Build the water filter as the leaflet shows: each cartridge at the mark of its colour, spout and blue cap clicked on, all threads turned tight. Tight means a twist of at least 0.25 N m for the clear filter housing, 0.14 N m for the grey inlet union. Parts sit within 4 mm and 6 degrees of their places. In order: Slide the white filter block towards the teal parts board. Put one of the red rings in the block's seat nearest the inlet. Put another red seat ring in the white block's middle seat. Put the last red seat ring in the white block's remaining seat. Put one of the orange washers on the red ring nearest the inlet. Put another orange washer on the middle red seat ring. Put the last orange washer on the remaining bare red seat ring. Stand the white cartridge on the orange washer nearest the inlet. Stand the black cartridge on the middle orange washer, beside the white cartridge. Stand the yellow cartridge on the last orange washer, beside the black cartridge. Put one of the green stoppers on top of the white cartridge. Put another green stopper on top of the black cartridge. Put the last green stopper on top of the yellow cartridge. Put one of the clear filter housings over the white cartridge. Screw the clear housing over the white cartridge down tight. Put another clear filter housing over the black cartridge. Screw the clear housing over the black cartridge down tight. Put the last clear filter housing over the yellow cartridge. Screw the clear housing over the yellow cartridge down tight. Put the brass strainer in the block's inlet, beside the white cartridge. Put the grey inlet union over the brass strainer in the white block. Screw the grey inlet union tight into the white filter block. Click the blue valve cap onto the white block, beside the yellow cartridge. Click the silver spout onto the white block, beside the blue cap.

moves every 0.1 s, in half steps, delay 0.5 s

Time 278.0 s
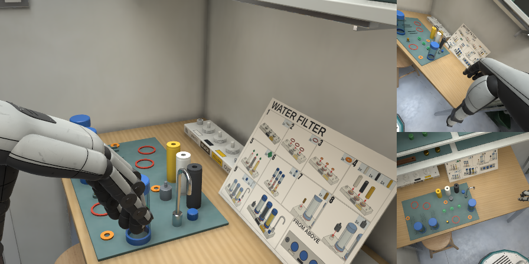C524 R461576340500600500573501569136t521485675i530648677m506649678r482650673l460647646e340500329

hold
R500494500
R500482500e500484500
R498468500e500466500
R498456500e500458500
R500446500e498458500
R500450500e500458500
R498458500e500458500
R498460500e500460500
R500460500e500460500
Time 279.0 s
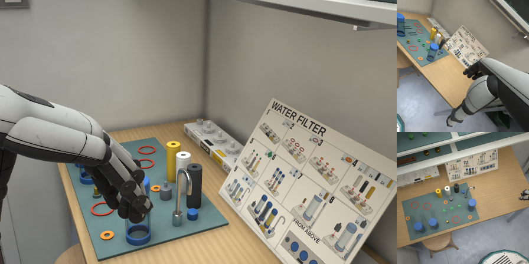C524 R461571340500600500573501569136t521485675i530648677m506649678r482650673l460647646e340496329

R500460500e500460500
R500462500e500460500
R500466500e500460500
R498478500e502464500
R498490500
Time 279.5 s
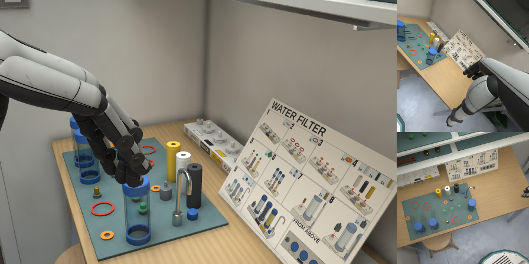C524 R461558340500600500573501569136t521485675i530648677m506649678r482650673l460647646e340484329

hold
hold
R500498500
hold
B501501500
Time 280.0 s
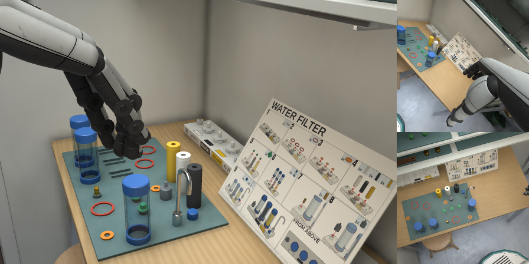C524 R461549340499600500573501569136t521485675i530648677m506649678r482650673l460647646e340474329

B503505500
B507512500
B512520500
B517527500
B521534500
B524540500
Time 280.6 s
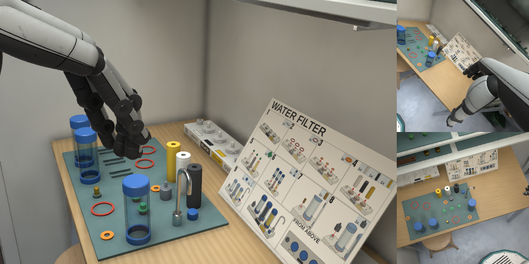C524 R461550340500600500573501569136t521485675i530648677m506649678r482650673l460647646e340473329

B527545500
B530549500
B533553500
B535556500
B536558500
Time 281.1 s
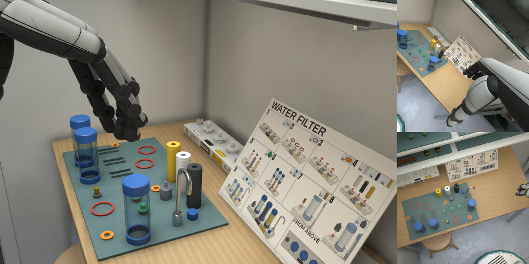C524 R459549354499600500573500569136t521484675i530648677m506649678r482650673l460647646e338473343

B536558500
B536559500
B534556500
B533554499
B532552499
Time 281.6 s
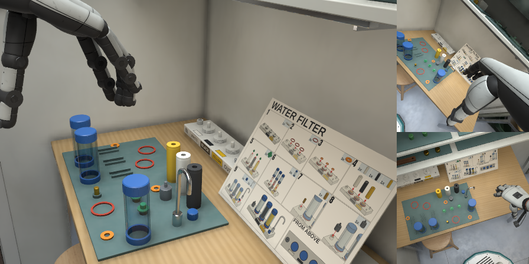C524 R452549386500600500573500569136t521484675i530648677m506649678r482650673l460647646e331473375

B529547500
B525542500
B522536500
B518529500
B514522500
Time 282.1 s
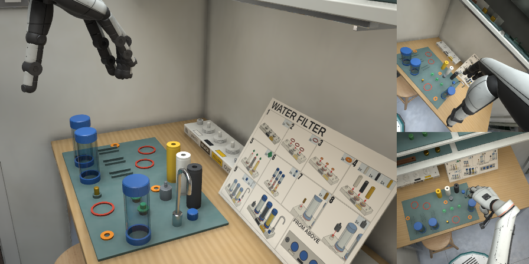C524 R445549423500600500573501568136t521484675i530648677m506649678r482650673l460647646e324473412

B509515500
B505508500
hold
hold
hold
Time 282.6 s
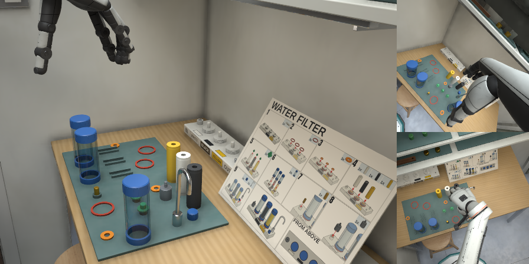C524 R440549448500600499573501568136t521484675i530648677m506649678r482650673l460647646e319473437

hold
R502500502
R514508514t500506501i500494501m500494500r500494500l500496502
R528520526t500511501i500489501m500488500r500488500l500492504
R542534543t500507502i500496501m500496500r500494500l500496502
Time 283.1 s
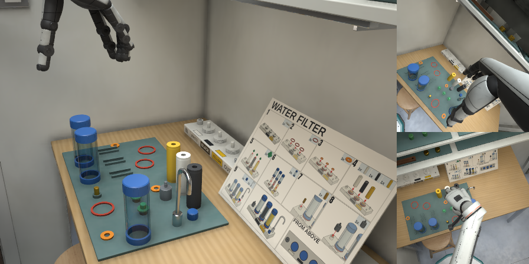C524 R439549452500600499573501568136t521484675i530648677m506649678r482650673l460647646e318473442

R550544556t500519503i500491502m500494500r500494500l500496502
R555550565500504498500t500502500i500497500r500498500l500503499
R555552569500508498500t500511501i500494501l500499501
R552554570503512496500t501522500i500489501m500493500l500498501
R552554570503514494500t500495499i500504499m500499500l500499500
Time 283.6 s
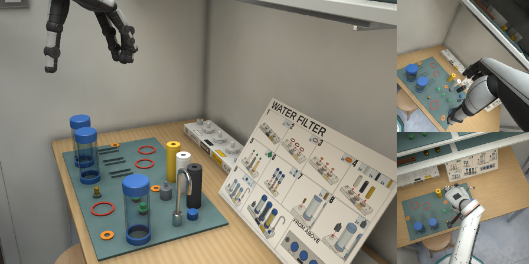C524 R442552455499600499573501568130t521491676i530641678m506643678r482643673l460643648e321473441

R550556570501514496500t500503500i500498500m500497500l501498501
R550556572501514496500t499482498i500508498m500503500
R548556572503514494500t500491498
R546554569503514494500
R546556569503514496500
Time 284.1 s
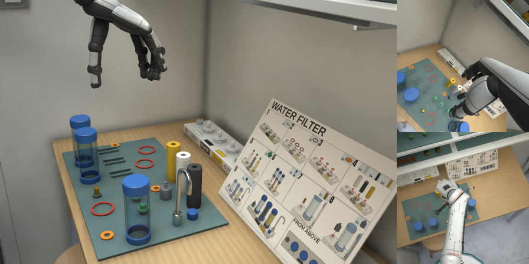C524 R457565472498600499577502564105t522508679i530633680m506636678r482638673l460640649e338474441

R548556572503514496500
R548556572501514494500
R546554571501514494500
R544556571503514496500
R546556571503512496500
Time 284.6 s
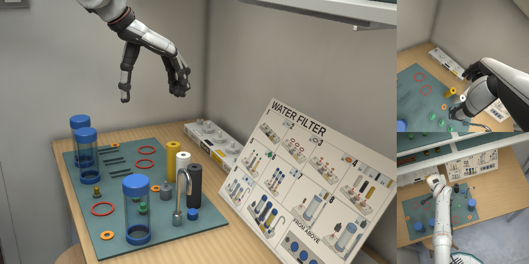C524 R472581491498600499585502553118t521497677i530637678m506637678r482638673l461638650e354479448

R546556571503512496500
R544556569501514496500
R544556569501514496500
R546558571503512496500
R546558569503512496500
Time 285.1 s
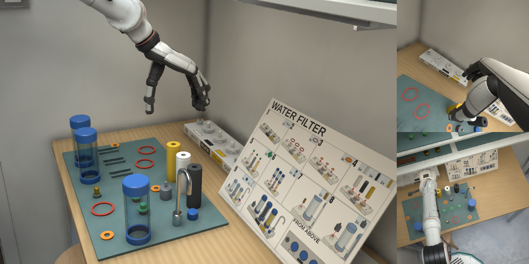C524 R486597511498600499591502541120t521496676i530637678m506637678r482638673l461638650e371489459

R544558569501512496500
R541552563501512496500
R537544554501512496500
R527530538
R519520525
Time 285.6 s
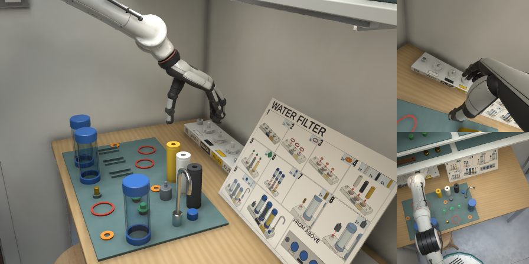C524 R499614530498600499595502530120t521496676i530637678m506637678r482638673l461638650e386507473

R510508514
R505504509503500496500
hold
hold
hold
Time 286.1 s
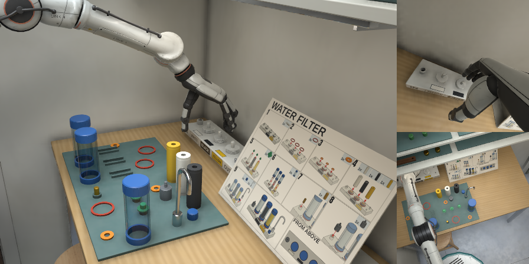C524 R510627546498600499598502520120t521496676i530637678m506637678r482638673l461638650e395530484

hold
hold
hold
R498498498
R496496497
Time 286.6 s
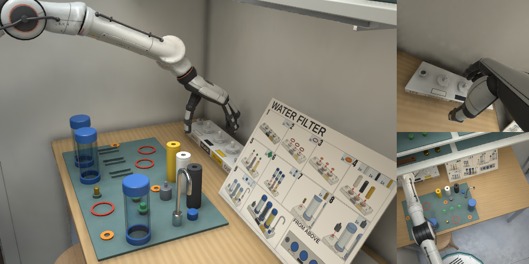C524 R512629548500600500598500520120t521496676i530637678m506637678r482638673l461638650e396534485

hold
R498496498
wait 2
R503508490
R507516483
R505522482
R501520490
R501520496
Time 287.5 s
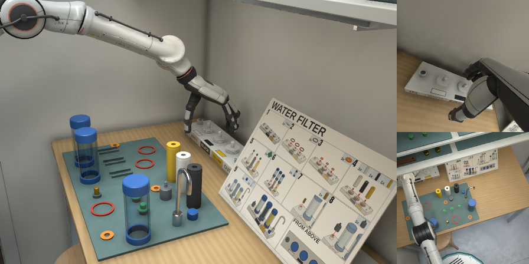C524 R512629548500600500598500520120t521496676i530637678m506637678r482638673l461638650e396533485

R498514498
R498506500
hold
hold
Rm500501500
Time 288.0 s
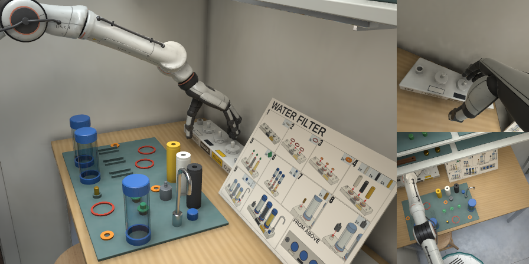C524 R513633545500600500598500520120t521496676i530637678m506637678r482638673l461638650e397535484

hold
R498500498
R496500497
R490500497
R481500495m500501500
R477500495
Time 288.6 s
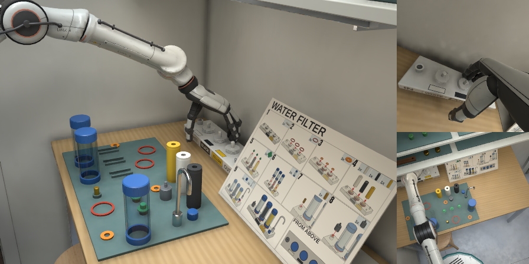C524 R513635545500600500598500520119t521496676i530637678m505637678r482638673l461638650e397536484

R475500494
R473500494i500496501m500497501
R469500493i500492501
R467498493i499487502m501489501
R465500493i499484503m501486501
R467500493i498481504m501483501
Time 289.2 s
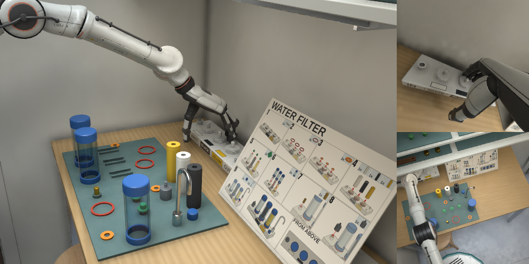C524 R510635544501600500598499520123t521496676i530641677m506640677r482638673l461638650e396532484

R470500496i498479504m501481501
R476502497i497478504m501480501
R480502497i497478503m501480500
Ri497478503m501481500
Ri498479503m501482499
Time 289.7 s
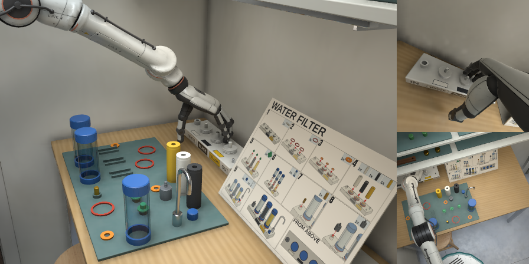C524 R505635543501600500598499520130t521496676i531648675m506648677r482638673l461638650e393526483

Ri498480503m501483499
hold
hold
Rm502489499
Ri498486501
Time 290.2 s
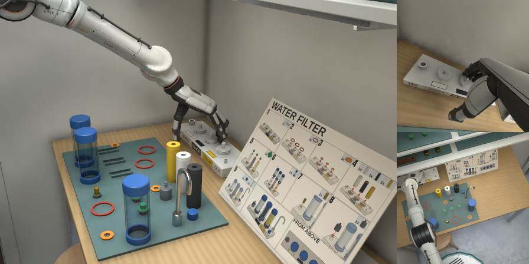C524 R502635543501600500598499520122t521496676i530640677m505639678r482638673l461638650e392523483

Ri498487501m502491499
R486502500i498488501m502492499
R482502499i498489501m502493499
R480502499
R480502499i498488501m502492500
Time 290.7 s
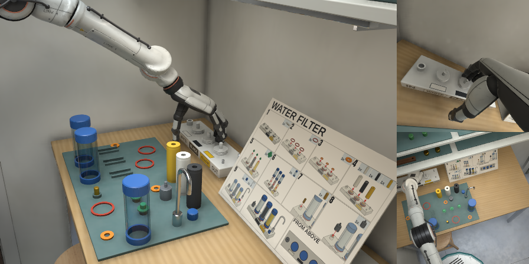C524 R502635543501600500598499520116t522496676i530634679m505633678r482638673l461638650e392523483

R482502499i498488501m502492500
R484502500m502492500
Ri498488502m502492500
hold
Rm503493500
hold
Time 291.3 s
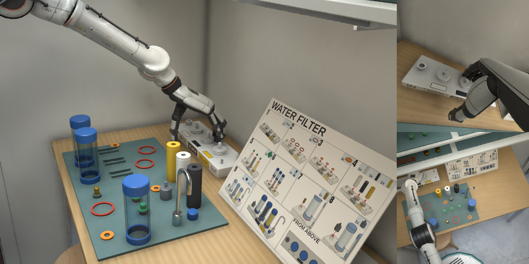C524 R501635542501600500598499520118t522496676i530636678m505636678r482638673l461638650e391522483

Ri498488501
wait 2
R496500501
R502496502
R500488502
R496476501i499492501m502496500
R494462499
R490454499i500496501m500498500
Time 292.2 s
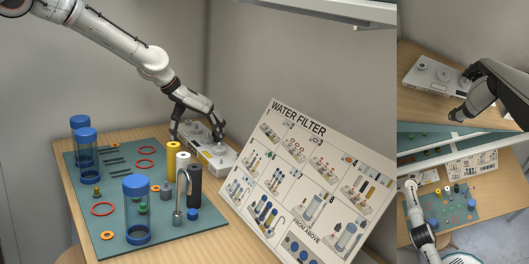C524 R500635542501600500598499520119t522496676i530636678m506636678r482638673l461638650e391521483

R492456499i501506499m498505500
R494460499i501509499m498506500
R496474497i501508499m498505500
hold
Ri501502500
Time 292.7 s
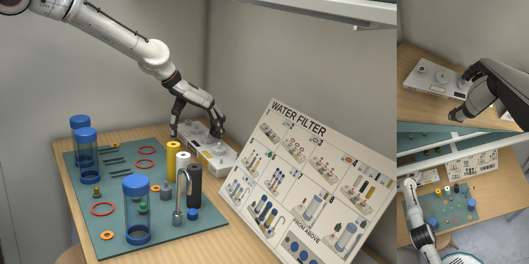C524 R500630543500600500598500520111t522496676i528627679m508631678r482638673l461638650e390520482

hold
Ri500501500
Rt500499500i499502500m500492499r500498500
Rt500495500i496505499m500462488r500474497l501489504
Rt500491500i494509499m502433458r501434474l505452503
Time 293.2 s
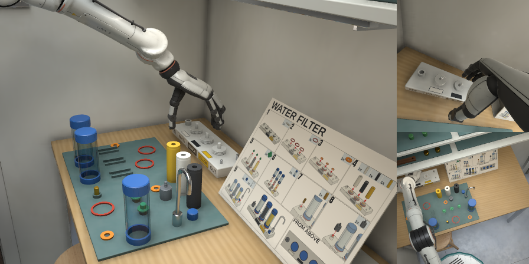C524 R499623543500600500598500520119t522496676i530636678m506637678r482638673l461638650e388515481

Rt500490499i493509498m503439436r503425438l509421474
Rr503452430l508433437
Rr502484455l503469436
Rm500498490l501497465
Rm500500493r501500497l500503490
Rr501500497l501501496
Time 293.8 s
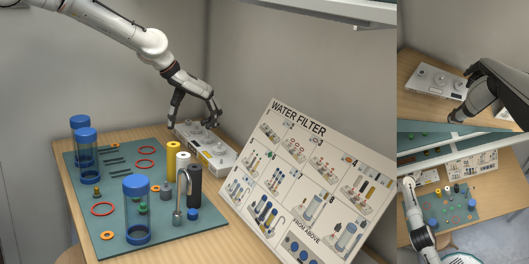C524 R499623542500600500598500520102t521489676i525645677m506580650r482587658l464605656e388516481

Rr500500497
Rr500500497l501500497
hold
Rr500501498l500500499
hold
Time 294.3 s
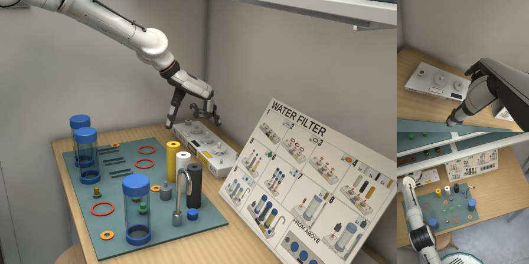C524 R499623543500600500598500520099t521484675i522649676m509562606r486557598l469555588e388516481

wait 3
R496496497t500504501i500496501
R486486488500504500500t500510501i500488502
R474472474498508500500t500515501i500483501
R463462460498510500500t500513500i500486500
R457460451496510499500t500512500i500488500
R456462445496512501500t500513500i500488500
R456466443496512501500t500514500i500486500
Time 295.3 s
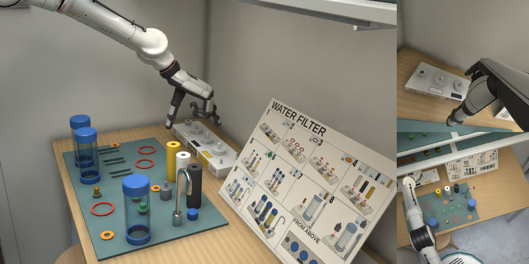C524 R499623542500600500598500520098t521485675i522647677m509562605r486557594l470555585e388515481

R457472437496512501500t500512500i500488500
R457476435495512503500t500511500i500488500
R457480433495512503500t500510500i500488500
R459486433494512501500t500510500i500489500
R459490433494512501500t500509500i500496500
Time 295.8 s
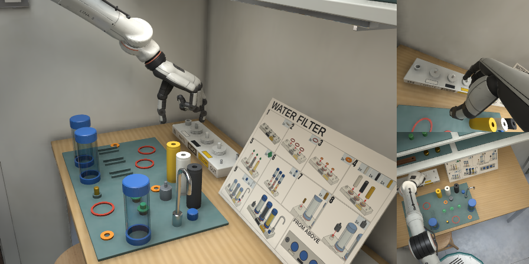C524 R489614532501600499599499510065t522506677i522624678m509562605r486557594l470555585e379501476

R460494431495512503500t500503500i499500500
R460498429495512503500t500507499i500490499m500500499r500500498l500500499
R460504429495512503500t500501500i500498500m500500501r500500499l501500500
R462508430496512501500t500506499i500495499m501500500
R464512430496510501500t501519496i502484496m500500497r500501497l500500498
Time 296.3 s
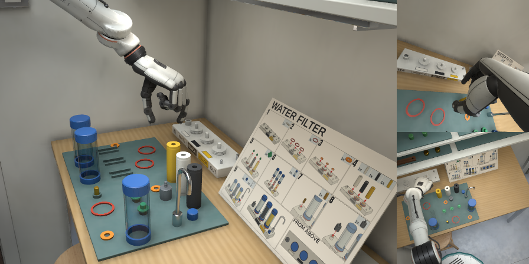C524 R478608514501600496600499499037t522524677i522604678m509562605r486557594l470555585e369490467

R463516432495510503500t500502500i500498500m499500500r500500501l500500501
R463520432495512503500t501509499i501492499m500500498r500500498l500500498
R463524432496510501500t499489502i498511502m500500502r500500502l500500502
R463528434496510501500l500500501
R465532436496510501500m500500502
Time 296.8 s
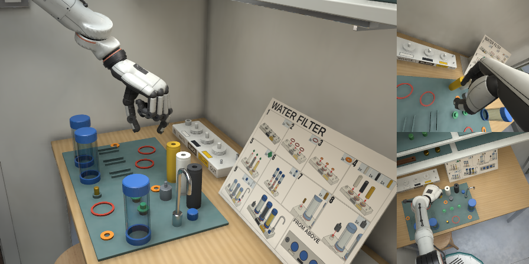C524 R467608495500600493599499488028t522531676i522599678m509562605r486557593l470555584e360483460

R465534438496510501500t500497501
R466536440496508501500
R466540442496508501500
R466544444498506502500
R467544449
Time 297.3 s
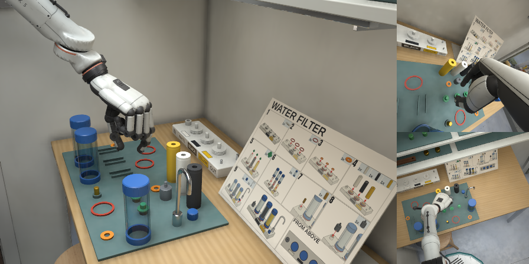C524 R457614477498600490598500478023t521535676i522597677m509562605r486557593l470555584e356480455

R473536462498502502500
R481524475
R490514486
R493508493
hold
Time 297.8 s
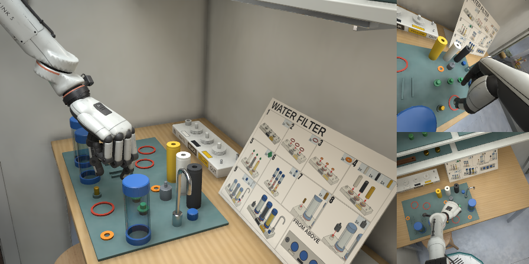C524 R448625461496599488596500471027t521532677i521600678m509562605r486557594l470555585e357480452

hold
hold
hold
hold
hold
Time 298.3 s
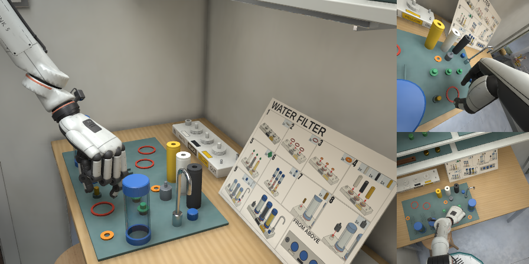C524 R444632454496599487596500471027t521532677i521600678m509562605r486557594l470555585e360481451

hold
R500500500
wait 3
R500518498
R501534496
R501538496
R500534498
R498524498
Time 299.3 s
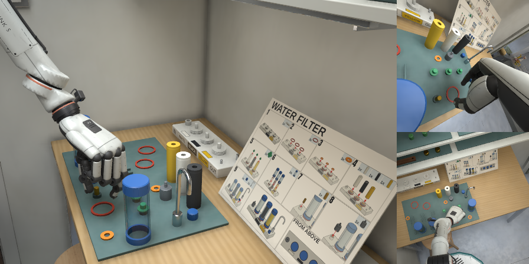C524 R444632454496599487596500471027t521532677i521600678m509562605r486557594l470555585e360481451

R498514498
R498506500
R498502500
Ri500501501
Ri500502501
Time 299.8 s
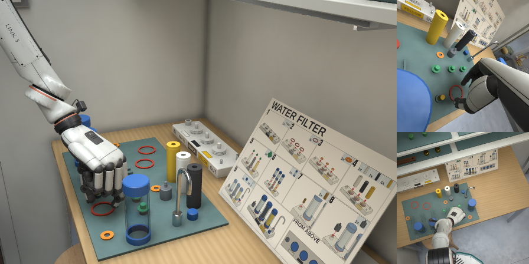C524 R445640454496599487596500471027t521532677i521600678m509562605r486557594l470555585e367485453

Rt500504500i500500501
Rt500506500i500496500
Ri500495500
Rt500505500i500494500
Rt500505500i500494500
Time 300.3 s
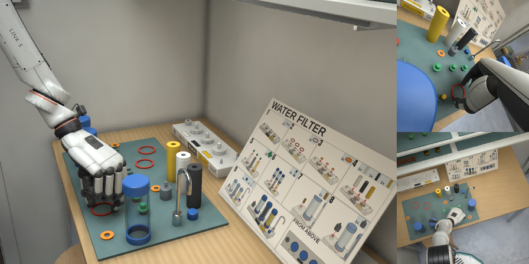C524 R445642454496599487596500471027t521532677i521599678m509562605r486557594l470555585e369486454

Rt500505500i500493500
Rt500505500i500492500
Rt501500499i501491499
Rt500500499i501490499
Ri501494499
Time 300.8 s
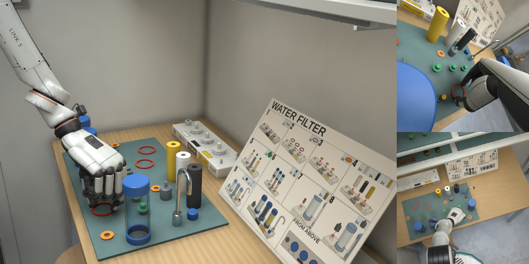C524 R445642454497599487596499471020t521538677i521597679m509562605r486557594l470555585e369486454

Rt501508499i501494498m500500499r500500499l501500499
Rt501512498i501491497m500500496r500500496l501501497
R496502499t501515497i502488496m500499495l501501496
R496496499i502488497m500500495r500500496l501501496
R498490500m500500495r500500496l501501496
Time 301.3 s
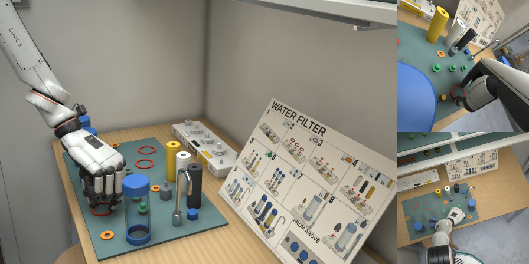C524 R445641454497599487596499471017t521537677i521590679m509562605r486557594l470555585e368486454

R500484500m500500496r500500496
R500480500m500500496r500501496l500501497
R498478500m500500496r499501496l500500497
R498480500
R498488500m500500496r499501496l500501497
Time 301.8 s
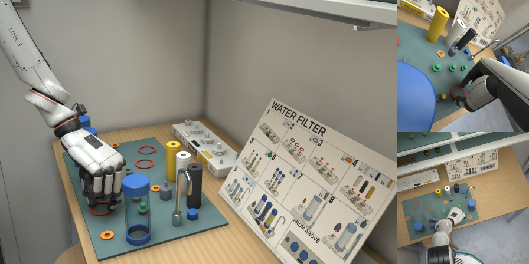C524 R445641454496599487596500471017t520538677i522590678m509562600r486557589l470557580e368486454

Rm500500496l500501497
hold
Rm500502498r500502498l500501498
R502498502
R510488516
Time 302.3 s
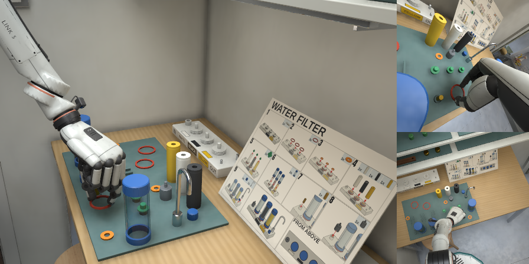C524 R444636454496599487596500471017t520538677i522590679m510562594r486558583l470557576e364483452

R518474531502498498500
R529462551500496498500
R537456566500494500500
R541458577500492500500
R543458581498488500500
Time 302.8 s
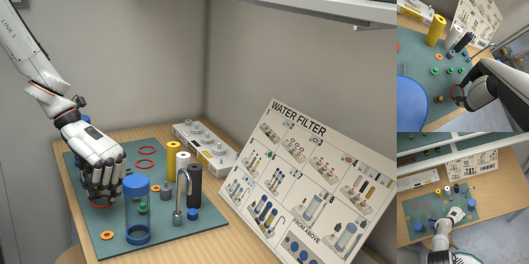C524 R445636454496599487596500471018t520538677i522590679m510564589r486560580l469559572e364483452

R540460585498488500500
R538462586500488500500
R540466589502486500500
R540470587502486500500
R540474589500486498500
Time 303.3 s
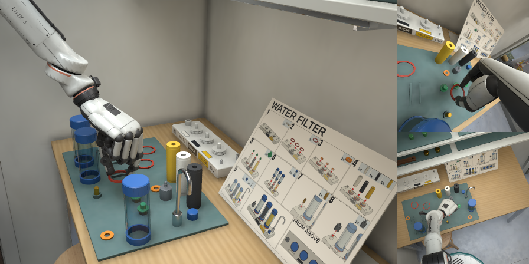C524 R455625471497599487597499476018t520538677i522590679m510564589r486560580l469559572e361483456

R538478588500488498500
R539480591502486498500
R539484591502486498500
R540488589502486498500
R542492589504486499500
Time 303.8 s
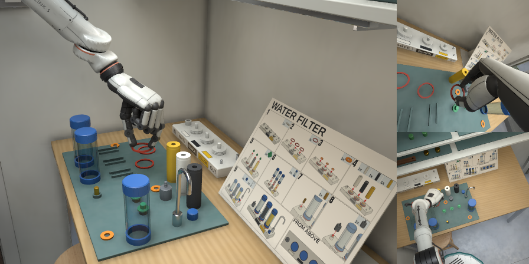C524 R466616495498599485599500488018t520538677i522590679m510564589r486560580l469559572e364486463

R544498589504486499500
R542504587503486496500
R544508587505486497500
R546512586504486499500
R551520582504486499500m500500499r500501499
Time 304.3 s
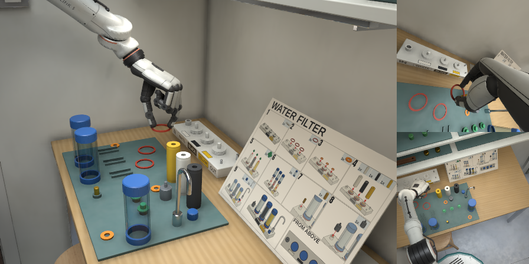C524 R477612521499599485600501500018t520538677i522590679m510564589r486560580l469559572e371494474

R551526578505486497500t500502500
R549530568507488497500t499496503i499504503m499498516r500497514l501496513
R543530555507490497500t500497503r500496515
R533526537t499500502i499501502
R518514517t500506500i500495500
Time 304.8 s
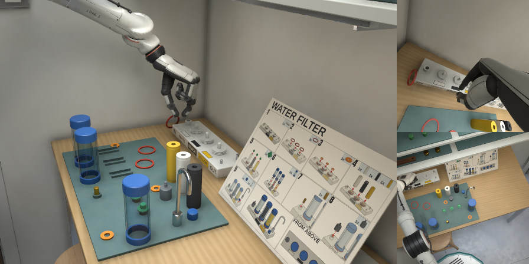C524 R490615546500599486599502514000t522551674i524579676m510564589r486560580l469559572e381510485

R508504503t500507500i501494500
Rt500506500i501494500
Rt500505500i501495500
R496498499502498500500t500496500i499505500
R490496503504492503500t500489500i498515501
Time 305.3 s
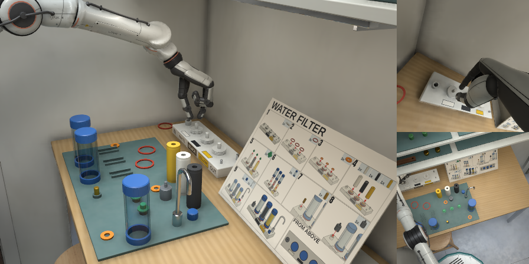C524 R501623562501599488597502523001t521550677i523582679m509562605r486557594l469555585e390533494

R482494510506486503500t500484500i498517500
R473492520510480501500t500482499i499519499
R463496531514476502500t500486500i499513499
R460500541514476504500
R461506549513474506500t500496500
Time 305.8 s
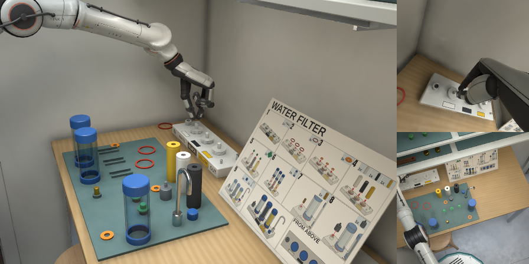C524 R501623562502599490597501524000t521554677i523577679m509562605r486557594l469555585e390534494

R459512557515472508500
R459520557515472508500
R457526558513472508500
R453528556513474508500
R453530546511476508500
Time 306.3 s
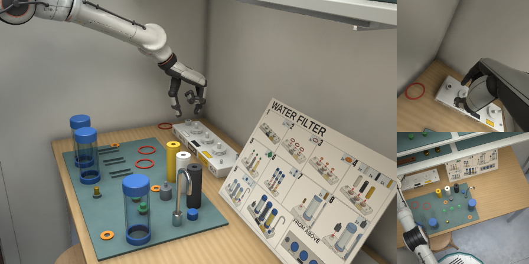C524 R492623572500600499590500544027t521533677i521600678m509562605r486557594l469555585e388527492

R461526535509480507500
R471518522507488505500
R480510513505494505500
R487504506504496503500
hold
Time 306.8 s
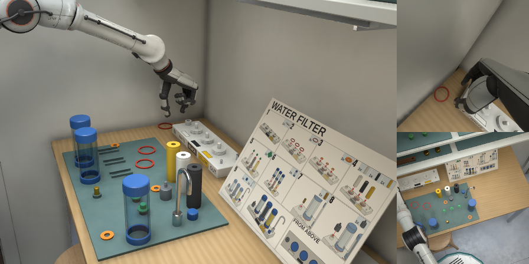C524 R480630588492599508575500566027t521532676i521600678m509562605r486557594l469555585e388532494

R496500499
hold
hold
hold
hold
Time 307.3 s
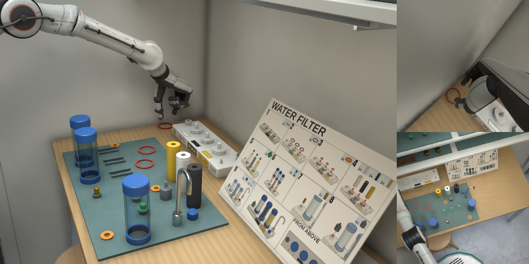C524 R473634593488599511568500573027t521532676i521600678m509562605r486557594l469555585e388535496

hold
hold
R498496498
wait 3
R496516497502500500500
R492532499
R492540499500498502500
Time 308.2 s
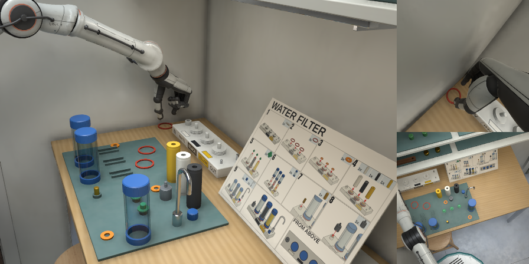C524 R473634594488599511569500573027t521532676i521600678m509562605r486557594l469555585e388535496

R496530499
R498524498
R498514498
R498506498
hold
hold
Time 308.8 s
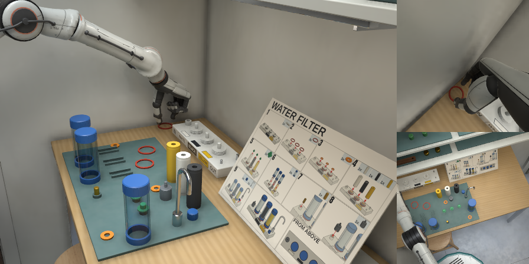C524 R472640594487598512568500573028t521532676i521600678m509562605r486557594l469555585e389538497

R498500498
R498502498
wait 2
Rt500505500i500498499
hold
Ri500499500
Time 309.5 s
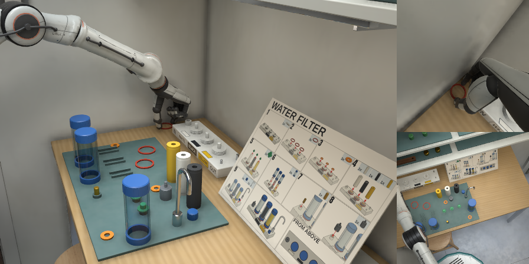C524 R472644594487598512568500574028t521532676i521600678m509562605r486557594l469555585e389541497

Rt500505500i500501500
Rt500505500
Rt500505500
Rt500506499
Ri500501500
Rt500506499
Rt500504500
Ri499501500
Rt499504500
Rt499505500
hold
Rt500505499
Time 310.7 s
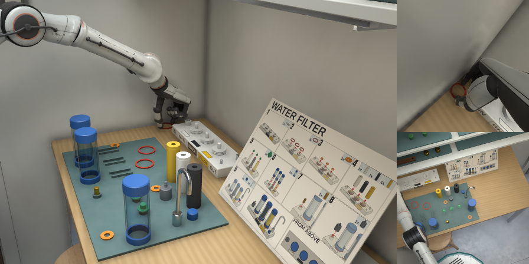C524 R472644594487598512568500574021t522540676i522601678m509562605r486557594l469555585e389541497

Rt500506499
hold
R498504498
Rt499503500
hold
hold
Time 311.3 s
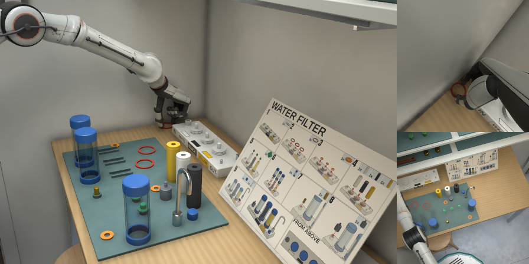C524 R472644594487598512568500574018t522543677i521603678m509562605r486557594l469555585e389541497

Rt499504500
hold
Rt499504500
Rt500504500
Rt500501500
Rt500503499i500496500r500500499l501500499
Rt500506497i501492499m500500496r500500496l501501497
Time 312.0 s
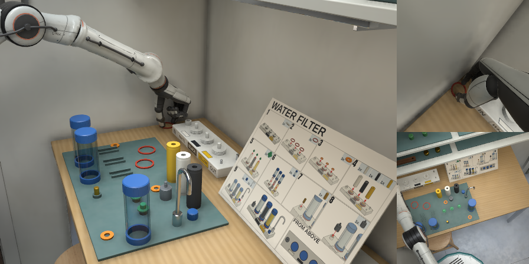C524 R472644594487598512568500574012t522549677i521603678m509562605r486557594l469555585e389541497

Rt500510496i501489498l501501496
Rm500500495r500500496l501501496
R498502498t501510497m500500495r500500496l501501496
R498494498r500500496
R498488498m500500496r500501496l500501497
R498480498t500509498i501492499m500500496r500501496l500500497
R498478498t500506498i501495499m500500496r500501496l500501497
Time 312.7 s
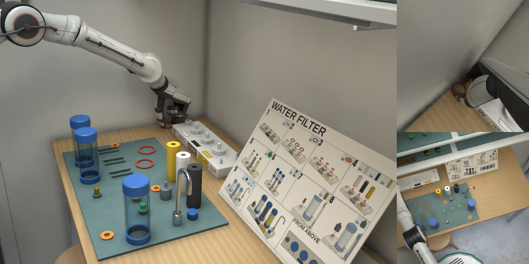C524 R472644594487598512568500573011t521550677i521603678m509562602r486557590l470556581e389541497

R498476498t500504499i501496500m500501497r499501497
R498482498m500501499r499502499
Rm500500501r499501501l500500501
hold
hold
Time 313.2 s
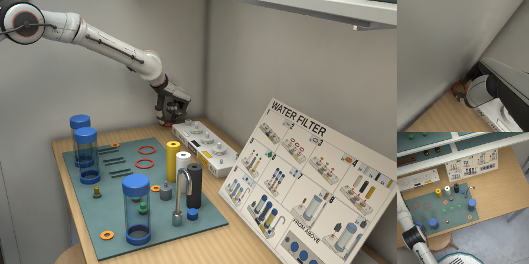C524 R472641594487598512568500573011t521550677i521603678m509562595r486558584l470557576e389539497

hold
R510488485
R522476471
R537464455500504500500t501505499m500500501
R547456444498506498500
R551450441497512495500
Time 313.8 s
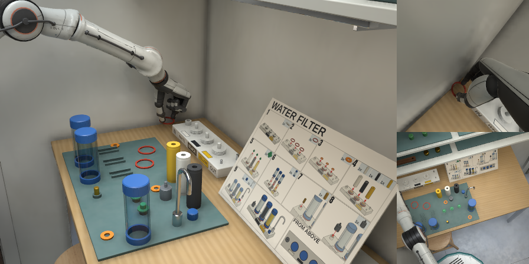C524 R472639594487598512568500574011t521550677i521603678m509562594r485559584l469558576e389537496

R552452437495518495500
R550456435491524493500i500495499m500500499
R552462433491526493500t501506498i501494498m500501498r500501499l501500499
R549478439493520493500t501507498i501493499m500501497r500502498l501500498
R544496446495512495500t500508497i501492498m500501497r500501497l500501497
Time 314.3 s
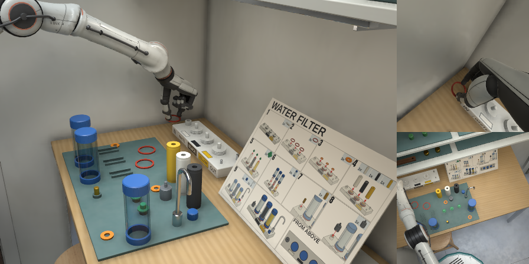C524 R480632585488599512570500572011t521550677i521603678m509562595r485559584l469558576e391533492

R530506460t501509497i501491498m500501497r500501497
R518510474i501491499r500501498
R510508485498500498500t501508498i501493499m500500498r500501498
R505504493t500504499i500496500m500499500r500501500
R501500496m500499502r500499502l501499502
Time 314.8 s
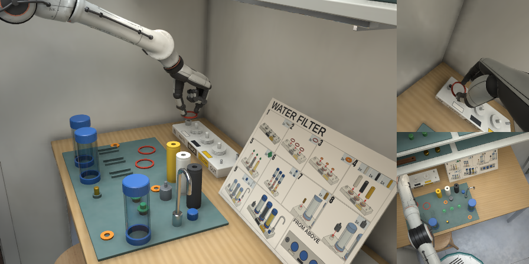C524 R495622567496600508583499556012t522550677i521603678m509563593r486560583l469558575e391525486

Rm500499504r500499503
Rr500499503l501499503
hold
hold
Rm500500502
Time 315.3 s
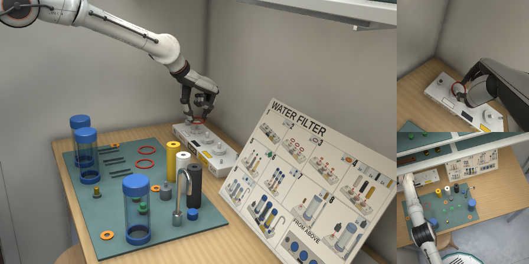C524 R500624561497600507584499554012t521550676i521603678m509564589r486561580l469559573e394527483

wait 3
R498512500
R496526501
R494530501t500505499i501495499
R496522501t500504499i501496499
R498518500
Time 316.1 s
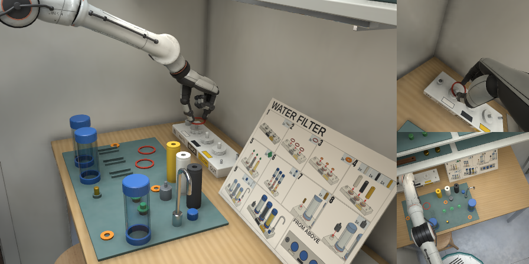C524 R500624560497600506584499554011t521550676i521603678m509563595r486560584l469558576e394527483

R498514500r500499501
R498506498
R498500498
hold
hold
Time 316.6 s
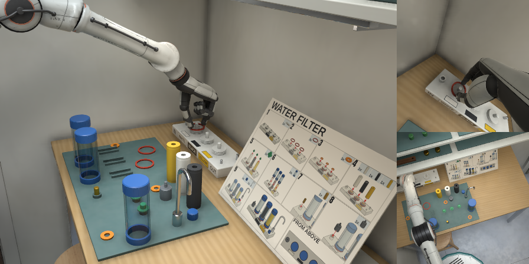C524 R500631561497600506584499554011t521550677i521603678m509563595r486560584l469558576e394529484

Rt500502499m500500501l501499501
Rt500491500i500499500m500499504r500500503l501498503
Rt500480500i500503500m500500508r500500505l501498506
Rt500477500i500505500m500500508r500500505l500500505
Rt500484500m500499505r499501504l500500504
Rm500500503r500500503l500500503
hold
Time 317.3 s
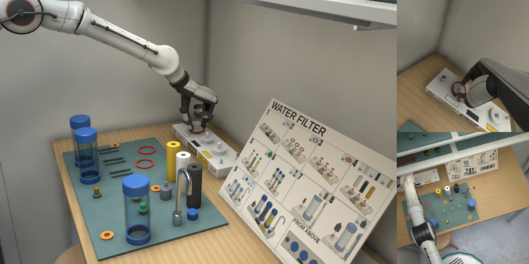C524 R500633561497600506584499554012t521549676i521603678m509563596r486559585l470557577e395531485

Rr500499502
R498486500r500499501
R498468500r500499501
R495452493500498500500t500506500i500496500r500499501
R487446480498492500500
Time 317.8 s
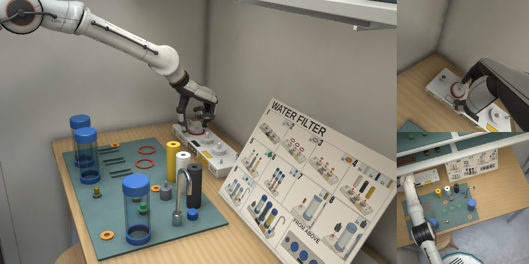C524 R500633561497600506584499554037t521526676i521607678m509562605r486559592l469556584e395531485

R476452458498488500500i500496500
R459470435498482500500t500499500i499500500
R447490418496480499500t500503500i500496500m500500499r500500499l501500499
R442508415496482499500t500501500i500498500m500499500r500500499l501500500
R439522416496484501500
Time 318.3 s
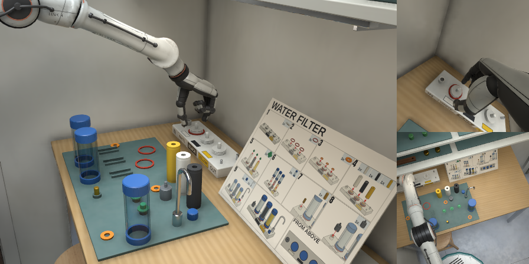C524 R499626560497600506583499556034t521529677i522605678m509562605r486557594l470556584e394527484

R439528418496486501500t500505499i500495499m500500498r500500498l500500499
R439530418498488502500t500501500i500499500m500501500r500500501l500499500
R435532418498488502500t500504499i500496499m500501499r500500499l500500499
R436530426495488503500t500497501i500501501m500500502r500500501l500500501
R441526435495490503500
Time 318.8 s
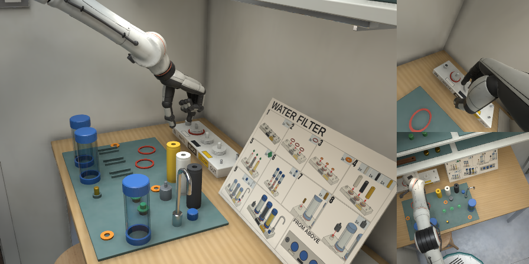C524 R486622542499600504573498569028t521532677i522602678m509561605r486557593l470556584e387508474

R451520448498490502500r500500501
R463514462498492502500
R477508476
R486506486498498502500
R493502493498498502500
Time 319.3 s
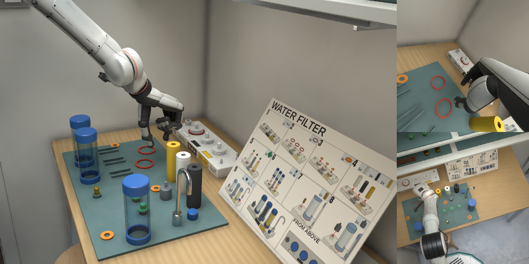C524 R470629521500600502564499576025t521534676i522600678m509562605r486557593l470556584e381498464

R494500497
hold
hold
hold
hold
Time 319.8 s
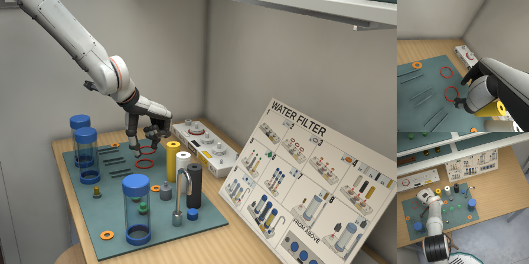C524 R463632514500600501561499579028t521532677i522601678m509561605r486557594l470556584e379495460

R495516503
R493534507
R493540507
R495532503500498498500
R496526499
R498516500
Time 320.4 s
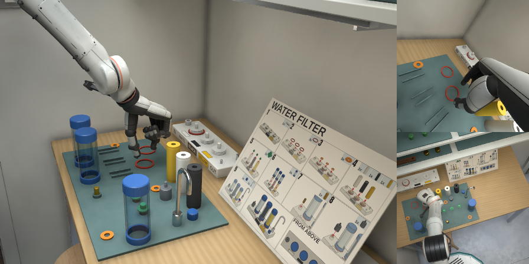C524 R463632514500600500560500580028t521532677i522601678m509561605r486557594l470556584e379495460

R498506500
hold
hold
Rt500505500i499497500
Rt500507500i499499500
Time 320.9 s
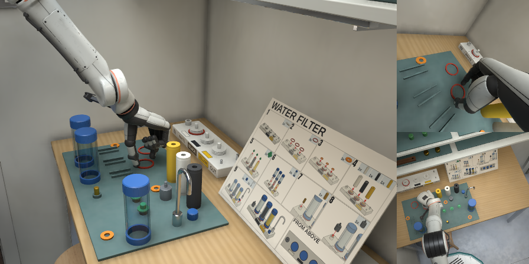C524 R462641515500600500560500580028t521532677i522601678m509561605r486557594l470556584e383499463

hold
Rt500507499
R498502498t500507499
Rt500507499
hold
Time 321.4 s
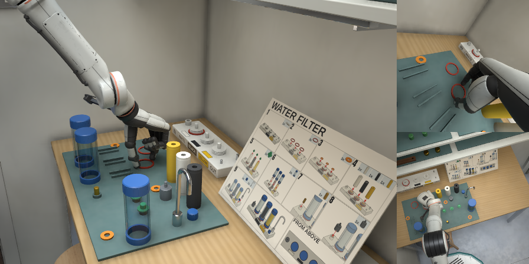C524 R462642516501600501560499580025t521534677i521600678m509561605r486557594l470556584e383500463

Rt500505500
Rt500505500
hold
Rt500504500
Rt501502499i501494499m500500499
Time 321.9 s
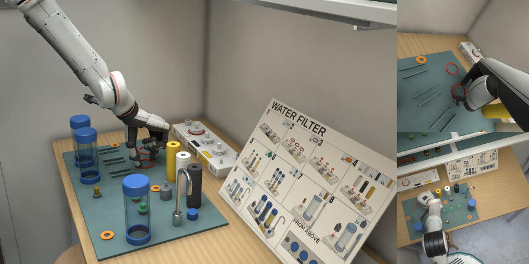C524 R462642516500600500560499580020t521539677i521600678m509562605r486557594l470556584e383500463

Rt501506498i501490498m500500496r500501497l501500497
Rt501509497i501487497m500499495r500500496l501501496
Ri501489498m500500495r500500496
R496496497m500500495r500500496l501501496
R496488497m500500495r500500496
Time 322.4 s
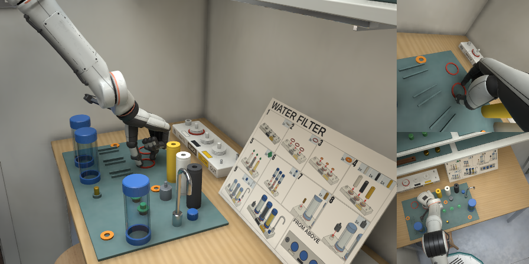C524 R462642516500600500560500580015t521545677i521600678m509562605r486557594l470556584e383500463

R498482500m500500496r500501496l500501497
R500478500t501508498i501491498m500500496r500501496l500501497
R498478500t501505499i501494499m500500496r500501496l500501497
R498480498t501504499i501495499m500501497r499501497l500501497
R498488498t500504499m500501500r499502499l500500499
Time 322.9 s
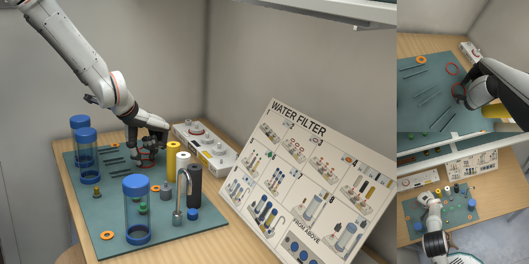C524 R462641516500600500560500580014t521544676i521598678m509561598r486557588l470557579e383499463

Rm500501502l500499501
R500498500r500501501
hold
hold
hold
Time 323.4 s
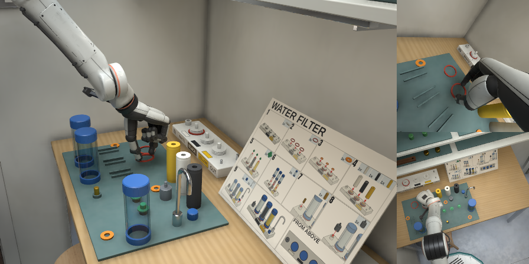C524 R462636515500600500560500580014t522544676i522597678m509562592r486558583l470559575e381497462

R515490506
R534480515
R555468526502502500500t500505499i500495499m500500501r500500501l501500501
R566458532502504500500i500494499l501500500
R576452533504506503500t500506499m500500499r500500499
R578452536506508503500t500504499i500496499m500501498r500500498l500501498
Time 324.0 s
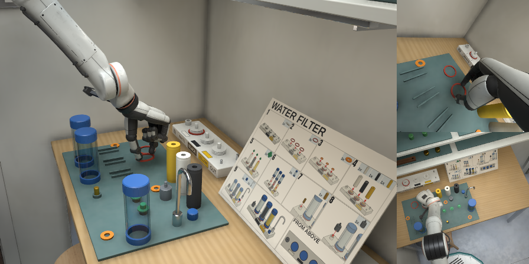C524 R462636515500600500560500580015t522544676i522597678m509563594r486560583l469557576e381497462

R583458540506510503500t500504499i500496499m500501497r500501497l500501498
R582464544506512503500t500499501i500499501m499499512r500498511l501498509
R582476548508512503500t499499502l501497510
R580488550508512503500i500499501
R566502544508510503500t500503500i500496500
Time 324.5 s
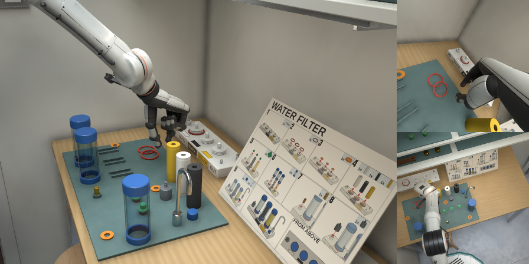C524 R477628522498600501562500579008t522548676i522592677m510562594r486559584l470557576e385502464

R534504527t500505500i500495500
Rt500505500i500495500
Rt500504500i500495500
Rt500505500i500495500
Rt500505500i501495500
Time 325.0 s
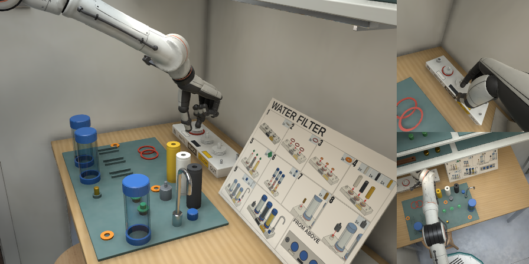C524 R500620534492600505570501572006t521549677i522591678m509561604r486557594l470555584e396518469

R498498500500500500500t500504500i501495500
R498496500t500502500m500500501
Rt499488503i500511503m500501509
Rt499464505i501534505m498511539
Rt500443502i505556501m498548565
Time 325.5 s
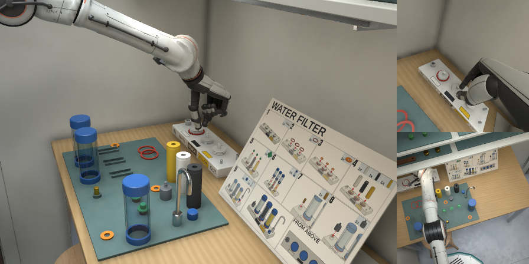C524 R505621538492599508571500570000t522555677i522583678m509562605r486557594l470555585e399524470

Rt501445497i508547498m500579559
Rt501460494i508528496m502575531
Rt500479495i506517496m503534508
Ri503510497m501514499
hold
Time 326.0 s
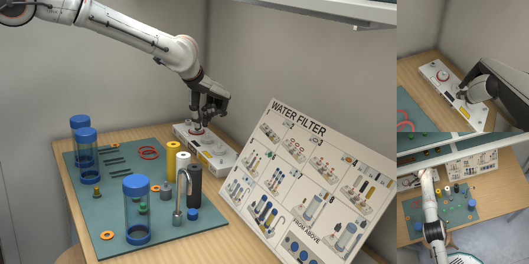C524 R505621538492599508571500570011t521545680i523594682m509562620r486557594l470555585e399524470

hold
hold
Rm500501500
hold
hold
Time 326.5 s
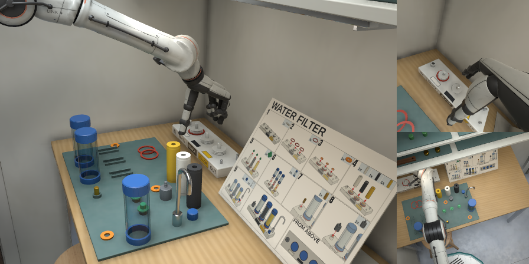C524 R505621538492599508571500570136t521485676i533645678m509643680r486557594l470555585e399524470

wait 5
R488496500500506500500t500507501i501499500m500497500
R478494501498512500500t500513501i501493500m500492500
R465492501498516498500t500515501i500491500m500488500
R457492502498516498500t500513500m500488500
R453492501498514500500t500512500i500492499m500488500
R454492499496514499500t500513500i500490500m500488500
R454494497496514499500t500514500i500490500m500488500
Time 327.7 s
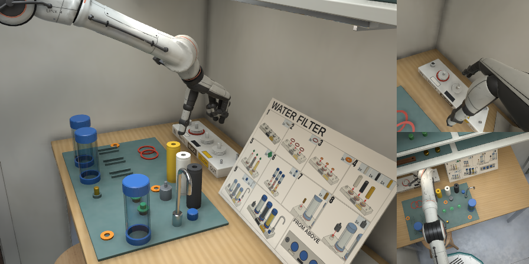C524 R504621538492599508573500569136t521486676i533644678m509649678r486557594l470555585e398523471

R456496496498514502500t500512500i500489500m500488500
R458498494498514502500t500510500i500490500m500488500
R464498495498512502500t500509500i500490500m500488500
R469500493498512502500t500508500i500489500m500488500
R471500492498510502500t500508500i500488500m500488500
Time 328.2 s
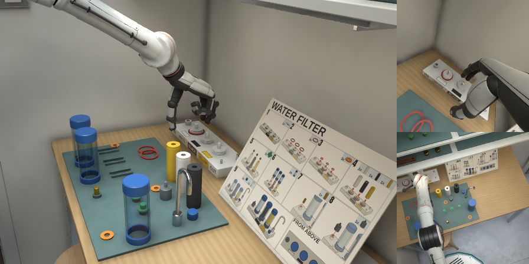C524 R493620538495600507582500557099t522509677i533629678m509630678r486557594l470555585e389510471

R473500494498510500500t500507500i500488500m500494500
R475500492498510500500t500502500i500494500m500495500
R477502493498508500500t500502500i500495500m500496500
R479504493500508502500t500500499m500498500r500500499
R479504493500508502500t500505499i500495499m500497499r500500497l500501498
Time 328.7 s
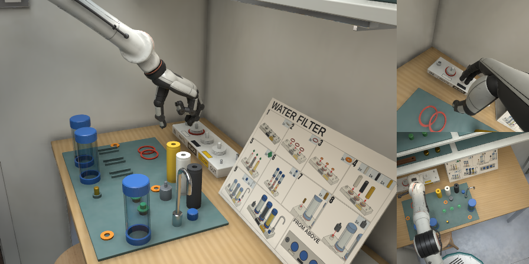C524 R483620537495600507589501545065t522525677i533613678m509610678r486557594l470555585e381502472

R481502493498508502500t500499500i500499500m500499500r500499500l500501500
R481504493498508500500t500503500i500498499m500498499r500500499l500500499
R483504491500508500500t500499500i500502500m500501500r500500502l500500501
R481504491500508502500r500500501
R481504491500508502500t500499501
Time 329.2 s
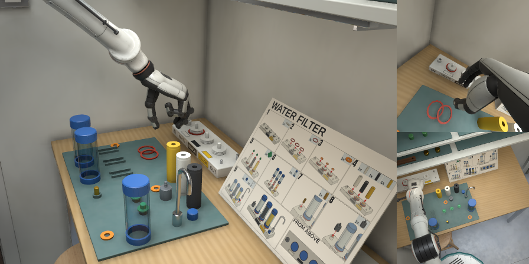C524 R477620535496600507593501536048t522531676i533601678m509601678r486557594l470555585e377498472

R481508491500510502500
R483510493500510500500
R483510493498508500500
R483510491500508500500
R483510489500510502500
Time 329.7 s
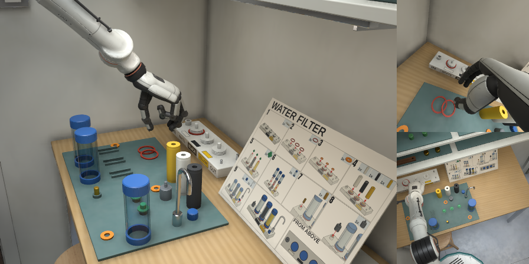C524 R472622533496600507596502529046t522533676i533600678m509600677r486557594l469556584e374495472

R483514489500512502500
R483516491500512500500
R483520493500512500500
R489520494500510500500
R493518495500508500500
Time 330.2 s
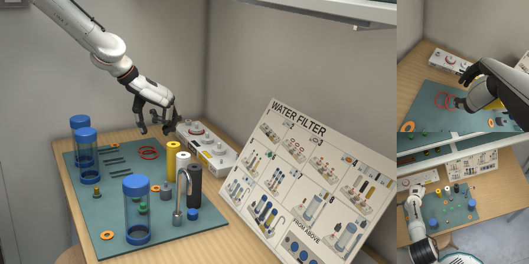C524 R468625531497600507598502520047t521532677i533600678m509600677r486557594l469556584e372494472

R494512497500506502500
R496506497500504502500
R498502498
hold
hold
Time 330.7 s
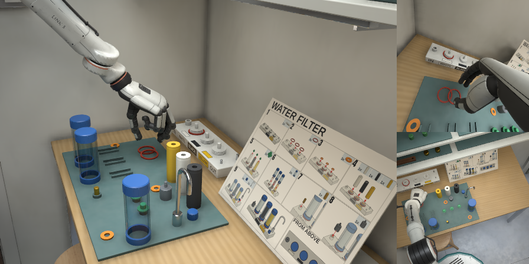C524 R465629529497600508600502509047t521532677i533600678m509600677r486557594l469556584e372495474

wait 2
R499516496498500498500
R499534494
R497542493
R499534494500502500500
R499522496
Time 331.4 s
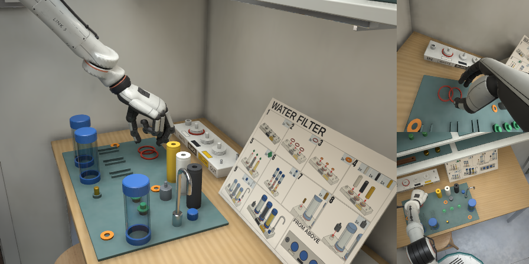C524 R464632529497600508600503506047t521532677i533600678m509600677r486557594l469556584e372496475

R498514498
R498506500
hold
hold
Rt500502499i500498500m500498500
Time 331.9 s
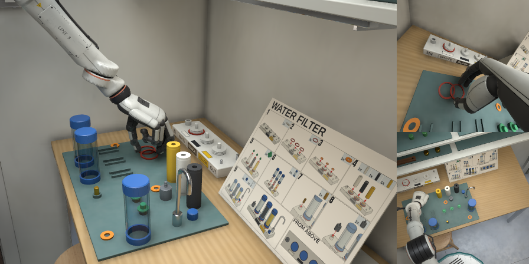C524 R464640528498600507600502505047t521532677i533600678m509600677r486557594l469556584e376499477

Ri500496500m500496500
hold
Rt500500501i500495500m500501500
Ri500495500
Ri500495500
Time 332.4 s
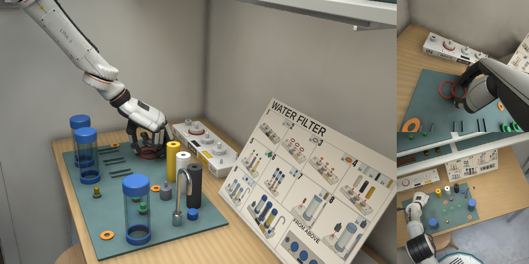C524 R464641528498600507600502505047t521532677i533600678m509600677r486557594l469556584e376500478

Rt500501499i500494499
Ri500493499
R498502498i500494500
Rt501505500i499500500
Rt501509499i499499499m500498499r500500498l501500499
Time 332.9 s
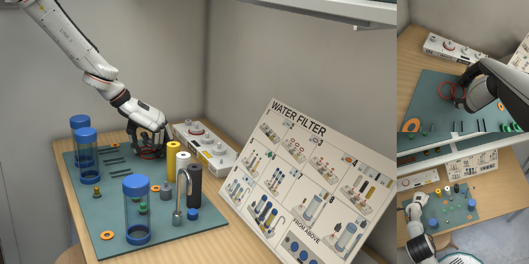C524 R464641528498600507600502505046t521531677i534596678m509600678r486557594l469556584e376500478

Rt501510499r500500496l501500496
Ri500496499m500497500r500500496
R498496498r500500496l500500496
R498488498t500504499r500500496l500501497
R498482500t500504499m500499499r500500496l501501497
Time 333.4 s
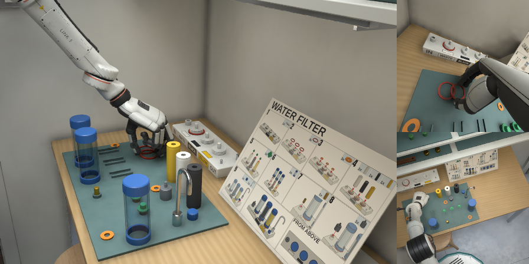C524 R464641528498600507600502505044t521531677i534593678m509600678r486557594l469556584e376500477

R500478500t501505499i499496499m500499499r500501496l501501497
R500480498t501505499r500501496l500501497
R500480498m500499500r499501496l500501497
R498486498r499501497l500501497
Rr499501497
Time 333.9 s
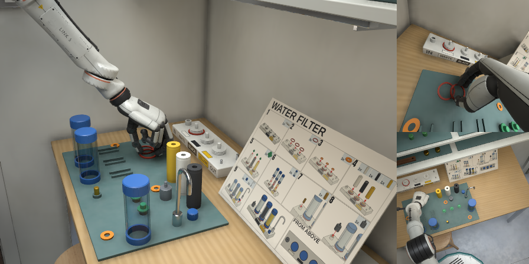C524 R464640528498600507600502505034t521539676i534592678m509597677r486557587l470557579e376500477

Rr500502498l500501498
hold
R502496500r500502499
R517488507r499502499
R537476511500500498500
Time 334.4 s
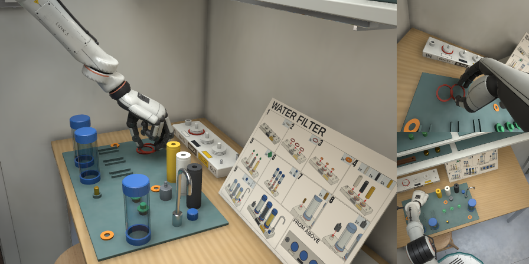C524 R464635528498600507600502505034t521539676i534592678m509596677r486558582l469558574e374497476

R558462519
R575454525
R587452529498500498500
R591456529
R593464530497500495500
R593474530497500495500
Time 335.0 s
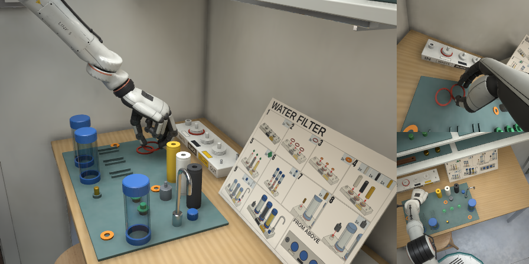C524 R468633529498600507600502505034t521539676i534592678m509596677r485561580l469559572e375498476

R589490529497500495500
R577504523497500495500
R554514516
R533514511499500494500
R518510505
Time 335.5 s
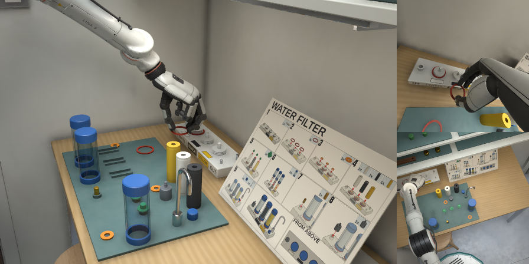C524 R491622537498600505600502505034t521539676i534592678m509596677r485561580l469559572e384508479

R508504503
R502502500
hold
hold
hold
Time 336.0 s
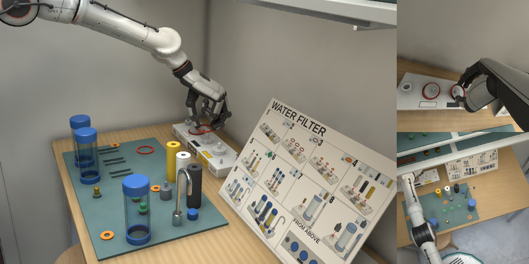C524 R510624543498600502600501505034t521539676i534592678m509596677r485561580l469559572e394527484

hold
hold
hold
hold
hold
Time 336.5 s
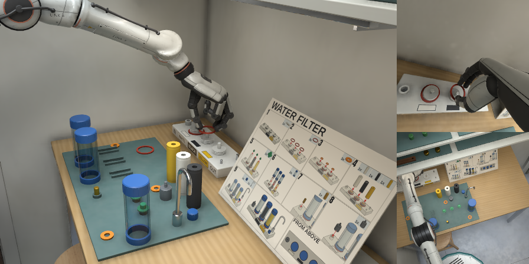C524 R511625543500600502600500505034t521539676i534592678m509596677r485561580l469559572e394528484

R499512496
R499524494
R499530494
R498522498
R498518498
R498512500
R498508500
hold
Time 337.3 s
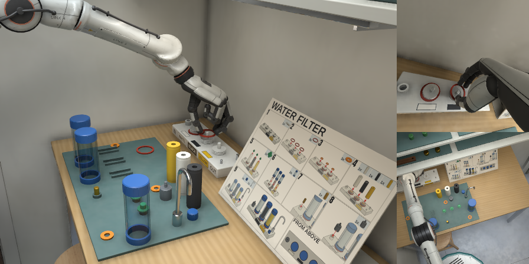C524 R511628543500600502600500505034t521539676i534592678m509596677r485561580l469559572e394530484

hold
R498498498
Rt501502499i500499499m500501500r500499502l501499502
Rt500497500i500505500m500503501r500499505l501499505
Rt500493501i500508500m500505501r500497512l501497510
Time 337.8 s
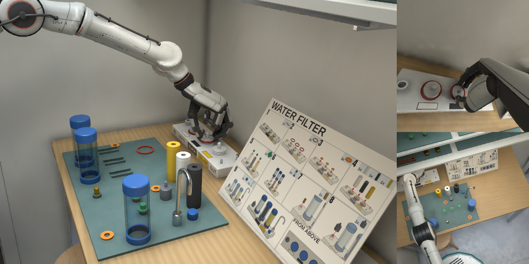C524 R511633543500600502600500505034t521539676i534592678m509596677r485561580l469559572e395532485

Rt500492501i500508501l501498506
Rt500495501l500499503
Rr500500503l500500502
hold
R498494500l501500502
R498478500l501500502
R496458499t500499500i500501500m500501500
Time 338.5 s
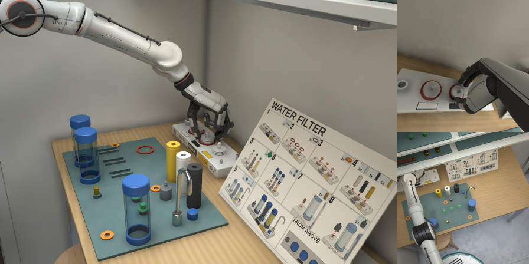C524 R511633543500600502600500505046t521532676i534600678m509601678r486557591l470556581e395532485

R486442498l500499501
R470442496i500501500
R440466493498500502500
R413492489l501500500
R397510485498500502500
R393520484
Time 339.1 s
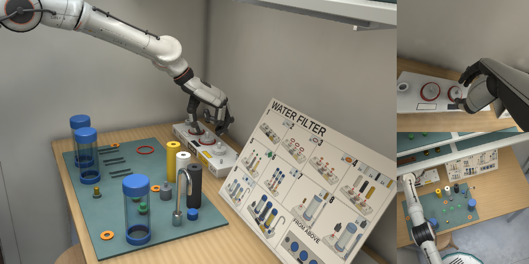C524 R511627543501600502600499505049t521531677i534601678m509601678r486557593l470556584e394529484

R395528487
R399532487497500504500
R405532488
R414530491
R436522493
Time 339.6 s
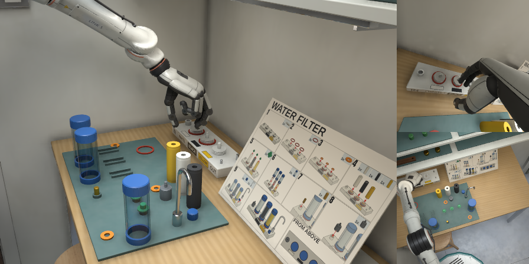C524 R490622540501600501600499505050t521531677i534602678m509602678r486557593l470555584e384510482

R458514496
R476510497
R486506498
hold
hold
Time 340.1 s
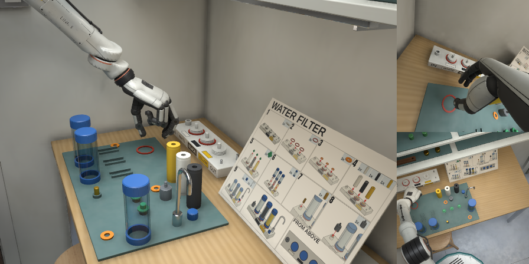C524 R466630538501600501600499505050t521531677i534602678m509602678r486557593l470555584e373499481

R498498498
hold
hold
hold
R498516498
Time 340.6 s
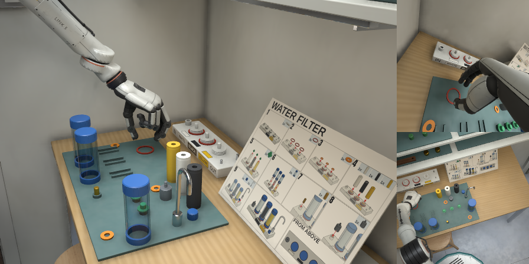C524 R461632538501600500600499505050t521531677i534602678m509602678r486557593l470555584e370498481

R497534495500498502500
R495542495
R497534495500500500500
R496524497
R498516500
hold
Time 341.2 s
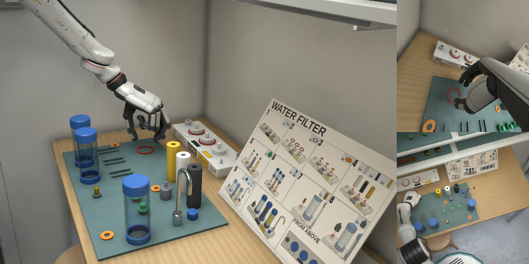C524 R461635538500600500600500505050t521531677i534602678m509602678r486557593l470555584e371499482

R498502498i500501500
hold
Rt500504500i500497500m500498500
Rt500506500i500495500m500495500
hold
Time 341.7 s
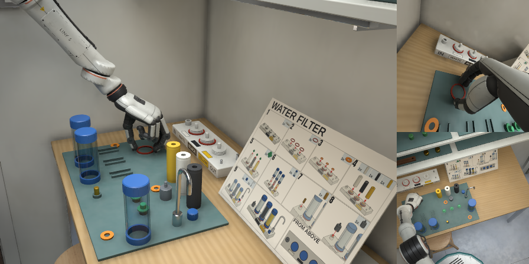C524 R460642537500600500600500506049t521531677i534601678m509602678r486557593l470555584e374503484

Rt501500500i500499500m500495500
Rt500502500i500498500m501500500
Rt501506498i500497499m500498499r500500499l500500499
Rt501508498i500496499r500500496l500500497
R498496498t501508498l501500496
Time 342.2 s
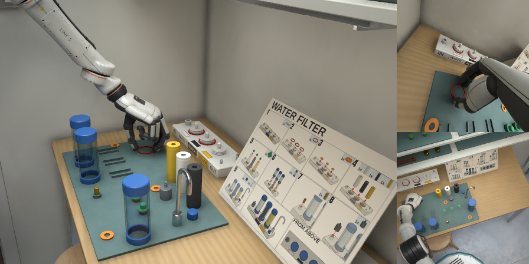C524 R460642537500600500600500506044t521534677i534599678m509599678r486557593l470555584e374503484

R498488498t500506499i499497499m500497499r500500496l501501496
R498482498t500505499i499498499r500500496l501501496
R500478498t500505499i499498500m500497499r500501496
R500478498i500498500r500501496l501501497
R498480500r500501496l500501497
R498488500r500501496l500501497
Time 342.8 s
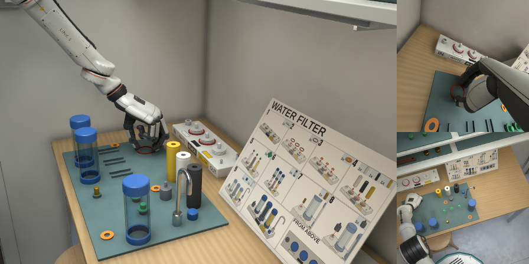C524 R460642537500600500600500506036t522539675i534596678m509597677r486557590l470556582e374503484

Rt500502500i500499500m500498500r500501496l500501497
R500498498
Rr499502498l500501498
R503496496t500499500i500501500m500500499l500501500
R518488490r500501501l500500501
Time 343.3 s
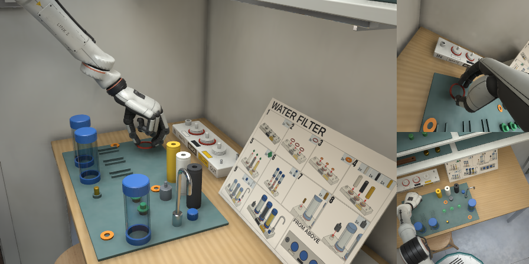C524 R460637537500600500600500505034t522540675i533595677m509597677r486558585l470557576e372500483

R539480483r500500503l501499503
R564470479t500502500i500499500m500498500
R581462473t500504500i500498500r500500501
R589458473502500498500t500502501i500497500m500498501r500497511l501497509
R595458473503500496500t500501501i500497500m500497501
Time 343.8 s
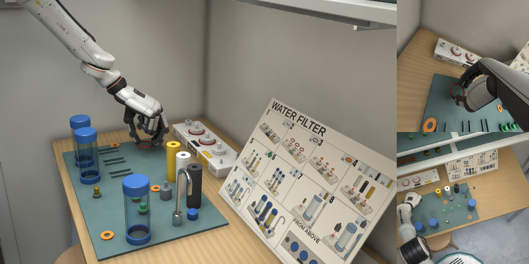C524 R460636537500600500600500506034t522540676i533595678m509596677r486560580l469559573e372500482

R597460476503500496500t500502501i500497501m500497501
R598464478505500497500t500504500i500497500m500496500
R582474482t500505500i500496500m500495500
R538488489t499505500i500495500m500495500
R505496497t499504500m500495500
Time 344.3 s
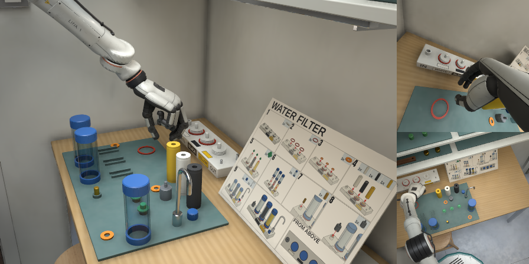C524 R478628531499600500600501505030t522542676i533594678m509594677r486559586l470557578e378502478

Rt500504500i500495500m500495500
R498498500500500500500t500505500i500495500m500495500
Ri500495500m500495500
Rt500505500i500495500m500495500
Rt500505500i500494500m500495500
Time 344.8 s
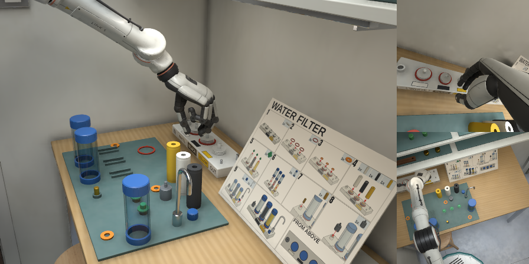C524 R499622527499600502600501506019t522547677i533588678m509588678r486557594l470555584e387509475

Rt500505500i500494500m500495500
R496498499t500497500i500502500m500502500
R478500501t500490500i500510500m500510500
R455502504t500484500i500516500m500516500
R430510510t500482500i500517500m500517500
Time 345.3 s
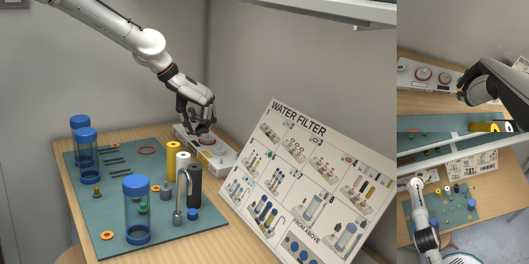C524 R499621526499600502600501506006t521553677i533581678m509580678r486557594l470555584e387509475

R413518516t500483500i500516500m500516500
R404524522498500502500
R403528526
R409530525496502501500
R420526523
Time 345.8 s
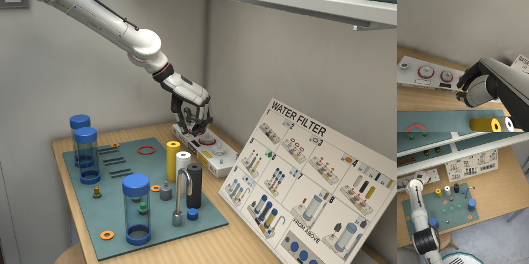C524 R495622527499600503600500506017t521548677i534586678m509586678r486557594l470555584e384506475

R441520518498500502500
R460514512
R477508505
R488504502
hold
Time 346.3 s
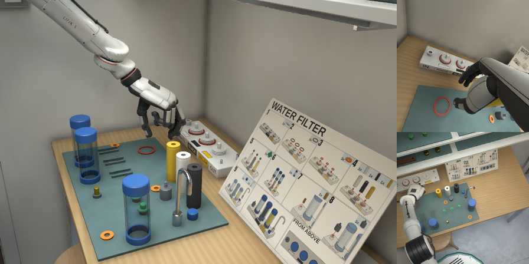C524 R470628533501600501600499505049t521531677i534602678m509602678r486557594l470555584e374499478

hold
R498498498
hold
hold
hold
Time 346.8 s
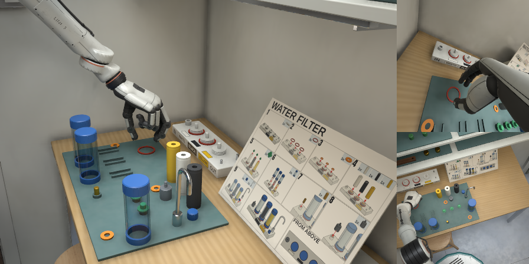C524 R461632537501600500600499505049t521531677i534602678m509602678r486557594l470555584e370498481

R503518496
R505536497
R503540496
R500534498500500500500
R498526498
R498516498500500500500
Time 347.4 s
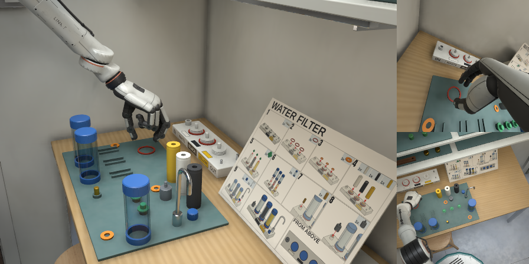C524 R460632537500600500600500505049t521531677i534602678m509602678r486557594l470555584e370498481

hold
R498504498
hold
Ri500501500
Rt500505500i500498500m500498501
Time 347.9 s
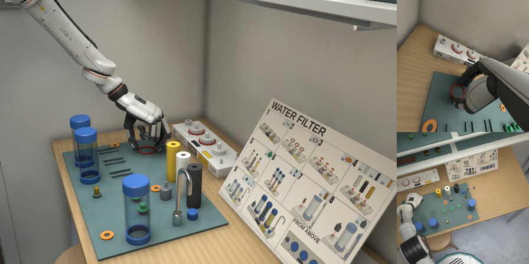C524 R461642537500600500600500505049t521531677i534602678m509602678r486557594l470555584e374503484

Rt500507500i500495500m500496500
Rm500495500
Rt500500499i501500500m500495500
Rm500499500
Rt500505499i500497499r500500499
Rt501509499i499496499m500498499r500501496l500501497
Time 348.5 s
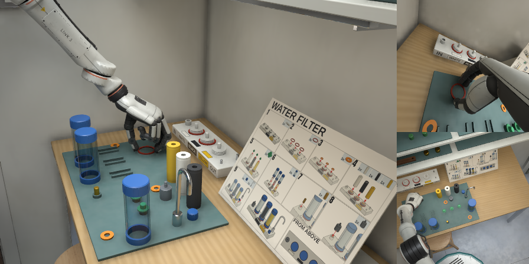C524 R461642537500600500600500505049t521531677i533601678m509601678r486557594l470555584e374503484

R496496497r500500496l501500496
R498490498r500500496l501501496
R498484498i500498500r500500496l501501496
R500480500t500504499i500498500r500500496
R498478500t500505499m500498499r500501496l500501497
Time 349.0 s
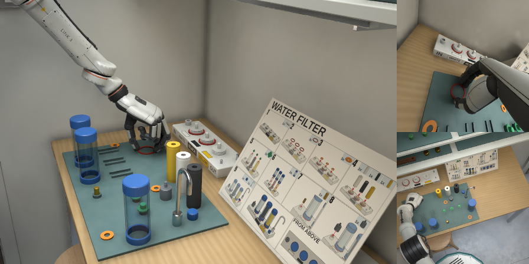C524 R462642537500600500600500505043t521533676i534599678m509597678r486557594l470555584e375503484

R498480500r500501496l500501497
R498486498t500501500i500501500m500499500r500501496l500501497
Rt500499500r499502498
Rl501500500
Rr500501501l500500501
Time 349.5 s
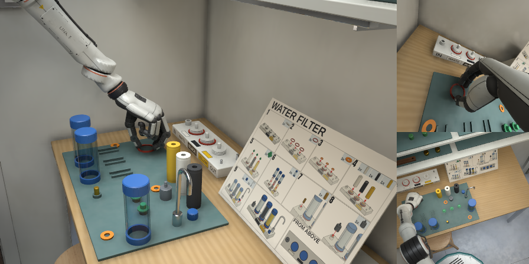C524 R461639537500600500600500505034t522540676i533595677m509597677r486557587l470557578e373502483

Rt500502500i500499500m500498500
Rt500503500
Rt500502501i500498501m500496501r500498510l501498509
Rt500501501i500498501m500496501
Rt500502500i500497500m500495500
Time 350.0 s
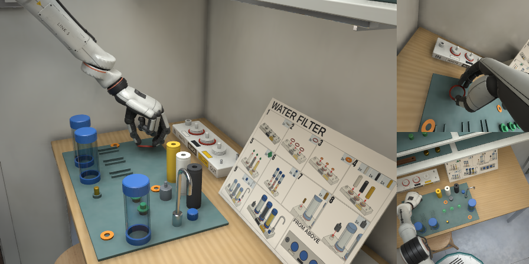C524 R461637537500600500600500505034t522540676i533595677m509596677r486559583l470558575e372500482

Rt500504500i500495500m500494500
Ri500495500m500494500
Rt499503500i500495500m500495500
Rt499503500i500495500m500494500
Rt500504500i500495500m500494500
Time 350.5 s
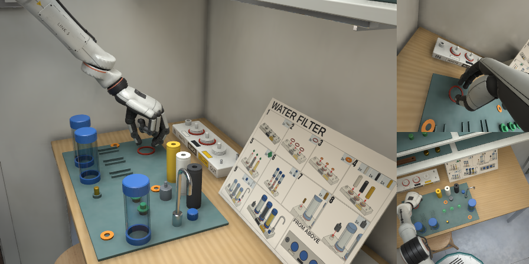C524 R461637537500600500600500505030t522542677i533594678m509592678r486557592l470556583e372500482

Rt500504500i500495500m500494500
Rt500504500i500495500m500494500
Rt500504500i500495500m500494500
Rt500504500i500494500
Rt500504500i500494500
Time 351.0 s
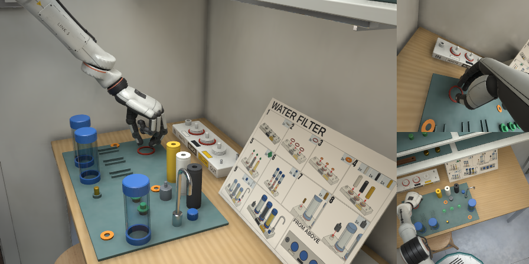C524 R461637537500600500600500505017t521546676i533586678m509584678r486557594l470556585e372500482

Rt500499500i500502499m500507499
Rt500493500i500510499m500513499
Rt500487500i500516500m500517500
Rt500483500i500518501m500517501
Rt500483500i500517500m500516500
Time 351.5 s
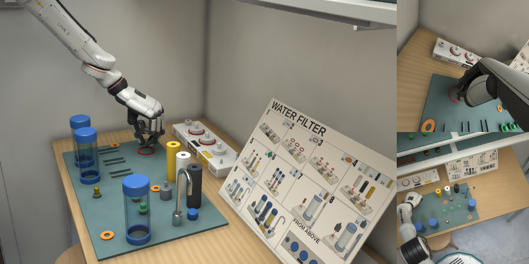C524 R461637537500600500600500505002t522553677i533578678m509574678r486557594l470556585e372500482

Ri500511500
hold
hold
hold
hold
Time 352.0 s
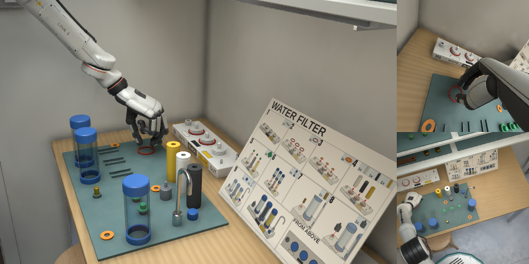C524 R461637537500600500600500505028t521542677i533591678m509592678r486557594l470556585e372500482

R500508498
R501518496
R499520496
R498514498
R498512498
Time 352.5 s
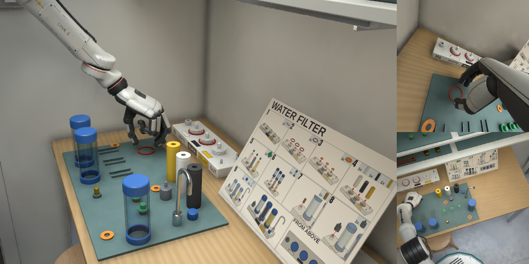C524 R461637537500600500600500505050t521531676i533602678m509602677r486557594l470556585e372500482

R500508498
R500504498
hold
hold
hold
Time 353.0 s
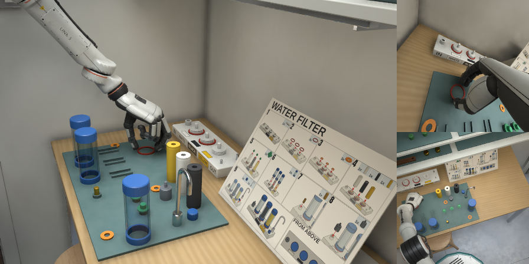C524 R461641536500600500600500505050t521531676i533602678m509602677r486557594l470556585e374502484

R498498498
Rt500504500i500498500m500498500
Rt500506500i500495500m500496500
Rt500506500
Rt500505500i501500500m500496500
Rt500504500i500502500m500496500
Rt500504500m500496501
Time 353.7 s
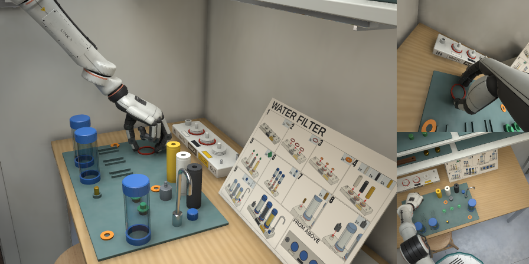C524 R461642536500600500600500505050t521531676i533602678m509602677r486557594l470556585e374503484

Rt500505500m500501500
Rt500505500
Rt500505500
Rt500504500
Rt500504500
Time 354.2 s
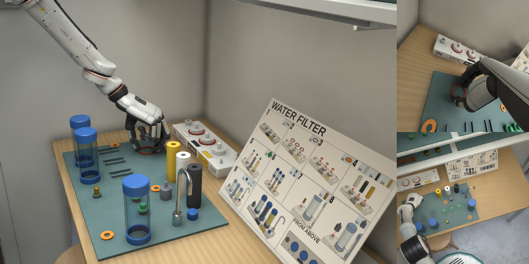C524 R461642536500600500600500505040t521537677i534600678m509598678r486557594l470556585e374503484

Rt500505500
hold
Rt500502499i500499500
Rt501506498i500496500m500496499r500500498l500500498
Rt501511496i500494499m500494498r500500496l501500496
R498500498t501513496i499494499m500493498r500500496
R498494498r500500496l501501496
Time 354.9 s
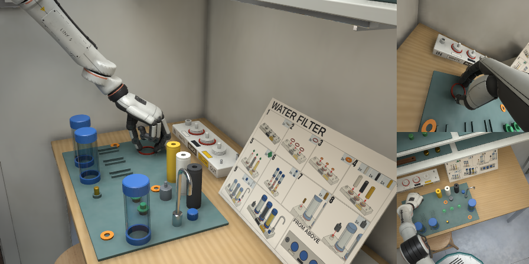C524 R461642536500600500600500505035t521544677i534601678m509600678r486557594l470556585e374503484

R500486500r500500496l501501496
R500480500t501508498i500498499m500494498r500500496
R498480498r500501496l500501497
R498480498r500501496l500501497
R500480498500498500500r499501496l500501497
R500486500r499501496l500501497
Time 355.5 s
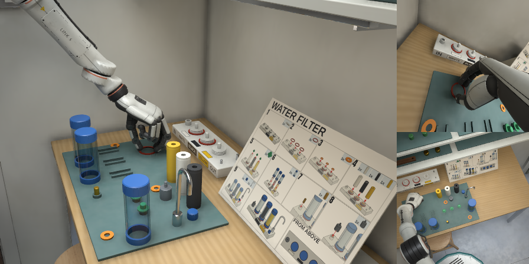C524 R461641536500600500600500505033t521545676i533598678m509601678r486557589l470556580e374502484

hold
Rr500502498l500501498
hold
R501496496
R516488490r499502499
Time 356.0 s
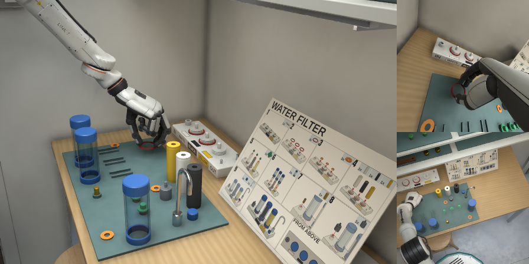C524 R461636536500600500600500505033t521545676i534598677m509601678r486558583l470558575e372500482

R537478483
R560468478500502498500
R574460475498504498500
R585458472498506500500t501509498
R591458473498508498500t501508498
R595464475498510498500
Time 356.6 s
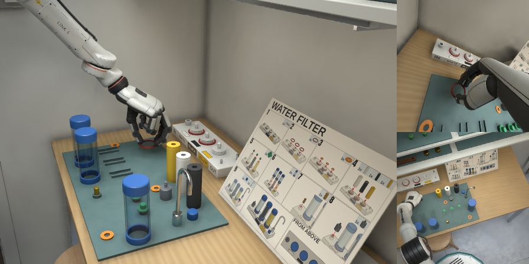C524 R463635536500600500600500506033t521545676i534598677m509601678r486560580l469559572e373500481

R594468479500512498500t501509498
R598476480503512496500t501511497i499497500m500493498
R598486482503512496500t501512497
R589500487505512497500
R576510491505510497500
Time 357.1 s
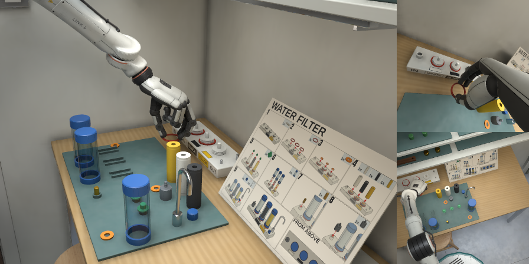C524 R484625529500600499600500501033t521545676i534598677m509601678r485561579l469559572e379503477

R553516494i500496499
R533516497
R516510498
R508504499
Rt501510497i499497499
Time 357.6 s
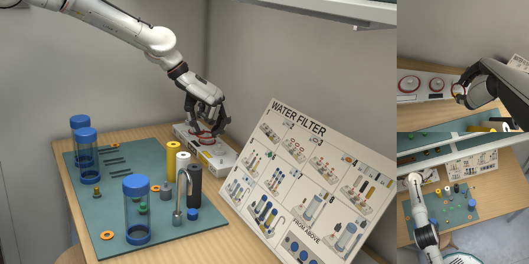C524 R509621524499600501599501490033t521545676i533598678m509601678r485561579l469559572e392518477

R500500500t501508498i499498499m500494498
hold
R498498500500500498500
Ri500498500
hold
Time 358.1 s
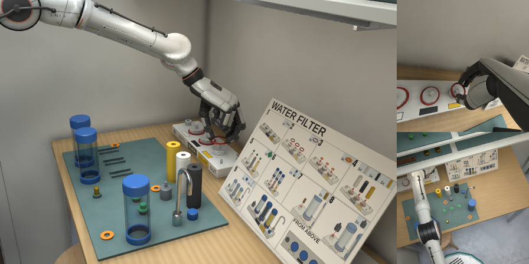C524 R519625523500600502599501488033t521545677i534598678m509601678r485561579l469559572e397528478

hold
hold
hold
hold
hold
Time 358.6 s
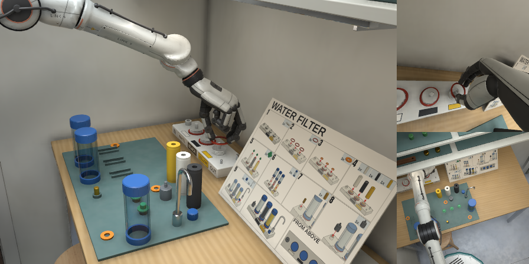C524 R519625523501600502599499488033t522545677i533598677m509601678r485561579l469559572e397527478

R496498499
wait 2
R498498500
hold
R498500500
R498510498502500500500
R496522497504500501500
R496526497504500501500
R498522498504500501500
R498518498
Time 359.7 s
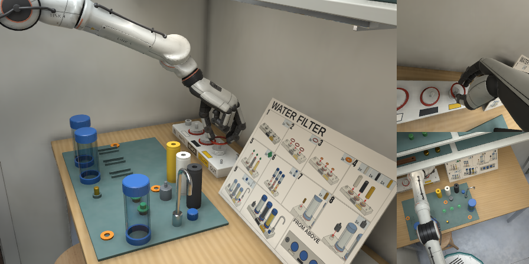C524 R519625524501600502599499488033t522545677i533598678m509601678r485561579l469559572e397527478

R498514498
R498506500
hold
hold
hold
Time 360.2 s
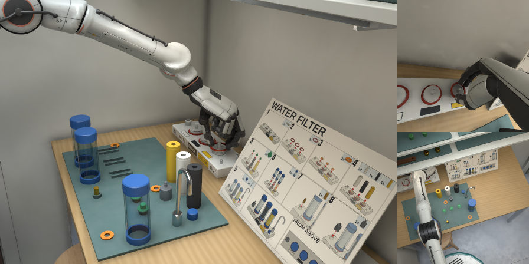C524 R519631523500600505599501488033t522545677i533598678m509601678r485561579l469559572e398529477

Rt500506498i500499499m499495498r500500501l500500501
Rt500497499i500502500m500499499r500497504l500500504
Rt500487500i500506500m500503499r501495508l501497509
Rt500484500i500507501m500505500r500497512l501497510
Rt500486501
Rl501499504
Rt500498500r500501502
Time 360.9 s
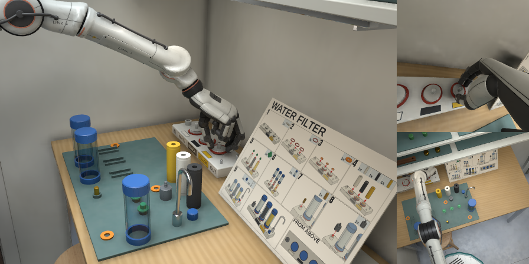C524 R519633523500600505599501488033t521544676i533598677m509601678r485561580l469559573e398530477

hold
R498490500r500500501
R498476500
R498466500
R498464500
R498472500
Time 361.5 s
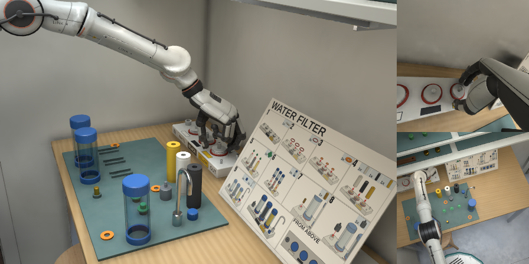C524 R519633523500600505599501488056t521528677i533604678m509605678r486557593l470556584e398530477

R498484498
hold
hold
R498498500
Rt500499500i500503500m500499500
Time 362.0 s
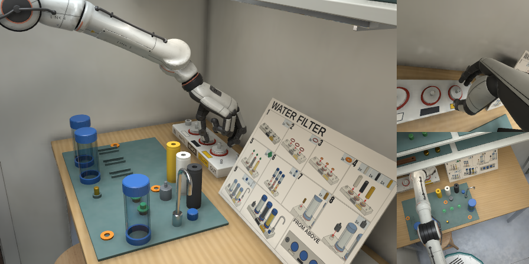C524 R519627523500600505599500488056t521528676i533604678m509605678r486557594l470555584e397527477

Rt500490502i498514502m499488495
Rt500474502i494528502m498468471
Rt500465500i492531500m499459444
Rt501470497i492524497m501472438
Rt500481497i493516496m502490461
Rt500491498i496509497
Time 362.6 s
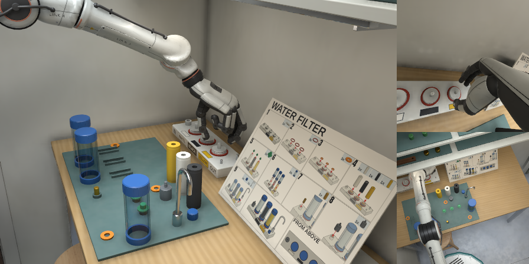C524 R518625523500600505599501488057t521527677i533606678m509605678r486557594l470555584e397526477

Rm500500496
hold
Rm500500498
R489492492t500505501i500495500
R473484480t500511501i500490500
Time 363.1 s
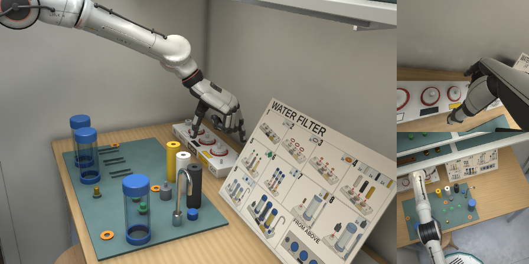C524 R518625523500600505599501488096t521486676i522646677m509562609r486557594l470555584e397526477

R458474470t500515501i500491500
R447472462t500513500i500494498
R444474455500506502500t500512500i500492499
R442476453497512504500t500513500i500488500
R442478453497516504500t500513500i500487500
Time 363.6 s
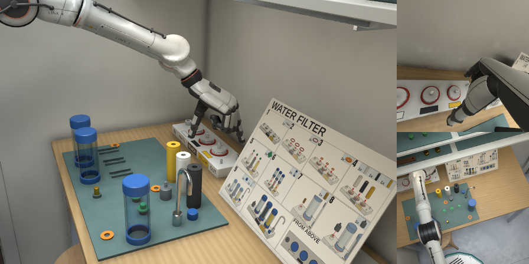C524 R517624522500600505599500488091t521488676i521639679m509562606r486557594l470555584e397525476

R440480453497520504500t500511500i500487500
R440482451497520504500t500509499i500488493
R442482451495520503500t500509493i500488485
R445482449495520503500t500510486i502488480
R445484449497522504500t500507486i502490486
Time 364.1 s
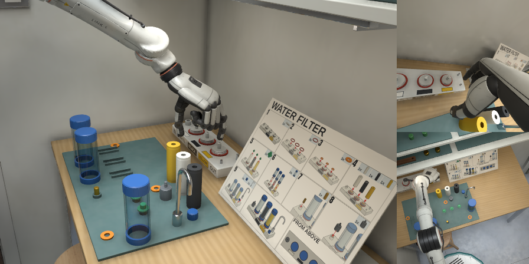C524 R503618511501600505598500482062t522509677i521623678m509562606r486557594l470555584e387507471

R445486447497522504500i502490493
R445486447495522503500t502506491i501492499
R445488445495522503500t502511493
R447488446497522504500t502511495
R448490444497524504500t499497502
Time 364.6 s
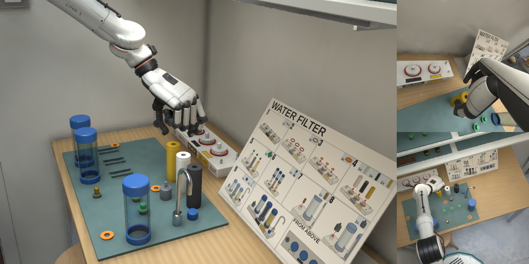C524 R487613498501600503593500464033t522527667i523601660m509562606r486557594l470555584e376495466

R448492442498524502500t499496501i500496498m500500498r500500499l500500499
R450492442498524502500t500498499i500499500m500501500r500500501l500500501
R452492440497524504500t502507497m500500501r500500501
R454496439497524504500t501506498i500499500m500500501r500501500l501500500
R455498437498526502500i500501500r500500499
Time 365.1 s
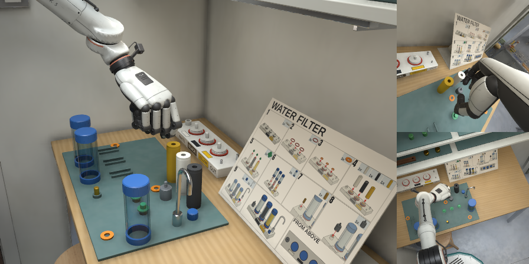C524 R472610484501600502584500445017t524539655i524593657m509562605r486557594l470555584e366486461

R457500435498526502500i500498499
R461502434498526502500t500503499i500496498m500500497r500500497l500500497
R465506432498526502500t501506498i501493497m500499495r500500496l501500496
R468508431497526504500t501501501i500502501m500500501r500500501l500500501
R474514431498526502500t500499501
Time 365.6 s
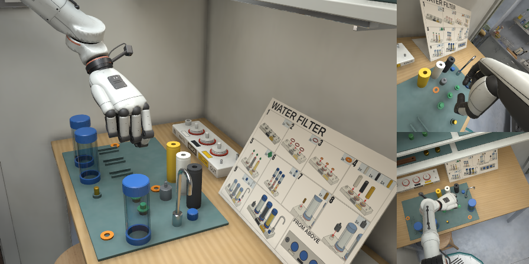C524 R459608468501600501569500428015t524539654i524591656m509561605r486557594l470555585e358481456

R482520431498526502500
R490528432498520502500
R497538435
R506546442500502500500
R515552452
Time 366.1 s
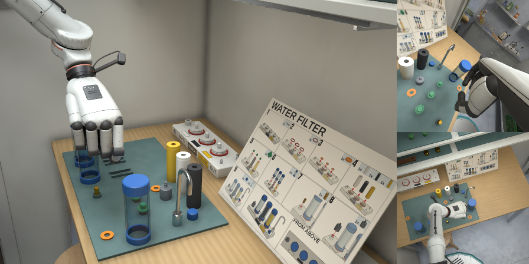C524 R449610449500600501550500413010t525543654i525589656m509561603r486557592l470555583e354479451

R517560464
R518566474
R514560486
R507544495
R502528498
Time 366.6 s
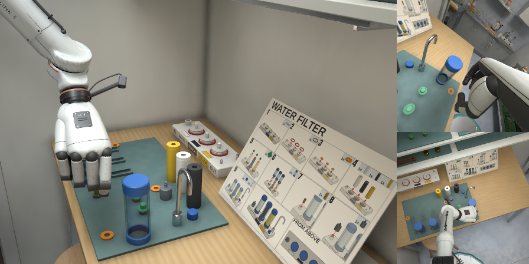C524 R448620432499600501539501408014t524542654i525592657m509561605r486557594l470555585e360481448

R500516500
R500508500
hold
hold
hold
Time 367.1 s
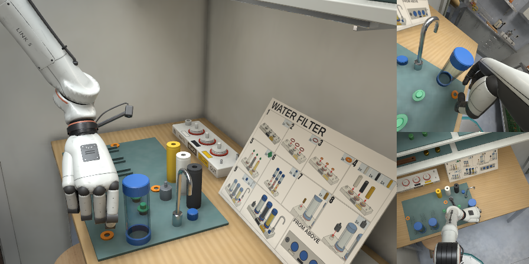C524 R452635427499600500539501408014t524542654i525592657m509561605r486557594l470555585e373488447

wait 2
R494518499500502500500
R490538501
R490544501
R494536499
R496526499
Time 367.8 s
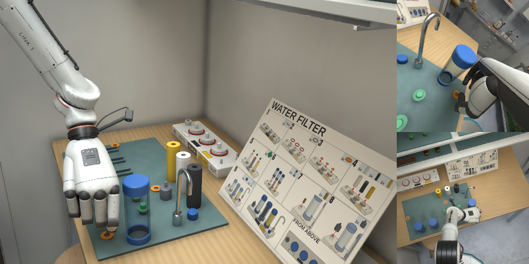C524 R452637427500600500539500408014t524542654i525592657m509561605r486557594l470555585e375489448

R496516499
R498506500
R498502500
hold
hold
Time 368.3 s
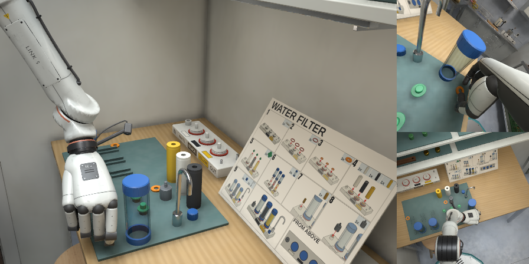C524 R451646427500600500539500408014t524542654i525592657m509561605r486557594l470555585e380494449

R498500502
R498498502t500504500i500498500
Rt500506500i500496500
R498498500i500495500
Ri500495500
Rt500498500i500499500
Rt500500499i500498499m500500499r500500499l500500499
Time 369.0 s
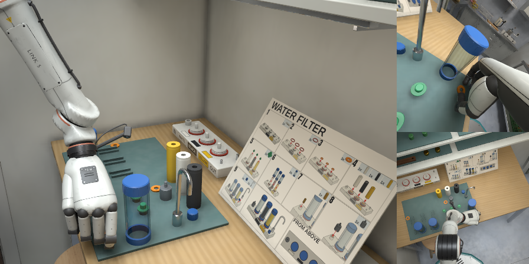C524 R451648427500600500539500408013t524542654i525592656m509561605r486557594l470555585e382495449

Rt501503498i501496498m500500495r500500496l501500496
Rt501506498i501494498
Rm500500495r500500496l501501496
R498492500m500500495r500500496l501501496
R498486500r500500496
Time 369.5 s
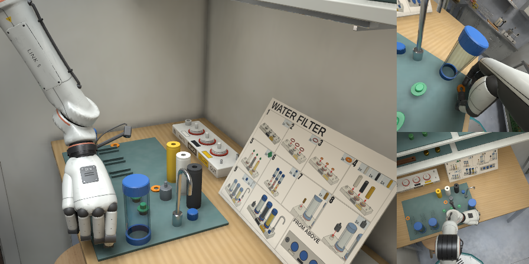C524 R451647427500600500539500408008t524545655i525588657m509561605r486557594l470555585e381495449

R500482500m500500496r500501496l500501497
R500480500m500500496r500501496l500501497
R498480500
R498480500m500501496r499501496l500501497
R500486500
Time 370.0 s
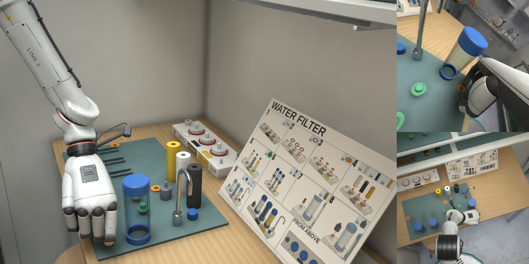C524 R451647427500600500539500408008t525545655i525587657m509561597r486557587l470556579e381494449

hold
Rm500502498r500502498l500501498
hold
hold
Rr499502499
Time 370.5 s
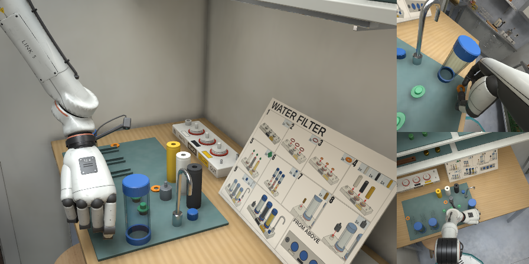C524 R451642427500600500539500408008t525545655i525587657m509562591r486558582l469558574e378491448

R493490505
R482476515
R474462537
R471452558
R479448576500496500500
R489452587500488502500
R500462595501478504500
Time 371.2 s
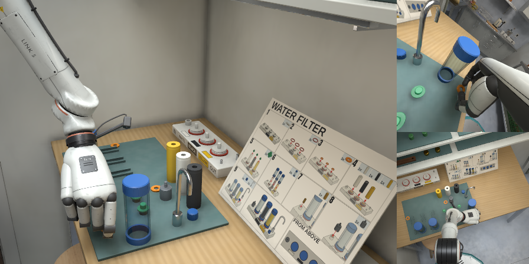C524 R450641427500600500539500408009t525545655i525587657m509564589r485561579l469559572e377491448

R510468598504470503500
R518474598504468503500
R526476599504466503500
R530482599504466503500
R534486596504468501500
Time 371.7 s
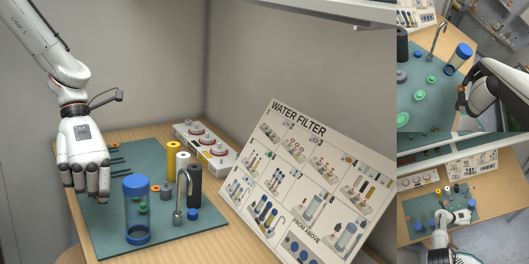C524 R445629444501600499542499409009t525545655i525587657m509564589r485561579l469559572e365484454

R538490597504468501500
R538492597504468501500
R543494595504468499500
R545496594504468499500
R545500594504468499500
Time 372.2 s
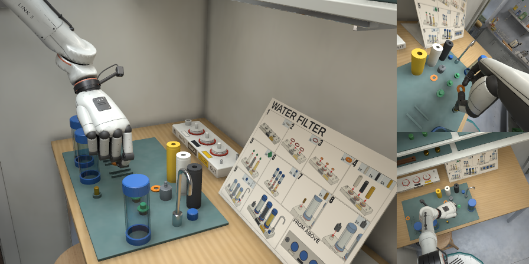C524 R450622471499600500567501425009t525545655i525587657m509564589r485561579l469559572e361484460

R549500592504468499500
R549502590504470499500
R550504588503470496500
R552506588503470494500
R554508589505470497500
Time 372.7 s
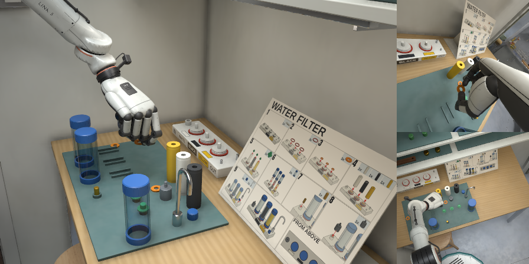C524 R462620498497600501586503448009t525545655i525587657m509564589r485561579l469559572e366489468

R554508589505470497500
R556510587505468495500
R558512585505468495500
R559514583505470495500
R555514579505470495500
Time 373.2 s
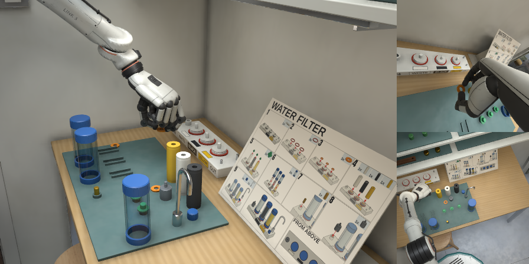C524 R476622523497600501597503475009t525545655i525587657m509564589r485561579l469559572e375498477

R551512568505472495500
R543510553505478495500
R529510535505486495500
R517506521
R511502510505498497500
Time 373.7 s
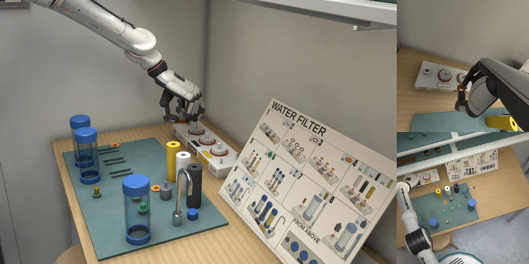C524 R491625547498600501600502504009t525545655i525587657m509564589r485561579l469559572e385515485

R506500503
hold
hold
hold
hold
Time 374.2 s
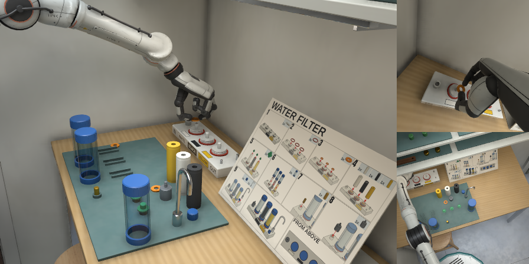C524 R501629560499600502598500522009t525545655i525587657m509564589r485561579l469559572e391530490

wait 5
R500512500
R500526502500500502500
R498528502
R498520500
R498516498
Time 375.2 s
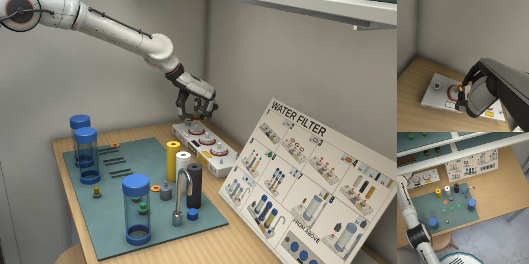C524 R502629561500600504598499522009t525545655i525587657m509564589r485561579l469559572e391530490

R498516498
R498508498
hold
hold
hold
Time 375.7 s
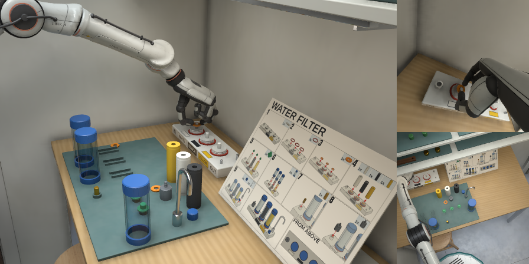C524 R502634562499600503598500522009t525545655i525587657m509564589r485561579l469559572e392534490

hold
Rt500503499i501497499
Rt499500500i500499500
Rt500499500i500501500
Rt500498500i499502500
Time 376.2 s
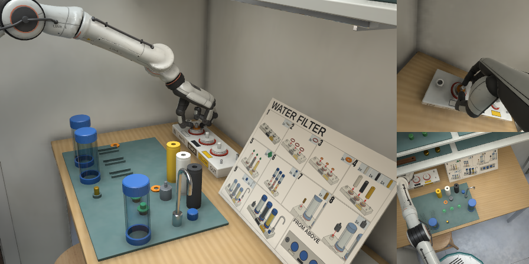C524 R502637561499600503598500522009t525545655i525587657m509564589r485561579l469559572e393535491

Ri500502500
Rt500499500m500498507r500499502l500499502
R498488500m500499508r500497509l501497507
R498468500m500499508r500498507l501498505
R492456497t500498500i499503500m500500508l501498508
R479454491m500499507r501497505
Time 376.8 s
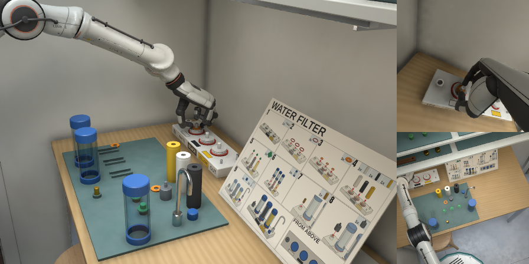C524 R502637561499600503598500522011t524544655i525589657m509564589r485561579l469559572e393535491

R456464483500498500500m500499506r501497505l501499506
R431474478500496500500m500500503r500498504l501500503
R411488473498494500500r500501502l501500502
R401498471498492500500r500501502
R399510473498492502500m499500501r500501502
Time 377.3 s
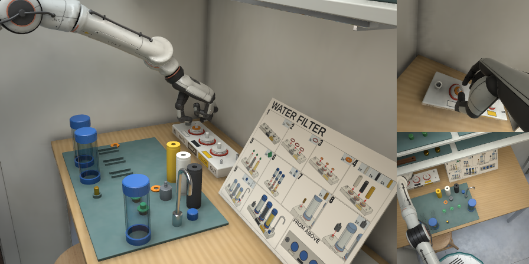C524 R500630561499600504598500522013t524543655i524591657m509562601r485558587l469556580e391532490

R401518475498492502500
R400526477498492502500m500500501
R398528477497494504500
R399530475495494503500
R399530473495492503500
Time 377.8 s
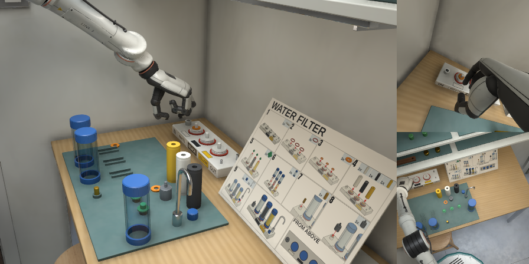C524 R479626555501600504596498527015t524541655i524592657m509562605r486556593l470556584e381510485

R403526472497492504500
R413520473497494504500
R429516477497496504500
R452512483497496504500
R469508487
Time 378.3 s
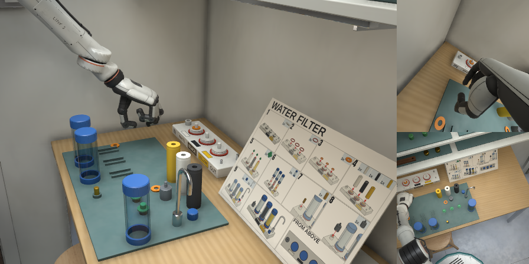C524 R453633549502600502594498533014t524541655i524592657m509562605r486557593l470556585e369498482

R483504491500498502500
R491500495500498502500
hold
hold
hold
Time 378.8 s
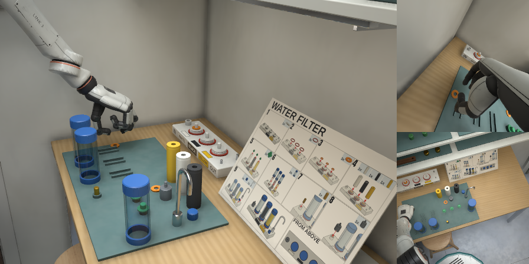C524 R435636544501600501592499538014t524541655i524592657m509562605r486557593l470556585e362492480

hold
hold
hold
hold
R501500496
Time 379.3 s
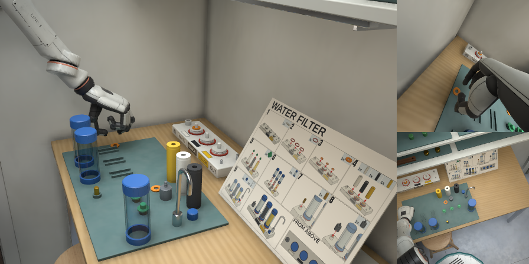C524 R433637544500600500592500539014t524541655i524592657m509562605r486557593l470556585e361491480

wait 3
R504518501
R508538501
R508544499
R506534499
R502524498
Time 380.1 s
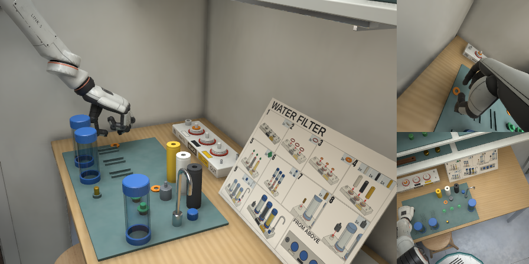C524 R433637543500600500592500539014t524541655i524592657m509562605r486557593l470556585e361491480

R500516500
hold
hold
R498500498498500500500
R498498498
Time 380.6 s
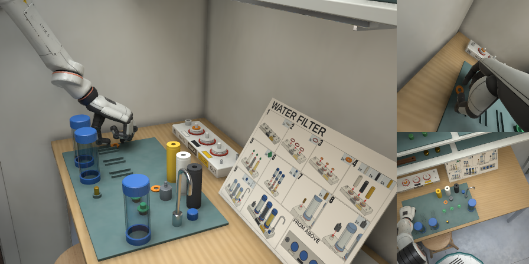C524 R435646544500600500592500539014t524541655i524592657m509562605r486557593l470556585e366497484

Rt500505500i500496501
R498498498
Ri501495500
Rt500503500i501494500
Rt500498500i500499500
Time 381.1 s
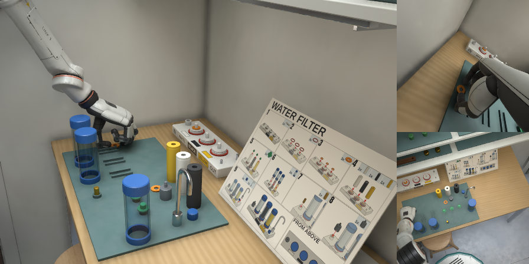C524 R435648544500600500592500539014t524541655i524592656m509562605r486557593l470556585e367498485

Rt500500498i500498498m500500499r500500499l500500499
Rt500502498i500497498m500500496r500501496l500500497
Rm500499495r500500496l501500496
R498494500t501504499i501496499m500500495r500500496l501501496
R498488500t501505499i501495499m500500495r500500496l501501496
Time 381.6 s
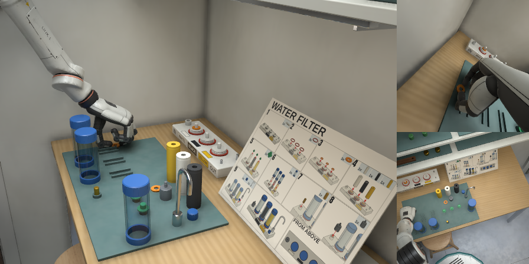C524 R435647544500600500592500539008t524545655i525588657m509562605r486557593l470556585e366498485

R500482498t501506498i501495498m500500495r500500496
R500480498t501507498i501494498m500500496r500501496l500501497
R500480498m500500496r500501496l500501497
R500478498t501506498m500500496r499501496l500501497
R498484498t500504498i500496498m500501496r499501497l500501497
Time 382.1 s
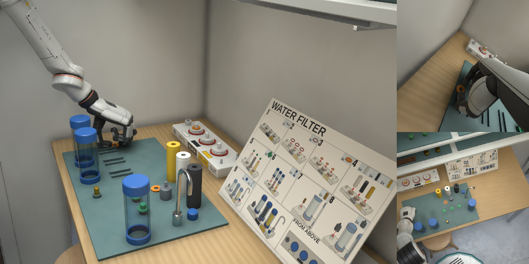C524 R435647544500600500592500539008t524544654i525586656m509561601r486557589l470556581e366498485

R498492498m500502498r499502498
Rm500501500r500502500
Rt501503499l501500501
Rm500500502r500500502l501499502
R510494499m500500502
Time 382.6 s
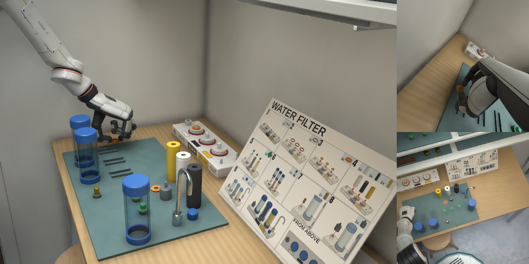C524 R435642544500600500592500539008t525545655i525586657m509562593r486558583l470558575e364495483

R532486501t500503499m500500502
R556478502502506498500
R577470501502514498500
R589466499502520498500
R597466498502522498500t500504499r500500501l500500501
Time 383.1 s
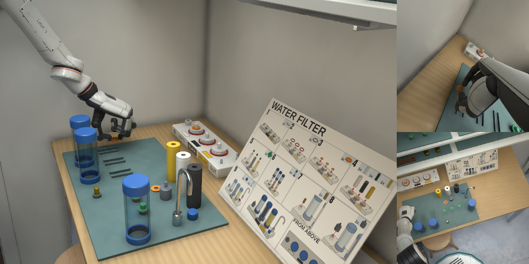C524 R435641544500600499592500539009t525544655i525586657m509563592r486560582l470558575e364494482

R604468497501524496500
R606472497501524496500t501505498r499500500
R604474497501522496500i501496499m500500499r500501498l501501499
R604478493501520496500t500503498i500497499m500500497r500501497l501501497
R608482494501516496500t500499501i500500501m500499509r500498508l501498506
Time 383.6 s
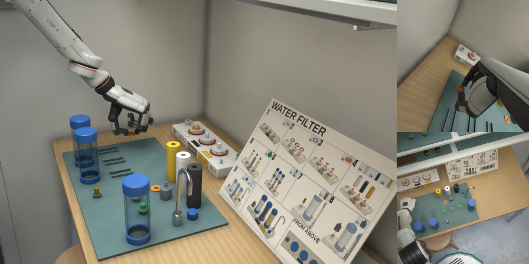C524 R451636544500600500595500530009t524544655i525586657m509563594r486559583l470558576e369497481

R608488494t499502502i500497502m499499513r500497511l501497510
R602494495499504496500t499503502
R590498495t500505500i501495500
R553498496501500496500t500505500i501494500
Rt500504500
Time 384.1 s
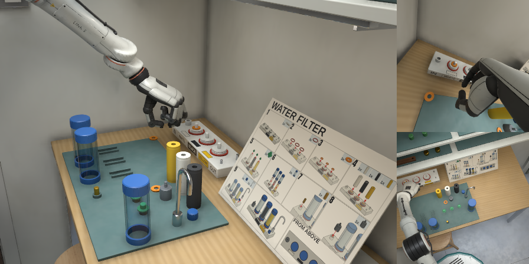C524 R480629543501600501600499509001t525549653i526581655m509563593r486560583l469558575e379506483

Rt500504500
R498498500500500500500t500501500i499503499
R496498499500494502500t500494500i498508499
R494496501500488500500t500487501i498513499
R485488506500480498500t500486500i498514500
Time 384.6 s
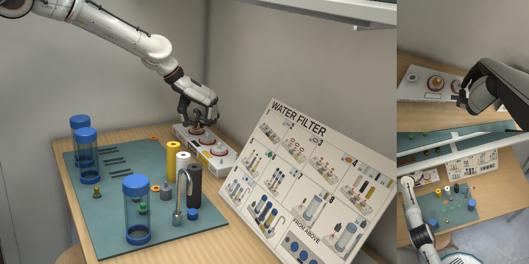C524 R504628542500600500600500505000t524554655i527577657m509562605r486557594l470555585e391522484

R472490514500472500500
R465492519500466500500
R463496521500466500500
R460500522502466500500
R458508522502464500500
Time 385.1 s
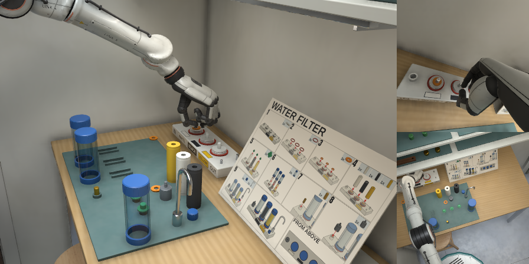C524 R503628542500600500599500510001t524550655i526583656m509562606r486557594l470555585e391521483

R456514522502464500500
R456516522502466500500
R454518522500466502500
R450522523500464502500
R446522522502464502500
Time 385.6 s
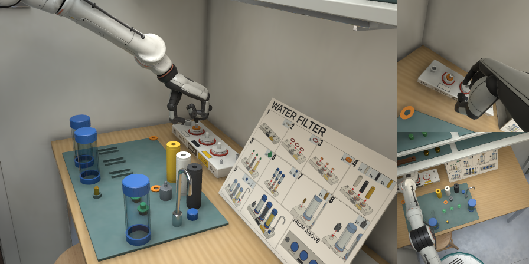C524 R494627548501600500592500540015t524541655i524592657m508562606r486557594l470555585e388515481

R444520520502466502500
R447516518502468502500
R451514515502470502500
R464508511502476502500
R477502507502484502500
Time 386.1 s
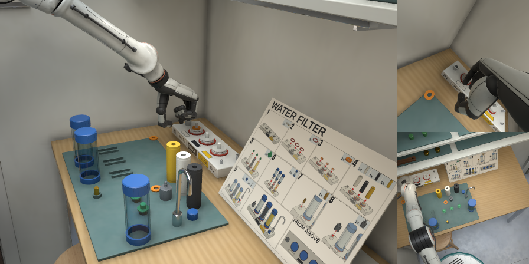C524 R482632555501600499573500569014t524541655i524592657m508562606r486557594l470555585e387514481

R488500502502490502500
R492500501
R496500499500498502500
hold
hold
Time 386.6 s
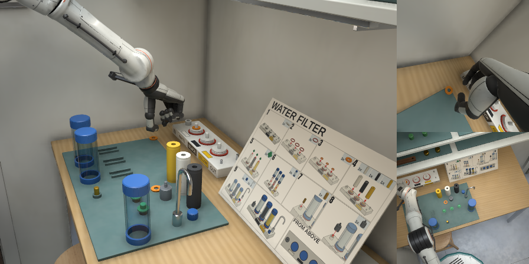C524 R469636559501600499550500587015t524541655i524592657m508562606r486557594l470555585e386513482

R498498498502500500500
hold
hold
R490516503
R481534507
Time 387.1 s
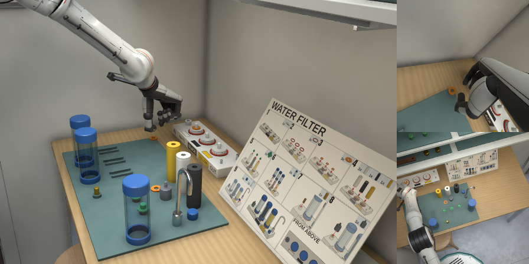C524 R468637560500600499545500589014t524541655i524592657m508562606r486557594l470555585e386514482

R481540507
R485534504
R492526501
R496516499500500500500
R500506498
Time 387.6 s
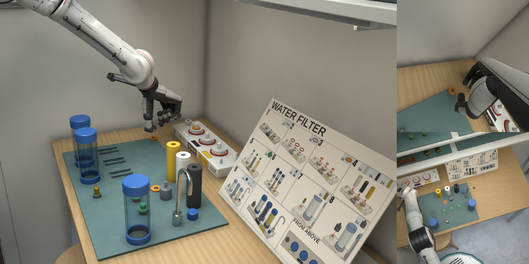C524 R467638560500600500545500589015t524541655i524592657m508562606r486557594l470555585e386514482

R500502498
hold
hold
hold
Rt500508500i500495500
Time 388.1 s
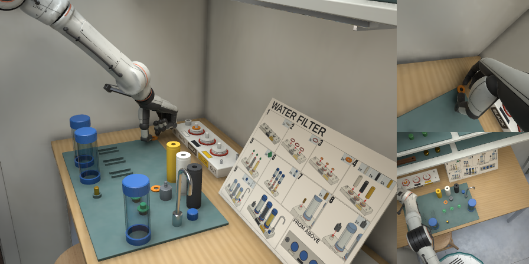C524 R464647562500600500545500589014t524541655i524592657m508562606r486557594l470555585e387518485

hold
Ri501495500
Rt500498500i500498500
Rt501499498i501497498m500500499r500500499l500500499
Rt501502497i501495497m500500496r500500496l500500496
R498494498t501503498m500500495l501500496
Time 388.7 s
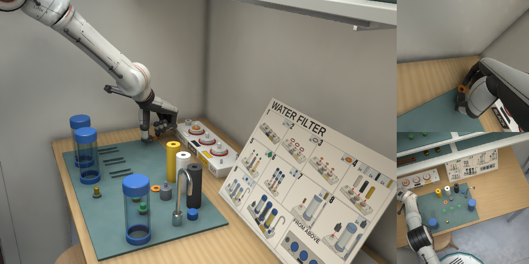C524 R464648562500600500545500589010t524545655i524590657m509562606r486557594l470555585e388518485

R498488498t500504499i500495499m500500495r500500496l501501496
R498482500i500496499m500500495r500500496l501501496
R498480500t500502500i500498500m500500496r500500496
R498480498m500500496r500501497l500501497
R498480498m500501498r500502498
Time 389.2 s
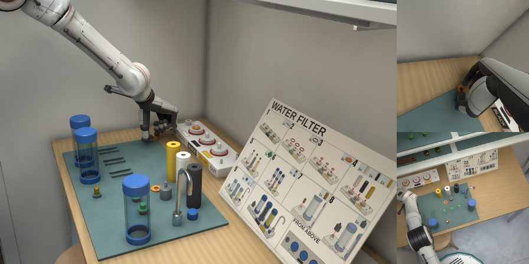C524 R464647562500600500545500589008t525545654i525588656m509562603r486557591l470555582e388518485

R500482500t500503499i500497499m500501500l500501500
hold
hold
hold
R517486492500504500500
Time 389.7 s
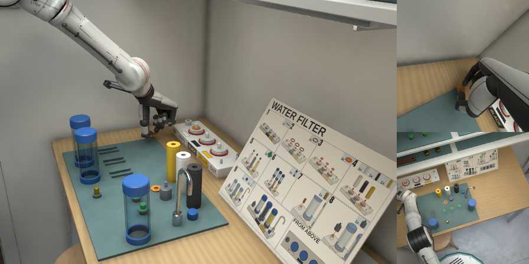C524 R464643562500600500545500589008t524545655i525588657m509562596r486557586l470557577e386516484

R538472487502510500500
R562462479502518500500
R575460473502522500500
R588460468502524500500
R592464463502524498500
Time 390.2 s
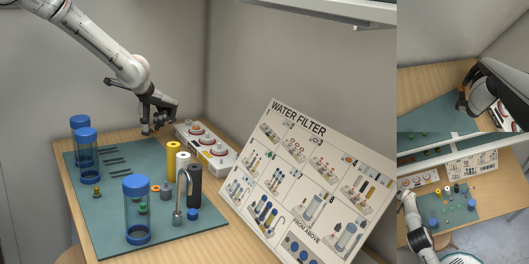C524 R464641562500600500546500589008t524545655i525588657m509563596r486558585l470558577e386515484

R593472461502524498500
R593478461502522500500
R586486462502516500500i501496498m500500499l500500499
R574494466500510498500i501497499
R554498474i501496498r499501499
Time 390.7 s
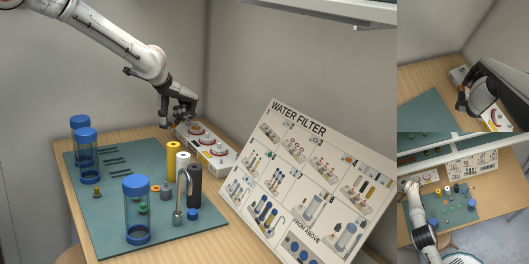C524 R484632555499600501562499579008t524545655i525588657m509563596r486558585l470558577e390517480

R533500483t501504498m500500498r499501498l501500499
R518500490t501505498m500500497r499501497l501501498
R509500495i501495498m500501497r500501497l500501497
Rt500504499i500497499
Rt500503499m500500501r500500501l501499501
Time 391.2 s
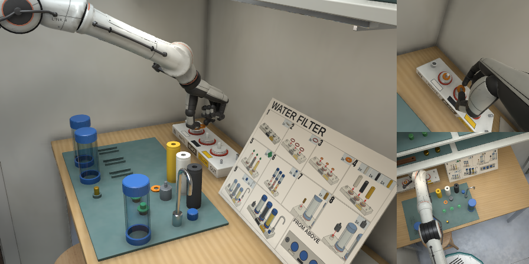C524 R507628545498600502573500568008t524545655i525587657m509563595r486559585l469558577e398529476

R498498500500500498500m500499503r500500502l501499502
Rr500499503l501499503
Rm500500503
hold
hold
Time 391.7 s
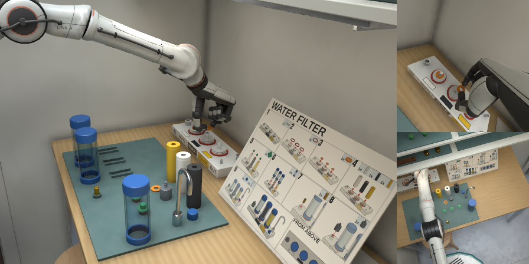C524 R511629543499600502573499568009t524545655i525587657m509564592r486560581l469559574e401534475

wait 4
R498496500
hold
hold
hold
R496514501502500500500
R493528503
R496532501
R498522502
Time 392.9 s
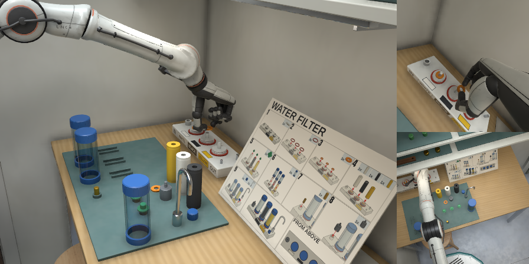C524 R511628543499600502573499568008t524545655i525588657m509563596r486559585l469557577e401533475

R498518500
R498516500
hold
hold
hold
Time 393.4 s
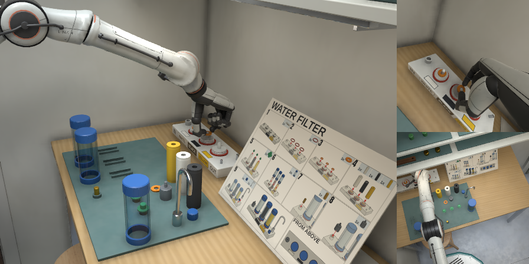C524 R511634543499600503573499568008t524545655i525588657m509563596r486559585l469557577e402536476

hold
Rt500501499i500499499
Rt500499500i500499500
Ri500501500
Rt500498500i500502500
Rt500499500m500500502r500499502l500499502
Rm500499505r500500503l501498503
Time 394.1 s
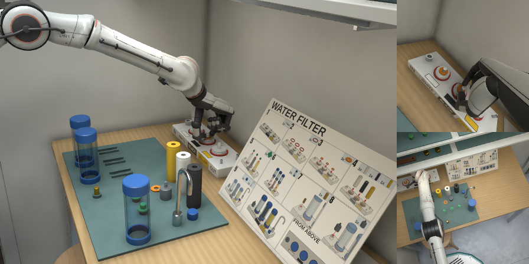C524 R511637544499600503573498568008t524545655i525588657m509563596r486559585l469557577e402538476

R496490497m500498505r500500503l501499506
R498474498m500499505r500500503
R498462500r500500503l500500503
R498460500500500502500m500500503r500500503l500500502
R498470500m500501503r500500503
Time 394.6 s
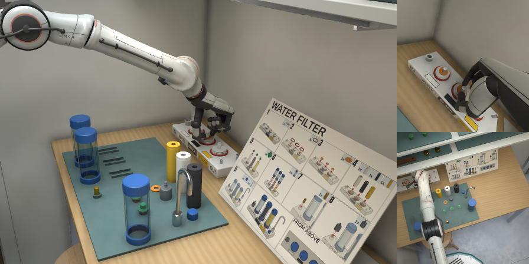C524 R511637544499600503573498568011t524544655i525589657m509563597r486558585l469557577e402538476

R498484498
Rr500499502
R498498500
Rr500499501
Rt506502501i499504502m500500502
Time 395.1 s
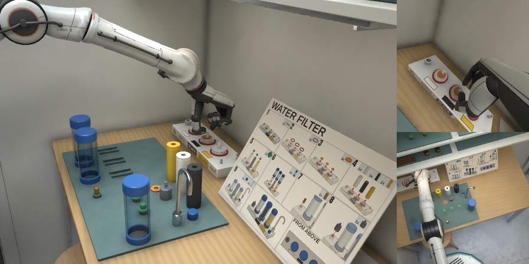C524 R511630544499600503573498568010t524544655i525590657m509561603r486558591l469556583e401534475

Rt535519502i497528511m499503524r500499510l500500502
Rt559543491i498570507m497538563r498510545l499500523
Rt560566472i508595487m494612562r491567575l489531557
Rt531575456i510580470m499640520r490630547l476592551
Rt491566457i513541474m501614474r492629502l473612513
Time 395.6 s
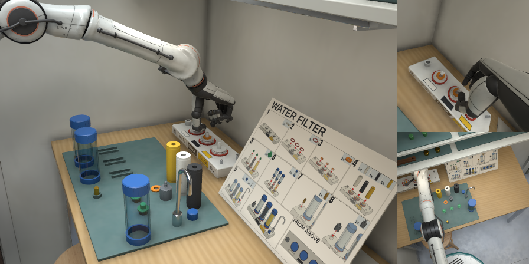C524 R511629544498600503573499568011t524544655i525590657m509562605r486557593l470556584e401534475

Rt484537474i509515486l482584479
Rt492512490i505504496m500519485l496532479
Rt498494508i504492509m499486506r500498500l500505495
Rt492483519i503476521m499406508r503434516l504468520
Rt478475524i504469524m500363459r508376479l517407515
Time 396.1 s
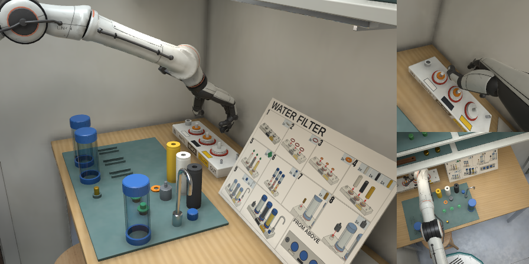C524 R511629544498600503573499568046t597609632i529689652m504665677r479622672l460589644e401534475

Rt468474518i502467521m502390417r509381429l525387468
Rt476483509r507437419l518421433
Rt486495502i500487506m500497465l511476442
Rt497498499m500501491l503500476
Rt499497500r500502492l502502493
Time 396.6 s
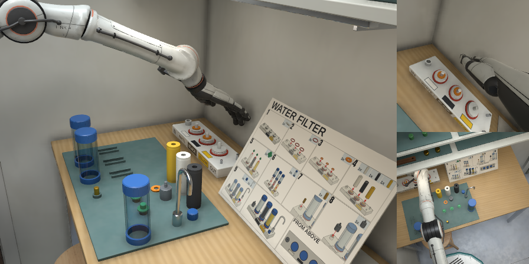C524 R511629544498600503574499568019t579639616i539691650m506666676r477670664l443664631e401534475

R489494490l501501497
R477486478t500497501r500502496
R461478462t499499501r500500499
R445474445
R435474434
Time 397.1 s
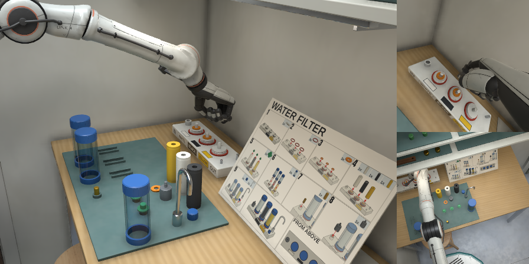C524 R511629544499600503573499568000t547615633i541657672m508557592r486552589l468553580e401534475

R430478429
R428482427498500502500
R428484423
R430486423497500504500
R431490421497500506500
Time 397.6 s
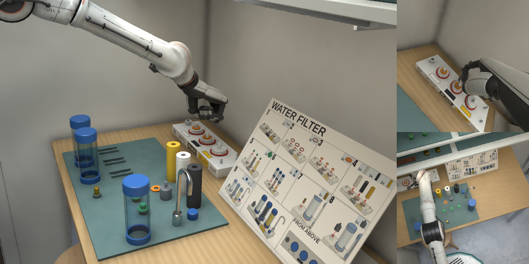C524 R503625536499600504573498568000t546611634i541656672m508557591r486553584l469554577e396519471

R433494421495500507500
R435498418495502507500
R439500416493502507500
R444504415493502507500
R448508412493502509500
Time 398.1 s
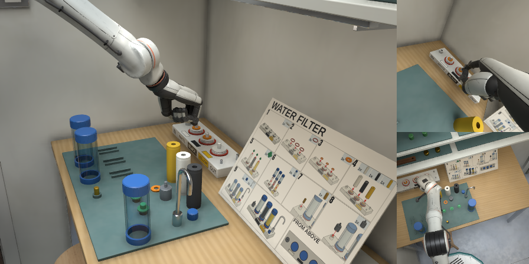C524 R484620516501600504574497568000t546611634i541656672m508557591r486553584l469554577e383498461

R453514408493502509500
R465520408491504509500
R477528408491504509500
R488534413491504509500
R501538427491504509500
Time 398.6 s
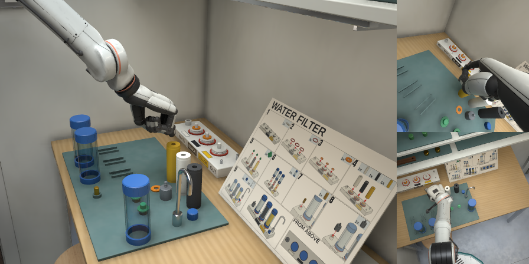C524 R467619494497600500575502566000t546611634i541656672m508557591r486553584l469554577e372488451

R508536449491504507500
R508530473493502505500
R506520489495502503500
R503512494
hold
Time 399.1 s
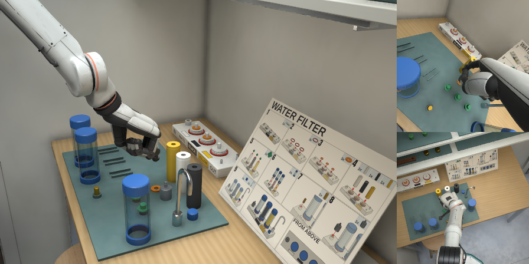C524 R459626469491599494577511563000t546611634i541656672m508557591r486553584l469554577e370486444

R500500498
R498498500498500500500
hold
hold
hold
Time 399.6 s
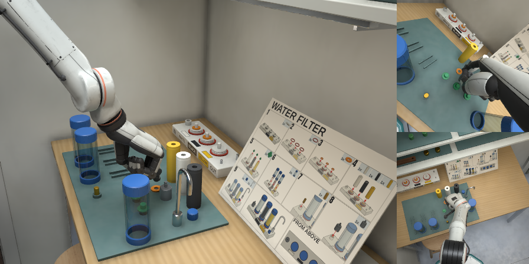C524 R460633461486599490578517560000t546611634i541656672m508557591r486553584l469554577e376490442

R499510504
R501522506
R501528506
R501524504
R497518504
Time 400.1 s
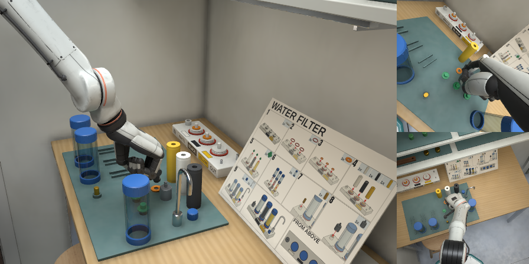C524 R460633461486598489578518560000t546611634i541656672m508557591r486553584l469554577e376490442

R498512502
hold
R496506497
Ri499499501
hold
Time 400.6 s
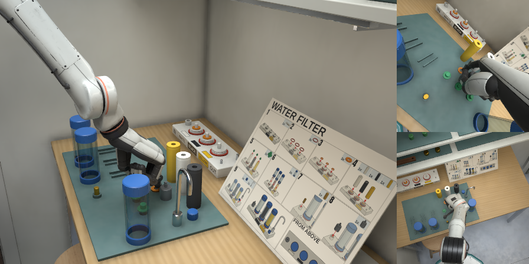C524 R461639462486598489578518560000t546611634i541656672m508557591r486553584l469554577e379492443

R494504501
R488502510
R483502522
R480502529
R477502533i501498500
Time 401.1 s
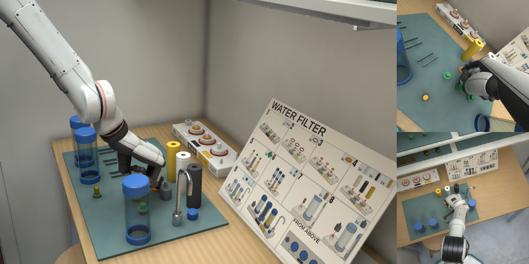C524 R461640463487599491578516560000t546611634i541657672m508557591r486553584l469554577e380493443

R479502531
R482502526i501498500
R486502514
hold
hold
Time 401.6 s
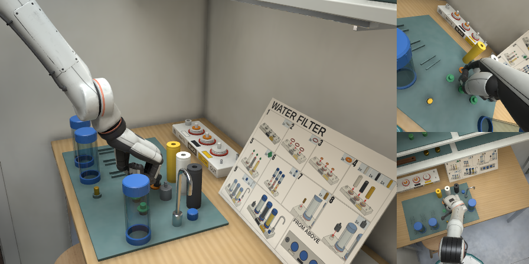C524 R459640467487599490579516560000t546611634i540657672m508557591r486553584l469554577e379492445

hold
R496492499
R496482499i501499501
R498474500i500501500
R498474500
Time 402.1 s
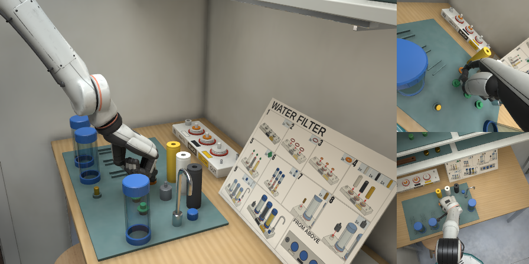C524 R456640472487599490579516560000t546611634i541656672m508557591r486553584l469554577e377491447

R498484500
hold
hold
hold
hold
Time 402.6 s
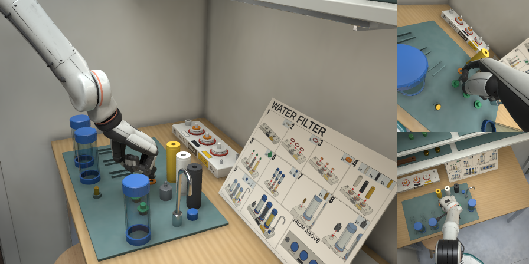C524 R456637472486599490578517560000t546611634i541655673m508557591r486553584l469554577e375490447

Rt501497503i499500500
Rt499479521i494498502m500501502
Rt491437543i489493504m500502507r500501502l500500502
Rt482403540i485494503m501502510r500501504l501500502
Rt481401519i488492503m501501508r500503508l501501506
Rt485443502i492497501m501502507r500502507
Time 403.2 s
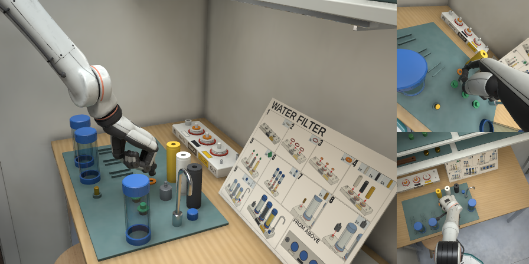C524 R456635472486598489578518560000t546611634i541656672m508557591r486553584l469554577e374489447

Rt491469495m500503505
Rt495487497r500501502l500501502
Rt498490497r500501502
R500486500500502498500t499506500i500495501
R500466502500508498500t499514501i499490502
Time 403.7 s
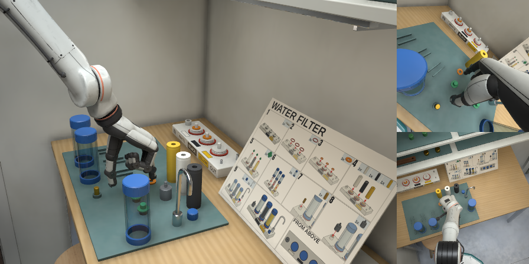C524 R456635472486598489578518560065t531518681i525650676m509559600r486555588l470554580e374489447

R501450504500516500500i500490501
R503446507500520500500i500488500
R505450509502522498500i500489500
R506458511502522498500i500488500
R506466511500522500500t500501498i500488500
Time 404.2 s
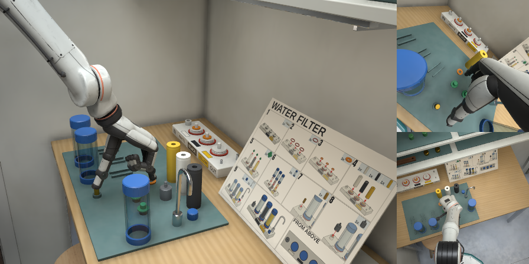C524 R456634472486599490579517559097t522486675i522646677m509562605r486557594l469555584e373488447

R506474511500520500500t500507499i500489500
R506480511500520498500t501511500i500488497
R506484511500520498500t500511500i500488489
R504488511500520498500t500512500i501488482
R502492512500520498500t500510498i502489482
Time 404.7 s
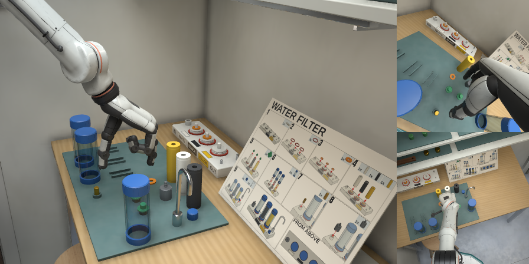C524 R457621474486599493589516543072t521501677i521627678m509562605r486557594l469555585e364483447

R502494512500520498500t500510494i502490490
R503496510500520498500t501510487i502490496
R504496511500520498500t502511480i501494499
R503498510500520498500t501510484i500496500
R502502512500522498500t501510491
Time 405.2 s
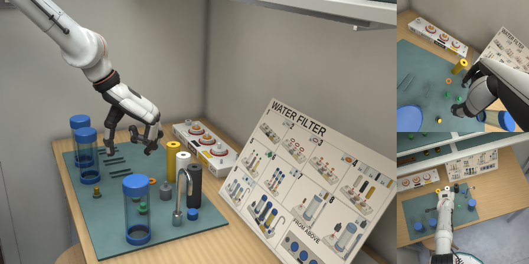C524 R459616477486599496596515525048t521514677i522605667m509562605r486557594l470555585e361482449

R502504512500524498500t501509498i500499500
R503506510500524498500t499497503i500498499r500500499
R504506511498524498500t499497502i501495498m500500496r500500496l501501497
R503508510498524498500t501503499i500499500m500500501r499500500l501500500
R503510510499526496500t501505497i500499500m500500501r499500500
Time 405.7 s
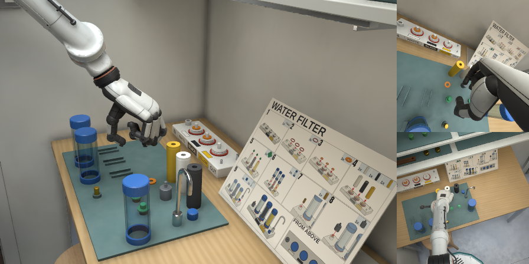C524 R461615480487599499599513505024t523532657i524593656m509562605r486557594l470555585e360482451

R503512510499526496500t501505498i499502501r500500502
R503512510498524498500i500501500
R503514508498524498500
R503514507499524496500
R503516508499524496500
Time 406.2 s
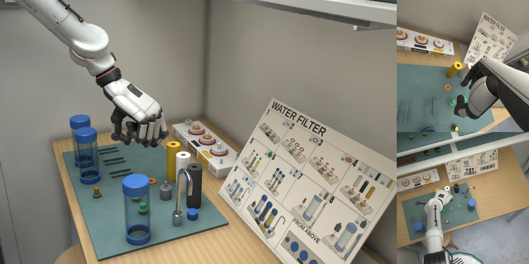C524 R462617483489599502598511482018t523536657i525590656m509562603r486557592l470556583e362483455

R503516508499524496500
R503518507496524497500
R503520507496524497500
R503522505496526497500
R505522505497524495500
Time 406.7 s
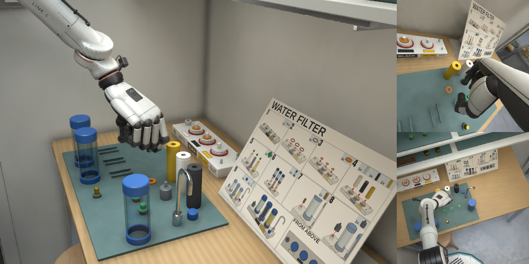C524 R464621486493600503591507459014t524541655i525592656m509562605r486557594l470555584e366486461

R507526505497522495500
R508532503496520497500
R508534503498514498500
R506532501
R504524499
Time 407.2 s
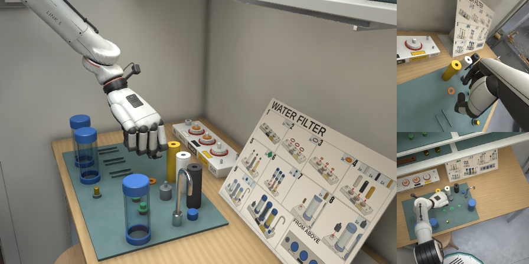C524 R466627488497600502578503438014t524541655i525592656m509562605r486557594l470555584e372492467

R502514498
R500506498
hold
hold
hold
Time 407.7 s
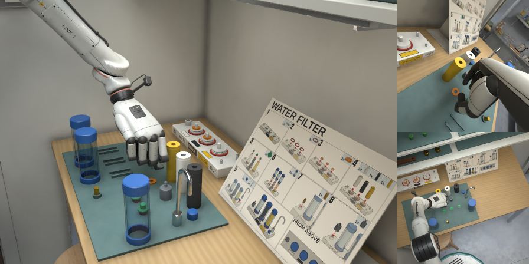C524 R468635489500600500568500427014t524541655i525592656m509562605r486557594l470555584e378499473

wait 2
R499516494
R499534490
R499542490
R499534494500500500500
R497524495
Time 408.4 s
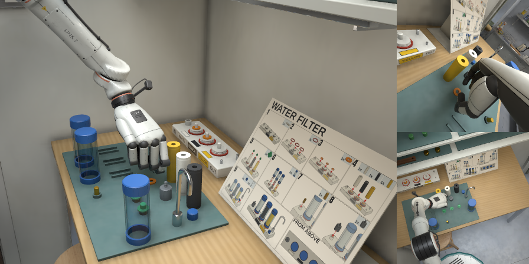C524 R469638489500600500568500427014t524541655i525592656m509562605r486557594l470555584e379500473

R498512500
R498506500
hold
hold
hold
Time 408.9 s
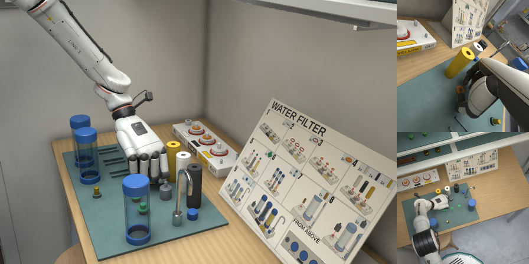C524 R469646487500600500568500427014t524541655i525592656m509562605r486557594l470555584e383505474

hold
R498498500i499501501
R500496502t500502500i500498501
Rt500505500i500496501
Ri500495500
Ri500494500
Rt500499500i500498500
Rt500500499i500498499r500500499
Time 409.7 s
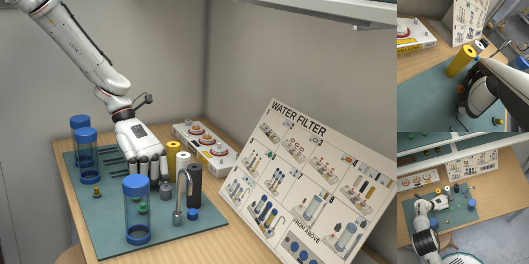C524 R469647487500600500568500427014t524541655i524592656m509562605r486557594l470555584e384506475

Rt501502498i501497498m500500496r500501496l500501497
R498492498r500500496l501500496
R498484498t501505499i501496499m500500495r500500496l501501496
R498482500i500495498m500500495r500500496l501501496
R498482500r500500496
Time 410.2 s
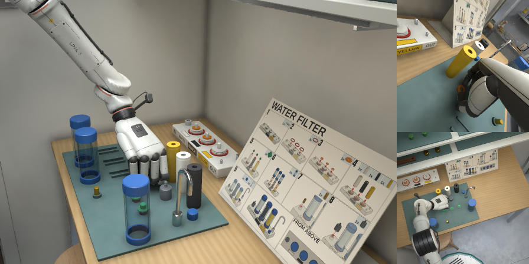C524 R469647487500600500568500427009t524544655i525588657m509561605r486557594l470555584e384506475

R500478500m500500496r499501496l500501497
R500478498t500505498i501495498m500500496r499501496l500501497
R498488498m500500496r500501496l500501497
Rm500500496r500501496l500501497
R498498500
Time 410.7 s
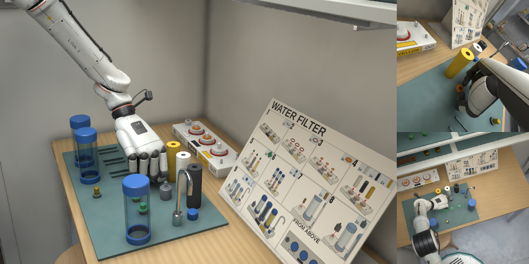C524 R469645487500600500568500427007t525545655i525587657m509562598r486557587l470557579e383504474

Rm500501497r499502498l500501498
R498500500
R498512500t500504498m500502499r499502499
R498526498i500496498r500501500
R498526498t500503499m500501501r500501501l501500501
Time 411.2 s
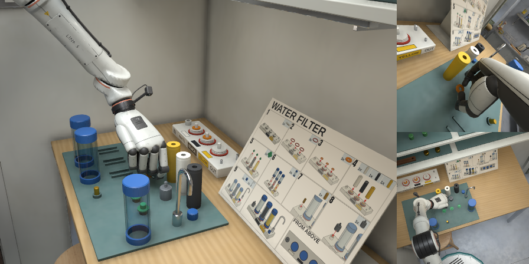C524 R469642487500600500568500427007t524545655i525587657m509562592r486558581l469558574e381502474

R498518498m500500502l501499501
R500508500m500499502r500500501l501499502
Rt500502499i500497499
Rt500501500i500499500m500500499l500501500
Rt500499500i500501500r500500499l500501499
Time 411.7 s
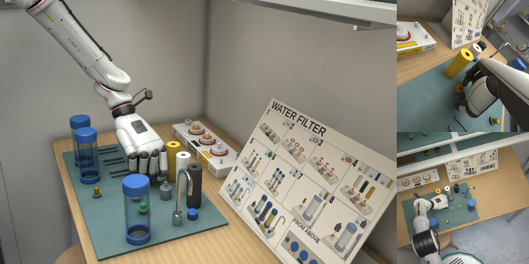C524 R469645487500600500568500427008t524545655i525586657m509564590r486560580l469559573e382504474

Ri500502500
Rt500498500i500503500
Rt500496500i499505500m500499505r500498503l500499502
Rt500497500m500500508r500498506l501496505
Rm500500509
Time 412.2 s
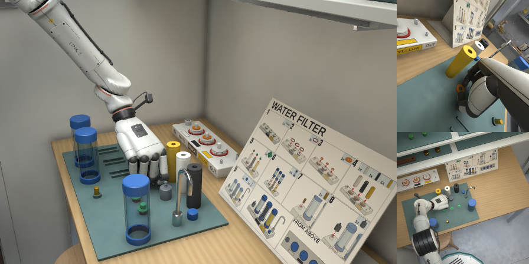C524 R469647487500600500568500427008t524545655i525586657m509563591r486560582l469559574e384506475

Rm500500508l501499503
Rm500499507r500500503l501500502
Rl501500502
Rr500500503l500500502
Rr500500503l500500502
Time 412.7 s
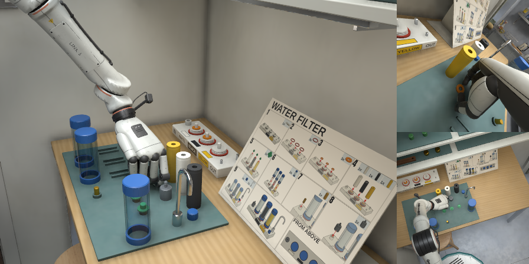C524 R469647487500600500568500427014t524541655i524592657m509563597r486558585l469556577e384506475

Rr500500503l500500503
Rr500500503
Rl501500503
R502500502r500499502
R503500505
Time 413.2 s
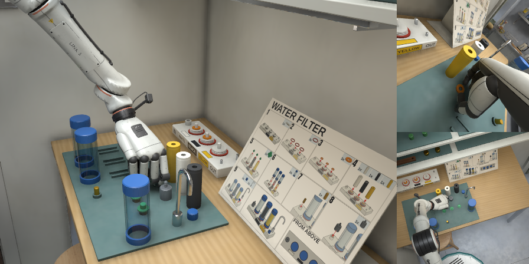C524 R469647487500600500568500427015t524541655i524592657m509562605r486558590l469556581e384506475

hold
hold
R500498500
hold
hold
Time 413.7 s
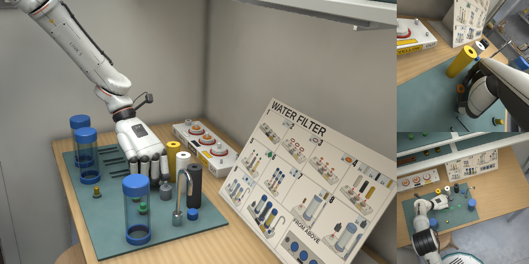C524 R469647488500600500568500427015t524541655i524592656m509562605r486557594l470555585e384506475

hold
Rt500505500i501495500
hold
Ri501495500
Rt500503500i500495500
Rt500499499i500499499r500500499l500500499
Rt500501498i500497498m500500497r500501497l500500497
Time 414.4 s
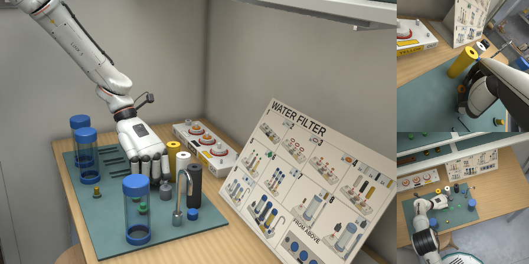C524 R470647488500600500568500427015t524541655i524592657m509562605r486557594l470555585e384506475

Rt501503498i501497498m500500495r500500496l501500496
Rt501505498i501496499r500500496l501501496
R498496500m500500495r500500496l501501496
R498488500m500500496r500500496l501501496
R498482498i500495498m500500496r500500496
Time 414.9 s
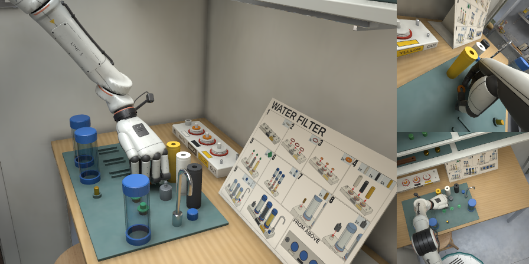C524 R470647488500600500568500427009t524544655i525587657m509562605r486557594l470555584e384506475

R498480498m500500496r499501496l500501497
R498482498m500500496r499501496l500501497
R500480500m500500496r499501496l500501497
R500482500m500501496r500501497l500501497
hold
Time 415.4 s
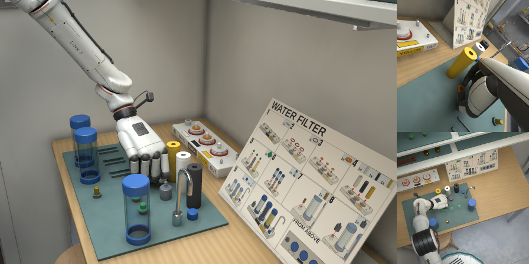C524 R470646488500600500568500427008t525545654i526587657m509562597r486557587l470557578e384506475

Rm500502498r500502498l500501498
hold
hold
R496474499r499502499
R494448501
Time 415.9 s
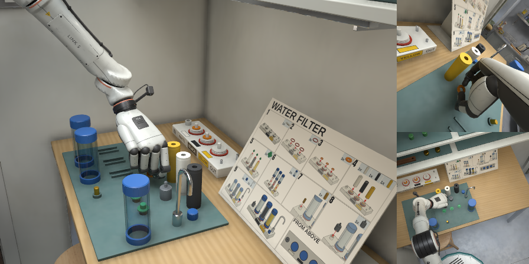C524 R470641488500600500568500427009t525545654i525587657m509563591r486558581l469558573e382503474

R484424510500494498500
R477416519500488500500
R490412539500478498500
R512424556502470498500
R543448567502468498500
R569472565502468498500
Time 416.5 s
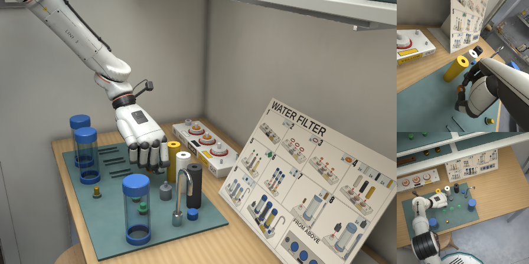C524 R469636489500600500568500427010t525545654i525587657m509564589r485561579l469559572e379500473

R584494559502472498500
R591504554503474496500
R592512548503476496500
R593518542503478496500
R595526538505478495500
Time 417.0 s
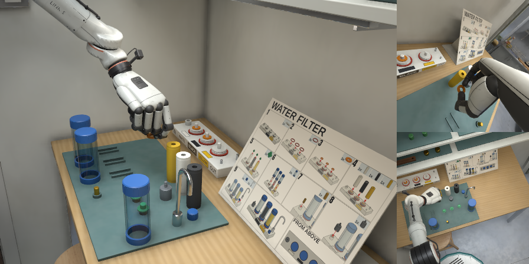C524 R471616501502600501583499444010t525545654i525587657m509564589r485561579l469559572e369491470

R596534536505478493500
R584536531505478493500
R573536523503480494500t499504499
R555528514503486494500
R533520509505490495500
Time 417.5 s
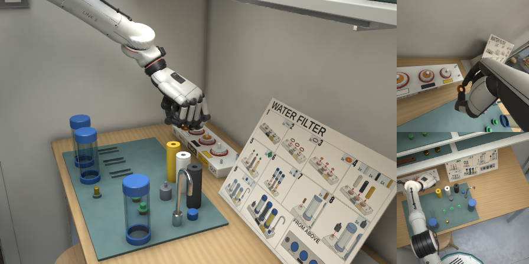C524 R496618516501600501594499466010t525545654i525587657m509564589r485561579l469559572e383505476

R518510503503492494500
R510506499
hold
R500500498502500498500
hold
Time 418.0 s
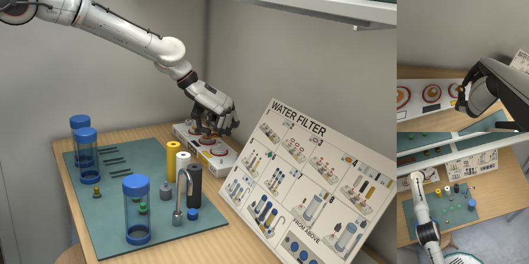C524 R517627524502600503599499484010t524544655i525587657m509564589r485561579l469559572e396526478

hold
hold
hold
hold
hold
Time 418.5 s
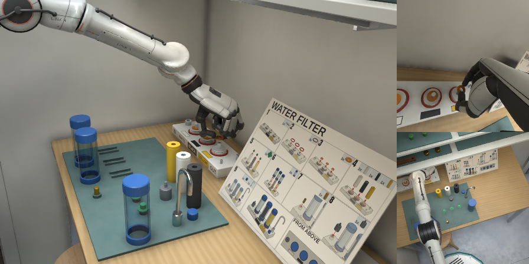C524 R520629524504600505599497488010t524544655i525586657m509564589r485561579l469559572e397528478

hold
R497510495502500502500
R497524492501500506500
R499528492
R498522498
R498516500
R496516499
hold
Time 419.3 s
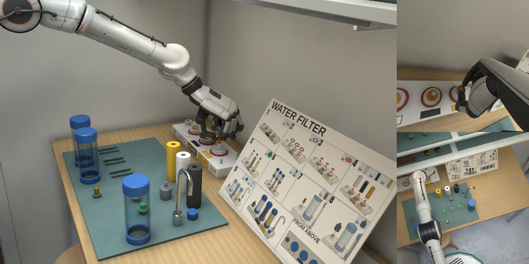C524 R520631524503600505599498488010t524544655i525586657m509564589r485561579l469559572e398528477

R498502500
hold
hold
Rt501503499i501496499
Rt500501500i500499500
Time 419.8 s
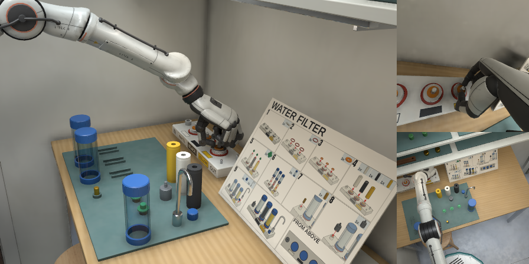C524 R519637523501600506599500488010t524544655i525586657m509564589r485561579l469559572e399532478

Rt500499500i500501500
Rt500498500i500502500
hold
Rt500499500i500502500m500499505r500499502l500499502
R498494498t500501500m500498510r500497509l501497507
R498480498m500497511r500498506l501498505
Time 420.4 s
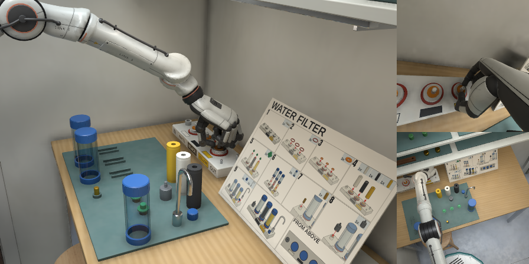C524 R520637523501600506599499488011t524543655i525587657m509564589r485561579l469559572e399533478

R498466500m500499509r501496506l501498508
R498460500m500500506r501497505
R498464500l501499506
R500476500m500500502r500500503l501500503
Rr499501502
Rr499501502
hold
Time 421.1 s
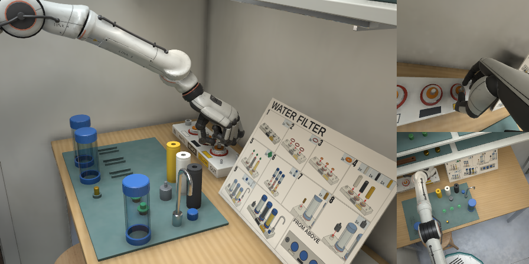C524 R520634523502600506599499488010t524543655i525589657m509561601r486558587l469556578e399531477

Rr500501502
Rt501496505i499506507m499500507r500501501
Rt500481517i499524519m498507531
Rt500460522i502543521m497538561
Rt499453514i505547511m498571562
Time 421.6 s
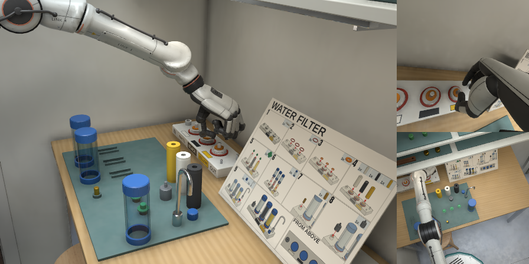C524 R520629523501600506599499488010t524543655i525589657m509561605r486556593l470556584e398529477

Rt498462503i507529502m501579538
Rt498480498i507514498m503544511
Rt498491498i505505499m503522500
hold
hold
Rm500502500
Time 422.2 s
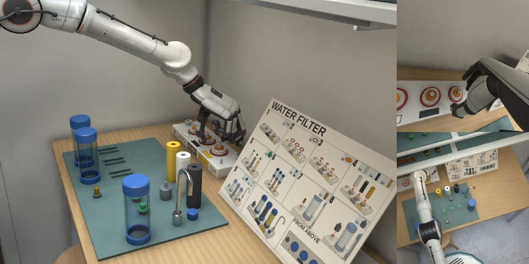C524 R520629523501600506599499488088t524505678i526633679m506596667r486557594l470556584e398529477

hold
hold
hold
hold
hold
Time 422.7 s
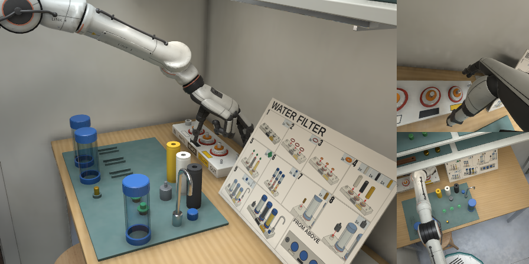C524 R520629523501600506599499488136t521485675i534648677m509649678r486557594l470556584e398529477

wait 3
R495482493t500508502i500497501m500497500
R492466489t500514502i500492501m500491500
R490460484t500516501i500488501m500488500
R487468480t500511500i500489500m500488500
R483472475498500502500t500509499i500490499m500488500
R484470471t500511500i500490500m500488500
R482472471496500501500t500514500i500489500m500488500
R482476471t500513500i500488500m500488500
R482478471t500510500i500489500m500488500
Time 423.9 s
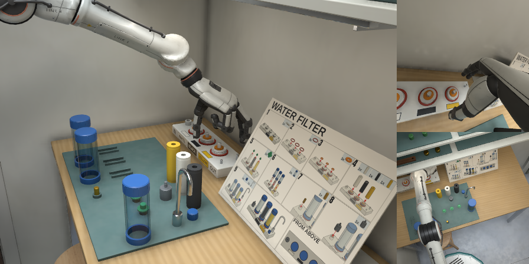C524 R518623521502600506599499488117t522500677i534637679m509639678r486557594l470556584e396524475

R482478469498498500500t500509500i500489500m500488500
R480480469t500509500i500488500m500488500
R481482467498500502500t500509500i500488500m500488500
R481482467t500508500i500495500m500495500
R481484467498500502500t500502500i500494500m500495500
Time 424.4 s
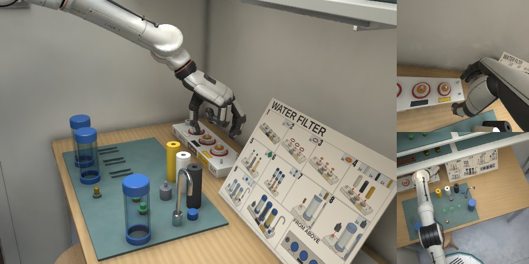C524 R514616513501600504599499488081t522517677i533620678m509620678r486557594l470556584e392514472

R479486465t500502500
R479488465498502502500r500500499
R481488465498502502500i500499500r500500501
R481490467498500502500t500501500r500500501
R479494465498500502500
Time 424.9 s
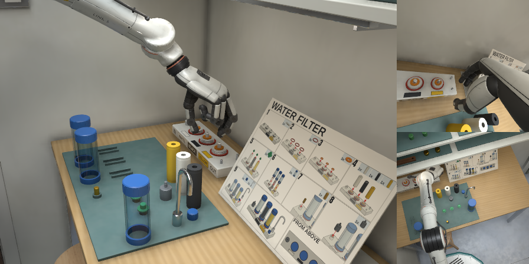C524 R509611504501600502599499489053t522530677i533605678m509604678r486557594l470556584e388506467

R479494463
R479496463
R479496465
R479500465
R481500465
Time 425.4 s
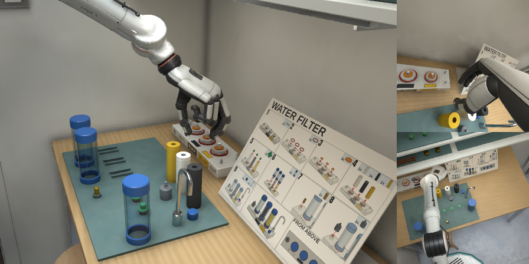C524 R504609495501600500599499488048t522531677i533601678m509601678r486557594l470556584e383499463

R481502465
R479504465
R481506467
R485504476
R490502484
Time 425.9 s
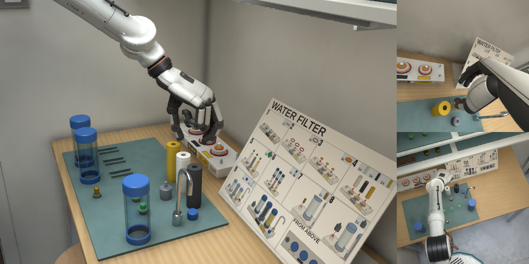C524 R498609485500600500599500488048t522531677i533601678m509601678r486557594l470556584e379494458

R493500491
hold
R498498498
hold
hold
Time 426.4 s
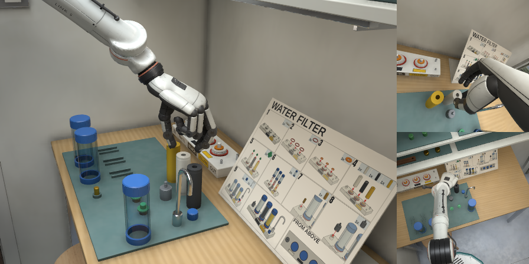C524 R494610477500600500599500488048t522531677i533601678m509601678r486557594l470556584e376491454

hold
R492510497
R490522497
R492530497
R496532499
R496530499
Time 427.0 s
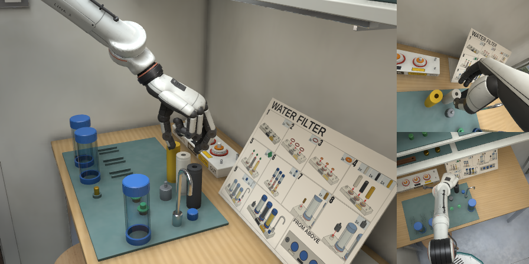C524 R494610476500600500599500488048t522531677i533601678m509601678r486557594l470556584e376491454

R498520500500500500500
R498508500
hold
hold
Rt500503500i500496500m500497500
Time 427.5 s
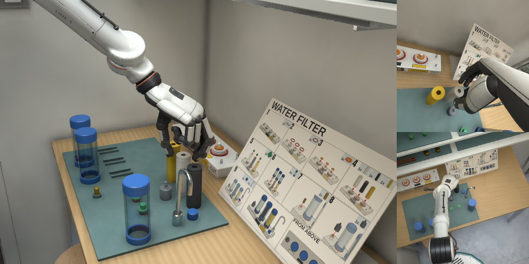C524 R493617476500600500599500488048t522531677i533601678m509601678r486557594l470556584e378493454

Rt500505500i500494500m500495500
Rt500505500i500494500m500495500
Rt500505500i500494500m500495500
Rt500504500i500494500m500495500
Rt500504500i500494500m500495500
Rt500504500i500499500m500495500
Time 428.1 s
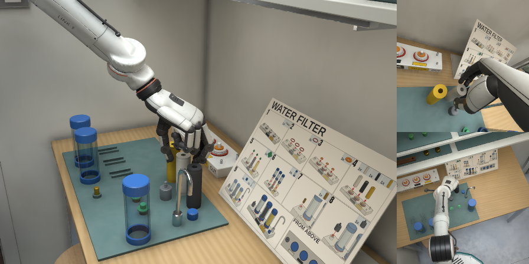C524 R493620476500600500599500488047t522532677i533600678m509601678r486557594l470556584e379494455

Rt499500500m500495500
Rt500499500m500495500
Rm500498500
Rt501510498i500495499m500498499r500500498l500500499
Rt501516496i499492498m500497498r500500496l500500496
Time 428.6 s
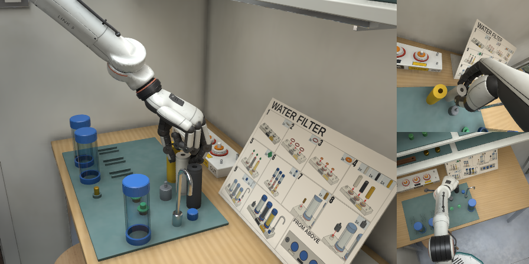C524 R493620476500600500599500488032t522538677i534591679m509592678r486557594l470556584e379494455

Rt501514497i499493498r500500496l501500496
R498492500t501513497i499492498m499495498r500500496l501501496
R498486500r500500496l501501496
R498478500t501513497r500500496
R498476500t502514497m500495498r500501496l500501497
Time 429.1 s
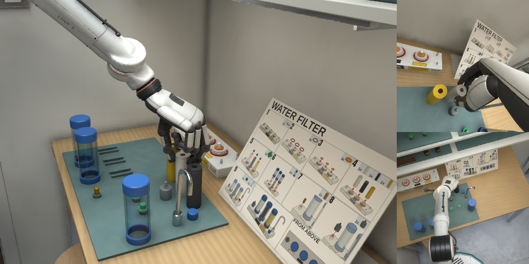C524 R493620476500600500599500488029t521538677i534591678m509588678r486557594l470556584e379494455

R498476500r500501496l500501497
R498480500t502516496i498490497m500494497r500501496l500501497
R498486498t502517495m500493497r500501496l500501497
Rt502518495
Ri498489497r499502498l500501498
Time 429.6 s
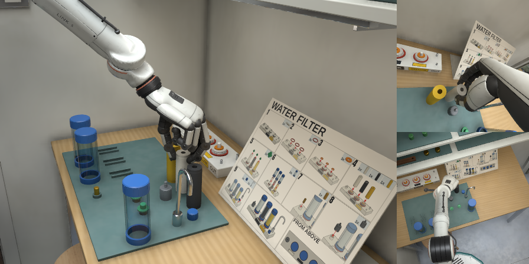C524 R493617476500600500599500488027t521541676i534591678m508588678r486557587l470557578e378493455

R498498500
R500496502
R505482507500496498500r500502499
R512466516499488496500
R524462540499480494500
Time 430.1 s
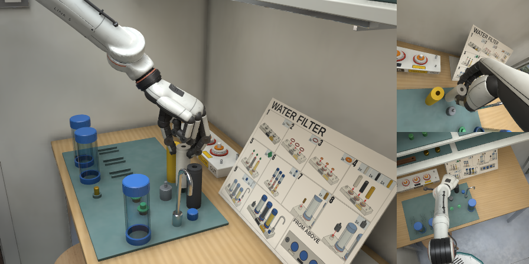C524 R493614476500600500599500488026t521541676i534591678m509587677r486558581l469559573e377492454

R531472563499476494500
R525482580501476494500
R511486591503476494500
R500488595503478496500
R492488596502480498500
R490488598502484498500
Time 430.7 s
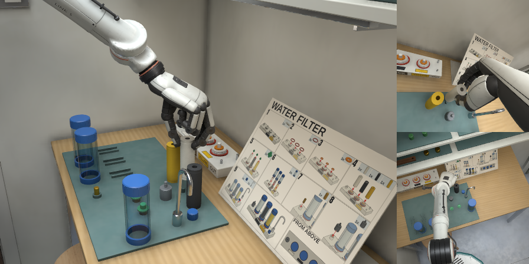C524 R496608480502600499600498497026t521541676i534591678m509587677r486561580l469559572e376491455

R490488598502486500500
R490488598502488502500
R492488596504490501500
R496488596504490501500
R500488597502490502500
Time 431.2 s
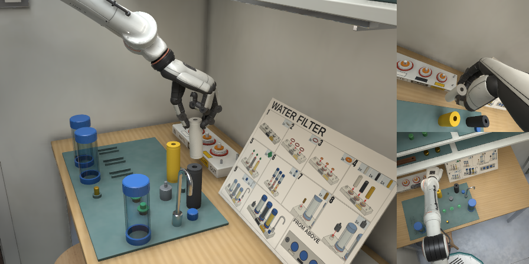C524 R500605505505600500598495519026t521541676i534591678m509587677r486561580l469559572e379495462

R502488597502490502500
R505490592502492502500
R506490582504494503500
R508492572504494503500
R507496552502494500500
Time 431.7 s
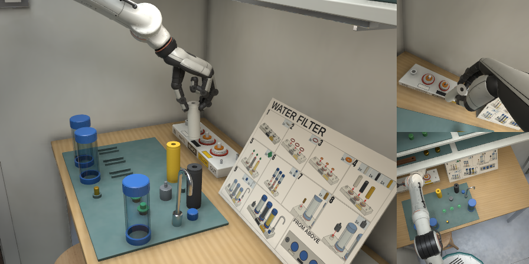C524 R498602532504600502596496529026t521541676i534591678m509587677r486561580l469559572e381501472

R505498533502494500500
R504498517
R503496507
R500498502502500500500
hold
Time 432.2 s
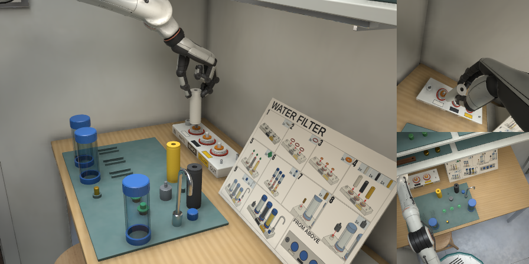C524 R500600557500600502593500536026t521541676i534591678m509587677r486561580l469559572e387515483

hold
hold
hold
hold
hold
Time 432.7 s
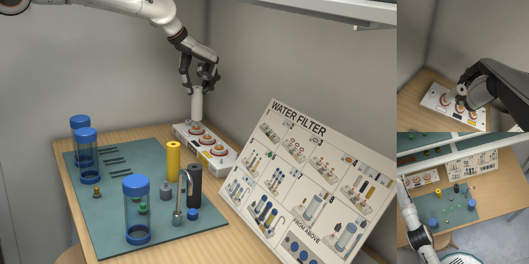C524 R501600562499600503592500539026t521541676i534591678m509587677r486561580l469559572e389521485

Rm500494498
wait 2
R499510496
R499522496
R499524496
R498518498
R498516498
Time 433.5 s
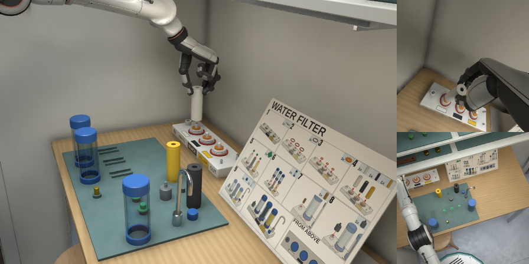C524 R501600562499600503592500539026t521541676i534591678m509587678r486561580l469559572e389521485

R498514500
R498508500
hold
hold
hold
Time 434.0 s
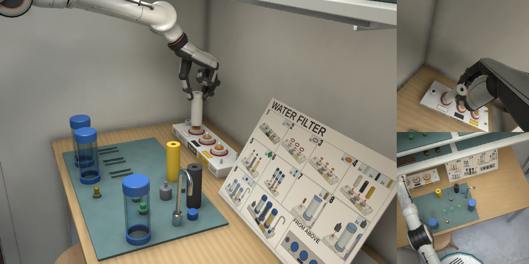C524 R501605562499600503592500539026t521541676i534591678m509587678r486561580l469559572e389522485

Rt501509498i499494498m500497499
Rt500499500i500499500m500499500
Ri500501500m500501500
Rt500499500i500502500m500502500
Rt500499500i500503500m500503500
Rt500498500i500503500m500503500
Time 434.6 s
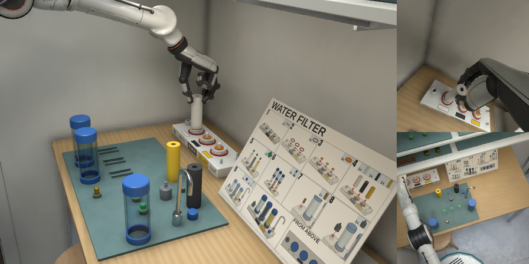C524 R501608562499600503592500539026t521541676i534591678m509587678r486561580l469559572e390522486

Rt500493500i500507500m500509500r500499502l501498504
Rt500495500i500505500r500497509l500498505
Rr500499507l501498509
Rm500502500r500499504l501498506
Rr500500503l500500504
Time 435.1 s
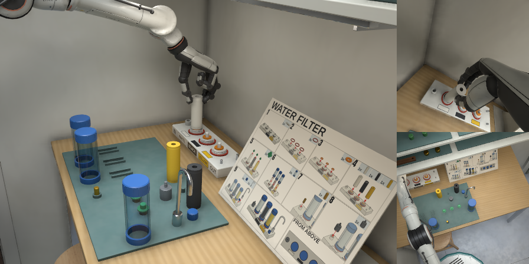C524 R501608562499600503592500539032t521539677i534594679m509590678r486561580l469559572e390522486

Rl500500503
R498488498r500500503
R498468498i500500499r500500503
R497456492503500496500l501499501
R495458481505498493500r500499502l501499501
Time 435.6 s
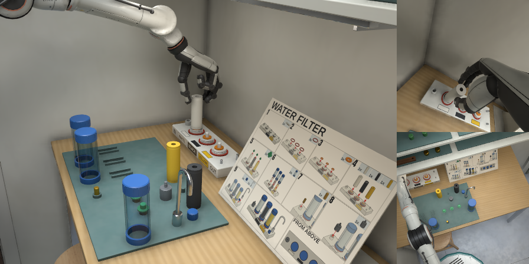C524 R501608562499600503592500539044t521533677i534599679m509599678r486559587l470556581e390522486

R492468458509500491500t500498500i500502500m500502500r500499502
R492478428514502490500
R492486406513502492500
R495490396511504496500
R501494395506508501500
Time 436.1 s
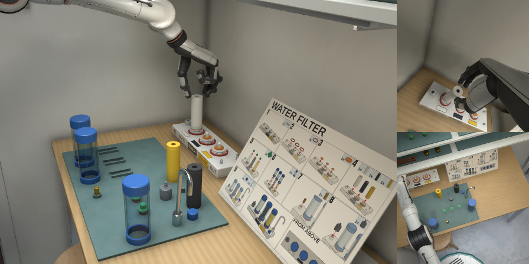C524 R501601561501600504592498539044t521533677i534599678m509599678r486558592l470556584e388519485

R505498396503510507500
R507500396501510508500
R509502398498512512500
R511504398496512514500
R513504399496512516500
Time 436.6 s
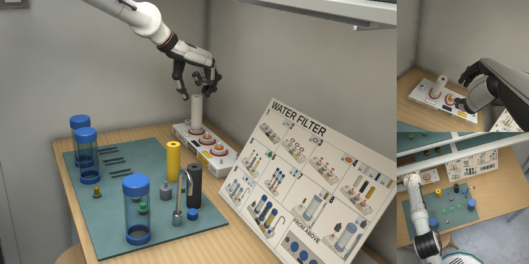C524 R500597540509599515592486536048t521531677i534601678m509601678r486557593l470555584e381501471

R513506399496510514500
R513510399
R509514398
R507516400500502502500
R502518401
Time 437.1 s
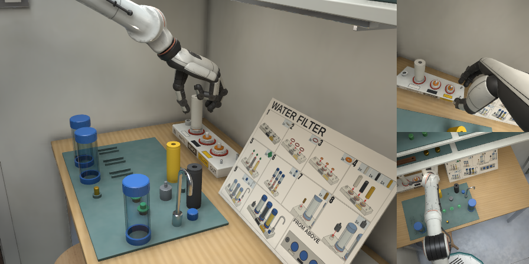C524 R502598512501599515596495526048t521531677i534601678m509601678r486557593l470555584e380496460

R496524402
R494524406498500500500
R488524415
R485524435
R488518458
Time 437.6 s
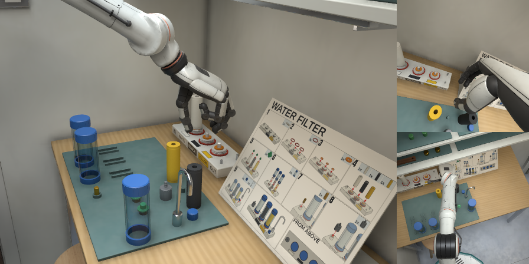C524 R504602484497599514597500522048t521531677i534601678m509601678r486557593l470555584e382496450

R490512474
R492506487
R493502493
hold
hold
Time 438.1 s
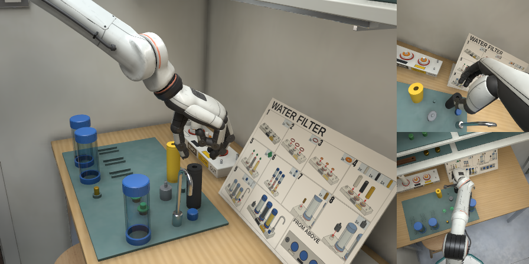C524 R502609463497599514597500523048t521531677i534601678m509601678r486557593l470555584e383496441

hold
hold
hold
R493508507
R490520511
R493532507
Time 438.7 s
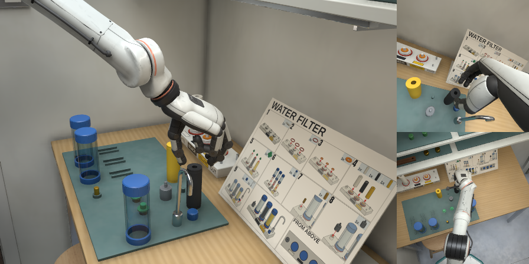C524 R501610460497599514597500523048t521531677i534601678m509601678r486557593l470555584e383496440

R496536501
R496532499
R498522500
hold
R496500499
hold
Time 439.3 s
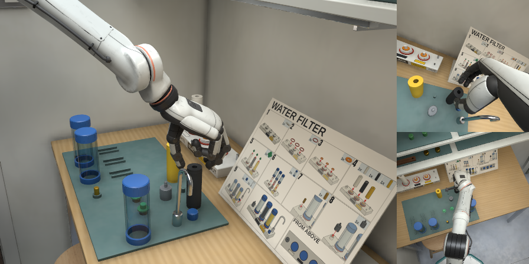C524 R500615461497599514597500523048t521531677i534601678m509601678r486557593l470555584e384497441

Rt501504500i500498500m500497500
Rt501506500i500496500m500495500
Ri500496500m500495500
Rt500505500i500496500m500495500
Rt500504500i500496500m500495500
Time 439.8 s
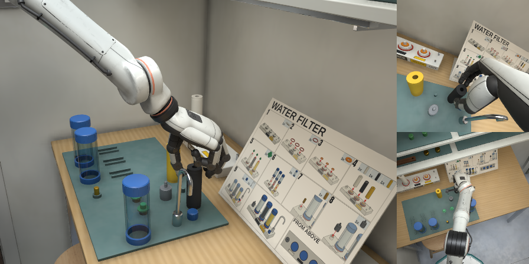C524 R500620461497599514597500523048t521531677i534601678m509601678r486557593l470555584e387499441

Rt500504500i500496500m500495500
Rt500504500i500496500m500495500
Rt500499500i500496500m500500499
Ri500499500m500501500
Rt500508498i499498499m500496498r500500499l500500499
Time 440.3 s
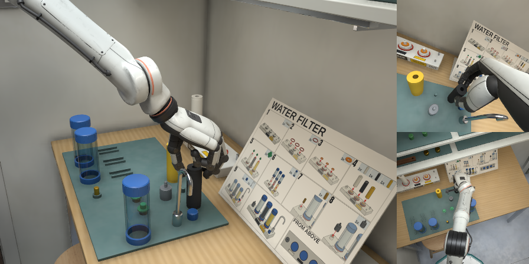C524 R500620461497599514597500523037t522538677i534596678m509595678r486557593l470555584e387499441

Rt501515496i499496498m500493498r500500496l501501497
Rt501512497i499497499m500494498l501501496
R498496500t501512497i499495499r500500496l501501496
R498490500m499493498r500500496l501501496
R498484500r500500496
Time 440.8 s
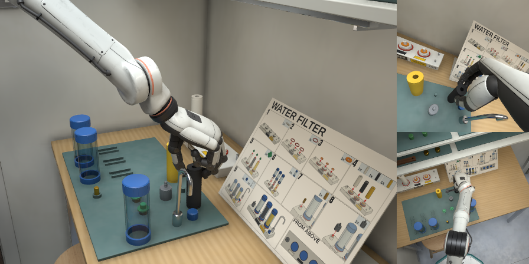C524 R500620461497599514597500523032t522538677i534592678m509592678r486557593l470555584e387499441

R498478500r499501496l500501497
R498476500t501513497i499494499r499501496l500501497
R498476500r499501496l500501497
R498480500r500501496l500501497
R496488499l500501497
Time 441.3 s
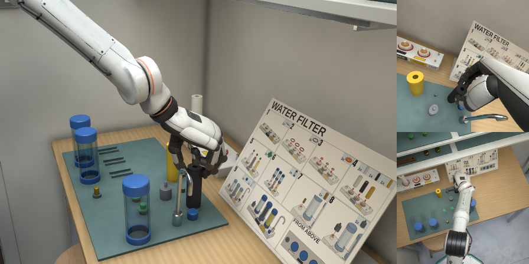C524 R500620461497599514597500523029t522541676i533592678m509591678r486557588l470556579e386499441

R496494499t501514496m500492497r500502498l500501498
Rt501516496i499493498
Rt501517496i499492498m500491497r499502499
R499496504
R503490521
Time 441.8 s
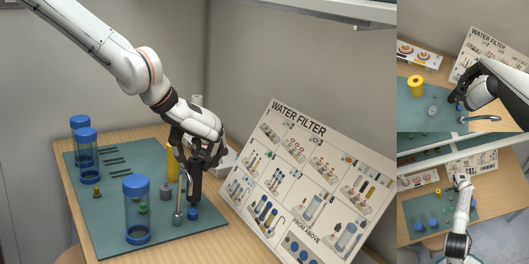C524 R500614461497599514597500523029t522541676i533592678m508591678r486558582l469558574e384497441

R506484541
R509476564498496498500
R510472580498492498500
R511472591500490498500
R510474595500490498500
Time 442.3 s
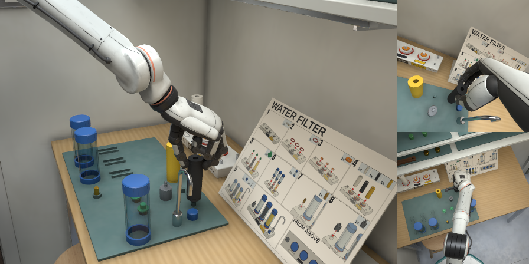C524 R501614462497599514597500523028t522542676i533592678m509591678r485561580l469559572e384496441

R508476598500488498500
R506476600503488496500
R506480598505490497500
R506482598504492499500
R506484598502492498500
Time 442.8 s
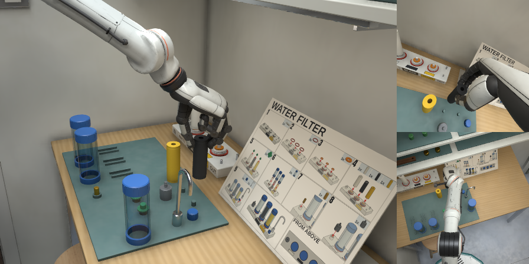C524 R504608482497599513596500528028t522542676i533592678m509591678r485561580l469559572e385497447

R506484598502494498500
R504486598
R504488598
R505492590
R505494576
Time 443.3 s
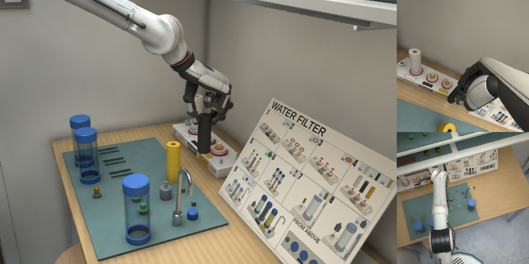C524 R507603509496599513593498537028t522542676i533592678m509591678r485561580l469559572e387502457

R504494553t500516496
R503494535
R501496520
R499498510
R500498502502500498500
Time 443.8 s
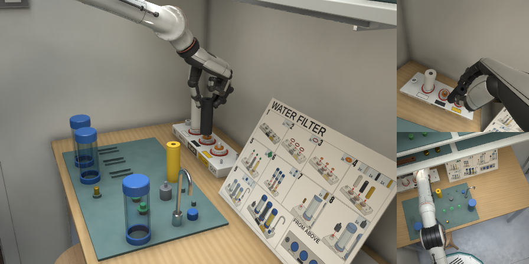C524 R509601535496599513592499539028t522542676i533592678m509591678r485561580l469559572e391511469

hold
hold
hold
R498496500
hold
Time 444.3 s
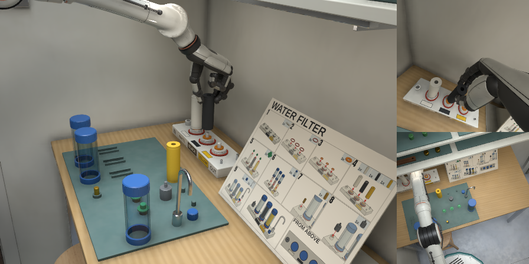C524 R510601543497599514592498539028t521541676i533592678m509591678r485561580l469559572e392515473

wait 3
R498512500
R498526500498500500500
R496528499
R496520499
R496516497
R498516498
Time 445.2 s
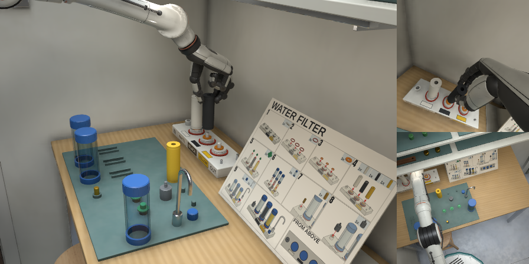C524 R510601543497599514592497539028t521541676i533592678m509591678r485561580l469559572e392515473

hold
R498500500
hold
hold
Rt501508498i500496499m500495498
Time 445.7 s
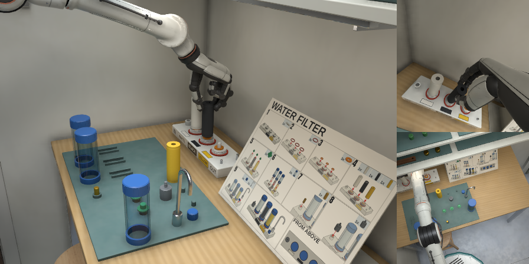C524 R510608543497599513592498539028t521541676i533592678m509591678r485561580l469559572e393517474

Rt499500500i500499500m500499500
R498498498t500499500i500501500m500501500
Rt500499500i500502500m500502500
Rt500499500i500503500m500503500
Rt500498500i500503500m500503500
Rt500494500i500506500m500506500r500500504l501498503
Rt501495500r500499506l501497505
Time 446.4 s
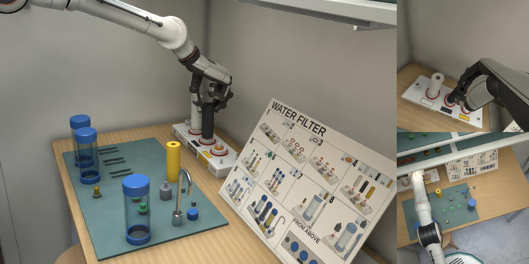C524 R510608543497599513592498539030t521540677i534592678m509591678r485561580l469559572e393518474

Ri500503500r500498505l501497508
Rr500498508l500499505
R498488500l500500504
R498470500r500499507l501500502
R495458493t500498500i500502500m500502500r500500503l501500502
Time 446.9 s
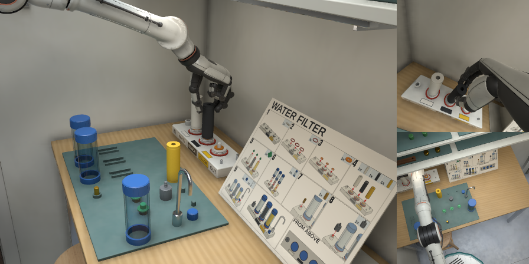C524 R510609543497599513592498539038t521537677i534596678m509596678r485560580l469559573e394518474

R489458478r500499502l501500502
R482470455l500500502
R474480431
R464490416l501499501
R461496409
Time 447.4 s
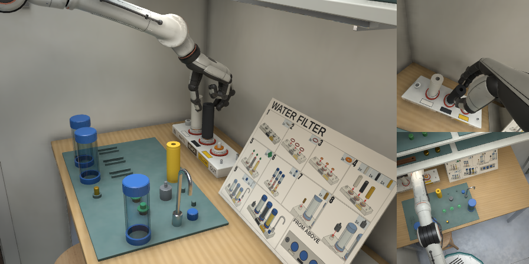C524 R510606543497599513592498539044t521534677i534599678m509599678r486558591l469556581e393517474

R459504409498498502500
R458514411493498503500
R458524415493498503500
R457534419495498503500
R459536423497500504500
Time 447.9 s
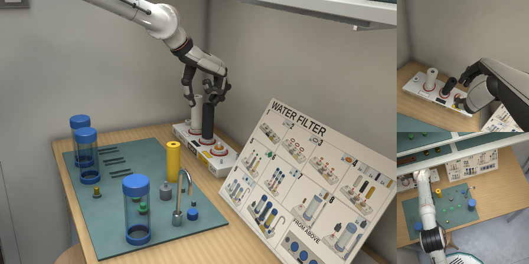C524 R504599529498599514592497539048t521532677i534601678m509601678r486557594l469556584e386504466

R464532430501502504500
R472524443
R479516461501500504500
R487508476
R492504485
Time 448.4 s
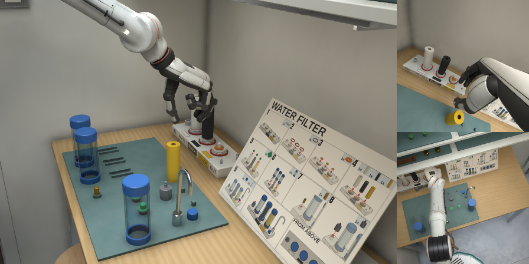C524 R493604506497599511592498540048t521532677i534601678m509601678r486557594l470555584e378493456

hold
R496500497
hold
R496498499
hold
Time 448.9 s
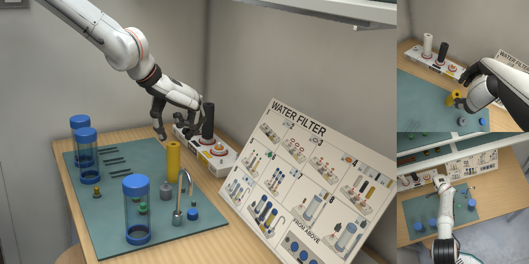C524 R486610493495599513592499539048t521532677i534601678m509601678r486557594l470555584e376491451

hold
hold
R496510501
R495522505500502500500
R495532503
R496534499
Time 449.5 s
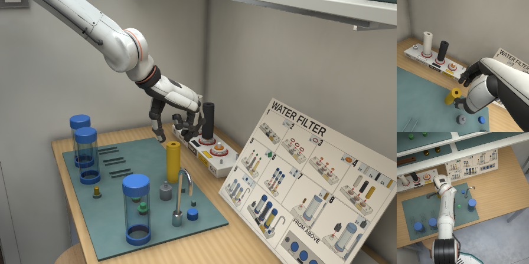C524 R486610492495599513592500539048t521532677i534601678m509601678r486557594l470555584e376491450

R496530497500500500500
R498518498
R498506500
hold
R498498500
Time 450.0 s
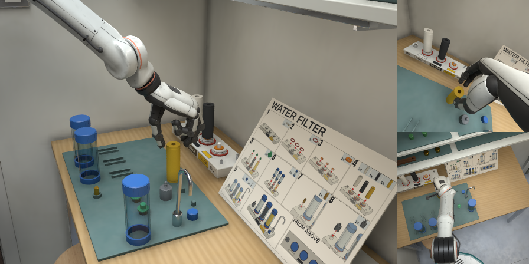C524 R485616493494599513592500539048t521532677i534601678m509601678r486557594l470555584e378492451

Rt500503500i500497500m500497500
Rt500505500i500494500m500494500
Rt500505500
Rt500504500i500494500m500494500
Rt500504500i500494500m500494500
Rt500504500i500494500m500494500
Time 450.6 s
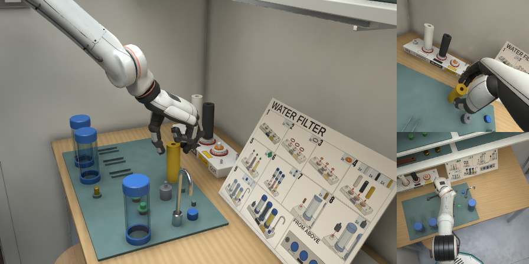C524 R485620493495599513592500539048t521532677i534601678m509601678r486557594l470555584e380494452

Rt500504500i500494500m500494500
Rt500501499i500498499m500499499
Rt500508498i499496498m500497498r500501499l500501499
Rt501515496i499494498m500495497r500500496l501501497
R498496500t502519495i498491498m500492497l501501496
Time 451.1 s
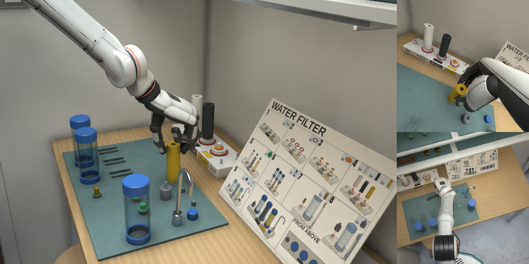C524 R485620493495599513592500539033t522538677i534593678m509593678r486557594l470555584e380494452

R498492500r500500496l501501496
R498484500r500500496l501501497
R498478500t501517496r500501496l500501497
R498476500r500501496l500501497
R498478500r500501496l500501497
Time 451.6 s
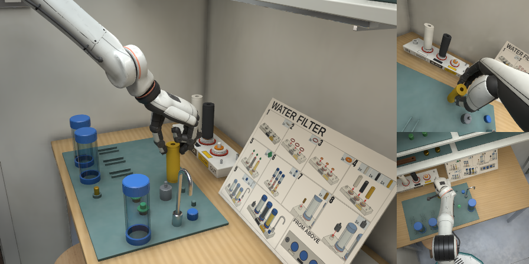C524 R485620493494599513592500539029t521539676i534591678m509589678r486557592l470556583e380494452

R498480500
R498488500i499490497r500501496l500501497
hold
hold
Rr499502498l500501499
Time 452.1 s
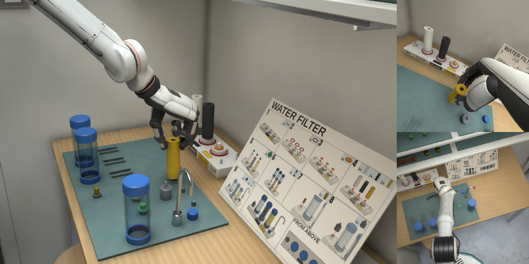C524 R485616493495599513592500539028t522540676i534591678m509589678r486557586l470558577e378492451

R500496500
R510490512
R525482526
R540474542502500498500
R555466553
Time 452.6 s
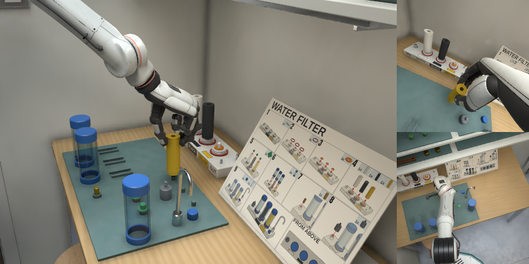C524 R485614493494599513592500539028t522540676i534591678m509589678r486558581l469559573e377492451

R560464557502498498500
R566462560
R566466560502500498500
R566470558
R560478557502500498500
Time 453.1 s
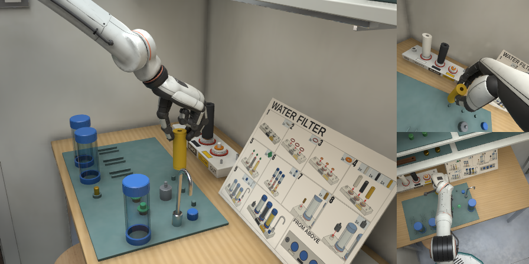C524 R491611498495599513592500539028t522540676i534590678m509589678r486560580l469560573e380494453

R551486552
R535494537
R523496526
R512496514
R505496509
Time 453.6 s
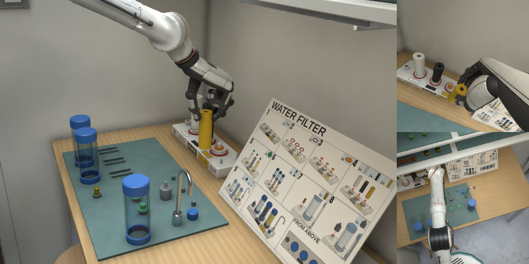C524 R509602514494599514592501539028t522540676i534590678m509589678r486560580l469560573e391507460

R501496504
hold
hold
hold
hold
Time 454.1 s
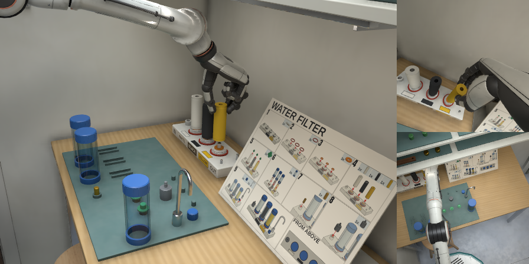C524 R519601523494599514592500539028t522540676i534590678m509589678r486560580l469560573e398519465

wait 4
R496512499
R496524499500500502500
R496528499
R498520498
R498514498
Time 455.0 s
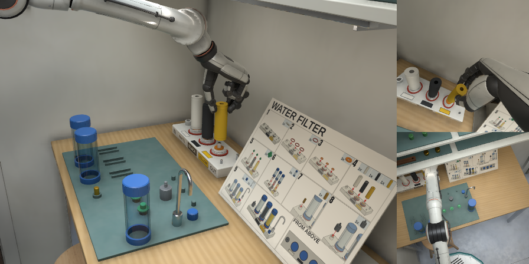C524 R519601524494599514592500539028t522540676i534590678m509589678r486560580l469560573e398519465

R496514497
R496508499
hold
hold
R498498500
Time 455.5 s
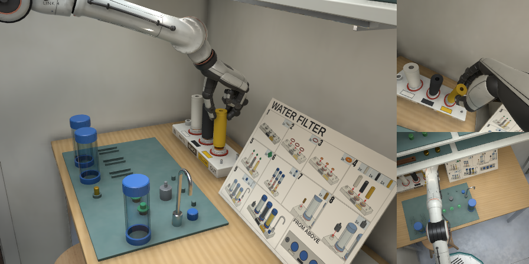C524 R519607524493599514592501539028t522540676i534590678m509589678r486560580l469560573e399521466

Rt501513497i499493498m500495498r500501499
Rt500504499i500498499m500498499
Rt500499500i500501500m500501500r500499500
Rt500499500i500501500m500501500r500499500
Rt500498500i500502500m500502500
Rt500498500i500502500m500502500
Rt500495500i500507500m500508500r500500502l500499502
Ri499506500r500499502l500500504
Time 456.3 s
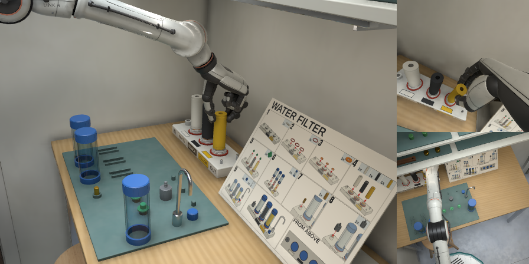C524 R519609524493599514592500539030t522539676i535591678m509590678r486560580l469560573e399522466

Rt500498500r500498508l500498505
Rl502497508
R498494500l502496505
R498476500r500500503l501499503
R496458497t500503500i500497500m500497500r500500506l500499504
R490452488501492496500t500505500i500495500m500495500
R479460477501484494500i500495500
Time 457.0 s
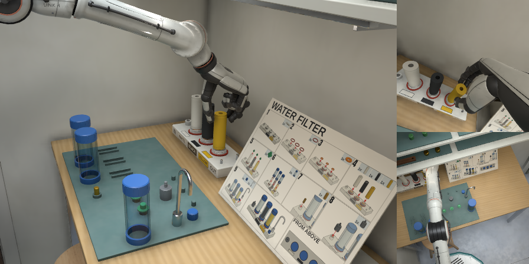C524 R519609524493599514592500539044t521534676i534599678m509599678r486558583l468559576e399522466

R458470455501478492500t500504500i500495500m500495500
R436482440501474492500t500503500i500495500m500496500
R423496432501472492500t500503500
R415512431503470492500l501500499
R413528435503470494500t499500500l501500500
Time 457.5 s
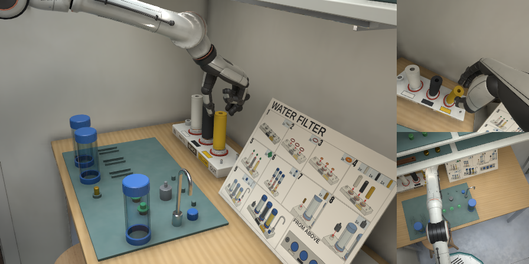C524 R518602523494599514591499541038t522537676i534597678m509596678r486557593l469555584e398518465

R412538441503472494500t500502500i500499500m500499500
R413548447501472496500t500508498i499496499m500496499r500500497l500501497
R414554449500472498500t500501500i500501500m500499500r499500500l500501500
R416558451500472498500m500501500r500500501l500500501
R416560449501474496500r500500502
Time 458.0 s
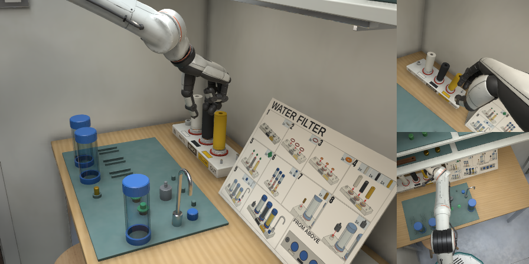C524 R502599508501599515578490562027t522541676i534590678m509591678r486557594l470555585e386500454

R416562449501474496500
R422560450502474498500
R428558451500474498500
R436550452501476496500
R453536465500480498500
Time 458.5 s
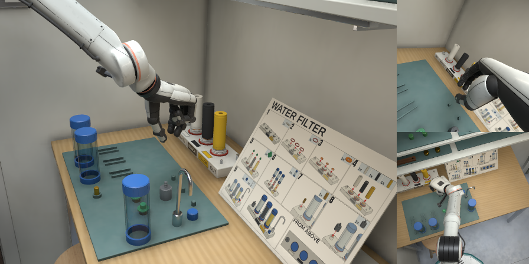C524 R479612494504598517558484580024t521544676i533590678m509589678r486557593l470556584e380493446

R473522480500484500500
R487512492500490500500
R493506495500494500500
R494502497
hold
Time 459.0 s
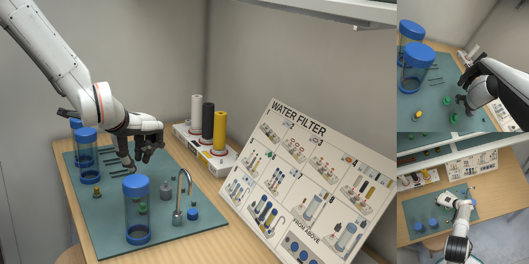C524 R460627480507598519537479591026t521543676i534590678m509590678r486557594l470555585e381494439

hold
hold
hold
R499516504
R501532510498500502500
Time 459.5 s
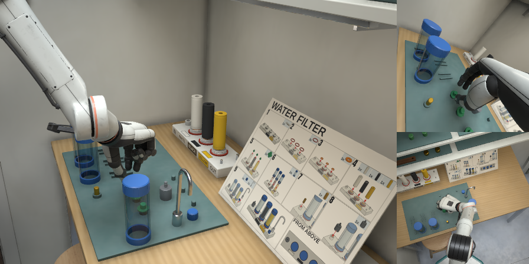C524 R456631477507598520529479593026t521543676i534590678m509590678r486557594l470555585e383495437

R501534508
R500526502
R496514497500500498500
hold
R498498500
Rt500503500i500497500m500498500
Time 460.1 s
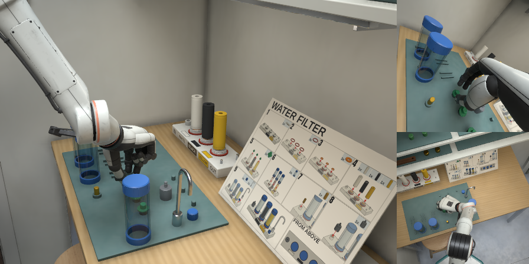C524 R456635478506598520529480594026t521543676i534590678m509590678r486557594l470555585e385498437

Rt500505500i500495500m500495500
Rt500505500i500495500
Rt500504500i500495500m500495500
Rt500499500i500495500m500495500
Ri500494500m500495500
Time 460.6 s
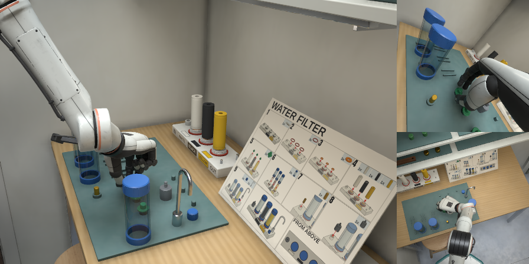C524 R456639479506598519529480594026t521543676i534590678m509590678r486557594l470555585e387500437

Ri500494500m500495500
Ri500500499m500495500
Rm500495500
Rt500503500i500498500m499500500l500500499
Rt500507499i499495500m500499499r500500498l501500498
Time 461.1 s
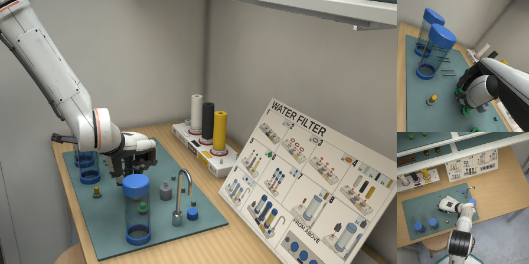C524 R456639479506598519529480594015t521546677i534583678m509583678r486557594l470555585e387500437

Rt501510497i499492498m500498498r500500496l501500496
Rt501506498i499496499m500498499r500500496l501501496
R498494500t501506498i499496499r500500496l501501496
R498488500t501504499i499497499r500500496l501501496
Rt500505499i499496499r500500496
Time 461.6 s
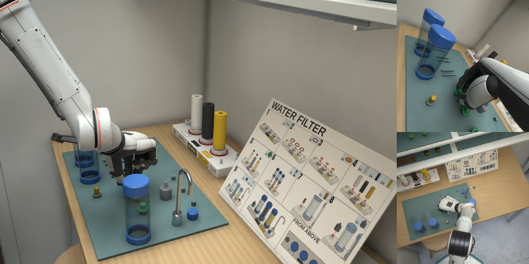C524 R456638479506598519529480594011t521546677i534580678m509578678r486557594l469555585e387500437

Rm500498500r500501496l500501497
Rr500501496l500501497
hold
R500494502t501507499i500496499m500498499r500501497l500501497
R501478506
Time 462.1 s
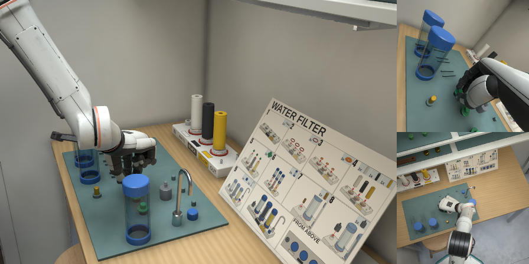C524 R456637479506598519529480594007t521549676i533577678m509577677r486557588l470557578e387499437

R506460513i499495499m500497499r499502498l500501498
R519448533
R534444556
R543442567502498500500t501508498r500502499
R544440569504498499500
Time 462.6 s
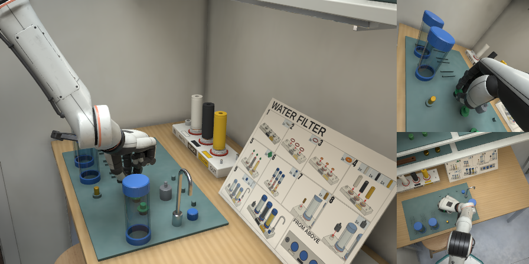C524 R456636479506598519529480594007t521549676i534577678m509577677r486558582l470558574e386499437

R546440569
R550440572502498498500i499495498m500496498r500500499
R550442572
R550444574503498496500t501509497
R550448576t502510497i499495498m499496498
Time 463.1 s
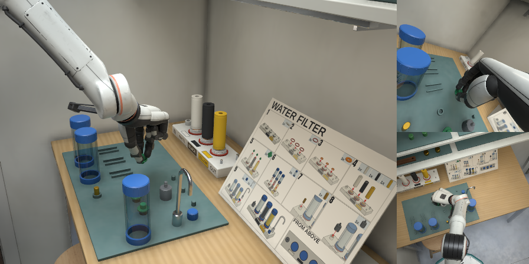C524 R465622492505598520528480594006t521549677i534576679m509577678r486560581l469559573e383495443

R547452580501500496500t502511497m499495498r499501499
R546456584498500498500
R544460585498498498500
R542468589499498496500i498494498m500496498
R539474593499498496500
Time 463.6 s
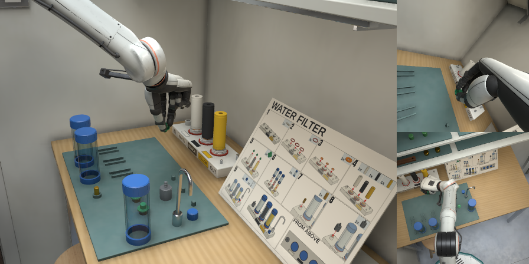C524 R479607512505598520526479594006t521549677i534576678m509576677r486561580l469559573e385498450

R534480598497498495500
R528486597496500497500
R521492590496500497500
R517498577497498495500
R512502556497498495500
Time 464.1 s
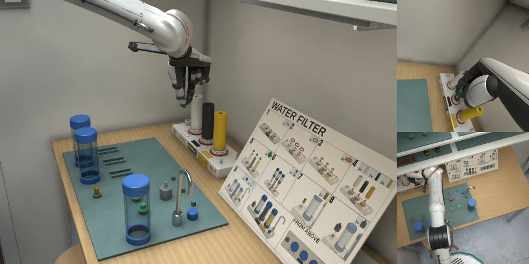C524 R492597535505598517524482595005t521550676i534576678m509576677r485561580l469559573e391507461

R505502533
R502500516500500498500t501508498i499494498m500497499
R501498508t501507498i499495498m500498499
hold
hold
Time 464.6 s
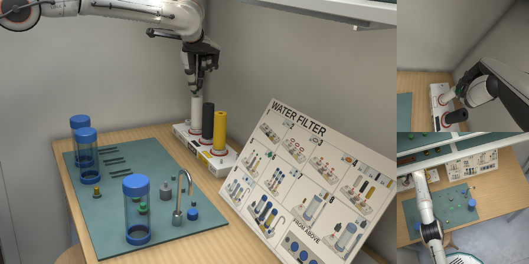C524 R499595559505599511523488597005t521550676i534576678m509576677r485561580l469559573e399527474

hold
hold
hold
hold
hold
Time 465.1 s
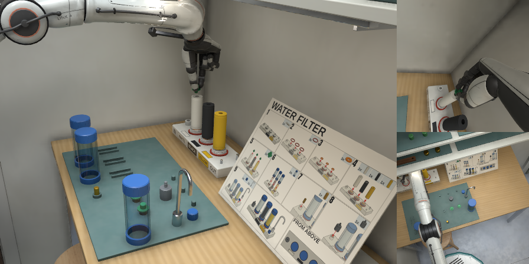C524 R500595563506599510522489597005t521549677i534576678m509576677r485561580l469559573e400535478

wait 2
R500508500
R504516503498500500500
R502520502
R498516500
R496512497
R498510498
R498506498
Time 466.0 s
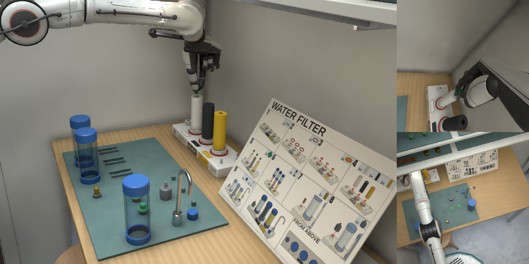C524 R500597563506599510522489597005t521549677i534576678m509576677r485561580l469559573e400536478

hold
hold
hold
Rt501504499i499497499m500499499
Rt500499500i500499500m500499500
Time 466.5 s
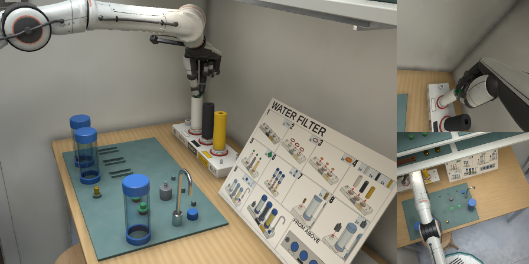C524 R501601563506599510522489597005t521549677i534576678m509576677r485561580l469559573e401539479

Ri500501500m500501500
Rt500498500i500502500m500502500
Rt500498500i500503500m500503500
Rt500497500i500503500m500503500
Rt500492500i500512500m500512501r500497504l500499502
Rt500494500r500498504l501497508
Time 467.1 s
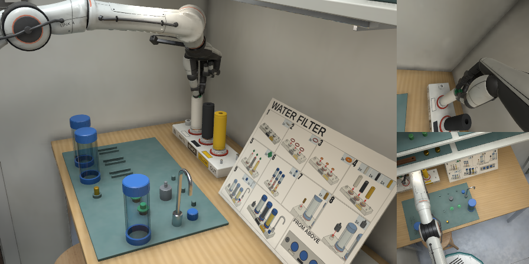C524 R501601563506599510522489597007t521548677i534577679m509576677r485561580l469559573e401539478

Rt500497500r500497509l500499506
Rt500502500r500499507l501499503
Rr500500505l501500502
Rr500500503l501500502
R498488500r500500503l500500502
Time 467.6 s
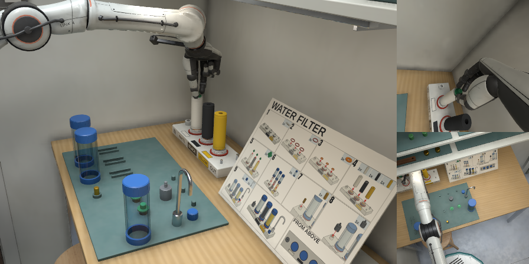C524 R501601563506599510522489597021t521542677i534585678m509585678r485559582l469558574e401539478

R496470497502500500500r500500503l500500502
R494466487504500499500r500500502l500500502
R490478468506498499500r500499502l501500502
R488492456508496499500
R486498441510496499500l501499501
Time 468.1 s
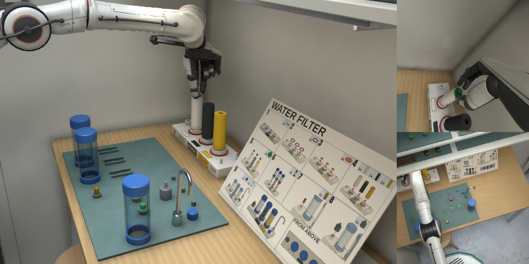C524 R501601563506599510522489597026t521543677i534590678m509590678r486558591l469557581e401539478

R478502418512496500500l501499501
R472506401510496499500
R469510394508496501500
R466514398504494503500l500500501
R466520398501494504500
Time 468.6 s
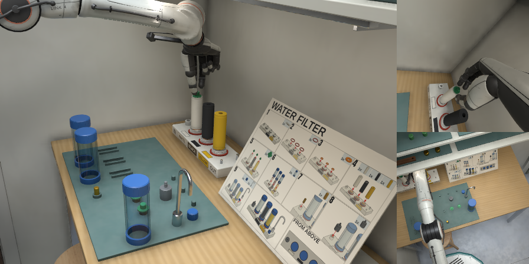C524 R499596556507599516520483597026t521543677i534590678m509590678r486557594l469557583e399527474

R466522402499494506500
R464526404497494506500
R463528408495494505500
R461532407493494505500
R461536409493496505500
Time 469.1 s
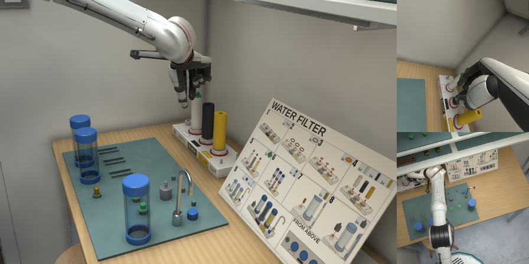C524 R491598531508597524516475595026t521543677i534590678m509590678r486557594l470556584e393509460

R461540409493496505500
R460542413
R458548413
R458552417
R459552419
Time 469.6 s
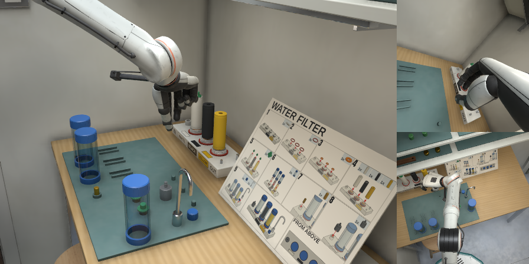C524 R481607505505597523513477596026t521543677i534590678m509590678r486557594l470556585e390502449

R461552422
R466548428
R472538441
R482526459
R488516472
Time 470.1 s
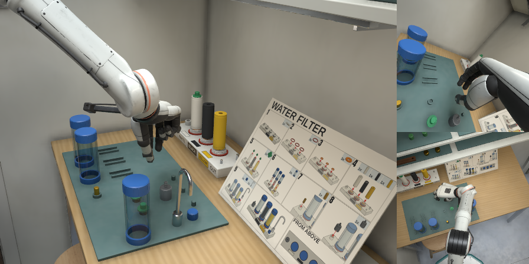C524 R470620481504598522512478597026t521543677i534590678m509590678r486557594l470556585e388500439

R494508485
R495504493
R496500497
R498498500
hold
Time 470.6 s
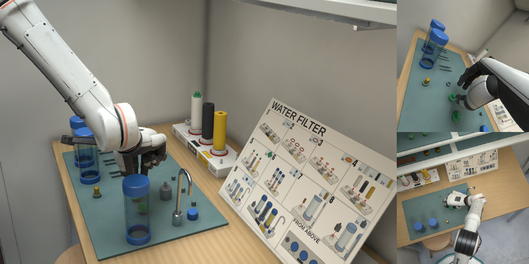C524 R463630465503598522512478597026t521543677i534590678m509590678r486557594l470556585e390503431

hold
hold
R499514506
R500530512
R501534510
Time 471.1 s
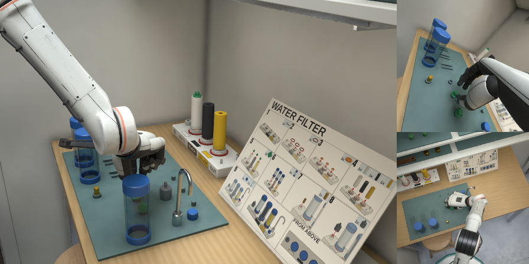C524 R463631464503598521512479597026t521543677i534590678m509590678r486557594l470556585e390503430

R500526502498500500500
R498514500
hold
hold
Rt500503500i499496500m500496500
Rt500505500i499493500m500494500
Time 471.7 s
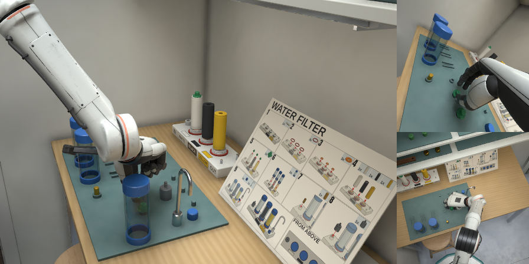C524 R463636466502598521512479597026t521543677i534590678m509590678r486557594l470556585e393506430

Rt500505500m500494500
Rt500499500i500493500m500494500
Rt500499500i500493500m500494500
Ri500493499m500494499
Ri500492499m500494499
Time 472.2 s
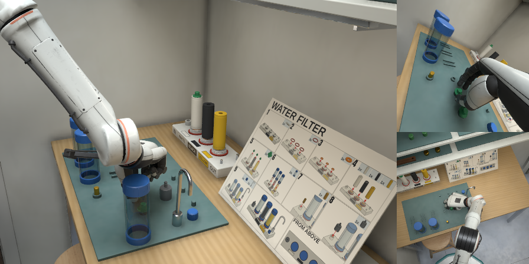C524 R463638465502598520512480597025t521543677i534590679m509589678r486557594l470556585e393507430

Rt501505499i500498499m500499499r500500499
Rt501509498i499498499m500498499r500501497l501500498
Rt501510497i499497498m500497498r500500496l501501496
R498498500t501510497i499495498m500495497r500500496
R498492500t501510498i499494498m499493497r500500496l501501496
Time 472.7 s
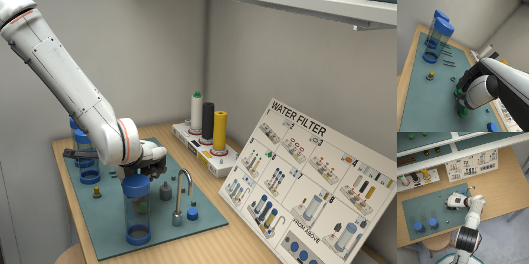C524 R463638465503598520512480597013t521544677i534579679m509579678r486557594l470556585e393507430

R498488500r500500496l501501497
R498490500r500501496l501501497
Rr500501496l500501497
hold
Rr500501496l500501497
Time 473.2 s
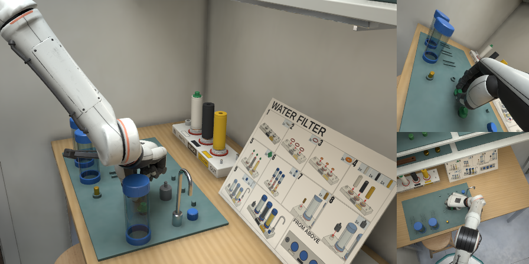C524 R463638465503598520512480597010t521547676i534577678m509579678r486557590l470556581e393507430

R498494502
R499480506r500501497l500501497
R504466515t501510497i498493498r499502498l500501497
R517456539502502500500t502506498m501500500r499502498
R527454561l500500499
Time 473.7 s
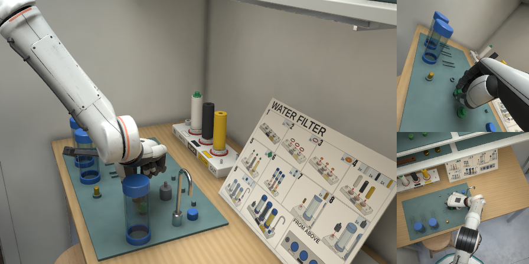C524 R463637465503598520512480597009t521547677i534577678m508578678r486558585l470558577e393507430

R536450572502502498500i499493498r500501499
R540448573503502496500i499494498m500500501
R544444571501504496500t503508499
R544446571501504496500t503509498i498493497m499499499
R546444571503504496500t503510498m500498499
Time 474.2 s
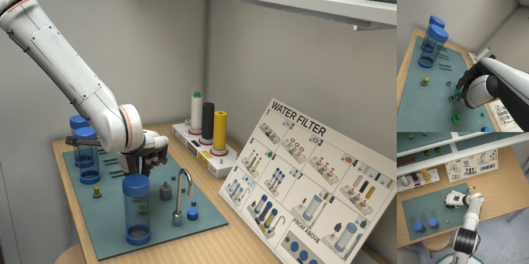C524 R465631470503598521512479597005t520549676i534577678m508573676r486560580l469560572e391504433

R546446571503504496500
R548450572501506496500
R548452572499506496500
R548452574499506496500
R548454576499506496500
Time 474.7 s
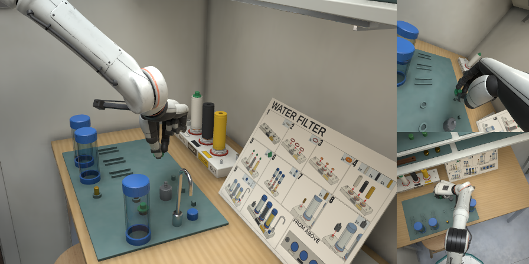C524 R477617489504598521514479597005t520549677i534576678m509573676r486561580l469560572e390503442

R549460580498506498500
R549464582496506497500t504509497
R546472584497506495500
R544476585497508495500
R537484578495508495500
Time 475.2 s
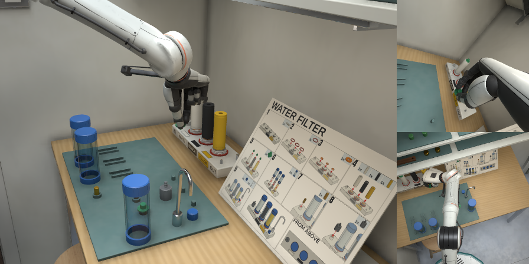C524 R491603509506598519518480596004t520549677i534577678m509573676r486561580l469560572e393506451

R532490571494506497500
R521498552494506497500
R512502530496506497500
R506500517
R503500507498502498500
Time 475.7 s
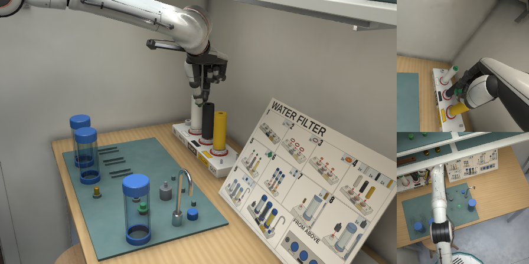C524 R504595532507599514524485596005t520549676i534577678m509573676r486561580l469560572e399520462

R502500502t504506499i498494498m499500500
R500498500500500498500
R498498500
Rm500501500
Rt502504499i499495499m501502501r500500501l501499501
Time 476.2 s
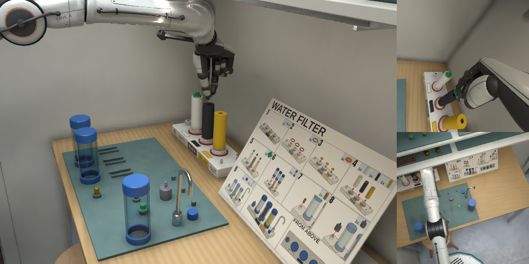C524 R510594544508599508529490595005t520549676i534577678m509573676r486561580l469560572e403534470

Rr500499503l501499503
Ri499495498l501499503
Rr500499503l501499503
hold
hold
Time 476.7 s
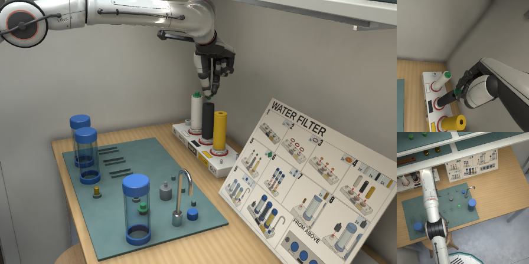C524 R510594545508599508529490595005t521548677i534577678m508573676r486561580l469560572e403535471

R496508497502500502500
R497518495501500504500
R499522496t502505499i499495498
R498516500
R496514499
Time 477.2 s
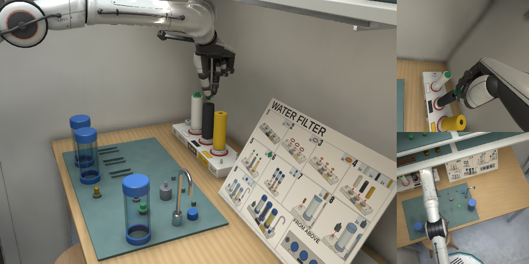C524 R510595545508599508529490595007t521548677i534577678m509574677r486559584l469558576e403535471

R496512499
R498506498t502506499
Ri498494498m500499499r500501499l500500499
Rt503507498r500501498l500501498
Rt502505499i498495499r499501497
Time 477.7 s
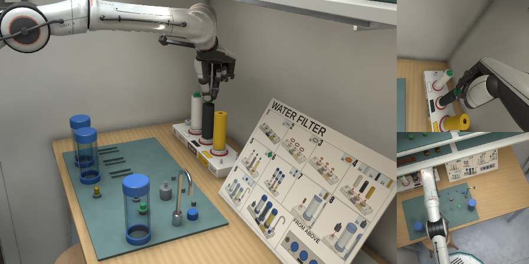C524 R510599544506599508529490595007t521548677i534577678m509574677r486559584l469558576e404538470

Rt502503499i499496499m500501500r500500499l501500500
Rt500501500i500498499r500500501l500499501
Rt500499500i500500499
Rt500499500i500502500m500501500r500500501
Rt500498500i500502500m500502500
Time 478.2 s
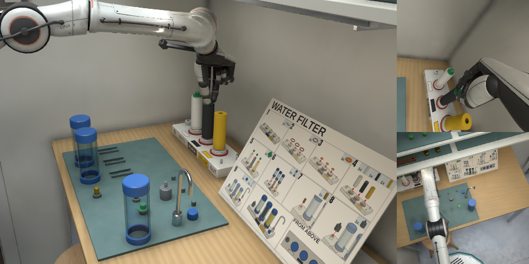C524 R510601544506599508529490595006t521548677i534577678m509574676r486560583l469558575e404538470

Rt500498500i500503500m500503500
Rt501495500i500507500m500508501r500499502l501500502
Rt501494500i500511500m500513501r500497504l501498504
Rt501497500m500511501r500497505l502497504
Rt500501500m500507501r500497505l501498504
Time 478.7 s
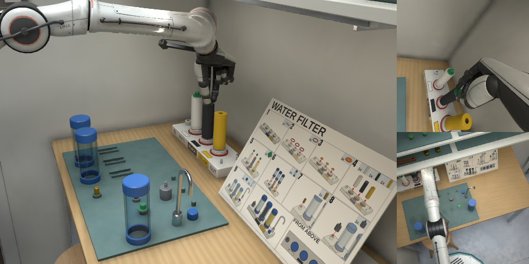C524 R510601544506599508529490595009t520546677i534578678m509575676r486560583l469557575e404538470

Rr500500503
Rr500500503l500500503
R496494499r500500503
R496478497r500500503l500500502
R495464491r500501502l500501502
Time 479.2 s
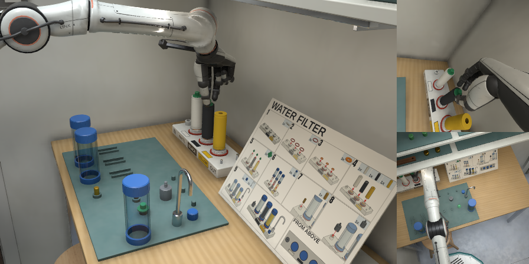C524 R510601544506599508529490595026t521540677i534589678m509588677r486557587l470555579e404538470

R490474472
R483492451
R479502438
R473508425498504502500
R470512417498508502500
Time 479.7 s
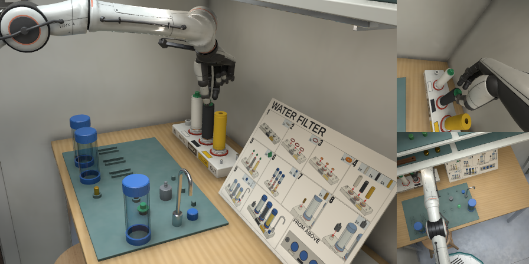C524 R510599544506599508529490595026t521543677i534590678m509590678r486556593l470555583e404537470

R472512429496520501500
R476510444493530503500
R478508456492534503500
R480508457492534503500
R480508459493534503500
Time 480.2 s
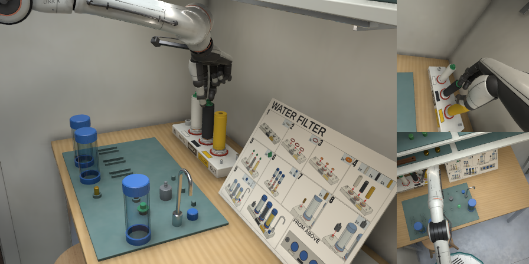C524 R506598530507599508530490595026t521543677i534590678m509590678r486557594l469555584e399520463

R481508461495536503500
R483508463496536501500
R483508463494536501500
R483508465496534501500
R485508465496534501500
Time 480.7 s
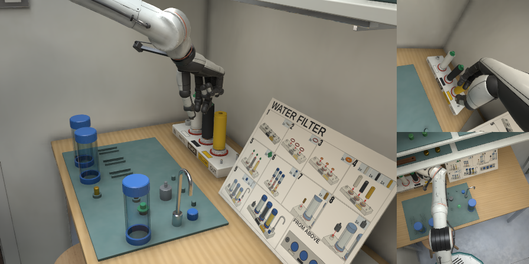C524 R500601514506600502555495584026t521543677i534590678m509590678r486557594l469555584e388503458

R485508467496534501500
R484506469498534500500
R484508471500534500500
R484508471500532500500
R486508474498530500500
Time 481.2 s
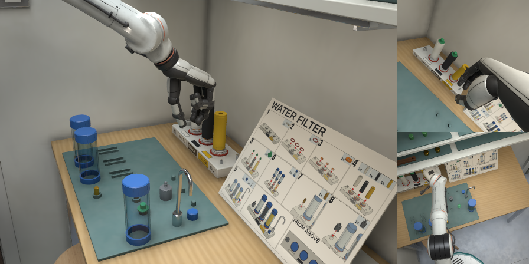C524 R495604503504600498580498560026t521543677i534590678m509590678r486557594l469555584e380495456

R487506476498530500500
R485508476498530500500
R486510474498530498500
R486510472498532498500
R484510471500534498500
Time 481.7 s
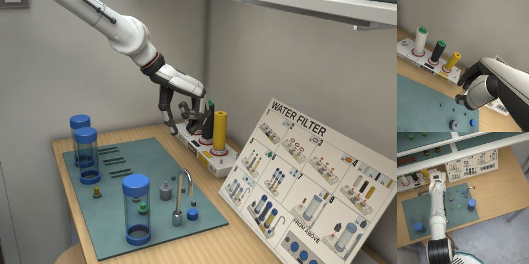C524 R491607494502600497595499531026t521543677i534590678m509590678r486557594l469555584e375491456

R484510471499536496500
R484512469497536495500
R486512470497536493500
R484512469499536494500
R484512469497536493500
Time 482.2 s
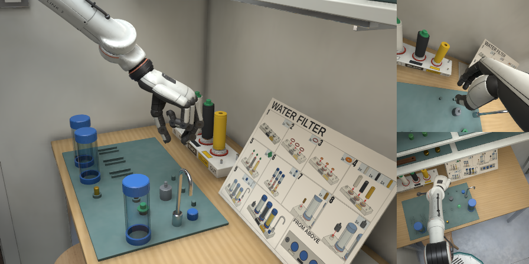C524 R487610486502600497600498501026t521543677i534590678m509590678r486557594l469555584e372489456

R484512469495534491500
R484514471495536491500
R484514469495536491500
R484516469493536491500
R481518467493532491500
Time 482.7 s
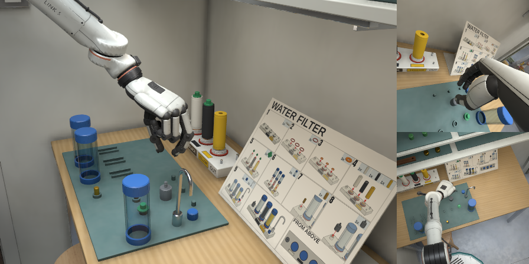C524 R483614477506600496594493468026t521543677i534590678m509590678r486557594l469555584e370488458

R476526458495526493500
R471532447495520495500
R468538443496512497500
R467540447
R476532460
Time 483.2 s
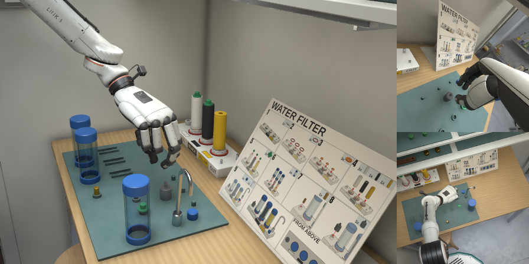C524 R478618468512599490578484439026t521543677i534590678m509590678r486557594l469555584e372490462

R485522476
R492514489
R495506493
hold
hold
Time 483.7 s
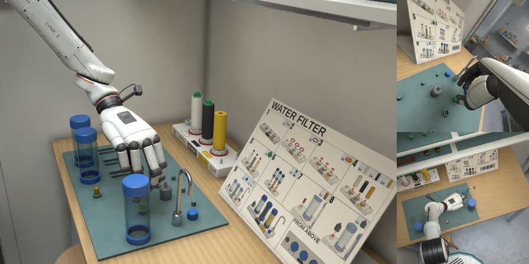C524 R471627455514598485567479428026t521543677i534590678m509590678r486557594l469555584e375492461

R498498500
hold
hold
R498516500
R498532500
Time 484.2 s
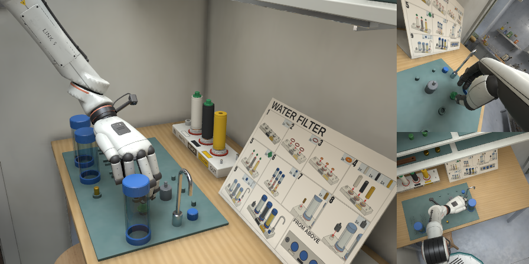C524 R469631451514598485567479429026t521543677i534590678m509590678r486557594l469555584e376493460

R498534500
R498526500
R496514499
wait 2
Rt500504500i499496500m500497500
Rt500506500i499494500m500495500
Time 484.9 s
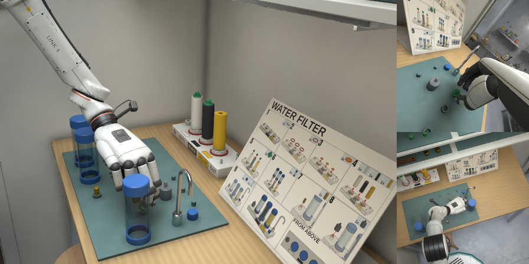C524 R469636451514598484567479429026t521543677i534590678m509590678r486557594l469555584e379496462

Rt500506500i500494500m500495500
Rt500501500i500494500m500495500
Ri500494500m500495500
Ri500499500m500495500
Rm500495500
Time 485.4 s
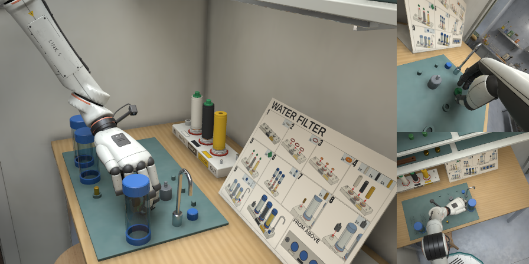C524 R469638451514598484567479429025t521543677i534590678m509590678r486557594l469555584e381497462

Rt501504499i500498499m500499499
Rt501508498i499495499m500498498r500500499l501500499
Rt501510498i499494499m500498498r500500496l501501496
R500498500
R500492500m500497499r500500496l501501496
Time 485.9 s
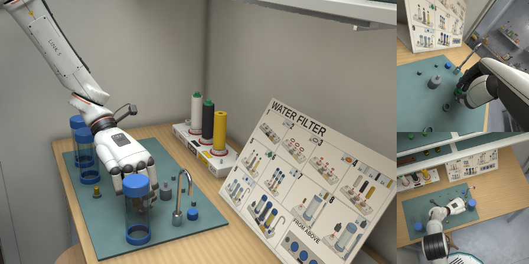C524 R469638451514598485567479429014t521546677i534581679m509581678r486557594l469555584e381497462

R500488498t501507498i499495498r500500496l501501497
Rt501506498r500500496l500501497
Rr499501496l500501497
Rt501507498i499497499r499501496l500501497
hold
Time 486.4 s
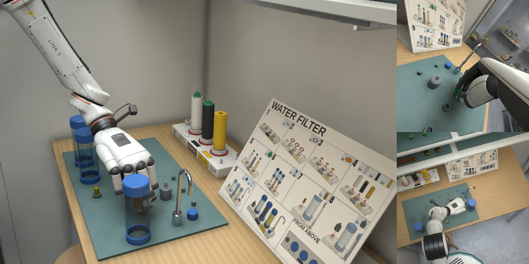C524 R469638451514598484567479429010t521549677i534580678m509580677r486557590l470556581e380497462

R500494500r500501497l500501497
R502476502
R507456505t502506499i500495499r500502498
R528444518t502504499i500496499m500501501r500502500l500499501
R548444531502496500500r500501501l501499502
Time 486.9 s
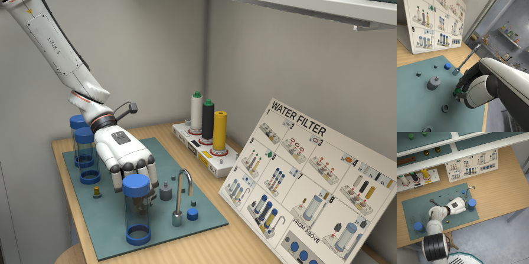C524 R469637451514598484567479429009t521548677i533579678m509579677r486558585l470558576e380496462

R550454534503484505500r500500502
R542464528507472507500t502505499i499495499
R537470524507466509500t502506498i499495498m500499499r499500500
R533472521507464507500t502507498i498494498r499501498l500501499
R533474521507464507500t502508498m500498499r499501497l500501498
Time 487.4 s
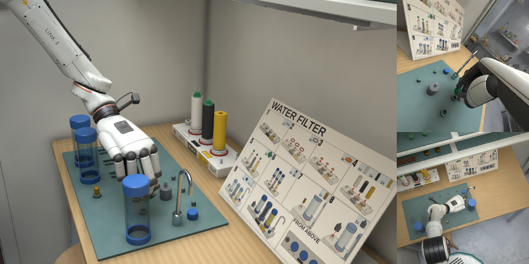C524 R472629453515598485567479428007t521550676i534580679m509577677r486560581l469559574e376493461

R531474521505464507500t502509498i498494498r500501497l500501498
R533474525505464505500i499493498l500500498
R531476525505464505500t502509498m499499500r500501498l500500499
R531476525503464505500i499491497
R529478524504466503500
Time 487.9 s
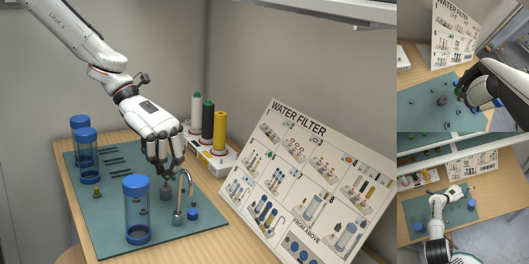C524 R484620462510599492584487447007t521550676i534579678m509577676r486560583l469558575e375491457

R525480522504468501500
R523480520502470500500t503509498i497491497m500499500
R521480519502472500500
R521484519502474500500
R519484521502474500500
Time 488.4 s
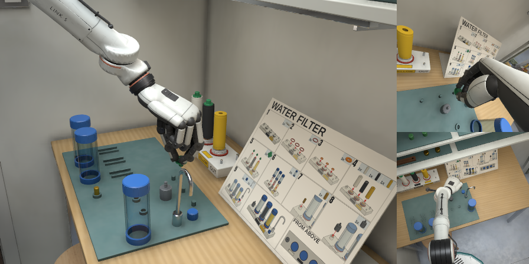C524 R493614469504600497597495478005t521551676i535580679m508575676r486561580l468559573e376491453

R519484523502472500500
R521484525502470500500
R520486527502470500500
R522482531504468499500
R521480535504464499500t504509498
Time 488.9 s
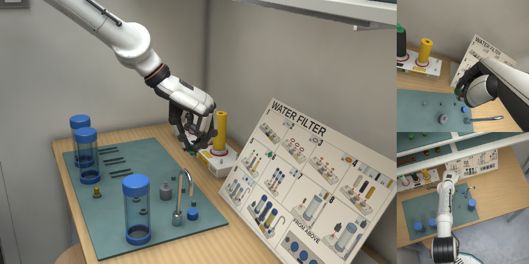C524 R499609475502600499600498506005t520551677i534579679m508574676r486561579l468559573e379493452

R521482539504464499500
R520484541506464499500
R520484541508464499500
R522482544508464497500
R519484547508464497500
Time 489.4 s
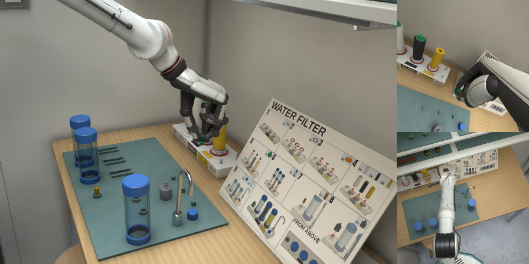C524 R505605484501600500594499535005t520551677i534579679m508574676r486561579l468559573e384497451

R519484551508466499500
R520484559508468499500
R520484568510470499500
R517486575508480499500
R513488577
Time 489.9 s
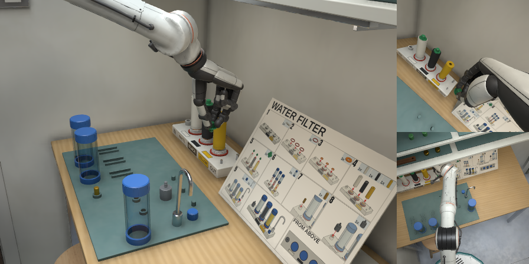C524 R512600496502600504576496565005t520551677i534580679m508574676r486561579l468559573e392506452

R507492562t505509497i498490497
R504498543
R502500525t505508498i498491497
R500500514t503505499i498493498m501502501
R499498506t502504499i498494498r500499502l501500501
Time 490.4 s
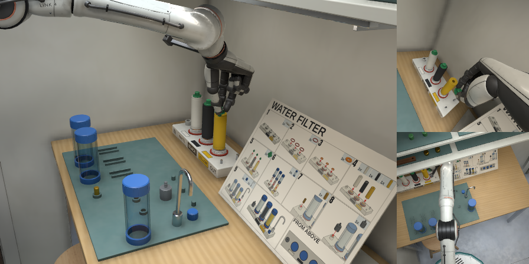C524 R518595513501599511554491583005t520551677i534580679m508574676r486561579l468559573e403524456

Rr500499503l501499502
Ri499494498r500499503l501499503
Rr500499502
hold
hold
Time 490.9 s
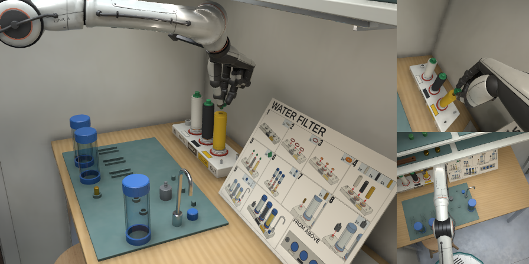C524 R520595524501599511554490583006t522550677i534579679m508575676r486561579l468559573e406533461

hold
hold
hold
R494508499498500500500
R492518499496500499500
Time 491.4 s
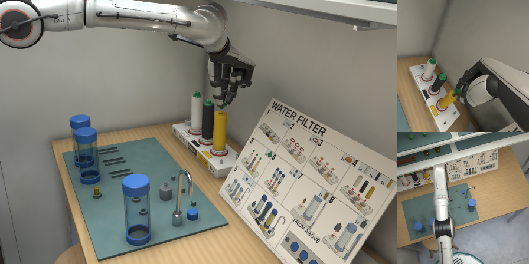C524 R520595524501599512554490583007t521549677i534579679m509576677r486559583l469558576e406533462

R494518499
R496514499
R498514500
R498514500
R496506499
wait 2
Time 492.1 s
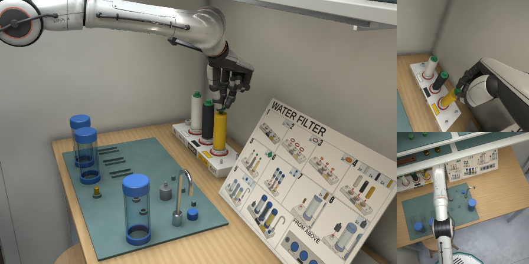C524 R520598524501600510554491583007t521549677i534579679m509576677r486559583l469558576e405533462

R498498500
Rt501504499i499496498r500500501l501500501
Rt500501500i500499500l500500501
Rt500499500i500501500r500500499l500500499
Rt500499500i500501500m500502500r500500499l500500499
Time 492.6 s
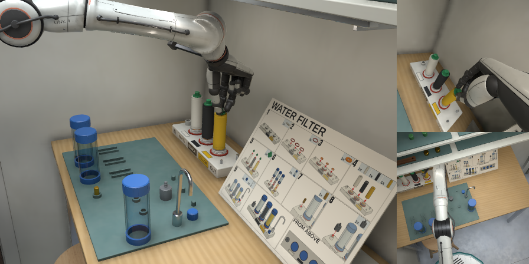C524 R520601524501600510554491583007t521549677i534579679m509576677r486559583l469558576e405533462

Rt500498500i500502500m500503500
Rt501497500i500503500m500503500
Rt501495500i500507500m500507501r500500502l500500502
Rt500493499i499510499m500511500r500499503l500500504
Rt500497499i499507499m500509500
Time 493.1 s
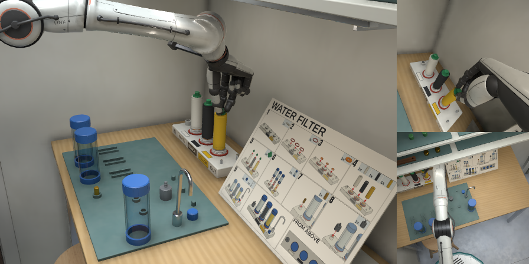C524 R520601524501600510554491583009t521548677i534580679m509576677r486559583l469558576e405533462

Rr500500503
R496494499t500501500m500502501r500500503l501500502
R496480499l501500502
R496466499500502498500r500500503l500500502
R492472501499510494500t500501500r500500503l500500502
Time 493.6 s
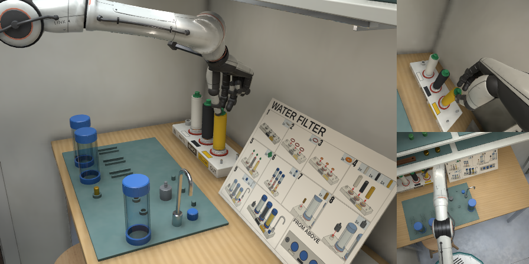C524 R520601524501600510554491583025t521542677i534589678m509587677r486558586l468558578e405533462

R486490502496516489500r500500503l500499502
R478498501494520487500t500495500i500505500m500505500r500500503l501499501
R470496498492522485500t500489500i500510500m500511500r500499502l501499501
R463492493490524482500t500485500i500515500m500516500r500499502l501499501
R456488483487526480500t500483500i500517500m500517500
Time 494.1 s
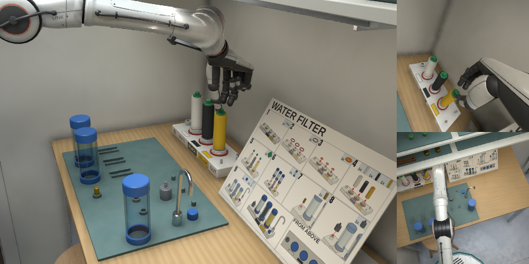C524 R520597524503599510556490582027t521542676i533591678m509590678r486558590l469558581e405531462

R455486475485526482500l501499501
R461484474486520486500
R472486474488514488500
R475488474489512490500
R477488474489510494500
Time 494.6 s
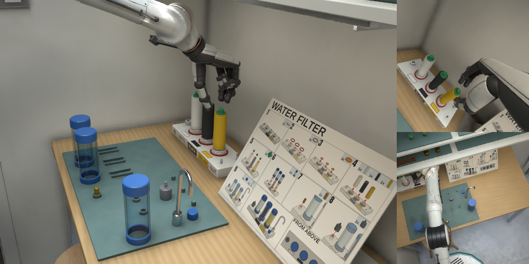C524 R514596523517599502570487570052t521530676i533603678m509604678r486557594l470556584e392509463

R478486472489508494500
R478486469489510494500
R479486463487510494500
R478484454485512494500
R476484446485512494500
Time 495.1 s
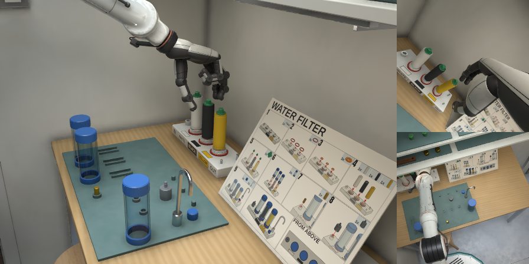C524 R506592514529595488580483558070t521521676i533612678m509612678r486557594l470555584e378495463

R471482435481514493500
R467482418477514493500
R465482408475514492500
R466486404475514492500
R468490404475512494500
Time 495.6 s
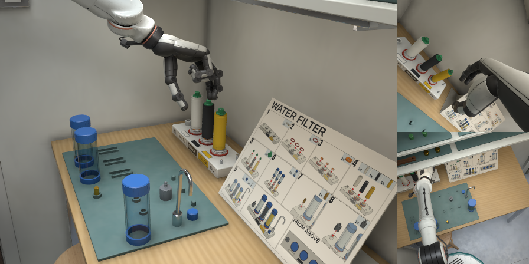C524 R501588503533591475584484552070t521521676i533612678m509612678r486557594l470555584e370489461

R468496404474510496500
R466502404474510496500
R462508403474510496500
R460516403474508498500
R459522407474506498500
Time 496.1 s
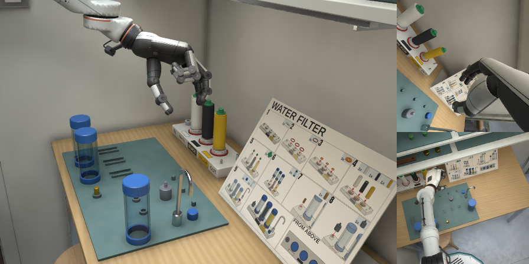C524 R492583479536581453589486544070t521521676i533612678m509612678r486557594l470555584e360482456

R459530409474506498500
R454540412474504498500
R455546423476504500500
R459548437478502501500
R466544455484502500500
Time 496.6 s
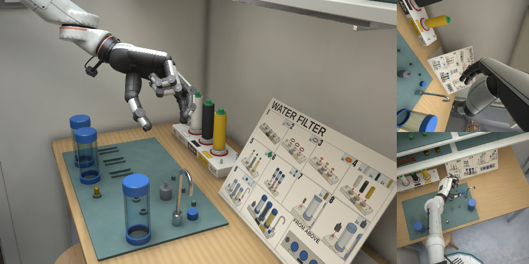C524 R483584453535567435591492541070t521521676i533612678m509612678r486557594l470555584e353479451

R478532472
R488520484
R491512491
hold
R496500497
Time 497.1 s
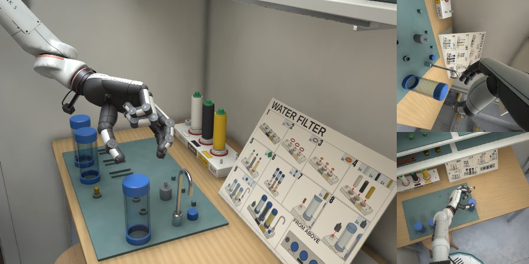C524 R471595432534552422592499540070t521521676i533612678m509612678r486557594l470555584e355479449

hold
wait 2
R502518500
R504540499498500500500
R502560498
R500566498
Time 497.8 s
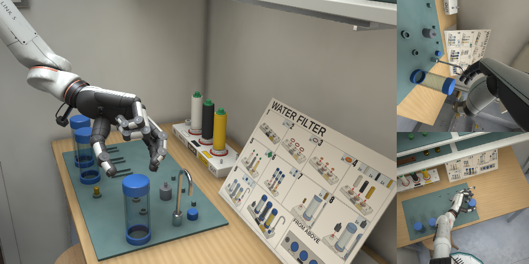C524 R469599429534550420592500539070t521521676i533612678m509612678r486557594l470555584e358480449

R498554500500500500500
R498536500
R498516500
hold
hold
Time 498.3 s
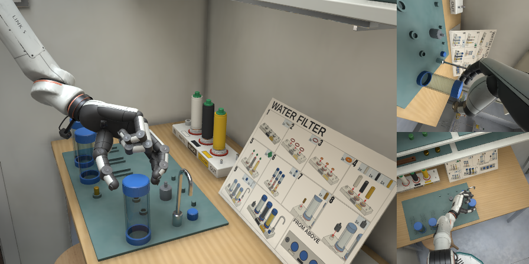C524 R469609429534550420592500539070t521521676i533612678m509612678r486557594l470555584e365484451

Rt500505500i500497500m500497500
Rt500507500i500495500m500495500
Rm500495500
Rt500504500i500495500m500495500
Rt500503500i500495500m500495500
Rt500503500i500495500m500495500
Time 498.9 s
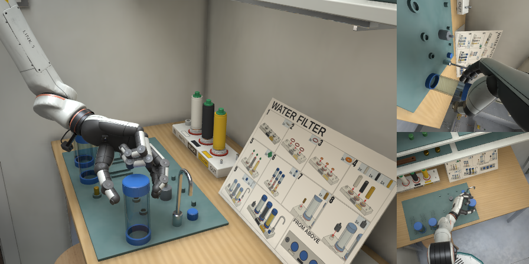C524 R470616429534550420592500539070t521521676i533612678m509612678r486557594l470555584e372488453

Rt500503500i500495500m500495500
R498500500t500499500i500501500m500495500
Rt500504499i500498499m500498499r500500499
Rt501515498i500494499m500495498r500500496l500501497
Rt502525495i499489498m499491497l501500496
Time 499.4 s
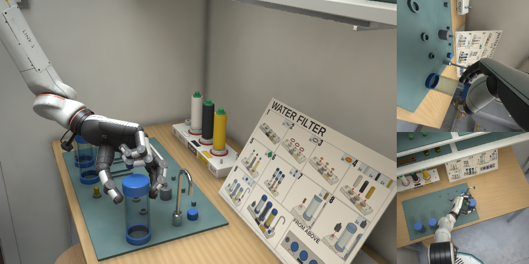C524 R470616429534550420592500539055t522529676i533605678m509605678r486557594l470555584e372488453

Rt502524495i499488498m499489497r500500496l501501496
R498498500t502524494i499486497m499487496r500500496l501501496
R498492500r500500496
R498486500r500500496l500501497
R500482500r500501496l500501497
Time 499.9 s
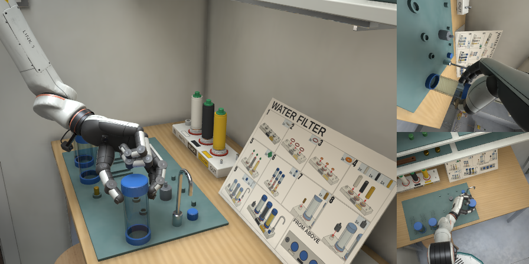C524 R470616429534550420592500539050t521531676i534603678m509601678r486557592l470556583e372488453

R500480500
R498480500r499501496l500501497
R498484500
R498490500r499501497l500501497
hold
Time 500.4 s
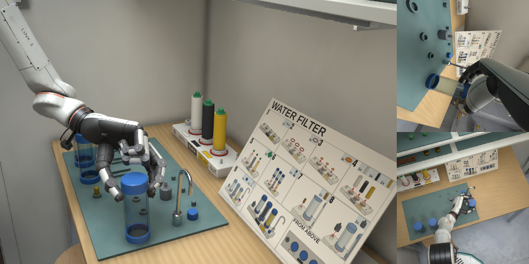C524 R469614429534550420592500539048t522532676i534602678m509601678r486557586l470557577e371488453

Rr500502498l500501499
hold
hold
Rr499502499
R501494510500496500500
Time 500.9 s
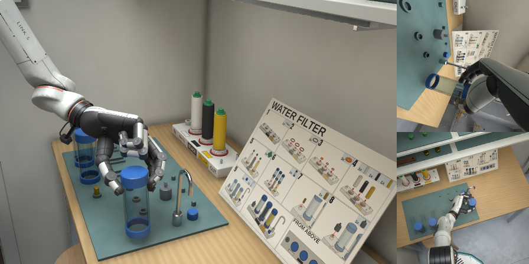C524 R469611429534550420592500539048t522532676i534602678m509601678r486558581l469559573e368486452

R500484528500492500500
R501472551500486500500
R502460571500482500500
R504454581500480500500
R505450588502480500500
R507448588502478500500
R509446588502478500500
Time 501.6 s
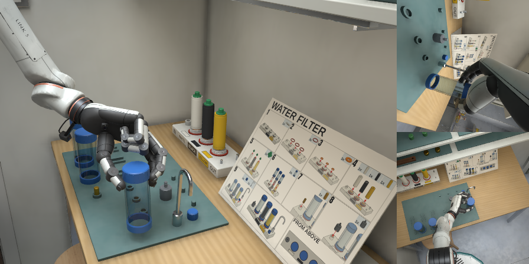C524 R470609433537550422590500543048t522532676i534602678m509601678r485561579l469560572e367485452

R513446589502478500500
R515446589502478500500
R516450587502478500500
R518452587502478500500
R519456590502478500500
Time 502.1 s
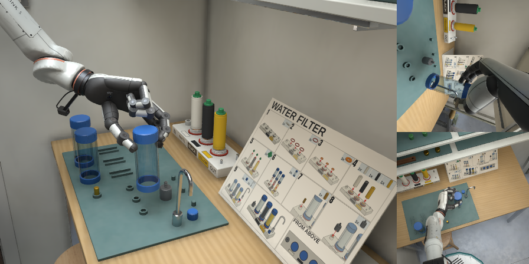C524 R473596457552550430580501560048t522532676i534602678m509601678r485561579l469560572e356480454

R521460592502478500500
R521466592500478500500
R523468592500478500500
R525472595502480500500
R524476597502482500500
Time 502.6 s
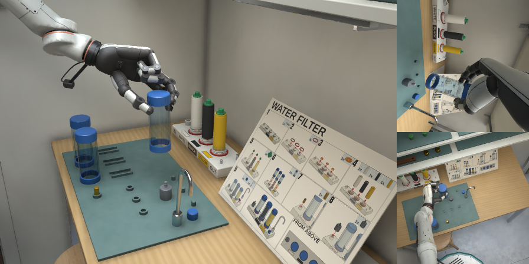C524 R478583482564550442567501575048t522532676i534602678m509601678r485561579l469560572e350478455

R524480599502482500500
R524480597502482498500
R524484597502482498500
R522486596502482500500
R524488599502484500500
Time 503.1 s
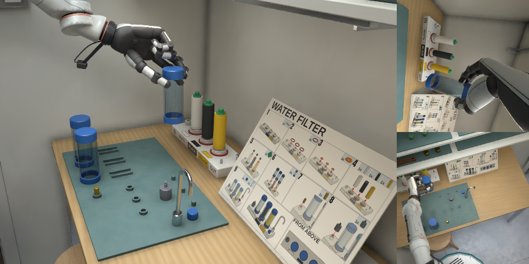C524 R485575509573551454552502586048t522532676i534602678m509601678r485561579l469560572e352480460

R526488601502484498500
R523492594502484498500
R520492584502484498500
R516494567502484498500
R512494542502486498500
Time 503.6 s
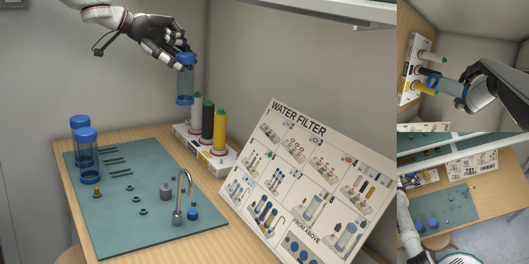C524 R492571537579551466538503592048t522532676i534602678m509601678r485561579l469560572e359485469

R509494524502490498500
R504496511502494500500t502524495i498486498m500488497
hold
R502498498
hold
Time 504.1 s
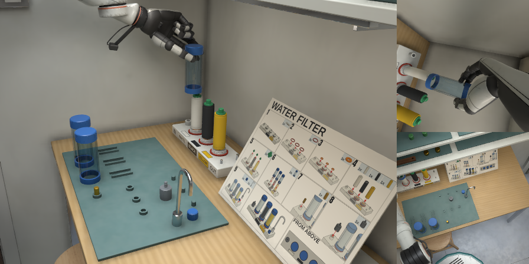C524 R498571560583551476526503596048t522532676i534602678m509601678r485561579l469560572e367494479

hold
hold
hold
hold
hold
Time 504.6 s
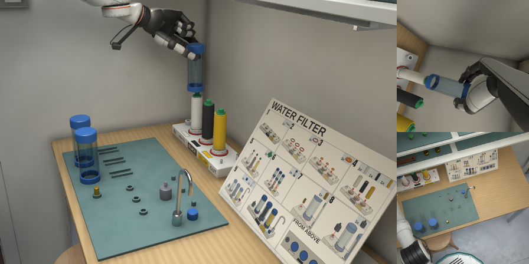C524 R499570563583551479523503597048t522531676i534602678m509601678r485561579l469560572e368496480

hold
R499498496
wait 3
R505514497502500502500
R511532494
R509548493500500502500
R501556496
R496568497
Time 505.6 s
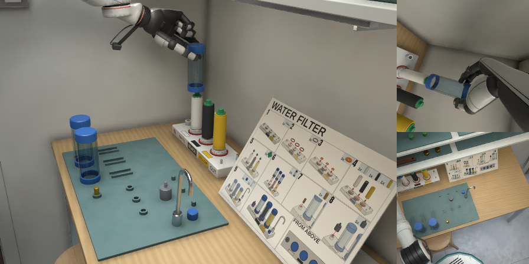C524 R499570563583551479523502597048t522531676i534602678m509601678r485561579l469560572e368496480

R498572498500500500500
R498570498
R498564498
R496552497500500500500
R498536498
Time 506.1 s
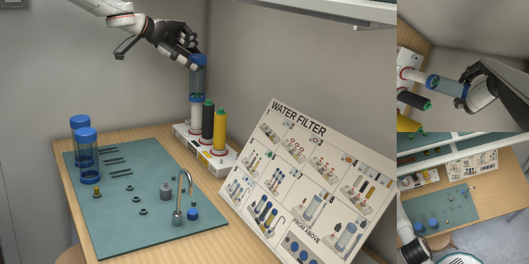C524 R501580562582553480522502597048t522531676i534602678m509601678r485561579l469560572e372499482

R498520498
R499508496
R499502496
hold
hold
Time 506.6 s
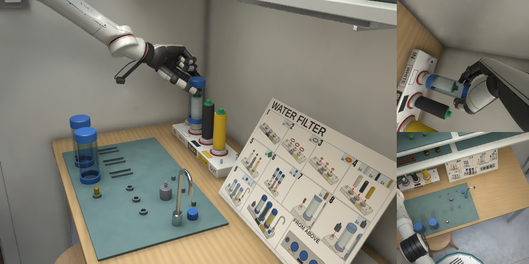C524 R501599562583553480523502597048t522531676i534602678m509601678r485561579l469560572e376506486

hold
hold
R501504504
R503510508
R501512506
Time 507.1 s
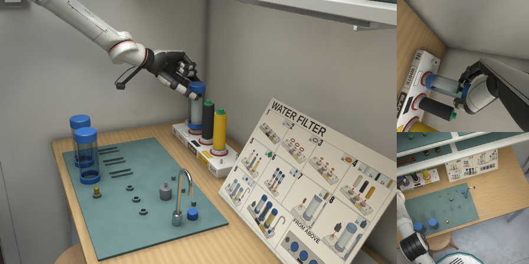C524 R501602562583553480522502597048t522531676i534602678m509601678r485561579l469560572e377507486

R500506500500500500500
R498506498
R498506498
R498504498
R498502498
hold
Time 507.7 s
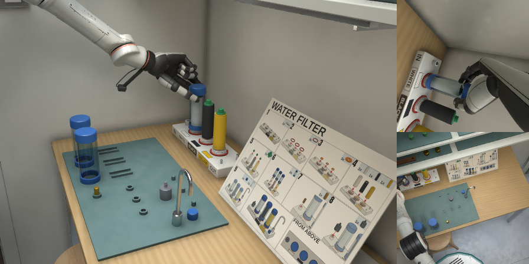C524 R502605564582553480523502597048t522531676i534602678m509601678r485561579l469560572e378509488

hold
R500500500500504500500
R500498502502510500500
R501498504502518500500
R503496507500526500500
R505496509500536498500
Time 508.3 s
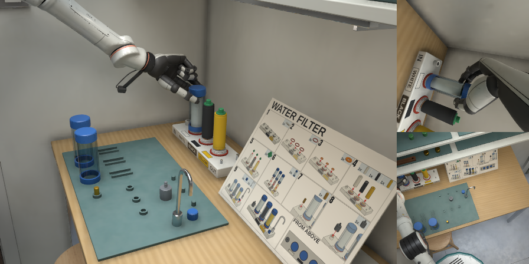C524 R502606564582553480523502597048t521531676i533602678m509600678r485561579l469560572e378510488

R506496511500540498500
R507496509498538498500t503526494i498488497m500491497
R505496507498530498500
R503496505500516498500
hold
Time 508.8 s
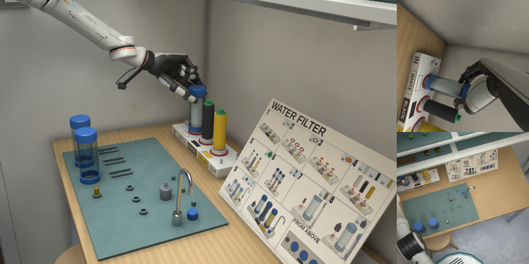C524 R502606564577554467539502592048t521530677i533600678m509599678r485561579l469560572e378513492

R502496500500500498500
hold
hold
Rt503521496i499493498m500495498
Rt501507499i500497499m500498499
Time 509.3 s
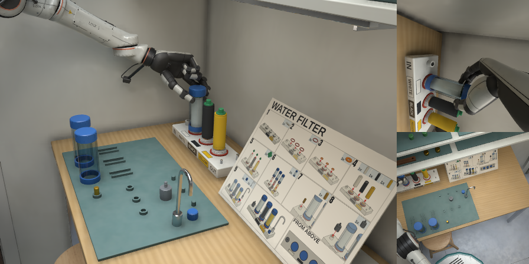C524 R502606564566554447561503579048t521529677i533599678m509598677r485561579l469560572e378524500

Rt500499500i500501500m500501500
Rt500499500i500501500m500501500
R500496500t500499500i500502500m500502500
Rt500499500i500503500m500503500
Rt500498499i500505500m500505500
Rt500498499
Rt500498500i500502500m500502500
Rt500499500r501500500l499500500
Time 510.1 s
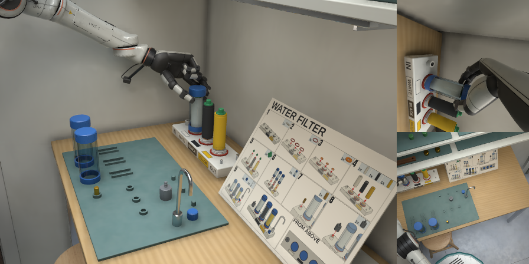C524 R502606564566553447561502579053t521525677i533600678m510599677r485561579l469560572e378525501

R498494498t500502500i500501500m500502500r501499502l499499502
R498478498t501504500r501497509l501497507
R498460498r500499507l501498505
R500446498r499499504l502498507
R502440498t499500500i500504500m499504500r499500503l501499505
R507442493t499500500m499504501l501498504
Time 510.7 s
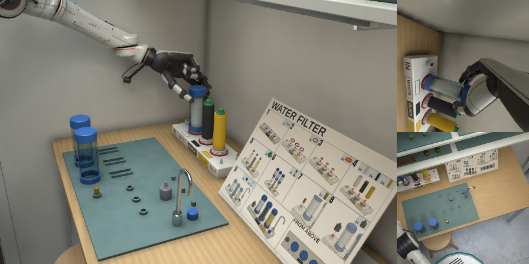C524 R502606565566553447561502579061t520522676i533605678m510604677r485561579l468560572e378525501

R514448486504502501500r500500503l501499503
R517466480516502504500t500499500r500500503
R515484478529502508500r500500503l501500502
R516494476535502511500
R515496478534502513500r500499502
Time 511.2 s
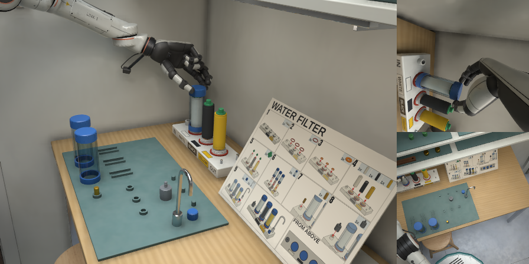C524 R502596564566553447561502579061t522524677i533607678m509607677r486559587l469556581e376520499

R513498478534502515500
R511500479532502517500
R509498481532500517500
R507500483532500519500r500500501
R506498485526500518500
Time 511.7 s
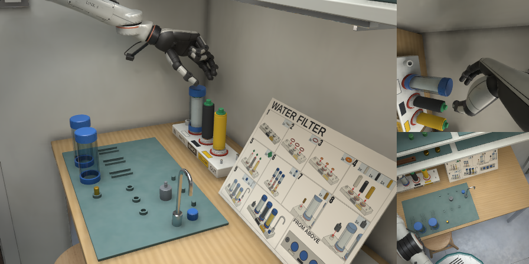C524 R506589561563565457562491578065t521523677i533610678m509610678r486558592l470555585e377513492

R506500489522500515500
R503500490520498515500
R503498490518498515500
R503496492516500514500
R501500492514500514500
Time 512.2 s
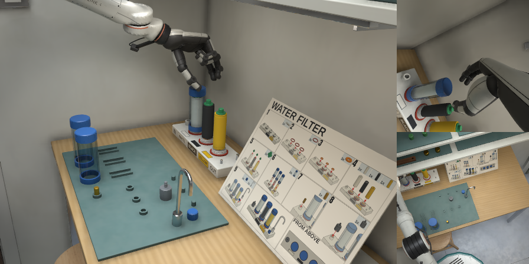C524 R508591557551584479566478572065t521523677i533610678m509610678r486557593l470555585e380507484

R499502494514498514500
R499502494515498518500
R498502498519496523500
R498500502520494527500
R497498504520494529500
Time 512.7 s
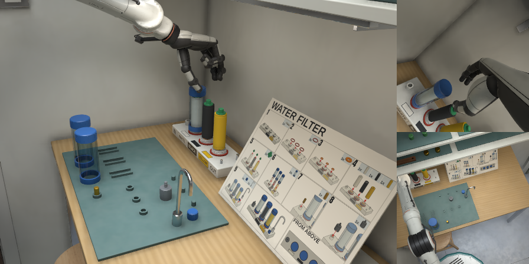C524 R509591556538592495568475569065t521523677i533610678m509610678r486557594l470555585e383507479

R495500505518492531500
R495500509517490533500
R494498511518490531500
R492498513516490531500
R492498513513492524500
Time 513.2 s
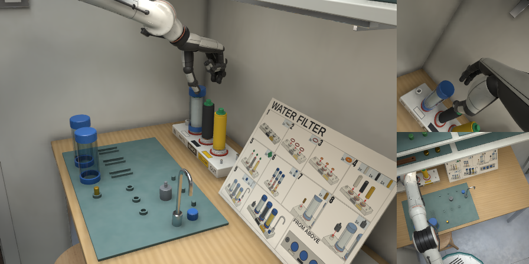C524 R508593556519597511570478568065t521523677i533610678m509610678r486557594l470555585e388511476

R492500511508494517500
R491512505504496511500
R494532499
R496536499
R498526500
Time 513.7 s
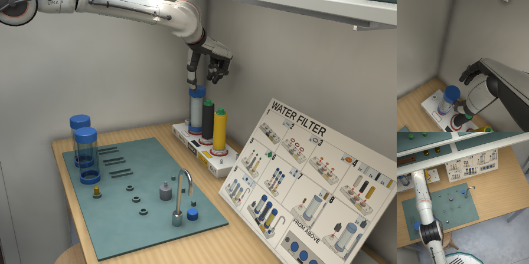C524 R505592560490596526569488571065t521523677i533610678m509610678r486557594l470555585e398527474

R498514498
R498508498
hold
hold
hold
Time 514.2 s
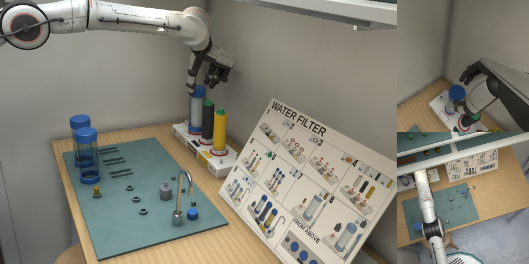C524 R504598562481594529568491573065t521523677i533610678m509610678r486557594l470555585e402537475

hold
hold
hold
hold
R496498499
hold
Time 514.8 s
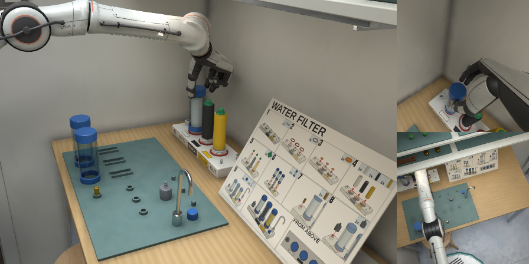C524 R504600562481594529568491573066t521523677i533610678m509610678r486557594l470555585e403538475

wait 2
R496488499
R496478499
R496472497
R496476497
R498486498
R498494500
hold
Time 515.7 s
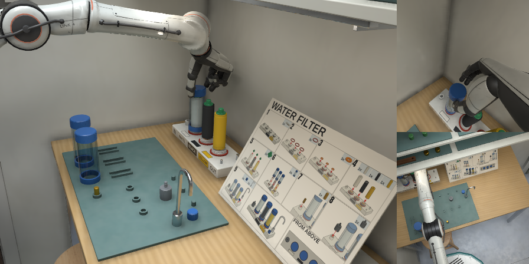C524 R504599562481594529568491573066t521523677i533610678m509610678r486557594l470555585e402538475

hold
R494492489
R491486478500500502500
R492478473
R494482473500500500500
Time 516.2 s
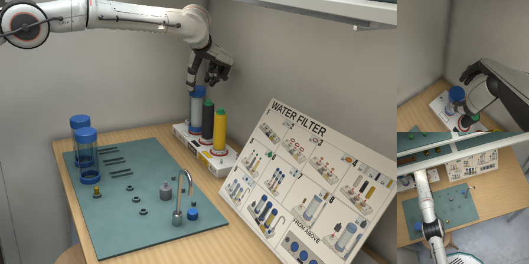C524 R504595562481594529568491573066t521523677i533610678m509610678r486557594l470555585e402537475

R494506483
R497530495
R498534500
R498522500
R496512497
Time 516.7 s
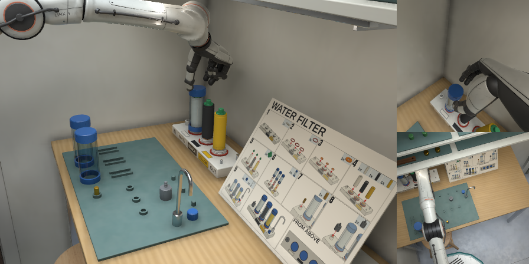C524 R503592558480593530568491573066t521523677i533610678m509610678r486557594l470555585e401531473

R496512497i500500501
hold
Ri500500501
hold
hold
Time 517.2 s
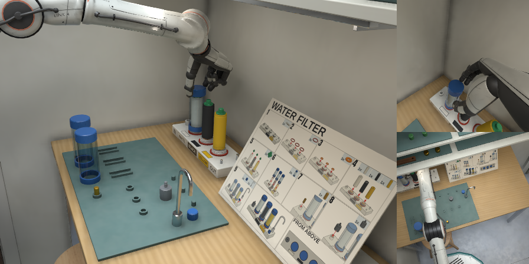C524 R502597557481593530568491573066t521523677i533610677m509610678r486557594l470555585e401530472

hold
R494500499
R494492499
R496484499
R496478499
R496482499
hold
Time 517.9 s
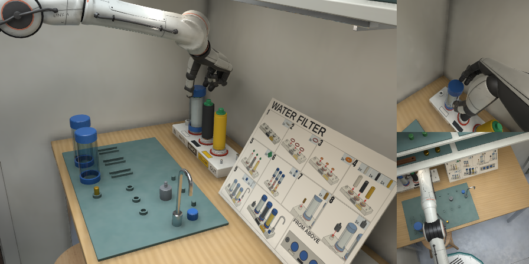C524 R503598557481593531568490573066t521523677i534610678m509610678r486557594l470555585e401530472

hold
hold
R499484496
R499478492
R499498492
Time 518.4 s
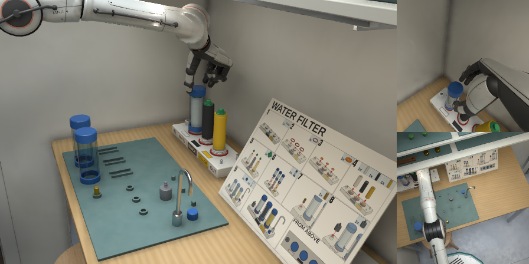C524 R502594557480594529568491573066t521523677i534610678m509610678r486557594l470555585e401529472

R497528495
R496534499
R498524500
R498512498
R496512497
hold
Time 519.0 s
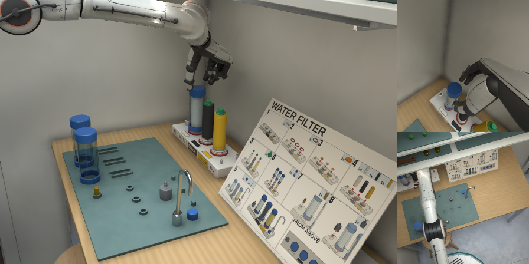C524 R503592556481594529568491573066t521523677i534610678m509610678r486557594l470555585e400529472

Ri499500500
hold
hold
R496510497i499500500
hold
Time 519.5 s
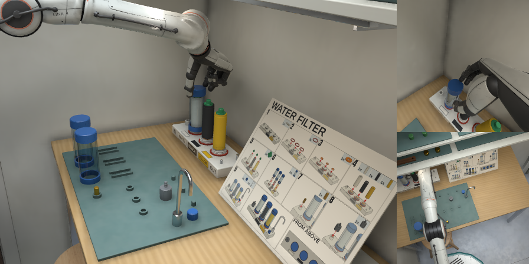C524 R503597556481593530568490573066t521523677i534610678m509610678r486557594l470555585e401530472

hold
R496500497
R496492497
R496482499
R496476499
hold
R498494498
R498498498
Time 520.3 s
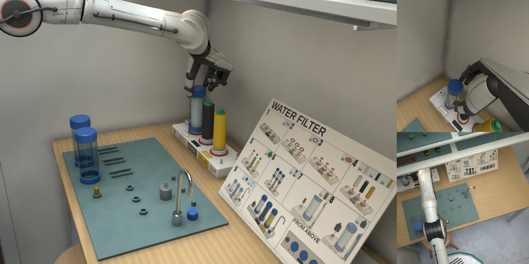C524 R503597556481593530568490573066t521523677i534610678m509610678r486557594l470555585e401530472

Ri501500500
R496496499
R496486501
R495480503
R497500504
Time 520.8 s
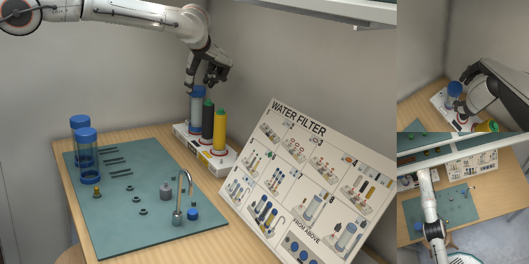C524 R503594556480594529568491573066t521523677i533610678m509610678r486557594l470555585e401529472

R498526502
R498534500
R498524498
R498512498
R496512497i499500500
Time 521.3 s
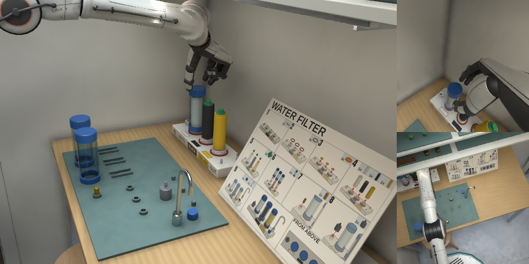C524 R502592556480594529568491573066t521523677i534610678m509610678r486557594l470555585e400528472

hold
hold
hold
hold
hold
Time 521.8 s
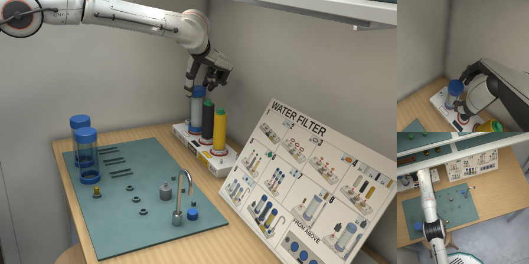C524 R502597557481593530568490573066t521523677i535610678m509610678r486557594l470555585e401530472

R496500497i498500501
R496490497
R496482497
R496478497
R496482499i501500500
hold
R498498500
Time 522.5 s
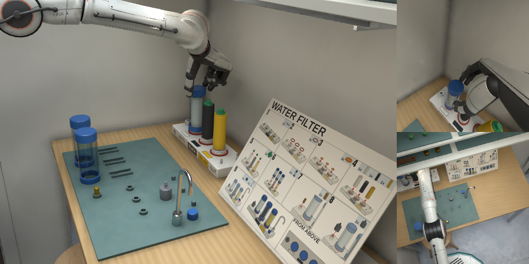C524 R502597557481593530568490573066t521523677i533610678m509610678r486557594l470555585e401530472

hold
R498496498
R498486498
R499482496
R498502498
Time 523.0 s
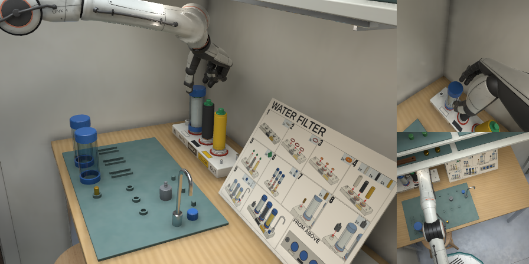C524 R502594557480594529568491573066t521523677i533610679m509610678r486557594l470555585e400529472

R498528498
R498534500
R498524500
R496512497
R496512497i500501500
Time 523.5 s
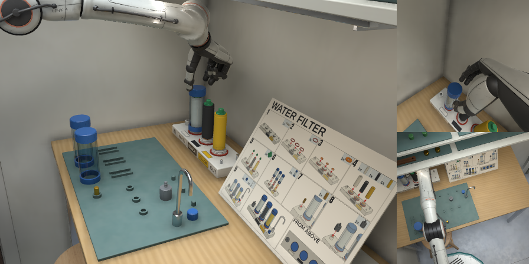C524 R502592556481594529568491573066t521523677i533610679m509610678r486557594l470555585e400529472

hold
R496512499
hold
hold
hold
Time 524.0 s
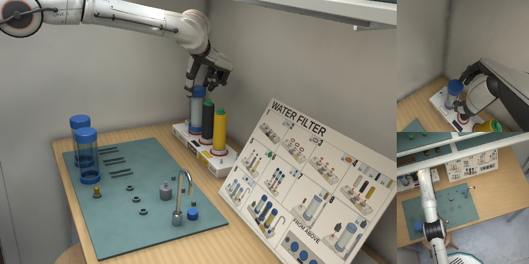C524 R503597556481593530568490573066t521523677i534610678m509610678r486557594l470555585e401530472

R496500497i499501500
R496492497
R496482499
R496476499
R496482499
Ri500499500
hold
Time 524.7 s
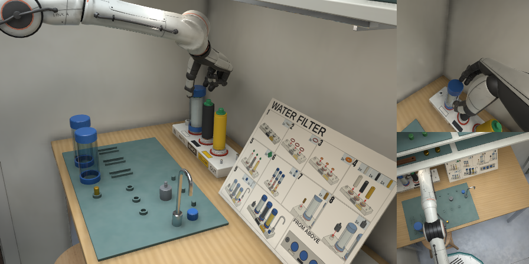C524 R503597556481593531568490573066t521523677i534610678m509610678r486557594l470555585e401530472

hold
R496484499
R496478499
R496498499
R496528499
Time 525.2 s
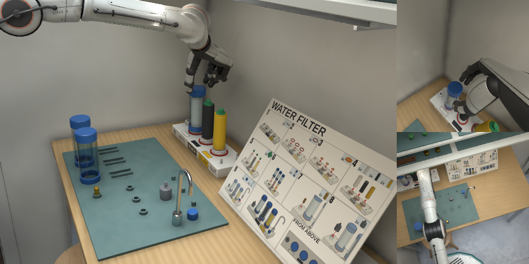C524 R503594556480594529568491573066t521523677i533610678m509610678r486557594l470555585e401529472

R498534500
R498524500
R498512498
R496510497i500501500
hold
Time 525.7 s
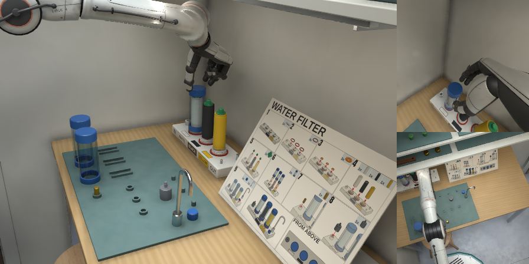C524 R502594556480594529568491573066t521523677i533610678m509610678r486557594l470555585e400529472

R496510499
hold
Ri500501501
hold
hold
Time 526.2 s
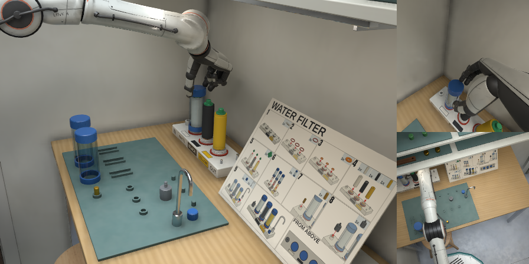C524 R502597557481593530568490573066t521523677i534609678m509610678r486557594l470555585e401530472

R496500497
R496490499
R496482499
R494478499
R496482497
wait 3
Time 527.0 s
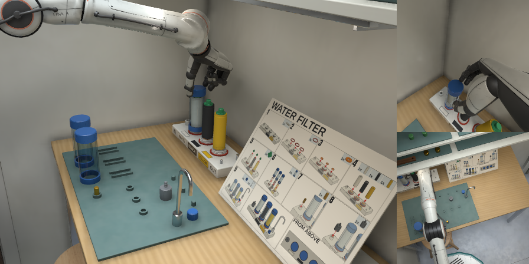C524 R503597557481593530568491573066t521523677i534610678m509610678r486557594l470555585e401530472

R498486498
R499478496
R499498496
R498528498
R498536498
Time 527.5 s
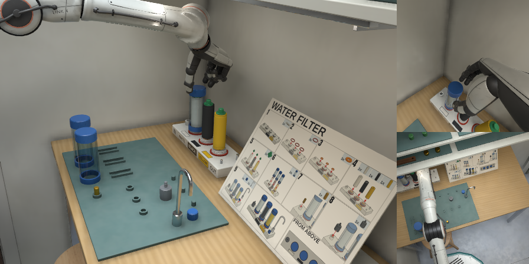C524 R502594557480594529568491573066t521523677i534610678m509610678r486557594l470555585e401529472

R496524497
R496512497
R496512497i500499500
hold
Ri499499500
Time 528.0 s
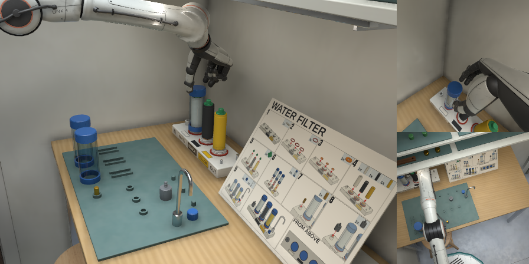C524 R502595556480594529568491573066t521523677i534610678m509610678r486557594l470555585e401529472

R496510499
hold
hold
Ri499499500
hold
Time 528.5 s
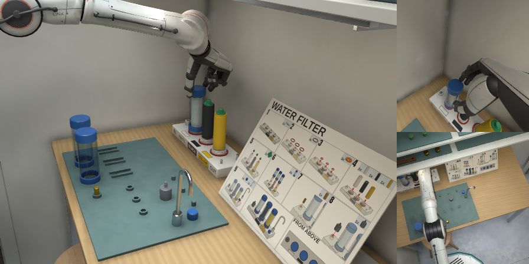C524 R503597556481593530568490573066t521523677i535610678m509610678r486557594l470555585e401530472

Ri498499500
R496508497
R496500497
R496490497
R496482497
R496476497
R496482499i501501500
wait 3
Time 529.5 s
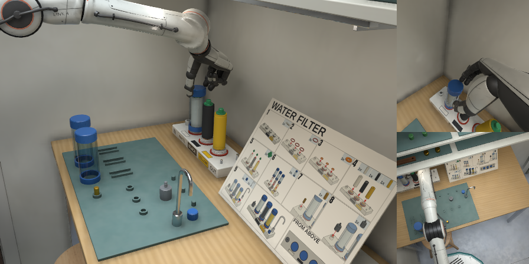C524 R503596556481593530568491573065t521523677i532609678m509610678r486557594l470555585e401530472

R497494510497506504500
R495490521493510505500
R490492527493508507500
R489496523493506505500
R492498513495504503500
R493496507
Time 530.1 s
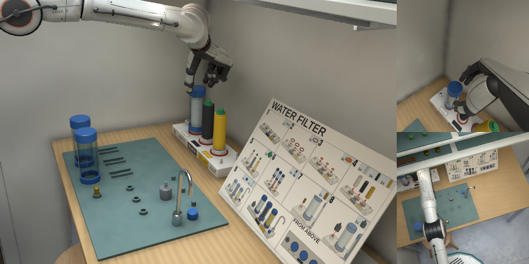C524 R502594556480594529568491573066t521523677i533610678m509610678r486557594l470555585e401529472

R496498501
R498498500500500500500
hold
hold
hold
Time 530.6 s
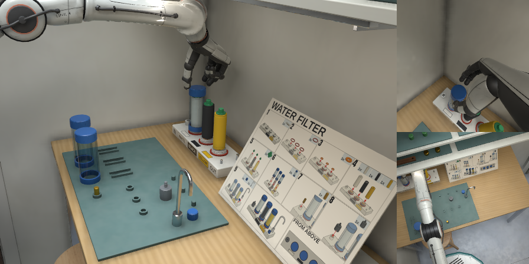C524 R501593561477594525573499568066t521523677i533610678m509610678r486557594l470555585e400533476

hold
R498514500
R498528500
R498530500
R498520498
R498512498
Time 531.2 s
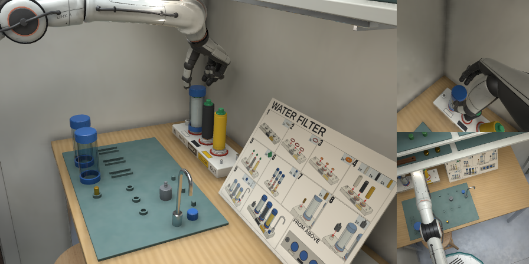C524 R501593562477594525573500568066t521523677i533610678m509610678r486557594l470555585e401534476

R498506498
hold
hold
hold
hold
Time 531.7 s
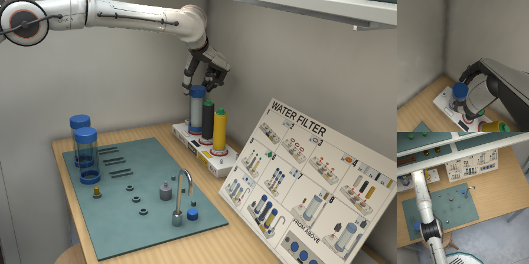C524 R501599562476594525573500568066t521523677i533610678m509610678r486557594l470555585e401535476

hold
R498498500
Rt500503500i500497500m500497500
Rt500505500i500495500m500495500
Rt500505500m500494500
R498498500t500504500i500495500m500495500
Rt500504500i501500500m500494500
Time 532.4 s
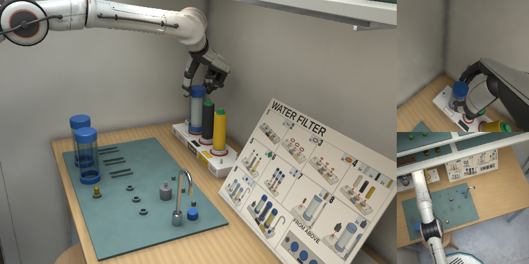C524 R501600562477594525573500568066t521523677i533610678m509610678r486557594l470555585e401535476

Rt500504500i500501500m500499500
Rt500504500
Rt500501500i500498500m500497499
Rt500506499i500495499m500494498r500500497l500500498
Rt501511498i500493499m500491498r500500496l501500496
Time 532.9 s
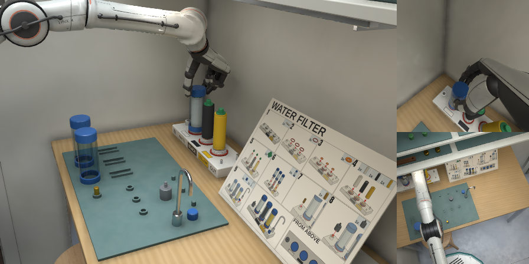C524 R501600562477594525573500568056t521528677i533606678m509604678r486557594l470555585e401536477

R496498497500502500500t501513498i499493499m500491498r500500496
R496498497500516500500t501513497i499493499r500500496l501501496
R494498497500528500500m500491497r500500496l501501496
R493496495500538500500r500501496
R493496495498548500500t501513498m500491498r500501496l500501497
R491496495498548500500r500501496l500501497
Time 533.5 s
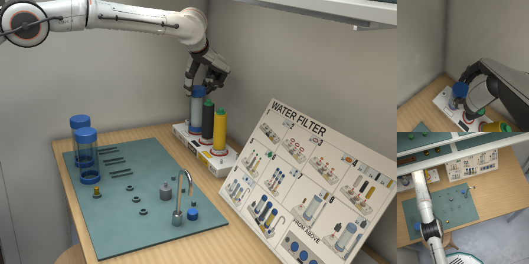C524 R501600562477594525573500568051t522531677i534604678m509602678r486557591l470555582e401536477

R490496497498544498500
R492496499498540500500r500501496l500501497
R492496499498536500500
R492496499498534500500
R492496501498536500500r499502499l500501499
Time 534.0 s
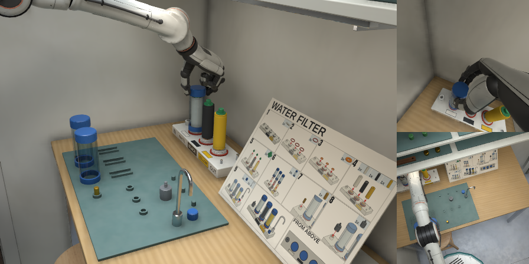C524 R501601562486594532592500540050t521531676i534604678m509602678r486558585l470557577e394520477

R490498501498538502500
R490498501498542502500
R490498503498548502500
R488500502498558502500
R488500502498564500500
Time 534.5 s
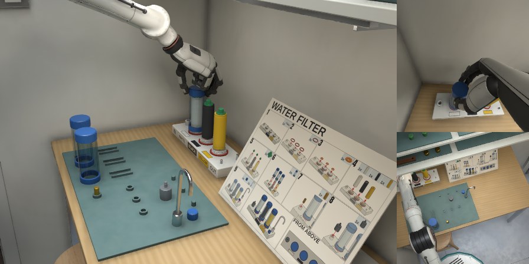C524 R501601562498594535600500504050t521532676i534604678m509602678r486559581l469558573e386511480

R490500503498566500500
R492500503498562502500
R493500503498552502500
R494500501498536502500t501507499i499496500m500495499
Rt500501500i500499500m500499500
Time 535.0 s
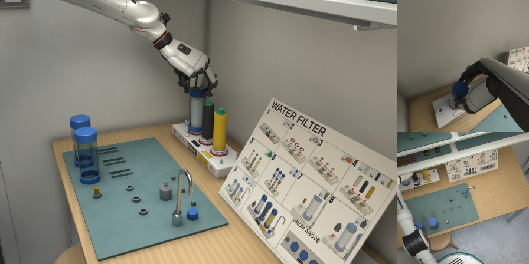C524 R500600562514594532591500458050t521532677i534604678m509603678r486560580l469559573e382512487

R496500497500504502500t500499500i500501500m500501500
R496500497t500499500i500502500m500502500
Rt500498500i500503500m500502500
Rt500498500i500503500m500503500
Rt500497500i500503500
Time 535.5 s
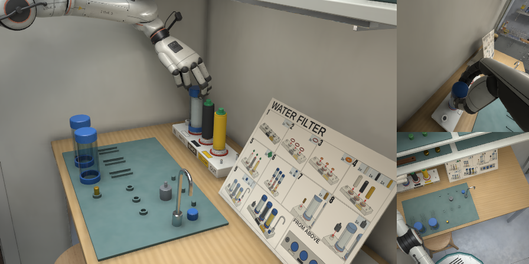C524 R500600562527594521562500422051t522531677i534604678m509602679r486560580l469559573e383531499

Ri500501500m500503500r500499501l500499501
Ri500499500m500501500r500499502l501497504
Rt499499500i499497500m500500499r500498509l501496505
R501498496500492500500r500500507l501498507
R501498496500476500500i500499500r500499505
R501496494500460500500r500500503l501500503
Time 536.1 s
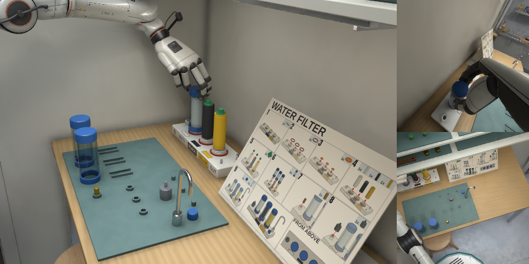C524 R499601562527594521562500421059t522527677i534609678m509607679r486560580l469559573e384533500

R501494494502446498500r500500503l501500502
R503494494502436498500r500500503l501500503
R503496494502436500500
R503496494502440500500r500499502
R505494495504446499500
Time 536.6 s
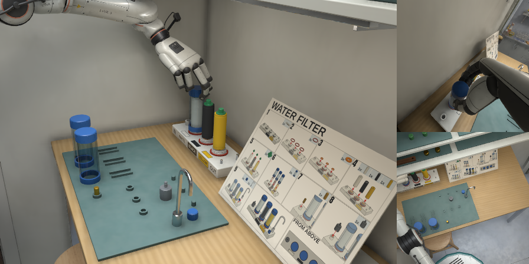C524 R500601562524594524571500430059t521526677i534607678m509607678r486558589l469556580e383528498

R505492495504452499500i499498500
R505494495502458498500
R505494497502462498500
R505496497502464500500i500498499
R507496497502462500500
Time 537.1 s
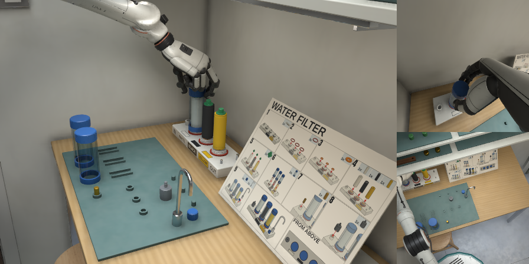C524 R500601562507594532598500479060t521526677i534608678m509607678r486558592l470556584e382512486

R504498499502462500500
R504498501502458500500
R502498500502452500500
R504498501504452501500
R502498502504458501500
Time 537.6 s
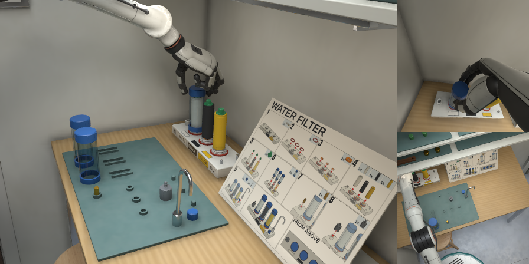C524 R500601561494594532598500518059t521526677i533607678m509607678r486557593l470556584e387512479

R502500502502464500500t500502500i500501501m500498500r500500501l500500501
R498498502502476500500t500506500m500495500
hold
Rt500505500m499500500
R498498498t500502499i500498499m500499499
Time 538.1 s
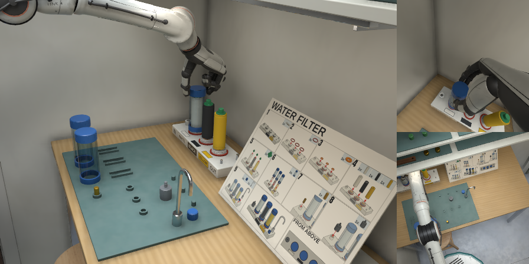C524 R501601562481594527582500557059t521526677i533606677m509607678r486557593l470556584e396524477

Rt500506499i500495499m500495499r500500498l500500498
Rt501511498i500493499m500493498r500500496l501500496
Rt501513497i500493499m500492498r500500496l501501496
Rt501514497r500500496l501501496
R496496497500512500500r500500496l501501496
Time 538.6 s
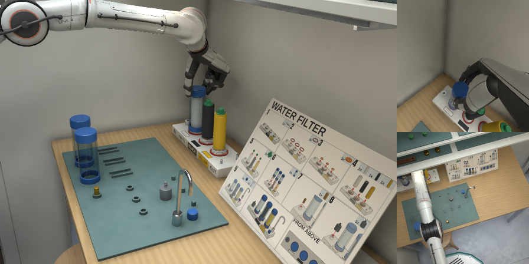C524 R501601562477594524573500568054t521531677i533607678m509605678r486557594l470555585e401536477

R497496495500526500500r500500496
R495496495500538500500r500501496l500501497
R493496495500546500500r500501496l500501497
R493496495500548498500
R492496497498544498500r499501496l500501497
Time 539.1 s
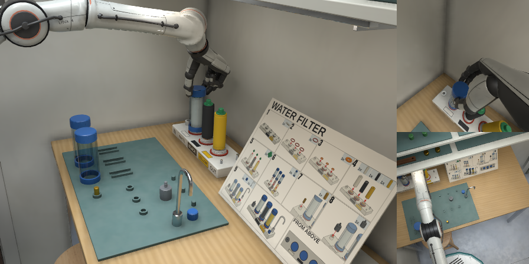C524 R501601562477594525574500567051t522532676i534604678m509603677r486557588l470556580e401536477

R492494499498540500500
R494494499498536500500
R492496499498534500500t501513498r500502499l500501499
R492496499498536500500
R492496501498538502500
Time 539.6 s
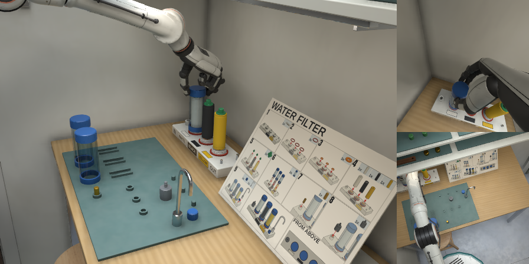C524 R501601562488594533594500534051t522532676i534604678m509603678r486558583l470558575e392517477

R492496501498540502500i498493499m500492498r499502499
R492498501498546502500
R490498501496556501500
R490498501496564501500
R492500503498566500500
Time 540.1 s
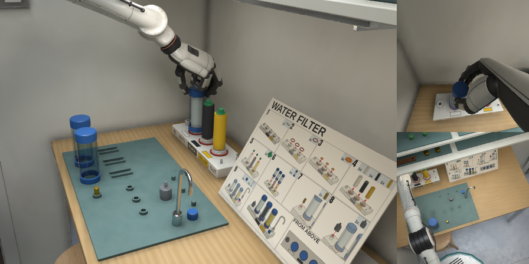C524 R500601562501594535600500498050t521533676i534605678m509604678r486560580l469559573e385511480

R492500501498562500500
R494500501496554501500
R494500499497542504500
R494500497500522502500
hold
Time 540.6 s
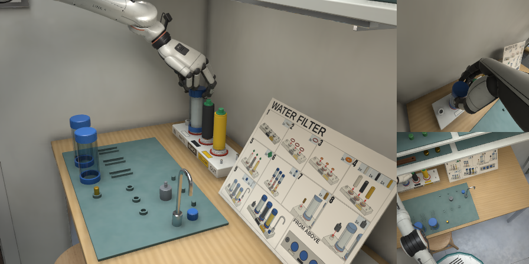C524 R500601562518594530586500449051t521532677i534605678m509604678r485561579l469560572e381514489

hold
Rt500512498i499494500m499494499
Rt500505499i500497499m500497499
Rt500499500i500500499m501500500
Rt500499500i500501500m500501500
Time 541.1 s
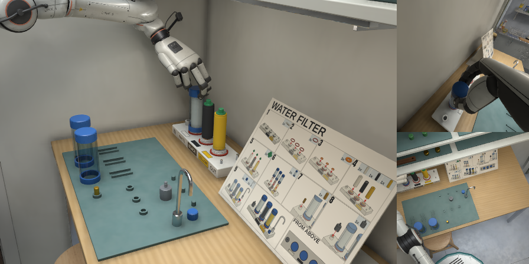C524 R500601562528594521561500421051t522532677i533604678m509603678r485561579l469560572e384533500

Rt500499500i500502500m500502500
Rt499498500i500502500m500503500
Ri500502500
Rm500501500
Rt500497500r500497504l501497503
R500498498500486500500i500499500r500498504l500498504
R503496496500468500500t499498500r500497509l501497508
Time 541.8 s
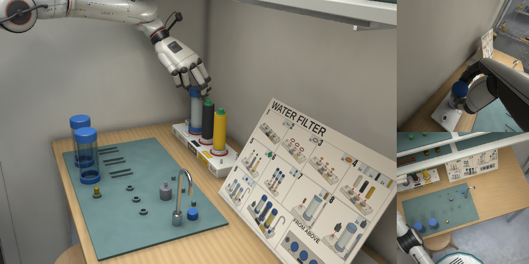C524 R499601562527594521562500421055t523530677i534607678m509605678r485561579l469560572e384533500

R501494492500456500500m499500500r501500506l500500505
R501496492502444500500r500499504l501500503
R503496494502434500500r500500503l501500502
R503494494502436498500i500499500l501500502
R503494494502442498500r500500503l500500502
R505494497502448498500r500500503l500500502
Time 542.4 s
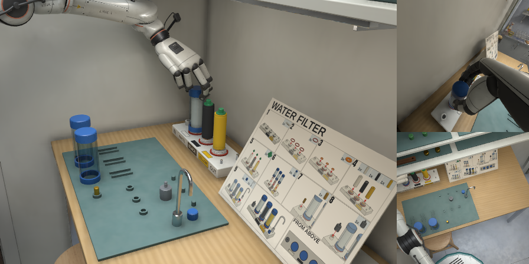C524 R500601562524594524571500429060t522526677i534607678m510607678r485559585l469557577e383526497

R507494497502456498500i499498500r500499502
R505494495504462501500i499498500l501499501
R505494495502462500500l501499501
R505496497502462498500i500498500
R504498499502462498500
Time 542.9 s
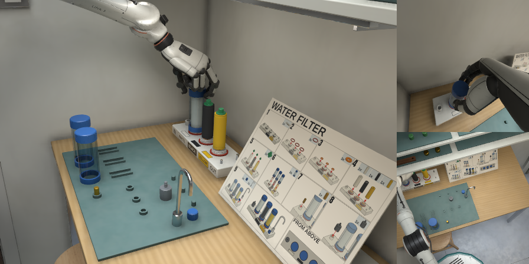C524 R500601562507594532597500478060t521526677i534608678m509607678r486558591l469557582e382512485

R504498499502462500500
R504498499502458500500
R504498501504452501500
R504498501504452501500i501499500
R504498503502458500500
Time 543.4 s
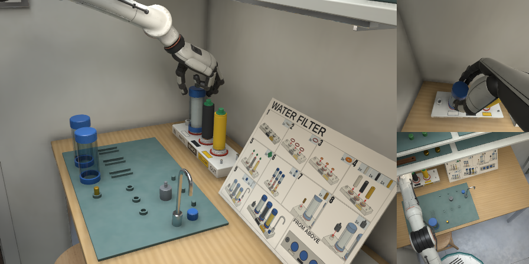C524 R500601562494594532598500517060t521526677i533607678m509607678r486557593l470555584e387513479

R500498502502466502500t500504500m500497500r500500501l500500501
R498498500504480503500t500506500m500495500
Ri499501500
R498496498502500500500t500505500m501500500
Rt500503499i499498499m500498499
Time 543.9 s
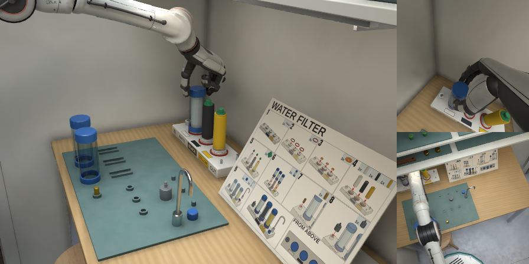C524 R501601562482594527583500556059t521526677i533606678m509607678r486557593l470555584e396525477

Rt500508498i500495499m500495498r500501497l501501497
Rt501513497i500492499m500492498r500500496l501501496
Rr500500496
R496496497500504500500t501513498r500500496l501501496
R496496497500516500500r500500496
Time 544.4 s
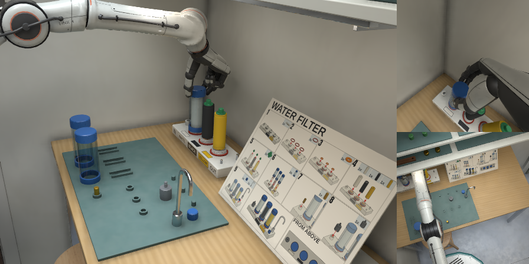C524 R501601562477594525573500568054t521530677i533606678m509605678r486557594l469555585e401537477

R495496495500530500500r500500496l501501497
R493496495500540500500r500501496l500501497
R493496495500548498500
R492496497498548498500r500501496l500501497
R492496497498544500500
R492496499498538500500r499501497l500501497
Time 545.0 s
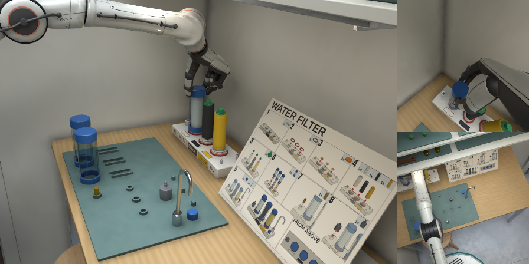C524 R501601562478594526577500564051t521531677i534604678m509603678r486557588l470557579e400532477

R492496499498536500500
R492496499498536500500t502513497m499493498r499502498
R492496501498534500500
R492496501498536500500
R492496501498542502500
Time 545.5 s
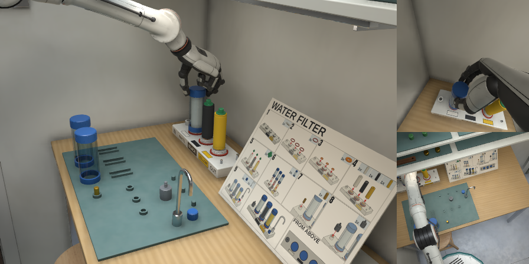C524 R501601562490594534596500527051t521532677i534604678m509603678r486558582l470559574e390515478

R492498503498550502500
R490498503496560501500
R490498503496564501500
R492500503498566502500
R494500501498560500500
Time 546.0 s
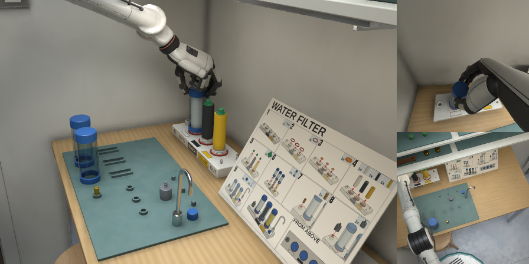C524 R500601562502594535600500492050t521532676i534605678m509604678r485560580l469559573e384510482

R494498501498552500500
R494498499498536502500
hold
hold
hold
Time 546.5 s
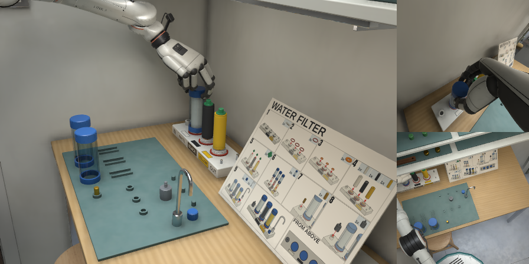C524 R500601562520594528581500441050t521532676i534605678m509603678r485560580l469559573e382519493

Rt501510498i499495499m500496499r500501499
Rt500503500i500498500m500498500
Rt500499500i500501500m500501500r500499500
Rt500499500i500501500m500501500r500499500
Rt500499500i500502500m500502500
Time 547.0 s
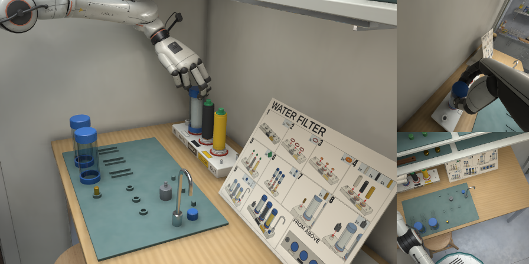C524 R500601562527594521562500421050t522532676i534604678m509603677r485560580l469559573e384533500

Rt500498500i500502500m500502500
Ri500502500
Rt500498500i500501500r500500501l500500501
R500498498500498500500t499498500i499499500m500501500r500497504l500499502
R500498498500482500500r500498509l501497507
R501498496500466500500r500499507l501498504
R501496492502452500500r500500504l501498507
R503496492502438500500r500500503l501499505
R503494492502432498500r500500503l501499504
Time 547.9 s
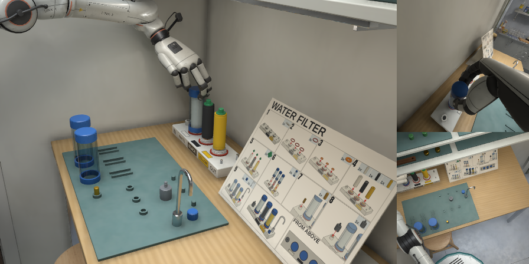C524 R499601562527594521562500422057t522528677i535608678m509606678r486559581l469559573e384533500

R503494494502440498500r500500503l500500502
R503494496502446500500r500500502l500500501
R505494497504450501500
R505494495504456499500
R505494497502462498500
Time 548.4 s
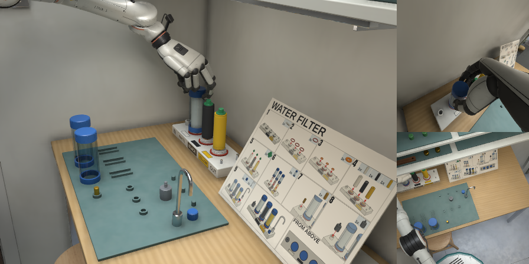C524 R500601562515594529589500455059t522527677i534607678m509607678r486557590l470556582e382517491

R505496497502464498500i500498500
R505498497502462500500
R505498497502462500500
R504498499502460500500
R504498499502456500500
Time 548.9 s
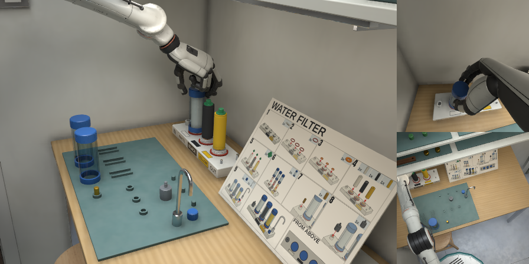C524 R500601562499594533600500501059t522527677i534607678m509607678r486557592l469556584e384511482

R504498501504452501500
R504498503504454501500
R502498502502460500500
R500498502502470500500t500505500m500495500r500500502l501500501
R498498500
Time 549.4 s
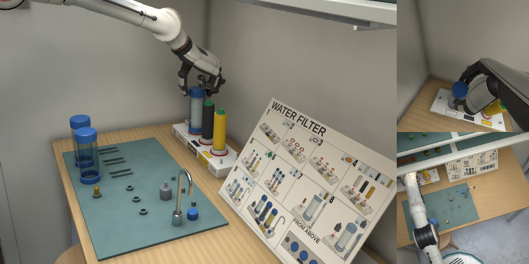C524 R501601562487595530593501538058t522527677i534606678m509607678r486557592l469556584e391516478

Rm500495500
Rt500501500i500499500m500499500
Rt500505499i500496499m500497499r500500498l500500498
Rt501511498i500494499m500494498r500500496l500500496
R496498497502506500500t501513498i499493499m500493498r500500496l501500496
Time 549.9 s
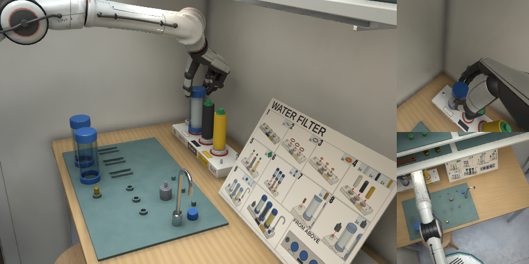C524 R501601562478594524573500568055t522529677i534606678m509604678r486557593l470556584e401535477

R496498497502520500500t501513498i499493499m500492498r500500496l501501496
R494496497500534500500r500500496l501501496
R493496495498544500500r500500496
R493496495498548500500r500501496l500501497
R492496497498546498500i499493499r500501496l500501497
R492496497498542498500
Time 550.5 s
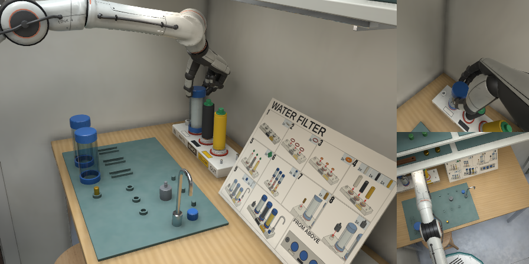C524 R501601562477594526575500567051t522531676i534604678m509603678r486557590l470556581e400534477

R492496499498538500500r499501496l500501497
R492496501498534500500
R492496501498534500500
R492496501498536500500r500502499l500501499
R492496501498540500500
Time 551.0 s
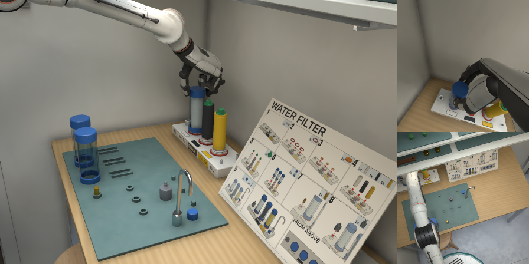C524 R501601562488594533595500533050t522532677i534604678m509603678r486558584l470557576e391516477

R492498503498542502500
R490498503498552502500r499502499
R490498503498562500500
R490500503498564500500
R492500503498564502500
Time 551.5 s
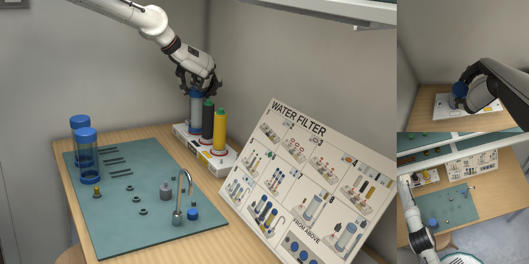C524 R500602561501594535600500497050t522532677i534604678m509603678r486559580l469559573e385511481

R493500503496558501500
R495500503496548499500
R496500499498530500500
R496500497
R496500497500502502500
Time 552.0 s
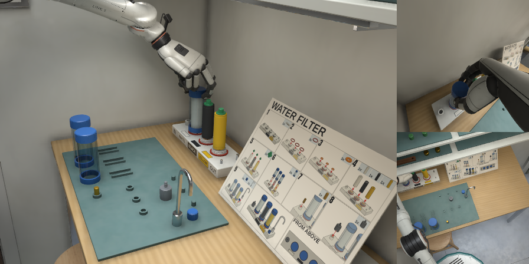C524 R500601562518594530586500448050t522532677i534604678m509603678r485561580l469559572e381516490

hold
hold
Rt500511498i499494499m500494498
Rt500505499i500498499m500498499
Rt500499500i500501500m500501500
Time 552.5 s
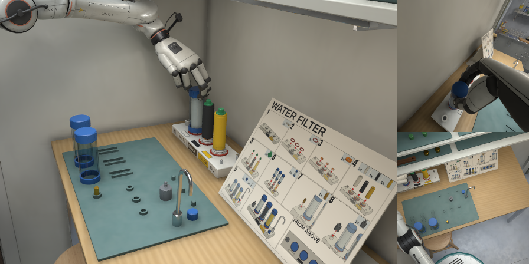C524 R500601562527594521562499421050t522531677i534604678m509602678r485561580l469559572e384533500

Rt500499500i500501500m500501500
Rt500498500i500502500m500502500
Rt500498500i500502500m500502500
Rt500497500i500503500m500503500
Rt500497500i500502500m500501500r500500501l500500501
Rt499498500i500499500r500500504l500500504
R501496496500486500500r500499506l501497507
R503496494500466500500r500497510l502495506
R503494492502452498500l501497506
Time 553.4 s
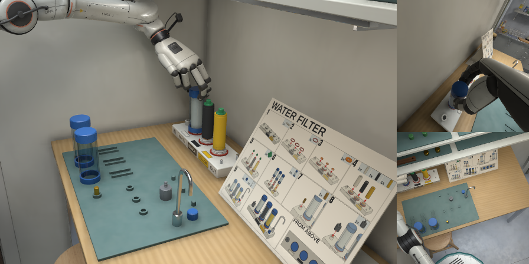C524 R499601562527594521562500421056t522529677i534607678m509606678r485561580l469559572e384534500

R501496494502442498500r500500503l501499505
R503496494502436500500r500500503
R503494494502438500500l501500502
R503494494504444501500
R505494495504450499500r500499501
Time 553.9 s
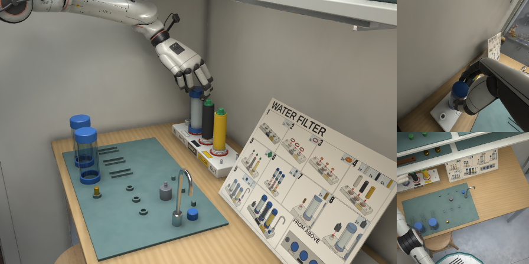C524 R500602562523594524574499433059t522527677i534607678m509606678r486558588l469555580e383527497

R507494497502456498500i499498500
R505494497502460498500
R505494497502462498500
R505496495502464498500i500499500
R505496497502464500500
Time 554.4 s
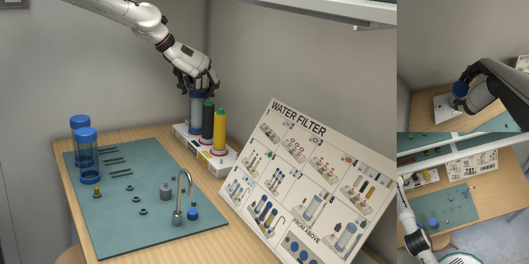C524 R500602562505594533599501483059t522527677i534608678m509606678r486558592l470555584e383512485

R504498499502460500500
R506498499502456500500
R504498501502454500500
R504496501504454501500
R502496502504458501500
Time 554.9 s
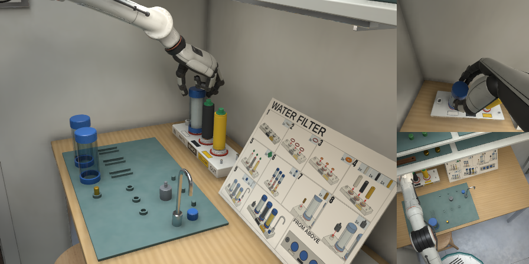C524 R500602561493594532598500520059t522527677i533607678m509606678r486557593l470555584e387513479

R502498500504466501500t500504500i500496500m500497500r500500501l500500501
R500498500502480500500t500505500i500495500m500495500
Rt500505500i500495500
R496498497t500505500i500501500m500501500
Rt500504499i500497499m500498499r500500499l501500499
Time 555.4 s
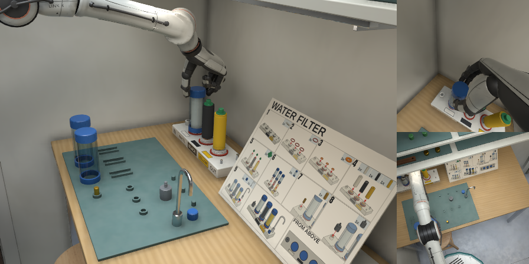C524 R501601562480594526581500559059t522527677i533607678m509606678r486557593l470555584e396525477

Rt500508499i500494499m500495499r500500496l501501497
Rt500512497i499490498m500492498l501501496
Rr500500496l501501496
R496498497502504500500t501513497m500492498r500500496l501501496
R496498497502516500500i499491499m500493498r500500496
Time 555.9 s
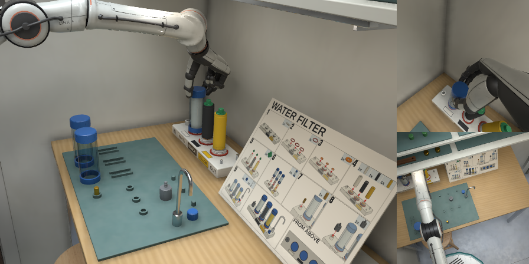C524 R501601562477594524573500568053t522531677i534606678m509604678r486557594l469555585e401536477

R495496495500530500500r500501496l500501497
R493496495498540500500r500501496l500501497
R493496495498548500500
R492496497498548500500r500501496l500501497
R492496497498544498500
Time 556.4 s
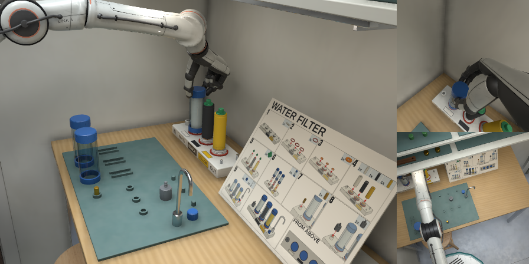C524 R501602562477594526575500566050t521532676i534604678m509603678r486557588l470557579e401535477

R492496499498540498500r500501497l500501497
R492496499498536500500r499502498l500501498
R492496499498534500500
R492496501498534500500
R490496501498538502500
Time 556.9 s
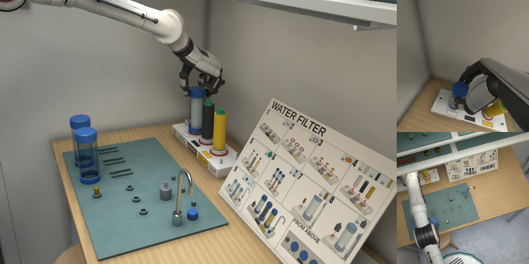C524 R501602562489594533595500531050t521531676i534604678m509602678r486559582l469558574e392517477

R490498501498542502500
R490498503498550502500
R490498503498558502500
R490500503498564500500
R490500503498566500500
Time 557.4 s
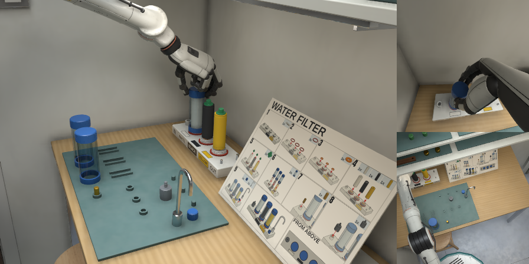C524 R501602561501594535600500496050t521532676i534604678m509603678r485560580l469559572e385511481

R492500503498560502500
R495500503498550502500
R496500501498536502500
Rt503514498r500501499
R496500497
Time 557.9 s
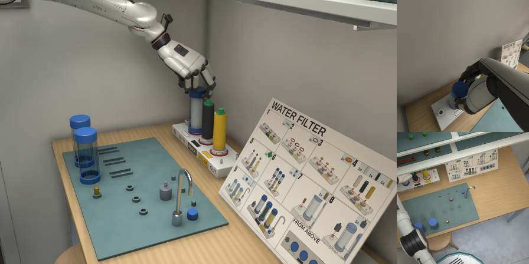C524 R500602562519594530584500446050t521532676i534604678m509603677r485560580l469559572e382515490

hold
hold
Rt500507499i499496499m500497499
Rt499500500i500499500m500499500
Rt500499500i500501500m500501500
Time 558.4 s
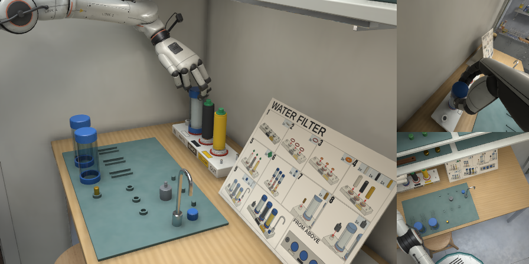C524 R500601562527594521562500421050t522531676i534603678m509602677r486561579l469559572e384534500

Rt500498500i500502500m500502500
Rt500498500i500502500m500502500
Rt500497500i500502500m500503500
Rt500498500i500502500
Ri500501500m500501500r500500501l500500501
R500496498500490500500t499499500r500499502l500499502
R501496496500474500500r500497509l501497508
R501494494502460498500i500499500r500498506l501498505
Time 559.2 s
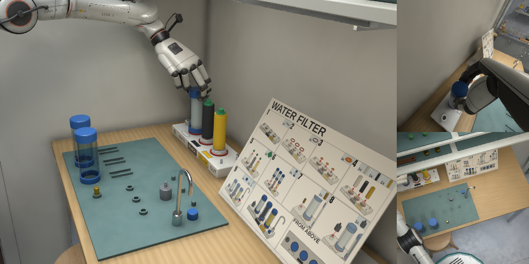C524 R499602562527594521562500422055t522528677i534606678m509604678r486561579l469559572e384534500

R503494492502444498500m500501500r500496506l501498507
R503494492502434500500r500498505l501499506
R503496492502436500500l501498504
R503494494502444498500l501500502
R505494497502448498500i499499500r500501502
R507494495502454498500
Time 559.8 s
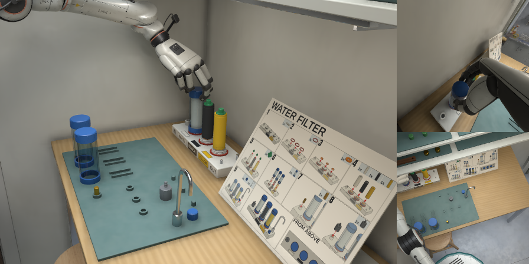C524 R500602562523594525575499434059t522526677i534607678m509606678r486558586l469557578e382523496

R507494495502460500500
R505494497502464500500i500499499
R505496497502464498500
R505498497502462498500
R505498497502462500500
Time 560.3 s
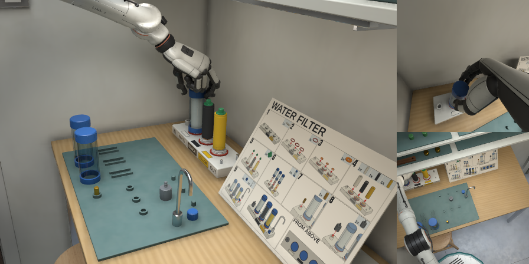C524 R500602562505594532599500485060t522526677i534608678m509607678r486556592l470556583e383512484

R504496499502460500500
R504498501504454501500
R504498501504452501500i500500501
R504498501502456500500
R502496500502462500500t500502500m500499500r500500501l500500501
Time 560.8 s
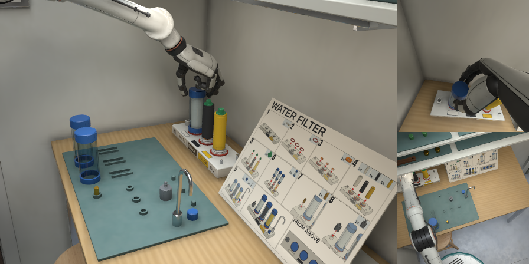C524 R501602562493595532597500522059t522526677i533607677m509607678r486557593l470556584e388514479

R500498500504476503500t500505500i500494500m500495500
hold
R498498498502498500500t500505500i500499500m500496501
Rt499500500i500498499m499500500
Rt500504499i500495499m500498499r500500499l501500499
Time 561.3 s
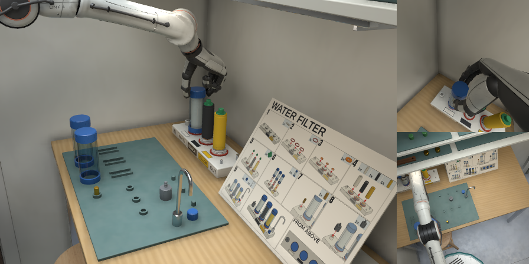C524 R501602562480595526580500560059t522526677i533607678m509607678r486557593l470556584e398528477

Rt500509498i500492498m500496498r500500496l501500496
Rt501513497i499490498m500493498
Ri499491499r500500496l501501496
R496496497500512500500i499491499r500500496l501501496
R494496497500528500500r500500496
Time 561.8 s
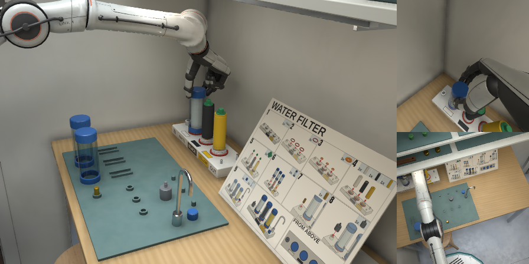C524 R501602562477594525573500568053t521530677i534605678m509604678r486557593l470556585e401537477

R493496495500538500500r500501496l500501497
R493496495500546500500r500501496l500501497
R493496495498548498500
R490496497498544498500r499501497l500501497
R492496497498540500500
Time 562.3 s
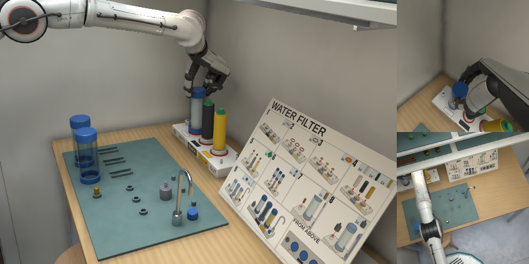C524 R501602562478594526577500563050t521531676i534604678m509602677r486557587l470557579e400534477

R492494499498538500500t502512498r499502498l500501498
R492496499498534500500
R492496501498534500500
R492496501498536500500r500502498
R490496501498540502500
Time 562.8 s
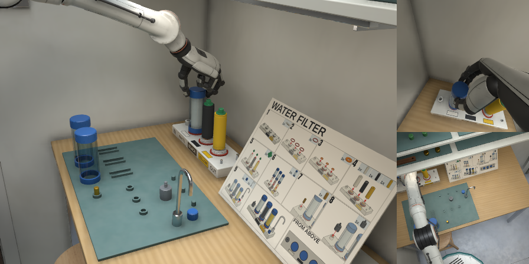C524 R501602562491594534597500526050t521532676i534604678m509602677r486558582l470558574e390515478

R490498503498546502500
R490498503498556502500
R490498503498564500500
R491498505496566499500
R491498505496564501500
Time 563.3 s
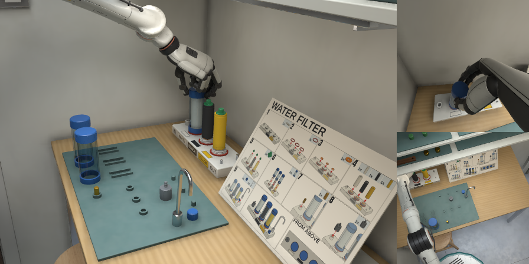C524 R500602561503594535600500491050t521532676i534604678m509603677r486560580l469559573e384511481

R493498503498554502500
R496500501498540500500
R496500499500522500500
hold
R496498497500500502500
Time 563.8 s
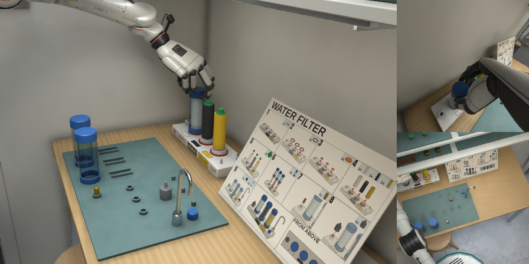C524 R500602562521594527579500439050t521532676i534604678m509602677r486561579l469559573e382518492

hold
hold
Rt501508499i499494499m500497499
Rt500502500i500499500m500499500
Rt500499500i500501500m500501500
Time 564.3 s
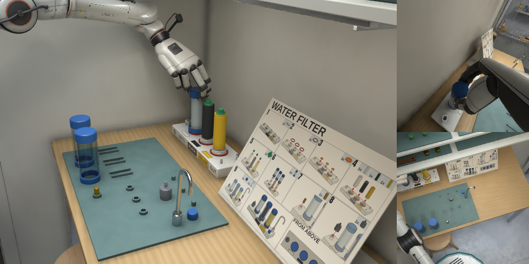C524 R500602562527594521561500421050t522531676i534604678m509602677r486561579l469559573e384533500

Rt500499500i500502500m500502500
Rt500498500i500502500m500502500
Rt500498500i500502500m500502500
Rt500498500
hold
R501498496500494500500t500499500m500501500r500497504l501498505
R503498496500478500500t500499500i499500500r500497509l500498504
R503496494500464500500r500497509l501496505
R501494494502448498500r500499503l501499506
R501494492502436498500r500500503l501499505
R503494492502436500500r500500503l500501504
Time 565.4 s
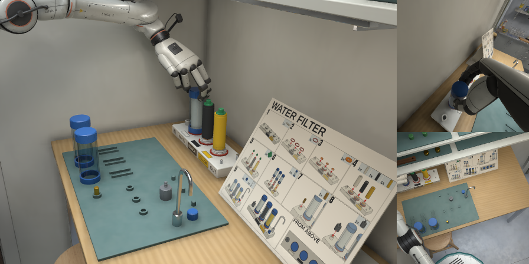C524 R499602562527594521562500421057t522528676i534607678m509605678r486561579l469559573e384534500

R505496495502442500500t500499500i500499499l500500503
R505496495502448498500r500500503
R505494495502452498500i500499500
R505492497504458499500r500500502
R505494497504462499500
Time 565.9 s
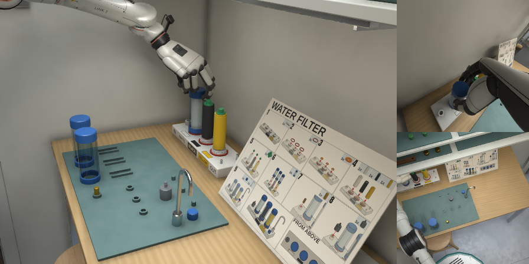C524 R500602562517594529587499452058t522527676i533608678m509606678r486557588l470556581e382516491

R505496495502464500500i500498500
R507496497500464500500
R506498499502462500500
R504498499502460500500
R504498499502454500500
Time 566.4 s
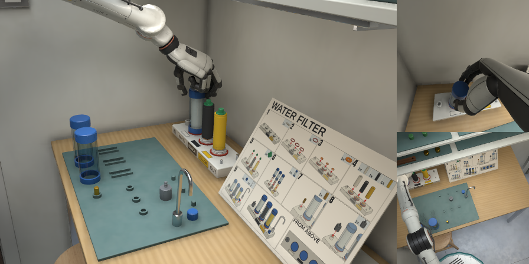C524 R500602562500594533600500499059t522526676i534608678m509606678r486557593l470556584e385512482

R504496501504452501500
R504498503504456501500
R502498502504460501500i500500499
R500498500502472500500t500505500i500494500m500496500
R498498498502488500500i500495500
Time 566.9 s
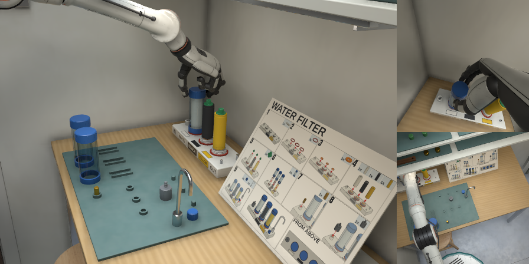C524 R501602561488595530594501535059t522526676i534606678m509606678r486557593l470556584e391517478

Ri500501500m500496500
Rt500504500m500495500
Ri500495499m500498499
Rt500508499i499491499m500496499r500501496l501501497
Rt501512498i499489499m499494498r500500496l501501496
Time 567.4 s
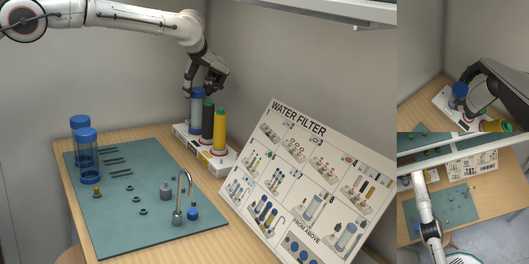C524 R501602562478594524574500567057t522527676i534606678m509606678r486557593l470556584e401535477

Ri499491499r500500496
R496498497500508500500t501512498i499490499m500493499r500500496l501501497
R496498497500522500500r500500496l501501497
R495498495500534500500m500494498r500501496l500501497
R493498495500542500500t501513497r500501496l500500497
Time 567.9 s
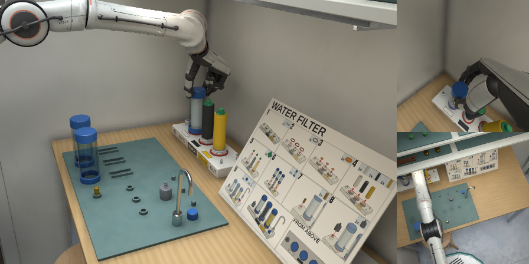C524 R501602562477594525573500568051t522531677i534605678m509603678r486557591l470556582e401536477

R491498495500548500500r500501496l500501497
R490498497498548500500
R492498497498542500500r499501497l500501497
R492496499498538500500
R492496499498536500500
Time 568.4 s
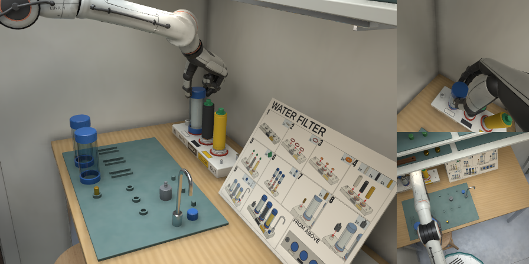C524 R501602562482594530585500553050t521531677i534604678m509602678r486558585l470558577e397526477

R492498501498534500500t502513498r500502499
R492498501496534499500
R490498501496538501500
R490498503498544502500
R490500503498554502500t503512498r499501499
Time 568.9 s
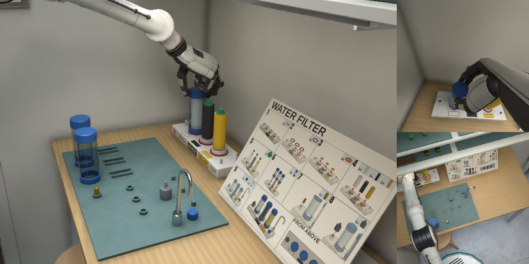C524 R501602562495594535599500514050t520531676i534604678m509602677r486559581l469559573e388513479

R490500503498562500500
R489500504498566500500
R491500505496566501500
R493500503496556501500
R494500501498546502500
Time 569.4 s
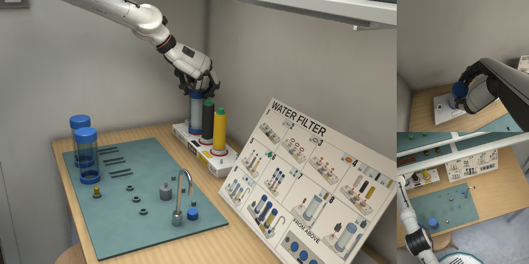C524 R500602561508594534597501475050t520532676i534604679m509602677r486560580l469559573e383511484

R496502499500528502500
hold
hold
Rt502511498i499493499m500496499
Rt501504500i500497500m500498500
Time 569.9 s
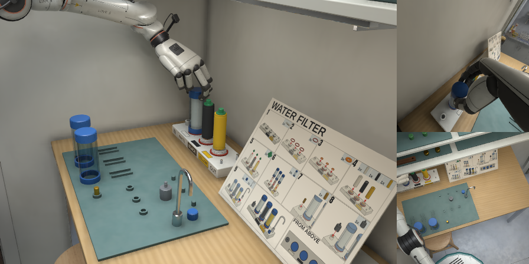C524 R500602562526594523568500427050t521531677i534604678m509601677r485561580l469559573e383525497

R496500497500500500500t500499500i500501500m500501500
Rt500499500i500501500m500501500
Rt500499500i500502500m500502500
Rt500498500i500502500m500503500
Rt500497500i500503500m500503500
hold
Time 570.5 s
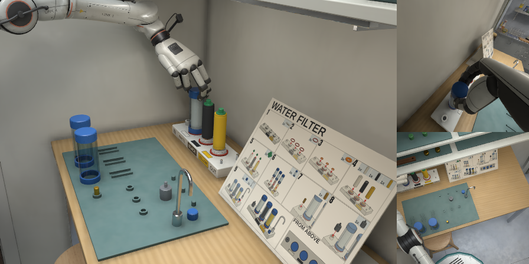C524 R500602562527594521562500421051t522530677i534604678m509601677r485561580l469559573e384534500

Ri500501500r500500504l500499502
Ri500499500r500499506l501497508
R500498498500498500500r501495507l500499506
R500498498500484500500r501498508l500499503
R501496496500466500500m500501501r500501505l500500502
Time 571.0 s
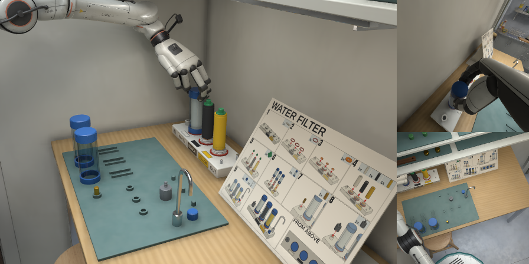C524 R499602562527594521562500421057t522528677i534607679m509605677r485561580l469559573e384534500

R501494492502450500500r499501505l501500502
R503496492502440500500m500501500l501500502
R503496492502436498500r500499502l501500502
R503494494502436498500r500499502l500500502
R505494493502442500500r500499501l500500502
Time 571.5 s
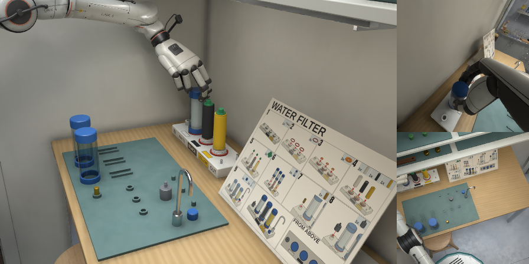C524 R500603562526594522566500424059t522526677i534607679m509606677r486557588l469557579e384531499

R507494495504450501500i499499499l500499502
R505494497504458499500
R505494495502464498500l501499501
R505494495502466498500i500499500
R505496497502466498500
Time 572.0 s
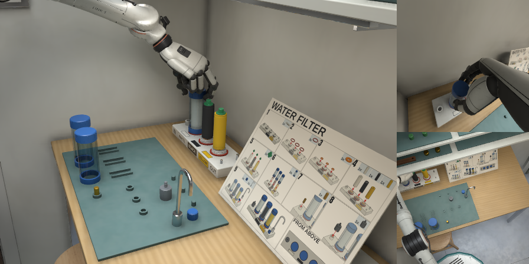C524 R500603562510594531596500471060t522526677i534608679m509607678r486558593l469557582e382513486

R505498497502466500500
R504498499502462500500
R504498499502458500500
R504498501502452500500
R504498501502452500500
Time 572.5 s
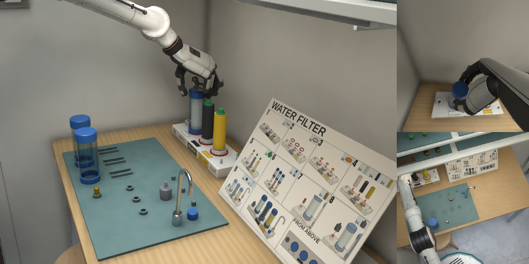C524 R500602562496594533599500511059t522526677i533607678m509607678r486557594l470555584e387512480

R502498502504458503500
R500498502504468503500t499504500i500496500m500496500
R498498500504482501500t499505500i501500500m500495500
R498498498t500505500m500495500
Rt500505500i500501500m499500500
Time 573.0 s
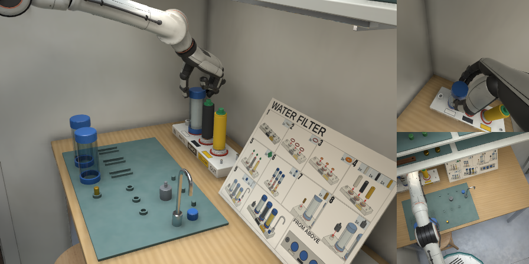C524 R501602561484595528587500549059t522526677i533607678m509607678r486557594l470555584e395522477

Rt500501500i499499500m500499500
Rt500505499i499496500m500497499r500500498l500500499
Rt501510498i499494499m500494498r500500496l501500496
Rt501513497i500493499m500493498r500500496l501501496
R498498498500504500500r500500496l501501496
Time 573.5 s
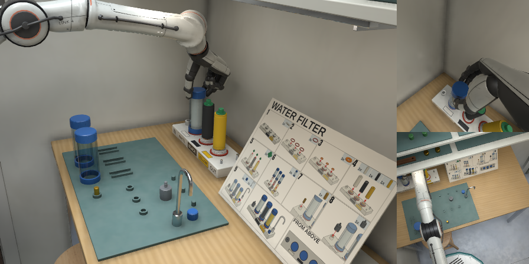C524 R501602562477594525573500568054t521530677i534607678m509604678r486557594l470555584e401536477

R496496497500518500500t501513497i499493499m500493498r500500496l501501496
R494496497500532500500i499493499r500501496
R493496495500542500500r500501496l500501497
R493496495498548500500r500501496l500501497
R492496497498546498500
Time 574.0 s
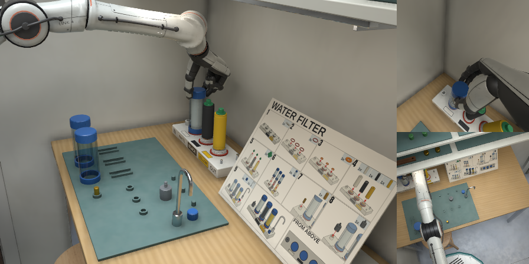C524 R501602562477594525573500568050t521532676i534605678m509603677r486557590l470556580e401536477

R492496497498542498500t501513498r500501496l500501497
R494494499498538500500
R494494499498536500500
R494494499498534500500r499502499l500501499
R494496501498534500500
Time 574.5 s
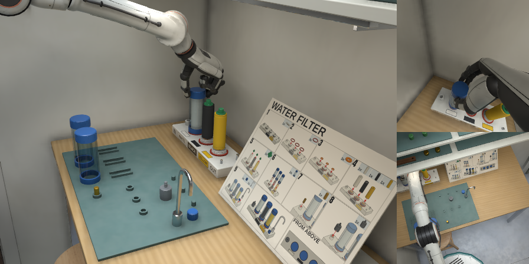C524 R501603562486594532593500538050t521532676i534605678m509602677r486557584l470558575e393519477

R492496501498538502500
R492496501498542502500r500502499
R492498501496550499500
R492498503496560499500
R492498503498564502500
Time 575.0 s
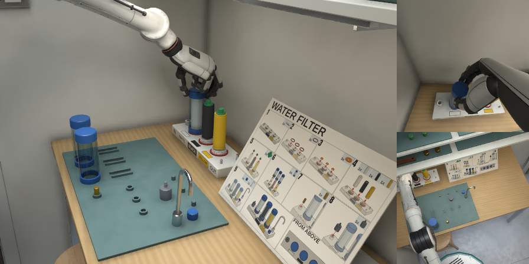C524 R500603561499594535600500503050t521532676i534605678m509603677r486559580l469559573e386512480

R492498501498566502500t505512498m499492498
R494500501496562499500
R497500504496552499500t510512498
R497500504498536500500t513512498i498493499m500495499
Rt515511499
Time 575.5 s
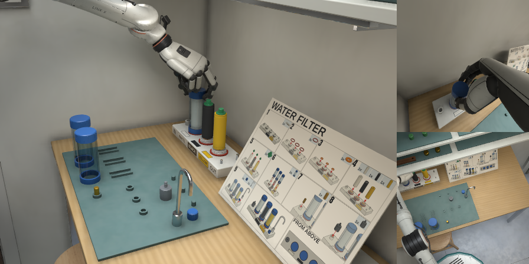C524 R500602562515594532590500456050t517533676i535605678m509604678r486561580l469560572e382513488

R500502500
hold
hold
Ri498492498
Rt507504500i499496500m500498500
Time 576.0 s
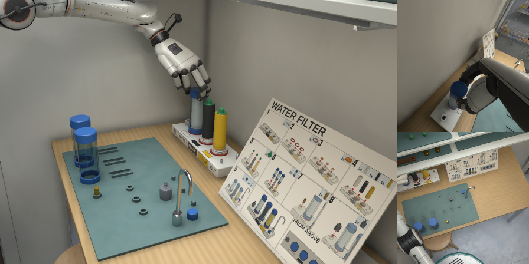C524 R499602562527594522563500422045t513536675i534605678m509600677r486561580l469560572e384531499

Rt500499500i500501500m500501500
hold
Rt501498500i500502500m500502500
R500500500500502500500t503498500i500503500m500503500
Rt503497500i500504500m500504500
Rt503497500i500502500m500504500
Ri500499500
R498486498m500501500
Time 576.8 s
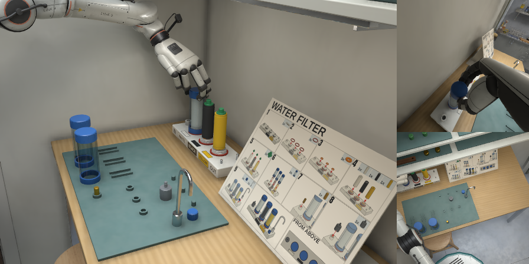C524 R499602562527594521562500422048t511534675i534606678m509601677r486561580l469560572e384533500

R498466498t503498501r500500504l500499502
R491462493t504492502i500504500m500506501r500499506l501497507
R478478483t505492501r500497510l501498505
R462494472l501498508
R449502464t503497500r500500504l501499506
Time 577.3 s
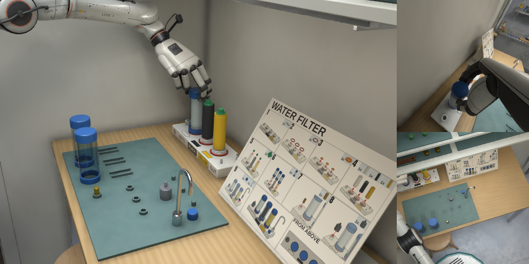C524 R500602562527594521562500421056t514530675i534609678m509606677r486561580l469560572e384534500

R441506461r500500503l501499505
R434510454r500500503
R425508447l500500501
R418506441497502504500r500499502l500500501
R414504441497506506500
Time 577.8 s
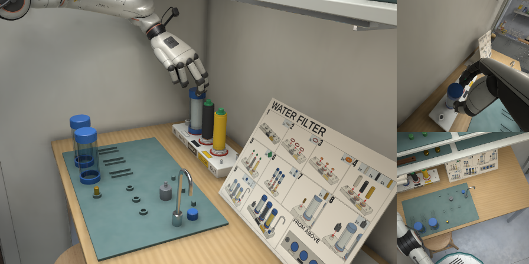C524 R495597559527594521562500421068t520522676i534611678m509611678r486558589l469557579e380523497

R414504439493514509500
R420500442488522514500
R425500447485528518500
R431500449485530520500
R436500452485532522500
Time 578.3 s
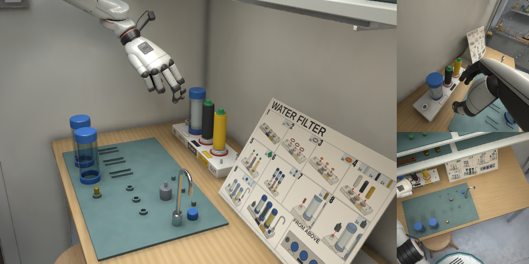C524 R476599546528594521562500421070t521520677i534612678m509612678r486558593l470556584e368501487

R442498453487532522500
R448498456489530523500
R452500457491530523500
R455500459492530525500
R459498460494530525500
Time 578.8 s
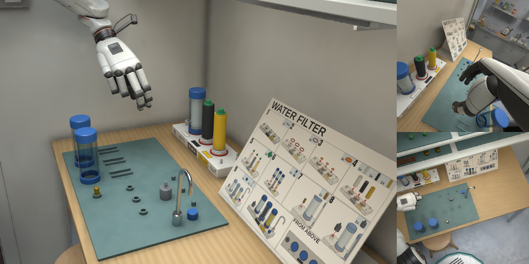C524 R454599531521597509545498411070t521520677i534612678m509612678r486557594l470556585e361493483

R461498460495530523500
R465498461497530524500
R469500463498530524500
R473500464498530524500
R475498466500530524500
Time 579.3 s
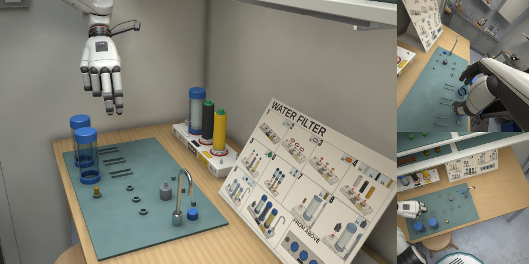C524 R439599518502600497518496402070t521520677i534612678m509612678r486557594l470556585e363494483

R477498466502532525500
R479500467505530523500
R483500467507530523500
R484500469507530523500
R488500470507530521500
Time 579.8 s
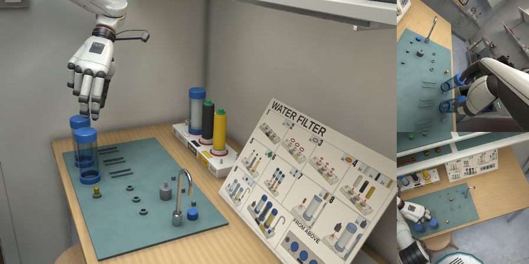C524 R428599508481598497490495401070t521520677i534612678m509612678r486557594l470556585e368496481

R488500470509530520500
R490500470511530520500
R492500473514530518500
R494502473514528518500
R496502473514528516500
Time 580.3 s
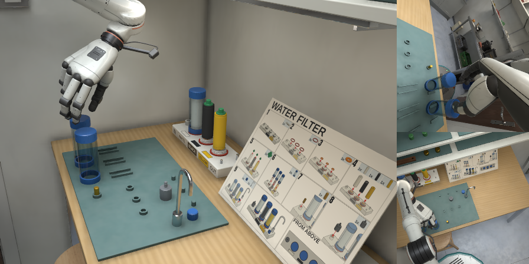C524 R422598500462592510463495407070t521520677i534612678m509612678r486557594l470556585e375498475

R498502475514530516500
R499502478516530514500
R501502480516528513500
R503502480516528513500
R505502481517530511500
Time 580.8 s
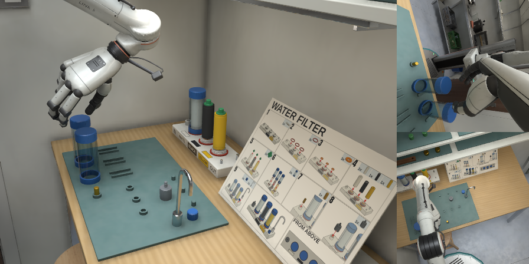C524 R419598495453582533439496421070t521520677i534612678m509612678r486557594l470556585e381499466

R505504482519530509500
R504504484519530509500
R506504487519530509500
R508504487519528507500
R508504489519530505500
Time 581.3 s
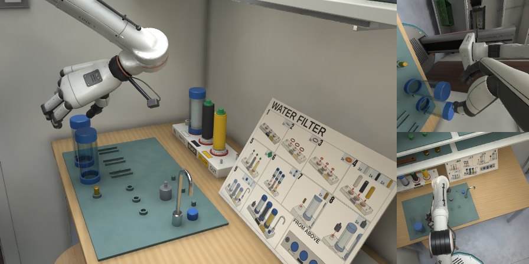C524 R420598490455569557419497441070t521520677i534612678m509612678r486557594l470556585e386500456

R507504493520530503500
R505504493520528501500
R503504494518526501500
R501502496514520500500
R498502498508514499500
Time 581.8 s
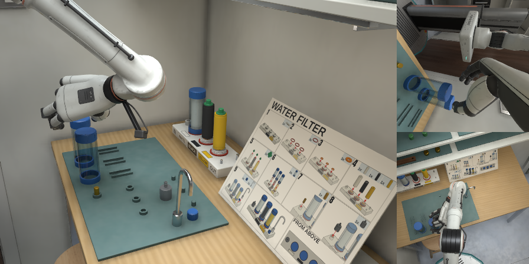C524 R423599488470553579406498466070t521521677i534612678m509612678r486557594l470556585e389502445

R498500500506510499500
R498498500
hold
R498500500500500500500
hold
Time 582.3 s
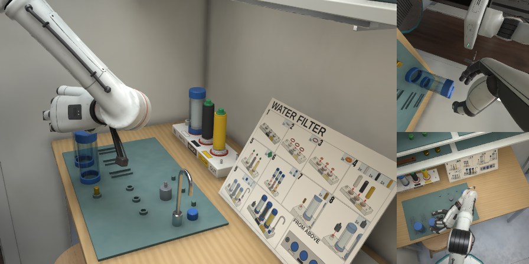C524 R426600487490537592401499490070t521521677i534612678m509612678r486557594l470556585e389502437

hold
hold
hold
hold
hold
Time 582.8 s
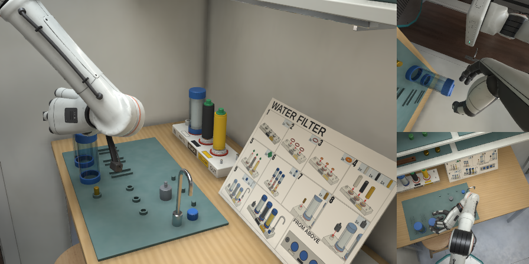C524 R426600487495534594400500495070t521521677i534612678m509612678r486557594l470556585e389501436

hold
R498500502
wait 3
R499510508
R498526514
R498540512500502500500
R497546504
R498540500
R498528498
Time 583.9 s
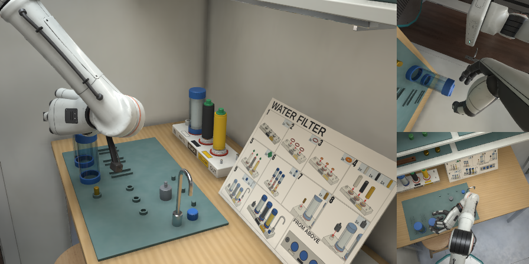C524 R426600487495534594400500494070t521521677i534612678m509612678r486557594l470556585e389501436

R498512498
hold
hold
Rt500503500i500497500m500497500
Rt500505500i500495500m500495500
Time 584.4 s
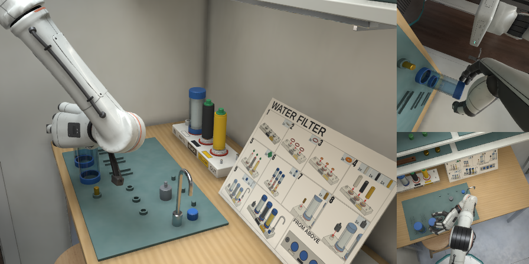C524 R426610489495534594400500495070t521521677i534612678m509612678r486557594l470556585e394507437

Rt500505500i500494500m500495500
Rt500505500i500494500m500495500
Rt500504500i500494500m500495500
Rt500504500i500494500m500495500
Rt500499500i499499500m500495500
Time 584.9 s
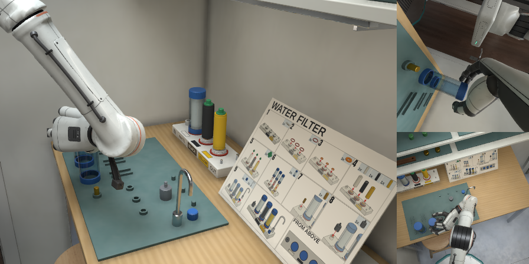C524 R426612489496534594400500495069t521521677i534611678m509611678r486557594l470556585e395508437

Rt500501500i499498500m500499500
Rt500510499i499494499m500497499r500500498l501500498
Rt501521496i499490498m500493497r500500496l501500496
Rt502527494i499487497m500489496r500500496
R498494500r500500496l501501496
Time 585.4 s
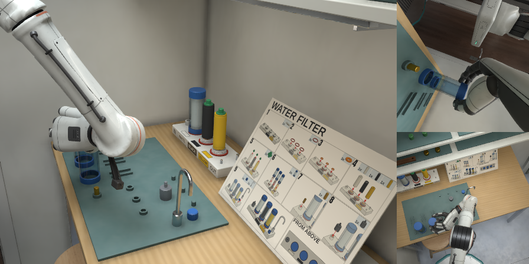C524 R426612489496534594400500495055t521527677i534603678m509603678r486557594l470556585e395508437

R498486500t502525495i499485497m500487497r500500496l501501496
R498482500r500500496
R498482502r500501496l500501497
R498482502m499488496r500501496l500501497
R498484500
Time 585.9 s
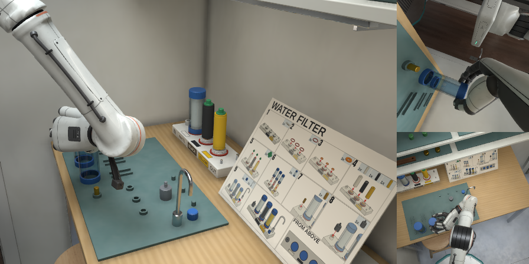C524 R426612489496534594400500495051t521529676i534602678m509601678r486557590l470556581e395508437

R498490500r499501496l500501497
R498496500
hold
Rr500502498l500501499
R500496500
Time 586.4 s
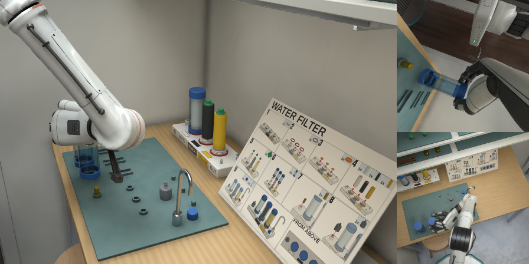C524 R426608489496534594400500495051t522529677i535601678m509601678r486558584l470558576e393506437

R510486503502504502500
R523474509503510505500
R542462516503514505500
R559452523503516505500
R569446528503516505500
R571446529506514503500
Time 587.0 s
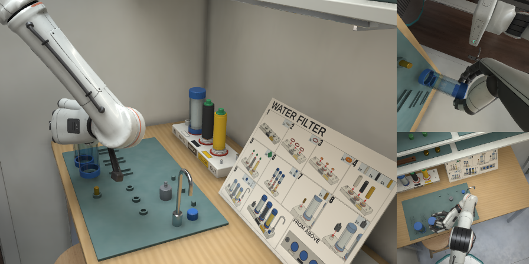C524 R426607489496534594400500495050t522529677i534601678m509601678r486560580l469559573e392505437

R573446529504514503500
R574448531504514503500
R576448533504516501500
R576450535502516498500
R573450537502516498500
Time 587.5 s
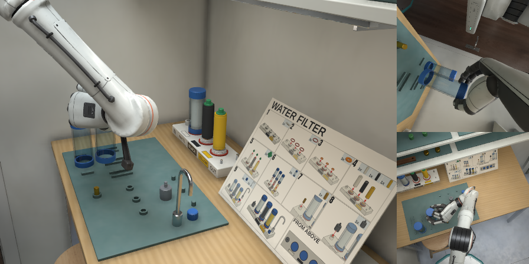C524 R440596494506532595400495508050t522529677i534601678m509601678r486560579l469559572e392505437

R573452539502516498500
R575454539502518498500
R575454541503518496500
R572458547501518496500
R571460551501520496500
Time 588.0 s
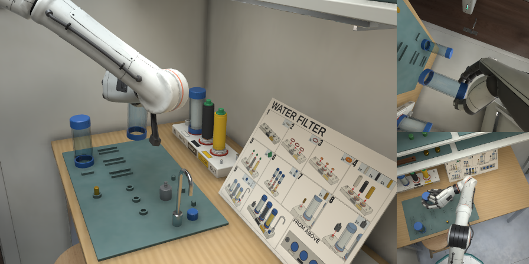C524 R462582503516530594402492519050t522529677i534601678m509601678r486560579l469559572e396510440

R571462555501520496500
R570466561499520496500
R565474566497524495500
R558480571497526493500
R544490569497526493500
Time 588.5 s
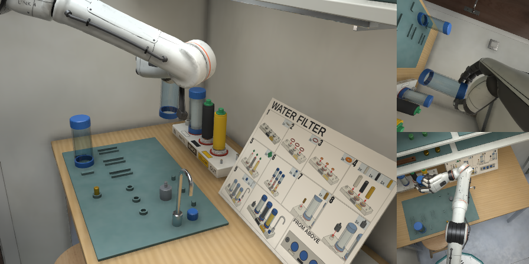C524 R484570515528531591405492531050t522529677i534601678m509601678r486560579l469559572e401517444

R531500565495524493500
R516504545495520493500
R503504523497514493500
R497504508497508495500
R497502504498506498500
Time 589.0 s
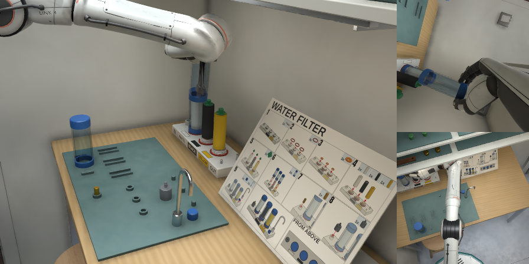C524 R503563532543533584412495547050t522529677i534601678m509601678r486560579l469559572e405526451

hold
R498498500
hold
hold
hold
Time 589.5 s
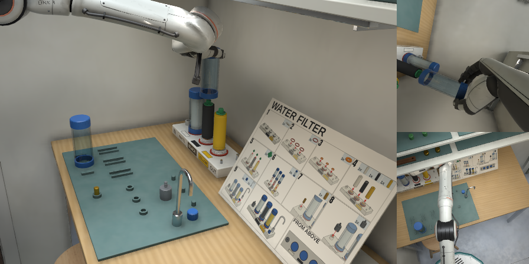C524 R509565542555535575419501559050t522529677i534601678m509601678r486560579l469559572e401521456

R495514503498500500500
R495534509496500499500
R495556507
R496566501
R496572497
R498570500
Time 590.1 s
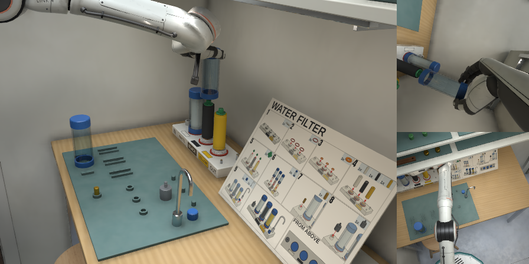C524 R509565543557535575420501560050t522529677i534601678m508601678r486560579l469559572e401520456

R496570499
R496568499
R496552497
R498534498
R498518500
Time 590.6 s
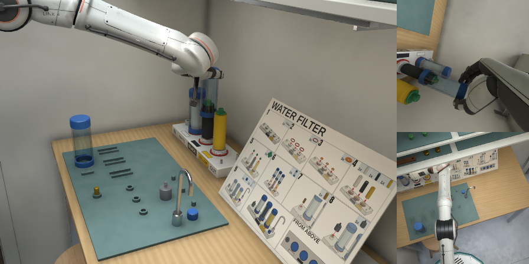C524 R509583544557536574420502560050t522529677i534601678m508601678r486560579l469559572e403524458

R496510499
hold
R498498500t500526494m500488496r499501500
hold
hold
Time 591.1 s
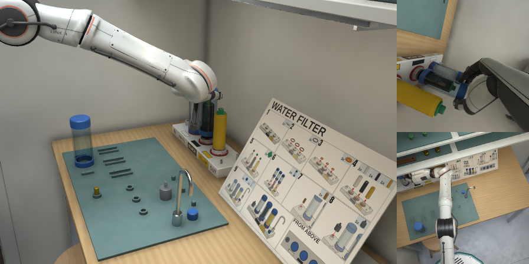C524 R509597544557536574420502560050t522529677i534601678m508601678r486560579l469559572e406532458

hold
hold
hold
R496496499
hold
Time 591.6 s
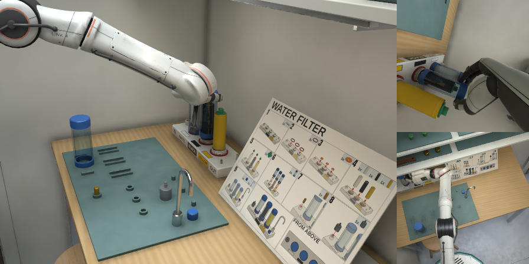C524 R509599544557536574420502560050t521529676i535601678m509601678r485561580l469559572e406532458

hold
Rt502525495
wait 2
R498504500502500502500
R500512500
R500514500
R498508500
R496506497
R496506497
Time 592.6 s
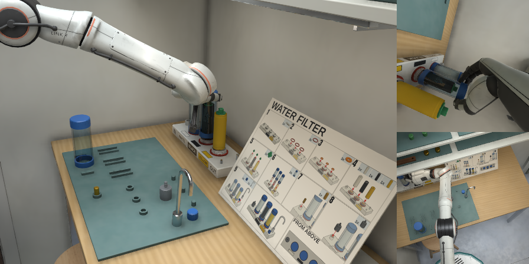C524 R509599544557536574420502560050t521529677i535601678m509601678r485561580l469559572e406532458

hold
R498502500
hold
hold
R496500501500514500500
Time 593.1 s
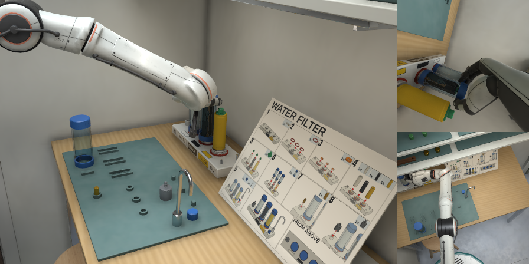C524 R509602544556536574420500560050t521529677i535601678m509601678r485561580l469559572e407535458

R493500503500528500500t503526494
R493498505498534500500
R493500503498534500500
R494500501498520500500
R496500499500506500500
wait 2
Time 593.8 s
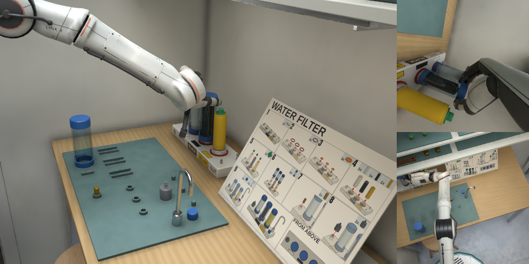C524 R509602544566536566429500570050t521529676i534601678m509601678r485561580l469559572e404528459

Rt503519497i498489498m500491498
Rt501507499i499496499m500497499
Rt500499500i500501500m500501500
R498500498t500499500m500501500
Rt500498500i500502500m500502500
Rt500498500i500502500m500502500
Rt501497500i500503500m500503500
Rt500498500m500503500
Rt500499500
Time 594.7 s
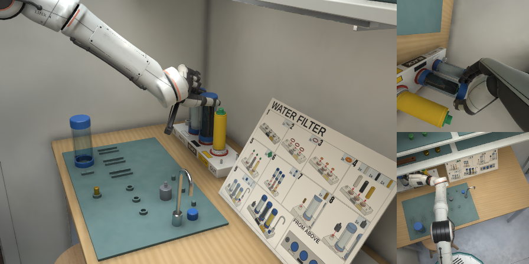C524 R509602544574536558438500579054t520527677i534603678m509603678r485561580l469559572e399519461

Rt500501500m500503500
R498494500r501500500l499500500
R498476500
R496456499
R494444499i500501500r500498505l501498505
R486450498t500498500i500503500m500502500r499498505l501499505
R465472489496494501500t500497500i500504500r500496507l501498505
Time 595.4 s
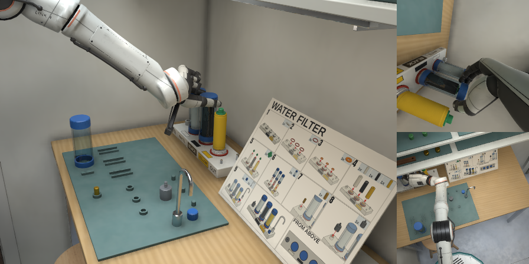C524 R509602544574536558438500579060t521525677i534606678m509605678r485561580l469559572e399519461

R444496482492484501500r500499508l502497505
R444504480490476501500i499501500r500499506l502497505
R455506479488468502500r499501505l501499505
R461506478485464504500r500500503
R461508478483464504500r500500502l500500502
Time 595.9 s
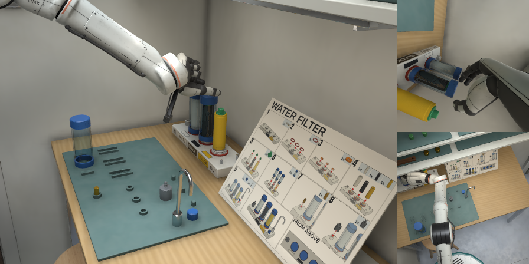C524 R507592544574536558438500579061t521525677i534607678m509608678r486559584l468558576e396513460

R461510478484464502500
R461510476486464500500
R463508476486464500500
R463508476486464500500
R465508477486464498500
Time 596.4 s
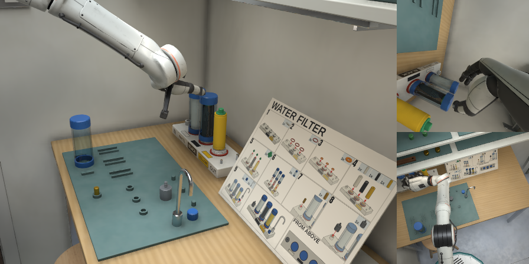C524 R493593539558543569422507562066t521523677i533610678m509610678r486557593l470555583e394510457

R465508477486464498500
R465510477486464496500
R467510477486464496500
R467508477486464496500
R469508477486464496500
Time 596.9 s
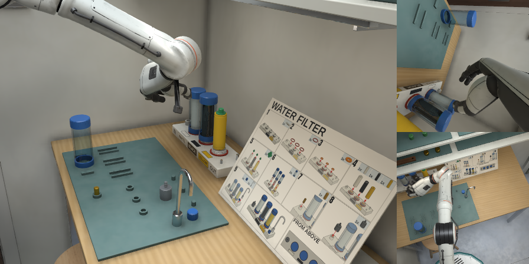C524 R481596533534553578406515532066t521523677i533610678m509610678r486557593l470555584e397514456

R471508478489462494500
R471510476489462494500
R473508478489464494500
R473506478489464494500
R475508476489462492500
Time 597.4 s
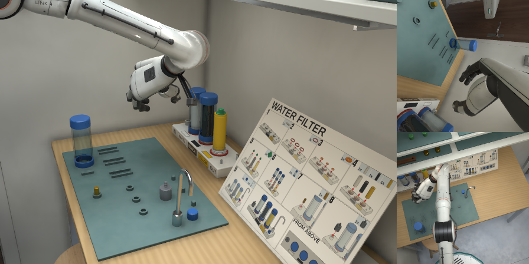C524 R471599526511561578402521497066t521523677i533610678m509610678r486557593l470555584e400519458

R475508476491462493500
R477508478491464493500
R479506479491464493500
R479506479491462493500
R481506477493462493500
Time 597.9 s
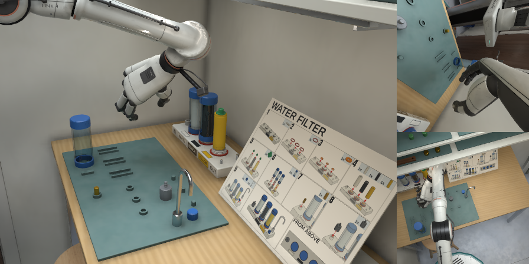C524 R463602519490569572411525463066t521523677i533610678m509610678r486557593l470555584e400522462

R481506479493462491500
R483504479493462491500
R485504480493464491500
R487504480495464491500
R486504482495464491500
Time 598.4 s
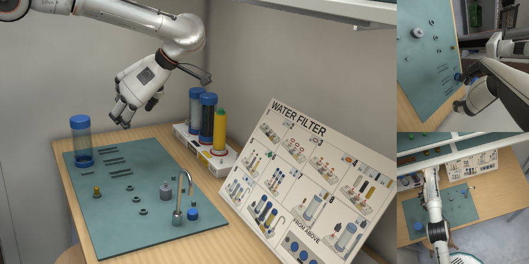C524 R457604512473575560431528433066t521523677i533610678m509610678r486557593l470555584e398520466

R489502480496464489500
R490502482497464490500
R490502482497464492500
R492502483495464491500
R494500485497464490500
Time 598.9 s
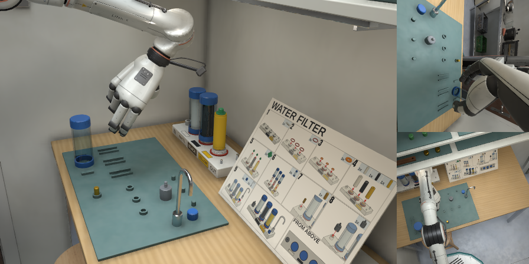C524 R452606505461580545461529413066t521523677i533610678m509610678r486557593l470555584e394515469

R494498483497464490500
R494500485497464490500
R496500487499464490500
R498498486499464490500
R500498486499464490500
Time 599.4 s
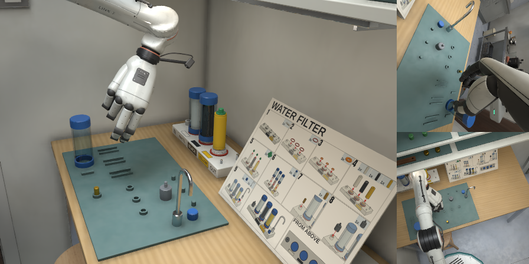C524 R450608499455585528496529404066t521523677i533610678m509610678r486557593l470555584e387508471

R502498488499466490500
R501498490501466490500
R501496490501464490500
R503496490501464490500
R505496491501464492500
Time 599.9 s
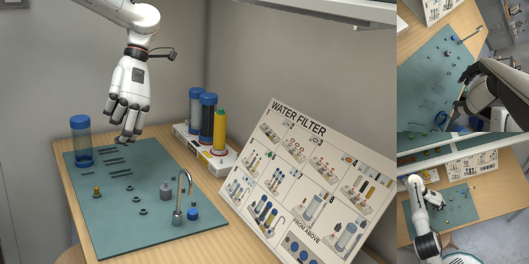C524 R449608494456589511532528409066t521523677i533610678m509610678r486557593l470555584e379499470

R505496493501466492500
R507496493503466490500
R509494495503464490500
R509494495503464490500
R511494496505466491500
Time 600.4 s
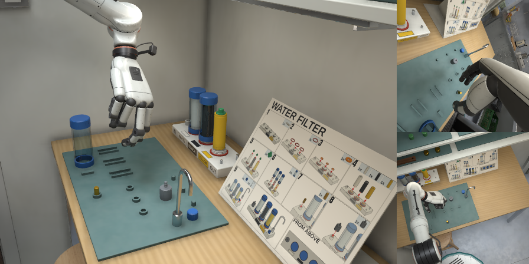C524 R451608490461592498563525427066t521523677i533610678m509610678r486557593l470555584e372492468

R511494496505466491500
R512492498505464491500
R514492500505464491500
R518490501505466491500
R518490503505466493500
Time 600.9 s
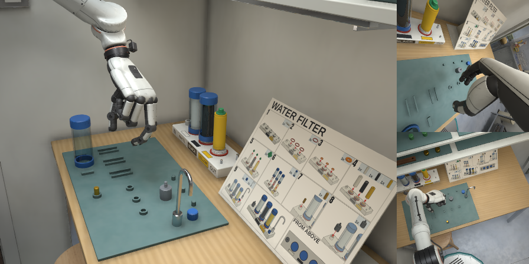C524 R454608488471595487586520454066t521523677i533610678m509610678r486557593l470555584e365486464

R519490505507466493500
R519492505507466491500
R521490507507466491500
R523490509509464493500
R525488510509466493500
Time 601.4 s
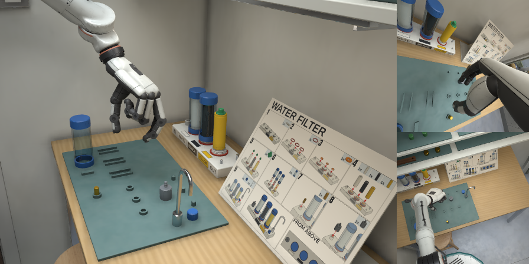C524 R459607488483597483598515487066t521523677i533610678m509610678r486557593l470555584e360483459

R527488508507470493500
R525490510507472495500
R523492511509474495500
R523490511509476495500
R523490511507478497500
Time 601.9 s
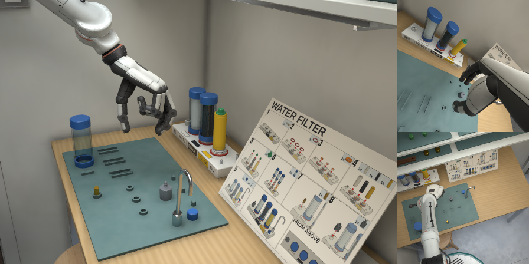C524 R466605491495599484597509523066t521523677i533610678m509610678r486557593l470555584e359481455

R522492515507476497500
R526490518508474497500
R529488522510472497500
R532486529512468498500
R537484538513464496500
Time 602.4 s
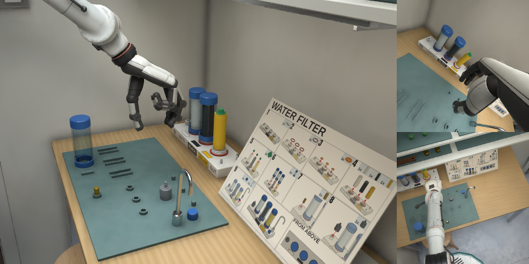C524 R473603495503599490587503549066t521523677i533610678m509610678r486557593l470555584e362483453

R540484542512464498500
R542484545514464498500
R543482549516464498500
R533486539512474500500
R514492518508488501500
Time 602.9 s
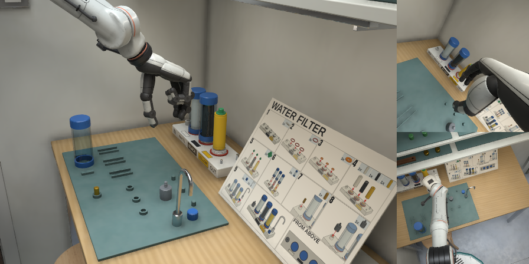C524 R481600501507600498571497571066t521523677i533610678m509610678r486557593l470555584e370487453

hold
hold
hold
hold
hold
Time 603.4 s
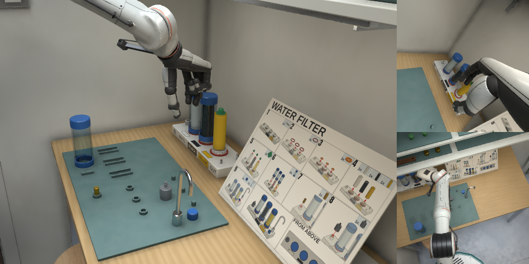C524 R492596514508599509544488589066t521523677i533610678m509610678r486557593l470555584e384498455

R500500502
hold
hold
hold
R518490527504486499500
R542482559508476499500
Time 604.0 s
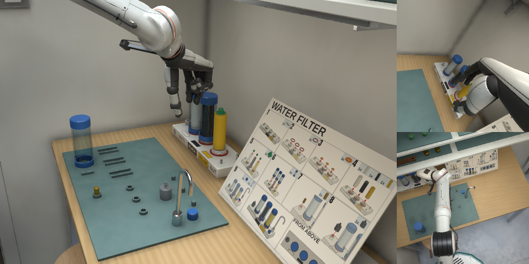C524 R492596514507599512543486589066t521523677i533610678m509610678r486557593l470555584e385498454

R553482579506482501500
R552482584
R544480585
R538486574
R526492554
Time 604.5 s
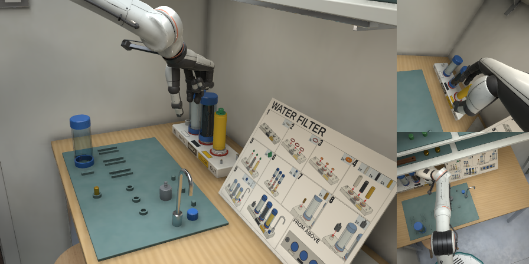C524 R494595517508599514539485591066t521523677i533610678m509610678r486557593l470555584e387501455

R517500539
R509500522
R504500511
R501498506502500498500
hold
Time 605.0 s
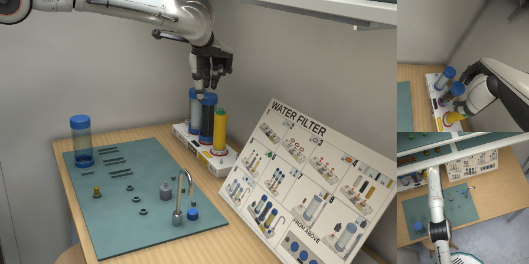C524 R508591538505599515532484593066t521523677i533610678m509610678r486557593l470555584e401524465

hold
hold
hold
hold
hold
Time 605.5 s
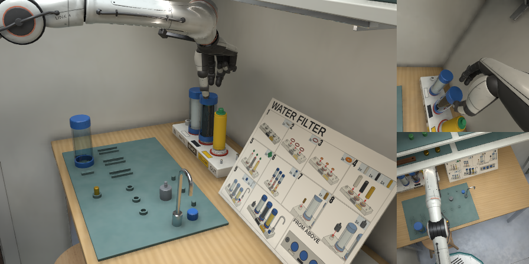C524 R511592544505599516532483593066t521523677i533610678m509610678r486557593l470555584e404533468

R496496497
hold
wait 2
R495518493
R492534489
R493536493
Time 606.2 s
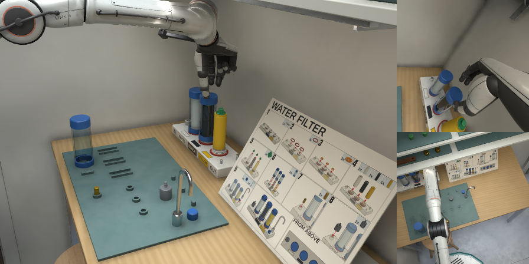C524 R511592544506598516532483593066t521523677i533610678m509610678r486557593l470555584e403533468

R496526497
R498516500
R498510498
hold
hold
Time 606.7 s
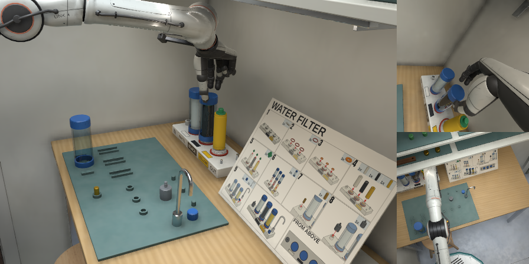C524 R510596543506598516532483593066t521523677i533610678m509610678r486557593l470555584e403531467

hold
hold
hold
R496498501
Rt501503500i500496500m500497500
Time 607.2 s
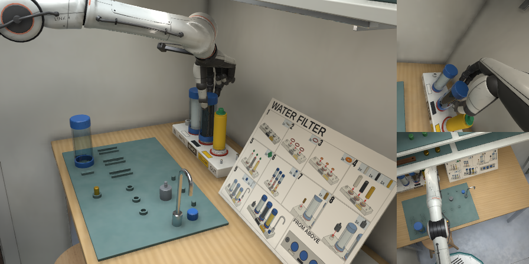C524 R510600543506598516532483593066t521523677i533610678m509610678r486557593l470555584e403531467

R498498502t501505500i500494500m500495500
Ri500494500m500495500
Rt500504500i500499500m500495500
Rt500504500m500495500
Rt500504500m500495500
Rt500504500m501500500
Rt500502499i500497499m500498499
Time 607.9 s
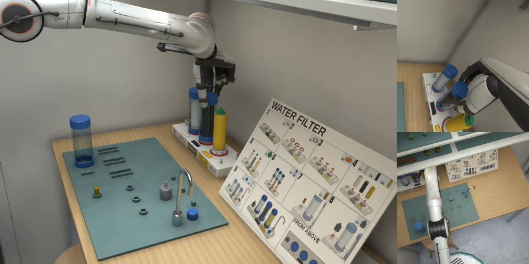C524 R510600543506598517532483593059t521526677i533606679m509606678r486557593l470555584e403531468

Rt500506499i500494499m500495498r500500498l501501498
Rt500511498i500492499m500492498r500500496l501501496
R496496499500502500500t501513498i499492499m500492498r500500496
R496496499500518500500m500492498r500500496l501501496
R496496497500536500500r500500496l501501497
R494496497500548498500r500501496l501501497
R494496497498556498500r500501496l500501497
R494496499498552498500
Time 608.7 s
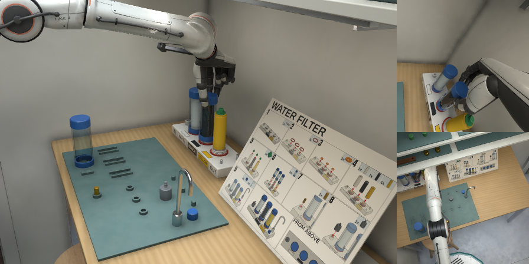C524 R510600543506598516532483593051t522531676i534604678m509602678r486557591l470556581e403532468

R494496499498544498500r499501496l500501497
R494496499498536498500
R496496499498530498500r499501497l500501497
R496494501498528498500r500502498
R496494501500526498500
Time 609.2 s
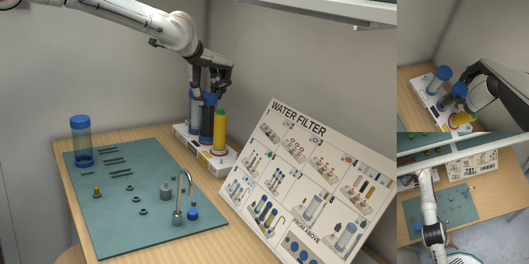C524 R510601543511599513566483573051t522531676i534604678m509602678r486558585l470558576e394516469

R493496503500524498500
R493496503498524500500r499502499
R495496503498526500500
R493496503500530500500
R493498503500538500500
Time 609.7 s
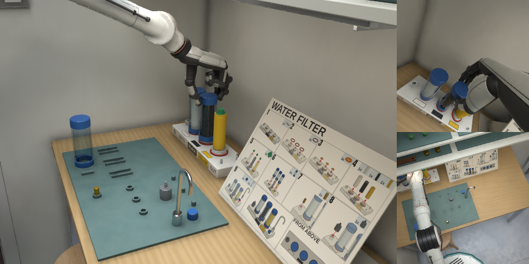C524 R510601543515599509586483549051t522531676i534604678m509602678r486559581l469559573e388509473

R493498505498548500500
R493498505496558499500
R495500505496564499500
R497500506496562499500
R497500504496554499500
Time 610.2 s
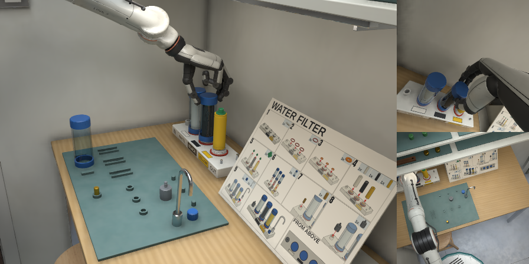C524 R510601543516599505596483524051t521532676i534604678m509603678r485561580l469559572e385508477

R498500502498542500500t501508499i500495499m500495499
R496500501498520500500t500502500i500499500m500499500
R496500499498506500500t500499500i500501500m500501500
Ri500502500m500502500
Rt500498500i500502500m500502500
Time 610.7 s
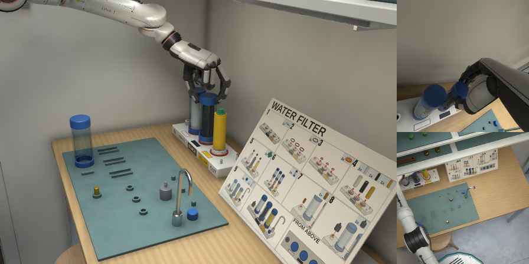C524 R509600543517599495594483470051t521531676i534604678m509602678r485561580l469559572e386519488

Rt500498500i499503500m500502500
Rm500502500
hold
R498496498500494500500t501498500i500499500r501498503l499499502
R498496498500476500500r501497505l499499505
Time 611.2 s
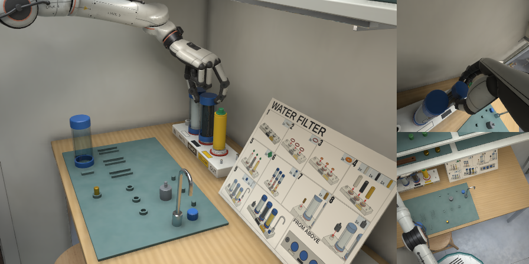C524 R509600544516598492589482457054t521530677i534606678m509605678r485561580l469559572e388529493

R499496496500458500500r501495506l501496506
R497494495502444500500i500499500r500498508l501498507
R497494495504436501500l500500504
R499494494504440499500r499501505l501501504
R499494494504448499500r500500503
R501494496504456501500
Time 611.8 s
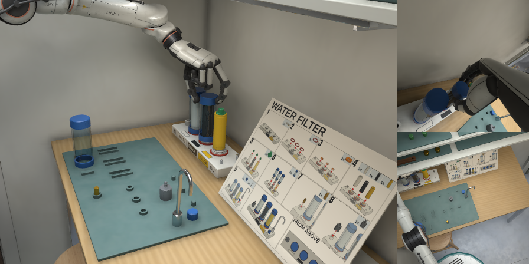C524 R509601544516598493592482464059t521527677i533608678m509607678r486559583l468558574e387525492

R501494496504462499500r500500501l501499501
R501494496502468498500l500499501
R503494494502472498500r500500501
R503494496502474500500l500500501
R501496494502476500500
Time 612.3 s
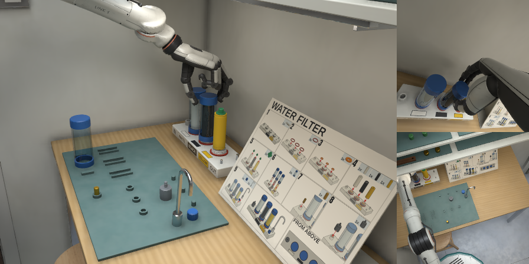C524 R509601543517599501597483517059t522527677i533607678m509607678r486557592l469556582e384510479

R501496496502474500500
R503498496502474500500
R503498496502470500500
R500498498502466500500
R500498498502458502500
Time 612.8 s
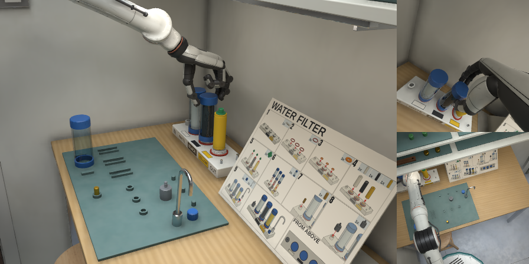C524 R509601543516599507587483546059t522527677i533607678m509607678r486557593l469555584e387508474

R500496498502448502500
R502496498504446501500
R502496500504450501500
R500498500504460503500t500504500i500495500m500495500
R498500498502480502500t500505500i500494500m500494500
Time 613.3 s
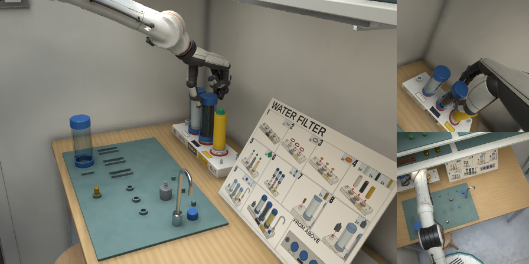C524 R510601543513599511571483568059t522527677i533608678m509607678r486557593l470556584e391512470

Ri500494500m500494500
Rt500499500i500498499m500499499
R496498497t500504499i500496499m500497499r500500499
Rt501510498i500494498m500495498r500500496l501501496
Rt501514498i499492499m500493498
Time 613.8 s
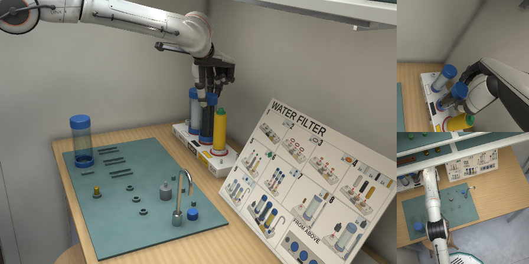C524 R510600543507599515534483593058t522527677i533606678m509606678r486557593l470556584e402530468

Rt501512498i499492499r500500496
R496496499502508500500i499491499m500493498r500500496l501501497
R496496499502524500500r500500496l501501497
R494496499500540500500r500501496l500501497
R494496499500550498500r500501496l500501497
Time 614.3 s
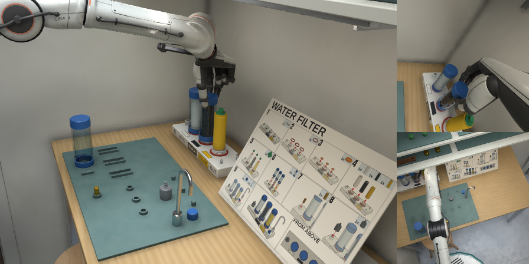C524 R510601543506599516532483593052t522531676i534604678m509603678r486557591l470556582e403532468

R494496499498554498500
R494496499498548498500t502512498r499501496l500501497
R494496499498542498500
R496494499498534498500r499501497l500501497
R496494501498530498500
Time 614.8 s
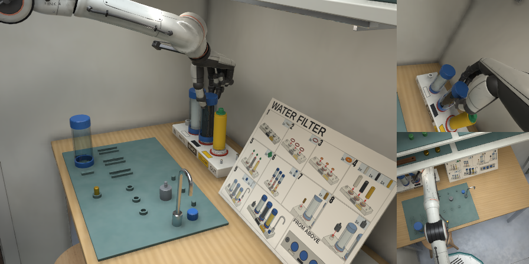C524 R510601543508598515552483584051t521531676i534604678m509603678r486557585l470558577e399522468

R496494501500528498500r500502499
R496494501500524498500
R495494503498524498500
R493496503498526500500
R493496503500528500500
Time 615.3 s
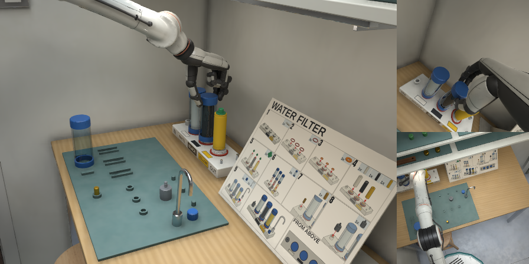C524 R510601543513599510581483556051t522531676i534604678m509603678r486558580l469559573e389510472

R495496503500530500500
R493498505498540500500
R493498505498552500500
R495498505498560500500
R495498505496564499500
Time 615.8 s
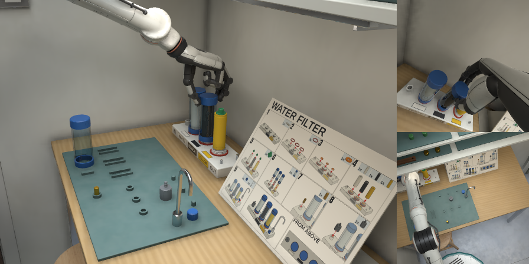C524 R510601543515599506593483534051t521531676i534604678m509603678r486560580l469559572e386508475

R497498506496560499500
R497498504496552499500
R496498501496536499500
Rt503512498r499501499
R496498499498504500500
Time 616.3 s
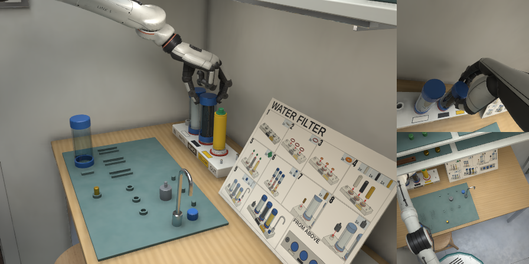C524 R510601543517599499598483488051t521531676i534604678m509603678r486560580l469559572e385513483

hold
hold
Rt501506499i499496499m500497499
Rt499500500i500499500m500499500
Rt500499500i500501500m500501500
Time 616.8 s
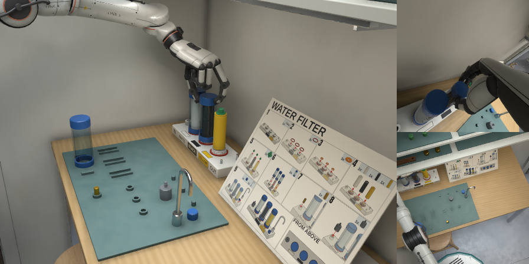C524 R509601543516598493589483457051t522531676i534604678m509603678r486560579l469560572e388529493

Rt500498500i500501500m500501500
R498500500t500498500i500502500m500502500
Rt500497500i500502500m500502500
Rt500498500
hold
R498496498500488500500
R498496498500468500500r501500500l499500500
R499496496502454500500
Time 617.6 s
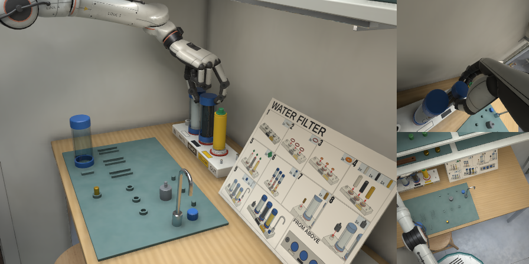C524 R509601544516598492589483457055t522529676i534607678m509605678r485561579l469560572e388530494

R497496495502442498500
R497496493502436498500
R497494493504442501500r500499502l501500502
R499494496504452501500r499499502
R501494496504458499500i500499500r499499502
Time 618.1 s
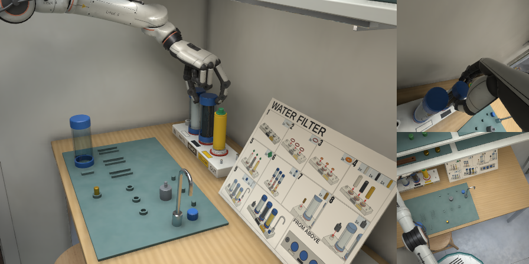C524 R509601544516598493593482467058t522527676i534608678m509607678r486561579l469560572e387524491

R501494494504464499500m500499499l501499501
R503494494502470498500
R503494496502472500500
R501496496502474500500
R501496494502474500500
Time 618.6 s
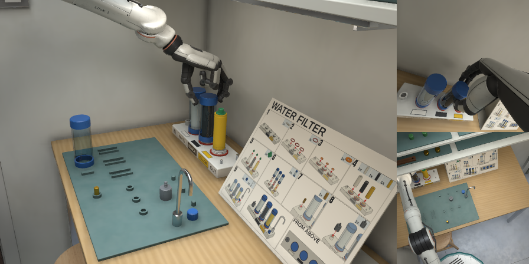C524 R509601543517599502597483519059t522527676i534608678m509607678r486560581l468559573e385509479

R501498496502474500500r500499503l501499502
R503498496502472500500
R501498496502468500500
R501498496502464500500r500500501l500500501
R502498498502456500500t500499500r500500503l500500502
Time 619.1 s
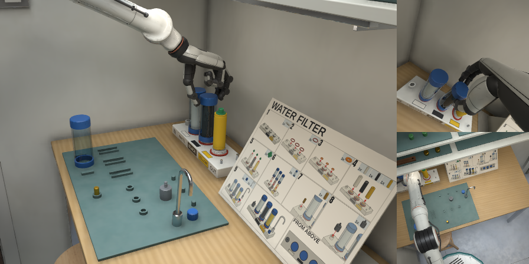C524 R509601543515599507587483547058t522527676i534607678m509606677r486559582l469558574e387508474

R502498498502448500500
R502498498504446503500
R502498498504452503500t499500500i500498499r500499506l501498505
R498500498502466502500t499504500i500493499m500496500r500499507l501498506
Ri500494500m500496501
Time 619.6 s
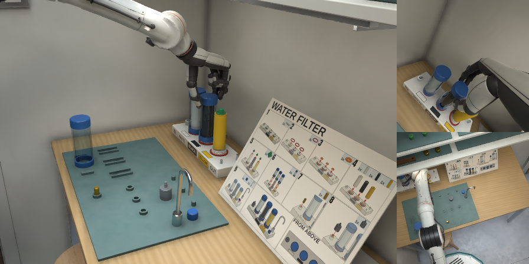C524 R509601543513599511569483570058t522527676i534607678m509606677r486558585l469557577e392512470

Rt500504500i499500500r500500502
R496498497502500500500t500499500i499500500m500501500
Rt501505499i499497499m500498499r500500498l501500499
Rt501510498i500493499m500495498r500500496l501501496
Rt501513498i499492499m500493498r500500496
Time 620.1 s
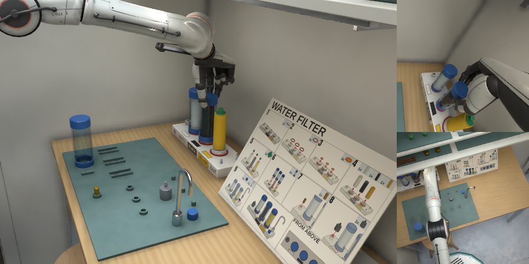C524 R510601543507599515533483593057t521527676i534605678m509606677r486557592l469556582e402530468

Rr500500496l501501496
R496498499500512500500i499492499m500493499r500500496l501501497
R496498499500530500500r500500496l501501497
R496496499500544500500r500501496l500501497
R494496497500550500500r500501496l500501497
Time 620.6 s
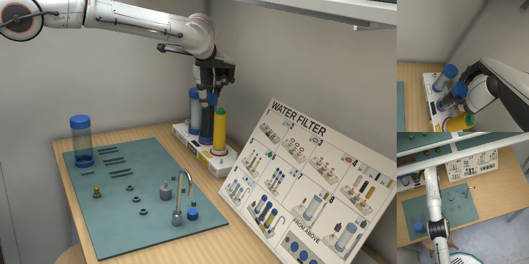C524 R510601543506598516532483593053t521531676i534605678m509604678r486557592l470556583e403531468

R494498497498552498500
R494498499498546498500r500501496l500501497
R496496499498538498500
R496496499498532498500
R496496501498530498500r499502498l500501499
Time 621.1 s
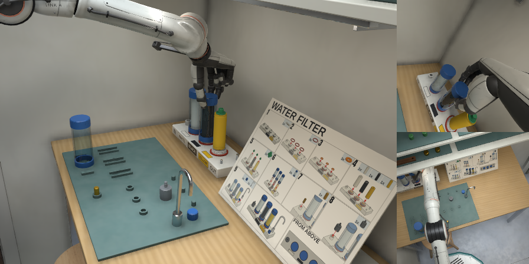C524 R510601543508598515550483585051t521531676i534604678m509603678r486557586l470557577e398521468

R496496501498528498500
R496496501498524498500
R496496501498524500500
R496496501500526500500
R495498503500528500500
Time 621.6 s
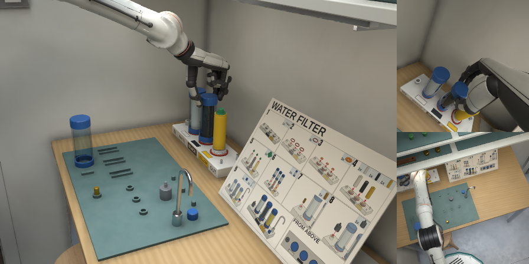C524 R509601543513599511580483558051t521531676i534604678m509603678r486559581l469559573e389510472

R493498503498532500500
R493500503498542500500
R495500503498552500500t504511498r500501499
R495500505496560499500
R497500506496564501500
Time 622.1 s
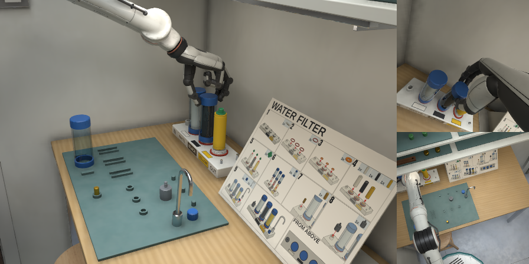C524 R509601543516599507592483535051t520531676i534604678m509604678r486560580l469560572e386508475

R497500504496560499500
R498500502496550499500
R496500501498532500500
hold
R496500499498502502500
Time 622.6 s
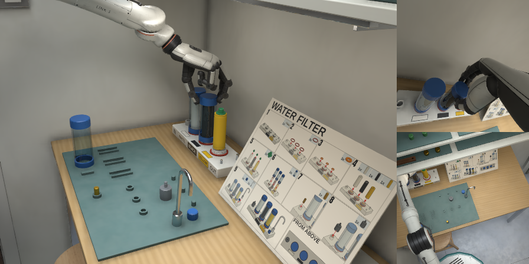C524 R509601543517599500598483493051t521531676i534604678m509604678r486561579l469560572e385513484

hold
hold
Rt501511499i499493499m500495499
Rt500505499i500497499m500498499
Rt500499500i500501500m500501500
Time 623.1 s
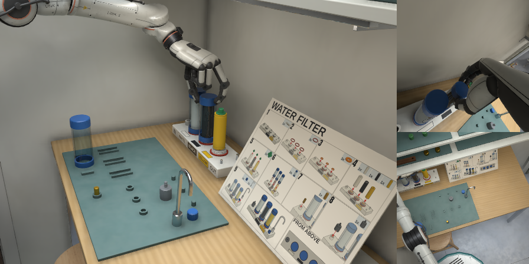C524 R509601543516598493589482457051t522531676i534604678m509603678r486561579l469560572e388528493

hold
Rt500498500i500501500m500501500
Rt500497500i500502500m500502500
Rt500498500
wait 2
R500498498500486498500
R499498496500466498500
R497494493502450500500i500499500
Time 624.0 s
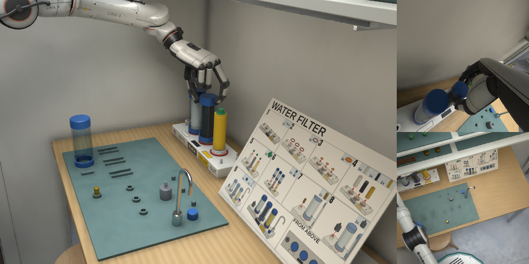C524 R509601544515599492589483457056t522529676i534607678m509606678r486561579l469560572e388530493

R497494495502440500500t500499500r500498506l501497504
R499494496502436500500r501498506l500497504
R499494496504444501500r501498506
R499494496504452499500r500499502l501500502
R501494494504458499500l501500502
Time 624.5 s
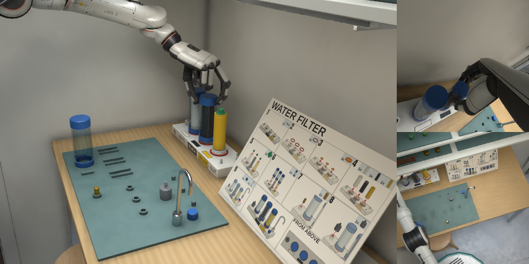C524 R509602544517598494595482473058t522528676i534608678m509607678r486561579l469560572e386523491

R503494494504466499500
R503492496502470498500
R501494496502474500500
R501494494502476500500
R503496494502474500500r500500503l500500502
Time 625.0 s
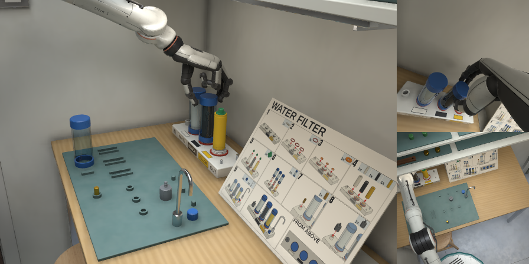C524 R509602543517599503595483525059t522527676i534607678m509607678r487558586l469557577e385509479

R503496496502474500500
R501498494502472500500
R501498496502468500500l501500501
R503498496502462500500
R502496498502452500500
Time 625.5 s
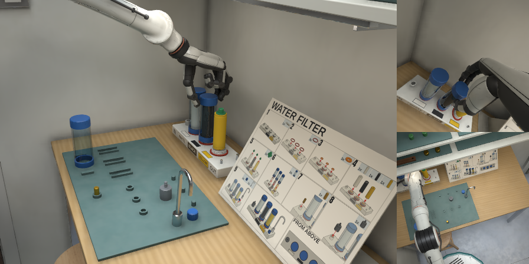C524 R509601543515599507585483550059t522527676i534607678m509607678r486558586l469557578e387509474

R502496498502446500500
R502496498504448501500i499499500
R500498498504454503500t500501501i499497500m500498500r500499505l500499504
R498498498502470502500t500504501i500494500m500495500
R498498498502488502500t500504500m500495500
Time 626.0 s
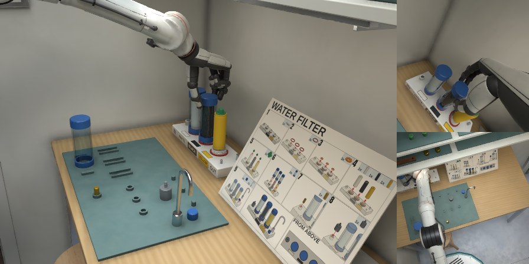C524 R510601543512599512565484574059t522527676i534607678m509607678r486558589l470557580e392513470

Rt500506500i500499500m500499500
Rt500503499i500498499m500498499
Rt500507499i499495499m500496499r499500498l501500498
Rt501512498i499491499m500492498r500500496l501501496
Rt501513498i499490499r500500496
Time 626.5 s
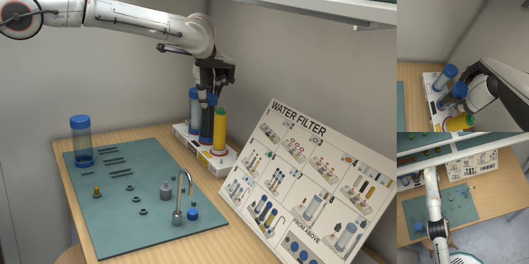C524 R510601543506599516532483593054t522529677i534605678m509604678r486557594l470556584e403530468

Rm500492498r500500496l501501496
R496498497500514500500t501513497r500500496l501501497
R496498497500534500500r500500496l500501497
R494498497500546498500i499491498r500501496l500501497
R494496497500552498500r500501496l500501497
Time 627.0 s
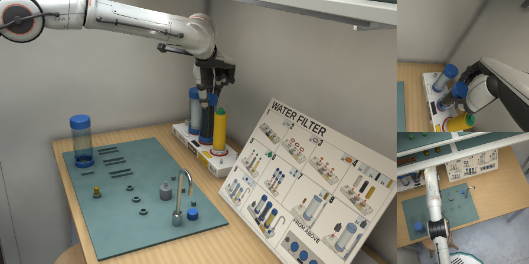C524 R510601543505599516532483593052t521531677i533605678m509604678r486557591l470556582e403532468

R494496499498552498500
R494496499498546498500r499501496l500501497
R494496499498538498500
R496496499498532498500
R496494499498528498500r500502498l500500499
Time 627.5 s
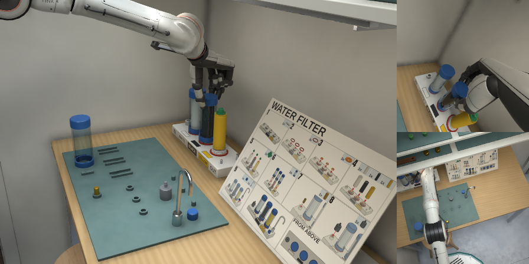C524 R510601543509598515555483581051t521531676i534604678m509604678r486557585l470558576e398520468

R496494501498526498500
R496496501498524498500
R496496501498524500500
R495496503500526500500
R493496503500530500500
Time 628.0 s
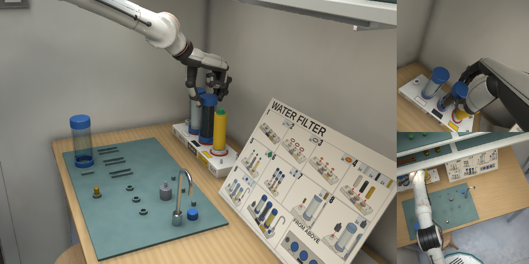C524 R509602543514599510582483554051t521531676i534604678m509603678r486558581l469559573e389510472

R493498503498532500500t504513498r499502499
R493498505498542500500
R493498503498554500500
R495498505496560499500
R497500506496562499500
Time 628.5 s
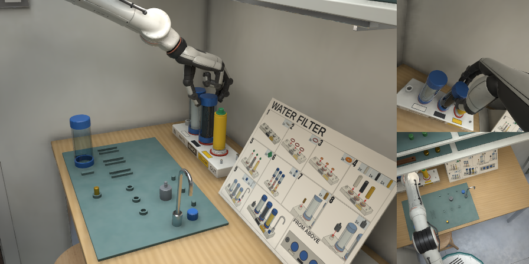C524 R510602543516599506593483532051t520531676i534604678m509604678r486560580l469559572e386508475

R497500506496558499500
R497500504498550500500
R496500501498532500500
hold
hold
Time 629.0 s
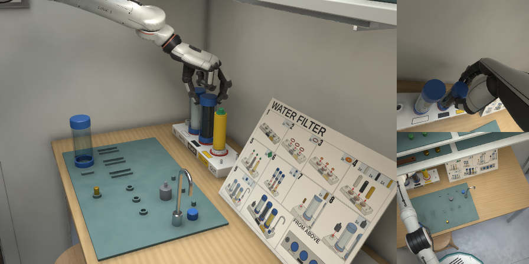C524 R510601543517599498598483486051t522531676i534604678m509603678r485561579l469559572e385514484

Rt501511498i499493499m499494498
Rt500505499i500497499m500498499
Rt500499500i500501500m500501500
Ri500501500
Rt500498500i500501500m500501500
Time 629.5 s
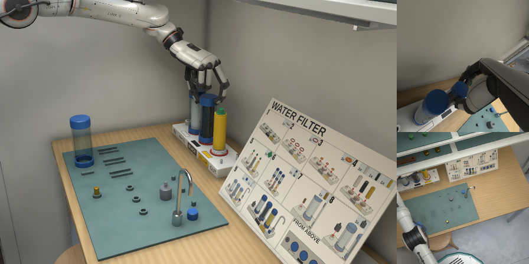C524 R509601543516598493589483457051t523531676i534604678m509603678r485561579l469559572e388529493

Rt500497500i500501500m500502500
Ri500501500
Ri500501500
R498498498500498500500
R500496498500484500500
R500496498500466500500
R497494495502450500500t500499500i500499500r501499501l500499501
R497494493502438498500t499499500r501498506l500497504
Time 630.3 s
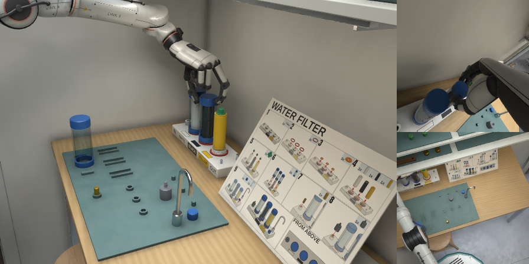C524 R509601544516598492589483457058t523528676i534608678m509607678r485561579l469559572e388529493

R499494494504438499500r501499505l501497504
R499494496504444501500i500499500r499500505l502498504
R499494496504448501500r499499503l501500502
R501492494504458499500l501500502
R503492494504466499500l500500502
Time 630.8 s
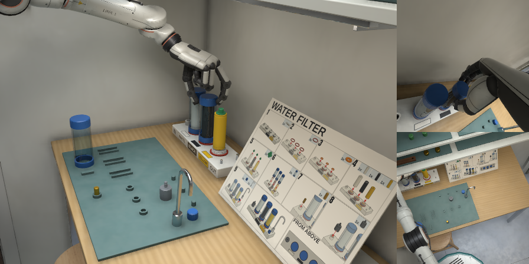C524 R509602544516599495596483479059t523527676i534608678m509607678r486561579l468559573e386519488

R501494496502472498500r500499501
R501494496502476498500
R501496494502476500500
R503496494502476500500
R503496496502474500500
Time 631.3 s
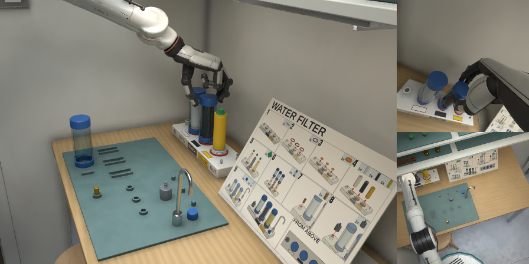C524 R509602543516599504594483529059t522527676i534607678m509607678r486559586l469556578e385509477

R501496496502472500500
R501498496502466500500
R501498496502460502500
R502498498502450502500i499499500
R502498498502444500500i499498500
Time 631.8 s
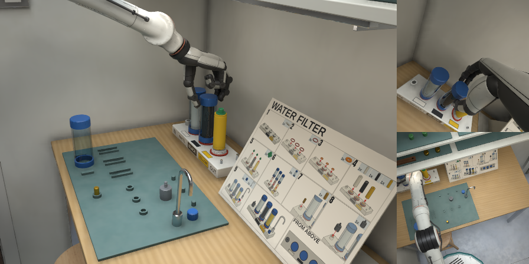C524 R509602543515599508584483552059t522527676i534607678m509607678r486558587l469556579e388509473

R502498500504448501500
R500496500504456503500t499502500i500499500m500497500r500499507l501500505
R498498498502474502500t499504500m500495500
Rt500504500i501501500m500495500l501500504
Rt500504500m500499500r500500501
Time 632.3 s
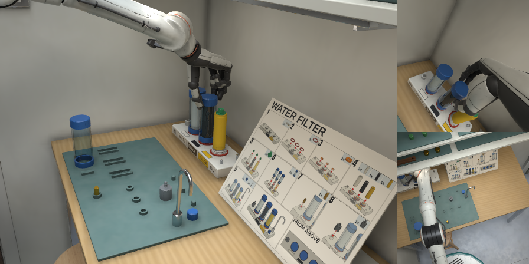C524 R510601543511599512560484579059t522527676i534608678m509607678r486558587l469556579e395516469

Rt500504500
Ri500497500m500496499r500500499
Rt501507499i499494499m500493498r500500496l500500497
Rt501512498i499492499m500491498l501500496
R496498499500502500500r500500496l501501496
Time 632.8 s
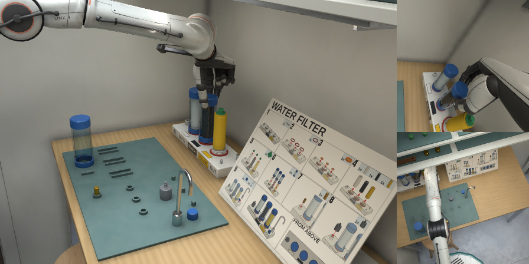C524 R510601543507599516532483593054t521530676i533607678m509604678r486557594l470556584e403531468

R496498497502518500500t501513498i499493499m500491498r500500496l501501496
R496498497502536500500r500500496
R494498499500548500500r500501496l501501497
R494498499498554498500r500501496l500501497
R494498499498550498500
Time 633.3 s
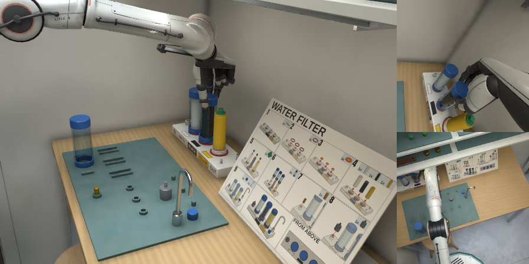C524 R510601543506599516532483593051t521531677i534605678m509603678r486557591l470556582e403531468

R494496499498542498500r500501496l500501497
R496496499498536498500
R496496499498532498500r500501497l500501497
R496496501498528498500r499502498l500501498
R496496501500524498500
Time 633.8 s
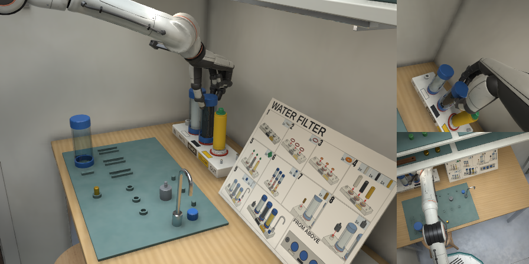C524 R510602543510599514562483577051t521532677i534605678m509603678r486557585l470558577e395516469

R496496501500524498500
R493496503498524498500t502513497r500502499
R493498503498526500500
R493498503500530500500
R493498503498538500500
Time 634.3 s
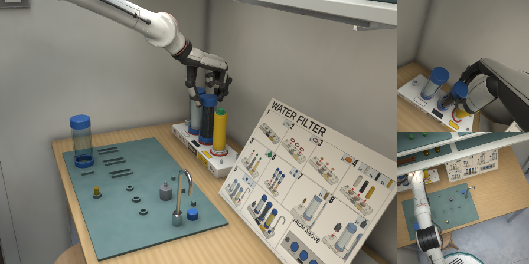C524 R510602543514599509584483551051t521532677i534605678m509603678r486559580l469559573e388509473

R493500505498548500500
R495500505498556500500
R495500505496560499500
R497500506496562499500
R497500504496556499500
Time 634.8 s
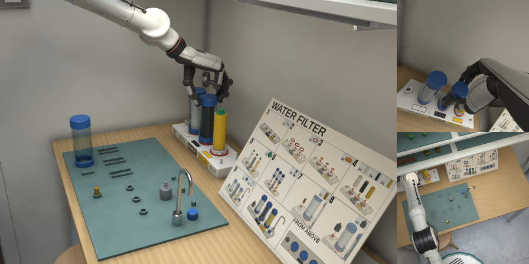C524 R509602543516599506595483528051t521532676i534605678m509603678r486561579l469559572e385508477

R497500504498544500500
R496500501498524500500
R496500499
hold
hold
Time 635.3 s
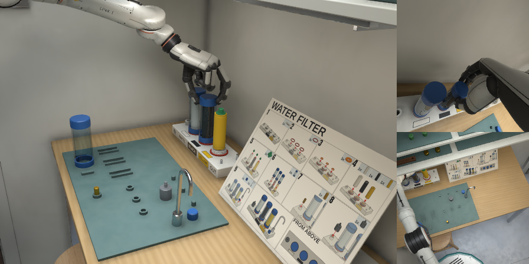C524 R509601543517599497596483476051t521532676i534605678m509603678r486561579l469559572e386519488

Rt501509498i500495499m499494498
Rt500503500i500499500m500498500
Rt500499500i500501500m500501500
Rt500498500i500501500m500501500
Rt500498500i500502500m500502500
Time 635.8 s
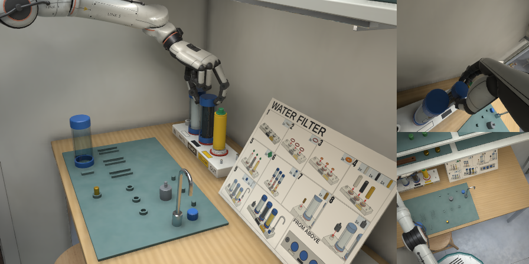C524 R509601543516598492589482457051t521532676i534605678m509603678r486561579l469559572e388529493

Rt500498500i500502500m500502500
Rt500498500
hold
R500496498500496500500i500499500
R500496498500480500500t500499500i500498500m500501500r500499502l500499502
R499496496500460500500r500498505l501498504
R497494493502446500500t500499500m500500499l500498504
R495494493504438501500r500496506l501498508
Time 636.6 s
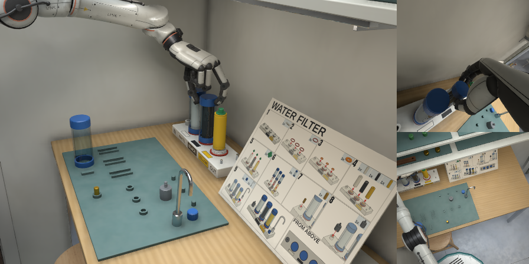C524 R509602544516598492589482457057t521529676i534608678m509607678r486561579l469559572e388529493

R497496493504440499500r500498508
R499496496504444499500l501499505
R501494496504450501500r500500503
R501492496502460500500r500501501
R501494494502468498500
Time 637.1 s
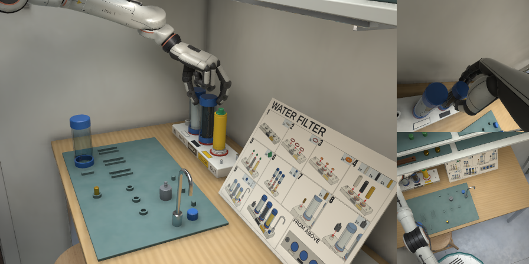C524 R509602544517598495597483483058t521527676i534607678m509607678r486559584l469558576e385518487

R501496494504474499500
R503496494504476501500
R503496496502476500500
R501496496502476500500
R499496496502474500500r500500501l500500501
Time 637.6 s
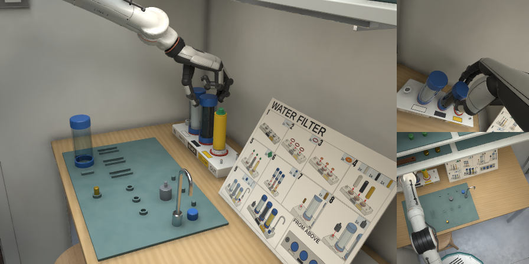C524 R509602543516599504593484531059t521527676i534607678m509607678r486557591l470556582e385509477

R501498496502470500500
R501498496500464500500
R503498496502458500500
R500498500502448502500
R500498498502444502500
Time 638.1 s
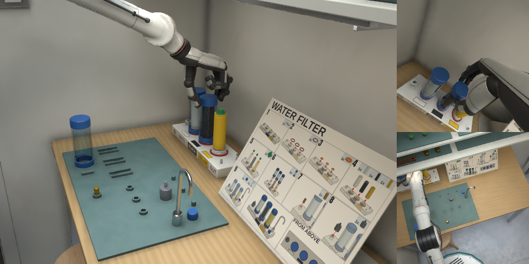C524 R509602543515599508583483553058t521527676i534607678m509607677r486558591l470556582e388509473

R502498498504448501500
R500498498504462501500t500503501i500495500m500496501r500500502l501499501
R498498498504480503500t500504501i500499500
Rt500504500m500495500
Rt500505500m500499500
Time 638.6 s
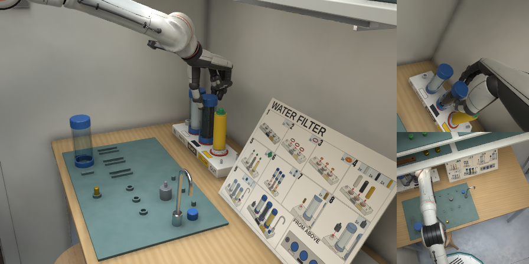C524 R510602543511599512557484580059t521527676i534607678m509607677r486558592l469556583e395517469

R496498499t500503499i499497499m500498499
Rt501507498i499494499m500495498r500500497l500501498
Rt501512498i499492499m500492498r500500496l501500496
Rt501514498i499492499m500492498r500500496l501501496
R496498499500508500500r499500496l501501496
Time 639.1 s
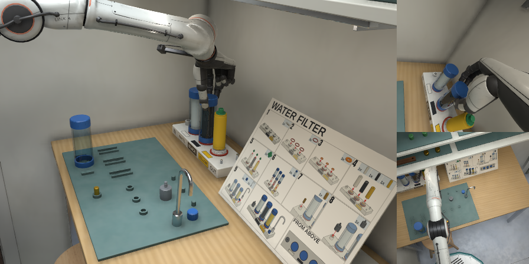C524 R510602543506598516532483593054t521530677i534607678m509604678r486557594l470555584e403532468

R496498499500524500500r499500496l501501496
R496498499500540500500r500500496
R494496499500550498500r500501496l500501497
R494498497498554498500t502513497r500501496l500501497
R496498499498548498500
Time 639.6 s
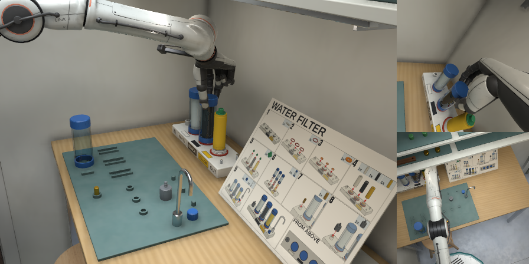C524 R510602543506598517533482593051t521532677i534605678m509603678r486557590l470556580e403532468

R496496499498540498500r500501496l500501497
R496496499498534498500
R496496501498530498500
R496496501498526498500r499502499l500501499
R496496501498526498500
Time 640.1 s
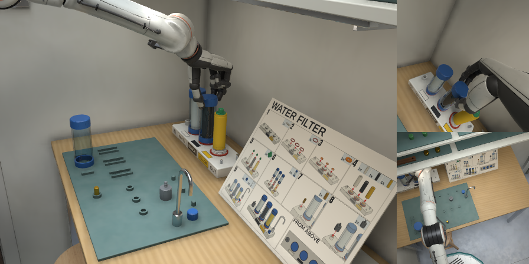C524 R510602543511599513568483572051t521532676i534605678m509603678r486558584l470558575e394515469

R495496503500524500500
R495496503500524500500r500502499
R495496503498528500500
R493498503498532500500
R493498505498540500500
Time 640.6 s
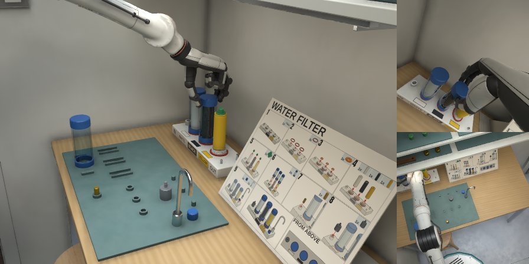C524 R509602543515599509586483548051t521532676i534605678m509603678r486559580l469559572e388509473

R495498505498550500500
R495498505498556500500
R497500504496562499500
R497500504496562501500
R497500504496554501500
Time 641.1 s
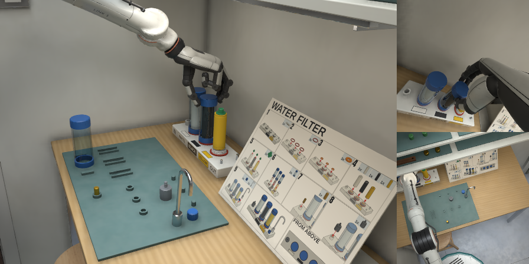C524 R509602543516599505596483522051t520532676i534605678m509604678r486561579l469559572e385509477

R498500502496538499500
R496500499498518500500
hold
hold
Rt501510498i500494499m500494498
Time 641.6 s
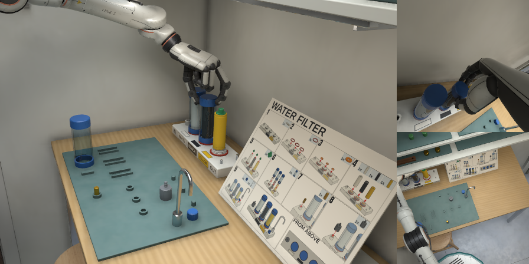C524 R509602543516599495593483469051t521532676i533605678m509603678r486561579l469559572e386520489

Rt500504500i500498500m500498500
Rt500499500i500501500m500501500
Rt500499500m500501500
Rt500498500i499502500m500502500
Rt500498500m500502500
Rt500498500i500501500
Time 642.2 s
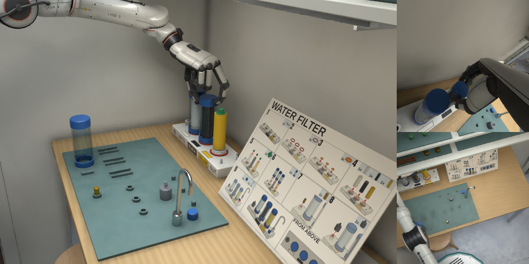C524 R509602544516598492589483458053t521531676i534606678m509604678r486561579l469559572e388529493

Ri500501500
R500496498500498500500
R500496498500484500500
R499496496500464500500t500498500i500499500r500499502l500499502
R497494495502448498500i500498500r500497508l501497508
R497494495502438498500r500498506l501498505
R497496493502440500500
R499496494504444501500r500500503l500500502
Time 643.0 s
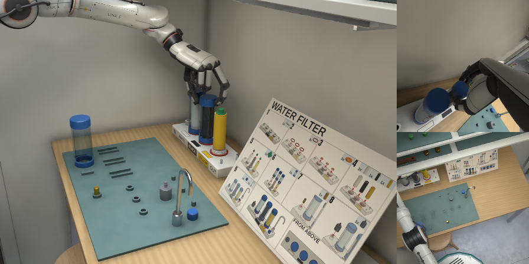C524 R509602544516598492589483458058t521529676i533608678m509607678r486561579l469559572e388529493

R499494496504450499500
R501492496504460499500
R501494496504468501500r500499502l501500502
R501494494502472500500i500498500r500499502
R501494494502474498500i500499500r500499502
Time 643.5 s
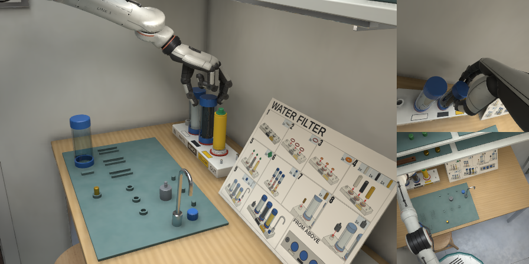C524 R509602543517599499598483504059t521527676i533607678m509607678r486559586l469557578e385512482

R503494496502476498500l500499501
R503496496502478500500
R501498496502476500500
R501498494502470500500
R501498496502466500500
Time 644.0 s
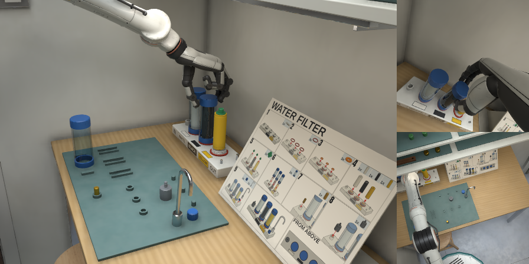C524 R509602543516599505590484540059t521527676i533607678m509607678r486558590l469557581e386509475

R500498498502460502500
R500498500502450502500
R502498498502444500500
R502498498504446501500
R500498498504456503500t500502501m500497500r500500503l501500503
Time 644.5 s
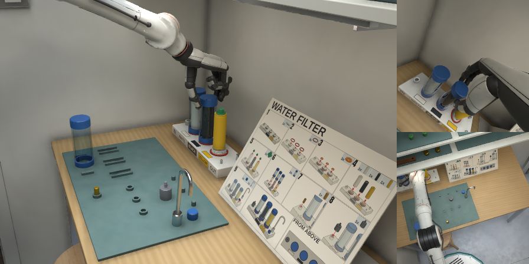C524 R510602543514599510577483561059t521527676i533607678m509607678r486558591l469556582e390510471

R498498498502474502500t500504501m500495500
Rt500505500m500495500
Rt500506500m500499500
Rt500502499m500499499
Rt501506499i500496500m500496499r500500498l500500498
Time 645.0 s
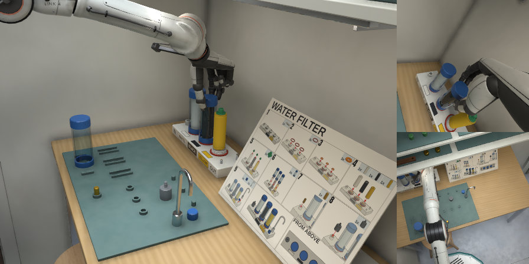C524 R510602543509599515542483589059t521527676i533607678m509607678r486558591l469556582e400524468

R496498499t501511498i500493499m500493498r500500496l501500496
Rt501514498i499492499m500491498r500500496
R496498499500502500500r500500496l501501496
R496498499500518500500r500500496l501501496
R496498499500536500500r500500496
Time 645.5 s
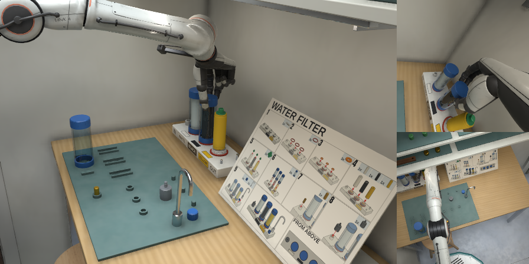C524 R510602543506599516532483593053t521531677i533607678m509604678r486558594l470556585e403532468

R494496499500548498500r499501496l500501497
R494496499500554498500t502514497r499501496l500501497
R494496499500550498500
R496496499498542498500r500501496l500501497
R496496501498536498500
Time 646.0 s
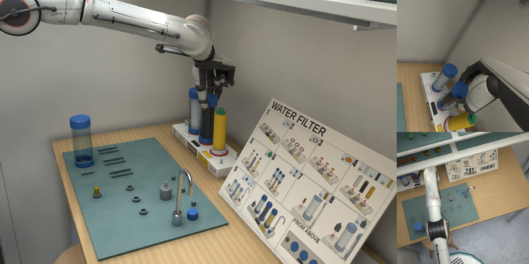C524 R510602543507599516541483590051t521532677i533605678m509603678r486557587l470557579e402528468

R496496501498532498500
R496496501498528498500r500502498l500501499
R496496501498524498500
R495496503498524498500
R495496503500524500500
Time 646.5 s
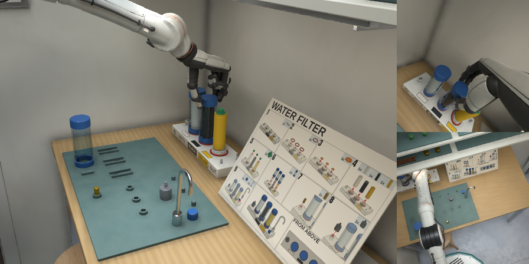C524 R509602543512599512576483563051t521532677i533605678m509603678r486558582l469558574e391512471

R495496503500526500500
R495498503498530500500
R495498505498538500500
R495498505498546500500
R495498505498556500500
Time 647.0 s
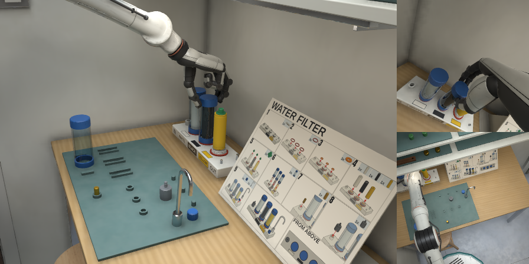C524 R509602543515599508590483541051t520532676i533605678m509603678r486560580l469559573e387509474

R497500506496562499500
R497500504496562499500
R499500504496556499500
R498500502496544499500
R498500500498524500500
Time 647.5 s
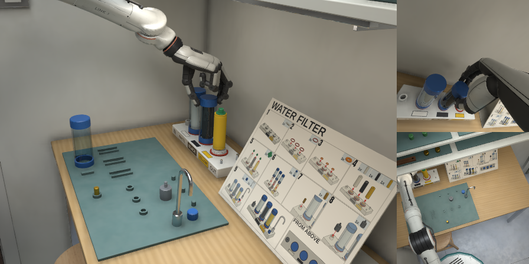C524 R509602543517599502598483505051t520532676i533605678m509603678r486560580l469559573e385510480

R498500500
hold
hold
Rt502509498i500495499m500494498
Rt501503500i500499500m500498500
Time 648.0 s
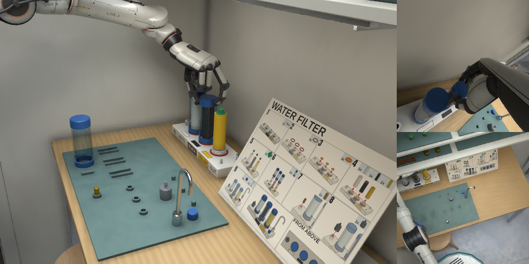C524 R509602544516598493589483458051t520532676i533605678m509603678r486560580l469559573e387527492

Rt500499500i500501500m500501500
Rt500499500i500502500m500502500
Rt500498500i500502500m500502500
Rt500498500i500502500m500502500
Rt500498500m500502500
hold
R498496498500496500500t500498500i500499500r500499502l501498503
R498496498500478500500t501498500r500499505l501497504
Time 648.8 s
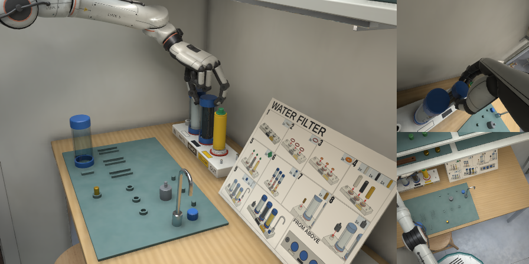C524 R509602544516598493589483457054t520530677i534607678m509605678r486560580l469559573e388529493

R499496496500460500500i500498500r500496507l501497508
R497494493502446500500m500499500r500498508
R497494493502438498500r500500505l500499505
R499494494502440498500r500501505
R499496496504446501500r500500503l500500502
R501496496504452501500l501500502
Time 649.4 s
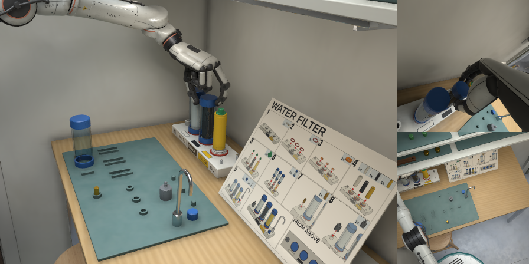C524 R509603544516598493592483464059t520527677i534608678m509607678r486559582l469557575e387526492

R501494496504460499500r500500501
R501494496504468499500
R501494494502474498500
R501494494502476498500
R501496494502476500500
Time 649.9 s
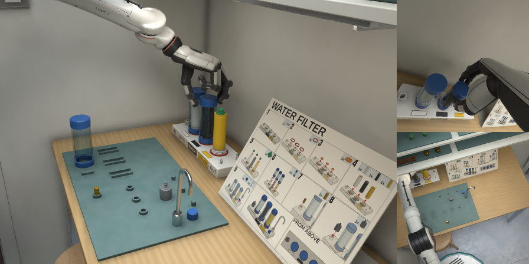C524 R509603543517599501597483516059t521527676i534607678m509607678r486558591l469555582e385510480

R503498496502476500500
R503498496502474500500
R501498496500470500500
R500498498500466502500
R500498498502458502500
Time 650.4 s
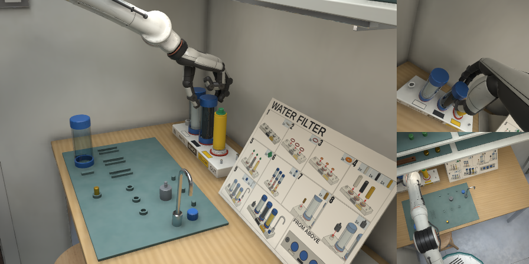C524 R509602543516598507588483545059t521527676i534607678m509607678r486558592l470555584e387509474

R500498498504448501500
R502496498504444501500
R502498500502448502500i500499499
R500498498502460502500t500504500m500496500r499500501l500500501
R498498498504478503500t500505500m500495500
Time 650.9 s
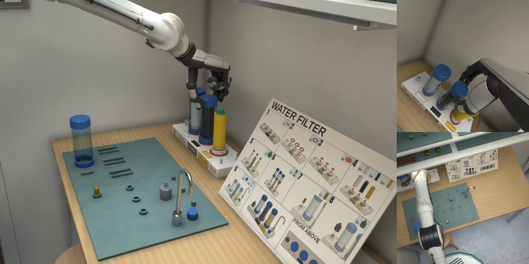C524 R510602543513599510572484567059t521527676i534607678m509606678r486558592l470555584e391512471

R496498497i500501500m500495500
Rt500499500m500500499
Rt500503500i500499501m500497499l501500499
R496498499500500500500t501508499i499496500m500494498r500500496l501501496
Rt501513497i499493499m500492498
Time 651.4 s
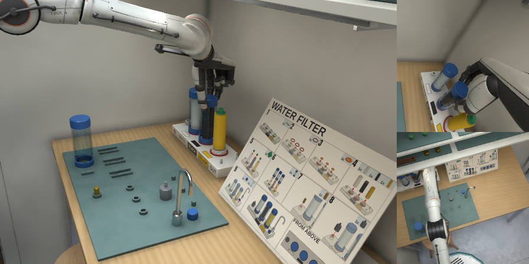C524 R510602543507599515535484592057t521527677i534606678m509606678r486558593l470555584e402530468

Rt501512498r500500496l501501496
R496498499500506500500t501513498i500494499m500491498r500500496l501501496
R496496499500522500500r500501496
R496496499500538500500r500501496l500501497
R494496499500550498500r500501496l500501497
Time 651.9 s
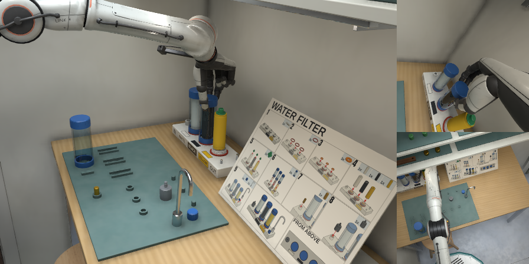C524 R510602543506598516532483593053t521531677i534607678m509604678r486557592l470556583e403532468

R494496499500554498500
R494496499498550498500r500501496l500501497
R496496499498542498500
R496496501498534498500r500501497l500501497
R496496501498530498500r499502498
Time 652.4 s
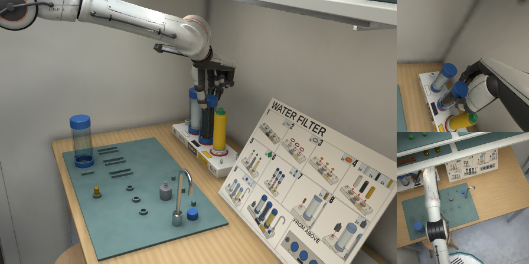C524 R510602543507599515546483587051t521532677i534605678m509603678r486558586l470558577e399523468

R496494501498528498500
R496494501498524498500
R495496503500522498500
R495496503500524498500
R495496503498528500500
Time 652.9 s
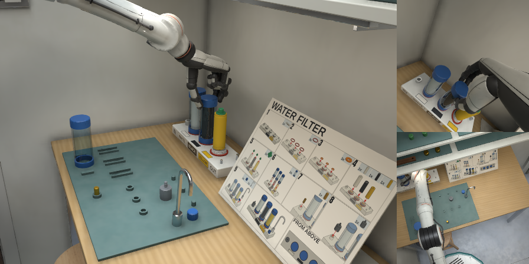C524 R509603543513599511579483559051t521532677i534605678m509603678r486559581l469559573e390511471

R495496505498532500500
R495498505498538500500
R495498505498548500500
R495498503498558498500t505512498
R498498502498564498500
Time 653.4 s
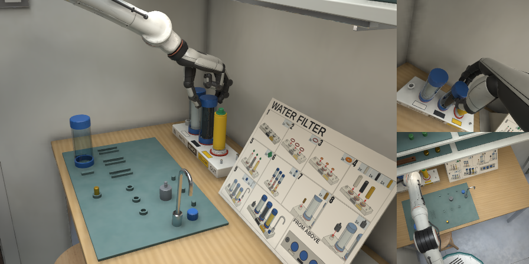C524 R509603543515599507591483538051t520532677i534605678m509603678r485560579l469560572e386509475

R498500502496564499500t509512498m499489497
R498500502496556499500
R497498506498542500500
R497498504498522500500t514512498i498494499m500493498
hold
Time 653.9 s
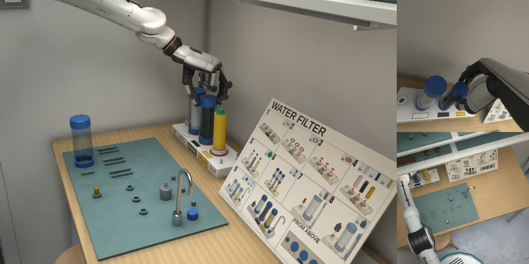C524 R509602543517599501599483498050t517533676i535605678m509604678r485560579l469559572e385512483

hold
Rt513510499i499495500m499495499
Rt505504500i499498500m500498500
Rt500499500i500501500m500501500
hold
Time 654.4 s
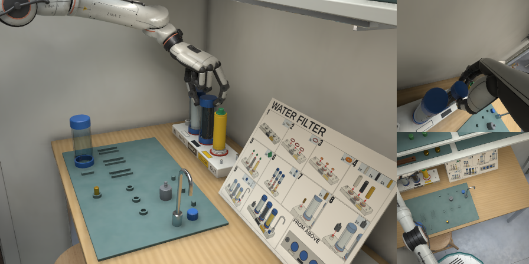C524 R509602543515599493589483458047t513534676i534605678m509601678r485560579l469559572e388528493

Rt501498500i500502500m500501500
Rt501498500i500502500m500502500
Rt501497500i500503500m500503500
Rt501497500
Ri500501500m501501499
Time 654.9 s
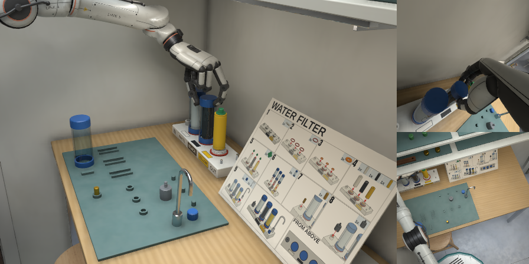C524 R509602543515599492589483458049t512533676i534606678m509602678r485560579l469559572e388529493

R498480498t500499500i500498500
R498460498i500496500m500499500r501500500l499500500
R498456498504496499500
R495470495510492499500t503497501i500499500m500502500r501500504l500498505
R490482488516486500500t505493501i500506500m500506500r500498505l500499505
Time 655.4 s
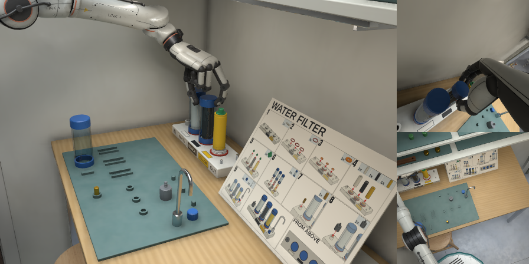C524 R509602544515599492589483457057t513530675i534609678m509606678r485560579l469559572e388530493

R480490487520480501500t506493501m500506500r500496506l501498504
R470494483524478502500t505495500r499498508l502498506
R462494480528476504500r499500506l502499505
R455494475530476504500r500500506l501501504
R451492473530476504500r500500503l500500502
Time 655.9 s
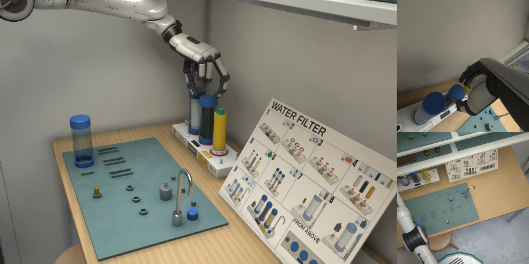C524 R509595544516599496590484460056t514528676i534606678m509606678r486560580l468559573e386523491

R451492475525478506500r500500503l500500502
R457492477521482505500r500500502
R464494481519484505500l501499501
R470494482516488504500l501499501
R474494482512490504500
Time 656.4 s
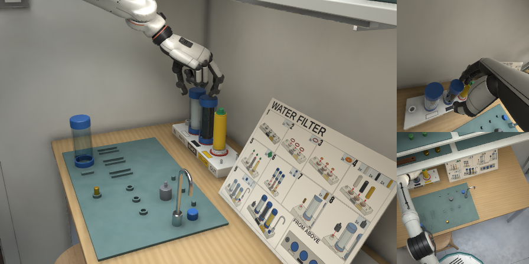C524 R500594541513597521597492477069t521521676i534612678m509612678r486558591l469557582e378501477

R474496484511490506500
R476496484511492506500
R476496484509492505500
R474496484510492503500
R470498483511490506500
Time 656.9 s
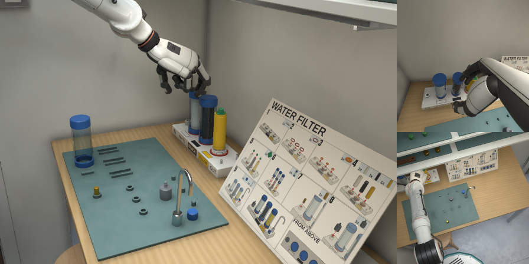C524 R489593537504591540600498493069t521521676i534612678m509612678r486557594l470556584e371491466

R464496483513488506500
R458494480517486509500
R447494476521484509500
R436494470525480512500
R426494467526478514500
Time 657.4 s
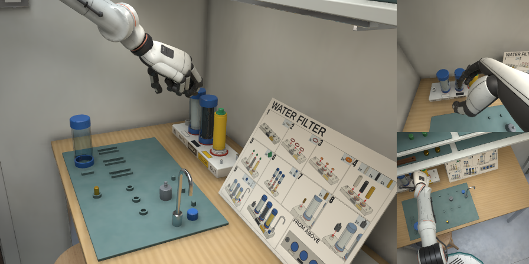C524 R482592534497587549600502502069t521521676i534612678m509612678r486557594l470556584e368487461

R422494464528478516500
R418496466528478516500
R416496465528476518500
R412498465527476520500
R410504463527478522500
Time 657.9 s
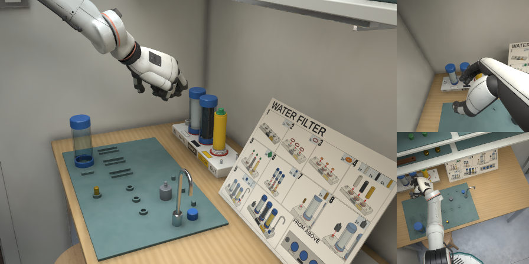C524 R468590529484577562598507517069t521521676i534612678m509612678r486557594l470556584e365484454

R407510462527478522500
R404518464527480522500
R410528467519484519500
R421540472510490512500
R440544479
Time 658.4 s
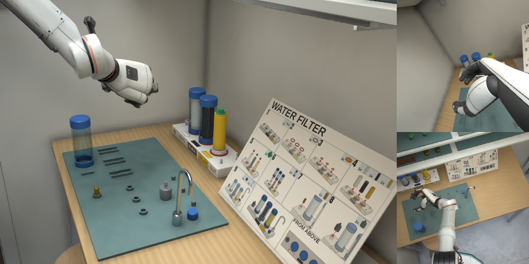C524 R445588521462556574592513538069t521521676i534612678m509612678r486557594l470556584e364483447

R467540489
R484532496
R492520499
hold
R498502500
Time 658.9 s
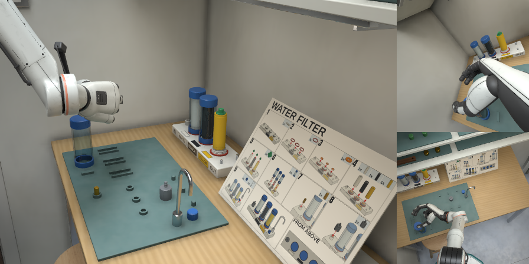C524 R421592512446535577584516552069t521521676i534612678m509612678r486557594l470556584e369485442

R498500500
hold
hold
hold
R497514504500498500500
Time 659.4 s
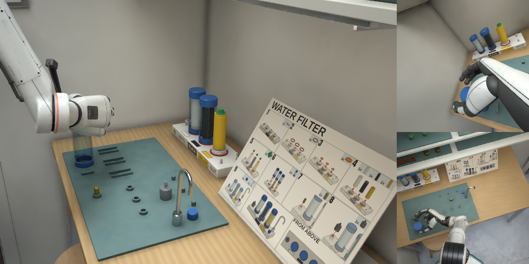C524 R416600510445533576583517553069t521521676i534612678m509612678r486557594l470556584e373488441

R497532510
R497546508
R497550504498500500500
R500544500
R498530500
R498514498
hold
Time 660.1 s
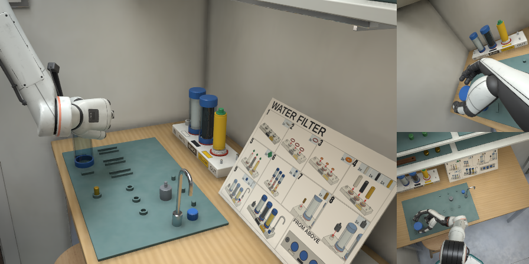C524 R416603512444534575582517554069t521521676i534612678m509612678r486557594l470556584e377490442

R498498500
Rt501503500i500497500m500497500
Rt501505500i500495500m500495500
Ri500495500m500495500
Rt500504500i500495500m500495500
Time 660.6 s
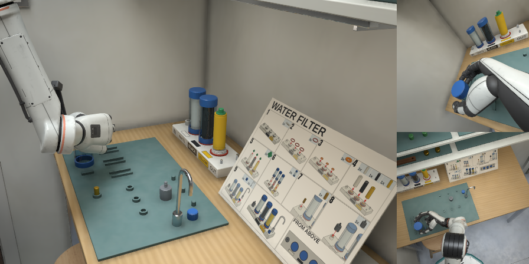C524 R416613512443534575582518554069t521521676i534612678m509612678r486557594l470556584e384496443

Rt500503500i500495500m500495500
Rt500503500i500495500m500501500
Rt500498500i500495500
Rt500498500i500495500
Rt500504500i500499500m500497500
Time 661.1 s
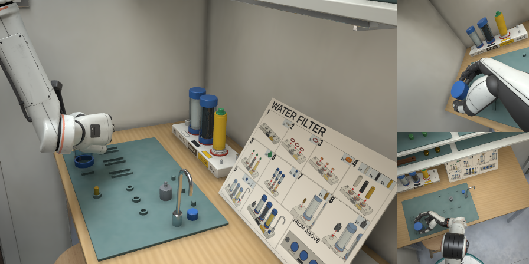C524 R416613512444534575582518554061t521525676i534608678m509608678r486557594l470556584e384496443

Rt501515498i499495499m500492498r500500496l500500498
Rt501524496i499491498m500488497l501500496
Rt501524495i498488497m500488496r500500496l501501496
Rt501524495i498486497m499487497r500500496l501501496
R498492498r500500496l501501497
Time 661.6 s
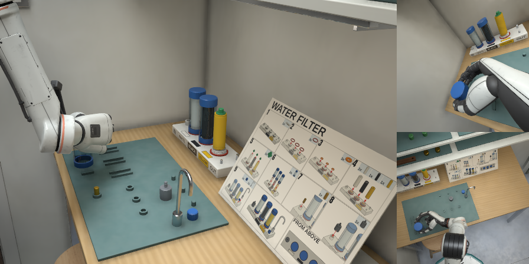C524 R416613512444534575582518554058t521525676i534601678m509608678r486557594l470556584e384496443

R500486498t502524495r500500496l500501497
R500482500i499487497m500488497r500501496l500501497
R498482500
R498482500r499501496l500501497
R500484500
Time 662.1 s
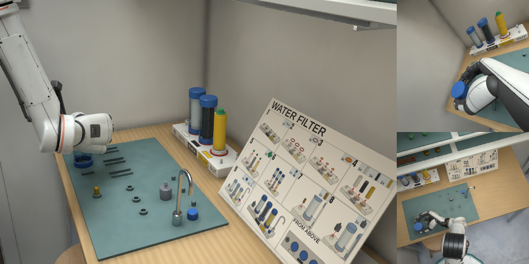C524 R416613512444534575582518554052t521529676i533600678m509605677r486557589l470557580e384496443

Rr499501497l500501497
R498496500
Rr500502498
hold
R500496500
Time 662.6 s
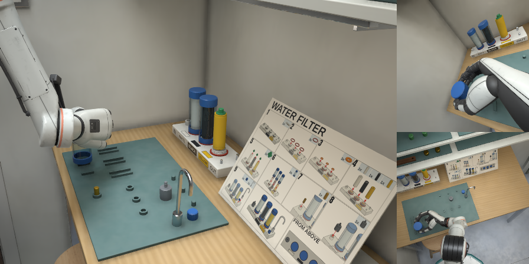C524 R416609512444534575583518554052t521529676i533600678m509604678r486558583l470558575e381493443

R510478501r500502499
R524458502
R542438502
R560428503
R572428503
R578430503502500498500
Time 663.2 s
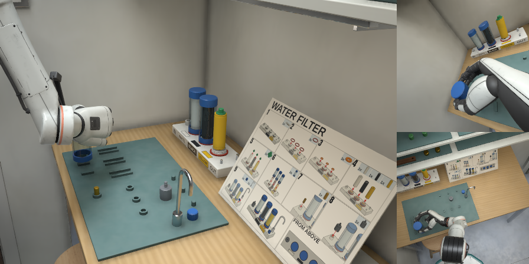C524 R416608512444534575582518554052t521529676i533600678m509604678r486560580l469559572e380493443

R587432503
R590438503
R590446503
R592450503502502500500
R592454503508508503500
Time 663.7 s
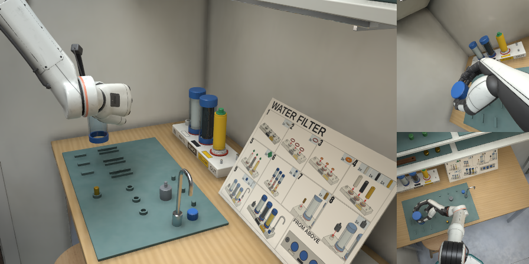C524 R431590513443534575582518554052t521529676i533600678m509604678r486561579l469559572e374489443

R594460504513516506500
R596466504517522507500
R594470504519524505500
R596474506518528505500
R598478508514530504500
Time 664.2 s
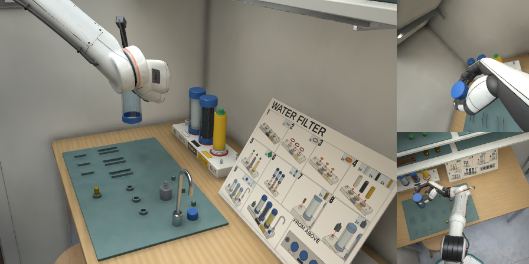C524 R457575514443533575582518555052t521529676i533600678m509604678r486561579l469559572e381494443

R597482512510530501500
R597486516504530501500
R596488518496530499500
R592490520488532498500
R574498519480528497500
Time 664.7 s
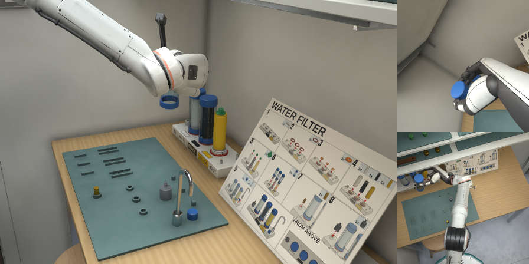C524 R485566516457518588590516541052t521529676i533600678m509604678r486561579l469559572e391504442

R554502518478524497500t501525495
R531502513482518497500
R511500508486512500500
R504500501490508499500
R500500500
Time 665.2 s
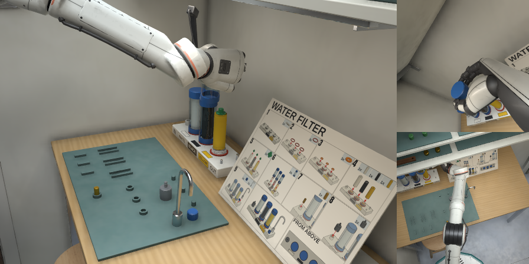C524 R513563521478521595597517518052t521529676i533600678m509604678r486561579l469559572e398512445

R498500502498502500500
hold
hold
hold
hold
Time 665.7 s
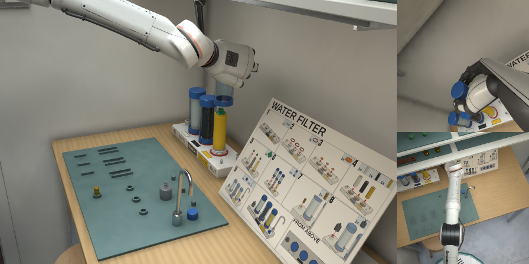C524 R521565523488534593598517506052t521529676i533600678m509604678r486561579l469559572e397511449

R492510501
R486526502
R485544504
R492552503
R494560501
R496562499
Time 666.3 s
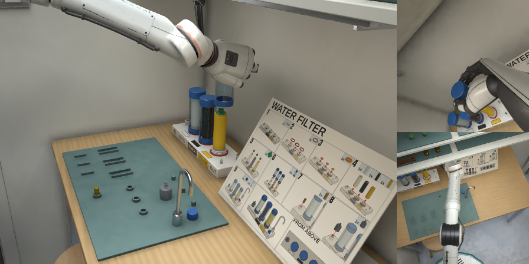C524 R520565523489535593598517505052t521529676i533600678m509604678r486561579l469559572e396511449

R496560499
R496562499
R496560499
R496556499
R496542499
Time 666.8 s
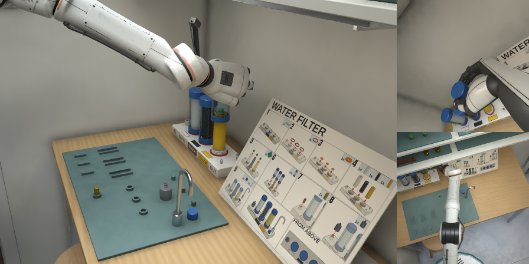C524 R519580524489535593598517505052t521529676i533600678m509604678r486561579l469559572e398514450

R496528499498502502500
R498514500
R498506500500500500500
hold
hold
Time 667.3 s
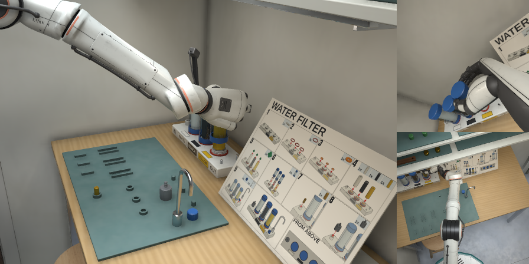C524 R518596524489534593598517506052t521529676i533600678m509604678r486561579l469559572e403522450

R496496499
hold
hold
R500504502
R502512502
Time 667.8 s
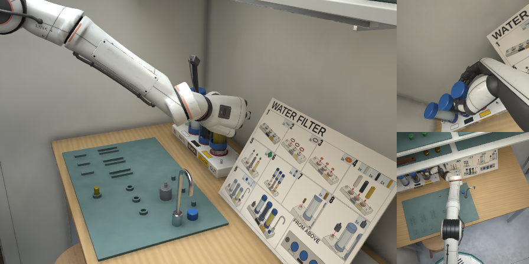C524 R519600524489534593598518505052t521529676i533600678m509604678r486561579l469559572e404524450

R500512502
R498506500
R496504499
R498506500
R496504499
hold
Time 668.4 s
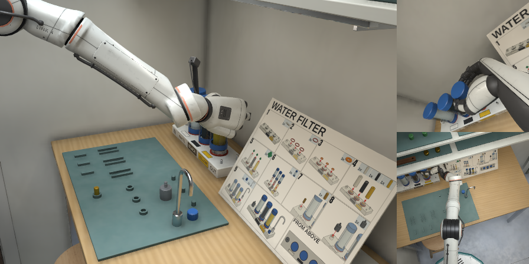C524 R519602524489535593598518505052t521529676i533600678m509604678r486561579l469559572e405526451

hold
R494502499500510500500
R492500499500520500500
R488500500498530500500
R486500500498534502500
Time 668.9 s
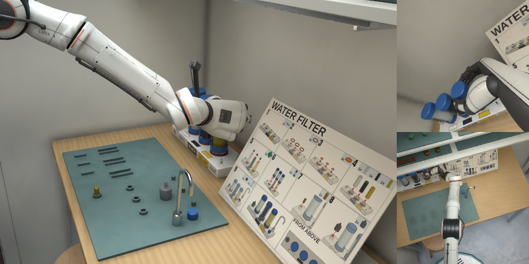C524 R519603524489534593598518505052t522529676i534601678m509605678r486561579l469559572e405527451

R486502500498534502500
R486502500500532502500
R484502500500530502500
R484504500498528502500
R486504500498522502500
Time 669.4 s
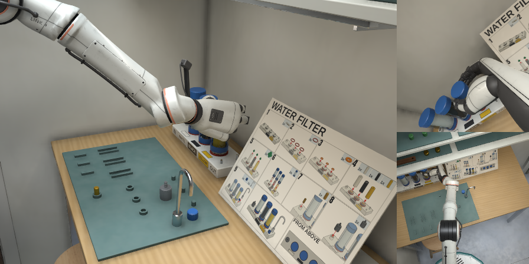C524 R519603524505534594598517488052t522529676i534601678m509605678r486561579l469559572e401520453

R488504500500518502500
R490504499500510502500
hold
Rt499523495
hold
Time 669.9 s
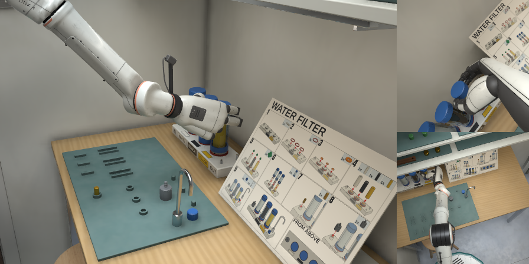C524 R519603524532534588590517461052t522530676i534601678m509605678r486561579l469559572e394510459

Rt500517496i499490498m499490497
Rt500506499i500496499m500496499
Rt500499500i500501500m500501500
Rt500499500i500501500m500501500
R492504499t499498500i499501500m500501500
Rt500497500i499501500m500501500
R496498499i499501500
R496480499
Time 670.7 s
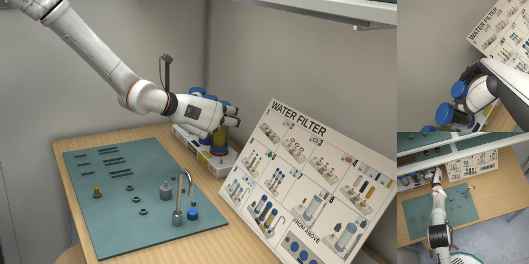C524 R519603524538534586588517455053t522529676i535602678m509606678r486561579l469559572e392509461

R498458500
R498442500m499500499
R498442500498498500500t500497500i500503499m499502499r500499501l500499501
R500450500492490499500i500504500m499502499r500498506l500498505
R502462498486482498500r500498505
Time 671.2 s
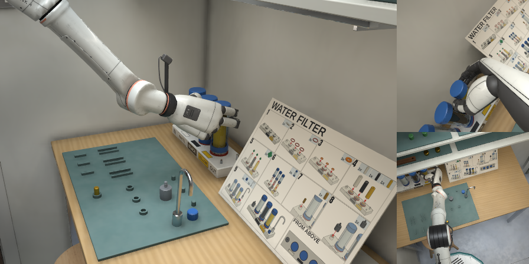C524 R518603524537535586588518455060t522526677i534606678m510610679r486561579l469559572e392509461

R505472495482478495500m500499500r500498509l501498508
R503476492482476495500r500499506l501500505
R503480492481474495500r499500505l500500504
R503484492479472495500m500499500r500500503l500500502
R501488494479470493500r500500503l500500502
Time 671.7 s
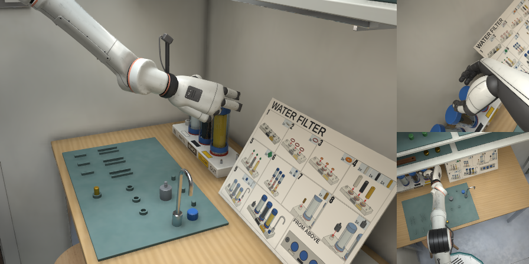C524 R518590524533538586590516459065t522523677i534609678m509612678r486559583l469557575e387502459

R501490494479470491500l501500502
R503492494481472491500r500499502l501500502
R503494496481472491500l501499501
R503494496481470491500
R500496498481470491500
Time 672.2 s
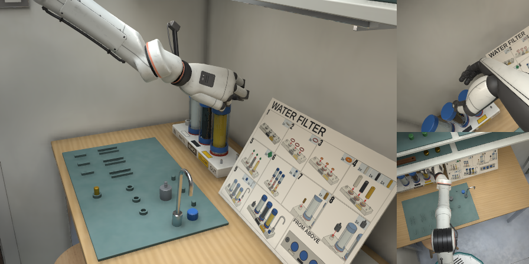C524 R518586523514553583598506480066t522523677i534610678m509610678r486558591l469556582e388502455

R500496498481472489500
R500498500482472487500
R502498502482472487500
R502500502482472487500
R499500504484472487500
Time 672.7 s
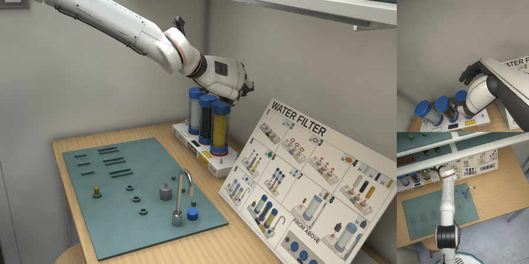C524 R518586521497568573600497508065t522523677i534610678m509610678r486557594l470556584e393507453

R499500504484472487500
R499500506484472486500
R499500508486472484500
R499502508486472484500
R499502510486472484500
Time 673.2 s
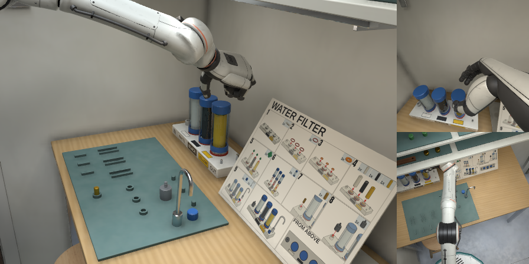C524 R518588520488582556593490535065t522523677i534610678m509610678r486557594l470556584e398514453

R496502512486472484500
R494502511486472484500
R496502512488472482500
R496504512488472482500
R494504511488472482500
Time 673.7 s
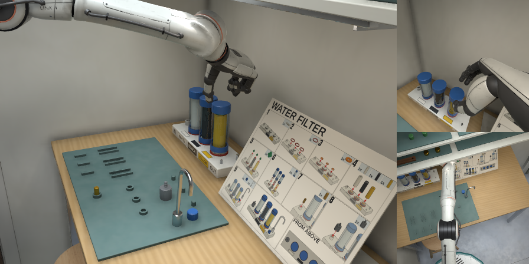C524 R519589521487591539578485561065t522523677i534610678m509610678r486557594l470556584e403523454

R492502513490472482500
R492500511490474482500
R493502509492478485500
R493500507496484487500
R493500503497490492500
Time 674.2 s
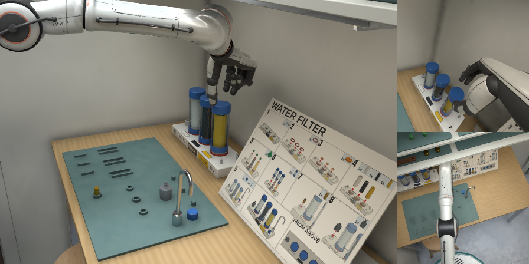C524 R519591523494597524555483582065t522523677i534610678m509610678r486557594l470556584e407534457

R494496499499494496500
R496498499498496498500
hold
hold
hold
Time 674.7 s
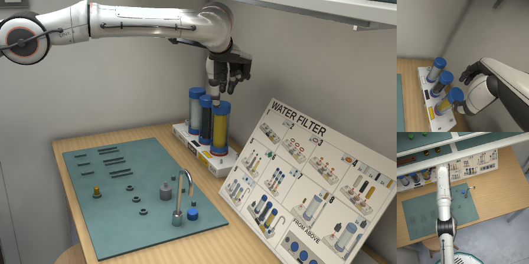C524 R519592526505598517535482592065t522523677i534610678m509610678r486557594l470556584e408542460

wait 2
R497516492
R498532488
R499536490
R498526498
R496516499
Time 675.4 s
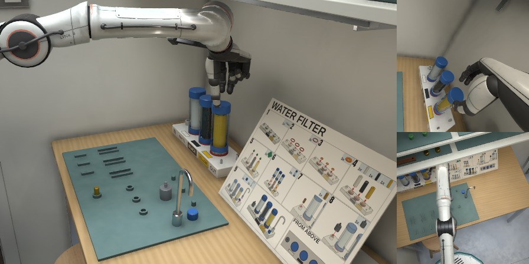C524 R519592526506599516532483593065t522523677i534610678m509610678r486557594l470556584e409543460

R496508499
hold
hold
hold
hold
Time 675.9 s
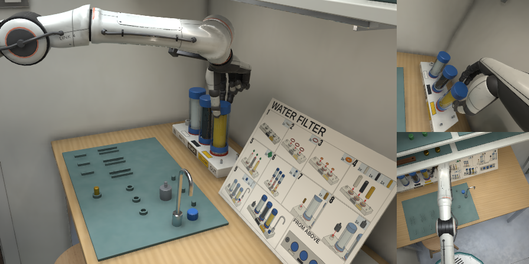C524 R519600524505599516532483593065t522523677i534610678m509610678r486557594l470556584e409542459

hold
R498498502
Rt499503500i500497500m500498500
R496498501t499505500i500494500m500495500
hold
Rt500504500i500494500m500495500
Rt500504500i500499500m500495500
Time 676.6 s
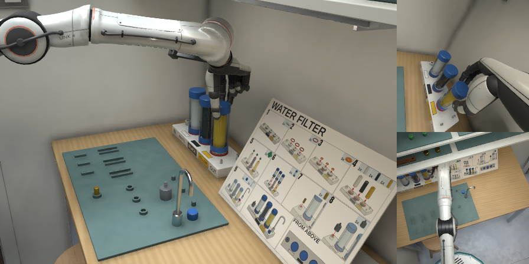C524 R519600524506599516532483593065t522523677i534610678m509610678r486557594l470556584e409541459

hold
Rt500499500m500501500
Rt501504499i499495499m500498499r500500499
Rt501509499i499492499m500495499r500500496l500501497
Rt501513498i499490498m500493498l501501496
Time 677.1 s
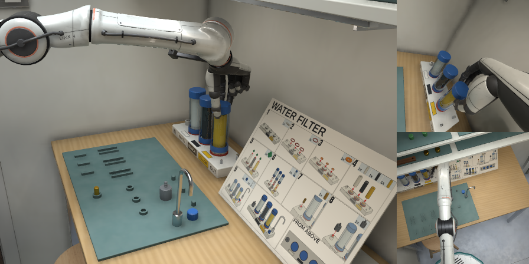C524 R519600524506599516532483593055t521528677i534604679m509605678r486557594l470556584e409542459

R498496500500502500500r500500496
R498496500500510500500t501513498m500493499r500500496l501501496
R496496497500520498500m500493499r500500496
R496496497500532498500r500501496l500501497
R496498497500542500500r500501496l500501497
R494496497500546498500
R494496499500548498500i499491499r499501496l500501497
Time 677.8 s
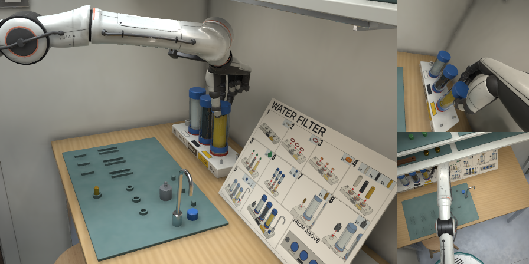C524 R519601524505599516534483593051t521531676i534603678m509603677r486557589l470557580e408542460

R496496499498548498500
R496496499498546498500r499501497l500501497
R496496499498540498500
R496496499498532498500r500502499
R496496501498528498500
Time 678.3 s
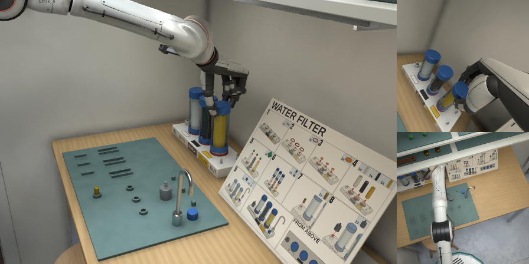C524 R519601524510599514564483575051t521531677i534604678m509603678r486558583l470558575e399519461

R496496501498526498500
R496496501498524500500
R495496503500524500500
R495496503500528500500m500493498r499501499
R493498503498532500500
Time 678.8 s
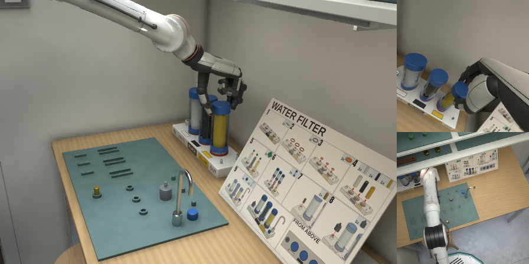C524 R519601524515599509587483546051t522531677i534603679m509603678r486559580l469559572e391509465

R493498503498536500500
R495498503498542500500
R495500503498552500500
R495500505496562499500
R497500506496564501500
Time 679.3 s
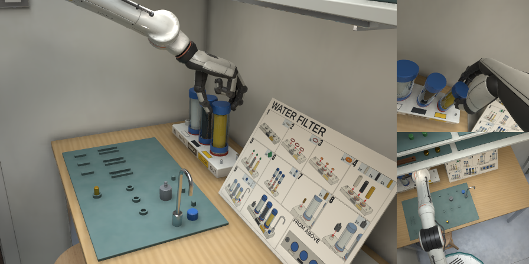C524 R519601524516599505596483522051t520531676i534603679m509603678r486560580l469559572e389508469

R497500504496558501500
R498500502496548499500
R498500502498540500500
R496500499498528502500t502507499i499496499m500497499
R496500499498514502500t500501500i500499500m500499500l500500501
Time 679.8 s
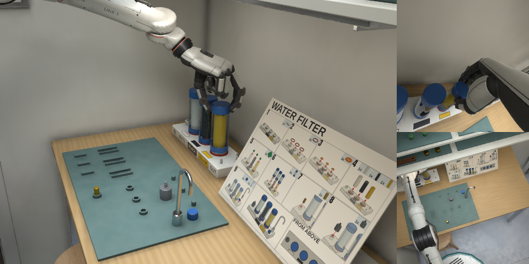C524 R519601524517598496595483474050t521531677i534603679m509603678r485561579l469559572e389514478

Rt500499500i500501500m500501500l500500501
Rt500499500i500502500m500502500l501500500
Rt500498500i500502500m500502500l501500500
Rt500498500i500503500m500503500
R496500497t500497500i500503500m500503500
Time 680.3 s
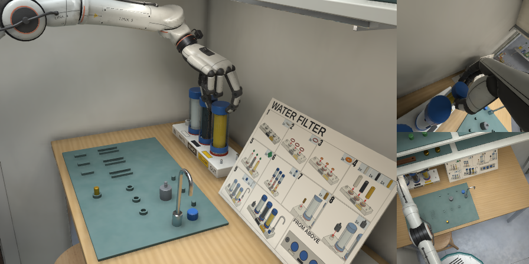C524 R519600525514598490579483441051t521530677i534603678m509602678r485561579l469559572e394535488

Rm500502500r500500501
Rt501499500r500499502l500500504
Ri499499500r501497509l501497507
R498498498500494500500m500499500r500498506l502495506
R498498498500482500500r501496506l501498506
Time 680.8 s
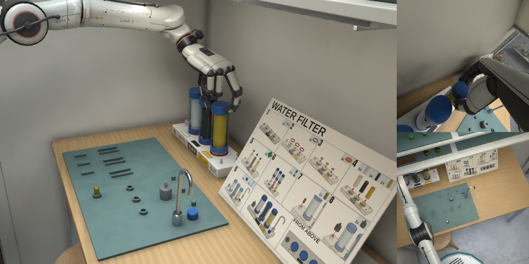C524 R518601525514598489579483441057t520527677i534606679m509606678r485561579l469559572e395538489

R496496497500470500500r500498505
R496494497502458498500l500501504
R496496497502448498500
R495496495502440500500r500501502
R497496495504434501500r500501502l501499501
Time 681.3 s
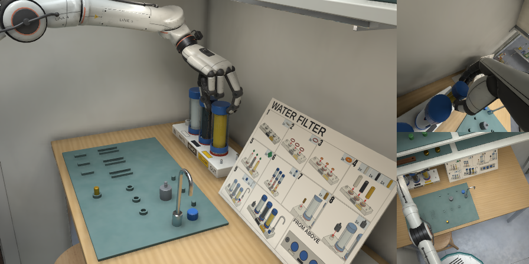C524 R518601525514598489581483444060t521526677i534607679m509607678r486558587l470555579e394536489

R499494496504438499500r500501502l501499501
R499494496504448499500
R499494496504460499500i500499499
R501494496504468499500
R501494496504472499500
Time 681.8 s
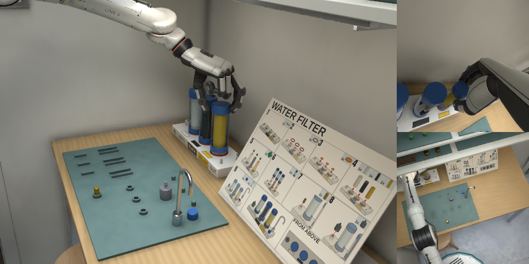C524 R518601524517599496598483487059t521526677i533607679m509607678r486556592l469556584e389515479

R501494496502476500500
R501496496502476500500
R500498498502474500500
R501498496502474500500
R501498496502472500500
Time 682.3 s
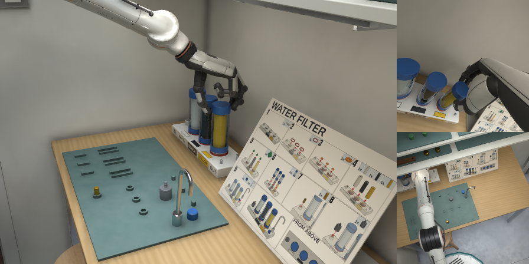C524 R518601524517599504594483529059t521526677i533607678m509607678r486557594l470555585e389508470

R500498498502466500500i500500501
R500498498502458500500
R500496498502452500500
R502496498502452500500i500499500
R502498500504454501500i500499499
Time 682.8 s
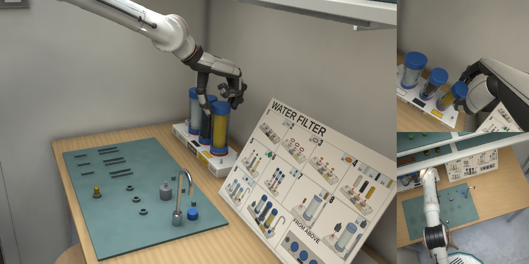C524 R518601524515599508584483551059t521526677i534607678m509607678r486557594l470555585e391509465

R500500500504456503500i500499499
R500500498502460502500
R498498500502468502500t500501500i500499500m500498500
R496498499502482502500t500505500i500496500m500494500
R496498499502494500500i500496500
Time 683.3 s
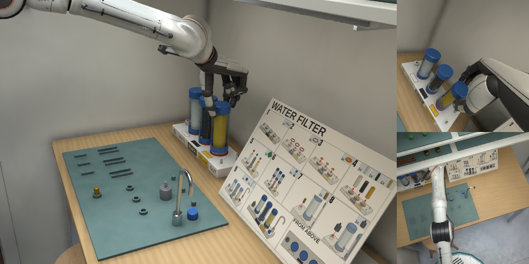C524 R519601524511599513557483581059t521526677i534607679m509607678r486557594l470555585e399519461

R494498499502498500500t500505500i500501500m500494500
Rt500501500i500499500m500498499
Rt501506499i500496499m500496498r500500498l500500499
Rt501510498i499493499m500493497r500500496l501500496
R496498499t501513498i499492499m500491498r500500496
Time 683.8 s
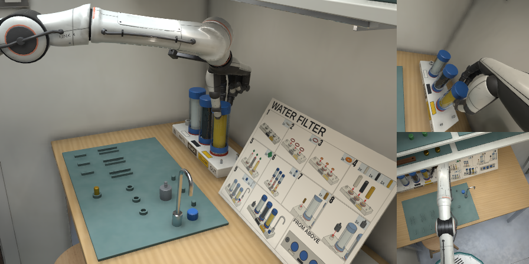C524 R519601524506599516532483593054t521528677i534606678m509603678r486557594l470555585e408541460

Rt501512498m500492498r500500496l501501496
R496496499500508500500r500500496l501501496
R496498499500518500500r500500496
R496498499500528500500r500501496l500501497
R494496499500540500500r500501496l500501497
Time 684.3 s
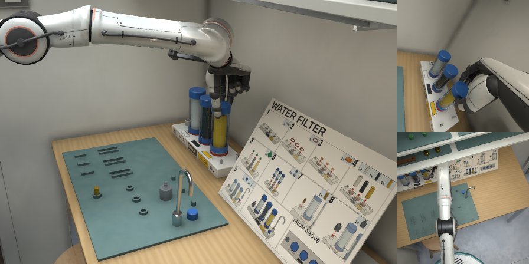C524 R519601524506599516532483593051t521531677i534605678m509603678r486557591l470555582e409541459

R494498499500546498500
R494496499500548498500r499501497l500501497
R494496499498548498500
R494498499498546498500r499502498l500501498
R494496499498542498500
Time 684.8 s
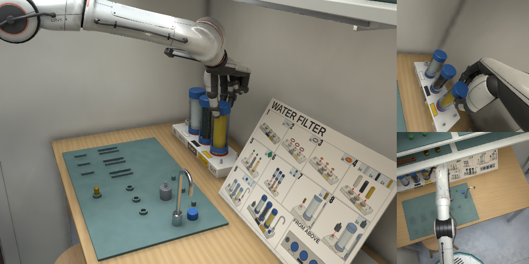C524 R519601524507599515547483587051t521531677i534604678m509602678r486557585l470557577e405530460

R496496501498536498500
R496496501498530498500r500502499l500501499
R495496503498526498500
R495496503498524500500
R495496503498524500500
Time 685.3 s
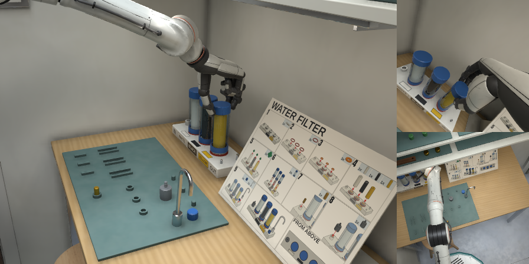C524 R519601524513599511580483558051t522531677i534605678m509602678r486559581l469559573e394512463

R495496503498526500500
R493496505500528500500
R493498505500534500500
R493498505498540500500
R495500505496550499500
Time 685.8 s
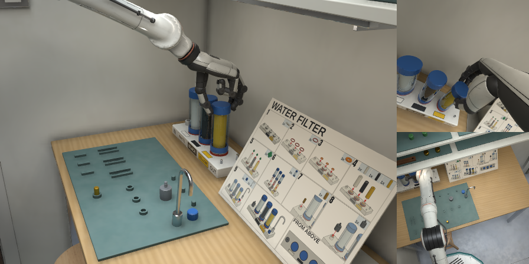C524 R519601524515599506593483534051t521531677i534604678m509602678r486561580l469560572e390508467

R495500507496560499500
R497500506496562499500
R497500506496560499500
R497500504498552500500
R497500504498544500500
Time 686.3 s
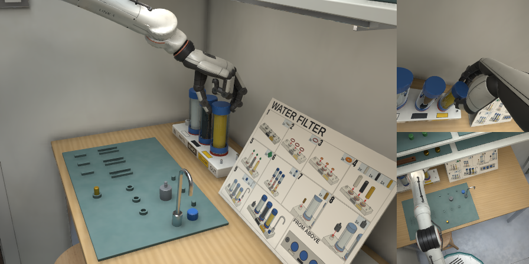C524 R519601524517599501599483501051t521531676i534605678m509603678r486561580l469560572e388509473

R498500502498532502500
R496500501498516502500t503513498
R496500499498506500500
R496500499
hold
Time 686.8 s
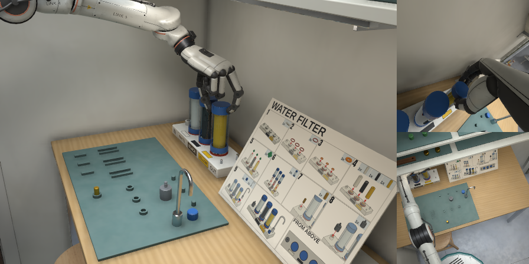C524 R519601524515599492585483450051t520531677i534604678m509602678r486561580l469560572e392525485

Rt501509498i499496499m500495498
Rt500502500i500499500m500498500
Rt500499500i500501500m500501500
Rt500498500i500501500m500501500
Rt500498500i500502500m500502500
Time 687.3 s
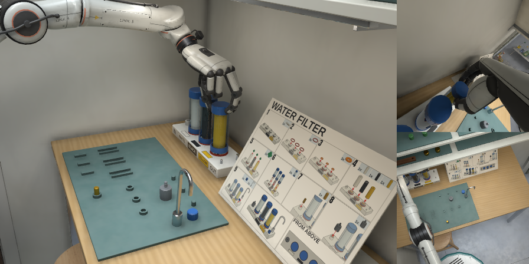C524 R518601525514598490579483441051t521531677i534604678m509602678r486561580l469560572e394537489

Rt500497500i500502500m500502500
Ri500502500m500502500
Rm500502500
R498496498500496500500t500499500i500499500r500500501l500500501
R498496498500486500500r500498506l500500504
R498496498500474500500r500498505l501497507
R497496495502462500500r500498509l501496508
R497496495502450500500
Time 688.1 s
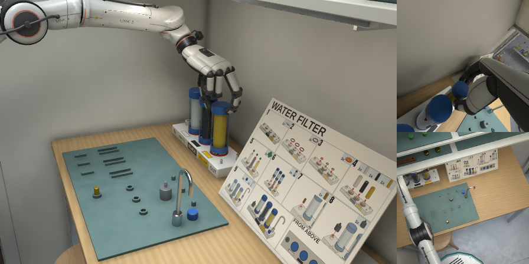C524 R518601525514598489579483441058t521527677i534608678m509606678r486561580l469560572e394538489

R497496495502442498500r500499507l500500502
R497496495504436499500r500500503l501500502
R497496495504434499500r500500503l501500502
R499494496504446499500r500500501
R499492496504458499500l501500502
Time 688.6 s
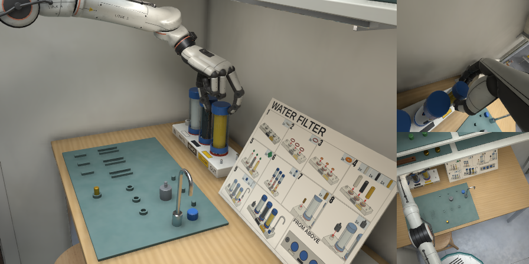C524 R519601525515598491588483457059t521526677i534607678m509607678r486558586l469557579e392525485

R501494496502466498500
R501494494502472498500
R501494496502474500500
R501494494502476500500
R501498496502476500500
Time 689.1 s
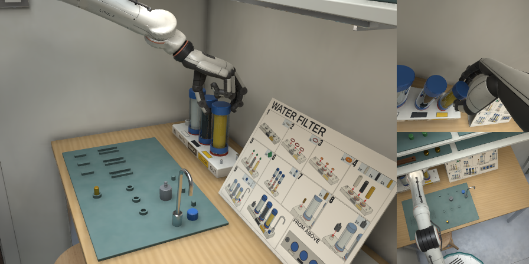C524 R518602524517599500598483511059t521526677i534607678m509607678r486558593l470556583e388509473

R501498496502474500500
R501498496502472500500
R501498496502468500500
R501498496502460500500
R502496498502452500500
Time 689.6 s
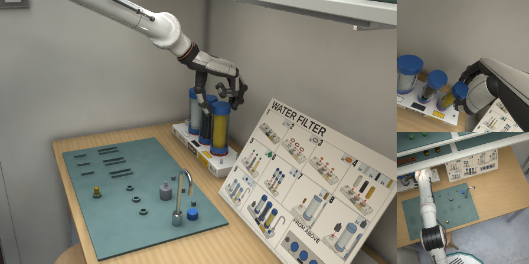C524 R518601524516599505591483538059t521526677i534607678m509607678r486557594l470556584e390508467

R502496498504452501500i500499500
R500498500504452501500
R500498500502454502500
R500498500502460502500
R500500500504468503500
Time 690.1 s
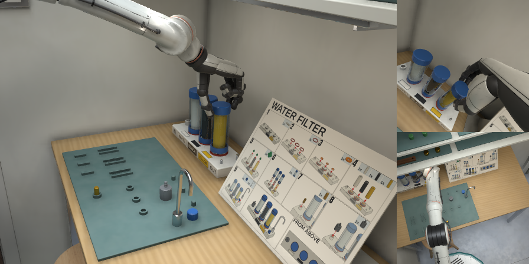C524 R519601524514599510575483564059t521526677i534607678m509607678r486557594l470556584e394512463

R498500500504476501500t500505500i500495500m500494500
hold
Rt500505500i500495500m500494500
R494496499t500501500i500498500m500499500
Rt501506499i499496499m500496498r500500498l500500499
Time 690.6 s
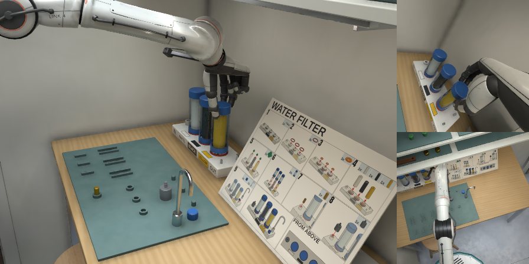C524 R519601524508599514541484589059t521526677i534607678m509607678r486557594l470556584e405531460

Rt502512498i499493499m500494498r500500496l500500496
R496496499500504500500t502514497i499492498m500492497r500500496l501500496
R496496499500516500500i499491499m500492498r500500496l501501496
R496496499500526500500r500500496l501501496
R494496499500536500500r500500496
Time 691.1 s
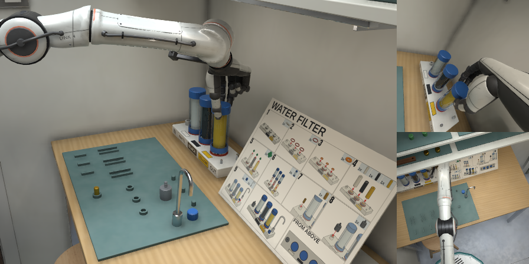C524 R519601524506598517532482593053t521529677i534604679m509603679r486557594l470556584e408541459

R494496499500544500500r500501496l500501497
R492496499498548498500t501514498i499492498r499501496l500501497
R492496499498550498500
R494496499498548498500r499501496l500501497
R494494499498542498500
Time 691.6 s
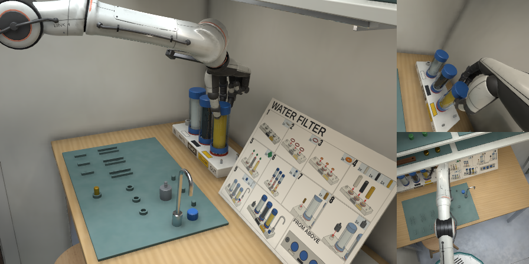C524 R519601524507598516542482589051t521531676i534604678m509602678r486557588l470557579e405531460

R494494501498536498500
R496494501498532498500t501513498r500502499l500501499
R495494503498528498500
R495494503498524500500
R493494503498524500500
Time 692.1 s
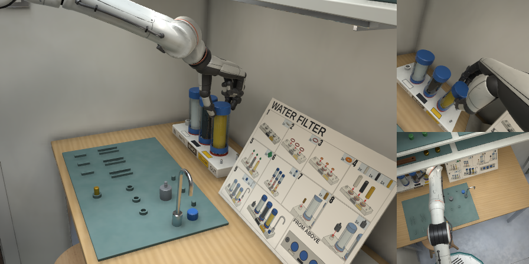C524 R519602524513598512576483562051t521531676i534604678m509602678r486558582l469558574e395513463

R493494503498526498500
R493496505500528498500
R493496505500532500500
R493496505498536502500
R495498507498546500500
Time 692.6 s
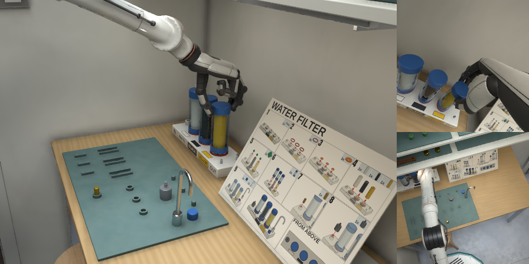C524 R519602524515599507591483537051t520531677i534604678m509602678r486560580l469560573e390509467

R495498507498558500500t504512498i499491499r500501499
R495498505496562499500
R497498506496560499500
R497498506496556499500
R497498506496546499500
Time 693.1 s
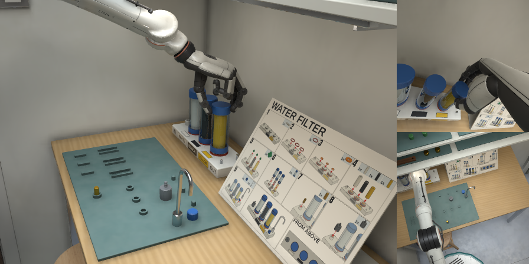C524 R519602524516599502598484509051t520531676i534604678m509603678r486560580l469560573e388509472

R497498504498536500500
R496500501498522500500
R496500501
hold
hold
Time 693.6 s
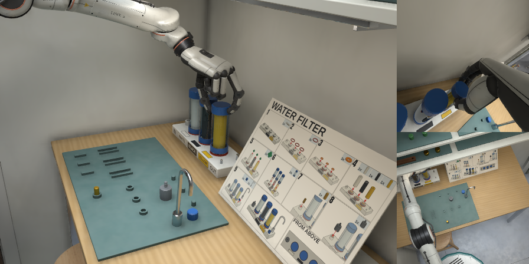C524 R519601524515599493588483455051t521531677i534603678m509602678r486561579l469560572e391524484

Rt501508499i500495499m500496499
Rt500501500i500499500m500499500
Rt500499500i500501500m500501500
Rt500498500i500501500m500501500
Rt500498500i500502500m500502500
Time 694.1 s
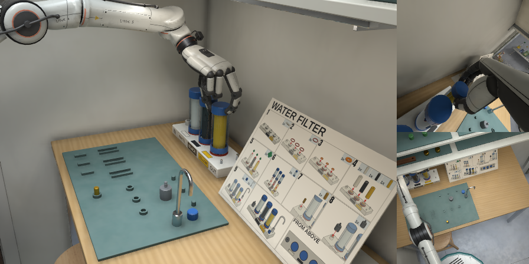C524 R518601524514598489578482441051t521531677i534603678m509602678r486561579l469560572e394538489

Rt500497500i500502500m500502500
Rt500497500i500503500m500503500
hold
R498496498i499500500
Ri500499500r500498506l501497504
R498496498500494500500i500498500r500498505l500498504
R498498498500482500500r500497510l501497508
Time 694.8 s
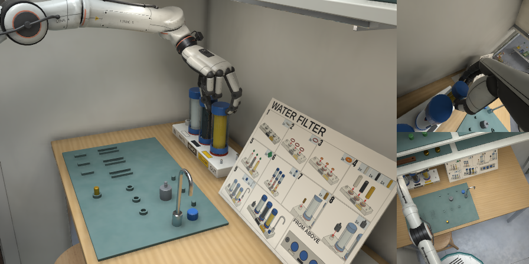C524 R518602525514598489579482441057t521528677i534607679m509605679r486561579l469560572e394538489

R498496498502472500500l501499504
R497496495502460500500r500500505
R497496495502448500500r500500503l500500502
R494496497502440498500t500501500r500500503
R497496495504434499500l500500502
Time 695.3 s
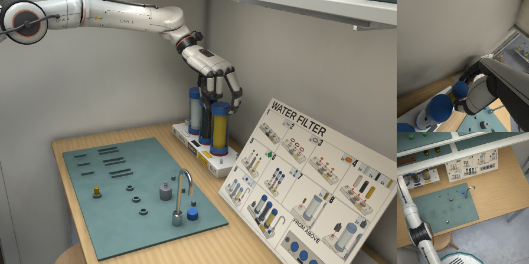C524 R518602525514598489580482442060t521526677i534608679m509607679r486559584l469557576e394536489

R497496495504436501500r500500502l501500502
R499494494504450499500l501500502
R501494496504460499500
R501494496504466499500m500499499l500499501
R501494494502472498500
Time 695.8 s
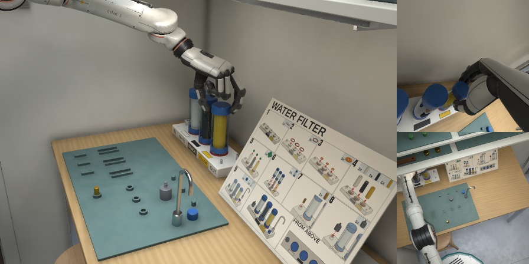C524 R519602524517598495596482480060t521526677i534607679m509607679r486557592l469556581e389515479

R501494496502476498500
R501496496502476500500
R501498496502476500500
R501498496502474500500
R501498496502470500500
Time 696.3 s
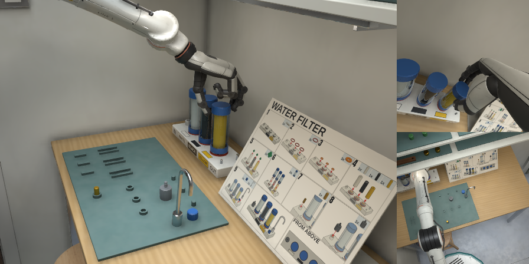C524 R518602524517599503595483526059t521526677i534607679m509607678r486557594l470556584e389508470

R501498496502466500500
R500498498502460500500
R500498500502452500500i500499499
R502498498502450500500
R502498500504454503500
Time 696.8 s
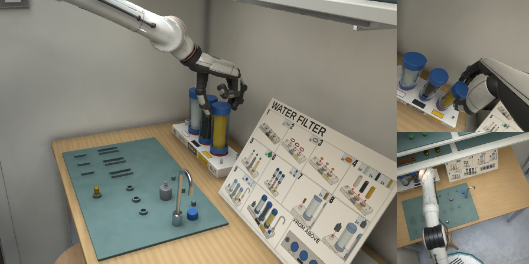C524 R518602524515599507586483548059t521526677i534607679m509606678r486557594l469555584e391509466

R500498500504454503500
R500498500502460500500
R500498500502470500500t500501500
R496500499502480502500t500505500i500496500m500496500
hold
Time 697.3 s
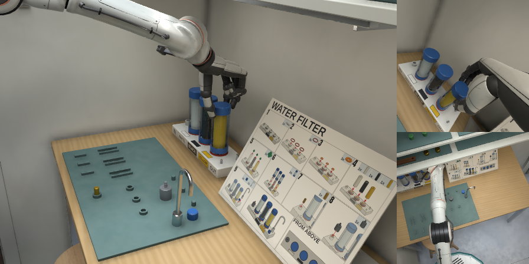C524 R519601524512599512560483578059t521526677i534607678m509606678r486557594l469555584e399518461

Rt500505500i500496500m500496500
Rt500502499i500499500m500499500
Rt501507499i499497500m500497499r500500497l501501498
Rt501513497i499495499m500495498r500500496l501501496
R496496499500506500500t501514498i499494499m500494498r500500496
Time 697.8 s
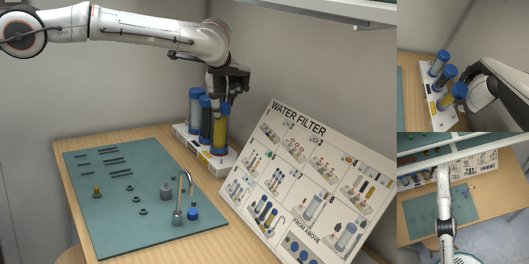C524 R519601524507599516533483593057t521528677i534606678m509606678r486557594l469555584e408540460

R496496499500518500500i500493499m500493499r500500496l501501496
R496496501500528500500m500493499r500500496l501501497
R496496499500538498500i499493499r500500496l501501497
R494496499500546498500t502513498r499501496l500501497
R494496499498548498500
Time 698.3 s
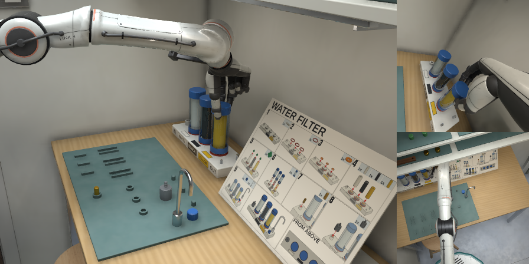C524 R519602524506599516533483593052t521531676i533605678m509604677r486557591l470556581e409542459

R494496499498550498500r500501496l500501497
R494496501498548498500
R496496501498540498500r500501497l500501497
R496496501498534498500
R496496501498530498500r499502498
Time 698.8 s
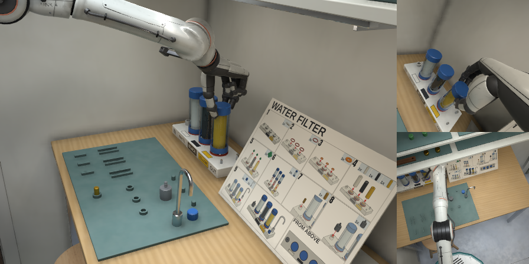C524 R519602524510598514562483577051t521531677i534604678m509603678r486558585l470558576e400521461

R495496503498526498500
R497496504498524500500
R495496503500524500500
R495496503500526500500
R495496505498528500500
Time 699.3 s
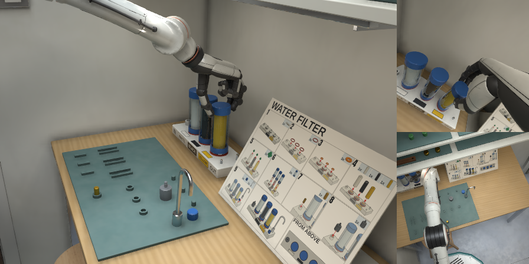C524 R518602524515599509587483547051t521531677i534605678m509603678r486559581l469559573e392510465

R495498505498534500500
R495498505498540500500
R495498505498548500500
R497500506498560500500
R497500506496564499500
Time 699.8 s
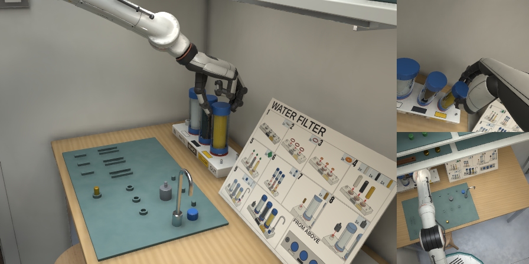C524 R518602524516599505596483524051t520531677i534604678m509603678r486560580l469559572e389508469

R499500506496560499500
R499500504496554499500
R499500504496544501500
R498500502498532502500
R496500499498516500500t504514498m500494498r500501499
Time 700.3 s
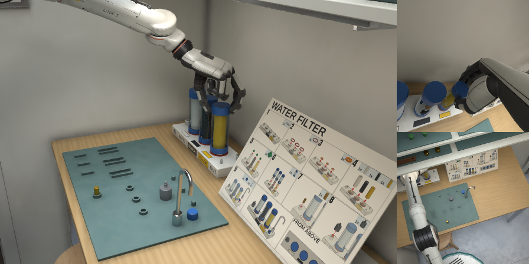C524 R519602524517599498596483478051t520531677i534604678m509603678r486560580l469559572e389513477

hold
hold
Rt503512498
Rt501506499i500497499m500497499
R498500500500502500500t499500500i500499500m500500501
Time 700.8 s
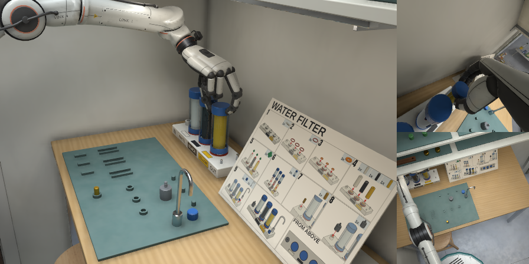C524 R518602525514599490579483441051t520531677i533604678m509603678r486560580l469559572e394535488

Rt500499500i500501500m500501500
Rt500498500i500502500m500502500
Rt501498500i500502500m500502500
Rt500497500i500502500m500502500
Rt500498500m500502500
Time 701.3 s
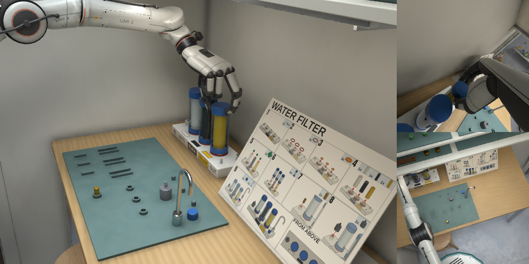C524 R518602525514598489579483441052t521531677i534605678m509603678r486561580l469559572e394537489

Ri500499500
R498496498500490500500t500499500m500500499r500498505l501498505
R498496498500478500500m500499500l500498505
R497494495502468500500
R497496495502456500500r500498508l501498506
R496496497502446498500
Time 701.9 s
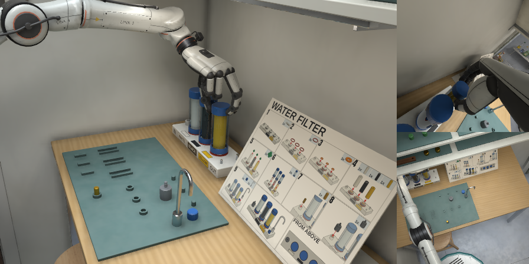C524 R518602525514598489578483441059t521527677i534608678m509607678r486561580l469559572e395539489

R497496495502438498500r500499506l501499505
R497496495504432499500r500500503
R497494495504438499500l500500502
R499494494504454499500
R501494496504464499500
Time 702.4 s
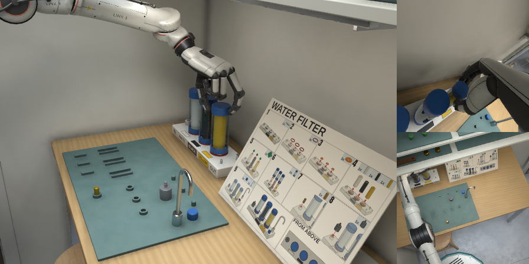C524 R519602525515599492591483461059t521526677i534606678m509607678r486558586l469557578e391523484

R501494496502468498500
R501494494502472500500
R501496496502476500500
R501496496502476500500
R501496496502476500500
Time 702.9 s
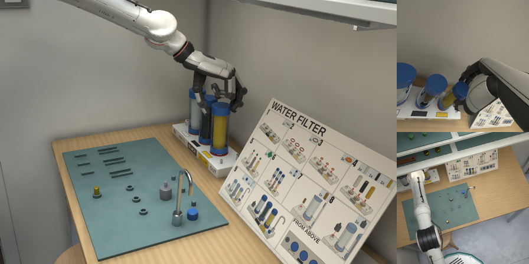C524 R518602524517599501597483515059t521526677i534607678m509607678r486557593l470555584e388509472

R501498494502474500500
R501500496502470500500
R500498498502464500500
R500498498502458500500
R500496498502452500500
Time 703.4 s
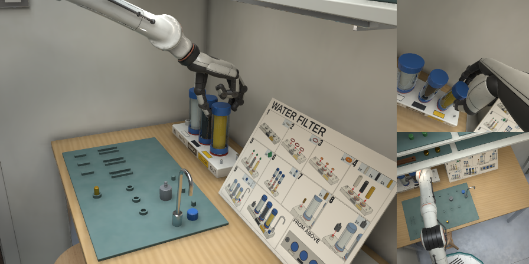C524 R518602524516599506590483541059t521526677i534606678m509607678r486557593l470555584e390509467

R502498498504450501500
R502498498504454501500
R500500500502456502500
R500498500502464502500
R498500498502472502500t501503500i500498500m500497500r500500501l501500501
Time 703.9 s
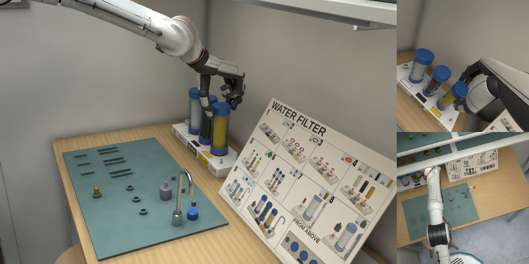C524 R519602524513599510572483567059t521526677i534607678m509607678r486557593l470555584e395514463

R496498497502484502500t501506500i500495500m500495500
Rm500495500
Rt500500499i500501500m500495500
R496498499502500500500t500503499i500498499m500498499
Rt501509498i499495499m500496498r500501497l500501497
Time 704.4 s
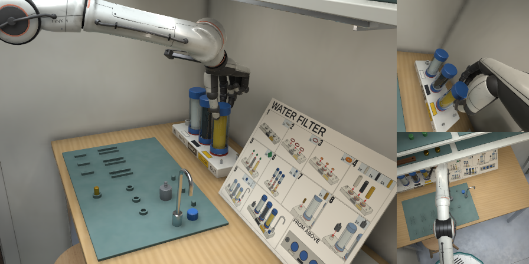C524 R519602525508599515539483591059t521526677i534606678m509607678r486557593l470555584e406534460

Rt501515498i499493499m500495498r500500496l501500496
Rm500494498r500500496l501500496
Rr500500496l501501496
R496498499500510500500i499493499m500493498r500500496l501501496
R496498499500522500500r500500496
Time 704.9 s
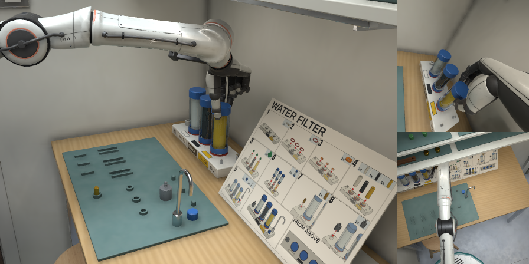C524 R519602524506598516532483593054t521529676i534605678m509602678r486557594l470555585e409542460

R496498499500532498500r500501496l500501497
R496498499500542498500r499501496l500500497
R494498499498546498500r499501496l500501497
R494496499498548498500
R494498499498548498500r500501497l500501498
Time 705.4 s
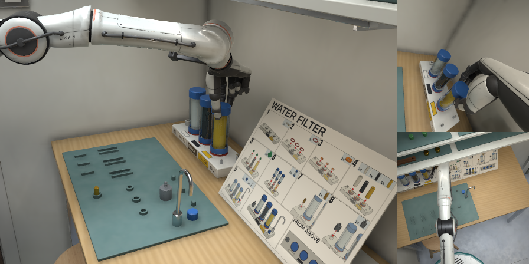C524 R519602524506598516535483592051t521531676i534604678m509602678r486557588l471557579e408539459

R494498499498544498500
R496496501498540498500r500502498l500501499
R496496501498534498500
R496496501498528498500
R498496502498524498500r499502499
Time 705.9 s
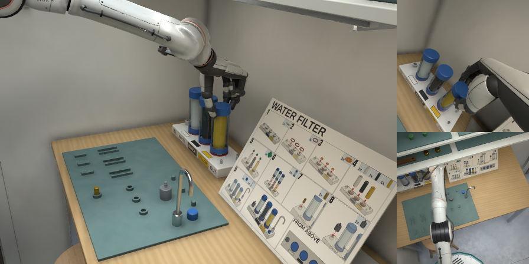C524 R519602524511599513567483572051t521531676i534604678m509602678r486558582l470558574e397516462

R495496503498524500500
R495496503500524500500
R495496503500526500500
R495498505498530500500
R495498505498534500500
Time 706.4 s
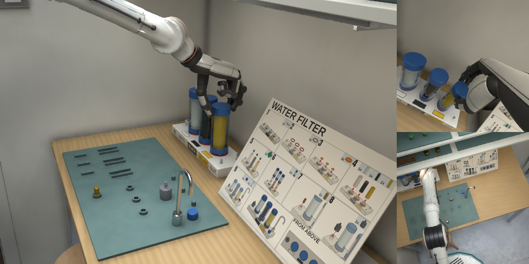C524 R519602524515599508589483543051t521531676i534604678m509602678r486560580l469559573e391509466

R495498505498540500500t504512498
R495500505498552500500
R495500505496562499500
R497500506496562499500
R499500506496560499500
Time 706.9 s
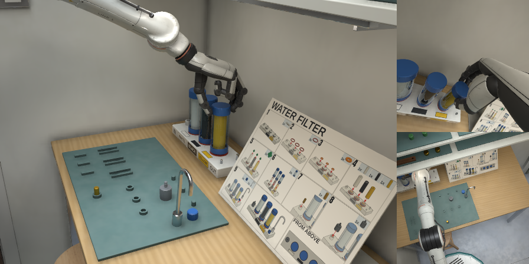C524 R519602524516599504597483519051t520531676i534604678m509603678r485561579l469559572e389509470

R499500504496552501500
R499500504496540501500
R498500502498530500500
hold
R496500499498504500500
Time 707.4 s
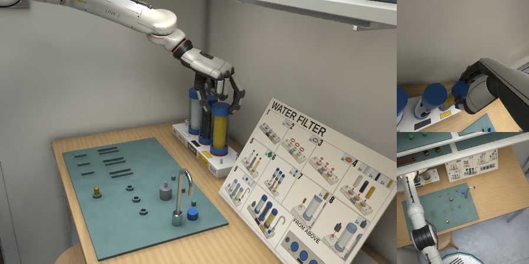C524 R519602524517599496594483470051t521531676i534604678m509603678r485561579l469559572e390517481

hold
hold
Rt501508499i500496499m500496499
Rt500501500i500499500m500499500
Rt500499500i500501500m500501500
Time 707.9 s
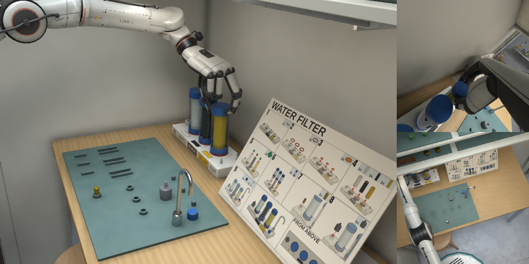C524 R518602525514598490579483441051t521531676i534604678m509602678r485561579l469559572e394537489

Rt500498500i500501500m500501500
Rt500498500i500502500m500502500
Rt500498500i500502500m500502500
Rt500498500
hold
R498496498500494500500i500499500
R498496498500482500500t500499500r500498506l500500504
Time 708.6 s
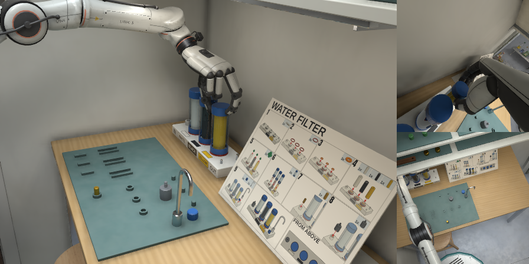C524 R518602525514598489579482441054t521529677i534606678m508604678r485561579l469559572e394538489

R496496497502472500500r501498506l499500504
R497496495502460500500r501498506
R497498495502448500500l500499502
R496496497502440498500r499499501l501499501
R497496495504436499500r499500501l501499501
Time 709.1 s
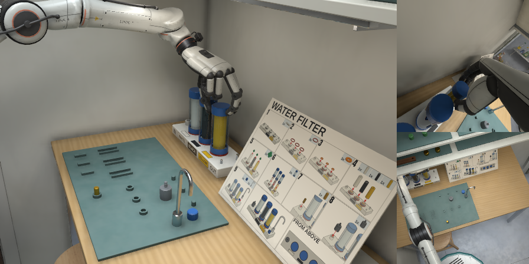C524 R518602525514598489580482442058t521527677i534607678m509606678r485561579l469559572e394536489

R497496495504436501500r500500502l501500502
R499494496504448499500r500500502l501499502
R501492496504460499500m501500500
R501494496502468498500
R501496494502472498500l501499501
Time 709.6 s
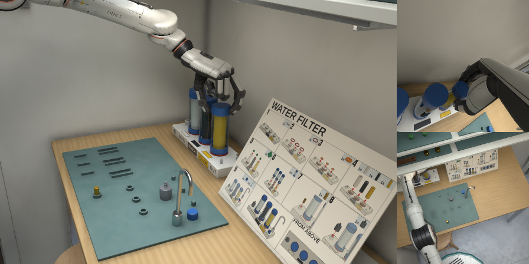C524 R519602525517598495596482480058t521527677i534606678m508606678r486558586l468558577e389516479

R501496496502474500500
R501496494502476500500r500500501
R501496496502476500500
R501498496502474500500l500500501
R501498496502472500500
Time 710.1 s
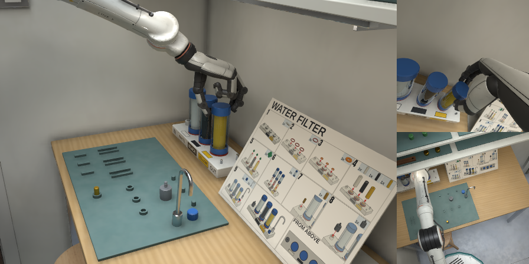C524 R518602524517599503595483525058t521527677i534606678m509607678r486558588l469557579e389509470

R500498498502468500500
R500498498502460500500
R500498500502452500500
R500498498504450503500i499500500
R502498500504452503500i499499500
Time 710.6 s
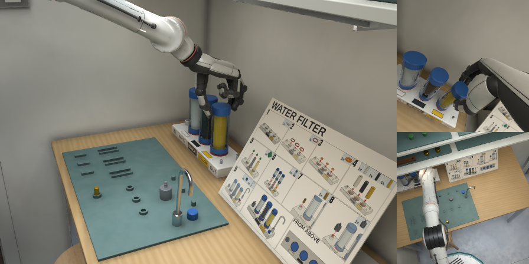C524 R519602524515599507586483548059t521527677i534607678m509607678r486558589l470556581e391510466

R502498500504456501500
R500498500504460501500r500500501
R498498498502468502500t501500500i501500500m500499500r500499504l501499504
R496500497502480502500t501505500i501495500m500495500
hold
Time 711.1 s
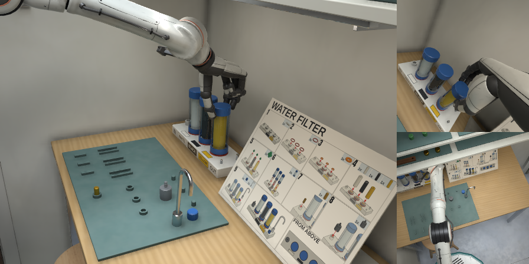C524 R519602524511599512561484578059t521527677i534607678m509607678r486558590l469556581e399519461

Ri499500500m500495500
Rt500501500i499499500m500499500
Rt500506499i499496499m499497499r500500498l500501498
Rt501511498i500492499m499494498r500500496l501500496
Rt501513498i500491499m500493498r500500496l501501496
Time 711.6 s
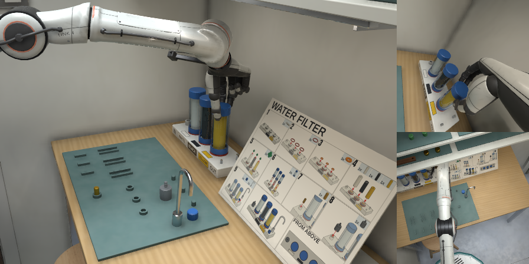C524 R519602524507599516533483593057t521527677i534606678m509605678r486557593l470555584e408540460

Rm500493498r500500496l501501496
R496498499500506500500t501513498i499491499m500492498r500500496l501501496
R496498499500518500500r500501496
R496498499500528500500r500501496l500501497
R494498499500538500500m500493498r500501496l500501497
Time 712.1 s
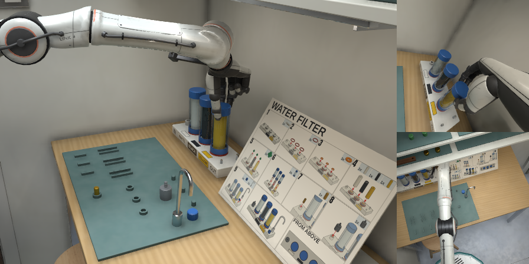C524 R519602524506598517532482593051t521531676i534604678m509603678r486557591l470555582e409542459

R494498499498546498500
R494498499498548498500r500501496l500501497
R494498499498550498500
R494498499498548498500
R494496499498540498500t502513498r499502499l500501499
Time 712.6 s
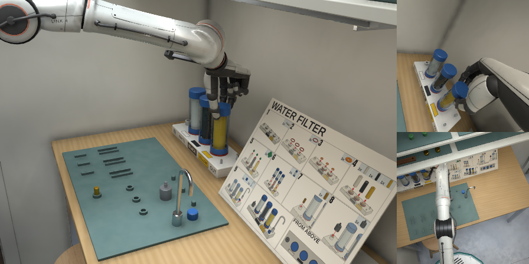C524 R519602524507598516547483587051t521531676i534604678m509602678r486558585l470557577e405531460

R496496501498534498500
R496496501498530498500
R495496503498526498500r500502499
R495496503498524500500
R495496505498524500500
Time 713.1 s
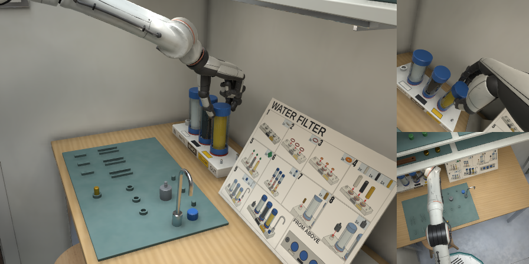C524 R519602524513598511580483557051t521531676i534604679m509602678r486559580l469559573e394513463

R495496505498526500500
R493498505500528500500
R493498505500532500500
R493498505498538500500
R495500507496548499500
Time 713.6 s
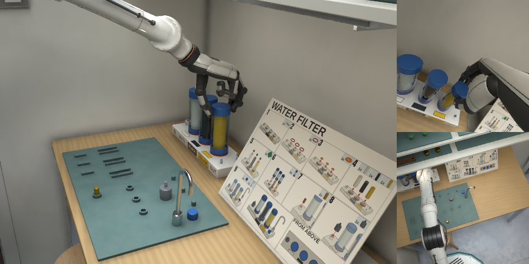C524 R519603524515599506593483534051t521531677i534604679m509602678r486561579l469559572e390509467

R495500507496560499500
R497500508498564500500
R497500506498560500500
R497500506496554499500
R497500504496544501500
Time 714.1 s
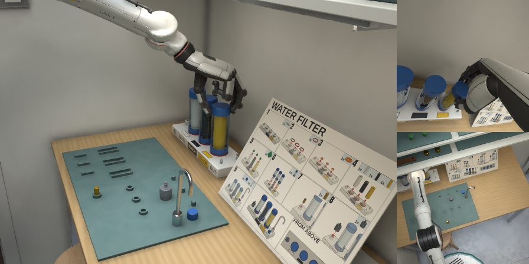C524 R519602524517599501599483502050t521531677i534604679m509603678r486561579l469559572e388509473

R497500504498534502500
R496500501498518500500
R496500501498506500500
hold
hold
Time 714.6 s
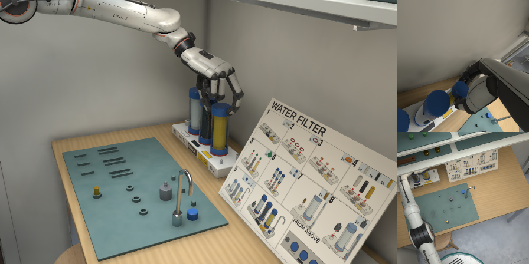C524 R519602524515598492585483450050t520531677i534604678m509602678r486561579l469559572e392525485

Rt502511498i499493499m500495499
Rt501504499i500497499m500498499
Rt500499500i500501500m500501500
Rt500499500i500501500m500501500
Rt500498500i500502500m500502500
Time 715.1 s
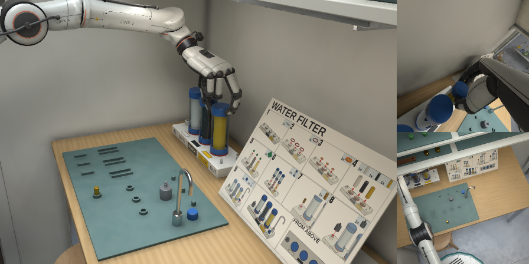C524 R518602525514598489579483441050t521531677i534604678m509602678r486561579l469559572e395538489

Rt500497500i500502500m500502500
Rt500496500i500503500m500503500
hold
R498498498500498500500i500501500
R498498498500488500500i500499500r500500504l500500503
R499496496500476500500t501500500r500499506l501497507
R497494495502464498500m500499500r500498505l500498505
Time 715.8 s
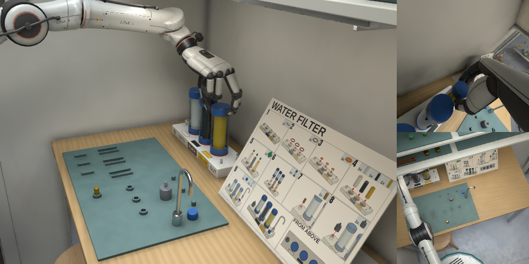C524 R518603525514598489579483441057t521528677i534607678m509606678r486561579l469559572e395539489

R497496495502452498500i499499500r500497508l501497507
R496496497502442500500r500499505l501499506
R497496495502436500500r499501504l501498504
R497496495504434499500r500500503l500500502
R499494496504444499500r500498503l500500501
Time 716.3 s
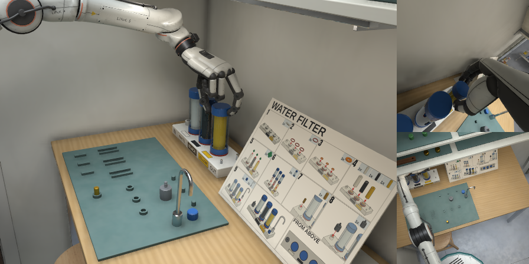C524 R519603525515598490586482451060t521526677i534608678m509607678r486560584l469558577e393531487

R501494496504456499500r500498503
R501494496504464499500
R501496494502470498500
R501494494502474498500
R501496496502476500500
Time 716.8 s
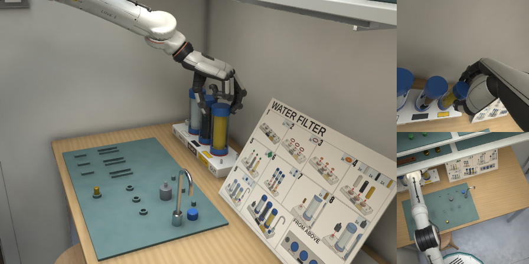C524 R518603524517599499598483505060t521526677i533607679m509607678r486559592l469555584e388511475

R501496494502476500500
R501498496502476500500
R501498496502474500500
R500498498502468500500
R501498496502462500500
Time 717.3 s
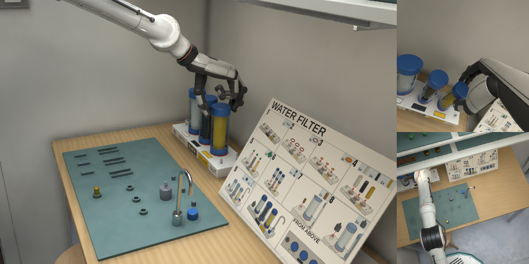C524 R518603524516599505592483535060t521526677i533607679m509607678r486557594l469556584e390509468

R500498498502456500500
R502498498502452500500
R502498498502452500500
R502498498504452503500
R500498500504456503500
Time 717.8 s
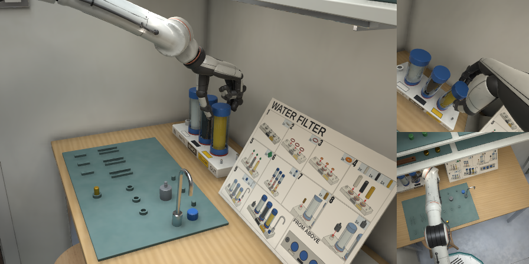C524 R519603524514599509579483559060t521526677i533607679m509607678r486557594l469556584e393511465

R500500498502466500500
R498498500502476500500t500504500i500495500m500495500
R496498499502488502500t500505500i500494500m500494500
R494500497502496502500i500493500m500494500
Rt500499500i500498499m500499499
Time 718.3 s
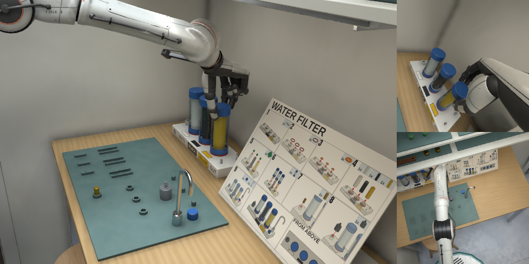C524 R519602524509599514546483587060t521526677i533607679m509607678r486557594l469556584e403525460

Rt500505500i500495499m500497499r500500499l501500499
R496500499t501510498i500493498m500494498r500500496l501501496
R496498499500504500500t501514498i499491499m500492498
R496498499500514500500r500500496l501501496
R496498499500522500500t501513498i499490499m500492498r500500496l501501497
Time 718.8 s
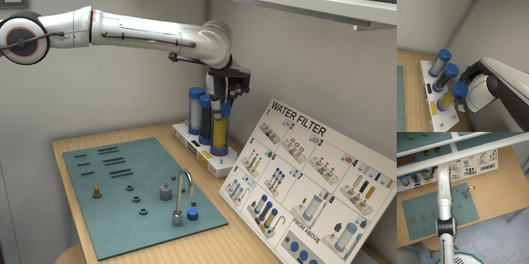C524 R519602524506598516532483593053t521529677i533604679m509603679r486557594l469556584e409542460

R494498499500532500500r500501496l501501497
R494498497500544500500i499491498r500501496l500501497
R494498497498548498500t502513498r500501496l500501497
R492498499498548498500
R492498499498550498500r500501496l500501497
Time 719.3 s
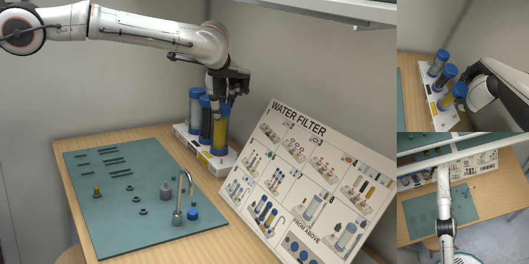C524 R519602525507598516538483591051t521530677i534603679m509602678r486557589l470557580e407537460

R494496499498544498500
R494496501498538498500
R494496501498532498500r499502498l500500499
R494496501498528498500
R493496503498526500500
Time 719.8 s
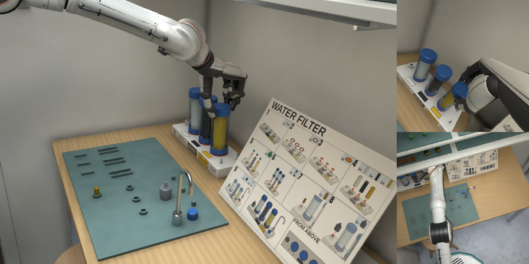C524 R519603525512598513572483567051t521530677i534603678m509602678r486558583l470558575e397516462

R493496503498524500500
R493496503500524500500
R493496505500524500500
R493498505498530500500
R493498505498536500500
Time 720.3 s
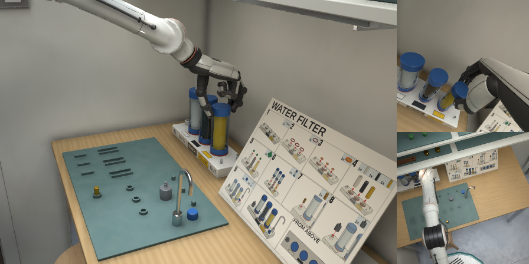C524 R519603524515599508590483540051t521530677i534603678m509602678r486560580l469559573e391509466

R493498507498542500500t504513498m499492498r500501499
R493500507498554500500
R495500505498564500500
R495498505496564499500t509513498
R495498503496560499500
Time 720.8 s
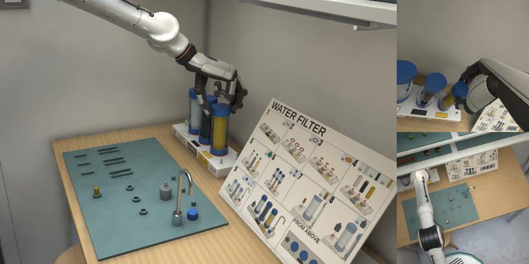C524 R519603524516599503598483515051t519530676i534603678m509602678r486560580l469559573e389509471

R496500497498552500500t511512498m500489497
R497500495498542500500
R495502493498532500500
R493502493498518500500
Rt508513498i498497500
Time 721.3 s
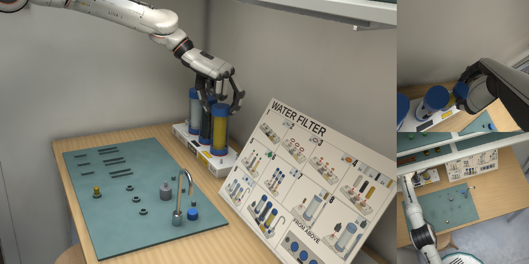C524 R519602525516599494592483465050t516531676i535601678m509604679r486561579l469559572e390518481

hold
hold
Ri498493499
hold
Rt502507499i499496499m499494498
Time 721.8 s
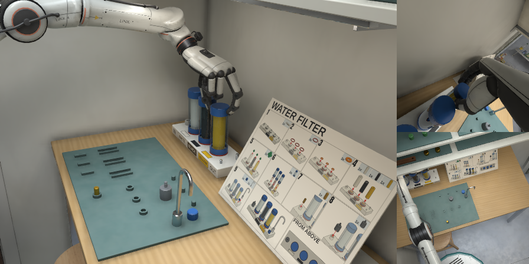C524 R519602526514598490580483443050t520530676i535599678m510604679r486561579l469559572e394536489

Rt500501500i500499500m500499500
Rt500499500i500501500m500501500
Rt500498500i500502500m500502500
Rt500498500i499502500m500502500
Rt500497500i499502500m500503500
Rt500497500i499503500m500503500
Rt500498500
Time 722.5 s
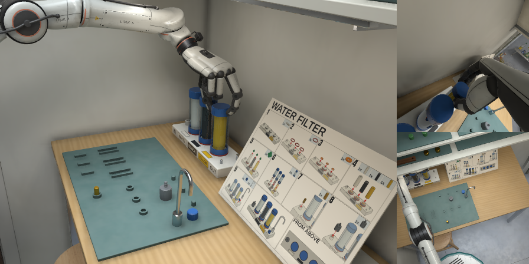C524 R519602525514598490579483442052t524530677i535602679m510604679r486561579l469559572e394537489

hold
Rt499500500i500501499m500499499r500499502l500500504
R498488498i500500499r500497509l500499505
R498470498t498500500r500498506l501497509
R495458495i500499500m499499500r500499504l501498505
R486462488r500497505
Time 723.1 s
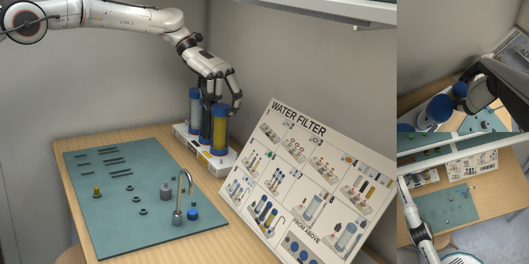C524 R518603525514598490579482441060t524526677i534607679m510609679r486561579l469559572e394537489

R477478476t499505500i500495500m500495500r500499508l501499504
R468496467t500510500i500490500m500490500
R461508460t500511500i500488500m500488500r500501503
R457512459t500511500i500488500m500487500
R447516450500502502500t500509500i500495500m500494500
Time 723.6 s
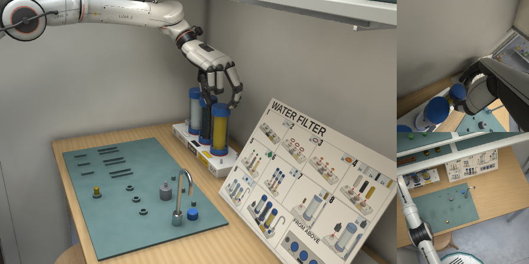C524 R518597524514598490579482441060t522526677i534607678m509607678r486558587l469556581e394535489

R436522440t500503500i500495500m500495500
R429526435499498504500t500503500
R425528434499494506500t500501499i499498499m500497499
R425532434497492508500t499500500i499499500m500499500
R423534434495490509500t500501500i500499500m500499500
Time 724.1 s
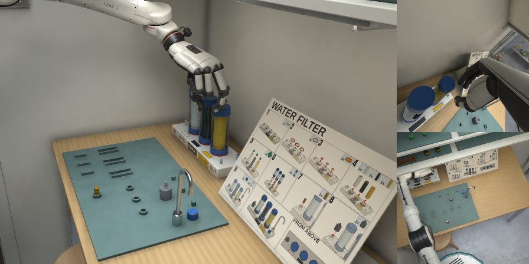C524 R508598515515598490579482441032t522539677i534593678m509592678r486557594l470555584e387515483

R422536440495488509500t500506499i500496500m500497499r500500498l501500498
R419538444495486509500t500501500i501500500m500501500r499500500l501500500
R419540448494484511500i500501500r500500501l500500501
R418542452494482513500r500500501
R417544460492480515500
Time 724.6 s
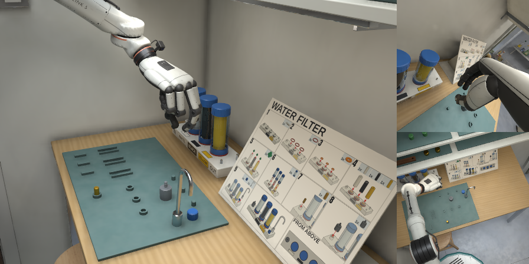C524 R489606497512599489582484446025t521542676i533589678m509589678r486557594l470555584e376497473

R412546463490478515500
R412544465490476515500
R414542465490476515500
R420536464490480511500
R426532465493484509500
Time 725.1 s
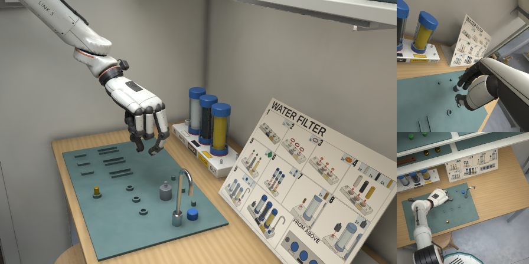C524 R466618483505599485591489461024t521544676i534589678m509589678r486557594l469555585e366487465

R446522472495488507500
R463514478495492505500
R480506487497496504500
R489504492497498504500
R495502495
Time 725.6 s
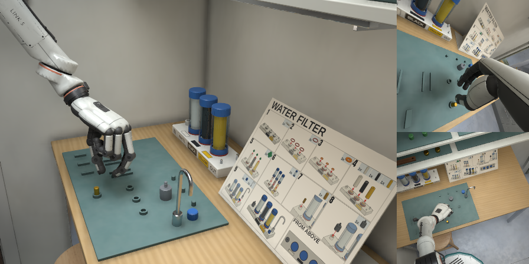C524 R443629473499597476598497482024t521544676i534589678m509589678r486557594l469555585e359483461

hold
hold
hold
hold
hold
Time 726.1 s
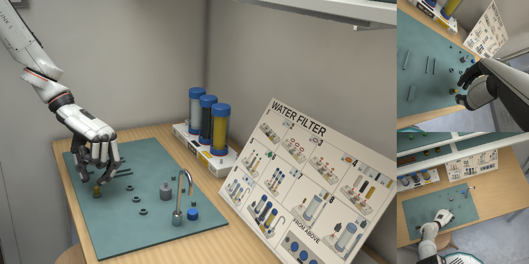C524 R436632469497596472599500488024t521543676i534589678m509589678r486557594l469555585e357482459

hold
R500500500
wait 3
R503514496
R507530495502500498500
R505534497
R500528498
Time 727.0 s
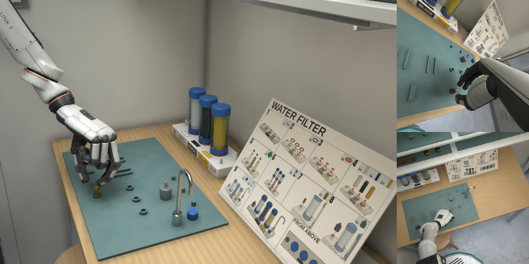C524 R436632469496596472599500488024t521543676i534589678m509589678r486557594l469555585e357482460

R498514500500500500500
hold
hold
R498500498t500503500i500498500m500497500
Rt500505500i500496500m500495500
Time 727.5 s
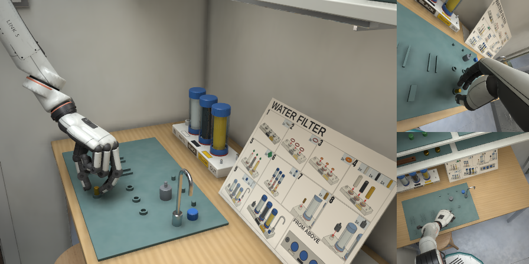C524 R437639469497596473599500488024t521543676i534589678m509589678r486557594l469555585e362484462

Ri500496500m500495500
Rt500504500i500495500m500495500
Rt500504500i500495500m500495500
Ri500495500m500495500
Rt500504500i500495500m500495500
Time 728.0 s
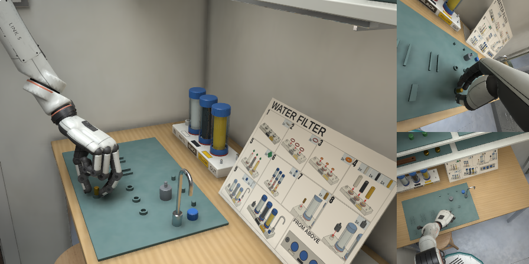C524 R437640469497596473599500488022t521545676i534588678m509588678r486557594l469555585e364485462

Rt500504500i500495500m500495500
Rt500499500i499500500m500494500
Rt501502499i499498499m500499499l501500499
Rt501506498i499496498m500499498r500501497l501500498
Rt501510497i499494498r500500496l501501496
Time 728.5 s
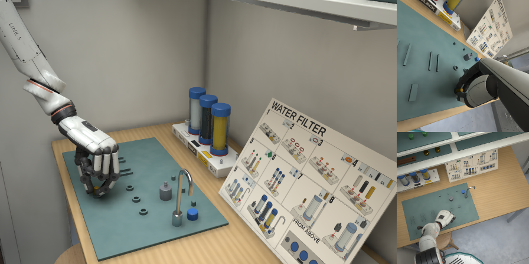C524 R437640469497596473599500488008t521551677i534581678m509580678r486557594l469555585e364485463

R500498500t501507498i499495498r500500496
R500492500r500500496l501501496
R498486500t501505499r500500496l501501497
R498482498r500500496l501501497
R500478498r500501496l500501497
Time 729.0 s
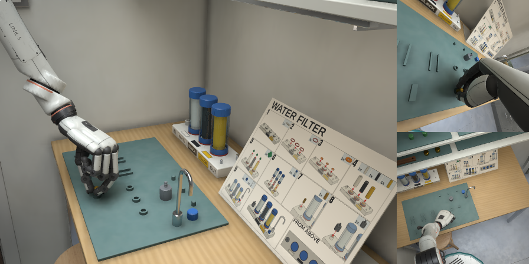C524 R437640469497596473599500488004t521552676i534580678m509575677r486557592l470555583e364485462

R500478500
R500482500r500501496l500501497
R500488500
Rr499501497l500501497
hold
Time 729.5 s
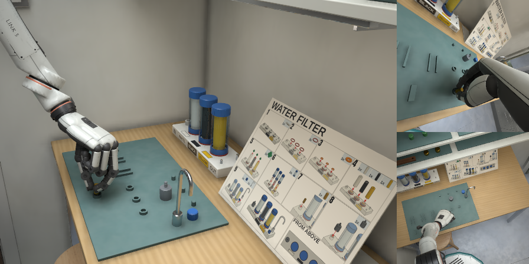C524 R437637469497596473599500488003t521553676i534580678m509576677r486557586l470557578e362484461

Rr499502498
R498496500500498500500
R500476502500494500500
R503454508500486500500
R510440530502478500500
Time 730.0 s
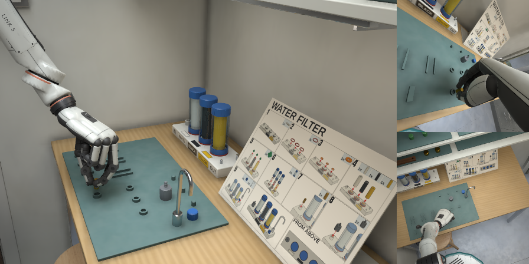C524 R437634469497596473599500488003t521553676i534580678m509576677r486559581l469559573e359482460

R516436553502470500500t502506498i499494498r500501499
R522444574502466502500t502507498
R526456587502466502500t502508498
R529468595502468500500t502508498i498493498m500498500
R530476599502468500500
R530480599502470500500t502508498i498492498
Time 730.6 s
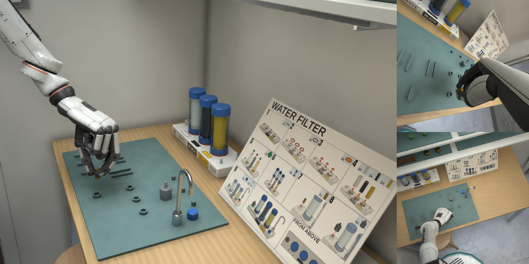C524 R438625472499596473600500498003t521553676i534580678m509576677r486560580l469559573e352479456

R530484597502472500500
R530484599502472500500
R532486600504472499500
R534486598504472499500
R532488598504472499500
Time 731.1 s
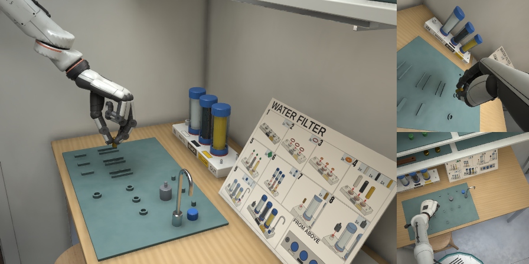C524 R446614496506596473596502529002t521554676i534580678m509575677r486560580l469559573e350479458

R534488598504472499500
R537490594502474498500
R540488597502472498500
R541490595504470499500
R543492591505470497500
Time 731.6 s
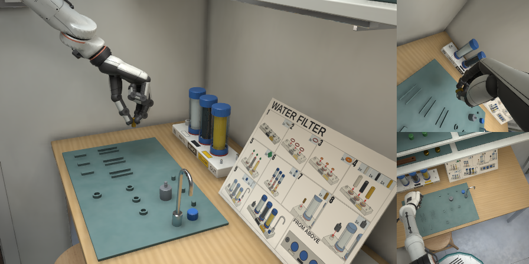C524 R455611523512596476585503553002t521554676i534580679m509575677r486560580l469559573e357484467

R545494590505470497500
R546496586504468499500
R549500580504466499500
R553506568506464499500
R554512556506464499500
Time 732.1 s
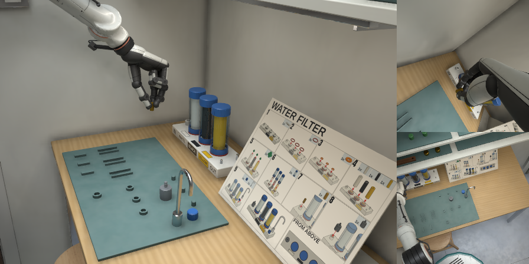C524 R465608551518596480567503574002t521554676i534580679m509575677r486560580l469559573e367493478

R555524536506464499500t503509497m500499500r500501499
R552538520506466501500
R544556504506472501500
R533570493506482499500
R518564488504492499500
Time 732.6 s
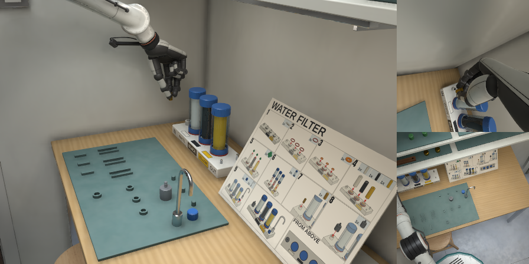C524 R479608574523596487540503591002t521554676i534580679m509575677r486560580l469559573e380511488

R507544491
R501526496502500500500
R499516496
hold
hold
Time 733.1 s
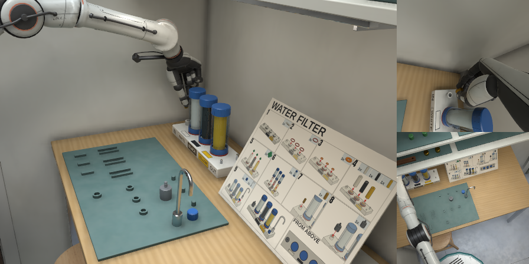C524 R491619580526597496513501599002t521554676i534580679m509575678r486561579l469559573e393536490

hold
hold
hold
Rt503508498i498491497
hold
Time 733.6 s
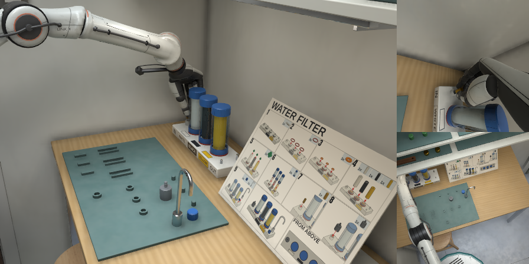C524 R493627579526597497512500599002t521554676i534580679m509575678r486561579l469559573e394540490

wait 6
R500502498501498504500
R504506499503498508500
R505510497503498508500
R501508496
R498506498502500502500
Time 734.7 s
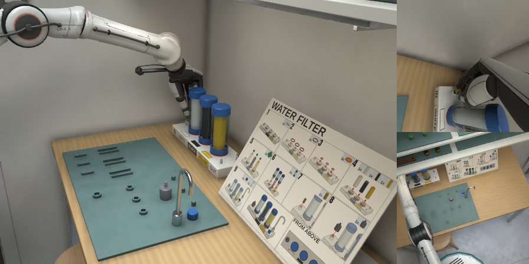C524 R493627579526597497512500599002t521554676i534580679m509575678r486561579l469559573e394540490

R500504500502500500500
R498504498
R498504498
hold
R498498498
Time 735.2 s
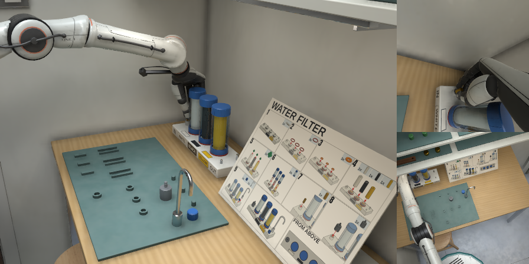C524 R493629579521598499511499599002t521554676i534580679m509575678r486561579l469559573e397547490

hold
hold
hold
R498500498
R498502498
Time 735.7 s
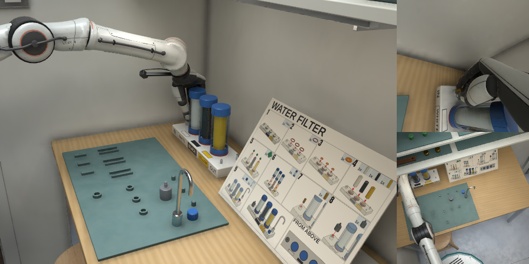C524 R493630579521598500511498599002t521554676i534580679m509575678r486561579l469559573e397549490

hold
hold
hold
Rt502504499i499496499
Rt499500500i500499500m500499500
Rt500499500i500501500m500501500
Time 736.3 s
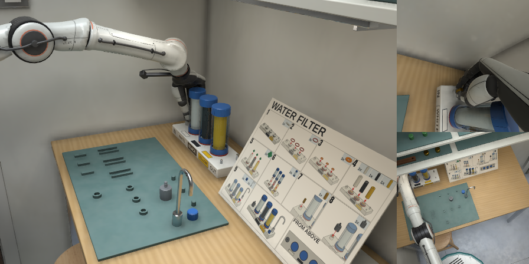C524 R493631579521598500511498599002t521554676i534580679m509575678r486561579l469559573e397549490

Rt500498500i500501500m500502500
Rt500498500i500502500m500503500
Rt500497500i500503500m500504500
Rt500494500i499506499m500510500r500498505l500499502
Rt501496500i499504499m500508500l501497508
Rr500497510l500499506
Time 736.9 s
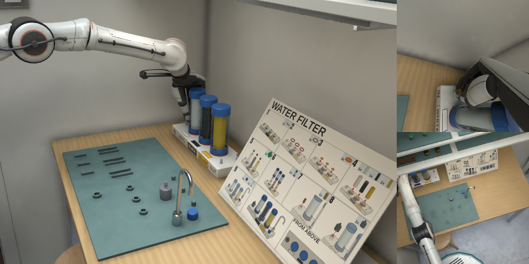C524 R493631579521598500511498599004t521552677i534581679m509575678r486561579l469559573e397549490

Rl500499503
R496486497r500500505l500500502
R496466497r500500503l501500502
R490442499496502497500t500495500i500505500m500506500r500500503l501500502
R478424499491506495500t500489500i500511500m500512500l500500502
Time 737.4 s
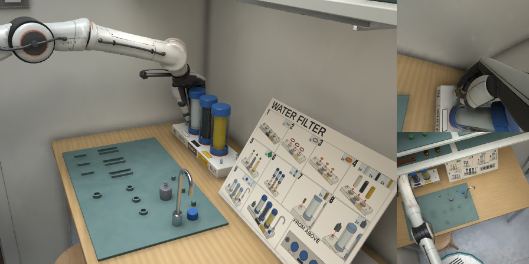C524 R493631579521598500511498599017t521547676i533586678m509585678r486559583l469558575e397549490

R465426491485508494500t500489500i500511500r500499502l500500502
R455446475483508493500m500507500l500500502
R450464466485508492500r500500501
R453476451485508492500l501499501
R454488429485508492500l501499501
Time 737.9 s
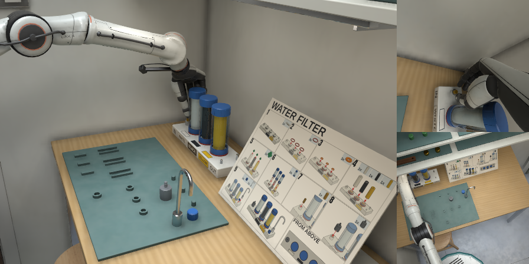C524 R493624579521598499511499599020t521546677i533587678m509587678r486558592l469557581e396543490

R461502409487508492500
R470510401489508492500
R481514396491508495500l500500501
R487516395493506495500
R494518392494504497500
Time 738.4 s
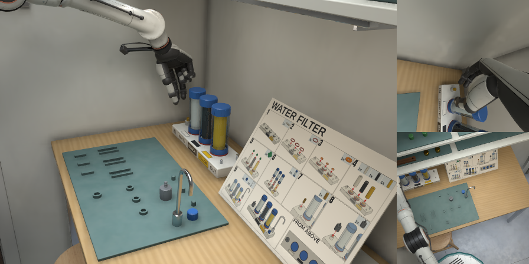C524 R482611571528595484520510598042t521535676i533598678m509598678r486557594l469557583e384516488

R498520393496504499500
R502520393496502499500
R504520391
R508520392
R507522394498502502500
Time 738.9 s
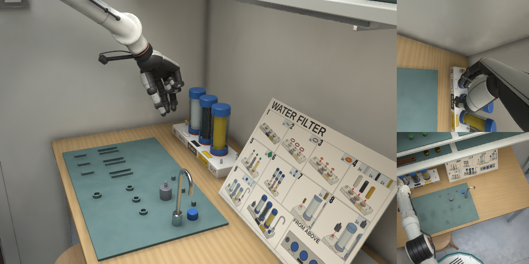C524 R475613545534591475527516595042t521535676i533598678m509598678r486557594l470556585e375498476

R509522394
R509520394
R510522392
R509522396
R509522400
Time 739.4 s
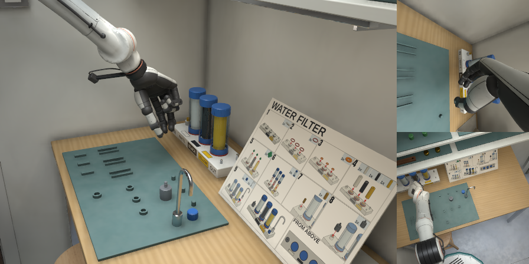C524 R476619516535590474528516595042t521534676i533598678m509598678r486557594l470556585e374493465

R509518410
R507516426
R501510450498502502500
R499506467
R499502482
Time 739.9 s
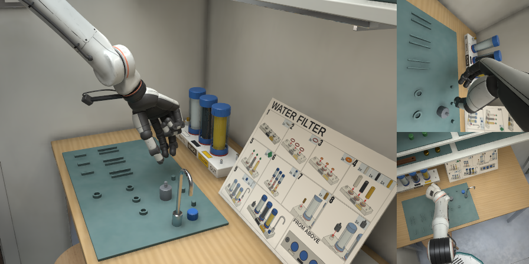C524 R479625487535590474528516595042t521534676i533598678m509598678r486557594l470556585e377492454

R499500492498500500500
hold
hold
hold
hold
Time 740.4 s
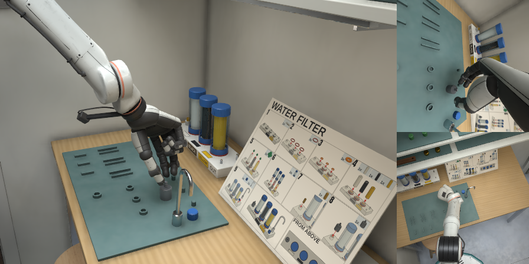C524 R481629470534590474529517594042t521534676i533598678m509598678r486557594l470556585e380493447

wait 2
R497510506
R499524510
R499536508
R500538502
R498532500
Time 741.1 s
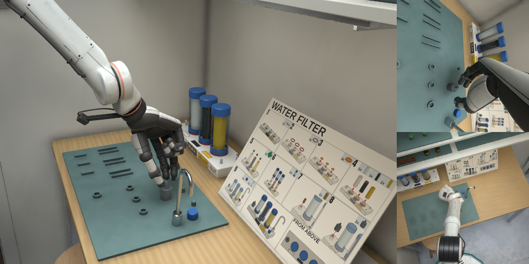C524 R481629469534590473529517594042t521534676i533598678m509598678r486557594l470556585e380493447

R498522500
R498510500
hold
R498500498i501501500
Rt500503500i501498500m500497500
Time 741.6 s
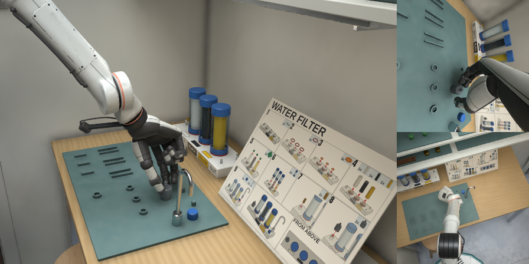C524 R481637470534590473529518594042t521534676i533598678m509598678r486557594l470556585e384497448

Rt500505500i501496500m500495500
hold
Rt500504500i500496500m500495500
Rt500504500i500496500m500495500
Rt500504500i500496500m500495500
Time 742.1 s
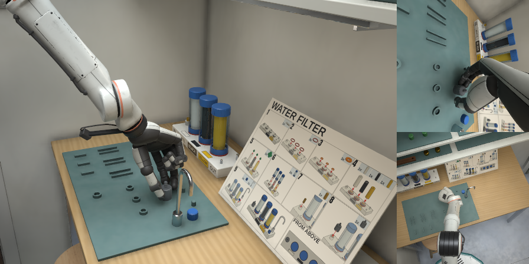C524 R481640471534590473529517594042t521534676i533597678m509598678r486557594l470556585e386498448

Rt500504500i500499500m500495500
Rt500499500i500501500m500495500
Rt500504499i499498500m500499499r500500499l500500499
Rt501512497i499494499m499496498r500500496l501500497
Rt501516496i499493498m499496497l501501496
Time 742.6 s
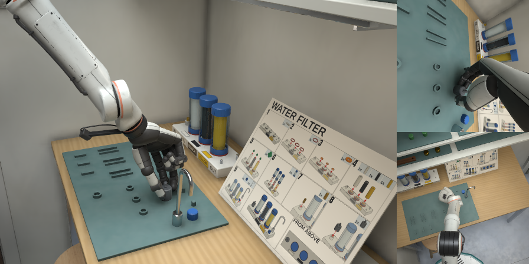C524 R481640470534590473529517594030t522541677i534592678m509591678r486557594l470556585e386498448

Rm500494497r500500496l501501496
R498498500i499493498r500500496l501501496
R498492500t502513497m500494498r500500496
R498486500r500500496l500501497
R498482500r499501496l500501497
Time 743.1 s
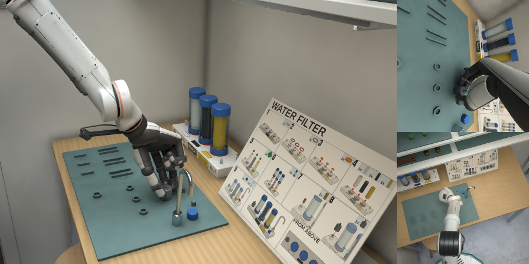C524 R481640470534590473529517594025t521542676i533590678m509588678r486557592l470556583e386498448

R498482500
R498482500r500501496l500501497
R498484500
R498490500r500501497l500501497
hold
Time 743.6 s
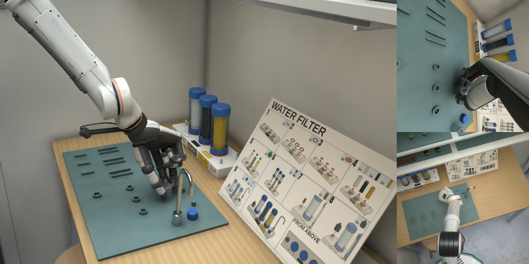C524 R481638470534590473529517594024t521543676i534590678m509588677r486557586l470558577e385498448

R498498500r499502498
hold
R497496504
R491486519
R484474538
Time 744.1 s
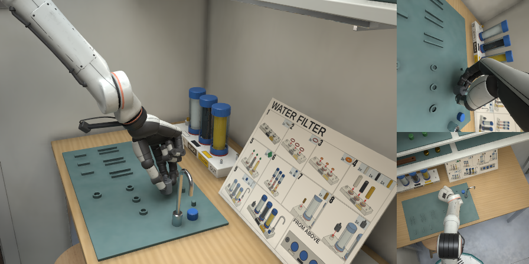C524 R481635470534590473529517594024t521543676i534590678m509588677r486558581l469559573e383496447

R479464562
R474460579
R474458591t503515496i499492498m500493498r500502499
R476460596502500498500t503513497i499493498
R479460600t503515496i499492498
R483462601502500500500t502513497i499493498
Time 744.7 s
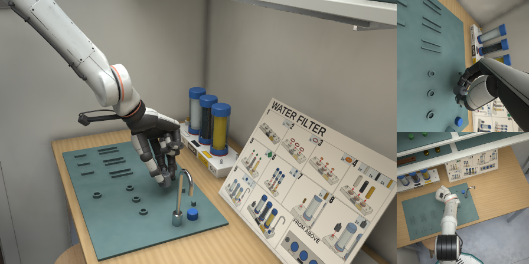C524 R479631476534590473529517594024t521543676i534590678m509588677r486560580l469560572e381494449

R487464603504500501500
R491468604
R495468606
R499472605
R503474606504500501500t502514496i498492498
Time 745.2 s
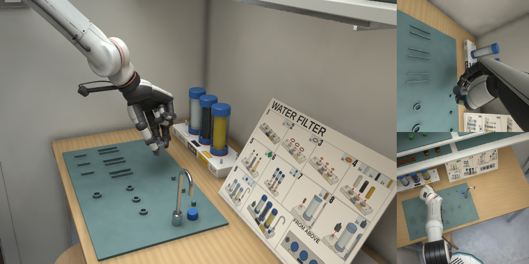C524 R473621502535590473529517594024t521543676i534590678m509588678r486561579l469560572e373490458

R509478604
R517482606504498501500t502516496m499492497
R521486604t502518495i499490497
R530492601t502519495m499491496
R535500594504500499500
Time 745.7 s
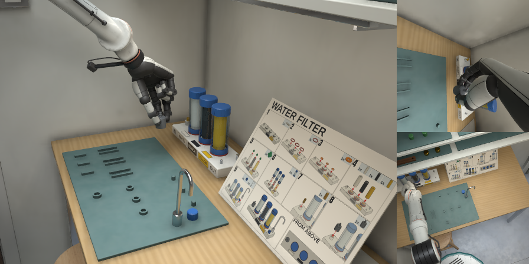C524 R473613531534590473530517594024t521543676i534590678m509588678r486561579l469560572e371492469

R540510587
R543516577504498499500
R543526563
R543540553504498499500
R533544537
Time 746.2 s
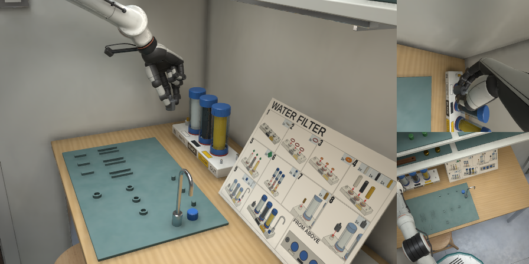C524 R479610559533591473530517594023t521544676i534590678m508588678r486561579l469560572e377504483

R520540517
R510526503
R504514499504500499500
R502506498t503515495i498491497m500493497
Rt502512497i498492498m500494498
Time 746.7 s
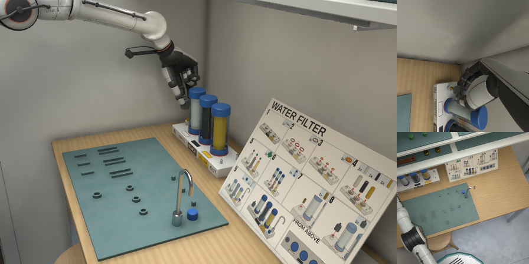C524 R490617578531591474529516594023t521544676i534590678m508588678r486561579l469560572e387531495

hold
Ri499493498
hold
hold
hold
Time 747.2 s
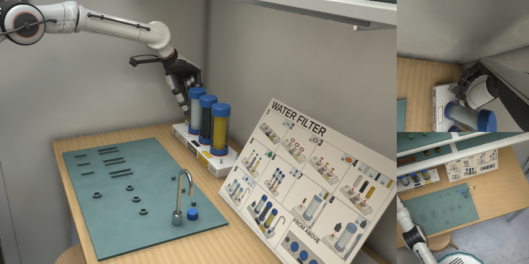C524 R493623580532592476529515594023t521544676i534590678m509588678r486561579l469560572e389540497

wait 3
R499512496
R501524494502500498500
R501524494t502514497i499492498
R501514496t502513497i499493498
R498510498
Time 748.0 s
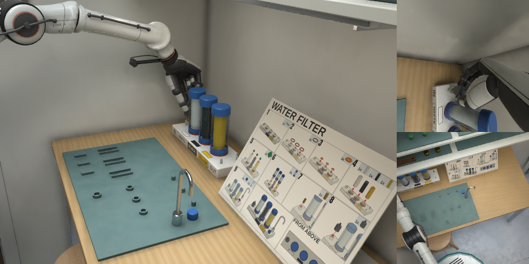C524 R493623580532592476529514595024t521543676i534590678m509588678r486561579l469560572e389540497

R498510498
R498508500
R498508500
R498504498
hold
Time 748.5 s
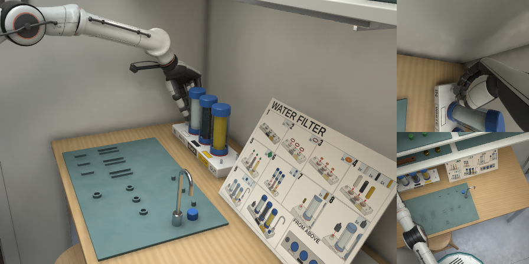C524 R493628579533592477529513595024t521543677i534590678m509588678r486561579l469560572e390540497

hold
hold
hold
R500498498
R500502498t502514496i498492497
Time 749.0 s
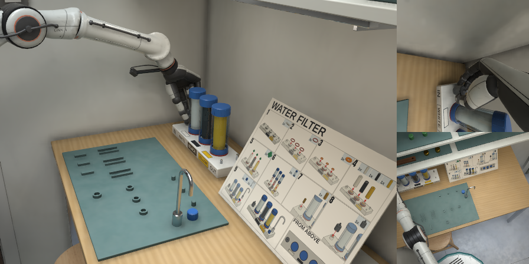C524 R493631579533592477529513595024t521543677i534590678m509588678r486561579l469560572e390542497

Rt502516495i498491497m500493497
Rt502518495i498490497m500492497
Rt502519495
hold
R498500498500502500500
R500500500500512500500
R500502502500524500500
R500502502500532500500t503517495i498491497m500493497
R502500502500534500500t503519494i498491497
R500500500500522500500t504519494
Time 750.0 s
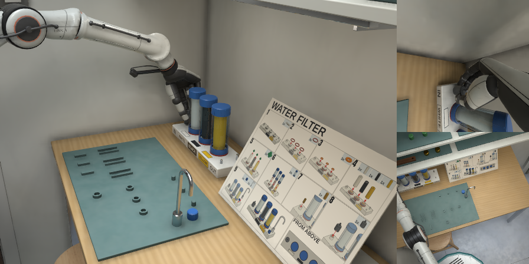C524 R493631579533592477529513595023t521543676i534589678m509587678r486561579l469560572e390542497

hold
hold
Rt503515496i499493498m500495498
Rt501505499i500498499m500498499
Rt500499500i500501500m500501500
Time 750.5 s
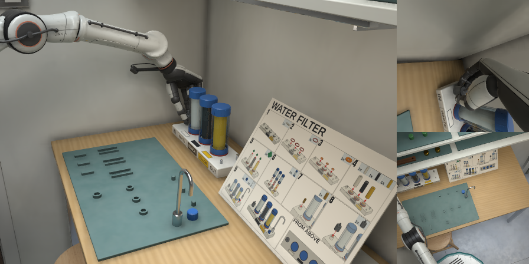C524 R493631580526592471550513586023t520543676i533588677m509587677r486561579l469560572e389547500

Rt500499500i500501500m500501500
R498500498t500499500i500502500m500502500
Rt500498500i500503500m500503500
Rt500497500i500503500m500503500
Ri500501500
R500494498t501499500m500503500r500498503l501498503
R502476498i500501500m500503500r500498505l500498505
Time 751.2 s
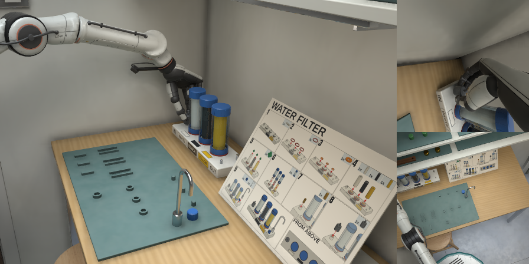C524 R493631580526592470552513584027t520541676i534590677m509588677r486561579l469560572e388547500

R508458499503498496500t501499500i500503500m500504500r500497510l501497508
R529452508507494491500l501498507
R546460519512490488500r500500505l500500504
R544492519514488490500i500501500r500500503l500500502
R534516515511492492500i500501500r500500503l500500503
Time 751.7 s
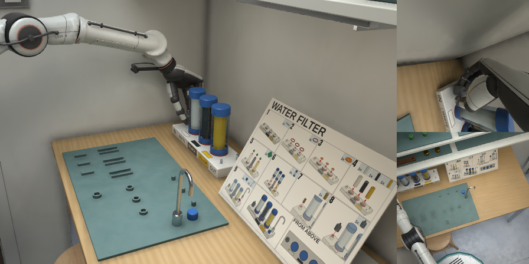C524 R493631580526592469552513584033t520538676i534593677m509593677r486560581l469558574e388548500

R519530507507496495500i500500501l501500502
R504530501r500499502l501500502
R494520499r500499502l501499501
R486514498
R485504494
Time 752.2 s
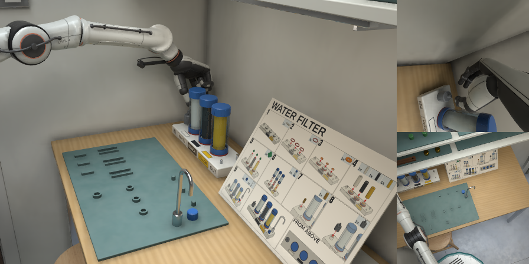C524 R503623584535591479547503588037t521537676i534596677m509596677r486558591l469556582e391553499

R488498486
R488500484
R486500484t502498501
R484498487
R483498489t503497501
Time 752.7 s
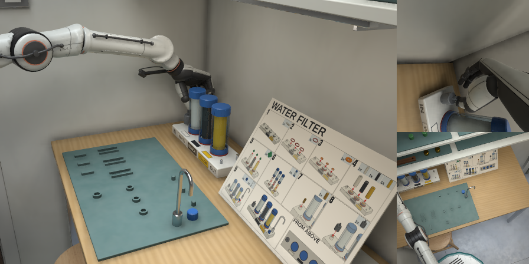C524 R503630585536591481546500589037t520538676i534596678m509596677r486557594l470555585e391557499

R483500493t504497501
R482500495t504498500
R482498497t505499500
R482498497
R484498500t505502500
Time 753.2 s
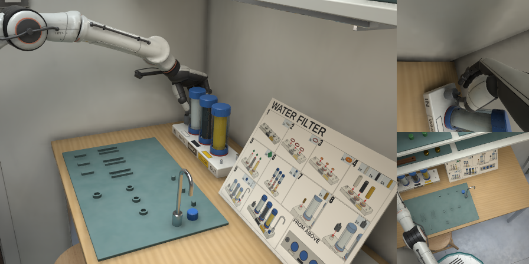C524 R501630582537591482545500589037t519537677i534596678m509596677r486557594l470555585e390543497

R486498502
R485498504t503504499
R485496506
R487496508t502506499
R489496508t502506499
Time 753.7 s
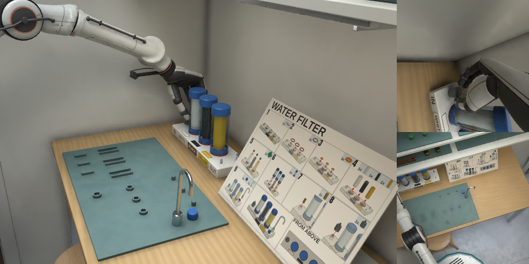C524 R497630581537591482545500589041t521534677i534596678m509596677r486557594l470555585e388537497

R490496511t501507499
R492496513t501507499
R494496513t501508499
R496496514
R498496514t500510499
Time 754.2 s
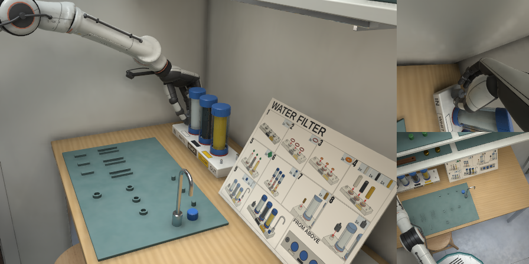C524 R493630582536591481545500589041t523533677i534596678m509596677r486557594l470555585e387534497

R500496514t499510498
R497494508t498509498
R493488503t497507498
R494474499t496506499
R496464497t496503499
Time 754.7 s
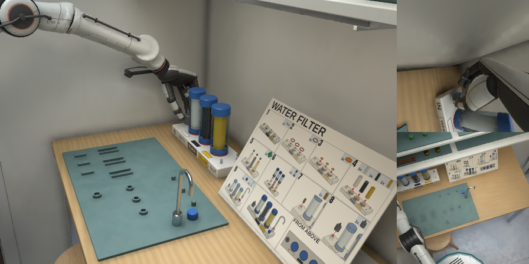C524 R491630585536591481546500589040t524534677i534596678m509596677r486557594l470555585e386535499

R501472482t496500500
R507486469t499496501
R517496466t501494501
R526498472
R531498482
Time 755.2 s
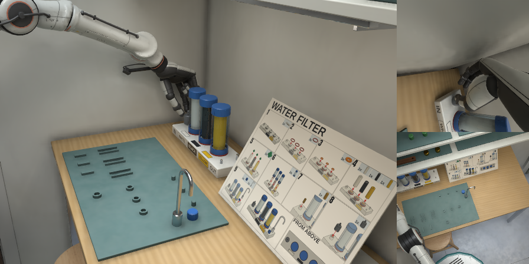C524 R490627587537591481546500589032t523543676i534596678m509596677r486557594l470555585e385534499

R534498491
R536496501
R535498509
R526498514
R514498516
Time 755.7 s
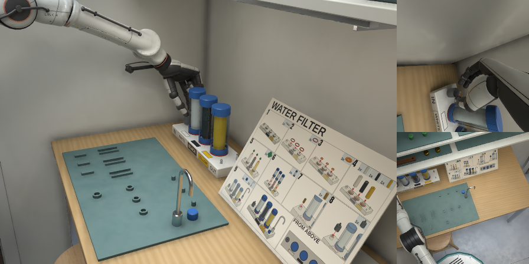C524 R494625580536591481546500589037t521538676i534596678m509596677r486557594l470555585e386530496

R512498518
R510498518
R505512509
R500526500
R496526499
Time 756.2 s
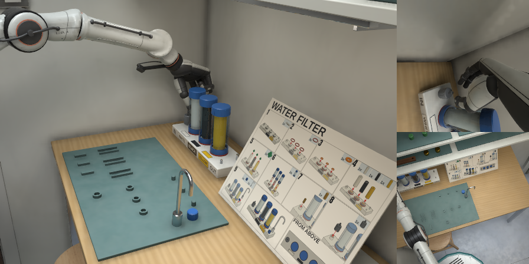C524 R503625582536591481546501589037t521537676i534596678m509596677r486557594l470555585e391544497

R488516500
R484506496
R486496486
R486498482t501499501
R486498484t502497501
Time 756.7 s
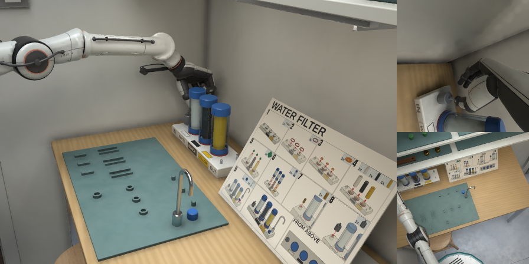C524 R505628585536591481546500589037t521537676i534596678m509596677r486557594l470555585e392562499

R486500486
R483500489t503496501
R481500491
R481498495
R482498497t504499500
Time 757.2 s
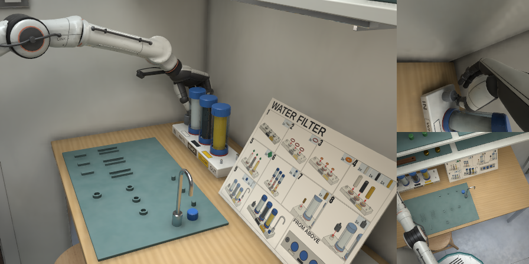C524 R502630583537591481545500589035t520539676i534596678m509596677r486557594l470555585e391548498

R482498497
R482498499t505502500
R484498500t504503500
R484498502t504504499
R485496504t503505499
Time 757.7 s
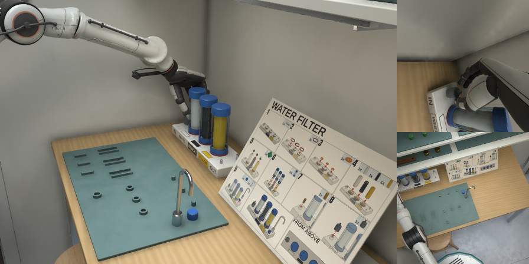C524 R499630581537591482545500589040t519534677i534596678m509596677r486557594l470555585e389540497

R485498506
R487498508t503506499
R488496510t502507499
R490496511
R492496513t501508498
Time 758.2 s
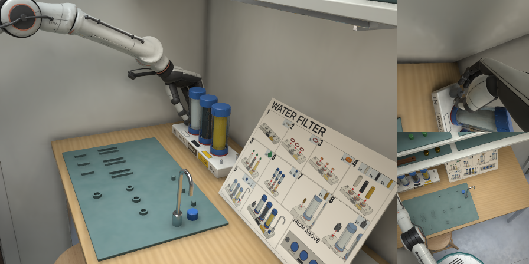C524 R495630581537591481545500589041t522533677i534596678m509596677r486557594l470555585e387535497

R494496513t501509498
R496496514t500510498
R500496514t499510498
R499494510t498509499
R495490503t497507499
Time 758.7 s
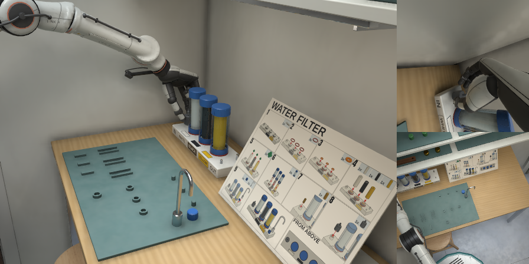C524 R492630583536591481546500589041t523533677i534596678m509596677r486557594l470555585e386534498

R492478499t496506499
R492464499t495504499
R498466488
R504482470t498498500
R506494473t501495501
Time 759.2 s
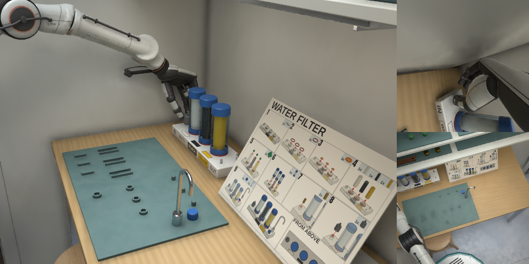C524 R491630587536591481546500589036t525538676i534596678m509596677r486557594l470555585e386537500

R504496488t501494501
hold
R498498498
hold
R508496489
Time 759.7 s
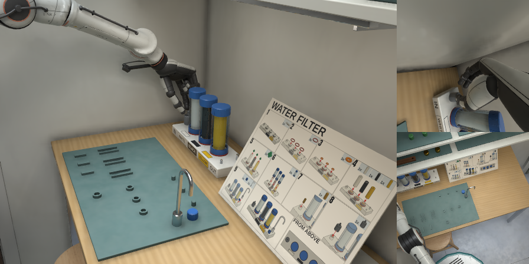C524 R491625583537591481546500589032t520542676i534596678m509596677r486557594l470555585e384530498

R519498481
R529498480
R534498487
R537496497
R535498507
R528498514
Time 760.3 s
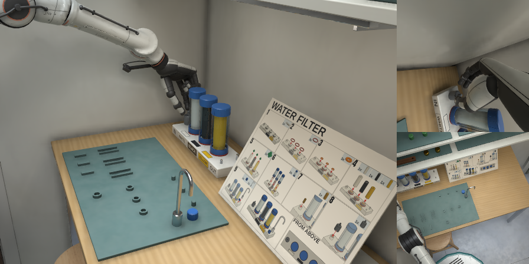C524 R491624582537591481546500589037t521537676i534596678m509596677r486557594l470555585e385530497

R518498515
R512498516
R512498518
R506506513
R499522504
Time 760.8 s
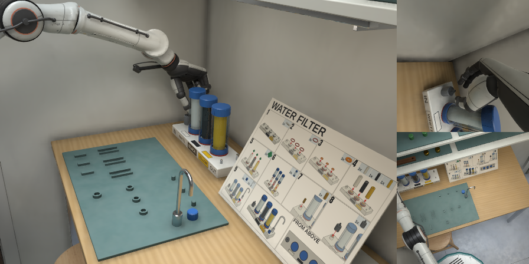C524 R501624580536591481545501589037t521537676i534596678m509596677r486557594l470555585e390539496

R496528499
R492522499
R486510496
R485498490
R486496484
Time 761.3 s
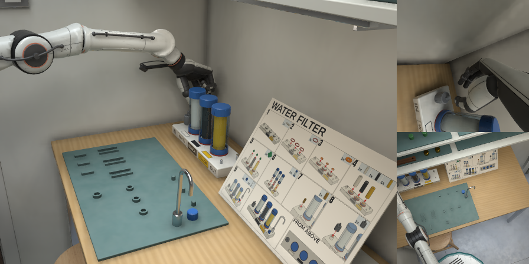C524 R505625585536591481546500589037t521537676i534596678m509596677r486557594l470555585e392560498

R488500484
R486500486t502498501
R484500487
R483498491
R483498493t504498501
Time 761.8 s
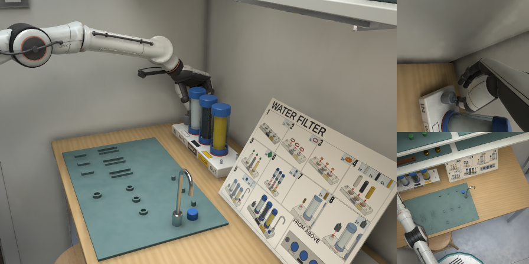C524 R503630585537591481546500589037t520537676i534596678m509596677r486557594l470555585e391552499

R482498495t504499500
R482498497t505499500
R484498500t505501500
R486498502t505502500
R485498504t504503499
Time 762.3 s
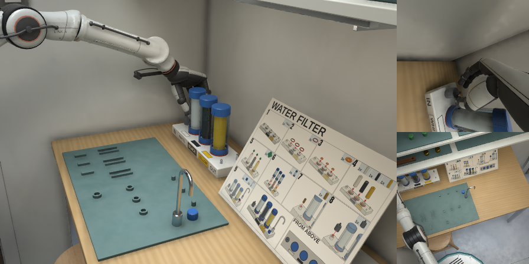C524 R500630581537591482545500589037t519537677i534596678m509596677r486557594l470555585e390541497

R485498504t504504499
R485496506
R487496508t503506499
R489496508t502506499
R490496511t501507499
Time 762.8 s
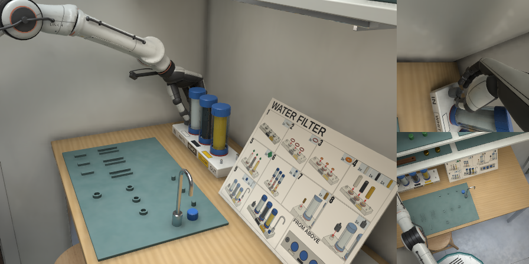C524 R496630581537591481545500589041t521533677i534596678m509596677r486557594l470555585e388536497

R492496513t501507499
R494496513t500508499
R496496514t500509499
R500496514t499509499
R500494512t498509498
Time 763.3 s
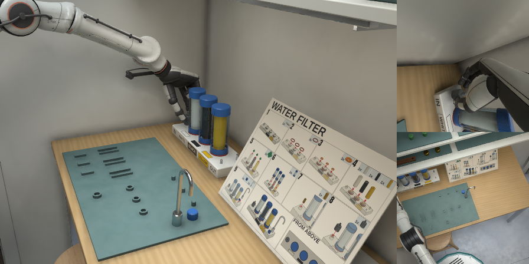C524 R493631582536591481545500589041t523533677i534596678m509596677r486557594l470555585e386534498

R497492508t497509498
R494484501
R494468499t496505499
R497460493
R503474478t496500500
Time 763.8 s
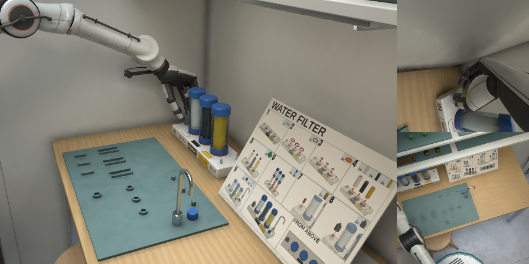C524 R491631586536591481546501589039t524535677i534596678m509596677r486557594l470555585e386536499

R511488467t500495501
R519496466t501494501
R528496474
R533498485
R535500495
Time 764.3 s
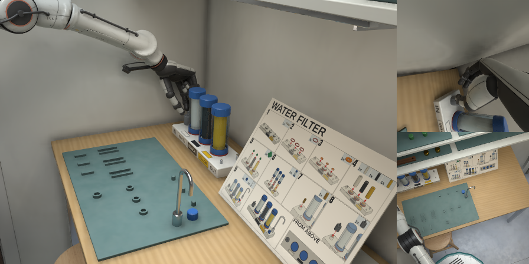C524 R490626586537591481546500589031t521543675i534596678m509596677r486557594l470555585e384532499

R538498506
R533498511
R520498513
R512496514
R512496518
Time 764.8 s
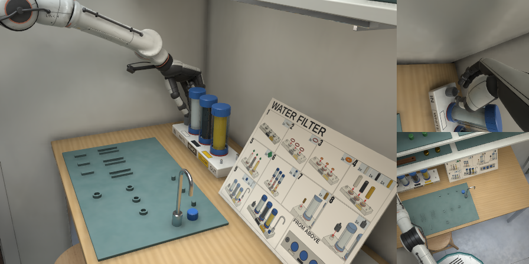C524 R496625580536591481545500589037t521537676i534596678m509596677r486557594l470555585e387532496

R510498516
R503514507
R500528500
R496528499
R488518500
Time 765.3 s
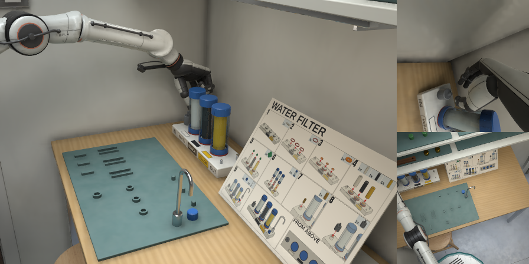C524 R503625583536591481546501589037t521537676i534596678m509596677r486557594l470555585e391548497

R484504496
R486496488
R486498482
R486500482t501498501
R486500486t502497501
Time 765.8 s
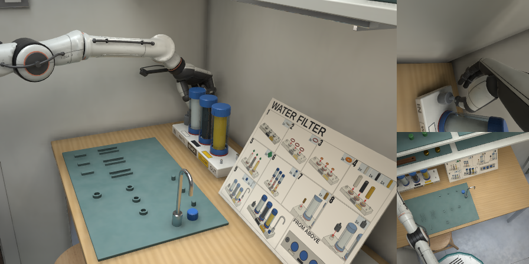C524 R505630585536591481546500589037t521537676i534596678m509596677r486557594l470555585e391564499

R485500490
R483498493
R482498495t504497501
R482498497t504498500
R482498497t505500500
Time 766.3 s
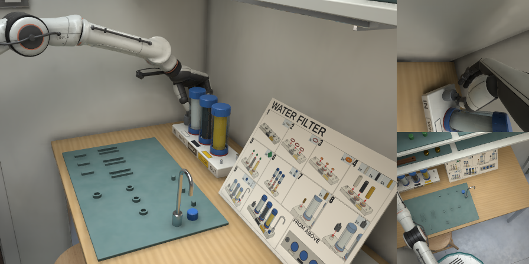C524 R502630583537591482545500589035t520539676i534596678m509596677r486557594l470555585e390546498

R484498500
R486498502
R485498504t504503500
R485496504t504504499
R487496506t504505499
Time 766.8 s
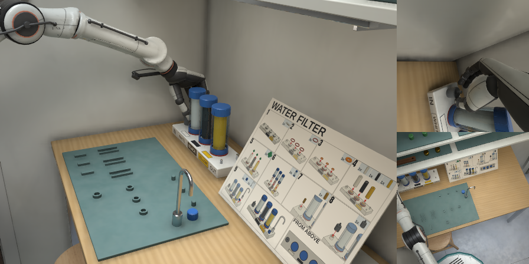C524 R498630581537591482545500589040t519534677i534596678m509596677r486557594l470555585e389539497

R489496508t503506499
R488496510t502507499
R490496511
R492496513t501508499
R496496514t500509499
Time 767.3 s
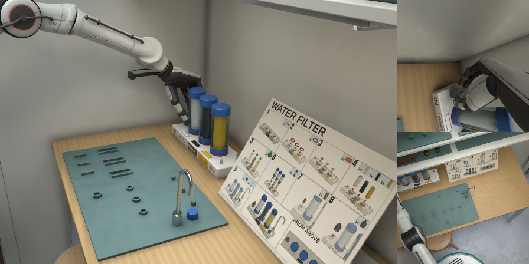C524 R494631581536591481545500589042t522533677i534596678m509596677r486557594l470555585e387535497

R498496514t500509498
R500496514t499509498
R499494510t498510498
R495490505t497508498
R494476501
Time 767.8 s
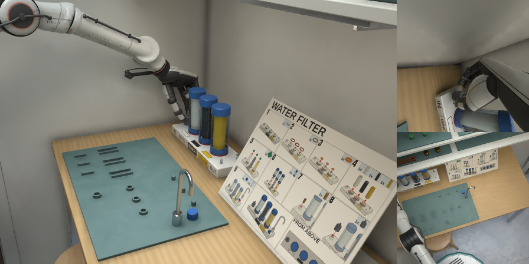C524 R492631584536591481546500589041t524533677i534596678m509596677r486557594l470555585e386535498

R494460499t497505499
R500462488t497501500
R504480472t498497501
R506494473t500494502
hold
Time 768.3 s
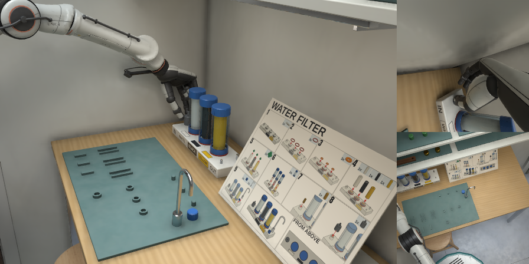C524 R490631587536591481546500589035t524539676i534596678m509596677r486557594l470555585e385536500

hold
hold
R510496487t500499500
R524496477
R533498479
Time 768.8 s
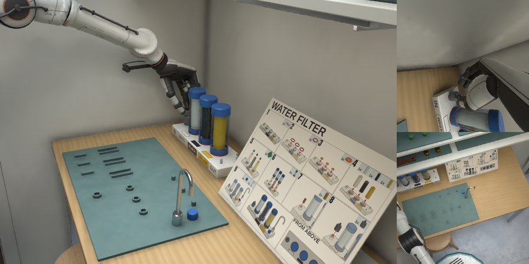C524 R491625583537591481546500589034t521540676i534596678m509596677r486557594l470555585e385530497

R536500491
R536498501
R535498509
R524496514
R514498514
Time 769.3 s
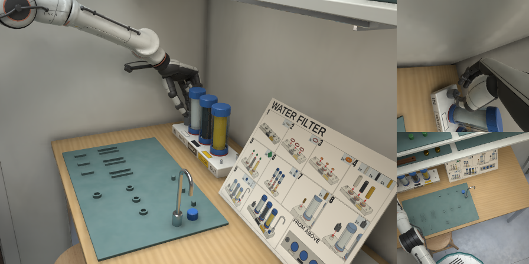C524 R493624581537591481546500589037t521537677i534596678m509596677r486557594l470555585e386530496

R512498516
R510498516
R504506511
R499522504
R498532500
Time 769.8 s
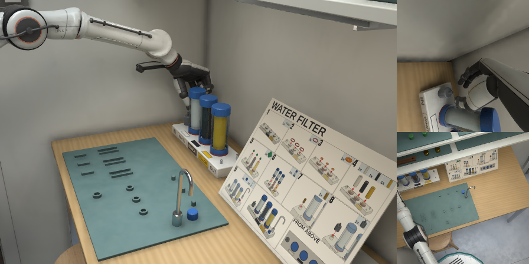C524 R502625582536592481546501589037t521537677i534596678m509596677r486557594l470555585e390544497

R494524499e500492502
R486510498
R485498492
R486498484
R486498482
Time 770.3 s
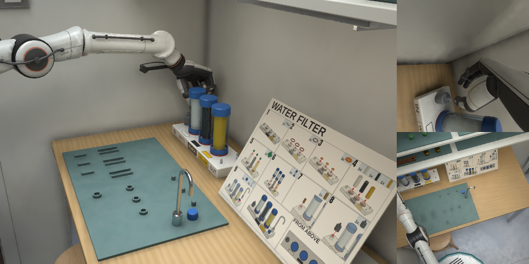C524 R505627585536591481546500589037t521537677i534596678m509596677r486557594l470555585e392562499

R486498486t502499500
R486500488t503498500
R483500489
R483498493t504498500
R482498497
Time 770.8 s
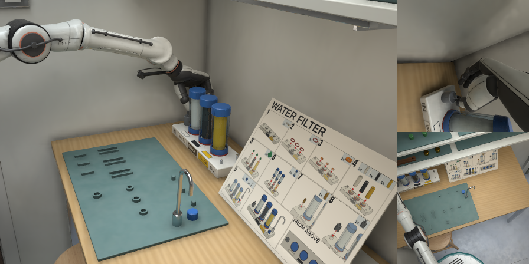C524 R502631584537591481546500589036t520538677i534596678m509596677r486557594l470555585e391550498

R482498499t505500500
R482498499
R484496502
R485498504t505503500
R485498504
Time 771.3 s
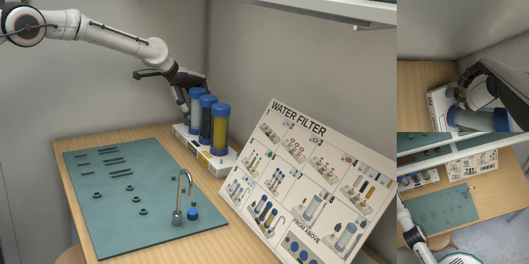C524 R499631581537591482545500589038t519536677i534596678m509596677r486557594l470555585e389540497

R487498506t504505500
R489498508t503506499
R489496508t502507499
R490496511
R492496513t502508499
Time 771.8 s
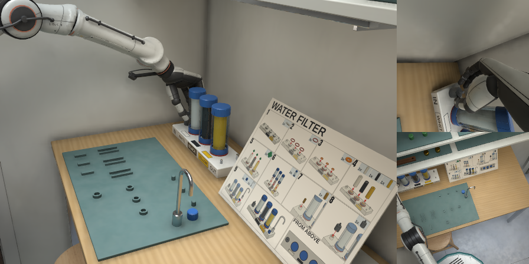C524 R495631581537591481545500589041t521533677i534596678m509596677r486557594l470555585e388536497

R494496513
R496496514t500509498
R500496514t499509498
R500496512t498509498
R497492508t497508498
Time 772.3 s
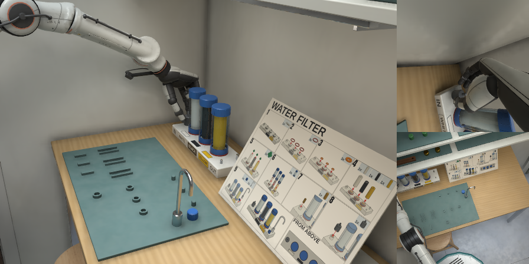C524 R492631583536591481546500589041t523533677i534596678m509596677r486557594l470555585e386535498

R494482501
R494466499t496505499
R497458493t496502500
R503472478t497498501
R511488467t500495501
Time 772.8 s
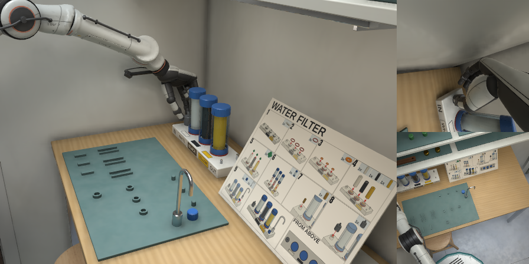C524 R491631586536591481546500589037t525537676i534596678m509596677r486557594l470555585e386537500

R519498466t501495501
R528496476t501496501
R533498485
R535498493
R538498504
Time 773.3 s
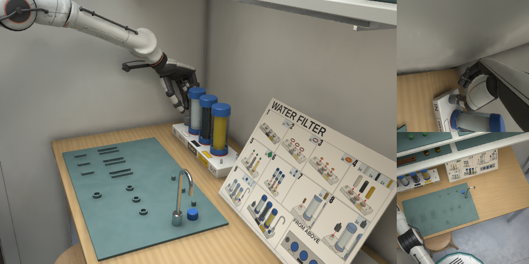C524 R490625585537591481546500589032t520542676i534596678m509596677r486557594l470555585e384531498

R532498513
R520498515
R514498516
R512496518
R508502515
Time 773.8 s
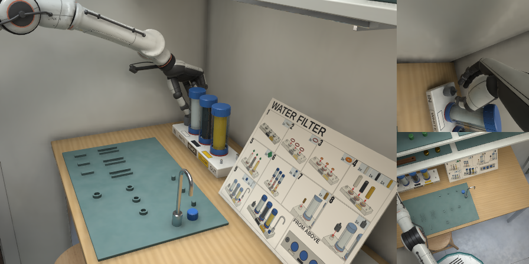C524 R498625580536591481546500589037t521537677i534596678m509596677r486557594l470555585e388535496

R501518506
R498534498
R494528499
R488516498
R487502494
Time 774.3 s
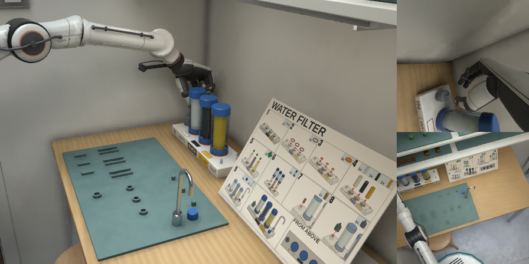C524 R504624584536591481546500589037t521537677i534596678m509596677r486557594l470555585e391554498

R486496486
R486498484
R486498484t502498500
R486500488t502497500
R485498490t503497500
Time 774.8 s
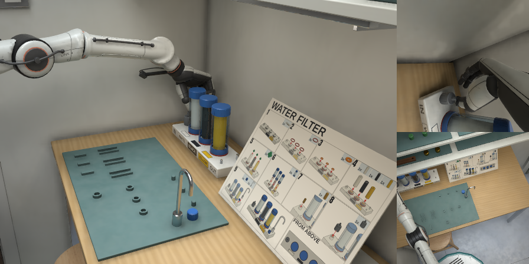C524 R504631585536591481546500589037t521537677i534596678m509596677r486557594l470555585e391559499

R483498493
R481498495t504498500
R482498497
R484498500t505500500
R484498500t505502500
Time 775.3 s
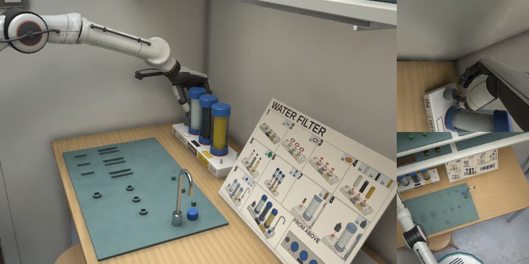C524 R501631582537591482545500589036t519538676i534596678m509596677r486557594l470555585e390544497

R484498502t505503500
R483498504t504504500
R487496506t503505500
R489496508t503506500
R489496508t502507499
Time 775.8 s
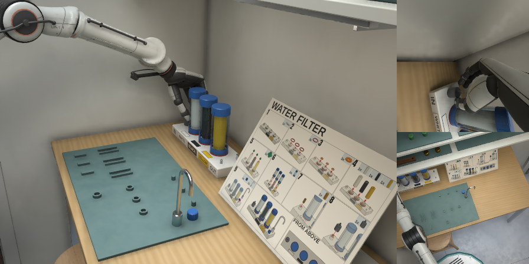C524 R497631581537591481545500589041t520534677i534596678m509596677r486557594l470555585e388538497

R490496511
R492496513t502508499
R492496515t502509499
R494496515t501511498
R498496514
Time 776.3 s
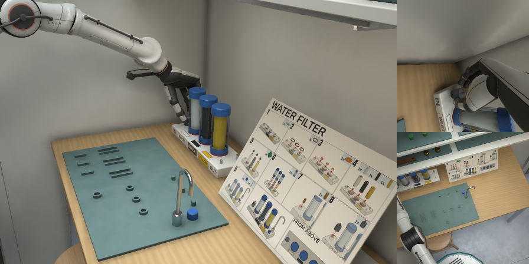C524 R494631582536591481545500589042t522533677i534596678m509596677r486557594l470555585e387535497

R500494514t500511498
R496490512t500513497
R493486507
R493470503t498511498
R496458497t497505499
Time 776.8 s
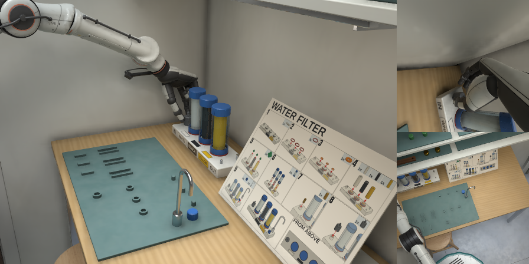C524 R491631585536591481546501589041t523533678i534596678m509596677r486557594l470555585e386536499

R501464482t497501500
R505486468t499494501
R505496477t500492502
Rt500493502
Rt500496501
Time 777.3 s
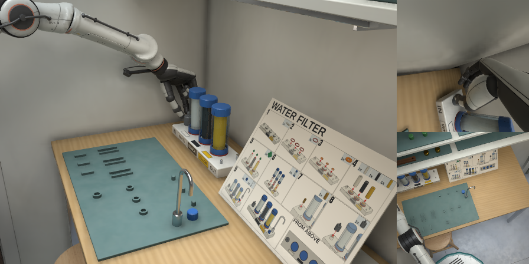C524 R490629587536591481546500589031t524544675i534596678m509596677r486557594l470555585e385535500

hold
R501498496
R510498487
R521498479
R531498480
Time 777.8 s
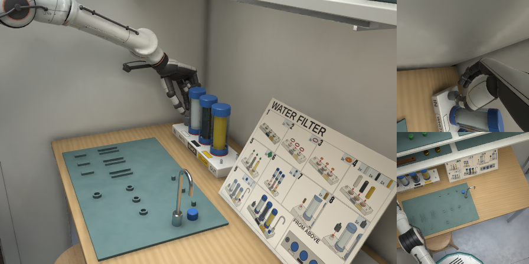C524 R491624583536591482546500589036t521539677i534596678m509596677r486557594l470555585e385530497

R536498491
R538498502
R535498509
R524498514
R516498516
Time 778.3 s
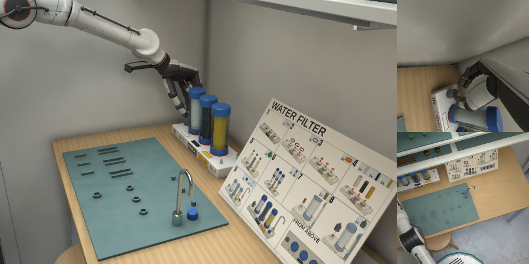C524 R493625581536591481546500589037t521537677i534596678m509596677r486557594l470555585e386530496

R511496520
R508500517
R503520507
R498536498
R494530499
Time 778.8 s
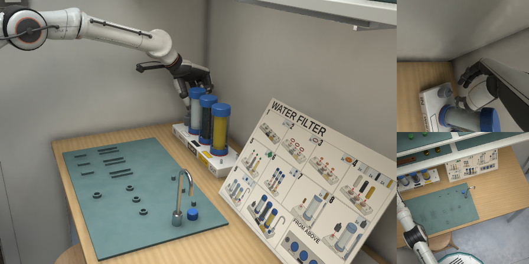C524 R503625582536591481546501589037t521537677i534596678m509596677r486557594l470555585e391544497

R488514500
R487502494
R488496486
R486498482
R486498484t501498500
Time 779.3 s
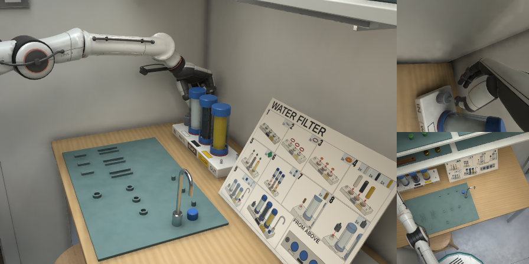C524 R505629585536591481546500589037t521537677i534596678m509596677r486557594l470555585e392562499

R486500488t502498500
R483500491t503498500
R483500493t503498500
R482498495
R482498497t505499500
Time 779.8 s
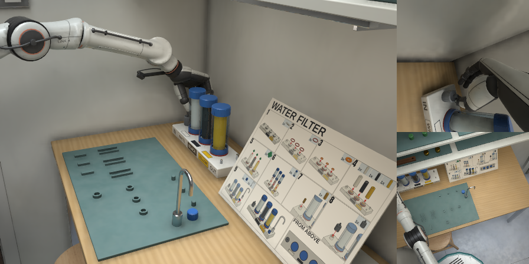C524 R502631583537591481545500589036t520539677i534596678m509596677r486557594l470555585e391548498

R482496499
R484498500
R486496502t505502500
R485498504t504504500
R485496506
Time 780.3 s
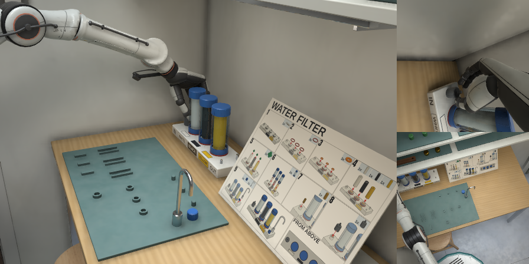C524 R499631581537591481545500589039t519536676i534596678m509596677r486557594l470555585e389540497

R487496508t503506500
R488496510t503507500
R490496511t502507499
R492496511t502508499
R494496513t501509498
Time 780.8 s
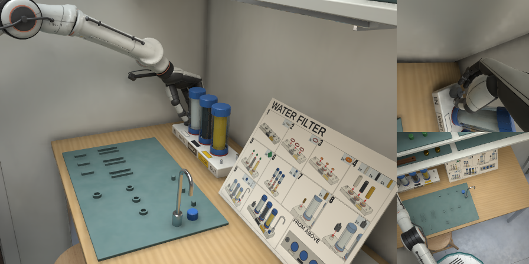C524 R495631581537591481545500589042t522532677i534596678m509596677r486557594l470555585e388536497

R494494515t501510498
R498494516t500510498
R500494514t500510498
R496492512t499511498
R493486507t499513498
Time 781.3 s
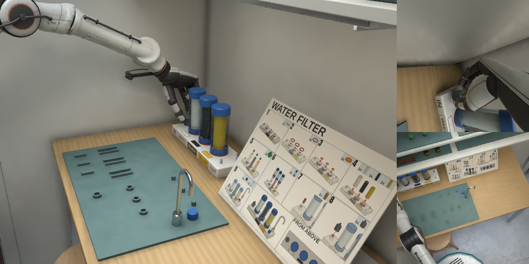C524 R492632583536591481546500589042t523532678i534596678m509596677r486557594l470555585e386535498

R493470503t498510498
R496456499
R496464497t497502499
Rt498495501
Rt499492502
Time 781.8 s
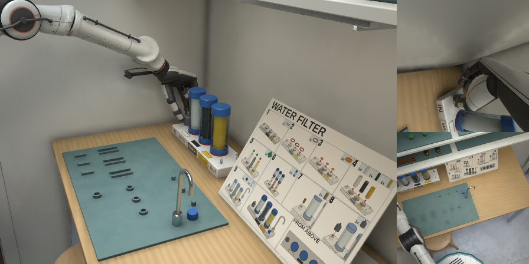C524 R491631586536591481546500589038t524536677i534596678m509596677r486557594l470555585e386537500

hold
R500496498500498500500
R501494492500494500500
R504492484498488502500
R507492477498480502500
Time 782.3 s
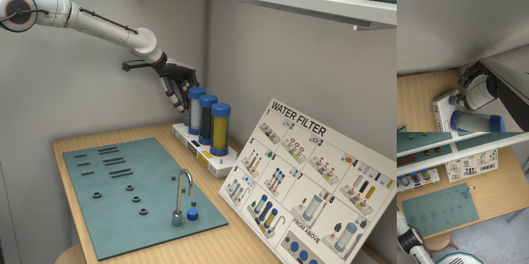C524 R490625587536591481546500589030t521544675i534596678m509596677r486557594l470555585e384532499

R508494473498474502500
R508496473496470501500
R508498475496468501500
R507502479496468501500
R507504483496470501500
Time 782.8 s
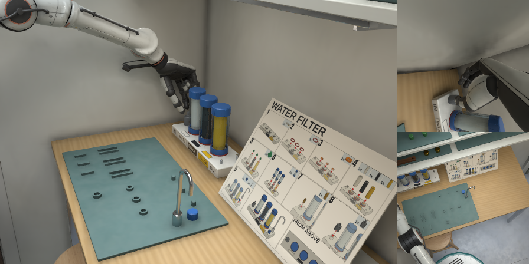C524 R490624586537591482541501591036t521538677i534596678m509596677r486557594l470555585e385532498

R504502488498474502500
R503502492500480502500
R501516494500490502500
R499528496500498502500
R498528498
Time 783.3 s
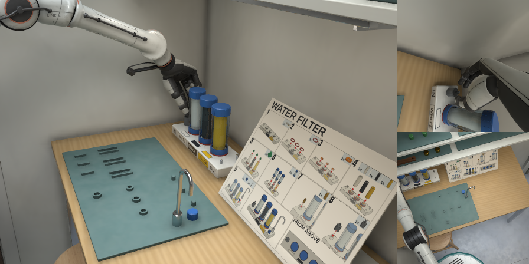C524 R492624580541591490513505599036t521538677i534596678m509596677r486557594l470555585e389531493

R498518498
R498510498
R498506498
hold
hold
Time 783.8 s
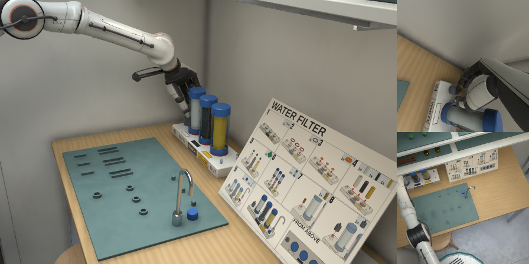C524 R493628579541591494498507600036t521538677i534596678m509596677r486557594l470555585e392536491

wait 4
R496500499t501504500i500496500m500498501
Rt501507500i500494500m500496501
R498498498i500494500m500495500
Rt500505500i500499500m500494500
Rt500500499m500494500
Rt500501499i500497499m500499499
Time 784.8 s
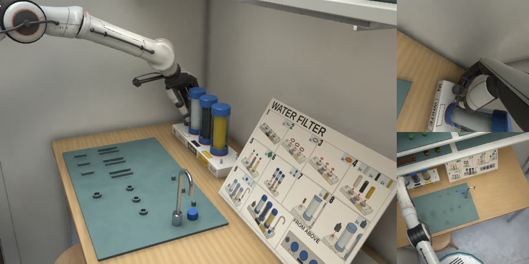C524 R493632579541591494498507600036t521538677i534596678m509596677r486557594l470555585e393537491

Rt501516495i499489497m499494496r500500498l500501498
Rt502530490i498483495m499488494r500500496l501500496
R498496498500502500500t503534488i497481494m499485494r500500496l501501496
R498496500500516500500t503535487i496480494m499485494r500500496l501501496
R498496502500528500500t504538485i496478493m499483493r500500496l501501496
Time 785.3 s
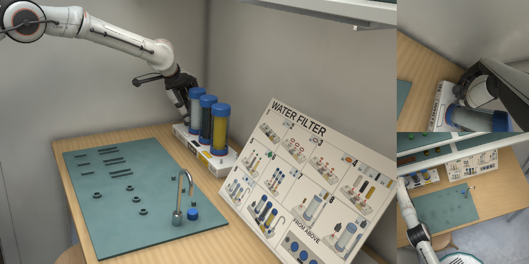C524 R493632579541591494498507600026t522543677i534592679m509590679r486557594l470555585e393537492

R497496504500534498500t505539484i496477492m499482492r500500496
R499496504498538498500r500501496l500501497
R499494504498538500500i496479493m500483493r499501496l500501497
R499494504498538498500
R500496502498538498500t509541483r499501496l500501497
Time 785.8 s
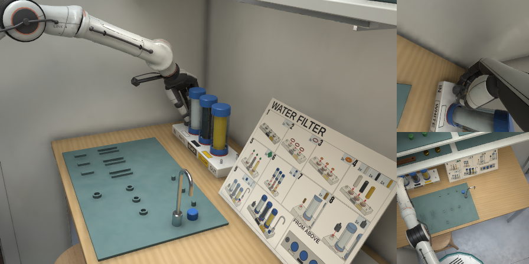C524 R493632579539591491507507600021t520546676i534590678m508588677r486557589l470556580e392537492

R500494502498534498500
R500494500498522498500
Rt511541483r500502499l500501499
hold
hold
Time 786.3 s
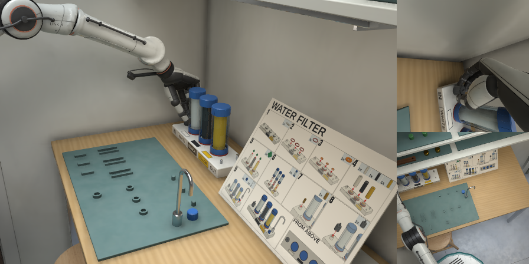C524 R493632579533592478541507591021t518546676i534588678m508588677r486557583l470558575e388536496

Rt506524492i498489496m500491496
Rt500502500i500499500m500499500r500499500
Rt500499500i500501500m500501500
Rt500499500i499502500m500501500
Rt500499500i499502500m500502500
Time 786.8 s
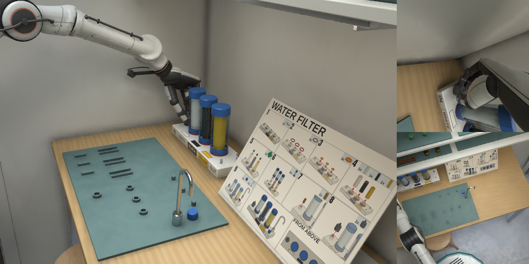C524 R493632579531591474552506585021t518545676i534588678m509588677r486560580l469559573e387538499

R498498498t500499500i500502500m500502500
Rt502494499i500505500m500506500r500499503l501497503
Rt503494499i500506500m500504500r500498509l500498503
Rt503497500i499503500m500502500r500499508l501497508
Rt502500500i500499500l500500506
R498498498500492500500i500498500r500500503l501499504
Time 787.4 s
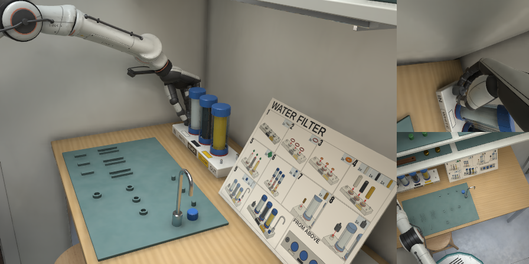C524 R493632579531591474553507585027t517542677i534591678m509590677r486559580l469559572e387538499

R497498495500478500500t501501500r500500503l500500502
R497498493500468500500r500500503l500500502
R499498492500464500500r500500503l500500502
R501498492500462500500l501500502
R501496492502460500500r500500502l501500502
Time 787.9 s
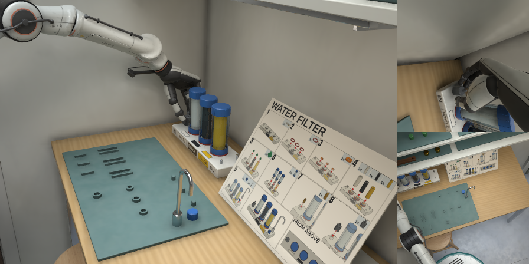C524 R493632579531591473553507585037t520537677i534596678m509595677r486557589l469556580e387538499

R499498492502462502500l501500502
R499500492502466502500
R499500494502472502500t500505500i500495500m500496500
hold
Ri500499500m500496500
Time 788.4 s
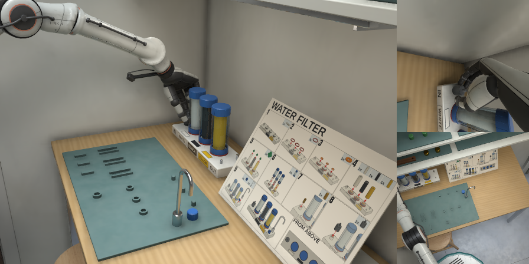C524 R493632579538591482526508596035t521538676i534594678m509595677r486557593l469556583e389535495

R498498498500500500500t500504500m500496500
Rt500504500m500496500
Rt500501500m500501500
Rt501512497i499492498m500495498r500500498l500500498
Rt503527490i498484495m499487494r500500496l500500496
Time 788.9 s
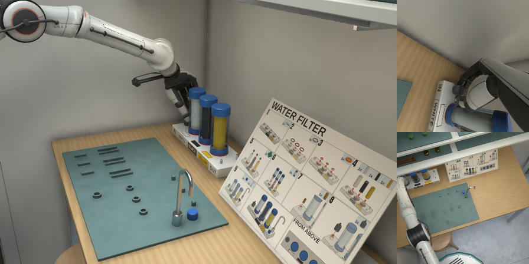C524 R493632579541591494498507600029t521542676i534593679m509592677r486557594l470556585e392537492

Rt504534487i497481494m499483493r500500496l501500496
R498498498t503527491i497485496m499487495r500500496l501501496
R498496498500508500500m500487495r500500496l501501496
R500496500500522500500t503530489i497483495m500485494r500500496
R500498502500532500500t505535486i497481494m500483493r500501496l500501497
R500496502500536500500t506539484i497480493m499481492r500501496l500501497
R500496502498538498500r499501496l500501497
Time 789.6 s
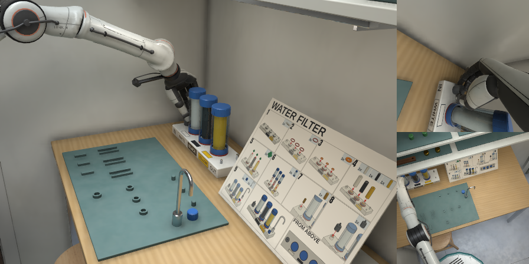C524 R493632579541591494498507600022t521546676i534591678m508589677r486557591l470556581e393537492

R499496504498540498500t509539484r499501496l500501497
R499496504498540498500t511539484i497482494l500501497
R500494502498538498500
R502494502498530498500t515540483i496485495r500502499
R502494500496516497500t517541483r500502499
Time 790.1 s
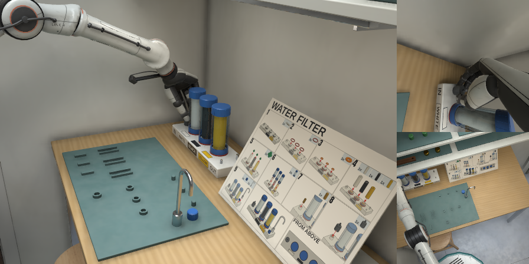C524 R493632579537592487519507598022t518546676i534589677m509589677r486558585l470558576e390536494

R500494498
Rt519541483r499502499
R501494496498504498500t520542482
hold
Rt521542482
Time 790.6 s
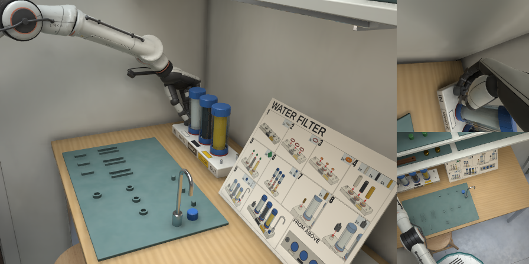C524 R493632579531592475550507586020t512545676i535586676m508588677r486559580l469559572e387538498

Rt514526492i498491498m500489496
Rt502504499i500498499m500498499
Rt500499500i500501500m500501500
Rt500499500i499502500
Rt500499500i499502500m500501500
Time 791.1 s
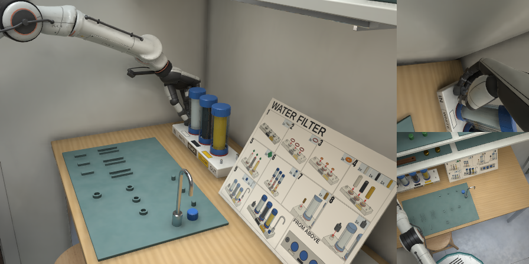C524 R493632579531591474552507585020t513545676i534586676m508588677r485561579l469559572e387538499

Rt500498500i500502500m500502500
Rt502493500i500506500m500506500r500498503l501498503
R498498498t505494500i499508501m500506500r501496505l500498505
Rt507497500i499508501m500503500r500497508l501496506
Ri499503501r500499505l501498507
R498490498t504501500i500498500r500500503l501500505
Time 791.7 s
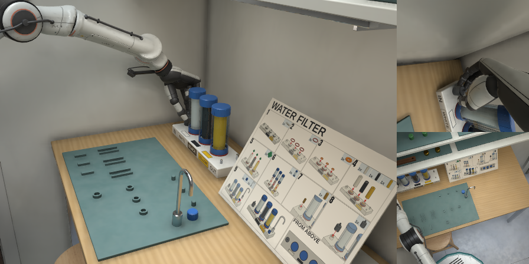C524 R493632579531591473553507585026t513542676i535590677m509590677r485561579l469559572e387538499

R498474498i500496500r500500503l500501504
R498456498r500500503l501500503
R498448498r500500503l500500502
R489450492t500501500r500500503l501500502
R467456477498500502500r500500503
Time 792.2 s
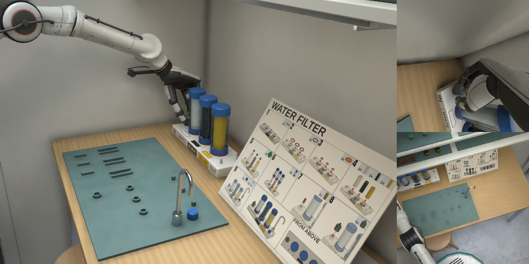C524 R493632579531591473553507584038t519537676i534598678m509595677r486557588l470555580e387539499

R449460462
R441464447
R441472435
R451482422500500502500
R462492416500500502500
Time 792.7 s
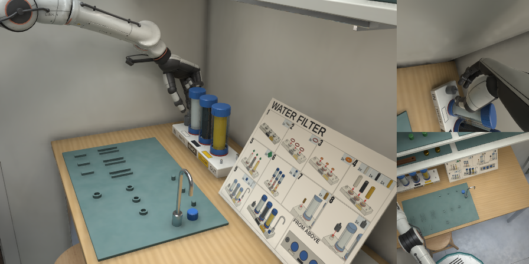C524 R491620578531591473553507584035t521538676i534594678m509595677r486557592l470556584e385532498

R473498419500502502500
R480500430
R488502446
R491502462
hold
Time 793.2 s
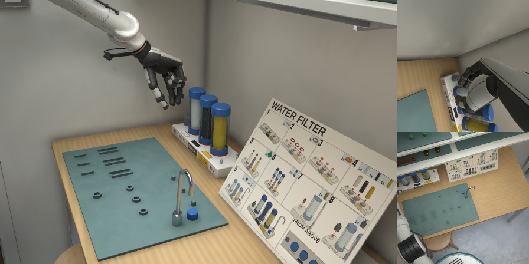C524 R477613562532591474552506585035t521538676i534594678m509595677r486557593l470556585e375506488

R499500494
hold
hold
B500499500
B498494500
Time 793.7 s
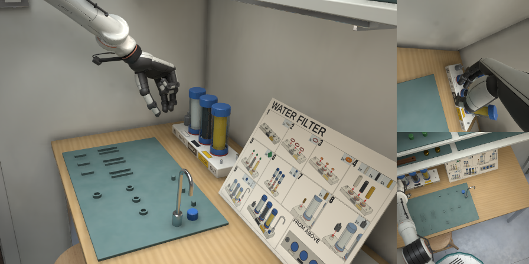C524 R473613547532591473553506585035t521538676i534594678m509595677r486557593l470556585e371497479

B494486500
B491476500
B488467500
R501498496 B485460500
B482453500
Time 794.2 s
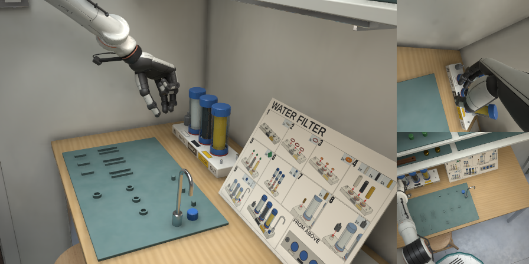C524 R473613547531591473553507584035t521538676i534594678m509595677r486557593l470556585e371497479

B480447500
B479443500
B478440500
B477438500
B476437500
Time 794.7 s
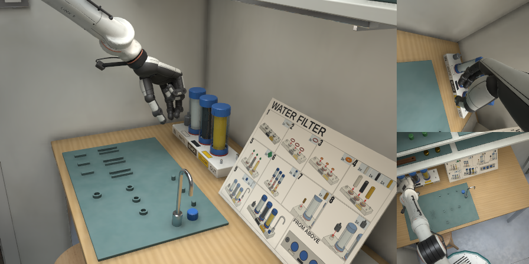C524 R480613530531591473553507584035t521538676i534594678m509595677r486557593l470556585e377497464

B476438500
B477440500
B479443500
B481448500
B483454500
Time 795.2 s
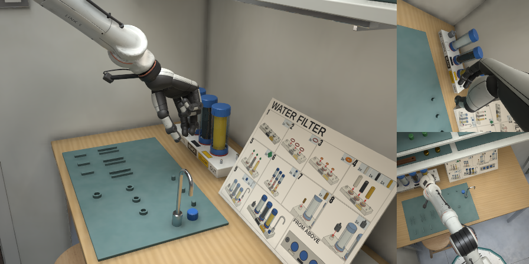C524 R493613498531591473553507584035t521538676i534594678m509595677r486557593l470556585e390497433

B485460500
B488468500
B491476500
B495485500
hold
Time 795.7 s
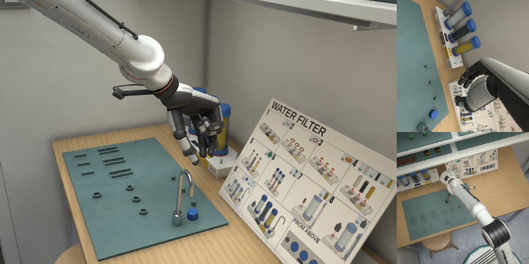C524 R506613467531591473553507585035t521538676i534594678m509595677r486557593l470556585e403497401

hold
hold
hold
hold
hold
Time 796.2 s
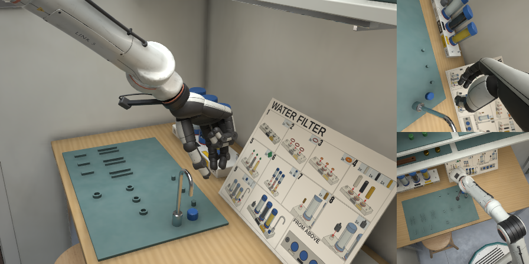C524 R511613453531591473553507585035t521538676i534594678m509595677r486557593l470556585e409497385

hold
R498498498500496502500t500498500i500502500m500501500
R499498496500490502500
R499496496501486504500
R499496494501484504500
R499496492501482504500
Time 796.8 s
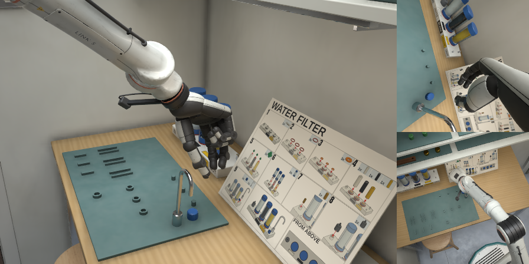C524 R511613454531591473553507585035t521538676i534594678m509595677r486557593l470556585e409497385

R495498491501480506500
R495498493503476508500
R495498493503474510500
R493500491503472510500
R493502491503468510500
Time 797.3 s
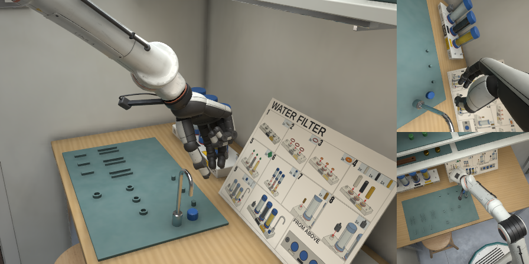C524 R511613453531592476544508590038t521537676i534596678m509596677r486557593l470556585e410496384

R493502491502466512500
R493504491500464514500
R493504491500466512500
R491506491502466512500
R491508491500466514500
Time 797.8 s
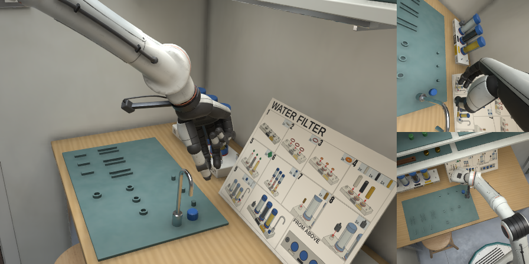C524 R509613452530594485520510597038t521537676i534596678m509596677r486557593l470556585e413497380

R492510489500466514500
R491512491500466514500
R489514490498466514500
R489518490498466514500
R489520490498466514500
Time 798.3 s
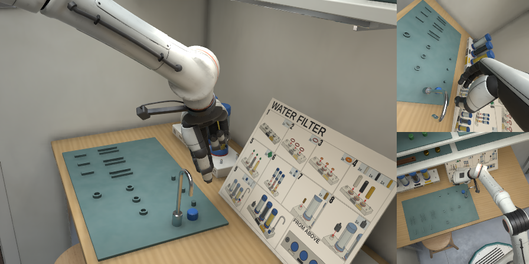C524 R507614452524597495486509599038t521537676i534596678m509596677r486557593l470556585e420502379

R489526490496466514500
R487532490496466514500
R487540490496468514500
R489546492496472512500
R491544495495482509500
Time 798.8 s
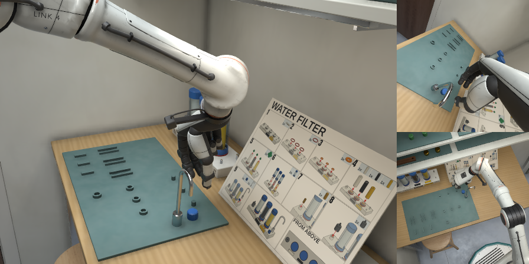C524 R504618450513599501453506588038t521537676i534596678m509596677r486557593l470556585e430514380

R492538497497492506500
R494526497
R496514497
R496506497
hold
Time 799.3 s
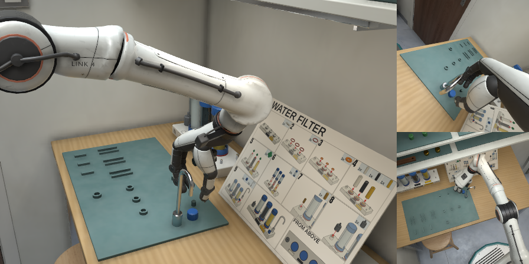C524 R501627448502600502428500569038t521536676i534596678m509596677r486557593l470556585e438534384

hold
hold
hold
R501512504498500500500
R503528508
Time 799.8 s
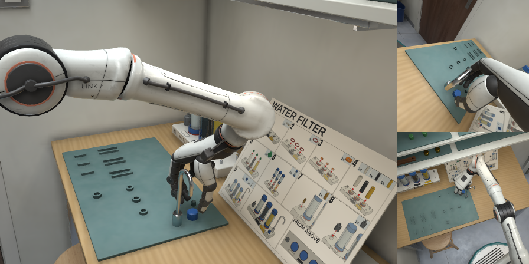C524 R500634448500600501426499567038t521536676i534596678m509596677r486557593l470556585e440540386

R501536506
R500530500500500498500
R500520498
R500512498
R498506498
R498506498t500503500l500500499
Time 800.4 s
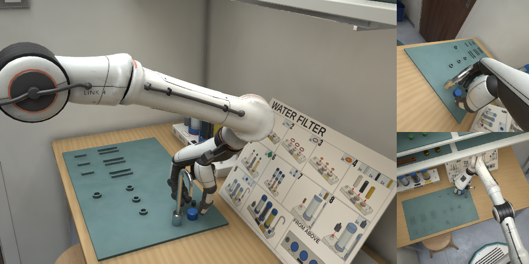C524 R501637449499600499426500567038t521536676i534596678m509596677r486557593l470556585e440545387

Rt501508499i499497500m500497500r500500497l500500497
Rt501513497i499495499m500495498r500500496l501500496
R498504498m500495499r500500496l501501496
R498498498t499493501i500501500m500503501r500500503l500500502
R498490498t499489503i501503502r500500503l500500503
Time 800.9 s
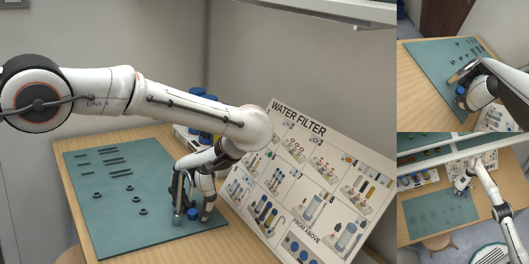C524 R501642449500600500426500567038t521537676i534596678m509596677r486557593l470556585e441548387

Rt499491502i501504501m500498501r500500504l500499504
Rt500498501m500496501
R498496498m500495500
Rm500495500
Rm500494500
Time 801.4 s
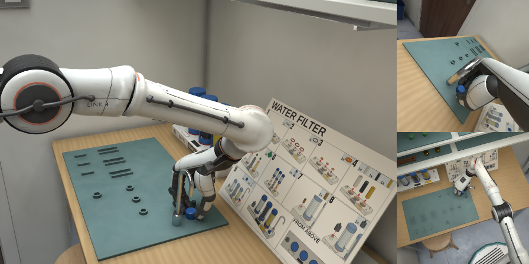C524 R501642449500600500426500567025t522547674i533593677m509592677r486557590l470556581e441548387

Rm500495500
Rm500495500
R498498500m500495500
Rm500495500
Rm500494500
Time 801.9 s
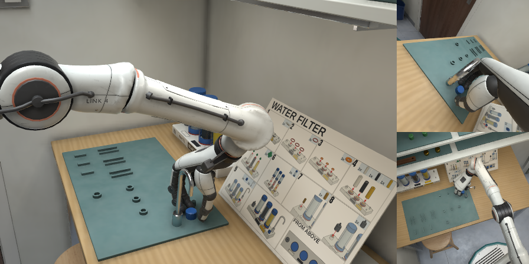C524 R501641449500600500426500567034t521538677i534597678m509590678r486557594l470555585e441546387

Rm500494500
Rm500494500
Rt501507499i499497500m500498499r500500499l500500499
Rt502519495i499491498m500494496r500501496l500501497
Rt500506500i500496500m500498500r499500500l501500500
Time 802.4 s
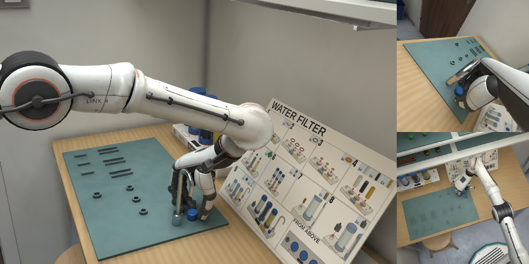C524 R501641449500600500426500567030t521538677i534597678m509581678r486557594l470555585e441546387

Rt499496501i500497501m500501501r500500501
Rt500500501i500499500m500501500r500500501l500500501
Rt502517495i499491498m499492496r500501496l500501497
Rt503530490i498487496m499486493r500500496l501500496
Rt500500501i500499500m500502501r500500501l501500501
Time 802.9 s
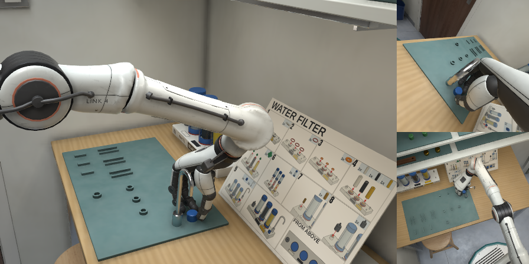C524 R501641449500600500426500567017t522545676i533594677m509574677r486557593l469556584e441546387

Rt502507499i499491498m500502501r500500501l501500500
Rt503518494i498485496m499497498r500501497l500501497
R498496498t504525490i498485495m499491495r500500496l501500496
R498490498t505526491i497482495m499491496r500500496l501501496
R498484500t505524491i497481494r500501496l501501497
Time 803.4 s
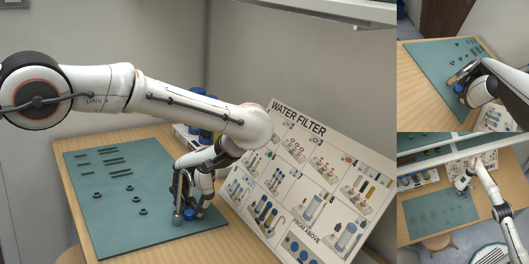C524 R501641449500600500426500567005t521552674i534591678m508566674r486558590l470556582e441546387

R498480500t505523492m500493497r500501496l500501497
R498482500t506524491i497480493m500493496r499501496l500501497
R498484498r499501496l500501497
R498488498
Ri496480494r500501497l500501497
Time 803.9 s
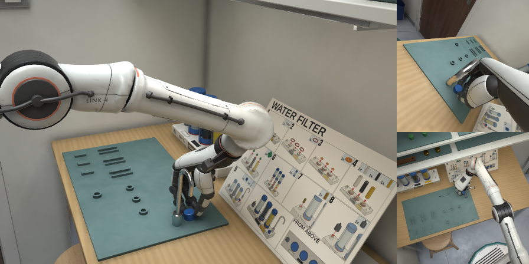C524 R501640449500600500426500567004t520554675i534591678m508566674r486557588l470556579e441546387

hold
Rm500493497r500502498
hold
R498502500
R498512500
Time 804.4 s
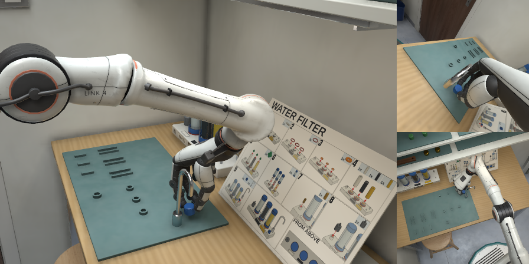C524 R501636449500600500426500567003t520553675i534591678m507565674r486559582l469558574e440543386

R498520498t507525491i497479493m501493496
R498520498
R498514498t503513496i499489497m500496498
R498506500t499501500i499500500m498500500
Rt499500500i499501500m497501500
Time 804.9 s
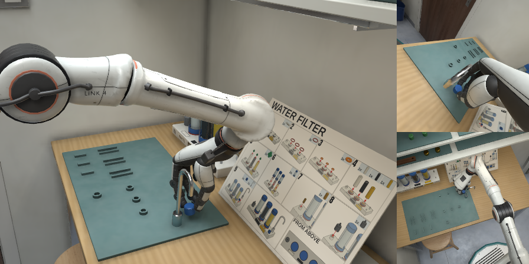C524 R501636449500600500426500567003t520553675i534591679m507564674r486561579l469559572e440544387

Rt499499499i499502500m499502500
Rt499499499i500502500m499503500
Rt499498499i500503500m500503500
Rt500491501i500508500m500515502r500500504l501498505
Rt501486501i500511499m501526502r500498505l500498505
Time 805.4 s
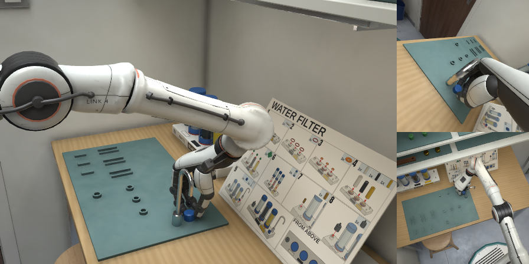C524 R501641449500600499426500567005t521551676i534591679m508564675r486561579l469559572e441547387

Rm501526502r500497510l501498508
Ri500503500m502517502l501498506
Ri500498500r500500505l500500504
Rt500499501i500496500m501503501r500500503l500500502
Ri500495500r500500503l500500503
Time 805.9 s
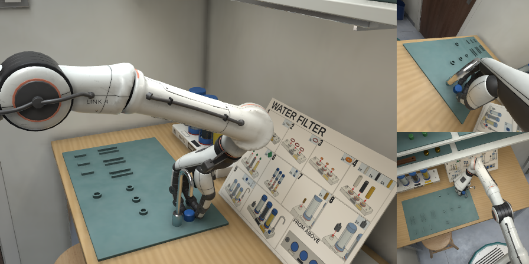C524 R501641449500600499426500567014t520547675i533596679m507570675r486561580l469559573e441547387

Rl501500502
Rr500499502l501500502
Rl501499501
hold
hold
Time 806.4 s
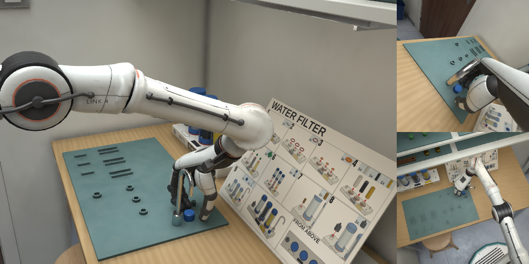C524 R501641449500600500426500567043t521535676i533602678m509597678r486558590l469556582e441547387

R495498495
R489498492
R487496492
R489498492
R493498495
hold
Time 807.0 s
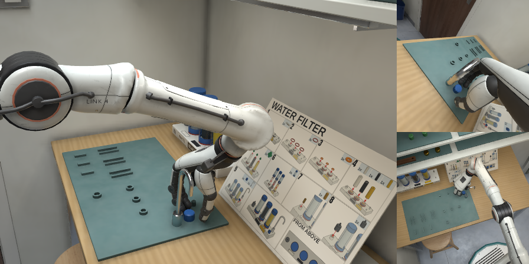C524 R501641449500600500426500567042t521535677i533599678m509598678r486557594l470555585e441547387

hold
Rt501504500i500497500m500497500
Rt501506500i500495500m500495500
Rt500506500i500495500m500495500
Rt500506500i500495500m500495500
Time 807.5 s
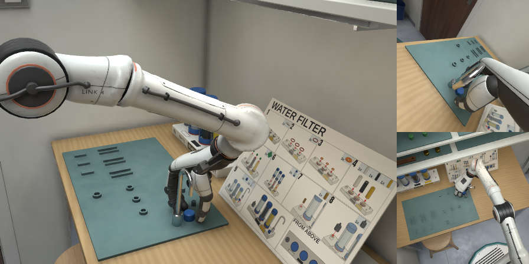C524 R499641447500600500426501567042t521535677i533599678m509598678r486557594l470555585e440542386

Rt500505500i500495500m500495500
Rt500505500i500495500m500495500
Rt500505500i500494500m500495500
Rt500505500i500494500m500495500
Rt500501500i500499500m500495500
Rt501507498i500496499m500497499
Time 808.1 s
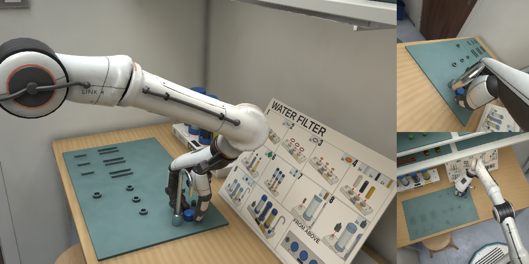C524 R499641447500600500426500567029t521542677i533593678m509592678r486557594l470555585e440542386

Rt502520493i499491496m500493496r500501497l500501497
Rt503530489i498486495m499489494r500500496l501500496
Rt502523492i498488496m499491495r500500496l501501496
R498492498t502521493r500500496l501501496
R498486500t502521493m500490496r500500496l501501496
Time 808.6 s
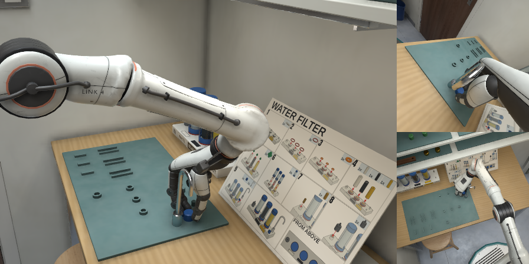C524 R499641447500600500426500567020t521546678i534587679m509586679r486557594l470555585e440542386

R500482500t502522493i497487496r500500496
R498480500t502523492r499501496l500501497
R498482498i497486496r499501496l500501497
R498486498t503524491m500489495r499501496l500501497
R500490498t503524492r500501497l500501497
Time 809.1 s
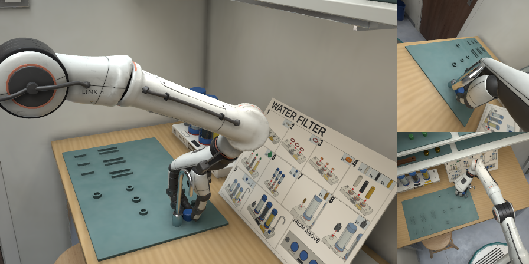C524 R499640447500600500426500567016t521549676i534587678m508585677r486557589l470556580e440541386

Ri498485495r500502498
R498498500
Rr499502499l500501499
hold
Rt503525491r499502499
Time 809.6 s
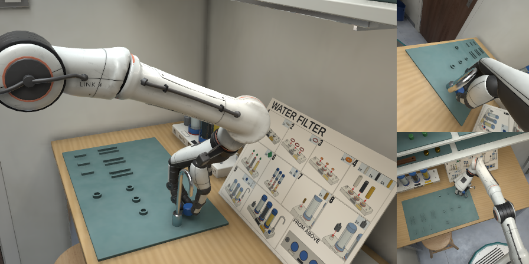C524 R499636447500600500426500567016t521549676i534587679m509586678r486557583l470558575e439539386

R500496502500504500500
R501492506500510500500
R506488513500518500500
R509484522500528498500
R510482528500532498500t503528490i497484494m499487494
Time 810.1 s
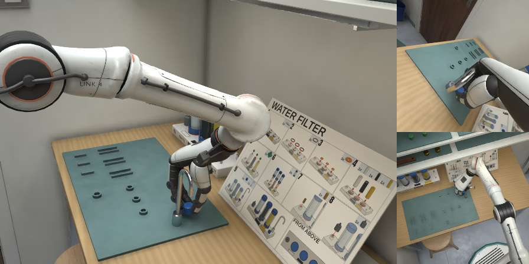C524 R499636447500600500426500567016t521549676i535587678m509586678r485560580l469560572e439539386

R510478532502534498500t504530489i496483494m499486494
R511476534502536498500
R511474536502536498500
R511474538502536498500
R509474538500536498500
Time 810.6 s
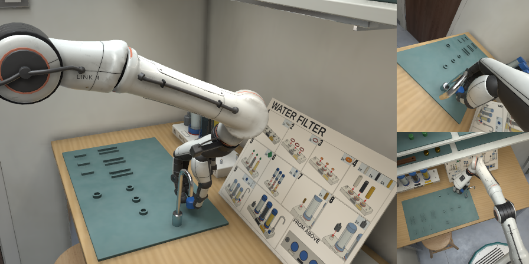C524 R501634451500600499438501579016t521549676i535587678m509586678r485561580l469560572e438536386

R509474538500536498500
R508474540502536498500
R509476538502534498500
R509476538503534496500
R509478538503536496500
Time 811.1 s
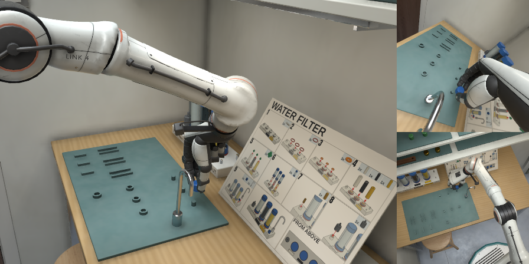C524 R504628461499600499468501595016t521549676i534587678m509585677r485561580l469560572e435529386

R508480540501536496500
R508482540500536498500
R509482538500536498500
R509484538500534498500
R509488538503534496500
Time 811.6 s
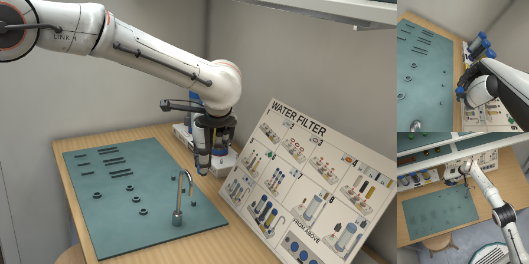C524 R507622472499600499501501600016t521549676i534587678m509585677r485561580l469560572e430522389

R511492538503536496500
R511494538500534498500
R510496540500534498500
R511498536501534496500
R513502536501536496500
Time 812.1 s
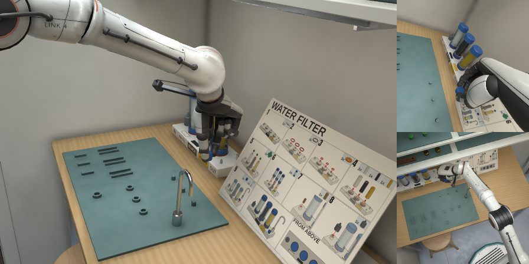C524 R510618483498600498535502594016t521549676i534587678m509585677r485561580l469560572e426519393

R515506539500536498500
R517512537500534498500
R517518535501534496500
R518524531501532496500
R518526529501528496500
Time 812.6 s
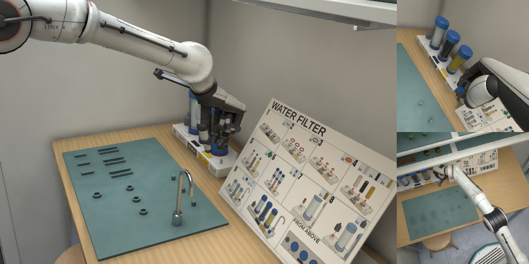C524 R513617493498600499564502577016t521549676i534587678m509585677r485561580l469560572e423522399

R515528520498518498500
R510528514498508498500
R505522507
R504512503
hold
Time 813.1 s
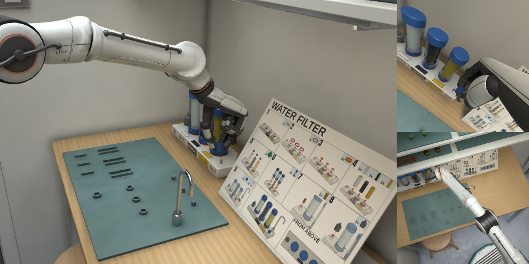C524 R518622503498600500585501552016t521549676i534587678m509585677r485561580l469560572e422536408

hold
hold
hold
hold
hold
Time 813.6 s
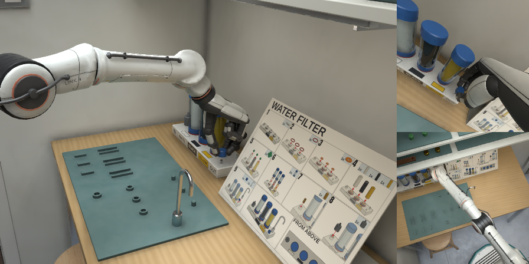C524 R521628506499600499588501547016t522549676i534587678m509585677r485561580l469560572e423553412

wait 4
R497510495502500500500
R495520493
R497520493502500500500
R499510496
R499510496
R499508496
R498504498
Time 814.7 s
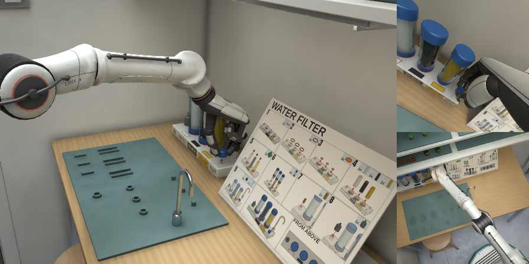C524 R521629506500600500588500547016t522549676i534587678m509585677r485561580l469560572e423553412

hold
hold
hold
R499498496
hold
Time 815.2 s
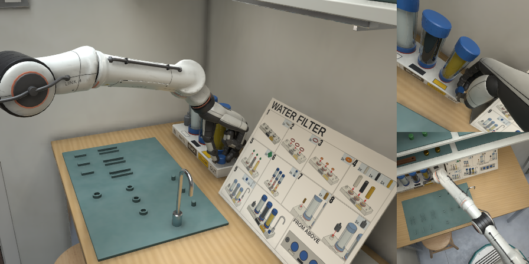C524 R521634506499600501588500547016t522549676i534587678m509585677r485561580l469560572e423552411

R498500498
R498502498
R499506496
R499508496
R499510496
R499514496
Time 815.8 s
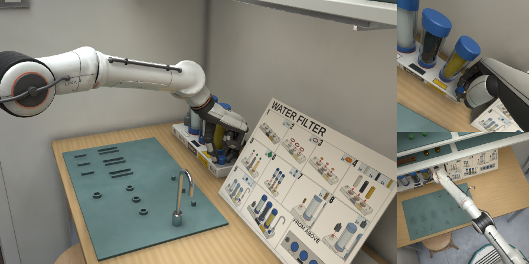C524 R521634506499600501588500547016t522549676i534587678m509585677r485561580l469560572e423552411

R499518496
R499520496
Ri497483494m499488495
hold
hold
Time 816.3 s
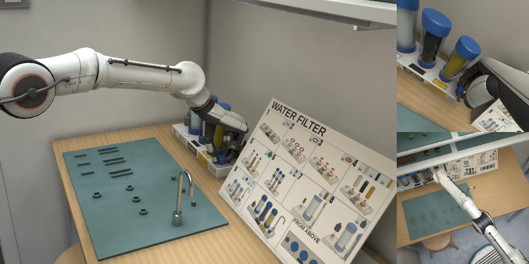C524 R521634506500600501588500547016t522549676i534587678m509585677r485561580l469560572e423553411

R499512496
R499508496
R499502496
R499496496
R499494496
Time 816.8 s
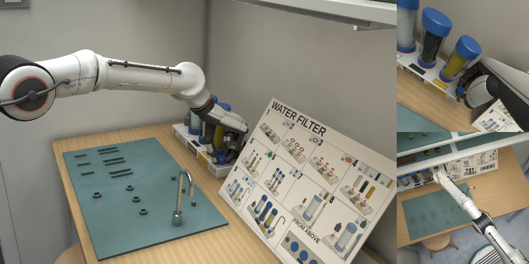C524 R521634506500600501588500547016t522548676i533586678m509584677r485561580l469560572e424554411

R499490496
hold
hold
Rt502515495i499491497m500494497
Rt500501500i500499500m500499500
Rt500499500i500501500m500501500
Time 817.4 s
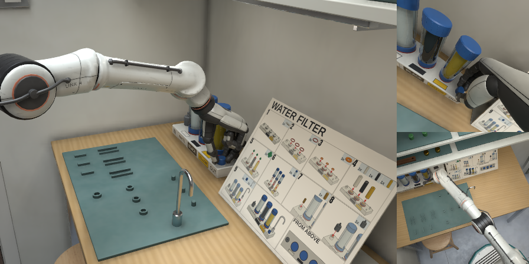C524 R521634506499600501588500547016t522548676i533587678m509584677r485561580l469560572e423553411

Rt500499500i499502500m500501500
Rt500499499i499502499m500502499
Rt500498500i500502500m500503500
Rt500495500i500504500m500505500r500499502l501498504
Ri500503500r500497509l500498504
Rt500497500i500501500m500503500r500499507l501497508
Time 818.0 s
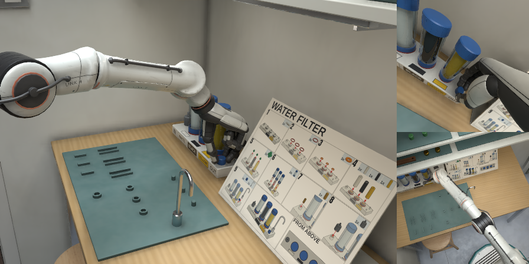C524 R521634506499600501588500547019t522546677i534588679m509586678r485561580l469560572e423552411

Rr500499504l500499505
R497486495r500500503l500500504
R495468493r500500503l501500502
R490456488497494495500t500495500i500505500m500505500r500500503l501500502
R479466475493484493500t500494500i500506500m500506500r500500503l501500502
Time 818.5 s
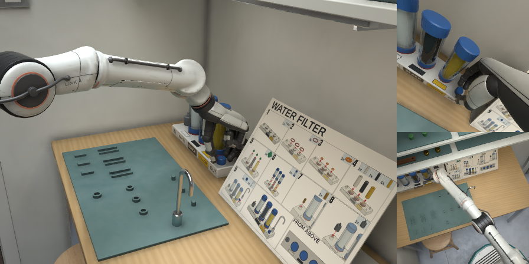C524 R521633506499600501588500547029t521541677i533593678m509591678r486559583l469558575e423552411

R472474468491480493500l500500502
R468478457493476493500r500499502
R461480450495472493500r500499502l501499501
R458482441496470497500l501499501
R456484439498470502500
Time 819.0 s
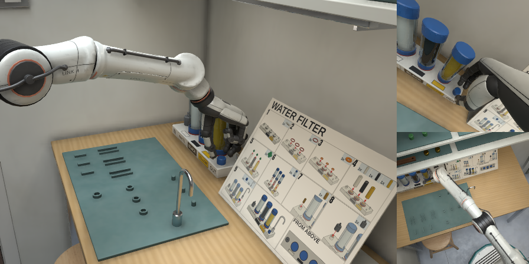C524 R520628505501600500587499549032t521540677i533593678m509593678r486559590l469556582e422545410

R462486440499474504500
R466488444501476506500
R469492449503478508500
R471496451503478510500
R469496451503476510500
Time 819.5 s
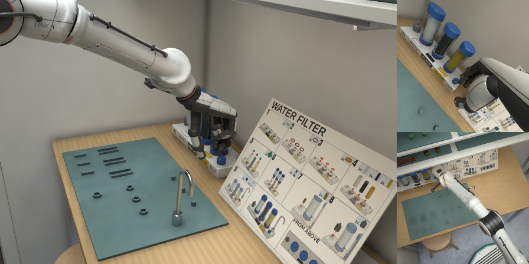C524 R511622493509599495572497569042t521535677i533598678m509598678r486557593l470556584e417518402

R463494448504474513500
R458492443504470513500
R456492443504466513500
R456492445502464514500
R455492447502464514500
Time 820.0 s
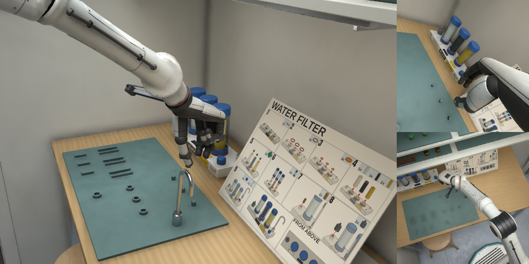C524 R500620479507600499554498584042t521535677i533598678m509598678r486557594l470555584e415505391

R455492449502464514500
R458490453500464516500
R460490456500464516500
R461492460498464516500
R461492462495464518500
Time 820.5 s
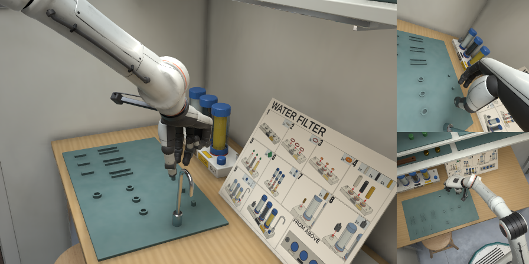C524 R488618464498600503526498596042t521535677i533598678m509598678r486557594l470555584e414499382

R465490465495464518500
R468490467496464516500
R468492471494464513500
R469492475492464513500
R471492478490464513500
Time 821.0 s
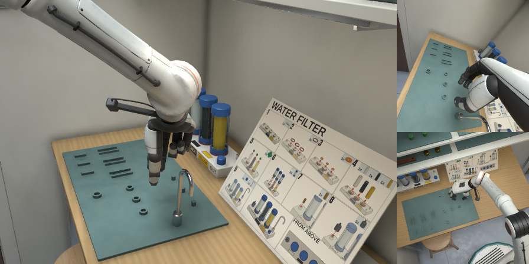C524 R476616452487599501493498600042t521535677i533598678m509598678r486557594l470555584e416498377

R473494478488464512500
R473496478488464510500
R475498478489464508500
R479500479489464508500
R479502479489464508500
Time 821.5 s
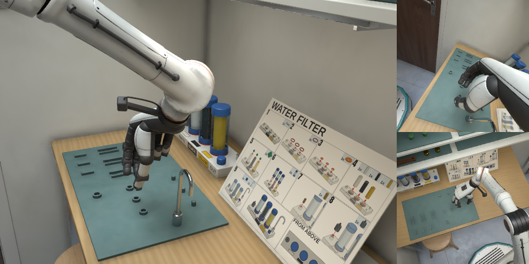C524 R466614442478597490460500592042t521535677i533598678m509598678r486557594l470555584e420502378

R481504481487464506500
R483506481485464506500
R485510482485464504500
R485512480486464502500
R485512480486464502500
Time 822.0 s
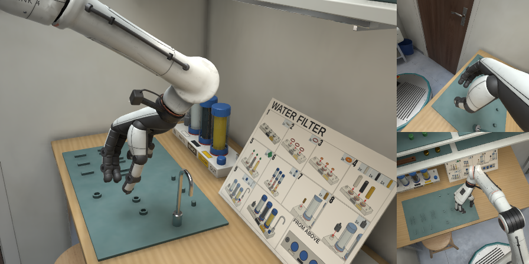C524 R460613435477594473431504573042t521535677i533598678m509598678r486557594l470555584e422507384

R487516480486466502500
R487520480484466500500
R487520480484464496500
R487522480486464496500
R489522480486466496500
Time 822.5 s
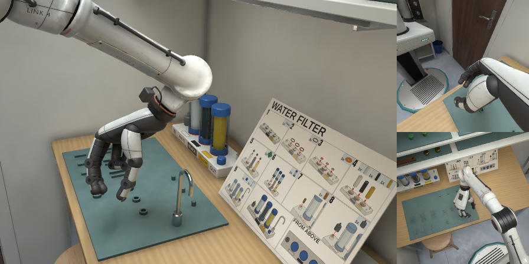C524 R456615429487589456411508545042t521535677i533598678m509598678r486557594l470555584e422512391

R492522483488466496500
R494522485491464495500
R494522485491464495500
R496520485492464497500
R498518488494464497500
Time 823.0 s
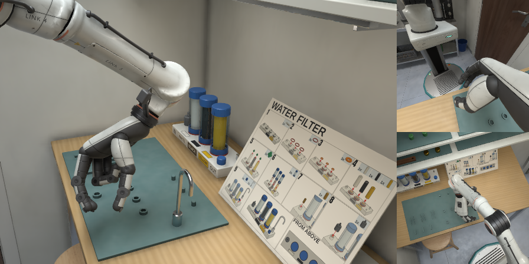C524 R453620422505583444402514512042t521535677i533598678m509598678r486557594l470555584e418514398

R500516488495464495500
R499514490494464497500
R501512490496464497500
R505512491496464497500
R505512491496464499500
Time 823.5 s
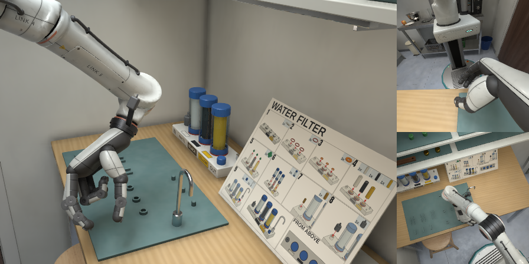C524 R453626418528577442404517477042t521535677i533598678m509598678r486557594l470555584e411514404

R505510493498464500500
R507508493498464500500
R509508493498464500500
R511508496498462500500
R510504497498462500500
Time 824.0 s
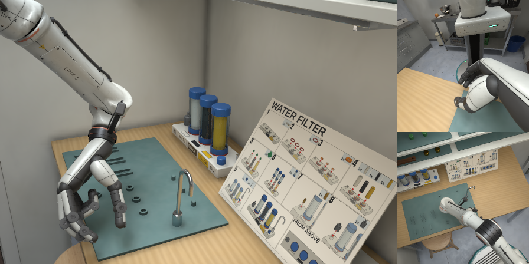C524 R455631415549573453419518444042t521535677i533598678m509598678r486557594l470555584e405511407

R510504497498464500500
R512502498496464499500
R514500498496464501500
R516498502498464502500
R516498502498464500500
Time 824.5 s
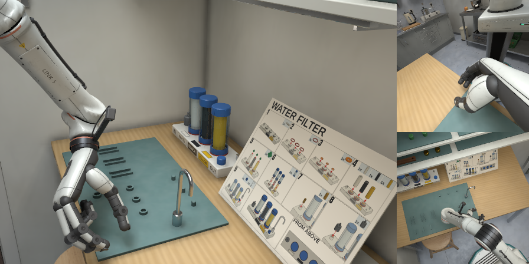C524 R459634415563572471444517419042t521535677i533598678m509598678r486557594l470555584e399507407

R518498503496464499500
R518496503496464499500
R520494503496464499500
R519492505496464499500
R519492505496464499500
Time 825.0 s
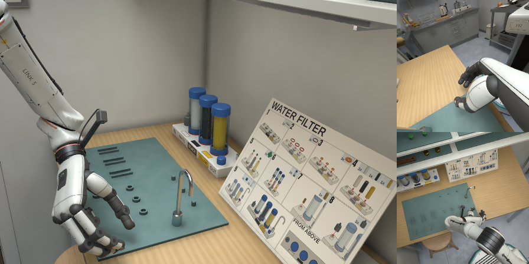C524 R463635417569572493476514404042t521535677i533598678m509598678r486557594l470555584e395502405

R521490505496466499500
R521488505494466499500
R523488507494464497500
R523488507497464495500
R523488505497464495500
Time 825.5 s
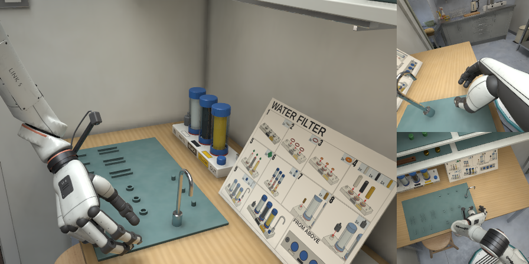C524 R469634420568572515512510401042t521535677i533598678m509598678r486557594l470555584e393498400

R523486507497464495500
R525488508497466495500
R525488508497466493500
R525490508497464493500
R525492510499468494500
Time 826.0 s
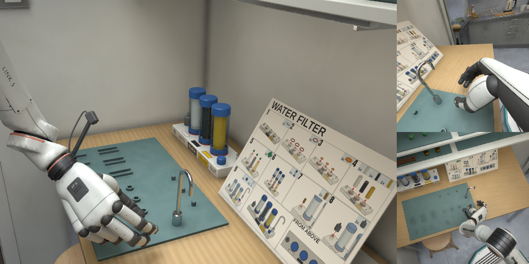C524 R475632424559573534545505411042t521535677i533598678m509598678r486557594l470555584e394494394

R523494509499472494500
R513496506501482496500
hold
hold
hold
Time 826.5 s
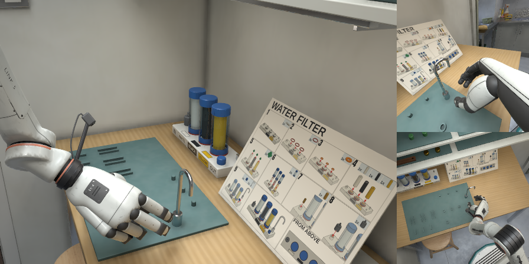C524 R481629428547573550574499432042t521535677i533598678m509598678r486557594l470555584e398491387

hold
hold
R502498498
hold
hold
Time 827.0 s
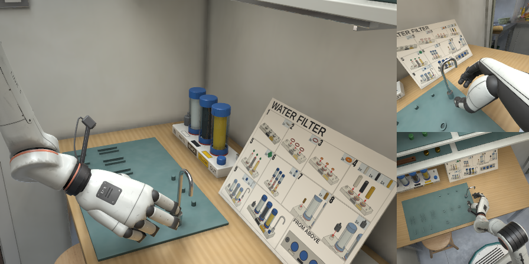C524 R483629430541572556582497443042t521535677i533598678m509598678r486557594l470555584e401491385

R500498498
hold
hold
R504502503500496500500
R509506507498492498500
R509506507498494498500
R504502503500496500500
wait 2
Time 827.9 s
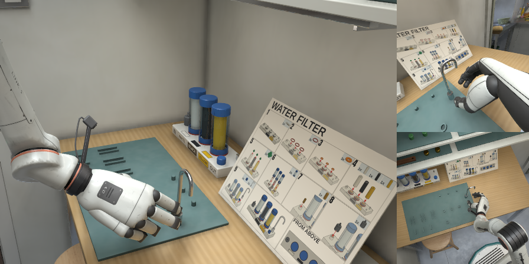C524 R484629430542572556582497443042t521535677i533598678m509598678r486557594l470555584e401491385

R500498500
hold
hold
hold
R507508509
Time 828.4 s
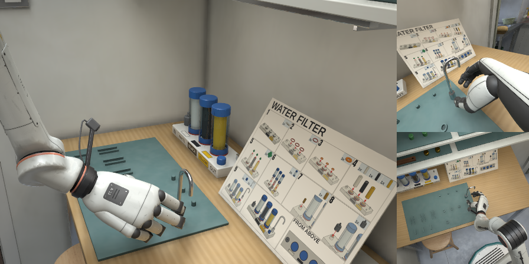C524 R485630431539572557585496447042t521535677i533598678m509598678r486557594l470555584e403493385

R513518520
R520528529502500500500
R521532533
R518530527
R512520518
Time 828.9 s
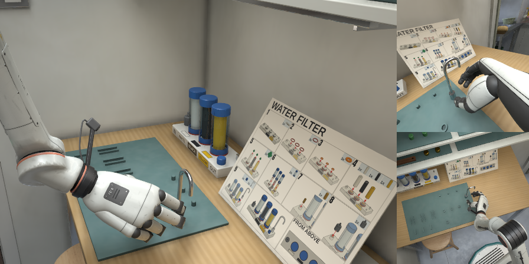C524 R486630432539572557585496447042t521535677i533598678m509598678r486557594l470555584e403493385

R505508507
hold
hold
hold
hold
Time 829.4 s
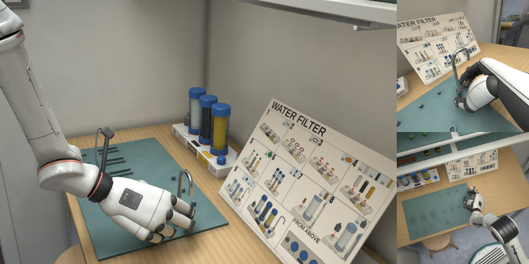C524 R491638440539571558585497447042t521535677i533598678m509598678r486557594l470555584e409500392

hold
R498498498t500503500i500496500m500498500
Rt500505500i500494500m500495500
Rt500505500i500494500
Rt500505500i500494500m500495500
Rt500504500i500494500m500495500
Rt500504500i500494500m500495500
Rt500504500i500494500m500495500
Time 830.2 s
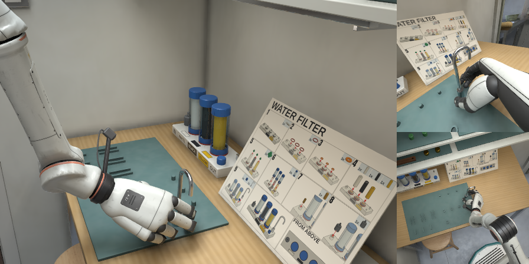C524 R492639440539571558585497447039t521536677i534596678m509597678r486557594l470555584e410502393

Rt500504500i500494500m500495500
Rt500501500i500493500m500495500
Rt500499500i500499499m500495500
Rm500495500
Rt500504499i499496499m500500499
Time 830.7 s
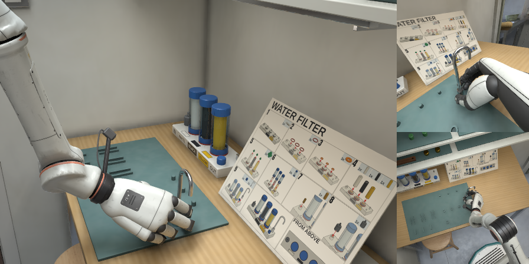C524 R492639440539571558585497447023t522543677i534587678m509589678r486557594l470555584e410502393

Rt501517495i498489497m500495497r500500498l500500498
Rt503528491i497484495m499490494r500500496l501500496
Rt503528491i497484495m499489495r500500496l501501496
R498492498t504527491i497484494m499489495r500500496l501501496
R498486498t504528491i497483494r500500496l501501496
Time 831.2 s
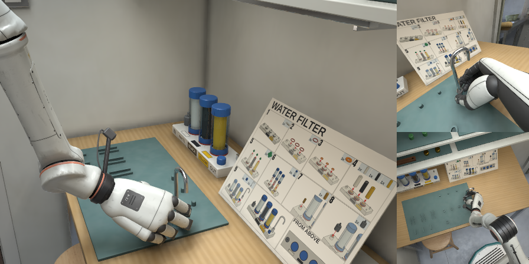C524 R492639440539571558585497447019t521543677i534584678m509583678r486557594l470555584e410502393

R500480498r500501496
R501476496r500501496l500501497
R501474496t505529490i496482493m500489495r500501496l500501497
R500478498t505533488i495480492m500487494r500501496l500501497
R500486500t506536486i495478492m500486494r500501496l500501497
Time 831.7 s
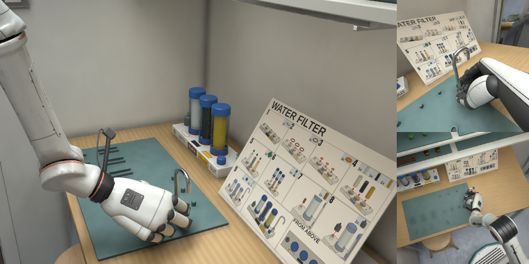C524 R491638440539571558585497447014t520546676i534582679m508581677r486557588l470556579e409501392

Ri495478491m499486493r500501497
Rr499502498l500501498
hold
R496498497
R477496495
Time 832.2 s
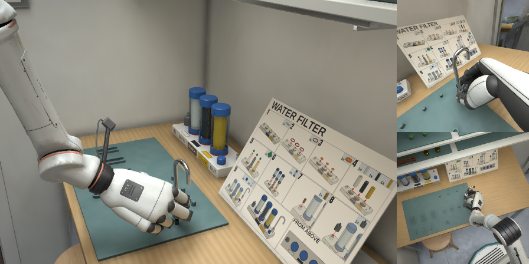C524 R492632440539571558585497447014t520547676i534582679m509581677r486558582l469558574e407497389

R452494495
R424494493
R406492492
R398490493
R400490495500502500500
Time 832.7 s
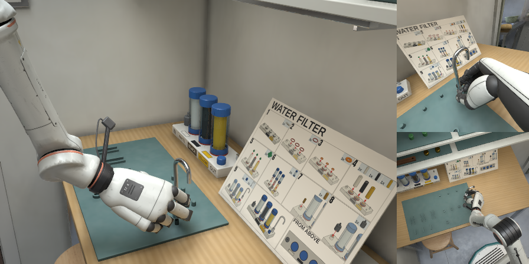C524 R491632440539571558585497447013t520547676i535582679m508581677r486560580l469559572e406497389

R426492497503512507500
R453492501504524515500t508536486r500501499
R469492504506530517500
R473494504508530517500
R477494505508532517500
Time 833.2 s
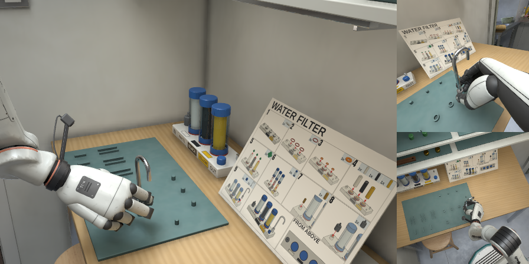C524 R468630439540571558584496446013t520547676i535582679m508581677r486560580l469559572e396492391

R479492505508532515500
R479492505508532515500
R479494503510532514500
R481494505510534512500
R483494506510534512500
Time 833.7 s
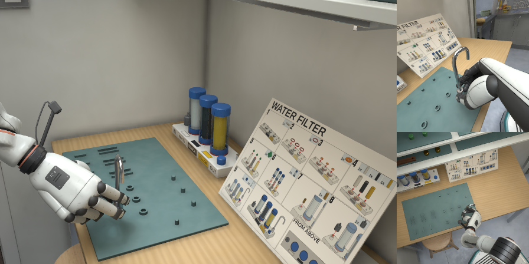C524 R456629438545573551568509427013t520547676i535582679m508581677r486561579l469559572e384488392

R483494506512532512500t508536486i494477491
R485494504512532512500
R487492504513534510500
R487492504513534508500
R487494504513534506500
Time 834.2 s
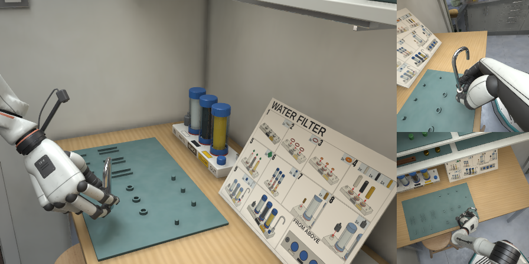C524 R451627439552574542539523411013t520547676i535582679m508581677r486561579l469559572e381487392

R489494504511534506500
R489494506513534506500
R489494506514534504500
R491494507514536504500
R491494507512536504500i495475489m500487494
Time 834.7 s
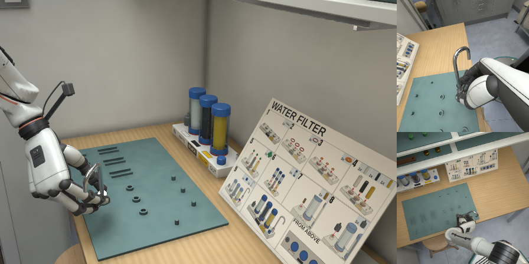C524 R447626440558574533507536407013t521547676i534583679m508581677r486561579l469559572e380487392

R493494507512534502500
R493494507512534500500
R493492505512534500500
R495494507510536499500
R495494507510536497500
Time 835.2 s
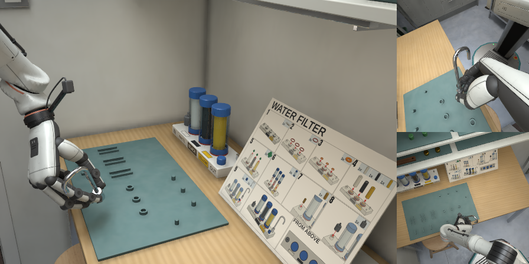C524 R444625441565573521475547415013t521547676i534583679m508581677r486561579l469559572e381489394

R495494507510534497500
R497492508508534497500
R497494510508534497500
R497494510508536497500
R499494508508536497500
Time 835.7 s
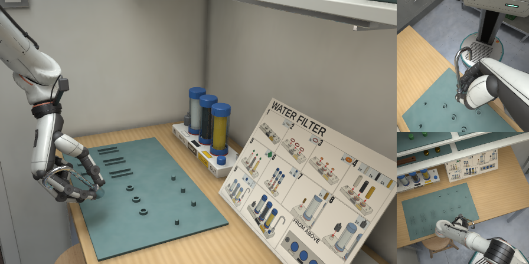C524 R442623443570571504449555434014t522547676i533583679m509581677r486561579l469559572e382491397

R501494508507536495500t505536486i496475490
R503494510507534495500
R503492510507534497500
R503494508505536497500
R503494510505536495500
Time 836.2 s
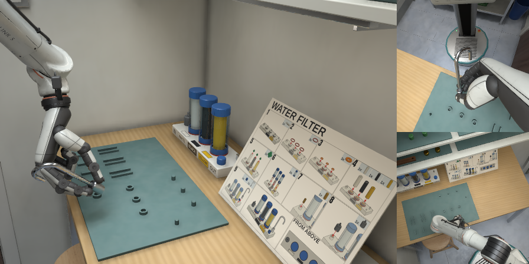C524 R441622445571569485432562460014t522547676i533583679m509581677r486561579l469559572e385493399

R504494511503536494500
R506492511503536496500
R506494511503536496500
R508494511503536494500
R508494511503536496500
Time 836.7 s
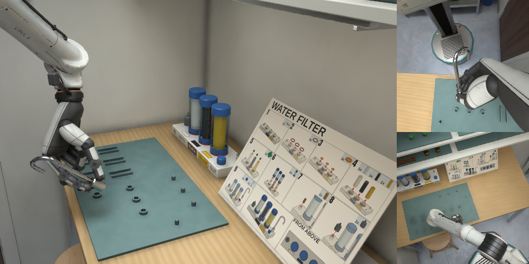C524 R441620447566567464426566488013t521547676i535582679m509581677r486561579l469559572e388497403

R510494512503536496500
R510494512503536496500
R512494512500536498500
R515494510500536498500
R515494510500536498500
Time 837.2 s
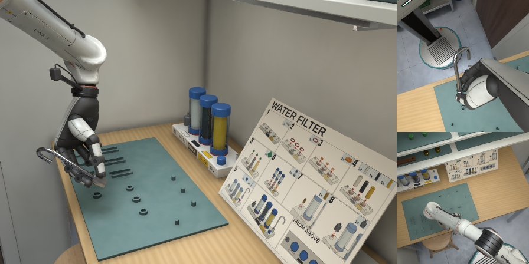C524 R442619450552565444430570515013t521547676i535582679m509581677r486561579l469559572e392503406

R515492510502536498500
R515494510502536498500
R517494511500536500500
R519494511500536500500
R519494511502536500500
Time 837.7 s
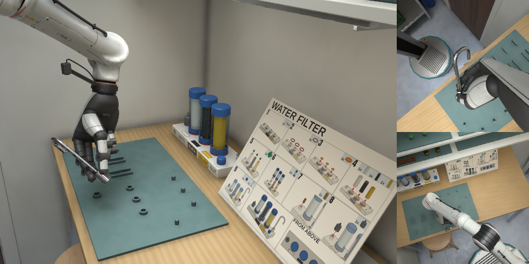C524 R444618453531564429442571539013t521547676i535582679m509581677r486561579l469559572e399509409

R519494509502536500500
R521494509502536500500
R521494511502536500500t507535486m499488494
R521494509504536501500
R521494509504536503500
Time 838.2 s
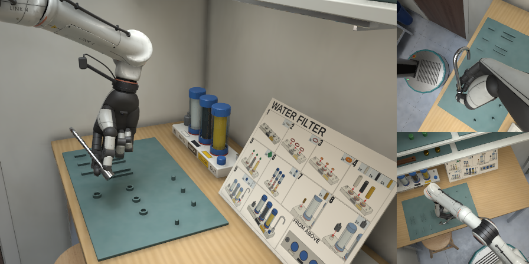C524 R447616457505564423460572557013t521547676i535582679m509581677r486561579l469559572e406516410

R523494509504536503500
R523496509504536503500
R523494509506538501500
R523494509506538501500
R523494507506536501500i494474489
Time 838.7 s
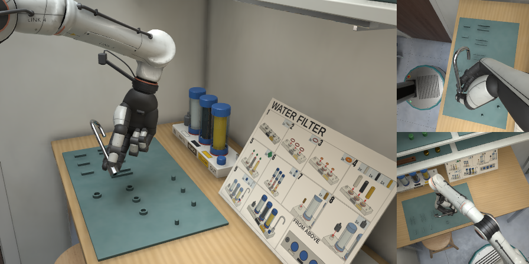C524 R451615460478565427482570569013t522547676i535582679m509581677r486561579l469559572e413521408

R523496507506536501500
R525494508508536499500
R525494510508536499500
R525494510508538499500
R525496510510538499500
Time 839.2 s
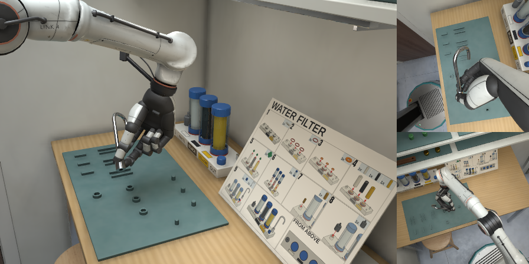C524 R456614465452566442506568573013t522547676i535582679m509581677r486561579l469559572e419524405

R527494508510536497500
R527494508509536495500
R525494510509536495500
R525496510511536496500
R525496510511536496500
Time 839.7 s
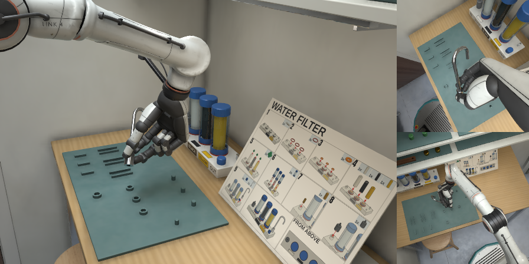C524 R462614469436569467531563571013t522547676i537582679m509581677r486561579l469559572e422521400

R525496510511536494500
R527496512511536492500
R527496512509538491500t507535486i491474488
R523496509509534491500
R513498506505520495500
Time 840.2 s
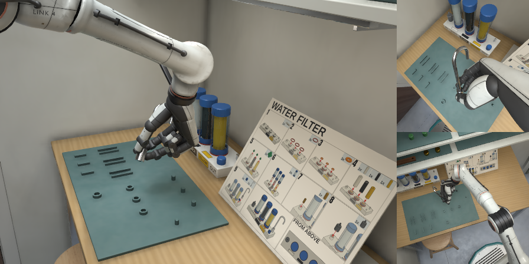C524 R469613474431572496555557561013t522547676i537582679m509581677r486561579l469559572e422515394

hold
hold
R498496498500500498500
R498496498
hold
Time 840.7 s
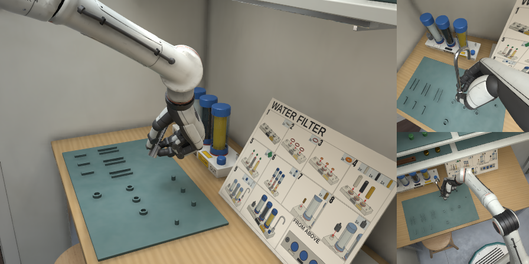C524 R477613479438575524575549544013t522547676i535583679m509581677r486561579l469559572e418507389

hold
hold
hold
R498498500
hold
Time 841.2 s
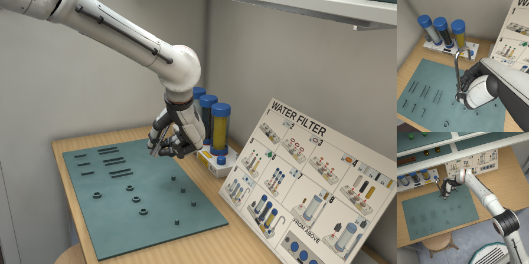C524 R477613479439575524576548543013t522547676i534583679m509581677r486561579l469559572e418506389

R498498498
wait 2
R512498504505516495500
R523498511509530491500
R524498514509534491500
R526498514508536489500
R528498516508536487500t506534487m499489495
R528500516506536487500
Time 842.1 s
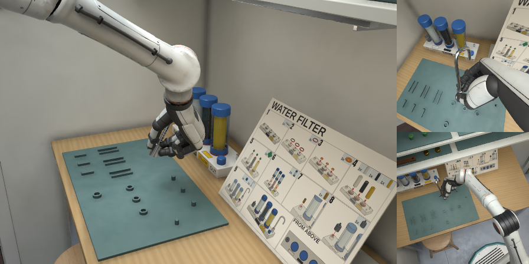C524 R477614479440575526577548542013t522547676i534583679m509581677r486561579l469559572e418506389

R528502516506536487500
R526502518506534485500
R522502515504528486500
R516500514503522490500
R515502510501518492500
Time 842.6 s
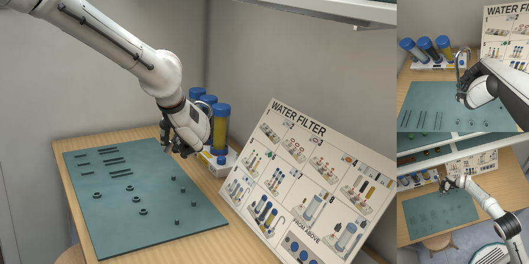C524 R486614485459577548591537518013t522547676i534583679m509581677r486561579l469559572e413502388

R513502510501516492500
R511502510501516492500
R511502510501516492500
R512502512501516492500
R515502510501516492500
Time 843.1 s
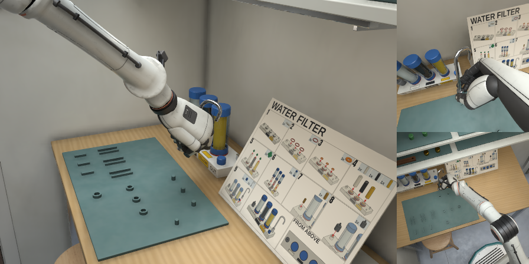C524 R494615490482578559596527494013t522547676i534583679m508581677r486561579l469559572e410501391

R516504513501518492500
R524506518500524488500
R531506521498528486500
R535508525498532484500
R539510526499534482500
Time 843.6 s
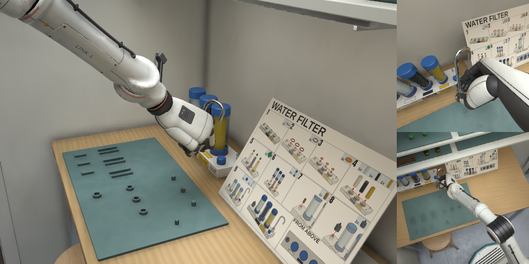C524 R499616493497579561596520479013t522547676i534583679m508581677r486561579l469559572e409503395

R539512526497532481500
R535512523496528483500t505534487m500490496
R526508516496522487500
R517506509497516492500
R512502504499510494500
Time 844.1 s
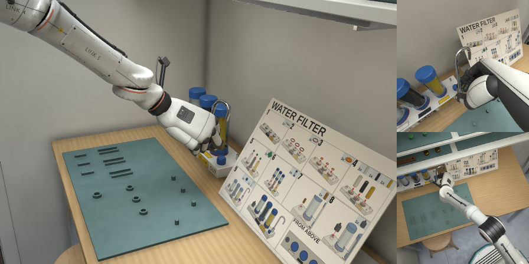C524 R509618499521578559590508457013t522547676i534583679m508581677r486561579l469559572e409511403

R506502501
R502500500
R500496498500500498500
hold
hold
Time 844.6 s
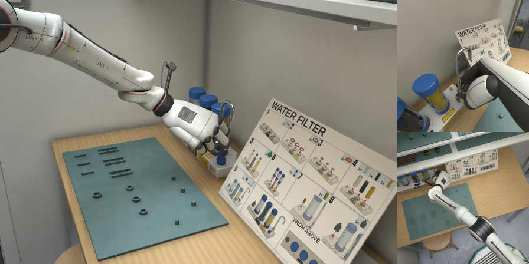C524 R517620503541577550579497439013t521547676i534583679m509581677r486561579l469559572e409526414

hold
R500498498
hold
hold
hold
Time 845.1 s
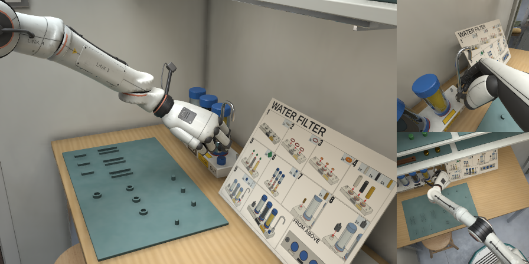C524 R518621504542576549579496438013t521547676i534583679m509581677r486561579l469559572e410528415

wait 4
R512496504
R525496510498500498500
R532500513496500497500
R534502513496500497500
R534504515496500497500
R532506513499500496500
R529506512499500496500
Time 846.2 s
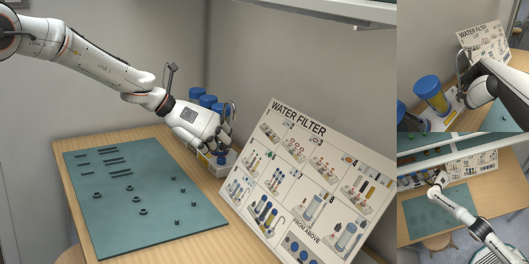C524 R520620505542576549579496438013t521547676i534583679m509581677r486561579l469559572e410530415

R525506510
R517506507498500498500
R512504504
hold
R502498498
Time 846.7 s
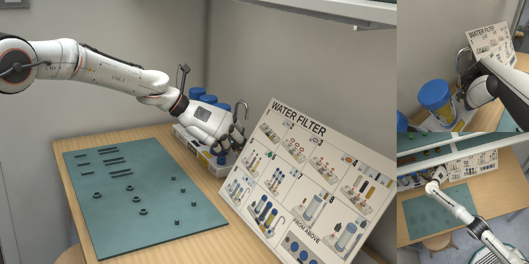C524 R529622509544577546578492439013t521547676i534583679m509581677r486561579l469559572e414544418

hold
R500498498502500498500
hold
R498496498
hold
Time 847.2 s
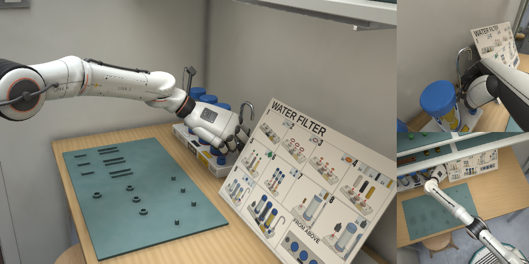C524 R533624511544578545578491439013t521547676i534583679m509581677r486561579l469559572e415557419

hold
hold
R496504497498500498500
R496510497
R496514497
R499510496
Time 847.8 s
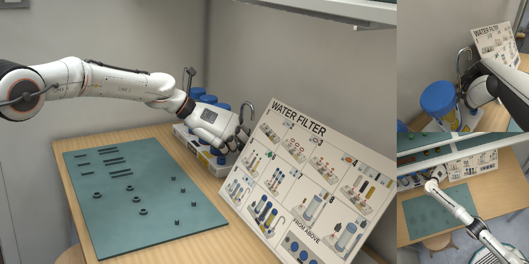C524 R533624511545577545578491439013t521547676i534583679m509581677r486561579l469559572e415558419

R499510496
R498508498
hold
hold
hold
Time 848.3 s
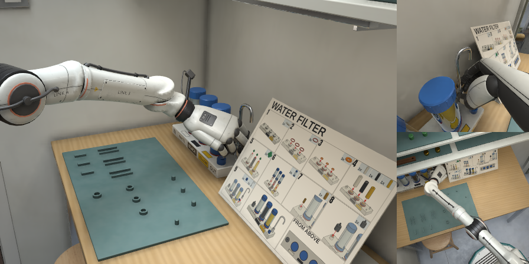C524 R533627511546577545578489439013t521547676i534583679m509581677r486561579l469559572e415560419

R499498496
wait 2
R499502496
R499508496
R499510496
R499508496
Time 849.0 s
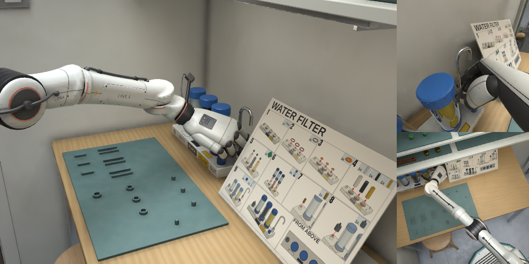C524 R533629511546577545578489439013t521547676i534583679m509581677r486561579l469559572e415562419

R500508498
R500508498
R498510498t505533487i494472487
R500514498
R500518498498498500500
R498520498e498554498
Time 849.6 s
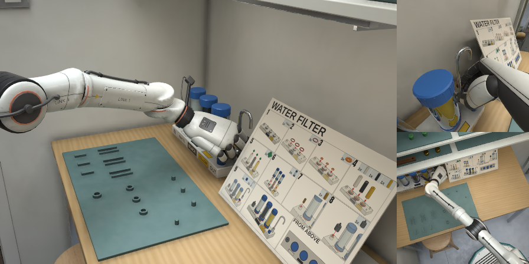C524 R533631511546577545578489439013t521547676i534583679m509581677r486561579l469559572e415564419

R499522496t504536486i497478492m499486493e498552498
Re498530500
hold
hold
R499514496e503478505
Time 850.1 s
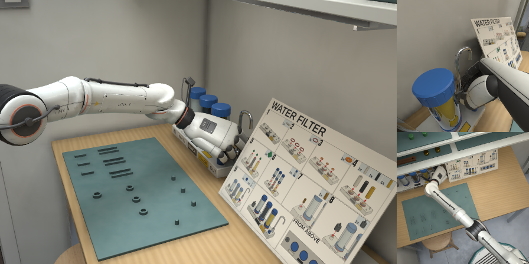C524 R533631511546577545578489439013t521547676i533582679m509580677r486561579l469559572e415570418

R497508495e505450507
R497502495e503452505
R497496493
R497492495
R497490495
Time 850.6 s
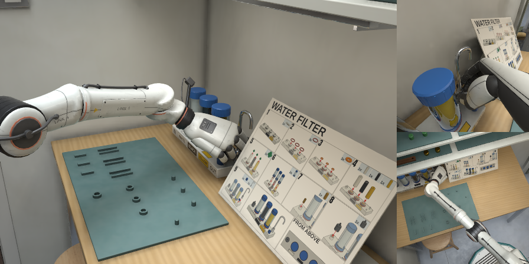C524 R533632511546577545578489439013t521547676i534582679m508581677r486561579l469559572e415576418

R499490496
R499492496
hold
hold
hold
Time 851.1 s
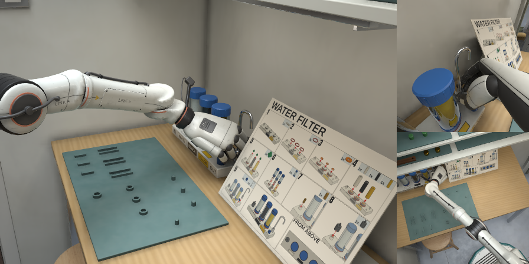C524 R533631511546577545579489439013t521547676i534582679m508581677r486561579l469559572e415564419

hold
hold
R497496493
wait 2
R499488496
R499480496
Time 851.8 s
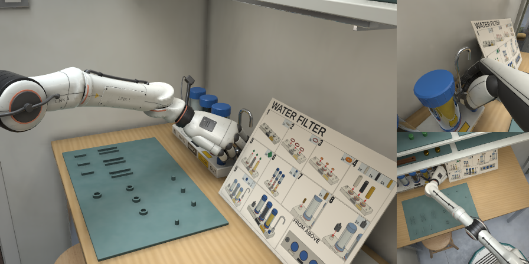C524 R533630511546577545579489439013t520547676i534582679m508581677r486561579l469559572e415563419

R497476495
R497478495
R499486496
R499494496
R501502496t506535486
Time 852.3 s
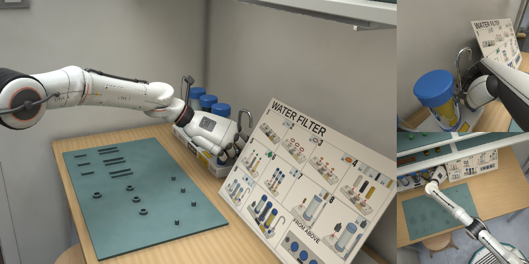C524 R533630511546577545579489439013t520547676i534582679m508581677r486561579l469559572e415562419

R498506498
R498508498
R498512498
R499510496
hold
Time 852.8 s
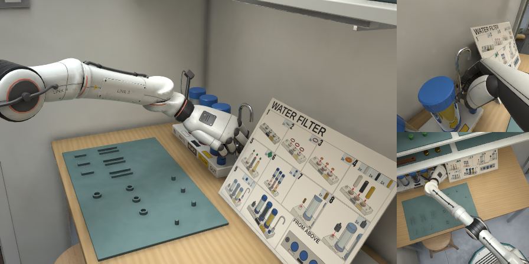C524 R533626511546577544579489439013t520547676i534582679m508581677r486561579l469559572e415558419

hold
hold
R499502496
R499506496
R499510496
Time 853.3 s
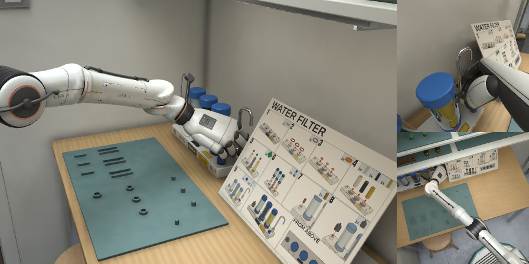C524 R533629511546577544579489439013t521547676i534583679m508581677r486561579l469559572e415561419

R497510495
R499510496
R499508496
R499510496
R499514496
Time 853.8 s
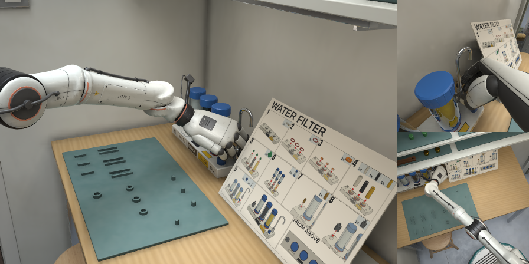C524 R533630511546577545579489439013t521547676i534583679m508581677r486561579l469559572e415562419

R499518496
R499522496
R499526496
R499530496
hold
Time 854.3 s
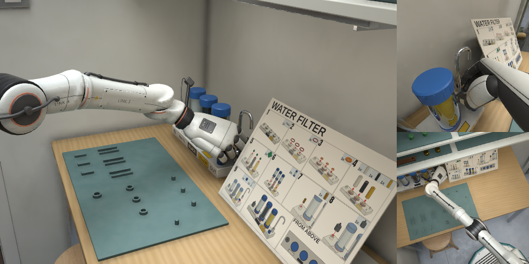C524 R533631511546577545579488439013t521547676i534583679m508581677r486561579l469559572e415565419

hold
R499520494
R499510494
R497502493
R497496493
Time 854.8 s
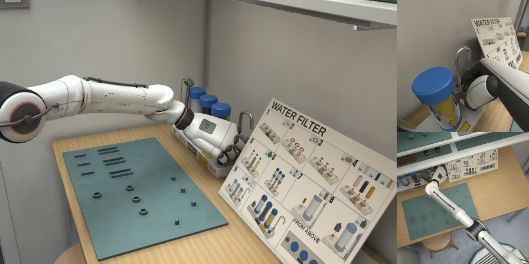C524 R533632511546576545578488439013t521547676i535583679m508581677r486561579l469559572e415569419

R497492493
R497488493
hold
hold
R499494494
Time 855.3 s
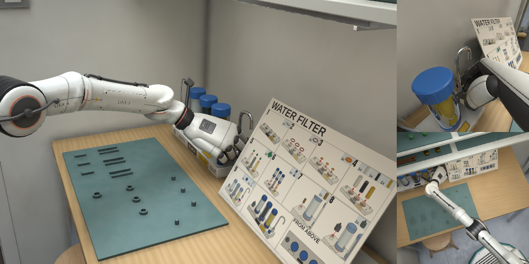C524 R533632511546577545579489439013t521547676i535583679m508581677r486561579l469559572e415565419

R499498494t503527491i496483494m500489495
Rt501509497i499494498m500496498
Rt500499500i500501500m500501500
Rt500499500i500501500m500502500
Rt500499500i499502500m500502500
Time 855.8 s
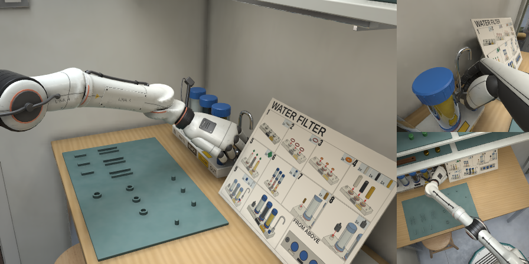C524 R533632511546577544579489439013t521547676i535583679m508581677r486561579l469559572e415563419

R499498496t500499500i499502500m500503500
Rt500495500i499506499m500506500r500499502l500499502
Ri499508498m500506500
Ri500504498r500497509l500499506
Rt500501500r500498506l502496506
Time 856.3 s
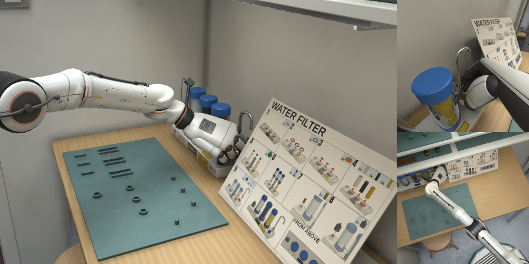C524 R533632511546577544579489439017t521545676i535585680m509582677r486561579l469559572e415563419

Rt500503500i500498500l502498508
Rm500501501r500498505
Rl500501504
R495496495r500499504l500500503
R491494493r500501502
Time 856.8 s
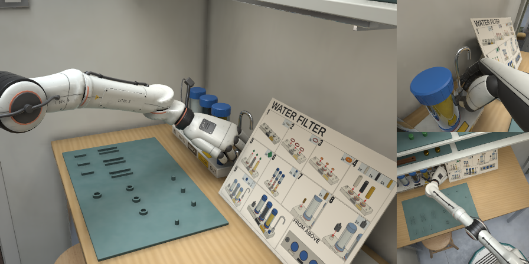C524 R533632511546577544579489439029t521540676i534592678m509589677r486559583l468558575e415563419

R489490490r500501502
R488490488r500501502
R486490488
R482488487500502502500
R478486483
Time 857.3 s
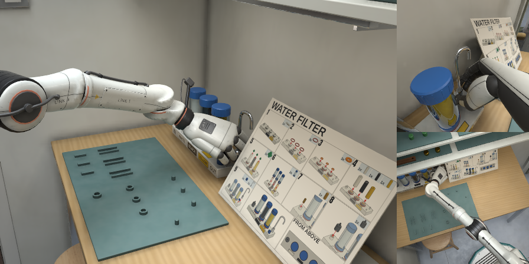C524 R533632511546577544579489439026t521543676i534590678m509591678r486556591l469556583e415562419

R473482480
R463478474
R456472469t500496500i500503500m500503499
R445466464t500491500i500509500m500509499
R437462458m500508500
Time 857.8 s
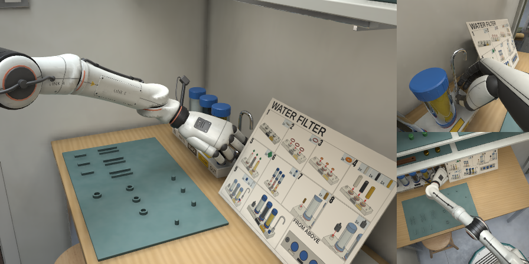C524 R529630508546577544578489439026t521543676i534590678m509591678r486557594l470556585e414551419

R432458456
R432458454
R432458454
R437462458
R452472469
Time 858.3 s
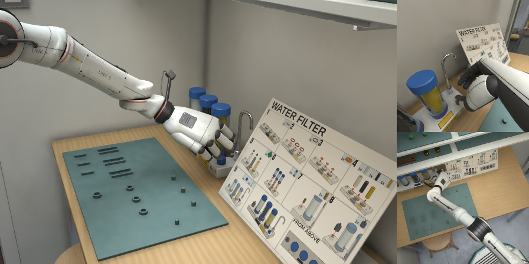C524 R518623502546577545578489439033t521539676i534594678m509594677r486557594l470556585e409530416

R471482480
R486490488
R491492491
R495496495500500502500
hold
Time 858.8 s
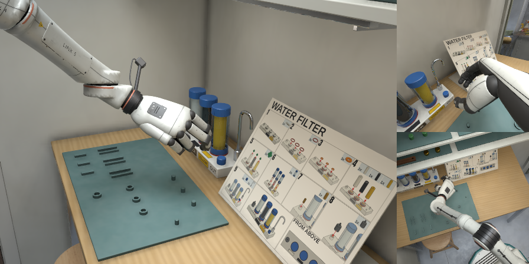C524 R500612490546576545578488439044t521534676i534599678m509599678r486557594l470556585e399508408

R500498498
hold
hold
hold
R500498498
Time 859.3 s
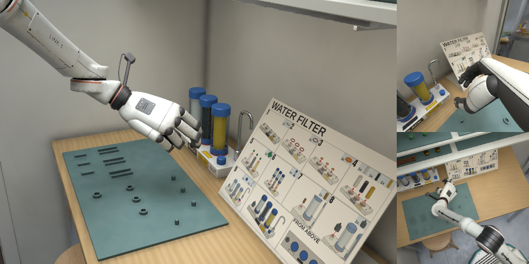C524 R495609487546577545578489439044t521534676i534599678m509599678r486557594l470556585e396504405

R502498500
hold
hold
hold
hold
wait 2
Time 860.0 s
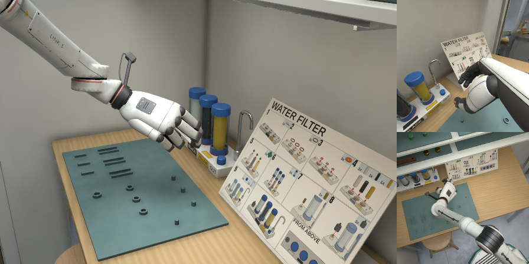C524 R495609487545577544578489439044t521534676i534599678m509599678r486557594l470556585e396504405

hold
hold
hold
hold
hold
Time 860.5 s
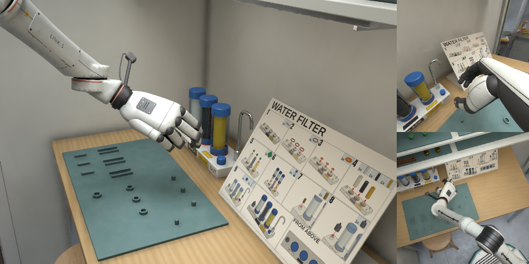C524 R495609487545577544578489439044t521534676i534599678m509599678r486557594l470556585e396504405

hold
hold
hold
hold
hold
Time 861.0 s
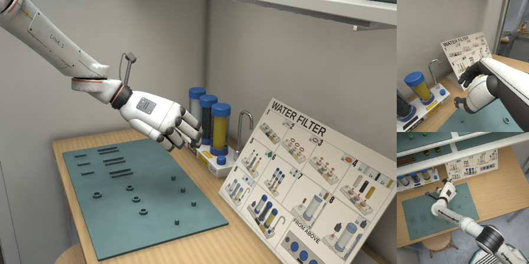C524 R495609487545577544578489439044t521534676i534599678m509599678r486557594l470556585e396504405

done
